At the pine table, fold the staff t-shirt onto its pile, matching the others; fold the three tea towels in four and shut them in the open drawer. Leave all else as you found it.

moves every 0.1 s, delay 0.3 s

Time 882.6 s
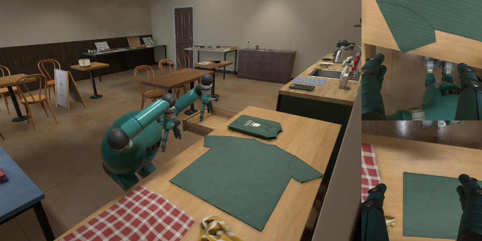C524 R482644501500600500549500587126t500425646i512574647m488574647e429613455 L536639578500600500450500413126t500575645i512426647m488426647e534617643

hold
B499502498
B497509491
B495517483
B493524475
B491529470
B490531468
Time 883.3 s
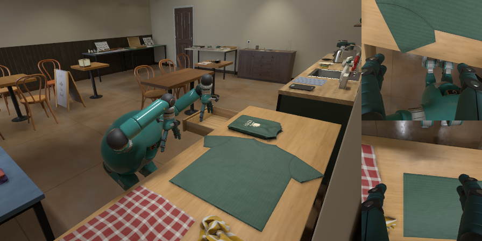C524 R480645502500600500551500586126t500425646i512574647m488574647e426613458 L536639578501600500448500415126t500575645i512426647m488426647e536617644

B490530469
B491527472
B493522477
B496514485
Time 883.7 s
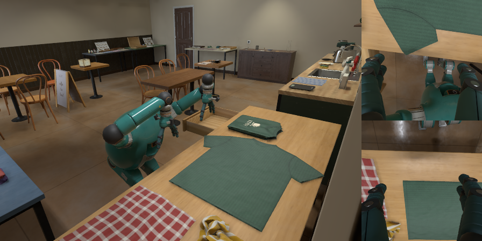C524 R476644510500600500559500581126t500425646i512574647m488574647e418613471 L538639580500600500440500420126t500575645i512426647m488426647e544617645

hold
hold
hold
hold
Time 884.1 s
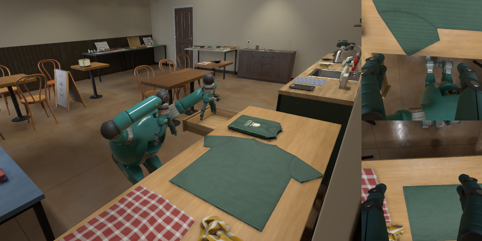C524 R473644514500600500563500578126t500425646i512574647m488574647e414613478 L540639581500600499437500423126t500575645i512426647m488426647e548617646

hold
hold
hold
R501500496499503499500 L503500499500503499500
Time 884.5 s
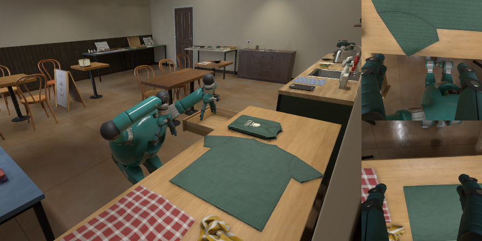C524 R473644513500600500562500578126t500425646i512574647m488574647e414613477 L539639581500600500437500423126t500575645i512426647m488426647e548617646

R502499492499507498500 L508500499500507497500e499498501
R503499487498512497500e496504497 L512500498500512496500e498497502
R503499484497515496500e497507496 L515500498500515495500e499499501
R503499482497516495500e495506496 L516500498500516495500e500501501
R503498482497516495500 L516500498499516495500
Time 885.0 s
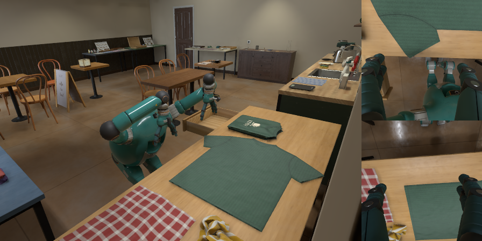C524 R474644511502600499568499574126t500425646i512574647m488574647e413614477 L542639580503600500431502427126t500575645i512426647m488426647e548616646

R503497483497516495500 L515500498499516494500
R503498483497517495500 L515501499500516494500
R502498483496517495500 L514500500500516494500
R501498484496516496500 L514500500499516494500
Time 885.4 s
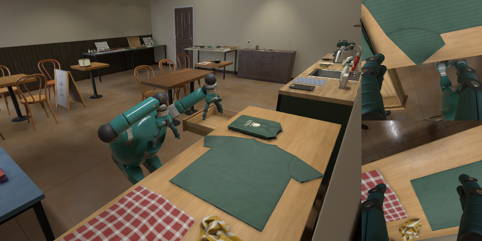C524 R476644503508599493583497555126t500425646i512574647m488574647e410616475 L549639580510599498416507446126t500575645i512426647m488426647e548617646

R501497484497516496500 L513500501499516494500
R501497484497516495500 L512500502500516495500
R500497484497516495500 L511500503500516495500
R499497485497515496500 L511500504501516495500
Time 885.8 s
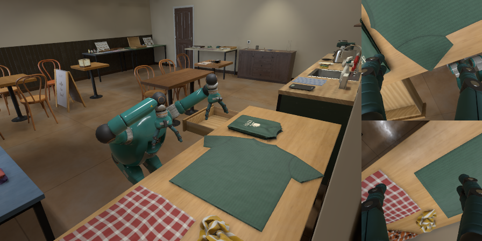C524 R477643496512598486594493533126t500425646i512574647m488574647e408616475 L555639580518598494407515467126t500575645i512426647m488426647e549619648

R499497485497513497500 L511500504503516495500
R499497484498511497500e495497502 L510499504505515496500
R499497484499510498500e495498501 L509499504506515497500
R498496485498510498500 L509498505506516496500
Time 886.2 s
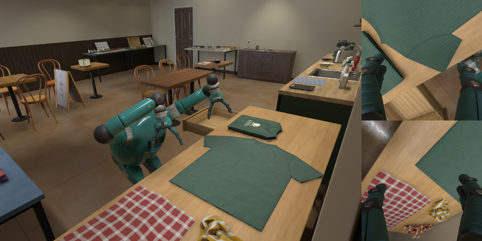C524 R477641489515597479599487511126t500425646i512574647m488574647e406616475 L560639581524597490403523491126t500575645i512426647m488426647e549621651

R498497485498511498500 L510498505506516496500
R498497485498511498500 L510498505506515496500e498497502
R498496485499510498500 L510497505507515496500e497496503
R497495485499510497500 L509497506507516496500e497496503
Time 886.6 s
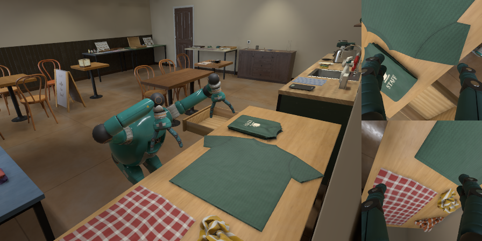C524 R477640482515596475599484496126t500425646i512574647m488574647e405616475 L564638583527596493405528515126t500575645i512426647m488426647e549621651

R497495485498510498500 L509497506506516497500e498497503
R496496485498510498500 L509496506506515497500e498498504
R496495485498510498500 L509496506506515496500e498498504
R496495485498511498500 L508496507506516496500e498498505
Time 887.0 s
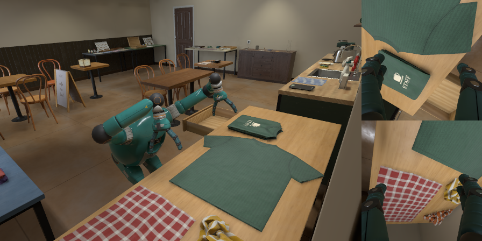C524 R476638476514595471596480481126t500425646i512574647m488574647e404616475 L568637586531595496413530540126t500575645i512426647m488426647e548620653

R496495486499511498500 L508495507506516496500e498498505
R495495486499510498500 L508496507506515497500e498498505
R495496489499508498500 L506497506505512497500
R497496492499506498500 L504497505504509498500
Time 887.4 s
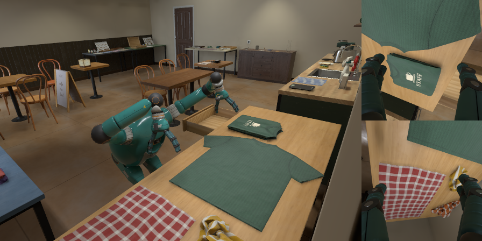C524 R475636469512594467591477467126t500425646i512574647m488574647e403616475 L572635589534594497426529561126t500575645i512426647m488426647e547619655

R498498496499503499500 L502499503502505499500
hold
hold
hold
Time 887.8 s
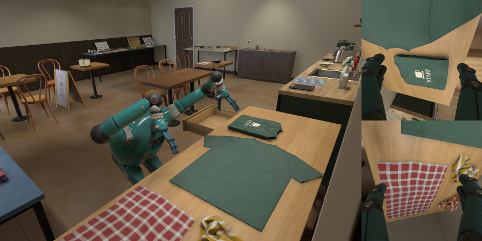C524 R473634465511593465586474457126t500425646i512574647m488574647e403616475 L574634591537593498439526574126t500575645i512426647m488426647e547619656

R502504502501501500500t500508500i500492500m500492500 L496503500500499501500t500492500i500509500m500509500
R505508504503502501500t500512500i500488500m500488500 L491507501500498503500t500488500i500512500m500512500
R507513506505502501500t500511500i500489500m500489500 L486513502500497505500t500489500i500511500m500511500
R509517508506502501500t500509499i500490499m500490499 L483517502500496506500t500491499i500511499m500511499
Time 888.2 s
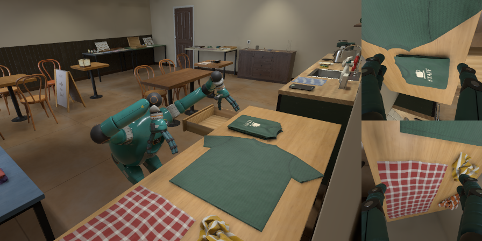C524 R473635465511593465586474457126t500427646i512572647m488572647e403616475 L574634591537593498438526574126t500573646i512428647m488428647e547619656

R509519509507503501500t500507500i500489500m500489500 L482519502500496507500t500493500i500511500m500511500
R510519509507503501500t500506500i500489500m500489500 L482519502500496508500t500494500i500511500m500511500
R509520509507503501500t500506500i500488500m500488500 L483520502500496508500t500494500i500512500m500512500
R509521509507504501500t500507500i500489500m500489500 L483521502500496507500t500493500i500512500m500512500
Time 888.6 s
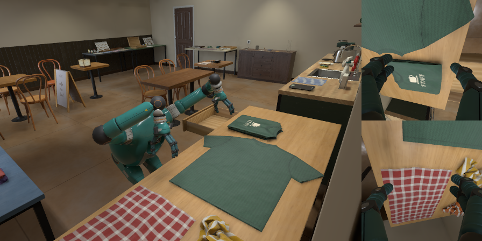C524 R477641468507596472585479451099t500440646i512557647m488557647e406618474 L567641592529596499433521571099t500560646i512444647m488444647e547621658

R508521508507504501500t500507500i500489500m500489500e504502499 L484521503499496507500t500492500i500512500m500512500
R508522508507503501500t500508500i500495500m500495500 L485522503499496508500t500492500i500505500m500505500
R508522508507503500500t500508500i500495500m500495500 L486522503500495508500t500491500i500505500m500505500
R508524508508503501500t500509500i500496500m500496500 L487523503500496508500t500491500
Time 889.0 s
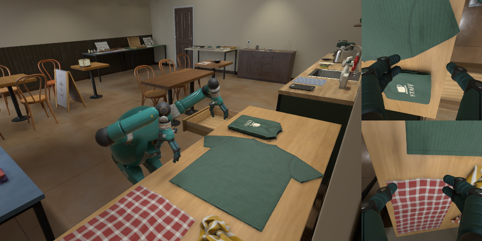C524 R480650472504598482582487445078t500448646i512543647m488543647e409619473 L559650593519598500427514567078t500552646i512457647m488457647e548624661

R507524507506503501500t500499500i500499500m500499500 L488524503500498506500t500501500i500501500m500501500
R507524507504502500500t500506499i500492499m500492499 L489524503500499504500t500493499i500508499m500508499
R506524507504501500500t500503500i500499500m500499500 L489524503500499504500t500497500i500501500m500501500e498503508
R506524507504501501500 L489524502500500504500t500495500
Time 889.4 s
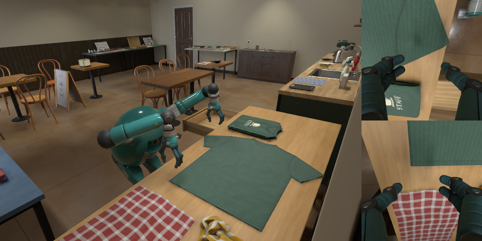C524 R484660476502600492580494440065t500456646i512539647m488539647e411622472 L553660594509600500422507563065t500543646i512461647m488461647e548627664

R506525507503501501500t500503500 L490525503500500504500
R506525507503501501500 L492525503500500503500
R504520505503501500500 L494520502500500503500
R503515503502501500500 L496515502
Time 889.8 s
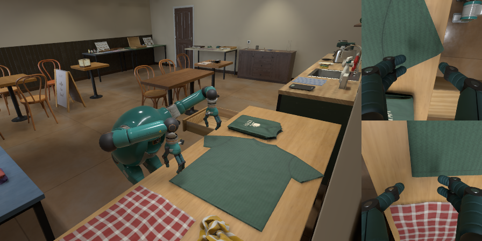C524 R486671480500600497579498439061t500460646i512537647m488537647e413626471 L548671595503600500422502562059t500539646i512463647m488463647e547629667

R501508501 L498508501
hold
R500500500
hold
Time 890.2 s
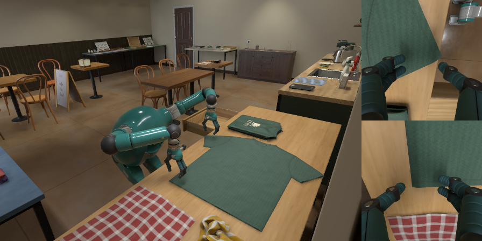C524 R487678481500600500578500438059t500461645i512537647m488537647e414628470 L547678595500600500422500562059t500539646i512463647m488463647e547631669

hold
R500502500 L500502499
R500506499 L501506499
R500510498e498500500 L501510499
R500512498 L501512499
R500512499 L500513498500500501500
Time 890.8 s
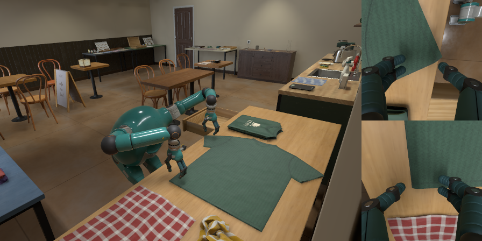C524 R487679481500600500578500438059t500461645i512537647m488537647e414629470 L547679595501600500422500562059t500539646i512463647m488463647e547631669

R499512499 L501512498
R499510498 L501510498
R500507499 L500508499
R500504500
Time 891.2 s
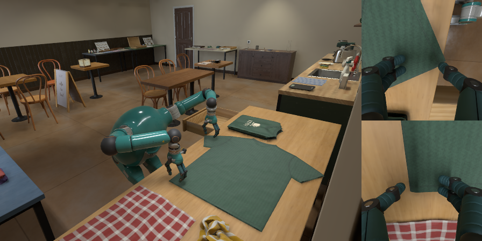C524 R487684480500600500578500438059t500461645i512537647m488537647e414630469 L547684594500600500422500562059t500539646i512463647m488463647e548633669

L500501500
hold
hold
R500501500 L500501500
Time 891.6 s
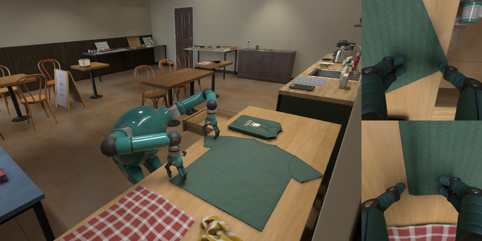C524 R487686480500600500578500438059t500461645i512537647m488537647e413630469 L547686594500600500422500562059t500539646i512463647m488463647e548633669

R500502500 L500502500
R500503500 L500503500
R500503500 L500503500
R500504500 L500504500
Li500499500m500499500
R500504500 L500503500
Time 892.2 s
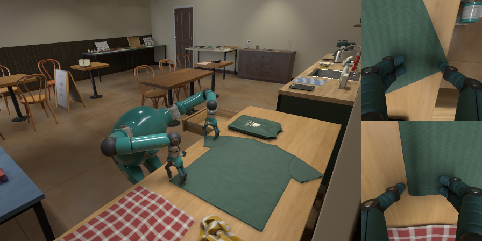C524 R487687480500600500578500438059t500461645i512538647m488538647e413631469 L547686594500600500422500562059t500539646i512463647m488463647e548633669

hold
hold
R500503500
Ri500501500 Lt500499500
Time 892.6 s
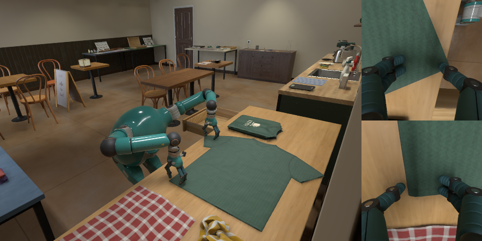C524 R487687480501600499578499438059t500461645i512537646m488537646e413631469 L547687594500600499422501562059t500539646i512463647m488463647e548633669

Rm500501500 Lm500499501
hold
Li500498501
Lm500498501
Rt500505500i500495500m500495500 Lt500495500i500505500m500505500
hold
Rt500505500 Lt500495500
Rt500505500i500495500m500495500 Lt500495500i500505500m500505500
Rt500505500 L500503501t500495500i500505500m500505500
Rt500505500i500495500m500495500 Lt500495500i500505500m500505500
Rt500505500 Lt500494500i500505500m500505500
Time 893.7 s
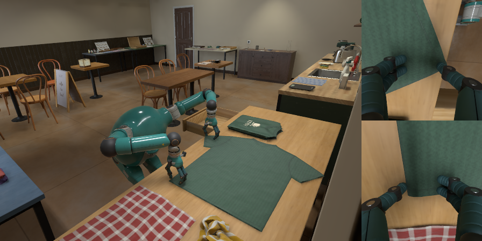C524 R488687480501600499578499438052t500466646i512535646m488535646e413631469 L547687594500600499422501562052t500535646i512466646m488466646e548633669

Rt500505500i500496501m500496501 Lt500494500i500505500m500505500
R499504500t500505500i500496501m500496501 Lt500494500i500505500m500505500
Rt500505500i500496500m500495500 Lt500494500i500505500m500505500
R499504500501500501500t500505500i500495500m500495500 Lt500494500i500505500m500505500
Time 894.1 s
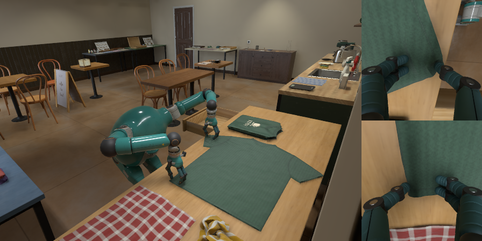C524 R488687480501600499578499438042t500472646i512531646m488531646e413631469 L547687594500600499422501562043t500529646i512470647m488469646e548633669

Rt500505500i500495500m500495500 Lt500494500i500505500m500505500
Rt500505500i500495500m500495500 Lt500494500i500505500m500505500
Rt500505500i500495500m500495500 Lt500495500i500505500m500505500
Rt500505500i500495500m500495500 Lt500495500i500505500m500505500
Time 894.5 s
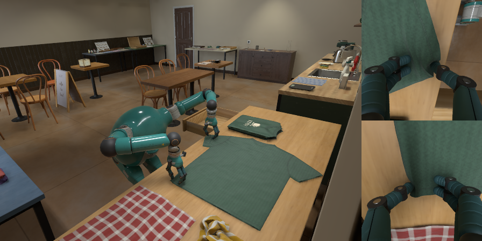C524 R488687480501600499578499438033t500478646i512528646m488528647e413631469 L547687594500600499422500562032t500523646i512474647m488474646e548633669

Rt500505500i500495500m500495500 Lt500495500i500505500m500505500
Rt500505500i500495500m500495500 Lt500495500i500505500m500505500
R499503501t500505500 Lt500495500i500505500m500505500
Rt500505500i500496500m500496500 Lt500495500i500505500m500505500
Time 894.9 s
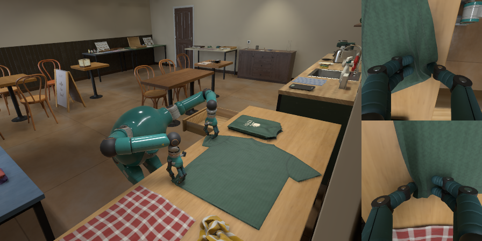C524 R488687480501600499578499438023t500484646i512524646m488524646e413631469 L547687594500600499422500562021t500517646i512479647m488479646e548633669

Rt500505500i500496500m500496500 Lt500495500i500505500m500505500
R499504500t500505500i500496500m500496500 Lt500495500i500505500m500505500
Rt500505500i500496501m500496501 Lt500495500i500505500m500505500
Rt500505500i500496501m500496501 Lt500495500i500505500m500505500
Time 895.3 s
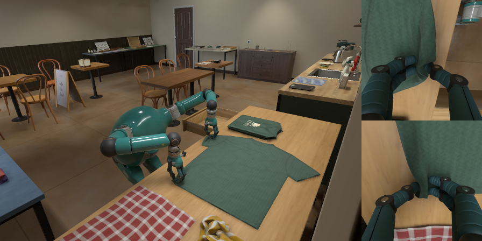C524 R488687480501600499578499438014t500489646i512520646m488520646e413631469 L547687594500600499422500562010t500511645i512483647m488483646e548633669

Rt500506499i500496500m500496500 Lt500495500i500505500m500505500
R499504500i500494500m500494500 Lt500499500i500506500m500506500
Ri500494500 Li500507499
Rt500501500m500499500 Lt500500499i500508499m500504499
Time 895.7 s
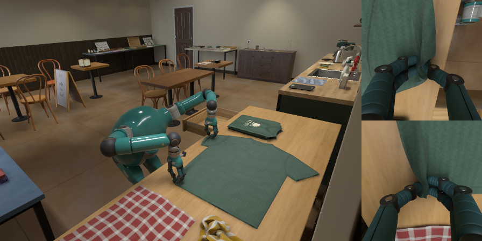C524 R488687480501600499578499438006t500494646i512517647m488517647e413631469 L547686594500600499422500562003t500506646i512487647m488487647e548633669

Rt500507497i500494498m500494498 Lt500497499i500503499
R499504501t500520489i500485494m500484494 L499503501t500484493i500512495m500512495
Rt500531479i500476488m500475488 Lt500473484i500521489m500521490
Rt500533476i500473486m500473486 Lt500466476i500528484m500528485
L500503500
Ri500474487m500474487 Li500527485
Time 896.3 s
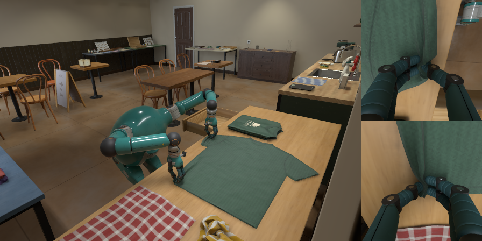C524 R488687480501600500578499438001t500496646i512514647m488514647e413631469 L547686594500600499422500562000t500506646i512490647m488489647e548633669

L500503500
hold
R499504500 Lt500469478
hold
L500504500
hold
L500503500
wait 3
R500503500
hold
hold
R499504500
hold
hold
L500504500
hold
R500503500 L500503501
hold
hold
R499504500
hold
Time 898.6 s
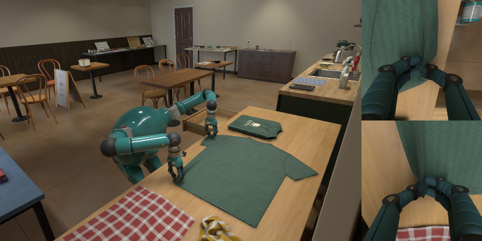C524 R488687480501600500578499438000t500497645i512513646m488513646e413631469 L547687594500600499422500562000t500504645i512491647m488491646e548634669

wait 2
R499499500 L499499501
R497495501 L498495502
R495490504 L496490504501501500500
R493486506501500501500 L493486506
R489488509 L489487509501500500500
R486493511 L487492512
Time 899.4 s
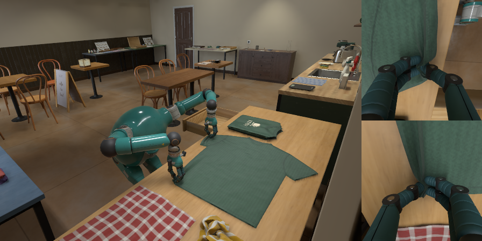C524 R487686480500600500578500438000t500497645i512513646m488513646e412630469 L547685595500600500422500562000t500504645i512491647m488491646e548633669

R485497513 L486495513
R485498513 L485496513
R485498513 L484498513
R485498513 L485499513
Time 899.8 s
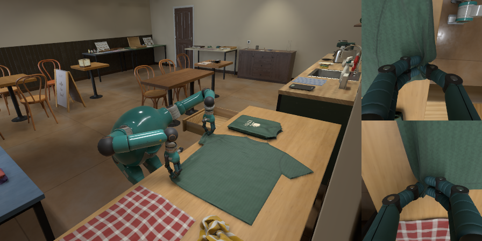C524 R482681484499600501578501438000t500497645i512513646m488513646e408629469 L542681599500600501422499562000t500504645i512491647m488491646e546633672

R485499514 L485499513
R486500513 L485499513
R488500510e490497502 L488499511
R491500507 L491499508
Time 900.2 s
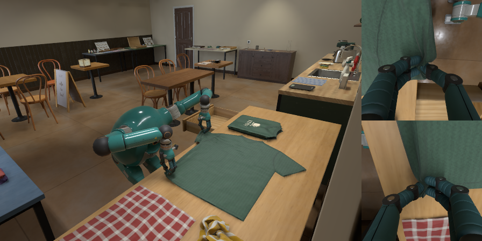C524 R475681490499600500578501438000t500497645i512513646m488513646e403629469 L535680604500600501422500562000t500504645i512491647m488491646e544634677

R495500504
hold
hold
hold
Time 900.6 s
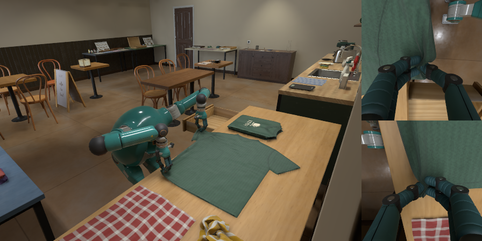C524 R470681494499600500578501438000t500497645i512513646m488513646e400629469 L530679608500600501422500562000t500504645i512491647m488491646e542634680

hold
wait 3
R497500503 L496500503501500501500
R493500506501500501500 L492500507501500502500
R489499510502500503500 L487500511502500503500
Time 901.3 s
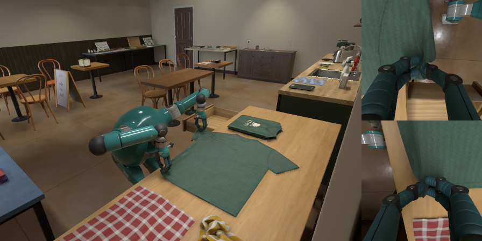C524 R470681494499600501578501438000t500497645i512513646m488513646e400629469 L530679608500600501422499562000t500504645i512491647m488491646e542634680

R486499513503500504500 L484500513503500504500
R484500514504500504500 L483499514503500504500
R483500515504500504500 L483499515504500505500
R483500515505500505500 L483499515505500506500
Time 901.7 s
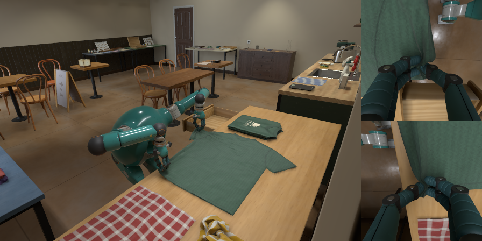C524 R465681498495600503578505438000t500497645i512513646m488513646e398629469 L525679612496600504422494562000t500504645i512491647m488491646e541635682

R483499514505500506500 L484499513505500506500
R485499513507500508500 L486498511506500508500
R488498511508500509500 L490495509508500509500
R494497505506500507500 L498490502506500507500
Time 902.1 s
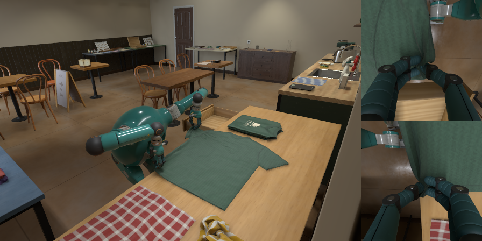C524 R458680504488599509577515439000t500497645i512513646m488513646e396629470 L517679618488599510423485562000t500504645i512491647m488491646e539635684

R500496500503500503500 L506485495503500504500m500525486
R503495497502500502500 L510482491
R504495497 L512482490501500501500
R504495497 L512483490501500501500
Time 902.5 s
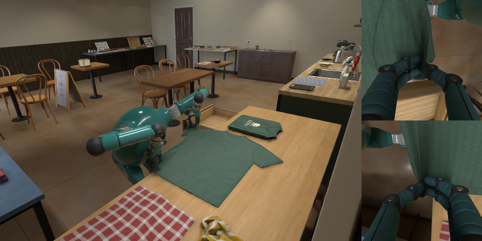C524 R454679506479596517576527440000t500497645i512512646m488513646e397629469 L516675619478596517425472560000t500504645i512491647m488491646e541634681

R504495497500500501500 L512484490501500501500
R504495496501500501500 L513484489501500501500
R504496496501500501500e504496501 L514485488501500501500
R505497496501500501500 L514487488
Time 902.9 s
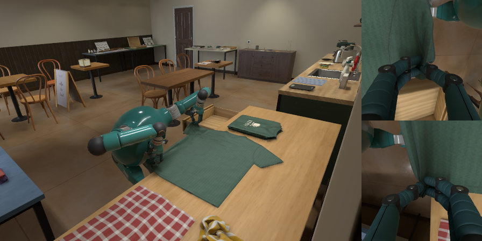C524 R456677505477596518575529441000t500497645i512512646m488513646e399629469 L521667615476595518425470560000t500504645i512491647m488491646e544632676

R506497495501500502500 L515489487501500500500
R506498494502500503500 L516491486501500501500
R506498494502500503500 L517492486e502491487
R506498495502500502500 L517493486e500488488
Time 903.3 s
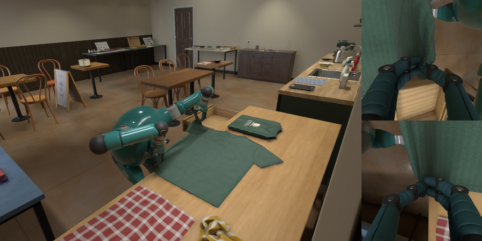C524 R458675504475595519574531441000t500497645i512512646m488513646e402628470 L527661610475595519426469559000t500504645i512491647m488491646e547630669

R506498495502500502500 L516492486501500500500e499486487
R507499494502500502500 L517494486e499487486
R507500493502500503500 L517495485e499488487
R507499493502500503500 L517497485500500500500e500490486
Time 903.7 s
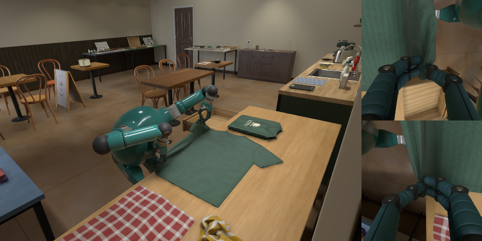C524 R461674501472593522573536442000t500497645i512512646m488512646e405628469 L535658604474594520426467559000t500504645i512491647m488491646e548626663

R507499494502500502500 L517498486e500491486
R506500495502500502500 L514499488500500501500e500493488
R504500496 L510499491
hold
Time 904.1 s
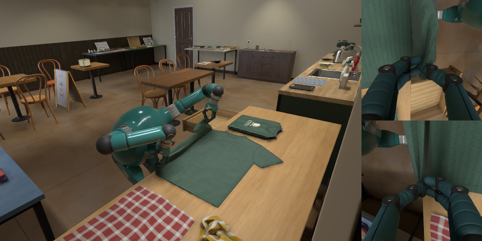C524 R464674499468591525572541443000t500497645i512512646m488512646e410628469 L542656598473594521426466558000t500504645i512491647m488491646e548621657

L501500499
R500500500 L500500500500500499500
hold
hold
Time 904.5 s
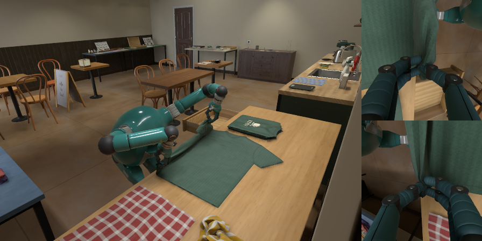C524 R465674498467591526571542444000t500497645i512512646m488512646e411628469 L545656596472594521427465559000t500504645i512491647m488491646e548620655

hold
hold
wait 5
R501501499501500501500 L504501497501500501500
R503501497502500502500 L508502494
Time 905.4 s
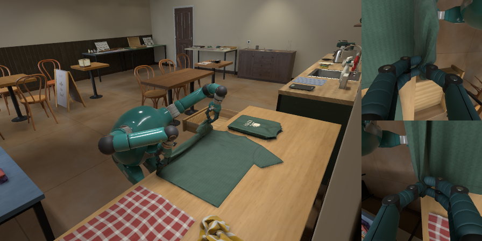C524 R465674498467591526571542444000t500497645i512512646m488512646e411628469 L545656596473594521427466559000t500504645i512491647m488491646e548620655

R505502495502500503500 L513504489502500502500e500495486
R506503495503500503500 L515505487502500502500e500494482
R506504495503500503500 L516506486502500502500e501496480
R506504494503500504500 L517508486502501502500e502499479
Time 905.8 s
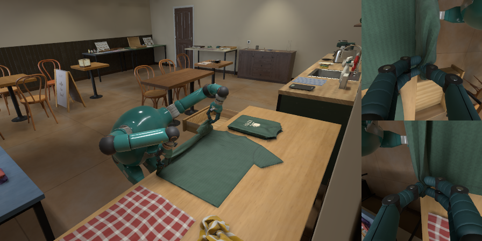C524 R466674497465589528570545444000t500497645i512512646m488512646e413629469 L548657594471593523427463558000t500504645i512491647m488491646e548619651

R507504494503500504500 L517509486502501502500e501498478
R507504495504500504500 L516510486502500502500e501500478
R505504495503500504500 L515511487502500502500e501501478
R505505495503500504500 L515512488503500502500e501502477
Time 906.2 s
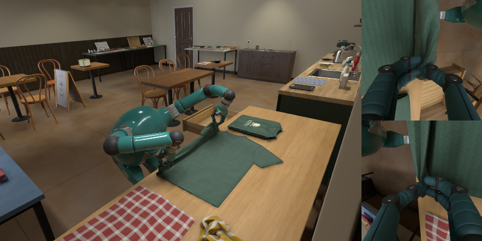C524 R469676494460586532567551447000t500497645i512512646m488512646e418630470 L555660588468591526429459557000t500504645i512491647m488491646e549618642

R506505495503500504500 L514513488503500502500e500502477
R506506496503500503500i500476488 L514514488503500503500e499503476
R505506496503500503500 L513515489503500503500e500506476
R504506496503500503500 L512516490503500503500e499506476
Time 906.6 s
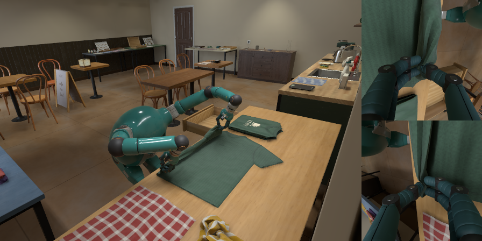C524 R472677493455582536564558449000t500497645i512512645m488512646e423632470 L562665583464589529430454555000t500504645i512491647m488491646e550619632

R504506496502500503500e509501502 L511519491502500503500e500507476
R503506497502500503500e509498503 L510519491502500503500e500509476
R503506497502500503500e508498503 L510520492503500503500e498511477
R503506497502500502500e508498502 L508518493502500502500e499510478
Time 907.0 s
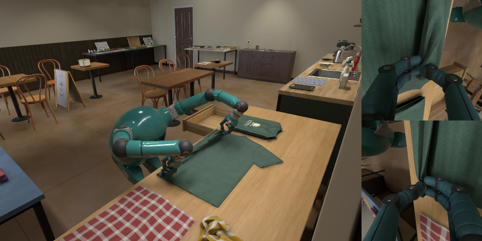C524 R474680491451578539561563452000t500497645i512512645m488512646e427634471 L567672578460586532433448553000t500504645i512491647m488491646e550622622

R503505498502500502500e507499502 L506515494502500502500e498510483
R502504499e505500501 L504511496e499507486
R501503499501500501500 L503507498
hold
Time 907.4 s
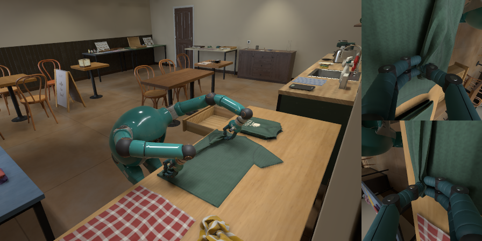C524 R475682490448575541559566453000t500497645i512512645m488512645e431633472 L571679575456583535435443551000t500504645i512491647m488492646e550626613

hold
hold
hold
hold
R500497500497500497500m500476488 L500499500499500499500i500526486
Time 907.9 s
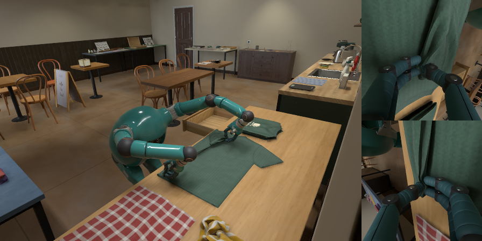C524 R475683490448574542558567454000t500497645i512512645m488512645e432633472 L571681575456582536435443551000t500504645i512491647m488492646e550627611

R500495500495500495500t500522484i500483492m500483492 L500498499498500499500t500479485i500518490m500517491
R499496501496500496500t500500495i500498498m500498498 Lt500500496i500500497m500500497
Rt500481500i500511501m500511501 Lt500518500i500486500m500486500
Rt500478501i500514502m500514502 L501500500t500521501i500483501m500483501
Rt500478501i500515502m500514502 Lt500522502i500483502m500483502
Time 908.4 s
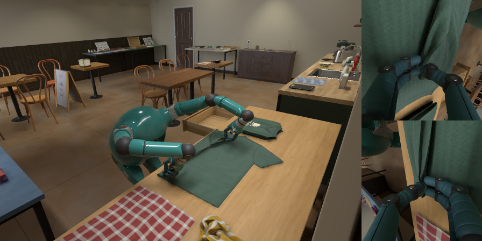C524 R475682490452579538561562451000t500495645i512511645m488511645e429632472 L571681575457583534435445552000t500505644i512491646m488491646e550626612

Rt500490501i500507501m500507501 Lt500510501i500492501m500492501
Rt500498500i500502500m500502500 Lt500502500i500498500m500498500
Ri500499500
Li500501500m500501500
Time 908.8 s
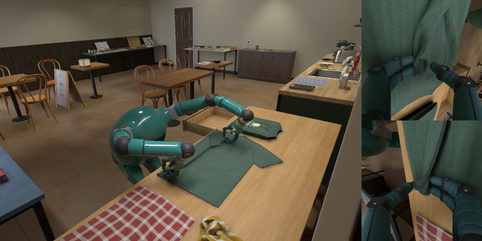C524 R475682490452579538561562451036t500473645i512526647m488525647e429632472 L572680575457583534435445552036t500527645i512474647m488474647e550627612

Rt500504499i500496499m500496499
Rt500507498i500494499m500494499 Li500501500
Rt500507498m500494499
Rt500504499
Rt500501500
hold
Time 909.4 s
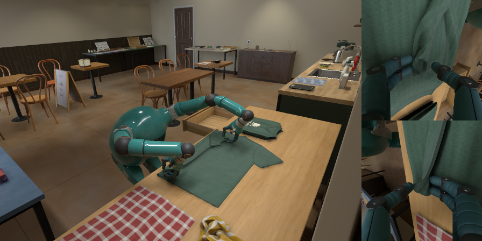C524 R475682490452579538561562451025t500479644i512521646m488520646e429632472 L572681575457583534435445552034t500526645i512475647m488475647e550627612

Rt500499501
Rt500499501m500501500
Rt500499501i500501501m500501501
R502500498499500499500 L501500499499500499500
R504500496498500497500 L504501497498500497500
R506501495496500495500i500499500 L506502495497500496500
R508501493495500494500m500499500 L508502493496500494500
R510501492494499493500 L510502491495500493500
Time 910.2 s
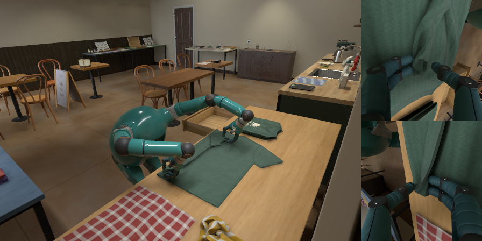C524 R476682489453580538562560450024t500479645i512521647m488520646e429631472 L572681574458584533434446553034t500526645i512475647m488475647e550626612

R510501491494499493500t500499500i500501500m500501500 L510501491495500494500e501502503
R510501491494500493500t500496500i500505500m500505500 L510501492495501494500e503504505
R510500491494500493500 L510501492495500494500
R510499492495500493500 L509500492495500494500
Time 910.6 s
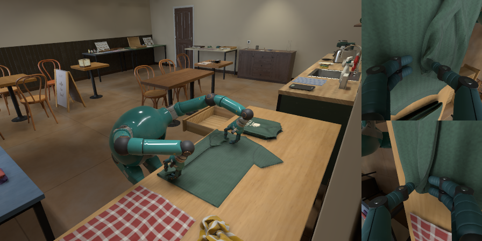C524 R480683486460586531568550446024t500479645i512520647m488519646e428630472 L576681571465589528430455555034t500526645i512475647m488475647e550626612

R510499491495500493500 L509499492495500495500
R510499491494500493500 L510498492495500495500
R510498491494500494500 L509498492496500495500
R509498492495500494500 L508497492496500495500
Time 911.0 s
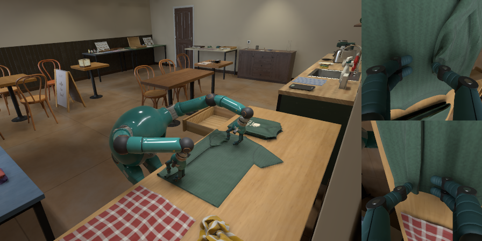C524 R484683483470592525572539443032t500475645i512524647m488524647e427629472 L580682568473594522427465558034t500526645i512475647m488475647e550626614

R510498491495500494500e498494502 L509497492496500495500
R508498493495500495500 L508497494496500496500
R507498495496500496500 L505498496497500497500
R504499497 L503499498
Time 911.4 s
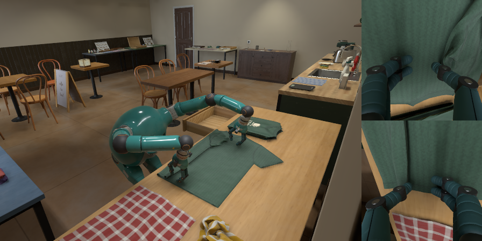C524 R489682479479596517576527440033t500475645i512525647m488524647e427628472 L585681564480597516424475560034t500526645i512475647m488475647e550626613

hold
R500500500500500499500
L500500500
R499500500500500500500
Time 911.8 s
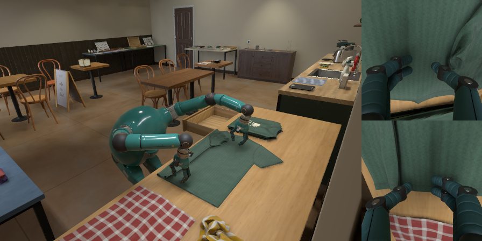C524 R492681477483598513577521439033t500475645i512525647m488524647e427627473 L587680563484598513423479561034t500526645i512475647m488475647e550625613

Rt500498500i500502500m500502500 Lt500502500i500498500m500498500
R499498500499500499500t500489500i500510500m500510500 L498497502499500498500t500510500i500489500m500490500
R497494501497500497500t500487500i500513500m500513500 L494493505497500496500t500513500i500487500m500487500
R494489503495500494500 L488489510495500494500t500510500e504488536
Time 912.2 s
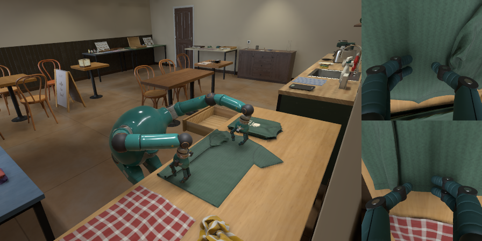C524 R491681477484598513577521439033t500475645i512525647m488524647e426627473 L587680563484598513423479561034t500526645i512475647m488475647e550625613

R491486505493500492500 L482486513493501492500e504489548
R489487507491500490500i500502500 L479487515491501491500e503492554
R487490508490500489500 L477490517490500490500e502498554
R485495509491500490500 L476495518491500490500e501504550
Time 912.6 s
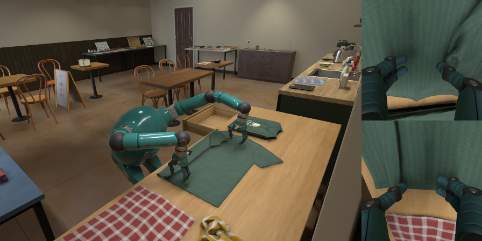C524 R490678477490599508578512438056t500463645i512536647m488536647e419625472 L583677565491599508422488562057t500538645i512464647m488464647e550621627

R484499511493500491500e471506497 L476500518492500491500e500509544
R484501512493500492500e473508497 L476502518493500492500e500513539
R483504512493500492500 L477505518493500493500e499515536
R486508511494500493500 L482511514494501494500e499514529
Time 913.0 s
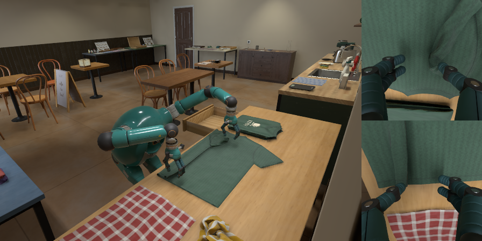C524 R484675480506600495578492438058t500462645i512537647m488537647e406625471 L574673572507600495422509562059t500538645i512463647m488462647e550621649

R490514508495500494500 L487518510495501495500e500515521
R495518504 L493519505497500497500e501512512
R498517501499500499500 L498517502e502510505
R500510500 L500510501
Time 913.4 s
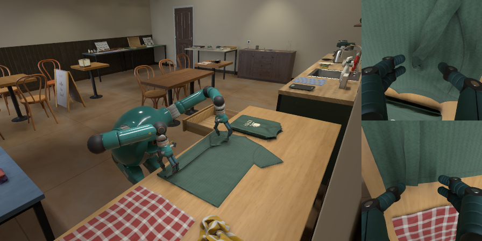C524 R478677485518597485576477439059t500462645i512537647m488537647e396628470 L565677578519597485424524561059t500538645i512463647m488462647e549628662

hold
L500501500
hold
hold
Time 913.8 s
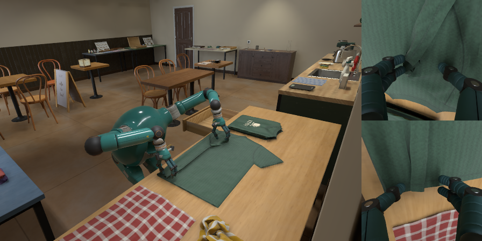C524 R477683485520597483576474440059t500462645i512537647m488537647e395629470 L564682579521596484425526560059t500538645i512463647m488462647e550630663

hold
R502500499 L503500497
R504500496 L507500494
R507500494 L511501491
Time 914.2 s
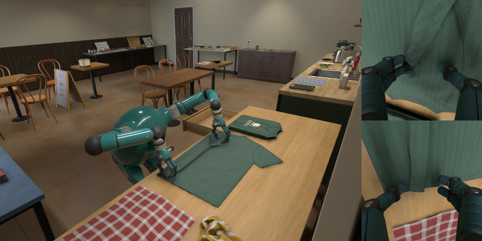C524 R477683485520597483576474440059t500462645i512537647m488537647e395629470 L564683579520597484425526560059t500538645i512463647m488462647e550630663

R509500493 L513500488
R509500492 L515500487
R509501492 L515500487
R509501492 L515501487
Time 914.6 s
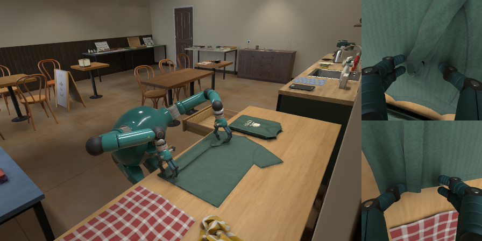C524 R480683483520597484576474440059t500462645i512537647m488537647e397629469 L569683575520597484425526560059t500539645i512463647m488462647e551630659

R509500492 L515500487
R509500492 L516500487
R509500492 L515500487
R510500492 L515501487
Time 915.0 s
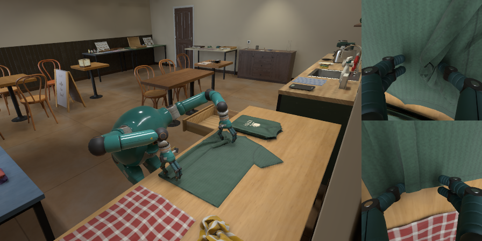C524 R484683480520597484576474440059t500462645i512537647m488537647e400629469 L575683570520597484424526560059t500539645i512463647m488462647e553630653

R509500492 L515500487e501497485
R509501492 L515500487
R509501492 L515500487
R509501492 L515501487
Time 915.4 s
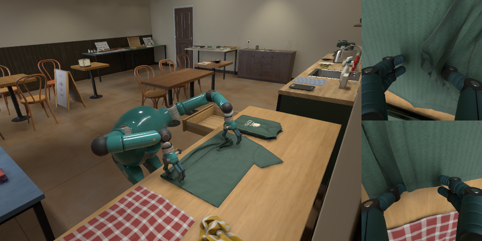C524 R488683477520597484576474440059t500462645i512537647m488537647e404629469 L582683565520597484424525560060t500539645i512463647m488462647e554630647

R510500492 L515501487t500500501
R509500492 L515501487
R509500492t500499501e507497501 L515501488
R507501494 L512500490
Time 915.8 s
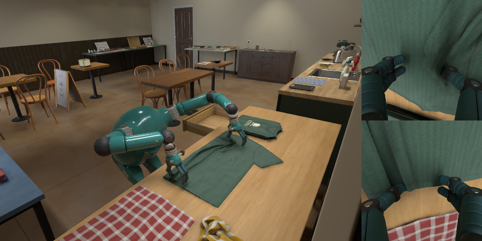C524 R492684473520597484576474440059t500462645i512537647m488537647e407630469 L589683559520597484424526560060t500539645i512463647m488462647e555631640

R505500496 L509500493t500498500
R503500497 L505500496
Rt500501500 Lt500498499
hold
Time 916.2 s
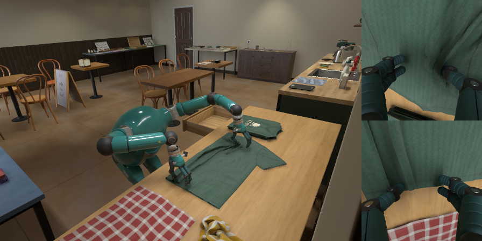C524 R495684471520597484576474440060t500460646i512537647m488537647e410629469 L594683555520597484424526560060t500540646i512463647m488462647e555632634

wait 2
Rt500501499
hold
R499497500501500500500t500501499 L500497500501500500500
R499491501502500501500t500501500 L500491501501500501500
R499483501502500502500 L499484501502500502500
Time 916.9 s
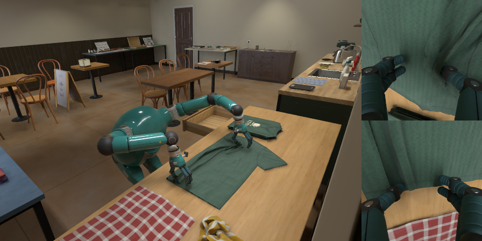C524 R496683471520597484576474440059t500461645i512537647m488537647e410629469 L594683555520597484425526560059t500538645i512463647m488462647e555632634

R498478502502500502500t500500501 L498478502502500502500
R498476502503500504500t500499500 L496475503503500503500
R498475503505500505500 L496474503505500505500t500501500
R498477504506500506500 L495475503506500506500
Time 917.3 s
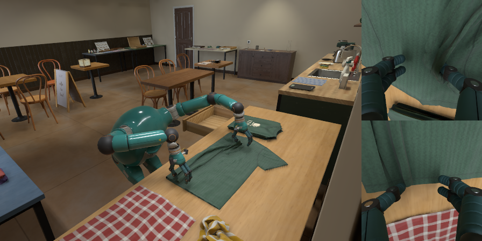C524 R495677471518597486576478439058t500462645i512537647m488537647e411627470 L594677555518597486424523561059t500538645i512463647m488462647e555630632

R498478503505500506500 L493475504505500506500
R498478504505500506500e513489506 L492475504505500506500e492487485
R498479505505500507500 L491476504506500506500
R498483504505500506500 L492479504505499505500
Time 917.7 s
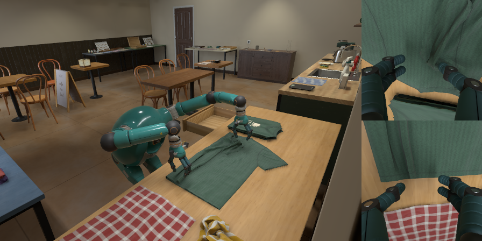C524 R494667472509599493578489438059t500461645i512537647m488537647e415624472 L591666557509599493423512562060t500539645i512463647m488462647e553626626

R499489503504500504500 L494486503504499504500
R499493502502500502500 L496492502
hold
hold
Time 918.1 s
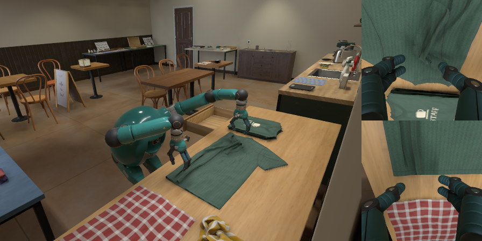C524 R493660474501600500578499438059t500461645i512537647m488537647e420621474 L588657559501600499422501562060t500539645i512463647m488462647e550622620

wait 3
R500500499
hold
hold
R500505500500500501500t500502500i500498500m500498500 L502504500500500501500t500498500i500502500m500502500
R499509501501500502500t500510500i500495500m500495500 L504510500501500502500t500495500i500505500m500505500
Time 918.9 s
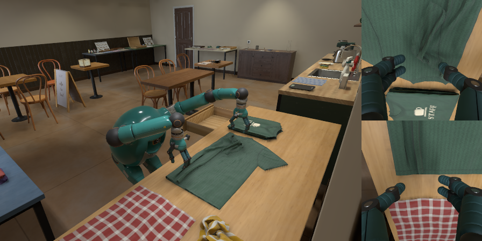C524 R492659474501600501578500438059t500461645i512537647m488537647e420621474 L587657559501600500422501562060t500539645i512463647m488462647e549621619

R499514502502500503500 L505516500
R499518502503500503500t500505500i500495500m500495500 L506520501502500502500t500499500i500501500m500501500
R499521502503500503500t500503500i500495500m500495500 L506521501502500502500t500491499i500507499m500507499
R499520502503500504500i500495500m500495500 L505522500502501502500t500498500i500502500m500502500
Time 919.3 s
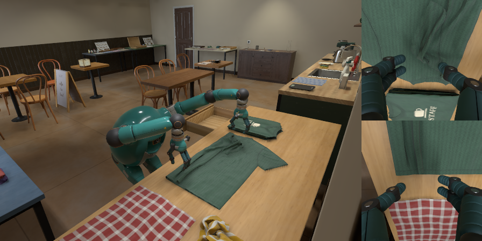C524 R492661475499600501578502438052t500466645i512535647m488535647e421622474 L588659559499600501422499562054t500536645i512465647m488465647e550623619

R499520502503500504500t500508499i500494499m500495499 L504521500501501502500t500491499i500507499m500507499
R499520501502500503500t500501500i500498500m500498500e503506498 L503522500501500502500t500502500i500499500m500499500
R499521500502500502500i500499500e502505498 L502522499501500502500
R500521500501500502500e502506498 L502522499t500504501
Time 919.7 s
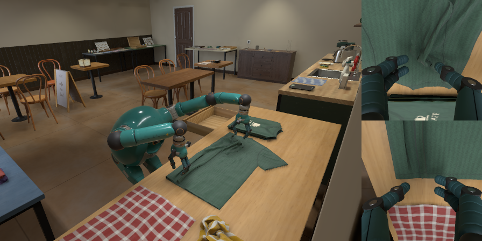C524 R492670476493600506578509438042t500470645i512529647m488529647e422626472 L590668559496600504422495563045t500531645i512469646m488469646e552628617

R500521500501500501500e501505498 L501522499501500501500
R500520500501500501500e500506498 L501522500
R500516500 L500518500
R500512500 L500512500
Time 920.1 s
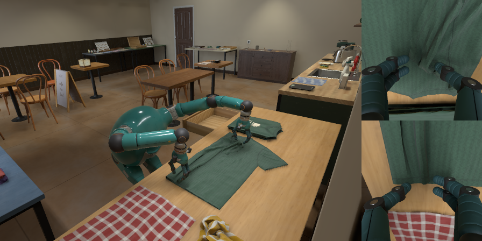C524 R491679476489599508578513438039t500472645i512528647m488528647e423628471 L591678559494600505422492563047t500532645i512469646m488469646e553632617

R500506500 L500506500
L500502500500500501500
hold
hold
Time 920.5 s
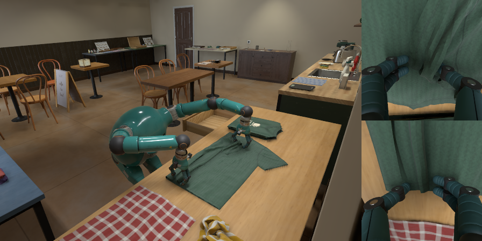C524 R491685476489599508577514438039t500471645i512528647m488528647e423630471 L591685559493600505422492562047t500533646i512469646m488469646e554635618

L500497500t500495500i500504500m500504500
L500493500
R500499500 L500488498500499499500t500495500i500505501
L500486496t500495500i500504501m500504501
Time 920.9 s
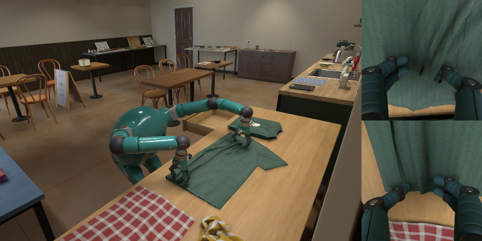C524 R491685476489599508577514438039t500471645i512528647m488528647e423630471 L591685559492600505422491562047t500533646i512469646m488469646e554635617

R500499501 L500490492t500496500i500505500m500504501
L500496487501500500500t500499500i500501500m500501501
L500500486t500487496i500511497m500509497
L499504487t500499500i500501500m500502500
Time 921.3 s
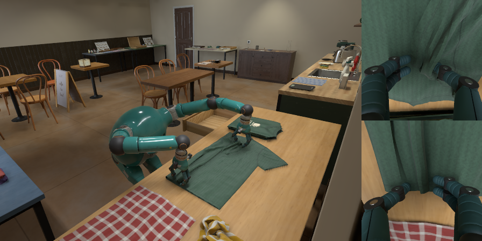C524 R491685476489599508577514438039t500471645i512528647m488528647e423630471 L591680558493600505422492562036t500526646i512474647m488473647e553633614

L500509492m500501500
L500513496501500501500
L500513500
L500510500
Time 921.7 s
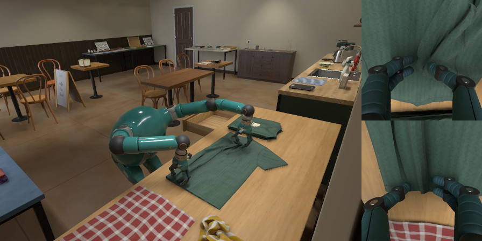C524 R491685476489599508577514438039t500471645i512528647m488528647e423630471 L591681552493600506422491562024t500520644i512480646m488478646e551635607

L500505500
hold
L500500500
hold
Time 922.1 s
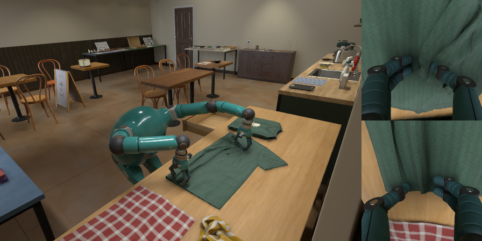C524 R491685476489599508577514438039t500471645i512528647m488528647e423630471 L592685552492599507422489561030t500524646i512477647m488477647e552637607

Rt500504500i500496500m500496500 Lt500496500i500505500m500504500
Ri500495500m500495500 Lt500495500m500505500
Rt500504500i500495500m500495500 Lt500495500i500506500
Rt500504500i500495500m500495500 Lt500495500i500506500m500505500
Rt500504500i500495500m500495500 Lt500495500i500506500m500505500
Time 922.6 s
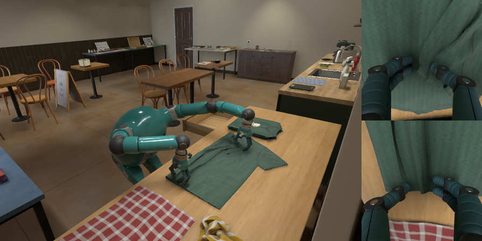C524 R491685476489599509577514438034t500474645i512525647m488526647e423630471 L591685552492599507422490561025t500521646i512480647m488479647e552637607

Rt500504500i500495500m500495500 Lt500495500i500506500m500505500
Rt500504500i500495500m500495500 Lt500495500i500506500m500505500
Rt500504500i500495500m500495500 Lt500494500i500506500m500505500
Rt500504500i500495500m500495500 Lt500494500i500506500m500505500
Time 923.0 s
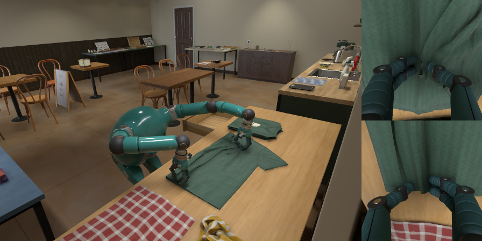C524 R491685476489599509577514438024t500479645i512519647m488520647e423630471 L591685552492599507422489561014t500516646i512486647m488485647e552637607

Rt500504500i500495500m500495500 Lt500494500i500506500m500505500
Rt500504500i500495500m500495500 Lt500494500i500506500m500505500
Rt500504500i500495500m500495500 Lt500493499i500507499m500506500
Rt500504500i500495500m500495500 Lt500497499i500508499m500506500
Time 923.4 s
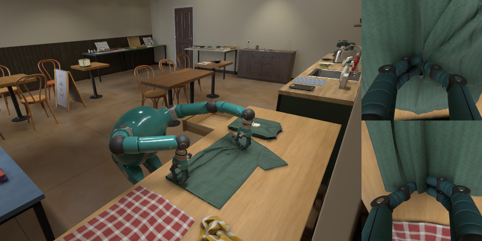C524 R491685476489599508577514438014t500483645i512514647m488514647e423630471 L591685552492599507422489561003t500511646i512492648m488490647e552637607

Rt500504500i500495500m500495500 Lm500507499
Rt500504500i500494500m500495500 Lt500494498i500505498m500504499
Rt500504501i500494500m500494500 Lt500481492i500514493m500512494
Rt500505500i500494499m500494499 Lt500469483i500523487m500521488
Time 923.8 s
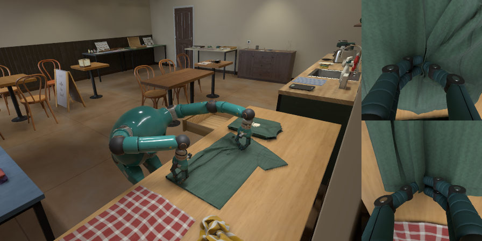C524 R491685476489599508577514438004t500488645i512509647m488509647e423630471 L591685552492599507422490561001t500511648i512494649m488493648e551637607

Rt500505500i500494499m500494499 Lt500462474i500530481m500528482
Rm500494499 Lm500528483
Rt500515493i500488495m500488495
Rt500527484i500478488m500478488
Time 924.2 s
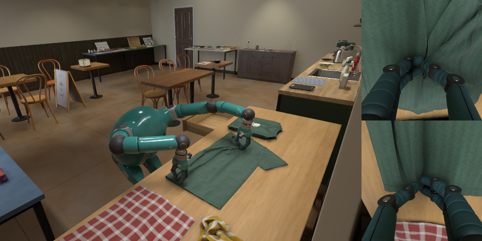C524 R491685476489599509577514438000t500490647i512505648m488506648e423630471 L591685552492599507422489561000t500510647i512495648m488494648e551637607

Rt500536475i500471482m500471482 Lt500467477i500526484
hold
Rt500534477m500473483
Rt500533477
hold
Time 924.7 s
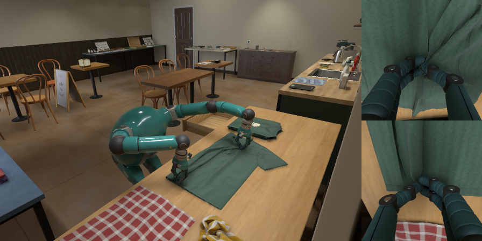C524 R491685476489599509577514438000t500492645i512503647m488503647e423630471 L591685552492599507422489561000t500507646i512498647m488496646e551637607

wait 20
L500500500
R500498500 L499498501
R499495501501500500500 L498494502
R497492502 L497490503
R496491502501500501500 L497487504
R496490502 L496485505
R497490502501500501500 L496486504
R498491502501500501500 L497488503
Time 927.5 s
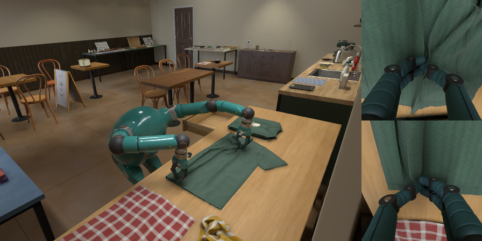C524 R491683477489599509577515439000t500492645i512503647m488503647e422629471 L590682553492599507422490561000t500506645i512499646m488496646e552635609

R498494502 L498492503e498492504
L499496502500501501500
hold
L499500499500500500500
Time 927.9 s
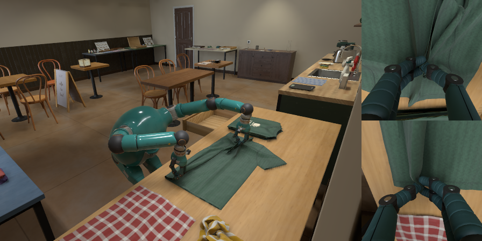C524 R489679477487599511577517439000t500492645i512503647m488503647e422628471 L589677554492599507422490562000t500506645i512499646m488496646e551632611

L500500500
hold
hold
hold
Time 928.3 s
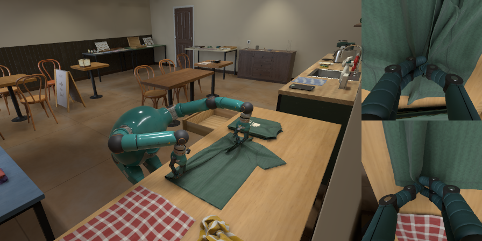C524 R489678478487599511577517439000t500492645i512503647m488503647e422628471 L589676555492599507422489562000t500505645i512500646m488496646e551631611

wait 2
L501505499499500499500
L502510498498500499500
L503512498498500499500
L503510498498500498500
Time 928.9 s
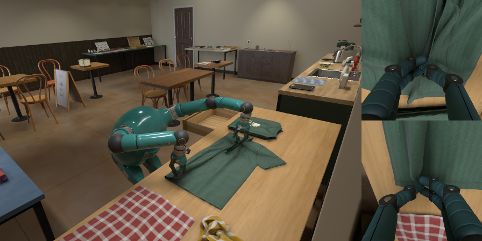C524 R489678478487599511577517439000t500492645i512503647m488503647e422628471 L589677555492600506422490562000t500505645i512500646m488496646e551631611

R500499500 L502506499
hold
hold
hold
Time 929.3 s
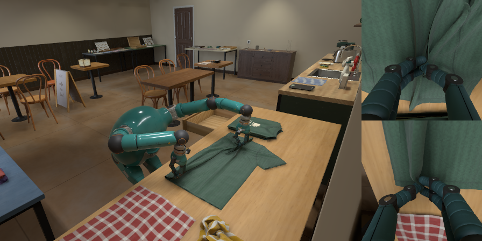C524 R489678478487599511577517439000t500492645i512503647m488503647e422628471 L590681554495600504422493562000t500505645i512500646m488496646e552633613

hold
Lt500473482i500520487m500521488
Lt500491492i500502495m500504495
Lt500514500i500482500m500485500
Lt500523501i500476501m500478501
Lt500526503i500472502m500476502
Lt500516501i500483501m500486501
Lt500505500i500494500m500495500
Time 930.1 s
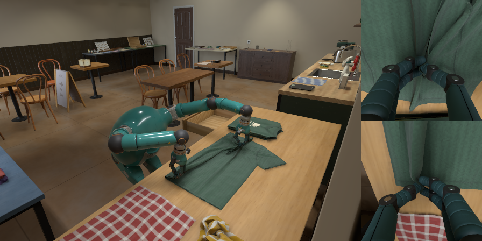C524 R489678478487599511577517439000t500492645i512503647m488503647e422628471 L590681554495600504422493562001t500509643i512493645m488490645e552633613

hold
Lt500498500m500501500
hold
hold
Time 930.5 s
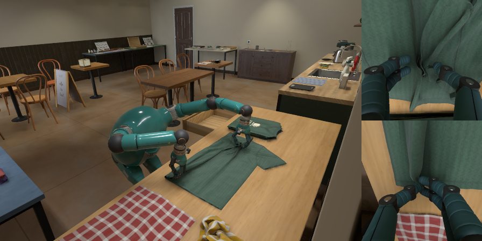C524 R489678478487599511577517439000t500492645i512503647m488503647e422628471 L590681554495600504422493562038t500528645i512473647m488473646e552633613

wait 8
L500501502500500499500
L500501504
L500501504
hold
hold
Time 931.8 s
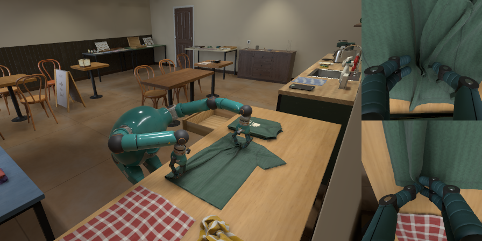C524 R489678478487599511577517439000t500492645i512503647m488503647e422628471 L590681555495600504422494562037t500527645i512473647m488473646e553633615

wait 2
Lt500495500i500505500m500505500
hold
Li500505500m500505500
Lt500495500i500505500m500505500
Li500505500m500505500
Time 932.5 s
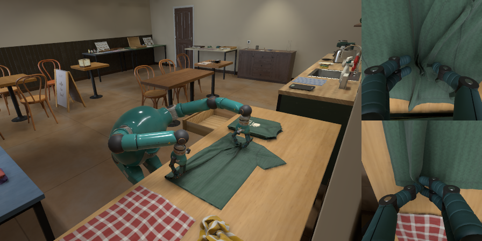C524 R489678478487599511577517439000t500492645i512503647m488503647e422628471 L590681555495600504422494562033t500525645i512475647m488475646e553633615

Lt500495500i500505500m500505500
Lt500495500i500505500m500505500
Li500505500m500505500
Lt500496500i500505500m500505500
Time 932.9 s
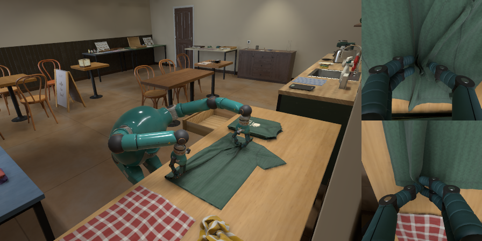C524 R489678478487599511577517439000t500492645i512503647m488503647e422628471 L590681555495600504422494562022t500520645i512481647m488481646e553633615

Lt500496500i500505500m500505500
Lt500496500i500505500m500505500
Lt500495500i500505500m500505500
Lt500495500i500505500m500505500
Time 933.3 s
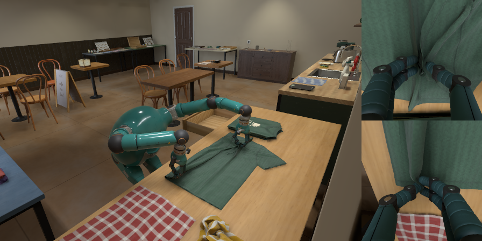C524 R489678478487599511577517439000t500492645i512503647m488503647e422628471 L590681555495600504422494562011t500515645i512486647m488487647e553633615

Lt500495500i500505500m500505500
Lt500495500i500506500m500505500
Lt500495500i500506500m500506500
Lt500494499i500507499m500507499
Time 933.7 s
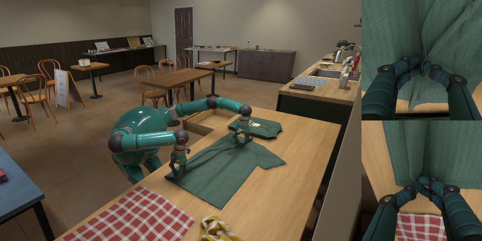C524 R489678478487599511577517439000t500492645i512503647m488503647e422628471 L590681555495600504422494562001t500510645i512491647m488492647e553633615

Lt500492496i500507497m500507497
Lt500478488i500517491m500518491
Lt500467479i500526485m500526485
Lt500464475i500528482m500529482
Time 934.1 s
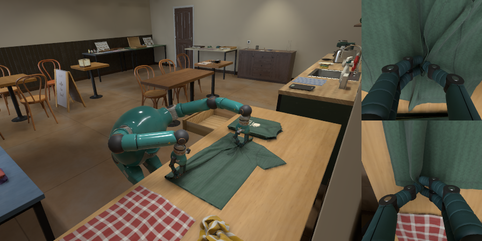C524 R489678478487599511577517439000t500492645i512503647m488503647e422628471 L590681555495600504422494562000t500508646i512496647m488494648e553633615

Li500528483
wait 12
L499496502
L497492504501500501500
R500500500 L495487506501500502500
L493484507502500502500
L493482508502500503500
L493483508503500503500
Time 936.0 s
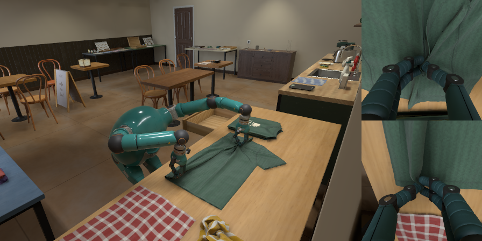C524 R489678478487599511577517439000t500492645i512503647m488503647e422628471 L589679556494600505422493562000t500507646i512496647m488495647e553631616

L494487506502500502500
L495490504502500502500
hold
hold
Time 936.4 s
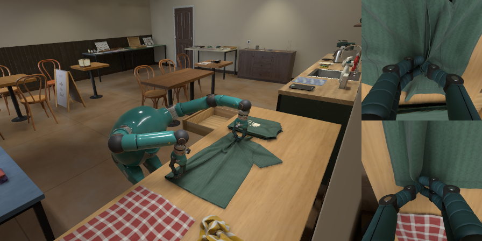C524 R489678478487599511577517439000t500492645i512503647m488503647e422628471 L586672560491599508422488562000t500507646i512496647m488495647e552628617

L500500500
hold
hold
hold
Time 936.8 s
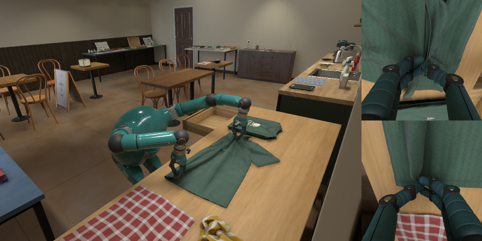C524 R489678478487599511577517439000t500492645i512503647m488503647e422628471 L585670560489599509422486562000t500507646i512496647m488495647e552628616

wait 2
L502502498499500499500
L505504495
L507507492498500498500
L509510490498500497500
L509512491498500497500
L508513491497500497500
L507515493497500497500
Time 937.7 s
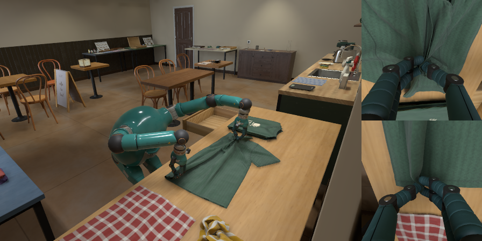C524 R489678478487599511577517439000t500492645i512503647m488503647e422628471 L587672558492599507422489562000t500507646i512496647m488495647e552630614

L507515495498500497500
L505513496498500498500
L502510497
L501505499
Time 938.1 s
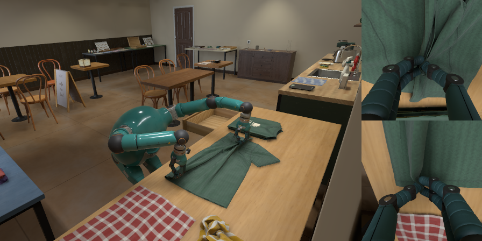C524 R489678478487599511577517439000t500492645i512503647m488503647e422628471 L591678554496600503422495562000t500507646i512496647m488495647e552632614

hold
hold
hold
hold
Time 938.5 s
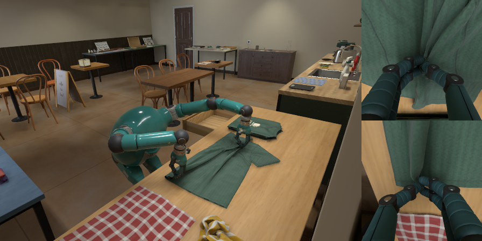C524 R489678478487599511577517439000t500492645i512503647m488503647e422628471 L592682553497600502422497562000t500507646i512496647m488495647e553634614

Lt500471480i500522486m500523486
Lt500491492i500504495m500505494
Lt500513499i500484500m500485499
Lt500520500i500478500m500479500
Lt500523501i500475501m500477501
Lt500513501i500486501m500487501
Lt500504500i500495500m500496500
L500501500
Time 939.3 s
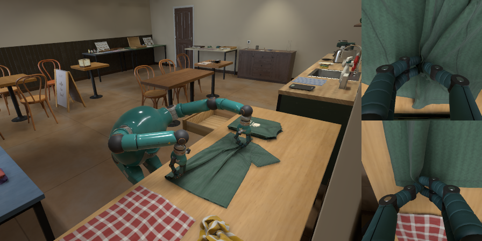C524 R489678478487599511577517439000t500492645i512503647m488503647e422628471 L592682553497600502422497562022t500520645i512481646m488481646e553634614

Li500501500
Li500501500
hold
hold
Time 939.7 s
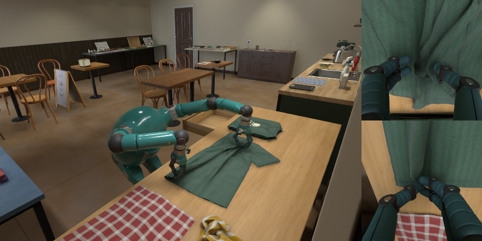C524 R489678478487599511577517439000t500492645i512503647m488503647e422628471 L592682553497600502422497562039t500528645i512473646m488473647e553634614

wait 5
L500496500
L499491501
L497486502
L496483504
L495482505
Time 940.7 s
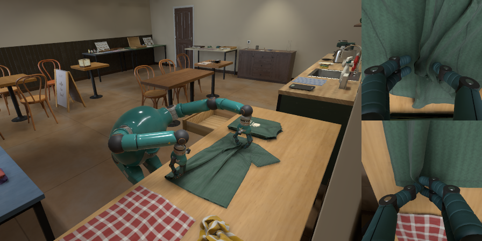C524 R489678478487599511577517439000t500492645i512503647m488503647e422628471 L592680554497600502422497562038t500528645i512473646m488473647e553633614

L493483506500500499500
L491485508499500499500
L489486509499500499500e500488517
L488488510499500499500
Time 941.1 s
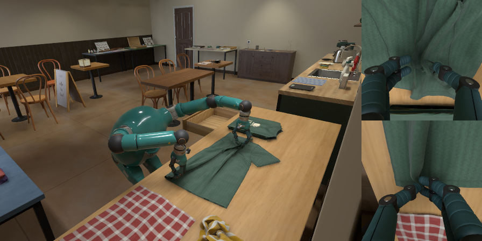C524 R489678478487599511577517439000t500492645i512503647m488503647e422628471 L590673555498600502422497562038t500528645i512473646m488473647e552629616

L488490510
L490494509
L492496507499500500500
hold
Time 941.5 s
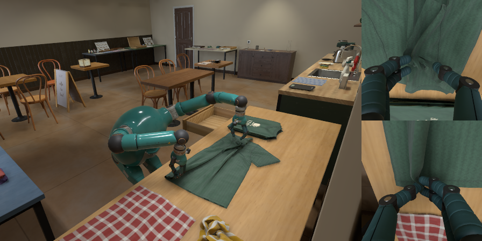C524 R489678478487599511577517439000t500492645i512503647m488503647e422628471 L585667560500600500422500562038t500528645i512473646m488473647e552625624

L499499501500500500500
L500500500
hold
L500500500t500497500i500503500m500503500
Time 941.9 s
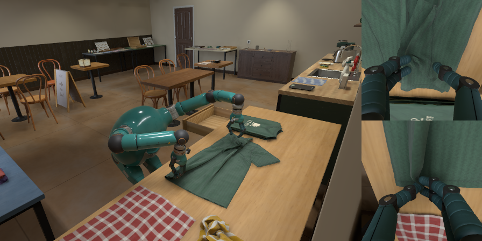C524 R489678478487599511577517439000t500492645i512503647m488503647e422628471 L583666561500600500422500562038t500528645i512473646m488473647e552625628

L500502497500502500500t500493499i500506499m500506499
L500504493500503500500t500498500i500502500m500503500
L500507489500505500500t500491498i500507499m500507499
L499509486500507500500t500501501i500499501m500499501
L499511487500508500500
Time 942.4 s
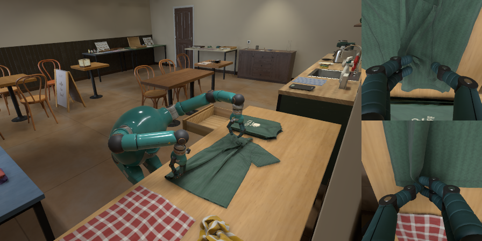C524 R489678478487599511577517439000t500492645i512503647m488503647e422628471 L583667560500600500423500564030t500524645i512477646m488477646e552625626

L500513489500508500500
L501516493500506500500
L502517495500504500500t500501500
L502518497
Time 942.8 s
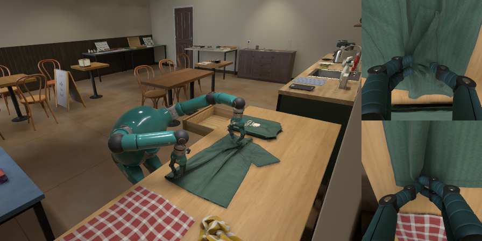C524 R489678478487599511577517439000t500492645i512503647m488503647e422628471 L583672555500600500431500572030t500524646i512477647m488477647e552627621

L501517499500501500500
L500514500
L500509500
L500505500
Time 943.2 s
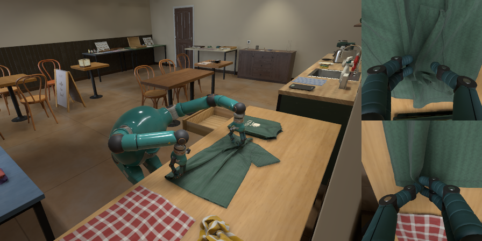C524 R489678478487599511577517439000t500492645i512503647m488503647e422628471 L583679553500600500434500575032t500525646i512476647m488476647e554631621

L500502500
hold
hold
L501500499t500495500i500506500m500506500
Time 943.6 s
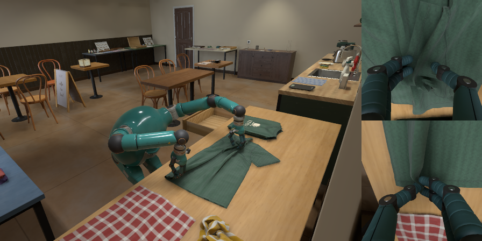C524 R489678478487599511577517439000t500492645i512503647m488503647e422628471 L583682553500600500434500575032t500525646i512476647m488476647e554632621

L502499498
Lt500495500i500506500m500506500
L501500500t500495500i500506500m500506500
Lt500495500i500506500m500506500
Lt500495500i500506500m500506500
Lt500495500i500506500m500506500
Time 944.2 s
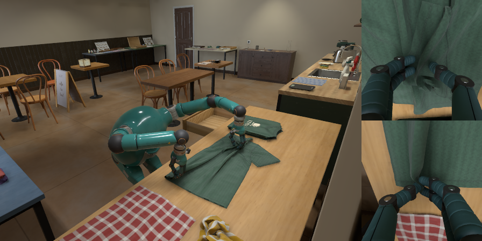C524 R489678478487599511577517439000t500492645i512503647m488503647e422628471 L584682553500600500434500575021t500520646i512482647m488482647e554632620

Lt500495500i500506500m500506500
Lt500495500i500506500m500506500
Lt500495500i500506499m500507499
Lt500495500i500507499m500507499
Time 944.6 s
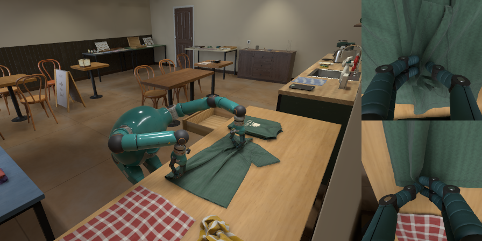C524 R489678478487599511577517439000t500492645i512503647m488503647e422628471 L584682553500600500434500575008t500514646i512489647m488489647e554632621

Lt500495500i500506500m500506500
Lt500494499i500506499m500506499
Lt500490496i500508497m500508497
Lt500477487i500518490m500518490
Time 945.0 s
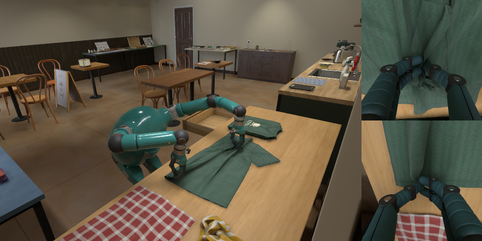C524 R489678478487599511577517439000t500492645i512503647m488503647e422628471 L584682553500600500434500575000t500510646i512494647m488495647e554632621

Lt500466478i500527484m500527484
Lt500465475i500528482m500529482
Lt500465476i500528483
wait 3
L500497500500499499500
L499494502500498499500
L498490503500498500500
L498488504500497500500
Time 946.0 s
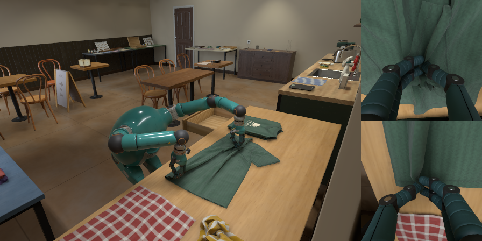C524 R489678478487599511577517439000t500492645i512503647m488503647e422628471 L584682553500600500434500575000t500508646i512496647m488496647e554632621

L499489504500497500500
L499492503500498500500
L499496501
hold
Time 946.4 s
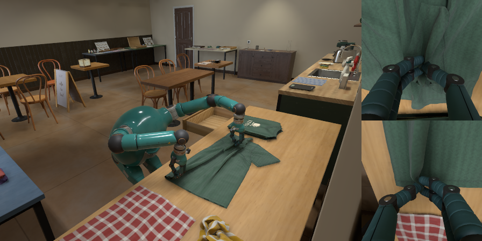C524 R489678478487599511577517439000t500492645i512503647m488503647e422628471 L583677554501600500431500572000t500508646i512496647m488497647e553630622

hold
hold
R499498501 L498496503500499500500e499495503
R497495503 L495491506500498501500e498492507
R494492505 L491485510501498502500
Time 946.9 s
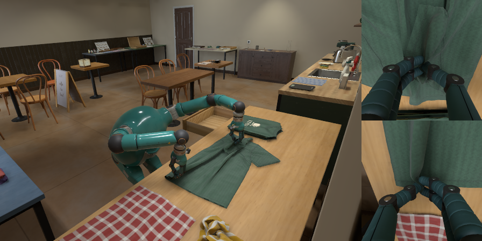C524 R489678478487599511577517439000t500492645i512503647m488503647e422628471 L583676555501600500430500571000t500508646i512496647m488497647e553629622

R493491506 L487482513502497502500
R492490507 L485480514502496502500
R492490507 L485482515502496502500
R492491507501500501500 L485484515502497502500
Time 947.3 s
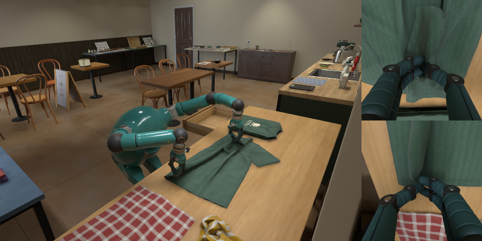C524 R487676479487599511577517439000t500492645i512503647m488503647e420627471 L580671558499600501428498570000t500508646i512496647m488497647e552626626

R491492508 L484485516502497502500
R490493509 L482487517502496503500
R490494509 L482489518502496503500
R490496509 L481491518502498503500
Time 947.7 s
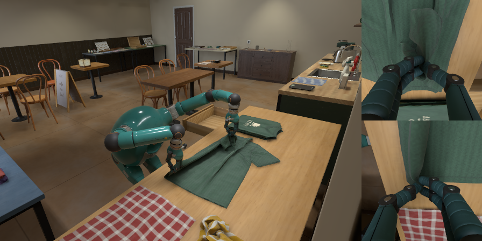C524 R484672482486598511577518439000t500492645i512503647m488503647e417625471 L573664564496600503425495566000t500508646i512496647m488497647e552623632

R490497509500500501500 L481493517502499503500
R489497509501500501500 L480494518503499503500e498496515
R489497509501500501500 L480495518503500503500e497495515
R488498510501500501500 L480495518503500503500
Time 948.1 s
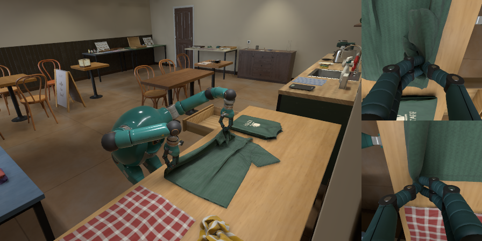C524 R479670486486598511577518439000t500492645i512503647m488503647e413625471 L565659571492600506422490562000t500508646i512496647m488497647e551622639

R488499510 L480496519502500503500
R489498509501500501500e490497501 L480496518502500503500
R489498510 L480497518503500503500
R489499510501500501500 L479499518503500503500
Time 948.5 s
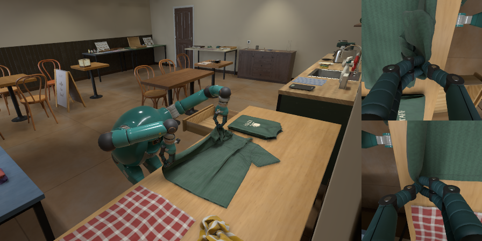C524 R474669490485598512577519439000t500493645i512503647m488503647e409625471 L556657579488599509422485561000t500508646i512496647m488497647e550621645

R488500510 L480500518502500503500
R488501510501500501500 L480501518502500503500
R488502510 L479503517502500503500
R489503510501500501500 L479506517502500503500
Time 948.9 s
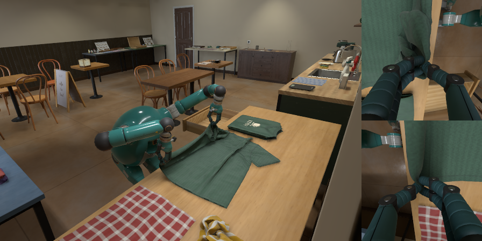C524 R469668494484598513577521439000t500493645i512503647m488503647e406624471 L546657587484598512423480561000t500508646i512496647m488497647e549621652

R489503510 L480508517502500503500
R489504510501500501500 L481509516502500503500
R488505510 L481510516502500502500
R488505510501500501500 L480511517502500502500
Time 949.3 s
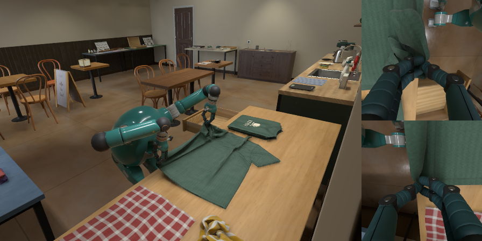C524 R464669498483597514576522439000t500493645i512503647m488503647e402625471 L537659594481597515424476560000t500508646i512496647m488497647e549623658

R488505510 L481511517502500503500
R488505510 L481510516502500503500
R488505510501500501500 L481510516502500502500
R488506511 L481510516
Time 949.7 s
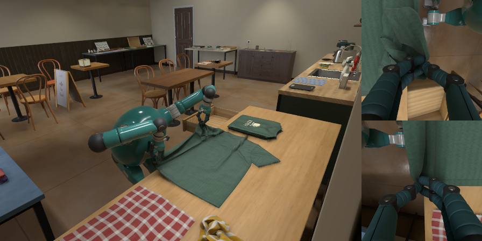C524 R458671502481597515576524440000t500493645i512503647m488503647e398626471 L528663601478596517425472560000t500508646i512496647m488497647e548626664

R488507511 L481511517501500501500
R488507511 L481512517501500502500
R488507510501500501500 L481512516
R487507510 L481512516501500501500
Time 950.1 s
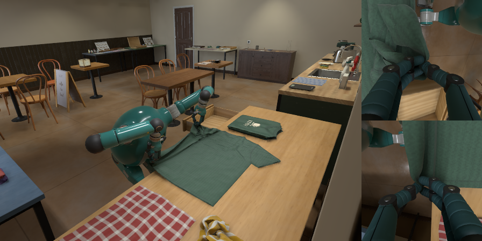C524 R453674506480597515576525440000t500493645i512503647m488503647e394627471 L520668608476595519426469559000t500508646i512496647m488497647e546628669

R487507511 L482512515501500501500
R490506509 L486511512
R493505506 L490508509
L495504504
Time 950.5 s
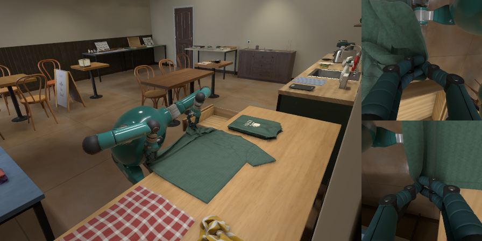C524 R447677511480597516576526440000t500493645i512503647m488503647e391628471 L511673615474594521426467559000t500508646i512496647m488497647e544631675

R499501501 L498501501
L500500500
hold
hold
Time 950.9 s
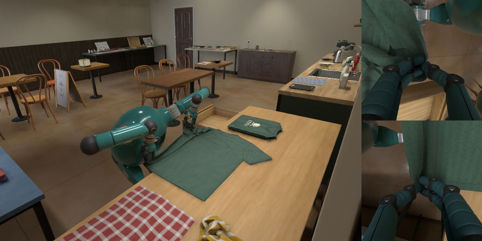C524 R445679513480597516576526440000t500493645i512503647m488503647e389629471 L508676617474594521426467559000t500508646i512496647m488497647e543632676

hold
hold
hold
hold
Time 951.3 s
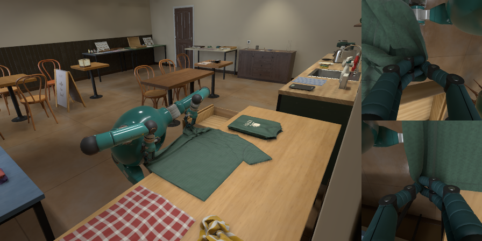C524 R445679513480597516576526440000t500493645i512503647m488503647e390629471 L508676617474594521426466559000t500508646i512496647m488497647e543632677

R502498498 L503496497
R504497496499500499500 L507491494
R507496494499500498500 L512487490499500499500
R509495493498500498500 L515485488498500498500
R510494492498500498500 L517484486498500497500
R510494492498500498500 L517484485498500497500
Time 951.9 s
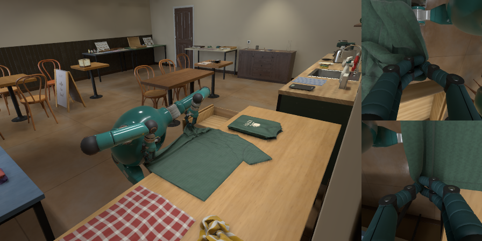C524 R446678511481597515576524440000t500493645i512503647m488503647e390629471 L511673615474594520426467559000t500508646i512496647m488497647e544631675

R509494492498500497500 L517484485
R509495492498500497500 L518485485498500498500
R509495493498500497500 L519487485498500497500
R508495493497500498500 L519487484498500496500
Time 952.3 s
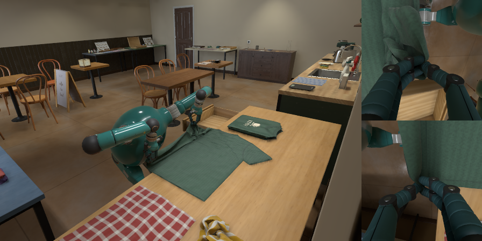C524 R451675508484598513577520439000t500493645i512503647m488503647e392628471 L518666609477596518425471560000t500508646i512496647m488497647e546628670

R507495493497500498500 L518487484497500497500
R507495493498500497500 L519488484497500497500
R507495494498500497500 L519489484497500496500e501493489
R507496494498500497500 L519489483497500496500
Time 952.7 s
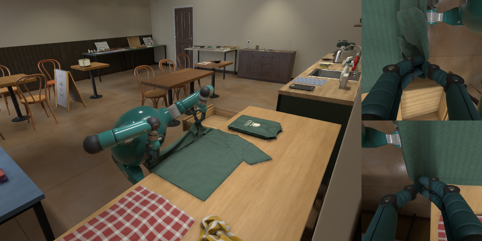C524 R454673505488599509577515439000t500493645i512503647m488503647e394627471 L527660603481597514424477560000t500508646i512496647m488497647e548627665

R507496495498500497500 L519489484497500496500
R507496494497500497500 L519491484498500497500
R507496494497500498500 L520492483497500497500
R507497494498500498500 L520494483497500496500
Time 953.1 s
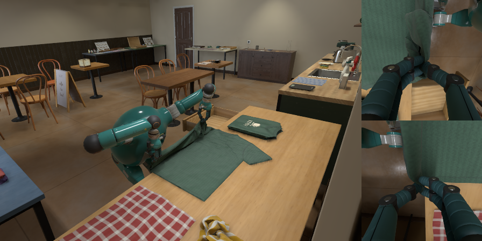C524 R458671503492599507578510438000t500493645i512503647m488503647e394627471 L535655596486599510423483561000t500508646i512496647m488497647e548624659

R507499494498500497500 L521496483497500495500
R507500493497500497500 L521498482497500496500e500495488
R507500493497500496500 L521499482496500496500
R508499494497500496500 L520500482495500495500
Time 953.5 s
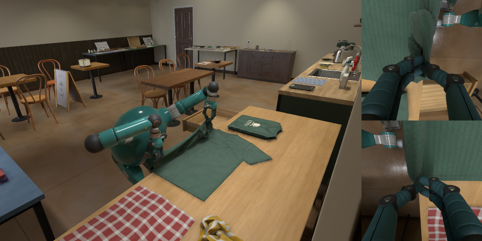C524 R461670500496600503578505438000t500493645i512503647m488503647e395626471 L544652589492599507422489562000t500508646i512496647m488497647e550623654

R508500494497500496500 L520501483496500494500
R508500493496500496500 L521501482496500494500
R507501493496500496500 L521502482495501495500
R508501493497500496500 L520502483495500495500
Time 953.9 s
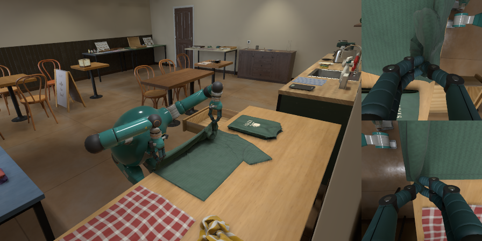C524 R465670497502600499578498438000t500493645i512503647m488503647e395627471 L554652581498600501421498562000t500508646i512496647m488497647e550623649

R508501493497500496500 L520503483496500495500
R507501493497500497500 L520503483496500495500
R506501495497500497500 L516504486497500496500
R505501497 L511503491498500497500
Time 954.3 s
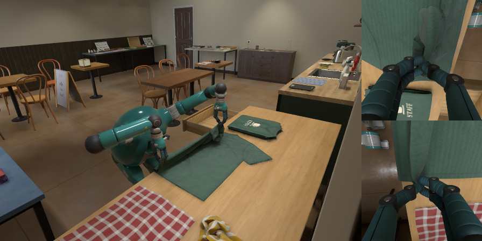C524 R468670494508600494578490438000t500493645i512503647m488503647e396627470 L563653574506600495422508562000t500508646i512496647m488497647e551623645

R502501498499500499500 L506501495498500498500
hold
hold
hold
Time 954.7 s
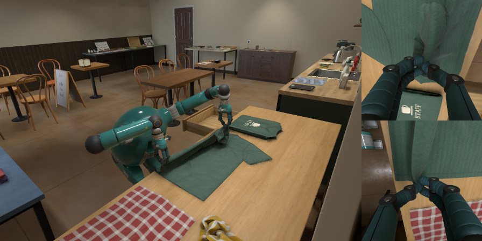C524 R470671493511599491578486438000t500493645i512503647m488503647e396627470 L568654569510599492422513562000t500508646i512496647m488497647e552624643

hold
hold
hold
hold
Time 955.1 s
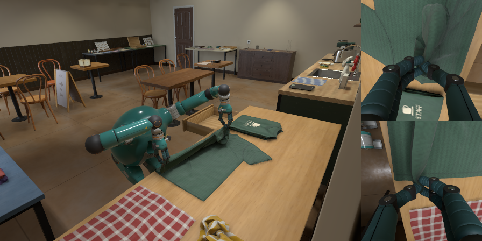C524 R470671493511599491578486438000t500493645i512503647m488503647e396627470 L568654569510599491422514562000t500508646i512496647m488497647e552624643

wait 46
R499501500 L500504501e499498503
R499503500 L500509501499500499500
R498505501499500499500 L499513502
R496507501499500498500 L499516504499500498500
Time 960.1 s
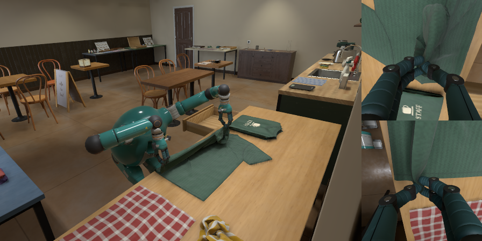C524 R470671493511599491578486438000t500493645i512503647m488503647e396627470 L568654569510599491422514562000t500508646i512496647m488497647e552624643

R495507502499500498500 L496517506498500497500
R494506503498500498500 L493516508497500497500m500527483
R494505505 L490512510497500497500
R493504506 L489509511497500497500
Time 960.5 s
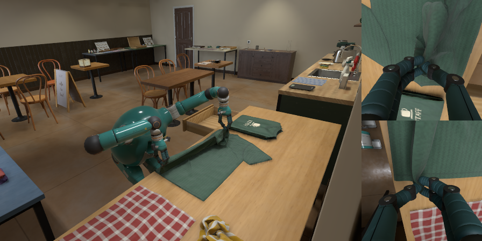C524 R469673493513599490577484439000t500493645i512503647m488503647e393629470 L568660571513599490423517561000t500508646i512496647m488497647e552626648

R493503506500500499500 L487507512497500497500
R493503506 L486506512498500498500
R493503505499500499500 L486505512498500498500
R493503505 L487506512498500498500
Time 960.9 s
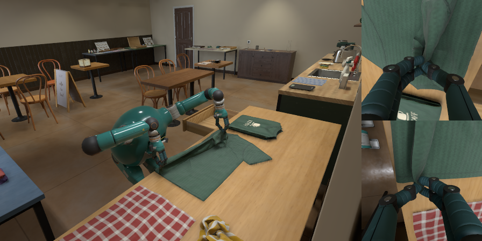C524 R466675495514598489577482439000t500493645i512503647m488503647e390629470 L564665575518597486424523561000t500508646i512496647m488497647e551628656

R494503505 L487507512497500497500
R494503505 L487508511497500497500
R494504505499500499500 L487509511497500497500
R495505505 L488511510497500497500
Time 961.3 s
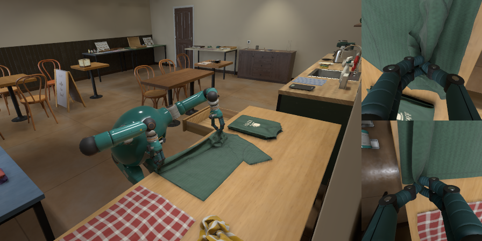C524 R463677497516598488577480439000t500493645i512503647m488503647e388630471 L558668580522596483425528560000t500508646i512496647m488497647e549630663

R495506504499500499500 L489513510497500497500
R496507504499500499500 L490514509498500497500
R496507504 L490514509498500497500
R496506503499500499500 L490513508497500497500
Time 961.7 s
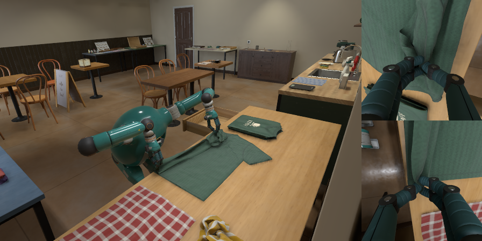C524 R461679499517598487577479439000t500493645i512503647m488503647e386631471 L552672584527594478427535558000t500508646i512496647m488497647e547632670

R497506502 L492512506
R498504502 L495508504498500499500
L498505502499500499500
hold
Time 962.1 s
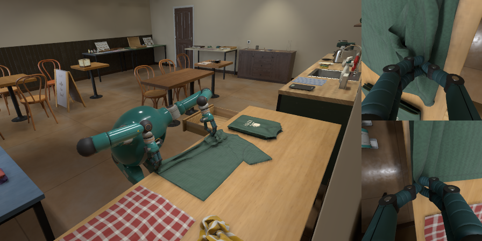C524 R459681500518597485576476440000t500493645i512503647m488503647e384631471 L548678587532591475428541557000t500508646i512496647m488497647e545634675

hold
hold
hold
hold
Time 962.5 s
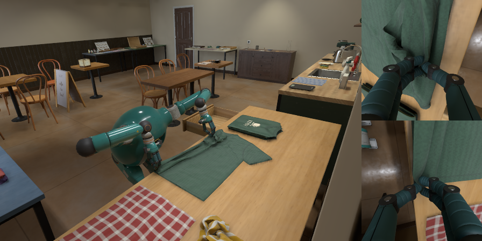C524 R459682501518597485576476439000t500493645i512503647m488503647e384632471 L547680588533591474429542556000t500508646i512496647m488497647e545634676

hold
Re500504498
hold
Re502508496
hold
Re503509496
Re503509496
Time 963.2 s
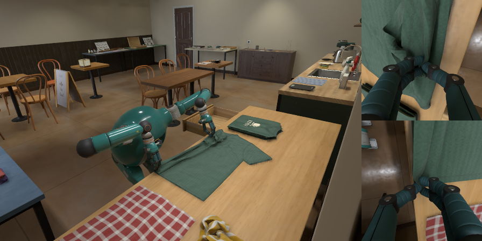C524 R459682501519597485576476440000t500493645i512503647m488503647e385633470 L547680588533591474429542556000t500508646i512497647m488497647e545634676

Re503509496
Re504510496
L499498501
R499498500501500501500e503505498 L499493501502500502500
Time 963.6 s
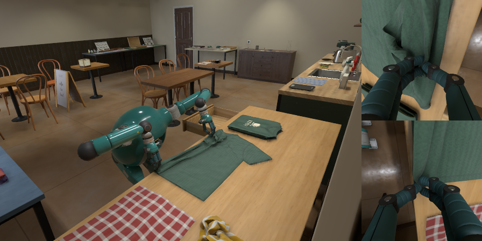C524 R459682501518597485576476440000t500493645i512503647m488503647e386637469 L547680588533591474429542556000t500508646i512497647m488497647e545634676

R499494501502500502500 L498487501504500504500
R498493502503500504500 L496482502505500506500
R497491503504500504500 L494480505506500507500
R496491503504500505500 L492479506508500508500e502490490
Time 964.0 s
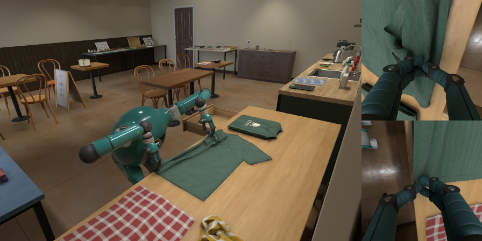C524 R458681501518597486576478439000t500493645i512503647m488503647e388639468 L547678588531592476428539557000t500508646i512497647m488497647e545633674

R495493504505500506500 L489482508509500509500e501489490
R495496505505500506500 L486489511509500510500
R494499506505500505500e503497501 L484495513509500510500
R494500507504500505500 L483498514508500509500
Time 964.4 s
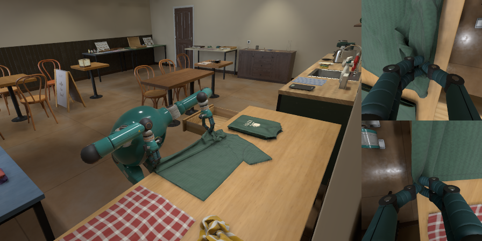C524 R457678502511599492578486438000t500493645i512503647m488503647e390639467 L543669590520597484424525560000t500508646i512497647m488497647e546629670

R493501506503500504500 L483500515506500508500
R494502506503500504500 L483501516506500507500
R494502506503501504500 L482500515506500507500
R494503506504500504500 L482500515506500507500
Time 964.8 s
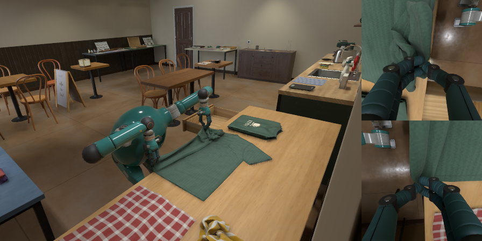C524 R454677505503600498578497438000t500493645i512503647m488503647e391638467 L536667596506600496422507562000t500508646i512497647m488497647e546629670

R493504507503500503500 L483501515506500507500
R493505507503500503500 L483503515506500506500
R493505507502500503500 L484506515505500506500
R493507506502500502500 L485510515504500505500
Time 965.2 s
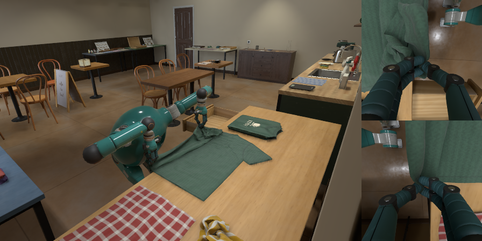C524 R451678507497600503578504438000t500493645i512503647m488503647e392639467 L528668603495600504422494563000t500508646i512497647m488497647e545629671

R494508506502500502500 L486512514504500505500
R494509505502500502500 L486514513504500505500
R496511504502500502500 L487516513504500505500
R497514503 L489516513504500505500
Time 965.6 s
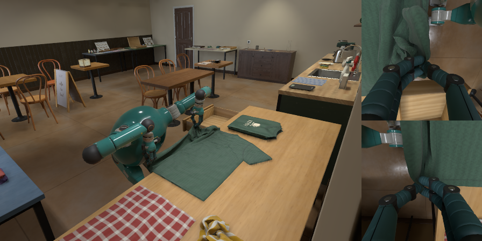C524 R448681510493600506578509438000t500493645i512503647m488503647e390639467 L520671609487599511423484562000t500508646i512496647m488497647e545631674

R498518502 L490516511504500505500
R499521501499500499500 L491516510505500505500
R500521500498499498500e500512498 L493514508504500505500
R501516500e507526494 L496510505503500503500
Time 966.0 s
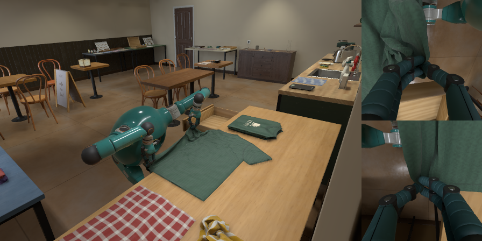C524 R446686512491599508578512438000t500493645i512503647m488503647e389641467 L515678615480597516425474561000t500508646i512496647m488497647e544633677

R500512500499500499500e508535493 L498506503502500502500e500501499
R500506499500501499500e504526496 L499503501e500500501
R500502500500501499500e501509499
Re501502500
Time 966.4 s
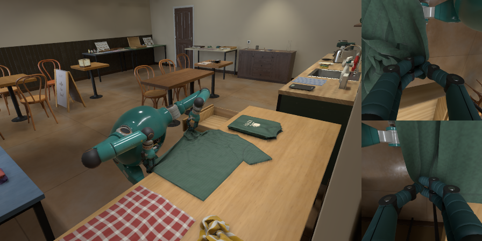C524 R446694512492600506578509439000t500493645i512503647m488503647e391650465 L512683618474594521426467559000t500508646i512496647m488497647e544634678

hold
hold
hold
hold
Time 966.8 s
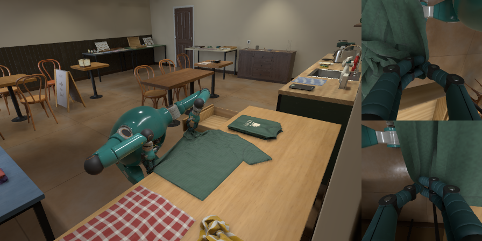C524 R446695512494600506578508438000t500493645i512503647m488503647e391653465 L512683618474594522427466559000t500508646i512497647m488497647e543634678

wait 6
R499500500
R497499500t500527482i500479487m500479487
R496498500501500501500t500508493i500498495m500498495
R494497500501500502500t500485500i500519500m500518500
R492495500502500503500t500478501i500525500m500524500
R491494500502499503500t500475502i500526501m500525501
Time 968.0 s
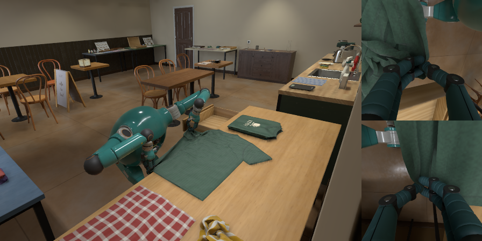C524 R445695512493600506578509438000t500493645i512503647m488503647e390653465 L512683618474594522427466559000t500508646i512497647m488497647e543634678

R492493500502500502500t500487501i500514501m500514501
R493493499501500501500t500496500i500505500m500505500
R494492498501500501500t500501500
R495491498i500499500m500499500
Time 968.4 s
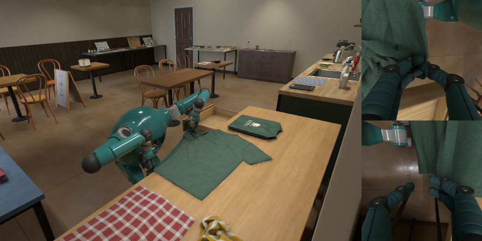C524 R442693512490599508578513439038t500472645i512527646m488526647e387650466 L512683618474594522427466559000t500508646i512497647m488497647e543634678

R495491498
R495491498500500501500
R496491498
R497491499501500501500
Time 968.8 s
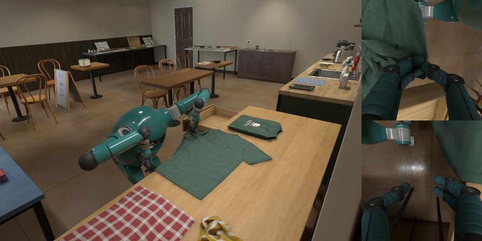C524 R440689511489599509577515439041t500471645i512528646m488528647e384647468 L512683618474594522427466559000t500508646i512497647m488497647e543634678

R497490499
R497490498
R497490498
R498490499500500501500
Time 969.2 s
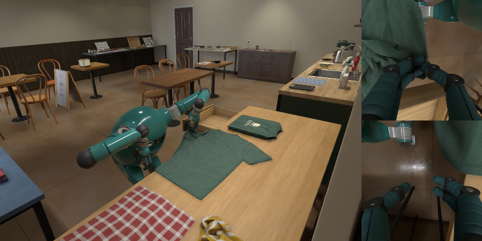C524 R438685511487599510577516439040t500471645i512528646m488528647e382645468 L512683618474594522427466559000t500508646i512497647m488497647e543634678

R499490499
R499492499
R499495499501500500500
R500497499
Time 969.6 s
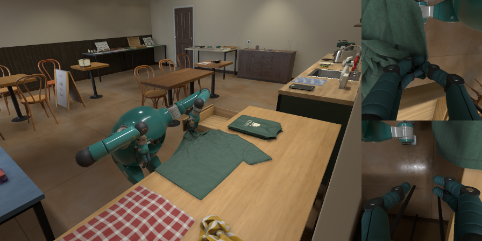C524 R437681510487599510577517439040t500471645i512528646m488528647e382644468 L512683618474594522427466559000t500508646i512497647m488497647e543634678

R500499500
hold
hold
hold
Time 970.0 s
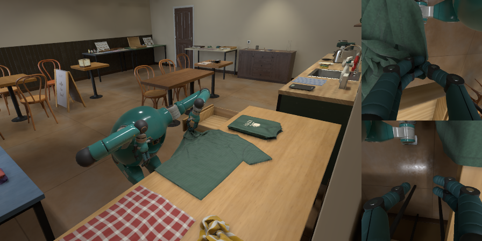C524 R437679510487598511577517439040t500471645i512528646m488528647e382644469 L512683618474594522427466559000t500508646i512497647m488497647e543634678

hold
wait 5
R507498498499500500500
R515495495498500499500
R525491493498500498500e528504491
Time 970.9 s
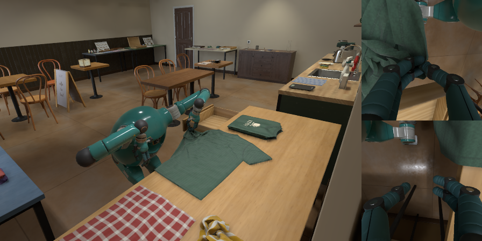C524 R436679510486598511577517439040t500471645i512528646m488528647e382644469 L512683618474594522427466559000t500508646i512497647m488497647e543634678

R531489491498500497500e529496494
R534489491497500496500e530493496
R535491491496500496500e528492497
R534492492496500496500e527491499
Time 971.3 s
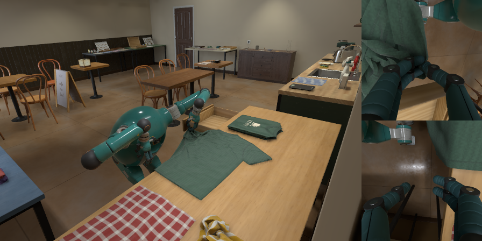C524 R444676508488599509577515438040t500471645i512528646m488528647e394646466 L512683618474594522427466559000t500508646i512497647m488497647e543634678

R535492492497500496500e524487501
R536494492497500496500e522486502
R536496493497500496500e522484504
R536498494497500497500e522486504
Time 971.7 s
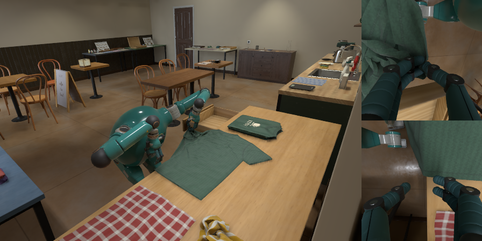C524 R460672504494600504578507438040t500471645i512528646m488528647e405641465 L512683618474594522427466559000t500508646i512497647m488497647e543634678

R536499494498500497500e524491504
R536500495e526495504
R536501496e528493506
R537501496e529494507
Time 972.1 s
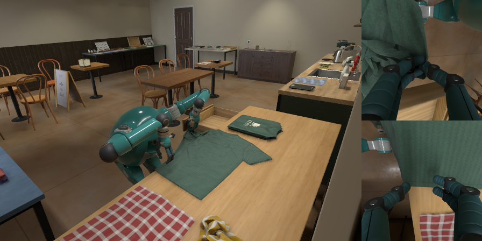C524 R476670502498600500578502438040t500471645i512528646m488528647e416636467 L512683618474594522427466559000t500508646i512497647m488497647e544634678

R537502496e531497508
R537503497
R537502498
R537503499499500500500
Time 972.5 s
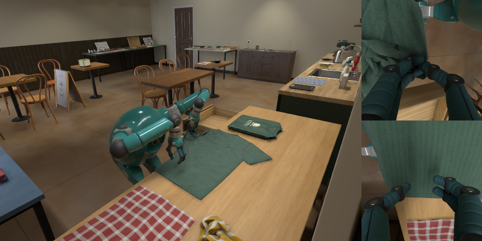C524 R492671501499600500578501438040t500471645i512528646m488528647e429634471 L512683618474594522427466559000t500508646i512497647m488497647e543634678

R536504499
R536504499
R537505499
R536507499
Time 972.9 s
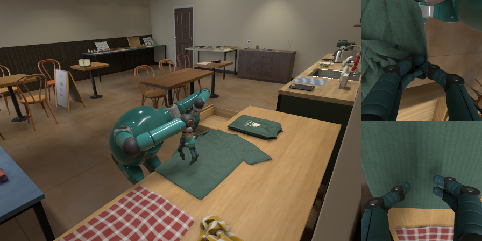C524 R508672500499600500578501438040t500471645i512528646m488528647e442635476 L512683618474594522427466559000t500508646i512497647m488497647e544634678

R535510500
R529518501
R520526501
R511526500
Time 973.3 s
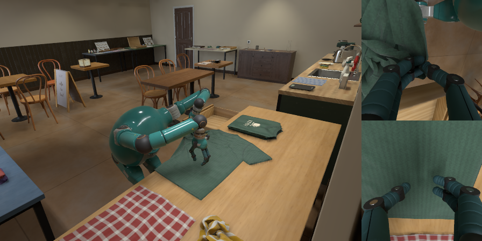C524 R523674501499600500578501438040t500471645i512528646m488528647e456636485 L512683618474594522427466559000t500508646i512497647m488497647e544634678

R506520500e503507500 L500500500
R502510500
hold
hold
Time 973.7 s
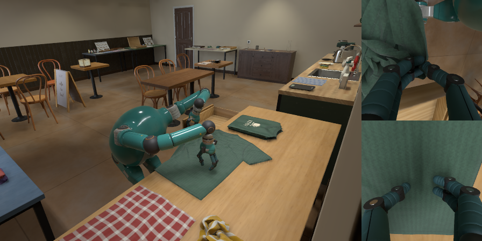C524 R531684501499600500578501438040t500471645i512528646m488528647e460641487 L512683618474594522427466559000t500508646i512497647m488497647e543634678

R500500500
hold
R500501500
R500502500
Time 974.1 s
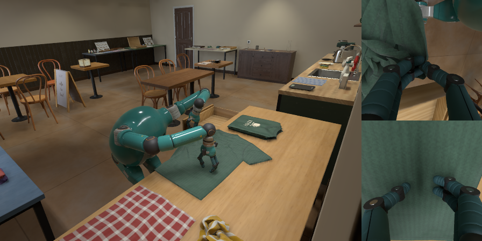C524 R531686501499600500578500438040t500471645i512528646m488528647e460641487 L512683618474594522427466559000t500508646i512497647m488497647e543634678

R500502500
R500502500
hold
R500502500
hold
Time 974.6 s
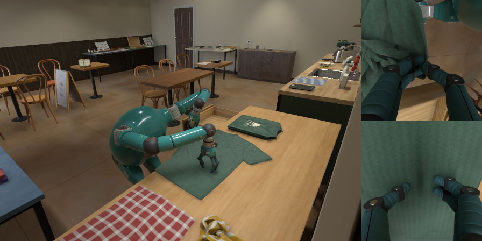C524 R532686501499600500578500438040t500471645i512528646m488528647e460642487 L512683618474594522427466559000t500508646i512497647m488497647e543634678

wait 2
L500499501500499500500t500470480i500522486m500523486
L499498501t500491493i500502496m500502496
Lt500518499i500478500m500478500
R500502500i500499500 L500500500500500501500t500528500i500475500m500470500
L500500500t500531501i500469501m500469500
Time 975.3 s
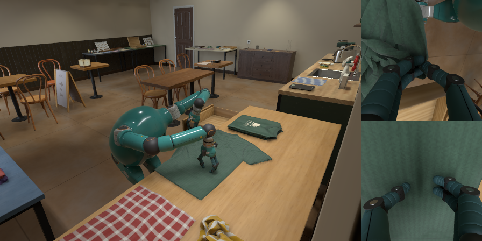C524 R532687501500600500578500438040t500471645i512528646m488528647e460642487 L512683618473594521426466558000t500508646i512496646m488496647e543634678

Lt500517500i500482500m500482500
Rt500501500 Lt500505500i500491500m500493500
Li500498500m500499500
hold
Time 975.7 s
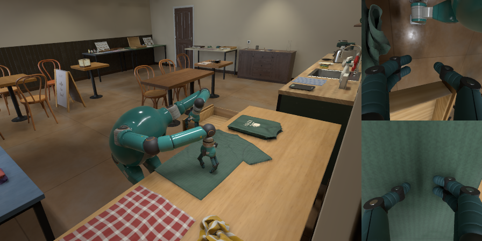C524 R532687501500600500578500438040t500471645i512528646m488528647e460642487 L511683618473594521427465558052t500536645i512467647m488466646e543634678

Ri500499501
hold
hold
hold
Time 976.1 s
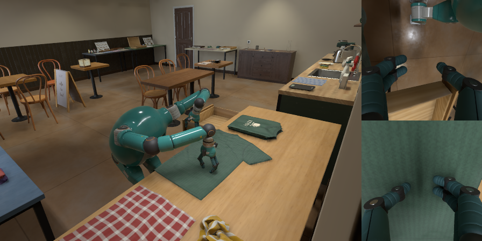C524 R532687501500600500578500438039t500471645i512528647m488528647e460642487 L511683618473594521427465558054t500536645i512465646m488465646e543634678

hold
hold
hold
hold
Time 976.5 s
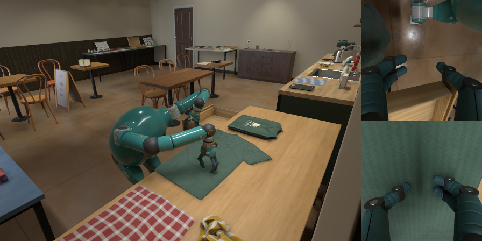C524 R532687501500600500578500438039t500471645i512528647m488528647e460642486 L511683618473594521427465558053t500536645i512465647m488465646e543634678

Ri500500499
hold
hold
hold
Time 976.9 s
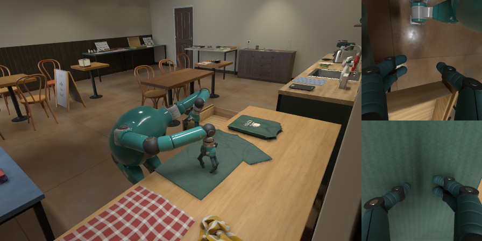C524 R532687501500600500578500437039t500471645i512528647m488528647e460642486 L511683618473594521427465558053t500536645i512465647m488465646e543634678

Rt500499500
Rm500500499
hold
Ri500500501
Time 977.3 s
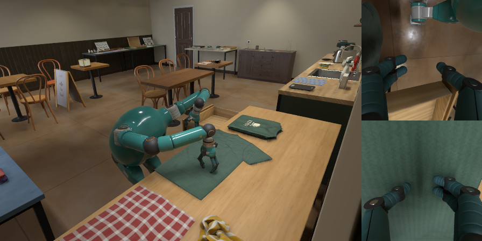C524 R532687501500600500578500438039t500471645i512528646m488528647e460642486 L511683618473594521427465558053t500536645i512465647m488465646e543634678

hold
Rm500500501
hold
Rt500500501
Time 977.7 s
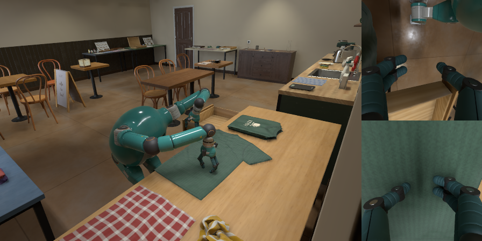C524 R532687501500600500578500438040t500471645i512528646m488528646e460642487 L511683618473594521427465558053t500536645i512465647m488465646e543634678

hold
hold
hold
Rt500500499
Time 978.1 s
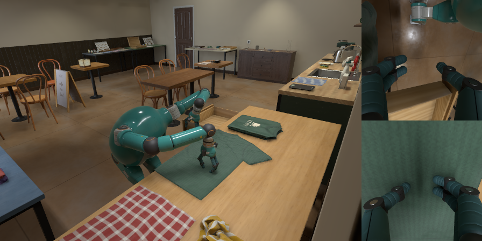C524 R532687501500600500578500438040t500471646i512528647m488528647e460642486 L511683618473594521427465558053t500536645i512465647m488465646e543634678

hold
hold
hold
hold
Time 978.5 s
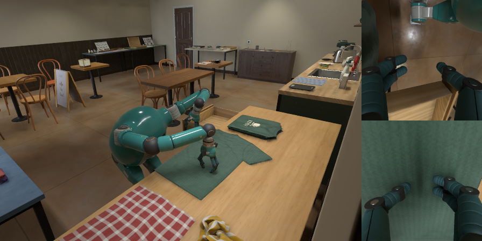C524 R532687501500600500578500438040t500471645i512528647m488528647e460642487 L511683618473594521427465558053t500536645i512465647m488465646e543634678

hold
hold
hold
hold
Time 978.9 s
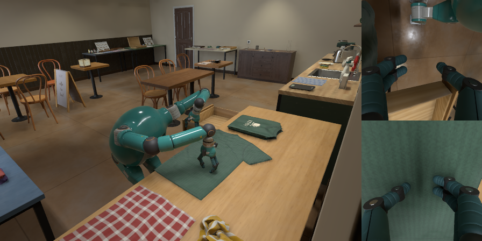C524 R532687501500600500578500438040t500471645i512528647m488528647e460642486 L511683618473594521427465558053t500536645i512465647m488465646e543634678

hold
hold
hold
hold
Ri500500499
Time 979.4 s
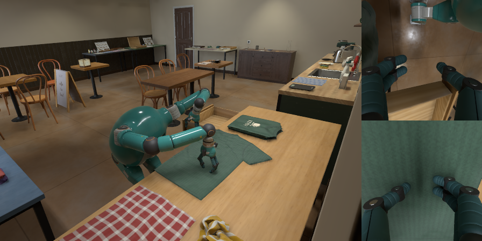C524 R532687501500600500578500438040t500471645i512528647m488528647e460642486 L511683618473594521427465558053t500536645i512465647m488465646e543634678

L502498498500500499500t500495500i500505500m500505500
L506491495499500498500
L512483490497500497500t500495500i500505500m500505500
L519476484495500495500t500498500i500501500m500501500
Ri500500501 L526473480495500493500t500489498i500508499m500508499
Rt500500501m500501500 L531478476495500493500t500498500i500501500m500501500
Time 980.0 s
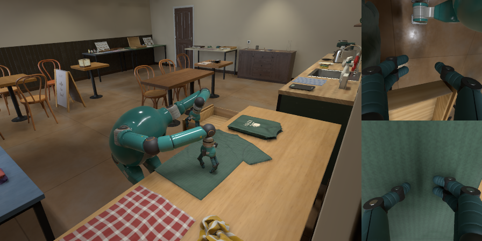C524 R532687501500600500578500438040t500471645i512528646m488528647e460642486 L514679616475595519426469559045t500531646i512470647m488469646e544634677

L533485473495500493500t500490497i500508498m500508498e505491484
L535490471495500494500t500504501i500499501m500499501
L535493470495500494500
L536496470496500495500i500497501m500497501
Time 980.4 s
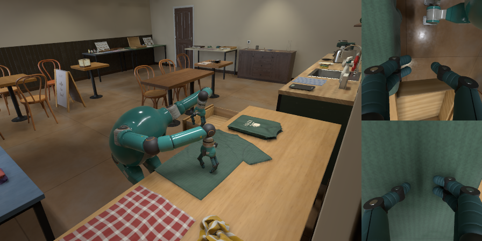C524 R532687501500600500578500438040t500471646i512528646m488528646e460642487 L527670606485598512423480561035t500525645i512474646m488474646e546630671

L535497471496500495500
L536497470496500495500
L535498470496500495500e505496479
Rt500500499 L536499470496500495500e504495478
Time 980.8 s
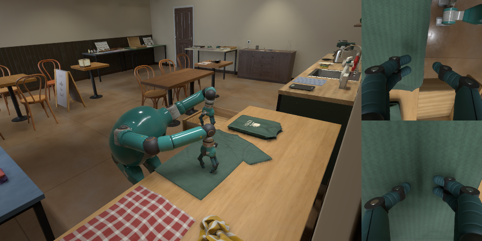C524 R532687501500600500578500438040t500471646i512528647m488528646e460642487 L543667594492599506422490562039t500529646i512473647m488473647e549629662

L536499470496500495500
L536500470497500496500
Rm500500501 L535502470
L535503470
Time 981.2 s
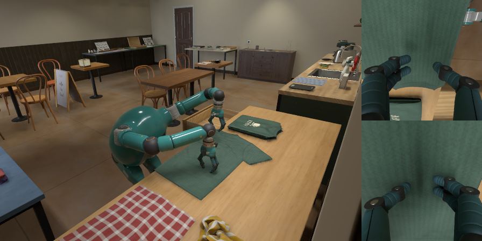C524 R531687501500600500578500438040t500471645i512528647m488528646e460642487 L559666581498600501421498562040t500529646i512473647m488472647e552628652

L535505470e502501464
L535507470e500501463
L535507470e498503461
L536509470e496504456
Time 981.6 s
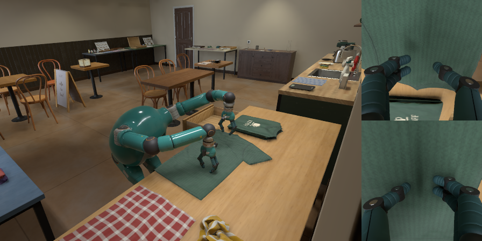C524 R532687501500600500578500438040t500471645i512528647m488528647e460642487 L575667569499600500421499562040t500529646i512473647m488472647e554629638

L533510472e494507455
Rm500500499 L526508477
L518506484
L509502492
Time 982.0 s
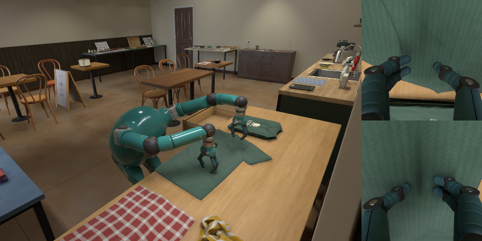C524 R532687501500600500578500438039t500471645i512528647m488528647e460642487 L590671557499600500421499562040t500529646i512473647m488472647e553631619

Rm500501500 L503501498
hold
Rt500500501
hold
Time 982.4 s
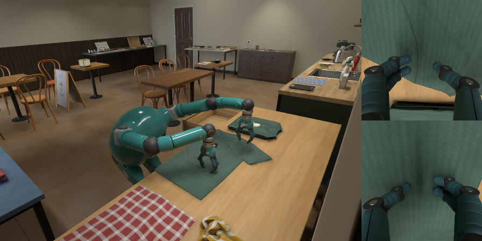C524 R532687501500600500578500438040t500471645i512528647m488528646e460642486 L595672553500600500421500562040t500529646i512473647m488472647e551632611

R499502501 B501500500
R497502502 B503500500
R496502503m500500501 B504500500
R496502504 B506500500
R494502505 B507500501
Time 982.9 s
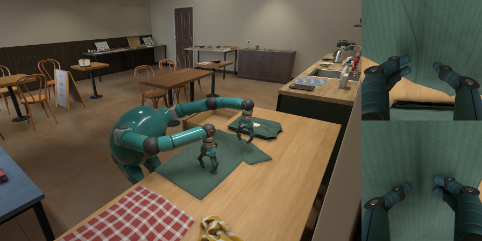C524 R531687501500600500578500437040t500471646i512528647m488528646e460642486 L595672553500600500421500562040t500529646i512473647m488472647e552632611

R493503505 B509500501
R492502506 B510500500
R491502508 B511500500
R490502508 B513500500
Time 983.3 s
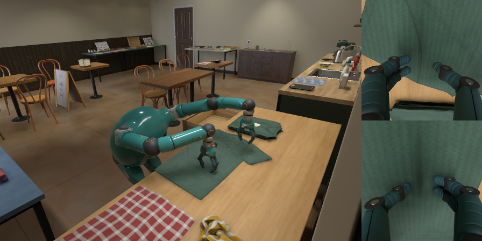C524 R531687501500600499578500438040t500471646i512528647m488528647e460642483 L597672551500600500421500562040t500529646i512473647m488472647e554632609

R489502509 B514500501
R489502509t500499499 B514500501
R488502510 B515500501
R487502511i500501500 B516500500
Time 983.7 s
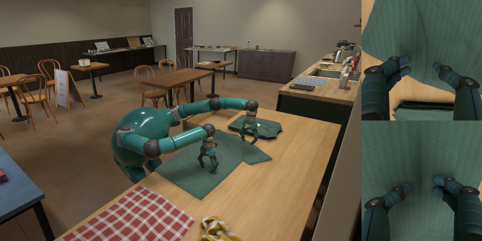C524 R531687501500600499578500438039t500471646i512528647m488528647e462642477 L601672548500600500421500562040t500529646i512473647m488472647e558632606

R487502511m500500499 B516500500
R487502511e491497495 B516500501
R486502511t500501500 B517500501
R487502511t500500501 B517500500
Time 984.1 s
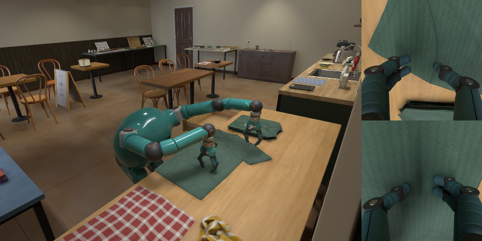C524 R531687501500600499578500438040t500471645i512528647m488528647e465642471 L607672544500600500421500562040t500529646i512473647m488472647e564632602

R487501510t500503500i500497500m500498500 B517500500
R487501510t500507498i500494499m500494499 B516500501
R488501510t500509498i500492499m500493499 B515500501
R487501510t500506498i500495499 B515500501
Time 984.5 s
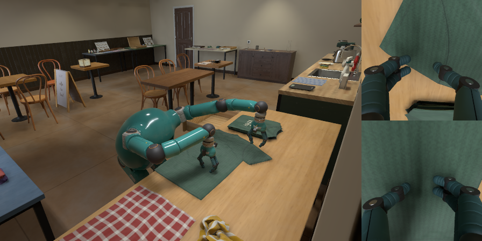C524 R531687501500600499578500438040t500471645i512528646m488527646e468641464 L612672540500600500421500561040t500529646i512473647m488472647e569632597

R488501509t500502500m500498500 B515500500
R489501508i500499501m500499501 B514500500
R491500508t500498501i500500501m500500501 B512500500
R491500507500501500500m500501501 B511500501
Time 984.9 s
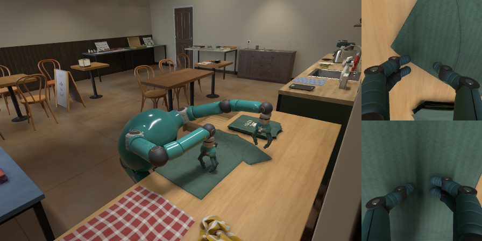C524 R531687501499600499579500438026t500478643i512522645m488521645e471641459 L618672537500600500421500561040t500529646i512473647m488472647e574632594

R492501506t500499501 B510500501
R494501505t500499501 B509500500
R495501505 B507500500
R495501504 B506500500
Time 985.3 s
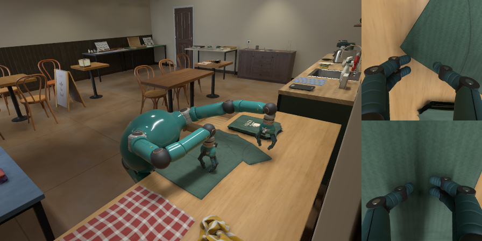C524 R531687501500600499578500438027t500477644i512521646m488521646e474640455 L622672533500600500421500561040t500529646i512473647m488472647e578632591

R496501503 B504500500
B503500500
hold
R500501500
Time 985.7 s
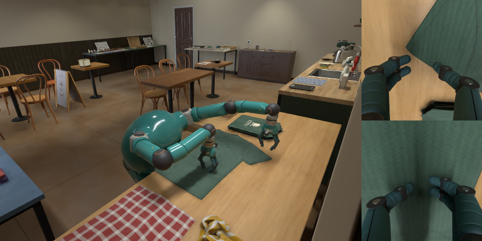C524 R531687501500600499578500438028t500476645i512521646m488521646e475640453 L624672532500600500421500561040t500529646i512473647m488472647e580632589

hold
hold
hold
L501503497
R500502500 L501506494
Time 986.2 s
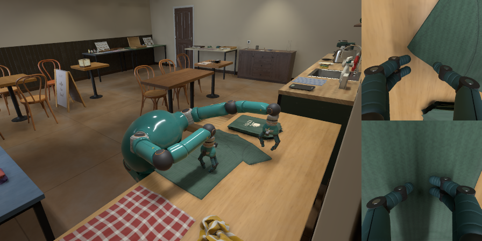C524 R531687501499600499578500438028t500476645i512521646m488521646e475640453 L625672531500600500421500561040t500529646i512473647m488472647e581632589

L501510490499501499500
L502512489499501498500
L502515490499501498500
L502517492
L501518495499500499500
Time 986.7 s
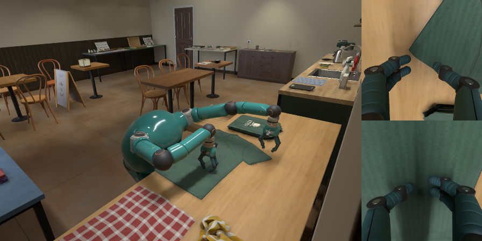C524 R531687501500600499578500438028t500476645i512521646m488521646e475640453 L625675528501600499421501562040t500529646i512473647m488472647e580634586

L500517496
L500514498
R500501500 L500510499
L500506500
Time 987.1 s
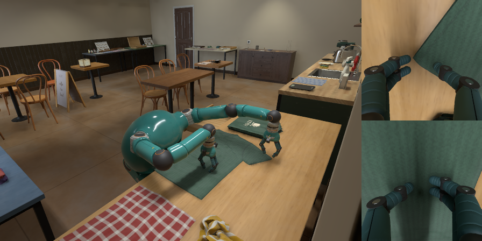C524 R531687501500600499578500438028t500476645i512521646m488521646e475640453 L626682525503600498422503562040t500529646i512473647m488472647e581637586

hold
hold
R501502500
hold
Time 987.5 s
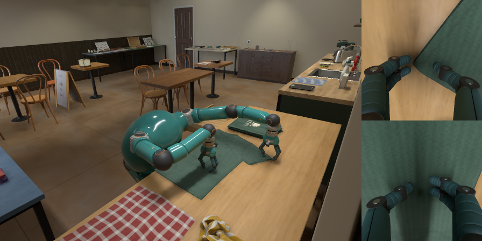C524 R531687501500600499578500438028t500476645i512521646m488521646e475640453 L626686525503600498422504562039t500529646i512473647m488472647e582639587

R500502500 L500502500
hold
L501503500
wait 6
Lt500495500i500505500m500505500
hold
Li500505500m500505500
Lt500495500i500505500m500505500
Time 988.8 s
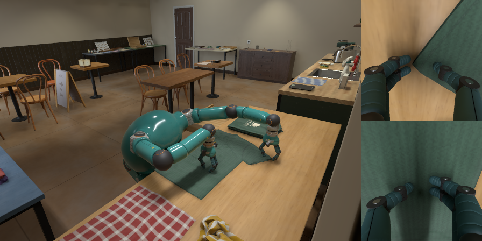C524 R531687501500600499578500438028t500476645i512521646m488521646e475640453 L626686525503600498422503562038t500528645i512473647m488473647e582639586

Li500505500m500505500
L501503499t500496500i500505500m500505500
Lt500495500i500505500m500505500
Li500505500m500505500
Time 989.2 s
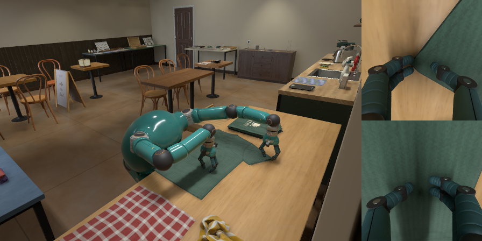C524 R531687501500600499578500438028t500476645i512521646m488521646e475640453 L626686525503600498422503562027t500523645i512480647m488479647e582639586

Lt500496500i500505500m500505500
Lt500496500i500505500m500505500
Lt500496500i500505500m500505500
Lt500495500i500505500m500505500
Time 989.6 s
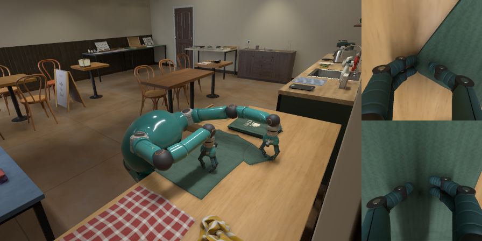C524 R531687501500600499578500438028t500476645i512521646m488521646e475640453 L626686525503600498422503562018t500520645i512485647m488485647e582639586

Li500506500m500505500
Lt500495500i500506500m500505500
Lt500495500i500506500m500505500
Lt500495500i500506500m500506500
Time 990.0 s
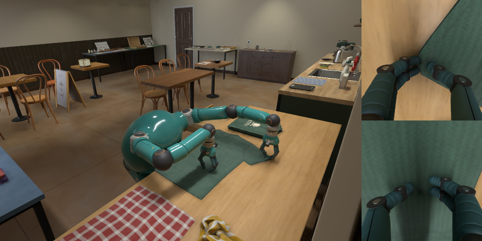C524 R531687501500600499578500438028t500476645i512521646m488521646e475640453 L626686525503600498422503562009t500516645i512491647m488490647e582639586

Lt500501500i500506500m500506500
Lt500499499i500502499m500501499
Lt500486494i500511494m500510495
L501503500t500474487i500519489m500518490
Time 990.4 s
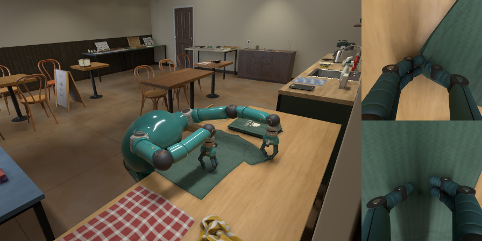C524 R531687501500600499578500438028t500476645i512521646m488521646e475640453 L626686525503600498422503562000t500513646i512497647m488496647e582639586

L501503500t500467480i500525484m500524485
hold
hold
hold
L501503500
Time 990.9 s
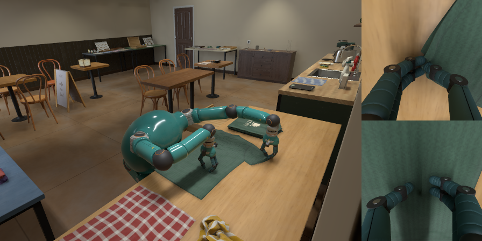C524 R531687501500600499578500438028t500476645i512521646m488521646e475640453 L626686525503600498422503562000t500510644i512499646m488499645e582639587

hold
hold
hold
hold
L502504500
hold
L501503500500500500500
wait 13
R501493498
R501485495501499500500
R500479486
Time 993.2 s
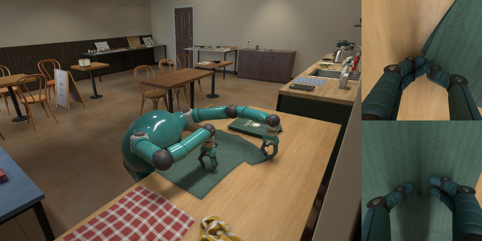C524 R531687501500600499578500438028t500476645i512521646m488522646e475640453 L626686525503600498422503562000t500510644i512499646m488499645e582639587

R498477477t500495500i500506500m500506500
R495482470
R492489465
R490494462
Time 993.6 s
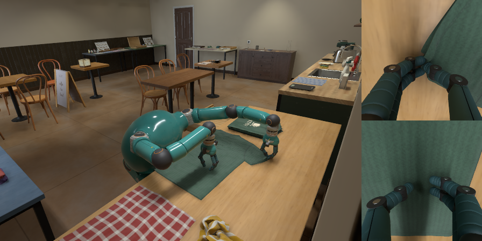C524 R531680497500600500579500438028t500476645i512522646m488522646e472637452 L626686525503600498422503562000t500510644i512499646m488499645e582639587

R489496462
R489497462
R489498462e479499494
R489499462
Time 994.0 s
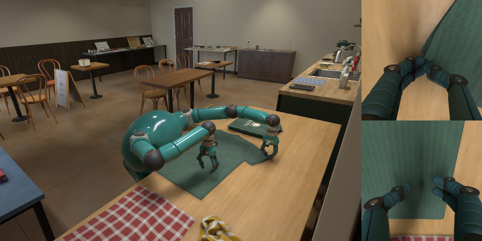C524 R528675482500600501579500438039t500472645i512527646m488527646e463638448 L626686525503600498422503562000t500510644i512499646m488499645e582639587

R489499463
R489503463
R490505464
R492507471
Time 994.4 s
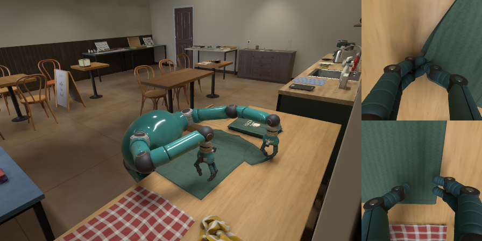C524 R524675466500600501579500438039t500472645i512527646m488528646e454638445 L626686525503600498422503562000t500510644i512499646m488499645e582639587

R494507480
R497505489
hold
hold
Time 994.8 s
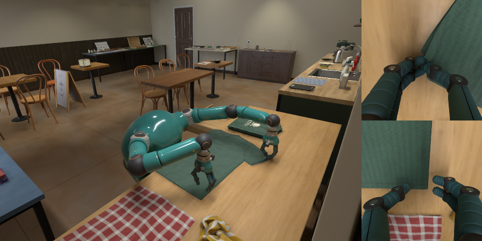C524 R520677452500600501579500438039t500472645i512527646m488528646e449640443 L626686525503600498422503562000t500510644i512499646m488499645e582639587

hold
hold
hold
R501500501
hold
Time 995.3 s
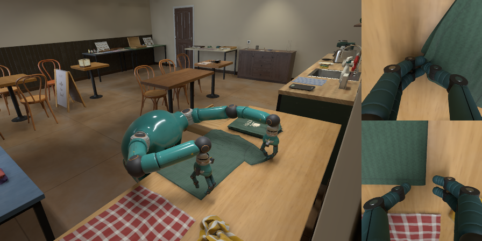C524 R520677450500600500579500438039t500472645i512527646m488528646e448641443 L626686525503600498422503562000t500510644i512499646m488499645e582639587

hold
R501500500
hold
R501501500
R500505500
R499509500499500500500
R497514500499500499500
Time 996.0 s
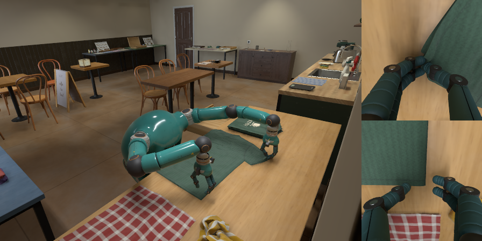C524 R520677450500600500579500438039t500472645i512527646m488528646e449641443 L626686525503600498422503562000t500510644i512499646m488499645e582639587

R497518500499500498500
R497516499498501499500
R498512500
R499506500500500499500
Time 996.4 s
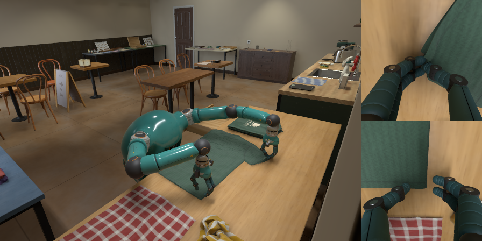C524 R519683451502600499579498438039t500472645i512527646m488528646e446643442 L626686525503600498422503562000t500510644i512499646m488499645e582639587

R500502500
R500500500500500500500e499495501
Re501495501
hold
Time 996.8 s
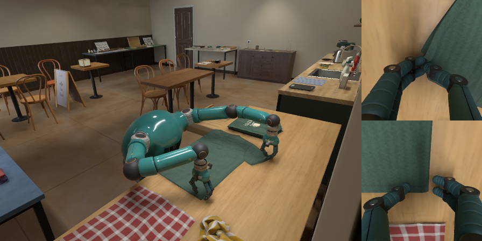C524 R518686450503600498578497438039t500472645i512527646m488528646e444644442 L626686525503600498422503562000t500510644i512499646m488499645e582639587

R501501500
R501502500
R501503500
R500504500
R500504500
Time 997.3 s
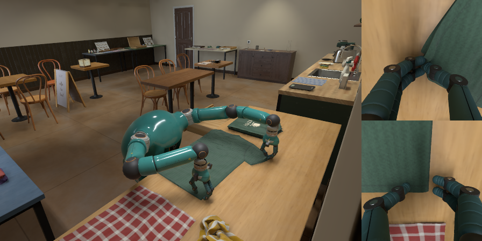C524 R519686451502600498578497438039t500472645i512527646m488528646e444643442 L626686525503600498422503562000t500510644i512499646m488499645e582639587

hold
R501504499t500499501
R501503499
hold
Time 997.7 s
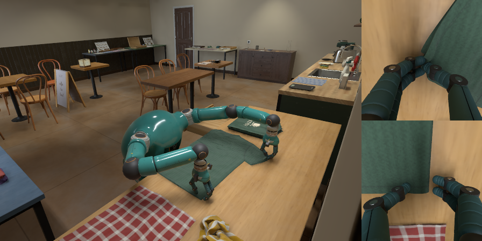C524 R518687451502600498578497438038t500472645i512527646m488528646e444643442 L626686525503600498422503562000t500510644i512499646m488499645e582639587

Rt500499501
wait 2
Rt500504500i500496500m500496500
Rt500505500
Ri500496500m500496500
Rt500505500i500496500m500496500
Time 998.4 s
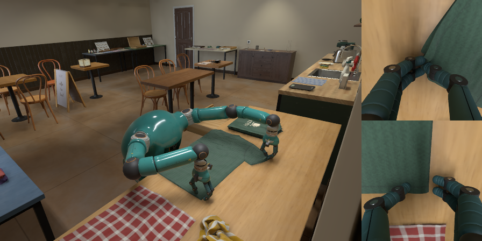C524 R519687451502600498578497438038t500472645i512527646m488527646e445643442 L626686525503600498422503562000t500510644i512499646m488499645e582639587

Rt500505500i500496500m500496500
Ri500496500m500496500
R500502499t500504500i500496500m500496500
Rt500504500i500496500m500496500
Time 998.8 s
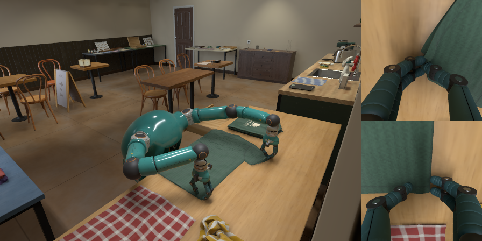C524 R519687451502600498578497438028t500477645i512522646m488522646e445643442 L626686525503600498422503562000t500510644i512499646m488499645e582639587

Rt500504500i500496500m500496500
R501503499t500504500i500496500m500496500
Rt500504500i500496500m500496500
Rt500504500i500496500m500496500
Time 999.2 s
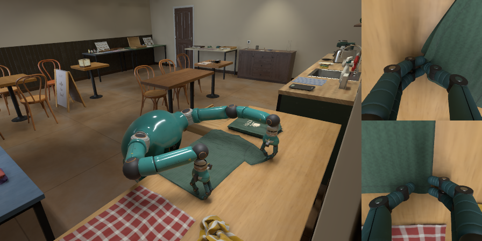C524 R518687451502600498578497438020t500481645i512517646m488518646e444643442 L626686525503600498422503562000t500510644i512499646m488499645e582639587

Rt500504500i500496500m500496500
Rt500504500i500496500m500496500
Rt500504500i500496500m500496500
Rt500504500i500496500m500496500
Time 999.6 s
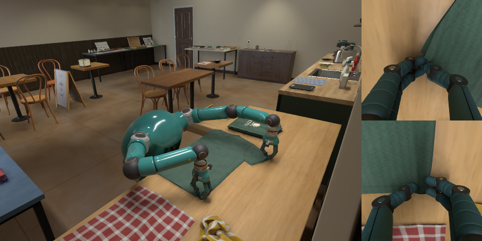C524 R518687451502600498578497438012t500485645i512513646m488513646e444643442 L626686525503600498422503562000t500510644i512499646m488499645e582639587

Rt500504500i500496500m500496500
Rt500504500i500495500m500495500
R501504499i500495500m500495500
Rt500504501i500495500m500495500
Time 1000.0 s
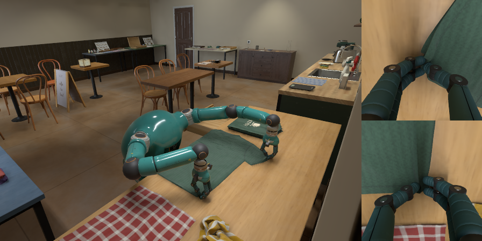C524 R519687451502600498578497438004t500489645i512509647m488509646e444643442 L626686525503600498422503562000t500510644i512499646m488499645e582639587

R500503500t500499501i500494500m500494500
Rt500499500i500494499m500494499
Rt500507497i500493497m500493497
Rt500521490i500484492m500484492
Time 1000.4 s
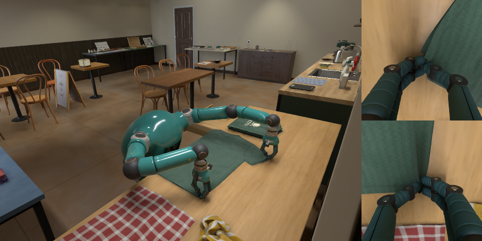C524 R519687451503600498578497438000t500491646i512506648m488506648e444643442 L626686525503600498422504562000t500510644i512499646m488499645e582639587

Rt500531481i500476485m500476485
R500503499t500533478i500473483m500474484
hold
Ri500474484
hold
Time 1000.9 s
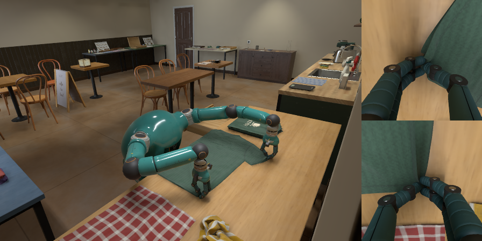C524 R519687451503600498578497438000t500493645i512504647m488503646e444643442 L626686525503600498422503562000t500510644i512499646m488499645e582639587

R500503499
hold
hold
hold
hold
R500504499
hold
R500503499
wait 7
R501500498499500500500 L502500499499500499500
R503496496498500499500 L503497498498500497500
R506492494498500498500 L505492496496500495500
R508489492497500497500 L506488496494500493500
R511491490497500496500 L507490494493500492500
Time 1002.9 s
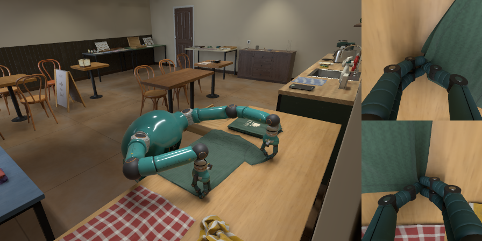C524 R519686450503600497578496438000t500493644i512504647m488503646e444643442 L626686525505600497422506562000t500510644i512499646m488499645e582639588

R513494489497500496500 L508494492493500492500
R514497488497500497500 L510496491493500492500
R514498488498500498500 L511497491493500493500
R514498488498500498500 L511499491494500493500
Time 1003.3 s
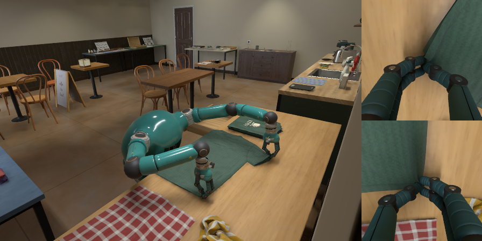C524 R524682446509599493578489438000t500493644i512504647m488503646e446642443 L630682522516598488423520561000t500510644i512499646m488500645e583637593

R513499489498500497500 L511500490495500493500
R510500490498500498500 L509500492496500495500
R508500493498500499500m500476485 L507500494496501496500
R505500497499500499500
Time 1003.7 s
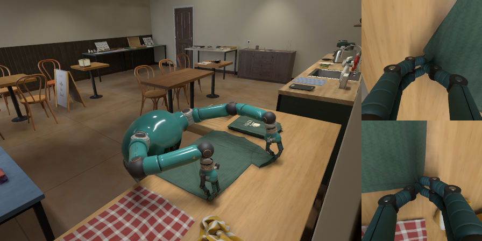C524 R530682441512599490577485438000t500493644i512504647m488503646e451643443 L635681518526594480426533558000t500510644i512499646m488500645e584637595

hold
hold
hold
hold
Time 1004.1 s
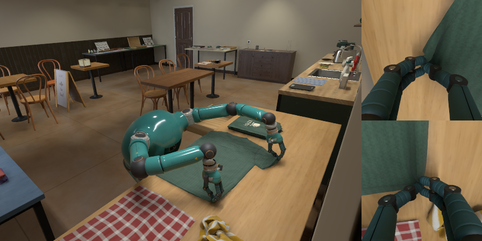C524 R532682439513599489577483439000t500493644i512504647m488503646e452643443 L637681517529593476428538558000t500510644i512499646m488500645e584637595

R499500499
hold
hold
hold
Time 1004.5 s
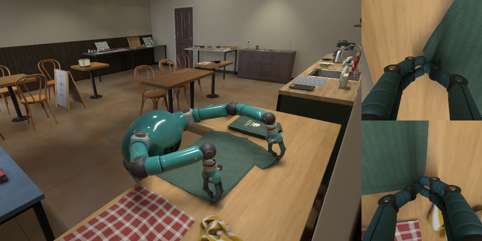C524 R532682439513598489577483439000t500493644i512504647m488503646e452643443 L637681517529593476428538558000t500510644i512499646m488500645e584637595

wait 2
R504500497499500499500 L504500497499500498500
R508500494498500498500 L508500493497500496500
R513500490498500497500 L512501489495500494500
R517500487497500497500 L515500487493500492500
R519499486496499496500 L516499486492500491500
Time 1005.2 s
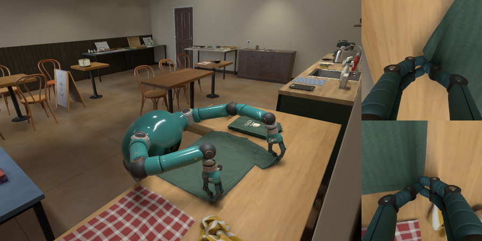C524 R533681438514598488577481439000t500493644i512504647m488503646e453643444 L638681516531592475428540557000t500510644i512499646m488500645e584638595

R519499485496499496500e510498504 L517500486492500491500
R519499485497500496500 L517500485492500491500
R518500485496500496500 L517500485492500491500
R518500486496500496500 L516500485492500491500
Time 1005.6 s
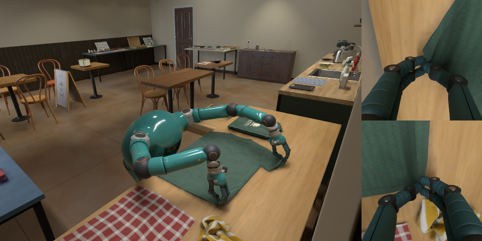C524 R541681433520597484576475440000t500493644i512504647m488502646e457643445 L645680510542585467434553553000t500510644i512499646m488500645e584640595

R518500486496500495500 L516500486492500490500
R519500486496500495500 L517501486492499491500
R518501485496500495500 L517500486492500491500
R519501486496500495500 L517500485493500491500
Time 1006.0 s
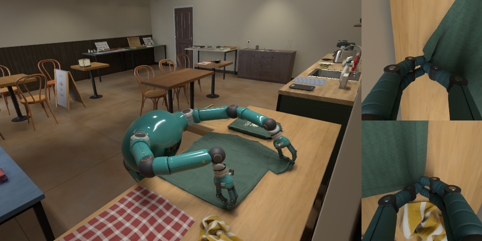C524 R549681427525595480575468442000t500493644i512504647m488502646e463644446 L652680504553574458442567546000t500510644i512499646m488500645e585643593

R518501485496500495500 L517501486493500492500
R518500486496500495500 L517500485493500492500
R518500485495500495500 L517500486492500491500
R519500486495500495500 L517500485493500491500
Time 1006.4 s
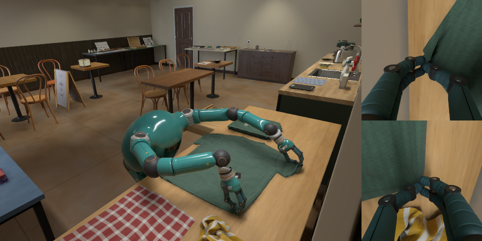C524 R558681421532591475572459444000t500493644i512504647m488502646e468645448 L660680498562562452452579538000t500510644i512499646m488500645e584647589

R518501486496500496500 L517500486493500492500
R514501489497500496500 L513500488494500493500
R510500492497500497500 L510500492496500495500
R505500496 L505499495498500497500
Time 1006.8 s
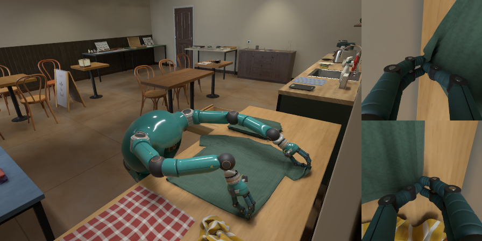C524 R566681415538587470569451446000t500493644i512504647m488502646e473647451 L668680492569548446462588530000t500510644i512499646m488500645e582652582

R502500499 L502500499
hold
hold
hold
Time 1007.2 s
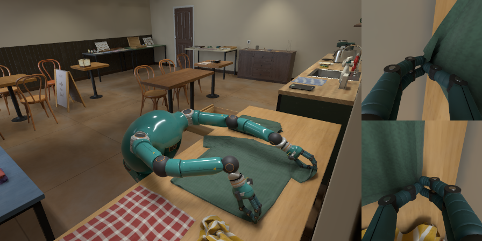C524 R570681412541585467567447448000t500493644i512504647m488502646e475648452 L672679489572541444468591525000t500510644i512499646m488500645e581654579

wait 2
R499498500 L498495501
R499497501500500499500e495494499 L496488503501500501500
R498495502e495496498 L494481505501500502500
R497494502499500499500e492498498 L492476507502500503500
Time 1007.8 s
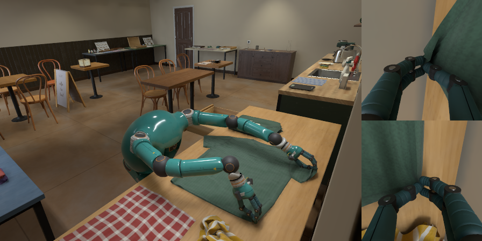C524 R570681412541585467567447448000t500493644i512504647m488502646e475647451 L672679489572541444468591525000t500510644i512499646m488500645e581654579

R496495503499500499500 L490477508502500503500
R496493503499500498500 L489474508502501502500
R495496503499500498500 L488479510503501503500
R496494503499500498500 L488477510502500503500
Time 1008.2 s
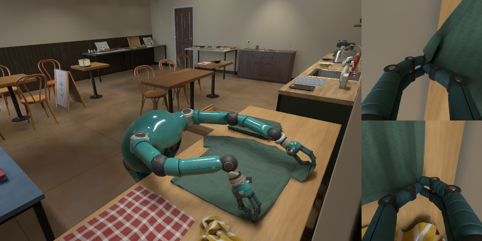C524 R569679413543584466566446448000t500493644i512504647m488502646e472646450 L669671491571545445465590527000t500510644i512499646m488500645e583646584

R495495504499501499500 L487479511502500503500
R495495505499500499500 L486479512502500503500
R495495504499500498500 L485481514503500503500
R495496504498500498500 L484483514503500503500
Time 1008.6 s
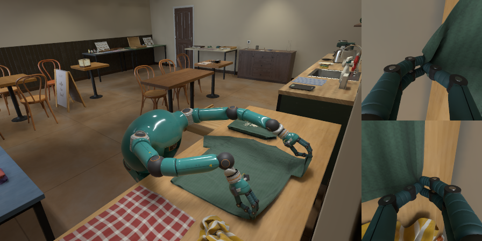C524 R567677414545582465565443449000t500493644i512504647m488502646e469645449 L663661495568549446462587530000t500510644i512499646m488500645e584640591

R494497505498500498500 L483484514503500504500
R494497506499500498500 L483486515504500505500
R494497505499500498500 L482486515504500505500
R494498505498500498500 L482488515504500504500
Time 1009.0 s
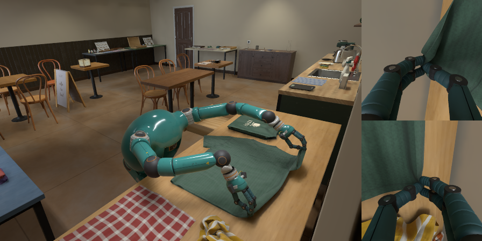C524 R565675416547580463563440450000t500493644i512504647m488502646e464645447 L656654501566554448458584533000t500510644i512499646m488500645e584634598

R494498506498500498500 L481489516504500504500
R493498506498500498500 L481490516504500505500
R493498506498500498500 L480490517504500505500
R493499505499500498500 L480492517504500505500
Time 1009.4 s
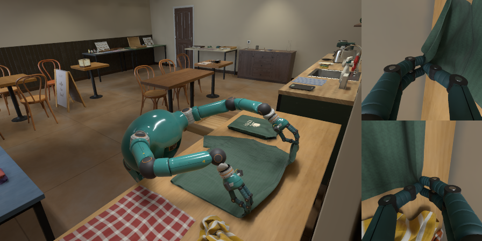C524 R562674418549578461561437451000t500493644i512504647m488502646e460645445 L648648508562561451452579538000t500510644i512499646m488500645e583630604

R493499506499500498500 L480494517503500505500
R493499506498500498500e488497498 L480497517503500504500e497492515
R494500506498500498500e488497498 L480499517
R493501506498500497500 L479502518
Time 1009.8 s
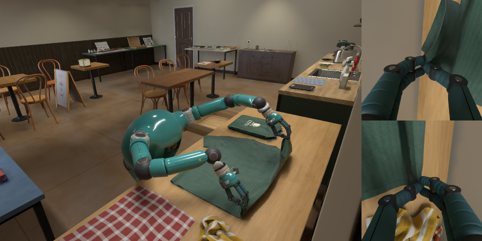C524 R559673421552576460559434453000t500493644i512504647m488502646e455645444 L639644515558568454447574542000t500510644i512499646m488500645e583626610

R493501506498500497500 L479504518
R492502506498500498500 L480507517499500500500
R493503506498500498500 L481509517499500499500
R493504507498500497500 L481511517
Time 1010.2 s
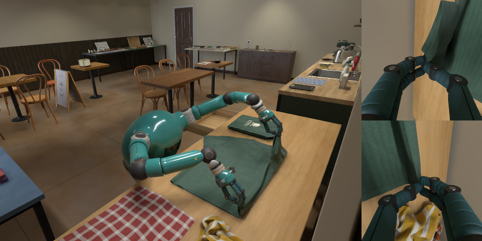C524 R556673423555572457556431455000t500493644i512504647m488502646e450645443 L629645522556570456445572543000t500510644i512499646m488500645e581625619

R493504507498500497500 L480511516
R493503506498500497500 L481512516499500500500
R494504505497500497500 L482514516499500499500
R494504505497500498500 L482515515
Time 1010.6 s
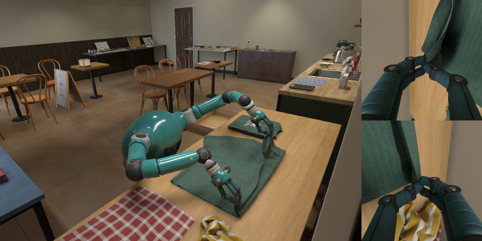C524 R552674426557569455553427457000t500493644i512504647m488502646e445646442 L621649529557569455446573542000t500510644i512499646m488500645e581627629

R494505505498500498500 L482515515499500499500
R494504505498500498500 L482516515
R495505505499500498500 L484517514499500499500
R495505504499500498500 L485519513
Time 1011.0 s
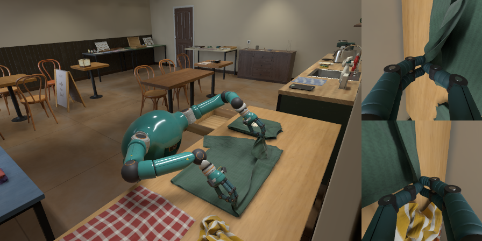C524 R550676428560565453551424460000t500493644i512504647m488502646e441646441 L613655535558567454447574541000t500510644i512499646m488500645e579630637

R496505503498500498500 L485521512499500499500
R496505504498500498500 L486521512e496503514
R496506503 L487522512499501499500
R496506503499500498500 L487522510499501499500
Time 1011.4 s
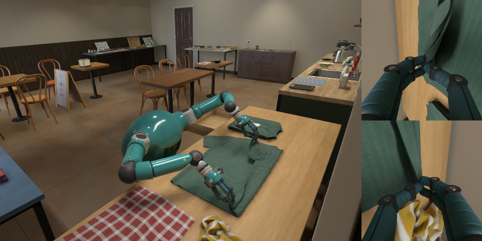C524 R547678430562562451548421461000t500493644i512504647m488502646e438647441 L606662541560565453449576540000t500510644i512499646m488500645e578632643

R497506503 L489524509499500499500
R497506503499500499500 L490523509
R498505502498500499500 L492519507
R499504501 L494514505500500499500
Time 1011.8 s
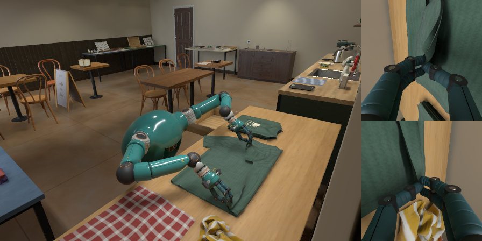C524 R546680431563559450546419463000t500493644i512504647m488502646e436648441 L600672546560563451450578539000t500510644i512499646m488500645e577634648

R499502500 L497507502
hold
L500500500
hold
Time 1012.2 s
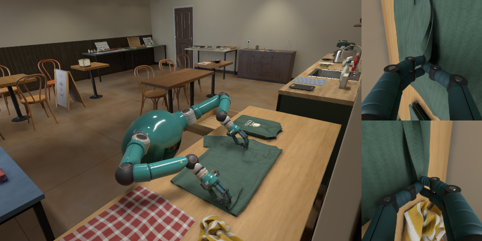C524 R545682432564557449545418464000t500493644i512504647m488502646e435649441 L597679548562562451452579539000t500510644i512499646m488500645e576636649

L500500500
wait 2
R499495501502500502500t500528481i500476485m500478486 L498497501500500501500t500472482i500523486m500520488
R498492502504500503500t500515491i500490493m500492494 L497495502501500502500t500485491i500509493m500506494
R498493502503500503500t500493499i500510499m500512500 L498496502501500502500t500504499i500488499m500487500
Rt500482501i500519500m500521501 Lt500515501i500478500m500477501
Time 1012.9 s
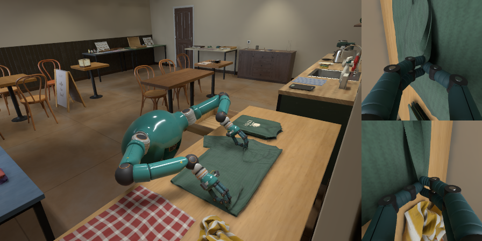C524 R545682432564558449545418464000t500493644i512504647m488502646e435649441 L597679548561562451451578539000t500510644i512499646m488500645e576636650

Rt500480502i500521501m500522501 Lt500518502i500477501m500476502
R500500500i500515501m500515501 Lt500514502i500484501m500484502
Rt500495500i500506500m500506500 Lt500505501i500494501m500494501
Rm500501500
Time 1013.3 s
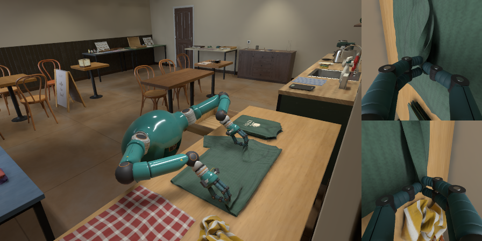C524 R544680432562562451548421461014t500483644i512515646m488515646e436648441 L596678549560564452450577539014t500517644i512486645m488486645e576636650

Rt500501500i500499500m500499500 Lt500499500
Li500501500
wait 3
R497497503501500502500 L497498503502500502500
R493495506503500504500 L493495506505500505500
R489491509506500507500e497488502 L490491509507500507500e499497501
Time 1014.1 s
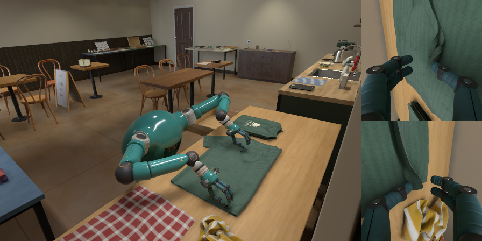C524 R544680432562562451548421461032t500475645i512524646m488524646e436648441 L596678549560564452450577539033t500525645i512476647m488476647e576636650

R486489512508500509500 L488490510508500509500e497491500
R485488513509500510500 L489490511509500510500e498492498
R485490512510500511500 L489489510509500511500e499493496
R486490512510500512500 L490492510510500511500
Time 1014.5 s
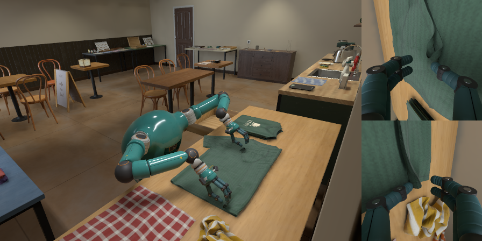C524 R540677435557569455554428457032t500475645i512524646m488524646e435643442 L592676552555572457444570545032t500525645i512476647m488476647e575634650

R487490512510500512500 L491491509509500510500
R487491512510500511500 L492492509509500510500
R487491511510500511500 L493492509509499510500
R487491511509500511500 L494492508509499510500
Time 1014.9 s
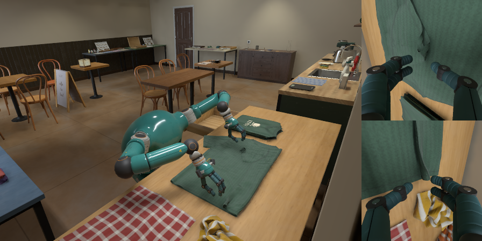C524 R533673441544583465565444449032t500475645i512524646m488524646e437640442 L587672556542585467434553553032t500525645i512476647m488476647e575631648

R488492510509500511500 L495493507509500510500
R491493508507500509500 L497495505507500509500
R494495506505500507500 L498497503505500506500
R497498503503500504500 L499498502503500503500
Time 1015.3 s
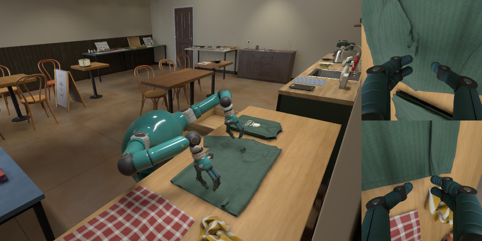C524 R527669446529593478573463443032t500475645i512524646m488524646e441637443 L584669560528594478427535558032t500525645i512476647m488476647e576629645

hold
R499500500
hold
R500500500 B499500500
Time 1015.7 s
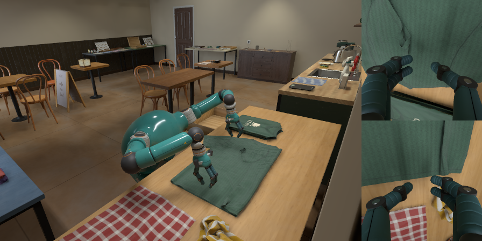C524 R524668448521596484576474441032t500475645i512524646m488524646e443636444 L583667562520597484424525560032t500525645i512476647m488476647e577628643

B491500500
L500500500 B477501500
B461501500
B450501500
B445501500
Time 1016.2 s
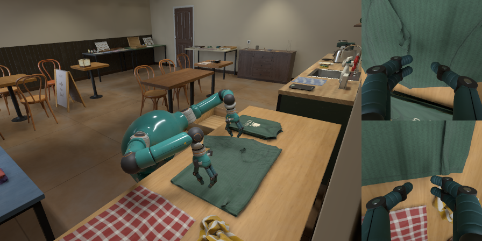C524 R523668449520597484576474441032t500475645i512524646m488524646e440636446 L581668563520597485424525560032t500525645i512476647m488476647e573628646

B447502500
B455502501
B469501501
B486500500
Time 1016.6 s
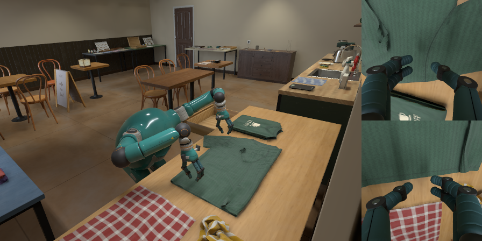C524 R506668463521596484576474441032t500475645i512524646m488524646e423636460 L564667577520597484424525560032t500525645i512476647m488476647e556628660

hold
hold
hold
hold
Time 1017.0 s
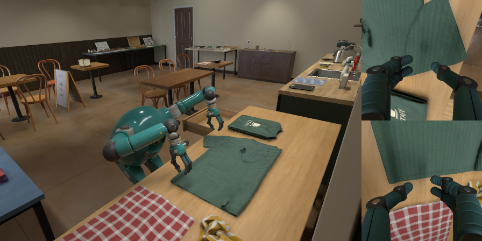C524 R497667471521596483576473441032t500475645i512524646m488524646e416636466 L555667585520597484424526560032t500525645i512476647m488476647e550628666

hold
hold
R497503502501500501500t500497500i500503500m500503500 L498503503501500501500t500499500i500501500m500501500
R494506505502500503500 L494506506502500502500t500497499i500503499m500503499
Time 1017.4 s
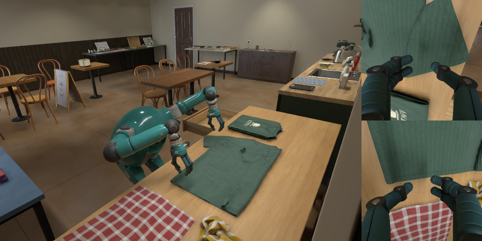C524 R498668470521596484576474441032t500475645i512524646m488524646e417636466 L556667584520597484424526560032t500525645i512476647m488476647e550628665

R490509508504500504500i500503500 L490509509503500504500t500500501i500501500m500501500
R488511510505500505500 L488512511504500505500t500500501
R486512510505500506500 L488513512505500505500
R486513511505500506500 L488513513505500505500
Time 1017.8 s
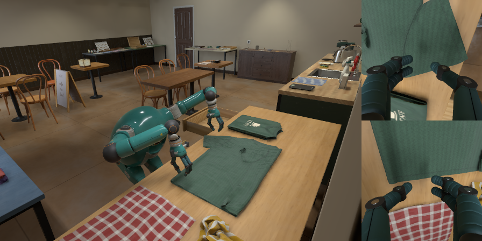C524 R496669471518597486577477440036t500473645i512526646m488526646e416637465 L554669585518597486424523561030t500524645i512477646m488477646e550629666

R486514511505500506500 L487513513504500506500
R487512510505500506500 L487512512504500506500
R489510508504501505500 L490510509504500504500t500500499
R492507506503501504500 L493508507503500503500
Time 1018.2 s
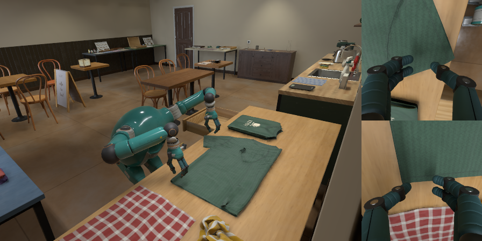C524 R490675476510599493578488439038t500472645i512527646m488527646e414639465 L549675591510599492422513562031t500524646i512477647m488477647e549631669

R496504503502500502500 L496504504
hold
hold
hold
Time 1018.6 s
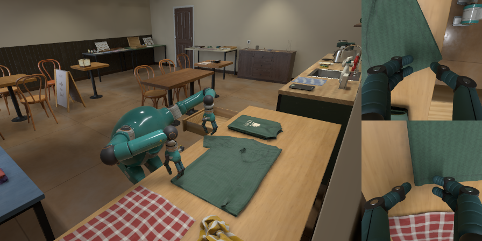C524 R485679479503600498578496438038t500472645i512527646m488527646e413640465 L544679594504600497422505562030t500524645i512477647m488477647e549632670

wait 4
R501507500 L499507501
R502514500499500499500 L497514502
R501517500 L497518503499499499500
R501515499499500499500 L497516502
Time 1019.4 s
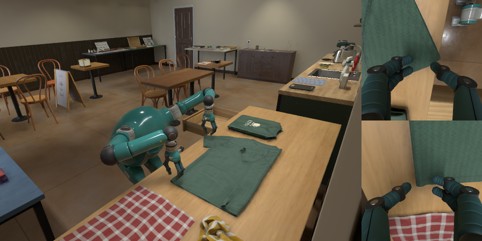C524 R485679479503600498579497438038t500472645i512527646m488527646e413640465 L544679594504600497422505562031t500524645i512477647m488477647e549632670

R501509500 L498510502
R500503500500500499500
R500500500 L500500500
hold
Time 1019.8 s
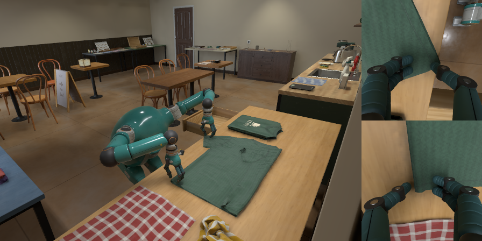C524 R486686479504600497578495438038t500472645i512527646m488527646e412642464 L543686595505600496421507561031t500524645i512477647m488477647e549633672

Lt500500501
hold
R500501500
R500502500 L500501500
R500503500 L500503500
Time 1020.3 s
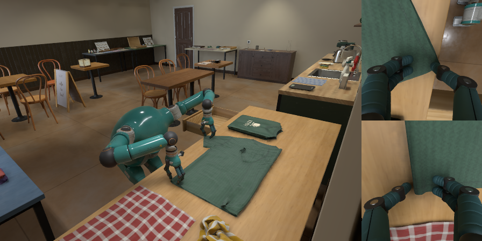C524 R486686479505600497578495438038t500472645i512527646m488527646e412642464 L543686595505600496421507561030t500524646i512477647m488477647e549633672

R500503500 L500503500
R500503500 Lt500501500
R501503499
R501504499 Lt500501500
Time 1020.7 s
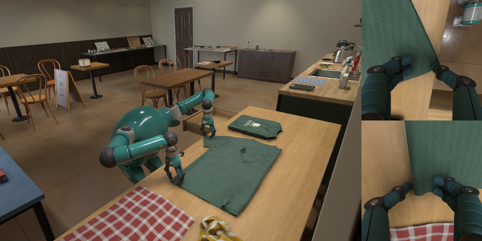C524 R486687479505600497578494438038t500472645i512527646m488527646e412643464 L543686595505600496421506561030t500524646i512477647m488477647e549633672

Rt500499501
R500503500
Rm500501500 Lt500502500
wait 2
Rt500504500i500495500m500495500 Lt500497501i500505500m500505500
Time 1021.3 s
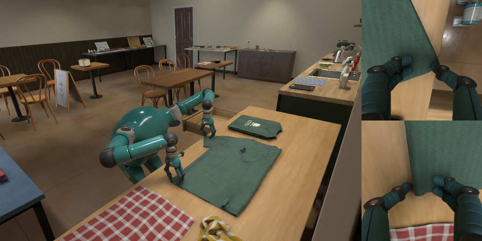C524 R486687479504600497578495438038t500472645i512527646m488527646e412643464 L543686595505600496421506561030t500524645i512477647m488477647e549634672

Rt500505500 L500503500
Lt500496501i500505500m500505500
R501503499t500505500i500495500m500495500 Lt500496500i500505500m500505500
Rt500505500i500495500m500495500 L502502499t500495500i500505500m500505500
Rt500505500i500495500m500495500 Li500505500m500505500
Rt500505500i500495500m500495500 Lt500496500i500505500m500505500
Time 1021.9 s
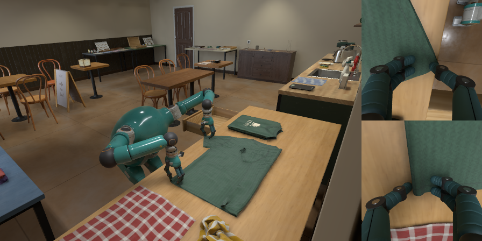C524 R486687479504600497578495438031t500475645i512523646m488523646e412643464 L543686596505600496421506561022t500521645i512482647m488481647e549634672

Rt500505500i500495500m500495500 L500503500t500496500i500505500m500505500
Rt500505500i500495500m500495500 Lt500496501i500505500m500505500
Rt500505500i500495500m500495500 Lt500497501i500506500m500506500
Rt500505500i500495500m500495500 Lt500496501i500506500m500506500
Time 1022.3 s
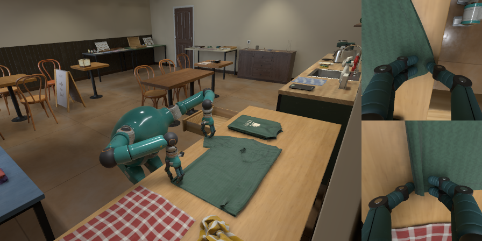C524 R486687479504600497578495438021t500480645i512517647m488518647e412643464 L543687595505600496421506561012t500516645i512487647m488487647e549634672

Rt500505500i500495500m500495500 L501502500t500496500i500506499m500506499
Rt500505500i500495500m500495500 Lt500495500i500506499m500506499
Rt500505500i500494500m500495500 Lt500495500i500506499m500506499
Rt500505500i500494500m500495500 Li500505500
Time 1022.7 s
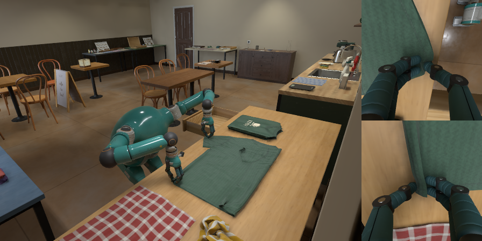C524 R486687479505600497578494438011t500485646i512513647m488514647e412643464 L543686595505600496421507561002t500511645i512492647m488492647e549634672

Rt500505500i500494500m500495500 L500503500t500499499i500501499m500502499
Rt500505500i500494500m500494500 L500503500t500486493i500511495m500512494
R499504500t500506499i500498499m500494499 Lt500475485i500520489m500522489
Rt500502499m500493499 L500502500t500468478i500526484m500528483
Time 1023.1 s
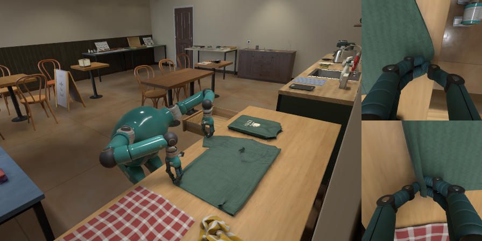C524 R486687479505600497578494438002t500490646i512508647m488509647e412643464 L543686595505600496421507561000t500508646i512497647m488494648e549634672

Rt500509496i500492497m500493497 Lt500470479i500522486
R500504500t500521489i500481492m500484492 L500502500t500475482m500522486
R499503500t500532480i500473486m500475486 L500502500
Rt500534476i500471483m500473484
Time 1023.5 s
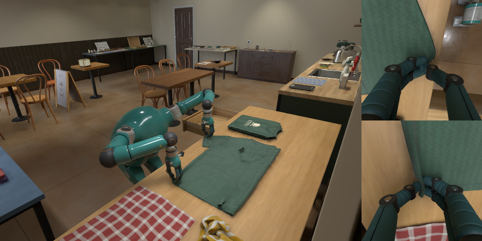C524 R486687479505600496578494438000t500491647i512508648m488507648e412643464 L543687595505600496421507561000t500501643i512501645m488501645e549634672

Rm500475485
R500503500 L500502500
Rt500531478m500477486
R500503500
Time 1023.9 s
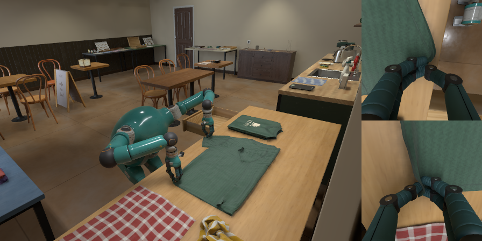C524 R486687479505600497578494438000t500494645i512506647m488503645e412643464 L543687595505600496421507561000t500501643i512502644m488501645e549634672

L500503500
hold
R500504500 L500502500
hold
R500503500
hold
hold
L500503500
hold
L500502500
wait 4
L500503500
hold
hold
R499500501501500501500 L500499500501500501500
R498496502501500502500 L499494501502501502500
R495491504502500504500 L496489503503501503500
R492488507503500505500 L494486506504500504500m500517489
R490490510503500504500 L490489508504500505500t500481486i500515490m500515491
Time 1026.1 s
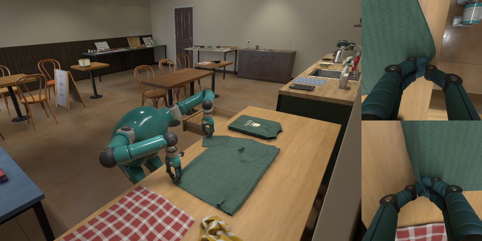C524 R486686479504600497578496438000t500494645i512506647m488503645e412643464 L543686596504600497422505562000t500498641i512505643m488504643e549634671

R488494511503500503500 L488493510503500504500
R486497511502500502500 L487495512503500504500t500481486i500516490m500516490
R487498511502500502500 L486497512503500503500t500481487i500517490m500518489
R489499509 L488499509502500502500t500512507i500489505m500489505
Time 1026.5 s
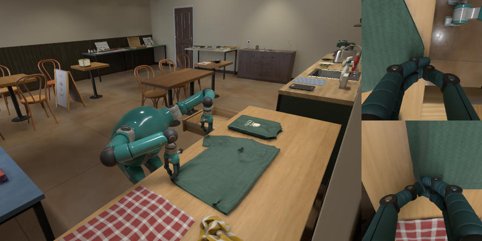C524 R481682483498600501578503438000t500494645i512506647m488503645e412641464 L539681599497600502422497562000t500494639i512507642m488506642e549633671

R492499506501500501500 L492499507502500502500
R496500504 L496499504
Li500492503
L500501500i500492503
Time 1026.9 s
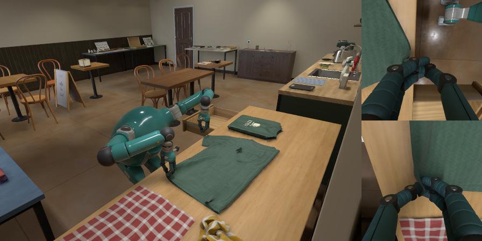C524 R476682487496600503578505438000t500494645i512506647m488503645e409641464 L533680603494600505422492562000t500495641i512503644m488503644e548633673

Lt500511505m500492503
Lt500512504i500492503
Li500491503m500491503
hold
Lt500512505
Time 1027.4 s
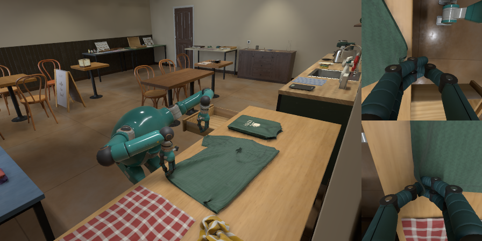C524 R476682487495600503578506438000t500494645i512506647m488503645e409641464 L533681603493600506422491562000t500495641i512503644m488503644e548633673

Lt500512505i500489504m500489504
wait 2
L503500497499500499500t500513505i500487505m500487505
L506499495t500521505i500479506m500479506
L509499492498500498500t500532505i500469506m500469506
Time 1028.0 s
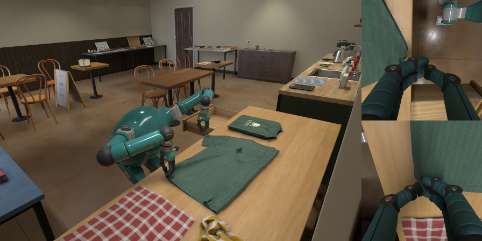C524 R476682487495600503578506438000t500494645i512506647m488503645e409641464 L533681603493600506422491562000t500496640i512504642m488504642e548633673

L511499489497500497500t500537505i500463506m500463506
L512499488497500497500t500534506
L513499488497500497500t500524502i500475502m500475502
L513498488497500497500t500510500i500489500m500489500
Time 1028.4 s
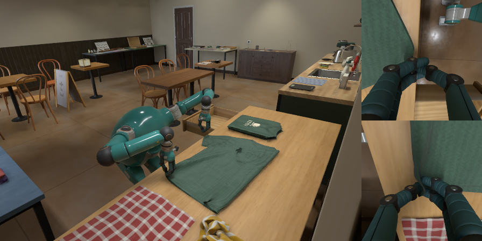C524 R476682487495600503578506438000t500494645i512506647m488503645e409641464 L537680600496600503422495562010t500515643i512488646m488488646e549633672

L512498489498500497500
L510499491498500497500t500500501i500499499m500499499
L507500493498500498500i500501499m500501499
hold
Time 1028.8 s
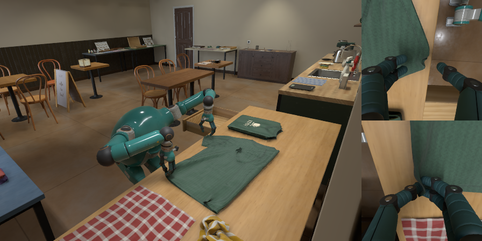C524 R476682487495600503578506438000t500494645i512506647m488503645e409641464 L543679595500600499422501562056t500537644i512465648m488464648e550633669

L501500499t500499500m500501500
L500500500500500499500t500499500i500501500
Lm500501500
Lt500499500
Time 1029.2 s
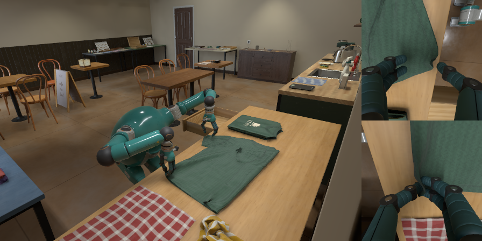C524 R476682487495600503578506438000t500494645i512506647m488503645e409641464 L545679593502600498422503562054t500536645i512466647m488465647e550633668

L500501500
L500506501t500499500i500501500m500501500
L500512503499500500500e497500506
L500515504
L500514504499500499500
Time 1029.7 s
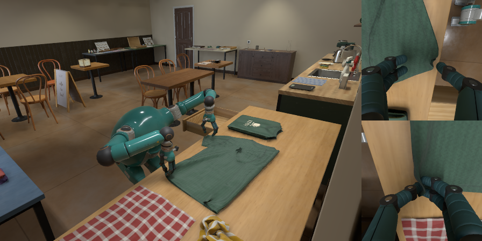C524 R476682487495600503578506438000t500494645i512506647m488503645e409641464 L545680593503600498422504562052t500535645i512466647m488466647e550633668

L500510502
hold
hold
hold
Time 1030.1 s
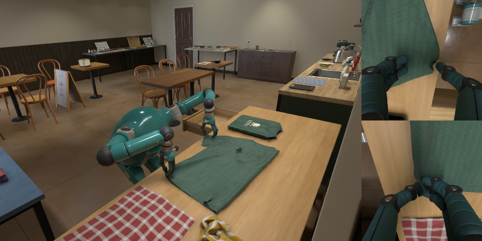C524 R476682487495600503578506438000t500494645i512506647m488503645e409641464 L545686595504600497422505562051t500535645i512467647m488467647e549634671

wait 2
L500501500
L500502500
L500503500
L500503500
L500503500
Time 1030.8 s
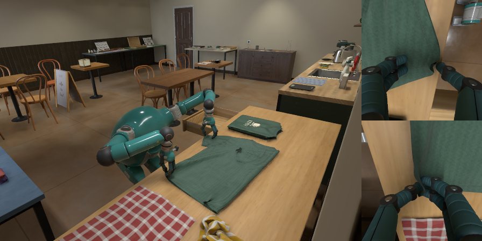C524 R476682487495600503578506438000t500494645i512506647m488503645e409641464 L545686595504600497422505562051t500535645i512467647m488467647e549634671

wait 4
Lt500496501i500505500m500506500
hold
L501502500i500505500
Lt500495500i500506500m500506500
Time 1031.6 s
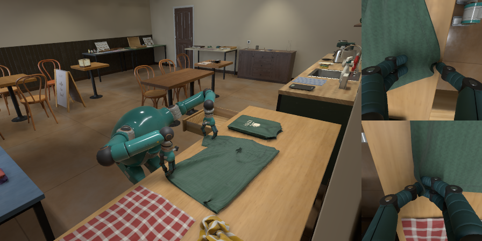C524 R476682487495600503578506438000t500494645i512506647m488503645e409641464 L545687595504600497422505562051t500534645i512467647m488467647e550634671

Lt500494500i500506500m500506500
Li500506500m500506500
Lt500494500i500506500m500506500
L500502500t500494500i500506500m500506500
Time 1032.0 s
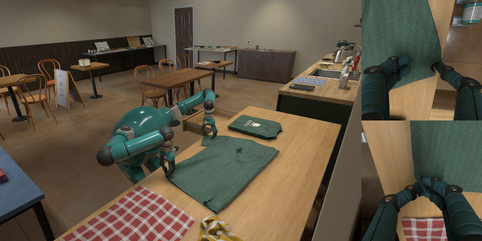C524 R476682487495600503578506438000t500494645i512506647m488503645e409641464 L545687595503600497422505562042t500533646i512473647m488473647e550634671

Lt500494500i500506500m500506500
Lt500494500i500506500m500506500
Lt500494499i500506499m500507499
L501503500t500493499i500506499m500507499
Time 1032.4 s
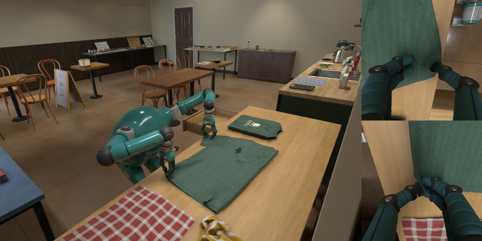C524 R476682487495600503578506438000t500494645i512506647m488503645e409641464 L545687595504600497422505562031t500528646i512480647m488479647e550634671

Lt500494500i500506500m500507500
Lt500495500
Lt500495500i500505500m500505500
Lt500494500i500506500m500506500
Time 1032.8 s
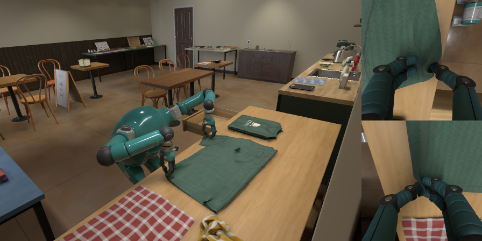C524 R476682487495600503578506438000t500494645i512506647m488503645e409641464 L545687594504600497422505562019t500522645i512486646m488486647e550634671

Lt500495500i500506500m500506500
Lt500495500i500506500m500506500
Lt500494499i500507499m500507499
Lt500493499i500507499m500507499
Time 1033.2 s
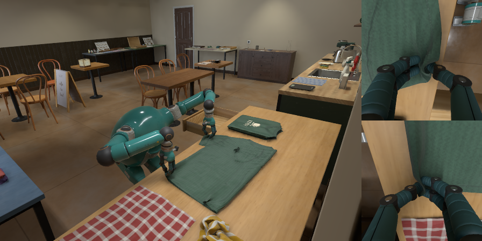C524 R476682487495600503578506438000t500494645i512506647m488503645e409641464 L545687594504600496422506562009t500516646i512491647m488490647e549634671

L499503501t500495499i500503499m500502499
Lt500485493i500512494m500512494
L499503501t500473485i500522488m500522488
Lt500465477i500529483m500529483
L500502501
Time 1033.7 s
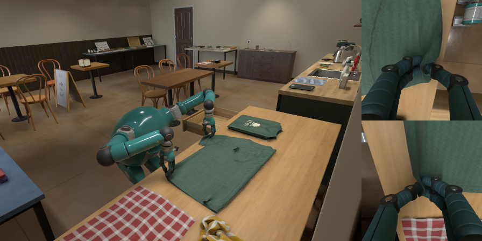C524 R476682487495600503578506438000t500494645i512506647m488503645e409641464 L545686594504600496422506562002t500513646i512494647m488494647e549634671

hold
L500503501
hold
hold
Lt500467479
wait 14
L499497502502500501500
L498493503503500503500
L497491503503500503500
L497490503503500503500
hold
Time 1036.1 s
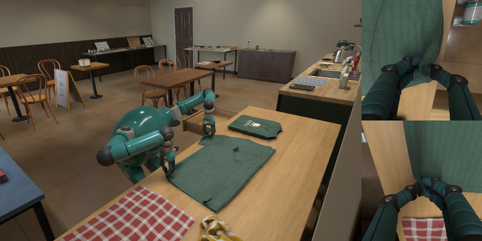C524 R476682487495600503578506438000t500494645i512506647m488503645e409641464 L545686595503600497422504562000t500512645i512495647m488496646e550634670

L499498500
hold
hold
hold
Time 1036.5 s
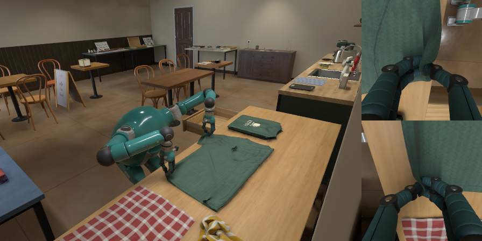C524 R476682487495600503578506438000t500494645i512506647m488503645e409641464 L544683596499600500421499562000t500512645i512495647m488497646e550633669

hold
R498500502 L497499503501500501500
R495499504501500501500 L494499506502500502500
R492499506 L490498509502500502500
R491499508501500502500 L487498511503500503500
R490499509502500502500 L486497513503500504500
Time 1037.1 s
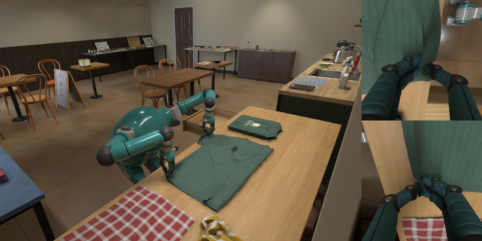C524 R475682488495600504578506438000t500494645i512506647m488503645e408641464 L542682597498600502421498562000t500512645i512495647m488497646e550633670

R490499509502500502500 L485497513503500504500
R490500508 L485497512503500504500
R489500508501500502500 L486498512503500504500
R489499509502500502500 L486498512503500504500
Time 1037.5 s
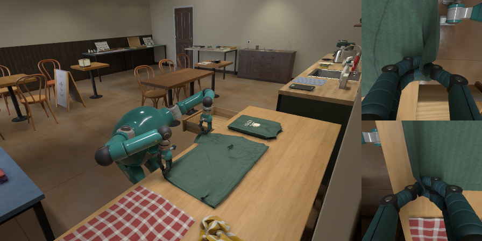C524 R471681491492600506578510438000t500494645i512506647m488503645e406640464 L536681602493600505422492562000t500512645i512495647m488497646e548633672

R490499509502500502500 L486497512503501503500
R492499507 L488497510503501503500
R494499505501500501500 L492498507502500502500m500525485
L496500504
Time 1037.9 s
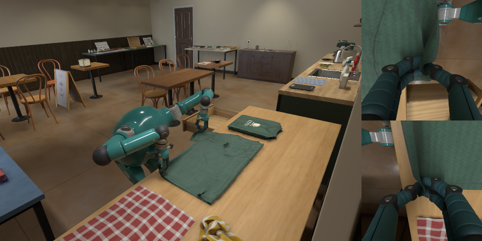C524 R466681495490599508578513438000t500494645i512506647m488503645e403640465 L529680607488599509423485562000t500512645i512495647m488497646e547633675

hold
hold
hold
hold
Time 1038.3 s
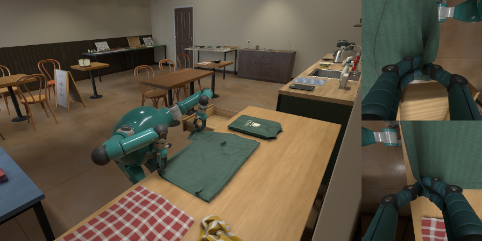C524 R464681496489599508578514439000t500494645i512506647m488503645e403640465 L527680609487599511423483561000t500512645i512495647m488497646e547633675

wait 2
R501499500501500501500 L501495498
R502497499 L503490496500500501500
R503496497502500502500 L507485494501500501500
R503494497502500502500 L509481493501500501500
R504494496502500503500 L510480490501500501500
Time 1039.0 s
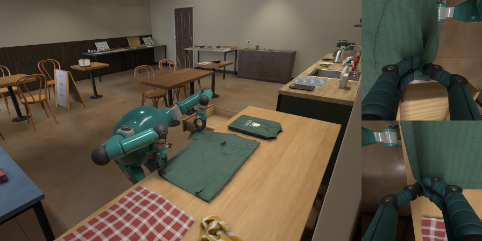C524 R465680496488599509578515439000t500494645i512506647m488503645e404640465 L528678608486598511423483561000t500512645i512495647m488497646e547633674

R505494496502500503500 L511481490501500502500e503492488
R506495495503500503500 L513482489
R506495495503500503500 L513482489501500501500
R506495494503500503500 L514485488502500501500
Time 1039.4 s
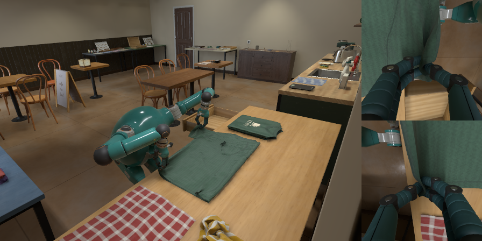C524 R466678495485598512577519439000t500494645i512506647m488503645e407640465 L531671605484598512423480561000t500512645i512495647m488497646e549630669

R507496494503500503500 L515487487502500501500
R508497493502500503500e511496501 L517488485501500501500
R508497493502500503500e508495501 L517490485
R508497494502500502500e510497501 L517491486501500500500
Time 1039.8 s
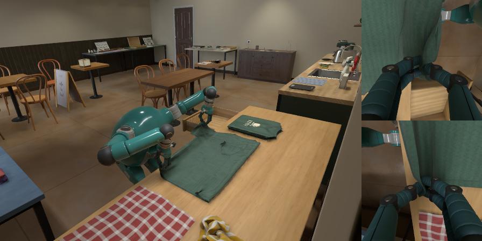C524 R469676492480597516576526440000t500494645i512506647m488503645e412640464 L537663600482597514424477560000t500512645i512496647m488497646e551628663

R508497493502500502500e509497501 L517492485
R508498493502500503500e511495502 L518493485501500501500
R508498493502500503500e510495502 L519494485e500492484
R508499493502500503500e511497502 L519496485e498488484
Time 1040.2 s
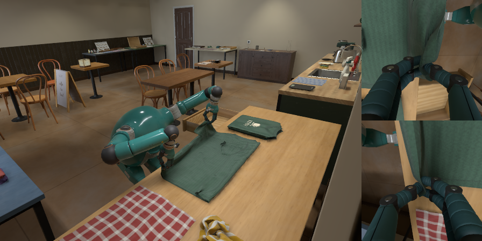C524 R472674490476595519575531441000t500494645i512506647m488503645e416638465 L545659594481597515424476560000t500512645i512496647m488497646e553626655

R508498492502500502500e510496502 L517496485500500500500e498489484
R507499493e508497502 L515498487e499493486
R506500496501500501500e506497502 L511499491e499495490
L505499495
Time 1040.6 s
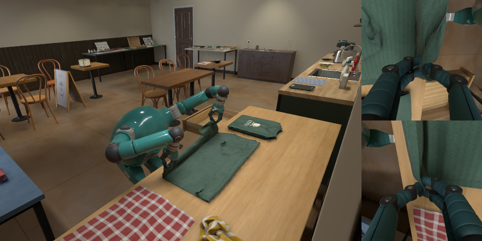C524 R476673487472593522573536442000t500494645i512506647m488503645e420636466 L553656588480597516424474560000t500512645i512496647m488497646e553623648

L502500499
L500500500
hold
R500500499
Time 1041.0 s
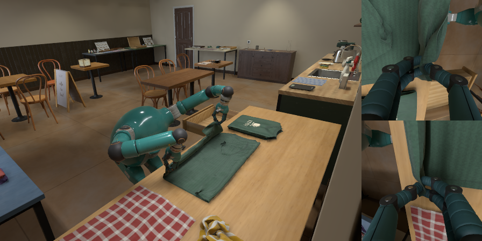C524 R478673485471593524573538443000t500494645i512506647m488503645e422636467 L557656585480597516424474560000t500512645i512496647m488497646e553622645

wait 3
R499500501 L499500501 B501500500
R497500503 L498500502 B503500500
R496500504 L496500503 B505500500
R495500504 L495500504 B507500500
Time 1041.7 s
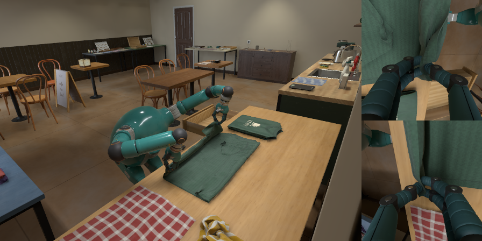C524 R478673485471593523573537442000t500494645i512506647m488503645e422636467 L557656585480597516424474560000t500512645i512496647m488497646e553622645

R494500505 L493500506 B509500500
R492500507 L492500507 B511500500
R491500508 L491500508 B512500500
R490500509 L490500508 B513500500
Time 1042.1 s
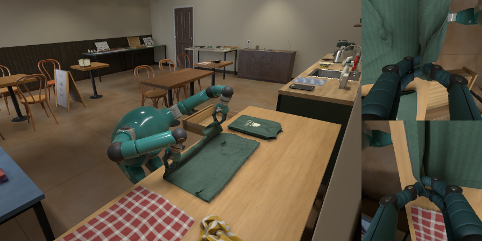C524 R478673485471593523573537442000t500494645i512506647m488503645e422636464 L557656585480597516424474560000t500512645i512496647m488497646e555622646

R489500510 L489499510 B515500500
R488500510 L488499510 B516500500
R488500510 L488500510501500501500 B516500500
R488500510 L488500510 B516500500
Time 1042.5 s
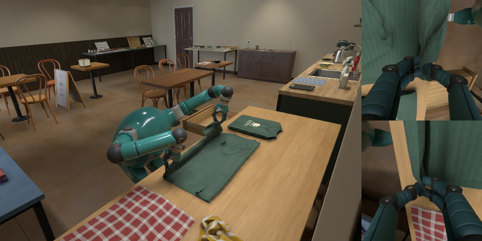C524 R477673486471593523573537442000t500494645i512506647m488503645e422635461 L557656585480597516424475560000t500512645i512496647m488497646e559622646

R488499510 L488500511 B516500500
R489500510 L489500510 B515500500
R490500509501500500500 L489500509 B514500500
R490500509 L490500508e496497509 B513500500
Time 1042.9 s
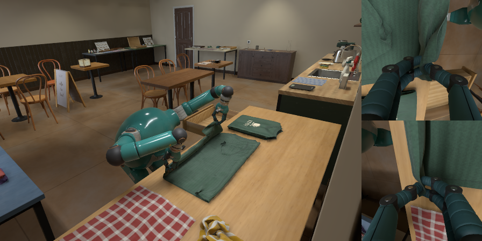C524 R478673485471593523573537442000t500494645i512506647m488503645e423635456 L557656585479597516424474560000t500512645i512496647m488497646e564623646

R491500508 L491500508e497499509 B512500500
R492500507 L492499507e498500507 B511500500
R494500506 L493500506 B509500500
R495499504 L495500504 B507500500
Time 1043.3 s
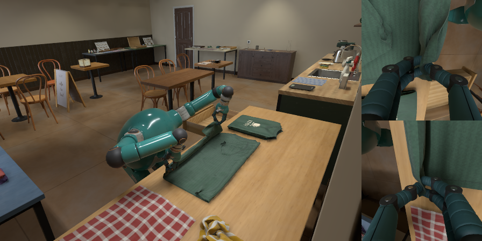C524 R478673486471593524573538443000t500494645i512506647m488503645e424635452 L557656585479597516424474560000t500512645i512496647m488497646e567623646

R496499503 L496500503 B505500500
L498499502
hold
R499500500
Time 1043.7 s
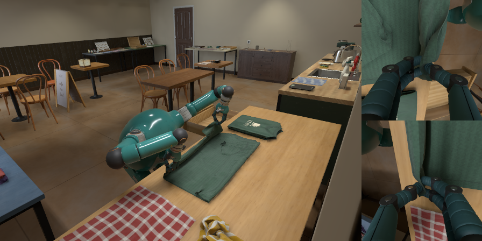C524 R478673485471593524573538443000t500494645i512506647m488503645e425635451 L557656585479596516424474560000t500512645i512496647m488497646e569623646

hold
hold
hold
hold
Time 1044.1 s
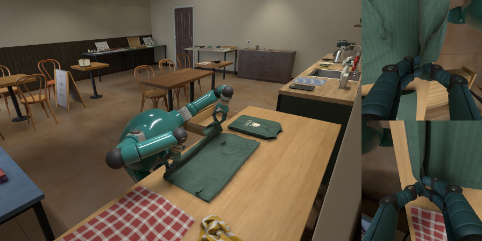C524 R478673485471593524573538443000t500494645i512506647m488503645e425635451 L557656585479596516424474560000t500512645i512496647m488497646e569623646

hold
hold
R502500499501500501500 L504501497
R503501497502500502500 L508501493501500501500
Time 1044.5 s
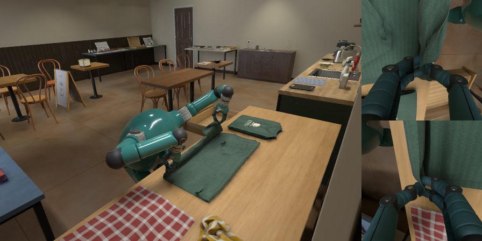C524 R478673485471593524573538443000t500494645i512506647m488503645e425635451 L557656585479596516424474560000t500512645i512496647m488497646e569623646

R505502495502500503500 L513503489502500502500
R507503494503500504500 L516504486502500503500
R508503494503500504500 L517506486502500503500
R507503494503500504500 L517507486503500503500
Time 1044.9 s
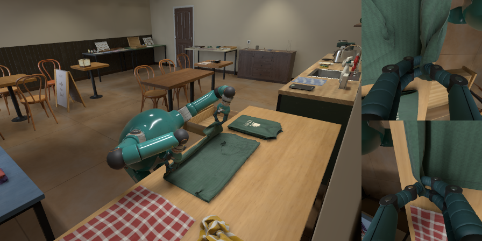C524 R479674484468591526572541443000t500494645i512506647m488503645e427635450 L560656582478596518425472559000t500512645i512496647m488497646e570623643

R507503494503500504500 L517508486503500502500
R507504494504500505500 L517509485502500502500e503500482
R507505494504500505500e512501500 L517510486502500503500e502499482
R506505494504499504500e510498501 L516510487503500503500e502499481
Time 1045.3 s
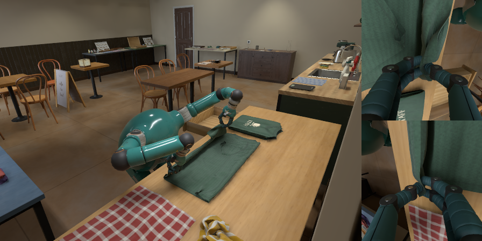C524 R482675482463588530569548445000t500494645i512506647m488503646e432637450 L568659577473594521426466558000t500512645i512496647m488497646e572624635

R506504494504499504500e511496502 L515512487503500504500e502500480
R506505495504500505500e512495502 L515513487504500504500e501500479
R506506495504500505500e512494503 L515515488505500505500e500499477
R506506495504500505500e512494503 L514516489505500506500e499498475
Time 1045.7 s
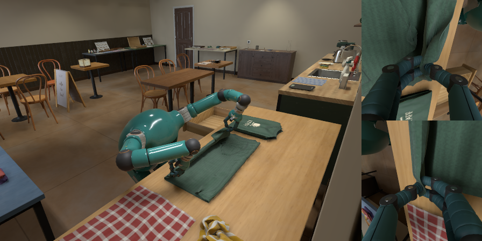C524 R485677480456583535565556449000t500494645i512506647m488503646e437637450 L575663571468591525428460556000t500512645i512496647m488497646e574624627

R505506496504500505500e512496503 L512517490505500506500e499500474
R505507496503500504500e511496503 L511518491505500506500e499502474
R504507496503500504500e511496503 L510519492505500506500e499504473
R504506496503500504500e510497503 L509519492505501505500e497504473
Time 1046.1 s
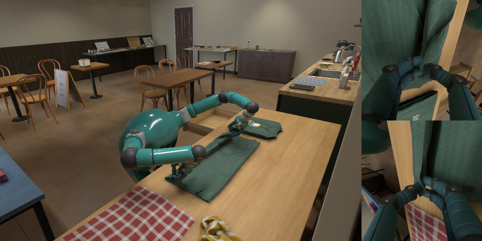C524 R487679478450577539560564453000t500494645i512506647m488503646e442635452 L581670566460586531432449553000t500512645i512496647m488497646e574623616

R503506497503500503500e509498502 L508517494504501504500e497504476
R502504498502500502500e506498502 L505512496502500503500e498502483
R500502500501500501500 L502506498
R500501500
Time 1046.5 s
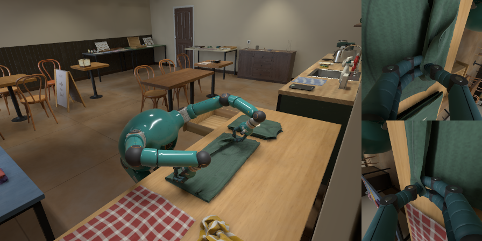C524 R489682476445572543557569456000t500495645i512506647m488503646e446633453 L585678563453580537437440550000t500512645i512496647m488497646e573625605

hold
hold
L500500500501500500500
hold
R499500501
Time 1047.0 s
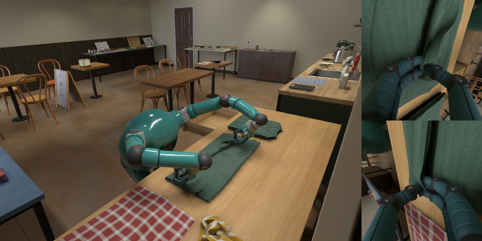C524 R489682476445571544556570456000t500495645i512506647m488503646e447633453 L585679563452579537438439549000t500512645i512496647m488497646e573625603

hold
hold
hold
hold
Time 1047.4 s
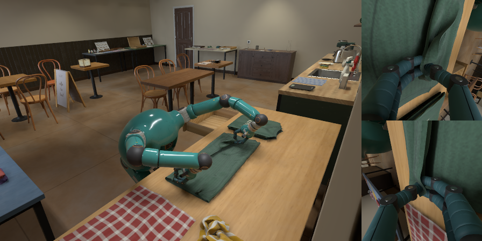C524 R489682476445571543556570456000t500495645i512506647m488503646e447633453 L585679563452579538438439549000t500512645i512496647m488497646e573626603

R502496498499500498500t500527482i500476486m500481488 L502497499498500499500t500470482i500522487m500521488
R504492497497500497500t500510493i500492494m500496496 L503495497t500486491i500506494m500505495
R503494498t500488500i500511499m500515500 L502496498498500499500t500506499i500487499m500485500
R501498499499500499500t500480501i500518500m500521501 Lt500514500i500480500m500479501
Rt500477502i500520501m500522502 Lt500516501i500479501m500478501
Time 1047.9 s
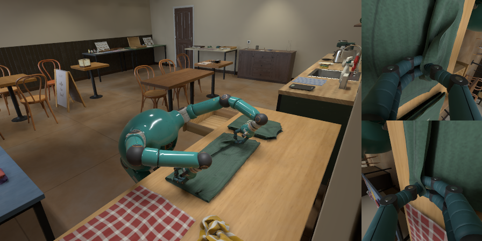C524 R490681476447573542558568455000t500495644i512507647m488503645e447632453 L586678562453580537437440550000t500512645i512496646m488497646e573625603

Rt500486501i500513501m500513501 Lt500511501i500486501m500486501
Rt500496500i500504500m500505500 Lt500504500i500495500m500495500
hold
Rm500499500 Lt500499500i500501500m500501500
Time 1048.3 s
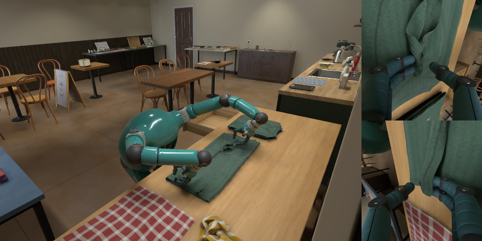C524 R490680475447574541558567454034t500474645i512525647m488525647e446632454 L586678562453581536437441550034t500526645i512475646m488475646e573625603

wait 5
R503500497498500498500 L503499497499500498500
R507499494496500496500 L507499494497500496500
R511498491494500492500 L510498491495500493500
R514497489492500490500 L512498490493500491500
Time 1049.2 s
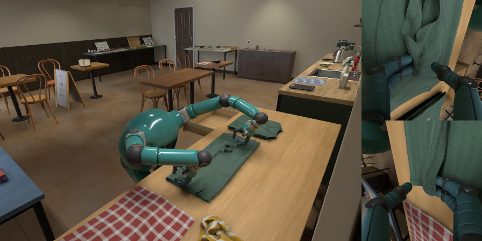C524 R490680475447574541558567454034t500474645i512525647m488525646e446632454 L586678562453581536437441550034t500526645i512475646m488475646e573625603

R513495488490500489500 L513497489492501490500
R512493490489500488500 L513495490492501490500
R512490492489500487500 L512492491492500490500
R511488494490500488500e490488503 L511489492491500490500
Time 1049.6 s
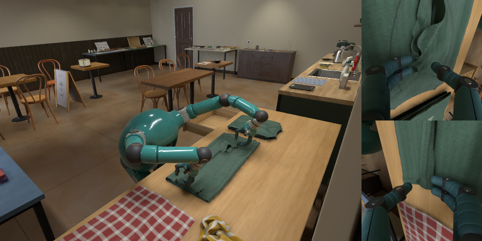C524 R496679471457584534566555448034t500474645i512525646m488525646e446630454 L591678558463588529431453554034t500526645i512475646m488475646e572623604

R511484496490500488500 L510487493491500490500e500493513
R510482498490500488500 L509485494492500490500
R509481499491500489500 L508483496492500491500
R508482500492500491500 L507483497493500492500
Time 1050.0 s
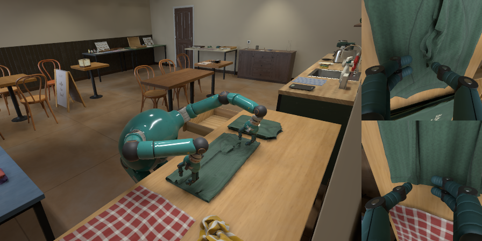C524 R501675468474594520574533442034t500474645i512525646m488525646e441625455 L597674554477596518425471559034t500526645i512475646m488475646e571620608

R506485501494500493500 L505486498495500494500e501499510
R504489501496500495500 L504490498496500495500e502502508
R502494501498500497500 L502495499
hold
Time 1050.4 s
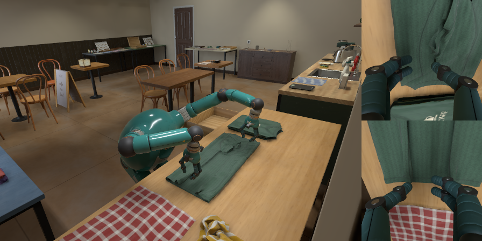C524 R505667468489599508578513439034t500474645i512525646m488525646e438622456 L600667552490599508422487562034t500526645i512475646m488475646e571617613

hold
hold
R498500504500497500500t500495500i500505500m500505500 L497499496500496500500t500505500i500495500m500495500
R496500509499493499500t500493500i500507500m500507500 L492498491500493499500t500507500i500493500m500493500
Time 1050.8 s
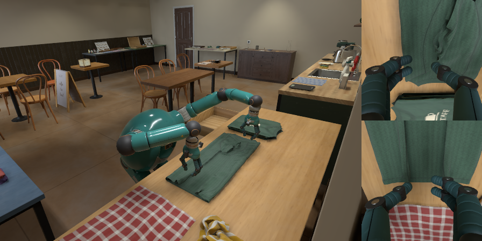C524 R506665468493600506578509438034t500474645i512525646m488525646e437621456 L601665552494600506422492562034t500526645i512475646m488475646e571617614

R494500515499489499500 L487497486500489499500
R493500519500486499500 L484497482499486499500
R493499521500484498500 L482497479499484498500
R494499521500484498500 L481497479499484498500
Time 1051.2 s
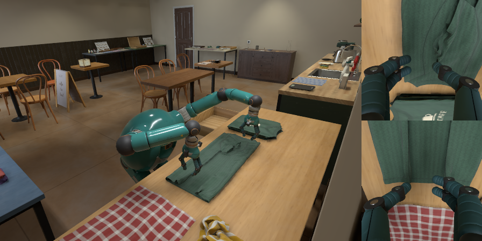C524 R505665470494600504582508444043t500469645i512529647m488529646e436621456 L599664549494600505418492556043t500530645i512470646m488471647e570617612

R494500521500484498500e497496502 L481498479499484498500
R495500521500484499500 L482499479499484498500
R496500520499484499500 L481499479500484499500e496499485
R497500520499484498500 L481499478500484499500
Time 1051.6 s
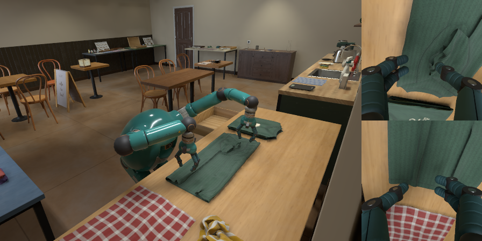C524 R502665479496600503593505464047t500467645i512532647m488531646e434621456 L591663540496600503407495535047t500532645i512468646m488468646e568614607

R498500519500484498500 L482500478499484498500
R498500519500484498500 L481499478499483498500e496503485
R499500519500484499500e507505498 L480499478499484498500
R501500518500484499500 L481501478499484499500
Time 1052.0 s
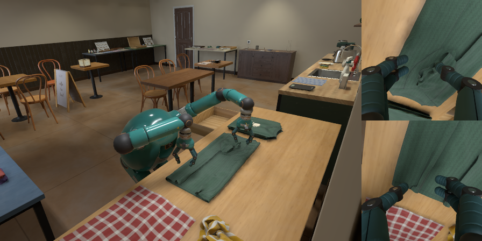C524 R500665488498600500599502488047t500467645i512532647m488531646e434619457 L584663531497600502401497512047t500532645i512468646m488468646e566613600

R502501517501484498500 L480500478500484498500
R502501517501484498500 L479501478501484498500
R502502517501484498500 L479502477501484498500
R503503518501484498500 L480504477500484498500
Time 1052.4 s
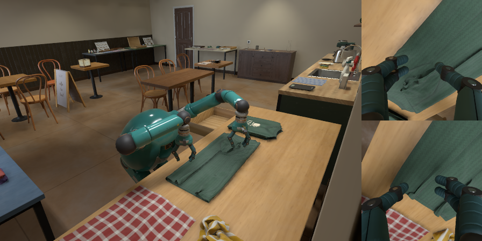C524 R499665496500600500599500512047t500467645i512532647m488531646e437621456 L576663521500600500401500487047t500532645i512468646m488468646e563613592

R503504518501484498500 L479506477500484498500
R504505517501484498500 L478506478501484498500
R504505517502484498500 L478507477501484498500e480500475
R505506517502484498500 L478508477501484498500
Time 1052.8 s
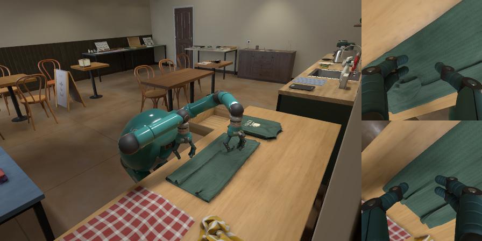C524 R500666503503600502593497536047t500467645i512532647m488531646e441621457 L567664511503600502407503464047t500532645i512468646m488468646e557613582

R506507517501484498500 L478509477501484498500
R507507516501484498500 L478510477501484498500
R507507516501484498500e512500503 L477510476501484498500
R507507516501485498500 L477510477501485498500
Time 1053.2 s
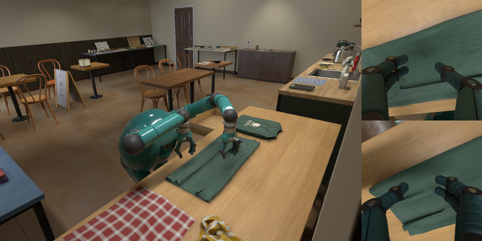C524 R502669511505600504582493557047t500467645i512532647m488531646e446622458 L558667500505600505418507443047t500532645i512468646m488468646e549614570

R507506513501488498500 L482508482500488498500
R506505509501491499500 L487506487500491499500
R503502504500495500500 L493504493500495499500
hold
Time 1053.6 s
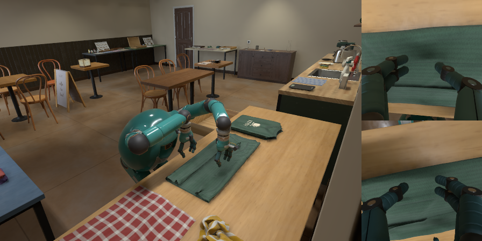C524 R504672518506600507567491574047t500467645i512532647m488531646e451622459 L549671490506600508434510426047t500532645i512468646m488468646e539619559

R500500500
L501499500
hold
L500500500
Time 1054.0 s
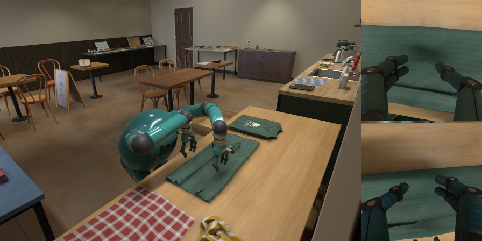C524 R506673520506600508562490578047t500467645i512532647m488531646e453623459 L546673488507599508439511422047t500532645i512468646m488468646e537621557

hold
B500497500
B501492500
B502486500
R499500499 B504480500
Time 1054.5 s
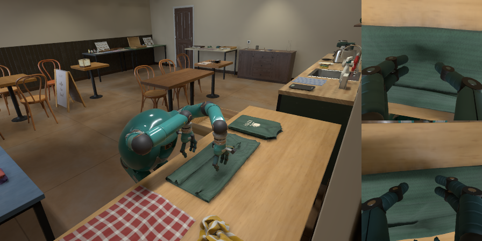C524 R506673520506600508562490578047t500467645i512532647m488531646e452623459 L546673488507599508439511422047t500532645i512468646m488468646e537621557

B505475500
B505471500
B505468500
B505466500
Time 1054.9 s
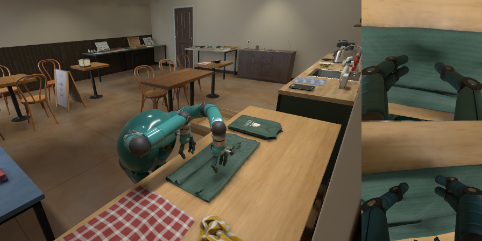C524 R502673514506600507562490578047t500467645i512532647m488531646e449623452 L543672482507599508439510422047t500532645i512468646m488468646e533621550

B506464500
B506464500
B506465500
B505467500
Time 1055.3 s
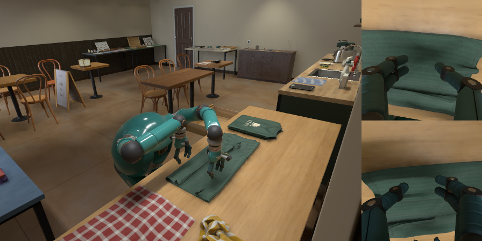C524 R495673501506600508562490578047t500467645i512532647m488531646e441623439 L536672469507599508439511422047t500532645i512468646m488468646e526621537

B505470500
B505473500
B504477500
B503482500
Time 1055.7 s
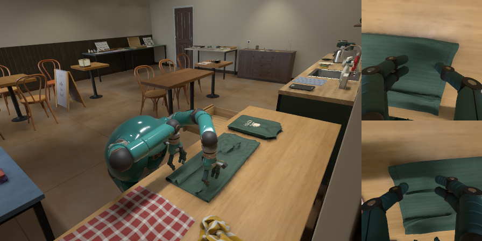C524 R488673488506600508562490578047t500467645i512532647m488531646e434623426 L529673456507599508439511422047t500532645i512468646m488468646e519621524

B502488500
B501494500
hold
hold
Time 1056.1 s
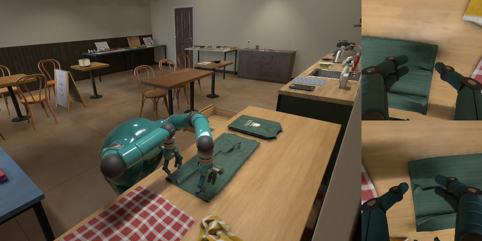C524 R483673479506600508562490578047t500467645i512532647m488531646e430623419 L524673448507599508439511422047t500532645i512468646m488468646e515621517

hold
hold
R500501500 L500501500
R500504500 L500504500
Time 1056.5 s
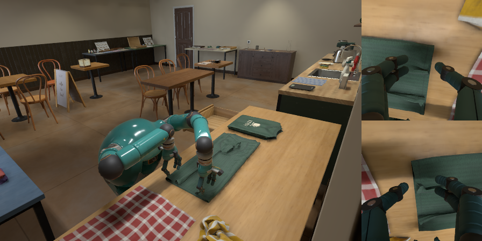C524 R483673479506600508562490578047t500467645i512532647m488531646e430623419 L524672447507599508439511422047t500532645i512468646m488468646e515621516

R500508500 L499508501
R501513500 L498514501
R501517501 L498517501
R501519501 L498519501
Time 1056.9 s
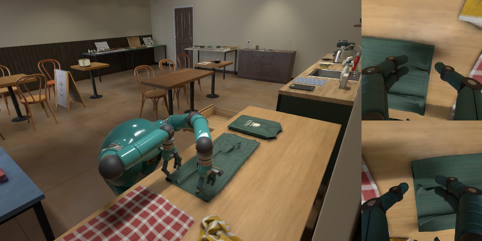C524 R483674479506600508562490578047t500467645i512532647m488531646e431623418 L524674447507599508439511422047t500532645i512468646m488468646e516621517

R501519501500499500500 L497518501
R501515501 L498515501
R501510500 L499511501
R500505500
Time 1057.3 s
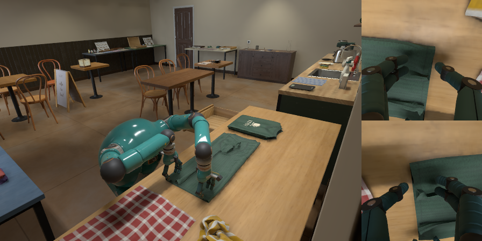C524 R484682479506600508562490578047t500467645i512532647m488531646e432627417 L523682448507599508439511422047t500532645i512468646m488468646e518623517

R500502500501500499500 L500501500
R500500500 L500500500
R500499500500500500500
hold
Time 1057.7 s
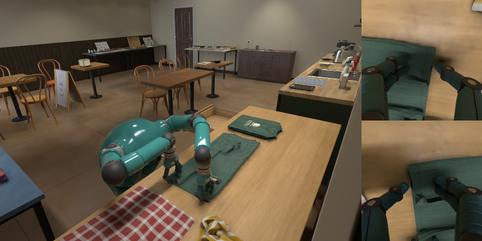C524 R484685479506599508561490578047t500467645i512532647m488531646e432628417 L523685448507599508439511422047t500532645i512468646m488468646e519623517

R500500500
R500502500 L500501500
R500503500 L500503500
R500503501 L500504500
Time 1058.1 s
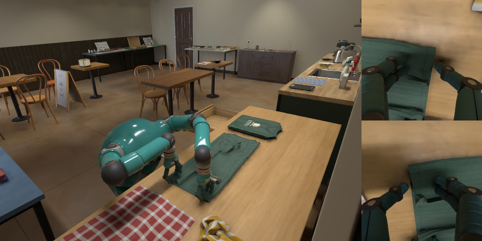C524 R484685479506599508561490578047t500467645i512532647m488531646e432628417 L523685448507599508439511422047t500532645i512468646m488468646e519623517

R500503501 L500503500
R500503500 L500503501
R501503500 Lt500501501
R501503500 L500504500
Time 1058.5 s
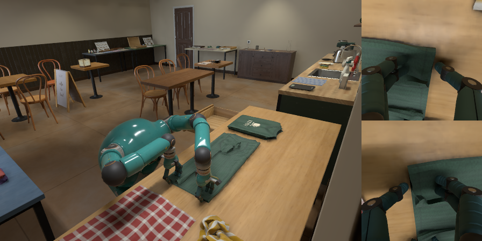C524 R484686480506599508561490578047t500467645i512532647m488531646e433629417 L522686448507599508439510422047t500532645i512468646m488468646e519624517

R500503500 L500504500
hold
hold
Rt500500501
hold
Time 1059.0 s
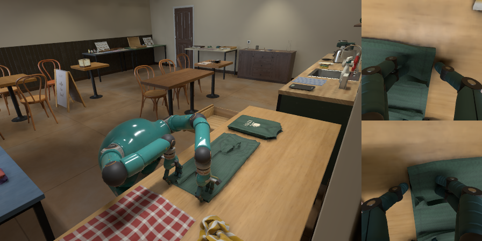C524 R484687480506600508561490578047t500467645i512532647m488531646e433629417 L522686448506600507439510422047t500532645i512468646m488468646e519624518

Rt500503501i500496500m500496500 Lt500497500i500504500m500504500
Rt500505500i500495500m500495500 Lt500495500i500505500m500505500
R501503500i500495500
Rt500505500i500495500m500495500 Lt500495500i500505500m500505500
Rt500505500i500495500m500495500 Lt500495500i500504500m500505500
Rt500505500i500495500 Lt500495500i500504500m500505500
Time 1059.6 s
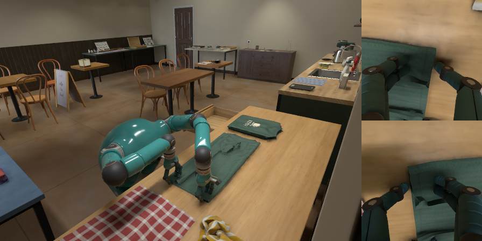C524 R484687480506600507561490578041t500469645i512528647m488528646e433629417 L522686448506600507439510422041t500530645i512472646m488472646e520624518

Rt500505500i500495500m500495500 Lt500495500i500505500m500505500
Rt500505500i500495500m500495500 Lt500495500m500505500
Rt500505500i500495500 Lt500495500i500505500m500505500
Rt500505500i500495500m500495500 Lt500495500i500505500m500505500
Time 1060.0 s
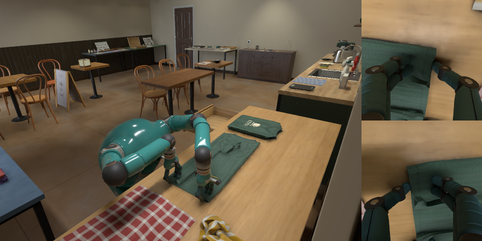C524 R484687480506600508561490578033t500473645i512523647m488523646e433629417 L522686448506600507439510422033t500526645i512476646m488477647e520624518

Rt500505500i500495500m500495500 Lt500495500i500505500m500505500
R500503500t500505500i500494500m500495500 Lt500495500i500505500m500505500
Rt500505500i500494500m500495500 L500504500t500495500i500505500m500506500
Rt500505500i500494500m500495500 L500504500t500495500i500506500m500506500
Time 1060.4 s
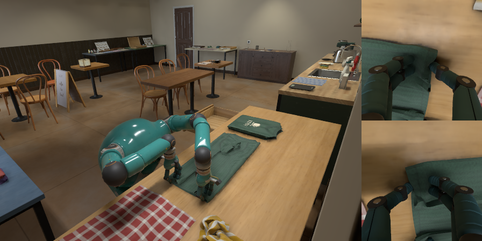C524 R484687480506599508561490578024t500478646i512519647m488518647e433629417 L523686448507599508439510422024t500521645i512480647m488481647e519624518

Rt500505500i500493499m500495500 Lt500495500i500506500m500506500
R500504499t500506500i500493499m500494500 Lt500495500i500506500m500506500
Ri500493499m500494499 Lt500495500i500506499m500506499
R500503499t500506499i500498499m500493499 Lt500495500i500507499m500507499
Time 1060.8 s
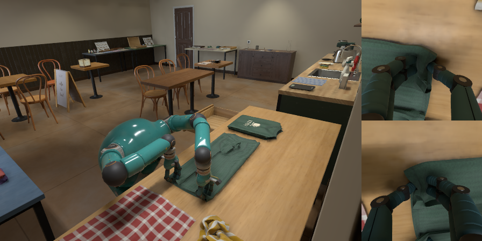C524 R484687480507599508561489578016t500482646i512515647m488514647e433629417 L523686448507599508439511422015t500516646i512484647m488485647e519624518

Rt500507499m500498499 Lt500494499m500507499
Rt500507497i500493498m500494498 Lt500494500i500506500
Rt500519491i500483493m500484493 Lt500494500i500506500m500501500
Rt500529483i500474488m500475488 Lt500496499i500501499
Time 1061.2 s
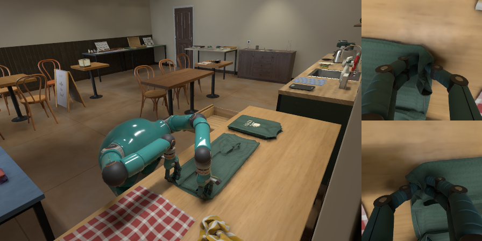C524 R484687480507599508561489578010t500485646i512513647m488512647e433629417 L523686448507599508439511422006t500512646i512488647m488490647e519624518

Rt500530481i500473486m500474486 Lt500486493i500512495m500513495
R499504499m500474486 L499504499t500474484i500523489m500523489
Lt500467477i500530484m500530484
R499503498 L499504499
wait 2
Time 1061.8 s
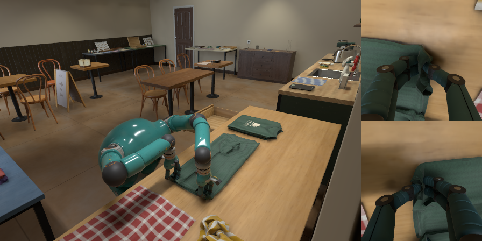C524 R484687480507599508561489578003t500490644i512510646m488510646e433630417 L523686448507599508439511422001t500508645i512489647m488491647e519624518

hold
hold
hold
R500504499 L499505499
hold
R499503499 L500504499
hold
hold
L499504499
hold
R500504499
hold
hold
R499503499
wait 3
R500500499 L500501500500500501500
R501495500499500501500 L501497500499500502500
R502489502498500502500 L502491501498500502500i500528485
R503483503498500502500 L502485503498500502500
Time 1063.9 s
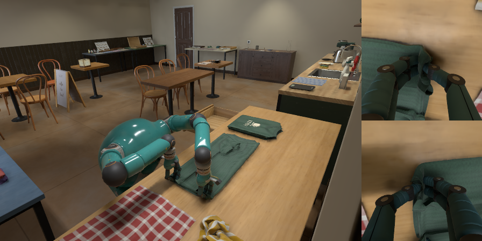C524 R484687480507599508561489578003t500490644i512510646m488510646e433630417 L523686448507599508439511422001t500508645i512490647m488491647e519624518

R503482504498500502500 L502483504498500502500
R503482503 L503484503498500502500
R502485502499501502500 L503487502
R501490501 L502490502499500501500
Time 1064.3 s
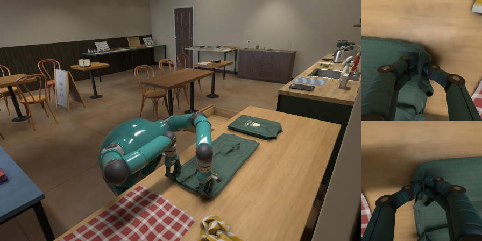C524 R485681481505600506561492579003t500490644i512509646m488510646e436626419 L523681449504600506439507421000t500508645i512490647m488491647e521621521

R501495501499500501500
hold
hold
hold
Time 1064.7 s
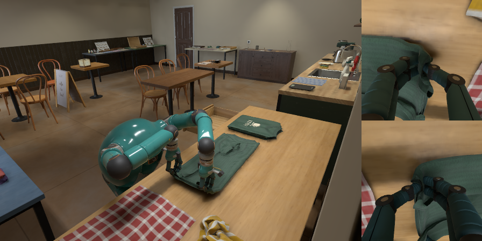C524 R486676482503600504562495578003t500490644i512509646m488510646e437624421 L524676450503600504438505421000t500508645i512490647m488491647e522619522

hold
R501495501 L501494501499500500500
R503489503 L502488503498500499500
R504482506499500500500 L504482505497500499500
R506479508498500501500e508486511 L506478507497501499500
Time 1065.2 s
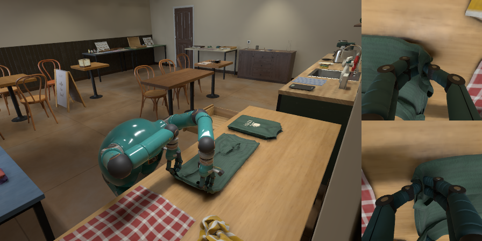C524 R486676482502600504562496578003t500490644i512509646m488510646e438624421 L524676450502600504438505421000t500508645i512490647m488491647e522619523

R508477508498500501500e509483514 L507476509496501498500
R508477510498500501500 L508477510496500498500e510490517
R508477510498500502500 L509477510496500499500e513495517
R510478511498500502500 L510479511495500499500e516497518
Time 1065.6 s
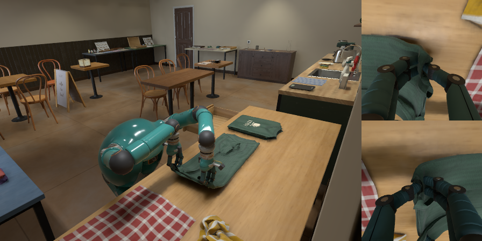C524 R488668484502600502562497578003t500490644i512509646m488510646e441618426 L526668453504600499438502422000t500508645i512490647m488491647e524613528

R511479512498500502500 L510479513494500498500e517497521
R511480514497500502500 L511480514494501498500e518500522
R512481514497500502500 L512480514494501498500e517500524
R512483514497500503500 L512482515494501499500e517501522
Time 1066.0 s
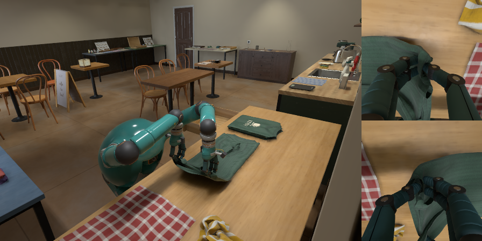C524 R491658489499600499562501578003t500490644i512509646m488510646e446613433 L530658457507599492438498422000t500508645i512490647m488491647e530611537

R510487512497500502500 L510486513495500499500e514503519
R508491509498500501500 L507492509496500499500e510503513
R504495505 L503496504
L501498501
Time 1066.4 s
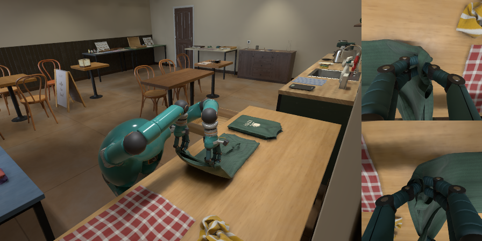C524 R496650495495600495562507578003t500490644i512509646m488510646e452608443 L535650464510598483437493423000t500508645i512490647m488491647e537612546

hold
hold
hold
hold
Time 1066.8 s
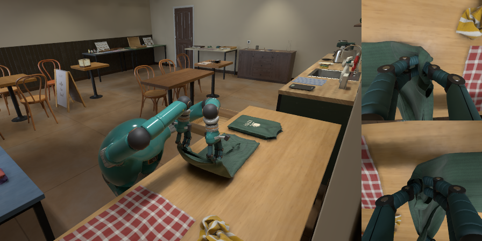C524 R497648497495600494562508578003t500490644i512509646m488510646e454607445 L536648465511598481437492423000t500508645i512490647m488491647e538612548

B500501500
B500504500
B500507500
B500510500
B500514500
B500517500
B500520500
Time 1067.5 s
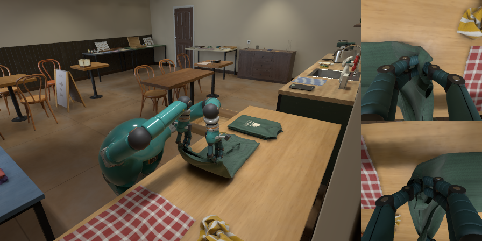C524 R499648498495600494562508578003t500490644i512509646m488510646e455607447 L537648467511598481437492423000t500508645i512490647m488491647e539612550

B500522500
B500525500
B500528500
B500530500
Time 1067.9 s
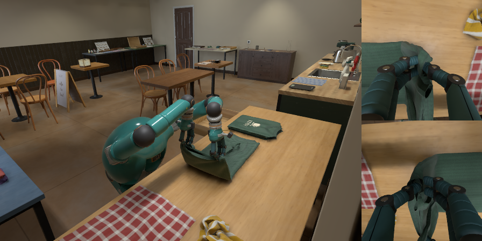C524 R503648504495600494562508578003t500490644i512509646m488510646e460607453 L542648473511598481437492423000t500508645i512490647m488491647e545612556

B500532500
B500534500
B500535500
B500537500
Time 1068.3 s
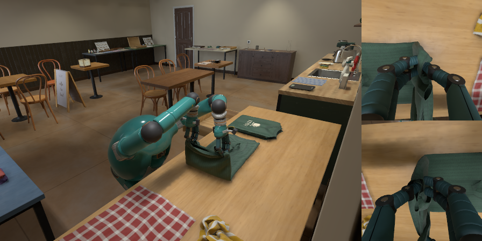C524 R511648514495600494562508578003t500490644i512509646m488510646e468607463 L550648482511598481437492423000t500508645i512490647m488491647e552612566

B500538500
B500539500
B500540500
B500539500
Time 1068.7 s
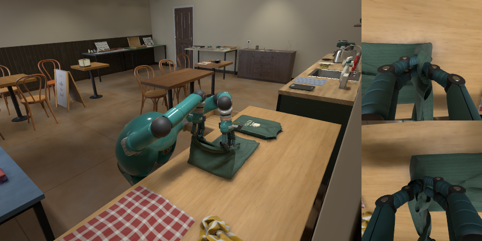C524 R520648526495600494562508578003t500490644i512509646m488510646e478607475 L559648494511598481437492423000t500508645i512490647m488491647e562612579

B500539500
B500539500
B500539500
B500538501
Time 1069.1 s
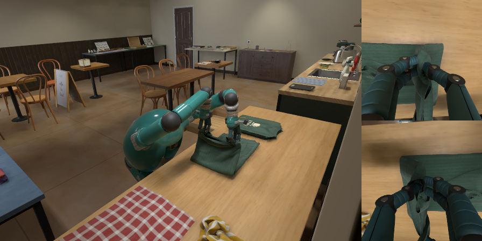C524 R531648540495600494562508578003t500490644i512509646m488510646e489607489 L570648508511598481437492423000t500508645i512490647m488491647e573612592

B500537500
B500536500
B500534500
B500532500
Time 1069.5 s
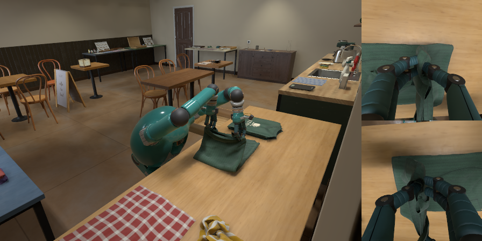C524 R541648553495600494562508578003t500490644i512509646m488510646e499607502 L580648521511598481437492423000t500508645i512490647m488491647e583612605

B500530500
B500528500
B500525500
B500522500
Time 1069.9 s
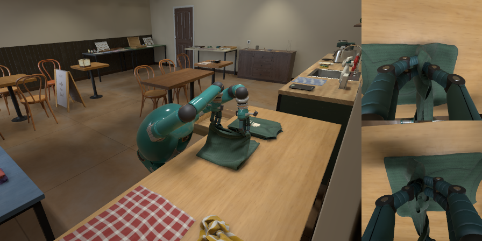C524 R550648564495600494562508578003t500490644i512509646m488510646e508607513 L589648533511598481437492423000t500508645i512490647m488491647e592612616

B500520500
B500517500
B500514500
B500510500
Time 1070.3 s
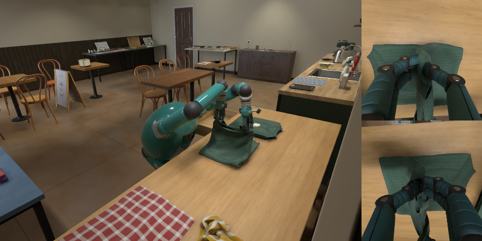C524 R557648572495600494562508578003t500490644i512509646m488510646e514607521 L596648541511598481437492423000t500508645i512490647m488491647e598612624

B500507500
B500504500
hold
hold
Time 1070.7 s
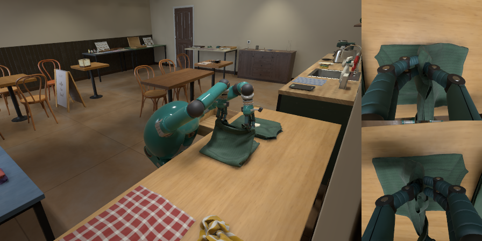C524 R560648577495600494562508578003t500490644i512509646m488510646e517607525 L599648545511598481437492423000t500508645i512490647m488491647e601612628

hold
hold
hold
hold
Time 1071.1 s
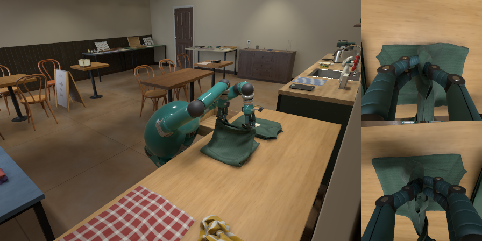C524 R561648577495600494562508578003t500490644i512509646m488510646e517607525 L599648546511598481437492423000t500508645i512490647m488491647e601612628

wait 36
R503502503499500501500 L503502504499500501500
R506504507497500502500 L507504508498500503500
R510508512496500503500 L511508513497501505500
R512510515495500504500 L513511516497501506500
R513513516494500505500 L514513517497501507500
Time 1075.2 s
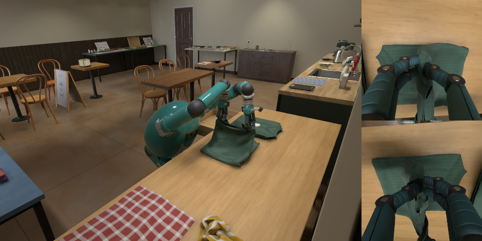C524 R561649578494600493562509578003t500490644i512509646m488510646e519607527 L600649547510597480437490423000t500508645i512490647m488491647e603613631

R512514515494500505500 L513514516497501507500
R511515514494499505500 L513515515496501507500
R511516513494499505500 L512516514496501507500
R511518513495500505500 L511518513497501508500
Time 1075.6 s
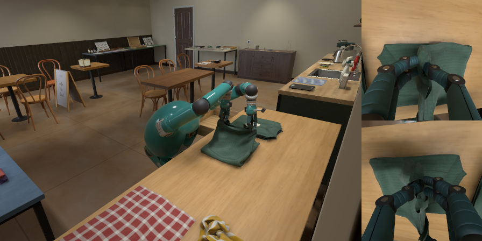C524 R566654584488598485561519577002t500490644i512509646m488510646e527609537 L605654553501597475437481425000t500508645i512490647m488492647e610618641

R510519512495500505500e514507523 L511519512497500508500
R508520510494500504500 L510520511497500508500
R507521510494500504500 L509520510497501508500
R507522508494500505500 L508522509497501508500
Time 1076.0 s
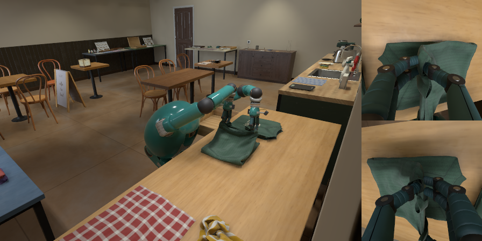C524 R571661590481595476558530575002t500490644i512509646m488509646e534612548 L610661559490595470439470427000t500508645i512490647m488492647e615625650

R506523507495500505500 L507523508497500508500
R505524506494500504500 L506523507497500508500e505513514
R504523505494500504500 L504521505497500507500
R502519503496500504500 L503517503497500506500
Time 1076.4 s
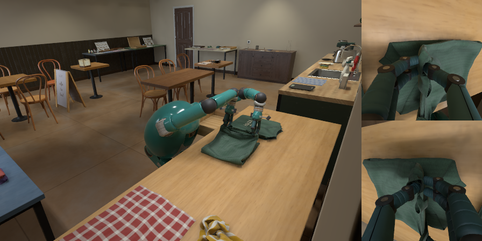C524 R573670593475591468556541572002t500490644i512509646m488509646e540618557 L613670563479591465442460429000t500508645i512491646m488492647e618632657

R501513501497500502500 L502513502498500504500
R500507501498500501500 L501507501499500502500
R500502500
R500500500
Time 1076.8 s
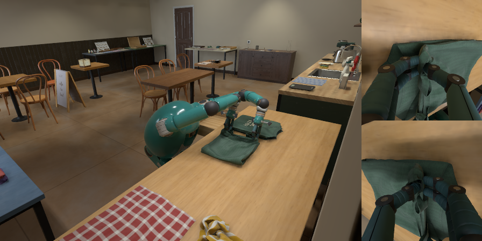C524 R575679595470587462554549569002t500490644i512509646m488509646e543624562 L615678565470587461447451431000t500508645i512491646m488492647e620637661

hold
hold
hold
hold
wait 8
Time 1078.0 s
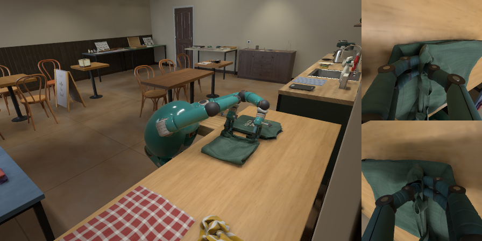C524 R575680595470587460553550568002t500490644i512509646m488509646e543624562 L615679565470587461447450431000t500508645i512491646m488492647e620637661

hold
R502496501502500499500i500476487 L502496502502500498500t500469479
R503493503505500497500t500518489i500486492m500486492 L503493503504501497500t500480487i500515492m500516491
R502494502t500493499i500510500m500510500e496493496 L502494502t500508498i500491499m500491499
Rt500472501i500528501m500529501 L500498501501500499500t500530501i500472501m500473501
Rt500467502i500532501m500532501 Lt500535501i500468501m500469501
Rt500473501i500526500m500526500 Lt500529501i500473501m500473500
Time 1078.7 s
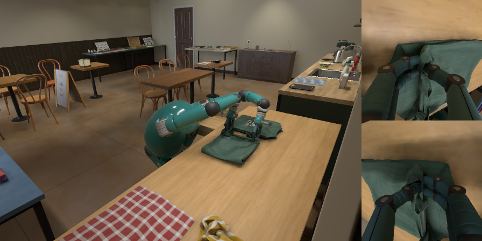C524 R575678596472589465555545570004t500489643i512510646m488510645e542622561 L616677566472589464445454430002t500509644i512490645m488491646e619636660

R500500500t500488500i500512499m500512499 Lt500513499i500488499m500486499
Rt500497500i500504500m500504500 Lt500503500
Lm500499500
Rt500501500
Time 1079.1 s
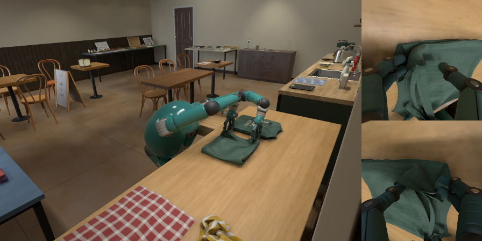C524 R576678596472589464555545570066t500457645i512541646m488541646e542622561 L616677566472589464445455430066t500543645i512459647m488460647e619635660

Rm500499500
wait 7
R501499502502500498500 L502499501502500499500
R502498504504500496500 L504498502504500497500
R504497507506500494500 L506497503506500495500
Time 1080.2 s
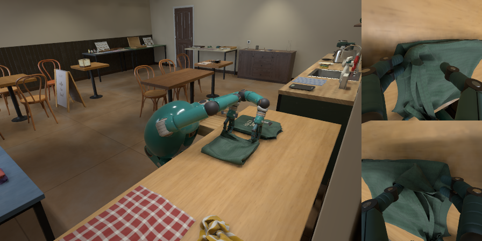C524 R576678596472589464555546570066t500458645i512541647m488541646e542622561 L616677566472589464445455430066t500542646i512459646m488459647e619635660

R505496509508500493500 L507496505508500493500
R505496509509500493500 L507496505509500492500
R504496509509499493500 L508496505509500492500
R504496508507500494500 L507497504508500494500
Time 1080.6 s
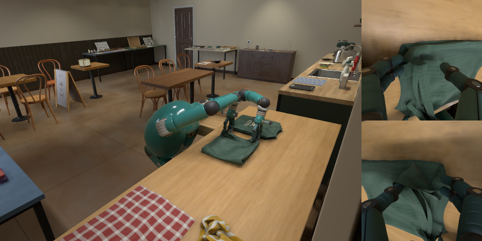C524 R577677599477593471557537573066t500458645i512541647m488541646e541621558 L618676568477593470443462427066t500542646i512459646m488459647e619633657

R503497506505500496500 L504498503505500496500
R502499503503500498500 L502499502503500498500
hold
hold
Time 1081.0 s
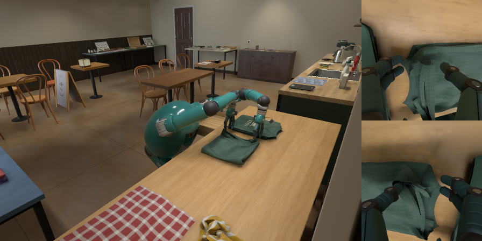C524 R579675603486597482560523577066t500458645i512541647m488541646e540620554 L621675570486597482440477423066t500542646i512459646m488459647e617630653

hold
hold
R501498501500500499500
R502497502
R503494503501500499500
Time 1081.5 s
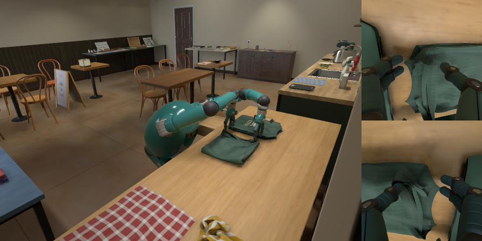C524 R579675603487598484560521577066t500458645i512541647m488541646e540620554 L621675571487598484440479423066t500542646i512459646m488459647e617630653

R503492503502500499500
R502490502
R501489501501500499500e496492502
R500489500
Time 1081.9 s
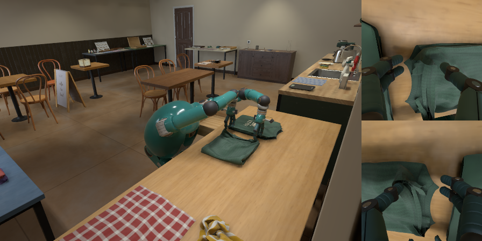C524 R580673604489598485560519578066t500458645i512541647m488541646e540619555 L621675571487598484440479423066t500542646i512459646m488459647e617630653

R499490499
R498492498
R499494498
R499497499
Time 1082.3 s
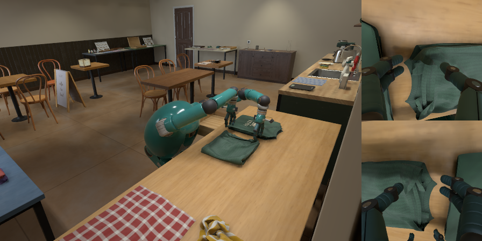C524 R580668604489598486560518578066t500458645i512541647m488541646e539617555 L621675571487598484440479423066t500542646i512459646m488459647e617630653

hold
hold
hold
hold
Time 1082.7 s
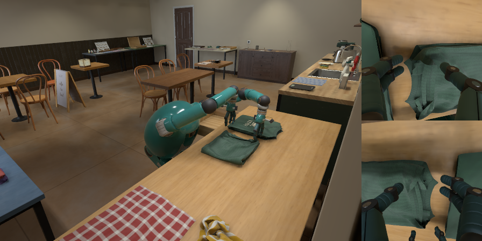C524 R580667604489598486560518578066t500458645i512541647m488541646e538616555 L621675571487598484440479423066t500542646i512459646m488459647e617630653

R500504500 L500502500
R500509499 L500504500
R499514498 L500507499500500499500
R498517498500501500500 L499509499
R498519499 L499510499
R499519499 L499510499
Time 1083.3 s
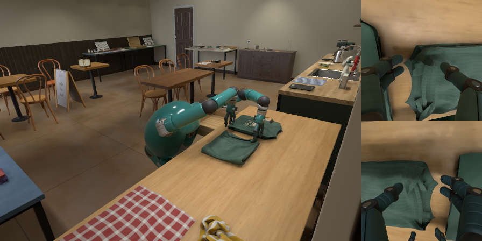C524 R579670604489598486560518578066t500458645i512541647m488541646e539617554 L621677570487598484440479423066t500542646i512459646m488459647e617631653

R499519498499500500500 L499510499501500499500
R498518498499500501500e502505498 L499509499e499499498
R499515499 L499508499
R499511499 L500505499
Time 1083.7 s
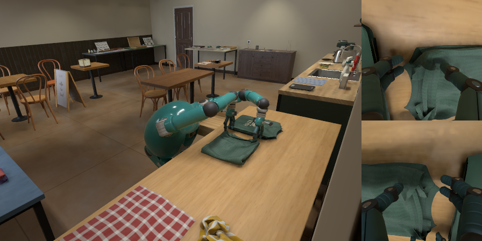C524 R579678603489598485561518577066t500458645i512541647m488541646e540621551 L621681570488598484440480423066t500542646i512459646m488459647e618632653

hold
R500502500 L500501500
hold
hold
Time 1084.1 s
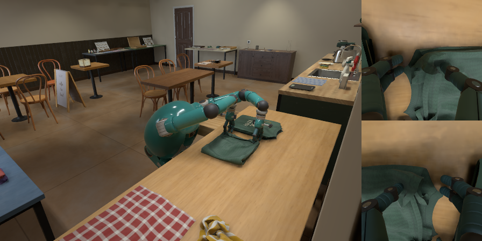C524 R578683602488598485561519577066t500458645i512541647m488541646e541623551 L621683570488598485440481423066t500542646i512459646m488459647e618632652

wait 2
R500501500 L500501500
R500502499 L500503500
R499504499 L500504499
R499504499 L500504499
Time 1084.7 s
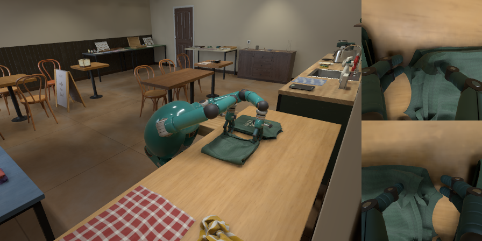C524 R578683602488598485561519577066t500458645i512541647m488541646e541623551 L620683570488598485440481423066t500542646i512459646m488459647e618632652

R500504500 L499504499
R500503500 L499504500
R500503499
R499504499 L499504500
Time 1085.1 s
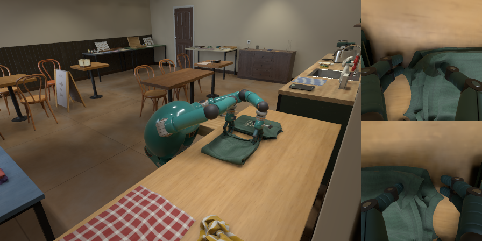C524 R578685602489598485561519577066t500458645i512541647m488541646e541624550 L620685569489598485440481423066t500542646i512459646m488459647e618633652

hold
hold
hold
Ri500499500 Li500500501
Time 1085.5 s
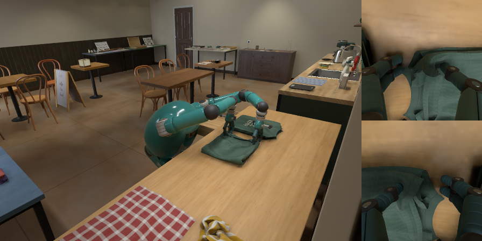C524 R578686602489598486561518577066t500458645i512541646m488541646e541624550 L620685569489598485440481423066t500542646i512459646m488459646e618633652

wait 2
Rt500505500i500495500m500495500 Lt500495500i500505500m500505500
hold
Rt500505500 Lt500495500
Rt500505500i500495500m500495500 Lt500495500i500505500m500505500
Rt500505500i500495500m500495500 L500504499t500495500i500505501
Rt500505500m500495500 Lt500495500m500505501
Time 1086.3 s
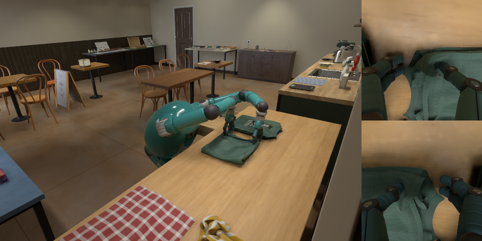C524 R578686602489598486561518577060t500462645i512538646m488538646e541624550 L620685569489598485440482422060t500539646i512462646m488462646e618633652

R500502499t500505500i500495500m500495500 Lt500495500i500505501m500505501
Rt500505500m500495500 L499504500t500495500i500505500m500505500
R500502499t500505500i500496500m500496500 Lt500494500i500505500m500505500
R500503500t500505500i500496501m500496501 Lt500494500i500505500m500505500
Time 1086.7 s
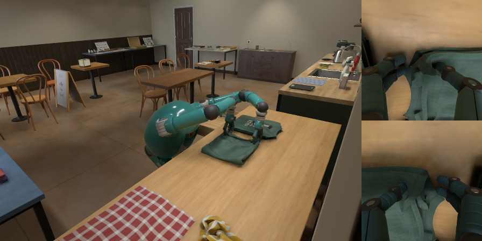C524 R578686602489598485561518577050t500466645i512534646m488533646e541624550 L620685569489598485440481422051t500534646i512465646m488466647e618633652

R500503500t500505500i500496501m500496501 Lt500494500i500505500m500505500
R499504499t500505500i500496501m500496500 Lt500494500i500505500m500505500
R499504499t500505500i500495500m500495500 L500504499t500494500i500505500m500505500
Rt500505500i500495500m500495500 Lt500494499i500505500m500505500
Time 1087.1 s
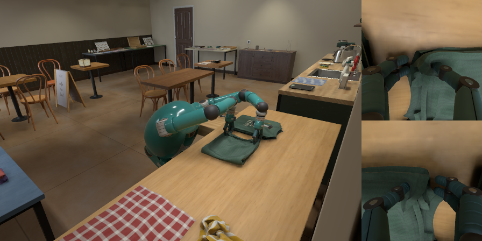C524 R578686602489598485561518577041t500471646i512530646m488529646e541624550 L620685569489598485440481422040t500527646i512470646m488472647e618633652

Rt500506500m500495500 L500504500t500494499i500504500m500505500
Ri500496500m500495500 Lt500494499i500504500m500505500
Rt500506499i500496500m500495500 L500504500i500504500m500505500
R500504499t500506499m500495500 Lt500495500i500504500m500505500
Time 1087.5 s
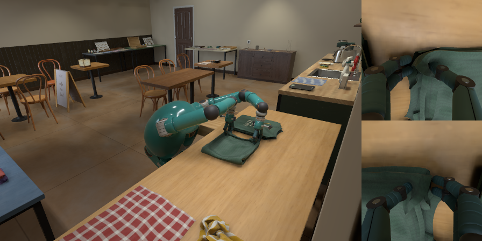C524 R578686602489598486561518577032t500476646i512525646m488524647e541624550 L620686569489598485440481423029t500522646i512476646m488477646e618633652

Rt500506499i500496500m500495500 Lt500495500i500504500m500505500
Rt500501500i500496501m500495500 L500504501t500499500i500504501m500505500
Rm500495500 L501505501t500500499i500504500m500505500
Ri500496501m500495500 L501505501i500505500m500506500
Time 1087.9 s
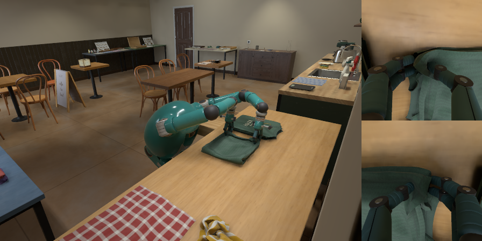C524 R578687602489598485561519577024t500479646i512521646m488519646e541624550 L620686569489598484440481423021t500519646i512480646m488481647e618633652

R500504500i500495500m500495500 Li500505500m500506500
Ri500495500m500494500 Lt500499500i500505500m500506500
Ri500495500m500494500 Li500505500m500506500
Ri500495500m500494500 Lt500499500i500505500m500506500
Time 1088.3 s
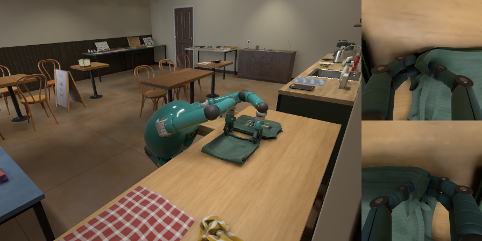C524 R578687602489598485561519577020t500479646i512517647m488515647e541624550 L620686569488598484440480423019t500520646i512484647m488486647e618633652

Ri500495500m500493500 L500505500t500499500i500506500m500507499
Ri500494499m500493499 Li500506500m500507499
Ri500494500m500492499 Li500507499m500508499
R500504499i500494500m500492499 L500504500i500507499m500508499
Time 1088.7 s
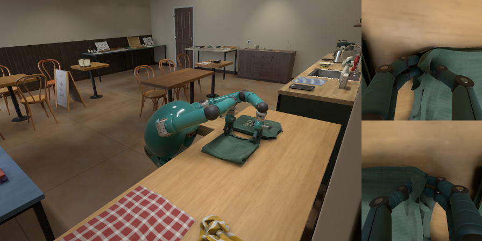C524 R578687602489598485561519577016t500478646i512512647m488510648e541624550 L620686569488598484440480423015t500521646i512488647m488490648e618633652

Ri500494500 Li500507499m500503499
Ri500493499m500496498 Li500507499
Ri500495499m500496498 Lt500492497i500507497m500509496
Rt500516494i500488494m500487493 L500505500t500479491i500515491m500519490
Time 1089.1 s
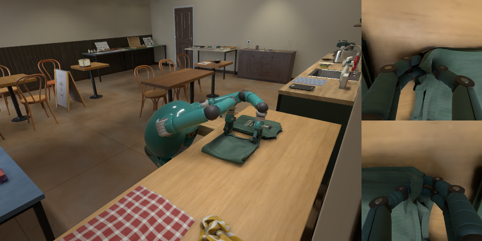C524 R578687602489598485561519577012t500477646i512508648m488505648e541624550 L620686569488598484440480423012t500522646i512493648m488494648e618633652

Rt500528487i500480488m500477488 Lt500468483i500523485m500528484
Rt500536480i500474483m500471482 Lt500466482i500524485m500528484
R500504500t500534482i500478486m500473484
Rt500533482 Lt500468483
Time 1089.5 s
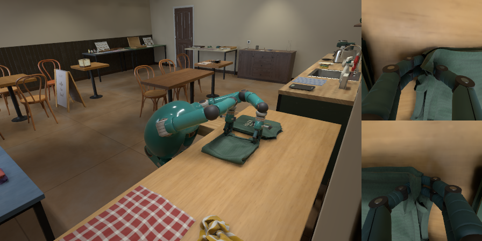C524 R578687602489598485561519577007t500479645i512503646m488503647e541624550 L620686569488598484440480423006t500520645i512497646m488497646e618634652

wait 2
L500505500
hold
L501505501
L501505501
hold
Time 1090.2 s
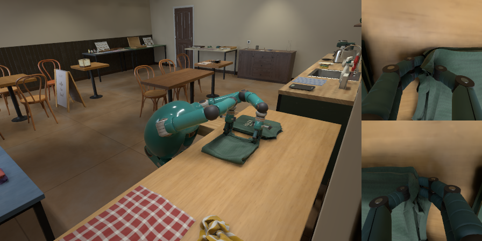C524 R578687602489598485561519577003t500480645i512501645m488501646e541624550 L620686569488598484440480423004t500518644i512498646m488498647e618634652

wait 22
R500501500501500500500 L501502500
R500497500 L501498500502500499500
R500491500502500499500 L500493500503500498500
R499486500503500498500 L500488500503500498500
R499484500 L500485499502500498500
R500483500502500499500i500480488 L500483499502500498500
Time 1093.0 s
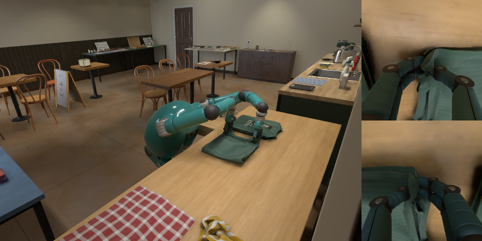C524 R578685601489598486561518577003t500481645i512500644m488500646e541624549 L620685569489598486439482422004t500518644i512498646m488498647e618633651

R500483500502500499500 L500484499502500499500
R500483499502500498500 L500484499502500499500
R500484499502500498500 L500484499502500498500
R499484500502500499500e494490498 L500484499502500498500
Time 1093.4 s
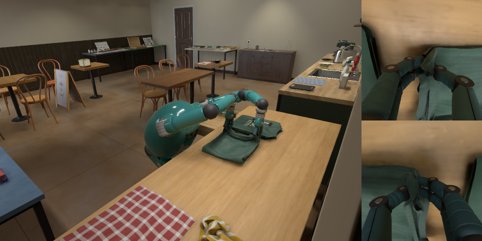C524 R578678602491599489561514578002t500481645i512500644m488500646e539621547 L620678569491599489439486422003t500518644i512498646m488498647e617630649

R499486500502500499500 L500487499502500499500
R500490500 L500491500
L500496500
R500499500
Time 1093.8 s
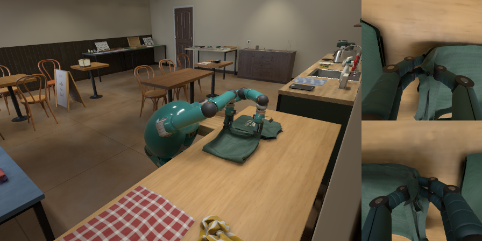C524 R578671601493599492561510578002t500481645i512500644m488500646e537617546 L620671569494599492439490422003t500518644i512498646m488498647e615627646

hold
hold
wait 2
R499495498 L499495498500500498500
R497490497501500499500 L497489497500500497500
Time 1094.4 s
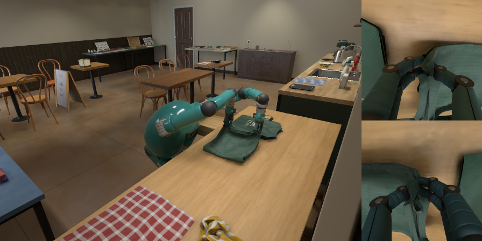C524 R578670601494599492561510579002t500481645i512500644m488500646e536617546 L620670569493600493439490422003t500518644i512498646m488498647e615626646

R495483495502500498500 L494483495500499496500
R494479494503500498500 L494479493499499495500
R494477493503500498500 L493476492499500494500
R494477493502500498500 L493477493500500494500
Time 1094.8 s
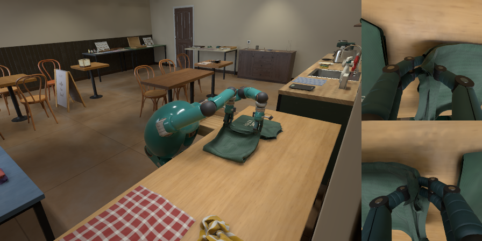C524 R577666600495600494561508579002t500481645i512500644m488500646e535615544 L619666567497600493439493421003t500518644i512498646m488498647e614624644

R493477492502500498500 L494477493500500494500e489485492
R493478493502500498500e487489492 L494478493499500494500e489484493
R495482495502500498500 L495482494499499495500
R497487496 L496487496
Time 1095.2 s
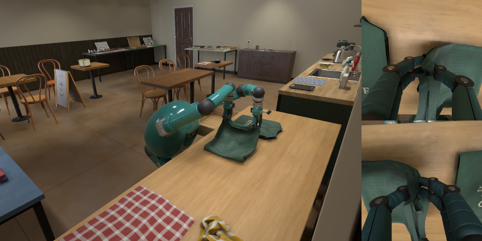C524 R574656597498600498561503579002t500481645i512500644m488501646e530612539 L616656564506600492438498421003t500518644i512498646m488498647e610618641

R499494497 L498493498500500498500
R500498499
hold
hold
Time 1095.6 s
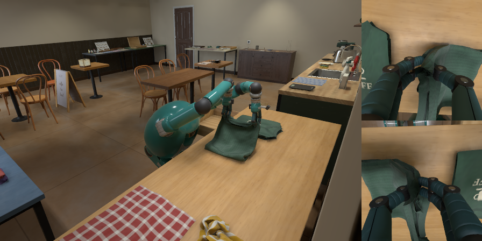C524 R573650595500600500561500579002t500481645i512500644m488501646e527609538 L614650562511599492439500421003t500518644i512498646m488498647e607614638

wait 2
R499497501 L500498500
R499492501e506505498 L500493500e502500499
R499486501500500499500e509505498 L499486501e502497498
R500482500e508500499 L500480501e501492498
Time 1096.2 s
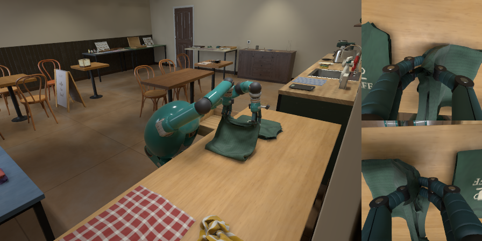C524 R573650595500600499561501579002t500481645i512500644m488501646e527609538 L614650562512599492439501421003t500518644i512498646m488498647e607614638

R499478500e506494502 L500477500e499488497
R500472500e505489505 L499472500e497483496
R500476500e503488504 L500476500e497483498
R500480501e502487503 L500479499499500499500e498484499
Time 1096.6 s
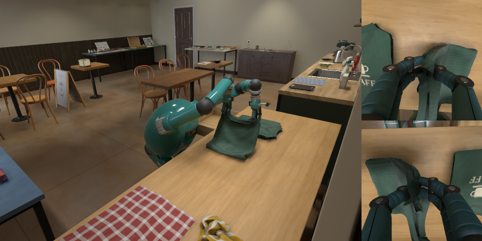C524 R572643595501600500561500579002t500481645i512500644m488501646e531609538 L614643563512599491439501421003t500518644i512498646m488498647e607611637

R500478500e502486504 L501478500e498483499
R500479500e501486503 L500479500500500500500e497483499
R500480500e501486503 L500479500e497482498
R500479500e501484503 L500479500e497482499
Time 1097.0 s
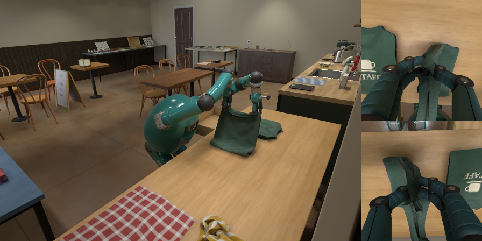C524 R572633595501600500561500579002t500481645i512500644m488501646e532603540 L614632562513599491439500421003t500518644i512498646m488498647e606603636

R500478500e500483503 L500478500e497480500
R499477501e500482504 L500477500e496479499
R499478501e500483504 L500477500e496480499
R500478500e500483504 L500478500e496481499
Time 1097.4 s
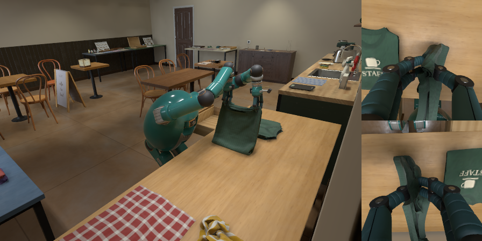C524 R572623595501600500561500579002t500481645i512500644m488501646e532596541 L614623563512599491439500421003t500518644i512498646m488498647e605595636

R500479500e499482504 L500479500e496480500
R500479500e498481503 L500479500e496480500
R500480500e497480503 L500480500e496480500
R500483500e496480502 L500483499e496481501
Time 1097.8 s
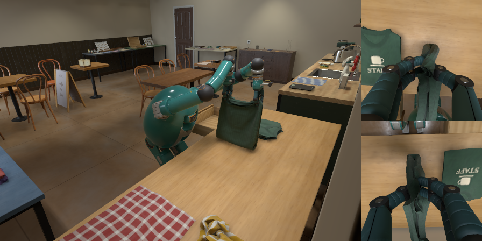C524 R572613595501600500561500579002t500481645i512500644m488501646e531589543 L614613563512599491439501421003t500518644i512498646m488498647e603586635

R501488499e496484501 L501490499e497485501
L502496499
R501501499500500501500 L502502499
L501501499500500501500
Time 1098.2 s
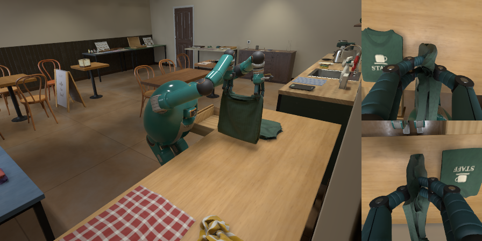C524 R572605595501600499561500579002t500481645i512500644m488501646e530580543 L614605562512599491439500421003t500518644i512498646m488498647e601578635

L499497500
hold
hold
hold
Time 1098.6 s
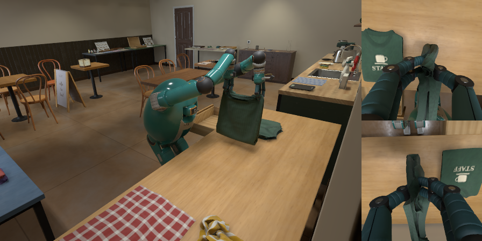C524 R573606595500600500561500579002t500481645i512500644m488501646e530581543 L615606562511599491439500421003t500518644i512498646m488498647e601579635

hold
hold
hold
hold
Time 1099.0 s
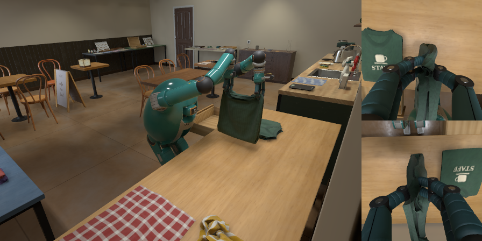C524 R573605595500600500561500579002t500481645i512500644m488501646e530581543 L614605562511599491439500421003t500518644i512498646m488498647e601579635

hold
hold
hold
hold
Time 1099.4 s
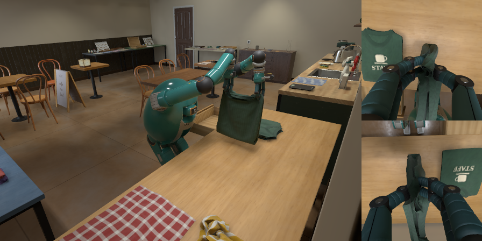C524 R573605595500600500561500579002t500481645i512500644m488501646e530581543 L614605562511599491439500421003t500518644i512498646m488498647e601579635

hold
hold
hold
hold
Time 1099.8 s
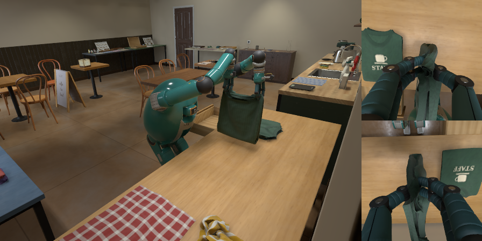C524 R573605595500600500561500579002t500481645i512500644m488501646e530581543 L614605562511599491439500421003t500518644i512498646m488498647e601579635

hold
hold
hold
R499497500e499497500 L500497501e500499499
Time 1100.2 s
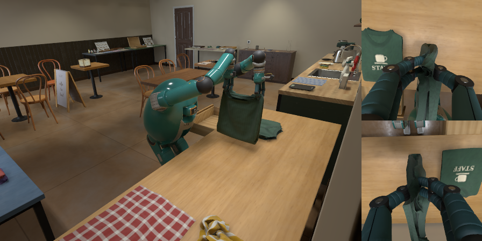C524 R573605595500600500561500579002t500481645i512500644m488501646e530581543 L614605562511599491439500421003t500518644i512498646m488498647e601579635

R499489501500500499500e497489502 L499488501500500499500e498493499
R498480502e494481504 L498478501499500499500e494484500
R498478502e493477506 L498476501499500499500e492479501
R500487500e495485505 L501488500e493486499
R502493498500501501500 L503496498501500501500
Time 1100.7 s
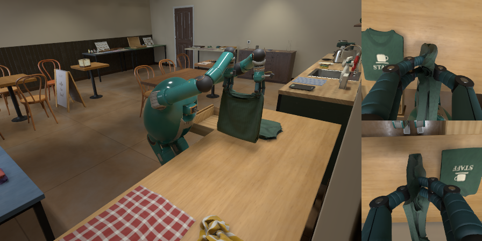C524 R572600595502600499561500579002t500481645i512500644m488501646e528576544 L614599562512599490439500421003t500518644i512498646m488498647e600575635

R502502498 L503505498
hold
R500498500
hold
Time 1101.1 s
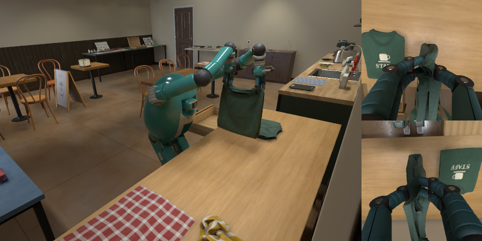C524 R572598595500600500562500579002t500481645i512500644m488501646e527572545 L615598562511599492439500421003t500518644i512498646m488498647e598572634

hold
hold
B501501503
B502503514
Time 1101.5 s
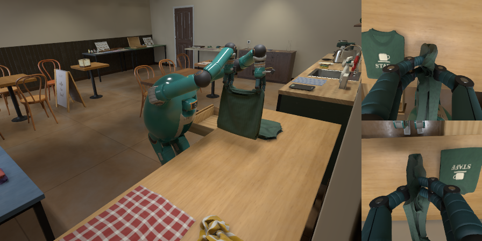C524 R572597595500600499562500579002t500481645i512500644m488501646e527572545 L614597562512599492439500421003t500518644i512498646m488498647e598572634

L500499500 B505506531
B508509547
B510512559
B511513565
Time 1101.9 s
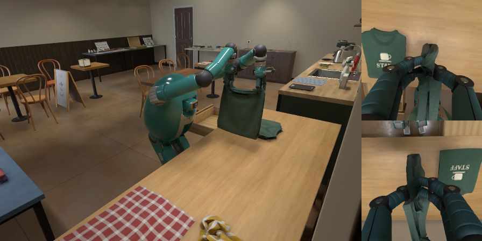C524 R575597599500600500558500581002t500481645i512500644m488501646e532572548 L618597568512599492442501418003t500518644i512498646m488498647e599572639

B511513564
B510511557
B508509545
B505506529
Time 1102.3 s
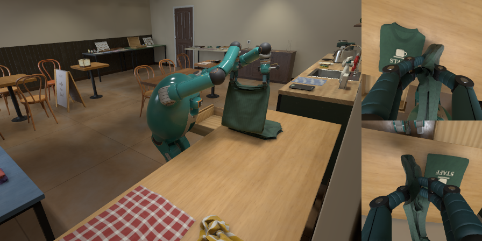C524 R587597618500600499542500591002t500481645i512500644m488501646e554572560 L635597596513599494458500409003t500518644i512498646m488498647e602572662

hold
hold
hold
hold
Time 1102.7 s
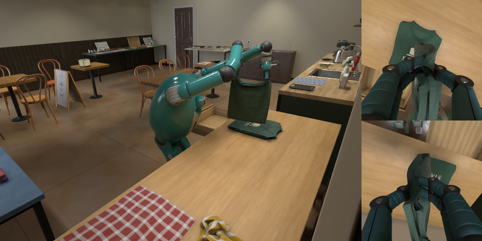C524 R592597630500600499533501594002t500481645i512500644m488501646e564572568 L642597612513599495467500406003t500518644i512498646m488498647e603572674

hold
hold
hold
hold
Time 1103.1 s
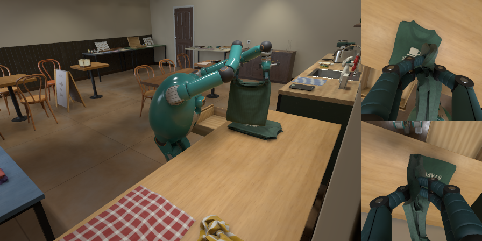C524 R591597629500600500534500594002t500481645i512500644m488501646e563572568 L641597611514599496467500406003t500518644i512498646m488498647e602572674

hold
hold
hold
R500500500500497500500 L501500505499497500500
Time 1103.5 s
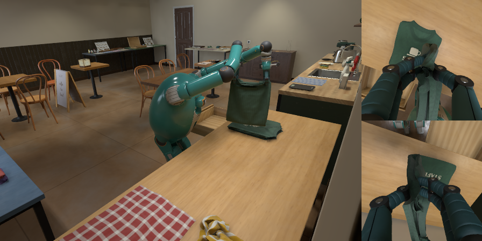C524 R591597629500600500534500594002t500481645i512500644m488501646e564572568 L641597611514599496467500406003t500518644i512498646m488498647e602572674

R499500500500494500500e498495498 L503500510499494501500e500497510
R499500501500491499500e496491497 L505500517498491501500e500494518
R499499501500488499500e494489496 L506499522498489501500e499492524
R499499501499487499500e494488497 L505500525497487501500e499493527
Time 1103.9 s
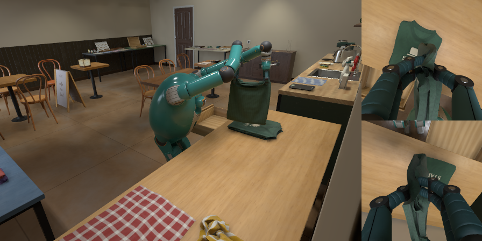C524 R591597629500600500530500596002t500482644i512500644m488501646e563572567 L642597613513599495471499404003t500518644i512498646m488498647e603571676

R498500500499487499500e494489497 L504501525498487502500e500497525
R498499500500487499500e495489497 L503499524498487502500
R499499500500487499500 L501499524498487501500
R499500500499486499500 L500500524498487501500
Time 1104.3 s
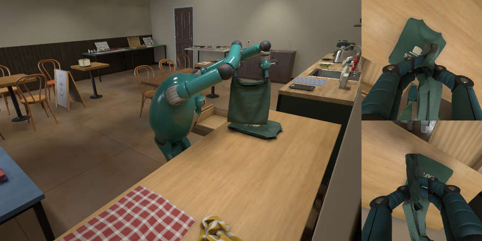C524 R591597629502600499512501599001t500482644i512500644m488501646e561567566 L643597623513599494488496401003t500517644i512498646m488498647e602569686

R499500501499486500500 L500501525498487501500
R499500501499487499500 L499500524498487501500
R499500501499488499500 L497499524498487501500
R498500500500488499500 L495499523499487501500
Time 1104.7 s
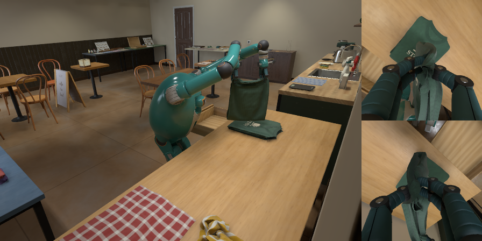C524 R590597629504600499492501600001t500482644i512500644m488501646e560566565 L643597634512599493507493401002t500517644i512498646m488498647e601569697

R498500500500487499500 L494499523499487501500
R499499500499487499500 L493500523499487501500
R499499501498487499500e481467498 L493500524498487501500e498501513
R498500501498487499500 L492500524498487501500e492500523
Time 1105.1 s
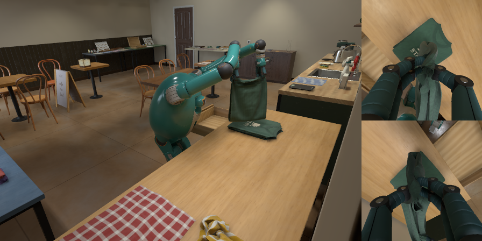C524 R590597629505600500473502596001t500482644i512500644m488501646e561567565 L641597644513599493526490404002t500517644i512498646m488498647e599570707

R498498499499488499500 L489499523498487501500
R498498501500488500500 L489497521498488501500
R500501500499488500500 L489502520499488502500
R500500500499487499500 L487500521499487501500
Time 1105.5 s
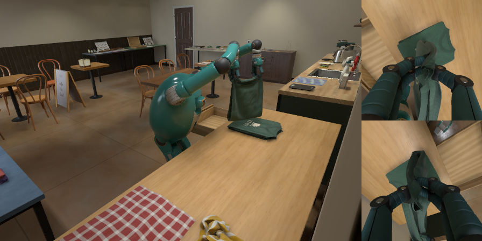C524 R589597630507600499455504589000t500483644i512500644m488501646e556559564 L637597654513599493544488411002t500517644i512498645m488498647e595570717

R498500500498487499500t500530483 L485499520498487501500
R498499500498487499500 L484499519498487501500
R499499501499487499500 L485500519499487501500m500525484
R499500501499488499500 L485500518499487501500
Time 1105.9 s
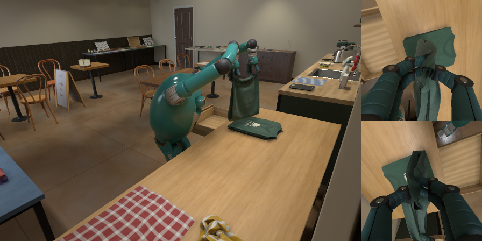C524 R589597630508600499439506579000t500483644i512499644m488501646e557560564 L631597662513599493560487421002t500517644i512498645m488498647e591571725

R499500500498488499500 L484500517499488501500
R499500500499490499500 L486499514499490501500
R499500500499493500500 L490499510499493501500
L495500504499496501500
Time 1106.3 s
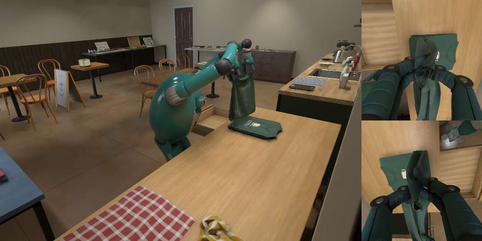C524 R589597630510599498426508566000t500483644i512499644m488501646e557561564 L624597670513599494574486434002t500517644i512498645m488498647e585571733

L499500501
hold
hold
hold
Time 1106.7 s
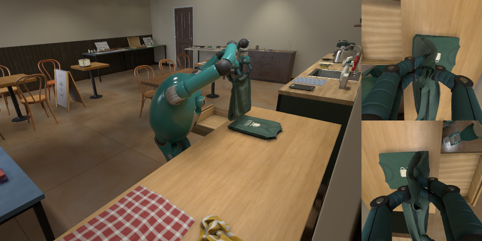C524 R588597630510599498422509561000t500483644i512499644m488501646e558561564 L621597672512599493578486439001t500517644i512498645m488498647e583572736

hold
hold
hold
hold
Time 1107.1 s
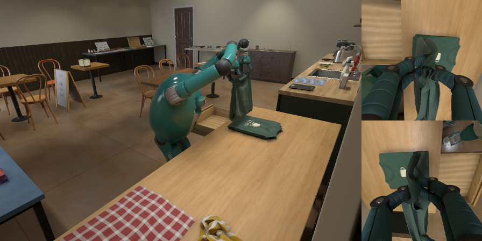C524 R588597630510599498422509562000t500483644i512499644m488501646e558561564 L621597672512599493578486439001t500517644i512498645m488498647e583572736

hold
hold
R497502502e498495502 L497502503
R494506505498500499500e495491503 L494506506500500501500
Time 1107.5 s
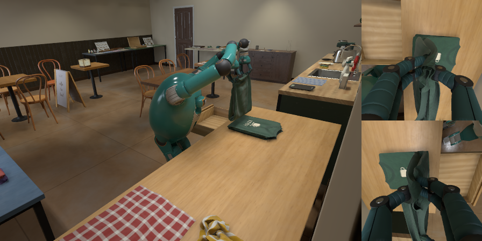C524 R588597630510599498422509562000t500483644i512499644m488501646e558561564 L621597672512599493578486439001t500517644i512498645m488498647e583572736

R491510508496500499500e495490507 L492511508501500502500
R490515509495500500500e498496507 L491515508501500503500
R494518506e502501506 L494518505
R498521501498500500500 L499520502500500502500
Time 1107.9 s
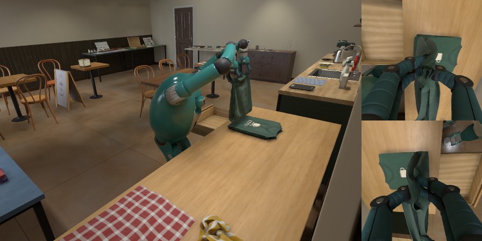C524 R586600632511599495422511561000t500483644i512499644m488501646e556559565 L619600674511599494578488439001t500517644i512498645m488498647e581573738

R503520497 L504519498
R507518494 L507518494
R512512490 L512513490
R515508487 L515508488
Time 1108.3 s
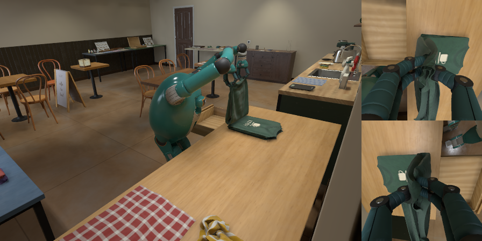C524 R585608633511599492422514561000t500483644i512499644m488501646e558561566 L618608675508600494578490438001t500517644i512498645m488498647e580575740

R516505486 L516505486
R516504485 L517505486
R516504485 L517505487
R516506486499500500500 L516505487e510499486
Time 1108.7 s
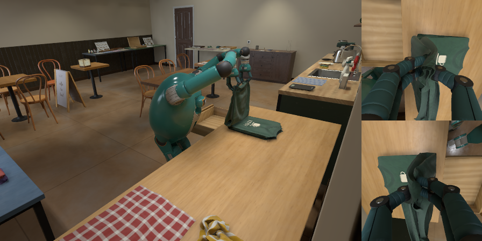C524 R591612628511599492422513561000t500483644i512499644m488501646e559564563 L624612670508600494578490438001t500517644i512498645m488498647e585576736

R516507487 L516507487e509498486
R515508487e500504494 L515508487
R514509487 L514509488
R514510487 L515510488
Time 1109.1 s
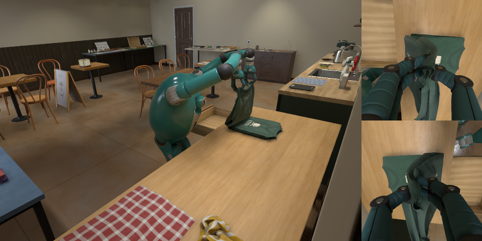C524 R598615622511599492422514561000t500483644i512499644m488501646e560567560 L631615664508600494578490438001t500517644i512498645m488498647e590575730

R514512487 L515513489
R514511488 L514512489
R514512489 L513512489
R513513489 L513513489
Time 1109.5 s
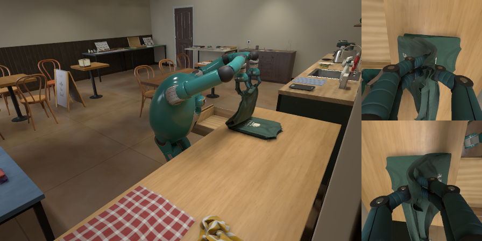C524 R605619617511599492422514561000t500483644i512499644m488501646e561570558 L638620659508600494578490438001t500517644i512498645m488498647e594577725

R513514488 L513514489
R513514488 L513513489
R513514489 L513514490
R511513490 L512514491
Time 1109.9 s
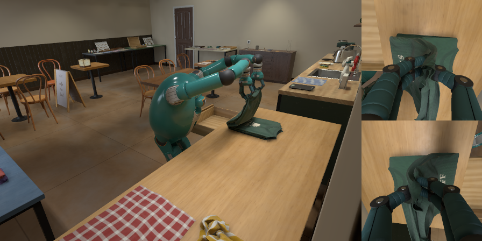C524 R611625613511599492422514561000t500483644i512499644m488501646e562574556 L643625655508600494578490438001t500517644i512498645m488498647e598579719

R509512492 L510512493
R507509494 L507509495
R503504497 L503505497
Re499498499
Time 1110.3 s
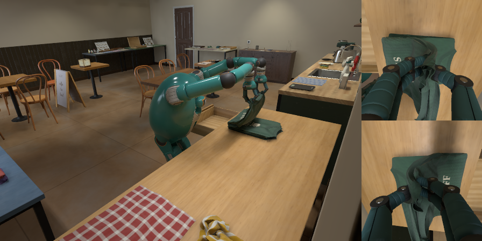C524 R616630609511599492422514561000t500483644i512499644m488501646e563579555 L649631651508600494578490438001t500517644i512498645m488498647e601582715

hold
R500500500
hold
hold
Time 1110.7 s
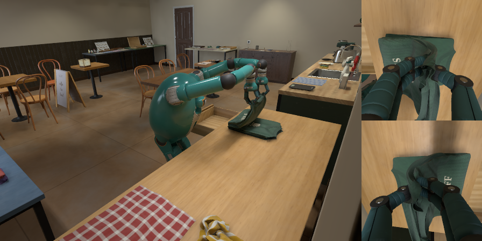C524 R617632608511599492422514561000t500483644i512499644m488501646e564579554 L649632650508600494578490438001t500517644i512498645m488498647e602583714

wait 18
R502503498 L503503498
R505507495 L506506496
R509512492500500501500 L510511493
R511514490501500501500 L512514491500499500500
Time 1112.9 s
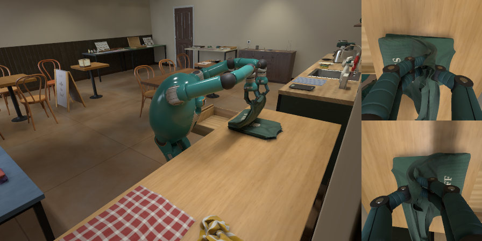C524 R617632608511599492422514561000t500483644i512499644m488501646e564579554 L650632650508599494578490438001t500517644i512498645m488498647e602583713

R511516490501500501500 L512515490
R511516489501500501500 L512515490501500500500
R511517490 L512516491
R511517490500500501500 L512516491500499501500
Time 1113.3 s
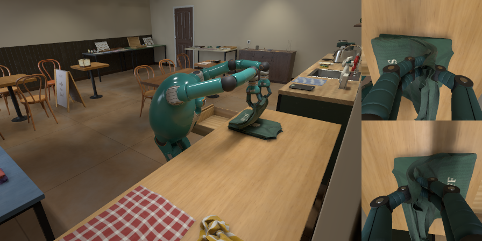C524 R622638604510599493422512561000t500483644i512499644m488501646e565583554 L655638646507600494578490439001t500517644i512498645m488498647e604586708

R511517490500500502500 L512517491
R511516490501500501500 L511517491
R511517490501500501500e502508502 L511517491501500500500
R511517490 L511516491
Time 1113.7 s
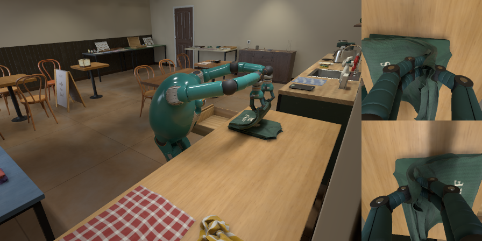C524 R627645600508600494422510561000t500483644i512499644m488501646e566588555 L660645642506600495579492439001t500517644i512498645m488498647e607590701

R510517491501500501500 L511517492
R510518491 L511517492
R510518491 L511518492500499500500
R510518492 L510518492
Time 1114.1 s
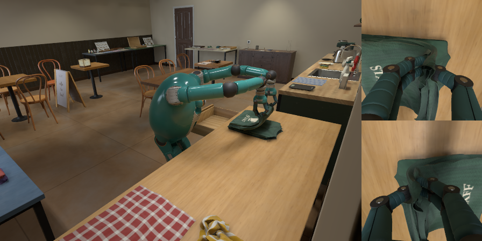C524 R632652596506600495421508561000t500483644i512499644m488501646e567593556 L664652639506600496579493439001t500517644i512498645m488498647e609594694

R509519492 L510518492
R509519491500500501500 L510518492501500500500
R509518491 L510518493
R509518492 L509519493
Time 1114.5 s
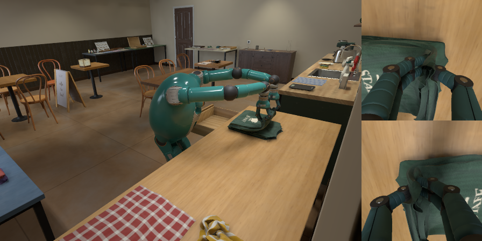C524 R636660593506600496421507562000t500483644i512499644m488501646e568598558 L669660635505600496579493439001t500517644i512498645m488498647e610599687

R509519493 L509519493
R508519492 L509517493
R507515493 L508514495
R505511495500500500500 L506511496
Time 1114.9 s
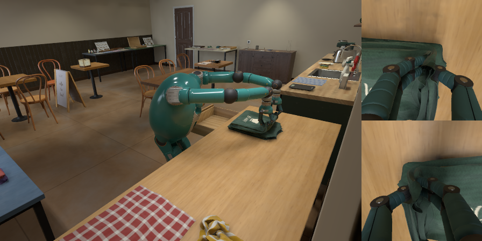C524 R640668590504600496421506561000t500483644i512499644m488501646e569604562 L673668632505600496579494439002t500517644i512498645m488498647e610604678

R502506498 L503506498
hold
hold
hold
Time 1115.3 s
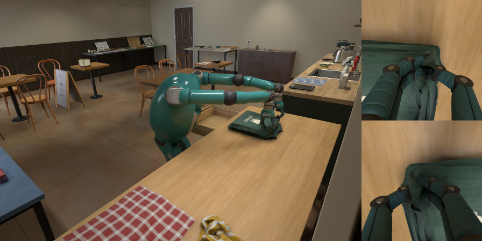C524 R642673588504600497421505561000t500483644i512499644m488501646e570608565 L675673630505600496579494439002t500517644i512498645m488498647e609608671

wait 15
R501500498t500528485i500483489m500478486 L502500500t500473486i500520488m500523486
R502500498499500499500t500513494i500500498m500496496 L502500499t500487494i500502496m500504494
R502499498t500490501i500526503m500523501 L502499498499500499500t500510501i500477501m500478500
R502499498498500498500t500479502i500537503m500535501 L502499498499500498500t500522502i500468502m500466501
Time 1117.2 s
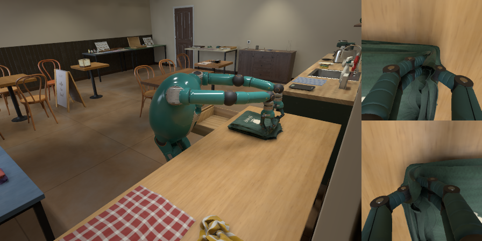C524 R643673588505600497421506561000t500483644i512499644m488501646e570608565 L675673630505600496579494439002t500517644i512498645m488498647e609608670

R502499498t500475502i500537502m500535501 L502499499499500498500t500526502i500467501m500465500
R502499499499500498500t500483501i500522500 L501500498499500499500t500517501i500474500m500477500
R502498499499500498500t500494500i500508499m500509499 L502499498498500499500t500506500i500483499m500491499
R502499499 L502499497t500500501i500496500m500499500
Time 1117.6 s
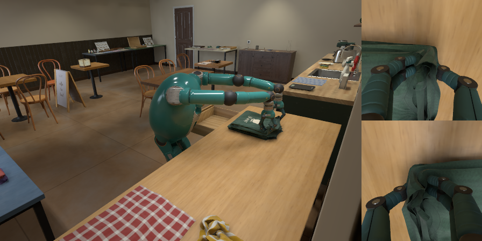C524 R643673587507600495421509561046t500467646i512530647m488529647e570607564 L676673630507600495579492439046t500534646i512472647m488470647e609608671

R502499499499500499500t500501500i500499500 L502499498499500499500t500499500i500502500
R502499499499500499500 L501499498499500498500t500492499i500509500m500506500
R502499498498500499500 L502499499t500486497i500513499m500511499
R502499498498500499500 L502500499499500499500t500484497i500513498m500513498
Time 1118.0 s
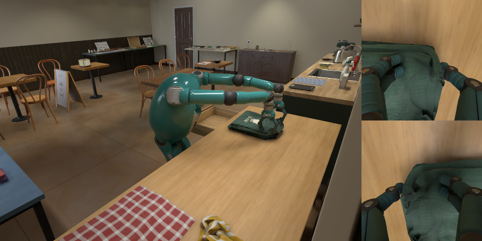C524 R644673587509599493422511561061t500460646i512538647m488538646e570607564 L677672629508599494578489439062t500539646i512459646m488462646e609608671

R502499499499500498500 L501500497498500499500t500490499i500509499m500509499
R502499498 L502499498t500511502i500492501m500492501
R501500498499500499500 L502499498499500499500
R501500499499500499500 L501499498499500498500
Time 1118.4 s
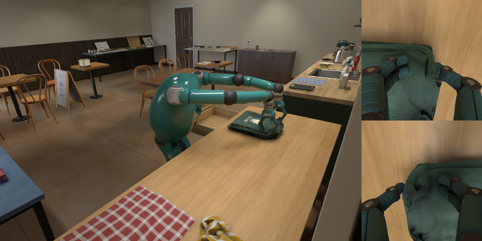C524 R645672586511599491422514561060t500461646i512538647m488538646e570607564 L678672628511599492578487439034t500524643i512473645m488473645e609608673

R502499499499500498500 L502499499499500498500
R502499499 L502500499499500499500i500499500
R501500499499500499500
L500500499
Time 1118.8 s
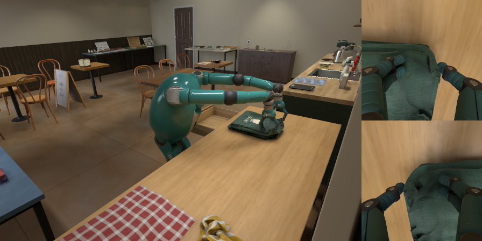C524 R646672585513599490422516561060t500461646i512538647m488538646e569606563 L679671627513599491578484440058t500538646i512463646m488463647e609607674

hold
hold
hold
hold
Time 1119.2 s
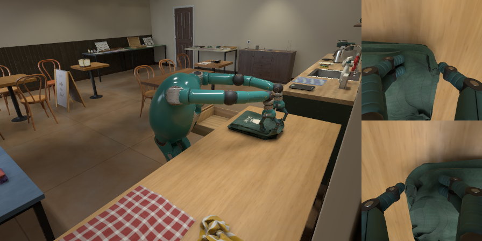C524 R646672585514598489422518561060t500461646i512538647m488538646e569606563 L679671627513599490578483440059t500538646i512462646m488463647e609608674

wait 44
R504498497498500498500 L503498497497500497500
R507495494496500495500e500493499 L507495494495500494500
R507489494494500494500e498487496 L507489495494500493500
R505482495494500494500 L505482495494500493500
R502475498 L501475499
R500469501500500499500 L499470501
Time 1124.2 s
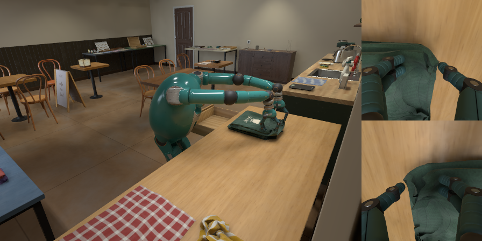C524 R648670583519597485423524560060t500461646i512538647m488538646e569603562 L681670625519597486577476440059t500538646i512462646m488463647e610606678

R497468502502500501500 L497469502501500501500
R496469504502500502500 L496470503502500502500
R494469505502500503500 L494469506502500503500
R491471506502500503500 L492471509502500503500
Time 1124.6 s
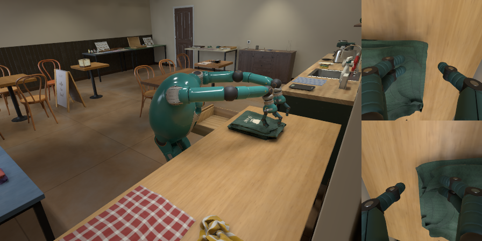C524 R649659583523596482425529559060t500461646i512538647m488538646e569597560 L682659625524595482575470442059t500538646i512462646m488463647e610600683

R488472508502500503500 L490472511503500503500
R485473509502500503500 L489474513503500503500
R483475511502500503500e495482494 L487475514502500503500e497482514
R482477512502500503500e493482494 L486477517502500503500
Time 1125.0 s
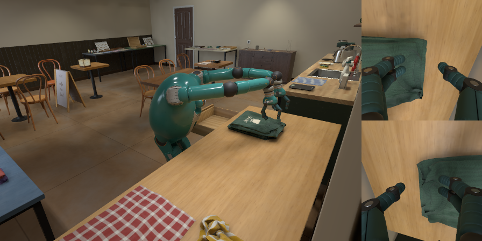C524 R646646585519597485423524560060t500461646i512538647m488538646e568590560 L679646628520597485576475441059t500538646i512462646m488463647e609593685

R480479513502500503500 L484479518502500503500
R479480513503500502500 L484480519502500503500
R478483513502500502500 L483483520502500503500
R478483513502500503500 L483484520502500502500
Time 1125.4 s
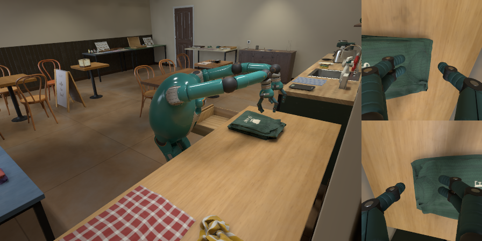C524 R638635590515598488422519560060t500461646i512538647m488538646e565583557 L672635634516598488577480440059t500538646i512462646m488463647e607586692

R482487512 L486487517501500502500
R487492508501500502500 L490491512501500502500
R493496504501500501500 L495496506
hold
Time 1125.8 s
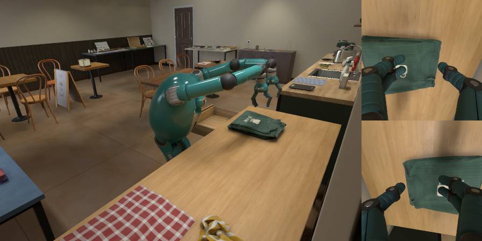C524 R628628595512599491422515560060t500461646i512538647m488538646e563578554 L665628643513599491578484440059t500538646i512462646m488463647e605582701

R500500500
hold
R499500500500501500500t500504500i500497500m500497500 L499500499500501500500t500497500i500503500m500503500
R492502499500503500500t500509498i500494499m500494499 L497502493501503500500t500492499i500505500m500506500
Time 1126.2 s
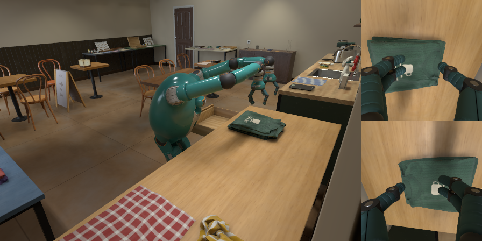C524 R625626596511599491422514561060t500461646i512538647m488538646e563578553 L663626645512599491578485439059t500539646i512462646m488463647e605581703

R482505498501507501500t500503500i500497500m500497500e493497485 L493505485502507499500t500497500i500503500m500503500
R471507496502511501500t500511498i500491499m500492499e489496477 L489507475503511499500t500491498i500507499m500507499
R463509495503514501500t500498501i500501501m500500501e486496472 L486508469503514499500t500502500i500499500m500499500
R460509495503515501500 L484509466503515499500i500499500
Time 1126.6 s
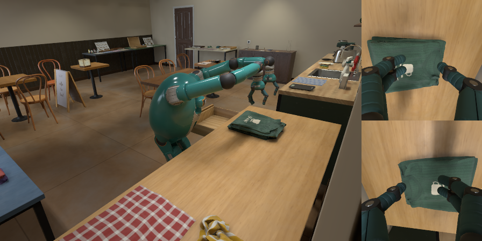C524 R623627596510599491424514563051t500466645i512534646m488534646e562577550 L662627643511599492576486437052t500534645i512465646m488466647e605581701

R459511494503516502500m500503501 L484511466504515499500
R459510495503516502500i500502500 L485510465504516499500
R460510495502516502500 L485509466503516499500
R459509495502515502500e483498478 L484510466503515499500
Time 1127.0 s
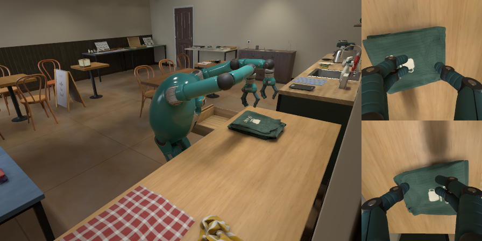C524 R607631593507599493438510578050t500466646i512534647m488533647e556576537 L656631630511599495561489422051t500534645i512466646m488467647e607582692

R459509495503515502500e482496480 L484509466503515499500
R459510495503516502500 L484510466504516499500
R460509495503516501500 L484509466503516498500
R459510495503516502500 L484511466503515499500
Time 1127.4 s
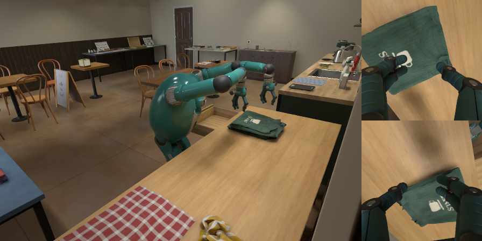C524 R590635590504600495458506590052t500465646i512535647m488534647e549576527 L650635615512599497542493409052t500535645i512466646m488466647e607584680

R461510495503515502500 L485510468503514499500
R468508496502512501500 L488508473503512499500
R477505497501509501500e488496492 L492505481502509499500
R488502499501505501500 L496503490
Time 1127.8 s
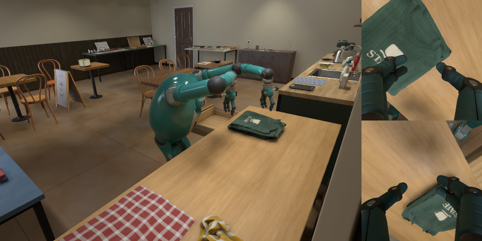C524 R572639588501600498480502598052t500465646i512535647m488534647e541576519 L644639600513599500520497402052t500535645i512466646m488466647e606586666

hold
L500499500
L500499500500500500500
R500501500 L500500500
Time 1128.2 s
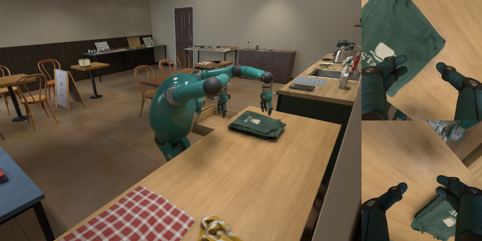C524 R564641586500600500491500600052t500465646i512535647m488534647e537575516 L641642593514599501509500400052t500535645i512466646m488466647e605587661

hold
B500498499
B499495497
B498491494
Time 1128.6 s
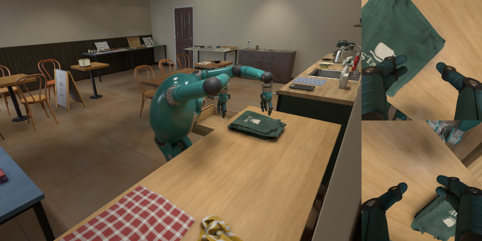C524 R564641586500600500491500600052t500465646i512535647m488534647e537575516 L641641593514599501509500400052t500535645i512466646m488466647e605587661

B497487492
B497483490
B496480488
B495477486
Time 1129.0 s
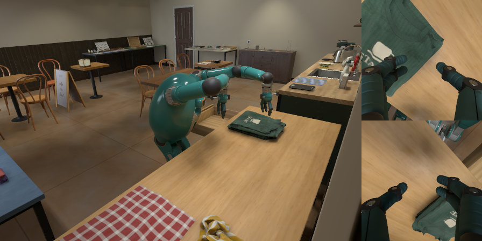C524 R562641583500600500492500600052t500465646i512535647m488534647e534575513 L639641589514599501508500400052t500535645i512466646m488466647e603587656

B495474484
B495471482
B494469481
B493467480
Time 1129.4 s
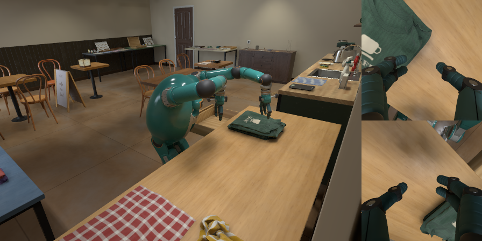C524 R555641573500600500496500600052t500465646i512535647m488534647e523575503 L633641575514599500504500400052t500535645i512466646m488466647e599587643

B493465479
B492463478
B492462477
B492462476
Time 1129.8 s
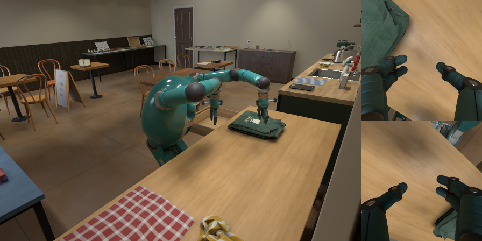C524 R544641557500600500502500600052t500465646i512535647m488534647e508575489 L621641555514599500498500400052t500535645i512466646m488466647e591587625

B492461476
B492461476
B492461477
B492463477
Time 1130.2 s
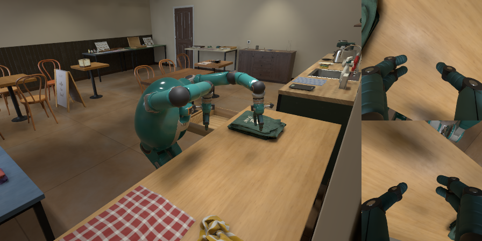C524 R529641540500600500509500600052t500465646i512535647m488534647e488575474 L606641532514599499491500400052t500535645i512466646m488466647e581587603

B492463478
B493465479
B493467480
B494469480
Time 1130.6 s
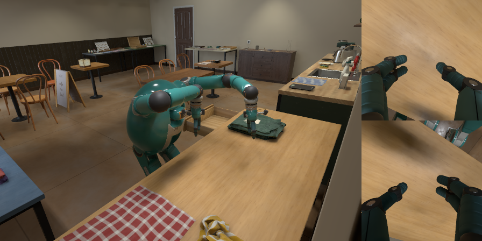C524 R513641523500600500516500599052t500465646i512535647m488534647e468575461 L590641510514599498484500401052t500535645i512466646m488466647e570587583

B494471482
B495474484
B496477486
B496480488
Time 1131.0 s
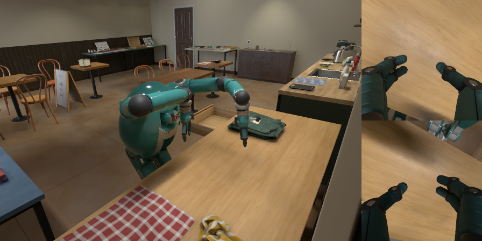C524 R499641510500600500522500598052t500465646i512535647m488534647e450575451 L574641493514599497478500402052t500535645i512466646m488466647e559587567

B497484490
B497487492
B498491494
B499495497
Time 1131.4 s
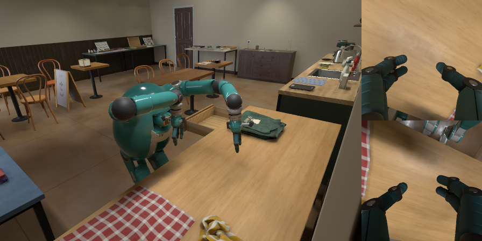C524 R489641501500600500526500597052t500465646i512535647m488534647e439575445 L564641481513599497474500403052t500535645i512466646m488466647e552587557

B500498499
B501497498
B502494496
B503489493
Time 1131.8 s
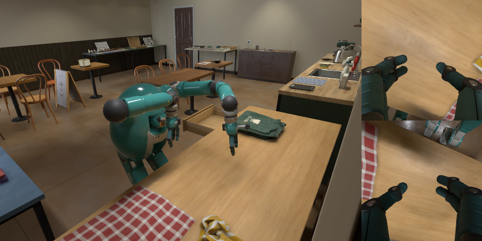C524 R485641499500600500527500596052t500465646i512535647m488534647e435575443 L559641477513599496473500404052t500535645i512466646m488466647e550587554

B505485490
B506481487
R500500499 B507478485
B508475483
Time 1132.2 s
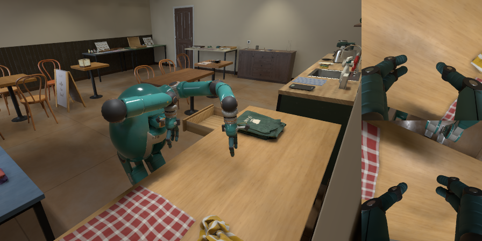C524 R483641495500600500529500596052t500465646i512535647m488534647e431575439 L557641473513599496471500404052t500535645i512466646m488466647e548587548

B509472481
B509469479
B510467478
B511465476
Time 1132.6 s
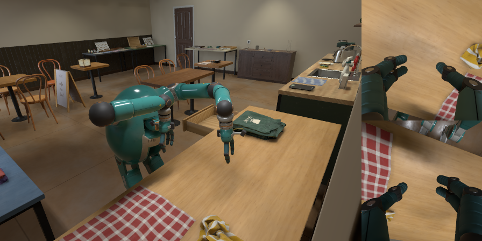C524 R475641484500600500533500594052t500465646i512535647m488534647e420575429 L548641457513599495467500406052t500535645i512466646m488466647e542587532

B511463475
B511462475
B512462474
B512462474
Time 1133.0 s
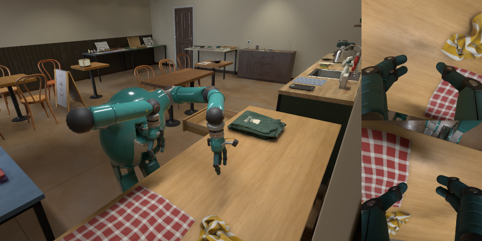C524 R463641467500600500540500592052t500465646i512535647m488534647e404575417 L534641436513599494460500408052t500535645i512466646m488466647e533587511

B512461474
B512462474
B511463474
B511464475
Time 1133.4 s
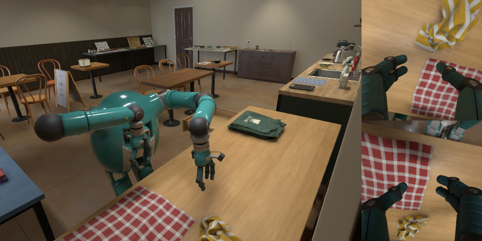C524 R447641450500600500547500588052t500465646i512535647m488534647e385575404 L516641413512599494453500412052t500535645i512466646m488466647e521587487

B510466477
B510468479
B509470480
B508473482
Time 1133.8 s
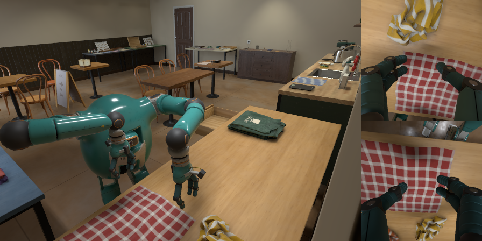C524 R431641434500600500553500585052t500465646i512535647m488534647e366575393 L497641392512599493447500415052t500535645i512466646m488466647e507587467

B507477484
B506480486
B505484489
B504488492
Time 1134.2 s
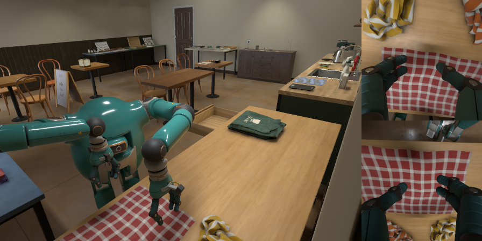C524 R418641423500600500558500581052t500465646i512535647m488534647e351575386 L481641377511599492442500419052t500535645i512466646m488466647e496587452

B503492494
B502495497
hold
hold
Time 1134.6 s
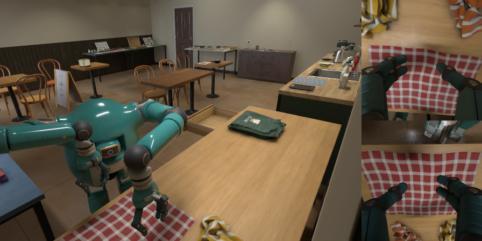C524 R410641417500600500561500580052t500465646i512535647m488534647e344575383 L472641370511599492439500420052t500535645i512466646m488466647e491587445

hold
R499507501 L498507500
R497515502500501500500 L496516499501501501500
R496525503500502500500 L494526499502502502500
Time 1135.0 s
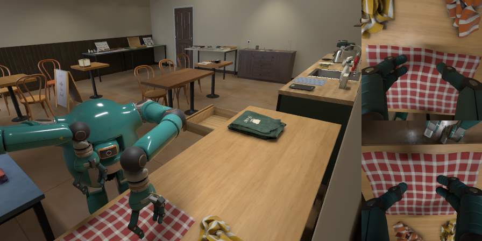C524 R410641417500600500561500579052t500465646i512535647m488534647e343575383 L471641369511599492439500421052t500535645i512466646m488466647e491587444

R496531503500502500500 L493531499502502502500
R496534504500502500500 L493534499502502502500
R496534503500502500500 L494534499502503502500
R497534503500502500500e505517495 L494534500502503502500
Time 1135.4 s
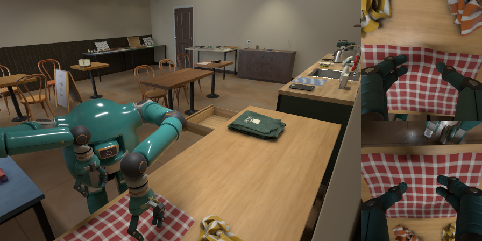C524 R409649417500600500562500578052t500465646i512535647m488534647e344580381 L469649369509599493438500422052t500535645i512466646m488466647e490593443

R497535503500502500500e505518495 L495535500502502502500
R498535502500502500500e505520495 L496534499502502502500
R498536501500502500500e506523496 L497535500502501502500
R498535501e506522497 L497533499501501503500
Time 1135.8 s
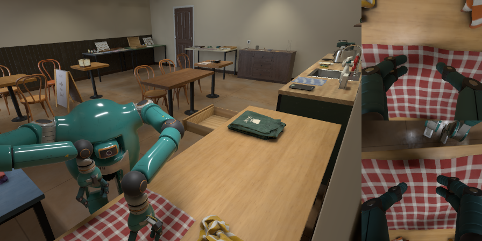C524 R407664419500600500565500576052t500465646i512535647m488534647e347588379 L467664368506600496435501424052t500535645i512466646m488466647e488601441

R499534501 L498533500502500503500
R499528501 L498528500
R499520500 L499519500501500501500
R500510500 L499509500
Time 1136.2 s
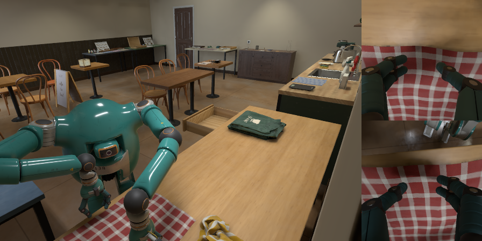C524 R406679419500600500566500575052t500465646i512535647m488534647e349598378 L465679368502600499434500425052t500535645i512466646m488466647e485610439

L500503500
hold
hold
hold
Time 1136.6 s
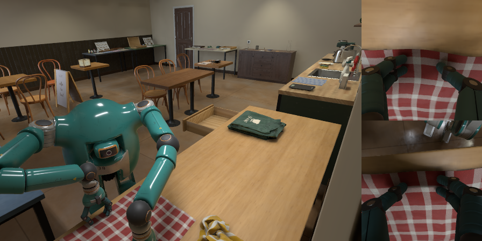C524 R406687419500600500566500575052t500465646i512535647m488534647e350602377 L465686368500600500434500425052t500535645i512466646m488466647e483613439

hold
hold
R500499499
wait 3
R500501500 L500501500
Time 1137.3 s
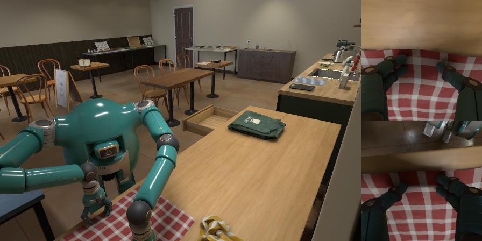C524 R406686419500600500566500575052t500465646i512535647m488534647e350602377 L465686368500600500434500425052t500535645i512466646m488466647e483613439

R500502500 L500502500
R500503500 L500504500
R500503500 L500504500
R500503500 L500505500
R499503500
R499503500 L500504500
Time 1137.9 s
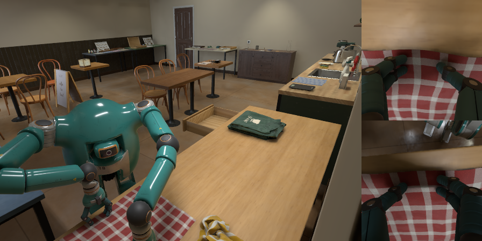C524 R406687419500600500566500575052t500465646i512535647m488534647e350602377 L465686368500600500434500425052t500535645i512466646m488466647e483614439

Rm500502500
Lt500501501i500499501
hold
hold
Rt500505499i500495500m500496500 Lt500495500i500505500m500505500
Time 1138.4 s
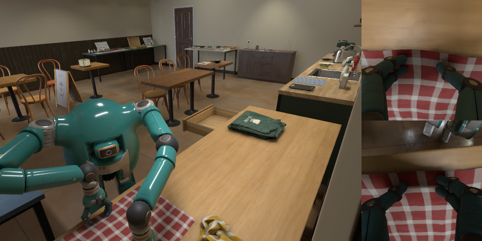C524 R406687419501600500566499575052t500465646i512534646m488533646e350602377 L465686368500600500434500425052t500535646i512466646m488466646e483614439

L500503500
Rt500505500m500495500 Lt500495500
R499502499t500504500i500495500m500495500 L500503500t500495500i500505500m500505500
Rt500504500 Lt500495500m500505500
Rt500505500i500496500m500495500 Lt500495500i500504500m500505500
R499503499t500505500i500496500 Lt500495500i500504500m500505500
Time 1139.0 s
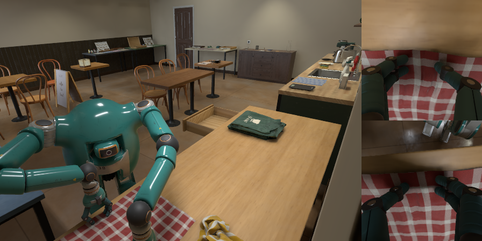C524 R407687419501600501566499575044t500469645i512531646m488530646e350602377 L465686368501600500434501425045t500531646i512469646m488469646e483614439

Rt500505500i500496500m500496500 L500504500t500495500i500504500m500505500
Rt500505500m500496500 Lt500495500i500504500m500505500
Rt500505500i500496500m500496500 Lt500495500i500504500m500505500
Rt500505500i500496500m500496500 Lt500495500i500504500m500505500
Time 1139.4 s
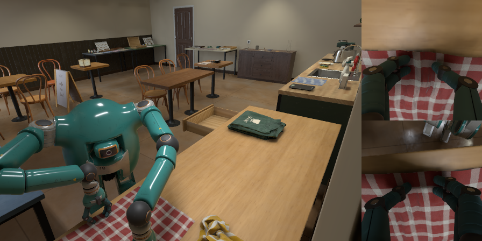C524 R407687419501600500566499575037t500474645i512528646m488527646e350602377 L465686368500600500434500425036t500525646i512472646m488473646e483614439

Rt500505500m500496500 Lt500495500i500504501
Rt500505500i500496501m500496501 L500504500t500495500i500504501m500504501
Rt500505500m500496501 Lt500495500i500504500m500504500
R499502500t500506500i500496501m500495500 Lt500495500i500505500m500505500
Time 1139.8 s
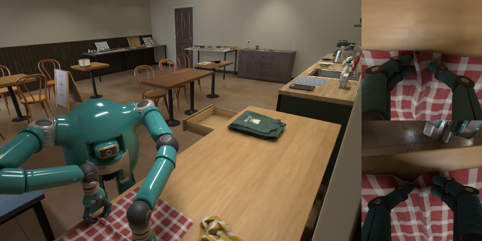C524 R406687419500600500566500575029t500478646i512525646m488524646e350602377 L465686368500600500434500425026t500520646i512476646m488478646e483614439

Rt500506500i500495500m500494500 Lt500494500i500505500m500505500
R499503499t500506500i500495500m500494500 Lt500495500m500505500
Rt500506500i500494500m500494500 L500503500t500495500i500504500m500505500
Rt500507500m500494500 Lt500495500i500504500m500505500
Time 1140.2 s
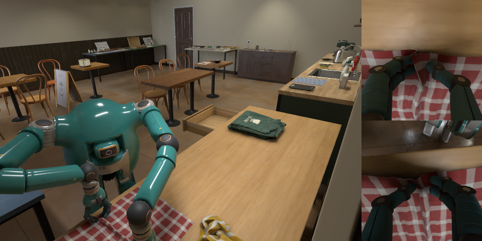C524 R407687419501600500566499575021t500483646i512522647m488520647e350602377 L465686368500600500434500425017t500515646i512481646m488481647e483614439

Rt500508499i500494500m500494500 Lt500494500i500504500m500505500
R499503500t500508498i500498499m500494499 L500504500t500494499i500505500m500506500
Rt500508498m500494499 Lt500499499i500505500m500503499
Rt500507499m500494499 Li500505500m500502499
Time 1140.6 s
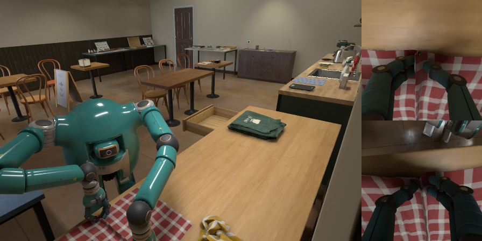C524 R406687419500600500566500575013t500487647i512520647m488514647e350602377 L465686368500600500434500425009t500510646i512485646m488485647e483614439

Rt500506499m500495500 Li500505500
Rt500502499m500499500 L500504500i500506500
Rt500514493i500489497m500490496 Li500506500
Rt500526484i500480492m500480490 Lt500492497i500505498m500506498
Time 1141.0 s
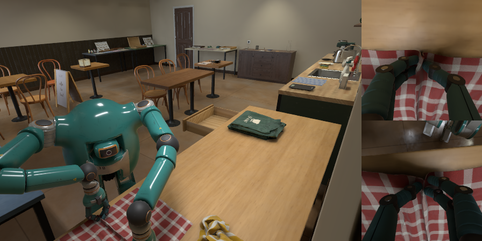C524 R406687419500600500566500575004t500493647i512519646m488510647e350602377 L465686368500600500434500425006t500511646i512489647m488485647e483614439

Rt500534476i500473488m500473485 Lt500480490i500514493m500515494
L500503500t500469480i500523487m500523488
Rt500532477i500477489 L501503500t500467478i500525486m500524488
R499503500 L501503500t500469479
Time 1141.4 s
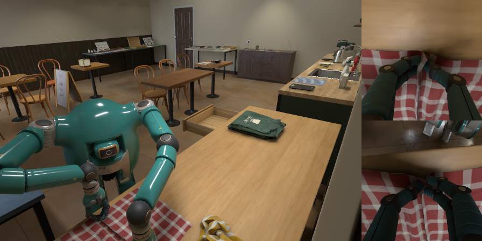C524 R407687419501600500566500575000t500495646i512514645m488510646e350602377 L465686368500600500434500425002t500509646i512492646m488489646e483614439

L501503500m500520490
hold
L501504500
hold
hold
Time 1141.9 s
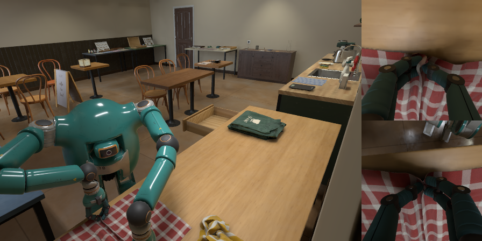C524 R407687419501600500566500575000t500495645i512513645m488510646e350602377 L465687368500600500434500425000t500506644i512493645m488493644e483614439

hold
R499504500
hold
R499503500m500473486
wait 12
R498495501 L501496500
R498487501 L501488500
R499477500 L501477499499500499500
R499469500 L501470499
R499466501 L501466499499500499500
R500466501 L501467499499500499500
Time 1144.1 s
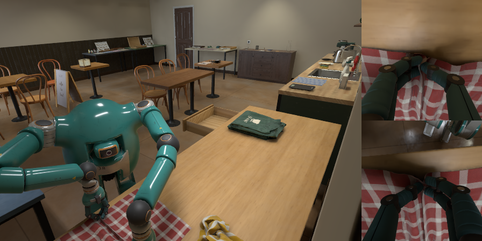C524 R406683419500600500566500575000t500495645i512513645m488510647e349599378 L465683368500600500434500425000t500505644i512493645m488493644e485611439

R500466500 L500467499499501498500
R500466500 L500466499499501498500
R500467500501501501500 L500466499499501498500
R501467500e496478506 L499466499498501497500
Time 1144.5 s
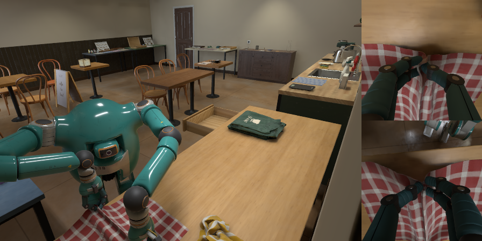C524 R406668419500600500566500575000t500495645i512513645m488510647e346589379 L465669368502600498434500425000t500505644i512493645m488493644e486603440

R501467499500501501500e495478506 L499466498498501497500
R501466499e494480506 L499465497498501497500
R502466499500501500500e496482507 L498465496498501497500
R502466499500502500500 L498466497498501497500
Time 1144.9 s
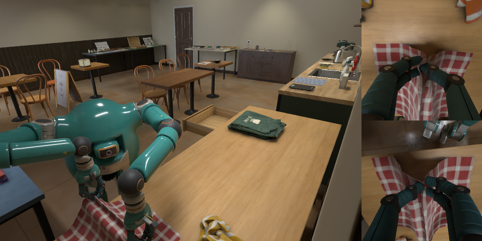C524 R406654419500600500567500574000t500495645i512513645m488510647e343580381 L465654367506600495432501426000t500505644i512493645m488493644e486594440

R503466499500503500500 L497467496496503498500
R503467500500504500500 L497467495493505499500
R504468500500506500500 L495468493491506500500
R505469500500507501500 L493469491490506501500
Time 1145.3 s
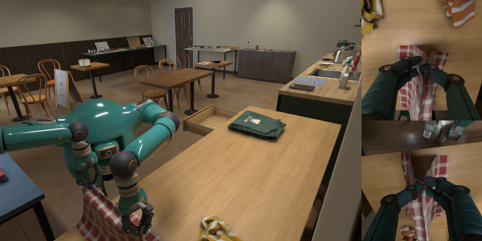C524 R407639419500600500569500573000t500495645i512513645m488510647e341572384 L464639366510599492431501428000t500505644i512493645m488493644e484586441

R506470501500506501500e504484507 L492470488490507501500
R506472502500506500500e504484508 L492472487491507500500
R505477502500505500500e503488506 L493477489492505500500
R503484501501504500500e502493504 L495485491494503500500
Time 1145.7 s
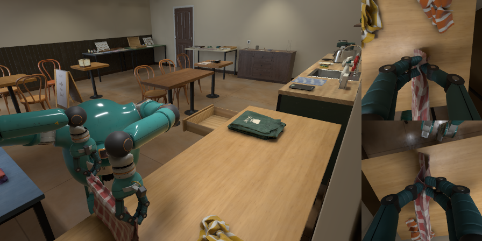C524 R409625419499600500575501567000t500495645i512513645m488510647e342566387 L462625362509597478425492434000t500505644i512493645m488493644e485580443

R502491500 L498492495497502500500
hold
L501500499
R499501501
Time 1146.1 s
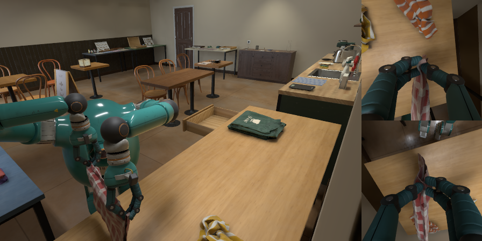C524 R411616419500600500579500561000t500495645i512513645m488510647e343562389 L459616358508594468420486441000t500505644i512493645m488493644e484577444

hold
hold
B500501500
B499503501
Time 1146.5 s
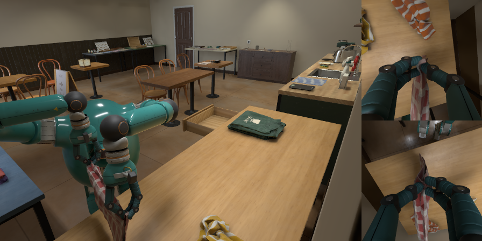C524 R411616419499600500579500561000t500495645i512513645m488510647e343562389 L459616358507594467420486441000t500505644i512493645m488493644e484577444

B497507503
B496511504
B495514505
B493517506
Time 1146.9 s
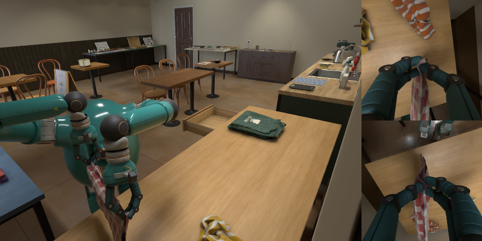C524 R411616420500600500579500561000t500495645i512513645m488510647e344562390 L459616358507594468420486441000t500505644i512493645m488493644e485577445

B492520507
B492523508
B490526510
B489528511
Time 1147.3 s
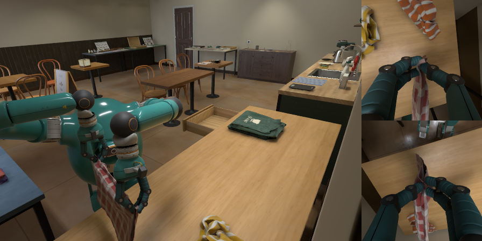C524 R417616425500600500578500563000t500495645i512513645m488510647e351562395 L466616365508594468421486440000t500505644i512493645m488493644e491577452

B488530511
B488532512
B487534512
B486536513
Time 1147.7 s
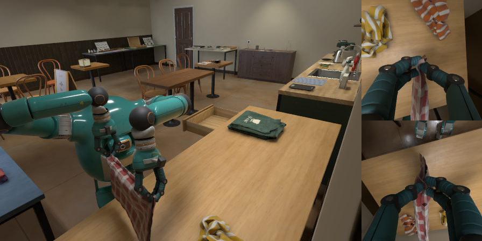C524 R428616435500600500576500565000t500495645i512513645m488510647e363562403 L478616376509594468423486438000t500505644i512493645m488493644e501577465

B486537514
B486537514
B485539514
B484539514
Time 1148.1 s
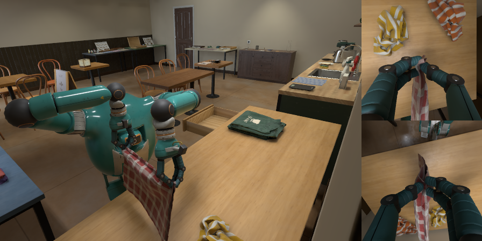C524 R441616449499600500573500568000t500495645i512513645m488510647e377562415 L493616392510594468425486435000t500505644i512493645m488493644e513577482

B484539515
B485540515
B485539514
B485538514
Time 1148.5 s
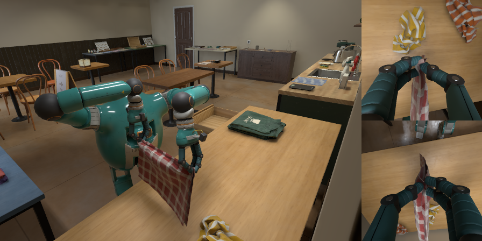C524 R454616465499600500571500571000t500495645i512513645m488510647e392562428 L510616410511594469428486432000t500505644i512493645m488493644e525577501

B486537514
B487536513
B487535512
B487532512
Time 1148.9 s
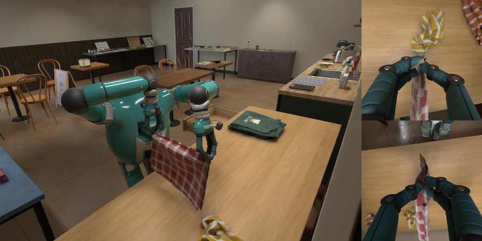C524 R468616481499600500567500574000t500495645i512513645m488510647e407562441 L525616429513594469431486429000t500505644i512493645m488493644e536577520

B488530512
B489528511
B490526509
R500501500 B491523508
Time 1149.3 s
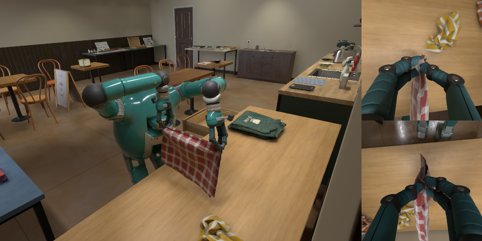C524 R479616496499600500565500576000t500495645i512513645m488510647e419562454 L538616446514594470434486426000t500505644i512493645m488493644e546577537

B493520507
B494517506
B495514505
B496511504
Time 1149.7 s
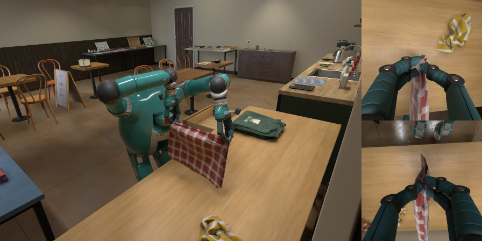C524 R486616507499600500562500578000t500495645i512513645m488510647e428562463 L547616459515594470436486424000t500505644i512493645m488493644e552577549

B497507503
B498504502
hold
hold
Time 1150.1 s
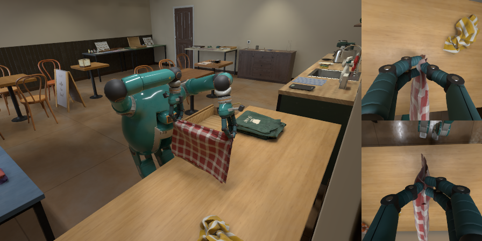C524 R490615513499600500561500579000t500495645i512513645m488510647e432562467 L552616465515594470437486424000t500505644i512493645m488493644e555577555

hold
hold
hold
R500500500 L500500500500500500500
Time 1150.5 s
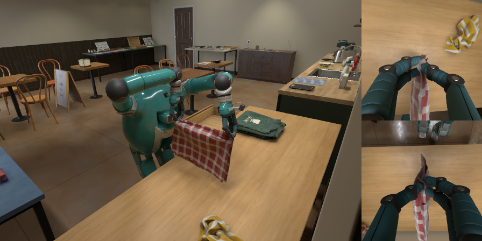C524 R490616514499600500561500579000t500495645i512513645m488510647e432562467 L552616466515594470437486423000t500505644i512493645m488493644e555577555

hold
hold
hold
hold
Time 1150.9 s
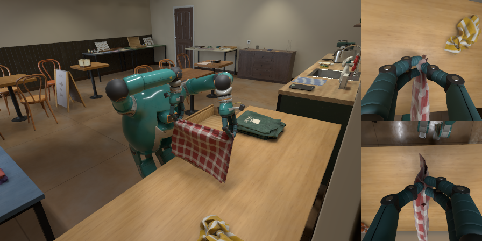C524 R491615514499600500561500579000t500495645i512513645m488510647e432562467 L552615466515594470437486424000t500505644i512493645m488493644e555577555

hold
hold
hold
hold
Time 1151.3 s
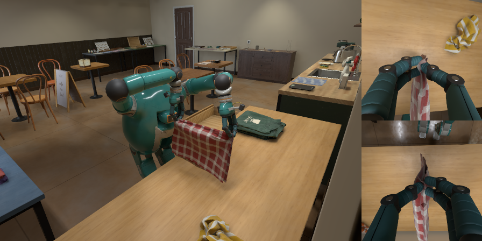C524 R491615514499600500561500579000t500495645i512513645m488510647e432562467 L552615466515594470437486424000t500505644i512493645m488493644e555577555

hold
R501507502 L502507502502499499500
R503514504 L503514505505499499500
R506522507 L505523508508499498500
R509527510 L507527511510498498500
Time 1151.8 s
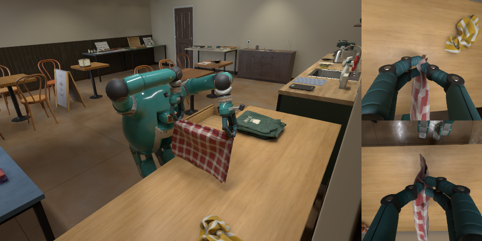C524 R491616514499600500561500579000t500495645i512513645m488510647e432562467 L552616466515594470437486423000t500505644i512493645m488493644e555577555

R511528513499500500500 L510527514508499499500
R513525515497500501500 L513525516504500501500
R515523518497500502500e533500511 L515523518500500503500
R516521520497500503500 L516521520499500505500
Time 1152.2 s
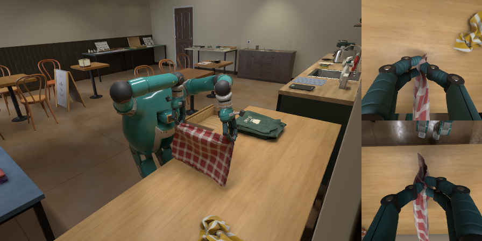C524 R494625517499600500561501579000t500495645i512513645m488510647e440566467 L554625470518597482439496421000t500505644i512493645m488493644e555581554

R516519520497500503500 L516519520498501505500
R517519521496500502500 L517520521498501505500
R517519521496499502500i500479490 L517519520498501505500
R517518520497499503500 L517518520498501505500
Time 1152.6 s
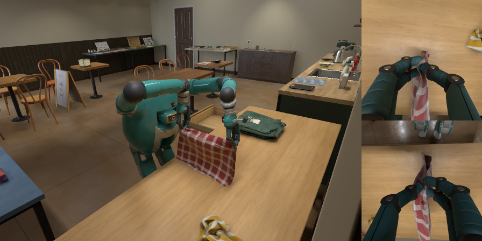C524 R499635525495600495561507579000t500495645i512512645m488510647e455566473 L560635478513598482438494421000t500505644i512493645m488493644e566586563

R517519520497500503500 L516519520499501505500
R516520519497500502500 L516521519499501505500
R515521518497500502500e528508523 L516521518498501505500
R515522519497500502500e527509524 L515522519498500505500
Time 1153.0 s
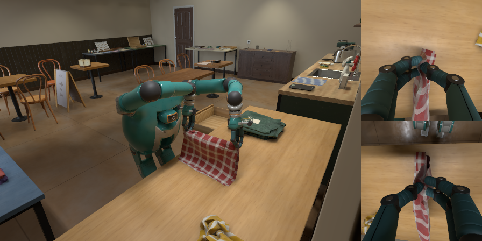C524 R506643534491599490560514579000t500495645i512512645m488510647e470569482 L567643487506597479438487423000t500505644i512493645m488493644e575591575

R516522519497500502500e526512524 L515521519499500505500
R515521518497500502500e524513524 L515521518499501504500
R514521517497500502500e523515525 L515522517499501504500
R514522518497500503500e521515525 L515523518499500505500
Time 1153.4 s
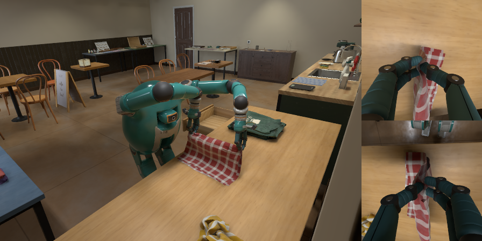C524 R513652542488598485560520578000t500495645i512512645m488510647e481574493 L574652495499597476439480424000t500505644i512493645m488493644e581597585

R515523518497500503500 L515522518498500505500
R515523518496500503500 L515523518498501505500
R515522518496500503500 L515523518498501506500
R515523518496500503500 L515523518497500506500
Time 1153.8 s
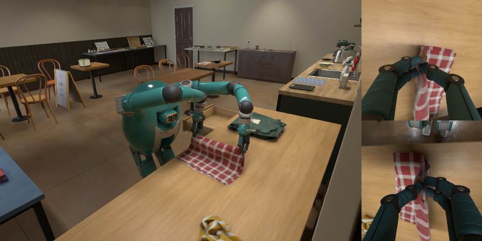C524 R519662550484597480559526576000t500495645i512512645m488510647e491581505 L580662503492596474439475425000t500505644i512493645m488493644e585602594

R514523517495500503500 L515523518497500506500
R514523518495499503500 L515523518497500506500
R514523517495499504500 L515523517497500506500
R514523517496500504500 L514522516497500506500
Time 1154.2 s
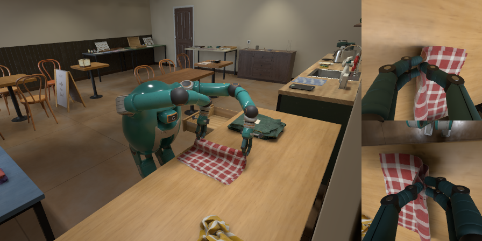C524 R525672558479594474558533574000t500495645i512512644m488510647e497590519 L586672511484594470441467426000t500505644i512493645m488493644e587608603

R511519513496500502500 L511519514498500505500
R508513509497500501500 L508514510499500504500
R504506505 L504506505
R501502502 L501502501
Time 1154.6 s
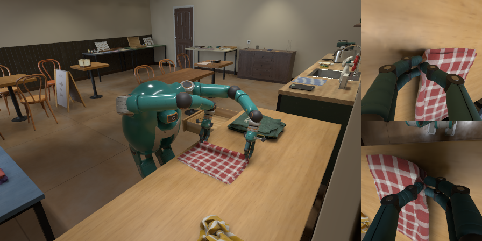C524 R530681565474591467555542572000t500495645i512512644m488510647e500601534 L591681518476591466444458428000t500505644i512493645m488493644e587614609

hold
hold
R501499500501500500500i500480491m500473486 L501499501t500473481i500523487
R501498501502500499500t500519487i500490495m500484492e500494498 L501498502501500499500t500485490i500512493m500509495
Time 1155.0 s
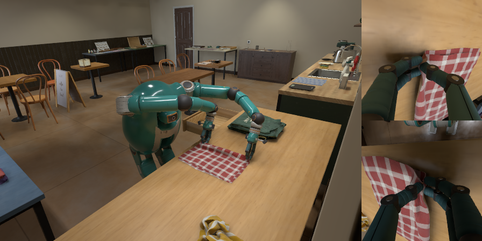C524 R532684567473590465555544571000t500495646i512512644m488510647e500603537 L593684520473590465445456429000t500505644i512493645m488493644e587615610

R501498501502500498500t500492498i500508501m500506499 L502497502t500510500i500490500m500489501
R501498501502499498500t500472500i500521502m500522500 L502497502501500499500t500528502i500474501m500474502
R502497501503499498500t500469501i500523503m500526501 L502497502501500499500t500532502i500471501m500472502
R502497501502500498500t500473501m500522501 L502497502501500499500t500524502i500478501m500480502
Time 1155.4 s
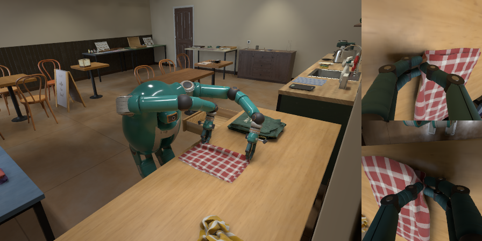C524 R532683567474591467555542572000t500494645i512512644m488510646e500601536 L593683521474590466445457428000t500505643i512493645m488493644e587615610

R501498501t500489500i500508500m500510500 Lt500510500i500491500
Rt500498500i500502500m500503500 Lm500498500
R500500500501500500500
Rm500499500
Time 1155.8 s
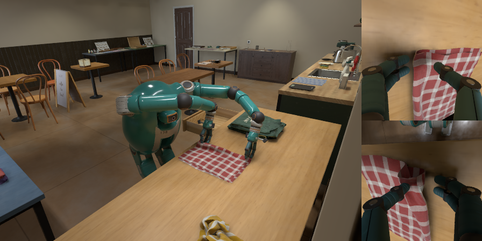C524 R533682568477592470556538573053t500464646i512534647m488534647e500600534 L594682521475591467445459428052t500535645i512466646m488466647e587614611

Rt500501500
hold
R500500501 L500500501501500499500
R503498503502500498500 L502498503503500498500
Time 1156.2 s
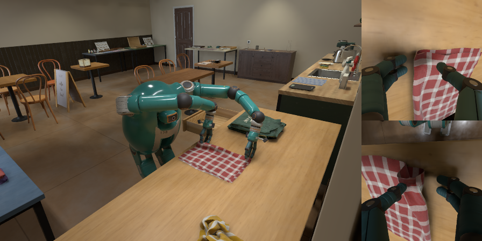C524 R533682568477593470556537574054t500464646i512535647m488535647e500600534 L594682521475591467445459428053t500536645i512465646m488466646e587614611

R505495506506500495500 L505495506505500496500
R506491507509499492500 L506491507508500493500
R505488506511498491500 L505488507511498491500
R503486501510493493500 L502486505511493492500e499482490
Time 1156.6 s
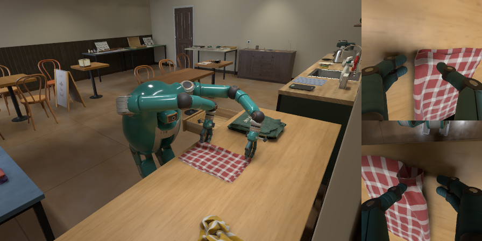C524 R534681570480595474557533575053t500464646i512535647m488534647e500599532 L595681523478593471443463426053t500536645i512465646m488466646e587612610

R500484496509489495500 L499485504510489494500e499482491
R499483491508487496500 L496484505509487495500
R498482486507486496500 L493485506509486495500
R496481481506487496500 L493482505509487495500
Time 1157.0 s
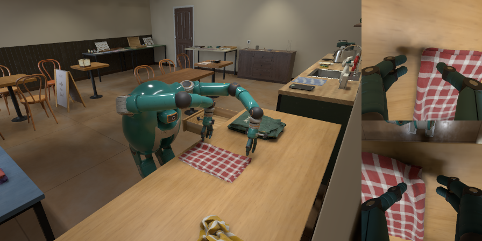C524 R535675571492599487552515584053t500464646i512535647m488534647e498593521 L596675526490598485448482417053t500536645i512465646m488466646e587605607

R495482479506488497500e486488469 L492484506508489496500
R495486482505491498500 L493488504506491497500
R496491488503494499500 L496492503504494498500
R497496494 L498496502
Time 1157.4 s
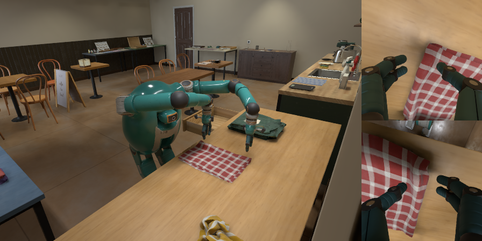C524 R534668563499600497535504594053t500464646i512535647m488534647e493588507 L593669529498600496464496407053t500536645i512465646m488466646e586600604

L500498501501499500500
R500500500500500500500
L500500500
R500500498 L499500501
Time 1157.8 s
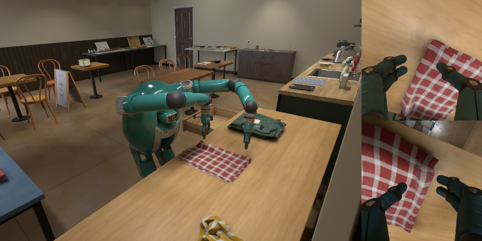C524 R533665560500600499530501595053t500464646i512535647m488534647e491587502 L592666530500600500470500405053t500536645i512465646m488466646e586598603

R498498492500497500500 L496498503500497500500
R495496485500493500500 L493496505500493500500
R492495477500489500500 L488493508500489500500
R491494469500485500500 L485492511500485500500
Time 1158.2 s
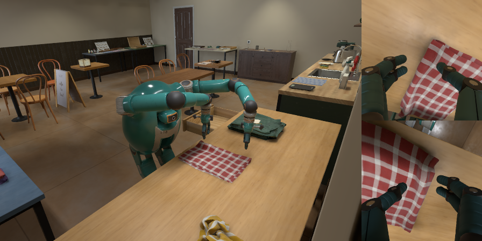C524 R533665559500600500528500596053t500464646i512535647m488534647e490587501 L592666530500600500471500404053t500536645i512465646m488466646e586598604

R491493467500484500500 L484492512500484500500
R491494468500484500500 L484493511500484500500
R492496469500484500500e482498479 L484493510500484500500
R493497470500484501500e482497481 L485495510500484501500
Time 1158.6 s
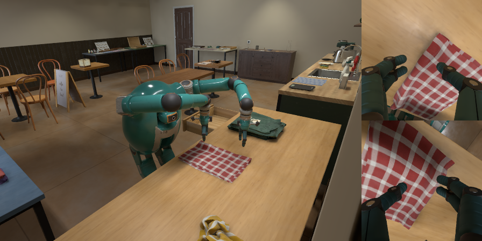C524 R530662547500600500509500600053t500464646i512535647m488534647e484586490 L586663534500600500491500400053t500536645i512465646m488466646e586596608

R495497471500484501500 L485496510500483501500
R496498473500484500500 L486497509500484500500
R497499474500484500500 L486498508500484500500
R498500476499484500500 L486500508500484500500
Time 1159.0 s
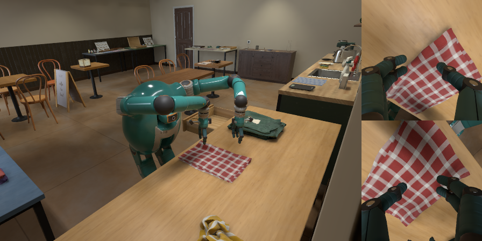C524 R528660534500600500485500599053t500464646i512535647m488534647e476586481 L579661538500600500515500401053t500536645i512465646m488466646e586594612

R499501477499484500500 L486501508501484500500
R499502477500484500500 L487501508501483501500
R500503477500484500500 L487502507500483501500e499496502
R501503478500483500500 L487504506500484500500
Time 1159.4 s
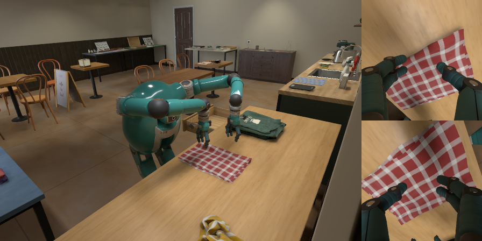C524 R527660523500600500461500592053t500464646i512535647m488534647e471588475 L573660542501600500538500408053t500536645i512465646m488466646e586593615

R501504479500483500500 L487504506500484500500
R501506480499484500500 L487506505500484500500
R503507481499484500500 L488506504500484500500
R503507483500484500500 L488507504500485500500
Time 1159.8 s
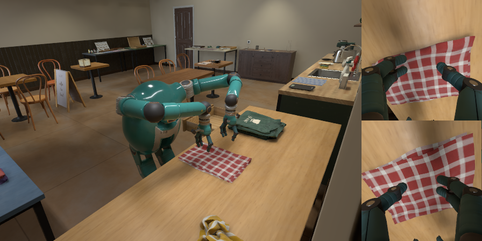C524 R528662513500600501440499580053t500464646i512535647m488534647e467590471 L567662544500600500560500420053t500536645i512465646m488466646e586592616

R503506486500487500500e498503498 L490506503500487500500
R503504490500491500500 L493505502501490500500
R502502496500495500500 L497503501
L499501501500499501500
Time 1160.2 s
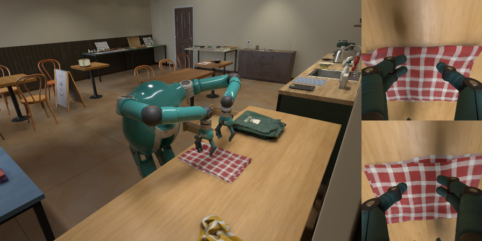C524 R529665506500600501424500565053t500464646i512535647m488534647e465593469 L562665546501600500576499435053t500536645i512465646m488466646e586593615

R500501500
hold
hold
hold
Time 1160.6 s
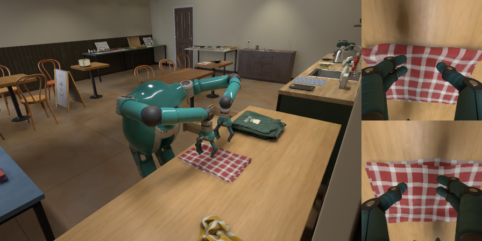C524 R530665505500600501421500561053t500464646i512535647m488534647e465593469 L561665546500600500579500439053t500536645i512465646m488466646e586593615

R500506501500501500500 L500507499
R501514503 L500514498500501499500
R501524505499502500500 L500523497500502499500
R501529506499503500500 L500528496500503500500
R500531506500503500500 L499531496500503500500e501513490
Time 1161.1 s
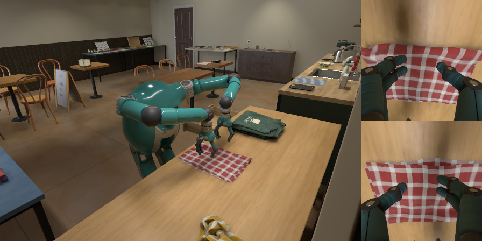C524 R530667505500600500421500562053t500464646i512535647m488534647e466595470 L561667546500600500579500438053t500536645i512465646m488466646e586594614

R501530505500503500500e506514503 L499530495500503500500e500512490
R500525505500503500500 L499525496
R501518504 L500518498499501500500
R500510502 L500509499
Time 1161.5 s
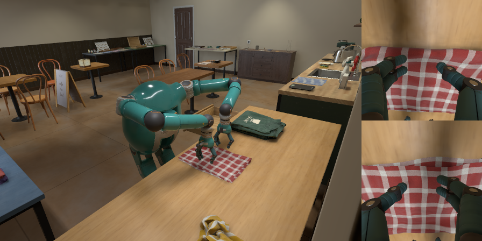C524 R530679508500600500424500565053t500464646i512535647m488534647e468602471 L561679544500600500576500435053t500536645i512465646m488466646e587600610

R500503501
hold
R500500500 L500500500
hold
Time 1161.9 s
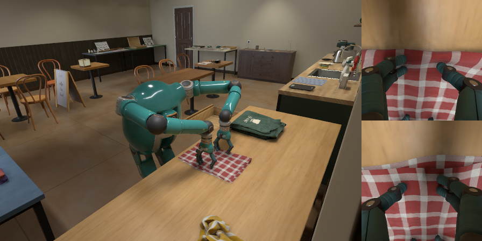C524 R530686509500600500425500566053t500464646i512535647m488534647e469605472 L561686543500600500575500434053t500536645i512465646m488466646e587603609

R500501500 L500502500
R500503500 L500503500
R500504500 L500503500
R500503500 L500503500
R500503500 L500503500
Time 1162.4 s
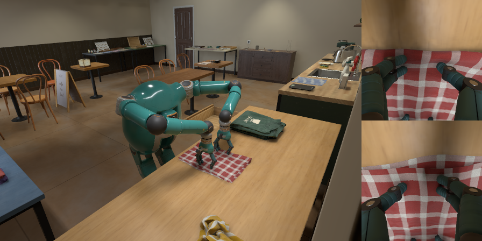C524 R530687509500600500425500566053t500464646i512535647m488534647e469605472 L561686543500600500575500434053t500536645i512465646m488466646e587603609

L500504500
hold
Li500500501m500500501
R500503499 Lt500499501
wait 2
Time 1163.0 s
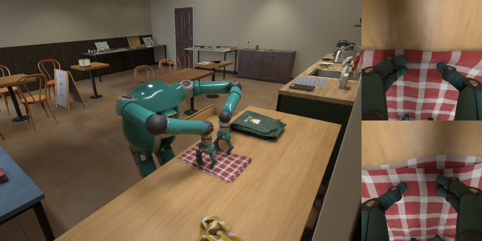C524 R530687509500600500425500566053t500464646i512534647m488534647e470605472 L561687543500600500575500434053t500536646i512465646m488466647e587604608

Lt500499500m500499501
Rt500505500i500496500m500496500 Lt500495499i500504500m500504500
Ri500495500m500495500 L500503501t500494500i500505500m500505500
Rt500505500 Lm500505500
Rt500505500i500495500m500495500 Lt500495500i500505500m500505500
R500502499t500506500i500495500m500495500 Lt500495500i500505500m500505500
Rt500506500i500495500m500495500 L501502500t500494500i500505500m500505500
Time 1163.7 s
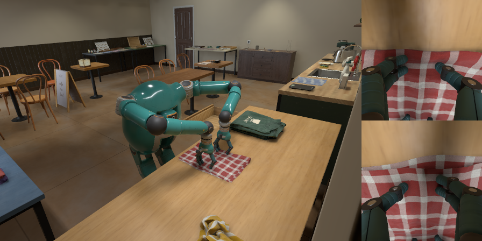C524 R530687509500600500425500566047t500468646i512532647m488532647e470606472 L561687543500600500575500434047t500532646i512468647m488468647e587604609

R500503499t500506500i500495500m500495500 Li500505500m500505500
Rt500506500i500495500m500495500 L501503500t500494500i500505500m500505500
Rt500506500i500495500m500495500 Lt500494500i500505500m500505500
Rt500506500i500495500m500495500 Lt500494500i500505500m500505500
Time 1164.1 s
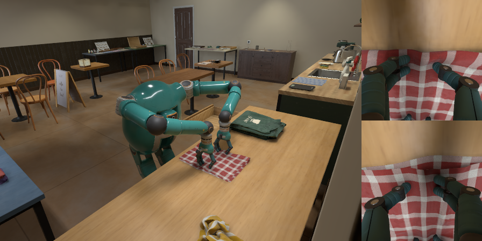C524 R530687509500600500425500566038t500473646i512528647m488528647e469605472 L561686543500600499575499434037t500527646i512473646m488473647e587604609

Rt500506500i500495500m500495500 Lt500494500i500505500m500505500
Rt500506499i500495500m500495500 Lt500494500i500505500m500505500
Rt500506499i500495500m500495500 Lt500494500i500505500m500505500
Rt500506500i500495500m500495500 L500504501t500494500i500505500m500505500
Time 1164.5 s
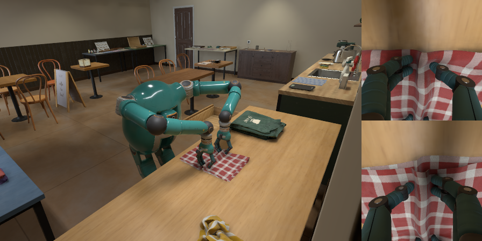C524 R530687509500600500425500566027t500479646i512523646m488523647e469605472 L561686543501600499575499434027t500521646i512478646m488478647e587604609

Ri500496500m500495500 Lt500494500i500505500m500505500
Rt500505500i500496500m500495500 L500503501t500494500i500505500m500505500
Rt500506500i500496500m500495500 Lt500499500i500505500m500505500
Ri500495500m500495500 Li500505500m500506500
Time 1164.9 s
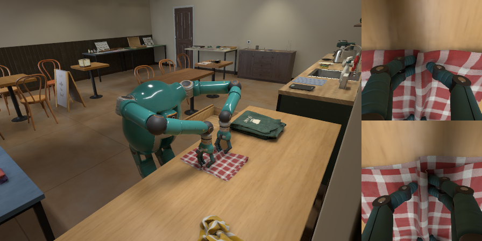C524 R530687509500600500425500566016t500485646i512518646m488518647e469605472 L561686543501600499575499434016t500516646i512482647m488482647e587604609

Rt500501500i500495500m500494500 Li500506500m500506500
Rt500500499i500495500m500494499 Li500506499m500506499
Ri500495500m500493499 Li500507499m500507499
Ri500494500m500493499 L501503500i500507499m500507499
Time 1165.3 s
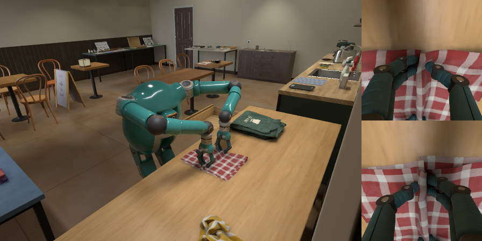C524 R530687509500600500425501566010t500487646i512515647m488515647e469605472 L561686543500600499575499434013t500516646i512486647m488486647e587604609

Ri500494499
Ri500498499m500493499 Li500501499m500506499
Rt500502499m500493499 Lm500506499
R500503499t500508497i500494498m500494497 Lt500498499m500506499
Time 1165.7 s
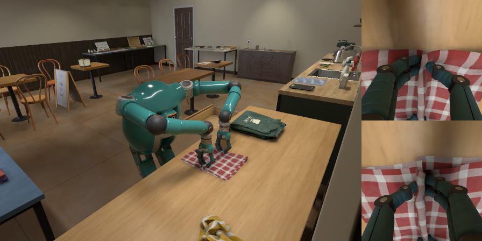C524 R530687509500600500425500566009t500485646i512511647m488511647e469605472 L561686543500600499575499434009t500516646i512489647m488491647e587604609

Rt500520490i500484493m500484492 Lt500497499i500502499m500502499
Rt500531482i500476488m500476487 Lt500485494i500511496m500511495
Rt500533480i500475487m500475486 Lt500473486i500520491m500520489
R500503499t500530481i500477488 L501503501t500468480i500526486m500526485
Lt500470481
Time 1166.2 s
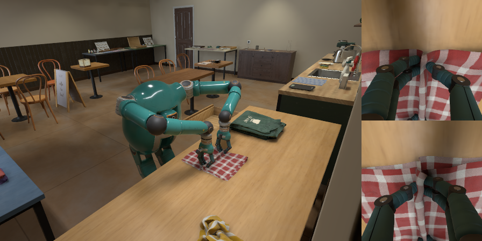C524 R530687509500600500425500566002t500488644i512507645m488508646e469606472 L561686543500600499575499434005t500514645i512490646m488493647e587604609

hold
L501504501
hold
R499504499 Li500522488
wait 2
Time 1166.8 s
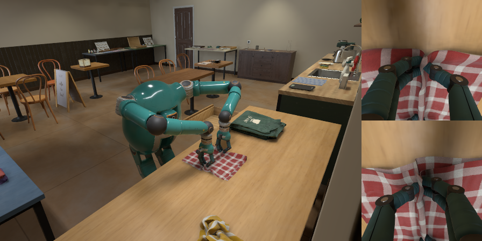C524 R530687509500600500425500566000t500490644i512505644m488508646e470606472 L561687543500600499575499434000t500510644i512494645m488495646e587604608

hold
hold
R499503499
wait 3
L501503501
hold
hold
R499504499
hold
hold
R499503499
L501504502
hold
R499504499
L501503501
hold
hold
R499496499 L501497502
R499488499 L502488502501501500500
R500477499 L502477501
R500468500 L501469501
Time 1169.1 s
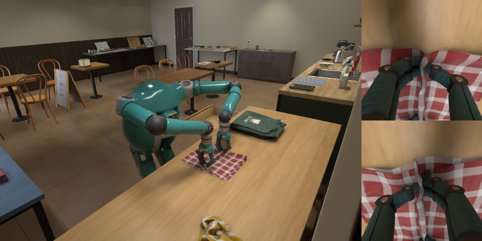C524 R530687509500600500425500566000t500490644i512505644m488508646e469605472 L561686543500600499575499434000t500510644i512494645m488495646e587603609

R499465500 L500467501
R499465500500501500500 L500467501501500500500
R499466500e497478501 L500467501
R500466500 L500466501
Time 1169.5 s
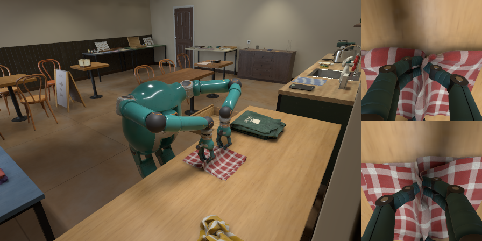C524 R530676509500600500425500566000t500491643i512505644m488508646e468599471 L561676543500600500574500433000t500510644i512494645m488495646e587598611

R499466500500499500500 L499466501500499500500
R499466500 L499467501
R498465501 L499466501501499500500e497483503
R498465502500499501500 L498466502e496481502
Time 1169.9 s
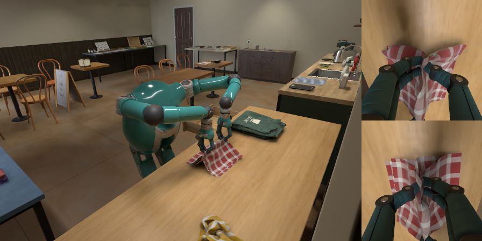C524 R530661509500600500426500567000t500491643i512505644m488508646e466590471 L561661543500600500575500433000t500510644i512494645m488495646e586591613

R497466502 L497466503e496485502
R498465502 L497466503500499500500e497487504
R498466502 L497467502
R497468503500499500500e496483504 L497468503
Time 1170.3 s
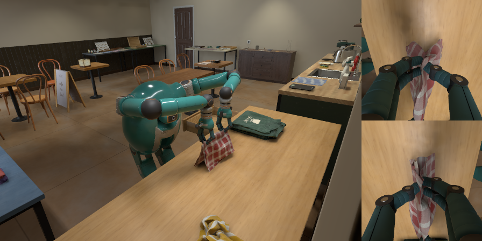C524 R529646510500600499424500565000t500491643i512505644m488508646e465582472 L560646544500600501575500434000t500510644i512494645m488495646e584584614

R497465503e495481505 L497465503500499500500
R496467504e496484505 L496467504
R497475503e497488504 L496474503
R498481502e498489504 L497481501
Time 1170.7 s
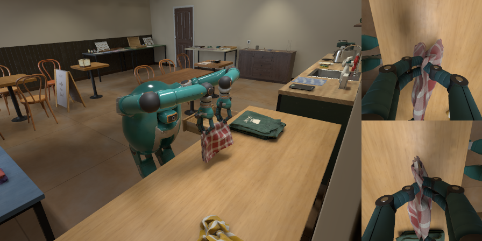C524 R528631511500600499424501565000t500491643i512505644m488508646e463575474 L558631545500600500576500435000t500510644i512494645m488495646e583579616

R499491500 L499492500501499500500
L500497500
L500499500500500500500
hold
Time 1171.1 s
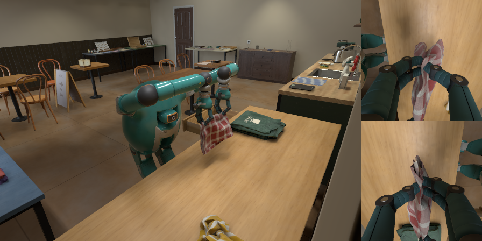C524 R526621512500600499424500565000t500491643i512505644m488508646e462571475 L556621546500600501576500436000t500510644i512494645m488495646e582576615

hold
hold
R500501500
hold
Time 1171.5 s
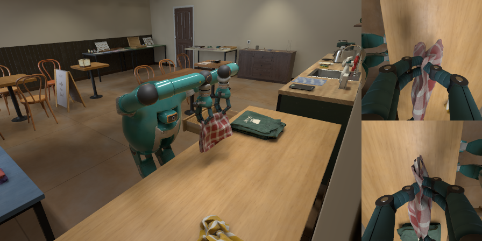C524 R527621512500600499424500565000t500491643i512505644m488508646e462570476 L556621546500600501577500436000t500510644i512494645m488495646e582576615

hold
hold
hold
hold
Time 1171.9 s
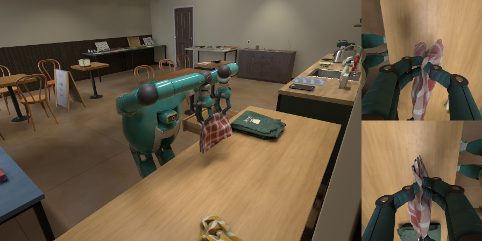C524 R527621512500600499424500565000t500491643i512505644m488508646e462571476 L556621546500600501577500436000t500510644i512494645m488495646e582576615

hold
hold
B500500502
B501502508
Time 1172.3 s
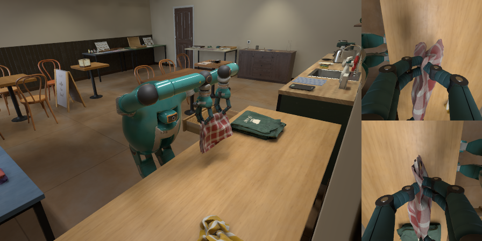C524 R527621512500600499424500565000t500491643i512505644m488508646e462571475 L556621546500600501577500436000t500510644i512494645m488495646e582576615

B501506517
B501509526
L502501502 B501512535
B502514543
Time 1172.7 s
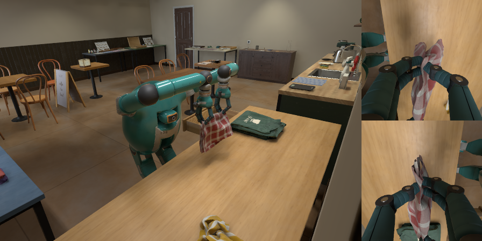C524 R528621513500600499423500563000t500491643i512505644m488508646e466571476 L557621548500600501578500437000t500510644i512494645m488495646e582576619

B503516550
B503519557
B502521563
B502523569
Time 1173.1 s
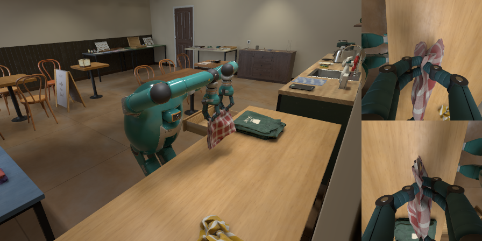C524 R540621526500600499416500554000t500491643i512505644m488508646e484571482 L565621564500600501584500446000t500510644i512494645m488495646e582576638

R500500502 B503524573
B503525577
B503527580
B503527582
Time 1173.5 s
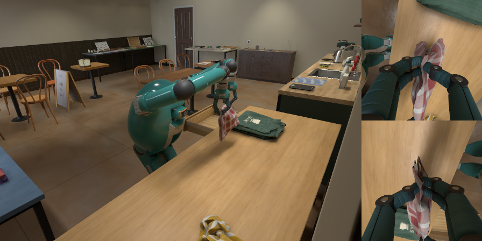C524 R558621550500600499407500537000t500491643i512505644m488508646e512571497 L575621592500600501593500463000t500510644i512494645m488495646e576576669

B503528584
B502527582
B502527581
B503526579
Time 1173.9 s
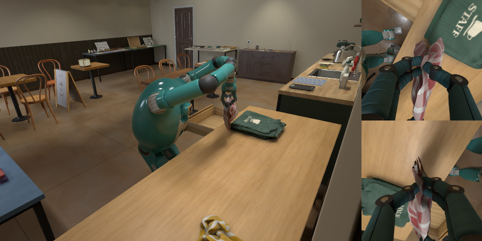C524 R573621584500600499401500514000t500491643i512505644m488508646e542571522 L580621629500600501599500487000t500510644i512494645m488495646e561576705

B503525575
B503524571
B502522566
R499499499 B502520561
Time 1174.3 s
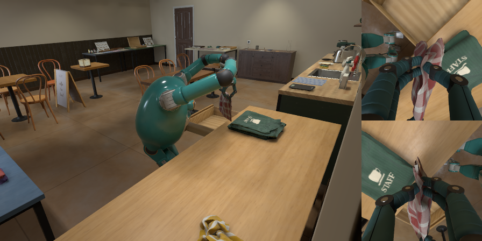C524 R579621621500600499401500489000t500491643i512505644m488508646e563571552 L575621666500600500599500511000t500510644i512495645m488495646e539576735

B502518555
B502515548
B502512539
B502510531
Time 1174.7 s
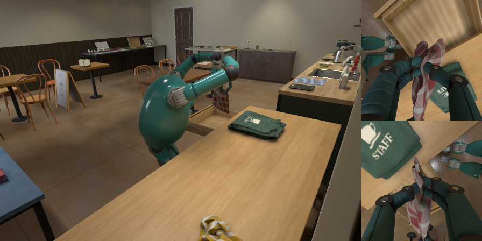C524 R577621650501600499405500470000t500491643i512505644m488508646e574571579 L564621694500600500595500530000t500510644i512495645m488495646e517576754

B501508522
B501505514
hold
hold
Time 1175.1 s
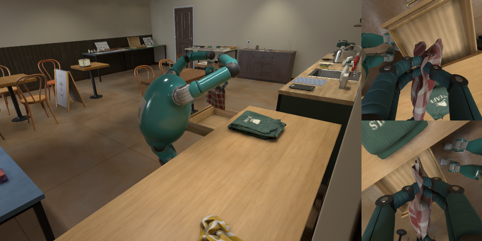C524 R574621667501600499408500460000t500491643i512505644m488508646e578571594 L556621709500600500591500541000t500510644i512495645m488495646e504576762

hold
hold
hold
hold
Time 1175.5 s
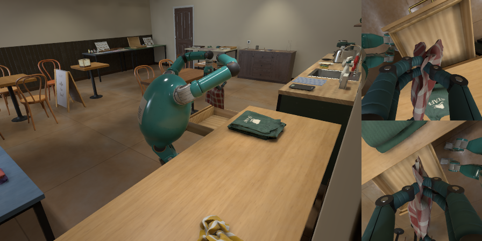C524 R573621669501600499409500458000t500491643i512505644m488508646e579571595 L555621710499600500591500542000t500510644i512495645m488495646e503576763

hold
hold
hold
hold
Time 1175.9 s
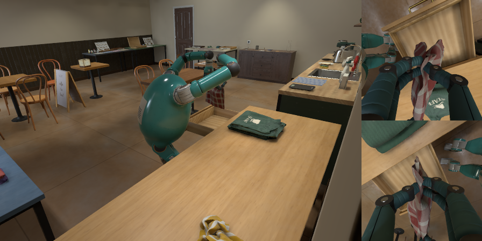C524 R573621669501600499409500458000t500491643i512505644m488508646e579571595 L555621711499600500591500542000t500510644i512495645m488495646e503576763

R500503501500503500500 L505503500500503500500
R501507502500507500500 L512507501500507499500
R502512504500511499500 L519512501500512499500
R502514505500515499500 L523515501500515499500
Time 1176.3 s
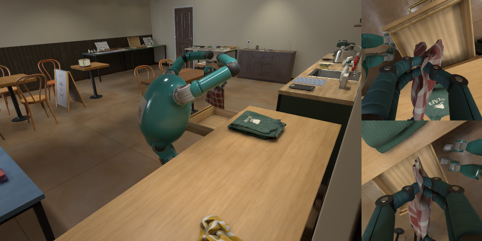C524 R573621669501600499409500459000t500491643i512505644m488508646e579571595 L555621711499600500591500542000t500510644i512495645m488495646e504576762

R501515505500516499500 L525516501499516499500
R502515505500516499500 L525515501499516499500
R502515505500516499500 L525515501500516498500
R502516505500516499500e499500505 L526515501500516498500
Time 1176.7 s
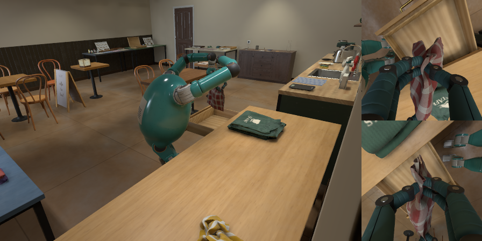C524 R574626671501600499403501477000t500491643i512505644m488508646e579573597 L563626711500600500597499524000t500510644i512495645m488495646e509580761

R502516505501516499500e499500506 L526515501500516498500
R502515505501516498500 L525516502500516498500
R502515505500516498500 L525516502500516498500
R501515505500516499500 L525516502500516499500
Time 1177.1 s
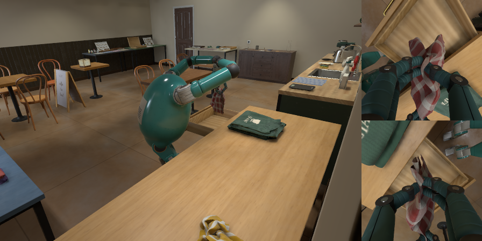C524 R575633673503600498400503500000t500491643i512505644m488508646e579573600 L575633712502600499600498500000t500510644i512495645m488495646e516584759

R502515505500516499500 L525515501500516499500
R502516505500516499500 L525516501500517498500
R502516505500516499500 L526516502500517498500
R502515505500516499500 L526515502499516498500
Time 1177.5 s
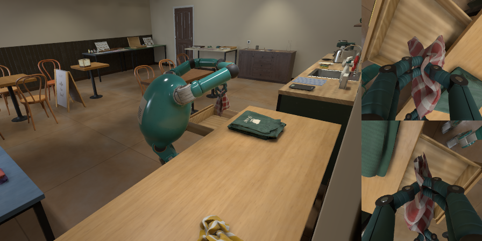C524 R575640675504600498403505524000t500491643i512505644m488508646e579576603 L586640713503600498597496476000t500510644i512494645m488495646e523589755

R502515505501515499500 L525515501499516499500
R501515505501515499500e499503507 L524515501500516499500
R502512503500513499500e498500507 L520513501500513498500
R501508503500509499500 L515509501500509498500
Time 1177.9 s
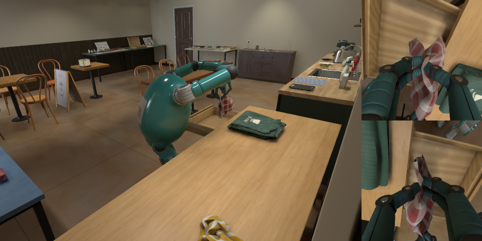C524 R576646677505600496412506547000t500491643i512505644m488508646e579579606 L597646714505600496588494453000t500510644i512494645m488495646e529594751

R500505501500505500500 L507505500500505499500
L502500500
hold
hold
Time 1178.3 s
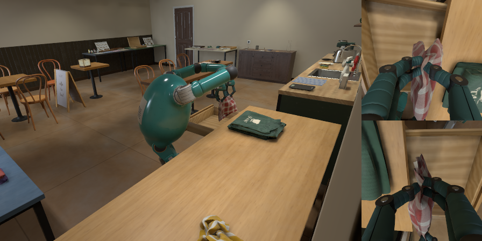C524 R577651679506600496421507561000t500491643i512505644m488508646e579579608 L605651715505600496579493439000t500510644i512494645m488495646e533597747

hold
hold
hold
hold
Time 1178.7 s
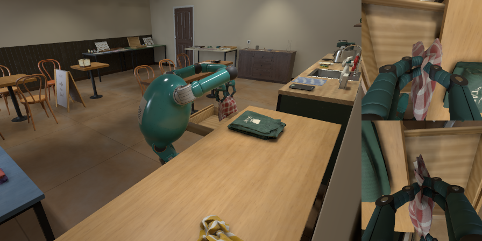C524 R577651679505600496421507562000t500491643i512505644m488508646e579579608 L605651715506600496578493438000t500510644i512494645m488495646e533597747

hold
hold
hold
hold
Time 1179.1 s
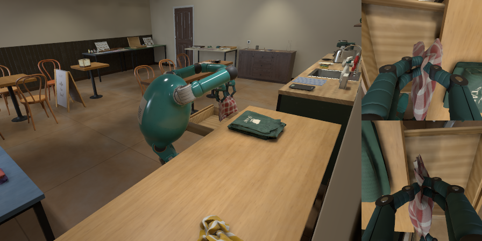C524 R577651679505600496421507561000t500491643i512505644m488508646e579579608 L605651715506600496579493439000t500510644i512494645m488495646e533597747

hold
hold
hold
hold
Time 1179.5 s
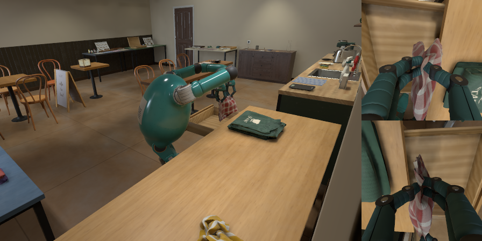C524 R577651679505600496421507561000t500491643i512505644m488508646e579579608 L605651715506600496579493439000t500510644i512494645m488495646e533597747

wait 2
R500506500e498499502 L501506500e499499497
R500513500 L501513500
R501520500 L502520499
R500529498 L500531500
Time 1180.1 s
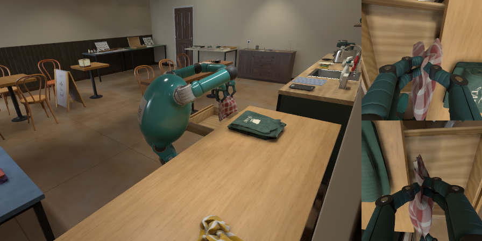C524 R577652679505600496421507561000t500491643i512505644m488508646e579579608 L605652715505600496579493439000t500510644i512494645m488495646e533597747

R501527500 L501528500
R500527500 L500527500
R500529499500499500500e501513505 L500529500
R500529499 L500529500
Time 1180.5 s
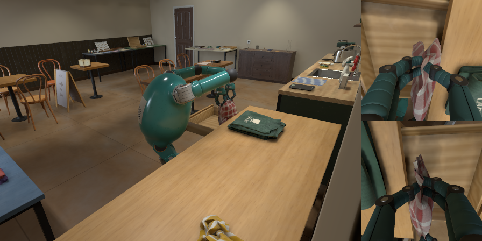C524 R577663679505600496421507562000t500491643i512505644m488508646e580584609 L605663715505600496579493439000t500510644i512494645m488495646e533602746

R499528501499500499500 L499528501500499499500
R496528503499500498500 L496529503499499498500
R494526505499500498500 L494527505498500498500
R492526507498500498500 L491526508498500498500
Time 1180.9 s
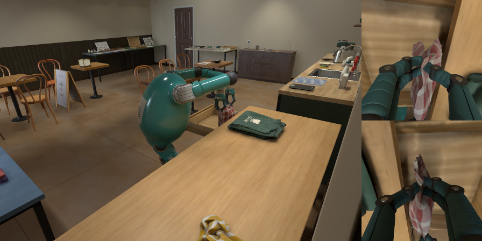C524 R577675679506600495421507561000t500491643i512505644m488508646e580591612 L605675715506600496579493439000t500510644i512494645m488495646e533608746

R488524510498500497500 L488523510498500497500
R485521512498500497500 L485521512498500497500
R483518514498500497500 L483518514498500498500
R482517515498500497500e487509524 L482517515498500498500
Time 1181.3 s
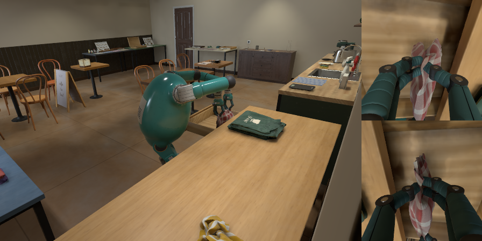C524 R573686682509599492421512561000t500491643i512505644m488508646e578598618 L602686718509599493579488439000t500510644i512494645m488495646e528613751

R482517515e487510523 L482516515498500497500
R482517515499500498500e486511522 L482518515498500497500
R482518514498500497500 L483518514498500498500
R483519513498500497500 L483519514498500498500
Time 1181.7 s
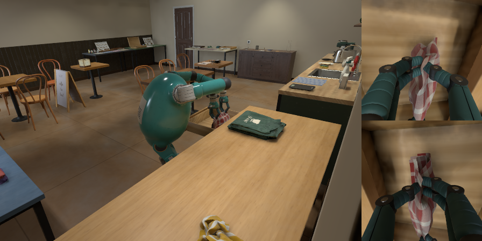C524 R566694688513599490422516560000t500491643i512505644m488508646e572603628 L594694724513599490578484440000t500510644i512494645m488495646e520616758

R483519513498500498500 L483519514498500498500
R484518514499500498500 L484519514498500498500
R483519514499500498500 L484519514498500498500
R483520514498500498500 L483519514498500498500
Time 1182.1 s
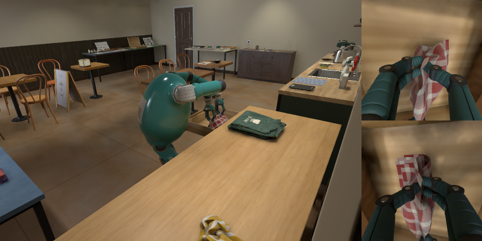C524 R558702693516598487423521560000t500491643i512505644m488508646e565609637 L586702729517598488578479440000t500510644i512494645m488495646e512619763

R483519514498500498500 L483519513
R483519514499500498500 L483519514499500498500
R484519514499500498500 L484519514
R484519513 L484519514499500499500
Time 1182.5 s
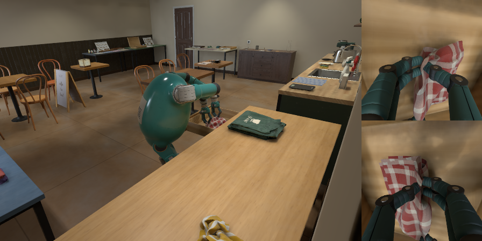C524 R551711699519597484423525559000t500491643i512505644m488508646e555618644 L579711735519597485577476441000t500510644i512494645m488495646e504622766

R487516511500500499500 L487515511499500499500
R491511507500500499500 L491511508499500499500
R495505504 L495505504
hold
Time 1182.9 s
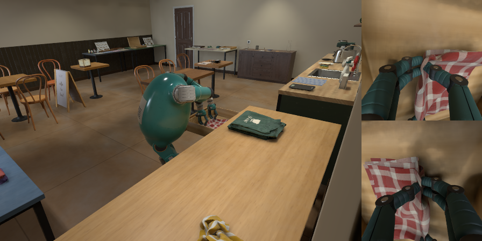C524 R544718704521596483424527559000t500491643i512505644m488508646e544626649 L572718740521596484576473441000t500510644i512494645m488495646e498624768

R500501500
L500502500
Rt500527483i500480489 Lt500472483m500523487
Rt500517490i500489494m500486492 L499501500t500482489i500512493m500513492
R500500500t500497499i500508500m500505498 L499501501501500501500t500502498i500493499m500493499
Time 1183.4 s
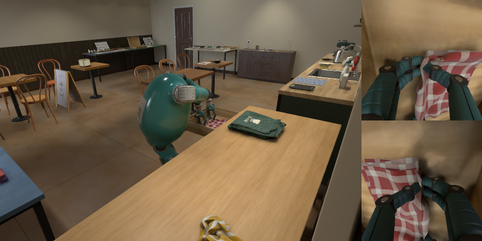C524 R543720705521596483424527559000t500491643i512505644m488508646e541628650 L571719741522596483576472441000t500510644i512494645m488495646e497624769

R500499501t500482502i500521502m500518500 L499500501t500517501i500480501m500479501e504496499
R500499501501500500500t500479503i500523503m500521501 Lt500520503i500478502m500477502
R499498501t500482502i500519502m500518501 L500498500500500501500t500519503i500482502m500481502
R499499500501500501500t500492501i500508501m500508501 L499499500t500508501i500492500m500492500
R499498501t500499500i500502500m500502500 L500498500501500501500t500502500i500498500m500498500
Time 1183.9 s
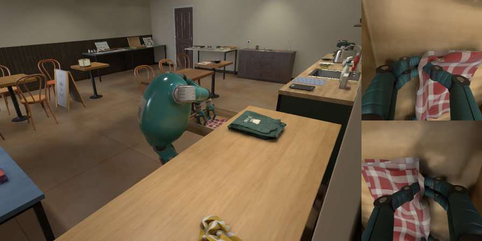C524 R543719705521596483424527559017t500482644i512516645m488517645e541627650 L571719742521596484576473441017t500517644i512483645m488484646e498623769

Ri500499500m500499500 L500498500t500499500
R499499501 L500498500
R499499500501500501500
R499498500 L499499501501501501500
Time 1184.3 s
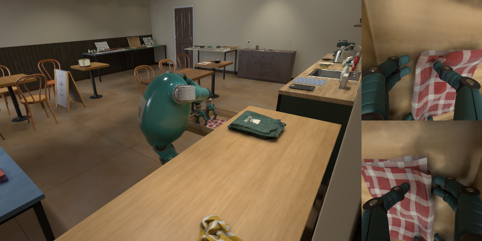C524 R542719705520597484424526559041t500470645i512529647m488529647e542627650 L571719742520597485577475441041t500530646i512472646m488472647e498623769

R500498501 L499499501
hold
R500500500
hold
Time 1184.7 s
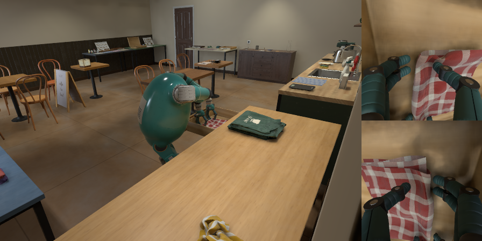C524 R542718706520597485423525559040t500471645i512528647m488528646e543626650 L570718742519597485576476440040t500529646i512472647m488472647e498622769

hold
R499494501502500502500e506491500 L499493501501499502500
R497487503503500504500e512486498 L497486502503499503500
R497479503505500505500e518482494 L497478502504500505500
R496474503506500507500e522480490 L497473502505500506500
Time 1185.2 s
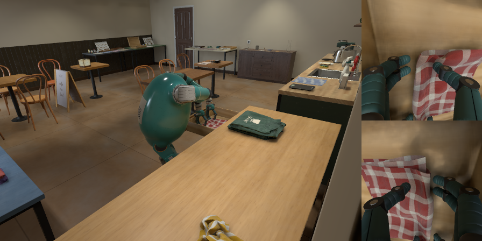C524 R542718706519597485423524560040t500471645i512528647m488528646e544625650 L570718742518597486577477440040t500529646i512472647m488472647e498622769

R498468502505500506500 L499468502505500506500
R498469500503501505500 L498470501503500505500
R500469501502500504500 L500469500502500504500
R501469501502500503500 L500470500503500503500
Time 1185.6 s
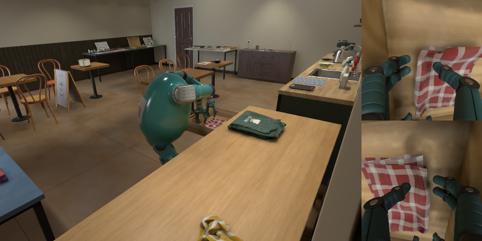C524 R540708707511599492422513561040t500471645i512528647m488528646e553616646 L569707743511599492578486439040t500529646i512472647m488472647e499615769

R501469500502500503500 L500470500503500503500
R501469499502500503500 L501469500502500503500
R501469499e508479493 L501469499
R501469499501500501500e506478495 L502470499501500501500
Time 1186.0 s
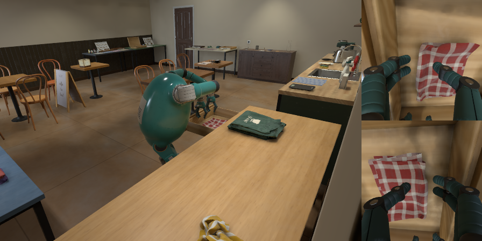C524 R540695707506600496421507561040t500471645i512528647m488528646e558608643 L568694743506600496579493439040t500529646i512472647m488472647e499608770

R501469499e505480494 L502469499501500501500
R502469498501500501500e505481494 L503469498
R503469498 L503469498501500501500
R503469497500500501500 L503470498
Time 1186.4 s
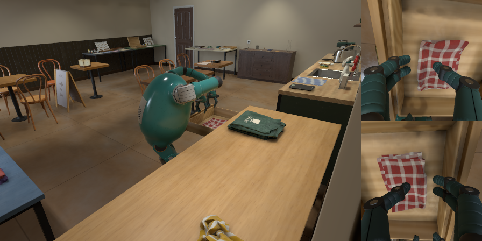C524 R540681707503600498421504561040t500471645i512528647m488528646e562599640 L569681743503600498579496439040t500529646i512472647m488472647e499603770

R504469497500501501500 L504469498501500501500
R504470497501500502500 L505469497
R505469496 L505469496501500501500
R505471496 L505470496
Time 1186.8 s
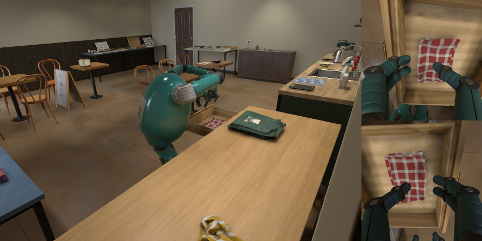C524 R542667706502600499421502561040t500471645i512528647m488528646e564592637 L570668742502600499579498439040t500529646i512472647m488472647e500598769

R504477497e501485493 L504476497500500501500
R503483498500501501500e501488494 L503483498500500501500
R501491499 L502491499e504493497
R500497500500500500500
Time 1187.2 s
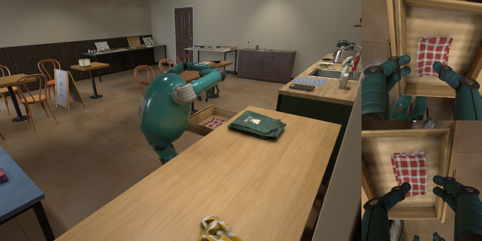C524 R543655704501600500421500561040t500471645i512528647m488528646e565585633 L572654741501600500579499439040t500529646i512472647m488472647e502594768

R500500500
hold
hold
hold
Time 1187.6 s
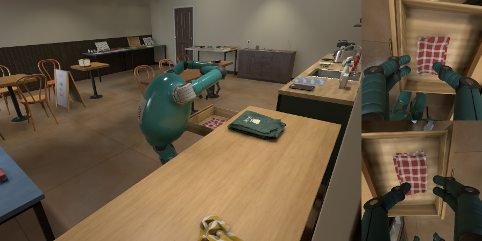C524 R544651704500600500421500562040t500471645i512528647m488528646e565584633 L572651741500600500579500439040t500529646i512472647m488472647e502592768

R506498493501502499500t500493500i500506500m500506500 L503499497500497500500t500507500i500493500m500493500
R513496486501503499500 L505497494500493499500
R522494477501505498500 L509495490500489497500
R528492472502507497500t500498500i500503500m500503500 L511494487499486496500t500502500
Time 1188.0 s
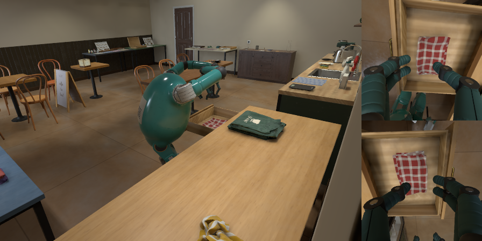C524 R545651703501600501422500562042t500470645i512529647m488529646e566583632 L573651740500600500580500440042t500530646i512471647m488471647e503592767

R530491469502508497500 L512494486499485496500i500499500m500499500
R529491468502508497500e514488464 L512494487500485496500
R529491469502508497500 L512494487500485496500
R530491469502508497500 L512494487499484496500
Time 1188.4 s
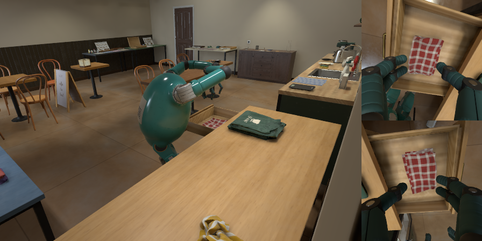C524 R556648692504600503428501569052t500465645i512534647m488534646e574580619 L577649735505600499590495457053t500535646i512466646m488466647e506592766

R530491469502507497500 L512494487499484496500
R529491469502507497500 L512494487500485496500
R529491469502508497500 L512494487500485496500
R529491469501508497500e502493467 L512494487499485496500
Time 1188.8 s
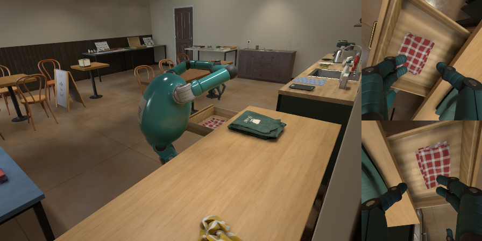C524 R570644679509599506436501577052t500465645i512534647m488534646e579577603 L583646730511599501597489479053t500535646i512466646m488466647e510591764

R529491469501508497500e500492467 L512494487499485496500
R529491469502507496500e499494467 L512494487499485496500
R530492469502507496500 L512494487500484496500
R530491469502508497500 L512493486500484496500
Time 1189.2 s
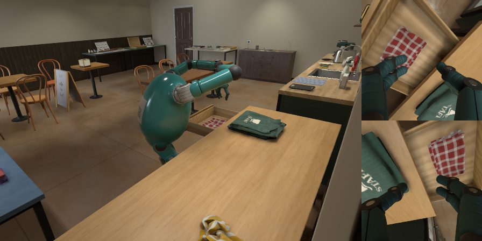C524 R583640667515599508446501584052t500465645i512534647m488534646e581574588 L588643725517599503599483501053t500535646i512466646m488466647e514590761

R529492469502508497500 L512494486499485496500
R529491470502507497500 L512494488499486496500
R523492475501506497500 L509495490500488497500
R517495482501505498500 L506497493500491498500
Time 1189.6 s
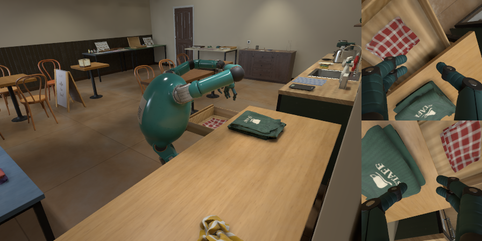C524 R596636654520597510456500590052t500465645i512534647m488534646e581574574 L594641719521597507595478524053t500535646i512466646m488466647e520589757

R508498491 L503498496
Re498496498 L501499499500499499500
Le499496500
L500500500
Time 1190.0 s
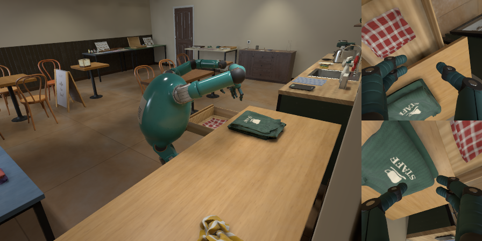C524 R604634646523597510462499593052t500465645i512534647m488534646e580574566 L597639716523597510590475536053t500535646i512466646m488466647e523589754

hold
hold
hold
B499499498
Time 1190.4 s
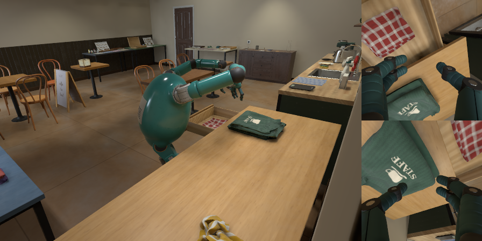C524 R604634646524597510462500592052t500465645i512534647m488534646e579573566 L597639716524597510590474536053t500535646i512466646m488466647e523588754

B498497490
B496493480
B494489469
B491486459
B489483449
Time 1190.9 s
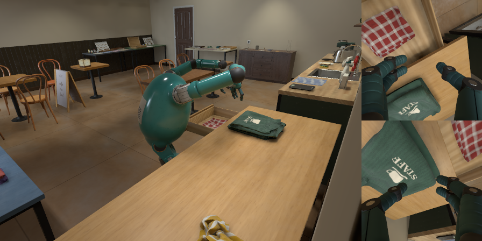C524 R604634643524597509464500593052t500465645i512534647m488534646e577573562 L598639713524597509590474535053t500535646i512466646m488466647e526588751

B486480441
B485478434
R500500499 B484476429
B483475425
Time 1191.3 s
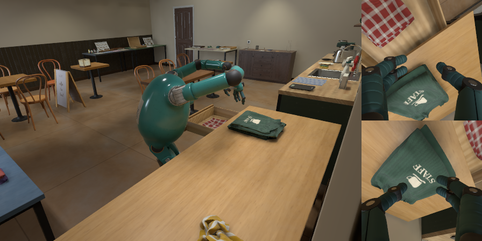C524 R602634618525597506476500597052t500465645i512534647m488534646e563573539 L606639689525597506594474522053t500535646i512466646m488466647e540588734

B482474421
B481474420
B481474420
B482474422
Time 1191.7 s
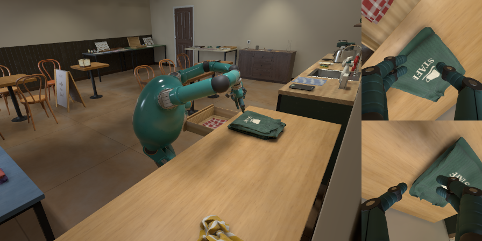C524 R592634579526597501498500600052t500465645i512534647m488534646e536573510 L610639647526597501597474502053t500535646i512466646m488466647e557588705

B483475425
B484476428
B485478434
B487480441
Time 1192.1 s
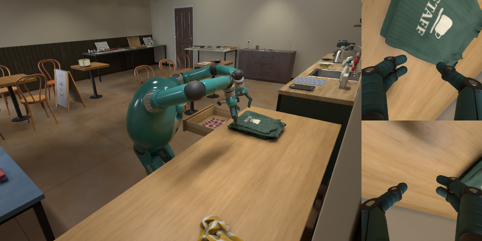C524 R571634540525597495521500598052t500465645i512534647m488534646e500573486 L604639601525597495594474479053t500535646i512466646m488466647e566588671

B489483449
B491487459
B493490469
B496493479
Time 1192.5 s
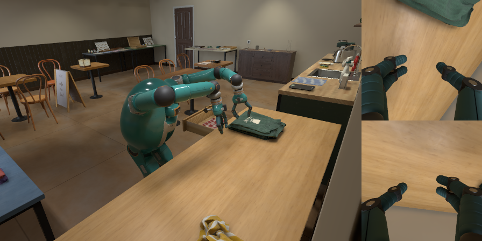C524 R547634512524597490540499592052t500465645i512534647m488534646e470573473 L592639566524597490588474461053t500535646i512466646m488466647e568588643

B498496490
B500498498
B501496500
B502493498
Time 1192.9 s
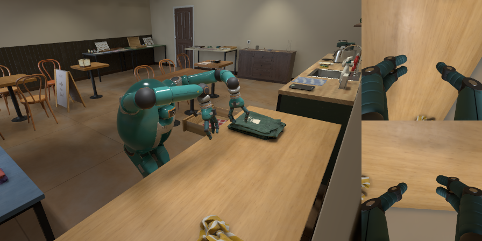C524 R536634502523597488547499588052t500465645i512534647m488534646e458573470 L585639552523597488585474454053t500535646i512466646m488466647e568588633

B502489496
B502485495
B503481495
B504479494
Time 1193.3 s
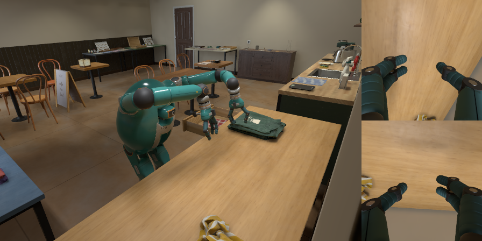C524 R535634500523597488548500588052t500465645i512534647m488534646e457573468 L584639550523597488585474453053t500535646i512466646m488466647e567588630

B504476493
B504473492
B505470492
B506468491
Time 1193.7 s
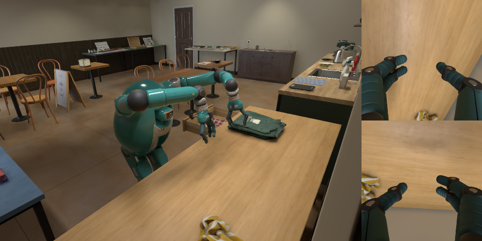C524 R530634491522597488549500587052t500465645i512534647m488534646e451573459 L580639540523597487584474452053t500535646i512466646m488466647e564588620

B506466491
B506465490
B506463489
B506462489
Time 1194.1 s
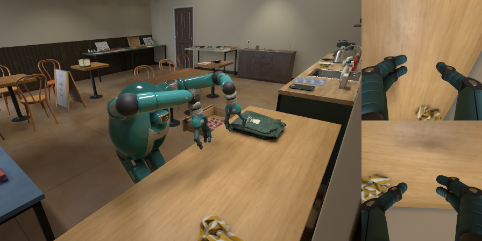C524 R521634476522597487551500586052t500465645i512534647m488534646e441573446 L573639524522597487583474450053t500535646i512466646m488466647e559588604

B506461489
B506461489
B507460489
B507461489
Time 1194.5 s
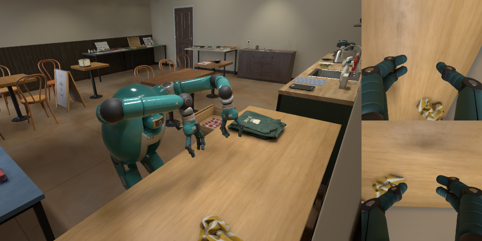C524 R511634459522597486554500584052t500465645i512534647m488534646e430573432 L564639505522597486581474447053t500535646i512466646m488466647e552588585

B506462489
B506463489
B506464490
B506465490
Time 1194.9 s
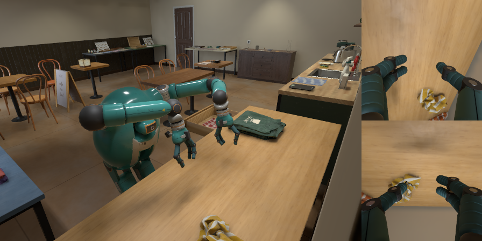C524 R499634441521597486557500582052t500465645i512534647m488534646e417573417 L554639485521597486579474445053t500535646i512466646m488466647e545588566

B506467491
B505469491
B505472492
B504475493
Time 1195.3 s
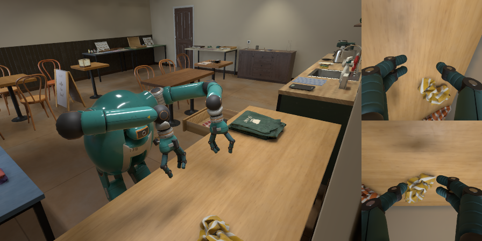C524 R488634425521597485559500580052t500465645i512534647m488534646e406573403 L544639467521597485577474442053t500535646i512466646m488466647e537588549

B504478494
B503481495
B503484495
B502487496
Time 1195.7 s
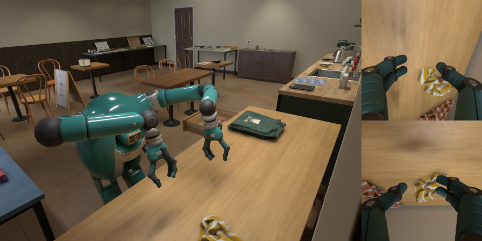C524 R479634413520597485561500579052t500465645i512534647m488534646e397573394 L536639454521597484576474440053t500535646i512466646m488466647e532588536

B502491497
B501494499
hold
hold
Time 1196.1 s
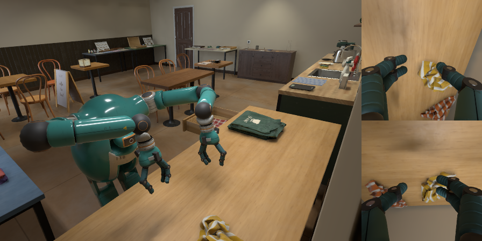C524 R474634407520597484562500578052t500465645i512534647m488534646e392573389 L531639447520597484575474439053t500535646i512466646m488466647e529588530

L500500500
L500503498501503499500
L500506495502508499500
L500509492502512498500
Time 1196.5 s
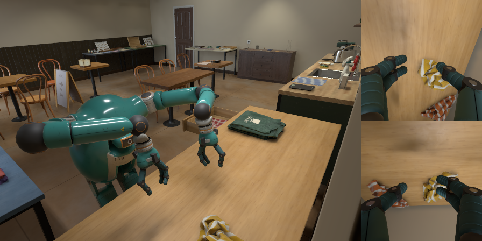C524 R473634406520597484562500578052t500465645i512534647m488534646e392573389 L531639446520597484575474439053t500535646i512466646m488466647e528588529

L500511491503515497500
L500512490503516497500
L499512489503517497500
L500512489503517497500
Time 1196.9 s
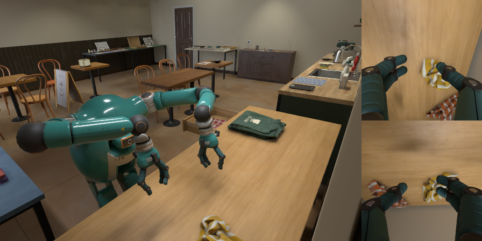C524 R473634406520597484562500578052t500465645i512534647m488534646e392573389 L531642444520597484566474429053t500535646i512466646m488466647e528590527

L500512490503517497500
L500512490503516497500
L500512490504516497500
L499512490504517497500
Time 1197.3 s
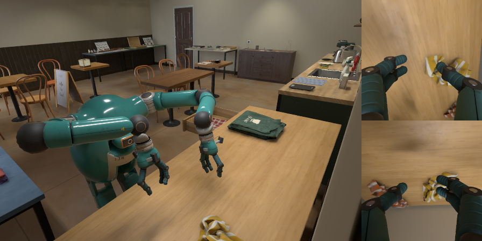C524 R473634406520597484562500578052t500465645i512534647m488534646e392573389 L531647439520597484545476414053t500535646i512466646m488466647e527592522

L499512490503517497500
L500511489503516497500
L500511489503516497500
L500512490503516498500
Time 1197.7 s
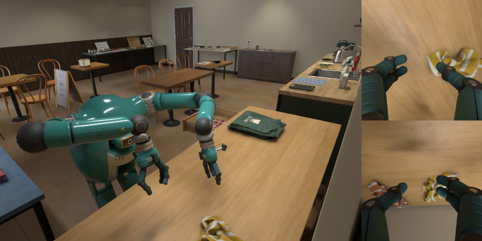C524 R473634406520597484562500578052t500465645i512534647m488534646e392573389 L531652435520597485521480404053t500535646i512466646m488466647e526595518

L500512490503516498500
L500512490503517497500
L500512490503517497500
L500513490503516497500
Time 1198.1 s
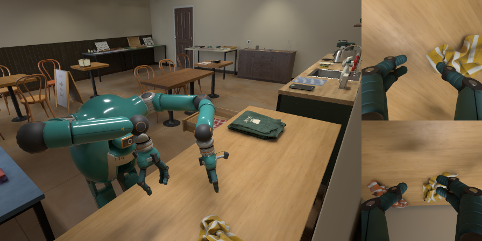C524 R473634406520597484562500578052t500465645i512534647m488534646e392573389 L531657430520597485497485401053t500535646i512466646m488466647e525598513

L500512489503516497500
L500511489503516497500
L499511489503517497500
L499512490503517497500
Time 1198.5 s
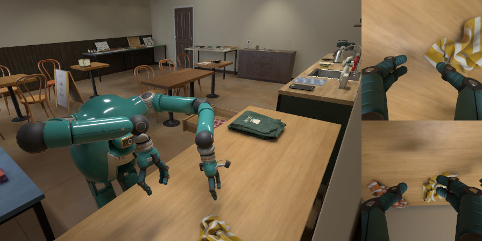C524 R473634406520597484562500578052t500465645i512534647m488534646e392573389 L531663426520597484472490404053t500535646i512466646m488466647e523601509

L500512490503516497500
L500510492503513498500
L500507494502509498500
hold
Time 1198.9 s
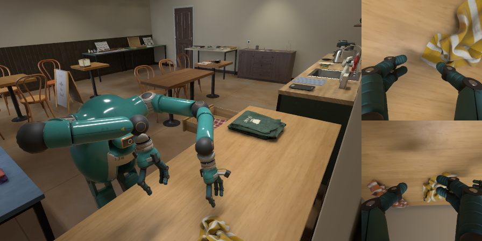C524 R473634406520597484562500578052t500465645i512534647m488534646e392573389 L531668421520597484449497414053t500535646i512466646m488466647e520604504

L500501500500501500500
L500500500
hold
hold
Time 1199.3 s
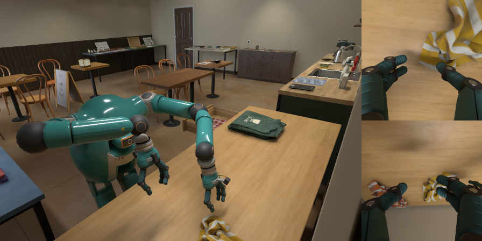C524 R473634406520597484562500578052t500465645i512534647m488534646e392573389 L531670419521597485440500420053t500535646i512466646m488466647e519605502

L500504500
L500510499
L501518498501500501500
L501521497501501502500
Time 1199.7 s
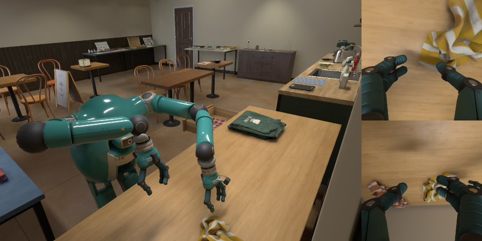C524 R473634406520597484562500578052t500465645i512534647m488534646e392573389 L531671419520597484439500420053t500535646i512466646m488466647e519605502

L501523496501501502500
L501523497501500502500
L500519498
L500513498501500501500
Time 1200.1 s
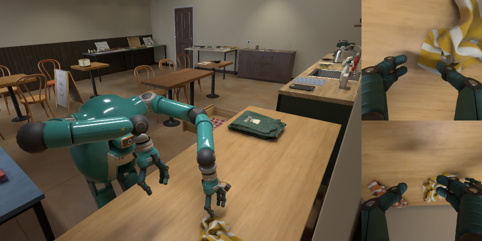C524 R473634406520597484562500578052t500465645i512534647m488534646e392573389 L532679418518597486439500421053t500535646i512466646m488466647e518610500

L500506498
L500502500
hold
hold
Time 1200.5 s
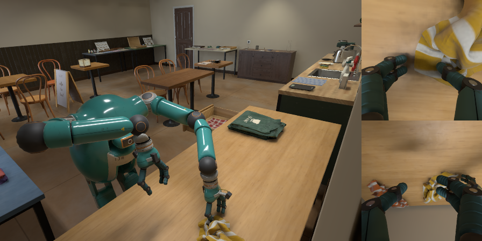C524 R473634406520597484562500578052t500465645i512534647m488534646e392573389 L532685417516598487439500421053t500535646i512466646m488466647e515614497

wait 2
L501501499
L501503499
L500504500
L500505500
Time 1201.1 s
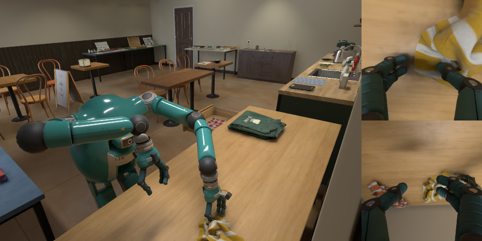C524 R473634406520597484562500578052t500465645i512534647m488534646e392573389 L532685417516598487439500421053t500535646i512466646m488466647e516614497

hold
L500504500500500500500
hold
hold
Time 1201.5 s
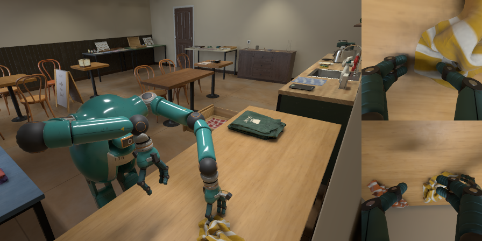C524 R473634406520597484562500578052t500465645i512534647m488534646e392573389 L532686417517598487439500421053t500535646i512466646m488466646e515614497

hold
Lt500495500i500505500m500504501
hold
Lt500495500i500505500
Lt500495500i500505500m500504500
L499504499t500495500i500505500m500505500
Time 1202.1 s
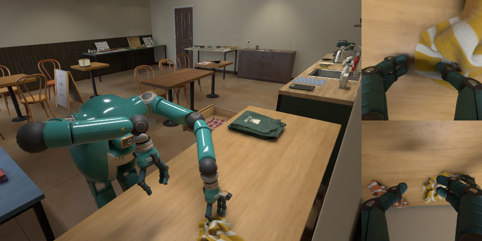C524 R473634406520597484562500578052t500465645i512534647m488534646e392573389 L532686417517598488439500421050t500533646i512467647m488466646e515614497

Lt500495500i500505500
Lt500495500i500505500
Lt500495500i500505500
Lt500495500i500505500
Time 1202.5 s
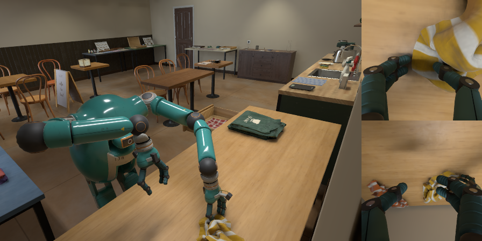C524 R473634406520597484562500578052t500465645i512534647m488534646e392573389 L533686417517598488439501421040t500527646i512473647m488467646e515614497

Lt500495500i500505500m500500501
Lt500495500i500505500
Lt500495500i500505500
Lt500495500i500505500
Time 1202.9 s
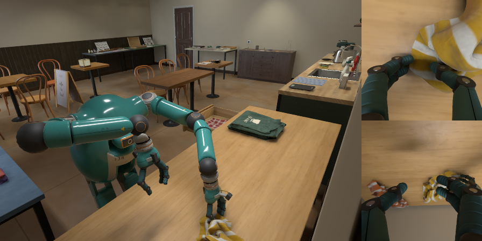C524 R473634406520597484562500578052t500465645i512534647m488534646e392573389 L533686417517598488439501421032t500522646i512479647m488467646e515614497

Lt500495500i500505500
Lt500495500i500505500
Lt500495500i500505500
Lt500495500i500505500
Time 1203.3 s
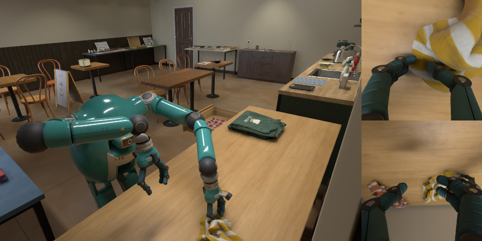C524 R473634406520597484562500578052t500465645i512534647m488534646e392573389 L532686417517598488439501421023t500516646i512484647m488466646e515614497

Lt500495500i500505500
Lt500495500i500505500
Lt500494500i500506500
Lt500494499i500506499
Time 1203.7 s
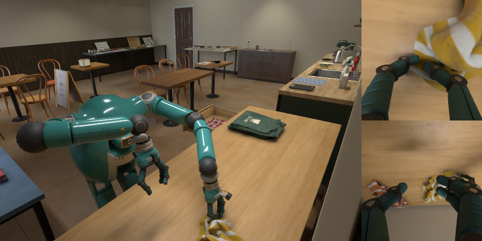C524 R473634406520597484562500578052t500465645i512534647m488534646e392573389 L532686417517598488439501421015t500510646i512490647m488466646e515614497

Lt500493499i500507499
L500504500t500497499i500508499
Lt500486493i500513494m500511498
Lt500474484i500523488m500522495
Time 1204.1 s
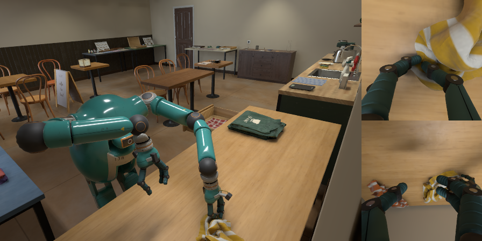C524 R473634406520597484562500578052t500465645i512534647m488534646e392573389 L532686417517598488439500421010t500506646i512492648m488466647e515614497

Lt500466475i500529481m500529491
Lt500472479i500527483
Lt500479485i500523487m500513496
L500502500t500482487i500517491
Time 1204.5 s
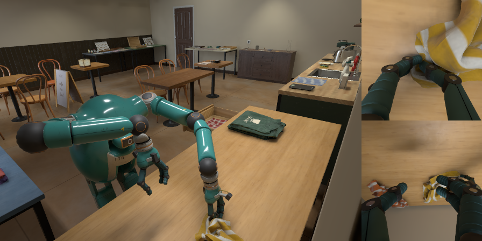C524 R473634406520597484562500578052t500465645i512534647m488534646e392573389 L532686417517598487439500421000t500496642i512498646m488478644e515614497

L500503500t500482487
L500505500t500480485i500518489m500516495
Lt500480484i500519488
hold
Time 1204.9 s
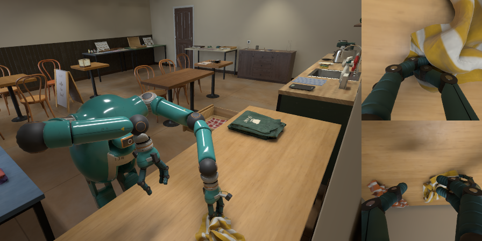C524 R473634406520597484562500578052t500465645i512534647m488534646e392573389 L532687417517598487439500421000t500492640i512504643m488481643e515614497

hold
L500504500i500518489
hold
hold
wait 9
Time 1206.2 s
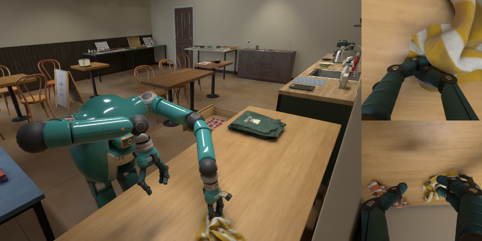C524 R473634406520597484562500578052t500465645i512534647m488534646e392573389 L532687417517598487439500421000t500492640i512507642m488481643e515614497

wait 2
L500494501
L500487502
L500474504t500481486i500515491m500515495
L500466507t500486491i500511494m500510497
L500462509499499499500t500491495i500507497m500506499
L500462510498499498500t500495497i500505498m500503500
L501463511497500497500i500506497
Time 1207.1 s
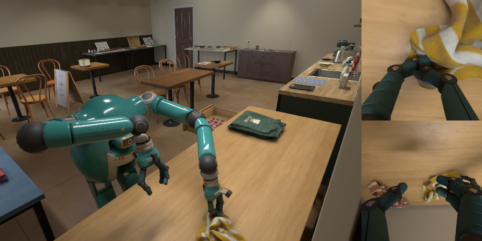C524 R473634406520597484562500578052t500465645i512534647m488534646e392573389 L532679418517598487439500421000t500492640i512507643m488481644e518609500

L501464512497500496500m500504499
L501464514497500495500
L501465514497500496500t500494496
L501472512497500497500
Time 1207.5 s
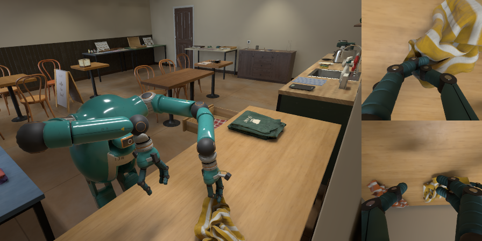C524 R473634406520597484562500578052t500465645i512534647m488534646e392573389 L532663423521596484439499420000t500493641i512505644m488480645e522599508

L501481509498500498500
L501490504
L500497501
hold
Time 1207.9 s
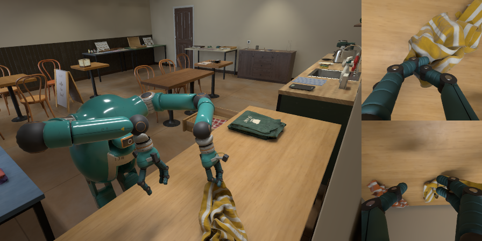C524 R473634406520597484562500578052t500465645i512534647m488534646e392573389 L532649428527594479439499420000t500493641i512505644m488480645e525593515

hold
hold
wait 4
L501493503499500499500
L502485507499500497500
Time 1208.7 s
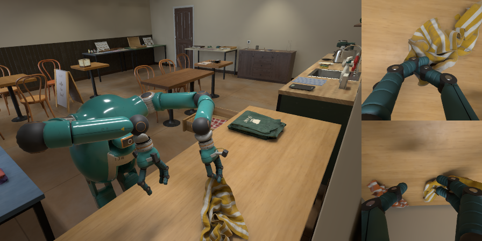C524 R473634406520597484562500578052t500465645i512534647m488534646e392573389 L533647429527594479439500420000t500493641i512505644m488480645e525592515

L503476512498500496500
L503470515497500496500
L504467517496500496500
L504468518496500495500
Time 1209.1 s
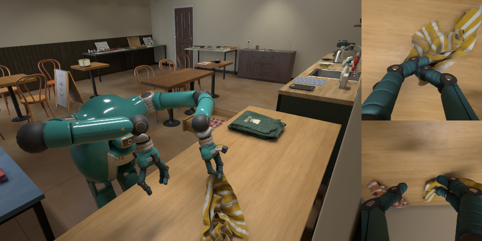C524 R473634406520597484562500578052t500465645i512534647m488534646e392573389 L533642431530593477439500420000t500493641i512505644m488480645e526589519

L504468518496500495500
L504468519496500495500
L505469520497500495500
L505470521497500495500
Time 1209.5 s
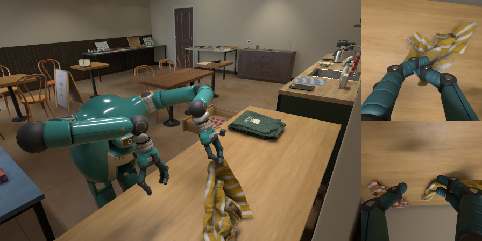C524 R473634406520597484562500578052t500465645i512534647m488534646e392573389 L535627439537589472439500420000t500493641i512505644m488480645e527583529

L505471521496500496500e499486525
L505470521496500496500
L506470522496500495500
L506471523496500494500
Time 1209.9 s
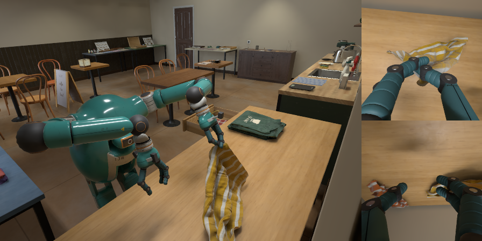C524 R473634406520597484562500578052t500465645i512534647m488534646e392573389 L537614448543584467439500420000t500493641i512505644m488480645e527577539

L506473524496500494500
L507473525496500494500
L507473525495500495500
L507474525495500495500
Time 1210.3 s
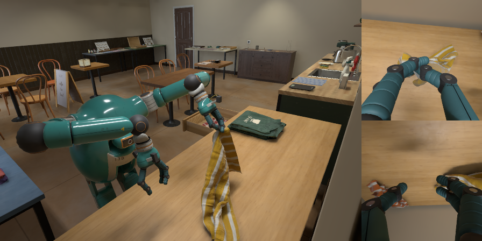C524 R473634406520597484562500578052t500465645i512534647m488534646e392573389 L539602458550578462439501420000t500493641i512505644m488480645e525574551

L507475526496500494500
L508475527496500494500
L508476527496500495500
L508477527496500495500
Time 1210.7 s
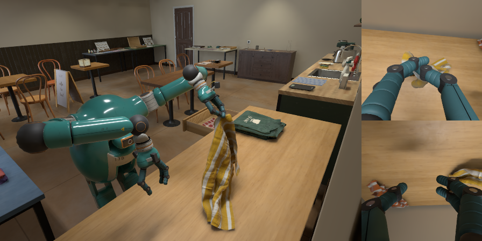C524 R473634406520597484562500578052t500465645i512534647m488534646e392573389 L542590469557570457439500420000t500493641i512505644m488480644e523573564

L508477527495500494500
L508479527495500495500
L506483523497500496500
L505488517498500497500
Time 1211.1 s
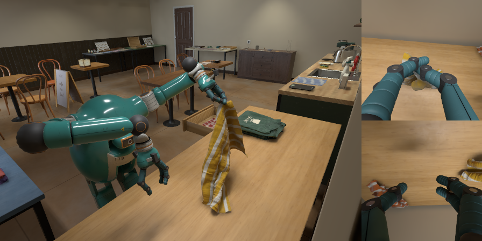C524 R473634406520597484562500578052t500465645i512534647m488534646e392573389 L545580481562562453439500421000t500493641i512505644m488480644e518573577

L503493508
hold
hold
hold
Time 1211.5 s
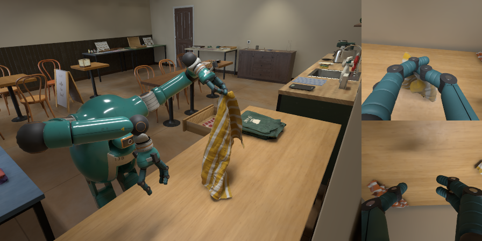C524 R473634406520597484562500578052t500465645i512534647m488534646e392573389 L547574489565558450439500421000t500493641i512505644m488480644e515574584

hold
hold
hold
hold
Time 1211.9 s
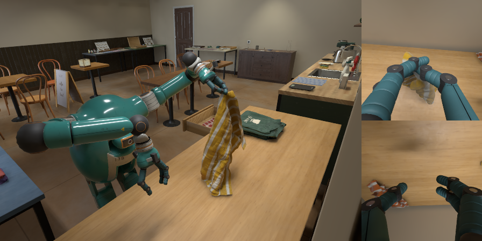C524 R473634406520597484562500578052t500465645i512534647m488534646e392573389 L547574488565558451439500421000t500493641i512505644m488480644e515574584

hold
hold
hold
hold
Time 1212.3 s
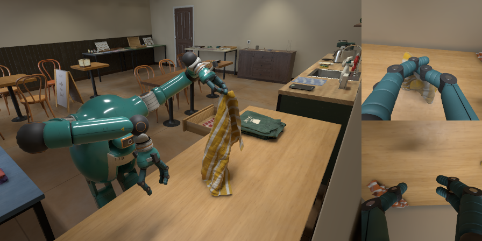C524 R473634406520597484562500578052t500465645i512534647m488534646e392573389 L547574488565558451439500421000t500493641i512505644m488480644e515574584

hold
hold
hold
hold
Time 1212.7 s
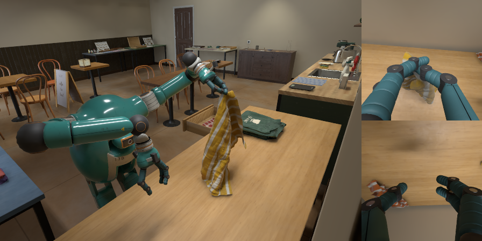C524 R473634406520597484562500578052t500465645i512534647m488534646e392573389 L547574488565558451439500421000t500493641i512505644m488480644e515574584

hold
hold
hold
hold
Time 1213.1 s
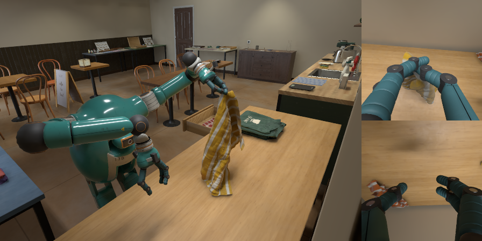C524 R473634406520597484562500578052t500465645i512534647m488534646e392573389 L547574488565558451439500421000t500493641i512505644m488480644e515574584

hold
hold
hold
hold
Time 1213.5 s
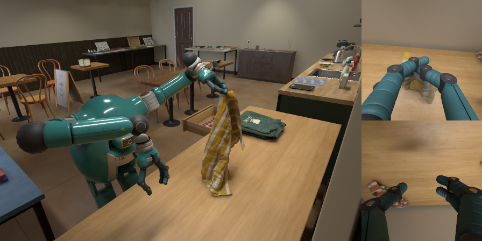C524 R473634406520597484562500578052t500465645i512534647m488534646e392573389 L547574488565558451439500421000t500493641i512505644m488480644e515574584

hold
hold
hold
hold
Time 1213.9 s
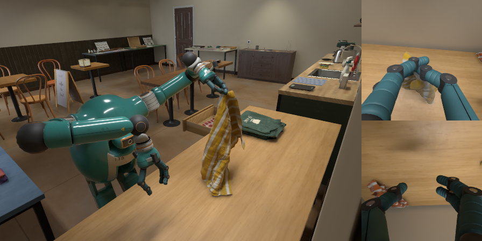C524 R473634406520597484562500578052t500465645i512534647m488534646e392573389 L547574488565558451439500421000t500493641i512505644m488480644e515574584

hold
hold
hold
hold
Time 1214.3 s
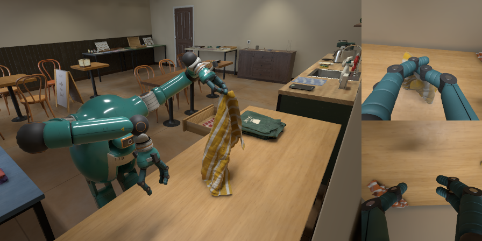C524 R473634406520597484562500578052t500465645i512534647m488534646e392573389 L547574488565558451439500421000t500493641i512505644m488480644e515574584

hold
hold
R500499500499499498500 L501499500499502499500
R500498500498498496500 L501497501499505499500
R500497500497497494500 L502495502499508500500
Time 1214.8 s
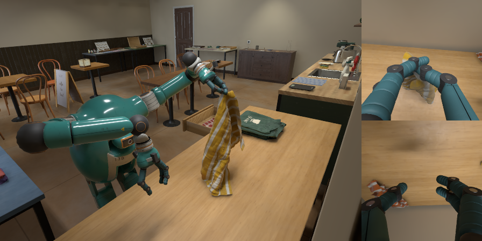C524 R473634406520597484562500578052t500465645i512534647m488534646e392573389 L547574488565558451439500421000t500493641i512505644m488480644e515574584

R500497499496497493500 L503494501499510500500
R501497499496496493500 L503494501499511500500
R500497499495496492500 L503494501499511500500
R500497499495496492500 L503493501499511500500
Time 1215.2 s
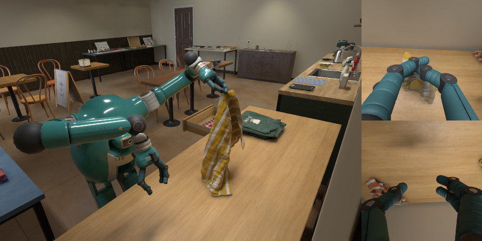C524 R474633406527595482560498580052t500465645i512534647m488534646e388573388 L547573489561557445433500426000t500493641i512505644m488480644e513575587

R500497499496496492500 L503494501499511499500
R501497499496496492500 L504494501499510499500
R501497499496497492500 L504494501499510500500
R500497500496497492500 L504494501499511500500
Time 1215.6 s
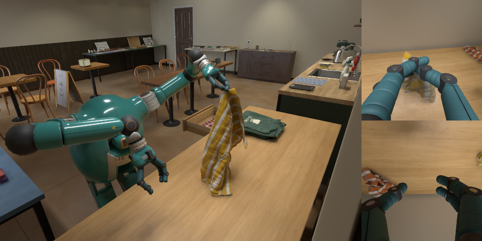C524 R474632405539589478555497584052t500465645i512534647m488534646e383574386 L548570489551556434421499438000t500493641i512505644m488480644e511576591

R500497500495496492500 L503494501499511500500
R500497499495496492500 L503494501499510500500
R500497499496496493500 L504494501499510499500
R501497499496496493500e489500499 L504494501499511499500
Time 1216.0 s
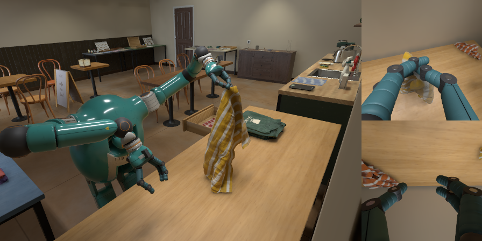C524 R475630405551582475550495587052t500465645i512534647m488534646e378575385 L550567489540554426412499452000t500493641i512505644m488480644e510577592

R501497499495496492500 L504494501499511500500
R500496499495496492500 L503494500499510500500
R500497499496497492500 L503494500499510500500
R501497499496496492500 L503494500499511500500
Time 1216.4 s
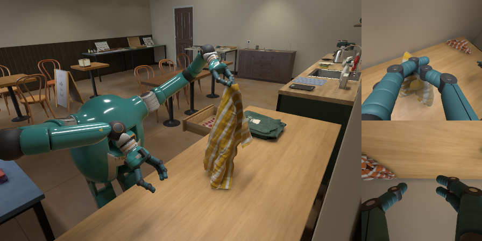C524 R475629404562574474544496590052t500465645i512534647m488534646e373576384 L551565489528553420406499466000t500493641i512505644m488480644e510577592

R500498499496496492500 L504494500499511499500
R500497499495496492500 L504494501499511499500
R500497499495496492500 L503493501499510500500
R501497499496496492500 L503494500500510500500e504495490
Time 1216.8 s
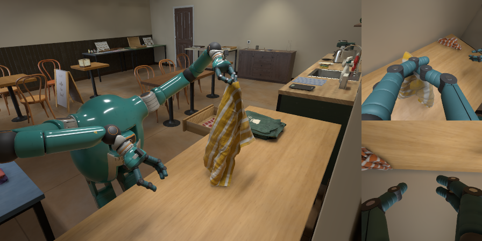C524 R476627404572564473538496592052t500465645i512534647m488534646e369578383 L552562489515552416402499482000t500493641i512505644m488480644e512576589

R501498499496496492500 L504494500500511500500
R501497498495496492500 L504493500499511500500
R500498499495497493500 L504496500499510500500
R500498499497497494500 L502495500499508499500
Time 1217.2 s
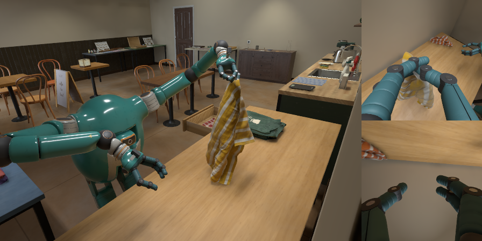C524 R476625404580553474532498595052t500465645i512534647m488534646e364582382 L553559490502551414400500498000t500493641i512505644m488480644e515575585

R500499499498498495500 L502496500499506499500
L501498500500503500500
hold
hold
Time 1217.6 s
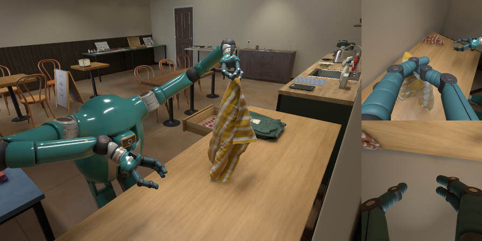C524 R477624403587544475528500596052t500465645i512534647m488534646e361585382 L554557490490550414401501511000t500493641i512505644m488480644e517574580

hold
hold
hold
hold
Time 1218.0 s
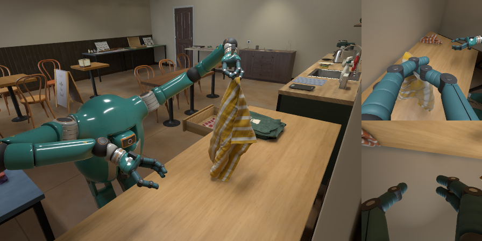C524 R477624403587542475528500596052t500465645i512534647m488534646e361585382 L554557490489550414401500513000t500493641i512505644m488480644e517574579

hold
L499500499 B500501500
L499500497 B499502500
L499500497 B499504501
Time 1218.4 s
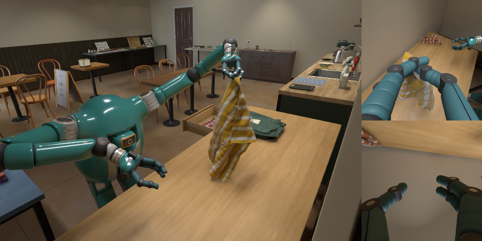C524 R477624403587542475528500596052t500465645i512534647m488534646e361585382 L554557490489550414401500513000t500493641i512505644m488480644e517574579

L497500496 B499505501
L497500495 B499506501
L497500493 B499506501
L496499492 B498507501
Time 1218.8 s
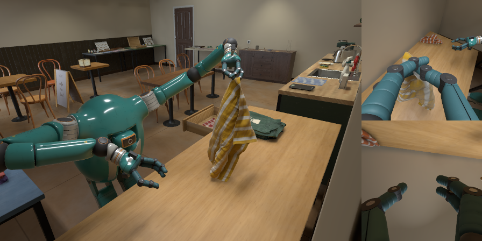C524 R477624404587542475527500596052t500465645i512534647m488534646e362585383 L554557490489550414401500513000t500493641i512505644m488480644e518574581

L494500491500501500500 B498508501
R500499501 L494500491 B498509501
L495500491 B498510501
L494500488 B497511502
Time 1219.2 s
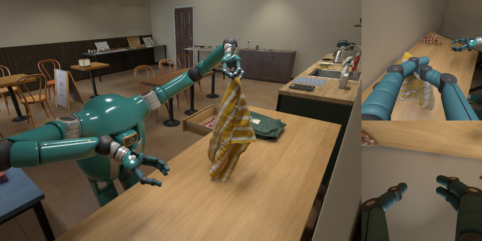C524 R479624407587542476527500596052t500465645i512534647m488534646e364585386 L554557489489550414401500513000t500493641i512505644m488480644e520574582

L493500488 B497512502
L492499488 B497513502
L492499487 B497514502
L492500486500501500500 B497514502
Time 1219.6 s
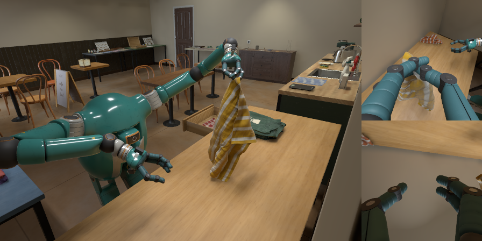C524 R482624411587542476527500596052t500465645i512534647m488534646e367585389 L554557489489550414401500513000t500493641i512505644m488480644e523573585

L491500485 B497514502
L491500485 B496515502
L490500484 B496515502
L491500485 B496516502
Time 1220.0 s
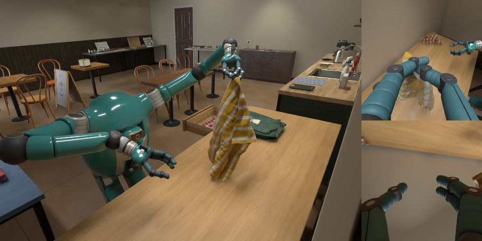C524 R486624417587542476526500597052t500465645i512534647m488534646e371585395 L554557490489550414401500513000t500493641i512505644m488480644e527573588

L491500484499501500500 B496516502
L490500482 B496517503
L490500483 B496517503
L490500483 B496517502
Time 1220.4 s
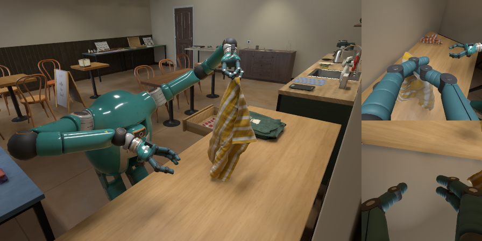C524 R490624424588542477525500597052t500465645i512534647m488534646e376585401 L554557490489550414401500513000t500493641i512505644m488480644e531572592

R500500500 L490500483e501495490 B496517502
L490500483500501500500e500493490 B496516503
L490500483e501495489 B496516503
L490500484 B496517502
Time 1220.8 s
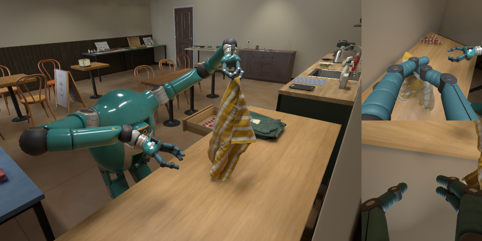C524 R494624431588542478525500597052t500465645i512534647m488534646e380585407 L554557489489550414401500513000t500493641i512505644m488480644e535571595

L490500483 B496517502
L491499484 B497516502
L490500484500501500500 B497516502
L491501484 B496515502
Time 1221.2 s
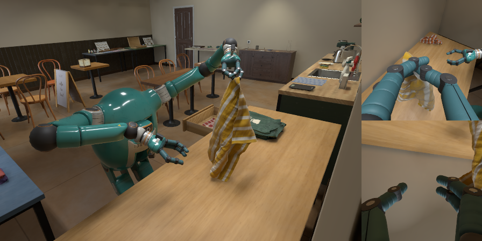C524 R498624438588542478524500597052t500465645i512534647m488534646e385585413 L554557489489550414401500513000t500493641i512505644m488480644e539570598

L492500485 B496514503
L491499486 B497514503
L491500486 B497514502
L493501486 B497513501
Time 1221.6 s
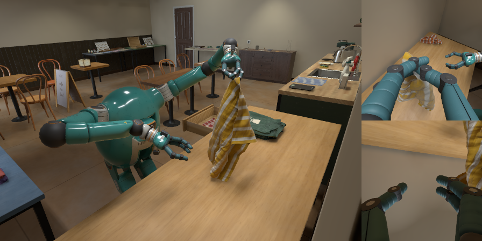C524 R503624444588542479523500597052t500465645i512534647m488534646e389585419 L554557489489550414401500513000t500493641i512505644m488480644e542569600

L493500488500501500500 B497513501
L493499488 B497512502
L494500489 B497511502
L494500490 B498510502
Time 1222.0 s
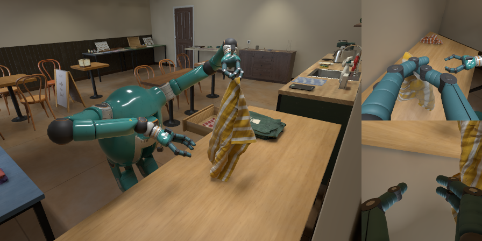C524 R506624450588542479523500597052t500465645i512534647m488534646e392585424 L554557489489550414401500513000t500493641i512505644m488480644e545568601

L494500491 B498509501
L495500491 B498508501
L496500492 B498507501
L496499494 B499506501
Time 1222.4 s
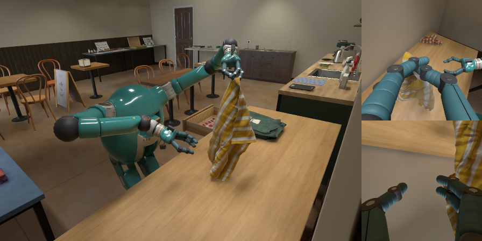C524 R509624455588542480522500597052t500465645i512534647m488534646e395585428 L554557490489550414401500513000t500493641i512505644m488480644e547567602

L497500495 B499505501
L498500496 B499504501
L498500497 B499503500
hold
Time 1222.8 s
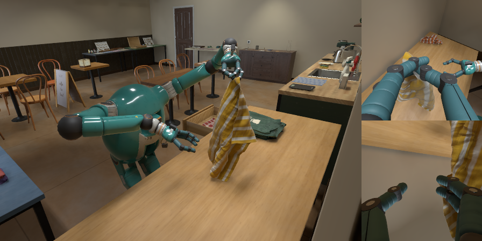C524 R511624458588542480522500598052t500465645i512534647m488534646e397585430 L554557490489550414401500513000t500493641i512505644m488480644e548566603

L499500499500501500500
hold
hold
hold
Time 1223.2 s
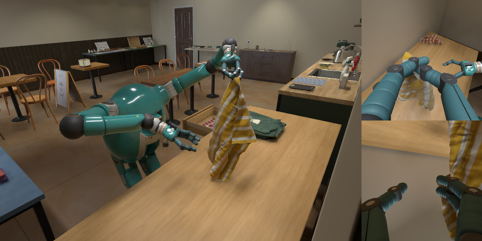C524 R511624459588542480522500598052t500465645i512534647m488534646e397585431 L554557490489550414401500513000t500493641i512505644m488480644e549566603

hold
hold
hold
hold
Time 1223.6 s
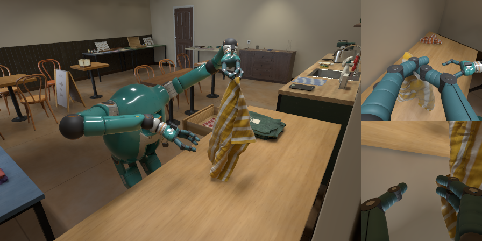C524 R511624459588542480522500598052t500465645i512534647m488534646e397585431 L554557489488550414401500513000t500493641i512505644m488480644e549566603

hold
hold
hold
hold
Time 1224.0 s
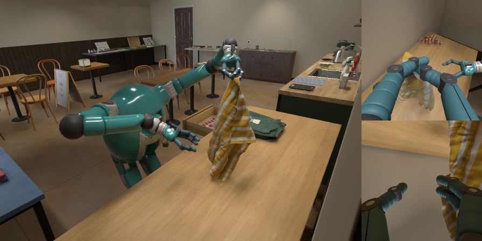C524 R511624459588542480522500598052t500465645i512534647m488534646e397585431 L554557489488550414401500513000t500493641i512505644m488480644e549567603

hold
hold
hold
hold
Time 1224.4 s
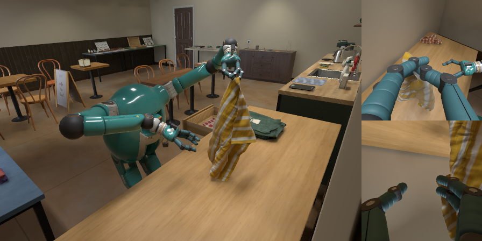C524 R511624459588542480522500598052t500465645i512534647m488534646e397585431 L554557489489550414401500513000t500493641i512505644m488480644e549567603

R505499500500498499500
R511499500500496497500
R517498500500494496500
R522498499500492495500
R524497499499491494500
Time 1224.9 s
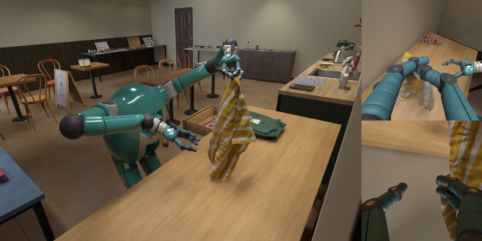C524 R512624459589541482520500598052t500465645i512534647m488534646e398586431 L554557490489550414401500513000t500493641i512505644m488480644e549566603

R524497499499491494500
R524497500499491494500
R524497500500491494500
R524497499500491494500
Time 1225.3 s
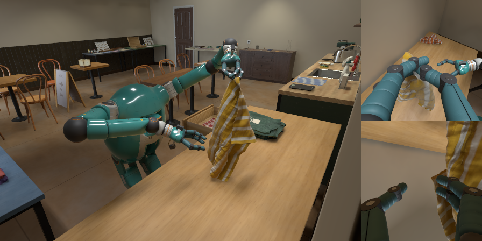C524 R522623459594534492509499600052t500465645i512534647m488534646e402590430 L554557489489550414401500513000t500493641i512505644m488480644e549566603

R525497499499491494500
R525497499499491494500
R524497500500491494500
R519498500500493495500
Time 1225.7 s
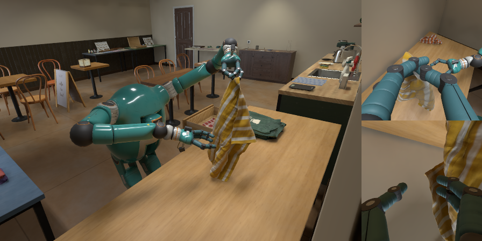C524 R533621460596526505495499600052t500465645i512534647m488534646e408594429 L554557489489550414401500513000t500493641i512505644m488480644e549566603

R513498500500495497500
R507498499
hold
R500500500500500499500
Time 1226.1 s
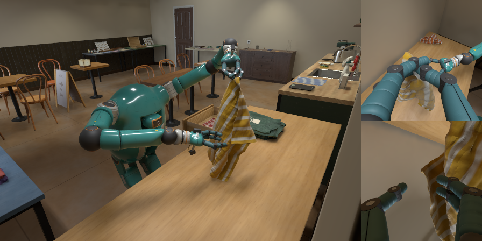C524 R542619460597518517483500599052t500465645i512534647m488534646e414599430 L554557489489550414401500513000t500493641i512505644m488480644e549566603

hold
hold
hold
hold
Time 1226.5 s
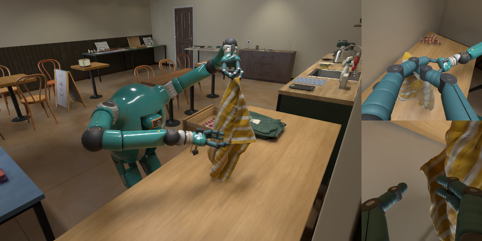C524 R543619460597517518482500598052t500465645i512534647m488534646e415600430 L554557490489550414401500513000t500493641i512505644m488480644e549567603

hold
R499500501
hold
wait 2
R504500501
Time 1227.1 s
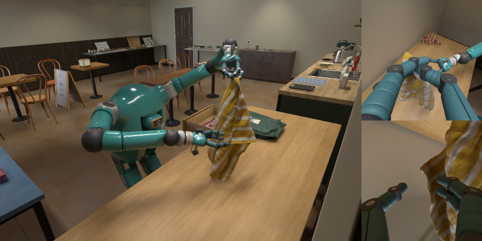C524 R543619460597517518482500598052t500465645i512534647m488534646e415600430 L554557489488550414401500513000t500493641i512505644m488480644e549567603

R509501501
R514502503
R517503503
R518503504
R518503504
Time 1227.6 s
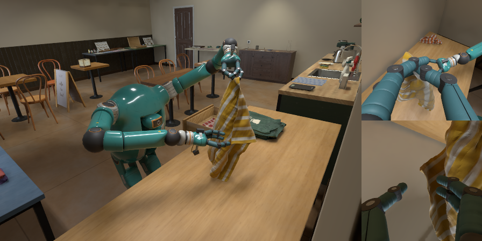C524 R545619461597517518482500598052t500465645i512534647m488534646e418600430 L554557489489550414401500513000t500493641i512505644m488480644e549566603

R519503504
R518502504
R515502503
R510501502
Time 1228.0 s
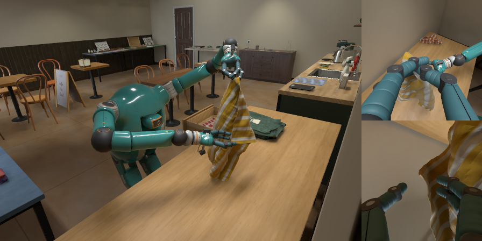C524 R553621463597517518482500598052t500465645i512534647m488534646e426601433 L554557489489550414401500513000t500493641i512505644m488480644e549566603

R505501501
hold
hold
hold
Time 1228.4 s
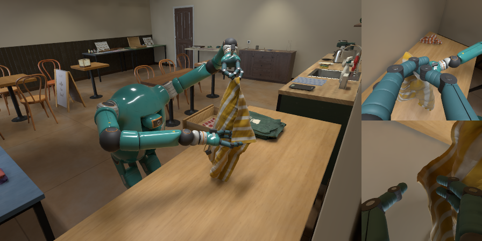C524 R559621464597517518482500598052t500465645i512534647m488534646e430602434 L554557489489550414401500513000t500493641i512505644m488480644e549566603

Rt500505500i500495500m500495500
hold
Rt500505500i500495500
Rt500505500i500495500m500495500
Rt500505500i500494500m500495500
Rt500505500m500495500
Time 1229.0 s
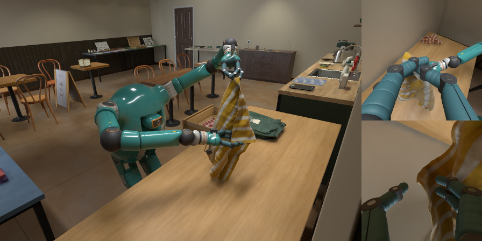C524 R559621464597517518482500598045t500469645i512531647m488531646e430602434 L554557489488550414401500513000t500493641i512505644m488480644e549566603

Rt500505500i500494500m500495500
Rt500505500i500494500m500495500
Rt500505500i500494500m500495500
Rt500505500i500494500m500495500
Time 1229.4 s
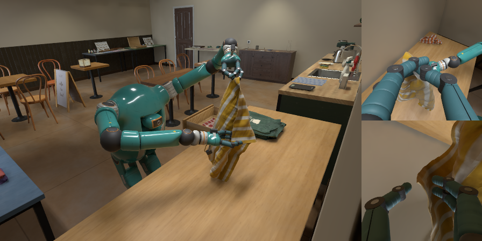C524 R559621464597517518482500598034t500474645i512525647m488525646e430602434 L554557489489550414401500513000t500493641i512505644m488480644e549567603

Rt500505500i500494500m500495500
Rt500505500i500494500m500495500
Rt500505500i500494500m500495500
Rt500505500i500494500m500495500
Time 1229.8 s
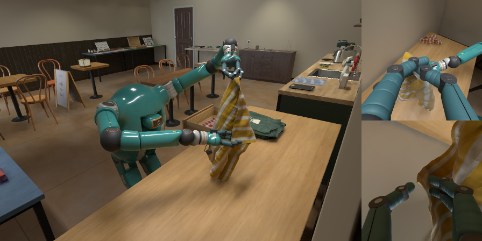C524 R559621464597517518482500598022t500480645i512518647m488520646e430602434 L554557489489550414401500513000t500493641i512505644m488480644e549566603

Rt500505500i500494500m500495500
Rt500505500i500494500m500495500
Rt500505500i500494500m500495500
Rt500505500i500494499m500495500
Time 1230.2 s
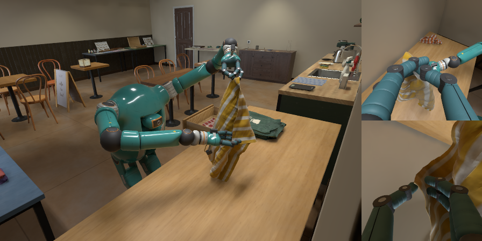C524 R559621464597517518482500598010t500486645i512511647m488514647e430602434 L554557489489550414401500513000t500493641i512505644m488480644e549566603

Rt500505500i500494499m500495500
Rt500505500i500495500m500495500
Rt500506500m500494500
Rt500502499i500495499m500494499
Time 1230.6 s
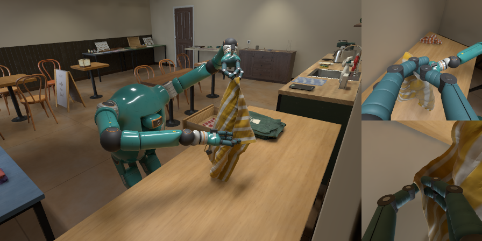C524 R559621464597517518482500598000t500491646i512505647m488509647e430602434 L554557489489550414401500513000t500493641i512505644m488480644e549566603

Rt500504498m500495499
Rt500517492i500485493m500488494
Rt500529483i500477487m500480489
Rt500537475i500470481m500473483
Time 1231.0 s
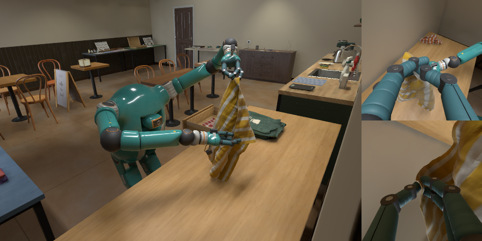C524 R559621464597517518482500598000t500491647i512505649m488506648e430602434 L554557489488550414401500513000t500493641i512505644m488480644e549566603

Rt500535475
hold
Rt500533476
Rm500475485
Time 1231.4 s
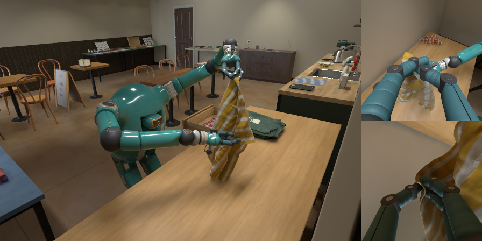C524 R559621464597517518482500598000t500495646i512503648m488504646e430602434 L554557489489550414401500513000t500493641i512505644m488480644e549566603

hold
hold
hold
hold
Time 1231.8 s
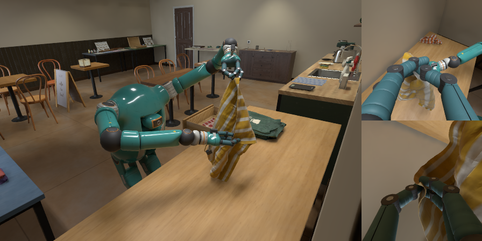C524 R559621464597517518482500598000t500495646i512503647m488503646e430602434 L554557489488550414401500513000t500493641i512505644m488480644e549566603

hold
hold
hold
hold
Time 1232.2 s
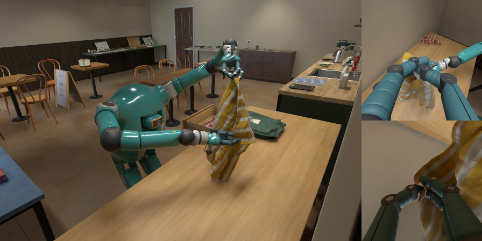C524 R559621464597517518482500598000t500495646i512503647m488503646e430602434 L554557489488550414401500513000t500493641i512505644m488480644e549566603

hold
hold
hold
hold
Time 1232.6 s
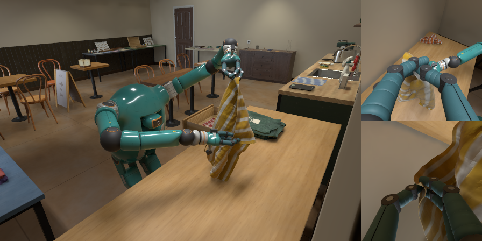C524 R559621464597517518482500598000t500495646i512503647m488503646e430602434 L554557489488550414401500513000t500493641i512505644m488480644e549566603

hold
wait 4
R497496499498500502500 L501498503501500498500
R493492497495499504500 L503496506503500496500
R488485495491499506500 L505494509504500493500
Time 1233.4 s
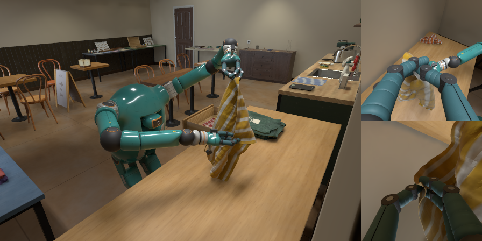C524 R559621464597517518482500598000t500495646i512503647m488503646e430602434 L554557489488550414401500513000t500493641i512505644m488480644e549566603

R485483494490499507500 L506494511505501491500
R484480494489500508500 L507492512506501490500
R484481494489500508500 L507493511506500490500
R484480494488499508500 L506493511506500490500
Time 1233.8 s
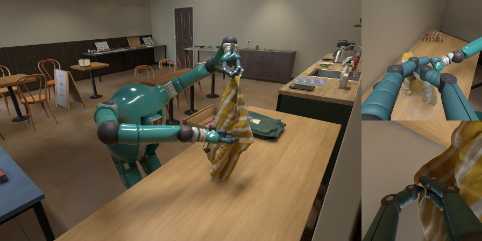C524 R555617463596524517481508598000t500495646i512503647m488503646e427585435 L555555492492555417401507514000t500493641i512505644m488480644e548564603

R484480495488499509500 L506495511506500489500
R486479496489500509500i500472483 L506495511506500490500
R487479496489500508500 L505495511506501490500
R487479497488500508500 L505496510506501490500
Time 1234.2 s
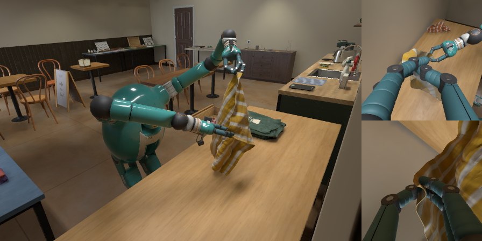C524 R548609459592537512478523595000t500495646i512502647m488504646e424561445 L558552498500563422403520516000t500493641i512505644m488480644e546560602

R487479497489500508500 L505497509505500490500
R490481499491499507500e500470535 L503498507505500492500
R492485500492499506500e498483522 L502498506504500493500
R493489499493500505500e496490512 L502499504503500494500
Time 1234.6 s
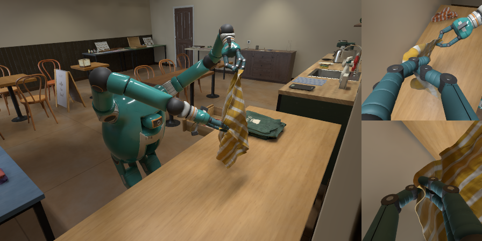C524 R542601458587548505475536590000t500495646i512502647m488504646e423541462 L561551502509569428407532519000t500493641i512505644m488480644e544557602

R493487500493500506500e494492509 L503500505504500494500
R493482501491500506500e493492508 L502498507504501492500
R492481502490500507500e492494506 L503500507505501491500
R492478502489500508500e490497500 L502499507505500491500
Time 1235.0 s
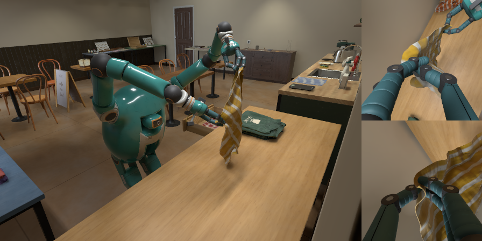C524 R539594457583555500471545585000t500495646i512501647m488503646e420535468 L562550505516572432411540521000t500493641i512505644m488480644e543556602

R491478501489500508500e491500497 L502501507506500491500
R491476500489500507500e492500497 L502500507506500490500
R491476502488500508500e495500499 L503502507506500490500
R491474503488500508500e497498501 L502500507506501490500
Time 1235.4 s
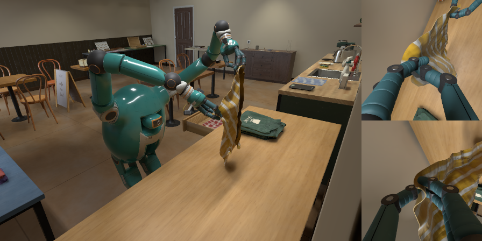C524 R535586458577563491465554577000t500495646i512501646m488503646e416533469 L563550508525574438417549525000t500493641i512505644m488480645e541554602

R491476504489500508500e500498502 L502502507506501490500
R492475503489500508500e502498504 L501502506506500490500
R492475503488500508500i500475484e504498505 L502504506506500490500
R492474505488500508500e505497506 L501503506506501490500
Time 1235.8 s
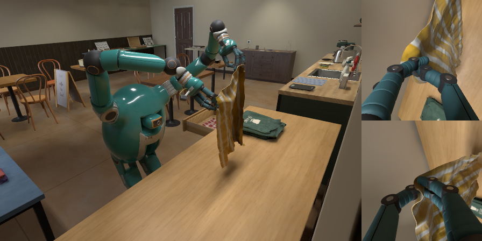C524 R531575458570568480459562566000t500495646i512500646m488503646e415533469 L564551511536575445425558531000t500493641i512505644m488480645e540552603

R492473506489499508500e506496508 L501503506505501490500
R493474505489499508500e508497509 L500505505506500490500
R494476505489500507500e509497509 L500505505506500491500
R495480504491500506500e508497508 L500503503504501492500
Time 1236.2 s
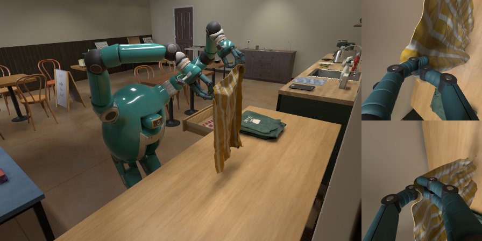C524 R527564460563571468451568555000t500495646i512499646m488503646e416532471 L565552514546574451435566537000t500493641i512505644m488480645e540552604

R496486503494500504500e506498505 L500502502503500495500
R498494502 L500502501502500498500
R499498500499500501500
Ri500476485 L500500500
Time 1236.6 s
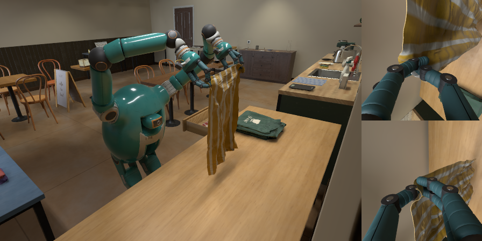C524 R524555462557571458444570544000t500495646i512499645m488503646e419531474 L565554516555571456443571543000t500493641i512505644m488480645e539551605

hold
hold
hold
hold
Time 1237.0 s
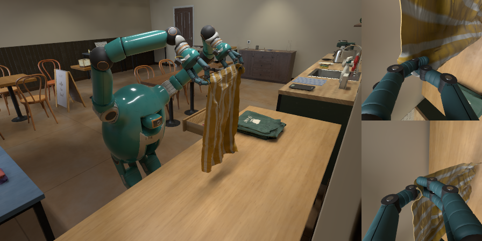C524 R523554462556571457443570543000t500495646i512499645m488503646e419531474 L565554516556571457444570543000t500493641i512505644m488480645e539551605

hold
hold
R500500500
hold
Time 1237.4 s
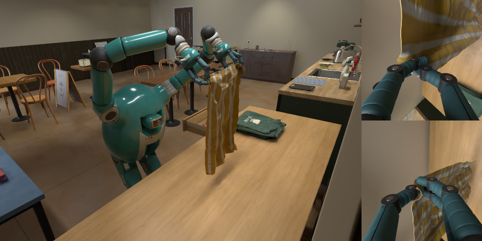C524 R524554462556571457443570543000t500495646i512499645m488503646e419531474 L565554516556571457444570543000t500493641i512505644m488480645e539551605

hold
hold
hold
hold
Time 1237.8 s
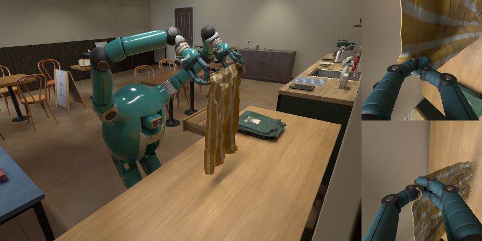C524 R524554462556571457443570543000t500495646i512499645m488503646e419531474 L565554516556571457444570543000t500493641i512505644m488480645e539551605

hold
hold
hold
hold
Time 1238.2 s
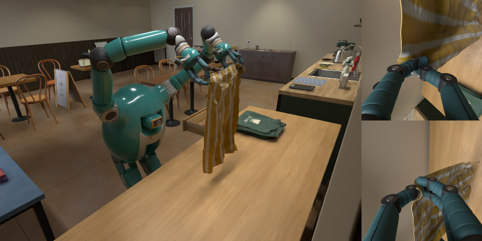C524 R524554462556571457443570543000t500495646i512499645m488503646e419531474 L565554516556571457444570543000t500493641i512505644m488480645e539551605

hold
hold
R500500500
hold
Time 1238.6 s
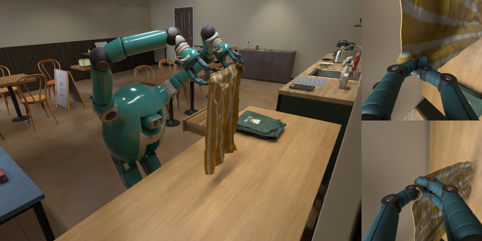C524 R524554462556571457443570543000t500495646i512499645m488503646e419531474 L565554516556571457444570543000t500493641i512505644m488480645e539551605

hold
hold
hold
hold
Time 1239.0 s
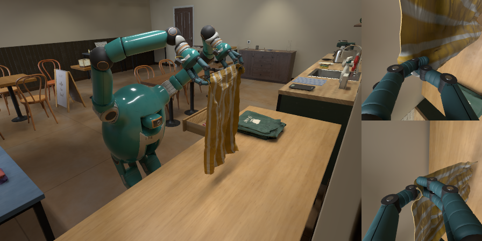C524 R524554462556571457443570543000t500495646i512499645m488503646e419531475 L565554516556571457444570543000t500493641i512505644m488480645e539551605

hold
hold
hold
hold
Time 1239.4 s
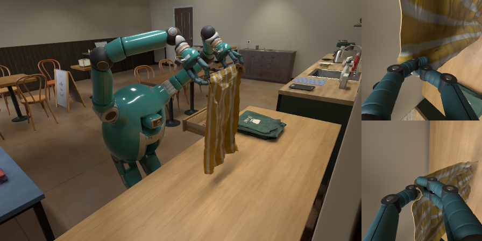C524 R524554462556571457443570543000t500495646i512499645m488503646e419531475 L565554516556571457444570543000t500493641i512505644m488480645e539551605

hold
hold
hold
R496501503 L496501503
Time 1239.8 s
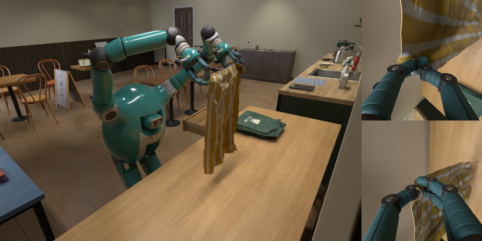C524 R524554462556571457443570543000t500495646i512499645m488503646e419531475 L565554516556571457444570543000t500493641i512505644m488480645e539551605

R492502506501500501500 L492503507501500501500
R486503509502500502500e492502494 L487504511502500502500
R482504512502500503500e491503491 L484506514502500503500e498498510
R481506512502500503500e490502492 L483507515502499503500
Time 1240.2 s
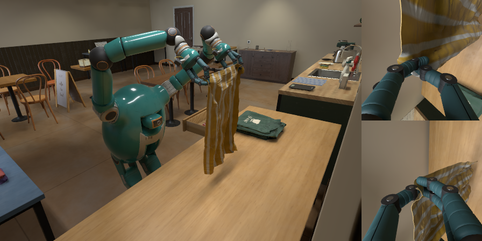C524 R522554463556572458443570543000t500495646i512499645m488503646e418531474 L563555517556571457444570544000t500493641i512505644m488480645e539551606

R481505513502501503500e490501494 L482506515502500503500t500492495i500508495m500506498
R481506513502501503500e492504492 L482507515503500503500t500493496i500508496m500505499
R481505513502500503500e493505490 L483506514502500503500t500492496
R481505512503500503500e494506490 L483506514502500503500t500494497i500507497m500504499
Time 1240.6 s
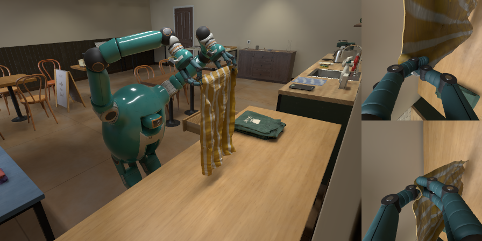C524 R514557468553575460441566546000t500495646i512499645m488503646e414532471 L556558523553575460441566546000t500493641i512505644m488480645e538551610

R481504512503500503500e494505490 L482505514503500503500i500507496
R481506513502500504500e496506490 L482507514503500503500t500494496m500505498
R481505513502500503500e496505491 L482506515502500503500
R482506513503500503500e497507491 L483507515502499504500t500491494i500510494m500508497
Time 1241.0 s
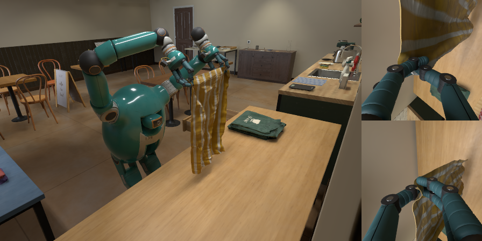C524 R505559473549578462438562548000t500495646i512499645m488503646e411534466 L548560529549578462438562548000t500492641i512504644m488480645e538551614

R481504513503500503500e497506492 L483506515503499503500t500488492i500512493m500511496
R481505512502500503500e499506492 L483507514503500503500t500486489i500515491m500513495
R481505512502501503500e499506492 L482506514502500503500t500483487i500517490m500516494
R481506513503501504500e500507492 L483507515502500503500t500481485i500519488m500518493
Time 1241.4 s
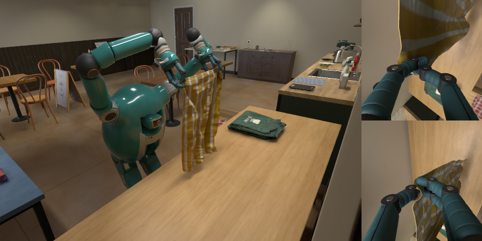C524 R497561479546582465435558550000t500495646i512499645m488503646e409537462 L540563535546581465435558549000t500492641i512505644m488480645e537551617

R481506513503500504500e500506493 L483506515503500503500t500480484i500519488m500519493
R481505512502500503500e496503496 L483506515503500503500
R480505512502500503500 L483506515502499503500
R480505513502500503500 L483507516502499503500
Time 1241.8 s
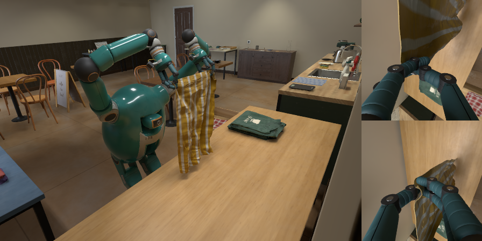C524 R488564484542585468433553552000t500495646i512499645m488503646e409539459 L532566541543584467433554552000t500491640i512506643m488480645e536551620

R481504512502501503500 L484506515502500503500
R485504509502501503500 L487505512502500503500
R489503506502500503500e499502498 L491504509502499502500
R494502502e501502498 L496502505
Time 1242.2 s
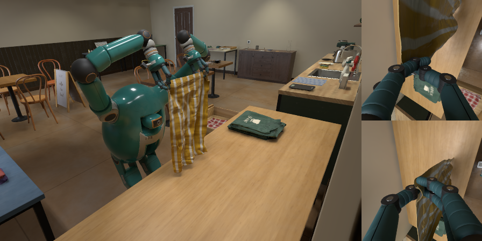C524 R480566489539587470431550553000t500495646i512499645m488503646e406539458 L524569547539587469431550553000t500491640i512508643m488480645e535551623

Re501501499
R499500499
hold
hold
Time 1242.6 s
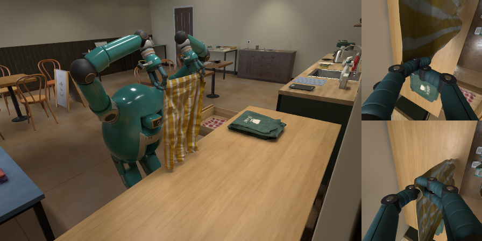C524 R477567491538588472430547553000t500495646i512499645m488503646e405540458 L521570549538588471430548554000t500491640i512508643m488480645e535551623

hold
hold
hold
hold
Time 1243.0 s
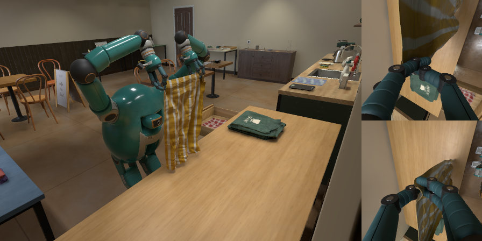C524 R477567491538588472430547553000t500495646i512499645m488503646e405540458 L521570549538588471430548554000t500491640i512508643m488480645e535551623

hold
hold
hold
hold
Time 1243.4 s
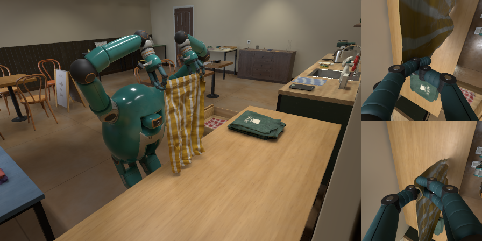C524 R477567491538588472430547553000t500495646i512499645m488503646e405540458 L521570549538588471430548554000t500491640i512508643m488480645e535551623

hold
hold
hold
hold
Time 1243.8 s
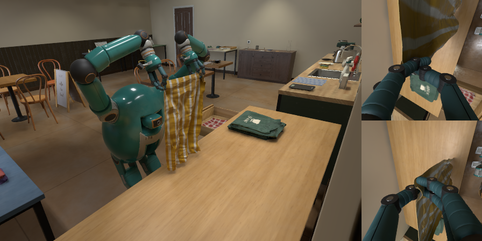C524 R477567491538588472430547553000t500495646i512499645m488503646e405540458 L521570549538588471430548554000t500491640i512508643m488480645e535551623

hold
hold
hold
hold
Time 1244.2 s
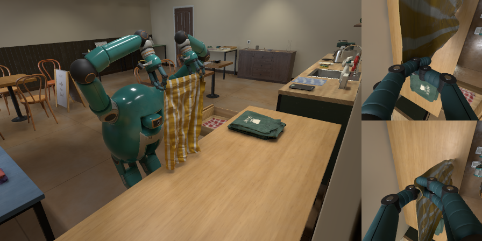C524 R477567491538588472430547553000t500495646i512499645m488503646e405540458 L521570549538588471430548554000t500491640i512508643m488480645e535551623

hold
hold
hold
hold
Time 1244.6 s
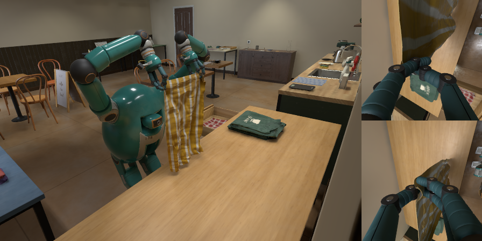C524 R477567491538588472430547553000t500495646i512499645m488503646e405540458 L521570549538588471430548554000t500491640i512508643m488480645e535551623

hold
hold
hold
hold
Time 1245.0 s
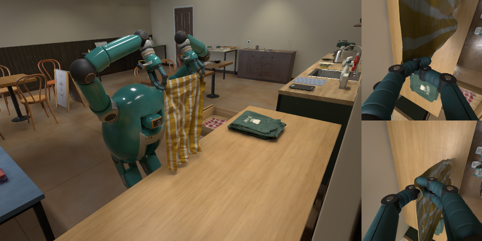C524 R477567491538588472430547553000t500495646i512499645m488503646e405540458 L521570549538588471430548554000t500491640i512508643m488480645e535551623

hold
R502505497 L504504499
R505511495 L506510496500500501500
R509518492 L510516492
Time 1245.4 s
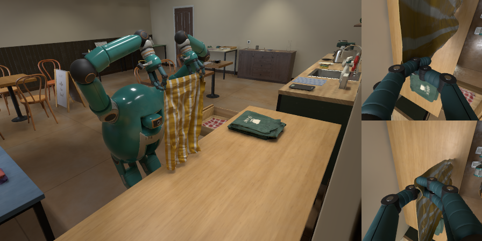C524 R477567491538588472430547553000t500495646i512499645m488503646e405540458 L521570549538588471430548554000t500491640i512508643m488480645e535551623

R512523490 L513520489
R514524489499501500500 L514522488
R515523488 L515522488500499499500e505506500
R515522487499500499500 L517521487e504505500
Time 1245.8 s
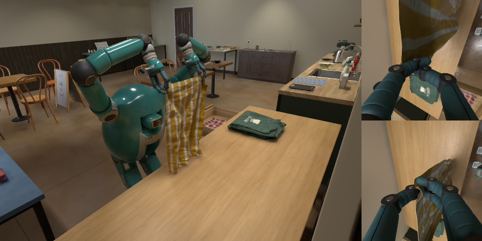C524 R480573489537588471430547554000t500495646i512499645m488503646e407542455 L524576546537588471430547554000t500491640i512508643m488480645e537554623

R515521486499500498500 L517521487499500498500
R517521485 L518521486498500498500
R517520485498500499500 L518519486498500498500
R518520484498500499500 L519519486
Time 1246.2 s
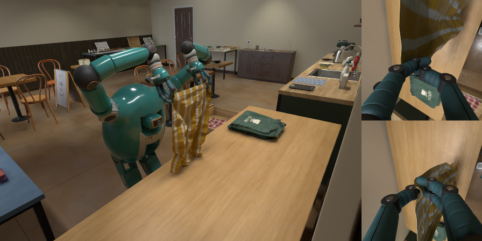C524 R487583484539587470431549553000t500495646i512499645m488503646e410546452 L531585541538588471430548553000t500491640i512508643m488480645e539556622

R518518484498500498500 L519518486498500498500
R518517483 L520518485
R518517483498500498500e507507496 L520518485498500498500
R519517483e507506497 L520517484498499498500
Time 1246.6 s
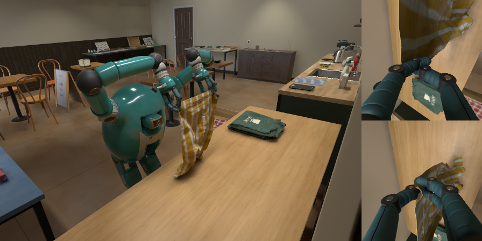C524 R495590478541586468432552552000t500495646i512499645m488503646e414550450 L538593535540586469432551553000t500491640i512508643m488480645e542560621

R519517483498500498500 L520516484498499498500
R519516483498500498500 L521515484498500498500
R519515482498500498500 L521516484498500497500e504504494
R520514482498501498500 L521515484498500497500
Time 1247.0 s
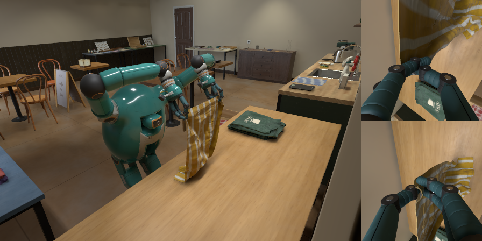C524 R503597472543584467433554551000t500495646i512499645m488503646e417553448 L547600528543584467433554551000t500491640i512508643m488480645e544563618

R520514482498501498500 L522514484498500498500
R520515482498500498500 L522514484498500498500
R520513481498500498500 L522513484498499497500
R520512481498500498500 L522512484
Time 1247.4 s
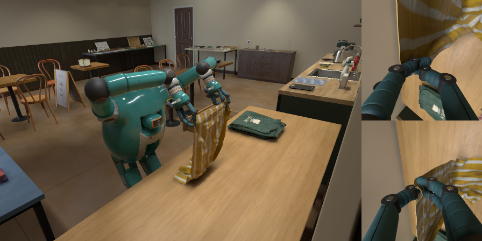C524 R512603465545582465435558550000t500495646i512499645m488503646e422557446 L555606522545582465435557550000t500491640i512508643m488480645e546565615

R520512480497500498500 L523512483498500498500
R521511480497500498500 L524511483498500497500
R521511481498500498500 L524511483498500497500
R521510481498501498500e511506501 L523510483498499497500e503504489
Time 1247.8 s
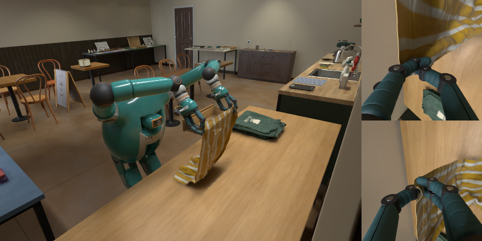C524 R521608458548579463437561549000t500495646i512499645m488503646e426561445 L564611515547580463437560549000t500491640i512508643m488480645e549568610

R521511480497501498500 L523511483497499497500e502503489
R521509480497500497500 L523509483497500497500e503506488
R521509480497500497500 L524509483498500497500e504508489
R521508479497500498500 L524508483498500497500e503507486
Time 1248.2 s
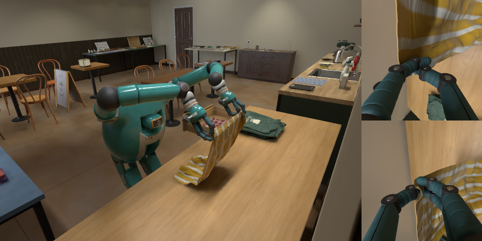C524 R530612451550577461439564547000t500495646i512499645m488503646e432564446 L574615508551577461439564547000t500491640i512508642m488480645e550570605

R521508479497500498500 L524508483498500497500
R521509479498500498500 L524510484498499498500
R521506480498500497500 L524506483498499497500
R517505483498501498500 L520505486498500497500
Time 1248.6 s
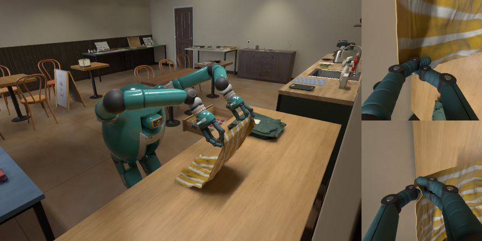C524 R540616444553574459441567545000t500495646i512499645m488503646e437569446 L583619500553574459442567546000t500491640i512508642m488480645e552573599

R511504487498501498500 L515505491
R506501492498500499500 L509502496499499499500
hold
hold
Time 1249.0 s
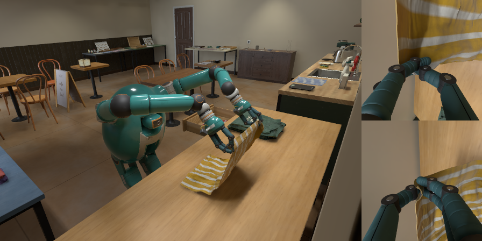C524 R547618438556571457444570544000t500495646i512499645m488503646e442573447 L591621494555572457443570544000t500491640i512508642m488480645e553576594

L503501502
hold
hold
hold
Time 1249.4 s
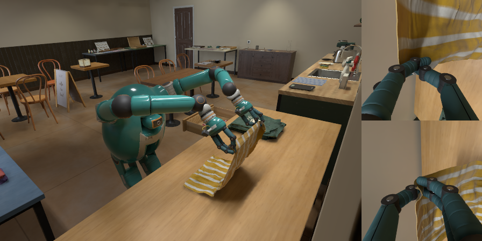C524 R548618437556571457444570543000t500495646i512499645m488503646e442573447 L591621494556571457443570543000t500491640i512508642m488480645e553576593

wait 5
R501503494 L505503498
R504506491 L507506494
R507511487 L509510490
R508514484 L510513487
R507517485 L510516486
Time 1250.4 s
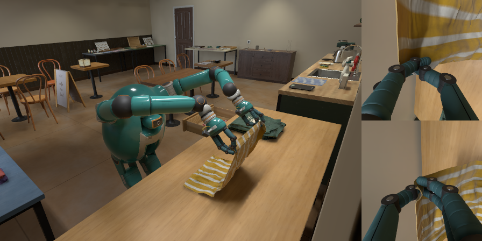C524 R549619436556571457444570543000t500495645i512499645m488503646e443574447 L592622492556571457443570543000t500491640i512508642m488480645e553577592

R506519487 L508518489
R503520491 L504519494
R499521497500500501500e501506499 L500520499500500500500
R493518503501500502500 L495519505501500501500
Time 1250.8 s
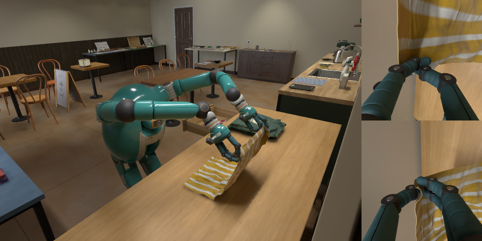C524 R552626431556571457444570543000t500495646i512499645m488503646e446579447 L596628487556571457443570543000t500491640i512508642m488480645e553580586

R488516507501500502500 L491515510502500502500
R485515510501500502500 L487514513502500502500
R485512511502500503500 L486513513502500502500
R485510511502500503500 L486512514502499502500
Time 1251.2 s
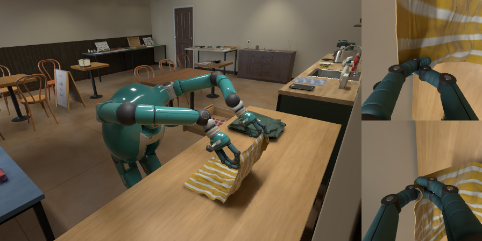C524 R550633432555573458442569544000t500495646i512499645m488503646e445581446 L593635488554573458442569544000t500491640i512508642m488480645e554583586

R484510512502501503500 L486510514502499503500
R483509512502501503500 L485509514503500503500
R484508512 L485508515503500502500e500496509
R483508512501500502500 L485509515502500502500e500496509
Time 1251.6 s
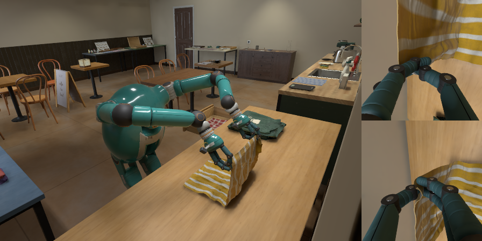C524 R543638437552576460440565546000t500495646i512499645m488503646e441580444 L586640493552576460440565546000t500491640i512508642m488480645e555583590

R483509512502500503500 L485508514502500502500
R484510512502500503500e494497498 L486510514502500503500
R485510511502500503500e495496499 L486510513502500502500
R485511512 L486512514502499502500
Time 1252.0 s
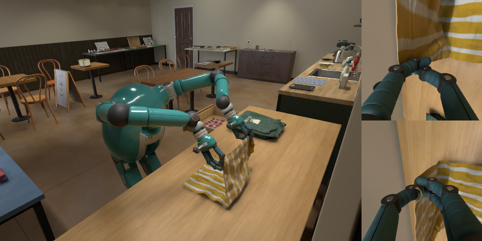C524 R536642443549578462438562548000t500495646i512499645m488503646e438580442 L579644499549578462438562548000t500491640i512508642m488480645e555582594

R484513512501500503500 L486514513502499502500
R485513511502500503500 L486513513502500502500
R486513510 L487513512502500502500
R488511508501500502500 L490511510502500502500
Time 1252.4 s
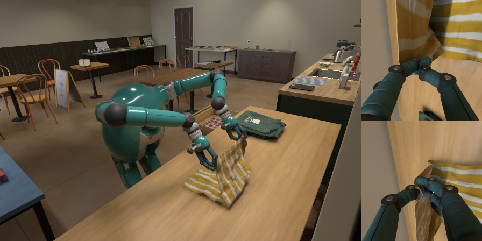C524 R529646448547581464436559549000t500495646i512499645m488503646e436579441 L573648504547581464436559549000t500491640i512508642m488480645e555582596

R492509506 L493508507
R496505503 L497505504
hold
hold
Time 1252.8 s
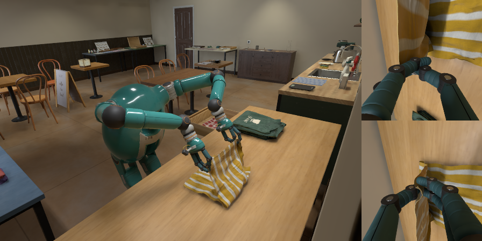C524 R524651452545582465435557550000t500495646i512499645m488503646e434580440 L567653508545583466435556551000t500491640i512508642m488480645e555583598

hold
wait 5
R497503501501500501500 L498501502
R494505504 L495503505500500501500
R490508507 L492506508
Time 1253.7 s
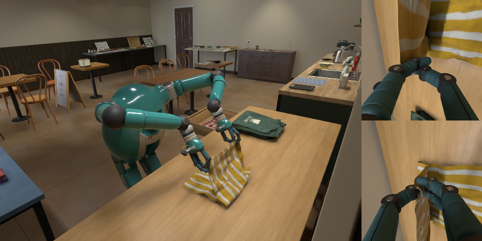C524 R524651452545583465434556550000t500495646i512499645m488503646e434581440 L567653508545583466434556551000t500491640i512508642m488480645e555584598

R488511509500501501500 L490508509501500501500
R487512510501501501500 L488510509501500501500
R487513510501500501500e498500499 L489511509501499501500
R488513509501500502500 L489511510
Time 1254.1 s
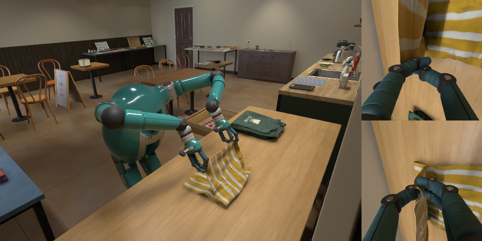C524 R520654455544583466434555551000t500495646i512499645m488503646e433582439 L564655511544584466434555551000t500491640i512508642m488480645e555584600

R488513510 L489511510501500501500
R488514510501500501500 L490512509
R489515509501500501500 L490513508501500502500
R489515508501500501500 L490514508e501502501
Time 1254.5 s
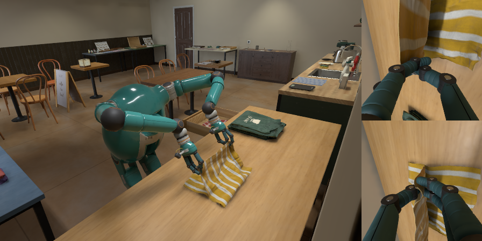C524 R515660459542585467433553552000t500495646i512499645m488503646e433583438 L559660515543584468433554551000t500491640i512508642m488480645e556586600

R490515509501500501500 L491515508501500501500
R490515508501500502500 L491515508
R490516508 L491516508501500501500
R491516507501500501500 L492516507
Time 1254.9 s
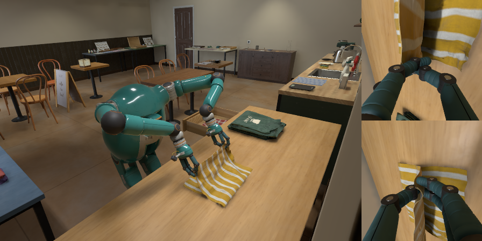C524 R510666463541585468433552552000t500495646i512499645m488503646e433586437 L554666518541585468432552552000t500491640i512508642m488480645e556588600

R491518507501500501500 L492517507501500501500
R491518507501500501500e504508500 L492518506501500502500
R492518507501500502500 L493518506501499502500
R493516506501500502500 L494518506501500502500
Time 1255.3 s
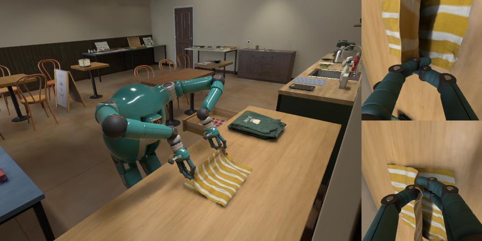C524 R506673466540587470431550553000t500495646i512499645m488503646e434590437 L550673521540586469432550553000t500491640i512508642m488480645e557592600

R493516505501500502500 L495517505501500501500t500482486i500515490m500517493
R494515504 L496515504501500501500t500487490i500511493m500513495
R496511503501500501500 L497510502501500501500t500484488i500513491m500515494
R498506501 L499505501t500482485i500515489m500518493
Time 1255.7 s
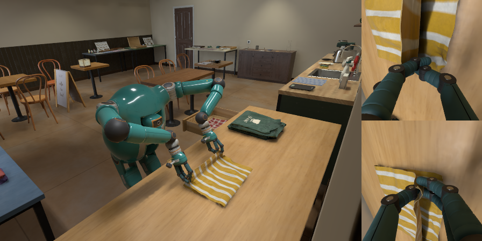C524 R503681468538588471430548553000t500495646i512499645m488503646e435594437 L547681523538588471430548553000t500491640i512508642m488480645e558597599

L500502501t500480484i500517488m500519492
R500500500 Lt500485488i500513492m500515494
Lt500486489i500511493m500514495
Lt500483487i500514492m500516494
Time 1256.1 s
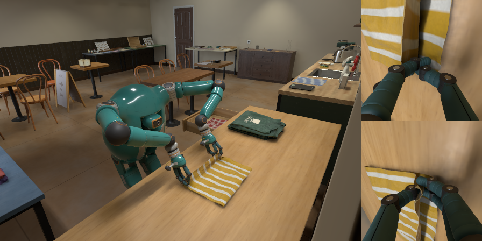C524 R502684469537588472430547554000t500495646i512499645m488503646e436597437 L547684523537588471430547554000t500491640i512508642m488480645e558598598

Lt500480484i500516489m500519492
hold
Lm500519493
hold
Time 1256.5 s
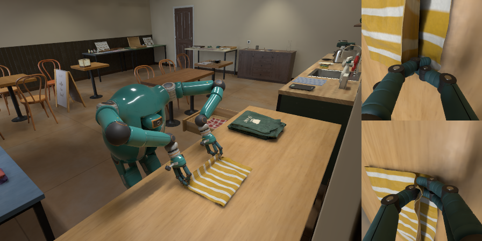C524 R502684469537588472430547554000t500495646i512499645m488503646e436597437 L547684524537588471430547554000t500491640i512508642m488480645e558598598

hold
R499499500t500530479i500479487m500478487 L499499501t500483486i500513491m500517493
R499499501500501501500t500512491i500497496m500495495 Lt500502498i500495500m500507498
R499498501t500484499i500522501m500519500 L499498501501500501500t500528505i500475504m500493501
R499498501501500501500t500475500i500534502m500529501 L499498501t500540506i500462505m500486502
R498498501t500467501i500536503m500532502 L499498501t500542506m500483502
Rt500478501m500520501 L498499501t500531505i500470506m500489501
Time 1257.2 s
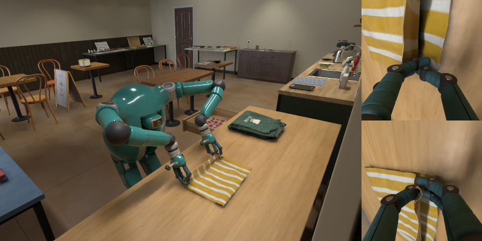C524 R501683469536589471430546554000t500494644i512501644m488506645e436596437 L546683524537589472430546554000t500495639i512505641m488481644e558598598

R499499502t500490500i500509500m500508500 L498499501t500513500i500485500m500496500
R499499502t500499500 L498499501501500501500i500492500
R498498501500500501500i500499500 L498498502t500503500
R498498501501500501500
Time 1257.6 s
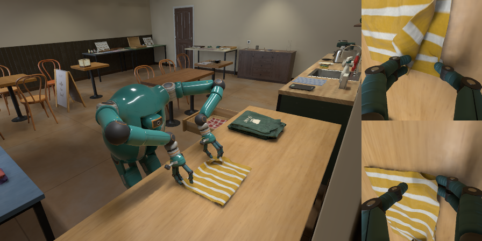C524 R501683470536589472429545555054t500464646i512535647m488535647e435596437 L546683524536589472429546554048t500533645i512471647m488465646e558597599

L499498501t500501500
R499499501 L498499501
R498499501 L498498501501500501500
R498498501500500501500 L499499501t500499500
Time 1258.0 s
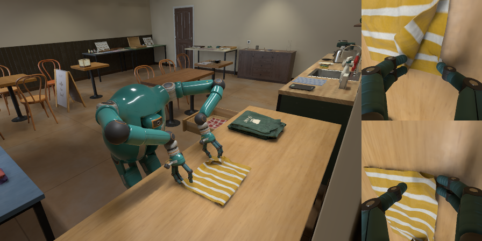C524 R500682470535590473429544555053t500464646i512535647m488535647e435595437 L545682525535590473429545555053t500536645i512466647m488466646e558597599

R499499501
hold
hold
hold
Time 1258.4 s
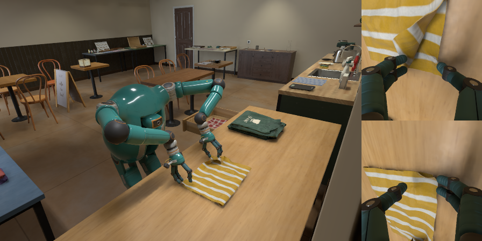C524 R499682471534590473429544555053t500464646i512535647m488535647e435595437 L544682525535590474429544555053t500536645i512466647m488466646e558596599

R495499504501500501500e500496501 L494498504501500501500e499495500
R490497509502500502500e499494501 L489496509501500502500e499494501
R487491512504500503500e496491500 L486491512503500504500
R486487512505500505500e494488499 L485487512505500506500
R493477506507500508500 L493477504507500508500
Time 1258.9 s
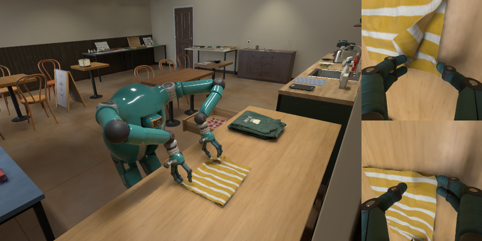C524 R498681472533591474428542555053t500464646i512535647m488535647e435593437 L543681526534591474428542555053t500535645i512466647m488466646e557595599

R501473500509500511500 L501473498509499510500
R507470498509502510500 L506470492508498510500
R508473500508504509500 L507473490507496510500
R507476501507509505500 L507477489503491507500
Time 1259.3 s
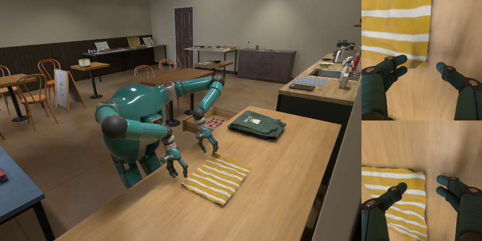C524 R493674476524595482425530558053t500465646i512534647m488535647e432586437 L538674530524595482424531558053t500535645i512466647m488466646e556588601

R506480502505515502500 L506480489500486504500
R505483503503517501500e504489505 L505482488499483503500
R505485504503517501500 L506485486499483502500
R505486504503517500500 L506487484499483502500
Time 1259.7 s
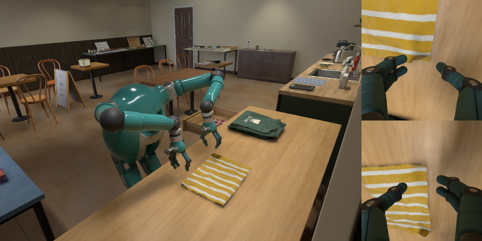C524 R496663476513599491428516568053t500465646i512534647m488535647e432582438 L541663526514599490416517552053t500535645i512466647m488466646e555583600

R506489504503517500500 L506489483499483502500
R507490505503517500500 L506490481498483502500
R506493506503516501500 L506493481498483502500e497495485
R505496506503513501500 L505496484499487502500
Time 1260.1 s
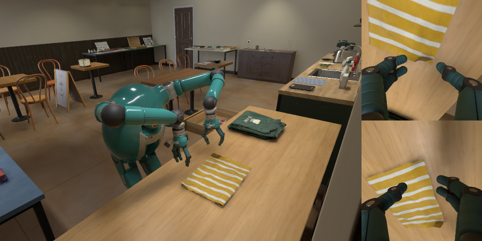C524 R498657478510599492448512585053t500465646i512534647m488535647e434578440 L543657520512599491405514528053t500535645i512466647m488466646e555581595

R504498504502510500500 L504498488499491501500
L502499493499495500500
L501500498500498500500
R500500500500500500500
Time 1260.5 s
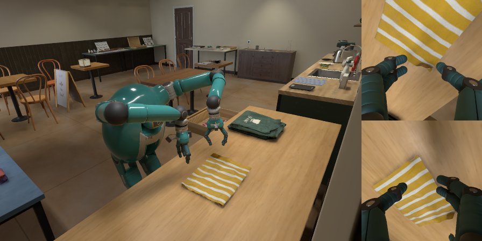C524 R500654480507600495468507594053t500465646i512534647m488535647e437578442 L546654513511599492401511507053t500535645i512466647m488466646e554580589

hold
R501500500500501500500
R504500503500503500500 L502500494499497500500
R508500506501506500500 L505501487499493501500
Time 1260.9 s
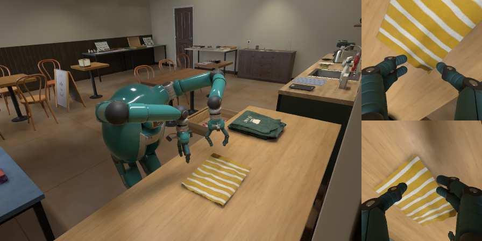C524 R501654481507600495470507595053t500465646i512534647m488535647e437578442 L546654512511599492401511503053t500535645i512466647m488466646e554580588

R513501509501510500500 L508502479499488501500
R516503512501513501500 L510503473499484501500
R517504513501514501500e520498513 L510504472499483502500
R516505512502515500500 L510505473499483502500
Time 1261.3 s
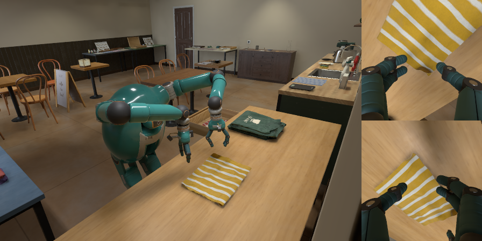C524 R503654482507600495477506597053t500465646i512534647m488535647e441578444 L548654508511599492401511496053t500535645i512466647m488466646e553581584

R515506511502515500500 L510506474498483501500
R514508511502515501500 L508508475498483501500
R514508510501515501500 L508509477499484501500
R513509510501514500500 L508509479499484501500
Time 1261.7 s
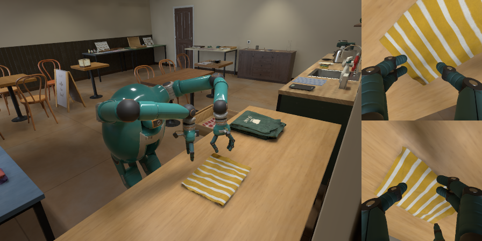C524 R510655488504600496498504600053t500465646i512534647m488535647e449578449 L553656496510599493404508471053t500535645i512466647m488466646e551585572

R513511510501514500500 L507510480498483501500
R512512509502515500500 L507511481498483501500
R511512508502515501500 L506512482498483502500
R510513507501514501500 L505513483498483502500
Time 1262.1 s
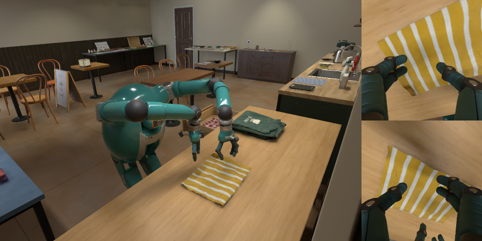C524 R515659493502600497520502598053t500465646i512534647m488535647e455581454 L556659487510599494415505448053t500535645i512466647m488466646e548589563

R510514506501514501500 L505514485499484501500
R510515506501514500500 L505516486499485501500
R509521506501512500500 L504522487500490501500
R509528506500509500500 L503528488500497501500
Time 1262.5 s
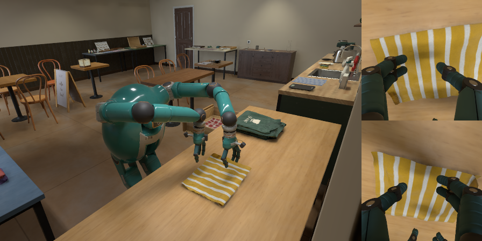C524 R520665496500600499541501591053t500465646i512534647m488535647e460585458 L559665479508599493430501428053t500535645i512466647m488466646e544594555

R507532505500508500500 L503532490501500501500
R506532504500507499500 L503531491501500501500
R504526503500505499500 L501526494
R502519502500503499500 L500519496
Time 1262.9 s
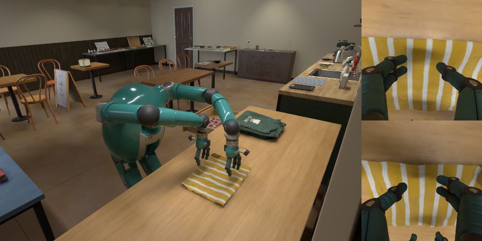C524 R524675499499600500555501583053t500465646i512534647m488535647e465592462 L561675474507600495439500421053t500535645i512466647m488466646e540604547

R501510501 L501509498500501500500
hold
R500500500500500500500 L500500500
hold
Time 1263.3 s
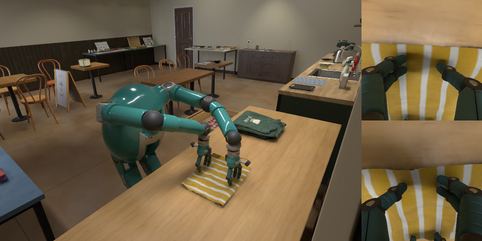C524 R525685500500600500561500579053t500465646i512534647m488535647e467597464 L562685472506600496439500421053t500535645i512466647m488466646e536610543

hold
hold
R500501500 L500501500
R500502500 L500503500
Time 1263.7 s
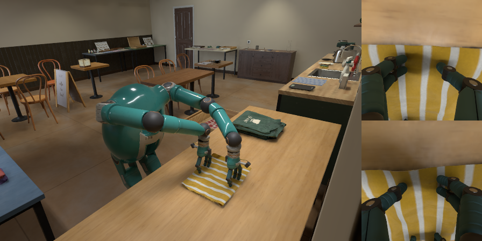C524 R525685500500600500561500579053t500465646i512534647m488535647e467597464 L562686472506600496438500421053t500535645i512466647m488466646e536610543

R500503500 L500504500
R500503500 L500504500
R500504500 L500504500
R500504500 Lm500500501
R500504499 L500504500
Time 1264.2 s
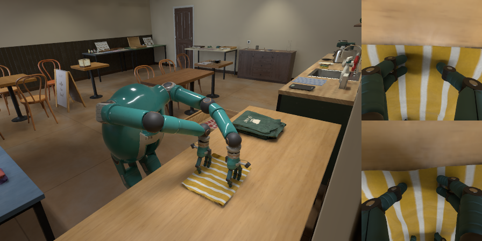C524 R525686500500600500561500579053t500465646i512534647m488535647e467598464 L562686472506600496439500421053t500535645i512466647m488466646e535611543

hold
Ri500501500 Lt500500501
hold
hold
Lm500500501
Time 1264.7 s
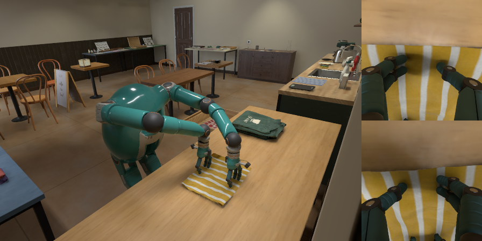C524 R525687500501600500561499579053t500465645i512534646m488534647e467599464 L562686472506600496439500421053t500535646i512466647m488466646e535611543

Rt500505500i500496501m500495500 Lt500495500i500505500m500505501
hold
Rm500495500 Lt500494500i500505500
R500503499t500505500i500495500m500495500 L500504499t500494500i500505500m500505500
Rt500505500i500495500m500495500 Lt500494500i500506500m500505500
Rt500505500i500495500m500494500 Lt500494500m500505500
R499502499t500505500i500495500m500494500 L500503500t500494500i500506500m500505500
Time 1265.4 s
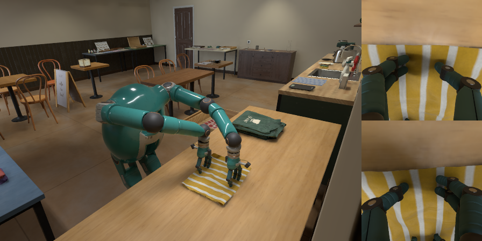C524 R526687501501600500561499579046t500468646i512532647m488531647e467599464 L562686472506600496439501421045t500531646i512470647m488467647e535611543

Rt500505500i500495500m500494500 Lt500494500i500506500m500505500
R500503499t500505500i500495500m500494500 Lt500494499i500506499m500505500
Rt500505500i500495500m500494500 Lt500494499i500506499m500505500
R499503499t500505500m500494500 L501504500t500494500i500506500m500505500
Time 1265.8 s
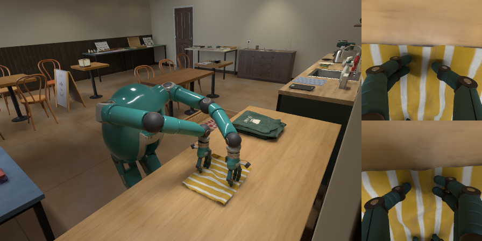C524 R525687501501600500561499579037t500473646i512528646m488526647e467598464 L562686471506600496438500421034t500525646i512476647m488471646e535611543

Rt500506500i500496501m500494500 Lt500495500
Rt500506500i500496501m500493500 L500504500t500495500i500505500m500504500
Rt500506499i500496500m500493499 Lt500495500i500506500m500504501
Rt500506499i500495500m500493499 Lt500495500i500506500m500504501
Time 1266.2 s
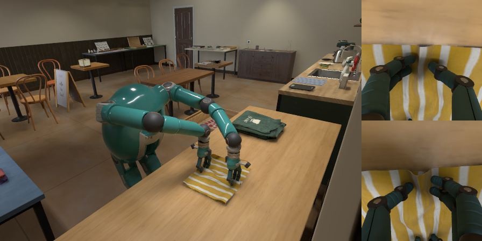C524 R525687500501600500561500579027t500477646i512523646m488521647e467598464 L562686471506600496439500421022t500519646i512482647m488476646e535611543

Rt500506500i500495500m500493500 Lt500495500i500506500m500504501
Rt500505500i500495500m500494500 Lt500495500i500506499m500505500
Rt500505500i500495500m500494500 Lt500494500i500507499m500505500
Rt500506499i500495500m500493499 Lt500496499i500507499m500505500
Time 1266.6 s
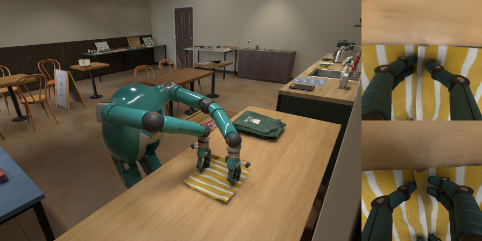C524 R525687500501600500561500579017t500483645i512518646m488515647e467598464 L562686472506600496439500421013t500514646i512487647m488480646e535611543

Rt500506500i500495500m500492499 Lt500499499m500505500
Rt500506500i500494500m500497499 Li500507499m500501500
Rt500501500i500494500 Li500508499
Rt500501499i500494500 Li500508499
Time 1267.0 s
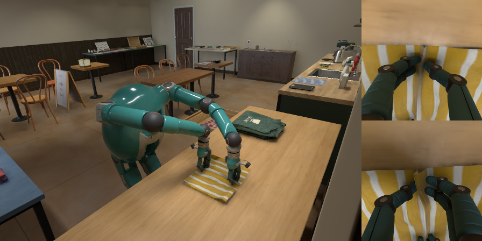C524 R526687501501600500561499579009t500487646i512515647m488512648e467598464 L562686472506600495439500421009t500512647i512491648m488482647e535611543

Ri500493499 Lt500492497i500507496m500506498
Rt500516493i500490495m500488495 L499504500t500479490i500517491m500516494
Rt500528485i500481490m500479490 Lt500468481i500525485m500525489
Rt500535477i500475485m500472484 Lt500467479i500526484m500526488
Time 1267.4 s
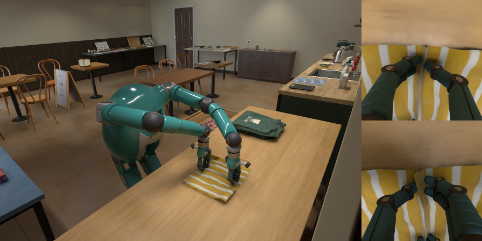C524 R526686501501600500561499579007t500487647i512511648m488511648e467598464 L562686472506600496439500421009t500514646i512494648m488483647e535611543

R499503499t500532479i500475486
Rm500473485
hold
L500505499i500527484
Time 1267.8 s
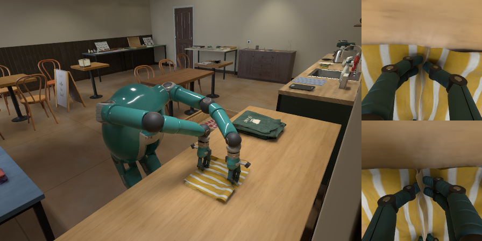C524 R526687501501600500561499579000t500492644i512509646m488509647e467598464 L562686472506600496439500421002t500510645i512495647m488488645e535611543

hold
L500504500
R499504498
hold
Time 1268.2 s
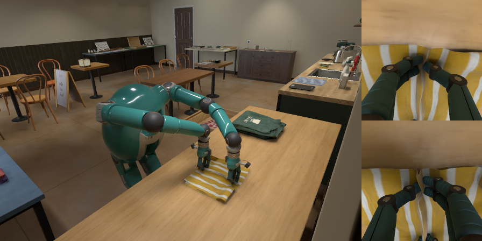C524 R526686501501600500561499579000t500492644i512509646m488509647e467598464 L562686472506600496439500421001t500510645i512495647m488489645e535611543

R499504499
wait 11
R499503498
hold
hold
hold
hold
R499497499500500501500 L500499500
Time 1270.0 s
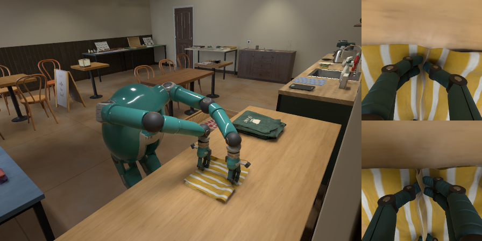C524 R526686500501600500561499579000t500492644i512509646m488509647e467598464 L562686472506600496439500421001t500510645i512495647m488490645e535611543

R499489499 L501491500
R500479499 L501481500500499500500
R500471499 L501473501
R500468499500500501500 L500469501
R500469500 L500470501500500501500
R500469500 L501469500
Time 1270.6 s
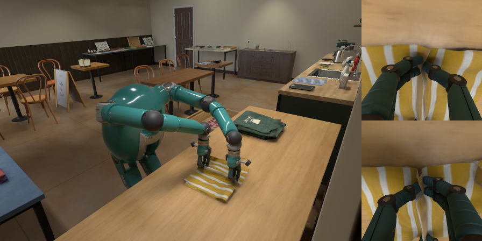C524 R525680500500600500561500579000t500492644i512509646m488509647e466593463 L562680472506600496439500421000t500509645i512495647m488492644e537606545

R500469500 L500470501
R500469500 L500469501501499501500
R500468500500499500500 L500469501
R500469500 L500470501
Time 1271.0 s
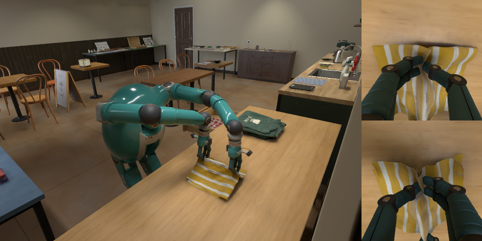C524 R525666500500600500561500579000t500492644i512509646m488509647e464586462 L562666472505600495439499421000t500509645i512495647m488492644e538598546

R500470500 L500469501
R499469501 L500469502501499501500
R499469501500498501500 L500469502501498501500
R498471501500495501500 L500471504500495501500
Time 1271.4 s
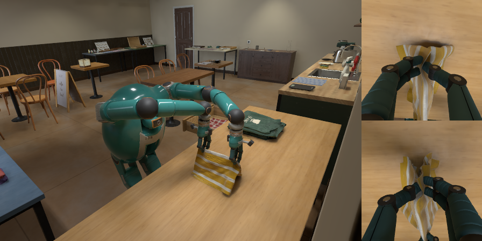C524 R525652500500600500560500580000t500492644i512509646m488509647e462579463 L562653473505600496440500420000t500509645i512495647m488492644e538592546

R498473501499492501500 L502473508500492502500
R497475501499490501500 L504475513500490503500
R495477502499489501500 L505477517500489503500
R494479501499489501500 L505479519501489503500m500517491
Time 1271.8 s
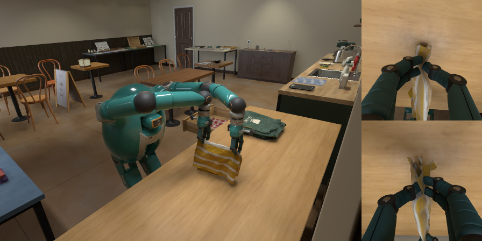C524 R524639500499600500556501583000t500492644i512509646m488509647e460573464 L562640474503600497444499417000t500509645i512495647m488492644e537585548

R494481501499489501500 L505481520500489502500
R495483501499489501500 L504485519500489502500
R496487502498489501500 L504487519499488502500
R497489501498489501500 L503489518499488501500
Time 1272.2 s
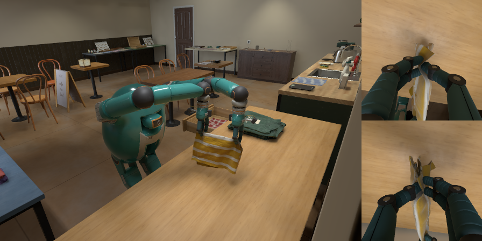C524 R522630501498600498542503591000t500492644i512509646m488509647e458569464 L563630482500600497458497409000t500507644i512495647m488494643e541580555

R497490501499488500500 L502489518499489500500
R496491501499488500500 L501491518499489501500
R496493501499489501500 L501493518499489501500
R498495501499492501500 L501496515499491501500
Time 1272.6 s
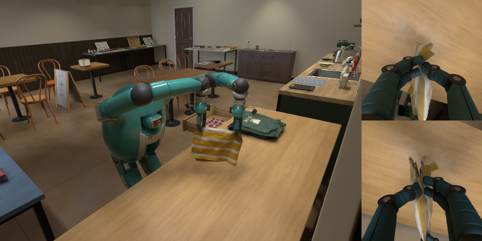C524 R521624501498600495526505596000t500492644i512509646m488509647e457566465 L565624490499600495474495403000t500507644i512495647m488494643e545576565

R499497501499494500500 L500498511499494500500
L500499505500497500500
R499500500500499500500
hold
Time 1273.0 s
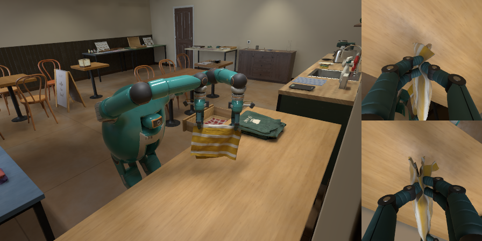C524 R519621501498600493512507599000t500492644i512509646m488509647e457565465 L565622497499600493489493401000t500507644i512495647m488494643e548574573

hold
hold
hold
hold
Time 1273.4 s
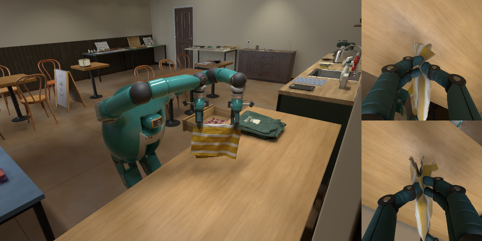C524 R519621501499600493510507599000t500492644i512509646m488509647e457565465 L565621497499600493490493401000t500507644i512495647m488494643e548574573

hold
hold
hold
hold
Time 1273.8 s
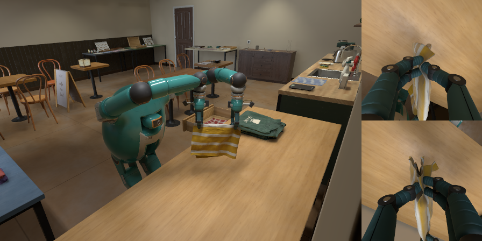C524 R519621501499600493510507599000t500492644i512509646m488509647e457565465 L565621497499600493490493401000t500507644i512495647m488494643e548574573

hold
hold
hold
hold
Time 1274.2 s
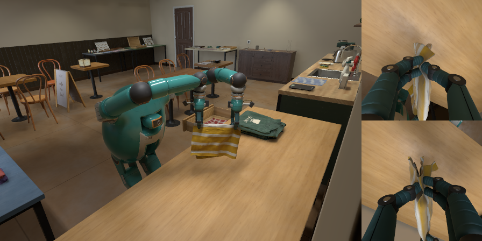C524 R519621501499600493510507599000t500492644i512509646m488509647e457565465 L565621497499600493490493401000t500507644i512495647m488494643e548574573

hold
B499501506
B498502515
B497504526
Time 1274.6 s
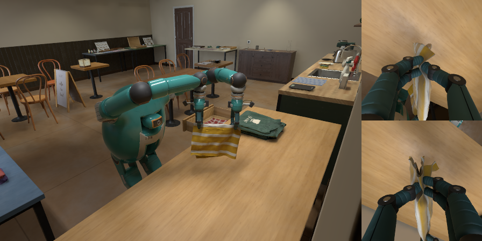C524 R519621501499600493510507599000t500492644i512509646m488509647e457565465 L565621497499600493490493401000t500507644i512495647m488494643e548574573

B496506537
B495508548
B494509556
B493511563
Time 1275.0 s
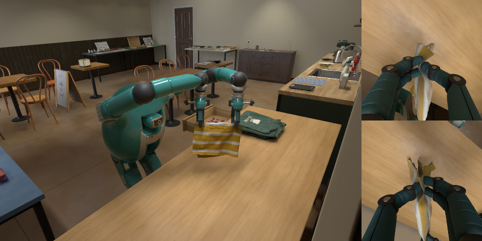C524 R522621508499600493505507600000t500493644i512509646m488509647e464565470 L568621506500600493496493400000t500507644i512495647m488494643e547574584

R500500500 B491512570
B491512575
B490512579
B490512579
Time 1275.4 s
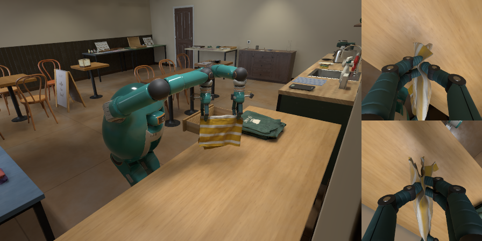C524 R531621530500600493487507599000t500493644i512509646m488509647e481565484 L577621537501600493513493401000t500507644i512495647m488494643e542574611

B490513580
B491512578
B491512576
B492511571
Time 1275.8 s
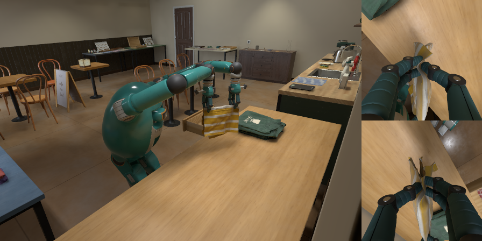C524 R536621563502600493464507593000t500493644i512509646m488509647e499565505 L579621579502600493536493407000t500507644i512495647m488494643e527574644

B493511565
B493509558
B494508549
B496506540
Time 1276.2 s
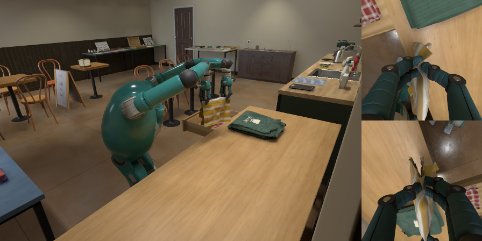C524 R534621593503600493445507583000t500493644i512509646m488509647e510565528 L572621619504600494556493417000t500507644i512495647m488494643e508574670

B497505529
B498503518
B500502507
B505503503
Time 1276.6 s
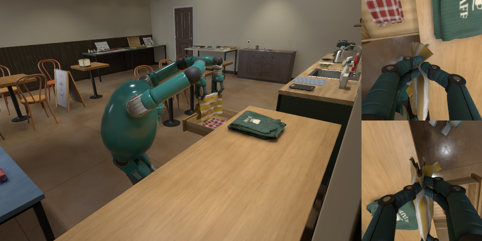C524 R529621612504600494434507575000t500493644i512509646m488509647e514565543 L563621643505600494566493426000t500507644i512495647m488494643e495574682

B515508506
B526514510
B536521515
B544526518
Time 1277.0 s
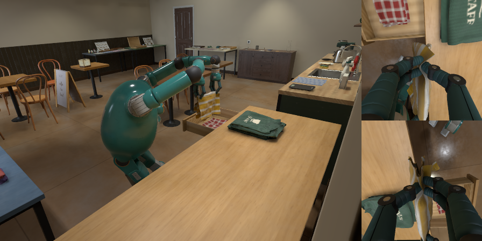C524 R529620616505600494432507573000t500493644i512509646m488509647e517565546 L562621647505600495568493427000t500507644i512495647m488494643e495574686

B551530521
B554531522
B556533523
B556533523
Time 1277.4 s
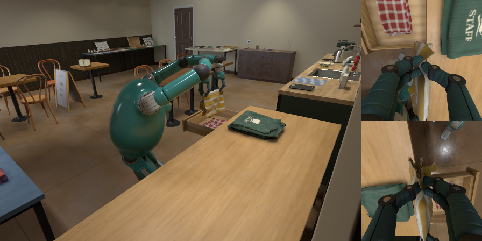C524 R543621633505600495429507570000t500493644i512509646m488509647e535565564 L574621666505600495572493431000t500507644i512495647m488494643e506574703

B554531523
B549529521
B543525518
B535520514
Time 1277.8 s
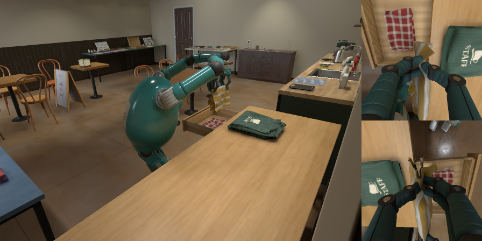C524 R561621659505600495424507565000t500493644i512509646m488509647e558565590 L590622694505600495576493436000t500507644i512495647m488494643e520574726

B524514510
B513508506
hold
hold
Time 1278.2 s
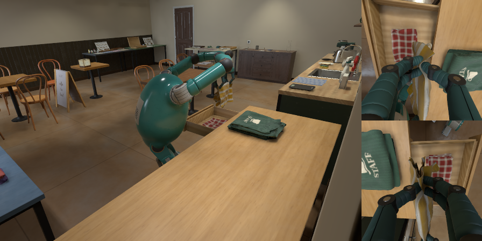C524 R574621679505600495421507561000t500493644i512509646m488509647e572565607 L601622715505600495579493440000t500507644i512495647m488494643e527574741

hold
hold
hold
hold
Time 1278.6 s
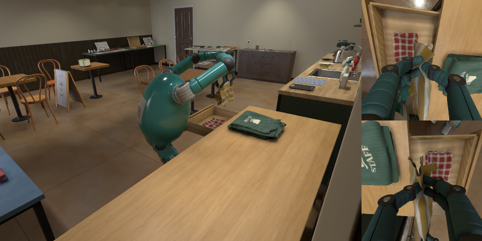C524 R574621680505600495420507560000t500493644i512509646m488509647e573565609 L601621717506600496580493440000t500507644i512495647m488494643e528574742

hold
hold
hold
hold
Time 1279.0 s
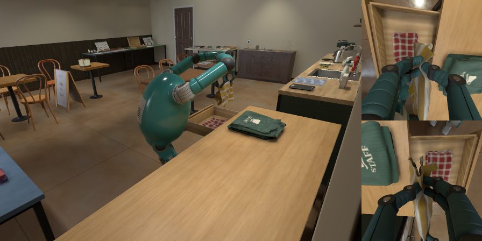C524 R574621681505600495420507560000t500493644i512509646m488509647e573565609 L601621717505600496580493440000t500507644i512495647m488494643e528574742

hold
hold
hold
hold
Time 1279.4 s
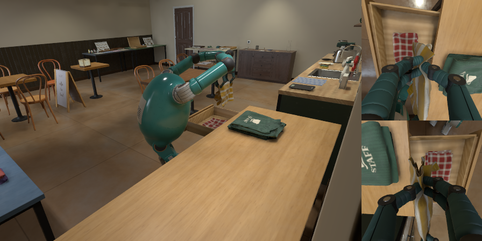C524 R574621681505600495420507560000t500493644i512509646m488509647e573565609 L601621717505600496580493440000t500507644i512495647m488494643e528574742

hold
hold
hold
hold
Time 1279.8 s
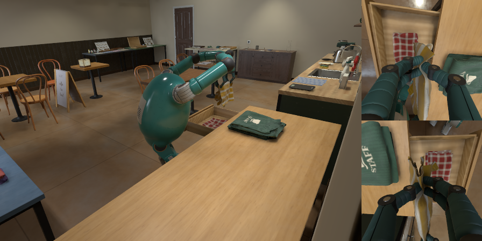C524 R574621681505600495420507560000t500493644i512509646m488509647e573565609 L601621717505600496580493440000t500507644i512495647m488494643e528574742

hold
hold
R500506499 L500506499
R500513499 L501513498
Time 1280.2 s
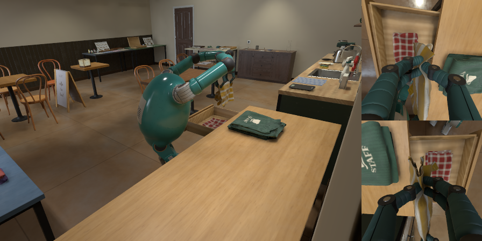C524 R574621681505600495420507560000t500493644i512509646m488509647e573565609 L601621717505600496580493440000t500507644i512495647m488494643e528574742

R500521498 L501521498
R501526498500500499500 L502525497499500499500
R501529497 L501528497
R500528497499500499500 L501528498499501499500
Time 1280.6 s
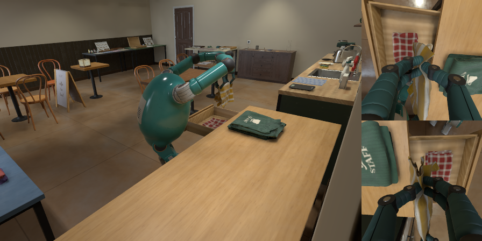C524 R574625680505600495420507560000t500493644i512509646m488509647e574567608 L602625717505600496580493440000t500507644i512495647m488494643e528576743

R500528498499500499500 L501528498
R500529498 L501528498499500499500
R501529498500501499500 L501528498
R501528498 L501528498500500499500
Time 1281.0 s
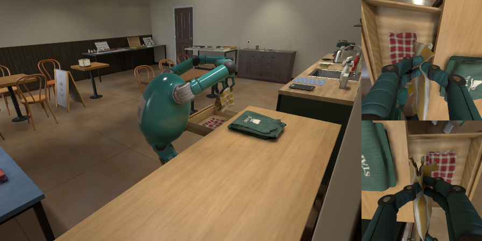C524 R575637679507600494421509560000t500493644i512509646m488509647e576573608 L602637716507600494579491439000t500507644i512495647m488494643e529582745

R501528499499500499500 L501529498499501499500
R501529499499500498500 L502528498499501498500
R501529499499500498500 L501529499499500498500
R500528499499500498500 L501529499498500498500
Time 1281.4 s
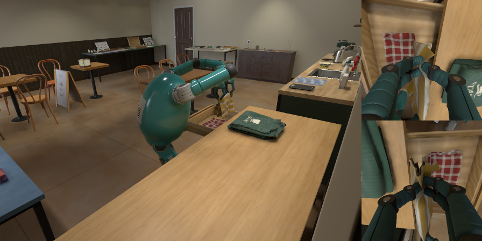C524 R575649678508600494421510561000t500493644i512509646m488509647e578578609 L603649715508600494579490439000t500507644i512495647m488494643e529587747

R501528499499500498500 L501528499498500498500e501511502
R501529499498500498500 L500528500498500498500
R499528501498499498500 L498528501498499498500
R495527504498500498500 L495527504498499498500
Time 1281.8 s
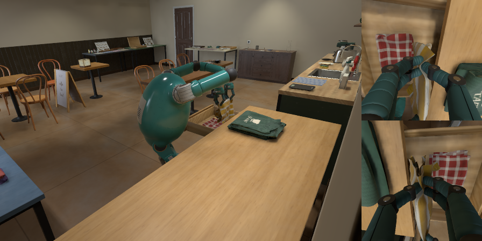C524 R576662678511599492422513561000t500493644i512509646m488509647e579584612 L604662714511599492578487439000t500507644i512495647m488494643e529593748

R490525508498500498500 L491525508498500497500
R487522511499500498500 L487522512
R484518514499500498500 L483518514498500498500
R482516515499500498500 L481516515498500498500
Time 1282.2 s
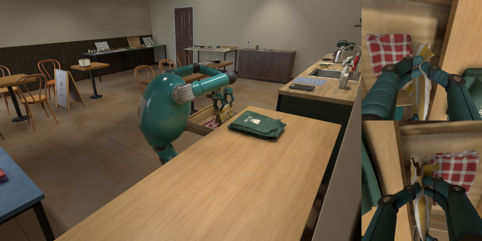C524 R574674679514598489422517560000t500493644i512509646m488509647e578591617 L602674715514598489578483440000t500507644i512495647m488494643e527599751

R480515516499500498500 L481515516
R480514516499500498500 L481515516499500499500
R481515515 L481515515498500499500
R482517515499500499500 L482516515499500499500
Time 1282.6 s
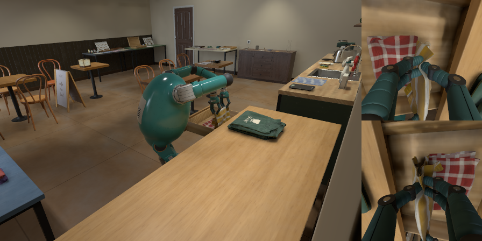C524 R567682685516598487423521560000t500493644i512509646m488509647e574596627 L595682721517598487577479440000t500507644i512495647m488495643e520601758

R483519515499500499500 L483518514499500499500
R484519514499499499500 L483519514499500499500
R483519514499500499500 L483520514499500499500
R484519513499500498500 L484520513499500499500
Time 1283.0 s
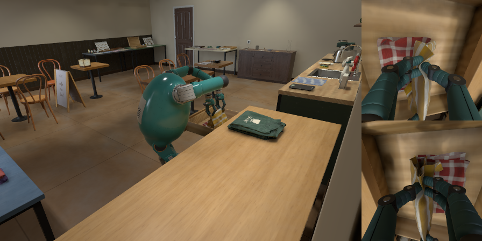C524 R559689691518597486423523560000t500493644i512509646m488509647e568601635 L587688727518597486577477440000t500507644i512495647m488495643e512603764

R485521513 L484521513499500499500
R486522512499500499500 L485521512499500498500e489505506
R486522511499500499500 L486522511499500498500
R487521511499500498500 L487522510499500498500
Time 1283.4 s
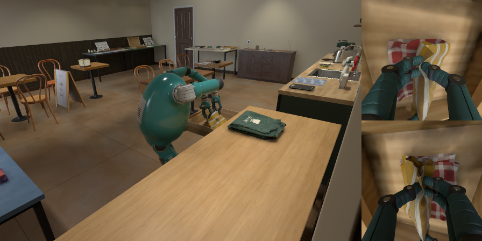C524 R552697696521597484424526559000t500493644i512509646m488509647e560609643 L580697733520597484577475441000t500507644i512495647m488495643e506607767

R489519508 L489519509499500499500
R493513506 L493513506
R497507503500499499500 L497507503
hold
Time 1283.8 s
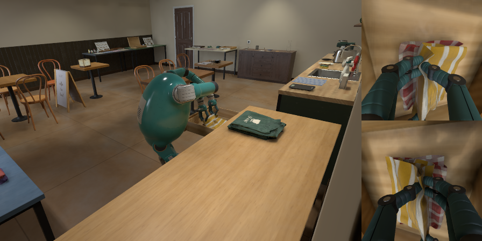C524 R546707701522596482424528559000t500493644i512509646m488509647e552616649 L574707737523596483576472441000t500507644i512495647m488495643e502610769

R500500500
hold
hold
R499502501 L499501501499500500500
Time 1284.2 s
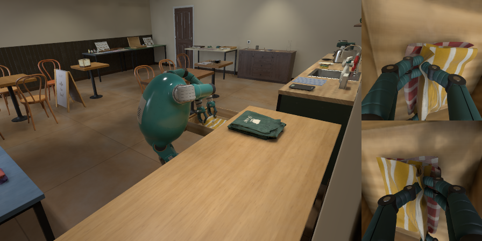C524 R544709702523596482424529558000t500493644i512509646m488509647e550618649 L572709738523596483576471441000t500507644i512495647m488495643e501611769

R498504502 L498503502
R496506503499501500500 L496506504499499499500
R496508503 L496508504
R495509504 L495509504
R495508504500500499500 L495508504500500499500
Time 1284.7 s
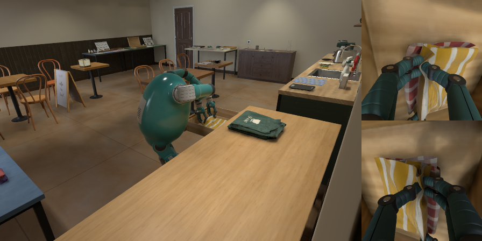C524 R544711703523596482425530559000t500493644i512509646m488509647e548619650 L572711739524595482576470442000t500507644i512495647m488495643e500611770

R496507503 L496506504
R497505502 L497505503499500500500
R499503501
L500501500
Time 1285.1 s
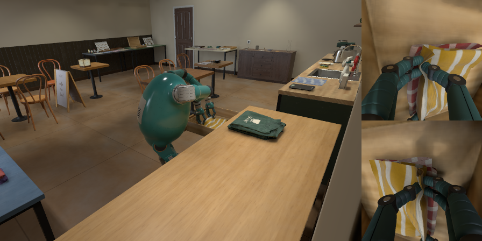C524 R542714704524595481425530559000t500493644i512509646m488509647e545623652 L570714741525595481575469442000t500507644i512495647m488495643e499613770

R500500500
hold
Rt500530480i500476487 Lt500472481m500515492
Rt500519488i500485492m500483491 Lt500482489i500516491m500507496
R500499500t500497498i500504499m500503498 L499499501501500500500t500504498i500494498m500491501
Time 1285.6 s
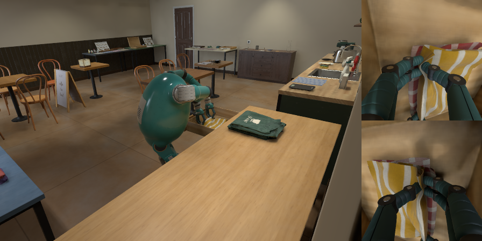C524 R541715705524595481425530559000t500493644i512509646m488509647e544623652 L569715741524595481575469442000t500507644i512495647m488495643e499613770

R500498501500500501500t500481501i500517500m500517500 L499498501501500501500t500520501i500479500m500479503
R499498501501500501500t500477502i500520501m500520501 L499498501501500501500t500523502i500476500m500477503
Rt500480502i500517501m500517501 L500499500501500501500t500520503i500480501m500483503
R499499500t500491500i500508500m500508500 L499499500501500501500t500508501i500491500m500493501
R499498501501500501500t500498500i500502500m500502500 L499498501501500501500i500498500
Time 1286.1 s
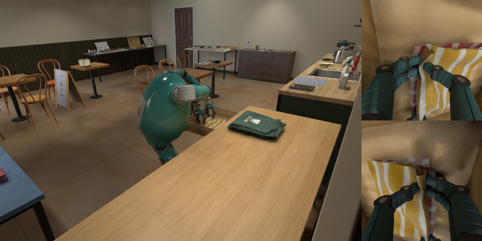C524 R541714705523596482425529559025t500479645i512521646m488521646e544623652 L569714741524595482576470442025t500522644i512480646m488479645e499613770

Rt500501500 L499498501501500501500t500499500
R500498501 L499499501501500501500
R499498500500499501500 L499499501501500501500
R499498500501499501500 L499498501501500501500
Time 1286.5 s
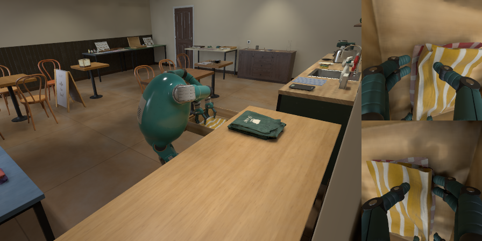C524 R541714705522596483424528559041t500470645i512528646m488528647e545622651 L569713741522596483576472441040t500530645i512473646m488472647e499612770

R500499501501500501500
Li500498501
hold
R499500500
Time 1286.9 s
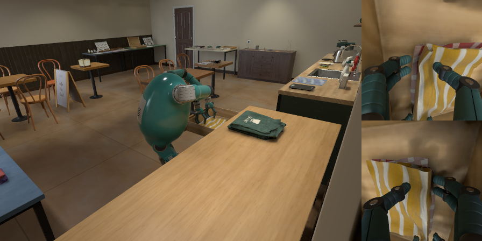C524 R541713705521596484424527559040t500471645i512528646m488528647e546622651 L569713741521596484576474441039t500529645i512473646m488472646e500612770

hold
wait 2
R499494501502500502500 L498493502502500502500
R497486503504500505500 L496485503504500505500i500498499
R497478503506500507500 L496477504506500507500
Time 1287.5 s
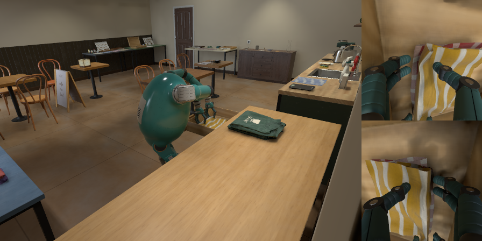C524 R540713705521596484424526559040t500471645i512528646m488528647e546622651 L568713742521596484576474441040t500529645i512472647m488472646e500612770

R497472502506500508500 L495471505506500508500
R499468501505500507500 L498467502505500507500i500498500
R500467500504500505500 L501467500504500506500i500501500e504480498
R501468500503500504500e514477490 L502468498504500505500e504481497
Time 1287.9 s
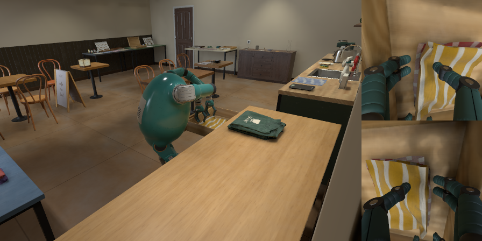C524 R539704707512599491422515560040t500471645i512528646m488528647e554615647 L567704743512599491578485440040t500529645i512471646m488472646e500606770

R501469499503500504500 L501469498503500504500e501483498
R501467500502500503500 L502467499502500502500
R501468499501500502500 L502468499501500502500
R502469498 L502469498
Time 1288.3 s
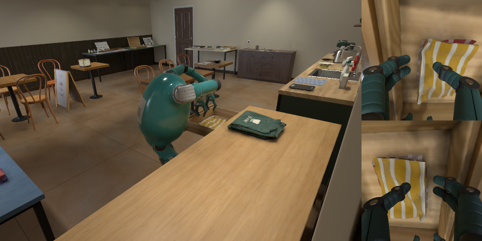C524 R539690707505600496421506561040t500471645i512528646m488528647e560606643 L567690743505600497579494439040t500529645i512472646m488472646e502598769

R504468497501500501500 L504469497501500501500
R504468497 L505468497
R505468496501500501500 L505468496501500501500
R506468496 L506468496501500501500
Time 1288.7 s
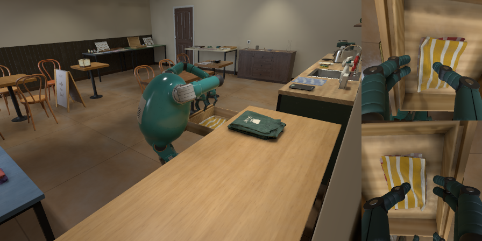C524 R540676706503600498421504561040t500471645i512528646m488528647e564598640 L568676742503600498579496439040t500529645i512472646m488472646e500592769

R507469495500500501500 L507469495501500502500
R507469494500500502500 L507469494e506487494
R507471494 L507470494e505486494
R506476495 L506476495501500501500
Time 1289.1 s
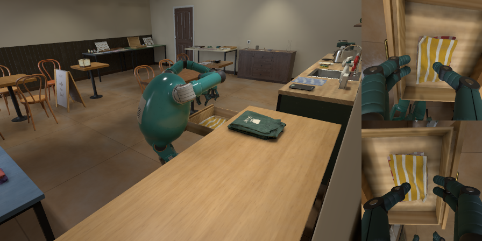C524 R542662704502600499421502561040t500471645i512528646m488528647e566590635 L570662740501600499579499439040t500529645i512472646m488472646e501588767

R504482497501500500500 L505483496
R502491498 L503491498
hold
hold
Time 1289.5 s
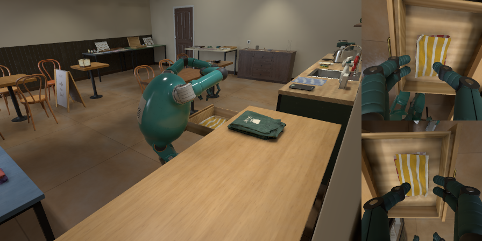C524 R545652702501600500421500561040t500471645i512528646m488528647e568584632 L572652738500600500579500439040t500529645i512472646m488472646e504583765

hold
R505499495500496500500
R511497488500492500500
R517494481499488500500
R521493476499484499500
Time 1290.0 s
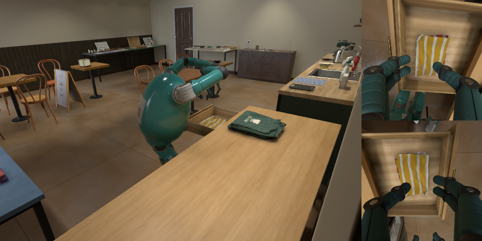C524 R545651702500600500420500560040t500471645i512528646m488528647e569584630 L573651738500600500579500439040t500529645i512472646m488472646e504583765

R522492474500482499500
R522492473500482499500
R523493473499482499500
R523494474499482499500
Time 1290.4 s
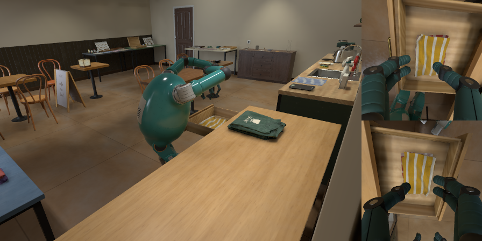C524 R553649694501600500410501543040t500471645i512528646m488528647e575583621 L573651738500600500579500439040t500529645i512472646m488472646e504583765

R523494474499482499500
R522494474499482499500
R522495473500482499500
R522496473500482499500
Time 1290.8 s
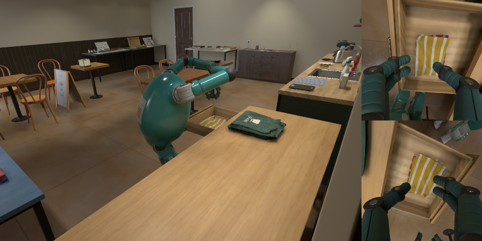C524 R563646682503600500402503517040t500471645i512528646m488528647e580582608 L573651738500600500579500439040t500529645i512472646m488472646e504583765

R523497473499482499500
R523498474499482499500
R522499474499482499500
R522500474499482499500
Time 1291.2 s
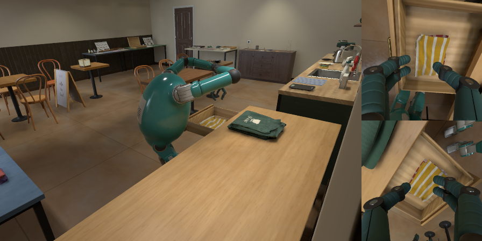C524 R573643671504600501401504490040t500471645i512528646m488528647e583583595 L573651738500600500579500439040t500529645i512472646m488472646e504583765

R523500474499482499500
R522500474499482499500
R522500474498482499500
R522500474498482498500
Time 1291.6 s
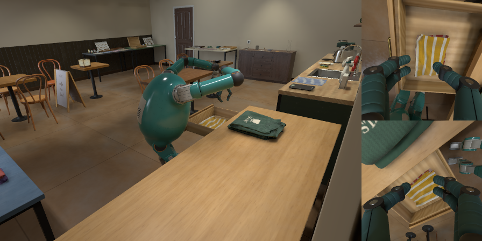C524 R584643660505600502407505464040t500471645i512528646m488528647e584585583 L573651738500600500579500439040t500529645i512472646m488472646e504583765

R522500474499482498500
R523500474499482499500
R523500474499482499500
R523501473498482499500
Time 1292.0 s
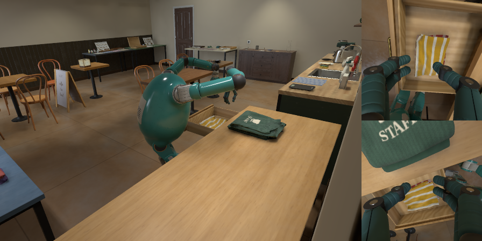C524 R594643650507600501420506440040t500471645i512528646m488528647e584586573 L573651738500600500579500439040t500529645i512472646m488472646e504583765

R522501473498482499500
R522501473499482499500
R522500474499482498500e494500482
R523500474499482498500e494499484
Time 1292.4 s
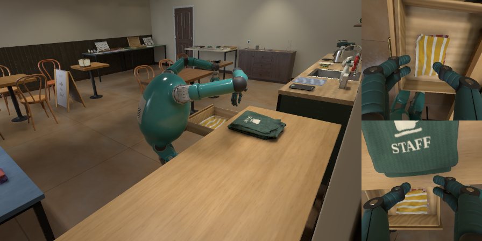C524 R604643639508600502439506421040t500471645i512528646m488528647e582588564 L573651738500600500579500439040t500529645i512472646m488472646e504583765

R523500474499482499500
R523501473498482499500
R522501473498482499500
R522501473498481499500
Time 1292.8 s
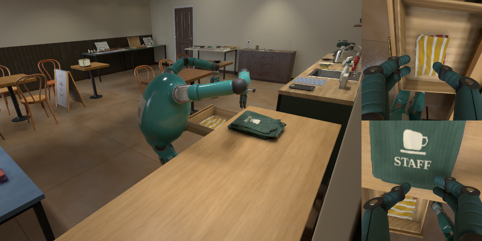C524 R614643628509600503462506408040t500471645i512528646m488528647e580588556 L573651738500600500579500439040t500529645i512472646m488472646e504583765

R523501473498481498500
R523501473498482498500
R523502473498482499500
R523502473498482499500
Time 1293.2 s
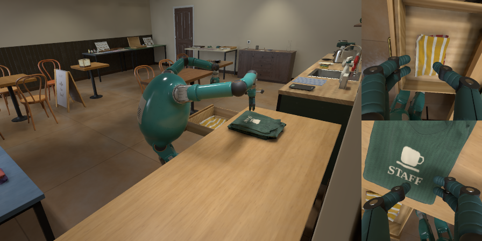C524 R625644617510599503489504401040t500471645i512528646m488528647e578589551 L573651738500600500579500439040t500529645i512472646m488472646e504583765

R523502473498482498500
R523502473498482498500
R523502472498482499500
R522502473498482499500
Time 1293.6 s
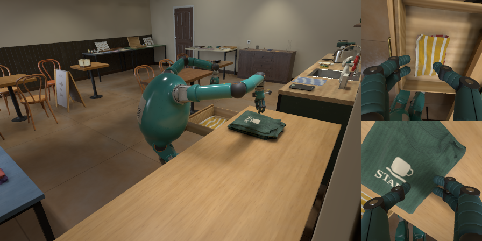C524 R635644605511599504515502401040t500471645i512528646m488528647e577591548 L573651738500600500579500439040t500529645i512472646m488472646e504583765

R519502478498485499500
R514501485498490499500
R507500493499495499500
hold
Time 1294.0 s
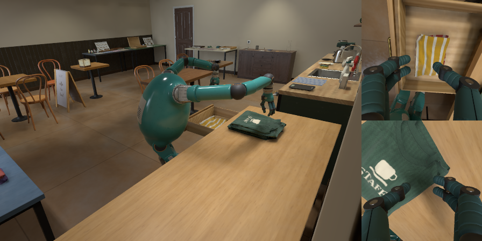C524 R645645594512599504540499409040t500471645i512528646m488528647e578593548 L573651738500600500579500439040t500529645i512472646m488472646e504583765

hold
hold
B499499497
B497496490
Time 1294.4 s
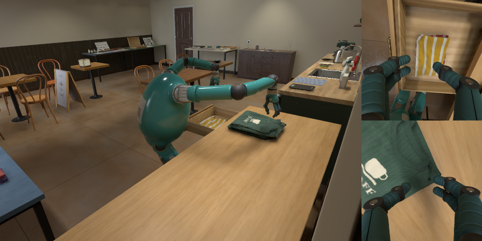C524 R648645591513599504546498411040t500471645i512528646m488528647e578593548 L573651738500600500579500439040t500529645i512472646m488472646e504583765

B495492479
B492487468
B489483457
B486479448
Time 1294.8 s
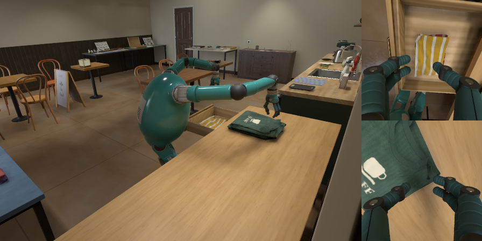C524 R647645587513599504545498410040t500471645i512528646m488528647e575593543 L574651735500600500578500438040t500529645i512472646m488472646e507583762

B484476440
B483474433
R499500499 B481472427
B480471424
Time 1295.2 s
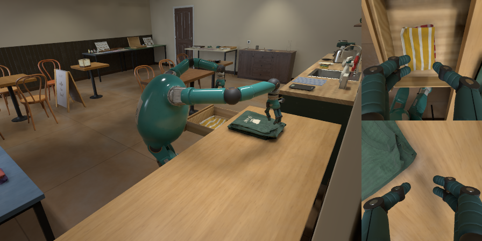C524 R636645555513599502532498405040t500471645i512528646m488528647e557593519 L585651711500600500569500428040t500529645i512472646m488472646e523583746

B479470421
B479470421
B479470421
B480471424
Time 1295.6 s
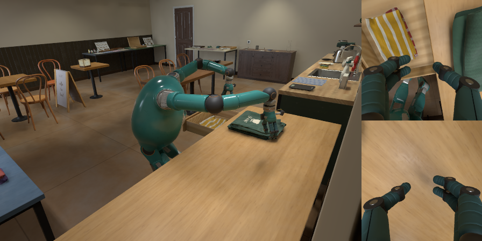C524 R610645506513599499510498401040t500471645i512528646m488528647e524593489 L594651671499600500551500414040t500529645i512472646m488472646e542583717

B481472429
B482474435
B485477441
B487481449
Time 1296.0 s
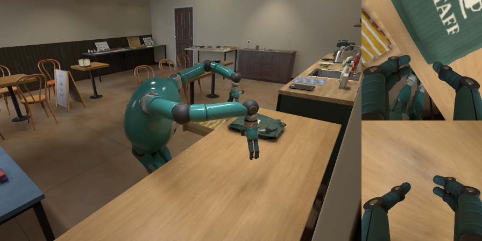C524 R571645463513599496487498401040t500471645i512528646m488528647e484593466 L594651627500600500530501405040t500529645i512472646m488472646e554583684

B490485460
B492488470
B495492481
B498497492
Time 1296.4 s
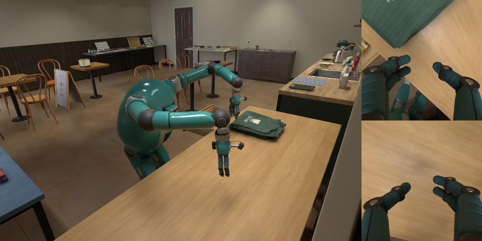C524 R538645438512599494471498404040t500471645i512528646m488528647e455593457 L587651595500600501514501401040t500529645i512472646m488472646e558583661

B500498498
B501496500
B501493499
B501489498
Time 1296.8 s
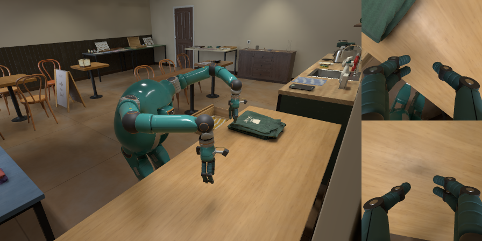C524 R527645432512599494466498406040t500471645i512528646m488528647e448593455 L584651587500600501509501400040t500529645i512472646m488472646e558583656

B502485497
B502482496
B502479495
B502477495
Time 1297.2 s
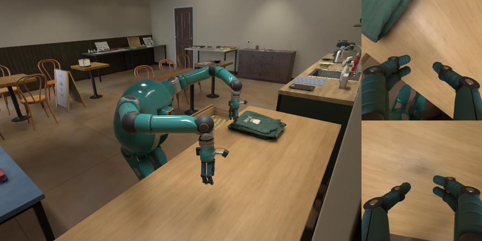C524 R525645429512599493466498406040t500471645i512528646m488528647e446593451 L583651583500600500508500400040t500529645i512472646m488472646e557583651

B503474495
B503471495
B503469494
B503468493
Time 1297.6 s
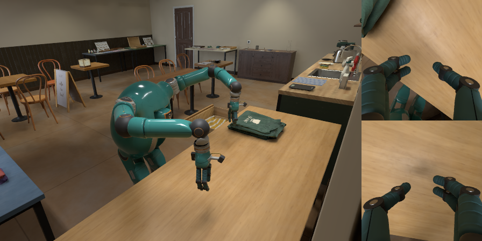C524 R520645419512599493464498407040t500471645i512528646m488528647e440593442 L579651573500600500507500400040t500529645i512472646m488472646e554583640

B504466493
B504464493
B504462493
B504462492
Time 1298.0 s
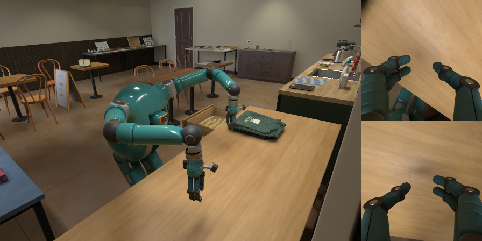C524 R511645405511599493462498407040t500471645i512528646m488528647e431593429 L574651558500600500505500400040t500529645i512472646m488472646e549583625

B504461492
B504460492
B504460493
B504460492
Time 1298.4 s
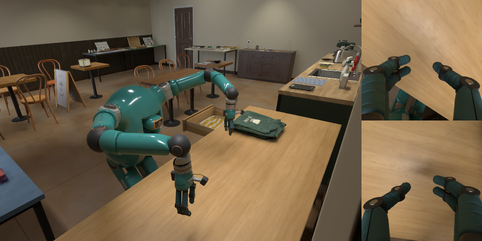C524 R500645388511599493460498408040t500471645i512528646m488528647e421593414 L566651540500600500503500400040t500529645i512472646m488472646e543583608

B504461492
B504462492
B504463493
B504464493
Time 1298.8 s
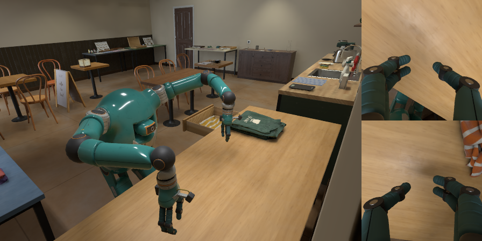C524 R488645371511599492458498409040t500471645i512528646m488528647e410593398 L558651521500600500501500400040t500529645i512472646m488472646e536583589

B503466493
B503467493
B503469494
B503472495
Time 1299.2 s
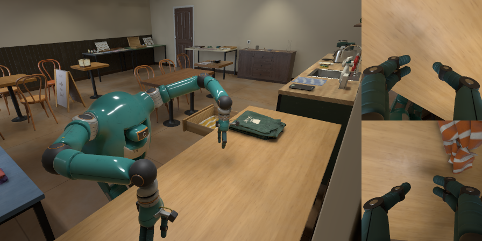C524 R477645355511599492456498410040t500471645i512528646m488528647e399593385 L550651503500600500498500400040t500529645i512472646m488472646e530583573

B503474495
B503476495
B502480496
B502483497
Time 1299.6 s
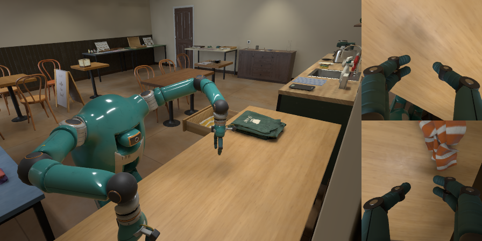C524 R467645343511599492455498411040t500471645i512528646m488528647e391593374 L543651489500600500497500400040t500529645i512472646m488472646e525583560

B502485497
B501488497
B501492498
B500496499
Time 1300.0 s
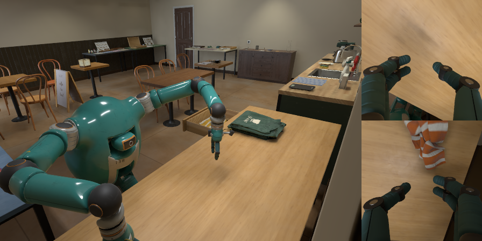C524 R461645335511599492454498411040t500471645i512528646m488528647e385593367 L539651480500600500495500400040t500529645i512472646m488472646e521583551

hold
hold
hold
hold
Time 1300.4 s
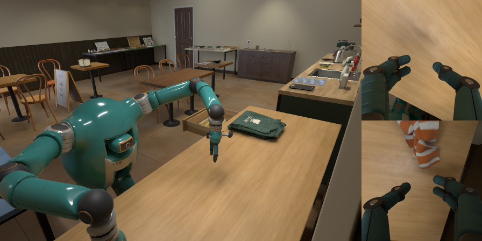C524 R459645332511599492453498412040t500471645i512528646m488528647e383593365 L537651477500600500495500400040t500529645i512472646m488472646e520583549

R500505496t500498500i500502500m500502500
R500510491t500493500i500506500m500506500
R500516486500501501500
R500520482
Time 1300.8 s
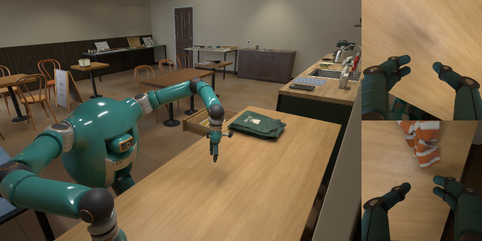C524 R459645332511599492453498412040t500471645i512528646m488528647e384593365 L537651477500600500495500400040t500529645i512472646m488472646e520583549

R501522481500501500500
R501522481500502500500
R501522482
R500522481499501501500
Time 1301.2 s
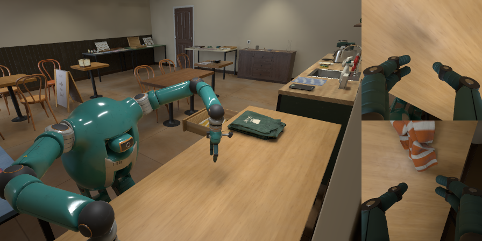C524 R459653325510599492452498412052t500465645i512533646m488534647e388598366 L537651477500600500495500400040t500529645i512472646m488472646e520583549

R500521481499501501500
R500521482
R500518485
R501512489499501500500
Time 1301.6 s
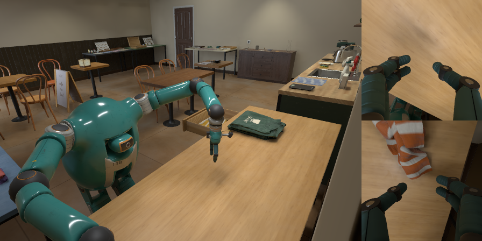C524 R460662317509599492451497413052t500464645i512534646m488534647e396603367 L537651477500600500495500400040t500529645i512472646m488472646e520583549

R501506494
hold
hold
hold
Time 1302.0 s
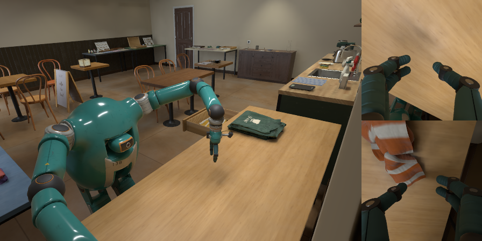C524 R460669312509599491450497414052t500464645i512534646m488534647e403607370 L537651477500600500495500400040t500529645i512472646m488472646e520583549

R498500499 B500500501
R493500498500501500500 B500500505
R486500496500502500500 B500500510
R480500495500503500500 B500500514
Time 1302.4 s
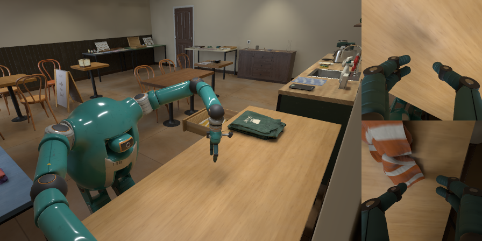C524 R460669311509599491450496414052t500464645i512534646m488534647e403607370 L537651477500600500495500400040t500529645i512472646m488472646e520583549

R477500494501504500500 B500500517
R476499493501504500500 B500500519
R476499493500503500500 B500500518
R478500494500503500500 B500500516
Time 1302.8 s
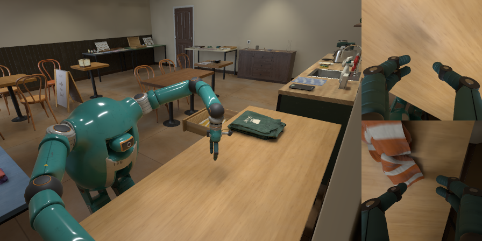C524 R460669311509599491449497414052t500464645i512534646m488534647e400606367 L538651483500600500499500400040t500529645i512472646m488472646e518583554

R483500495500503500500 B500500513
R490500497 B500500509
R496500499
R499500499
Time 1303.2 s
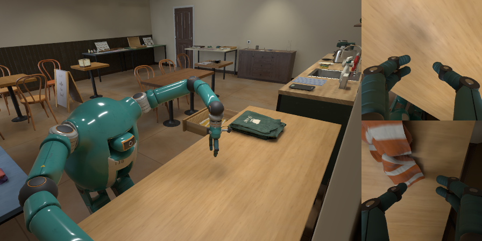C524 R460669311509599491449497414052t500464645i512534646m488534647e398605365 L538651490500600500504500400040t500529645i512472646m488472646e515583560

hold
hold
hold
R501503501500497500500
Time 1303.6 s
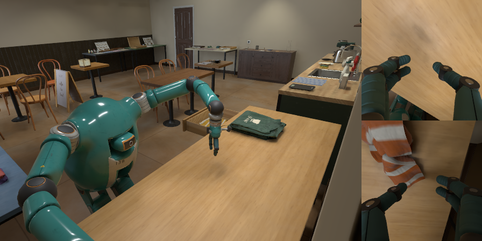C524 R460669311509599491449497414052t500464645i512534646m488534647e398605365 L539651491500600500504500400040t500529645i512472646m488472646e515583561

R501508501500493501500
R501513501501489501500
R502516501501487501500
R502518502501486501500
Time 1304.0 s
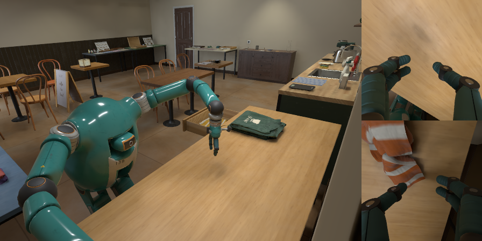C524 R461670312508599492454496411052t500464645i512534646m488534647e399606365 L539651491500600500504500400040t500529645i512472646m488472646e515583561

R501519501501486501500
R500520501501490501500
R500520500500495500500
R500517500
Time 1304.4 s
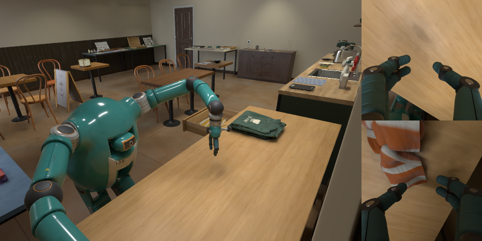C524 R461678312508600495473497404052t500464645i512534646m488534647e402610366 L539651491500600500504500400040t500529645i512472646m488472646e515583561

R500512500500500500500
R500507500
hold
hold
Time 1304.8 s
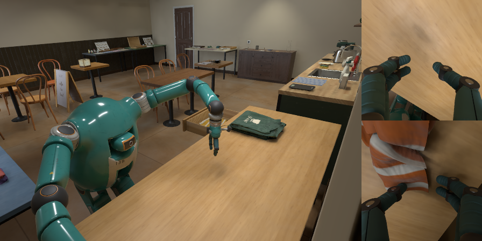C524 R461685312509600495477497403052t500464645i512534646m488534647e404614367 L539651491500600500504500400040t500529645i512472646m488472646e515583561

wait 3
R500502500
R500503500
R500504500
R500504499
hold
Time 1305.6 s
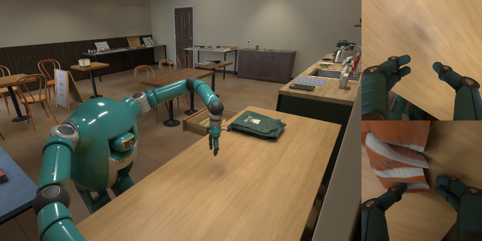C524 R461686312509600495477497403052t500464645i512534646m488534647e404615367 L539651491500600500504500400040t500529645i512472646m488472646e515583561

R500503500
hold
Rt500500501
hold
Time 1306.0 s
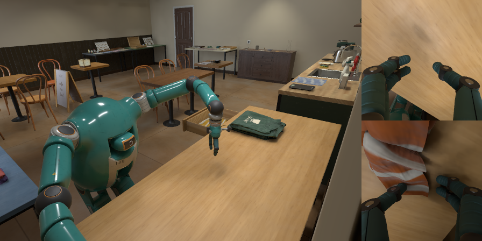C524 R462687312509600496477498403052t500465645i512534646m488534647e405616367 L538651491500600500504500400040t500529645i512472646m488472646e515583561

Rt500500501
hold
Rt500502500i500499500m500498500
Rt500505500i500495500m500495500
hold
Rt500505500i500495500m500495500
Rt500505500i500495500m500495500
Rt500505500i500495500m500495500
Rt500505500i500495500m500495500
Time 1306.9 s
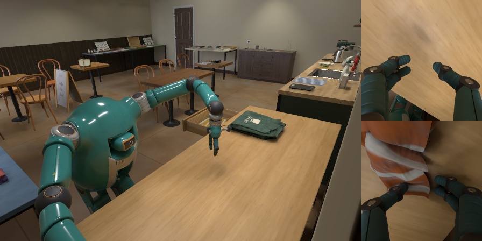C524 R462687313509600496477498403045t500468645i512530646m488529647e405616367 L538651491500600500504500400040t500529645i512472646m488472646e515583561

Rt500505500i500495500m500495500
Rt500505500i500495500m500495500
Rt500505500i500495500m500495500
Rt500505500i500495500m500495500
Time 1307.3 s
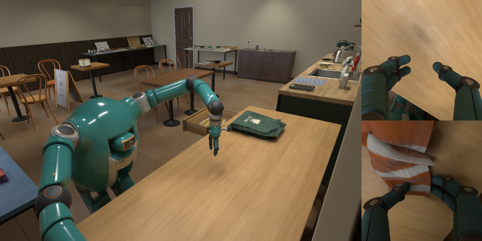C524 R462687312509600496477498403035t500472645i512524646m488524647e405616367 L539651491500600500504500400040t500529645i512472646m488472646e515583561

R499504499t500505500i500495500m500494500
Rt500505500i500495500m500494500
Rt500505500i500495500m500494500
Rt500504500i500495500m500494500
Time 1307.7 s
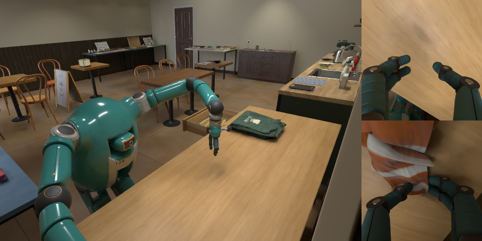C524 R462687312509600496477498403025t500476645i512518646m488518647e405616367 L539651491500600500504500400040t500529645i512472646m488472646e515583561

Rt500504500i500495500m500494500
Rt500504500i500495500m500494500
Rt500504500i500495500m500494499
Rt500505500i500495500m500493499
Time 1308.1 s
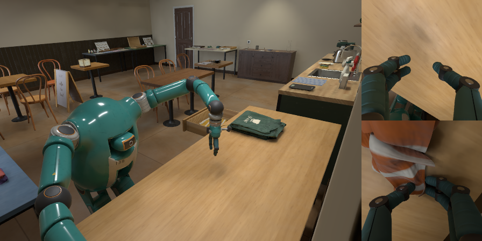C524 R462687312509600496477498403015t500480645i512513647m488512647e405616367 L539651491500600500504500400040t500529645i512472646m488472646e515583561

R500503499i500495500
Rt500505500i500495500m500494500
Rt500505500i500494500m500495500
R499504500i500494500m500495500
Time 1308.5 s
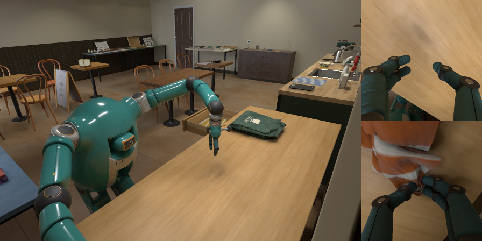C524 R462687312509600496477498403006t500484645i512508647m488507647e405616367 L538651491500600500504500400040t500529645i512472646m488472646e515583561

Rt500505500i500494499
R499504500t500502499i500497499m500497499
Rt500516492i500487493m500487493
Rt500528484i500478487m500477487
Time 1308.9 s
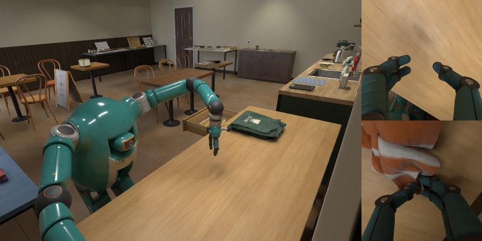C524 R462687312509599495477498403000t500487646i512503647m488503648e405616367 L538651491500600500504500400040t500529645i512472646m488472646e515583561

R500503500t500533479i500474483m500473483
hold
R500503500
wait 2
R500504500
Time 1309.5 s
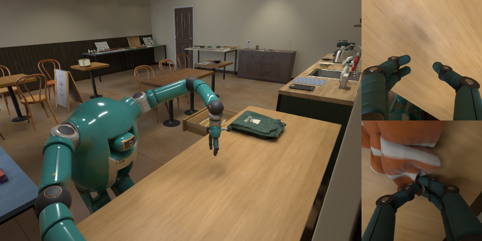C524 R462687312509600495477497403000t500490645i512501646m488501646e405616367 L538651491500600500504500400040t500529645i512472646m488472646e515583561

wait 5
R500503500
hold
hold
R500504500
hold
hold
R500503500
hold
R500504500
hold
hold
hold
R500495502500499499500 L500499499499501499500t500506500i500494500m500494500
R500485504500499498500 L499497499498503497500t500507500
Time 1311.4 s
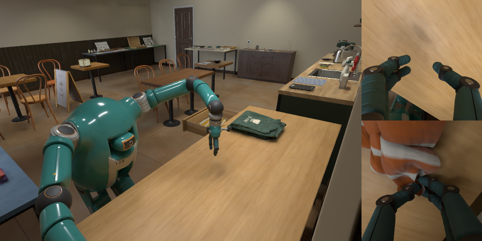C524 R462687312509600495477497403000t500490645i512501646m488501646e405616368 L538651491500600500504500400040t500529645i512472646m488472646e515583561

R500472506500498496500 L498495499497504495500i500494500
R501463508500497495500 L497494500497505494500m500497500
R502460510500497494500 L497494500497506493500t500501500
R503461511501498494500i500475484 L497494500496506493500
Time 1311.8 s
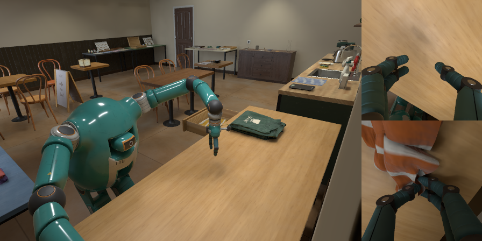C524 R462681314512599496479498402000t500490644i512501646m488500646e399612365 L538650490504600498501498400051t500535645i512467646m488467646e514582563

R504462512501497494500 L497494500496506493500
R505462513500497494500 L497494500496506493500
R506463515500497494500 L497494499496506493500
R508464516501497494500 L497494499496506493500
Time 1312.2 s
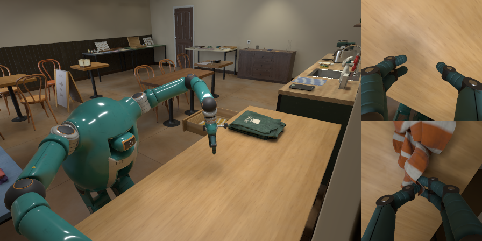C524 R463664318520598497483500402000t500490644i512501646m488500646e389603363 L537647490514599492492493401053t500535645i512466646m488466646e512581567

R509465517501497494500 L497494500497506493500
R509465517500497494500 L498494500497506493500
R510466518500497495500 L498494499496506494500
R511466519501497494500 L497495500496505494500
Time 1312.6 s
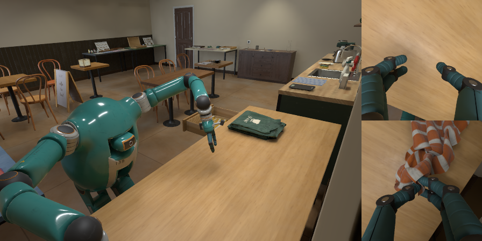C524 R466648325529596498487502401000t500490644i512501646m488500646e383597362 L536644490524596485482490402053t500535645i512466646m488466646e511580572

R511466520501497494500 L497495500496505493500
R511467520500497494500 L497494500496506493500
R512466521500497494500 L497494499496506493500
R512467521501497494500 L498495500497506493500
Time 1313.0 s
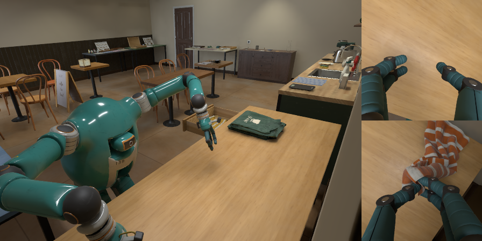C524 R470633334537593500492503400000t500490644i512501646m488500646e380592363 L535642490532592478473487405053t500535645i512466646m488466646e509580576

R511467520501497494500 L498495500497506493500
R511468520500497494500e501488502 L498494500496506494500
R511468521500496493500 L497494499496506494500
R512467521500496492500 L497495500496505493500
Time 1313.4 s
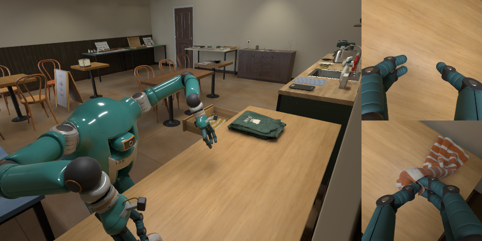C524 R474618343545589503497505400000t500490644i512501646m488500646e380589363 L535639489540587471463486408053t500535645i512466646m488466646e506580580

R512468520501497493500 L497495500496505493500
R512468521501497493500 L498494500497505494500
R512468522500496493500 L498494499497506494500
R512469523500496493500 L498494500497506494500
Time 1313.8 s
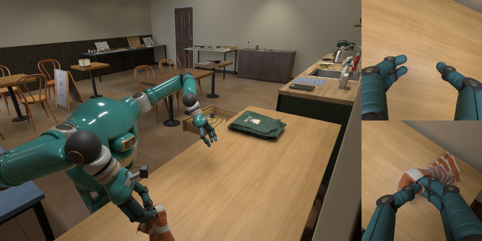C524 R479604352554584505502505400000t500490644i512501646m488500646e381585364 L533637489546581463454486412053t500535645i512466646m488466646e504580585

R513470523500496493500 L497495500496506494500
R513470523500496493500 L498495500496505493500
R514471524500497493500 L498495500496505493500
R514471525500497492500 L497494499496506494500
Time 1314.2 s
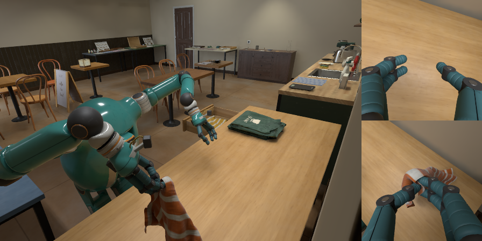C524 R484590362562578509508505400000t500490644i512501646m488500646e383582365 L533634488549574455445486418053t500535645i512466646m488466646e501580589

R515472525500496492500 L498494500497506494500
R515473526500496492500 L498495500497506493500
R516475527501497493500e511491504 L498496500496505493500
R516477528501497493500 L498495500496505494500
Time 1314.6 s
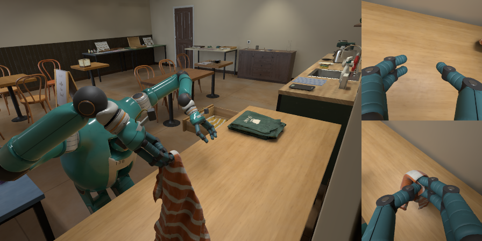C524 R490578373569571513514504401000t500490644i512501646m488500646e388579367 L532631488552567447437489423053t500535645i512466646m488466646e498581593

R517477529500497494500 L498495500497505494500
R518480529500497495500 L498496500497505495500
R518479530500497495500t500530480 L499496499497504495500
R517481530500498495500i500475485 L499496499498504495500
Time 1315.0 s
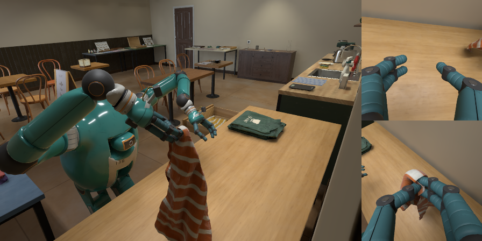C524 R496567386575564517519503402000t500490644i512501646m488500646e393575369 L531629488554559440430492429053t500535645i512466646m488466646e495581596

R515484526500498496500 L499497499498504496500
R513488522500498496500 L499497500498503497500e497505506
R512490519500499497500 L499497500498502498500
R514489523500499497500 L499498500498503497500e497506507
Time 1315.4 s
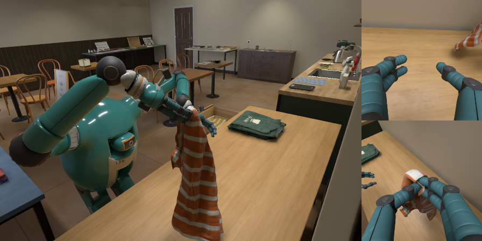C524 R503559398578559520523502403000t500490644i512501646m488500646e401572372 L530627487555553435426495433053t500535645i512466646m488466646e493581598

R517486529500498496500 L499495500497504495500
R519486532500498495500e518490512 L499497501497504495500
R519486533500498495500e517489513 L499496500497504495500
R516489528500498496500 L498497500498503496500
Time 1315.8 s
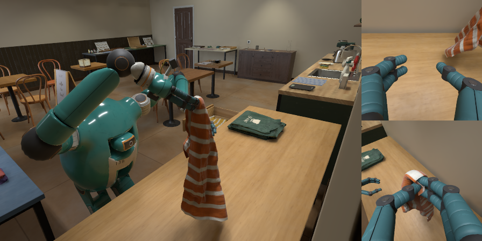C524 R509554409580555522525501403000t500490644i512501646m488500646e408570376 L530626487554548431423497437053t500535645i512466646m488466646e491583601

R513493521500498497500 L499499500499502497500
R508497511
hold
R500499500 L499500500500501500500
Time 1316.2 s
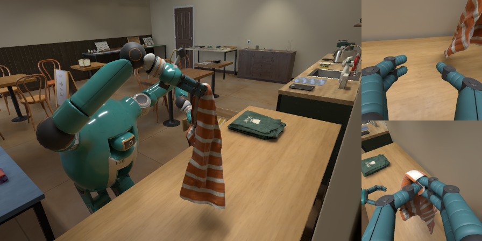C524 R516549421583551524528500404000t500490644i512501646m488500646e414566381 L530624487554543428420500440053t500535645i512466646m488466646e490582602

hold
L500500500
hold
hold
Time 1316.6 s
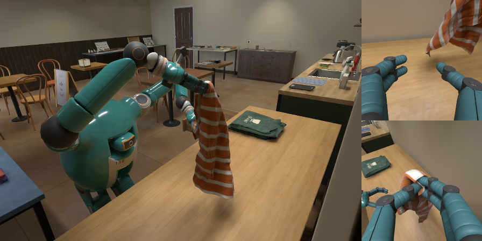C524 R516549423583550524528500404000t500490644i512501646m488500646e415566382 L529624487553543427419500441053t500535645i512466646m488466646e489582602

hold
hold
hold
hold
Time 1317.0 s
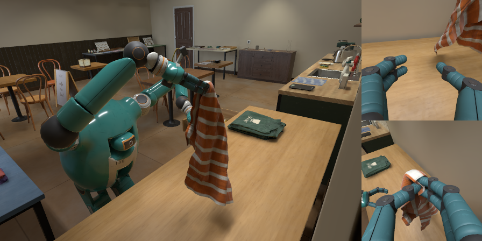C524 R516549423583550524528500404000t500490644i512501646m488500646e415566382 L529624487553543427419500441053t500535645i512466646m488466646e489582602

hold
hold
hold
hold
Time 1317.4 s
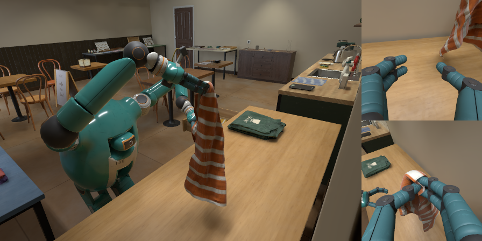C524 R516549423583550524528500404000t500490644i512501646m488500646e415566382 L529624487553543427419500441053t500535645i512466646m488466646e489582602

B500503499
B499508498
B498512496
R501500503 B498516495
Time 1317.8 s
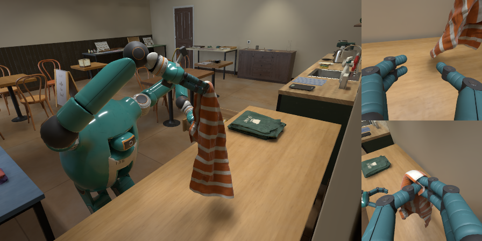C524 R516549422583550524528500404000t500490644i512501646m488500646e415566382 L529624487553543427419500441053t500535645i512466646m488466646e490582602

B498520494
B497524493
B496528492
B496530491
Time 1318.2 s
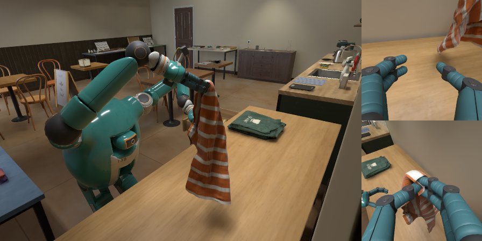C524 R518549427583550523527500404000t500490644i512501646m488500646e416566388 L532624491552543426418500442053t500535645i512466646m488466646e494582607

B496532491
B496535490
B496536489
B496537489
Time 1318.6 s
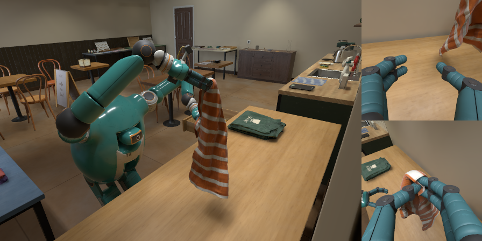C524 R521549436584550521524500403000t500490644i512501646m488500646e419566399 L537624499550543425417500445053t500535645i512466646m488466646e502582616

B495538489
B495539489
B495538489
B496537489
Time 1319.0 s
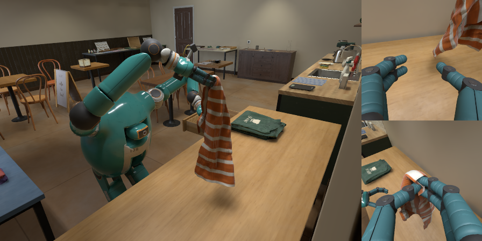C524 R526549446585550518521500402000t500490644i512501646m488500646e422566413 L544624509548543423415500447053t500535645i512466646m488466646e513582627

B496535489
B496534490
B496532491
B497528492
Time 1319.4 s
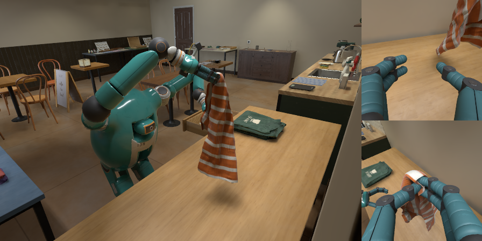C524 R531549456585550515518500402000t500490644i512501646m488500646e426566427 L551624519545543422413500450053t500535645i512466646m488466646e524582638

B497525492
B497521493
B498517495
B498514496
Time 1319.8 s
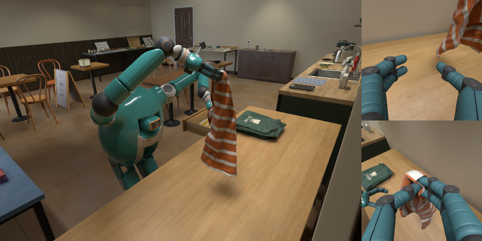C524 R536549465585550513515500401000t500490644i512501646m488500646e430566438 L557624527543543420412500452053t500535645i512466646m488466646e533582646

B499510497
hold
hold
hold
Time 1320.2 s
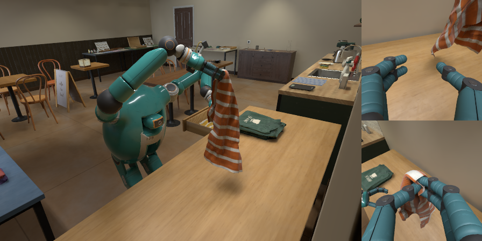C524 R538549468586550512514500401000t500490644i512501646m488500646e432566443 L560624530542543420411500454053t500535645i512466646m488466646e537582650

R499500499
hold
hold
hold
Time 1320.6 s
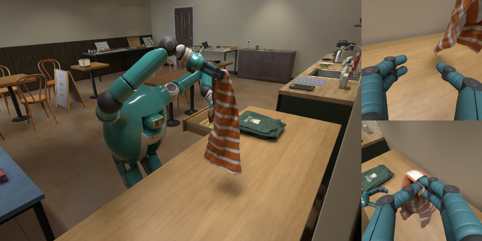C524 R538549468586550512514500401000t500490644i512501646m488500646e432566443 L560624530542543420411500454053t500535645i512466646m488466646e537582650

hold
hold
hold
hold
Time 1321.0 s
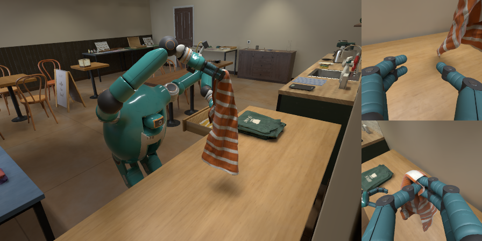C524 R538549468586550512514500401000t500490644i512501646m488500646e432566443 L560624530542543420411500454053t500535645i512466646m488466646e537582650

hold
hold
hold
hold
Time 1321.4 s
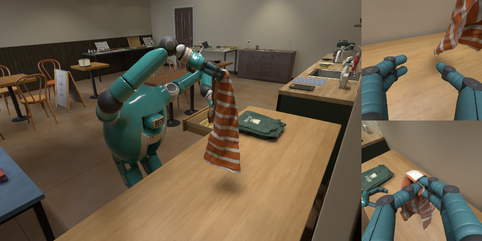C524 R538549468586550512514500401000t500490644i512501646m488500646e432566443 L560624530542543420411500454053t500535645i512466646m488466646e537582650

hold
hold
hold
hold
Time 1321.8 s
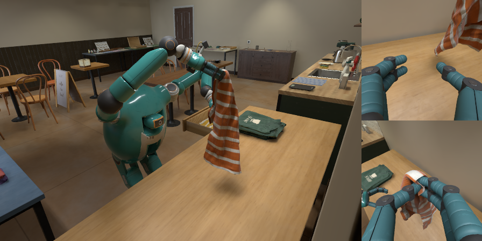C524 R538549468586550512514500401000t500490644i512501646m488500646e432566443 L560624530542543420411500454053t500535645i512466646m488466646e537582650

hold
hold
hold
hold
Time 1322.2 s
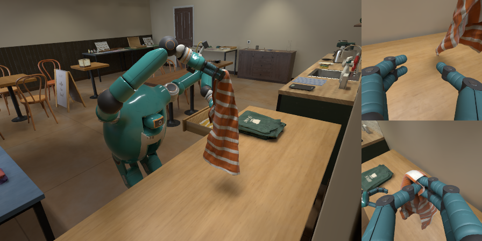C524 R538549468586550512514500401000t500490644i512501646m488500646e432566443 L560624530542543420411500454053t500535645i512466646m488466646e537582650

hold
hold
hold
hold
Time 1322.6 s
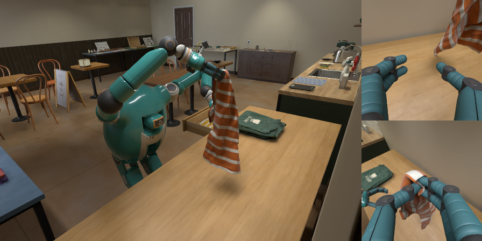C524 R538549468586550512514500401000t500490644i512501646m488500646e432566443 L560624530542543420411500454053t500535645i512466646m488466646e537582650

hold
hold
hold
hold
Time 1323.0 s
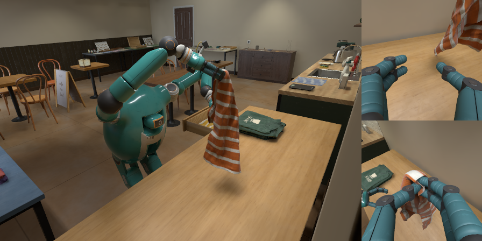C524 R538549468586550512514500401000t500490644i512501646m488500646e432566443 L560624530542543420411500454053t500535645i512466646m488466646e537582650

hold
hold
hold
hold
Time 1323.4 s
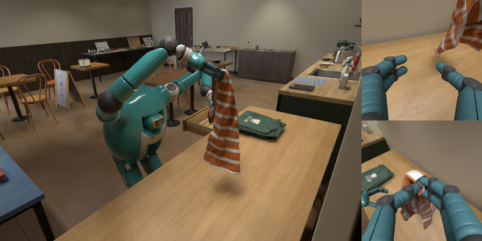C524 R538549468586550512514500401000t500490644i512501646m488500646e432566443 L560624530542543420411500454053t500535645i512466646m488466646e537582650

hold
hold
hold
hold
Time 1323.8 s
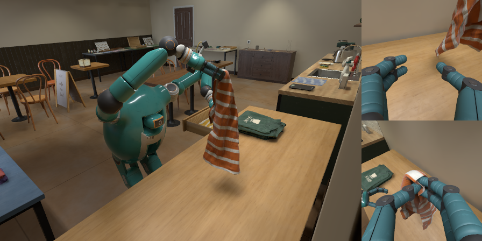C524 R538549468586550512514500401000t500490644i512501646m488500646e432566443 L560624530542543420411500454053t500535645i512466646m488466646e537582650

hold
hold
hold
hold
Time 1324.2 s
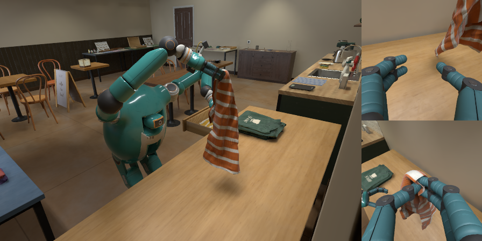C524 R538549468586550512514500401000t500490644i512501646m488500646e432566443 L560624530542543420411500454053t500535645i512466646m488466646e537582650

hold
hold
hold
hold
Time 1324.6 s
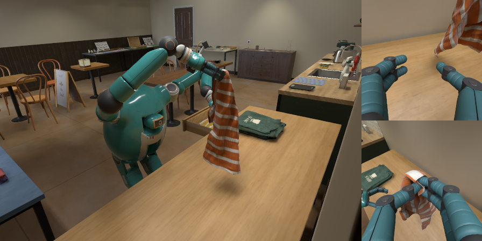C524 R538549468586550512514500401000t500490644i512501646m488500646e432566443 L560624530542543420411500454053t500535645i512466646m488466646e537582650

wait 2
R500500500500502500500 L500498499500501500500
R501500500500504500500 L500496498500502500500
R502499499500507500500 L500493497499503500500
R502499499500509500500 L499492496499504500500
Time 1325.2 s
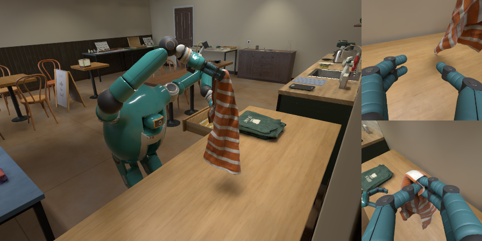C524 R538549468586550511513500401000t500490644i512501646m488500646e432566443 L560624530541543420411500454053t500535645i512466646m488466646e537582650

R502499499500510500500 L499491495500504500500
R503499499500510500500 L500491495500504500500
R503499499500510500500 L500491495499505500500
R503500499500510500500 L500490495499505500500
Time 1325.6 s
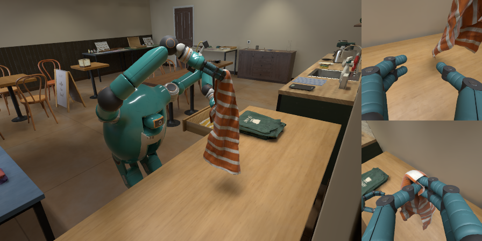C524 R539549467586551501501500400000t500490644i512501646m488500646e432563444 L560621528537542418409500459053t500535645i512466646m488466646e537582650

R502500500500510500500 L499490495499505500500
R502499500500510500500 L499491495499504500500
R503499499500510500500 L499491495499504499500
R503499499500511500500 L499491495499504499500
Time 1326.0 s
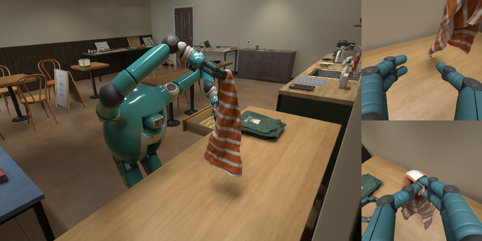C524 R540549467585551488486500401000t500490644i512501646m488500646e433560447 L560617526531542415406499465053t500535645i512466646m488466646e537581650

R503500499500510501500 L500491495500504500500
R502499499500510500500 L500491495500505500500
R503500499500510500500 L500491495499505500500
R503499499500510500500 L500491495499504500500
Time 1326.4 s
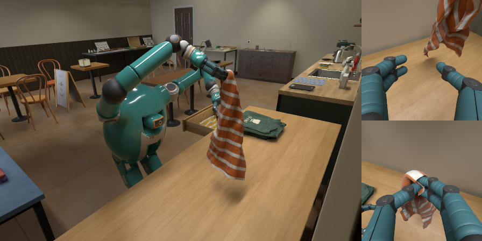C524 R541548466582551475471500404000t500490644i512501646m488500646e436557451 L559613524526541413404500471053t500535645i512466646m488466646e538581649

R503499499500510500500 L499490495499504500500
R503500499500510500500m500476485 L499491495499504500500
R503500499500510500500 L500491495500504500500
R503500498501511501500 L500491495500504500500
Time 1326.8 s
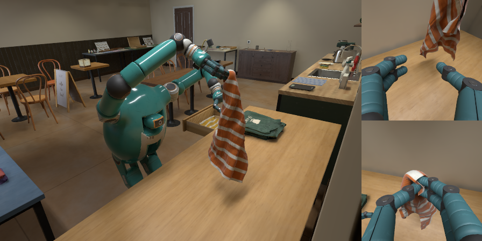C524 R542548465577552463457500410000t500490644i512501646m488499646e439554455 L559609521520540411403500478053t500535645i512466646m488466646e539582648

R503499499500510500500 L500491495499505500500
R503499499500510500500 L500491495499505500500
R503499499500510500500 L499491495499504500500
R503499499500510500500 L499491495499504500500
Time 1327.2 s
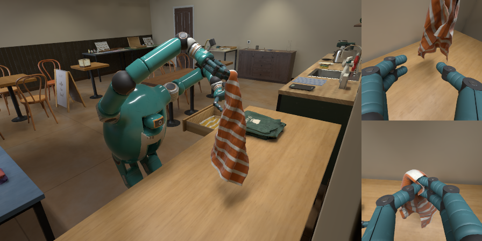C524 R544548464571552452444500417000t500490644i512501646m488499646e443552460 L559605519514539409401500484053t500535645i512466646m488466646e540582646

R503500498500510500500 L500491495500504499500
R503500499500510500500 L500490495500504499500
R503500499500510501500 L499491495499505500500
R503500499500510501500 L500491496499505500500
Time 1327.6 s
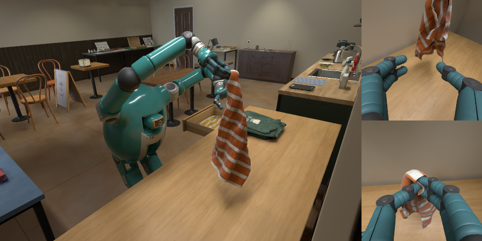C524 R545548463563552443432500426000t500490644i512501646m488499646e448550466 L558601517509538408400500491053t500535645i512466646m488466646e542583645

R502499499500508500500 L500493496
R501499499500506500500 L499495497500502500500
hold
R500500500 L500499500
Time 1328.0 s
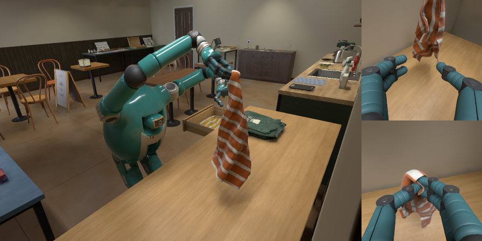C524 R546548463554553435423500436000t500490644i512501646m488499646e453549473 L558597515503538407400500497053t500535645i512466646m488466646e544584642

hold
hold
hold
hold
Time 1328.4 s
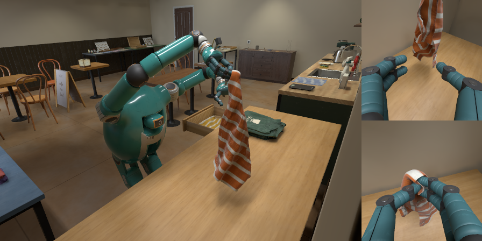C524 R546548463552553433421500438000t500490644i512501646m488499646e453549474 L558597515502538407400500498053t500535645i512466646m488466646e544584642

hold
hold
hold
hold
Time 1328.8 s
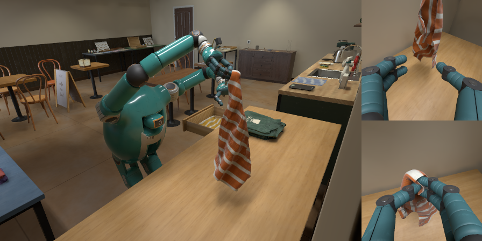C524 R546548463552553433421500438000t500490644i512501646m488499646e453549474 L558597515502538407400500498053t500535645i512466646m488466646e544584642

hold
hold
hold
hold
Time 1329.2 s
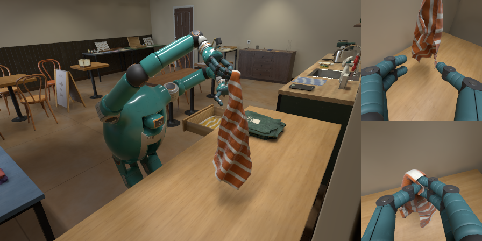C524 R546548463552553433421500438000t500490644i512501646m488499646e453549474 L558597515502538407400500498053t500535645i512466646m488466646e544584642

hold
hold
hold
hold
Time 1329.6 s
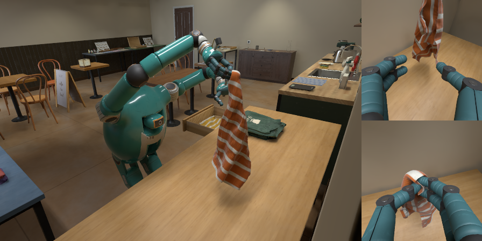C524 R546548463552553433421500438000t500490644i512501646m488499646e453549474 L558597515502538407400500498053t500535645i512466646m488466646e544584642

hold
hold
hold
hold
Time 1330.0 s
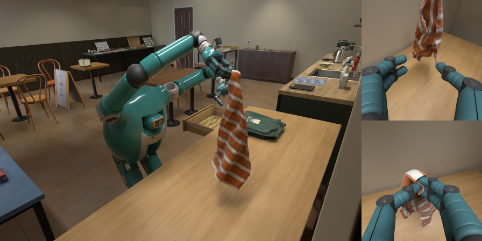C524 R546548463552553433421500438000t500490644i512501646m488499646e453549474 L558597515502538407400500498053t500535645i512466646m488466646e544584642

hold
hold
hold
hold
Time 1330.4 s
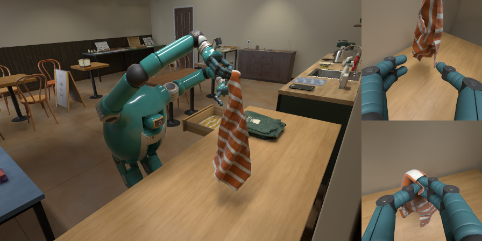C524 R546548463552553433421500438000t500490644i512501646m488499646e453549474 L558597515502538407400500498053t500535645i512466646m488466646e544584642

hold
hold
hold
hold
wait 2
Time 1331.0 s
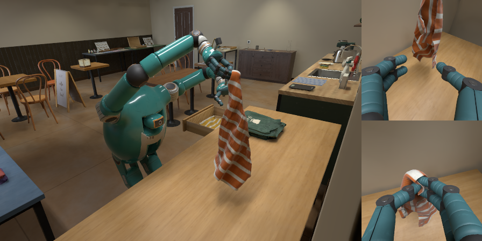C524 R546548463552553433421500438000t500490644i512501646m488499646e453549474 L558597515502538407400500498053t500535645i512466646m488466646e544584642

hold
hold
hold
hold
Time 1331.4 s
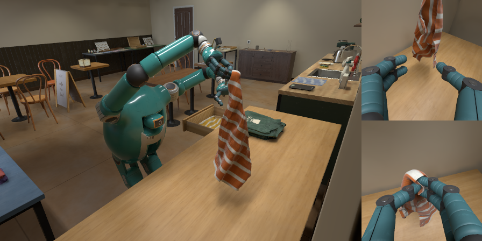C524 R546548463552553433421500438000t500490644i512501646m488499646e453549474 L558597515502538407400500498053t500535645i512466646m488466646e544584642

hold
hold
hold
hold
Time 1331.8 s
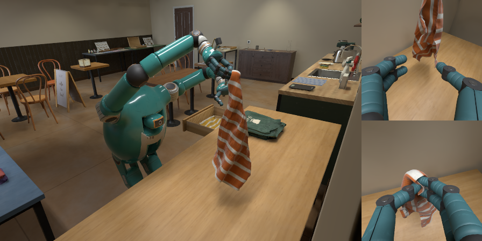C524 R546548463552553433421500438000t500490644i512501646m488499646e453549474 L558597515502538407400500498053t500535645i512466646m488466646e544584642

hold
L500501494
L500502487499499500500
L500502479
L500502474499498500500
L500502471499498500500
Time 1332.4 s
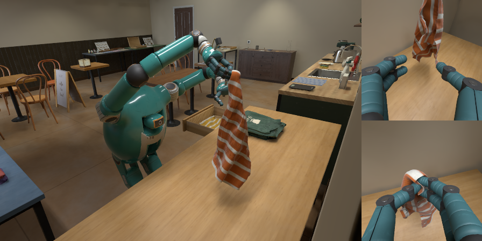C524 R546548463552553433421500438000t500490644i512501646m488499646e453549474 L558597513502538407400500498053t500535645i512466646m488466646e546585640

L499502471498498500500
L499503472498498500500
L500502473498497500500
L500502478
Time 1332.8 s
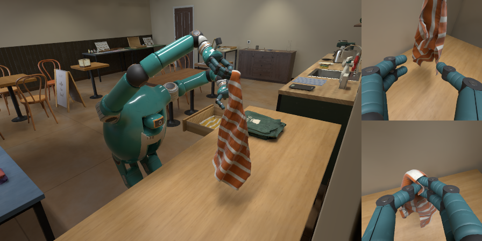C524 R546548463552553433421500438000t500490644i512501646m488499646e453549474 L558598502504536407400500495053t500535645i512466646m488466646e552588629

L500501484
L500501492
hold
L500500500500499500500
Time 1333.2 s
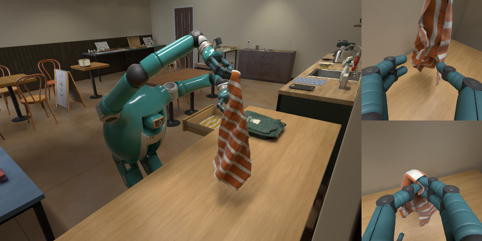C524 R546548463552553433421500438000t500490644i512501646m488499646e453549474 L559598491507534406400500492053t500535645i512466646m488466646e556591619

hold
hold
hold
hold
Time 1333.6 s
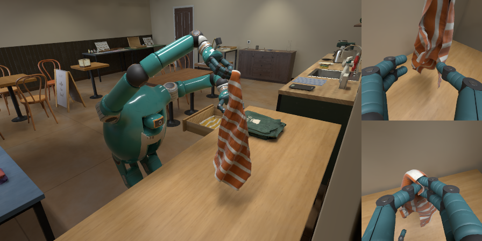C524 R546548463552553433421500438000t500490644i512501646m488499646e453549474 L559599490508534406400500491053t500535645i512466646m488466646e556591619

hold
hold
L500501497
L501502493
L501503489
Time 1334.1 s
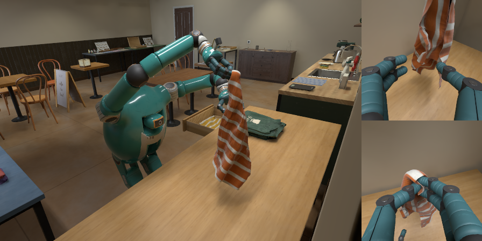C524 R546548463552553433421500438000t500490644i512501646m488499646e453549474 L559599490508534406400500491053t500535645i512466646m488466646e556591619

L500504486
L499505485
L500505484
L500505484
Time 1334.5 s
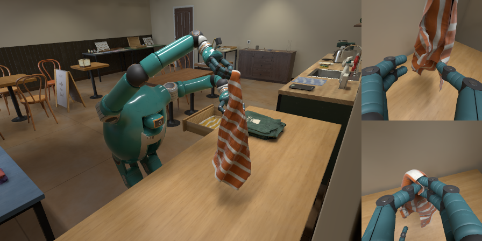C524 R546548463552553433421500438000t500490644i512501646m488499646e453549474 L559600486508534406400500491053t500535645i512466646m488466646e557592614

L500504485
L500503488
L500502491
hold
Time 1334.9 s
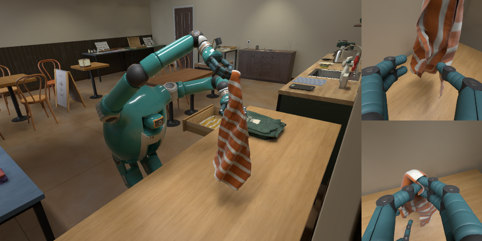C524 R546548463552553433421500438000t500490644i512501646m488499646e453549474 L559602479508534406400500491053t500535645i512466646m488466646e559595607

L500501499
hold
hold
hold
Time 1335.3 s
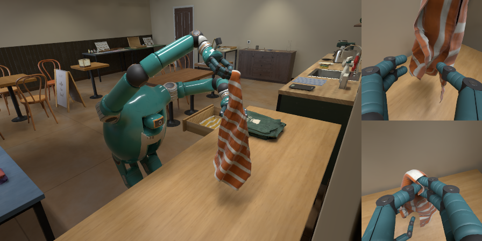C524 R546548463552553433421500438000t500490644i512501646m488499646e453549474 L559603477508534406400500491053t500535645i512466646m488466646e559595605

Lt500496500i500504500m500504500
Lt500495500i500505500m500505500
Lt500495500
Lt500495500i500505500m500505500
Lt500495500i500505500m500505500
Lt500495500m500505500
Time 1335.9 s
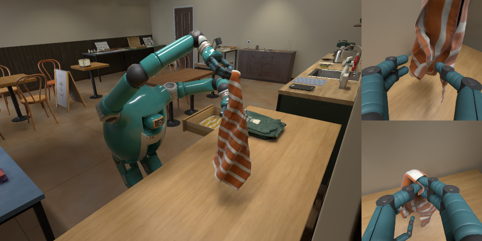C524 R546548463552553433421500438000t500490644i512501646m488499646e453549474 L559603477508534406400500491045t500531646i512469646m488470647e559596605

Lt500495500i500504500m500505500
Lt500495500i500504500m500505500
Lt500495500i500504500m500505500
Lt500495500i500504500m500505500
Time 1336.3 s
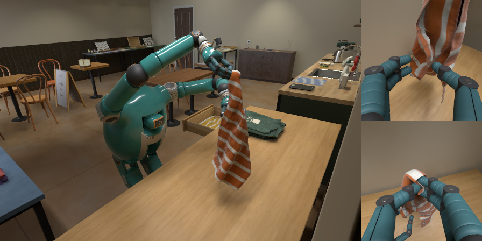C524 R546548463552553433421500438000t500490644i512501646m488499646e453549474 L559603477508534406400500491034t500526645i512474646m488475647e559596605

Lt500495500i500504500m500505500
Lt500495500i500504500m500505500
Lt500495500i500504500m500505500
Lt500495500i500504500m500505500
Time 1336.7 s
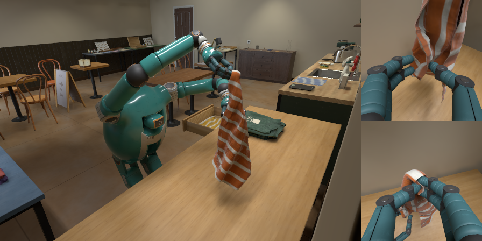C524 R546548463552553433421500438000t500490644i512501646m488499646e453549474 L559603477508534406400500491023t500520645i512479646m488481647e559596605

Lt500495500i500504500m500505500
Lt500495500i500504500m500505500
Lt500495500i500504500m500505500
Lt500495500i500504500m500505500
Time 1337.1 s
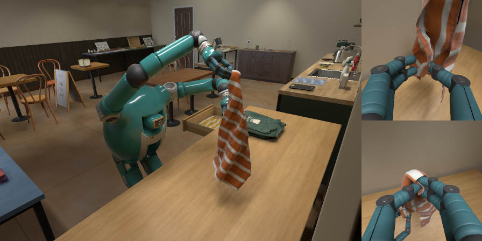C524 R546548463552553433421500438000t500490644i512501646m488499646e453549474 L559603477508534406400500491012t500514645i512483646m488486647e559596605

Lt500495500i500504500m500505500
Lt500495500i500504500m500505500
Lt500495500i500504500m500505500
Lt500494499i500505500m500506499
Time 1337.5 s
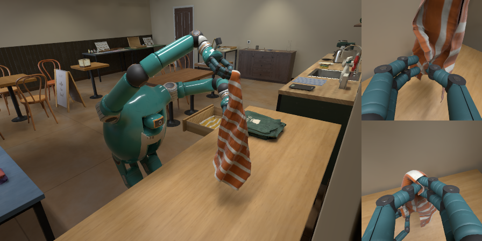C524 R546548463552553433421500438000t500490644i512501646m488499646e453549474 L559603477508534406400500491001t500508646i512488646m488492647e559596605

Lt500498499i500506500m500507499
Lm500508499
Li500507499m500503499
Li500507499m500502498
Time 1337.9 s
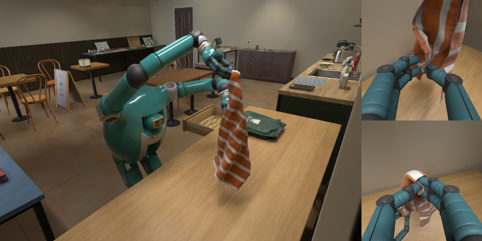C524 R546548463552553433421500438000t500490644i512501646m488499646e453549474 L559603477508534406400500491000t500507647i512490648m488493648e559596605

hold
Lt500485493i500510495m500514494
Lt500474484i500518489m500524488
Lt500466475i500525483m500530482
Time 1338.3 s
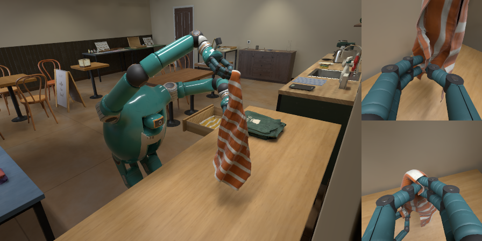C524 R546548463552553433421500438000t500490644i512501646m488499646e453549474 L559603477508534406400500491000t500508647i512495648m488494648e559596605

Lt500467476i500524485
Lt500468478i500522486
Lm500528483
hold
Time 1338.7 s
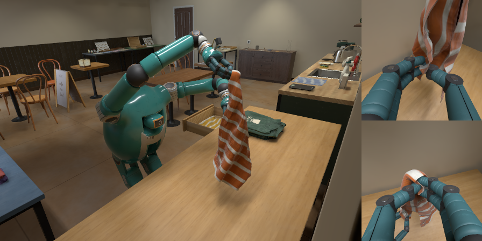C524 R546548463552553433421500438000t500490644i512501646m488499646e453549474 L559603477508534406400500491000t500505645i512498645m488497647e559596605

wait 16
R499500500502502499500 L500498503501501498500
R496500500505503497500 L500495507503501497500
R493499501507504496500 L501492510505501495500
R491499500509506495500 L501491512506501494500
R491500500511507495500 L501490514507502493500
R491501500511506495500 L500491514507502493500
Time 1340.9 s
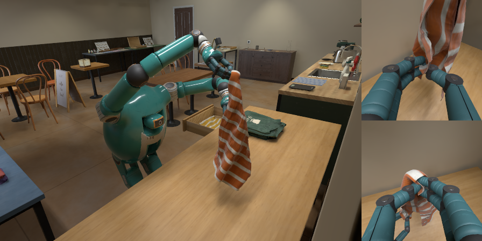C524 R545548463552555435420505441000t500490644i512501646m488499646e453549474 L559601479508537407400503492000t500505645i512498645m488497647e559593607

R492501501510506495500 L500491513507501493500
R492501501510506495500 L500491512507501493500
R491500501511507494500 L500490513507502494500
R491500501511507494500 L500490513507502494500
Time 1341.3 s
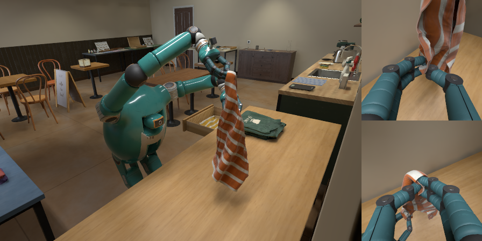C524 R541548463550562439415519450000t500490644i512501646m488499646e452549472 L560598485510545411401513496000t500504645i512498645m488497647e557588609

R491500501511506495500 L500490512508502493500
R491501501510506495500 L500490512508502493500
R492502501510506495500 L499490511507501493500
R492501501511506495500 L499491511507501493500
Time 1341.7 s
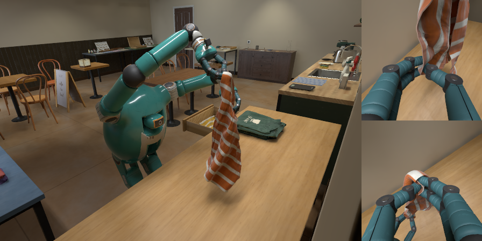C524 R537548463549567445413533463000t500490644i512501646m488498646e450549470 L559594490512553416403523500000t500504645i512498645m488497647e556584611

R492501502511506495500 L499491511507502493500
R492502502510507495500 L499491511507502493500
R492502502510507495500 L498491511507501493500
R492502502511506495500 L498490510507501493500
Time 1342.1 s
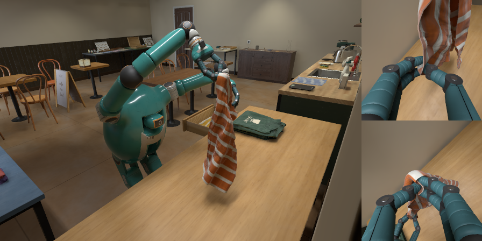C524 R533549464549572452413544477000t500491644i512501646m488498646e448549467 L559590495516561423406532505000t500504645i512498645m488497647e555580611

R492502502511506494500 L497491509507502493500
R492502501511506494500 L497491509507502493500
R492503502511506495500 L497491510507502494500
R492504503510506495500 L497491510507502494500
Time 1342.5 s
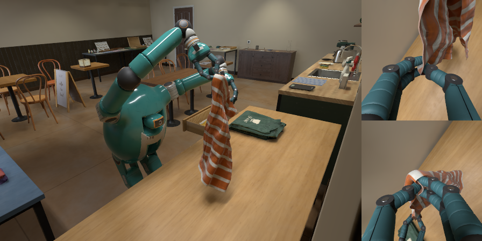C524 R530550465550576459415552493000t500491644i512501646m488498645e445550463 L558586500521567429409541511000t500504645i512498645m488497647e554576610

R492505503510506495500 L497491509507502493500
R492506502511506495500 L497492508507501493500
R493507502511506495500 L497492509507501493500
R493508502511507495500 L497491509507501493500
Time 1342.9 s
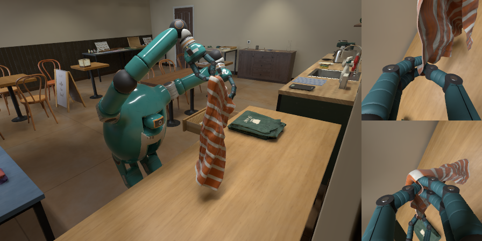C524 R526552466553578467419558510000t500491644i512501646m488498645e442552459 L557582505525572435414547519000t500504645i512498645m488497647e553572608

R493509503511507495500 L497491509507502493500
R492510503510506495500 L496491509507502493500
R492510503510506495500e486508487 L496492508507502493500
R492510503511506495500 L496492508507501493500
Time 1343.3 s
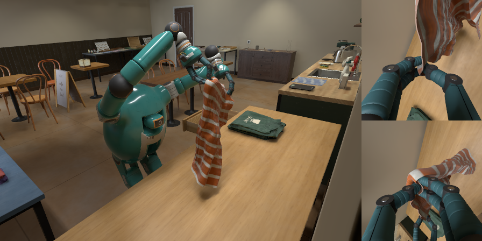C524 R523555467555579474426561527000t500491644i512501646m488498645e439556453 L555578508532576443419553526000t500504645i512498645m488497647e552569606

R493511503511506495500 L496491508507501493500
R493513503511506495500 L496491508507502493500e494488497
R493513503511506494500 L495492508507502493500
R493513503511506495500 L495492508507502493500
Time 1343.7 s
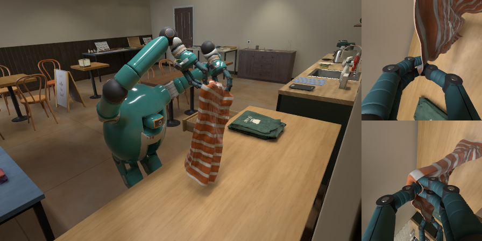C524 R520559469559579482433560543000t500491644i512501646m488498645e434560448 L554575512538578450425558533000t500504645i512498645m488497647e550565604

R493513503511506495500 L495492507508502493500
R493512503510506495500 L496492507507501494500
R494511503508505496500 L496493505505501495500
R496508502506504497500 L497496504504501496500
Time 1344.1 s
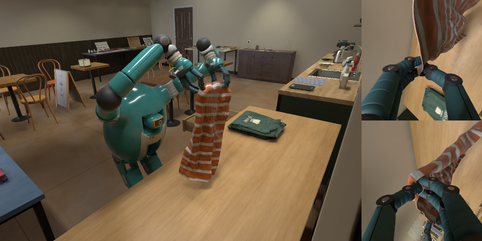C524 R517565470563577489442556559000t500491644i512502646m488497645e429565442 L552571516544579457433561542000t500504644i512498645m488497647e548561602

R498504501
L500499501501500499500
hold
Rt500530481
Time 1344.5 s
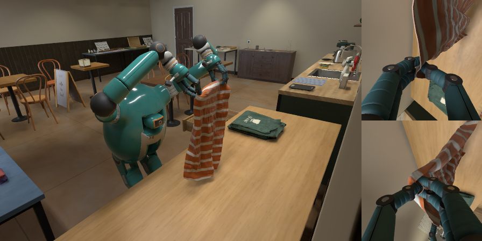C524 R515569471567574493450552569000t500491644i512502646m488497645e425568439 L550569518549579462437562547000t500504644i512498645m488497647e547559601

hold
Ri500474484
hold
hold
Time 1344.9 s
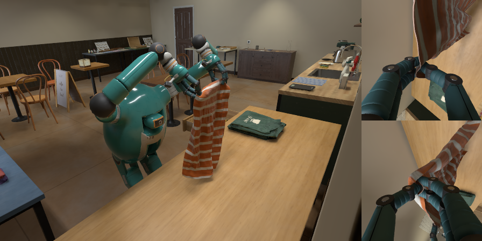C524 R515569471567574493449552569000t500491644i512502646m488497645e425568439 L550569518549579463437562547000t500504644i512498645m488497647e546558601

hold
hold
hold
hold
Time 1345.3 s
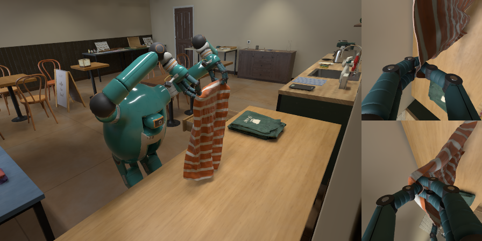C524 R515569471567574493449552569000t500491644i512502646m488497645e425568439 L550569518549579463437562547000t500504644i512498645m488497647e546558601

hold
hold
hold
hold
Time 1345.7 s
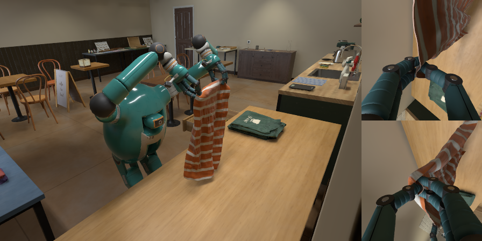C524 R515569471567574493449552569000t500491644i512502646m488497645e425568439 L550569518549579463437562547000t500504644i512498645m488497647e546558601

hold
hold
hold
hold
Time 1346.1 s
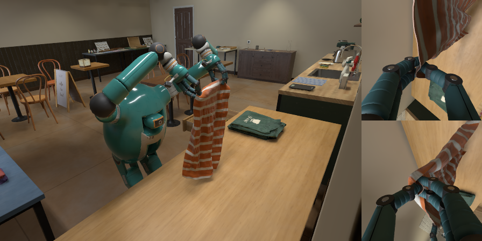C524 R515569471567574493449552569000t500491644i512502646m488497645e425568439 L550569518549579463437562547000t500504644i512498645m488497647e546558601

hold
hold
hold
hold
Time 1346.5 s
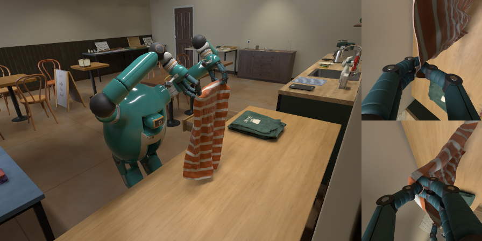C524 R515569471567574493449552569000t500491644i512502646m488497645e425568439 L550569518549579463437562547000t500504644i512498645m488497647e546558601

R496500503 L497500503
R492500505501500501500 L493499507501500501500
R487499509501499501500 L488498511
R484498511501499502500 L486498513502500502500e495493509
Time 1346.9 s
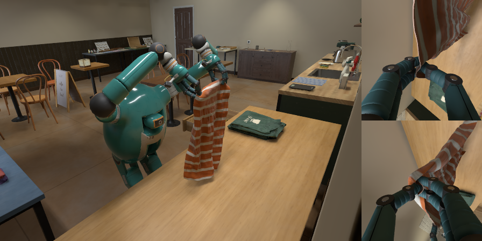C524 R515569471567574493449552569000t500491644i512502646m488497645e425568439 L550569518549579463437562547000t500504644i512498645m488497647e546558601

R483498512501499502500 L485498514502500502500e493490512
R483499512501499502500 L484497515502500502500e494492511
R483499512501499502500 L485497515502500502500
R483500512501499503500 L485499515502500502500
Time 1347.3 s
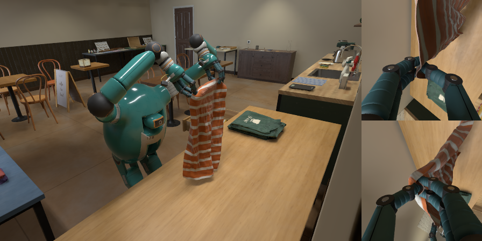C524 R509569475565576494447550569000t500491644i512502646m488497645e423567439 L545568523547581464436559549000t500504644i512498645m488497647e544556604

R483498512501499503500 L485497514501500502500
R483499512501499503500 L485498514502500502500
R482499512 L485498515502500503500
R482499512501499502500 L485498515502500502500
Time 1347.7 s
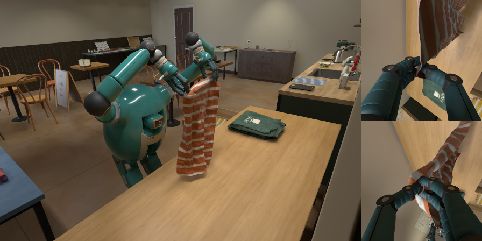C524 R501569480563578496445548568000t500491644i512502646m488497645e420566439 L538567529545582466434557550000t500503644i512498645m488497647e543554607

R483499511501499503500 L485497515502500502500
R483499511501499503500 L485498514502500502500
R483499512501499502500 L485498515502500502500
R482499512501499502500 L485498515502500502500e495495507
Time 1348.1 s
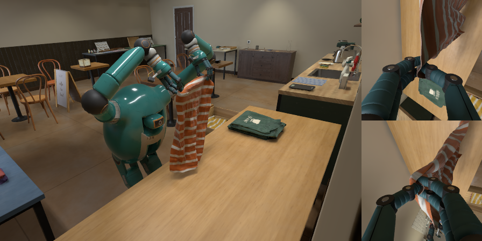C524 R493568485560580498442545568000t500491644i512502646m488497645e418564439 L531567535543585468432553551000t500503644i512498645m488497647e542553609

R482499512501499503500 L485498515502500503500e495495507
R483499511 L485498514e496496505
R487499509500500502500 L488498512502500502500e497497504
R490500506501500502500 L492499508
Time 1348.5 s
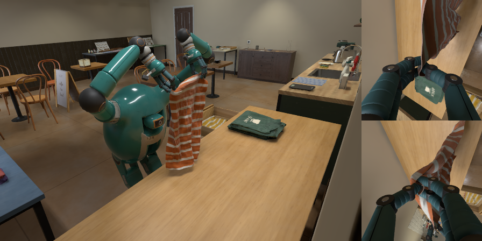C524 R486568490558582500440543567000t500491644i512502646m488497645e416562440 L524566541540587470431550552000t500503644i512498645m488497647e540551611

R495500503 L496499504
hold
hold
hold
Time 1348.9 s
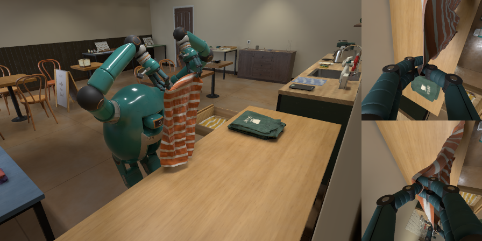C524 R480568493555583501438540567000t500492644i512502646m488498646e414561440 L519565545538588472430547553000t500503644i512498645m488497647e539550612

hold
hold
hold
hold
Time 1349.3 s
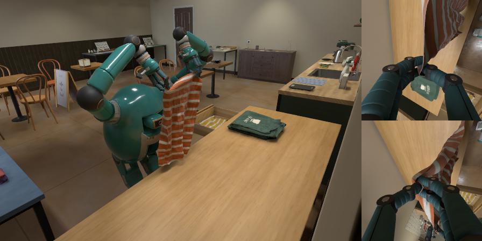C524 R480568493555583501438540567000t500492644i512502646m488498646e414561440 L519565545538588472429547553000t500503644i512498645m488497647e539550612

hold
hold
hold
hold
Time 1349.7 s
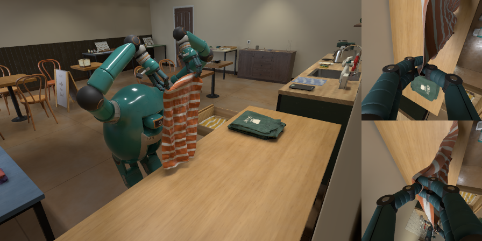C524 R480568493555583501438540567000t500492644i512502646m488498646e414561440 L519565545538588472429547553000t500503644i512498645m488497647e539550612

hold
hold
hold
hold
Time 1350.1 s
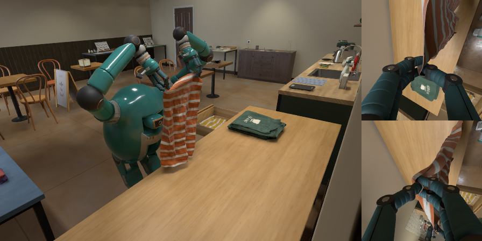C524 R480568493555583501438540567000t500492644i512502646m488498646e414561440 L519565545538588472429547553000t500503644i512498645m488497647e539550612

hold
hold
hold
hold
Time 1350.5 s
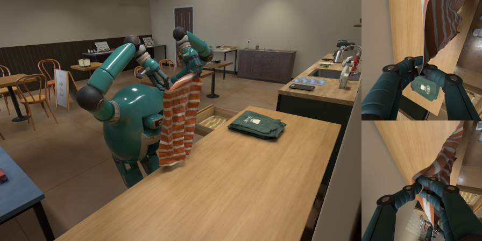C524 R480568493555583501438540567000t500492644i512502646m488498646e414561440 L519565545538588472429547553000t500503644i512498645m488497647e539550612

hold
hold
hold
hold
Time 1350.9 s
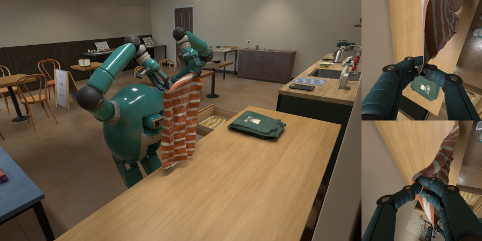C524 R480568493555583501438540567000t500492644i512502646m488498646e414561440 L519565545538588472429547553000t500503644i512498645m488497647e539550612

hold
hold
hold
hold
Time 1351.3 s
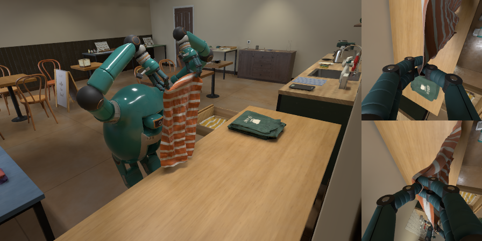C524 R480568493555583501438540567000t500492644i512502646m488498646e414561440 L519565545538588472429547553000t500503644i512498645m488497647e539550612

hold
hold
hold
hold
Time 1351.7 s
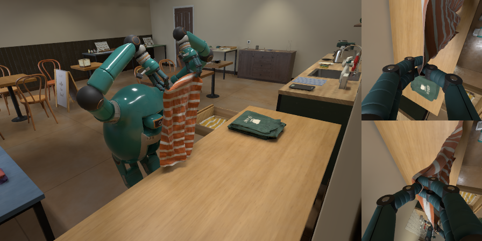C524 R480568493555583501438540567000t500492644i512502646m488498646e414561440 L519565545538588472429547553000t500503644i512498645m488497647e539550612

hold
hold
hold
hold
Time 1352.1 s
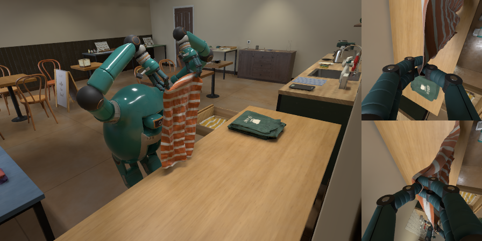C524 R480568493555583501438540567000t500492644i512502646m488498646e414561440 L519565545538588472429547553000t500503644i512498645m488497647e539550612

R501505498499500500500 L502505499
R504511496 L505512497
R507519494499501499500 L508519494
R510524491498501498500 L510523492
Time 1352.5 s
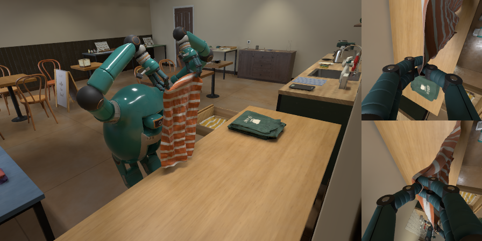C524 R480568493555583501438540567000t500492644i512502646m488498646e414561440 L519565545538588472430547553000t500503644i512498645m488497647e539550612

R511525489498501498500e494512493 L512524491
R512524489e495511494 L513524490
R514522488499501499500 L514523489499501499500
R516522487498501499500 L516522488
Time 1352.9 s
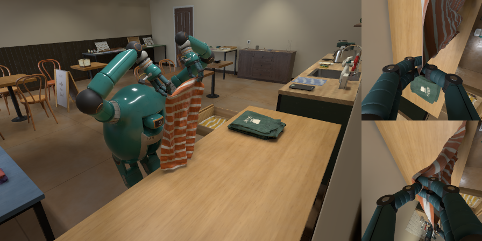C524 R484576490557582499439543567000t500492644i512502646m488498646e413566437 L523574542538588472429547553000t500503644i512498645m488497647e542554613

R516520486498501498500 L517520487498500498500
R516520485499501498500 L517520486e505507502
R517519485499501498500 L517519486499500498500
R518518485498501499500 L518518486498501498500
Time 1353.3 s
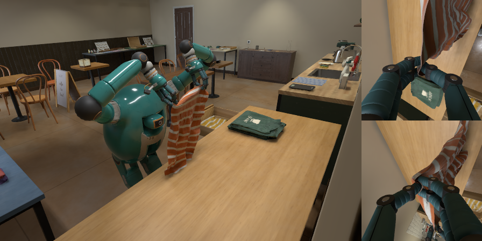C524 R490586486559581496441546567000t500492644i512502646m488498646e413571435 L529583538539587471430548553000t500503644i512498645m488497647e545559613

R518519484498502499500 L519519485498501498500
R519517484 L520517485
R519516483499501498500 L519516485499500498500
R519516483498501498500 L519516484498500498500
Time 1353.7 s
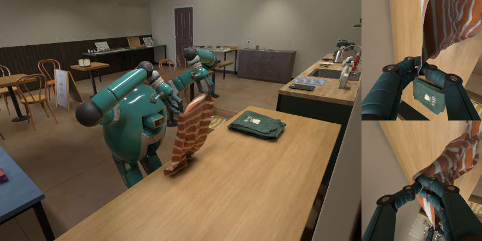C524 R498593480560580494443548566000t500492644i512502646m488498646e415576433 L537591532541586469432551552000t500503644i512498645m488497647e547563613

R519516483498502498500 L520516484498500497500
R520515483498501498500 L520515484498500497500
R519514483498501498500 L520514484498500498500
R519514483498502498500 L520514484498500498500
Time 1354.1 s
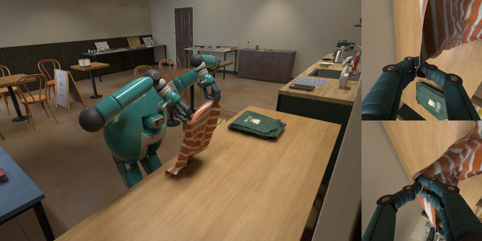C524 R506600473562578492445551566000t500492644i512502646m488498646e417581432 L545598525543584467433554551000t500503644i512498645m488497647e550567610

R520513482498502498500 L521513484498500498500
R521513482498501498500 L521513484498500497500e503506494
R521512482498501498500 L521512484498500497500e502504493
R521512482498502498500 L521512483498501498500
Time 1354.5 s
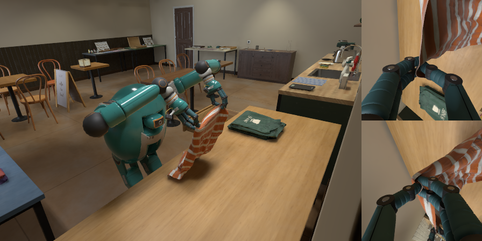C524 R515606467564576489448554566000t500492644i512502646m488498646e420586432 L554604518546582465434557549000t500503644i512498645m488497647e552571608

R520510481498502497500 L522510483498501498500
R521512481 L522511483498500497500
R521510481498501498500 L522510483498500497500
R521509481497502497500 L522510483498500497500
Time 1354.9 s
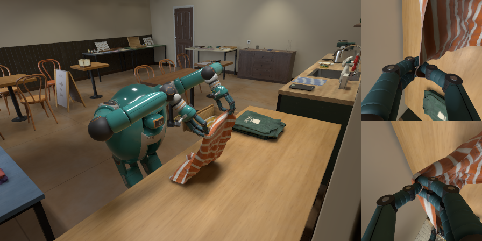C524 R525611460566574487450557566000t500492644i512502646m488498646e424590432 L563609511548580463436561548000t500503644i512498645m488497647e554573604

R521510481498502497500e510505502 L523510483498500497500
R521510481498502498500 L523509482498500497500
R521508481497502498500 L523509482497500497500
R522508480498502497500 L522508483497500497500
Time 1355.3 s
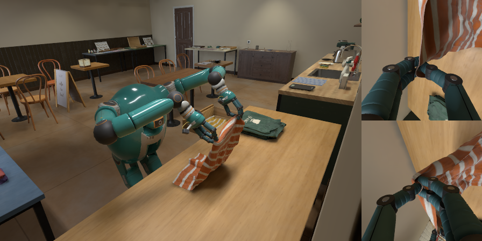C524 R534615453569571484453560565000t500492644i512502646m488498646e428594432 L573613504551577461439564546000t500503644i512498645m488497647e555577600

R522508480498502497500 L523508483498500497500
R521507481498502498500 L522507483498500497500
R517505484498502498500 L518506486498500497500
R512503488498501498500 L514504490
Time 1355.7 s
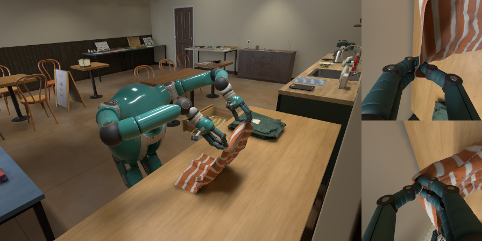C524 R544619445571568481457563564000t500492644i512502647m488498646e433597434 L582617497554574459441568544000t500504644i512498645m488497647e556580594

R506501493 L508501495
hold
hold
hold
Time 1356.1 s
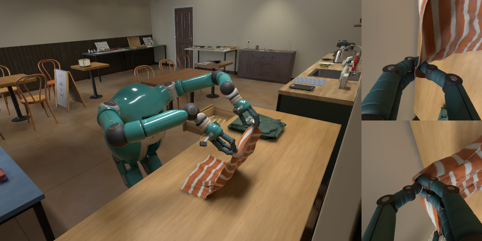C524 R551621440572566479459566563000t500492644i512502647m488498646e437598435 L589619492556571458443570543000t500504644i512498645m488497647e557583591

L501500501
hold
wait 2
R502502495 L501502498
R504504490 L502505495
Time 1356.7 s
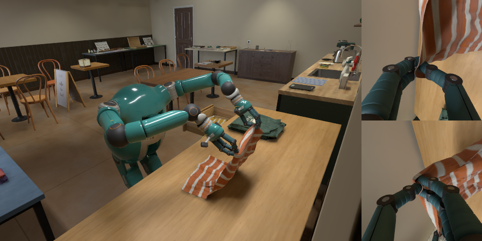C524 R551621440573565479459566563000t500492644i512502647m488498646e437598435 L590619492556571458443570543000t500504644i512498645m488497647e557583591

R506508485500501501500 L502509492
R508510482 L501511490e499502492
R508512481499501501500 L500515489499500499500
R506514482 L499517490
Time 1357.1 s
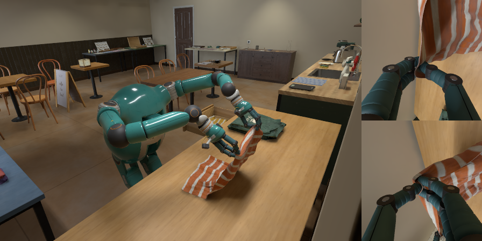C524 R553622437572566479459566563000t500492644i512502647m488498646e438599436 L590621489556571458443570543000t500504644i512498645m488497647e557584589

R503518485498501501500 L498520493
R502519489 L498521495
R497519496499500502500 L496520501501500501500
R492518502500500504500 L493520506502500502500
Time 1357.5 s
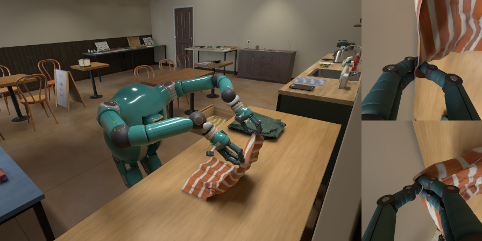C524 R556629430571566478458566563000t500492644i512502647m488498646e440602437 L589628485557570457444571542000t500504644i512498645m488497647e557586585

R488515507500500504500 L489517510502500502500
R486514509500500504500 L487514512502500502500
R484513510500500504500 L486512514502500502500
R484511511500500504500 L485511514503500503500
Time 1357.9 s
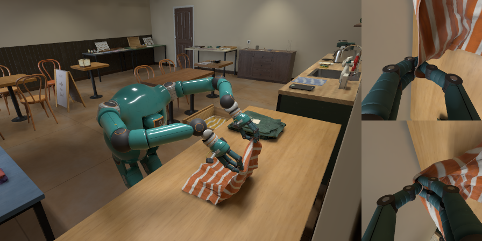C524 R553636431569569478455565562000t500492644i512502647m488498646e439605436 L586636486555572458442569543000t500504644i512498645m488497647e557589585

R483509512501500504500e489498496 L484510514503500503500
R483508512501499504500e489497496 L484508515502500503500
R483507512501499503500e489498496 L484507515502500502500
R483509512501500503500 L484509515502500502500
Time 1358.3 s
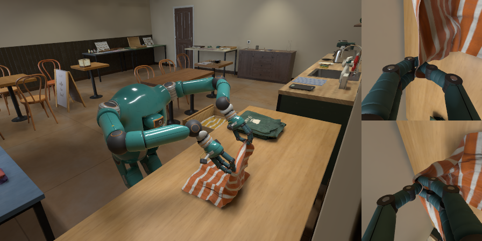C524 R547641437565573479451562561000t500492644i512502647m488498646e435605434 L579641491552576461440565546000t500503644i512498645m488497647e558590588

R483510512501500504500 L484510514502500502500
R484510512501500504500 L485510514502500503500
R483511511500500503500 L485511514502500503500
R484511511500500503500 L485511513502500502500
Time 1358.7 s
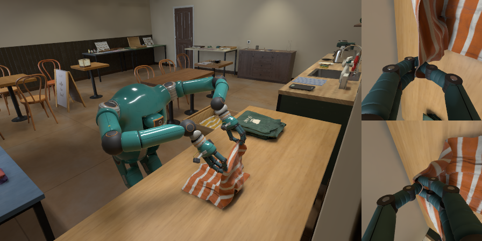C524 R539644442562576481447559561000t500492644i512502647m488498646e431605433 L572644497550578462438562547000t500503644i512498645m488497647e558590592

R484512511501500504500 L485512513503500502500
R485512511501500504500 L486512513
R488511509 L489511511502500502500
R491508506500500502500 L492508508
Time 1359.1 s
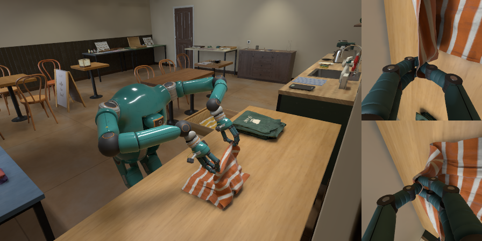C524 R532649447559579482444556561000t500492644i512502647m488498646e428607432 L565649502547581464436559549000t500503644i512498645m488497647e559591594

R495504502 L496504504
L499502502
hold
hold
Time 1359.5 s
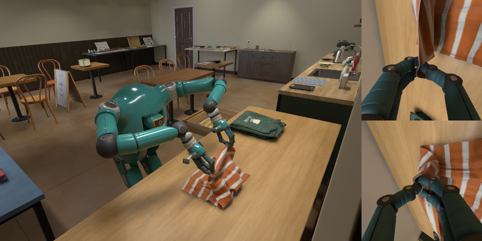C524 R529653450557580482442554561000t500492644i512502647m488498646e426608431 L562653505545582466435557550000t500503644i512498645m488497647e559592595

hold
R498501500499497501500 L499501502
R495502502498494503500 L497503504501500501500
R492504504496490504500 L494505506
R491505505495487505500 L493507507501500501500
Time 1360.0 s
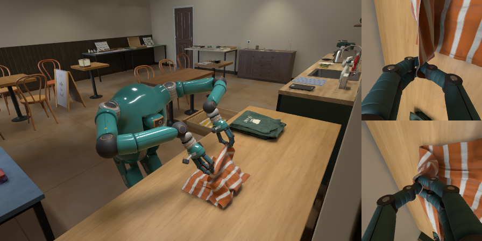C524 R528653450557580482442554561000t500492644i512502647m488498646e426608431 L561653505545582466435557550000t500503644i512498645m488497647e559592595

R490506506495486506500 L492508507e500499501
R490506506495486506500 L492508507501500501500
R490507506495486506500e497494499 L492508506
R491508506496486506500e498494499 L493509506501500501500
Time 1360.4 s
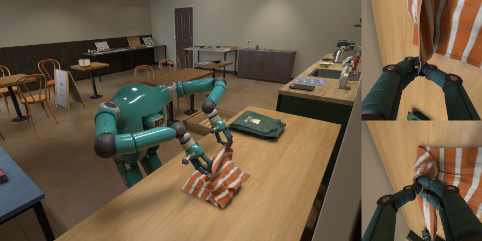C524 R525655452555583487430554547000t500492644i512502646m488498646e424607430 L559655507544583467434555550000t500503644i512498645m488497647e559593596

R491508506496486506500 L492509506501500501500
R492508506495486506500 L492509506501500501500
R492508506495486506500 L493509506501500501500
R492509507496486505500 L493509506501500501500
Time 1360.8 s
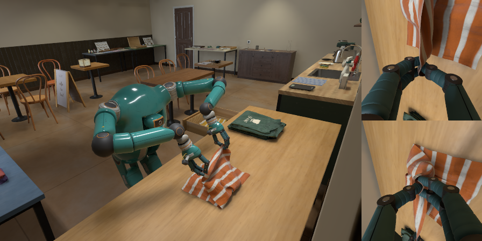C524 R521658455550586492418550527000t500492644i512501646m488498646e423605430 L555659510543584468433554551000t500503644i512498645m488497647e559594596

R492510507496485505500 L493510506501500501500
R492511506496485505500 L493511505
R492512506497485505500 L493511505500500501500
R492512506497485505500 L493511505
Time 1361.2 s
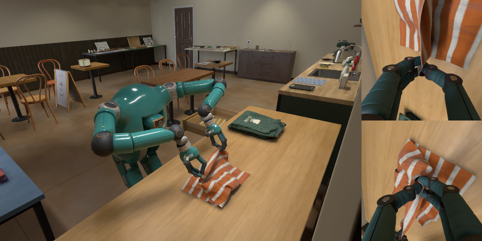C524 R517662458545589495411545505000t500493644i512501646m488498646e422605430 L552663512542585469432552551000t500503644i512498645m488497647e559596596

R492512505497485504500 L494512506501500501500t500471479
R493512505497485504500 L494513506
R494513505497485505500 L494512505501500501500
R494514505497484505500 L494512504
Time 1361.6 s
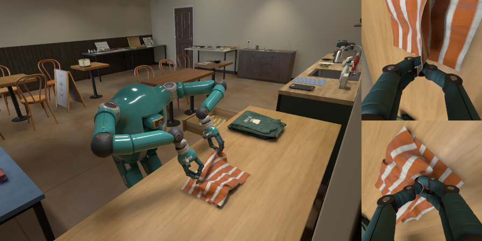C524 R513667460539592500409538482000t500493644i512501646m488498646e422606430 L549668514541586469431551551000t500503644i512498645m488497647e560599596

R495513505497484505500 L495512504
R496512503497485504500 L496511503501500501500
R496511503498485504500 L497511503
R496512503498485505500 L497511502501500501500
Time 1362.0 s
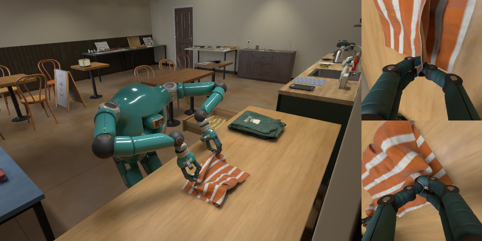C524 R510673462532595504414531460000t500493643i512501646m488498646e424608430 L547673516540587470431550552000t500503644i512498645m488497647e560602596

R497512503498485505500e509500503 L497510502
R498511502498485505500 L498510502501500501500
R498511502498485505500t500527482 L498510502
R498512502499485505500 L498510502501500501500
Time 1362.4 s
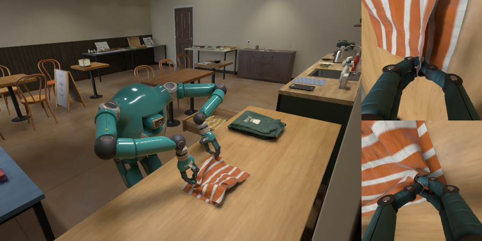C524 R508678464525597507423524441000t500493643i512501646m488498646e426609431 L545678517539588471430548552000t500503644i512498645m488497647e560605595

R499509501499488504500 L498507501
R499506501499491502500 L499505500
R500503500499495501500
L500501500500500501500
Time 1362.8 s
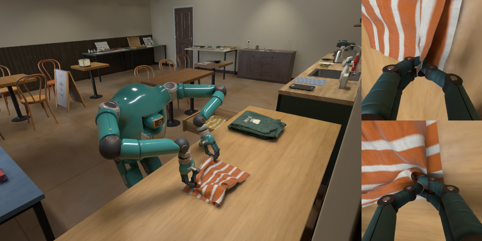C524 R508683464516598509437518425000t500493643i512501646m488498646e430610432 L544682518538588472429547553000t500503644i512498645m488497647e560607595

R500500500
hold
hold
R499500499501500499500
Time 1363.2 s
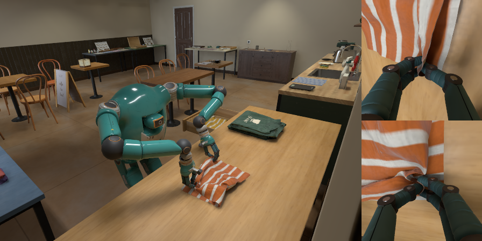C524 R507684465514599509441516421000t500493643i512501646m488498646e431611433 L544683518537589472429546553000t500503644i512498645m488497647e560607595

R498500498502500499500
R497500496503500498500
R496500495504500498500
R496500496504500497500
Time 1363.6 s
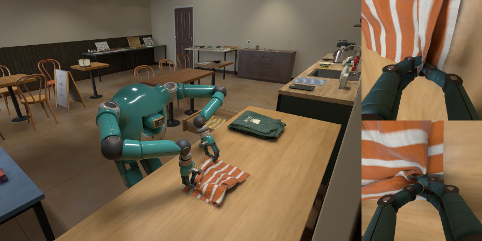C524 R507684464515598511441518421000t500493643i512501646m488498646e429611432 L544683518537589472429546553000t500503644i512498645m488497647e560607595

R496499496504500497500
R495499495504499498500
R496500495504499498500
R496500495504500497500
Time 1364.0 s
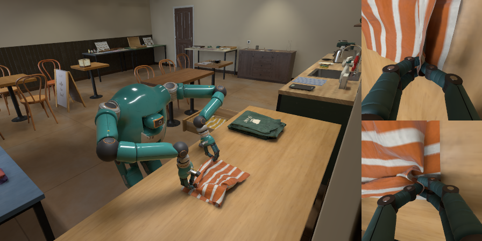C524 R505684463519597517442525422000t500493643i512501646m488498646e424612431 L544683518537589472429546553000t500503644i512498645m488497647e560607595

R496500495504500497500
R496500496503500498500
R496501496502500499500
hold
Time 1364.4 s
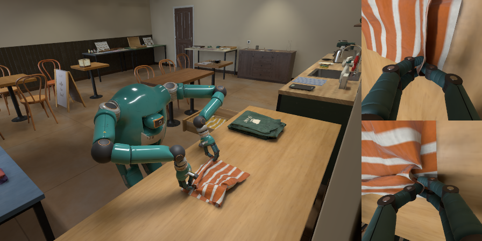C524 R504683461522595523444532424000t500493643i512501646m488498646e420613430 L544683518537589472429546553000t500503644i512498645m488497647e560607594

R499500498
hold
hold
R500497498502502500500 L502496501
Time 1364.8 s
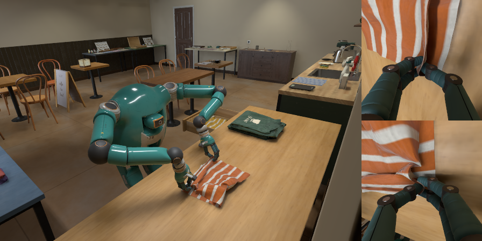C524 R503683460523594525444534424000t500493643i512501646m488498646e418613429 L544683518537589472429546553000t500503644i512498645m488497647e560607594

R501493498505505499500 L503493500500500499500
R502488496507507499500 L504488499
R503485496509508499500 L505485498500501499500
R504484496510509498500 L506484497499501498500
R505484495510510498500 L507484496
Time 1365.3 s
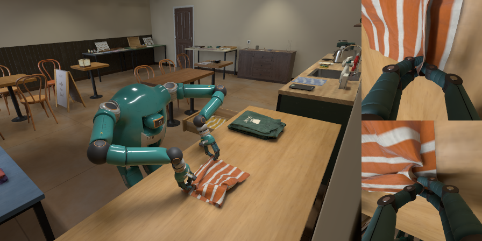C524 R504680460525592530440539430000t500493643i512501646m488498646e417613429 L545680518538588472429547553000t500503644i512498645m488497647e560606595

R505483495510510498500 L507483496e500486501
R506483495510509498500m500477484 L508482495499500499500
R506484495510509498500 L507483495499500498500
R506483494511510498500 L508482495
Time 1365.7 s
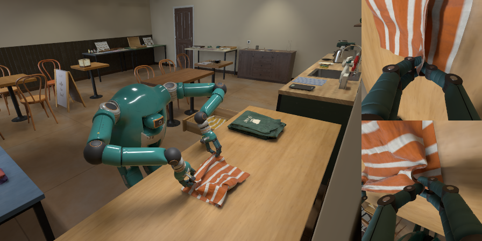C524 R506673459532586540433550445000t500493643i512501647m488498646e414613428 L547673516539587471430549553000t500503644i512498645m488497647e560601595

R506483494511510499500 L509482494499500499500
R507483493510509498500 L509483494499500499500
R508483493510509498500 L509483493499500498500
R509483492510509498500 L510482492499500498500
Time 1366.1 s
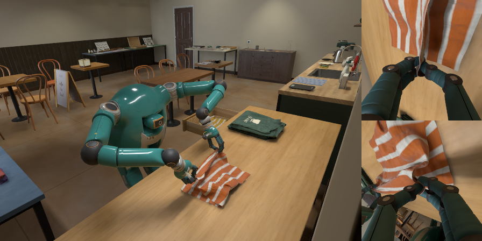C524 R509666457540578548428559464000t500493643i512501647m488499646e411613428 L551666514541586470431551552000t500503644i512498645m488497647e560597596

R509484492510509498500 L510482492
R510483492511509498500 L511481492499500499500
R510483491511509498500 L511482492499500498500
R511483491510509498500 L512481491499501498500
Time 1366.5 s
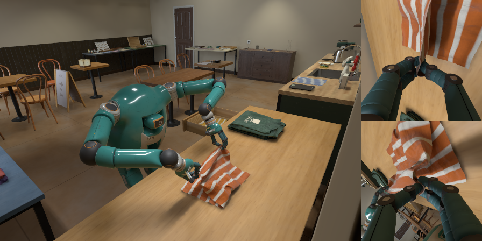C524 R513658454548570553426565483000t500494643i512502647m488499646e410614428 L555658510542585469432553551000t500503644i512498645m488497647e559593596

R511483491510510498500e501497500 L512481491499501498500
R511482491509509498500 L512481491498500498500
R512481490508508498500 L512480490
R513482490508507499500 L513480490499500498500
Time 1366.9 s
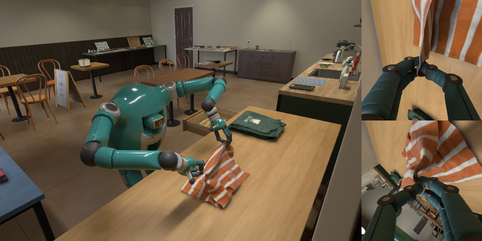C524 R518651451557560557426567503000t500494643i512502647m488499646e411614428 L560650507544583467434555551000t500503644i512498645m488497647e559590596

R513481489508507499500 L514479489499500498500
R513481489507507499500 L514479489498500498500
R514481489507507498500 L514479489498500498500
R514481489507506498500 L514480489499500498500
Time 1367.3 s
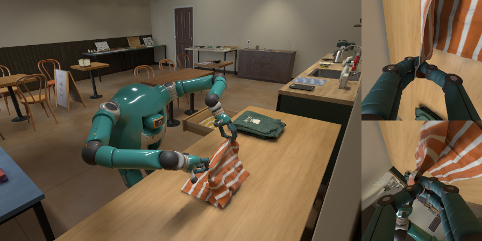C524 R524642447564552557428567519000t500494643i512502647m488499646e413613429 L566641503546582466435558550000t500503644i512498645m488497647e558587595

R514483488507506499500 L514480489499500498500
R514482488506506499500 L515480489498500498500e497491494
R514482488505505499500 L515481489498500498500
R514483488504504499500 L515481488498500498500
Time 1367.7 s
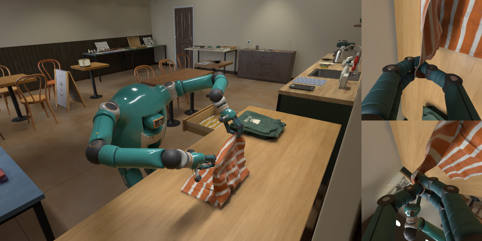C524 R531634442570545556432565533000t500494643i512502647m488499646e418612429 L572632498548580464437560548000t500503644i512498645m488497647e557584593

R515483487503504499500 L516481488498501497500
R515483487503504499500 L516481488498501497500
R516483487503503499500 L516482488498500497500
R515485487503503500500 L516483488
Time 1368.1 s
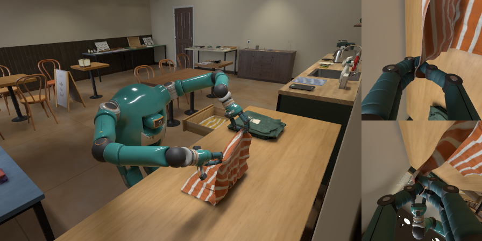C524 R537626437573541554435563541000t500494643i512502647m488499646e424611431 L579624493551577462439563547000t500503644i512498645m488497647e556582590

R512488490503503500500 L513486490499500498500
R509491493 L509490493
R505495495 L505495496499500499500
R501498498500501500500
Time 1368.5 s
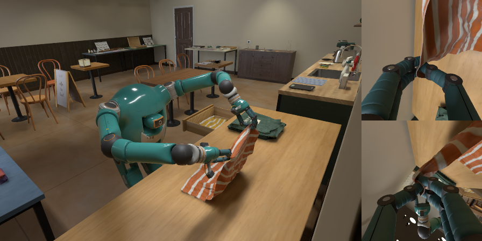C524 R544620433576538553436562546000t500494643i512502647m488499646e432608433 L585617488553575461440566546000t500503644i512498645m488497647e555580586

hold
hold
hold
L500500501
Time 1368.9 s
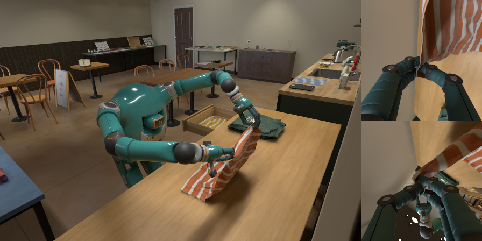C524 R545619431576537553437561548000t500494643i512502647m488499646e434607434 L587615487553575460441567545000t500503644i512498645m488497647e555580585

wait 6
R500500499497499500500
R500500499494497500500 L501500500
R500500499490495500500 L501501500
R501500499487495499500 L501502500
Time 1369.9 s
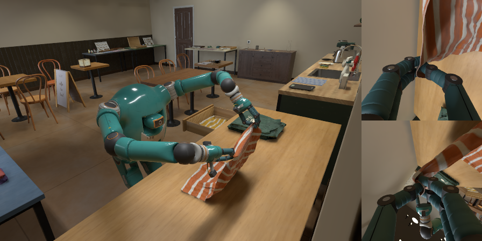C524 R545619431576538553437562547000t500494643i512502647m488499646e434607434 L586615487553574460441567545000t500503644i512498645m488497647e555580585

R501500499485494499500 L501502500
R500501499485494500500 L501501499
R501500499485494500500 L501501499
R501500499486494500500 L501501500
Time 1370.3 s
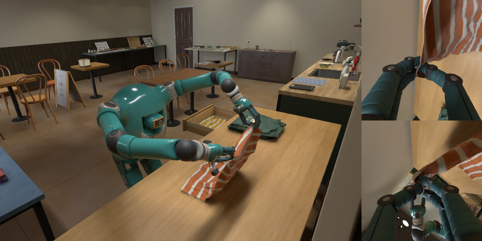C524 R545619431573545551435569532000t500494643i512502647m488499646e437604435 L587616487553574460441567545000t500503644i512498645m488497647e555580585

R501500499485493500500 L501502500
R500500499485494500500
R501499500485494500500 L501501500
R500500500486494500500 L501501500
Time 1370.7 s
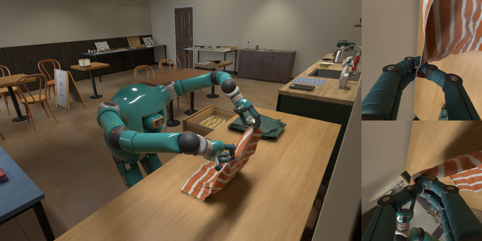C524 R546619431569555547434575510000t500494643i512502647m488498646e439600436 L587616487553574460441567545000t500503644i512498645m488497647e555581585

R500500500486494500500 L501502499
R501500499485494499500 L501502499
R501500499485493499500 L501501500
R500500499485493500500 L501501500
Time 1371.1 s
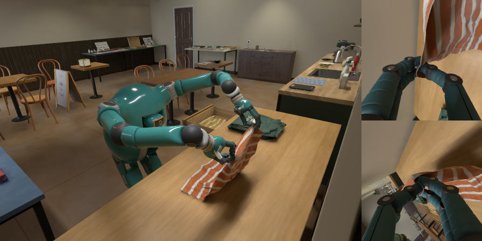C524 R546620431566564541435575487000t500494643i512501647m488498646e440597437 L587617487553574460441567545000t500503644i512498645m488497647e555581584

R501500500485494500500 L501501500
R501501500486494500500 L501501500
R500501500486494500500 L501502499
R500500500485494500500
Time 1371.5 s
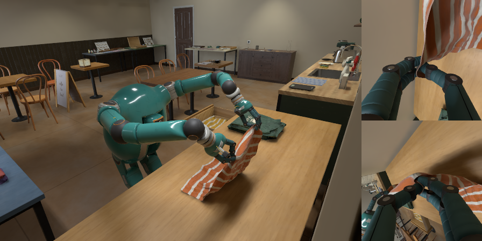C524 R546620431563570532439571465000t500494643i512501647m488498646e441594438 L588617486553574460441567545000t500503644i512498645m488497647e555581584

R500500499485494500500 L500501500
R501500500485493500500 L501501500
R501500500485493499500
R500501500486494499500 L501502500
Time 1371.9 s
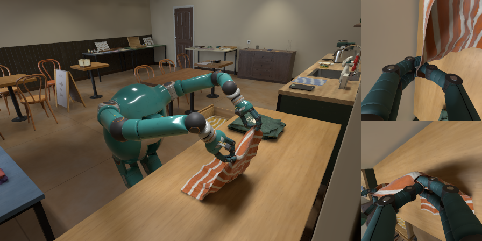C524 R546621430562576522444562445000t500494643i512501647m488498646e440592438 L588618486553574460441567545000t500503644i512498645m488497647e555582584

R500501499489496500500
R500500499492497500500
R500500500495498500500 L501500500
hold
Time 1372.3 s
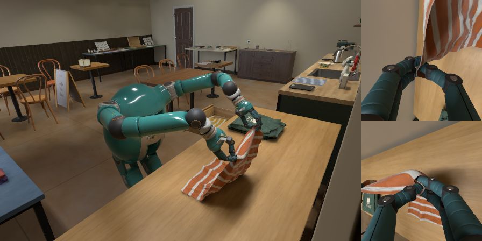C524 R547621430561578512451550429000t500494643i512501647m488498646e439590437 L588619486553574460441567545000t500503644i512498645m488497647e555582584

L500500500
hold
hold
R501504499 L502502499499500499500
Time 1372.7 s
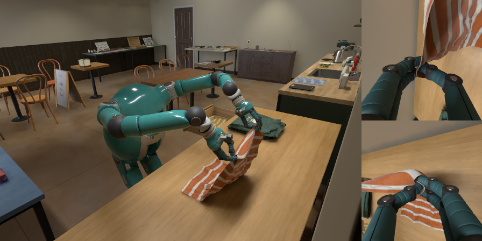C524 R547621430561579508452545424000t500494643i512501647m488498646e438590437 L589619486553574460441567545000t500503644i512498645m488497647e555582584

R502508498 L503504498
R504514497 L505508496
R506518496 L506509495
R506520496 L507510495499500499500
R506519496 L507509495
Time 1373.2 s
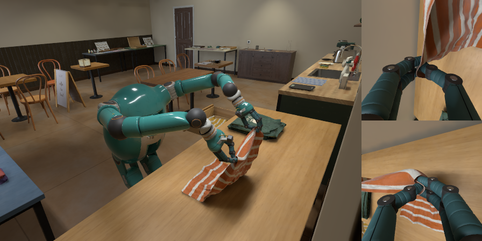C524 R548624430561579508452545425000t500494643i512501647m488498646e439592437 L590621485554574459441568545000t500503644i512498645m488497647e556583583

R506519496 L506509495499500499500
R506518496 L506510494
R506519496 L506510494499500499500
R506519496 L507509495
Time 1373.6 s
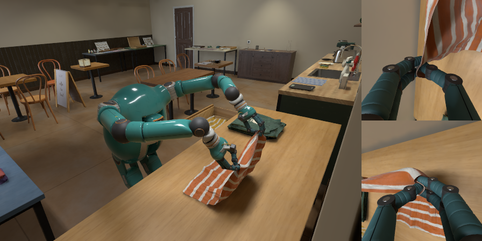C524 R551633428561579509452545425000t500494643i512501647m488498646e442596438 L593625483555573459442569544000t500503644i512498645m488497647e556586581

R505515497 L505507496
R503510498 L504505497
R501505498500500500500 L502503498
hold
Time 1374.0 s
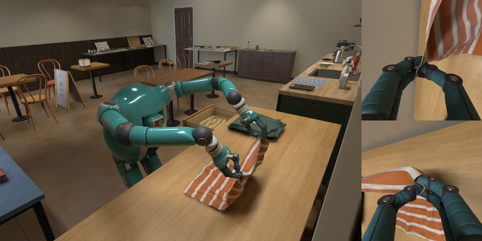C524 R553640427561579509452545425000t500494643i512501647m488498646e445600440 L595629480555572458442569543000t500503644i512498645m488497647e556588579

R500500500
hold
hold
hold
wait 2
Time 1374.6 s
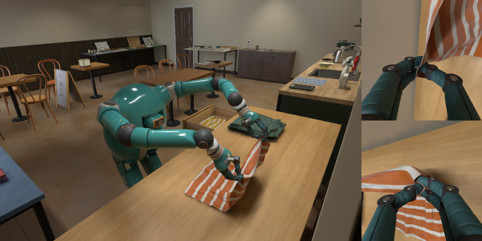C524 R554641426561579509452546425000t500494643i512501647m488498646e446601440 L596629480555572458442569543000t500503644i512498645m488497647e556589579

R501502499 L498503502
R502505498499500501500 L496507504
R502508497499500502500 L493511506501500501500
R501508497499500502500 L490513507
R501509497499500502500 L488514508501500501500
R500509498499500502500 L488513509501500501500
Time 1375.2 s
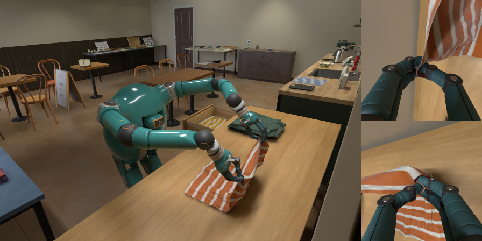C524 R554643426560579508452544425000t500494643i512501647m488498646e447602441 L594632481555572459442569543000t500503644i512498645m488497647e556589580

R498508500500500502500 L487511511502500502500
R495507502500499503500 L486510511502500502500
R491506505500499503500 L485508511502501502500
R488505507500499503500 L485507512502500502500
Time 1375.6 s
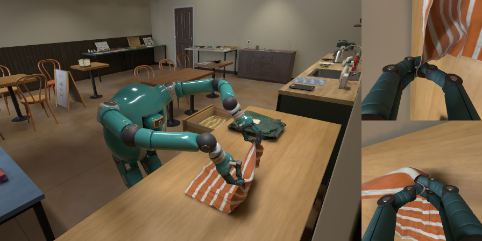C524 R554647425558581508451543424000t500494643i512501646m488498646e449603442 L588638485554574460441567544000t500503644i512498645m488497647e557591583

R486505509500499503500 L485506512502500502500
R485505510500499503500e486494492 L485506511502500502500
R485505509500500503500 L486507512502500503500
R486506508500500503500 L486508512502500503500
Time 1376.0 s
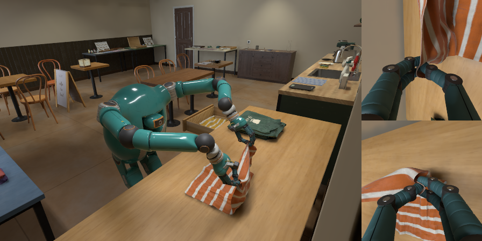C524 R550649428554584509450541423000t500494643i512501647m488498646e445603440 L582641489552576461439564546000t500503644i512498645m488497647e558591586

R487507508500499503500 L486509511e501498506
R488507508501499503500 L486510511502500502500
R487507508501499504500 L486509511502500502500
R487507508500499504500 L487509511502500502500
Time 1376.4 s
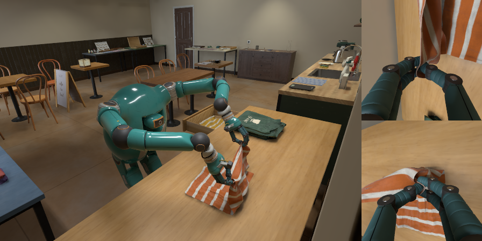C524 R544652432551586510449539423000t500494643i512501647m488498646e440601437 L575645493549579463437561548000t500503644i512498645m488497647e558591588

R488509507500499503500 L487511511502500502500
R488509507500500503500 L488511511502500502500
R489507505500500503500 L490509509501500502500
R492505504 L493507507
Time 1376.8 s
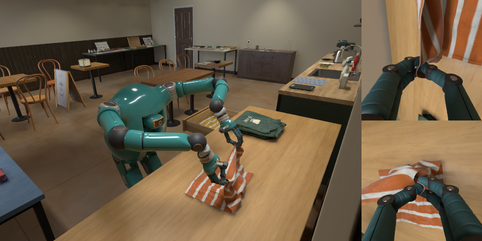C524 R539655436546588511449537422000t500494643i512501647m488498646e437601435 L569649498547581465435558549000t500503644i512498645m488497647e558591590

R495503501500500501500 L496504504
R498501499500500501500
hold
hold
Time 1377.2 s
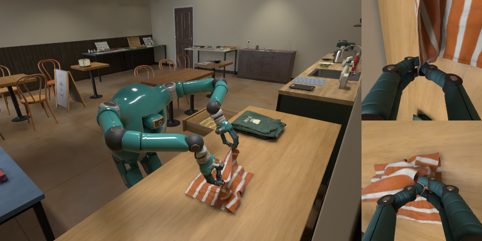C524 R536658438544589511448536422000t500494643i512501647m488498646e435602434 L566652500545582466434557549000t500503644i512498645m488497647e559592591

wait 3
R496501501 L498501503501501500500
R492502504500500501500 L495504505501501501500
R488504507500500502500 L491507508501500501500
R486506509500500503500 L489510510501500501500
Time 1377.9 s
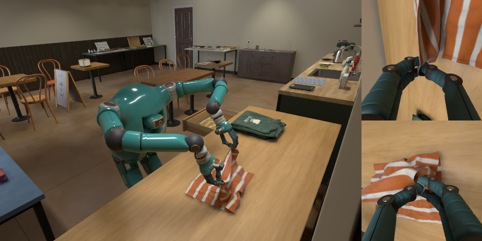C524 R536658438544589512448536422000t500494643i512501647m488498646e435602434 L565652500545582466434557549000t500503644i512498645m488497647e559592591

R484508510500500503500 L488511511501500501500
R484509510500500503500 L488512511502500502500
R484510510500500503500 L487513511
R485510509500500503500 L488514510501500502500
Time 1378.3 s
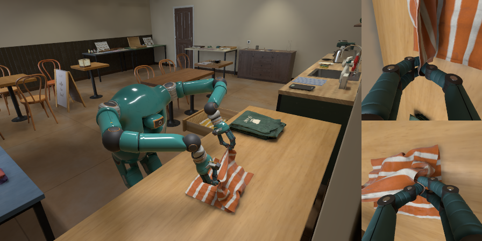C524 R530660442541590512447534422000t500494643i512501647m488498646e431601433 L561656503544583467434555550000t500503644i512498645m488497647e559594593

R485511509500500503500 L489515510
R486512509500500503500 L490515509502500501500
R486513508500500504500 L490516509
R487514507501500504500 L490517508501501501500
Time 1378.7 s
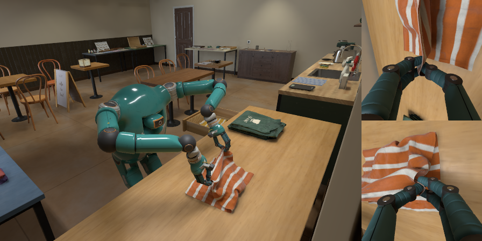C524 R524664446537592512446532422000t500494643i512501647m488498646e428602431 L556661507542585468432553551000t500503644i512498645m488497647e559596594

R488515507501500504500 L491517508501501502500
R488515507500500503500 L492517507
R490512505500500503500e498500500 L493515506501500501500e500504498
R493509503e499499500 L495511504
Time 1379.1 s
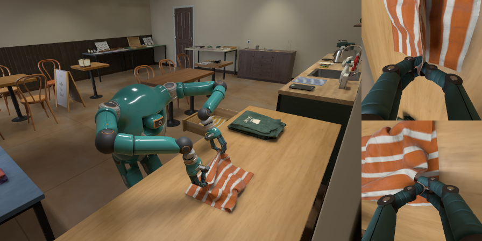C524 R518670449533594513445530422000t500494643i512501647m488498646e426603431 L551668511541586469432551552000t500503644i512498645m488497647e560600594

L498505502
R498502500
hold
R499500499
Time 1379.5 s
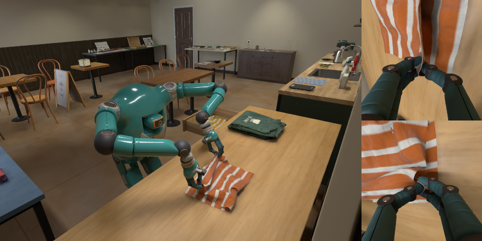C524 R515675452530595513444529422000t500494643i512501647m488498646e425603431 L549674512540587470431550552000t500503644i512498645m488497647e560602593

L500501501
R498502500500500501500 L500503502
R496503501 L499505502
R494506503500500502500 L498507503501500501500
R492507503 L497509504
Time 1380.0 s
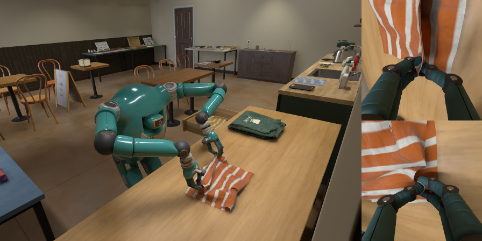C524 R515675452530595513444529422000t500494643i512501647m488498646e425604431 L548674512540587470431550552000t500503644i512498645m488497647e560602593

R491508504499500502500 L496510504501500501500
R491509504499500503500 L496510504501500501500
R491509504 L497510505501500501500
R491508504500500502500 L497510505501500501500
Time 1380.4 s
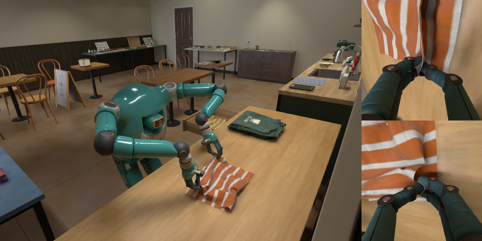C524 R512677453528595514444528422000t500494643i512501647m488498646e425604430 L547677514539587470430549553000t500503644i512498645m488497647e560604593

R492506503500500502500 L497508503
R494505501 L498506503501500500500
hold
R498501499
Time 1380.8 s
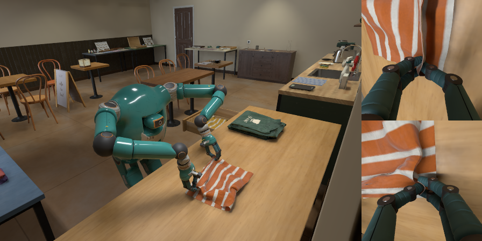C524 R509681455525596513443526422000t500494643i512501647m488498646e424605430 L545681515538588471430547553000t500503644i512498645m488497647e560606592

hold
hold
Rt500525484i500475484m500478485 Lm500527484
R498499498t500514491i500488491m500490492 L500500502501500501500t500484489i500510494m500515491
R497499497t500490501i500513499m500516500 L499499502t500510499i500486500m500489498
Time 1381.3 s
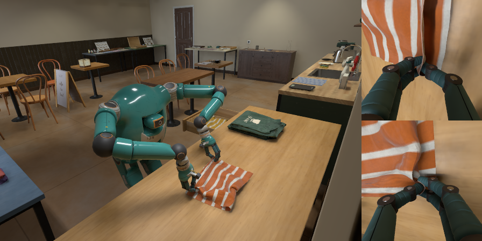C524 R508682456524596513443525422000t500494642i512501647m488498646e424606430 L545682515538588472429547553000t500503644i512498645m488497647e560607592

R496498497t500473503i500526500m500534501 Lt500529502i500471502m500473500
R497498497t500468504i500533500m500534501 L500499502t500532502i500470501m500472500
R498498499t500475502m500527500 L499499501t500526502i500476501m500474501
Rt500490500i500513500m500512499 L498499501t500511500i500489500m500487500
R498499499t500498500m500504500 L498499500501500501500i500496500m500495500
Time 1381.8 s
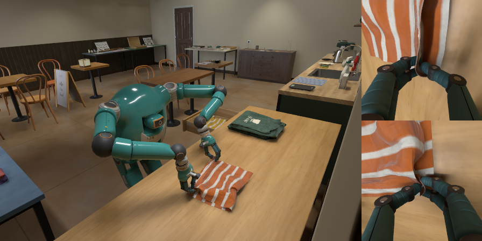C524 R507681455524596513443525422020t500480644i512516646m488517647e423605430 L545682516537589473429546553020t500519645i512481646m488483646e560606593

R498499499 L499498500
R498499499 L499498500
R498499499 L499499501
R498499499 L499499501
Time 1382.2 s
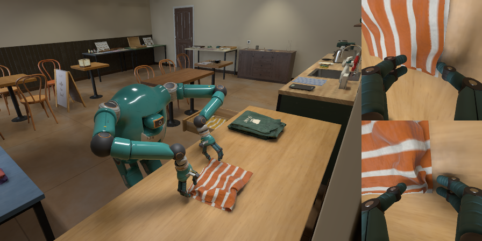C524 R506681454524596513443525422054t500464645i512535646m488535646e422605430 L544682516536589473429545554053t500536646i512465647m488465647e560606593

R498499499 L499499501500500501500
R498499499 L498499501
R498498499 L499499501
L499499501501500500500
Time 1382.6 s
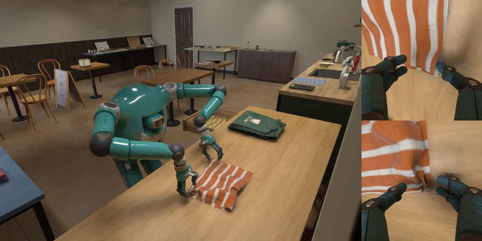C524 R505681454524596513443525422054t500464645i512535646m488534646e421604429 L544681517536589473429545554053t500536646i512465647m488465647e560606593

R499499499 L499499501
R498499499 L499499500
hold
hold
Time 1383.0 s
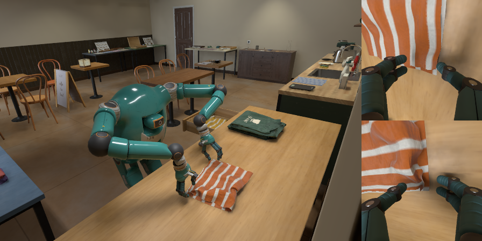C524 R505680453524596513443525422053t500464645i512535646m488534646e420604429 L543681517535590474428544554053t500536646i512465647m488465647e560605593

hold
R495498499500500501500 L495499504501500501500
R490494499499500503500 L489496509502500503500
R485487501498500504500 L485491512502500504500
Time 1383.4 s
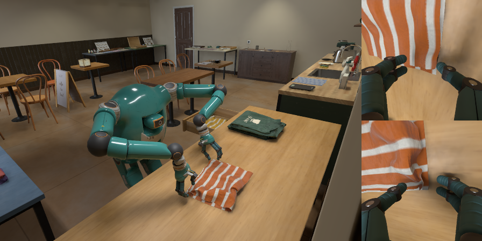C524 R504680453524596513443525422053t500464645i512535646m488534646e420604429 L543681517535590474428544554053t500536646i512465647m488465647e560605593

R483482506497500506500 L486486512504500505500
R488478511497500507500 L493480506507501508500
R497476515497498507500 L502475499509500511500
R504476517497497506500 L507474495509498511500
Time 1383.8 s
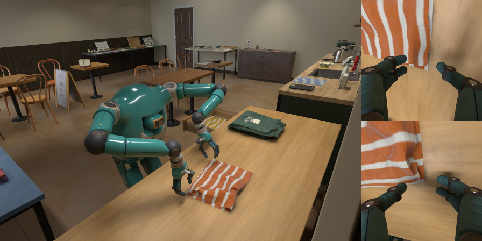C524 R498675454518598510442519421053t500464645i512535646m488534646e417600429 L537677522530593477426538556053t500536646i512465647m488465647e560602594

R508479517497498506500e523485507 L508475493507496510500
R510482516497499504500 L508478492503491507500
R511483514497499503500 L508480491500485504500
R510486512498499502500 L507484489499483503500
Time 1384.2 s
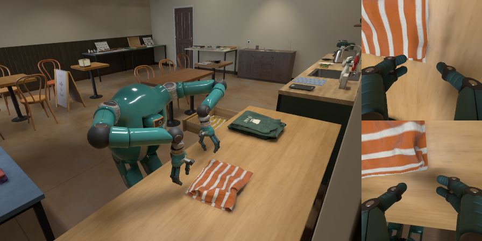C524 R498665460509599505443510419053t500464645i512535646m488534646e423594431 L538666521515598489420519557053t500536646i512465647m488466647e559595594

R511485512498499502500 L508484487499483503500
R511487512499499502500 L509487486499483502500
R511489512499499502500 L510488484498483502500e497493487
R511491512498499502500 L509490482499483502500
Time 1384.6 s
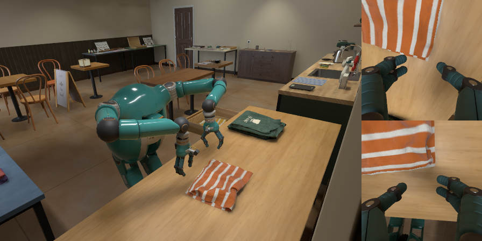C524 R502658466506600502444505418053t500464645i512535646m488534646e431590434 L542659516512599491408514537053t500536646i512465647m488466647e559592592

R510494512498499502500 L509493482499484502500
R508496510498499501500 L508496484499487501500
R506498507 L506498488499490501500
L502499493
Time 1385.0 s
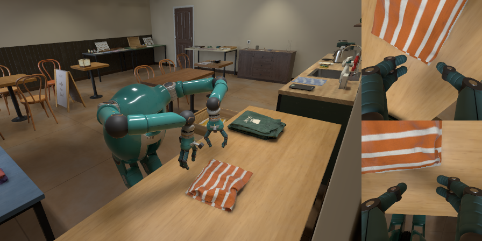C524 R506654471503600499445501417053t500464645i512535646m488534646e439588438 L546654509511599492401512513053t500536646i512465647m488466647e558590586

R500500501
L500500500
R500500500
R501500500500500501500 L501500500500499500500
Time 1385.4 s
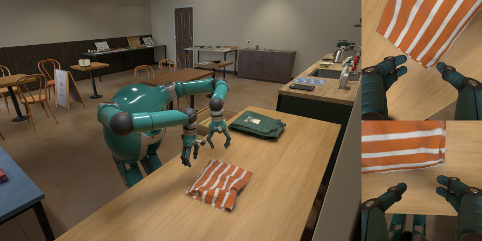C524 R508654473503600498445500416053t500464645i512535646m488534646e441588439 L547654506510599492401511504053t500536646i512465647m488466647e557591583

R502500501 L502500496499496500500
R503501502 L504501491499493501500
R505502503 L507502485499489501500
R507503504 L508503482498486502500
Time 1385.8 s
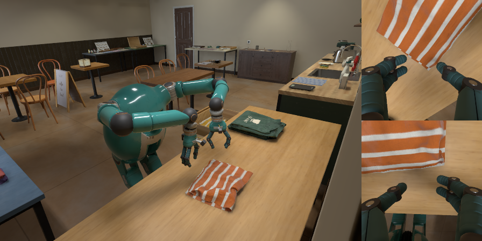C524 R508654473502600498445499416053t500464645i512535646m488534646e441588439 L548654505511599492401511501053t500536646i512465647m488466647e557591583

R508504505 L508503480498485502500
R508504506501501500500 L508504479498484502500
R508506506 L508506478498484501500
R508507506500500501500 L508507478498484501500
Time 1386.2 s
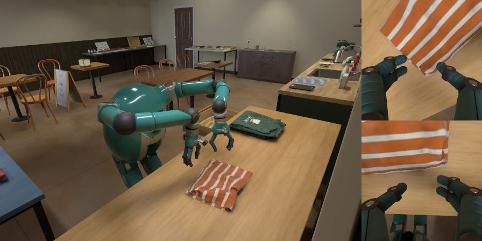C524 R511655475502600498445499416053t500464645i512535646m488534646e444589441 L551655498509599491402508482053t500536646i512465647m488466647e556593577

R508508507500500501500 L507508479498484501500
R509508506 L507509479498484502500
R510510507 L507510478497484502500
R510510507501500500500 L506510477497484501500
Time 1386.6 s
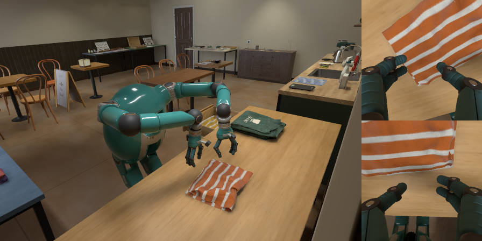C524 R514658478501600499445499417053t500464645i512535646m488534646e449591443 L555658489509599491409505459053t500536646i512465647m488466647e554595569

R509510508 L506510477498484501500
R509511508 L506511477498484501500
R510512508500501501500 L506512478498485501500
R510512508 L506513477498485502500
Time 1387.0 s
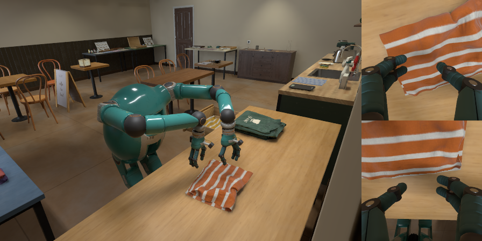C524 R518662481500600500445500417053t500464645i512535646m488534646e453594446 L558662479509599490421501438053t500536646i512465647m488466647e550599560

R510515509e511506509 L505514476498487502500
R510517509e511507509 L504516475498489502500
R509515507 L503515480499492501500
R506512505 L502512487500495500500
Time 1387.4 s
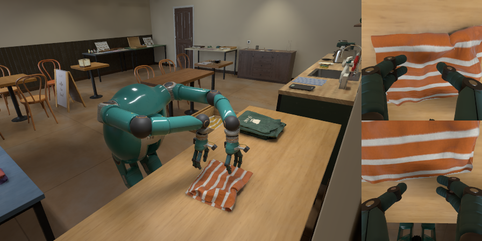C524 R522668485499600500444499417053t500464645i512535646m488534646e458597450 L561667469508599489437496423053t500536646i512465647m488466647e543604549

R503506503 L501506493500497500500
hold
hold
R500500500
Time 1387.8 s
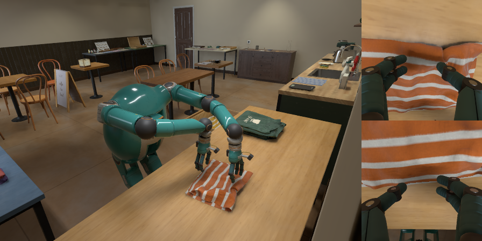C524 R525673488499600500444499417053t500464645i512535646m488534646e461599452 L562672463507599489444495417053t500536646i512465647m488466647e536608541

R500501500
R500503500 L500503499
R500506500 L500507499
R500510500 L500511498
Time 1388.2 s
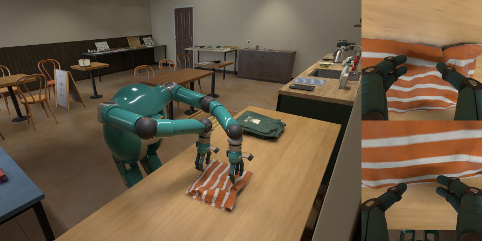C524 R525673488499600500444499417053t500464645i512535646m488534646e461600452 L562672463507599489444495417053t500536646i512465647m488466647e536608541

R500514499 L501513498
R500515499500499499500 L501515498
R500515499 L500515498
R500514500 L500514498
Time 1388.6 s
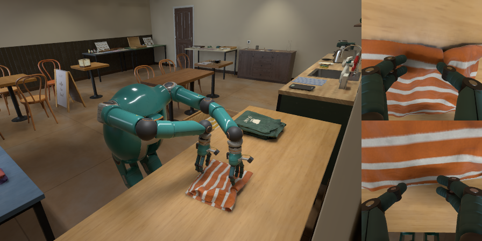C524 R525677488499600500444500417053t500464645i512535646m488534646e461602453 L562677462507599489444495417053t500536646i512465647m488466647e534611539

R500514500 L500515498499500500500
R500511500 L500512499
R500508500 L500508499
R500505500 L500504499
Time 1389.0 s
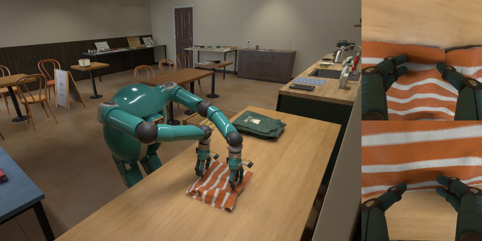C524 R525683487500600500444500417053t500464645i512535646m488534646e461605453 L562683462507599489444495417053t500536646i512465647m488466647e531615537

R500502500
hold
hold
R500500500 L500501500
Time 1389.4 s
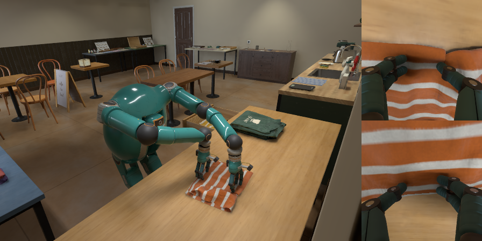C524 R525685487500600500445500417053t500464645i512535646m488534646e462607453 L562685461507599488444494417053t500536646i512465647m488466647e530616536

R500502500 L500502500
R500503500 L500504500
R500504500 L500504500
R500503500 L500504499
R500503499 Lt500499500
R500503499 L500504499m500499501
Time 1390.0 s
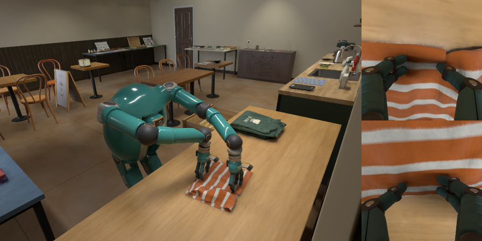C524 R525686488500600500445500417053t500464645i512535646m488534646e462607453 L562686461507599488444494417053t500536646i512465647m488466646e529616536

hold
R501503500
Rt500501500m500500501
R500503499
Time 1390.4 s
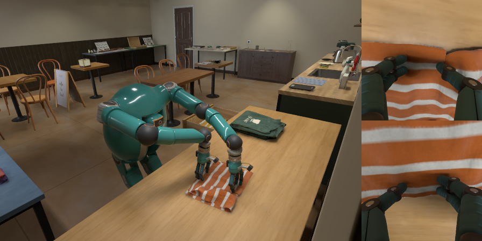C524 R525687488500600500445500417053t500464645i512535646m488534646e462608453 L562686461507599489444495417052t500535646i512465647m488466646e528616535

Ri500499500 Lm500499502
Lt500501500
Rt500505500i500495500m500495500 Lt500495500i500505500m500504501
L500504499m500505500
Ri500495500 Lt500495500i500505500
Rt500505500i500495500m500496500 L500503499t500495500i500505500m500505500
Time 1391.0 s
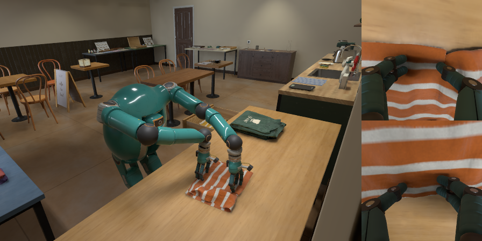C524 R525687488500600500445500417052t500465645i512534646m488534646e462608453 L562686461508599489444495417051t500535646i512466647m488466646e528616535

R500502499i500495500m500496500 L499503499t500495500i500505500
Rt500505500i500495500m500496500 Lt500495500i500505500m500504501
Rt500505500i500495500m500496500 L499504499t500495500i500505500m500504501
R500503500t500505500i500495500m500496500 Lt500495500i500505500m500504501
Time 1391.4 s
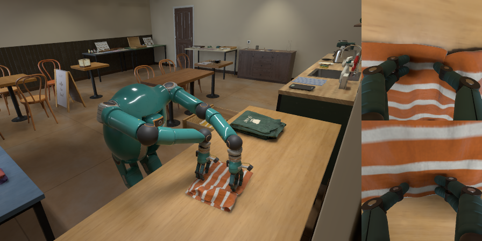C524 R525687488500600500445500417043t500469645i512529647m488531646e462608453 L562686462508599489444495417040t500528646i512472647m488470646e529616536

Rt500505500i500495500m500496500 Lt500495500i500505500m500505500
Rt500505500i500495500m500496500 Lt500495500i500505500m500505500
Rt500505500i500495500m500496501 Lt500495500i500505500m500505500
Rt500505500i500495500m500496501 Lt500495500i500505500
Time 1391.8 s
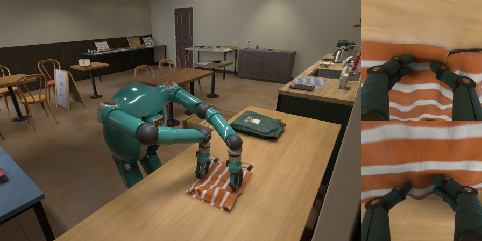C524 R525687488500600500445500417035t500474645i512524647m488527646e462608453 L562686462508599489444495417030t500522646i512478647m488473646e529616536

Rt500505500i500495500m500496500 Lt500495500i500505500m500504501
Rt500505500i500495500m500495500 Lt500495500i500505500m500504501
Rt500505500i500495500m500495500 L500504499t500495500i500505500m500504501
Rt500505500i500494500 Lt500495500i500505500m500504501
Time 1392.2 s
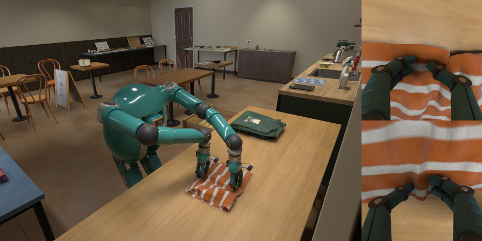C524 R525687488500600500444500417025t500479645i512519647m488524647e462608453 L562686462508599489444495417019t500516646i512483647m488477646e529616536

Rt500505500i500494500m500496500 Lt500495500i500505500m500504501
Rt500505500i500494500m500496500 Lt500495500i500506500m500504501
Rt500505500i500494499m500496500 Lt500495500i500506500m500504500
Rt500506499i500493499m500496500 Lt500494499i500506499m500505500
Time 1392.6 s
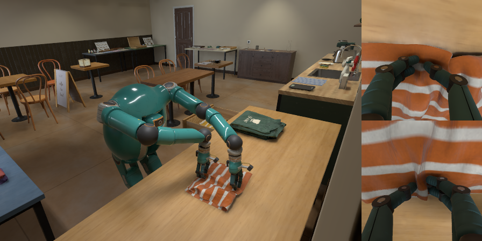C524 R525687488500600500445500417016t500484646i512514647m488520646e462608453 L562686462507599489444495417009t500510646i512489647m488481646e529616536

Rt500501499i500493499m500495500 Lt500494499i500507499m500505500
Ri500493499 Lt500493499i500507499
Ri500498499m500495500 L499505499t500499499i500507499m500505500
R500503500t500501500m500495500 Lt500497499i500504499m500501500
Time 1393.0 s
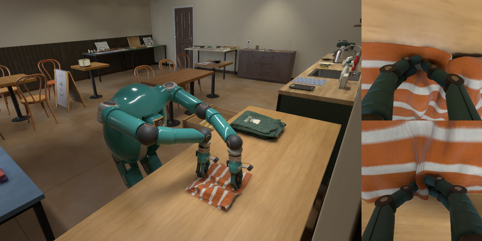C524 R525687488500600500444500417011t500486646i512511648m488517647e462608453 L562686461507599489444495417001t500507646i512493647m488485646e529616536

Rt500501500m500495500 Lt500484492i500514493m500510496
R501503500501500500500m500494500 L498504499t500472484i500522488m500519492
Rt500506498i500494498m500495498 Lt500465475i500529482m500526487
Rt500519491i500484493m500486494
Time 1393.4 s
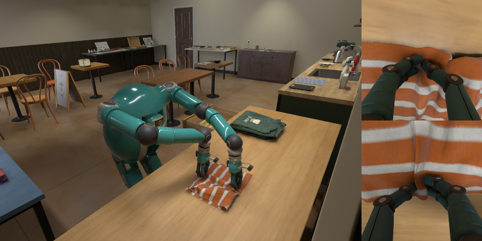C524 R525687487500600500444500417011t500485646i512511647m488514647e462608453 L562686461507599488444495417000t500507646i512494648m488486646e529616536

R500503500t500530482i500475487m500477488 L500503500t500472479i500522486m500522489
Rt500531480i500474485m500476487 L500503500
Rt500529482i500475486 L500504500
Rm500480489
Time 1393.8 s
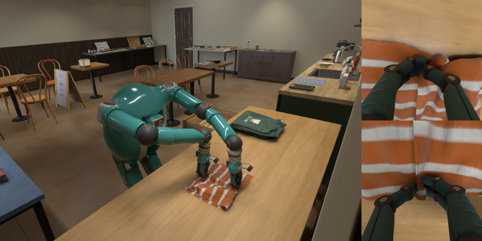C524 R525687487500600500444501417001t500490644i512508646m488509645e462608453 L562686461507599488444494417000t500500643i512500645m488490644e529617536

Rt500528483
R499504500
L500504500
L500505500
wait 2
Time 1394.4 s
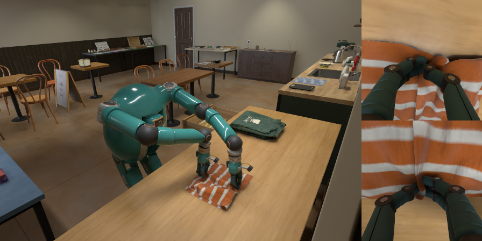C524 R525687488501600500444501417000t500490643i512508646m488507644e462608453 L562686461507599488444494417000t500500643i512500645m488490644e528617535

L500504500
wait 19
R500500500 L500500500
R500495500 L500496500
R500489499m500480490 L500490500
R500484499 L500485500
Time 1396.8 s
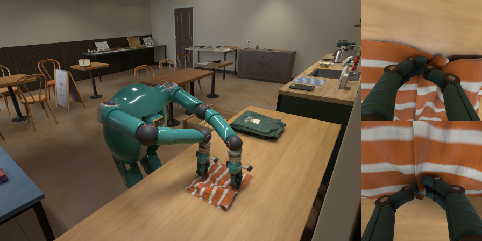C524 R525687488500600500444501417000t500490643i512508646m488507644e462608453 L562686461507599488444494417000t500500643i512500645m488490644e528617535

R499483501 L500482500
R499484501 L500483500
R500487500 L500487501t500474480
R500491500 L500492501
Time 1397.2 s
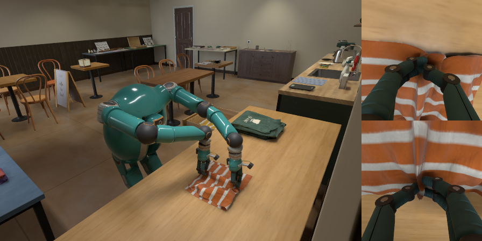C524 R525681487500600500444501417000t500491643i512508646m488507644e461604452 L562680461507599488444494417000t500499643i512502644m488490644e531613537

R500496500 L500496500
R500499500
hold
hold
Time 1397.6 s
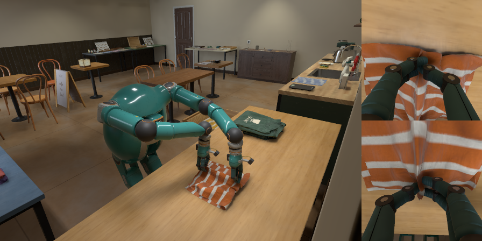C524 R525676487500600500444501417000t500491643i512508646m488507644e461602452 L562676461507599488444494417000t500499643i512503644m488490644e532610538

hold
hold
hold
R500501500 L500502500
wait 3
R500495500 L500494500501501499500
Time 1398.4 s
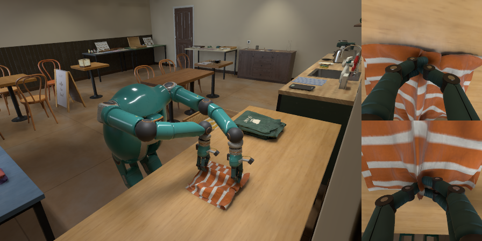C524 R525676487500600500444501417000t500491643i512508646m488507644e461602452 L562676461507599488444494417000t500499643i512503644m488490644e532611538

R500488500 L500487500
R500479500500501500500 L500480500501501499500
R499475500 L500475501502500499500
R500473500499501500500 L500472500503501499500
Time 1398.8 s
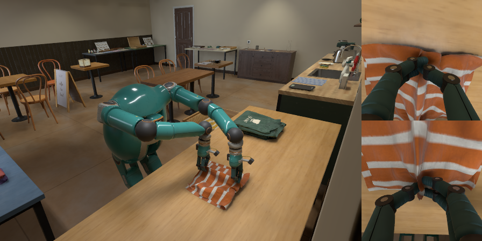C524 R525675487500600501444501417000t500491643i512508646m488507644e461601452 L562675461508599489443495418000t500499643i512503644m488490644e532609537

R500472500499501500500 L500472500503501499500
R500472500 L499473500
R500472501 L500472501501500499500
R500472501 L501472502
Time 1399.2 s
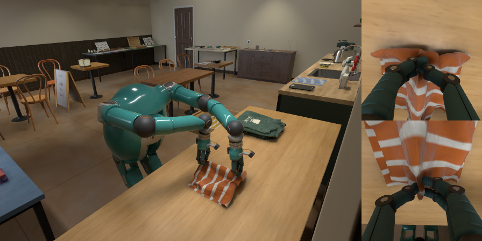C524 R525664487501600500443500418000t500491643i512508646m488507644e460594452 L562664461509599492442499418000t500499643i512503644m488490644e530603536

R499472501 L500472502501499500500
R499472501 L500472502501499501500
R499473502500499501500 L499473503501499501500
R499473504500497501500 L500473505500497501500
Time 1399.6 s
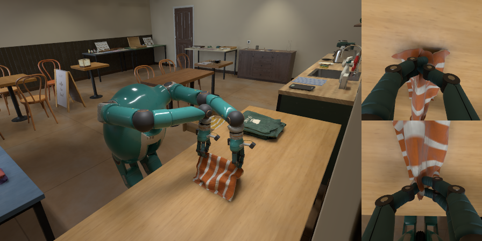C524 R525652488500600500443500418000t500491643i512508646m488507644e459588452 L562652462510599493443500418000t500499643i512503644m488490644e529596535

R499474505500495501500 L501474508500495502500
R498476506499494500500 L502476513500494502500
R497478508499493500500 L503479517500493502500
R497480509499492501500 L504481520500492502500
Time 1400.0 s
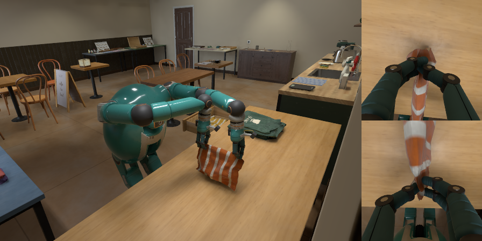C524 R524640489500600500446499416000t500491643i512508646m488507644e459583454 L562640464509599494446500416000t500499643i512503644m488490644e529590536

R497483510499492501500 L504482521500492503500
R497485510499492501500 L504485523500492503500
R497485510499492501500 L504486524500492503500
R497487509499491501500 L504487524500491503500
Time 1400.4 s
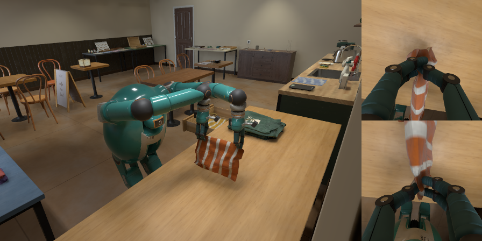C524 R523631492499600498455498411000t500491643i512508646m488507644e459578456 L563631471506600495455498411000t500499643i512503644m488490644e537585545

R497488509499490500500 L503488523500490503500
R497489509499489500500 L503489523500490503500
R498490509498489501500e501490507 L503490523500490502500
R498492509498489501500 L503491524499489502500
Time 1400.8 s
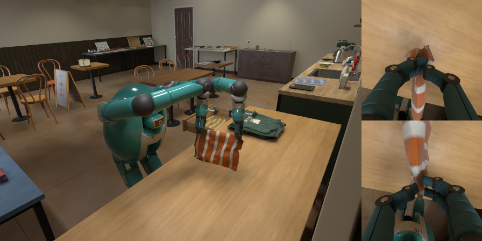C524 R522625496499600496467496406000t500491643i512508646m488507644e460575458 L564624481503600494467496406000t500498643i512503644m488491644e545582557

R499493508499490500500 L502493524499490503500
R499495506499492500500 L502495521500492503500
R499496504499494500500 L502497514500494502500
L501499507500496501500
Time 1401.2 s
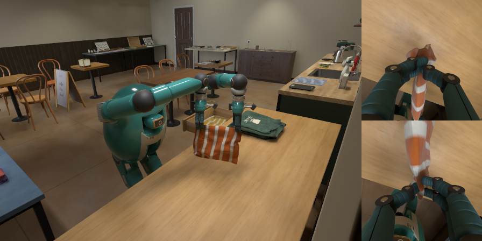C524 R520621500499600494483493402000t500491643i512508646m488507644e460572461 L565620491501600493482494402000t500498643i512503644m488491644e550580568

hold
hold
L500500500
hold
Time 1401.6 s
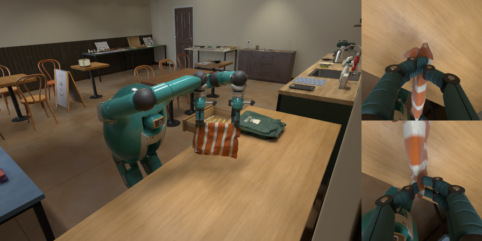C524 R520619501500600493490493401000t500491643i512508646m488507644e461571461 L565619497499600493490493401000t500498643i512503644m488491644e552580572

hold
hold
hold
hold
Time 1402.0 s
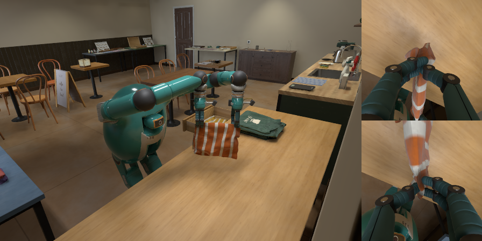C524 R520619501499600493490493401000t500491643i512508646m488507644e461571461 L565619497499600493490493401000t500498643i512503644m488491644e552580572

R500500500500499500500
hold
hold
hold
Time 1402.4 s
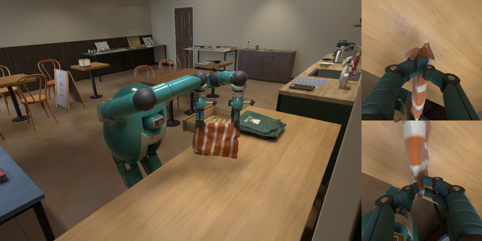C524 R520619501499600493490493401000t500491643i512508646m488507644e461571461 L565619497499600493490493401000t500498643i512503644m488491644e552580572

hold
hold
hold
hold
hold
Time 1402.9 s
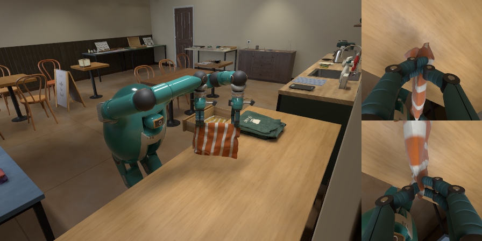C524 R520619501499600493490493401000t500491643i512508646m488507644e461571461 L565619497499600493490493401000t500498643i512503644m488491644e552580572

R499500500501500500500 L500500500501500498500
R499500500502500500500 L500500500501500496500
R499500500502500500500 L500500500501500495500
R500500500503500500500 L500500500502500493500
R500500500503500500500 L500500500502500492500
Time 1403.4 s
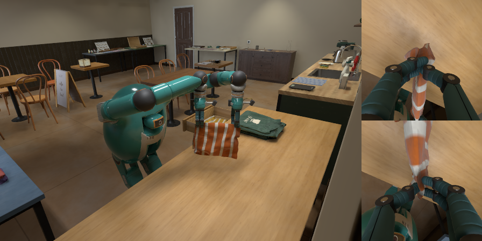C524 R520619501499600494490494401000t500491643i512508646m488507644e460572461 L565619497502600494490494401000t500498643i512503644m488491644e551579572

R499500499503500499500 L499500499502500492500
R499500500503500499500 L499501500502500494500
R499500500 L500501500502500496500
R500500500501499500500 L501500500501500498500
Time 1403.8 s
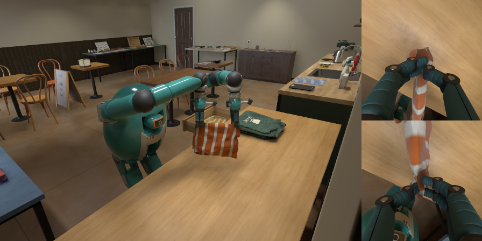C524 R520620501500600498490498400000t500491643i512508646m488507644e460573459 L565619497513599497490498401000t500498643i512503644m488491644e551578571

L500500500500500499500
L500500500
hold
hold
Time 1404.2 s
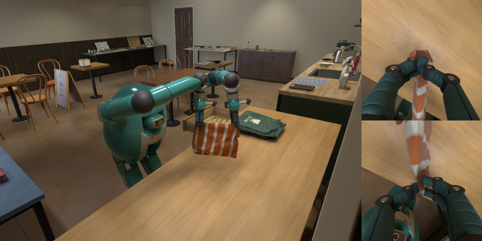C524 R520620501500600500491500400000t500491643i512508646m488507644e459573459 L565619497517599499490501401000t500498643i512503643m488491644e550577570

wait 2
B500500503
B499502510
B497504521
B495505532
B494507542
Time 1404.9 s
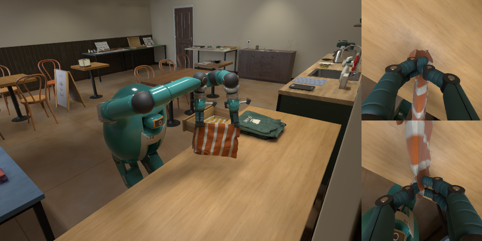C524 R520620502500600500492500400000t500491643i512508646m488507644e461573459 L566619498517599499490501400000t500498643i512503643m488491644e550577572

B493509551
B492510560
B491510567
Lt500475481 B490511572
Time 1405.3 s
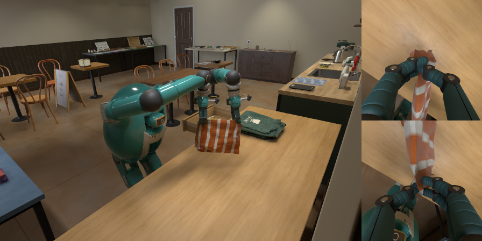C524 R526619515500600500502500400000t500491643i512508646m488507644e473573468 L572619516517598501501501400000t500498643i512503643m488491644e548577591

B490512576
B489513580
B489513580
B489513579
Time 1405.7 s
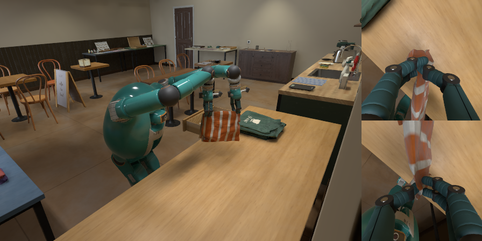C524 R534620542500600500522500403000t500491643i512508646m488507644e492573486 L578619552517599504521500402000t500498642i512503643m488492644e540577622

B489512577
B490511572
B491511567
B492510561
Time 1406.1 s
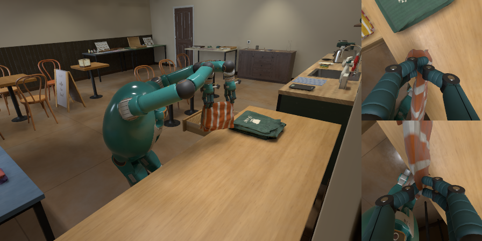C524 R536620575500600500545500411000t500491643i512508646m488506644e508573510 L576619595515599508544500410000t500498642i512503643m488492644e522577654

B493509552
R499500499 B494507543
Li500518489 B495505533
B497503522
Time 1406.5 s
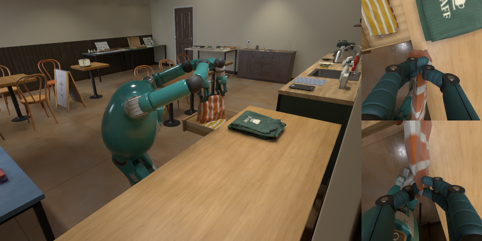C524 R531620602500600500562500421000t500491643i512508646m488506644e516573531 L567619630513599510560500420000t500497642i512504643m488492644e504577675

B499502511
B503502505
B511506504
B521512508
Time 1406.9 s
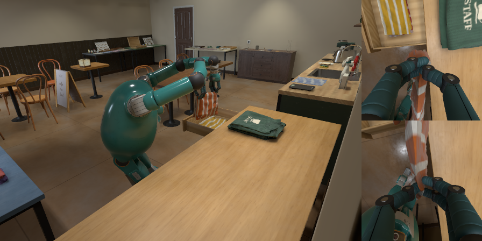C524 R527619613500600500568500427000t500491643i512508646m488506644e519573540 L560619644513599512567500426000t500497642i512504643m488492644e495577682

B532518513
B541523517
B548528519
B553530521
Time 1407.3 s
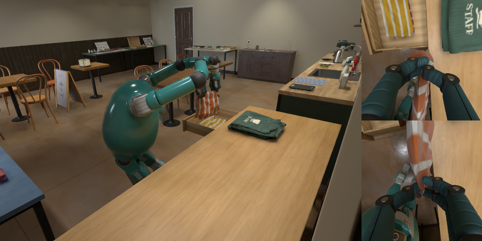C524 R531619619500600500570500428000t500491643i512508646m488506644e527573548 L564619650512598512569500427000t500497642i512504643m488492644e501577690

B556532523
B556532523
B556532523
Lm500519491 B551529521
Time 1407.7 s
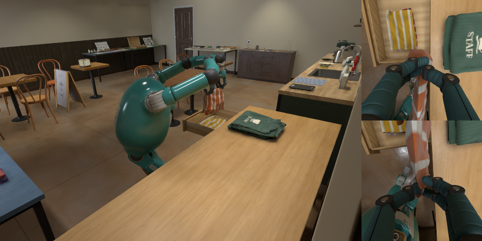C524 R549619641500600500574500433000t500491643i512508646m488506644e549573570 L580619674512598513573500431000t500497642i512504643m488492643e514577710

B546526519
R498499498500500500500 B538522515
B529517512
B520511508
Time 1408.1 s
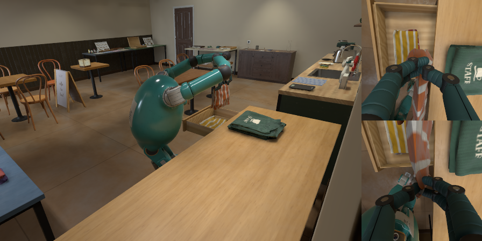C524 R567620667500600500578500438000t500491643i512508646m488506644e570573595 L595620702510599513577500436000t500497642i512505643m488493643e526577732

B509505504
hold
R497498497
hold
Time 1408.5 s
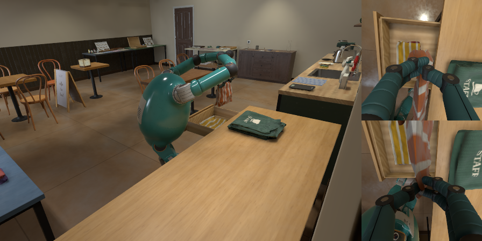C524 R574620680499600500580500440000t500491643i512508646m488506644e579573605 L602620716510599513579500439000t500497642i512505643m488493643e531577742

hold
hold
hold
hold
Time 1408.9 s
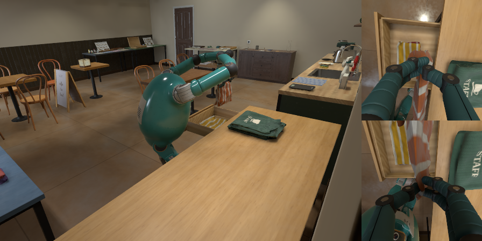C524 R573619679500600500580500440000t500491643i512508646m488506644e578573605 L601619715510599514579500439000t500497642i512505643m488493643e530577741

hold
hold
L500500500
R500500500 L500500500
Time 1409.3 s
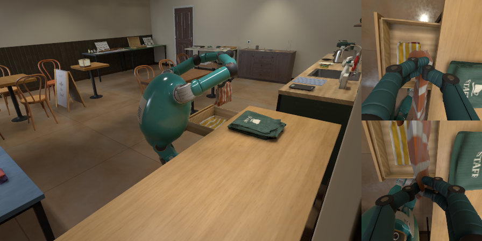C524 R574619679500600500580500440000t500491643i512508646m488506644e578573605 L601619715510599514579500439000t500497642i512505643m488493643e531577741

hold
hold
hold
hold
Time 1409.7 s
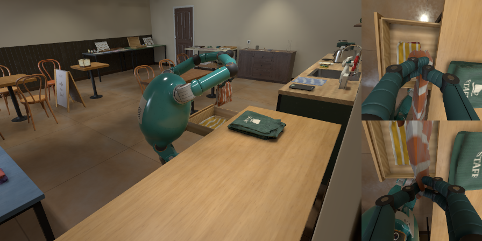C524 R574619679500600500580500440000t500491643i512508646m488506644e578573605 L601619715510599514579500439000t500497642i512505643m488493643e531577741

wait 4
R495501503 L496502504
R490503508 L490504508499500501500
R483507513 L484507513
R480509516 L480509517499500501500
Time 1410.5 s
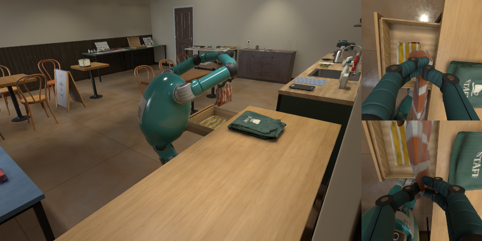C524 R573620679500600500580500440000t500491643i512508646m488506644e578573606 L601620716510598514579501439000t500497642i512505643m488493643e530577742

R478511517 L478511518499499502500
R479512517 L478512517498499502500
R479513516501500501500 L479514516
R479514516 L480515517498500502500
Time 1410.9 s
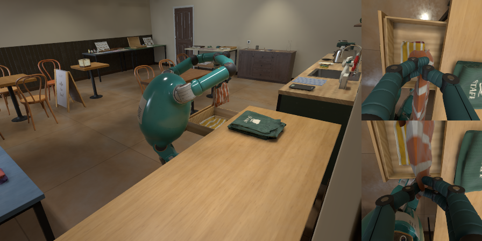C524 R565623685500600500580500440000t500491643i512508646m488506644e576574612 L593623722509599513579501439000t500497642i512505643m488493643e524579750

R480515516 L480516516
R481516516 L481517516499500502500
R482518515501501500500 L481518515498499502500
R483519514 L482519515
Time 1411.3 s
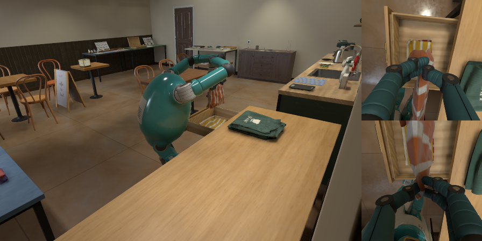C524 R556629692499600500580501440000t500491643i512508646m488506644e574577619 L584629728507599510579501439000t500497642i512505643m488493643e515582758

R483519514 L483519514499500502500
R483519513501500501500 L483520513
R484521512 L484521512500500502500
R485522512501500501500 L485522512
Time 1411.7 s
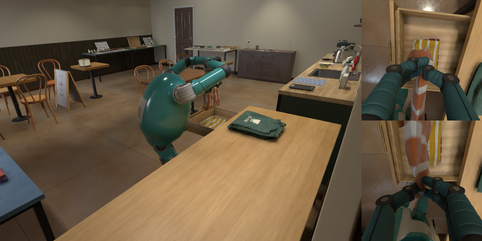C524 R548638698499600501580501439000t500491643i512508646m488506644e571580626 L576638734504600509580502439000t500497642i512505643m488493643e507585764

R487523511502500502500 L487523511501499502500
R487524510 L487524510
R489525509501500501500 L489525509501500502500
R490526508501499501500 L490526508501500502500e494506504
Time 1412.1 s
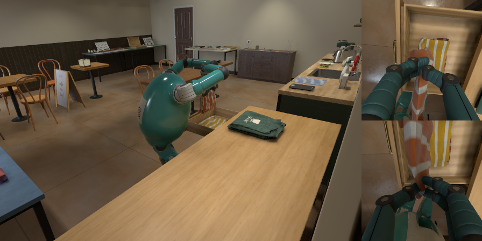C524 R541647703497600502579504439000t500491643i512508646m488506644e569586631 L569647739502600509580504440000t500497642i512505643m488493643e501588768

R493527506502500502500 L492528506e498507502
R495528504502500502500 L495528505501499502500e499508502
R496529503502500502500 L496529503502499502500e504511500
R498529501502500502500 L498528501502500502500e506511499
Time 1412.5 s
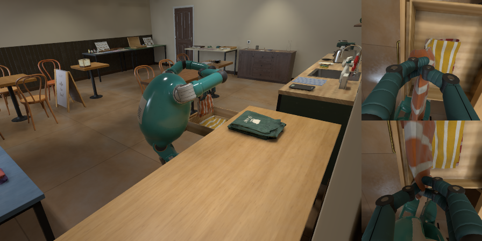C524 R537658706495600504579507440000t500491643i512508646m488506644e568593635 L564658742500599511580507440000t500497642i512505643m488493643e499591770

R503527497503500503500 L503527497502500503500e514512495
R508524493503500504500 L509524493503499504500
R515520487503500504500 L515521488503499504500
R519514484503500503500 L519514485503500503500
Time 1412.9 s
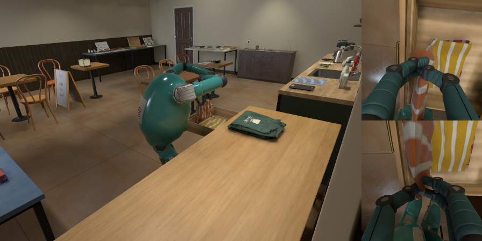C524 R536670707491599507579511440000t500491643i512508646m488506644e569600634 L564670743496599513580511441000t500497642i512505643m488493643e502596769

R521511482502500502500 L521511483
R521510481501500502500 L522509481501500501500
R522510482501500501500e511503477 L522509482501500501500
R521511482501500501500 L521511483502500502500
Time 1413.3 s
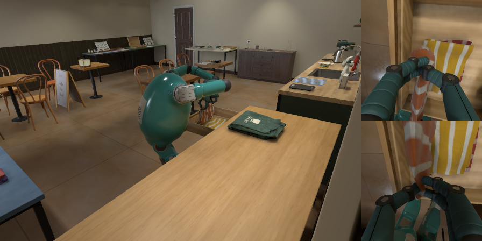C524 R544677701486598510578517440000t500491643i512508646m488506644e576606625 L572678737492598517579517441000t500497642i512505643m488493643e514601763

R520513484501500501500 L520514484
R519516484501500502500 L519516484501499501500
R518518485 L518518486
R517520485501500501500 L517519487501500501500
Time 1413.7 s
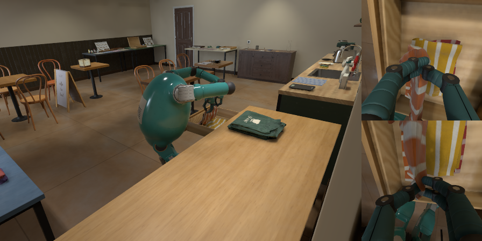C524 R553682694484598512578520440000t500491643i512508646m488506644e580608616 L581683730489598519579520442000t500497642i512505643m488493643e525606754

R515521487501500501500 L515521487
R514522488501500501500 L514522488501500501500
R512524489 L513524490
R511524490501499501500 L512524491501500500500
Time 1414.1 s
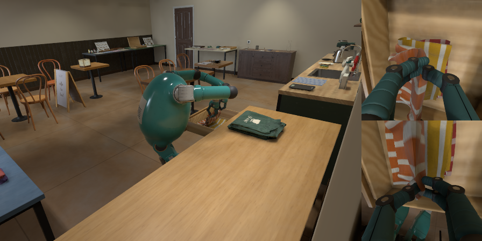C524 R561691688482597513577522441000t500491643i512508646m488506644e582614609 L588691724487597520579522442000t500497642i512505643m488493643e532612745

R509520493 L509521493
R505515495 L506515496
R502508498 L503508498500500500500
R500503499
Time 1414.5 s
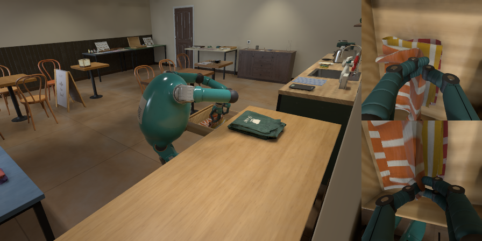C524 R566701684480597514577524442000t500491643i512508646m488506644e583620605 L593701720486597521579524443000t500497642i512505643m488493643e537619737

L500500500
hold
hold
R500501499 L500501500
R501503499 L501503500
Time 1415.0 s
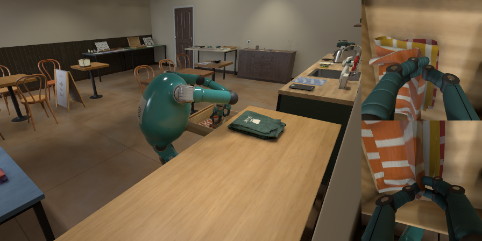C524 R567703684481597514577524442000t500491643i512508646m488506644e582621605 L594703720486597521578524443000t500497642i512505643m488493643e538620735

R502506499 L502505499501500500500
R502507498 L502507499
R502507498501500500500 L502507499501499500500
R502507498 L502507499501499500500
R502507498 L502507499501500500500
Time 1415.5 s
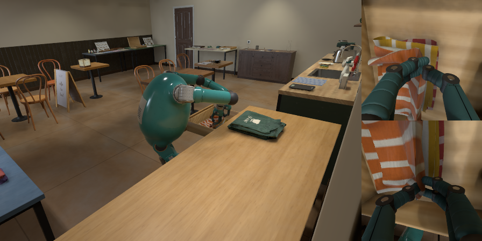C524 R567704684480597514577524442000t500491643i512508646m488506644e582623605 L595704719487597522578524443000t500497642i512505643m488493643e538622734

R502507498500500501500 L502507499501500500500
R502507498 L502507499501500500500
R502507498 L502507499501500500500
R502506498 L502505499501500500500
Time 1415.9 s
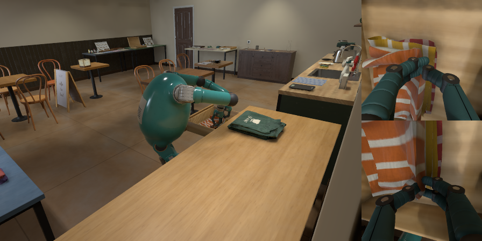C524 R568707683480597515577525442000t500491643i512508646m488506644e582625604 L595707719486596523579525444000t500497642i512505643m488493643e539624731

R501504499501500500500 L502504499
R500502499
hold
hold
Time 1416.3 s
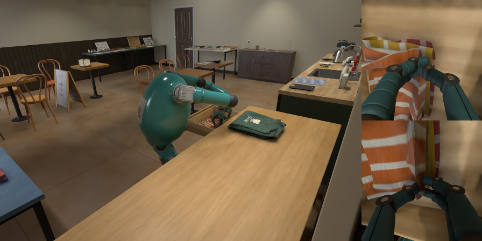C524 R569710682479597515577526442000t500491643i512508646m488506644e582626603 L596710718486596525579526444000t500497642i512505643m488493643e540625729

hold
R500499500499501500500t500526483 Lt500477482i500516489m500518491
R500499500499501499500t500517490i500485492m500491495 L500499500t500488490i500505495m500510495
R500498500499500499500t500497499i500505498m500508501 L501498500499500499500t500512500i500484502m500493501
R500498499499499499500t500482502i500518500m500520503 L501498500t500529503i500474503m500481503
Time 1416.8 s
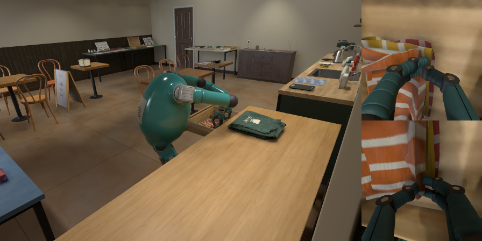C524 R569710682479597516577526442000t500491643i512508646m488506644e582626603 L596710718487596525579526444000t500497642i512505643m488493643e540626729

R501498499499500499500t500478503i500521501m500523504 L501498500499500499500t500530504i500476504m500478504
R501498500499500498500t500480503i500518501m500518502 L500498499499500499500t500531506i500476506m500483503
R501498500t500492501i500508501m500508501 L500498499499500498500t500513502i500484503m500493501
R500498500499500499500i500502500m500502500 Lt500504500i500490501
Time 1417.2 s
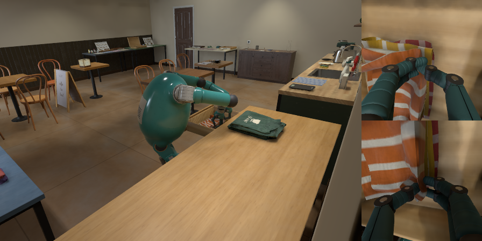C524 R569710682481597514577524441017t500483644i512517645m488517645e582625604 L597710718488596524579524444005t500510642i512494643m488483645e540625730

R501498500499500499500t500501500i500499500 L500499500499500499500t500499500
R501498500499500499500m500499500 L501499499499500499500
R500499500499500499500 L501498500499500499500i500499500
R500499500499500499500 L500499500499500499500
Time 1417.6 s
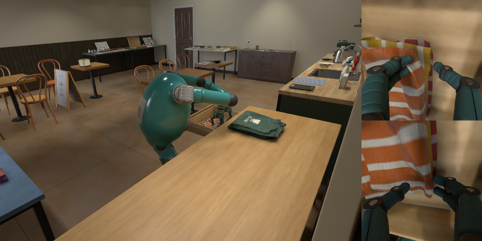C524 R570709682483598513578521441042t500470646i512529647m488529647e582624605 L597709718490597523579522443040t500530645i512474647m488472647e539624732

L500499500
hold
hold
hold
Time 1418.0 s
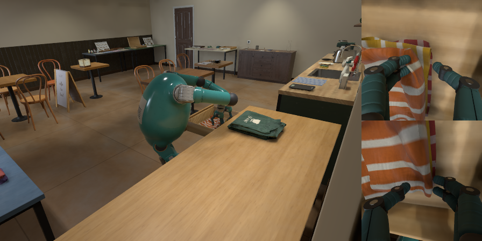C524 R570708682484598512578519440040t500471646i512528646m488528647e582623605 L597708718491597521580520443040t500529646i512472647m488472647e539624733

hold
L500499500
hold
hold
hold
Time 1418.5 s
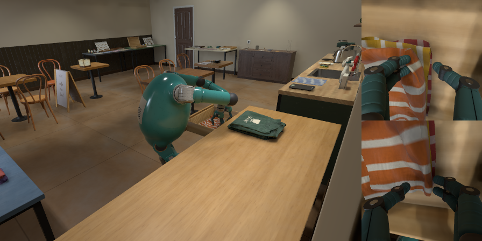C524 R570708682484598512578519440040t500471646i512528646m488528647e582623605 L597708718491597521580520443040t500529646i512472647m488472647e539624733

R501493499498500498500 L502493499498500499500
R503484498497500496500 L503486498495501497500
R503475498496500494500 L503476497492501496500
R502470498494500493500 L501471498491501496500
R500466501495500494500 L500466501493501495500
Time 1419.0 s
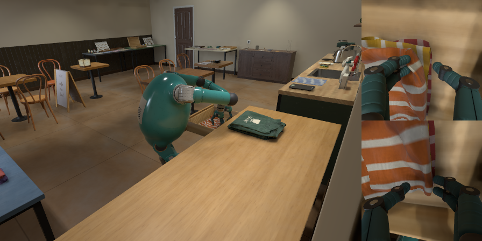C524 R570706681486599510578517440040t500471646i512528646m488528647e582621606 L598706718493598520580518442040t500529646i512472647m488472647e538622735

R497466503496500496500 L497467503495501496500
R495466504497500496500e499473509 L496466503497500497500
R494466505497500496500 L495466504497500497500
R493467506 L493467506
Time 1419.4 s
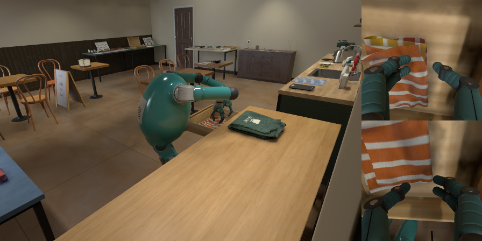C524 R571693681495600504579506440040t500471646i512528646m488528647e583610609 L598693717500600509580505440040t500529646i512472647m488472647e533614745

R493467507499500499500 L492467507499500499500
R491468507 L491468507
R490469509 L490469508
R488469510 L489469510e488480512
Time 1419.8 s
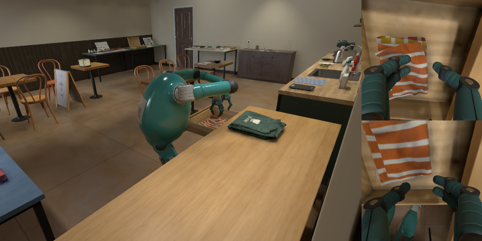C524 R568679683500600501580500439040t500471646i512528646m488528647e582600612 L596679719504600506580500439040t500529646i512472647m488472647e528606751

R487470511 L487471511e487481512
R486472512 L486472512e485483512
R486473513 L486473512
R487478511 L488478510
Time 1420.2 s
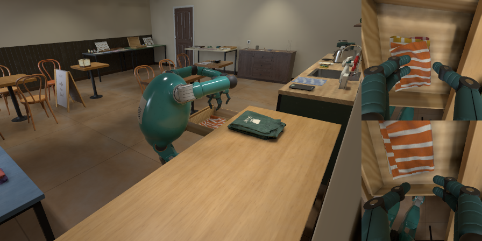C524 R563665686501600500580500439040t500471646i512528646m488528647e580593615 L591665723505600506580500439040t500529646i512472647m488472647e522599756

R490485507 L491485507
R496492504 L496492504
hold
L500500500
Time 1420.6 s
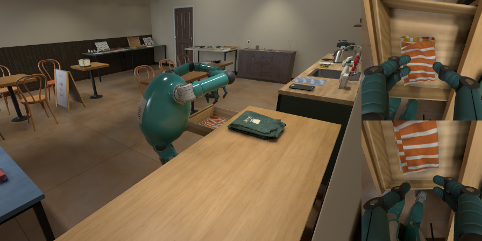C524 R557655691501600500580500440040t500471646i512528646m488528647e577588619 L585655727505600506580500439040t500529646i512472647m488472647e517593760

R500500500
R499500499 L499501500
R499498493500501500500 L498505500
R499497486500503499500 L496509500499500500500
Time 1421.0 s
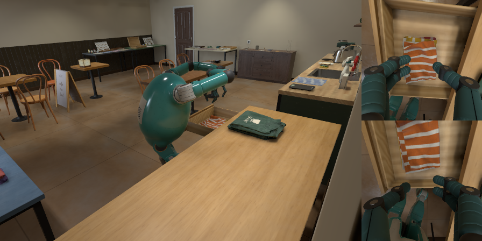C524 R557654692500600500580500440040t500471646i512528646m488528647e577587620 L584654728504600506580500439040t500529646i512472647m488472647e516593760

R498495478501504498500 L494514499
R496493472501504498500 L492519498499500501500
R495492470501505498500 L491521498
R496492469500505498500e504486474 L490521499499500501500
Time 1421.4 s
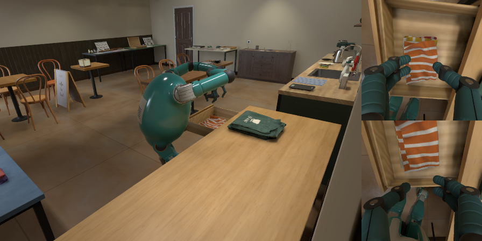C524 R556653687501600500578499437040t500471646i512528646m488528647e579585615 L583656728504600505580500439040t500529646i512472647m488472647e515595761

R496492469500505498500 L490520499
R495492469500505498500 L491520499
R495492469501505498500 L491520499499500501500
R496492469501505498500 L491520499
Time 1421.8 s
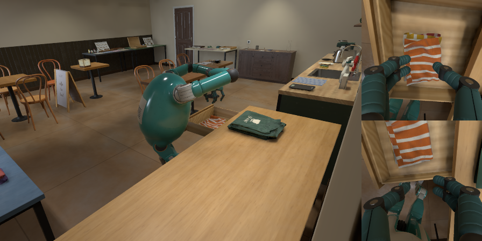C524 R555649674505600502573497432040t500471646i512528646m488528647e581580603 L579665727503600504580500439040t500529646i512472647m488472647e513598763

R496492469500506498500 L490521499499500501500
R496492470500506498500 L491520499
R496492469500505498500 L491520499499500500500
R496492469500505498500 L491521498
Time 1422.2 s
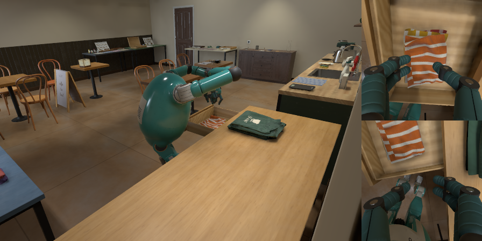C524 R554646661509600503568496426040t500471646i512528646m488528647e582576591 L575674726502600503580500439040t500529646i512472647m488472647e512602764

R496492469501505498500e493489472 L491521499499500501500
R496493469501505498500 L491520499
R496492469500505498500 L490520499499500501500
R496493471500505498500 L491519498
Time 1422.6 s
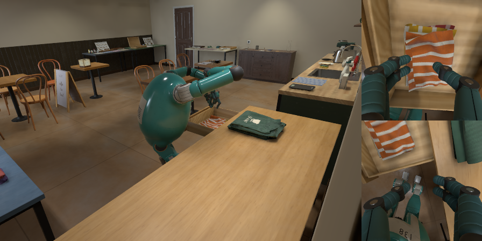C524 R553643647512599503561495421040t500471646i512528646m488528647e581573579 L571683725502600502580500439040t500529646i512472647m488472647e510606765

R497495480 L494513499499500500500
R498498490500502499500 L497507500
R499499495 L498504501
R497500497498499499500e511524506 L499503500
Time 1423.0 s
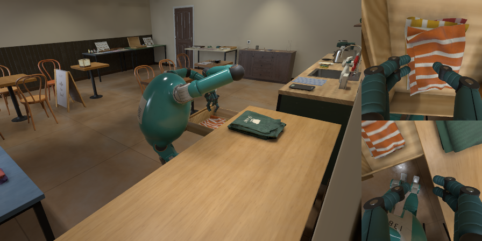C524 R552639634516599504555494417040t500471646i512528646m488528647e578570567 L568691725500600500580500439040t500529646i512472647m488472647e509610765

R496500498498498499500e524561514 L499503500e501498500
R500499496500501500500e526585515 L499504500
R504498495502503501500e513565508 L500501500
Re504532503 L499501500500500501500
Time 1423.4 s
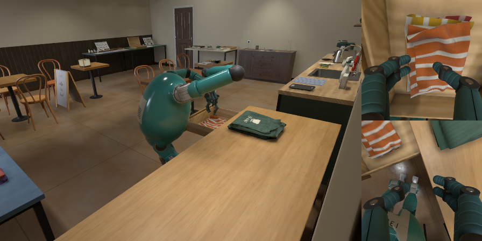C524 R551639632517598502556492417040t500471646i512528646m488528647e583582569 L567693725500600500580500439040t500529646i512472647m488472647e509610766

hold
hold
hold
R501500500500501500500
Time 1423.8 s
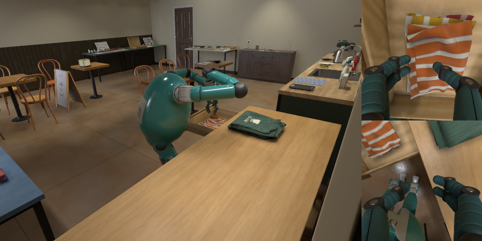C524 R551638631517599504554494416040t500471646i512528646m488528647e586598571 L567694725500600500580500439040t500529646i512472647m488472647e509610765

L500500499
L500503499
L501506499
L501509499
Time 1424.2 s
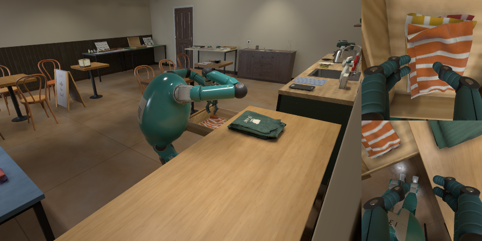C524 R552639631517599504553494416040t500471646i512528646m488528647e586598571 L567694725500600500580500439040t500529646i512472647m488472647e509610765

L501511499
L501513499
L502513499
L501513498
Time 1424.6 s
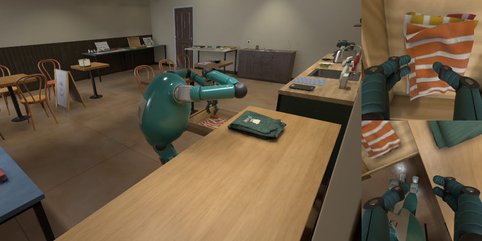C524 R552638631517599503553494416040t500471646i512528646m488528647e586598571 L567697724500600500580500439040t500529646i512472647m488472647e510612765

L501512499
L502511501
L504509504
L506506507
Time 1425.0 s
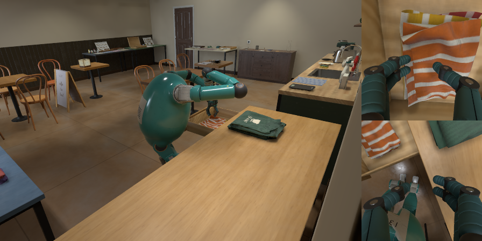C524 R552638631517599503553494416040t500471646i512528646m488528647e586598571 L567702724500600500580500439040t500529646i512472647m488472647e511616764

L507503509
L508502509
L508502509
L508503509
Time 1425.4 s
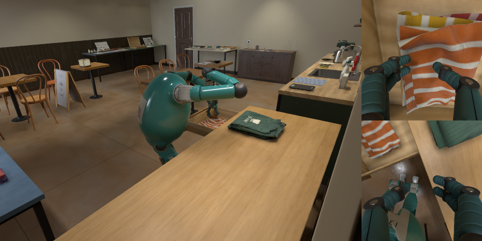C524 R552638631517599503553494416040t500471646i512528646m488528647e586598571 L569706726500600500580500439040t500529646i512472647m488472647e512617763

L508503509
L507504509500500499500
L507504510
L507505510
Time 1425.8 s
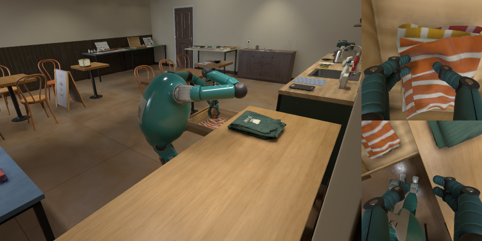C524 R552638631517599503553494416040t500471646i512528646m488528647e586598571 L573707730500600500580500439040t500529646i512472647m488472647e513618762

L508506508
L506508507
L504509505
L503508504
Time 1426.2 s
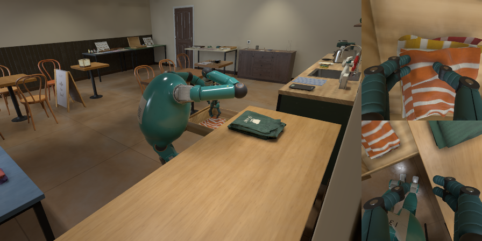C524 R552638631517599503553494416040t500471646i512528646m488528647e586598571 L576709734500600500580500440040t500529646i512472647m488472647e513620762

L502506502
hold
L500501500
hold
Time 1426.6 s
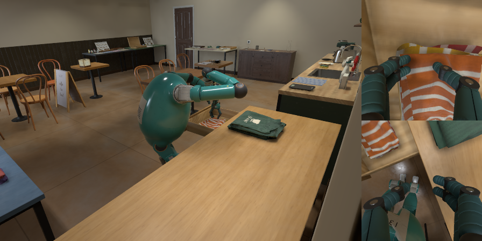C524 R552638631517599503553494416040t500471646i512528646m488528647e586598571 L577712736500600500580500439040t500529646i512472647m488472647e514622761

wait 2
L500495501
L501488501
L501480502
L500476502500500501500
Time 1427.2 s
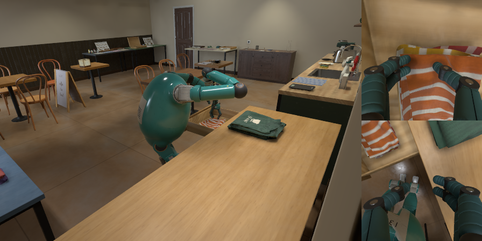C524 R552638631517599503553494416040t500471646i512528646m488528647e586598571 L577713736500600500580500439040t500529646i512472647m488472647e514622761

L500473502
L499473502
L497473502
L496473502e495482505
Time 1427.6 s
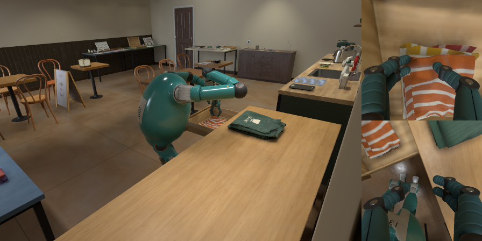C524 R552638631517599503553494416040t500471646i512528646m488528647e586598571 L577704737500600500580500439040t500529646i512472647m488472647e513616763

L496474503
L496475504
L496480504
L497485503
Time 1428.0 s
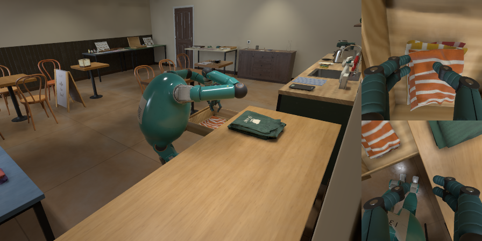C524 R552638631517599504553494416040t500471646i512528646m488528647e586598571 L576692738500600500580500439040t500529646i512472647m488472647e510609765

L498493501
hold
hold
hold
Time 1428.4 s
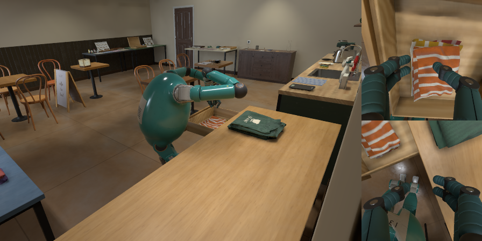C524 R552639631517599503553494416040t500471646i512528646m488528647e586598571 L574684739500600500580500439040t500529646i512472647m488472647e508606766

Le499504501
Le497513502
L500500500e496521502
Le495523501
Le496524499
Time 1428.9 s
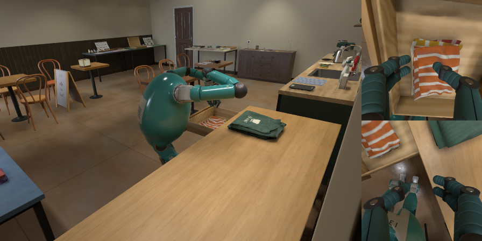C524 R552639631517599503553494416040t500471646i512528646m488528647e586599571 L574684739500600500580500439040t500529646i512472647m488472647e507608767

Le496524498
Le497526497
Le497526496
Le498526495
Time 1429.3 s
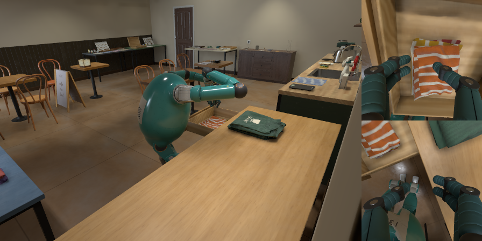C524 R552638631517599504553494416040t500471646i512528646m488528647e586598571 L574684739500600500580500439040t500529646i512472647m488472647e505618767

Le498526493
Le499527492
L501499500e500526490
Le500527488
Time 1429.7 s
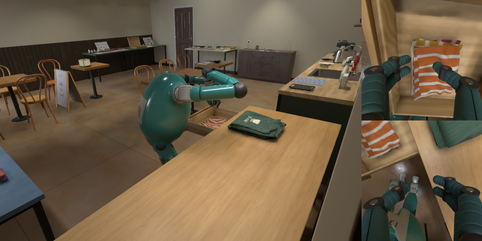C524 R552639631517599504553494416040t500471646i512528646m488528647e586598571 L574684739500600500580500439040t500529646i512472647m488472647e504630765

Le500526487
L500501500501500500500t500496500i500503500m500504500e500525487
L497499503502502499500t500495500i500505500m500505500e496515494
L493496508502505497500t500495500i500505500m500505500e489504504
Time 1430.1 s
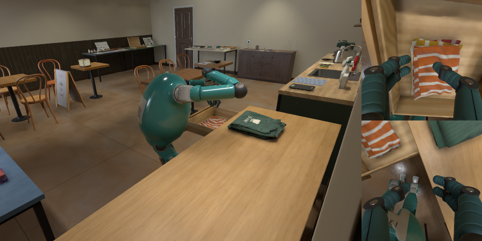C524 R552638631517599504553494416040t500471646i512528646m488528647e586598571 L574684739500600499580500439040t500529646i512472647m488472647e504641760

L487493514503509496500t500495500i500505500m500505500
L483493517505511495500t500495500i500505500m500505500
L482492518505512494500t500495500i500505500m500505500
L482494519505512494500t500495500i500505500m500505500
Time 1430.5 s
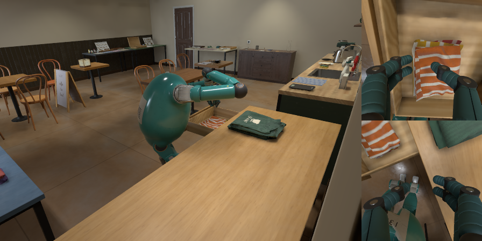C524 R552638631517599504553494416040t500471646i512528646m488528647e586598571 L572683742502600502577499436030t500524646i512477647m488476647e500644760

L482495519505512494500t500495500i500505500m500505500
L483496519505512494500t500495500i500505500m500505500
L483498519504513494500t500495500i500505500m500505500
L484499519504513493500t500495500i500505500m500505500
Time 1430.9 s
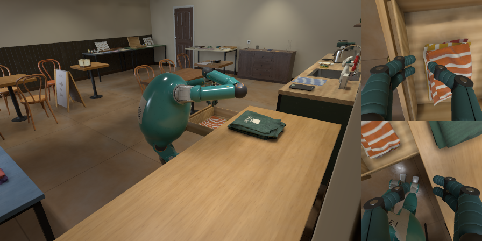C524 R552638631517599504553494416040t500471646i512528646m488528647e586598571 L565680749512599509564499423019t500518646i512482647m488482647e487640767

L484500519503512492500t500496499i500503499m500503499e461491509
L483501521502511492500t500488495i500510496m500510496e458490507
L483502522502511492500t500497499i500503499m500503499e457488505
L483502523502512491500t500492497i500506498m500507498
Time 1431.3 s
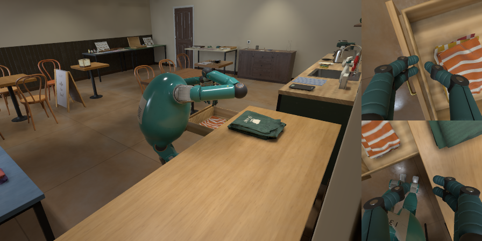C524 R552639631517599504553494416040t500471646i512528646m488528647e586599571 L557679758524596512548500412007t500512645i512488647m488488647e470635772

L483504522502512491500t500506503i500497502m500497502
L485504522502512491500
L486504521502511492500
L487505520502511492500
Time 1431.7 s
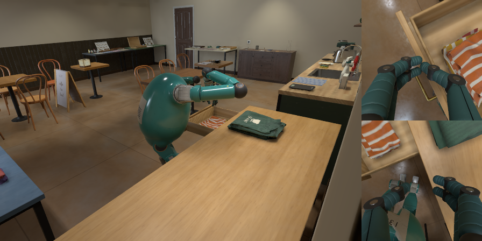C524 R552638631517599504553494416040t500471646i512528646m488528647e586598571 L550680767537592510532497405000t500505643i512494645m488494645e452630772

L489505518502512491500
L490506517502512491500
L493507514502511492500
L495509511501512492500
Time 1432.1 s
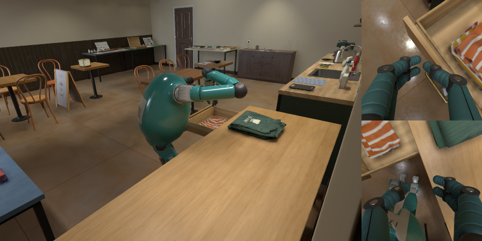C524 R552639631517599504553494416040t500471646i512528646m488528647e586598571 L544681775550586506515498401004t500511646i512491646m488490646e439628769

L496513510500512492500
L497516510499512492500
L497521509499513493500
L498524508499513492500
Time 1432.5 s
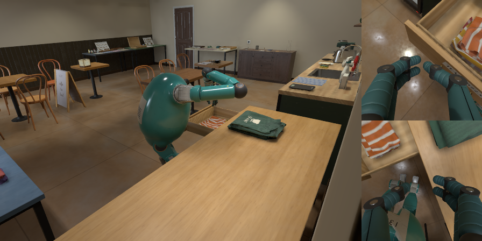C524 R552638631517599504553494416040t500471646i512528646m488528647e586598571 L541685780561579497496499400004t500511646i512491646m488490646e432632766

L498526507499513492500
L498528506499513493500
L500528504499511494500
L503529501499510494500
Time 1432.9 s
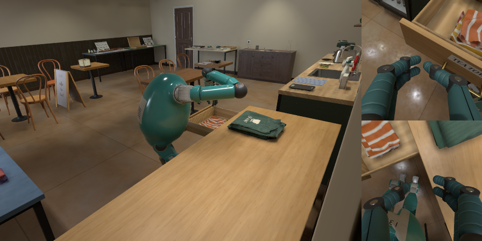C524 R552638631517599504553494416040t500471646i512528646m488528647e586598571 L540694784568572484478499402004t500511646i512491646m488490646e434643762

L508529495499506496500
L514527489500502499500
L515521489
L511515491
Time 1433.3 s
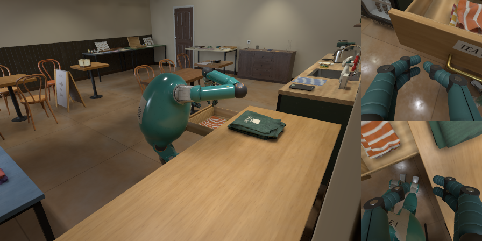C524 R552638631517599503553494416040t500471646i512528646m488528647e586598571 L541706785571564471463500407004t500511646i512491646m488490646e441654758

L506509495
hold
hold
hold
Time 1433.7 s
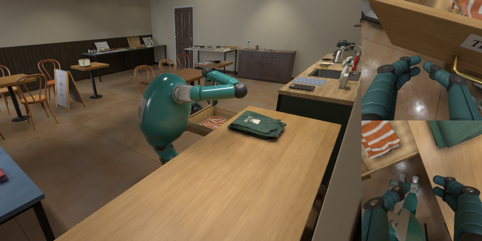C524 R552638631517599503553494416040t500471646i512528646m488528647e586598571 L547714780571564471462500407004t500511646i512491646m488490646e445658756

L503500498
L506500495
L507499494
L507499495
L507500495
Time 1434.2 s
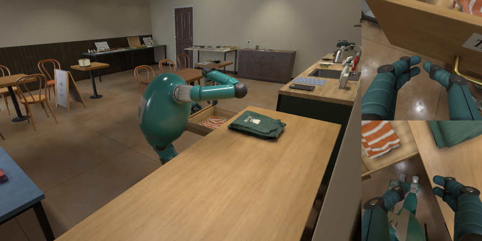C524 R552638631517599503553494416040t500471646i512528646m488528647e586598571 L548714780571565471462500407004t500511646i512491646m488490646e446658756

L507501494
L507501494
L507500494
L507499494
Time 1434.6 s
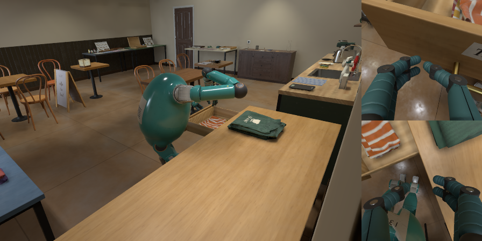C524 R552638631517599503553494416040t500471646i512528646m488528647e586598571 L551714778571565471462500407004t500511646i512491646m488490646e447659756

L507500494
L507500494
L507500493
L510500492
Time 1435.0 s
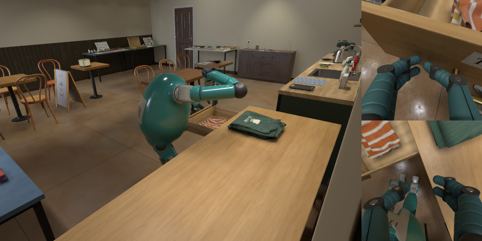C524 R552638631517599503553494416040t500471646i512528646m488528647e586598571 L554714775571564471462500407004t500511646i512491646m488490646e449659756

L512500491i500500501
L512500490500501499500
L512500490
L511500491
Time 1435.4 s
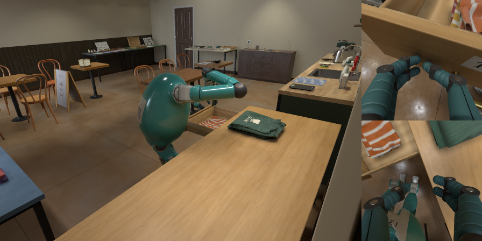C524 R551638631517599503553494416040t500471646i512528646m488528647e586598571 L556714774571565472463500407003t500510645i512490646m488490646e450659756

L511500491t500502500
L511500491i500498501
L512500490i500498502
L511500490t500501501
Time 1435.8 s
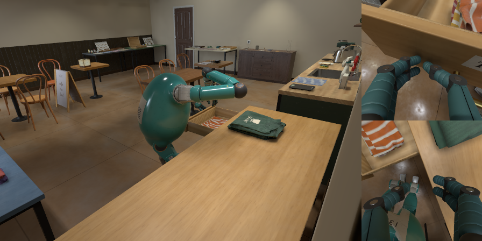C524 R551638631517599503553494416040t500471646i512528646m488528647e586598571 L559714771571565472462501407003t500511645i512491646m488490646e452660756

L511500491t500501501i500497502
L508500493i500497502
hold
L504500497i500496503
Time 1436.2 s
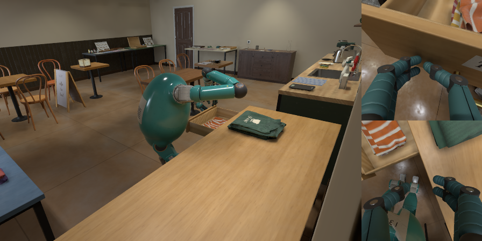C524 R551638631517599503553494416040t500471646i512528646m488528647e586598571 L562714769571564472462501407003t500511645i512491646m488490646e454661756

hold
L504500497
L507500495i500495502
L510500492
L514500489
L517500487i500494502e513507496
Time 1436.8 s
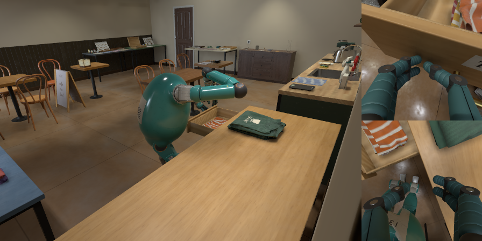C524 R551638631517599503553494416040t500471646i512528646m488528647e586598571 L563714768571564472462501407004t500511646i512492646m488490646e454661756

L519500486i500494503
L519500485
L519500485i500494503
L518500486i500493503
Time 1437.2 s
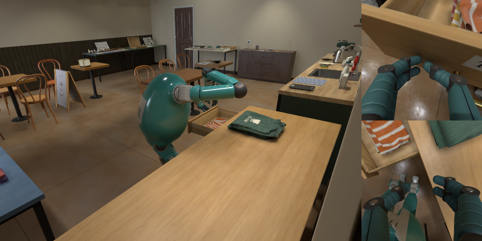C524 R551638631517599503553494416040t500471646i512528646m488528647e586599571 L567714765571565471462500407003t500511645i512491646m488490646e458663755

L518500486
L518500486
L519499485i500492503
L519499486
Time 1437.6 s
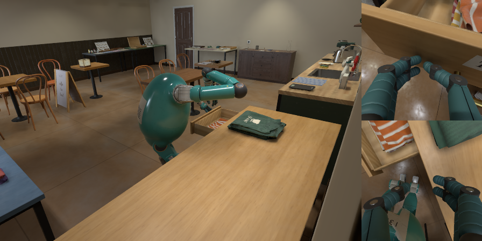C524 R551638631517599503553494416040t500471646i512528646m488528647e586598571 L573715760571565471462501407004t500511645i512491646m488490646e462664755

L519499486
L519499486
L519499486499500499500
L519499486
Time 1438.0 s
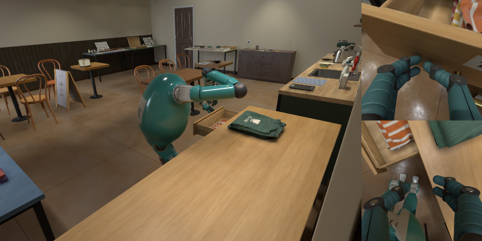C524 R551638631517599503553494416040t500471646i512528646m488528647e586599571 L579715756571565471462500407005t500511645i512489647m488490646e467665754

L519499486t500501501i500496502
L519499486i500497502
L518499486
L519499486i500498502
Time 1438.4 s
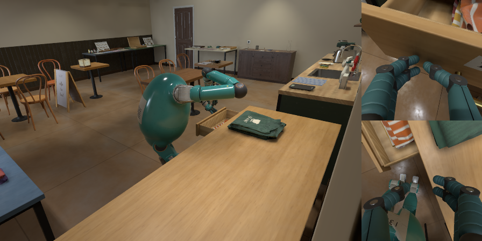C524 R551638631517599503553494416040t500471646i512528646m488528647e586598571 L585715751571565471462500407005t500511645i512488647m488490646e472666752

L519499486i500498501
L519499486i500498501
L518499486i500498501
L518499486
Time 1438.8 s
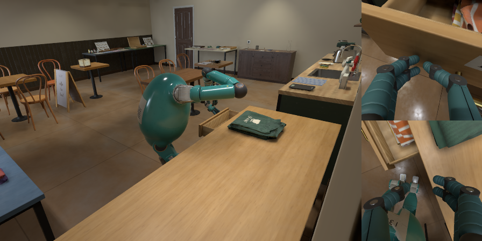C524 R551638631517599503553494416040t500471646i512528646m488528647e586598571 L591715746571564471462500407005t500511646i512489648m488490646e477667751

L519499486i500498501
L518499486499501500500
L516499488
L513499490
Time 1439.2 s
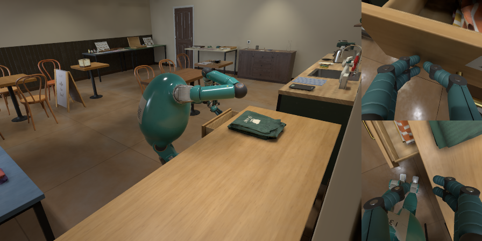C524 R551638631517599503553494416040t500471646i512528646m488528647e586599571 L597715742571564471462500407004t500511646i512490647m488490646e483667749

L509499493500500499500t500501500i500497501
hold
hold
hold
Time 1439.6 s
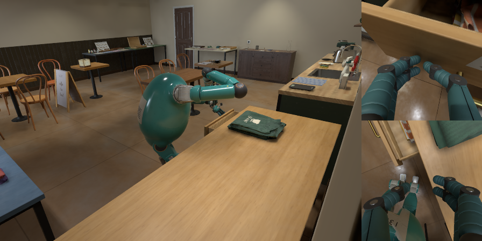C524 R551638631517599503553494416040t500471646i512528646m488528647e586598571 L601715739570565470462499408004t500511646i512490647m488490646e486667747

L509498493
L514498488
L518498485e515503489
L518498485e516502488
L518498485
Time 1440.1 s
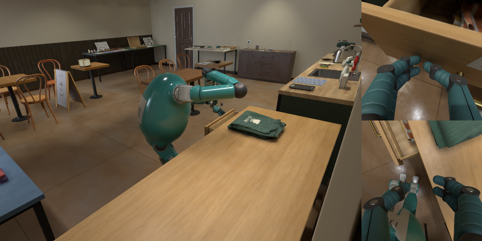C524 R551638631517599503553494416040t500471646i512528646m488528647e586599571 L603715738570565471462500408004t500511645i512490646m488490646e488667747

L517498485500500499500
L518498485
L517498486
L518498486
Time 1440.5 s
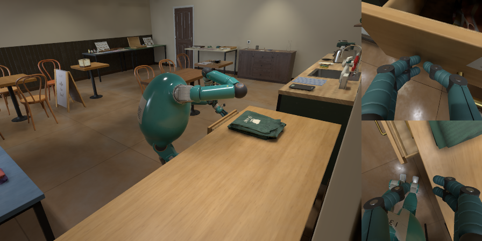C524 R551638631517598503553494416040t500471646i512528646m488528647e586598571 L608715733570565471462500408004t500511645i512490646m488490646e494668743

L518498486
L518498486
L517498485
L517498486500500499500
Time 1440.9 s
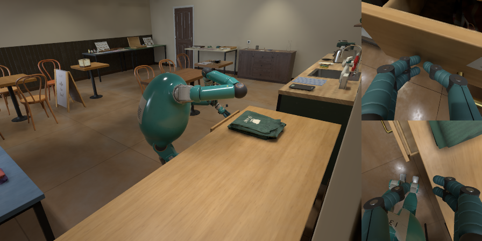C524 R551638631517599503553494416040t500471646i512528646m488528647e586598571 L614715728571565471462500408004t500511645i512490646m488490646e499667740

L517498486
L513498490
Li500496502
hold
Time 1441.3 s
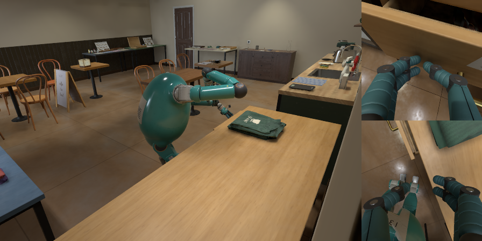C524 R551638631517599503553494416040t500471646i512528646m488528647e586598571 L619715724571564471462500407004t500511645i512490646m488490646e505667737

L504498497
hold
L506498496
L507498495
L508498494i500495503
L508498494
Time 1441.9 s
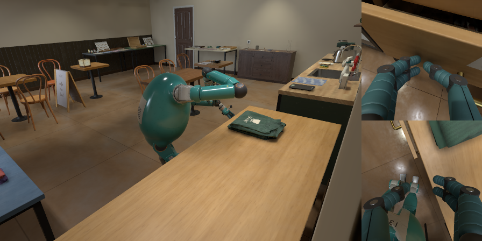C524 R551638631517599503553494416040t500471646i512528646m488528647e586598571 L621715723571564471462500407004t500511645i512491646m488490646e506666736

L508498493
L508498493
L508498494
L508498494
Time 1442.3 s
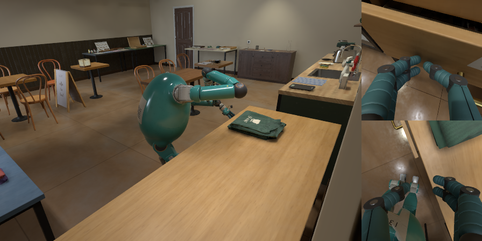C524 R551638631517599503553494416040t500471646i512528646m488528647e586598571 L622715722571564471462500407004t500511645i512491646m488490646e507666735

L508498494
L508498493i500494502
L509498493
L509498493
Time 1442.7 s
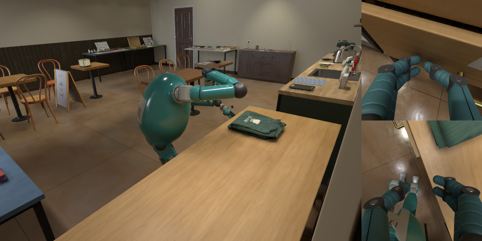C524 R551638631517599503553494416040t500471646i512528646m488528647e586598571 L624715720571564471462500407004t500511646i512491647m488490646e508666734

L508498494
L509498493i500493503
L510498492
L501501500500500500500
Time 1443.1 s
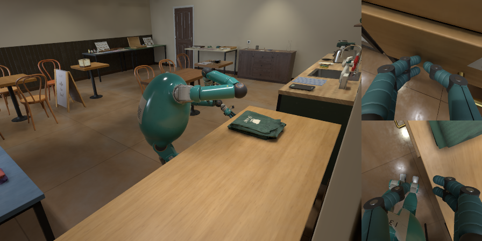C524 R551638631517599503553494416040t500471646i512528646m488528647e586598571 L625715720571565471462500407004t500511645i512491646m488490646e510665734

hold
hold
Li500501500
Li500502499
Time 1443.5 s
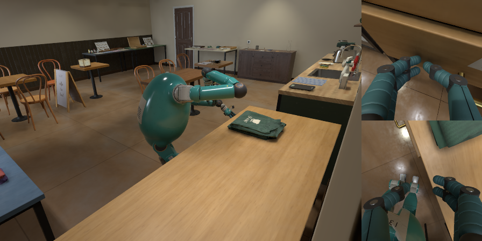C524 R551638631517599503553494416040t500471646i512528646m488528647e586598571 L625715720571564471462500407006t500511645i512487648m488490646e510665734

Li500503499
Li500503499
L499498499i500504499
L495497501
L490495505i500504498
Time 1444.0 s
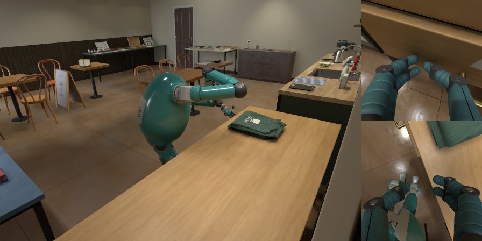C524 R552639631517599503553494416040t500471646i512528646m488528647e586598571 L625715720571565472462500407006t500511645i512486648m488490646e510665734

L485494510i500502499
L484493512t500499500
L483493511i500499500
L485493509
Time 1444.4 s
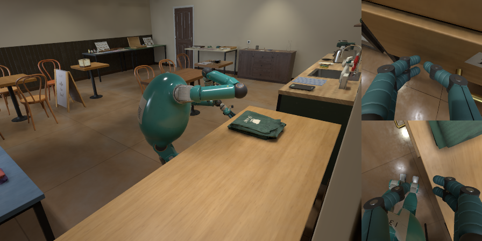C524 R552639631517599504553494416040t500471646i512528646m488528647e586598571 L621713722571565471462500407004t500512646i512491646m488490646e505666737

L489494507
L494496504
L497499502
hold
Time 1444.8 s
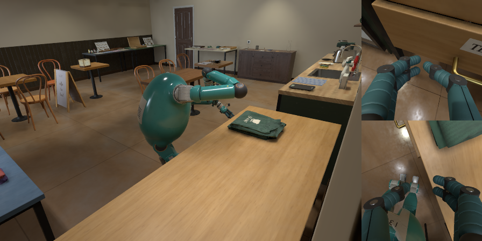C524 R552639631517599504553494416040t500471646i512528646m488528647e586598571 L615710725571565471462500407004t500511646i512490646m488490646e499666742

hold
Rt500499500i500501500m500501500 Lt500501500m500499500
Rt500491500i500509500m500509500 L497497501t500509500i500491500m500491500
Rt500483500i500518500m500518500 L492493502t500518500i500483500m500482500
Rt500476500i500524500m500524500e499496499 L486490503499498499500t500524500i500476500m500476500
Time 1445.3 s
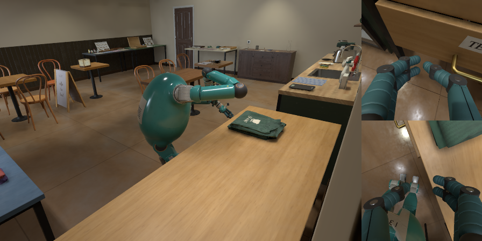C524 R552639631517599503553494416040t500471646i512528646m488528647e586598571 L614710726571565471462500407004t500511646i512490646m488490646e498666742

Rt500473500i500527500m500527500 L483487504499497499500t500527499i500473500m500473500
Rt500472500i500526500m500524500e499491497 L482486504500497499500t500527499i500471500m500472500
Rt500478499i500521500m500518500 L482485504500497499500t500528500i500471500m500471500
Rt500486499i500514499m500515499 L481485503t500528500i500475500m500472500e480502506
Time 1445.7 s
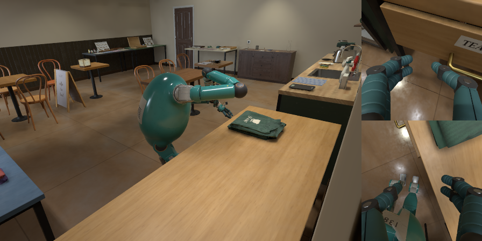C524 R552638631517599503553494416087t500447646i512551647m488551648e586597571 L609706727572564473465500406050t500534646i512468647m488468647e492667745

Rt500495499 L482484503499498500500t500521500i500476499m500480500
Rt500498500 L482484503499497500500t500512500m500485499
L482485502500497499500t500506500
L482484501500497499500t500504500
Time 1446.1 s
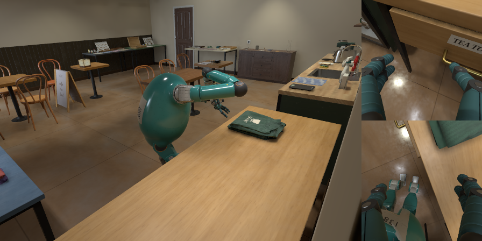C524 R552638631517599504553494416126t500425645i512573647m488573647e586595570 L601699728573563475468500405117t500568646i512435647m488434647e483668748

L483484502500497499500
Rt500501500 L483484501499497500500
L483483500499497500500
L483483500500497499500
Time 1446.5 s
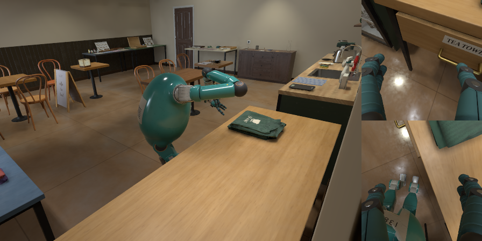C524 R552639631517599503553494416126t500424645i512573647m488574647e586596570 L593693729575562479473500404126t500575646i512426646m488426646e475668750

L484483499500497499500
L484483498
L484482498499498499500
L484483498499498499500
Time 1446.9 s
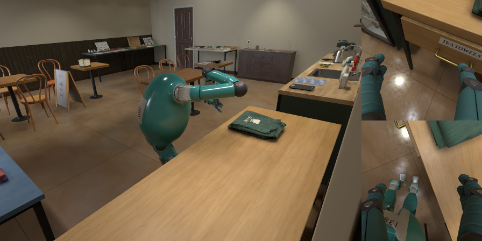C524 R552638631517599503553494416126t500425645i512573647m488574647e586596570 L586685729577562482478500403126t500575646i512426646m488426646e469667751

L484483498500498499500e488500500
L484482497500498499500
L484482496
L485482496500499499500
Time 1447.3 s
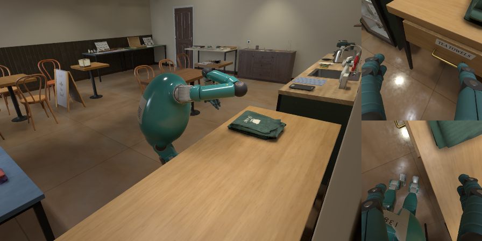C524 R552638631517599503553494416126t500425645i512573647m488574647e586595570 L579678728578560484480500402126t500575646i512426646m488426646e463666752

L485482496500498499500
L485482496499498499500
L486481495499498499500
L486482494500499499500
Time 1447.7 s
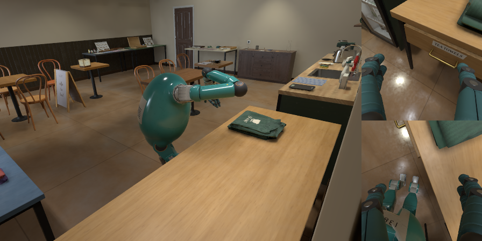C524 R552639631517599503553494416126t500425645i512573647m488574647e586595570 L572670726579559486483500401126t500575646i512426646m488426646e459665753

L487483495500499499500
L489486496500499499500
L492489496500499499500
hold
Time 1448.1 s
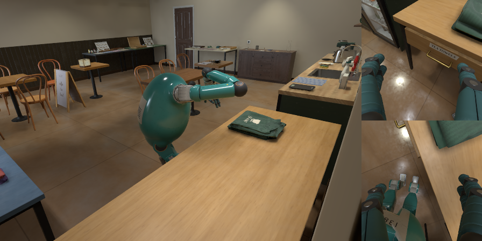C524 R552639631517599503553494416126t500425645i512573647m488574647e586595570 L566662723581558488485500401126t500575646i512426646m488426646e457664754

hold
L500500500
hold
hold
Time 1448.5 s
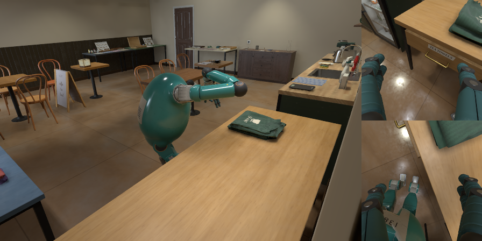C524 R552639631517599503553494416126t500425645i512573647m488574647e586595570 L564659722581557489486500401126t500575646i512426646m488426646e456663754

hold
hold
hold
hold
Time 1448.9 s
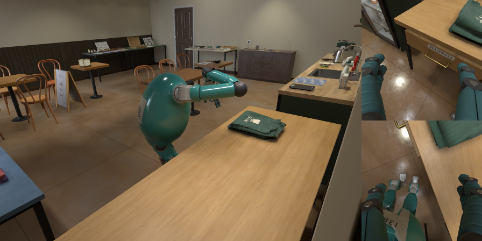C524 R552638631517599503553494416126t500425645i512573647m488574647e586595570 L564659722581557489486500401126t500575646i512426646m488426646e456663754

hold
hold
hold
hold
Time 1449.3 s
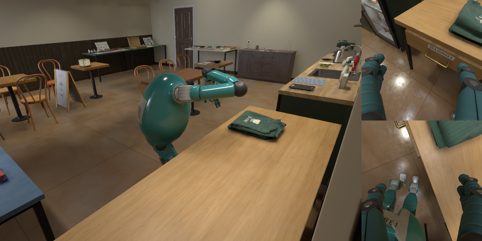C524 R552638631517599503553494416126t500425645i512573647m488574647e586595570 L564659722581557489486500401126t500575646i512426646m488426646e456663754

done
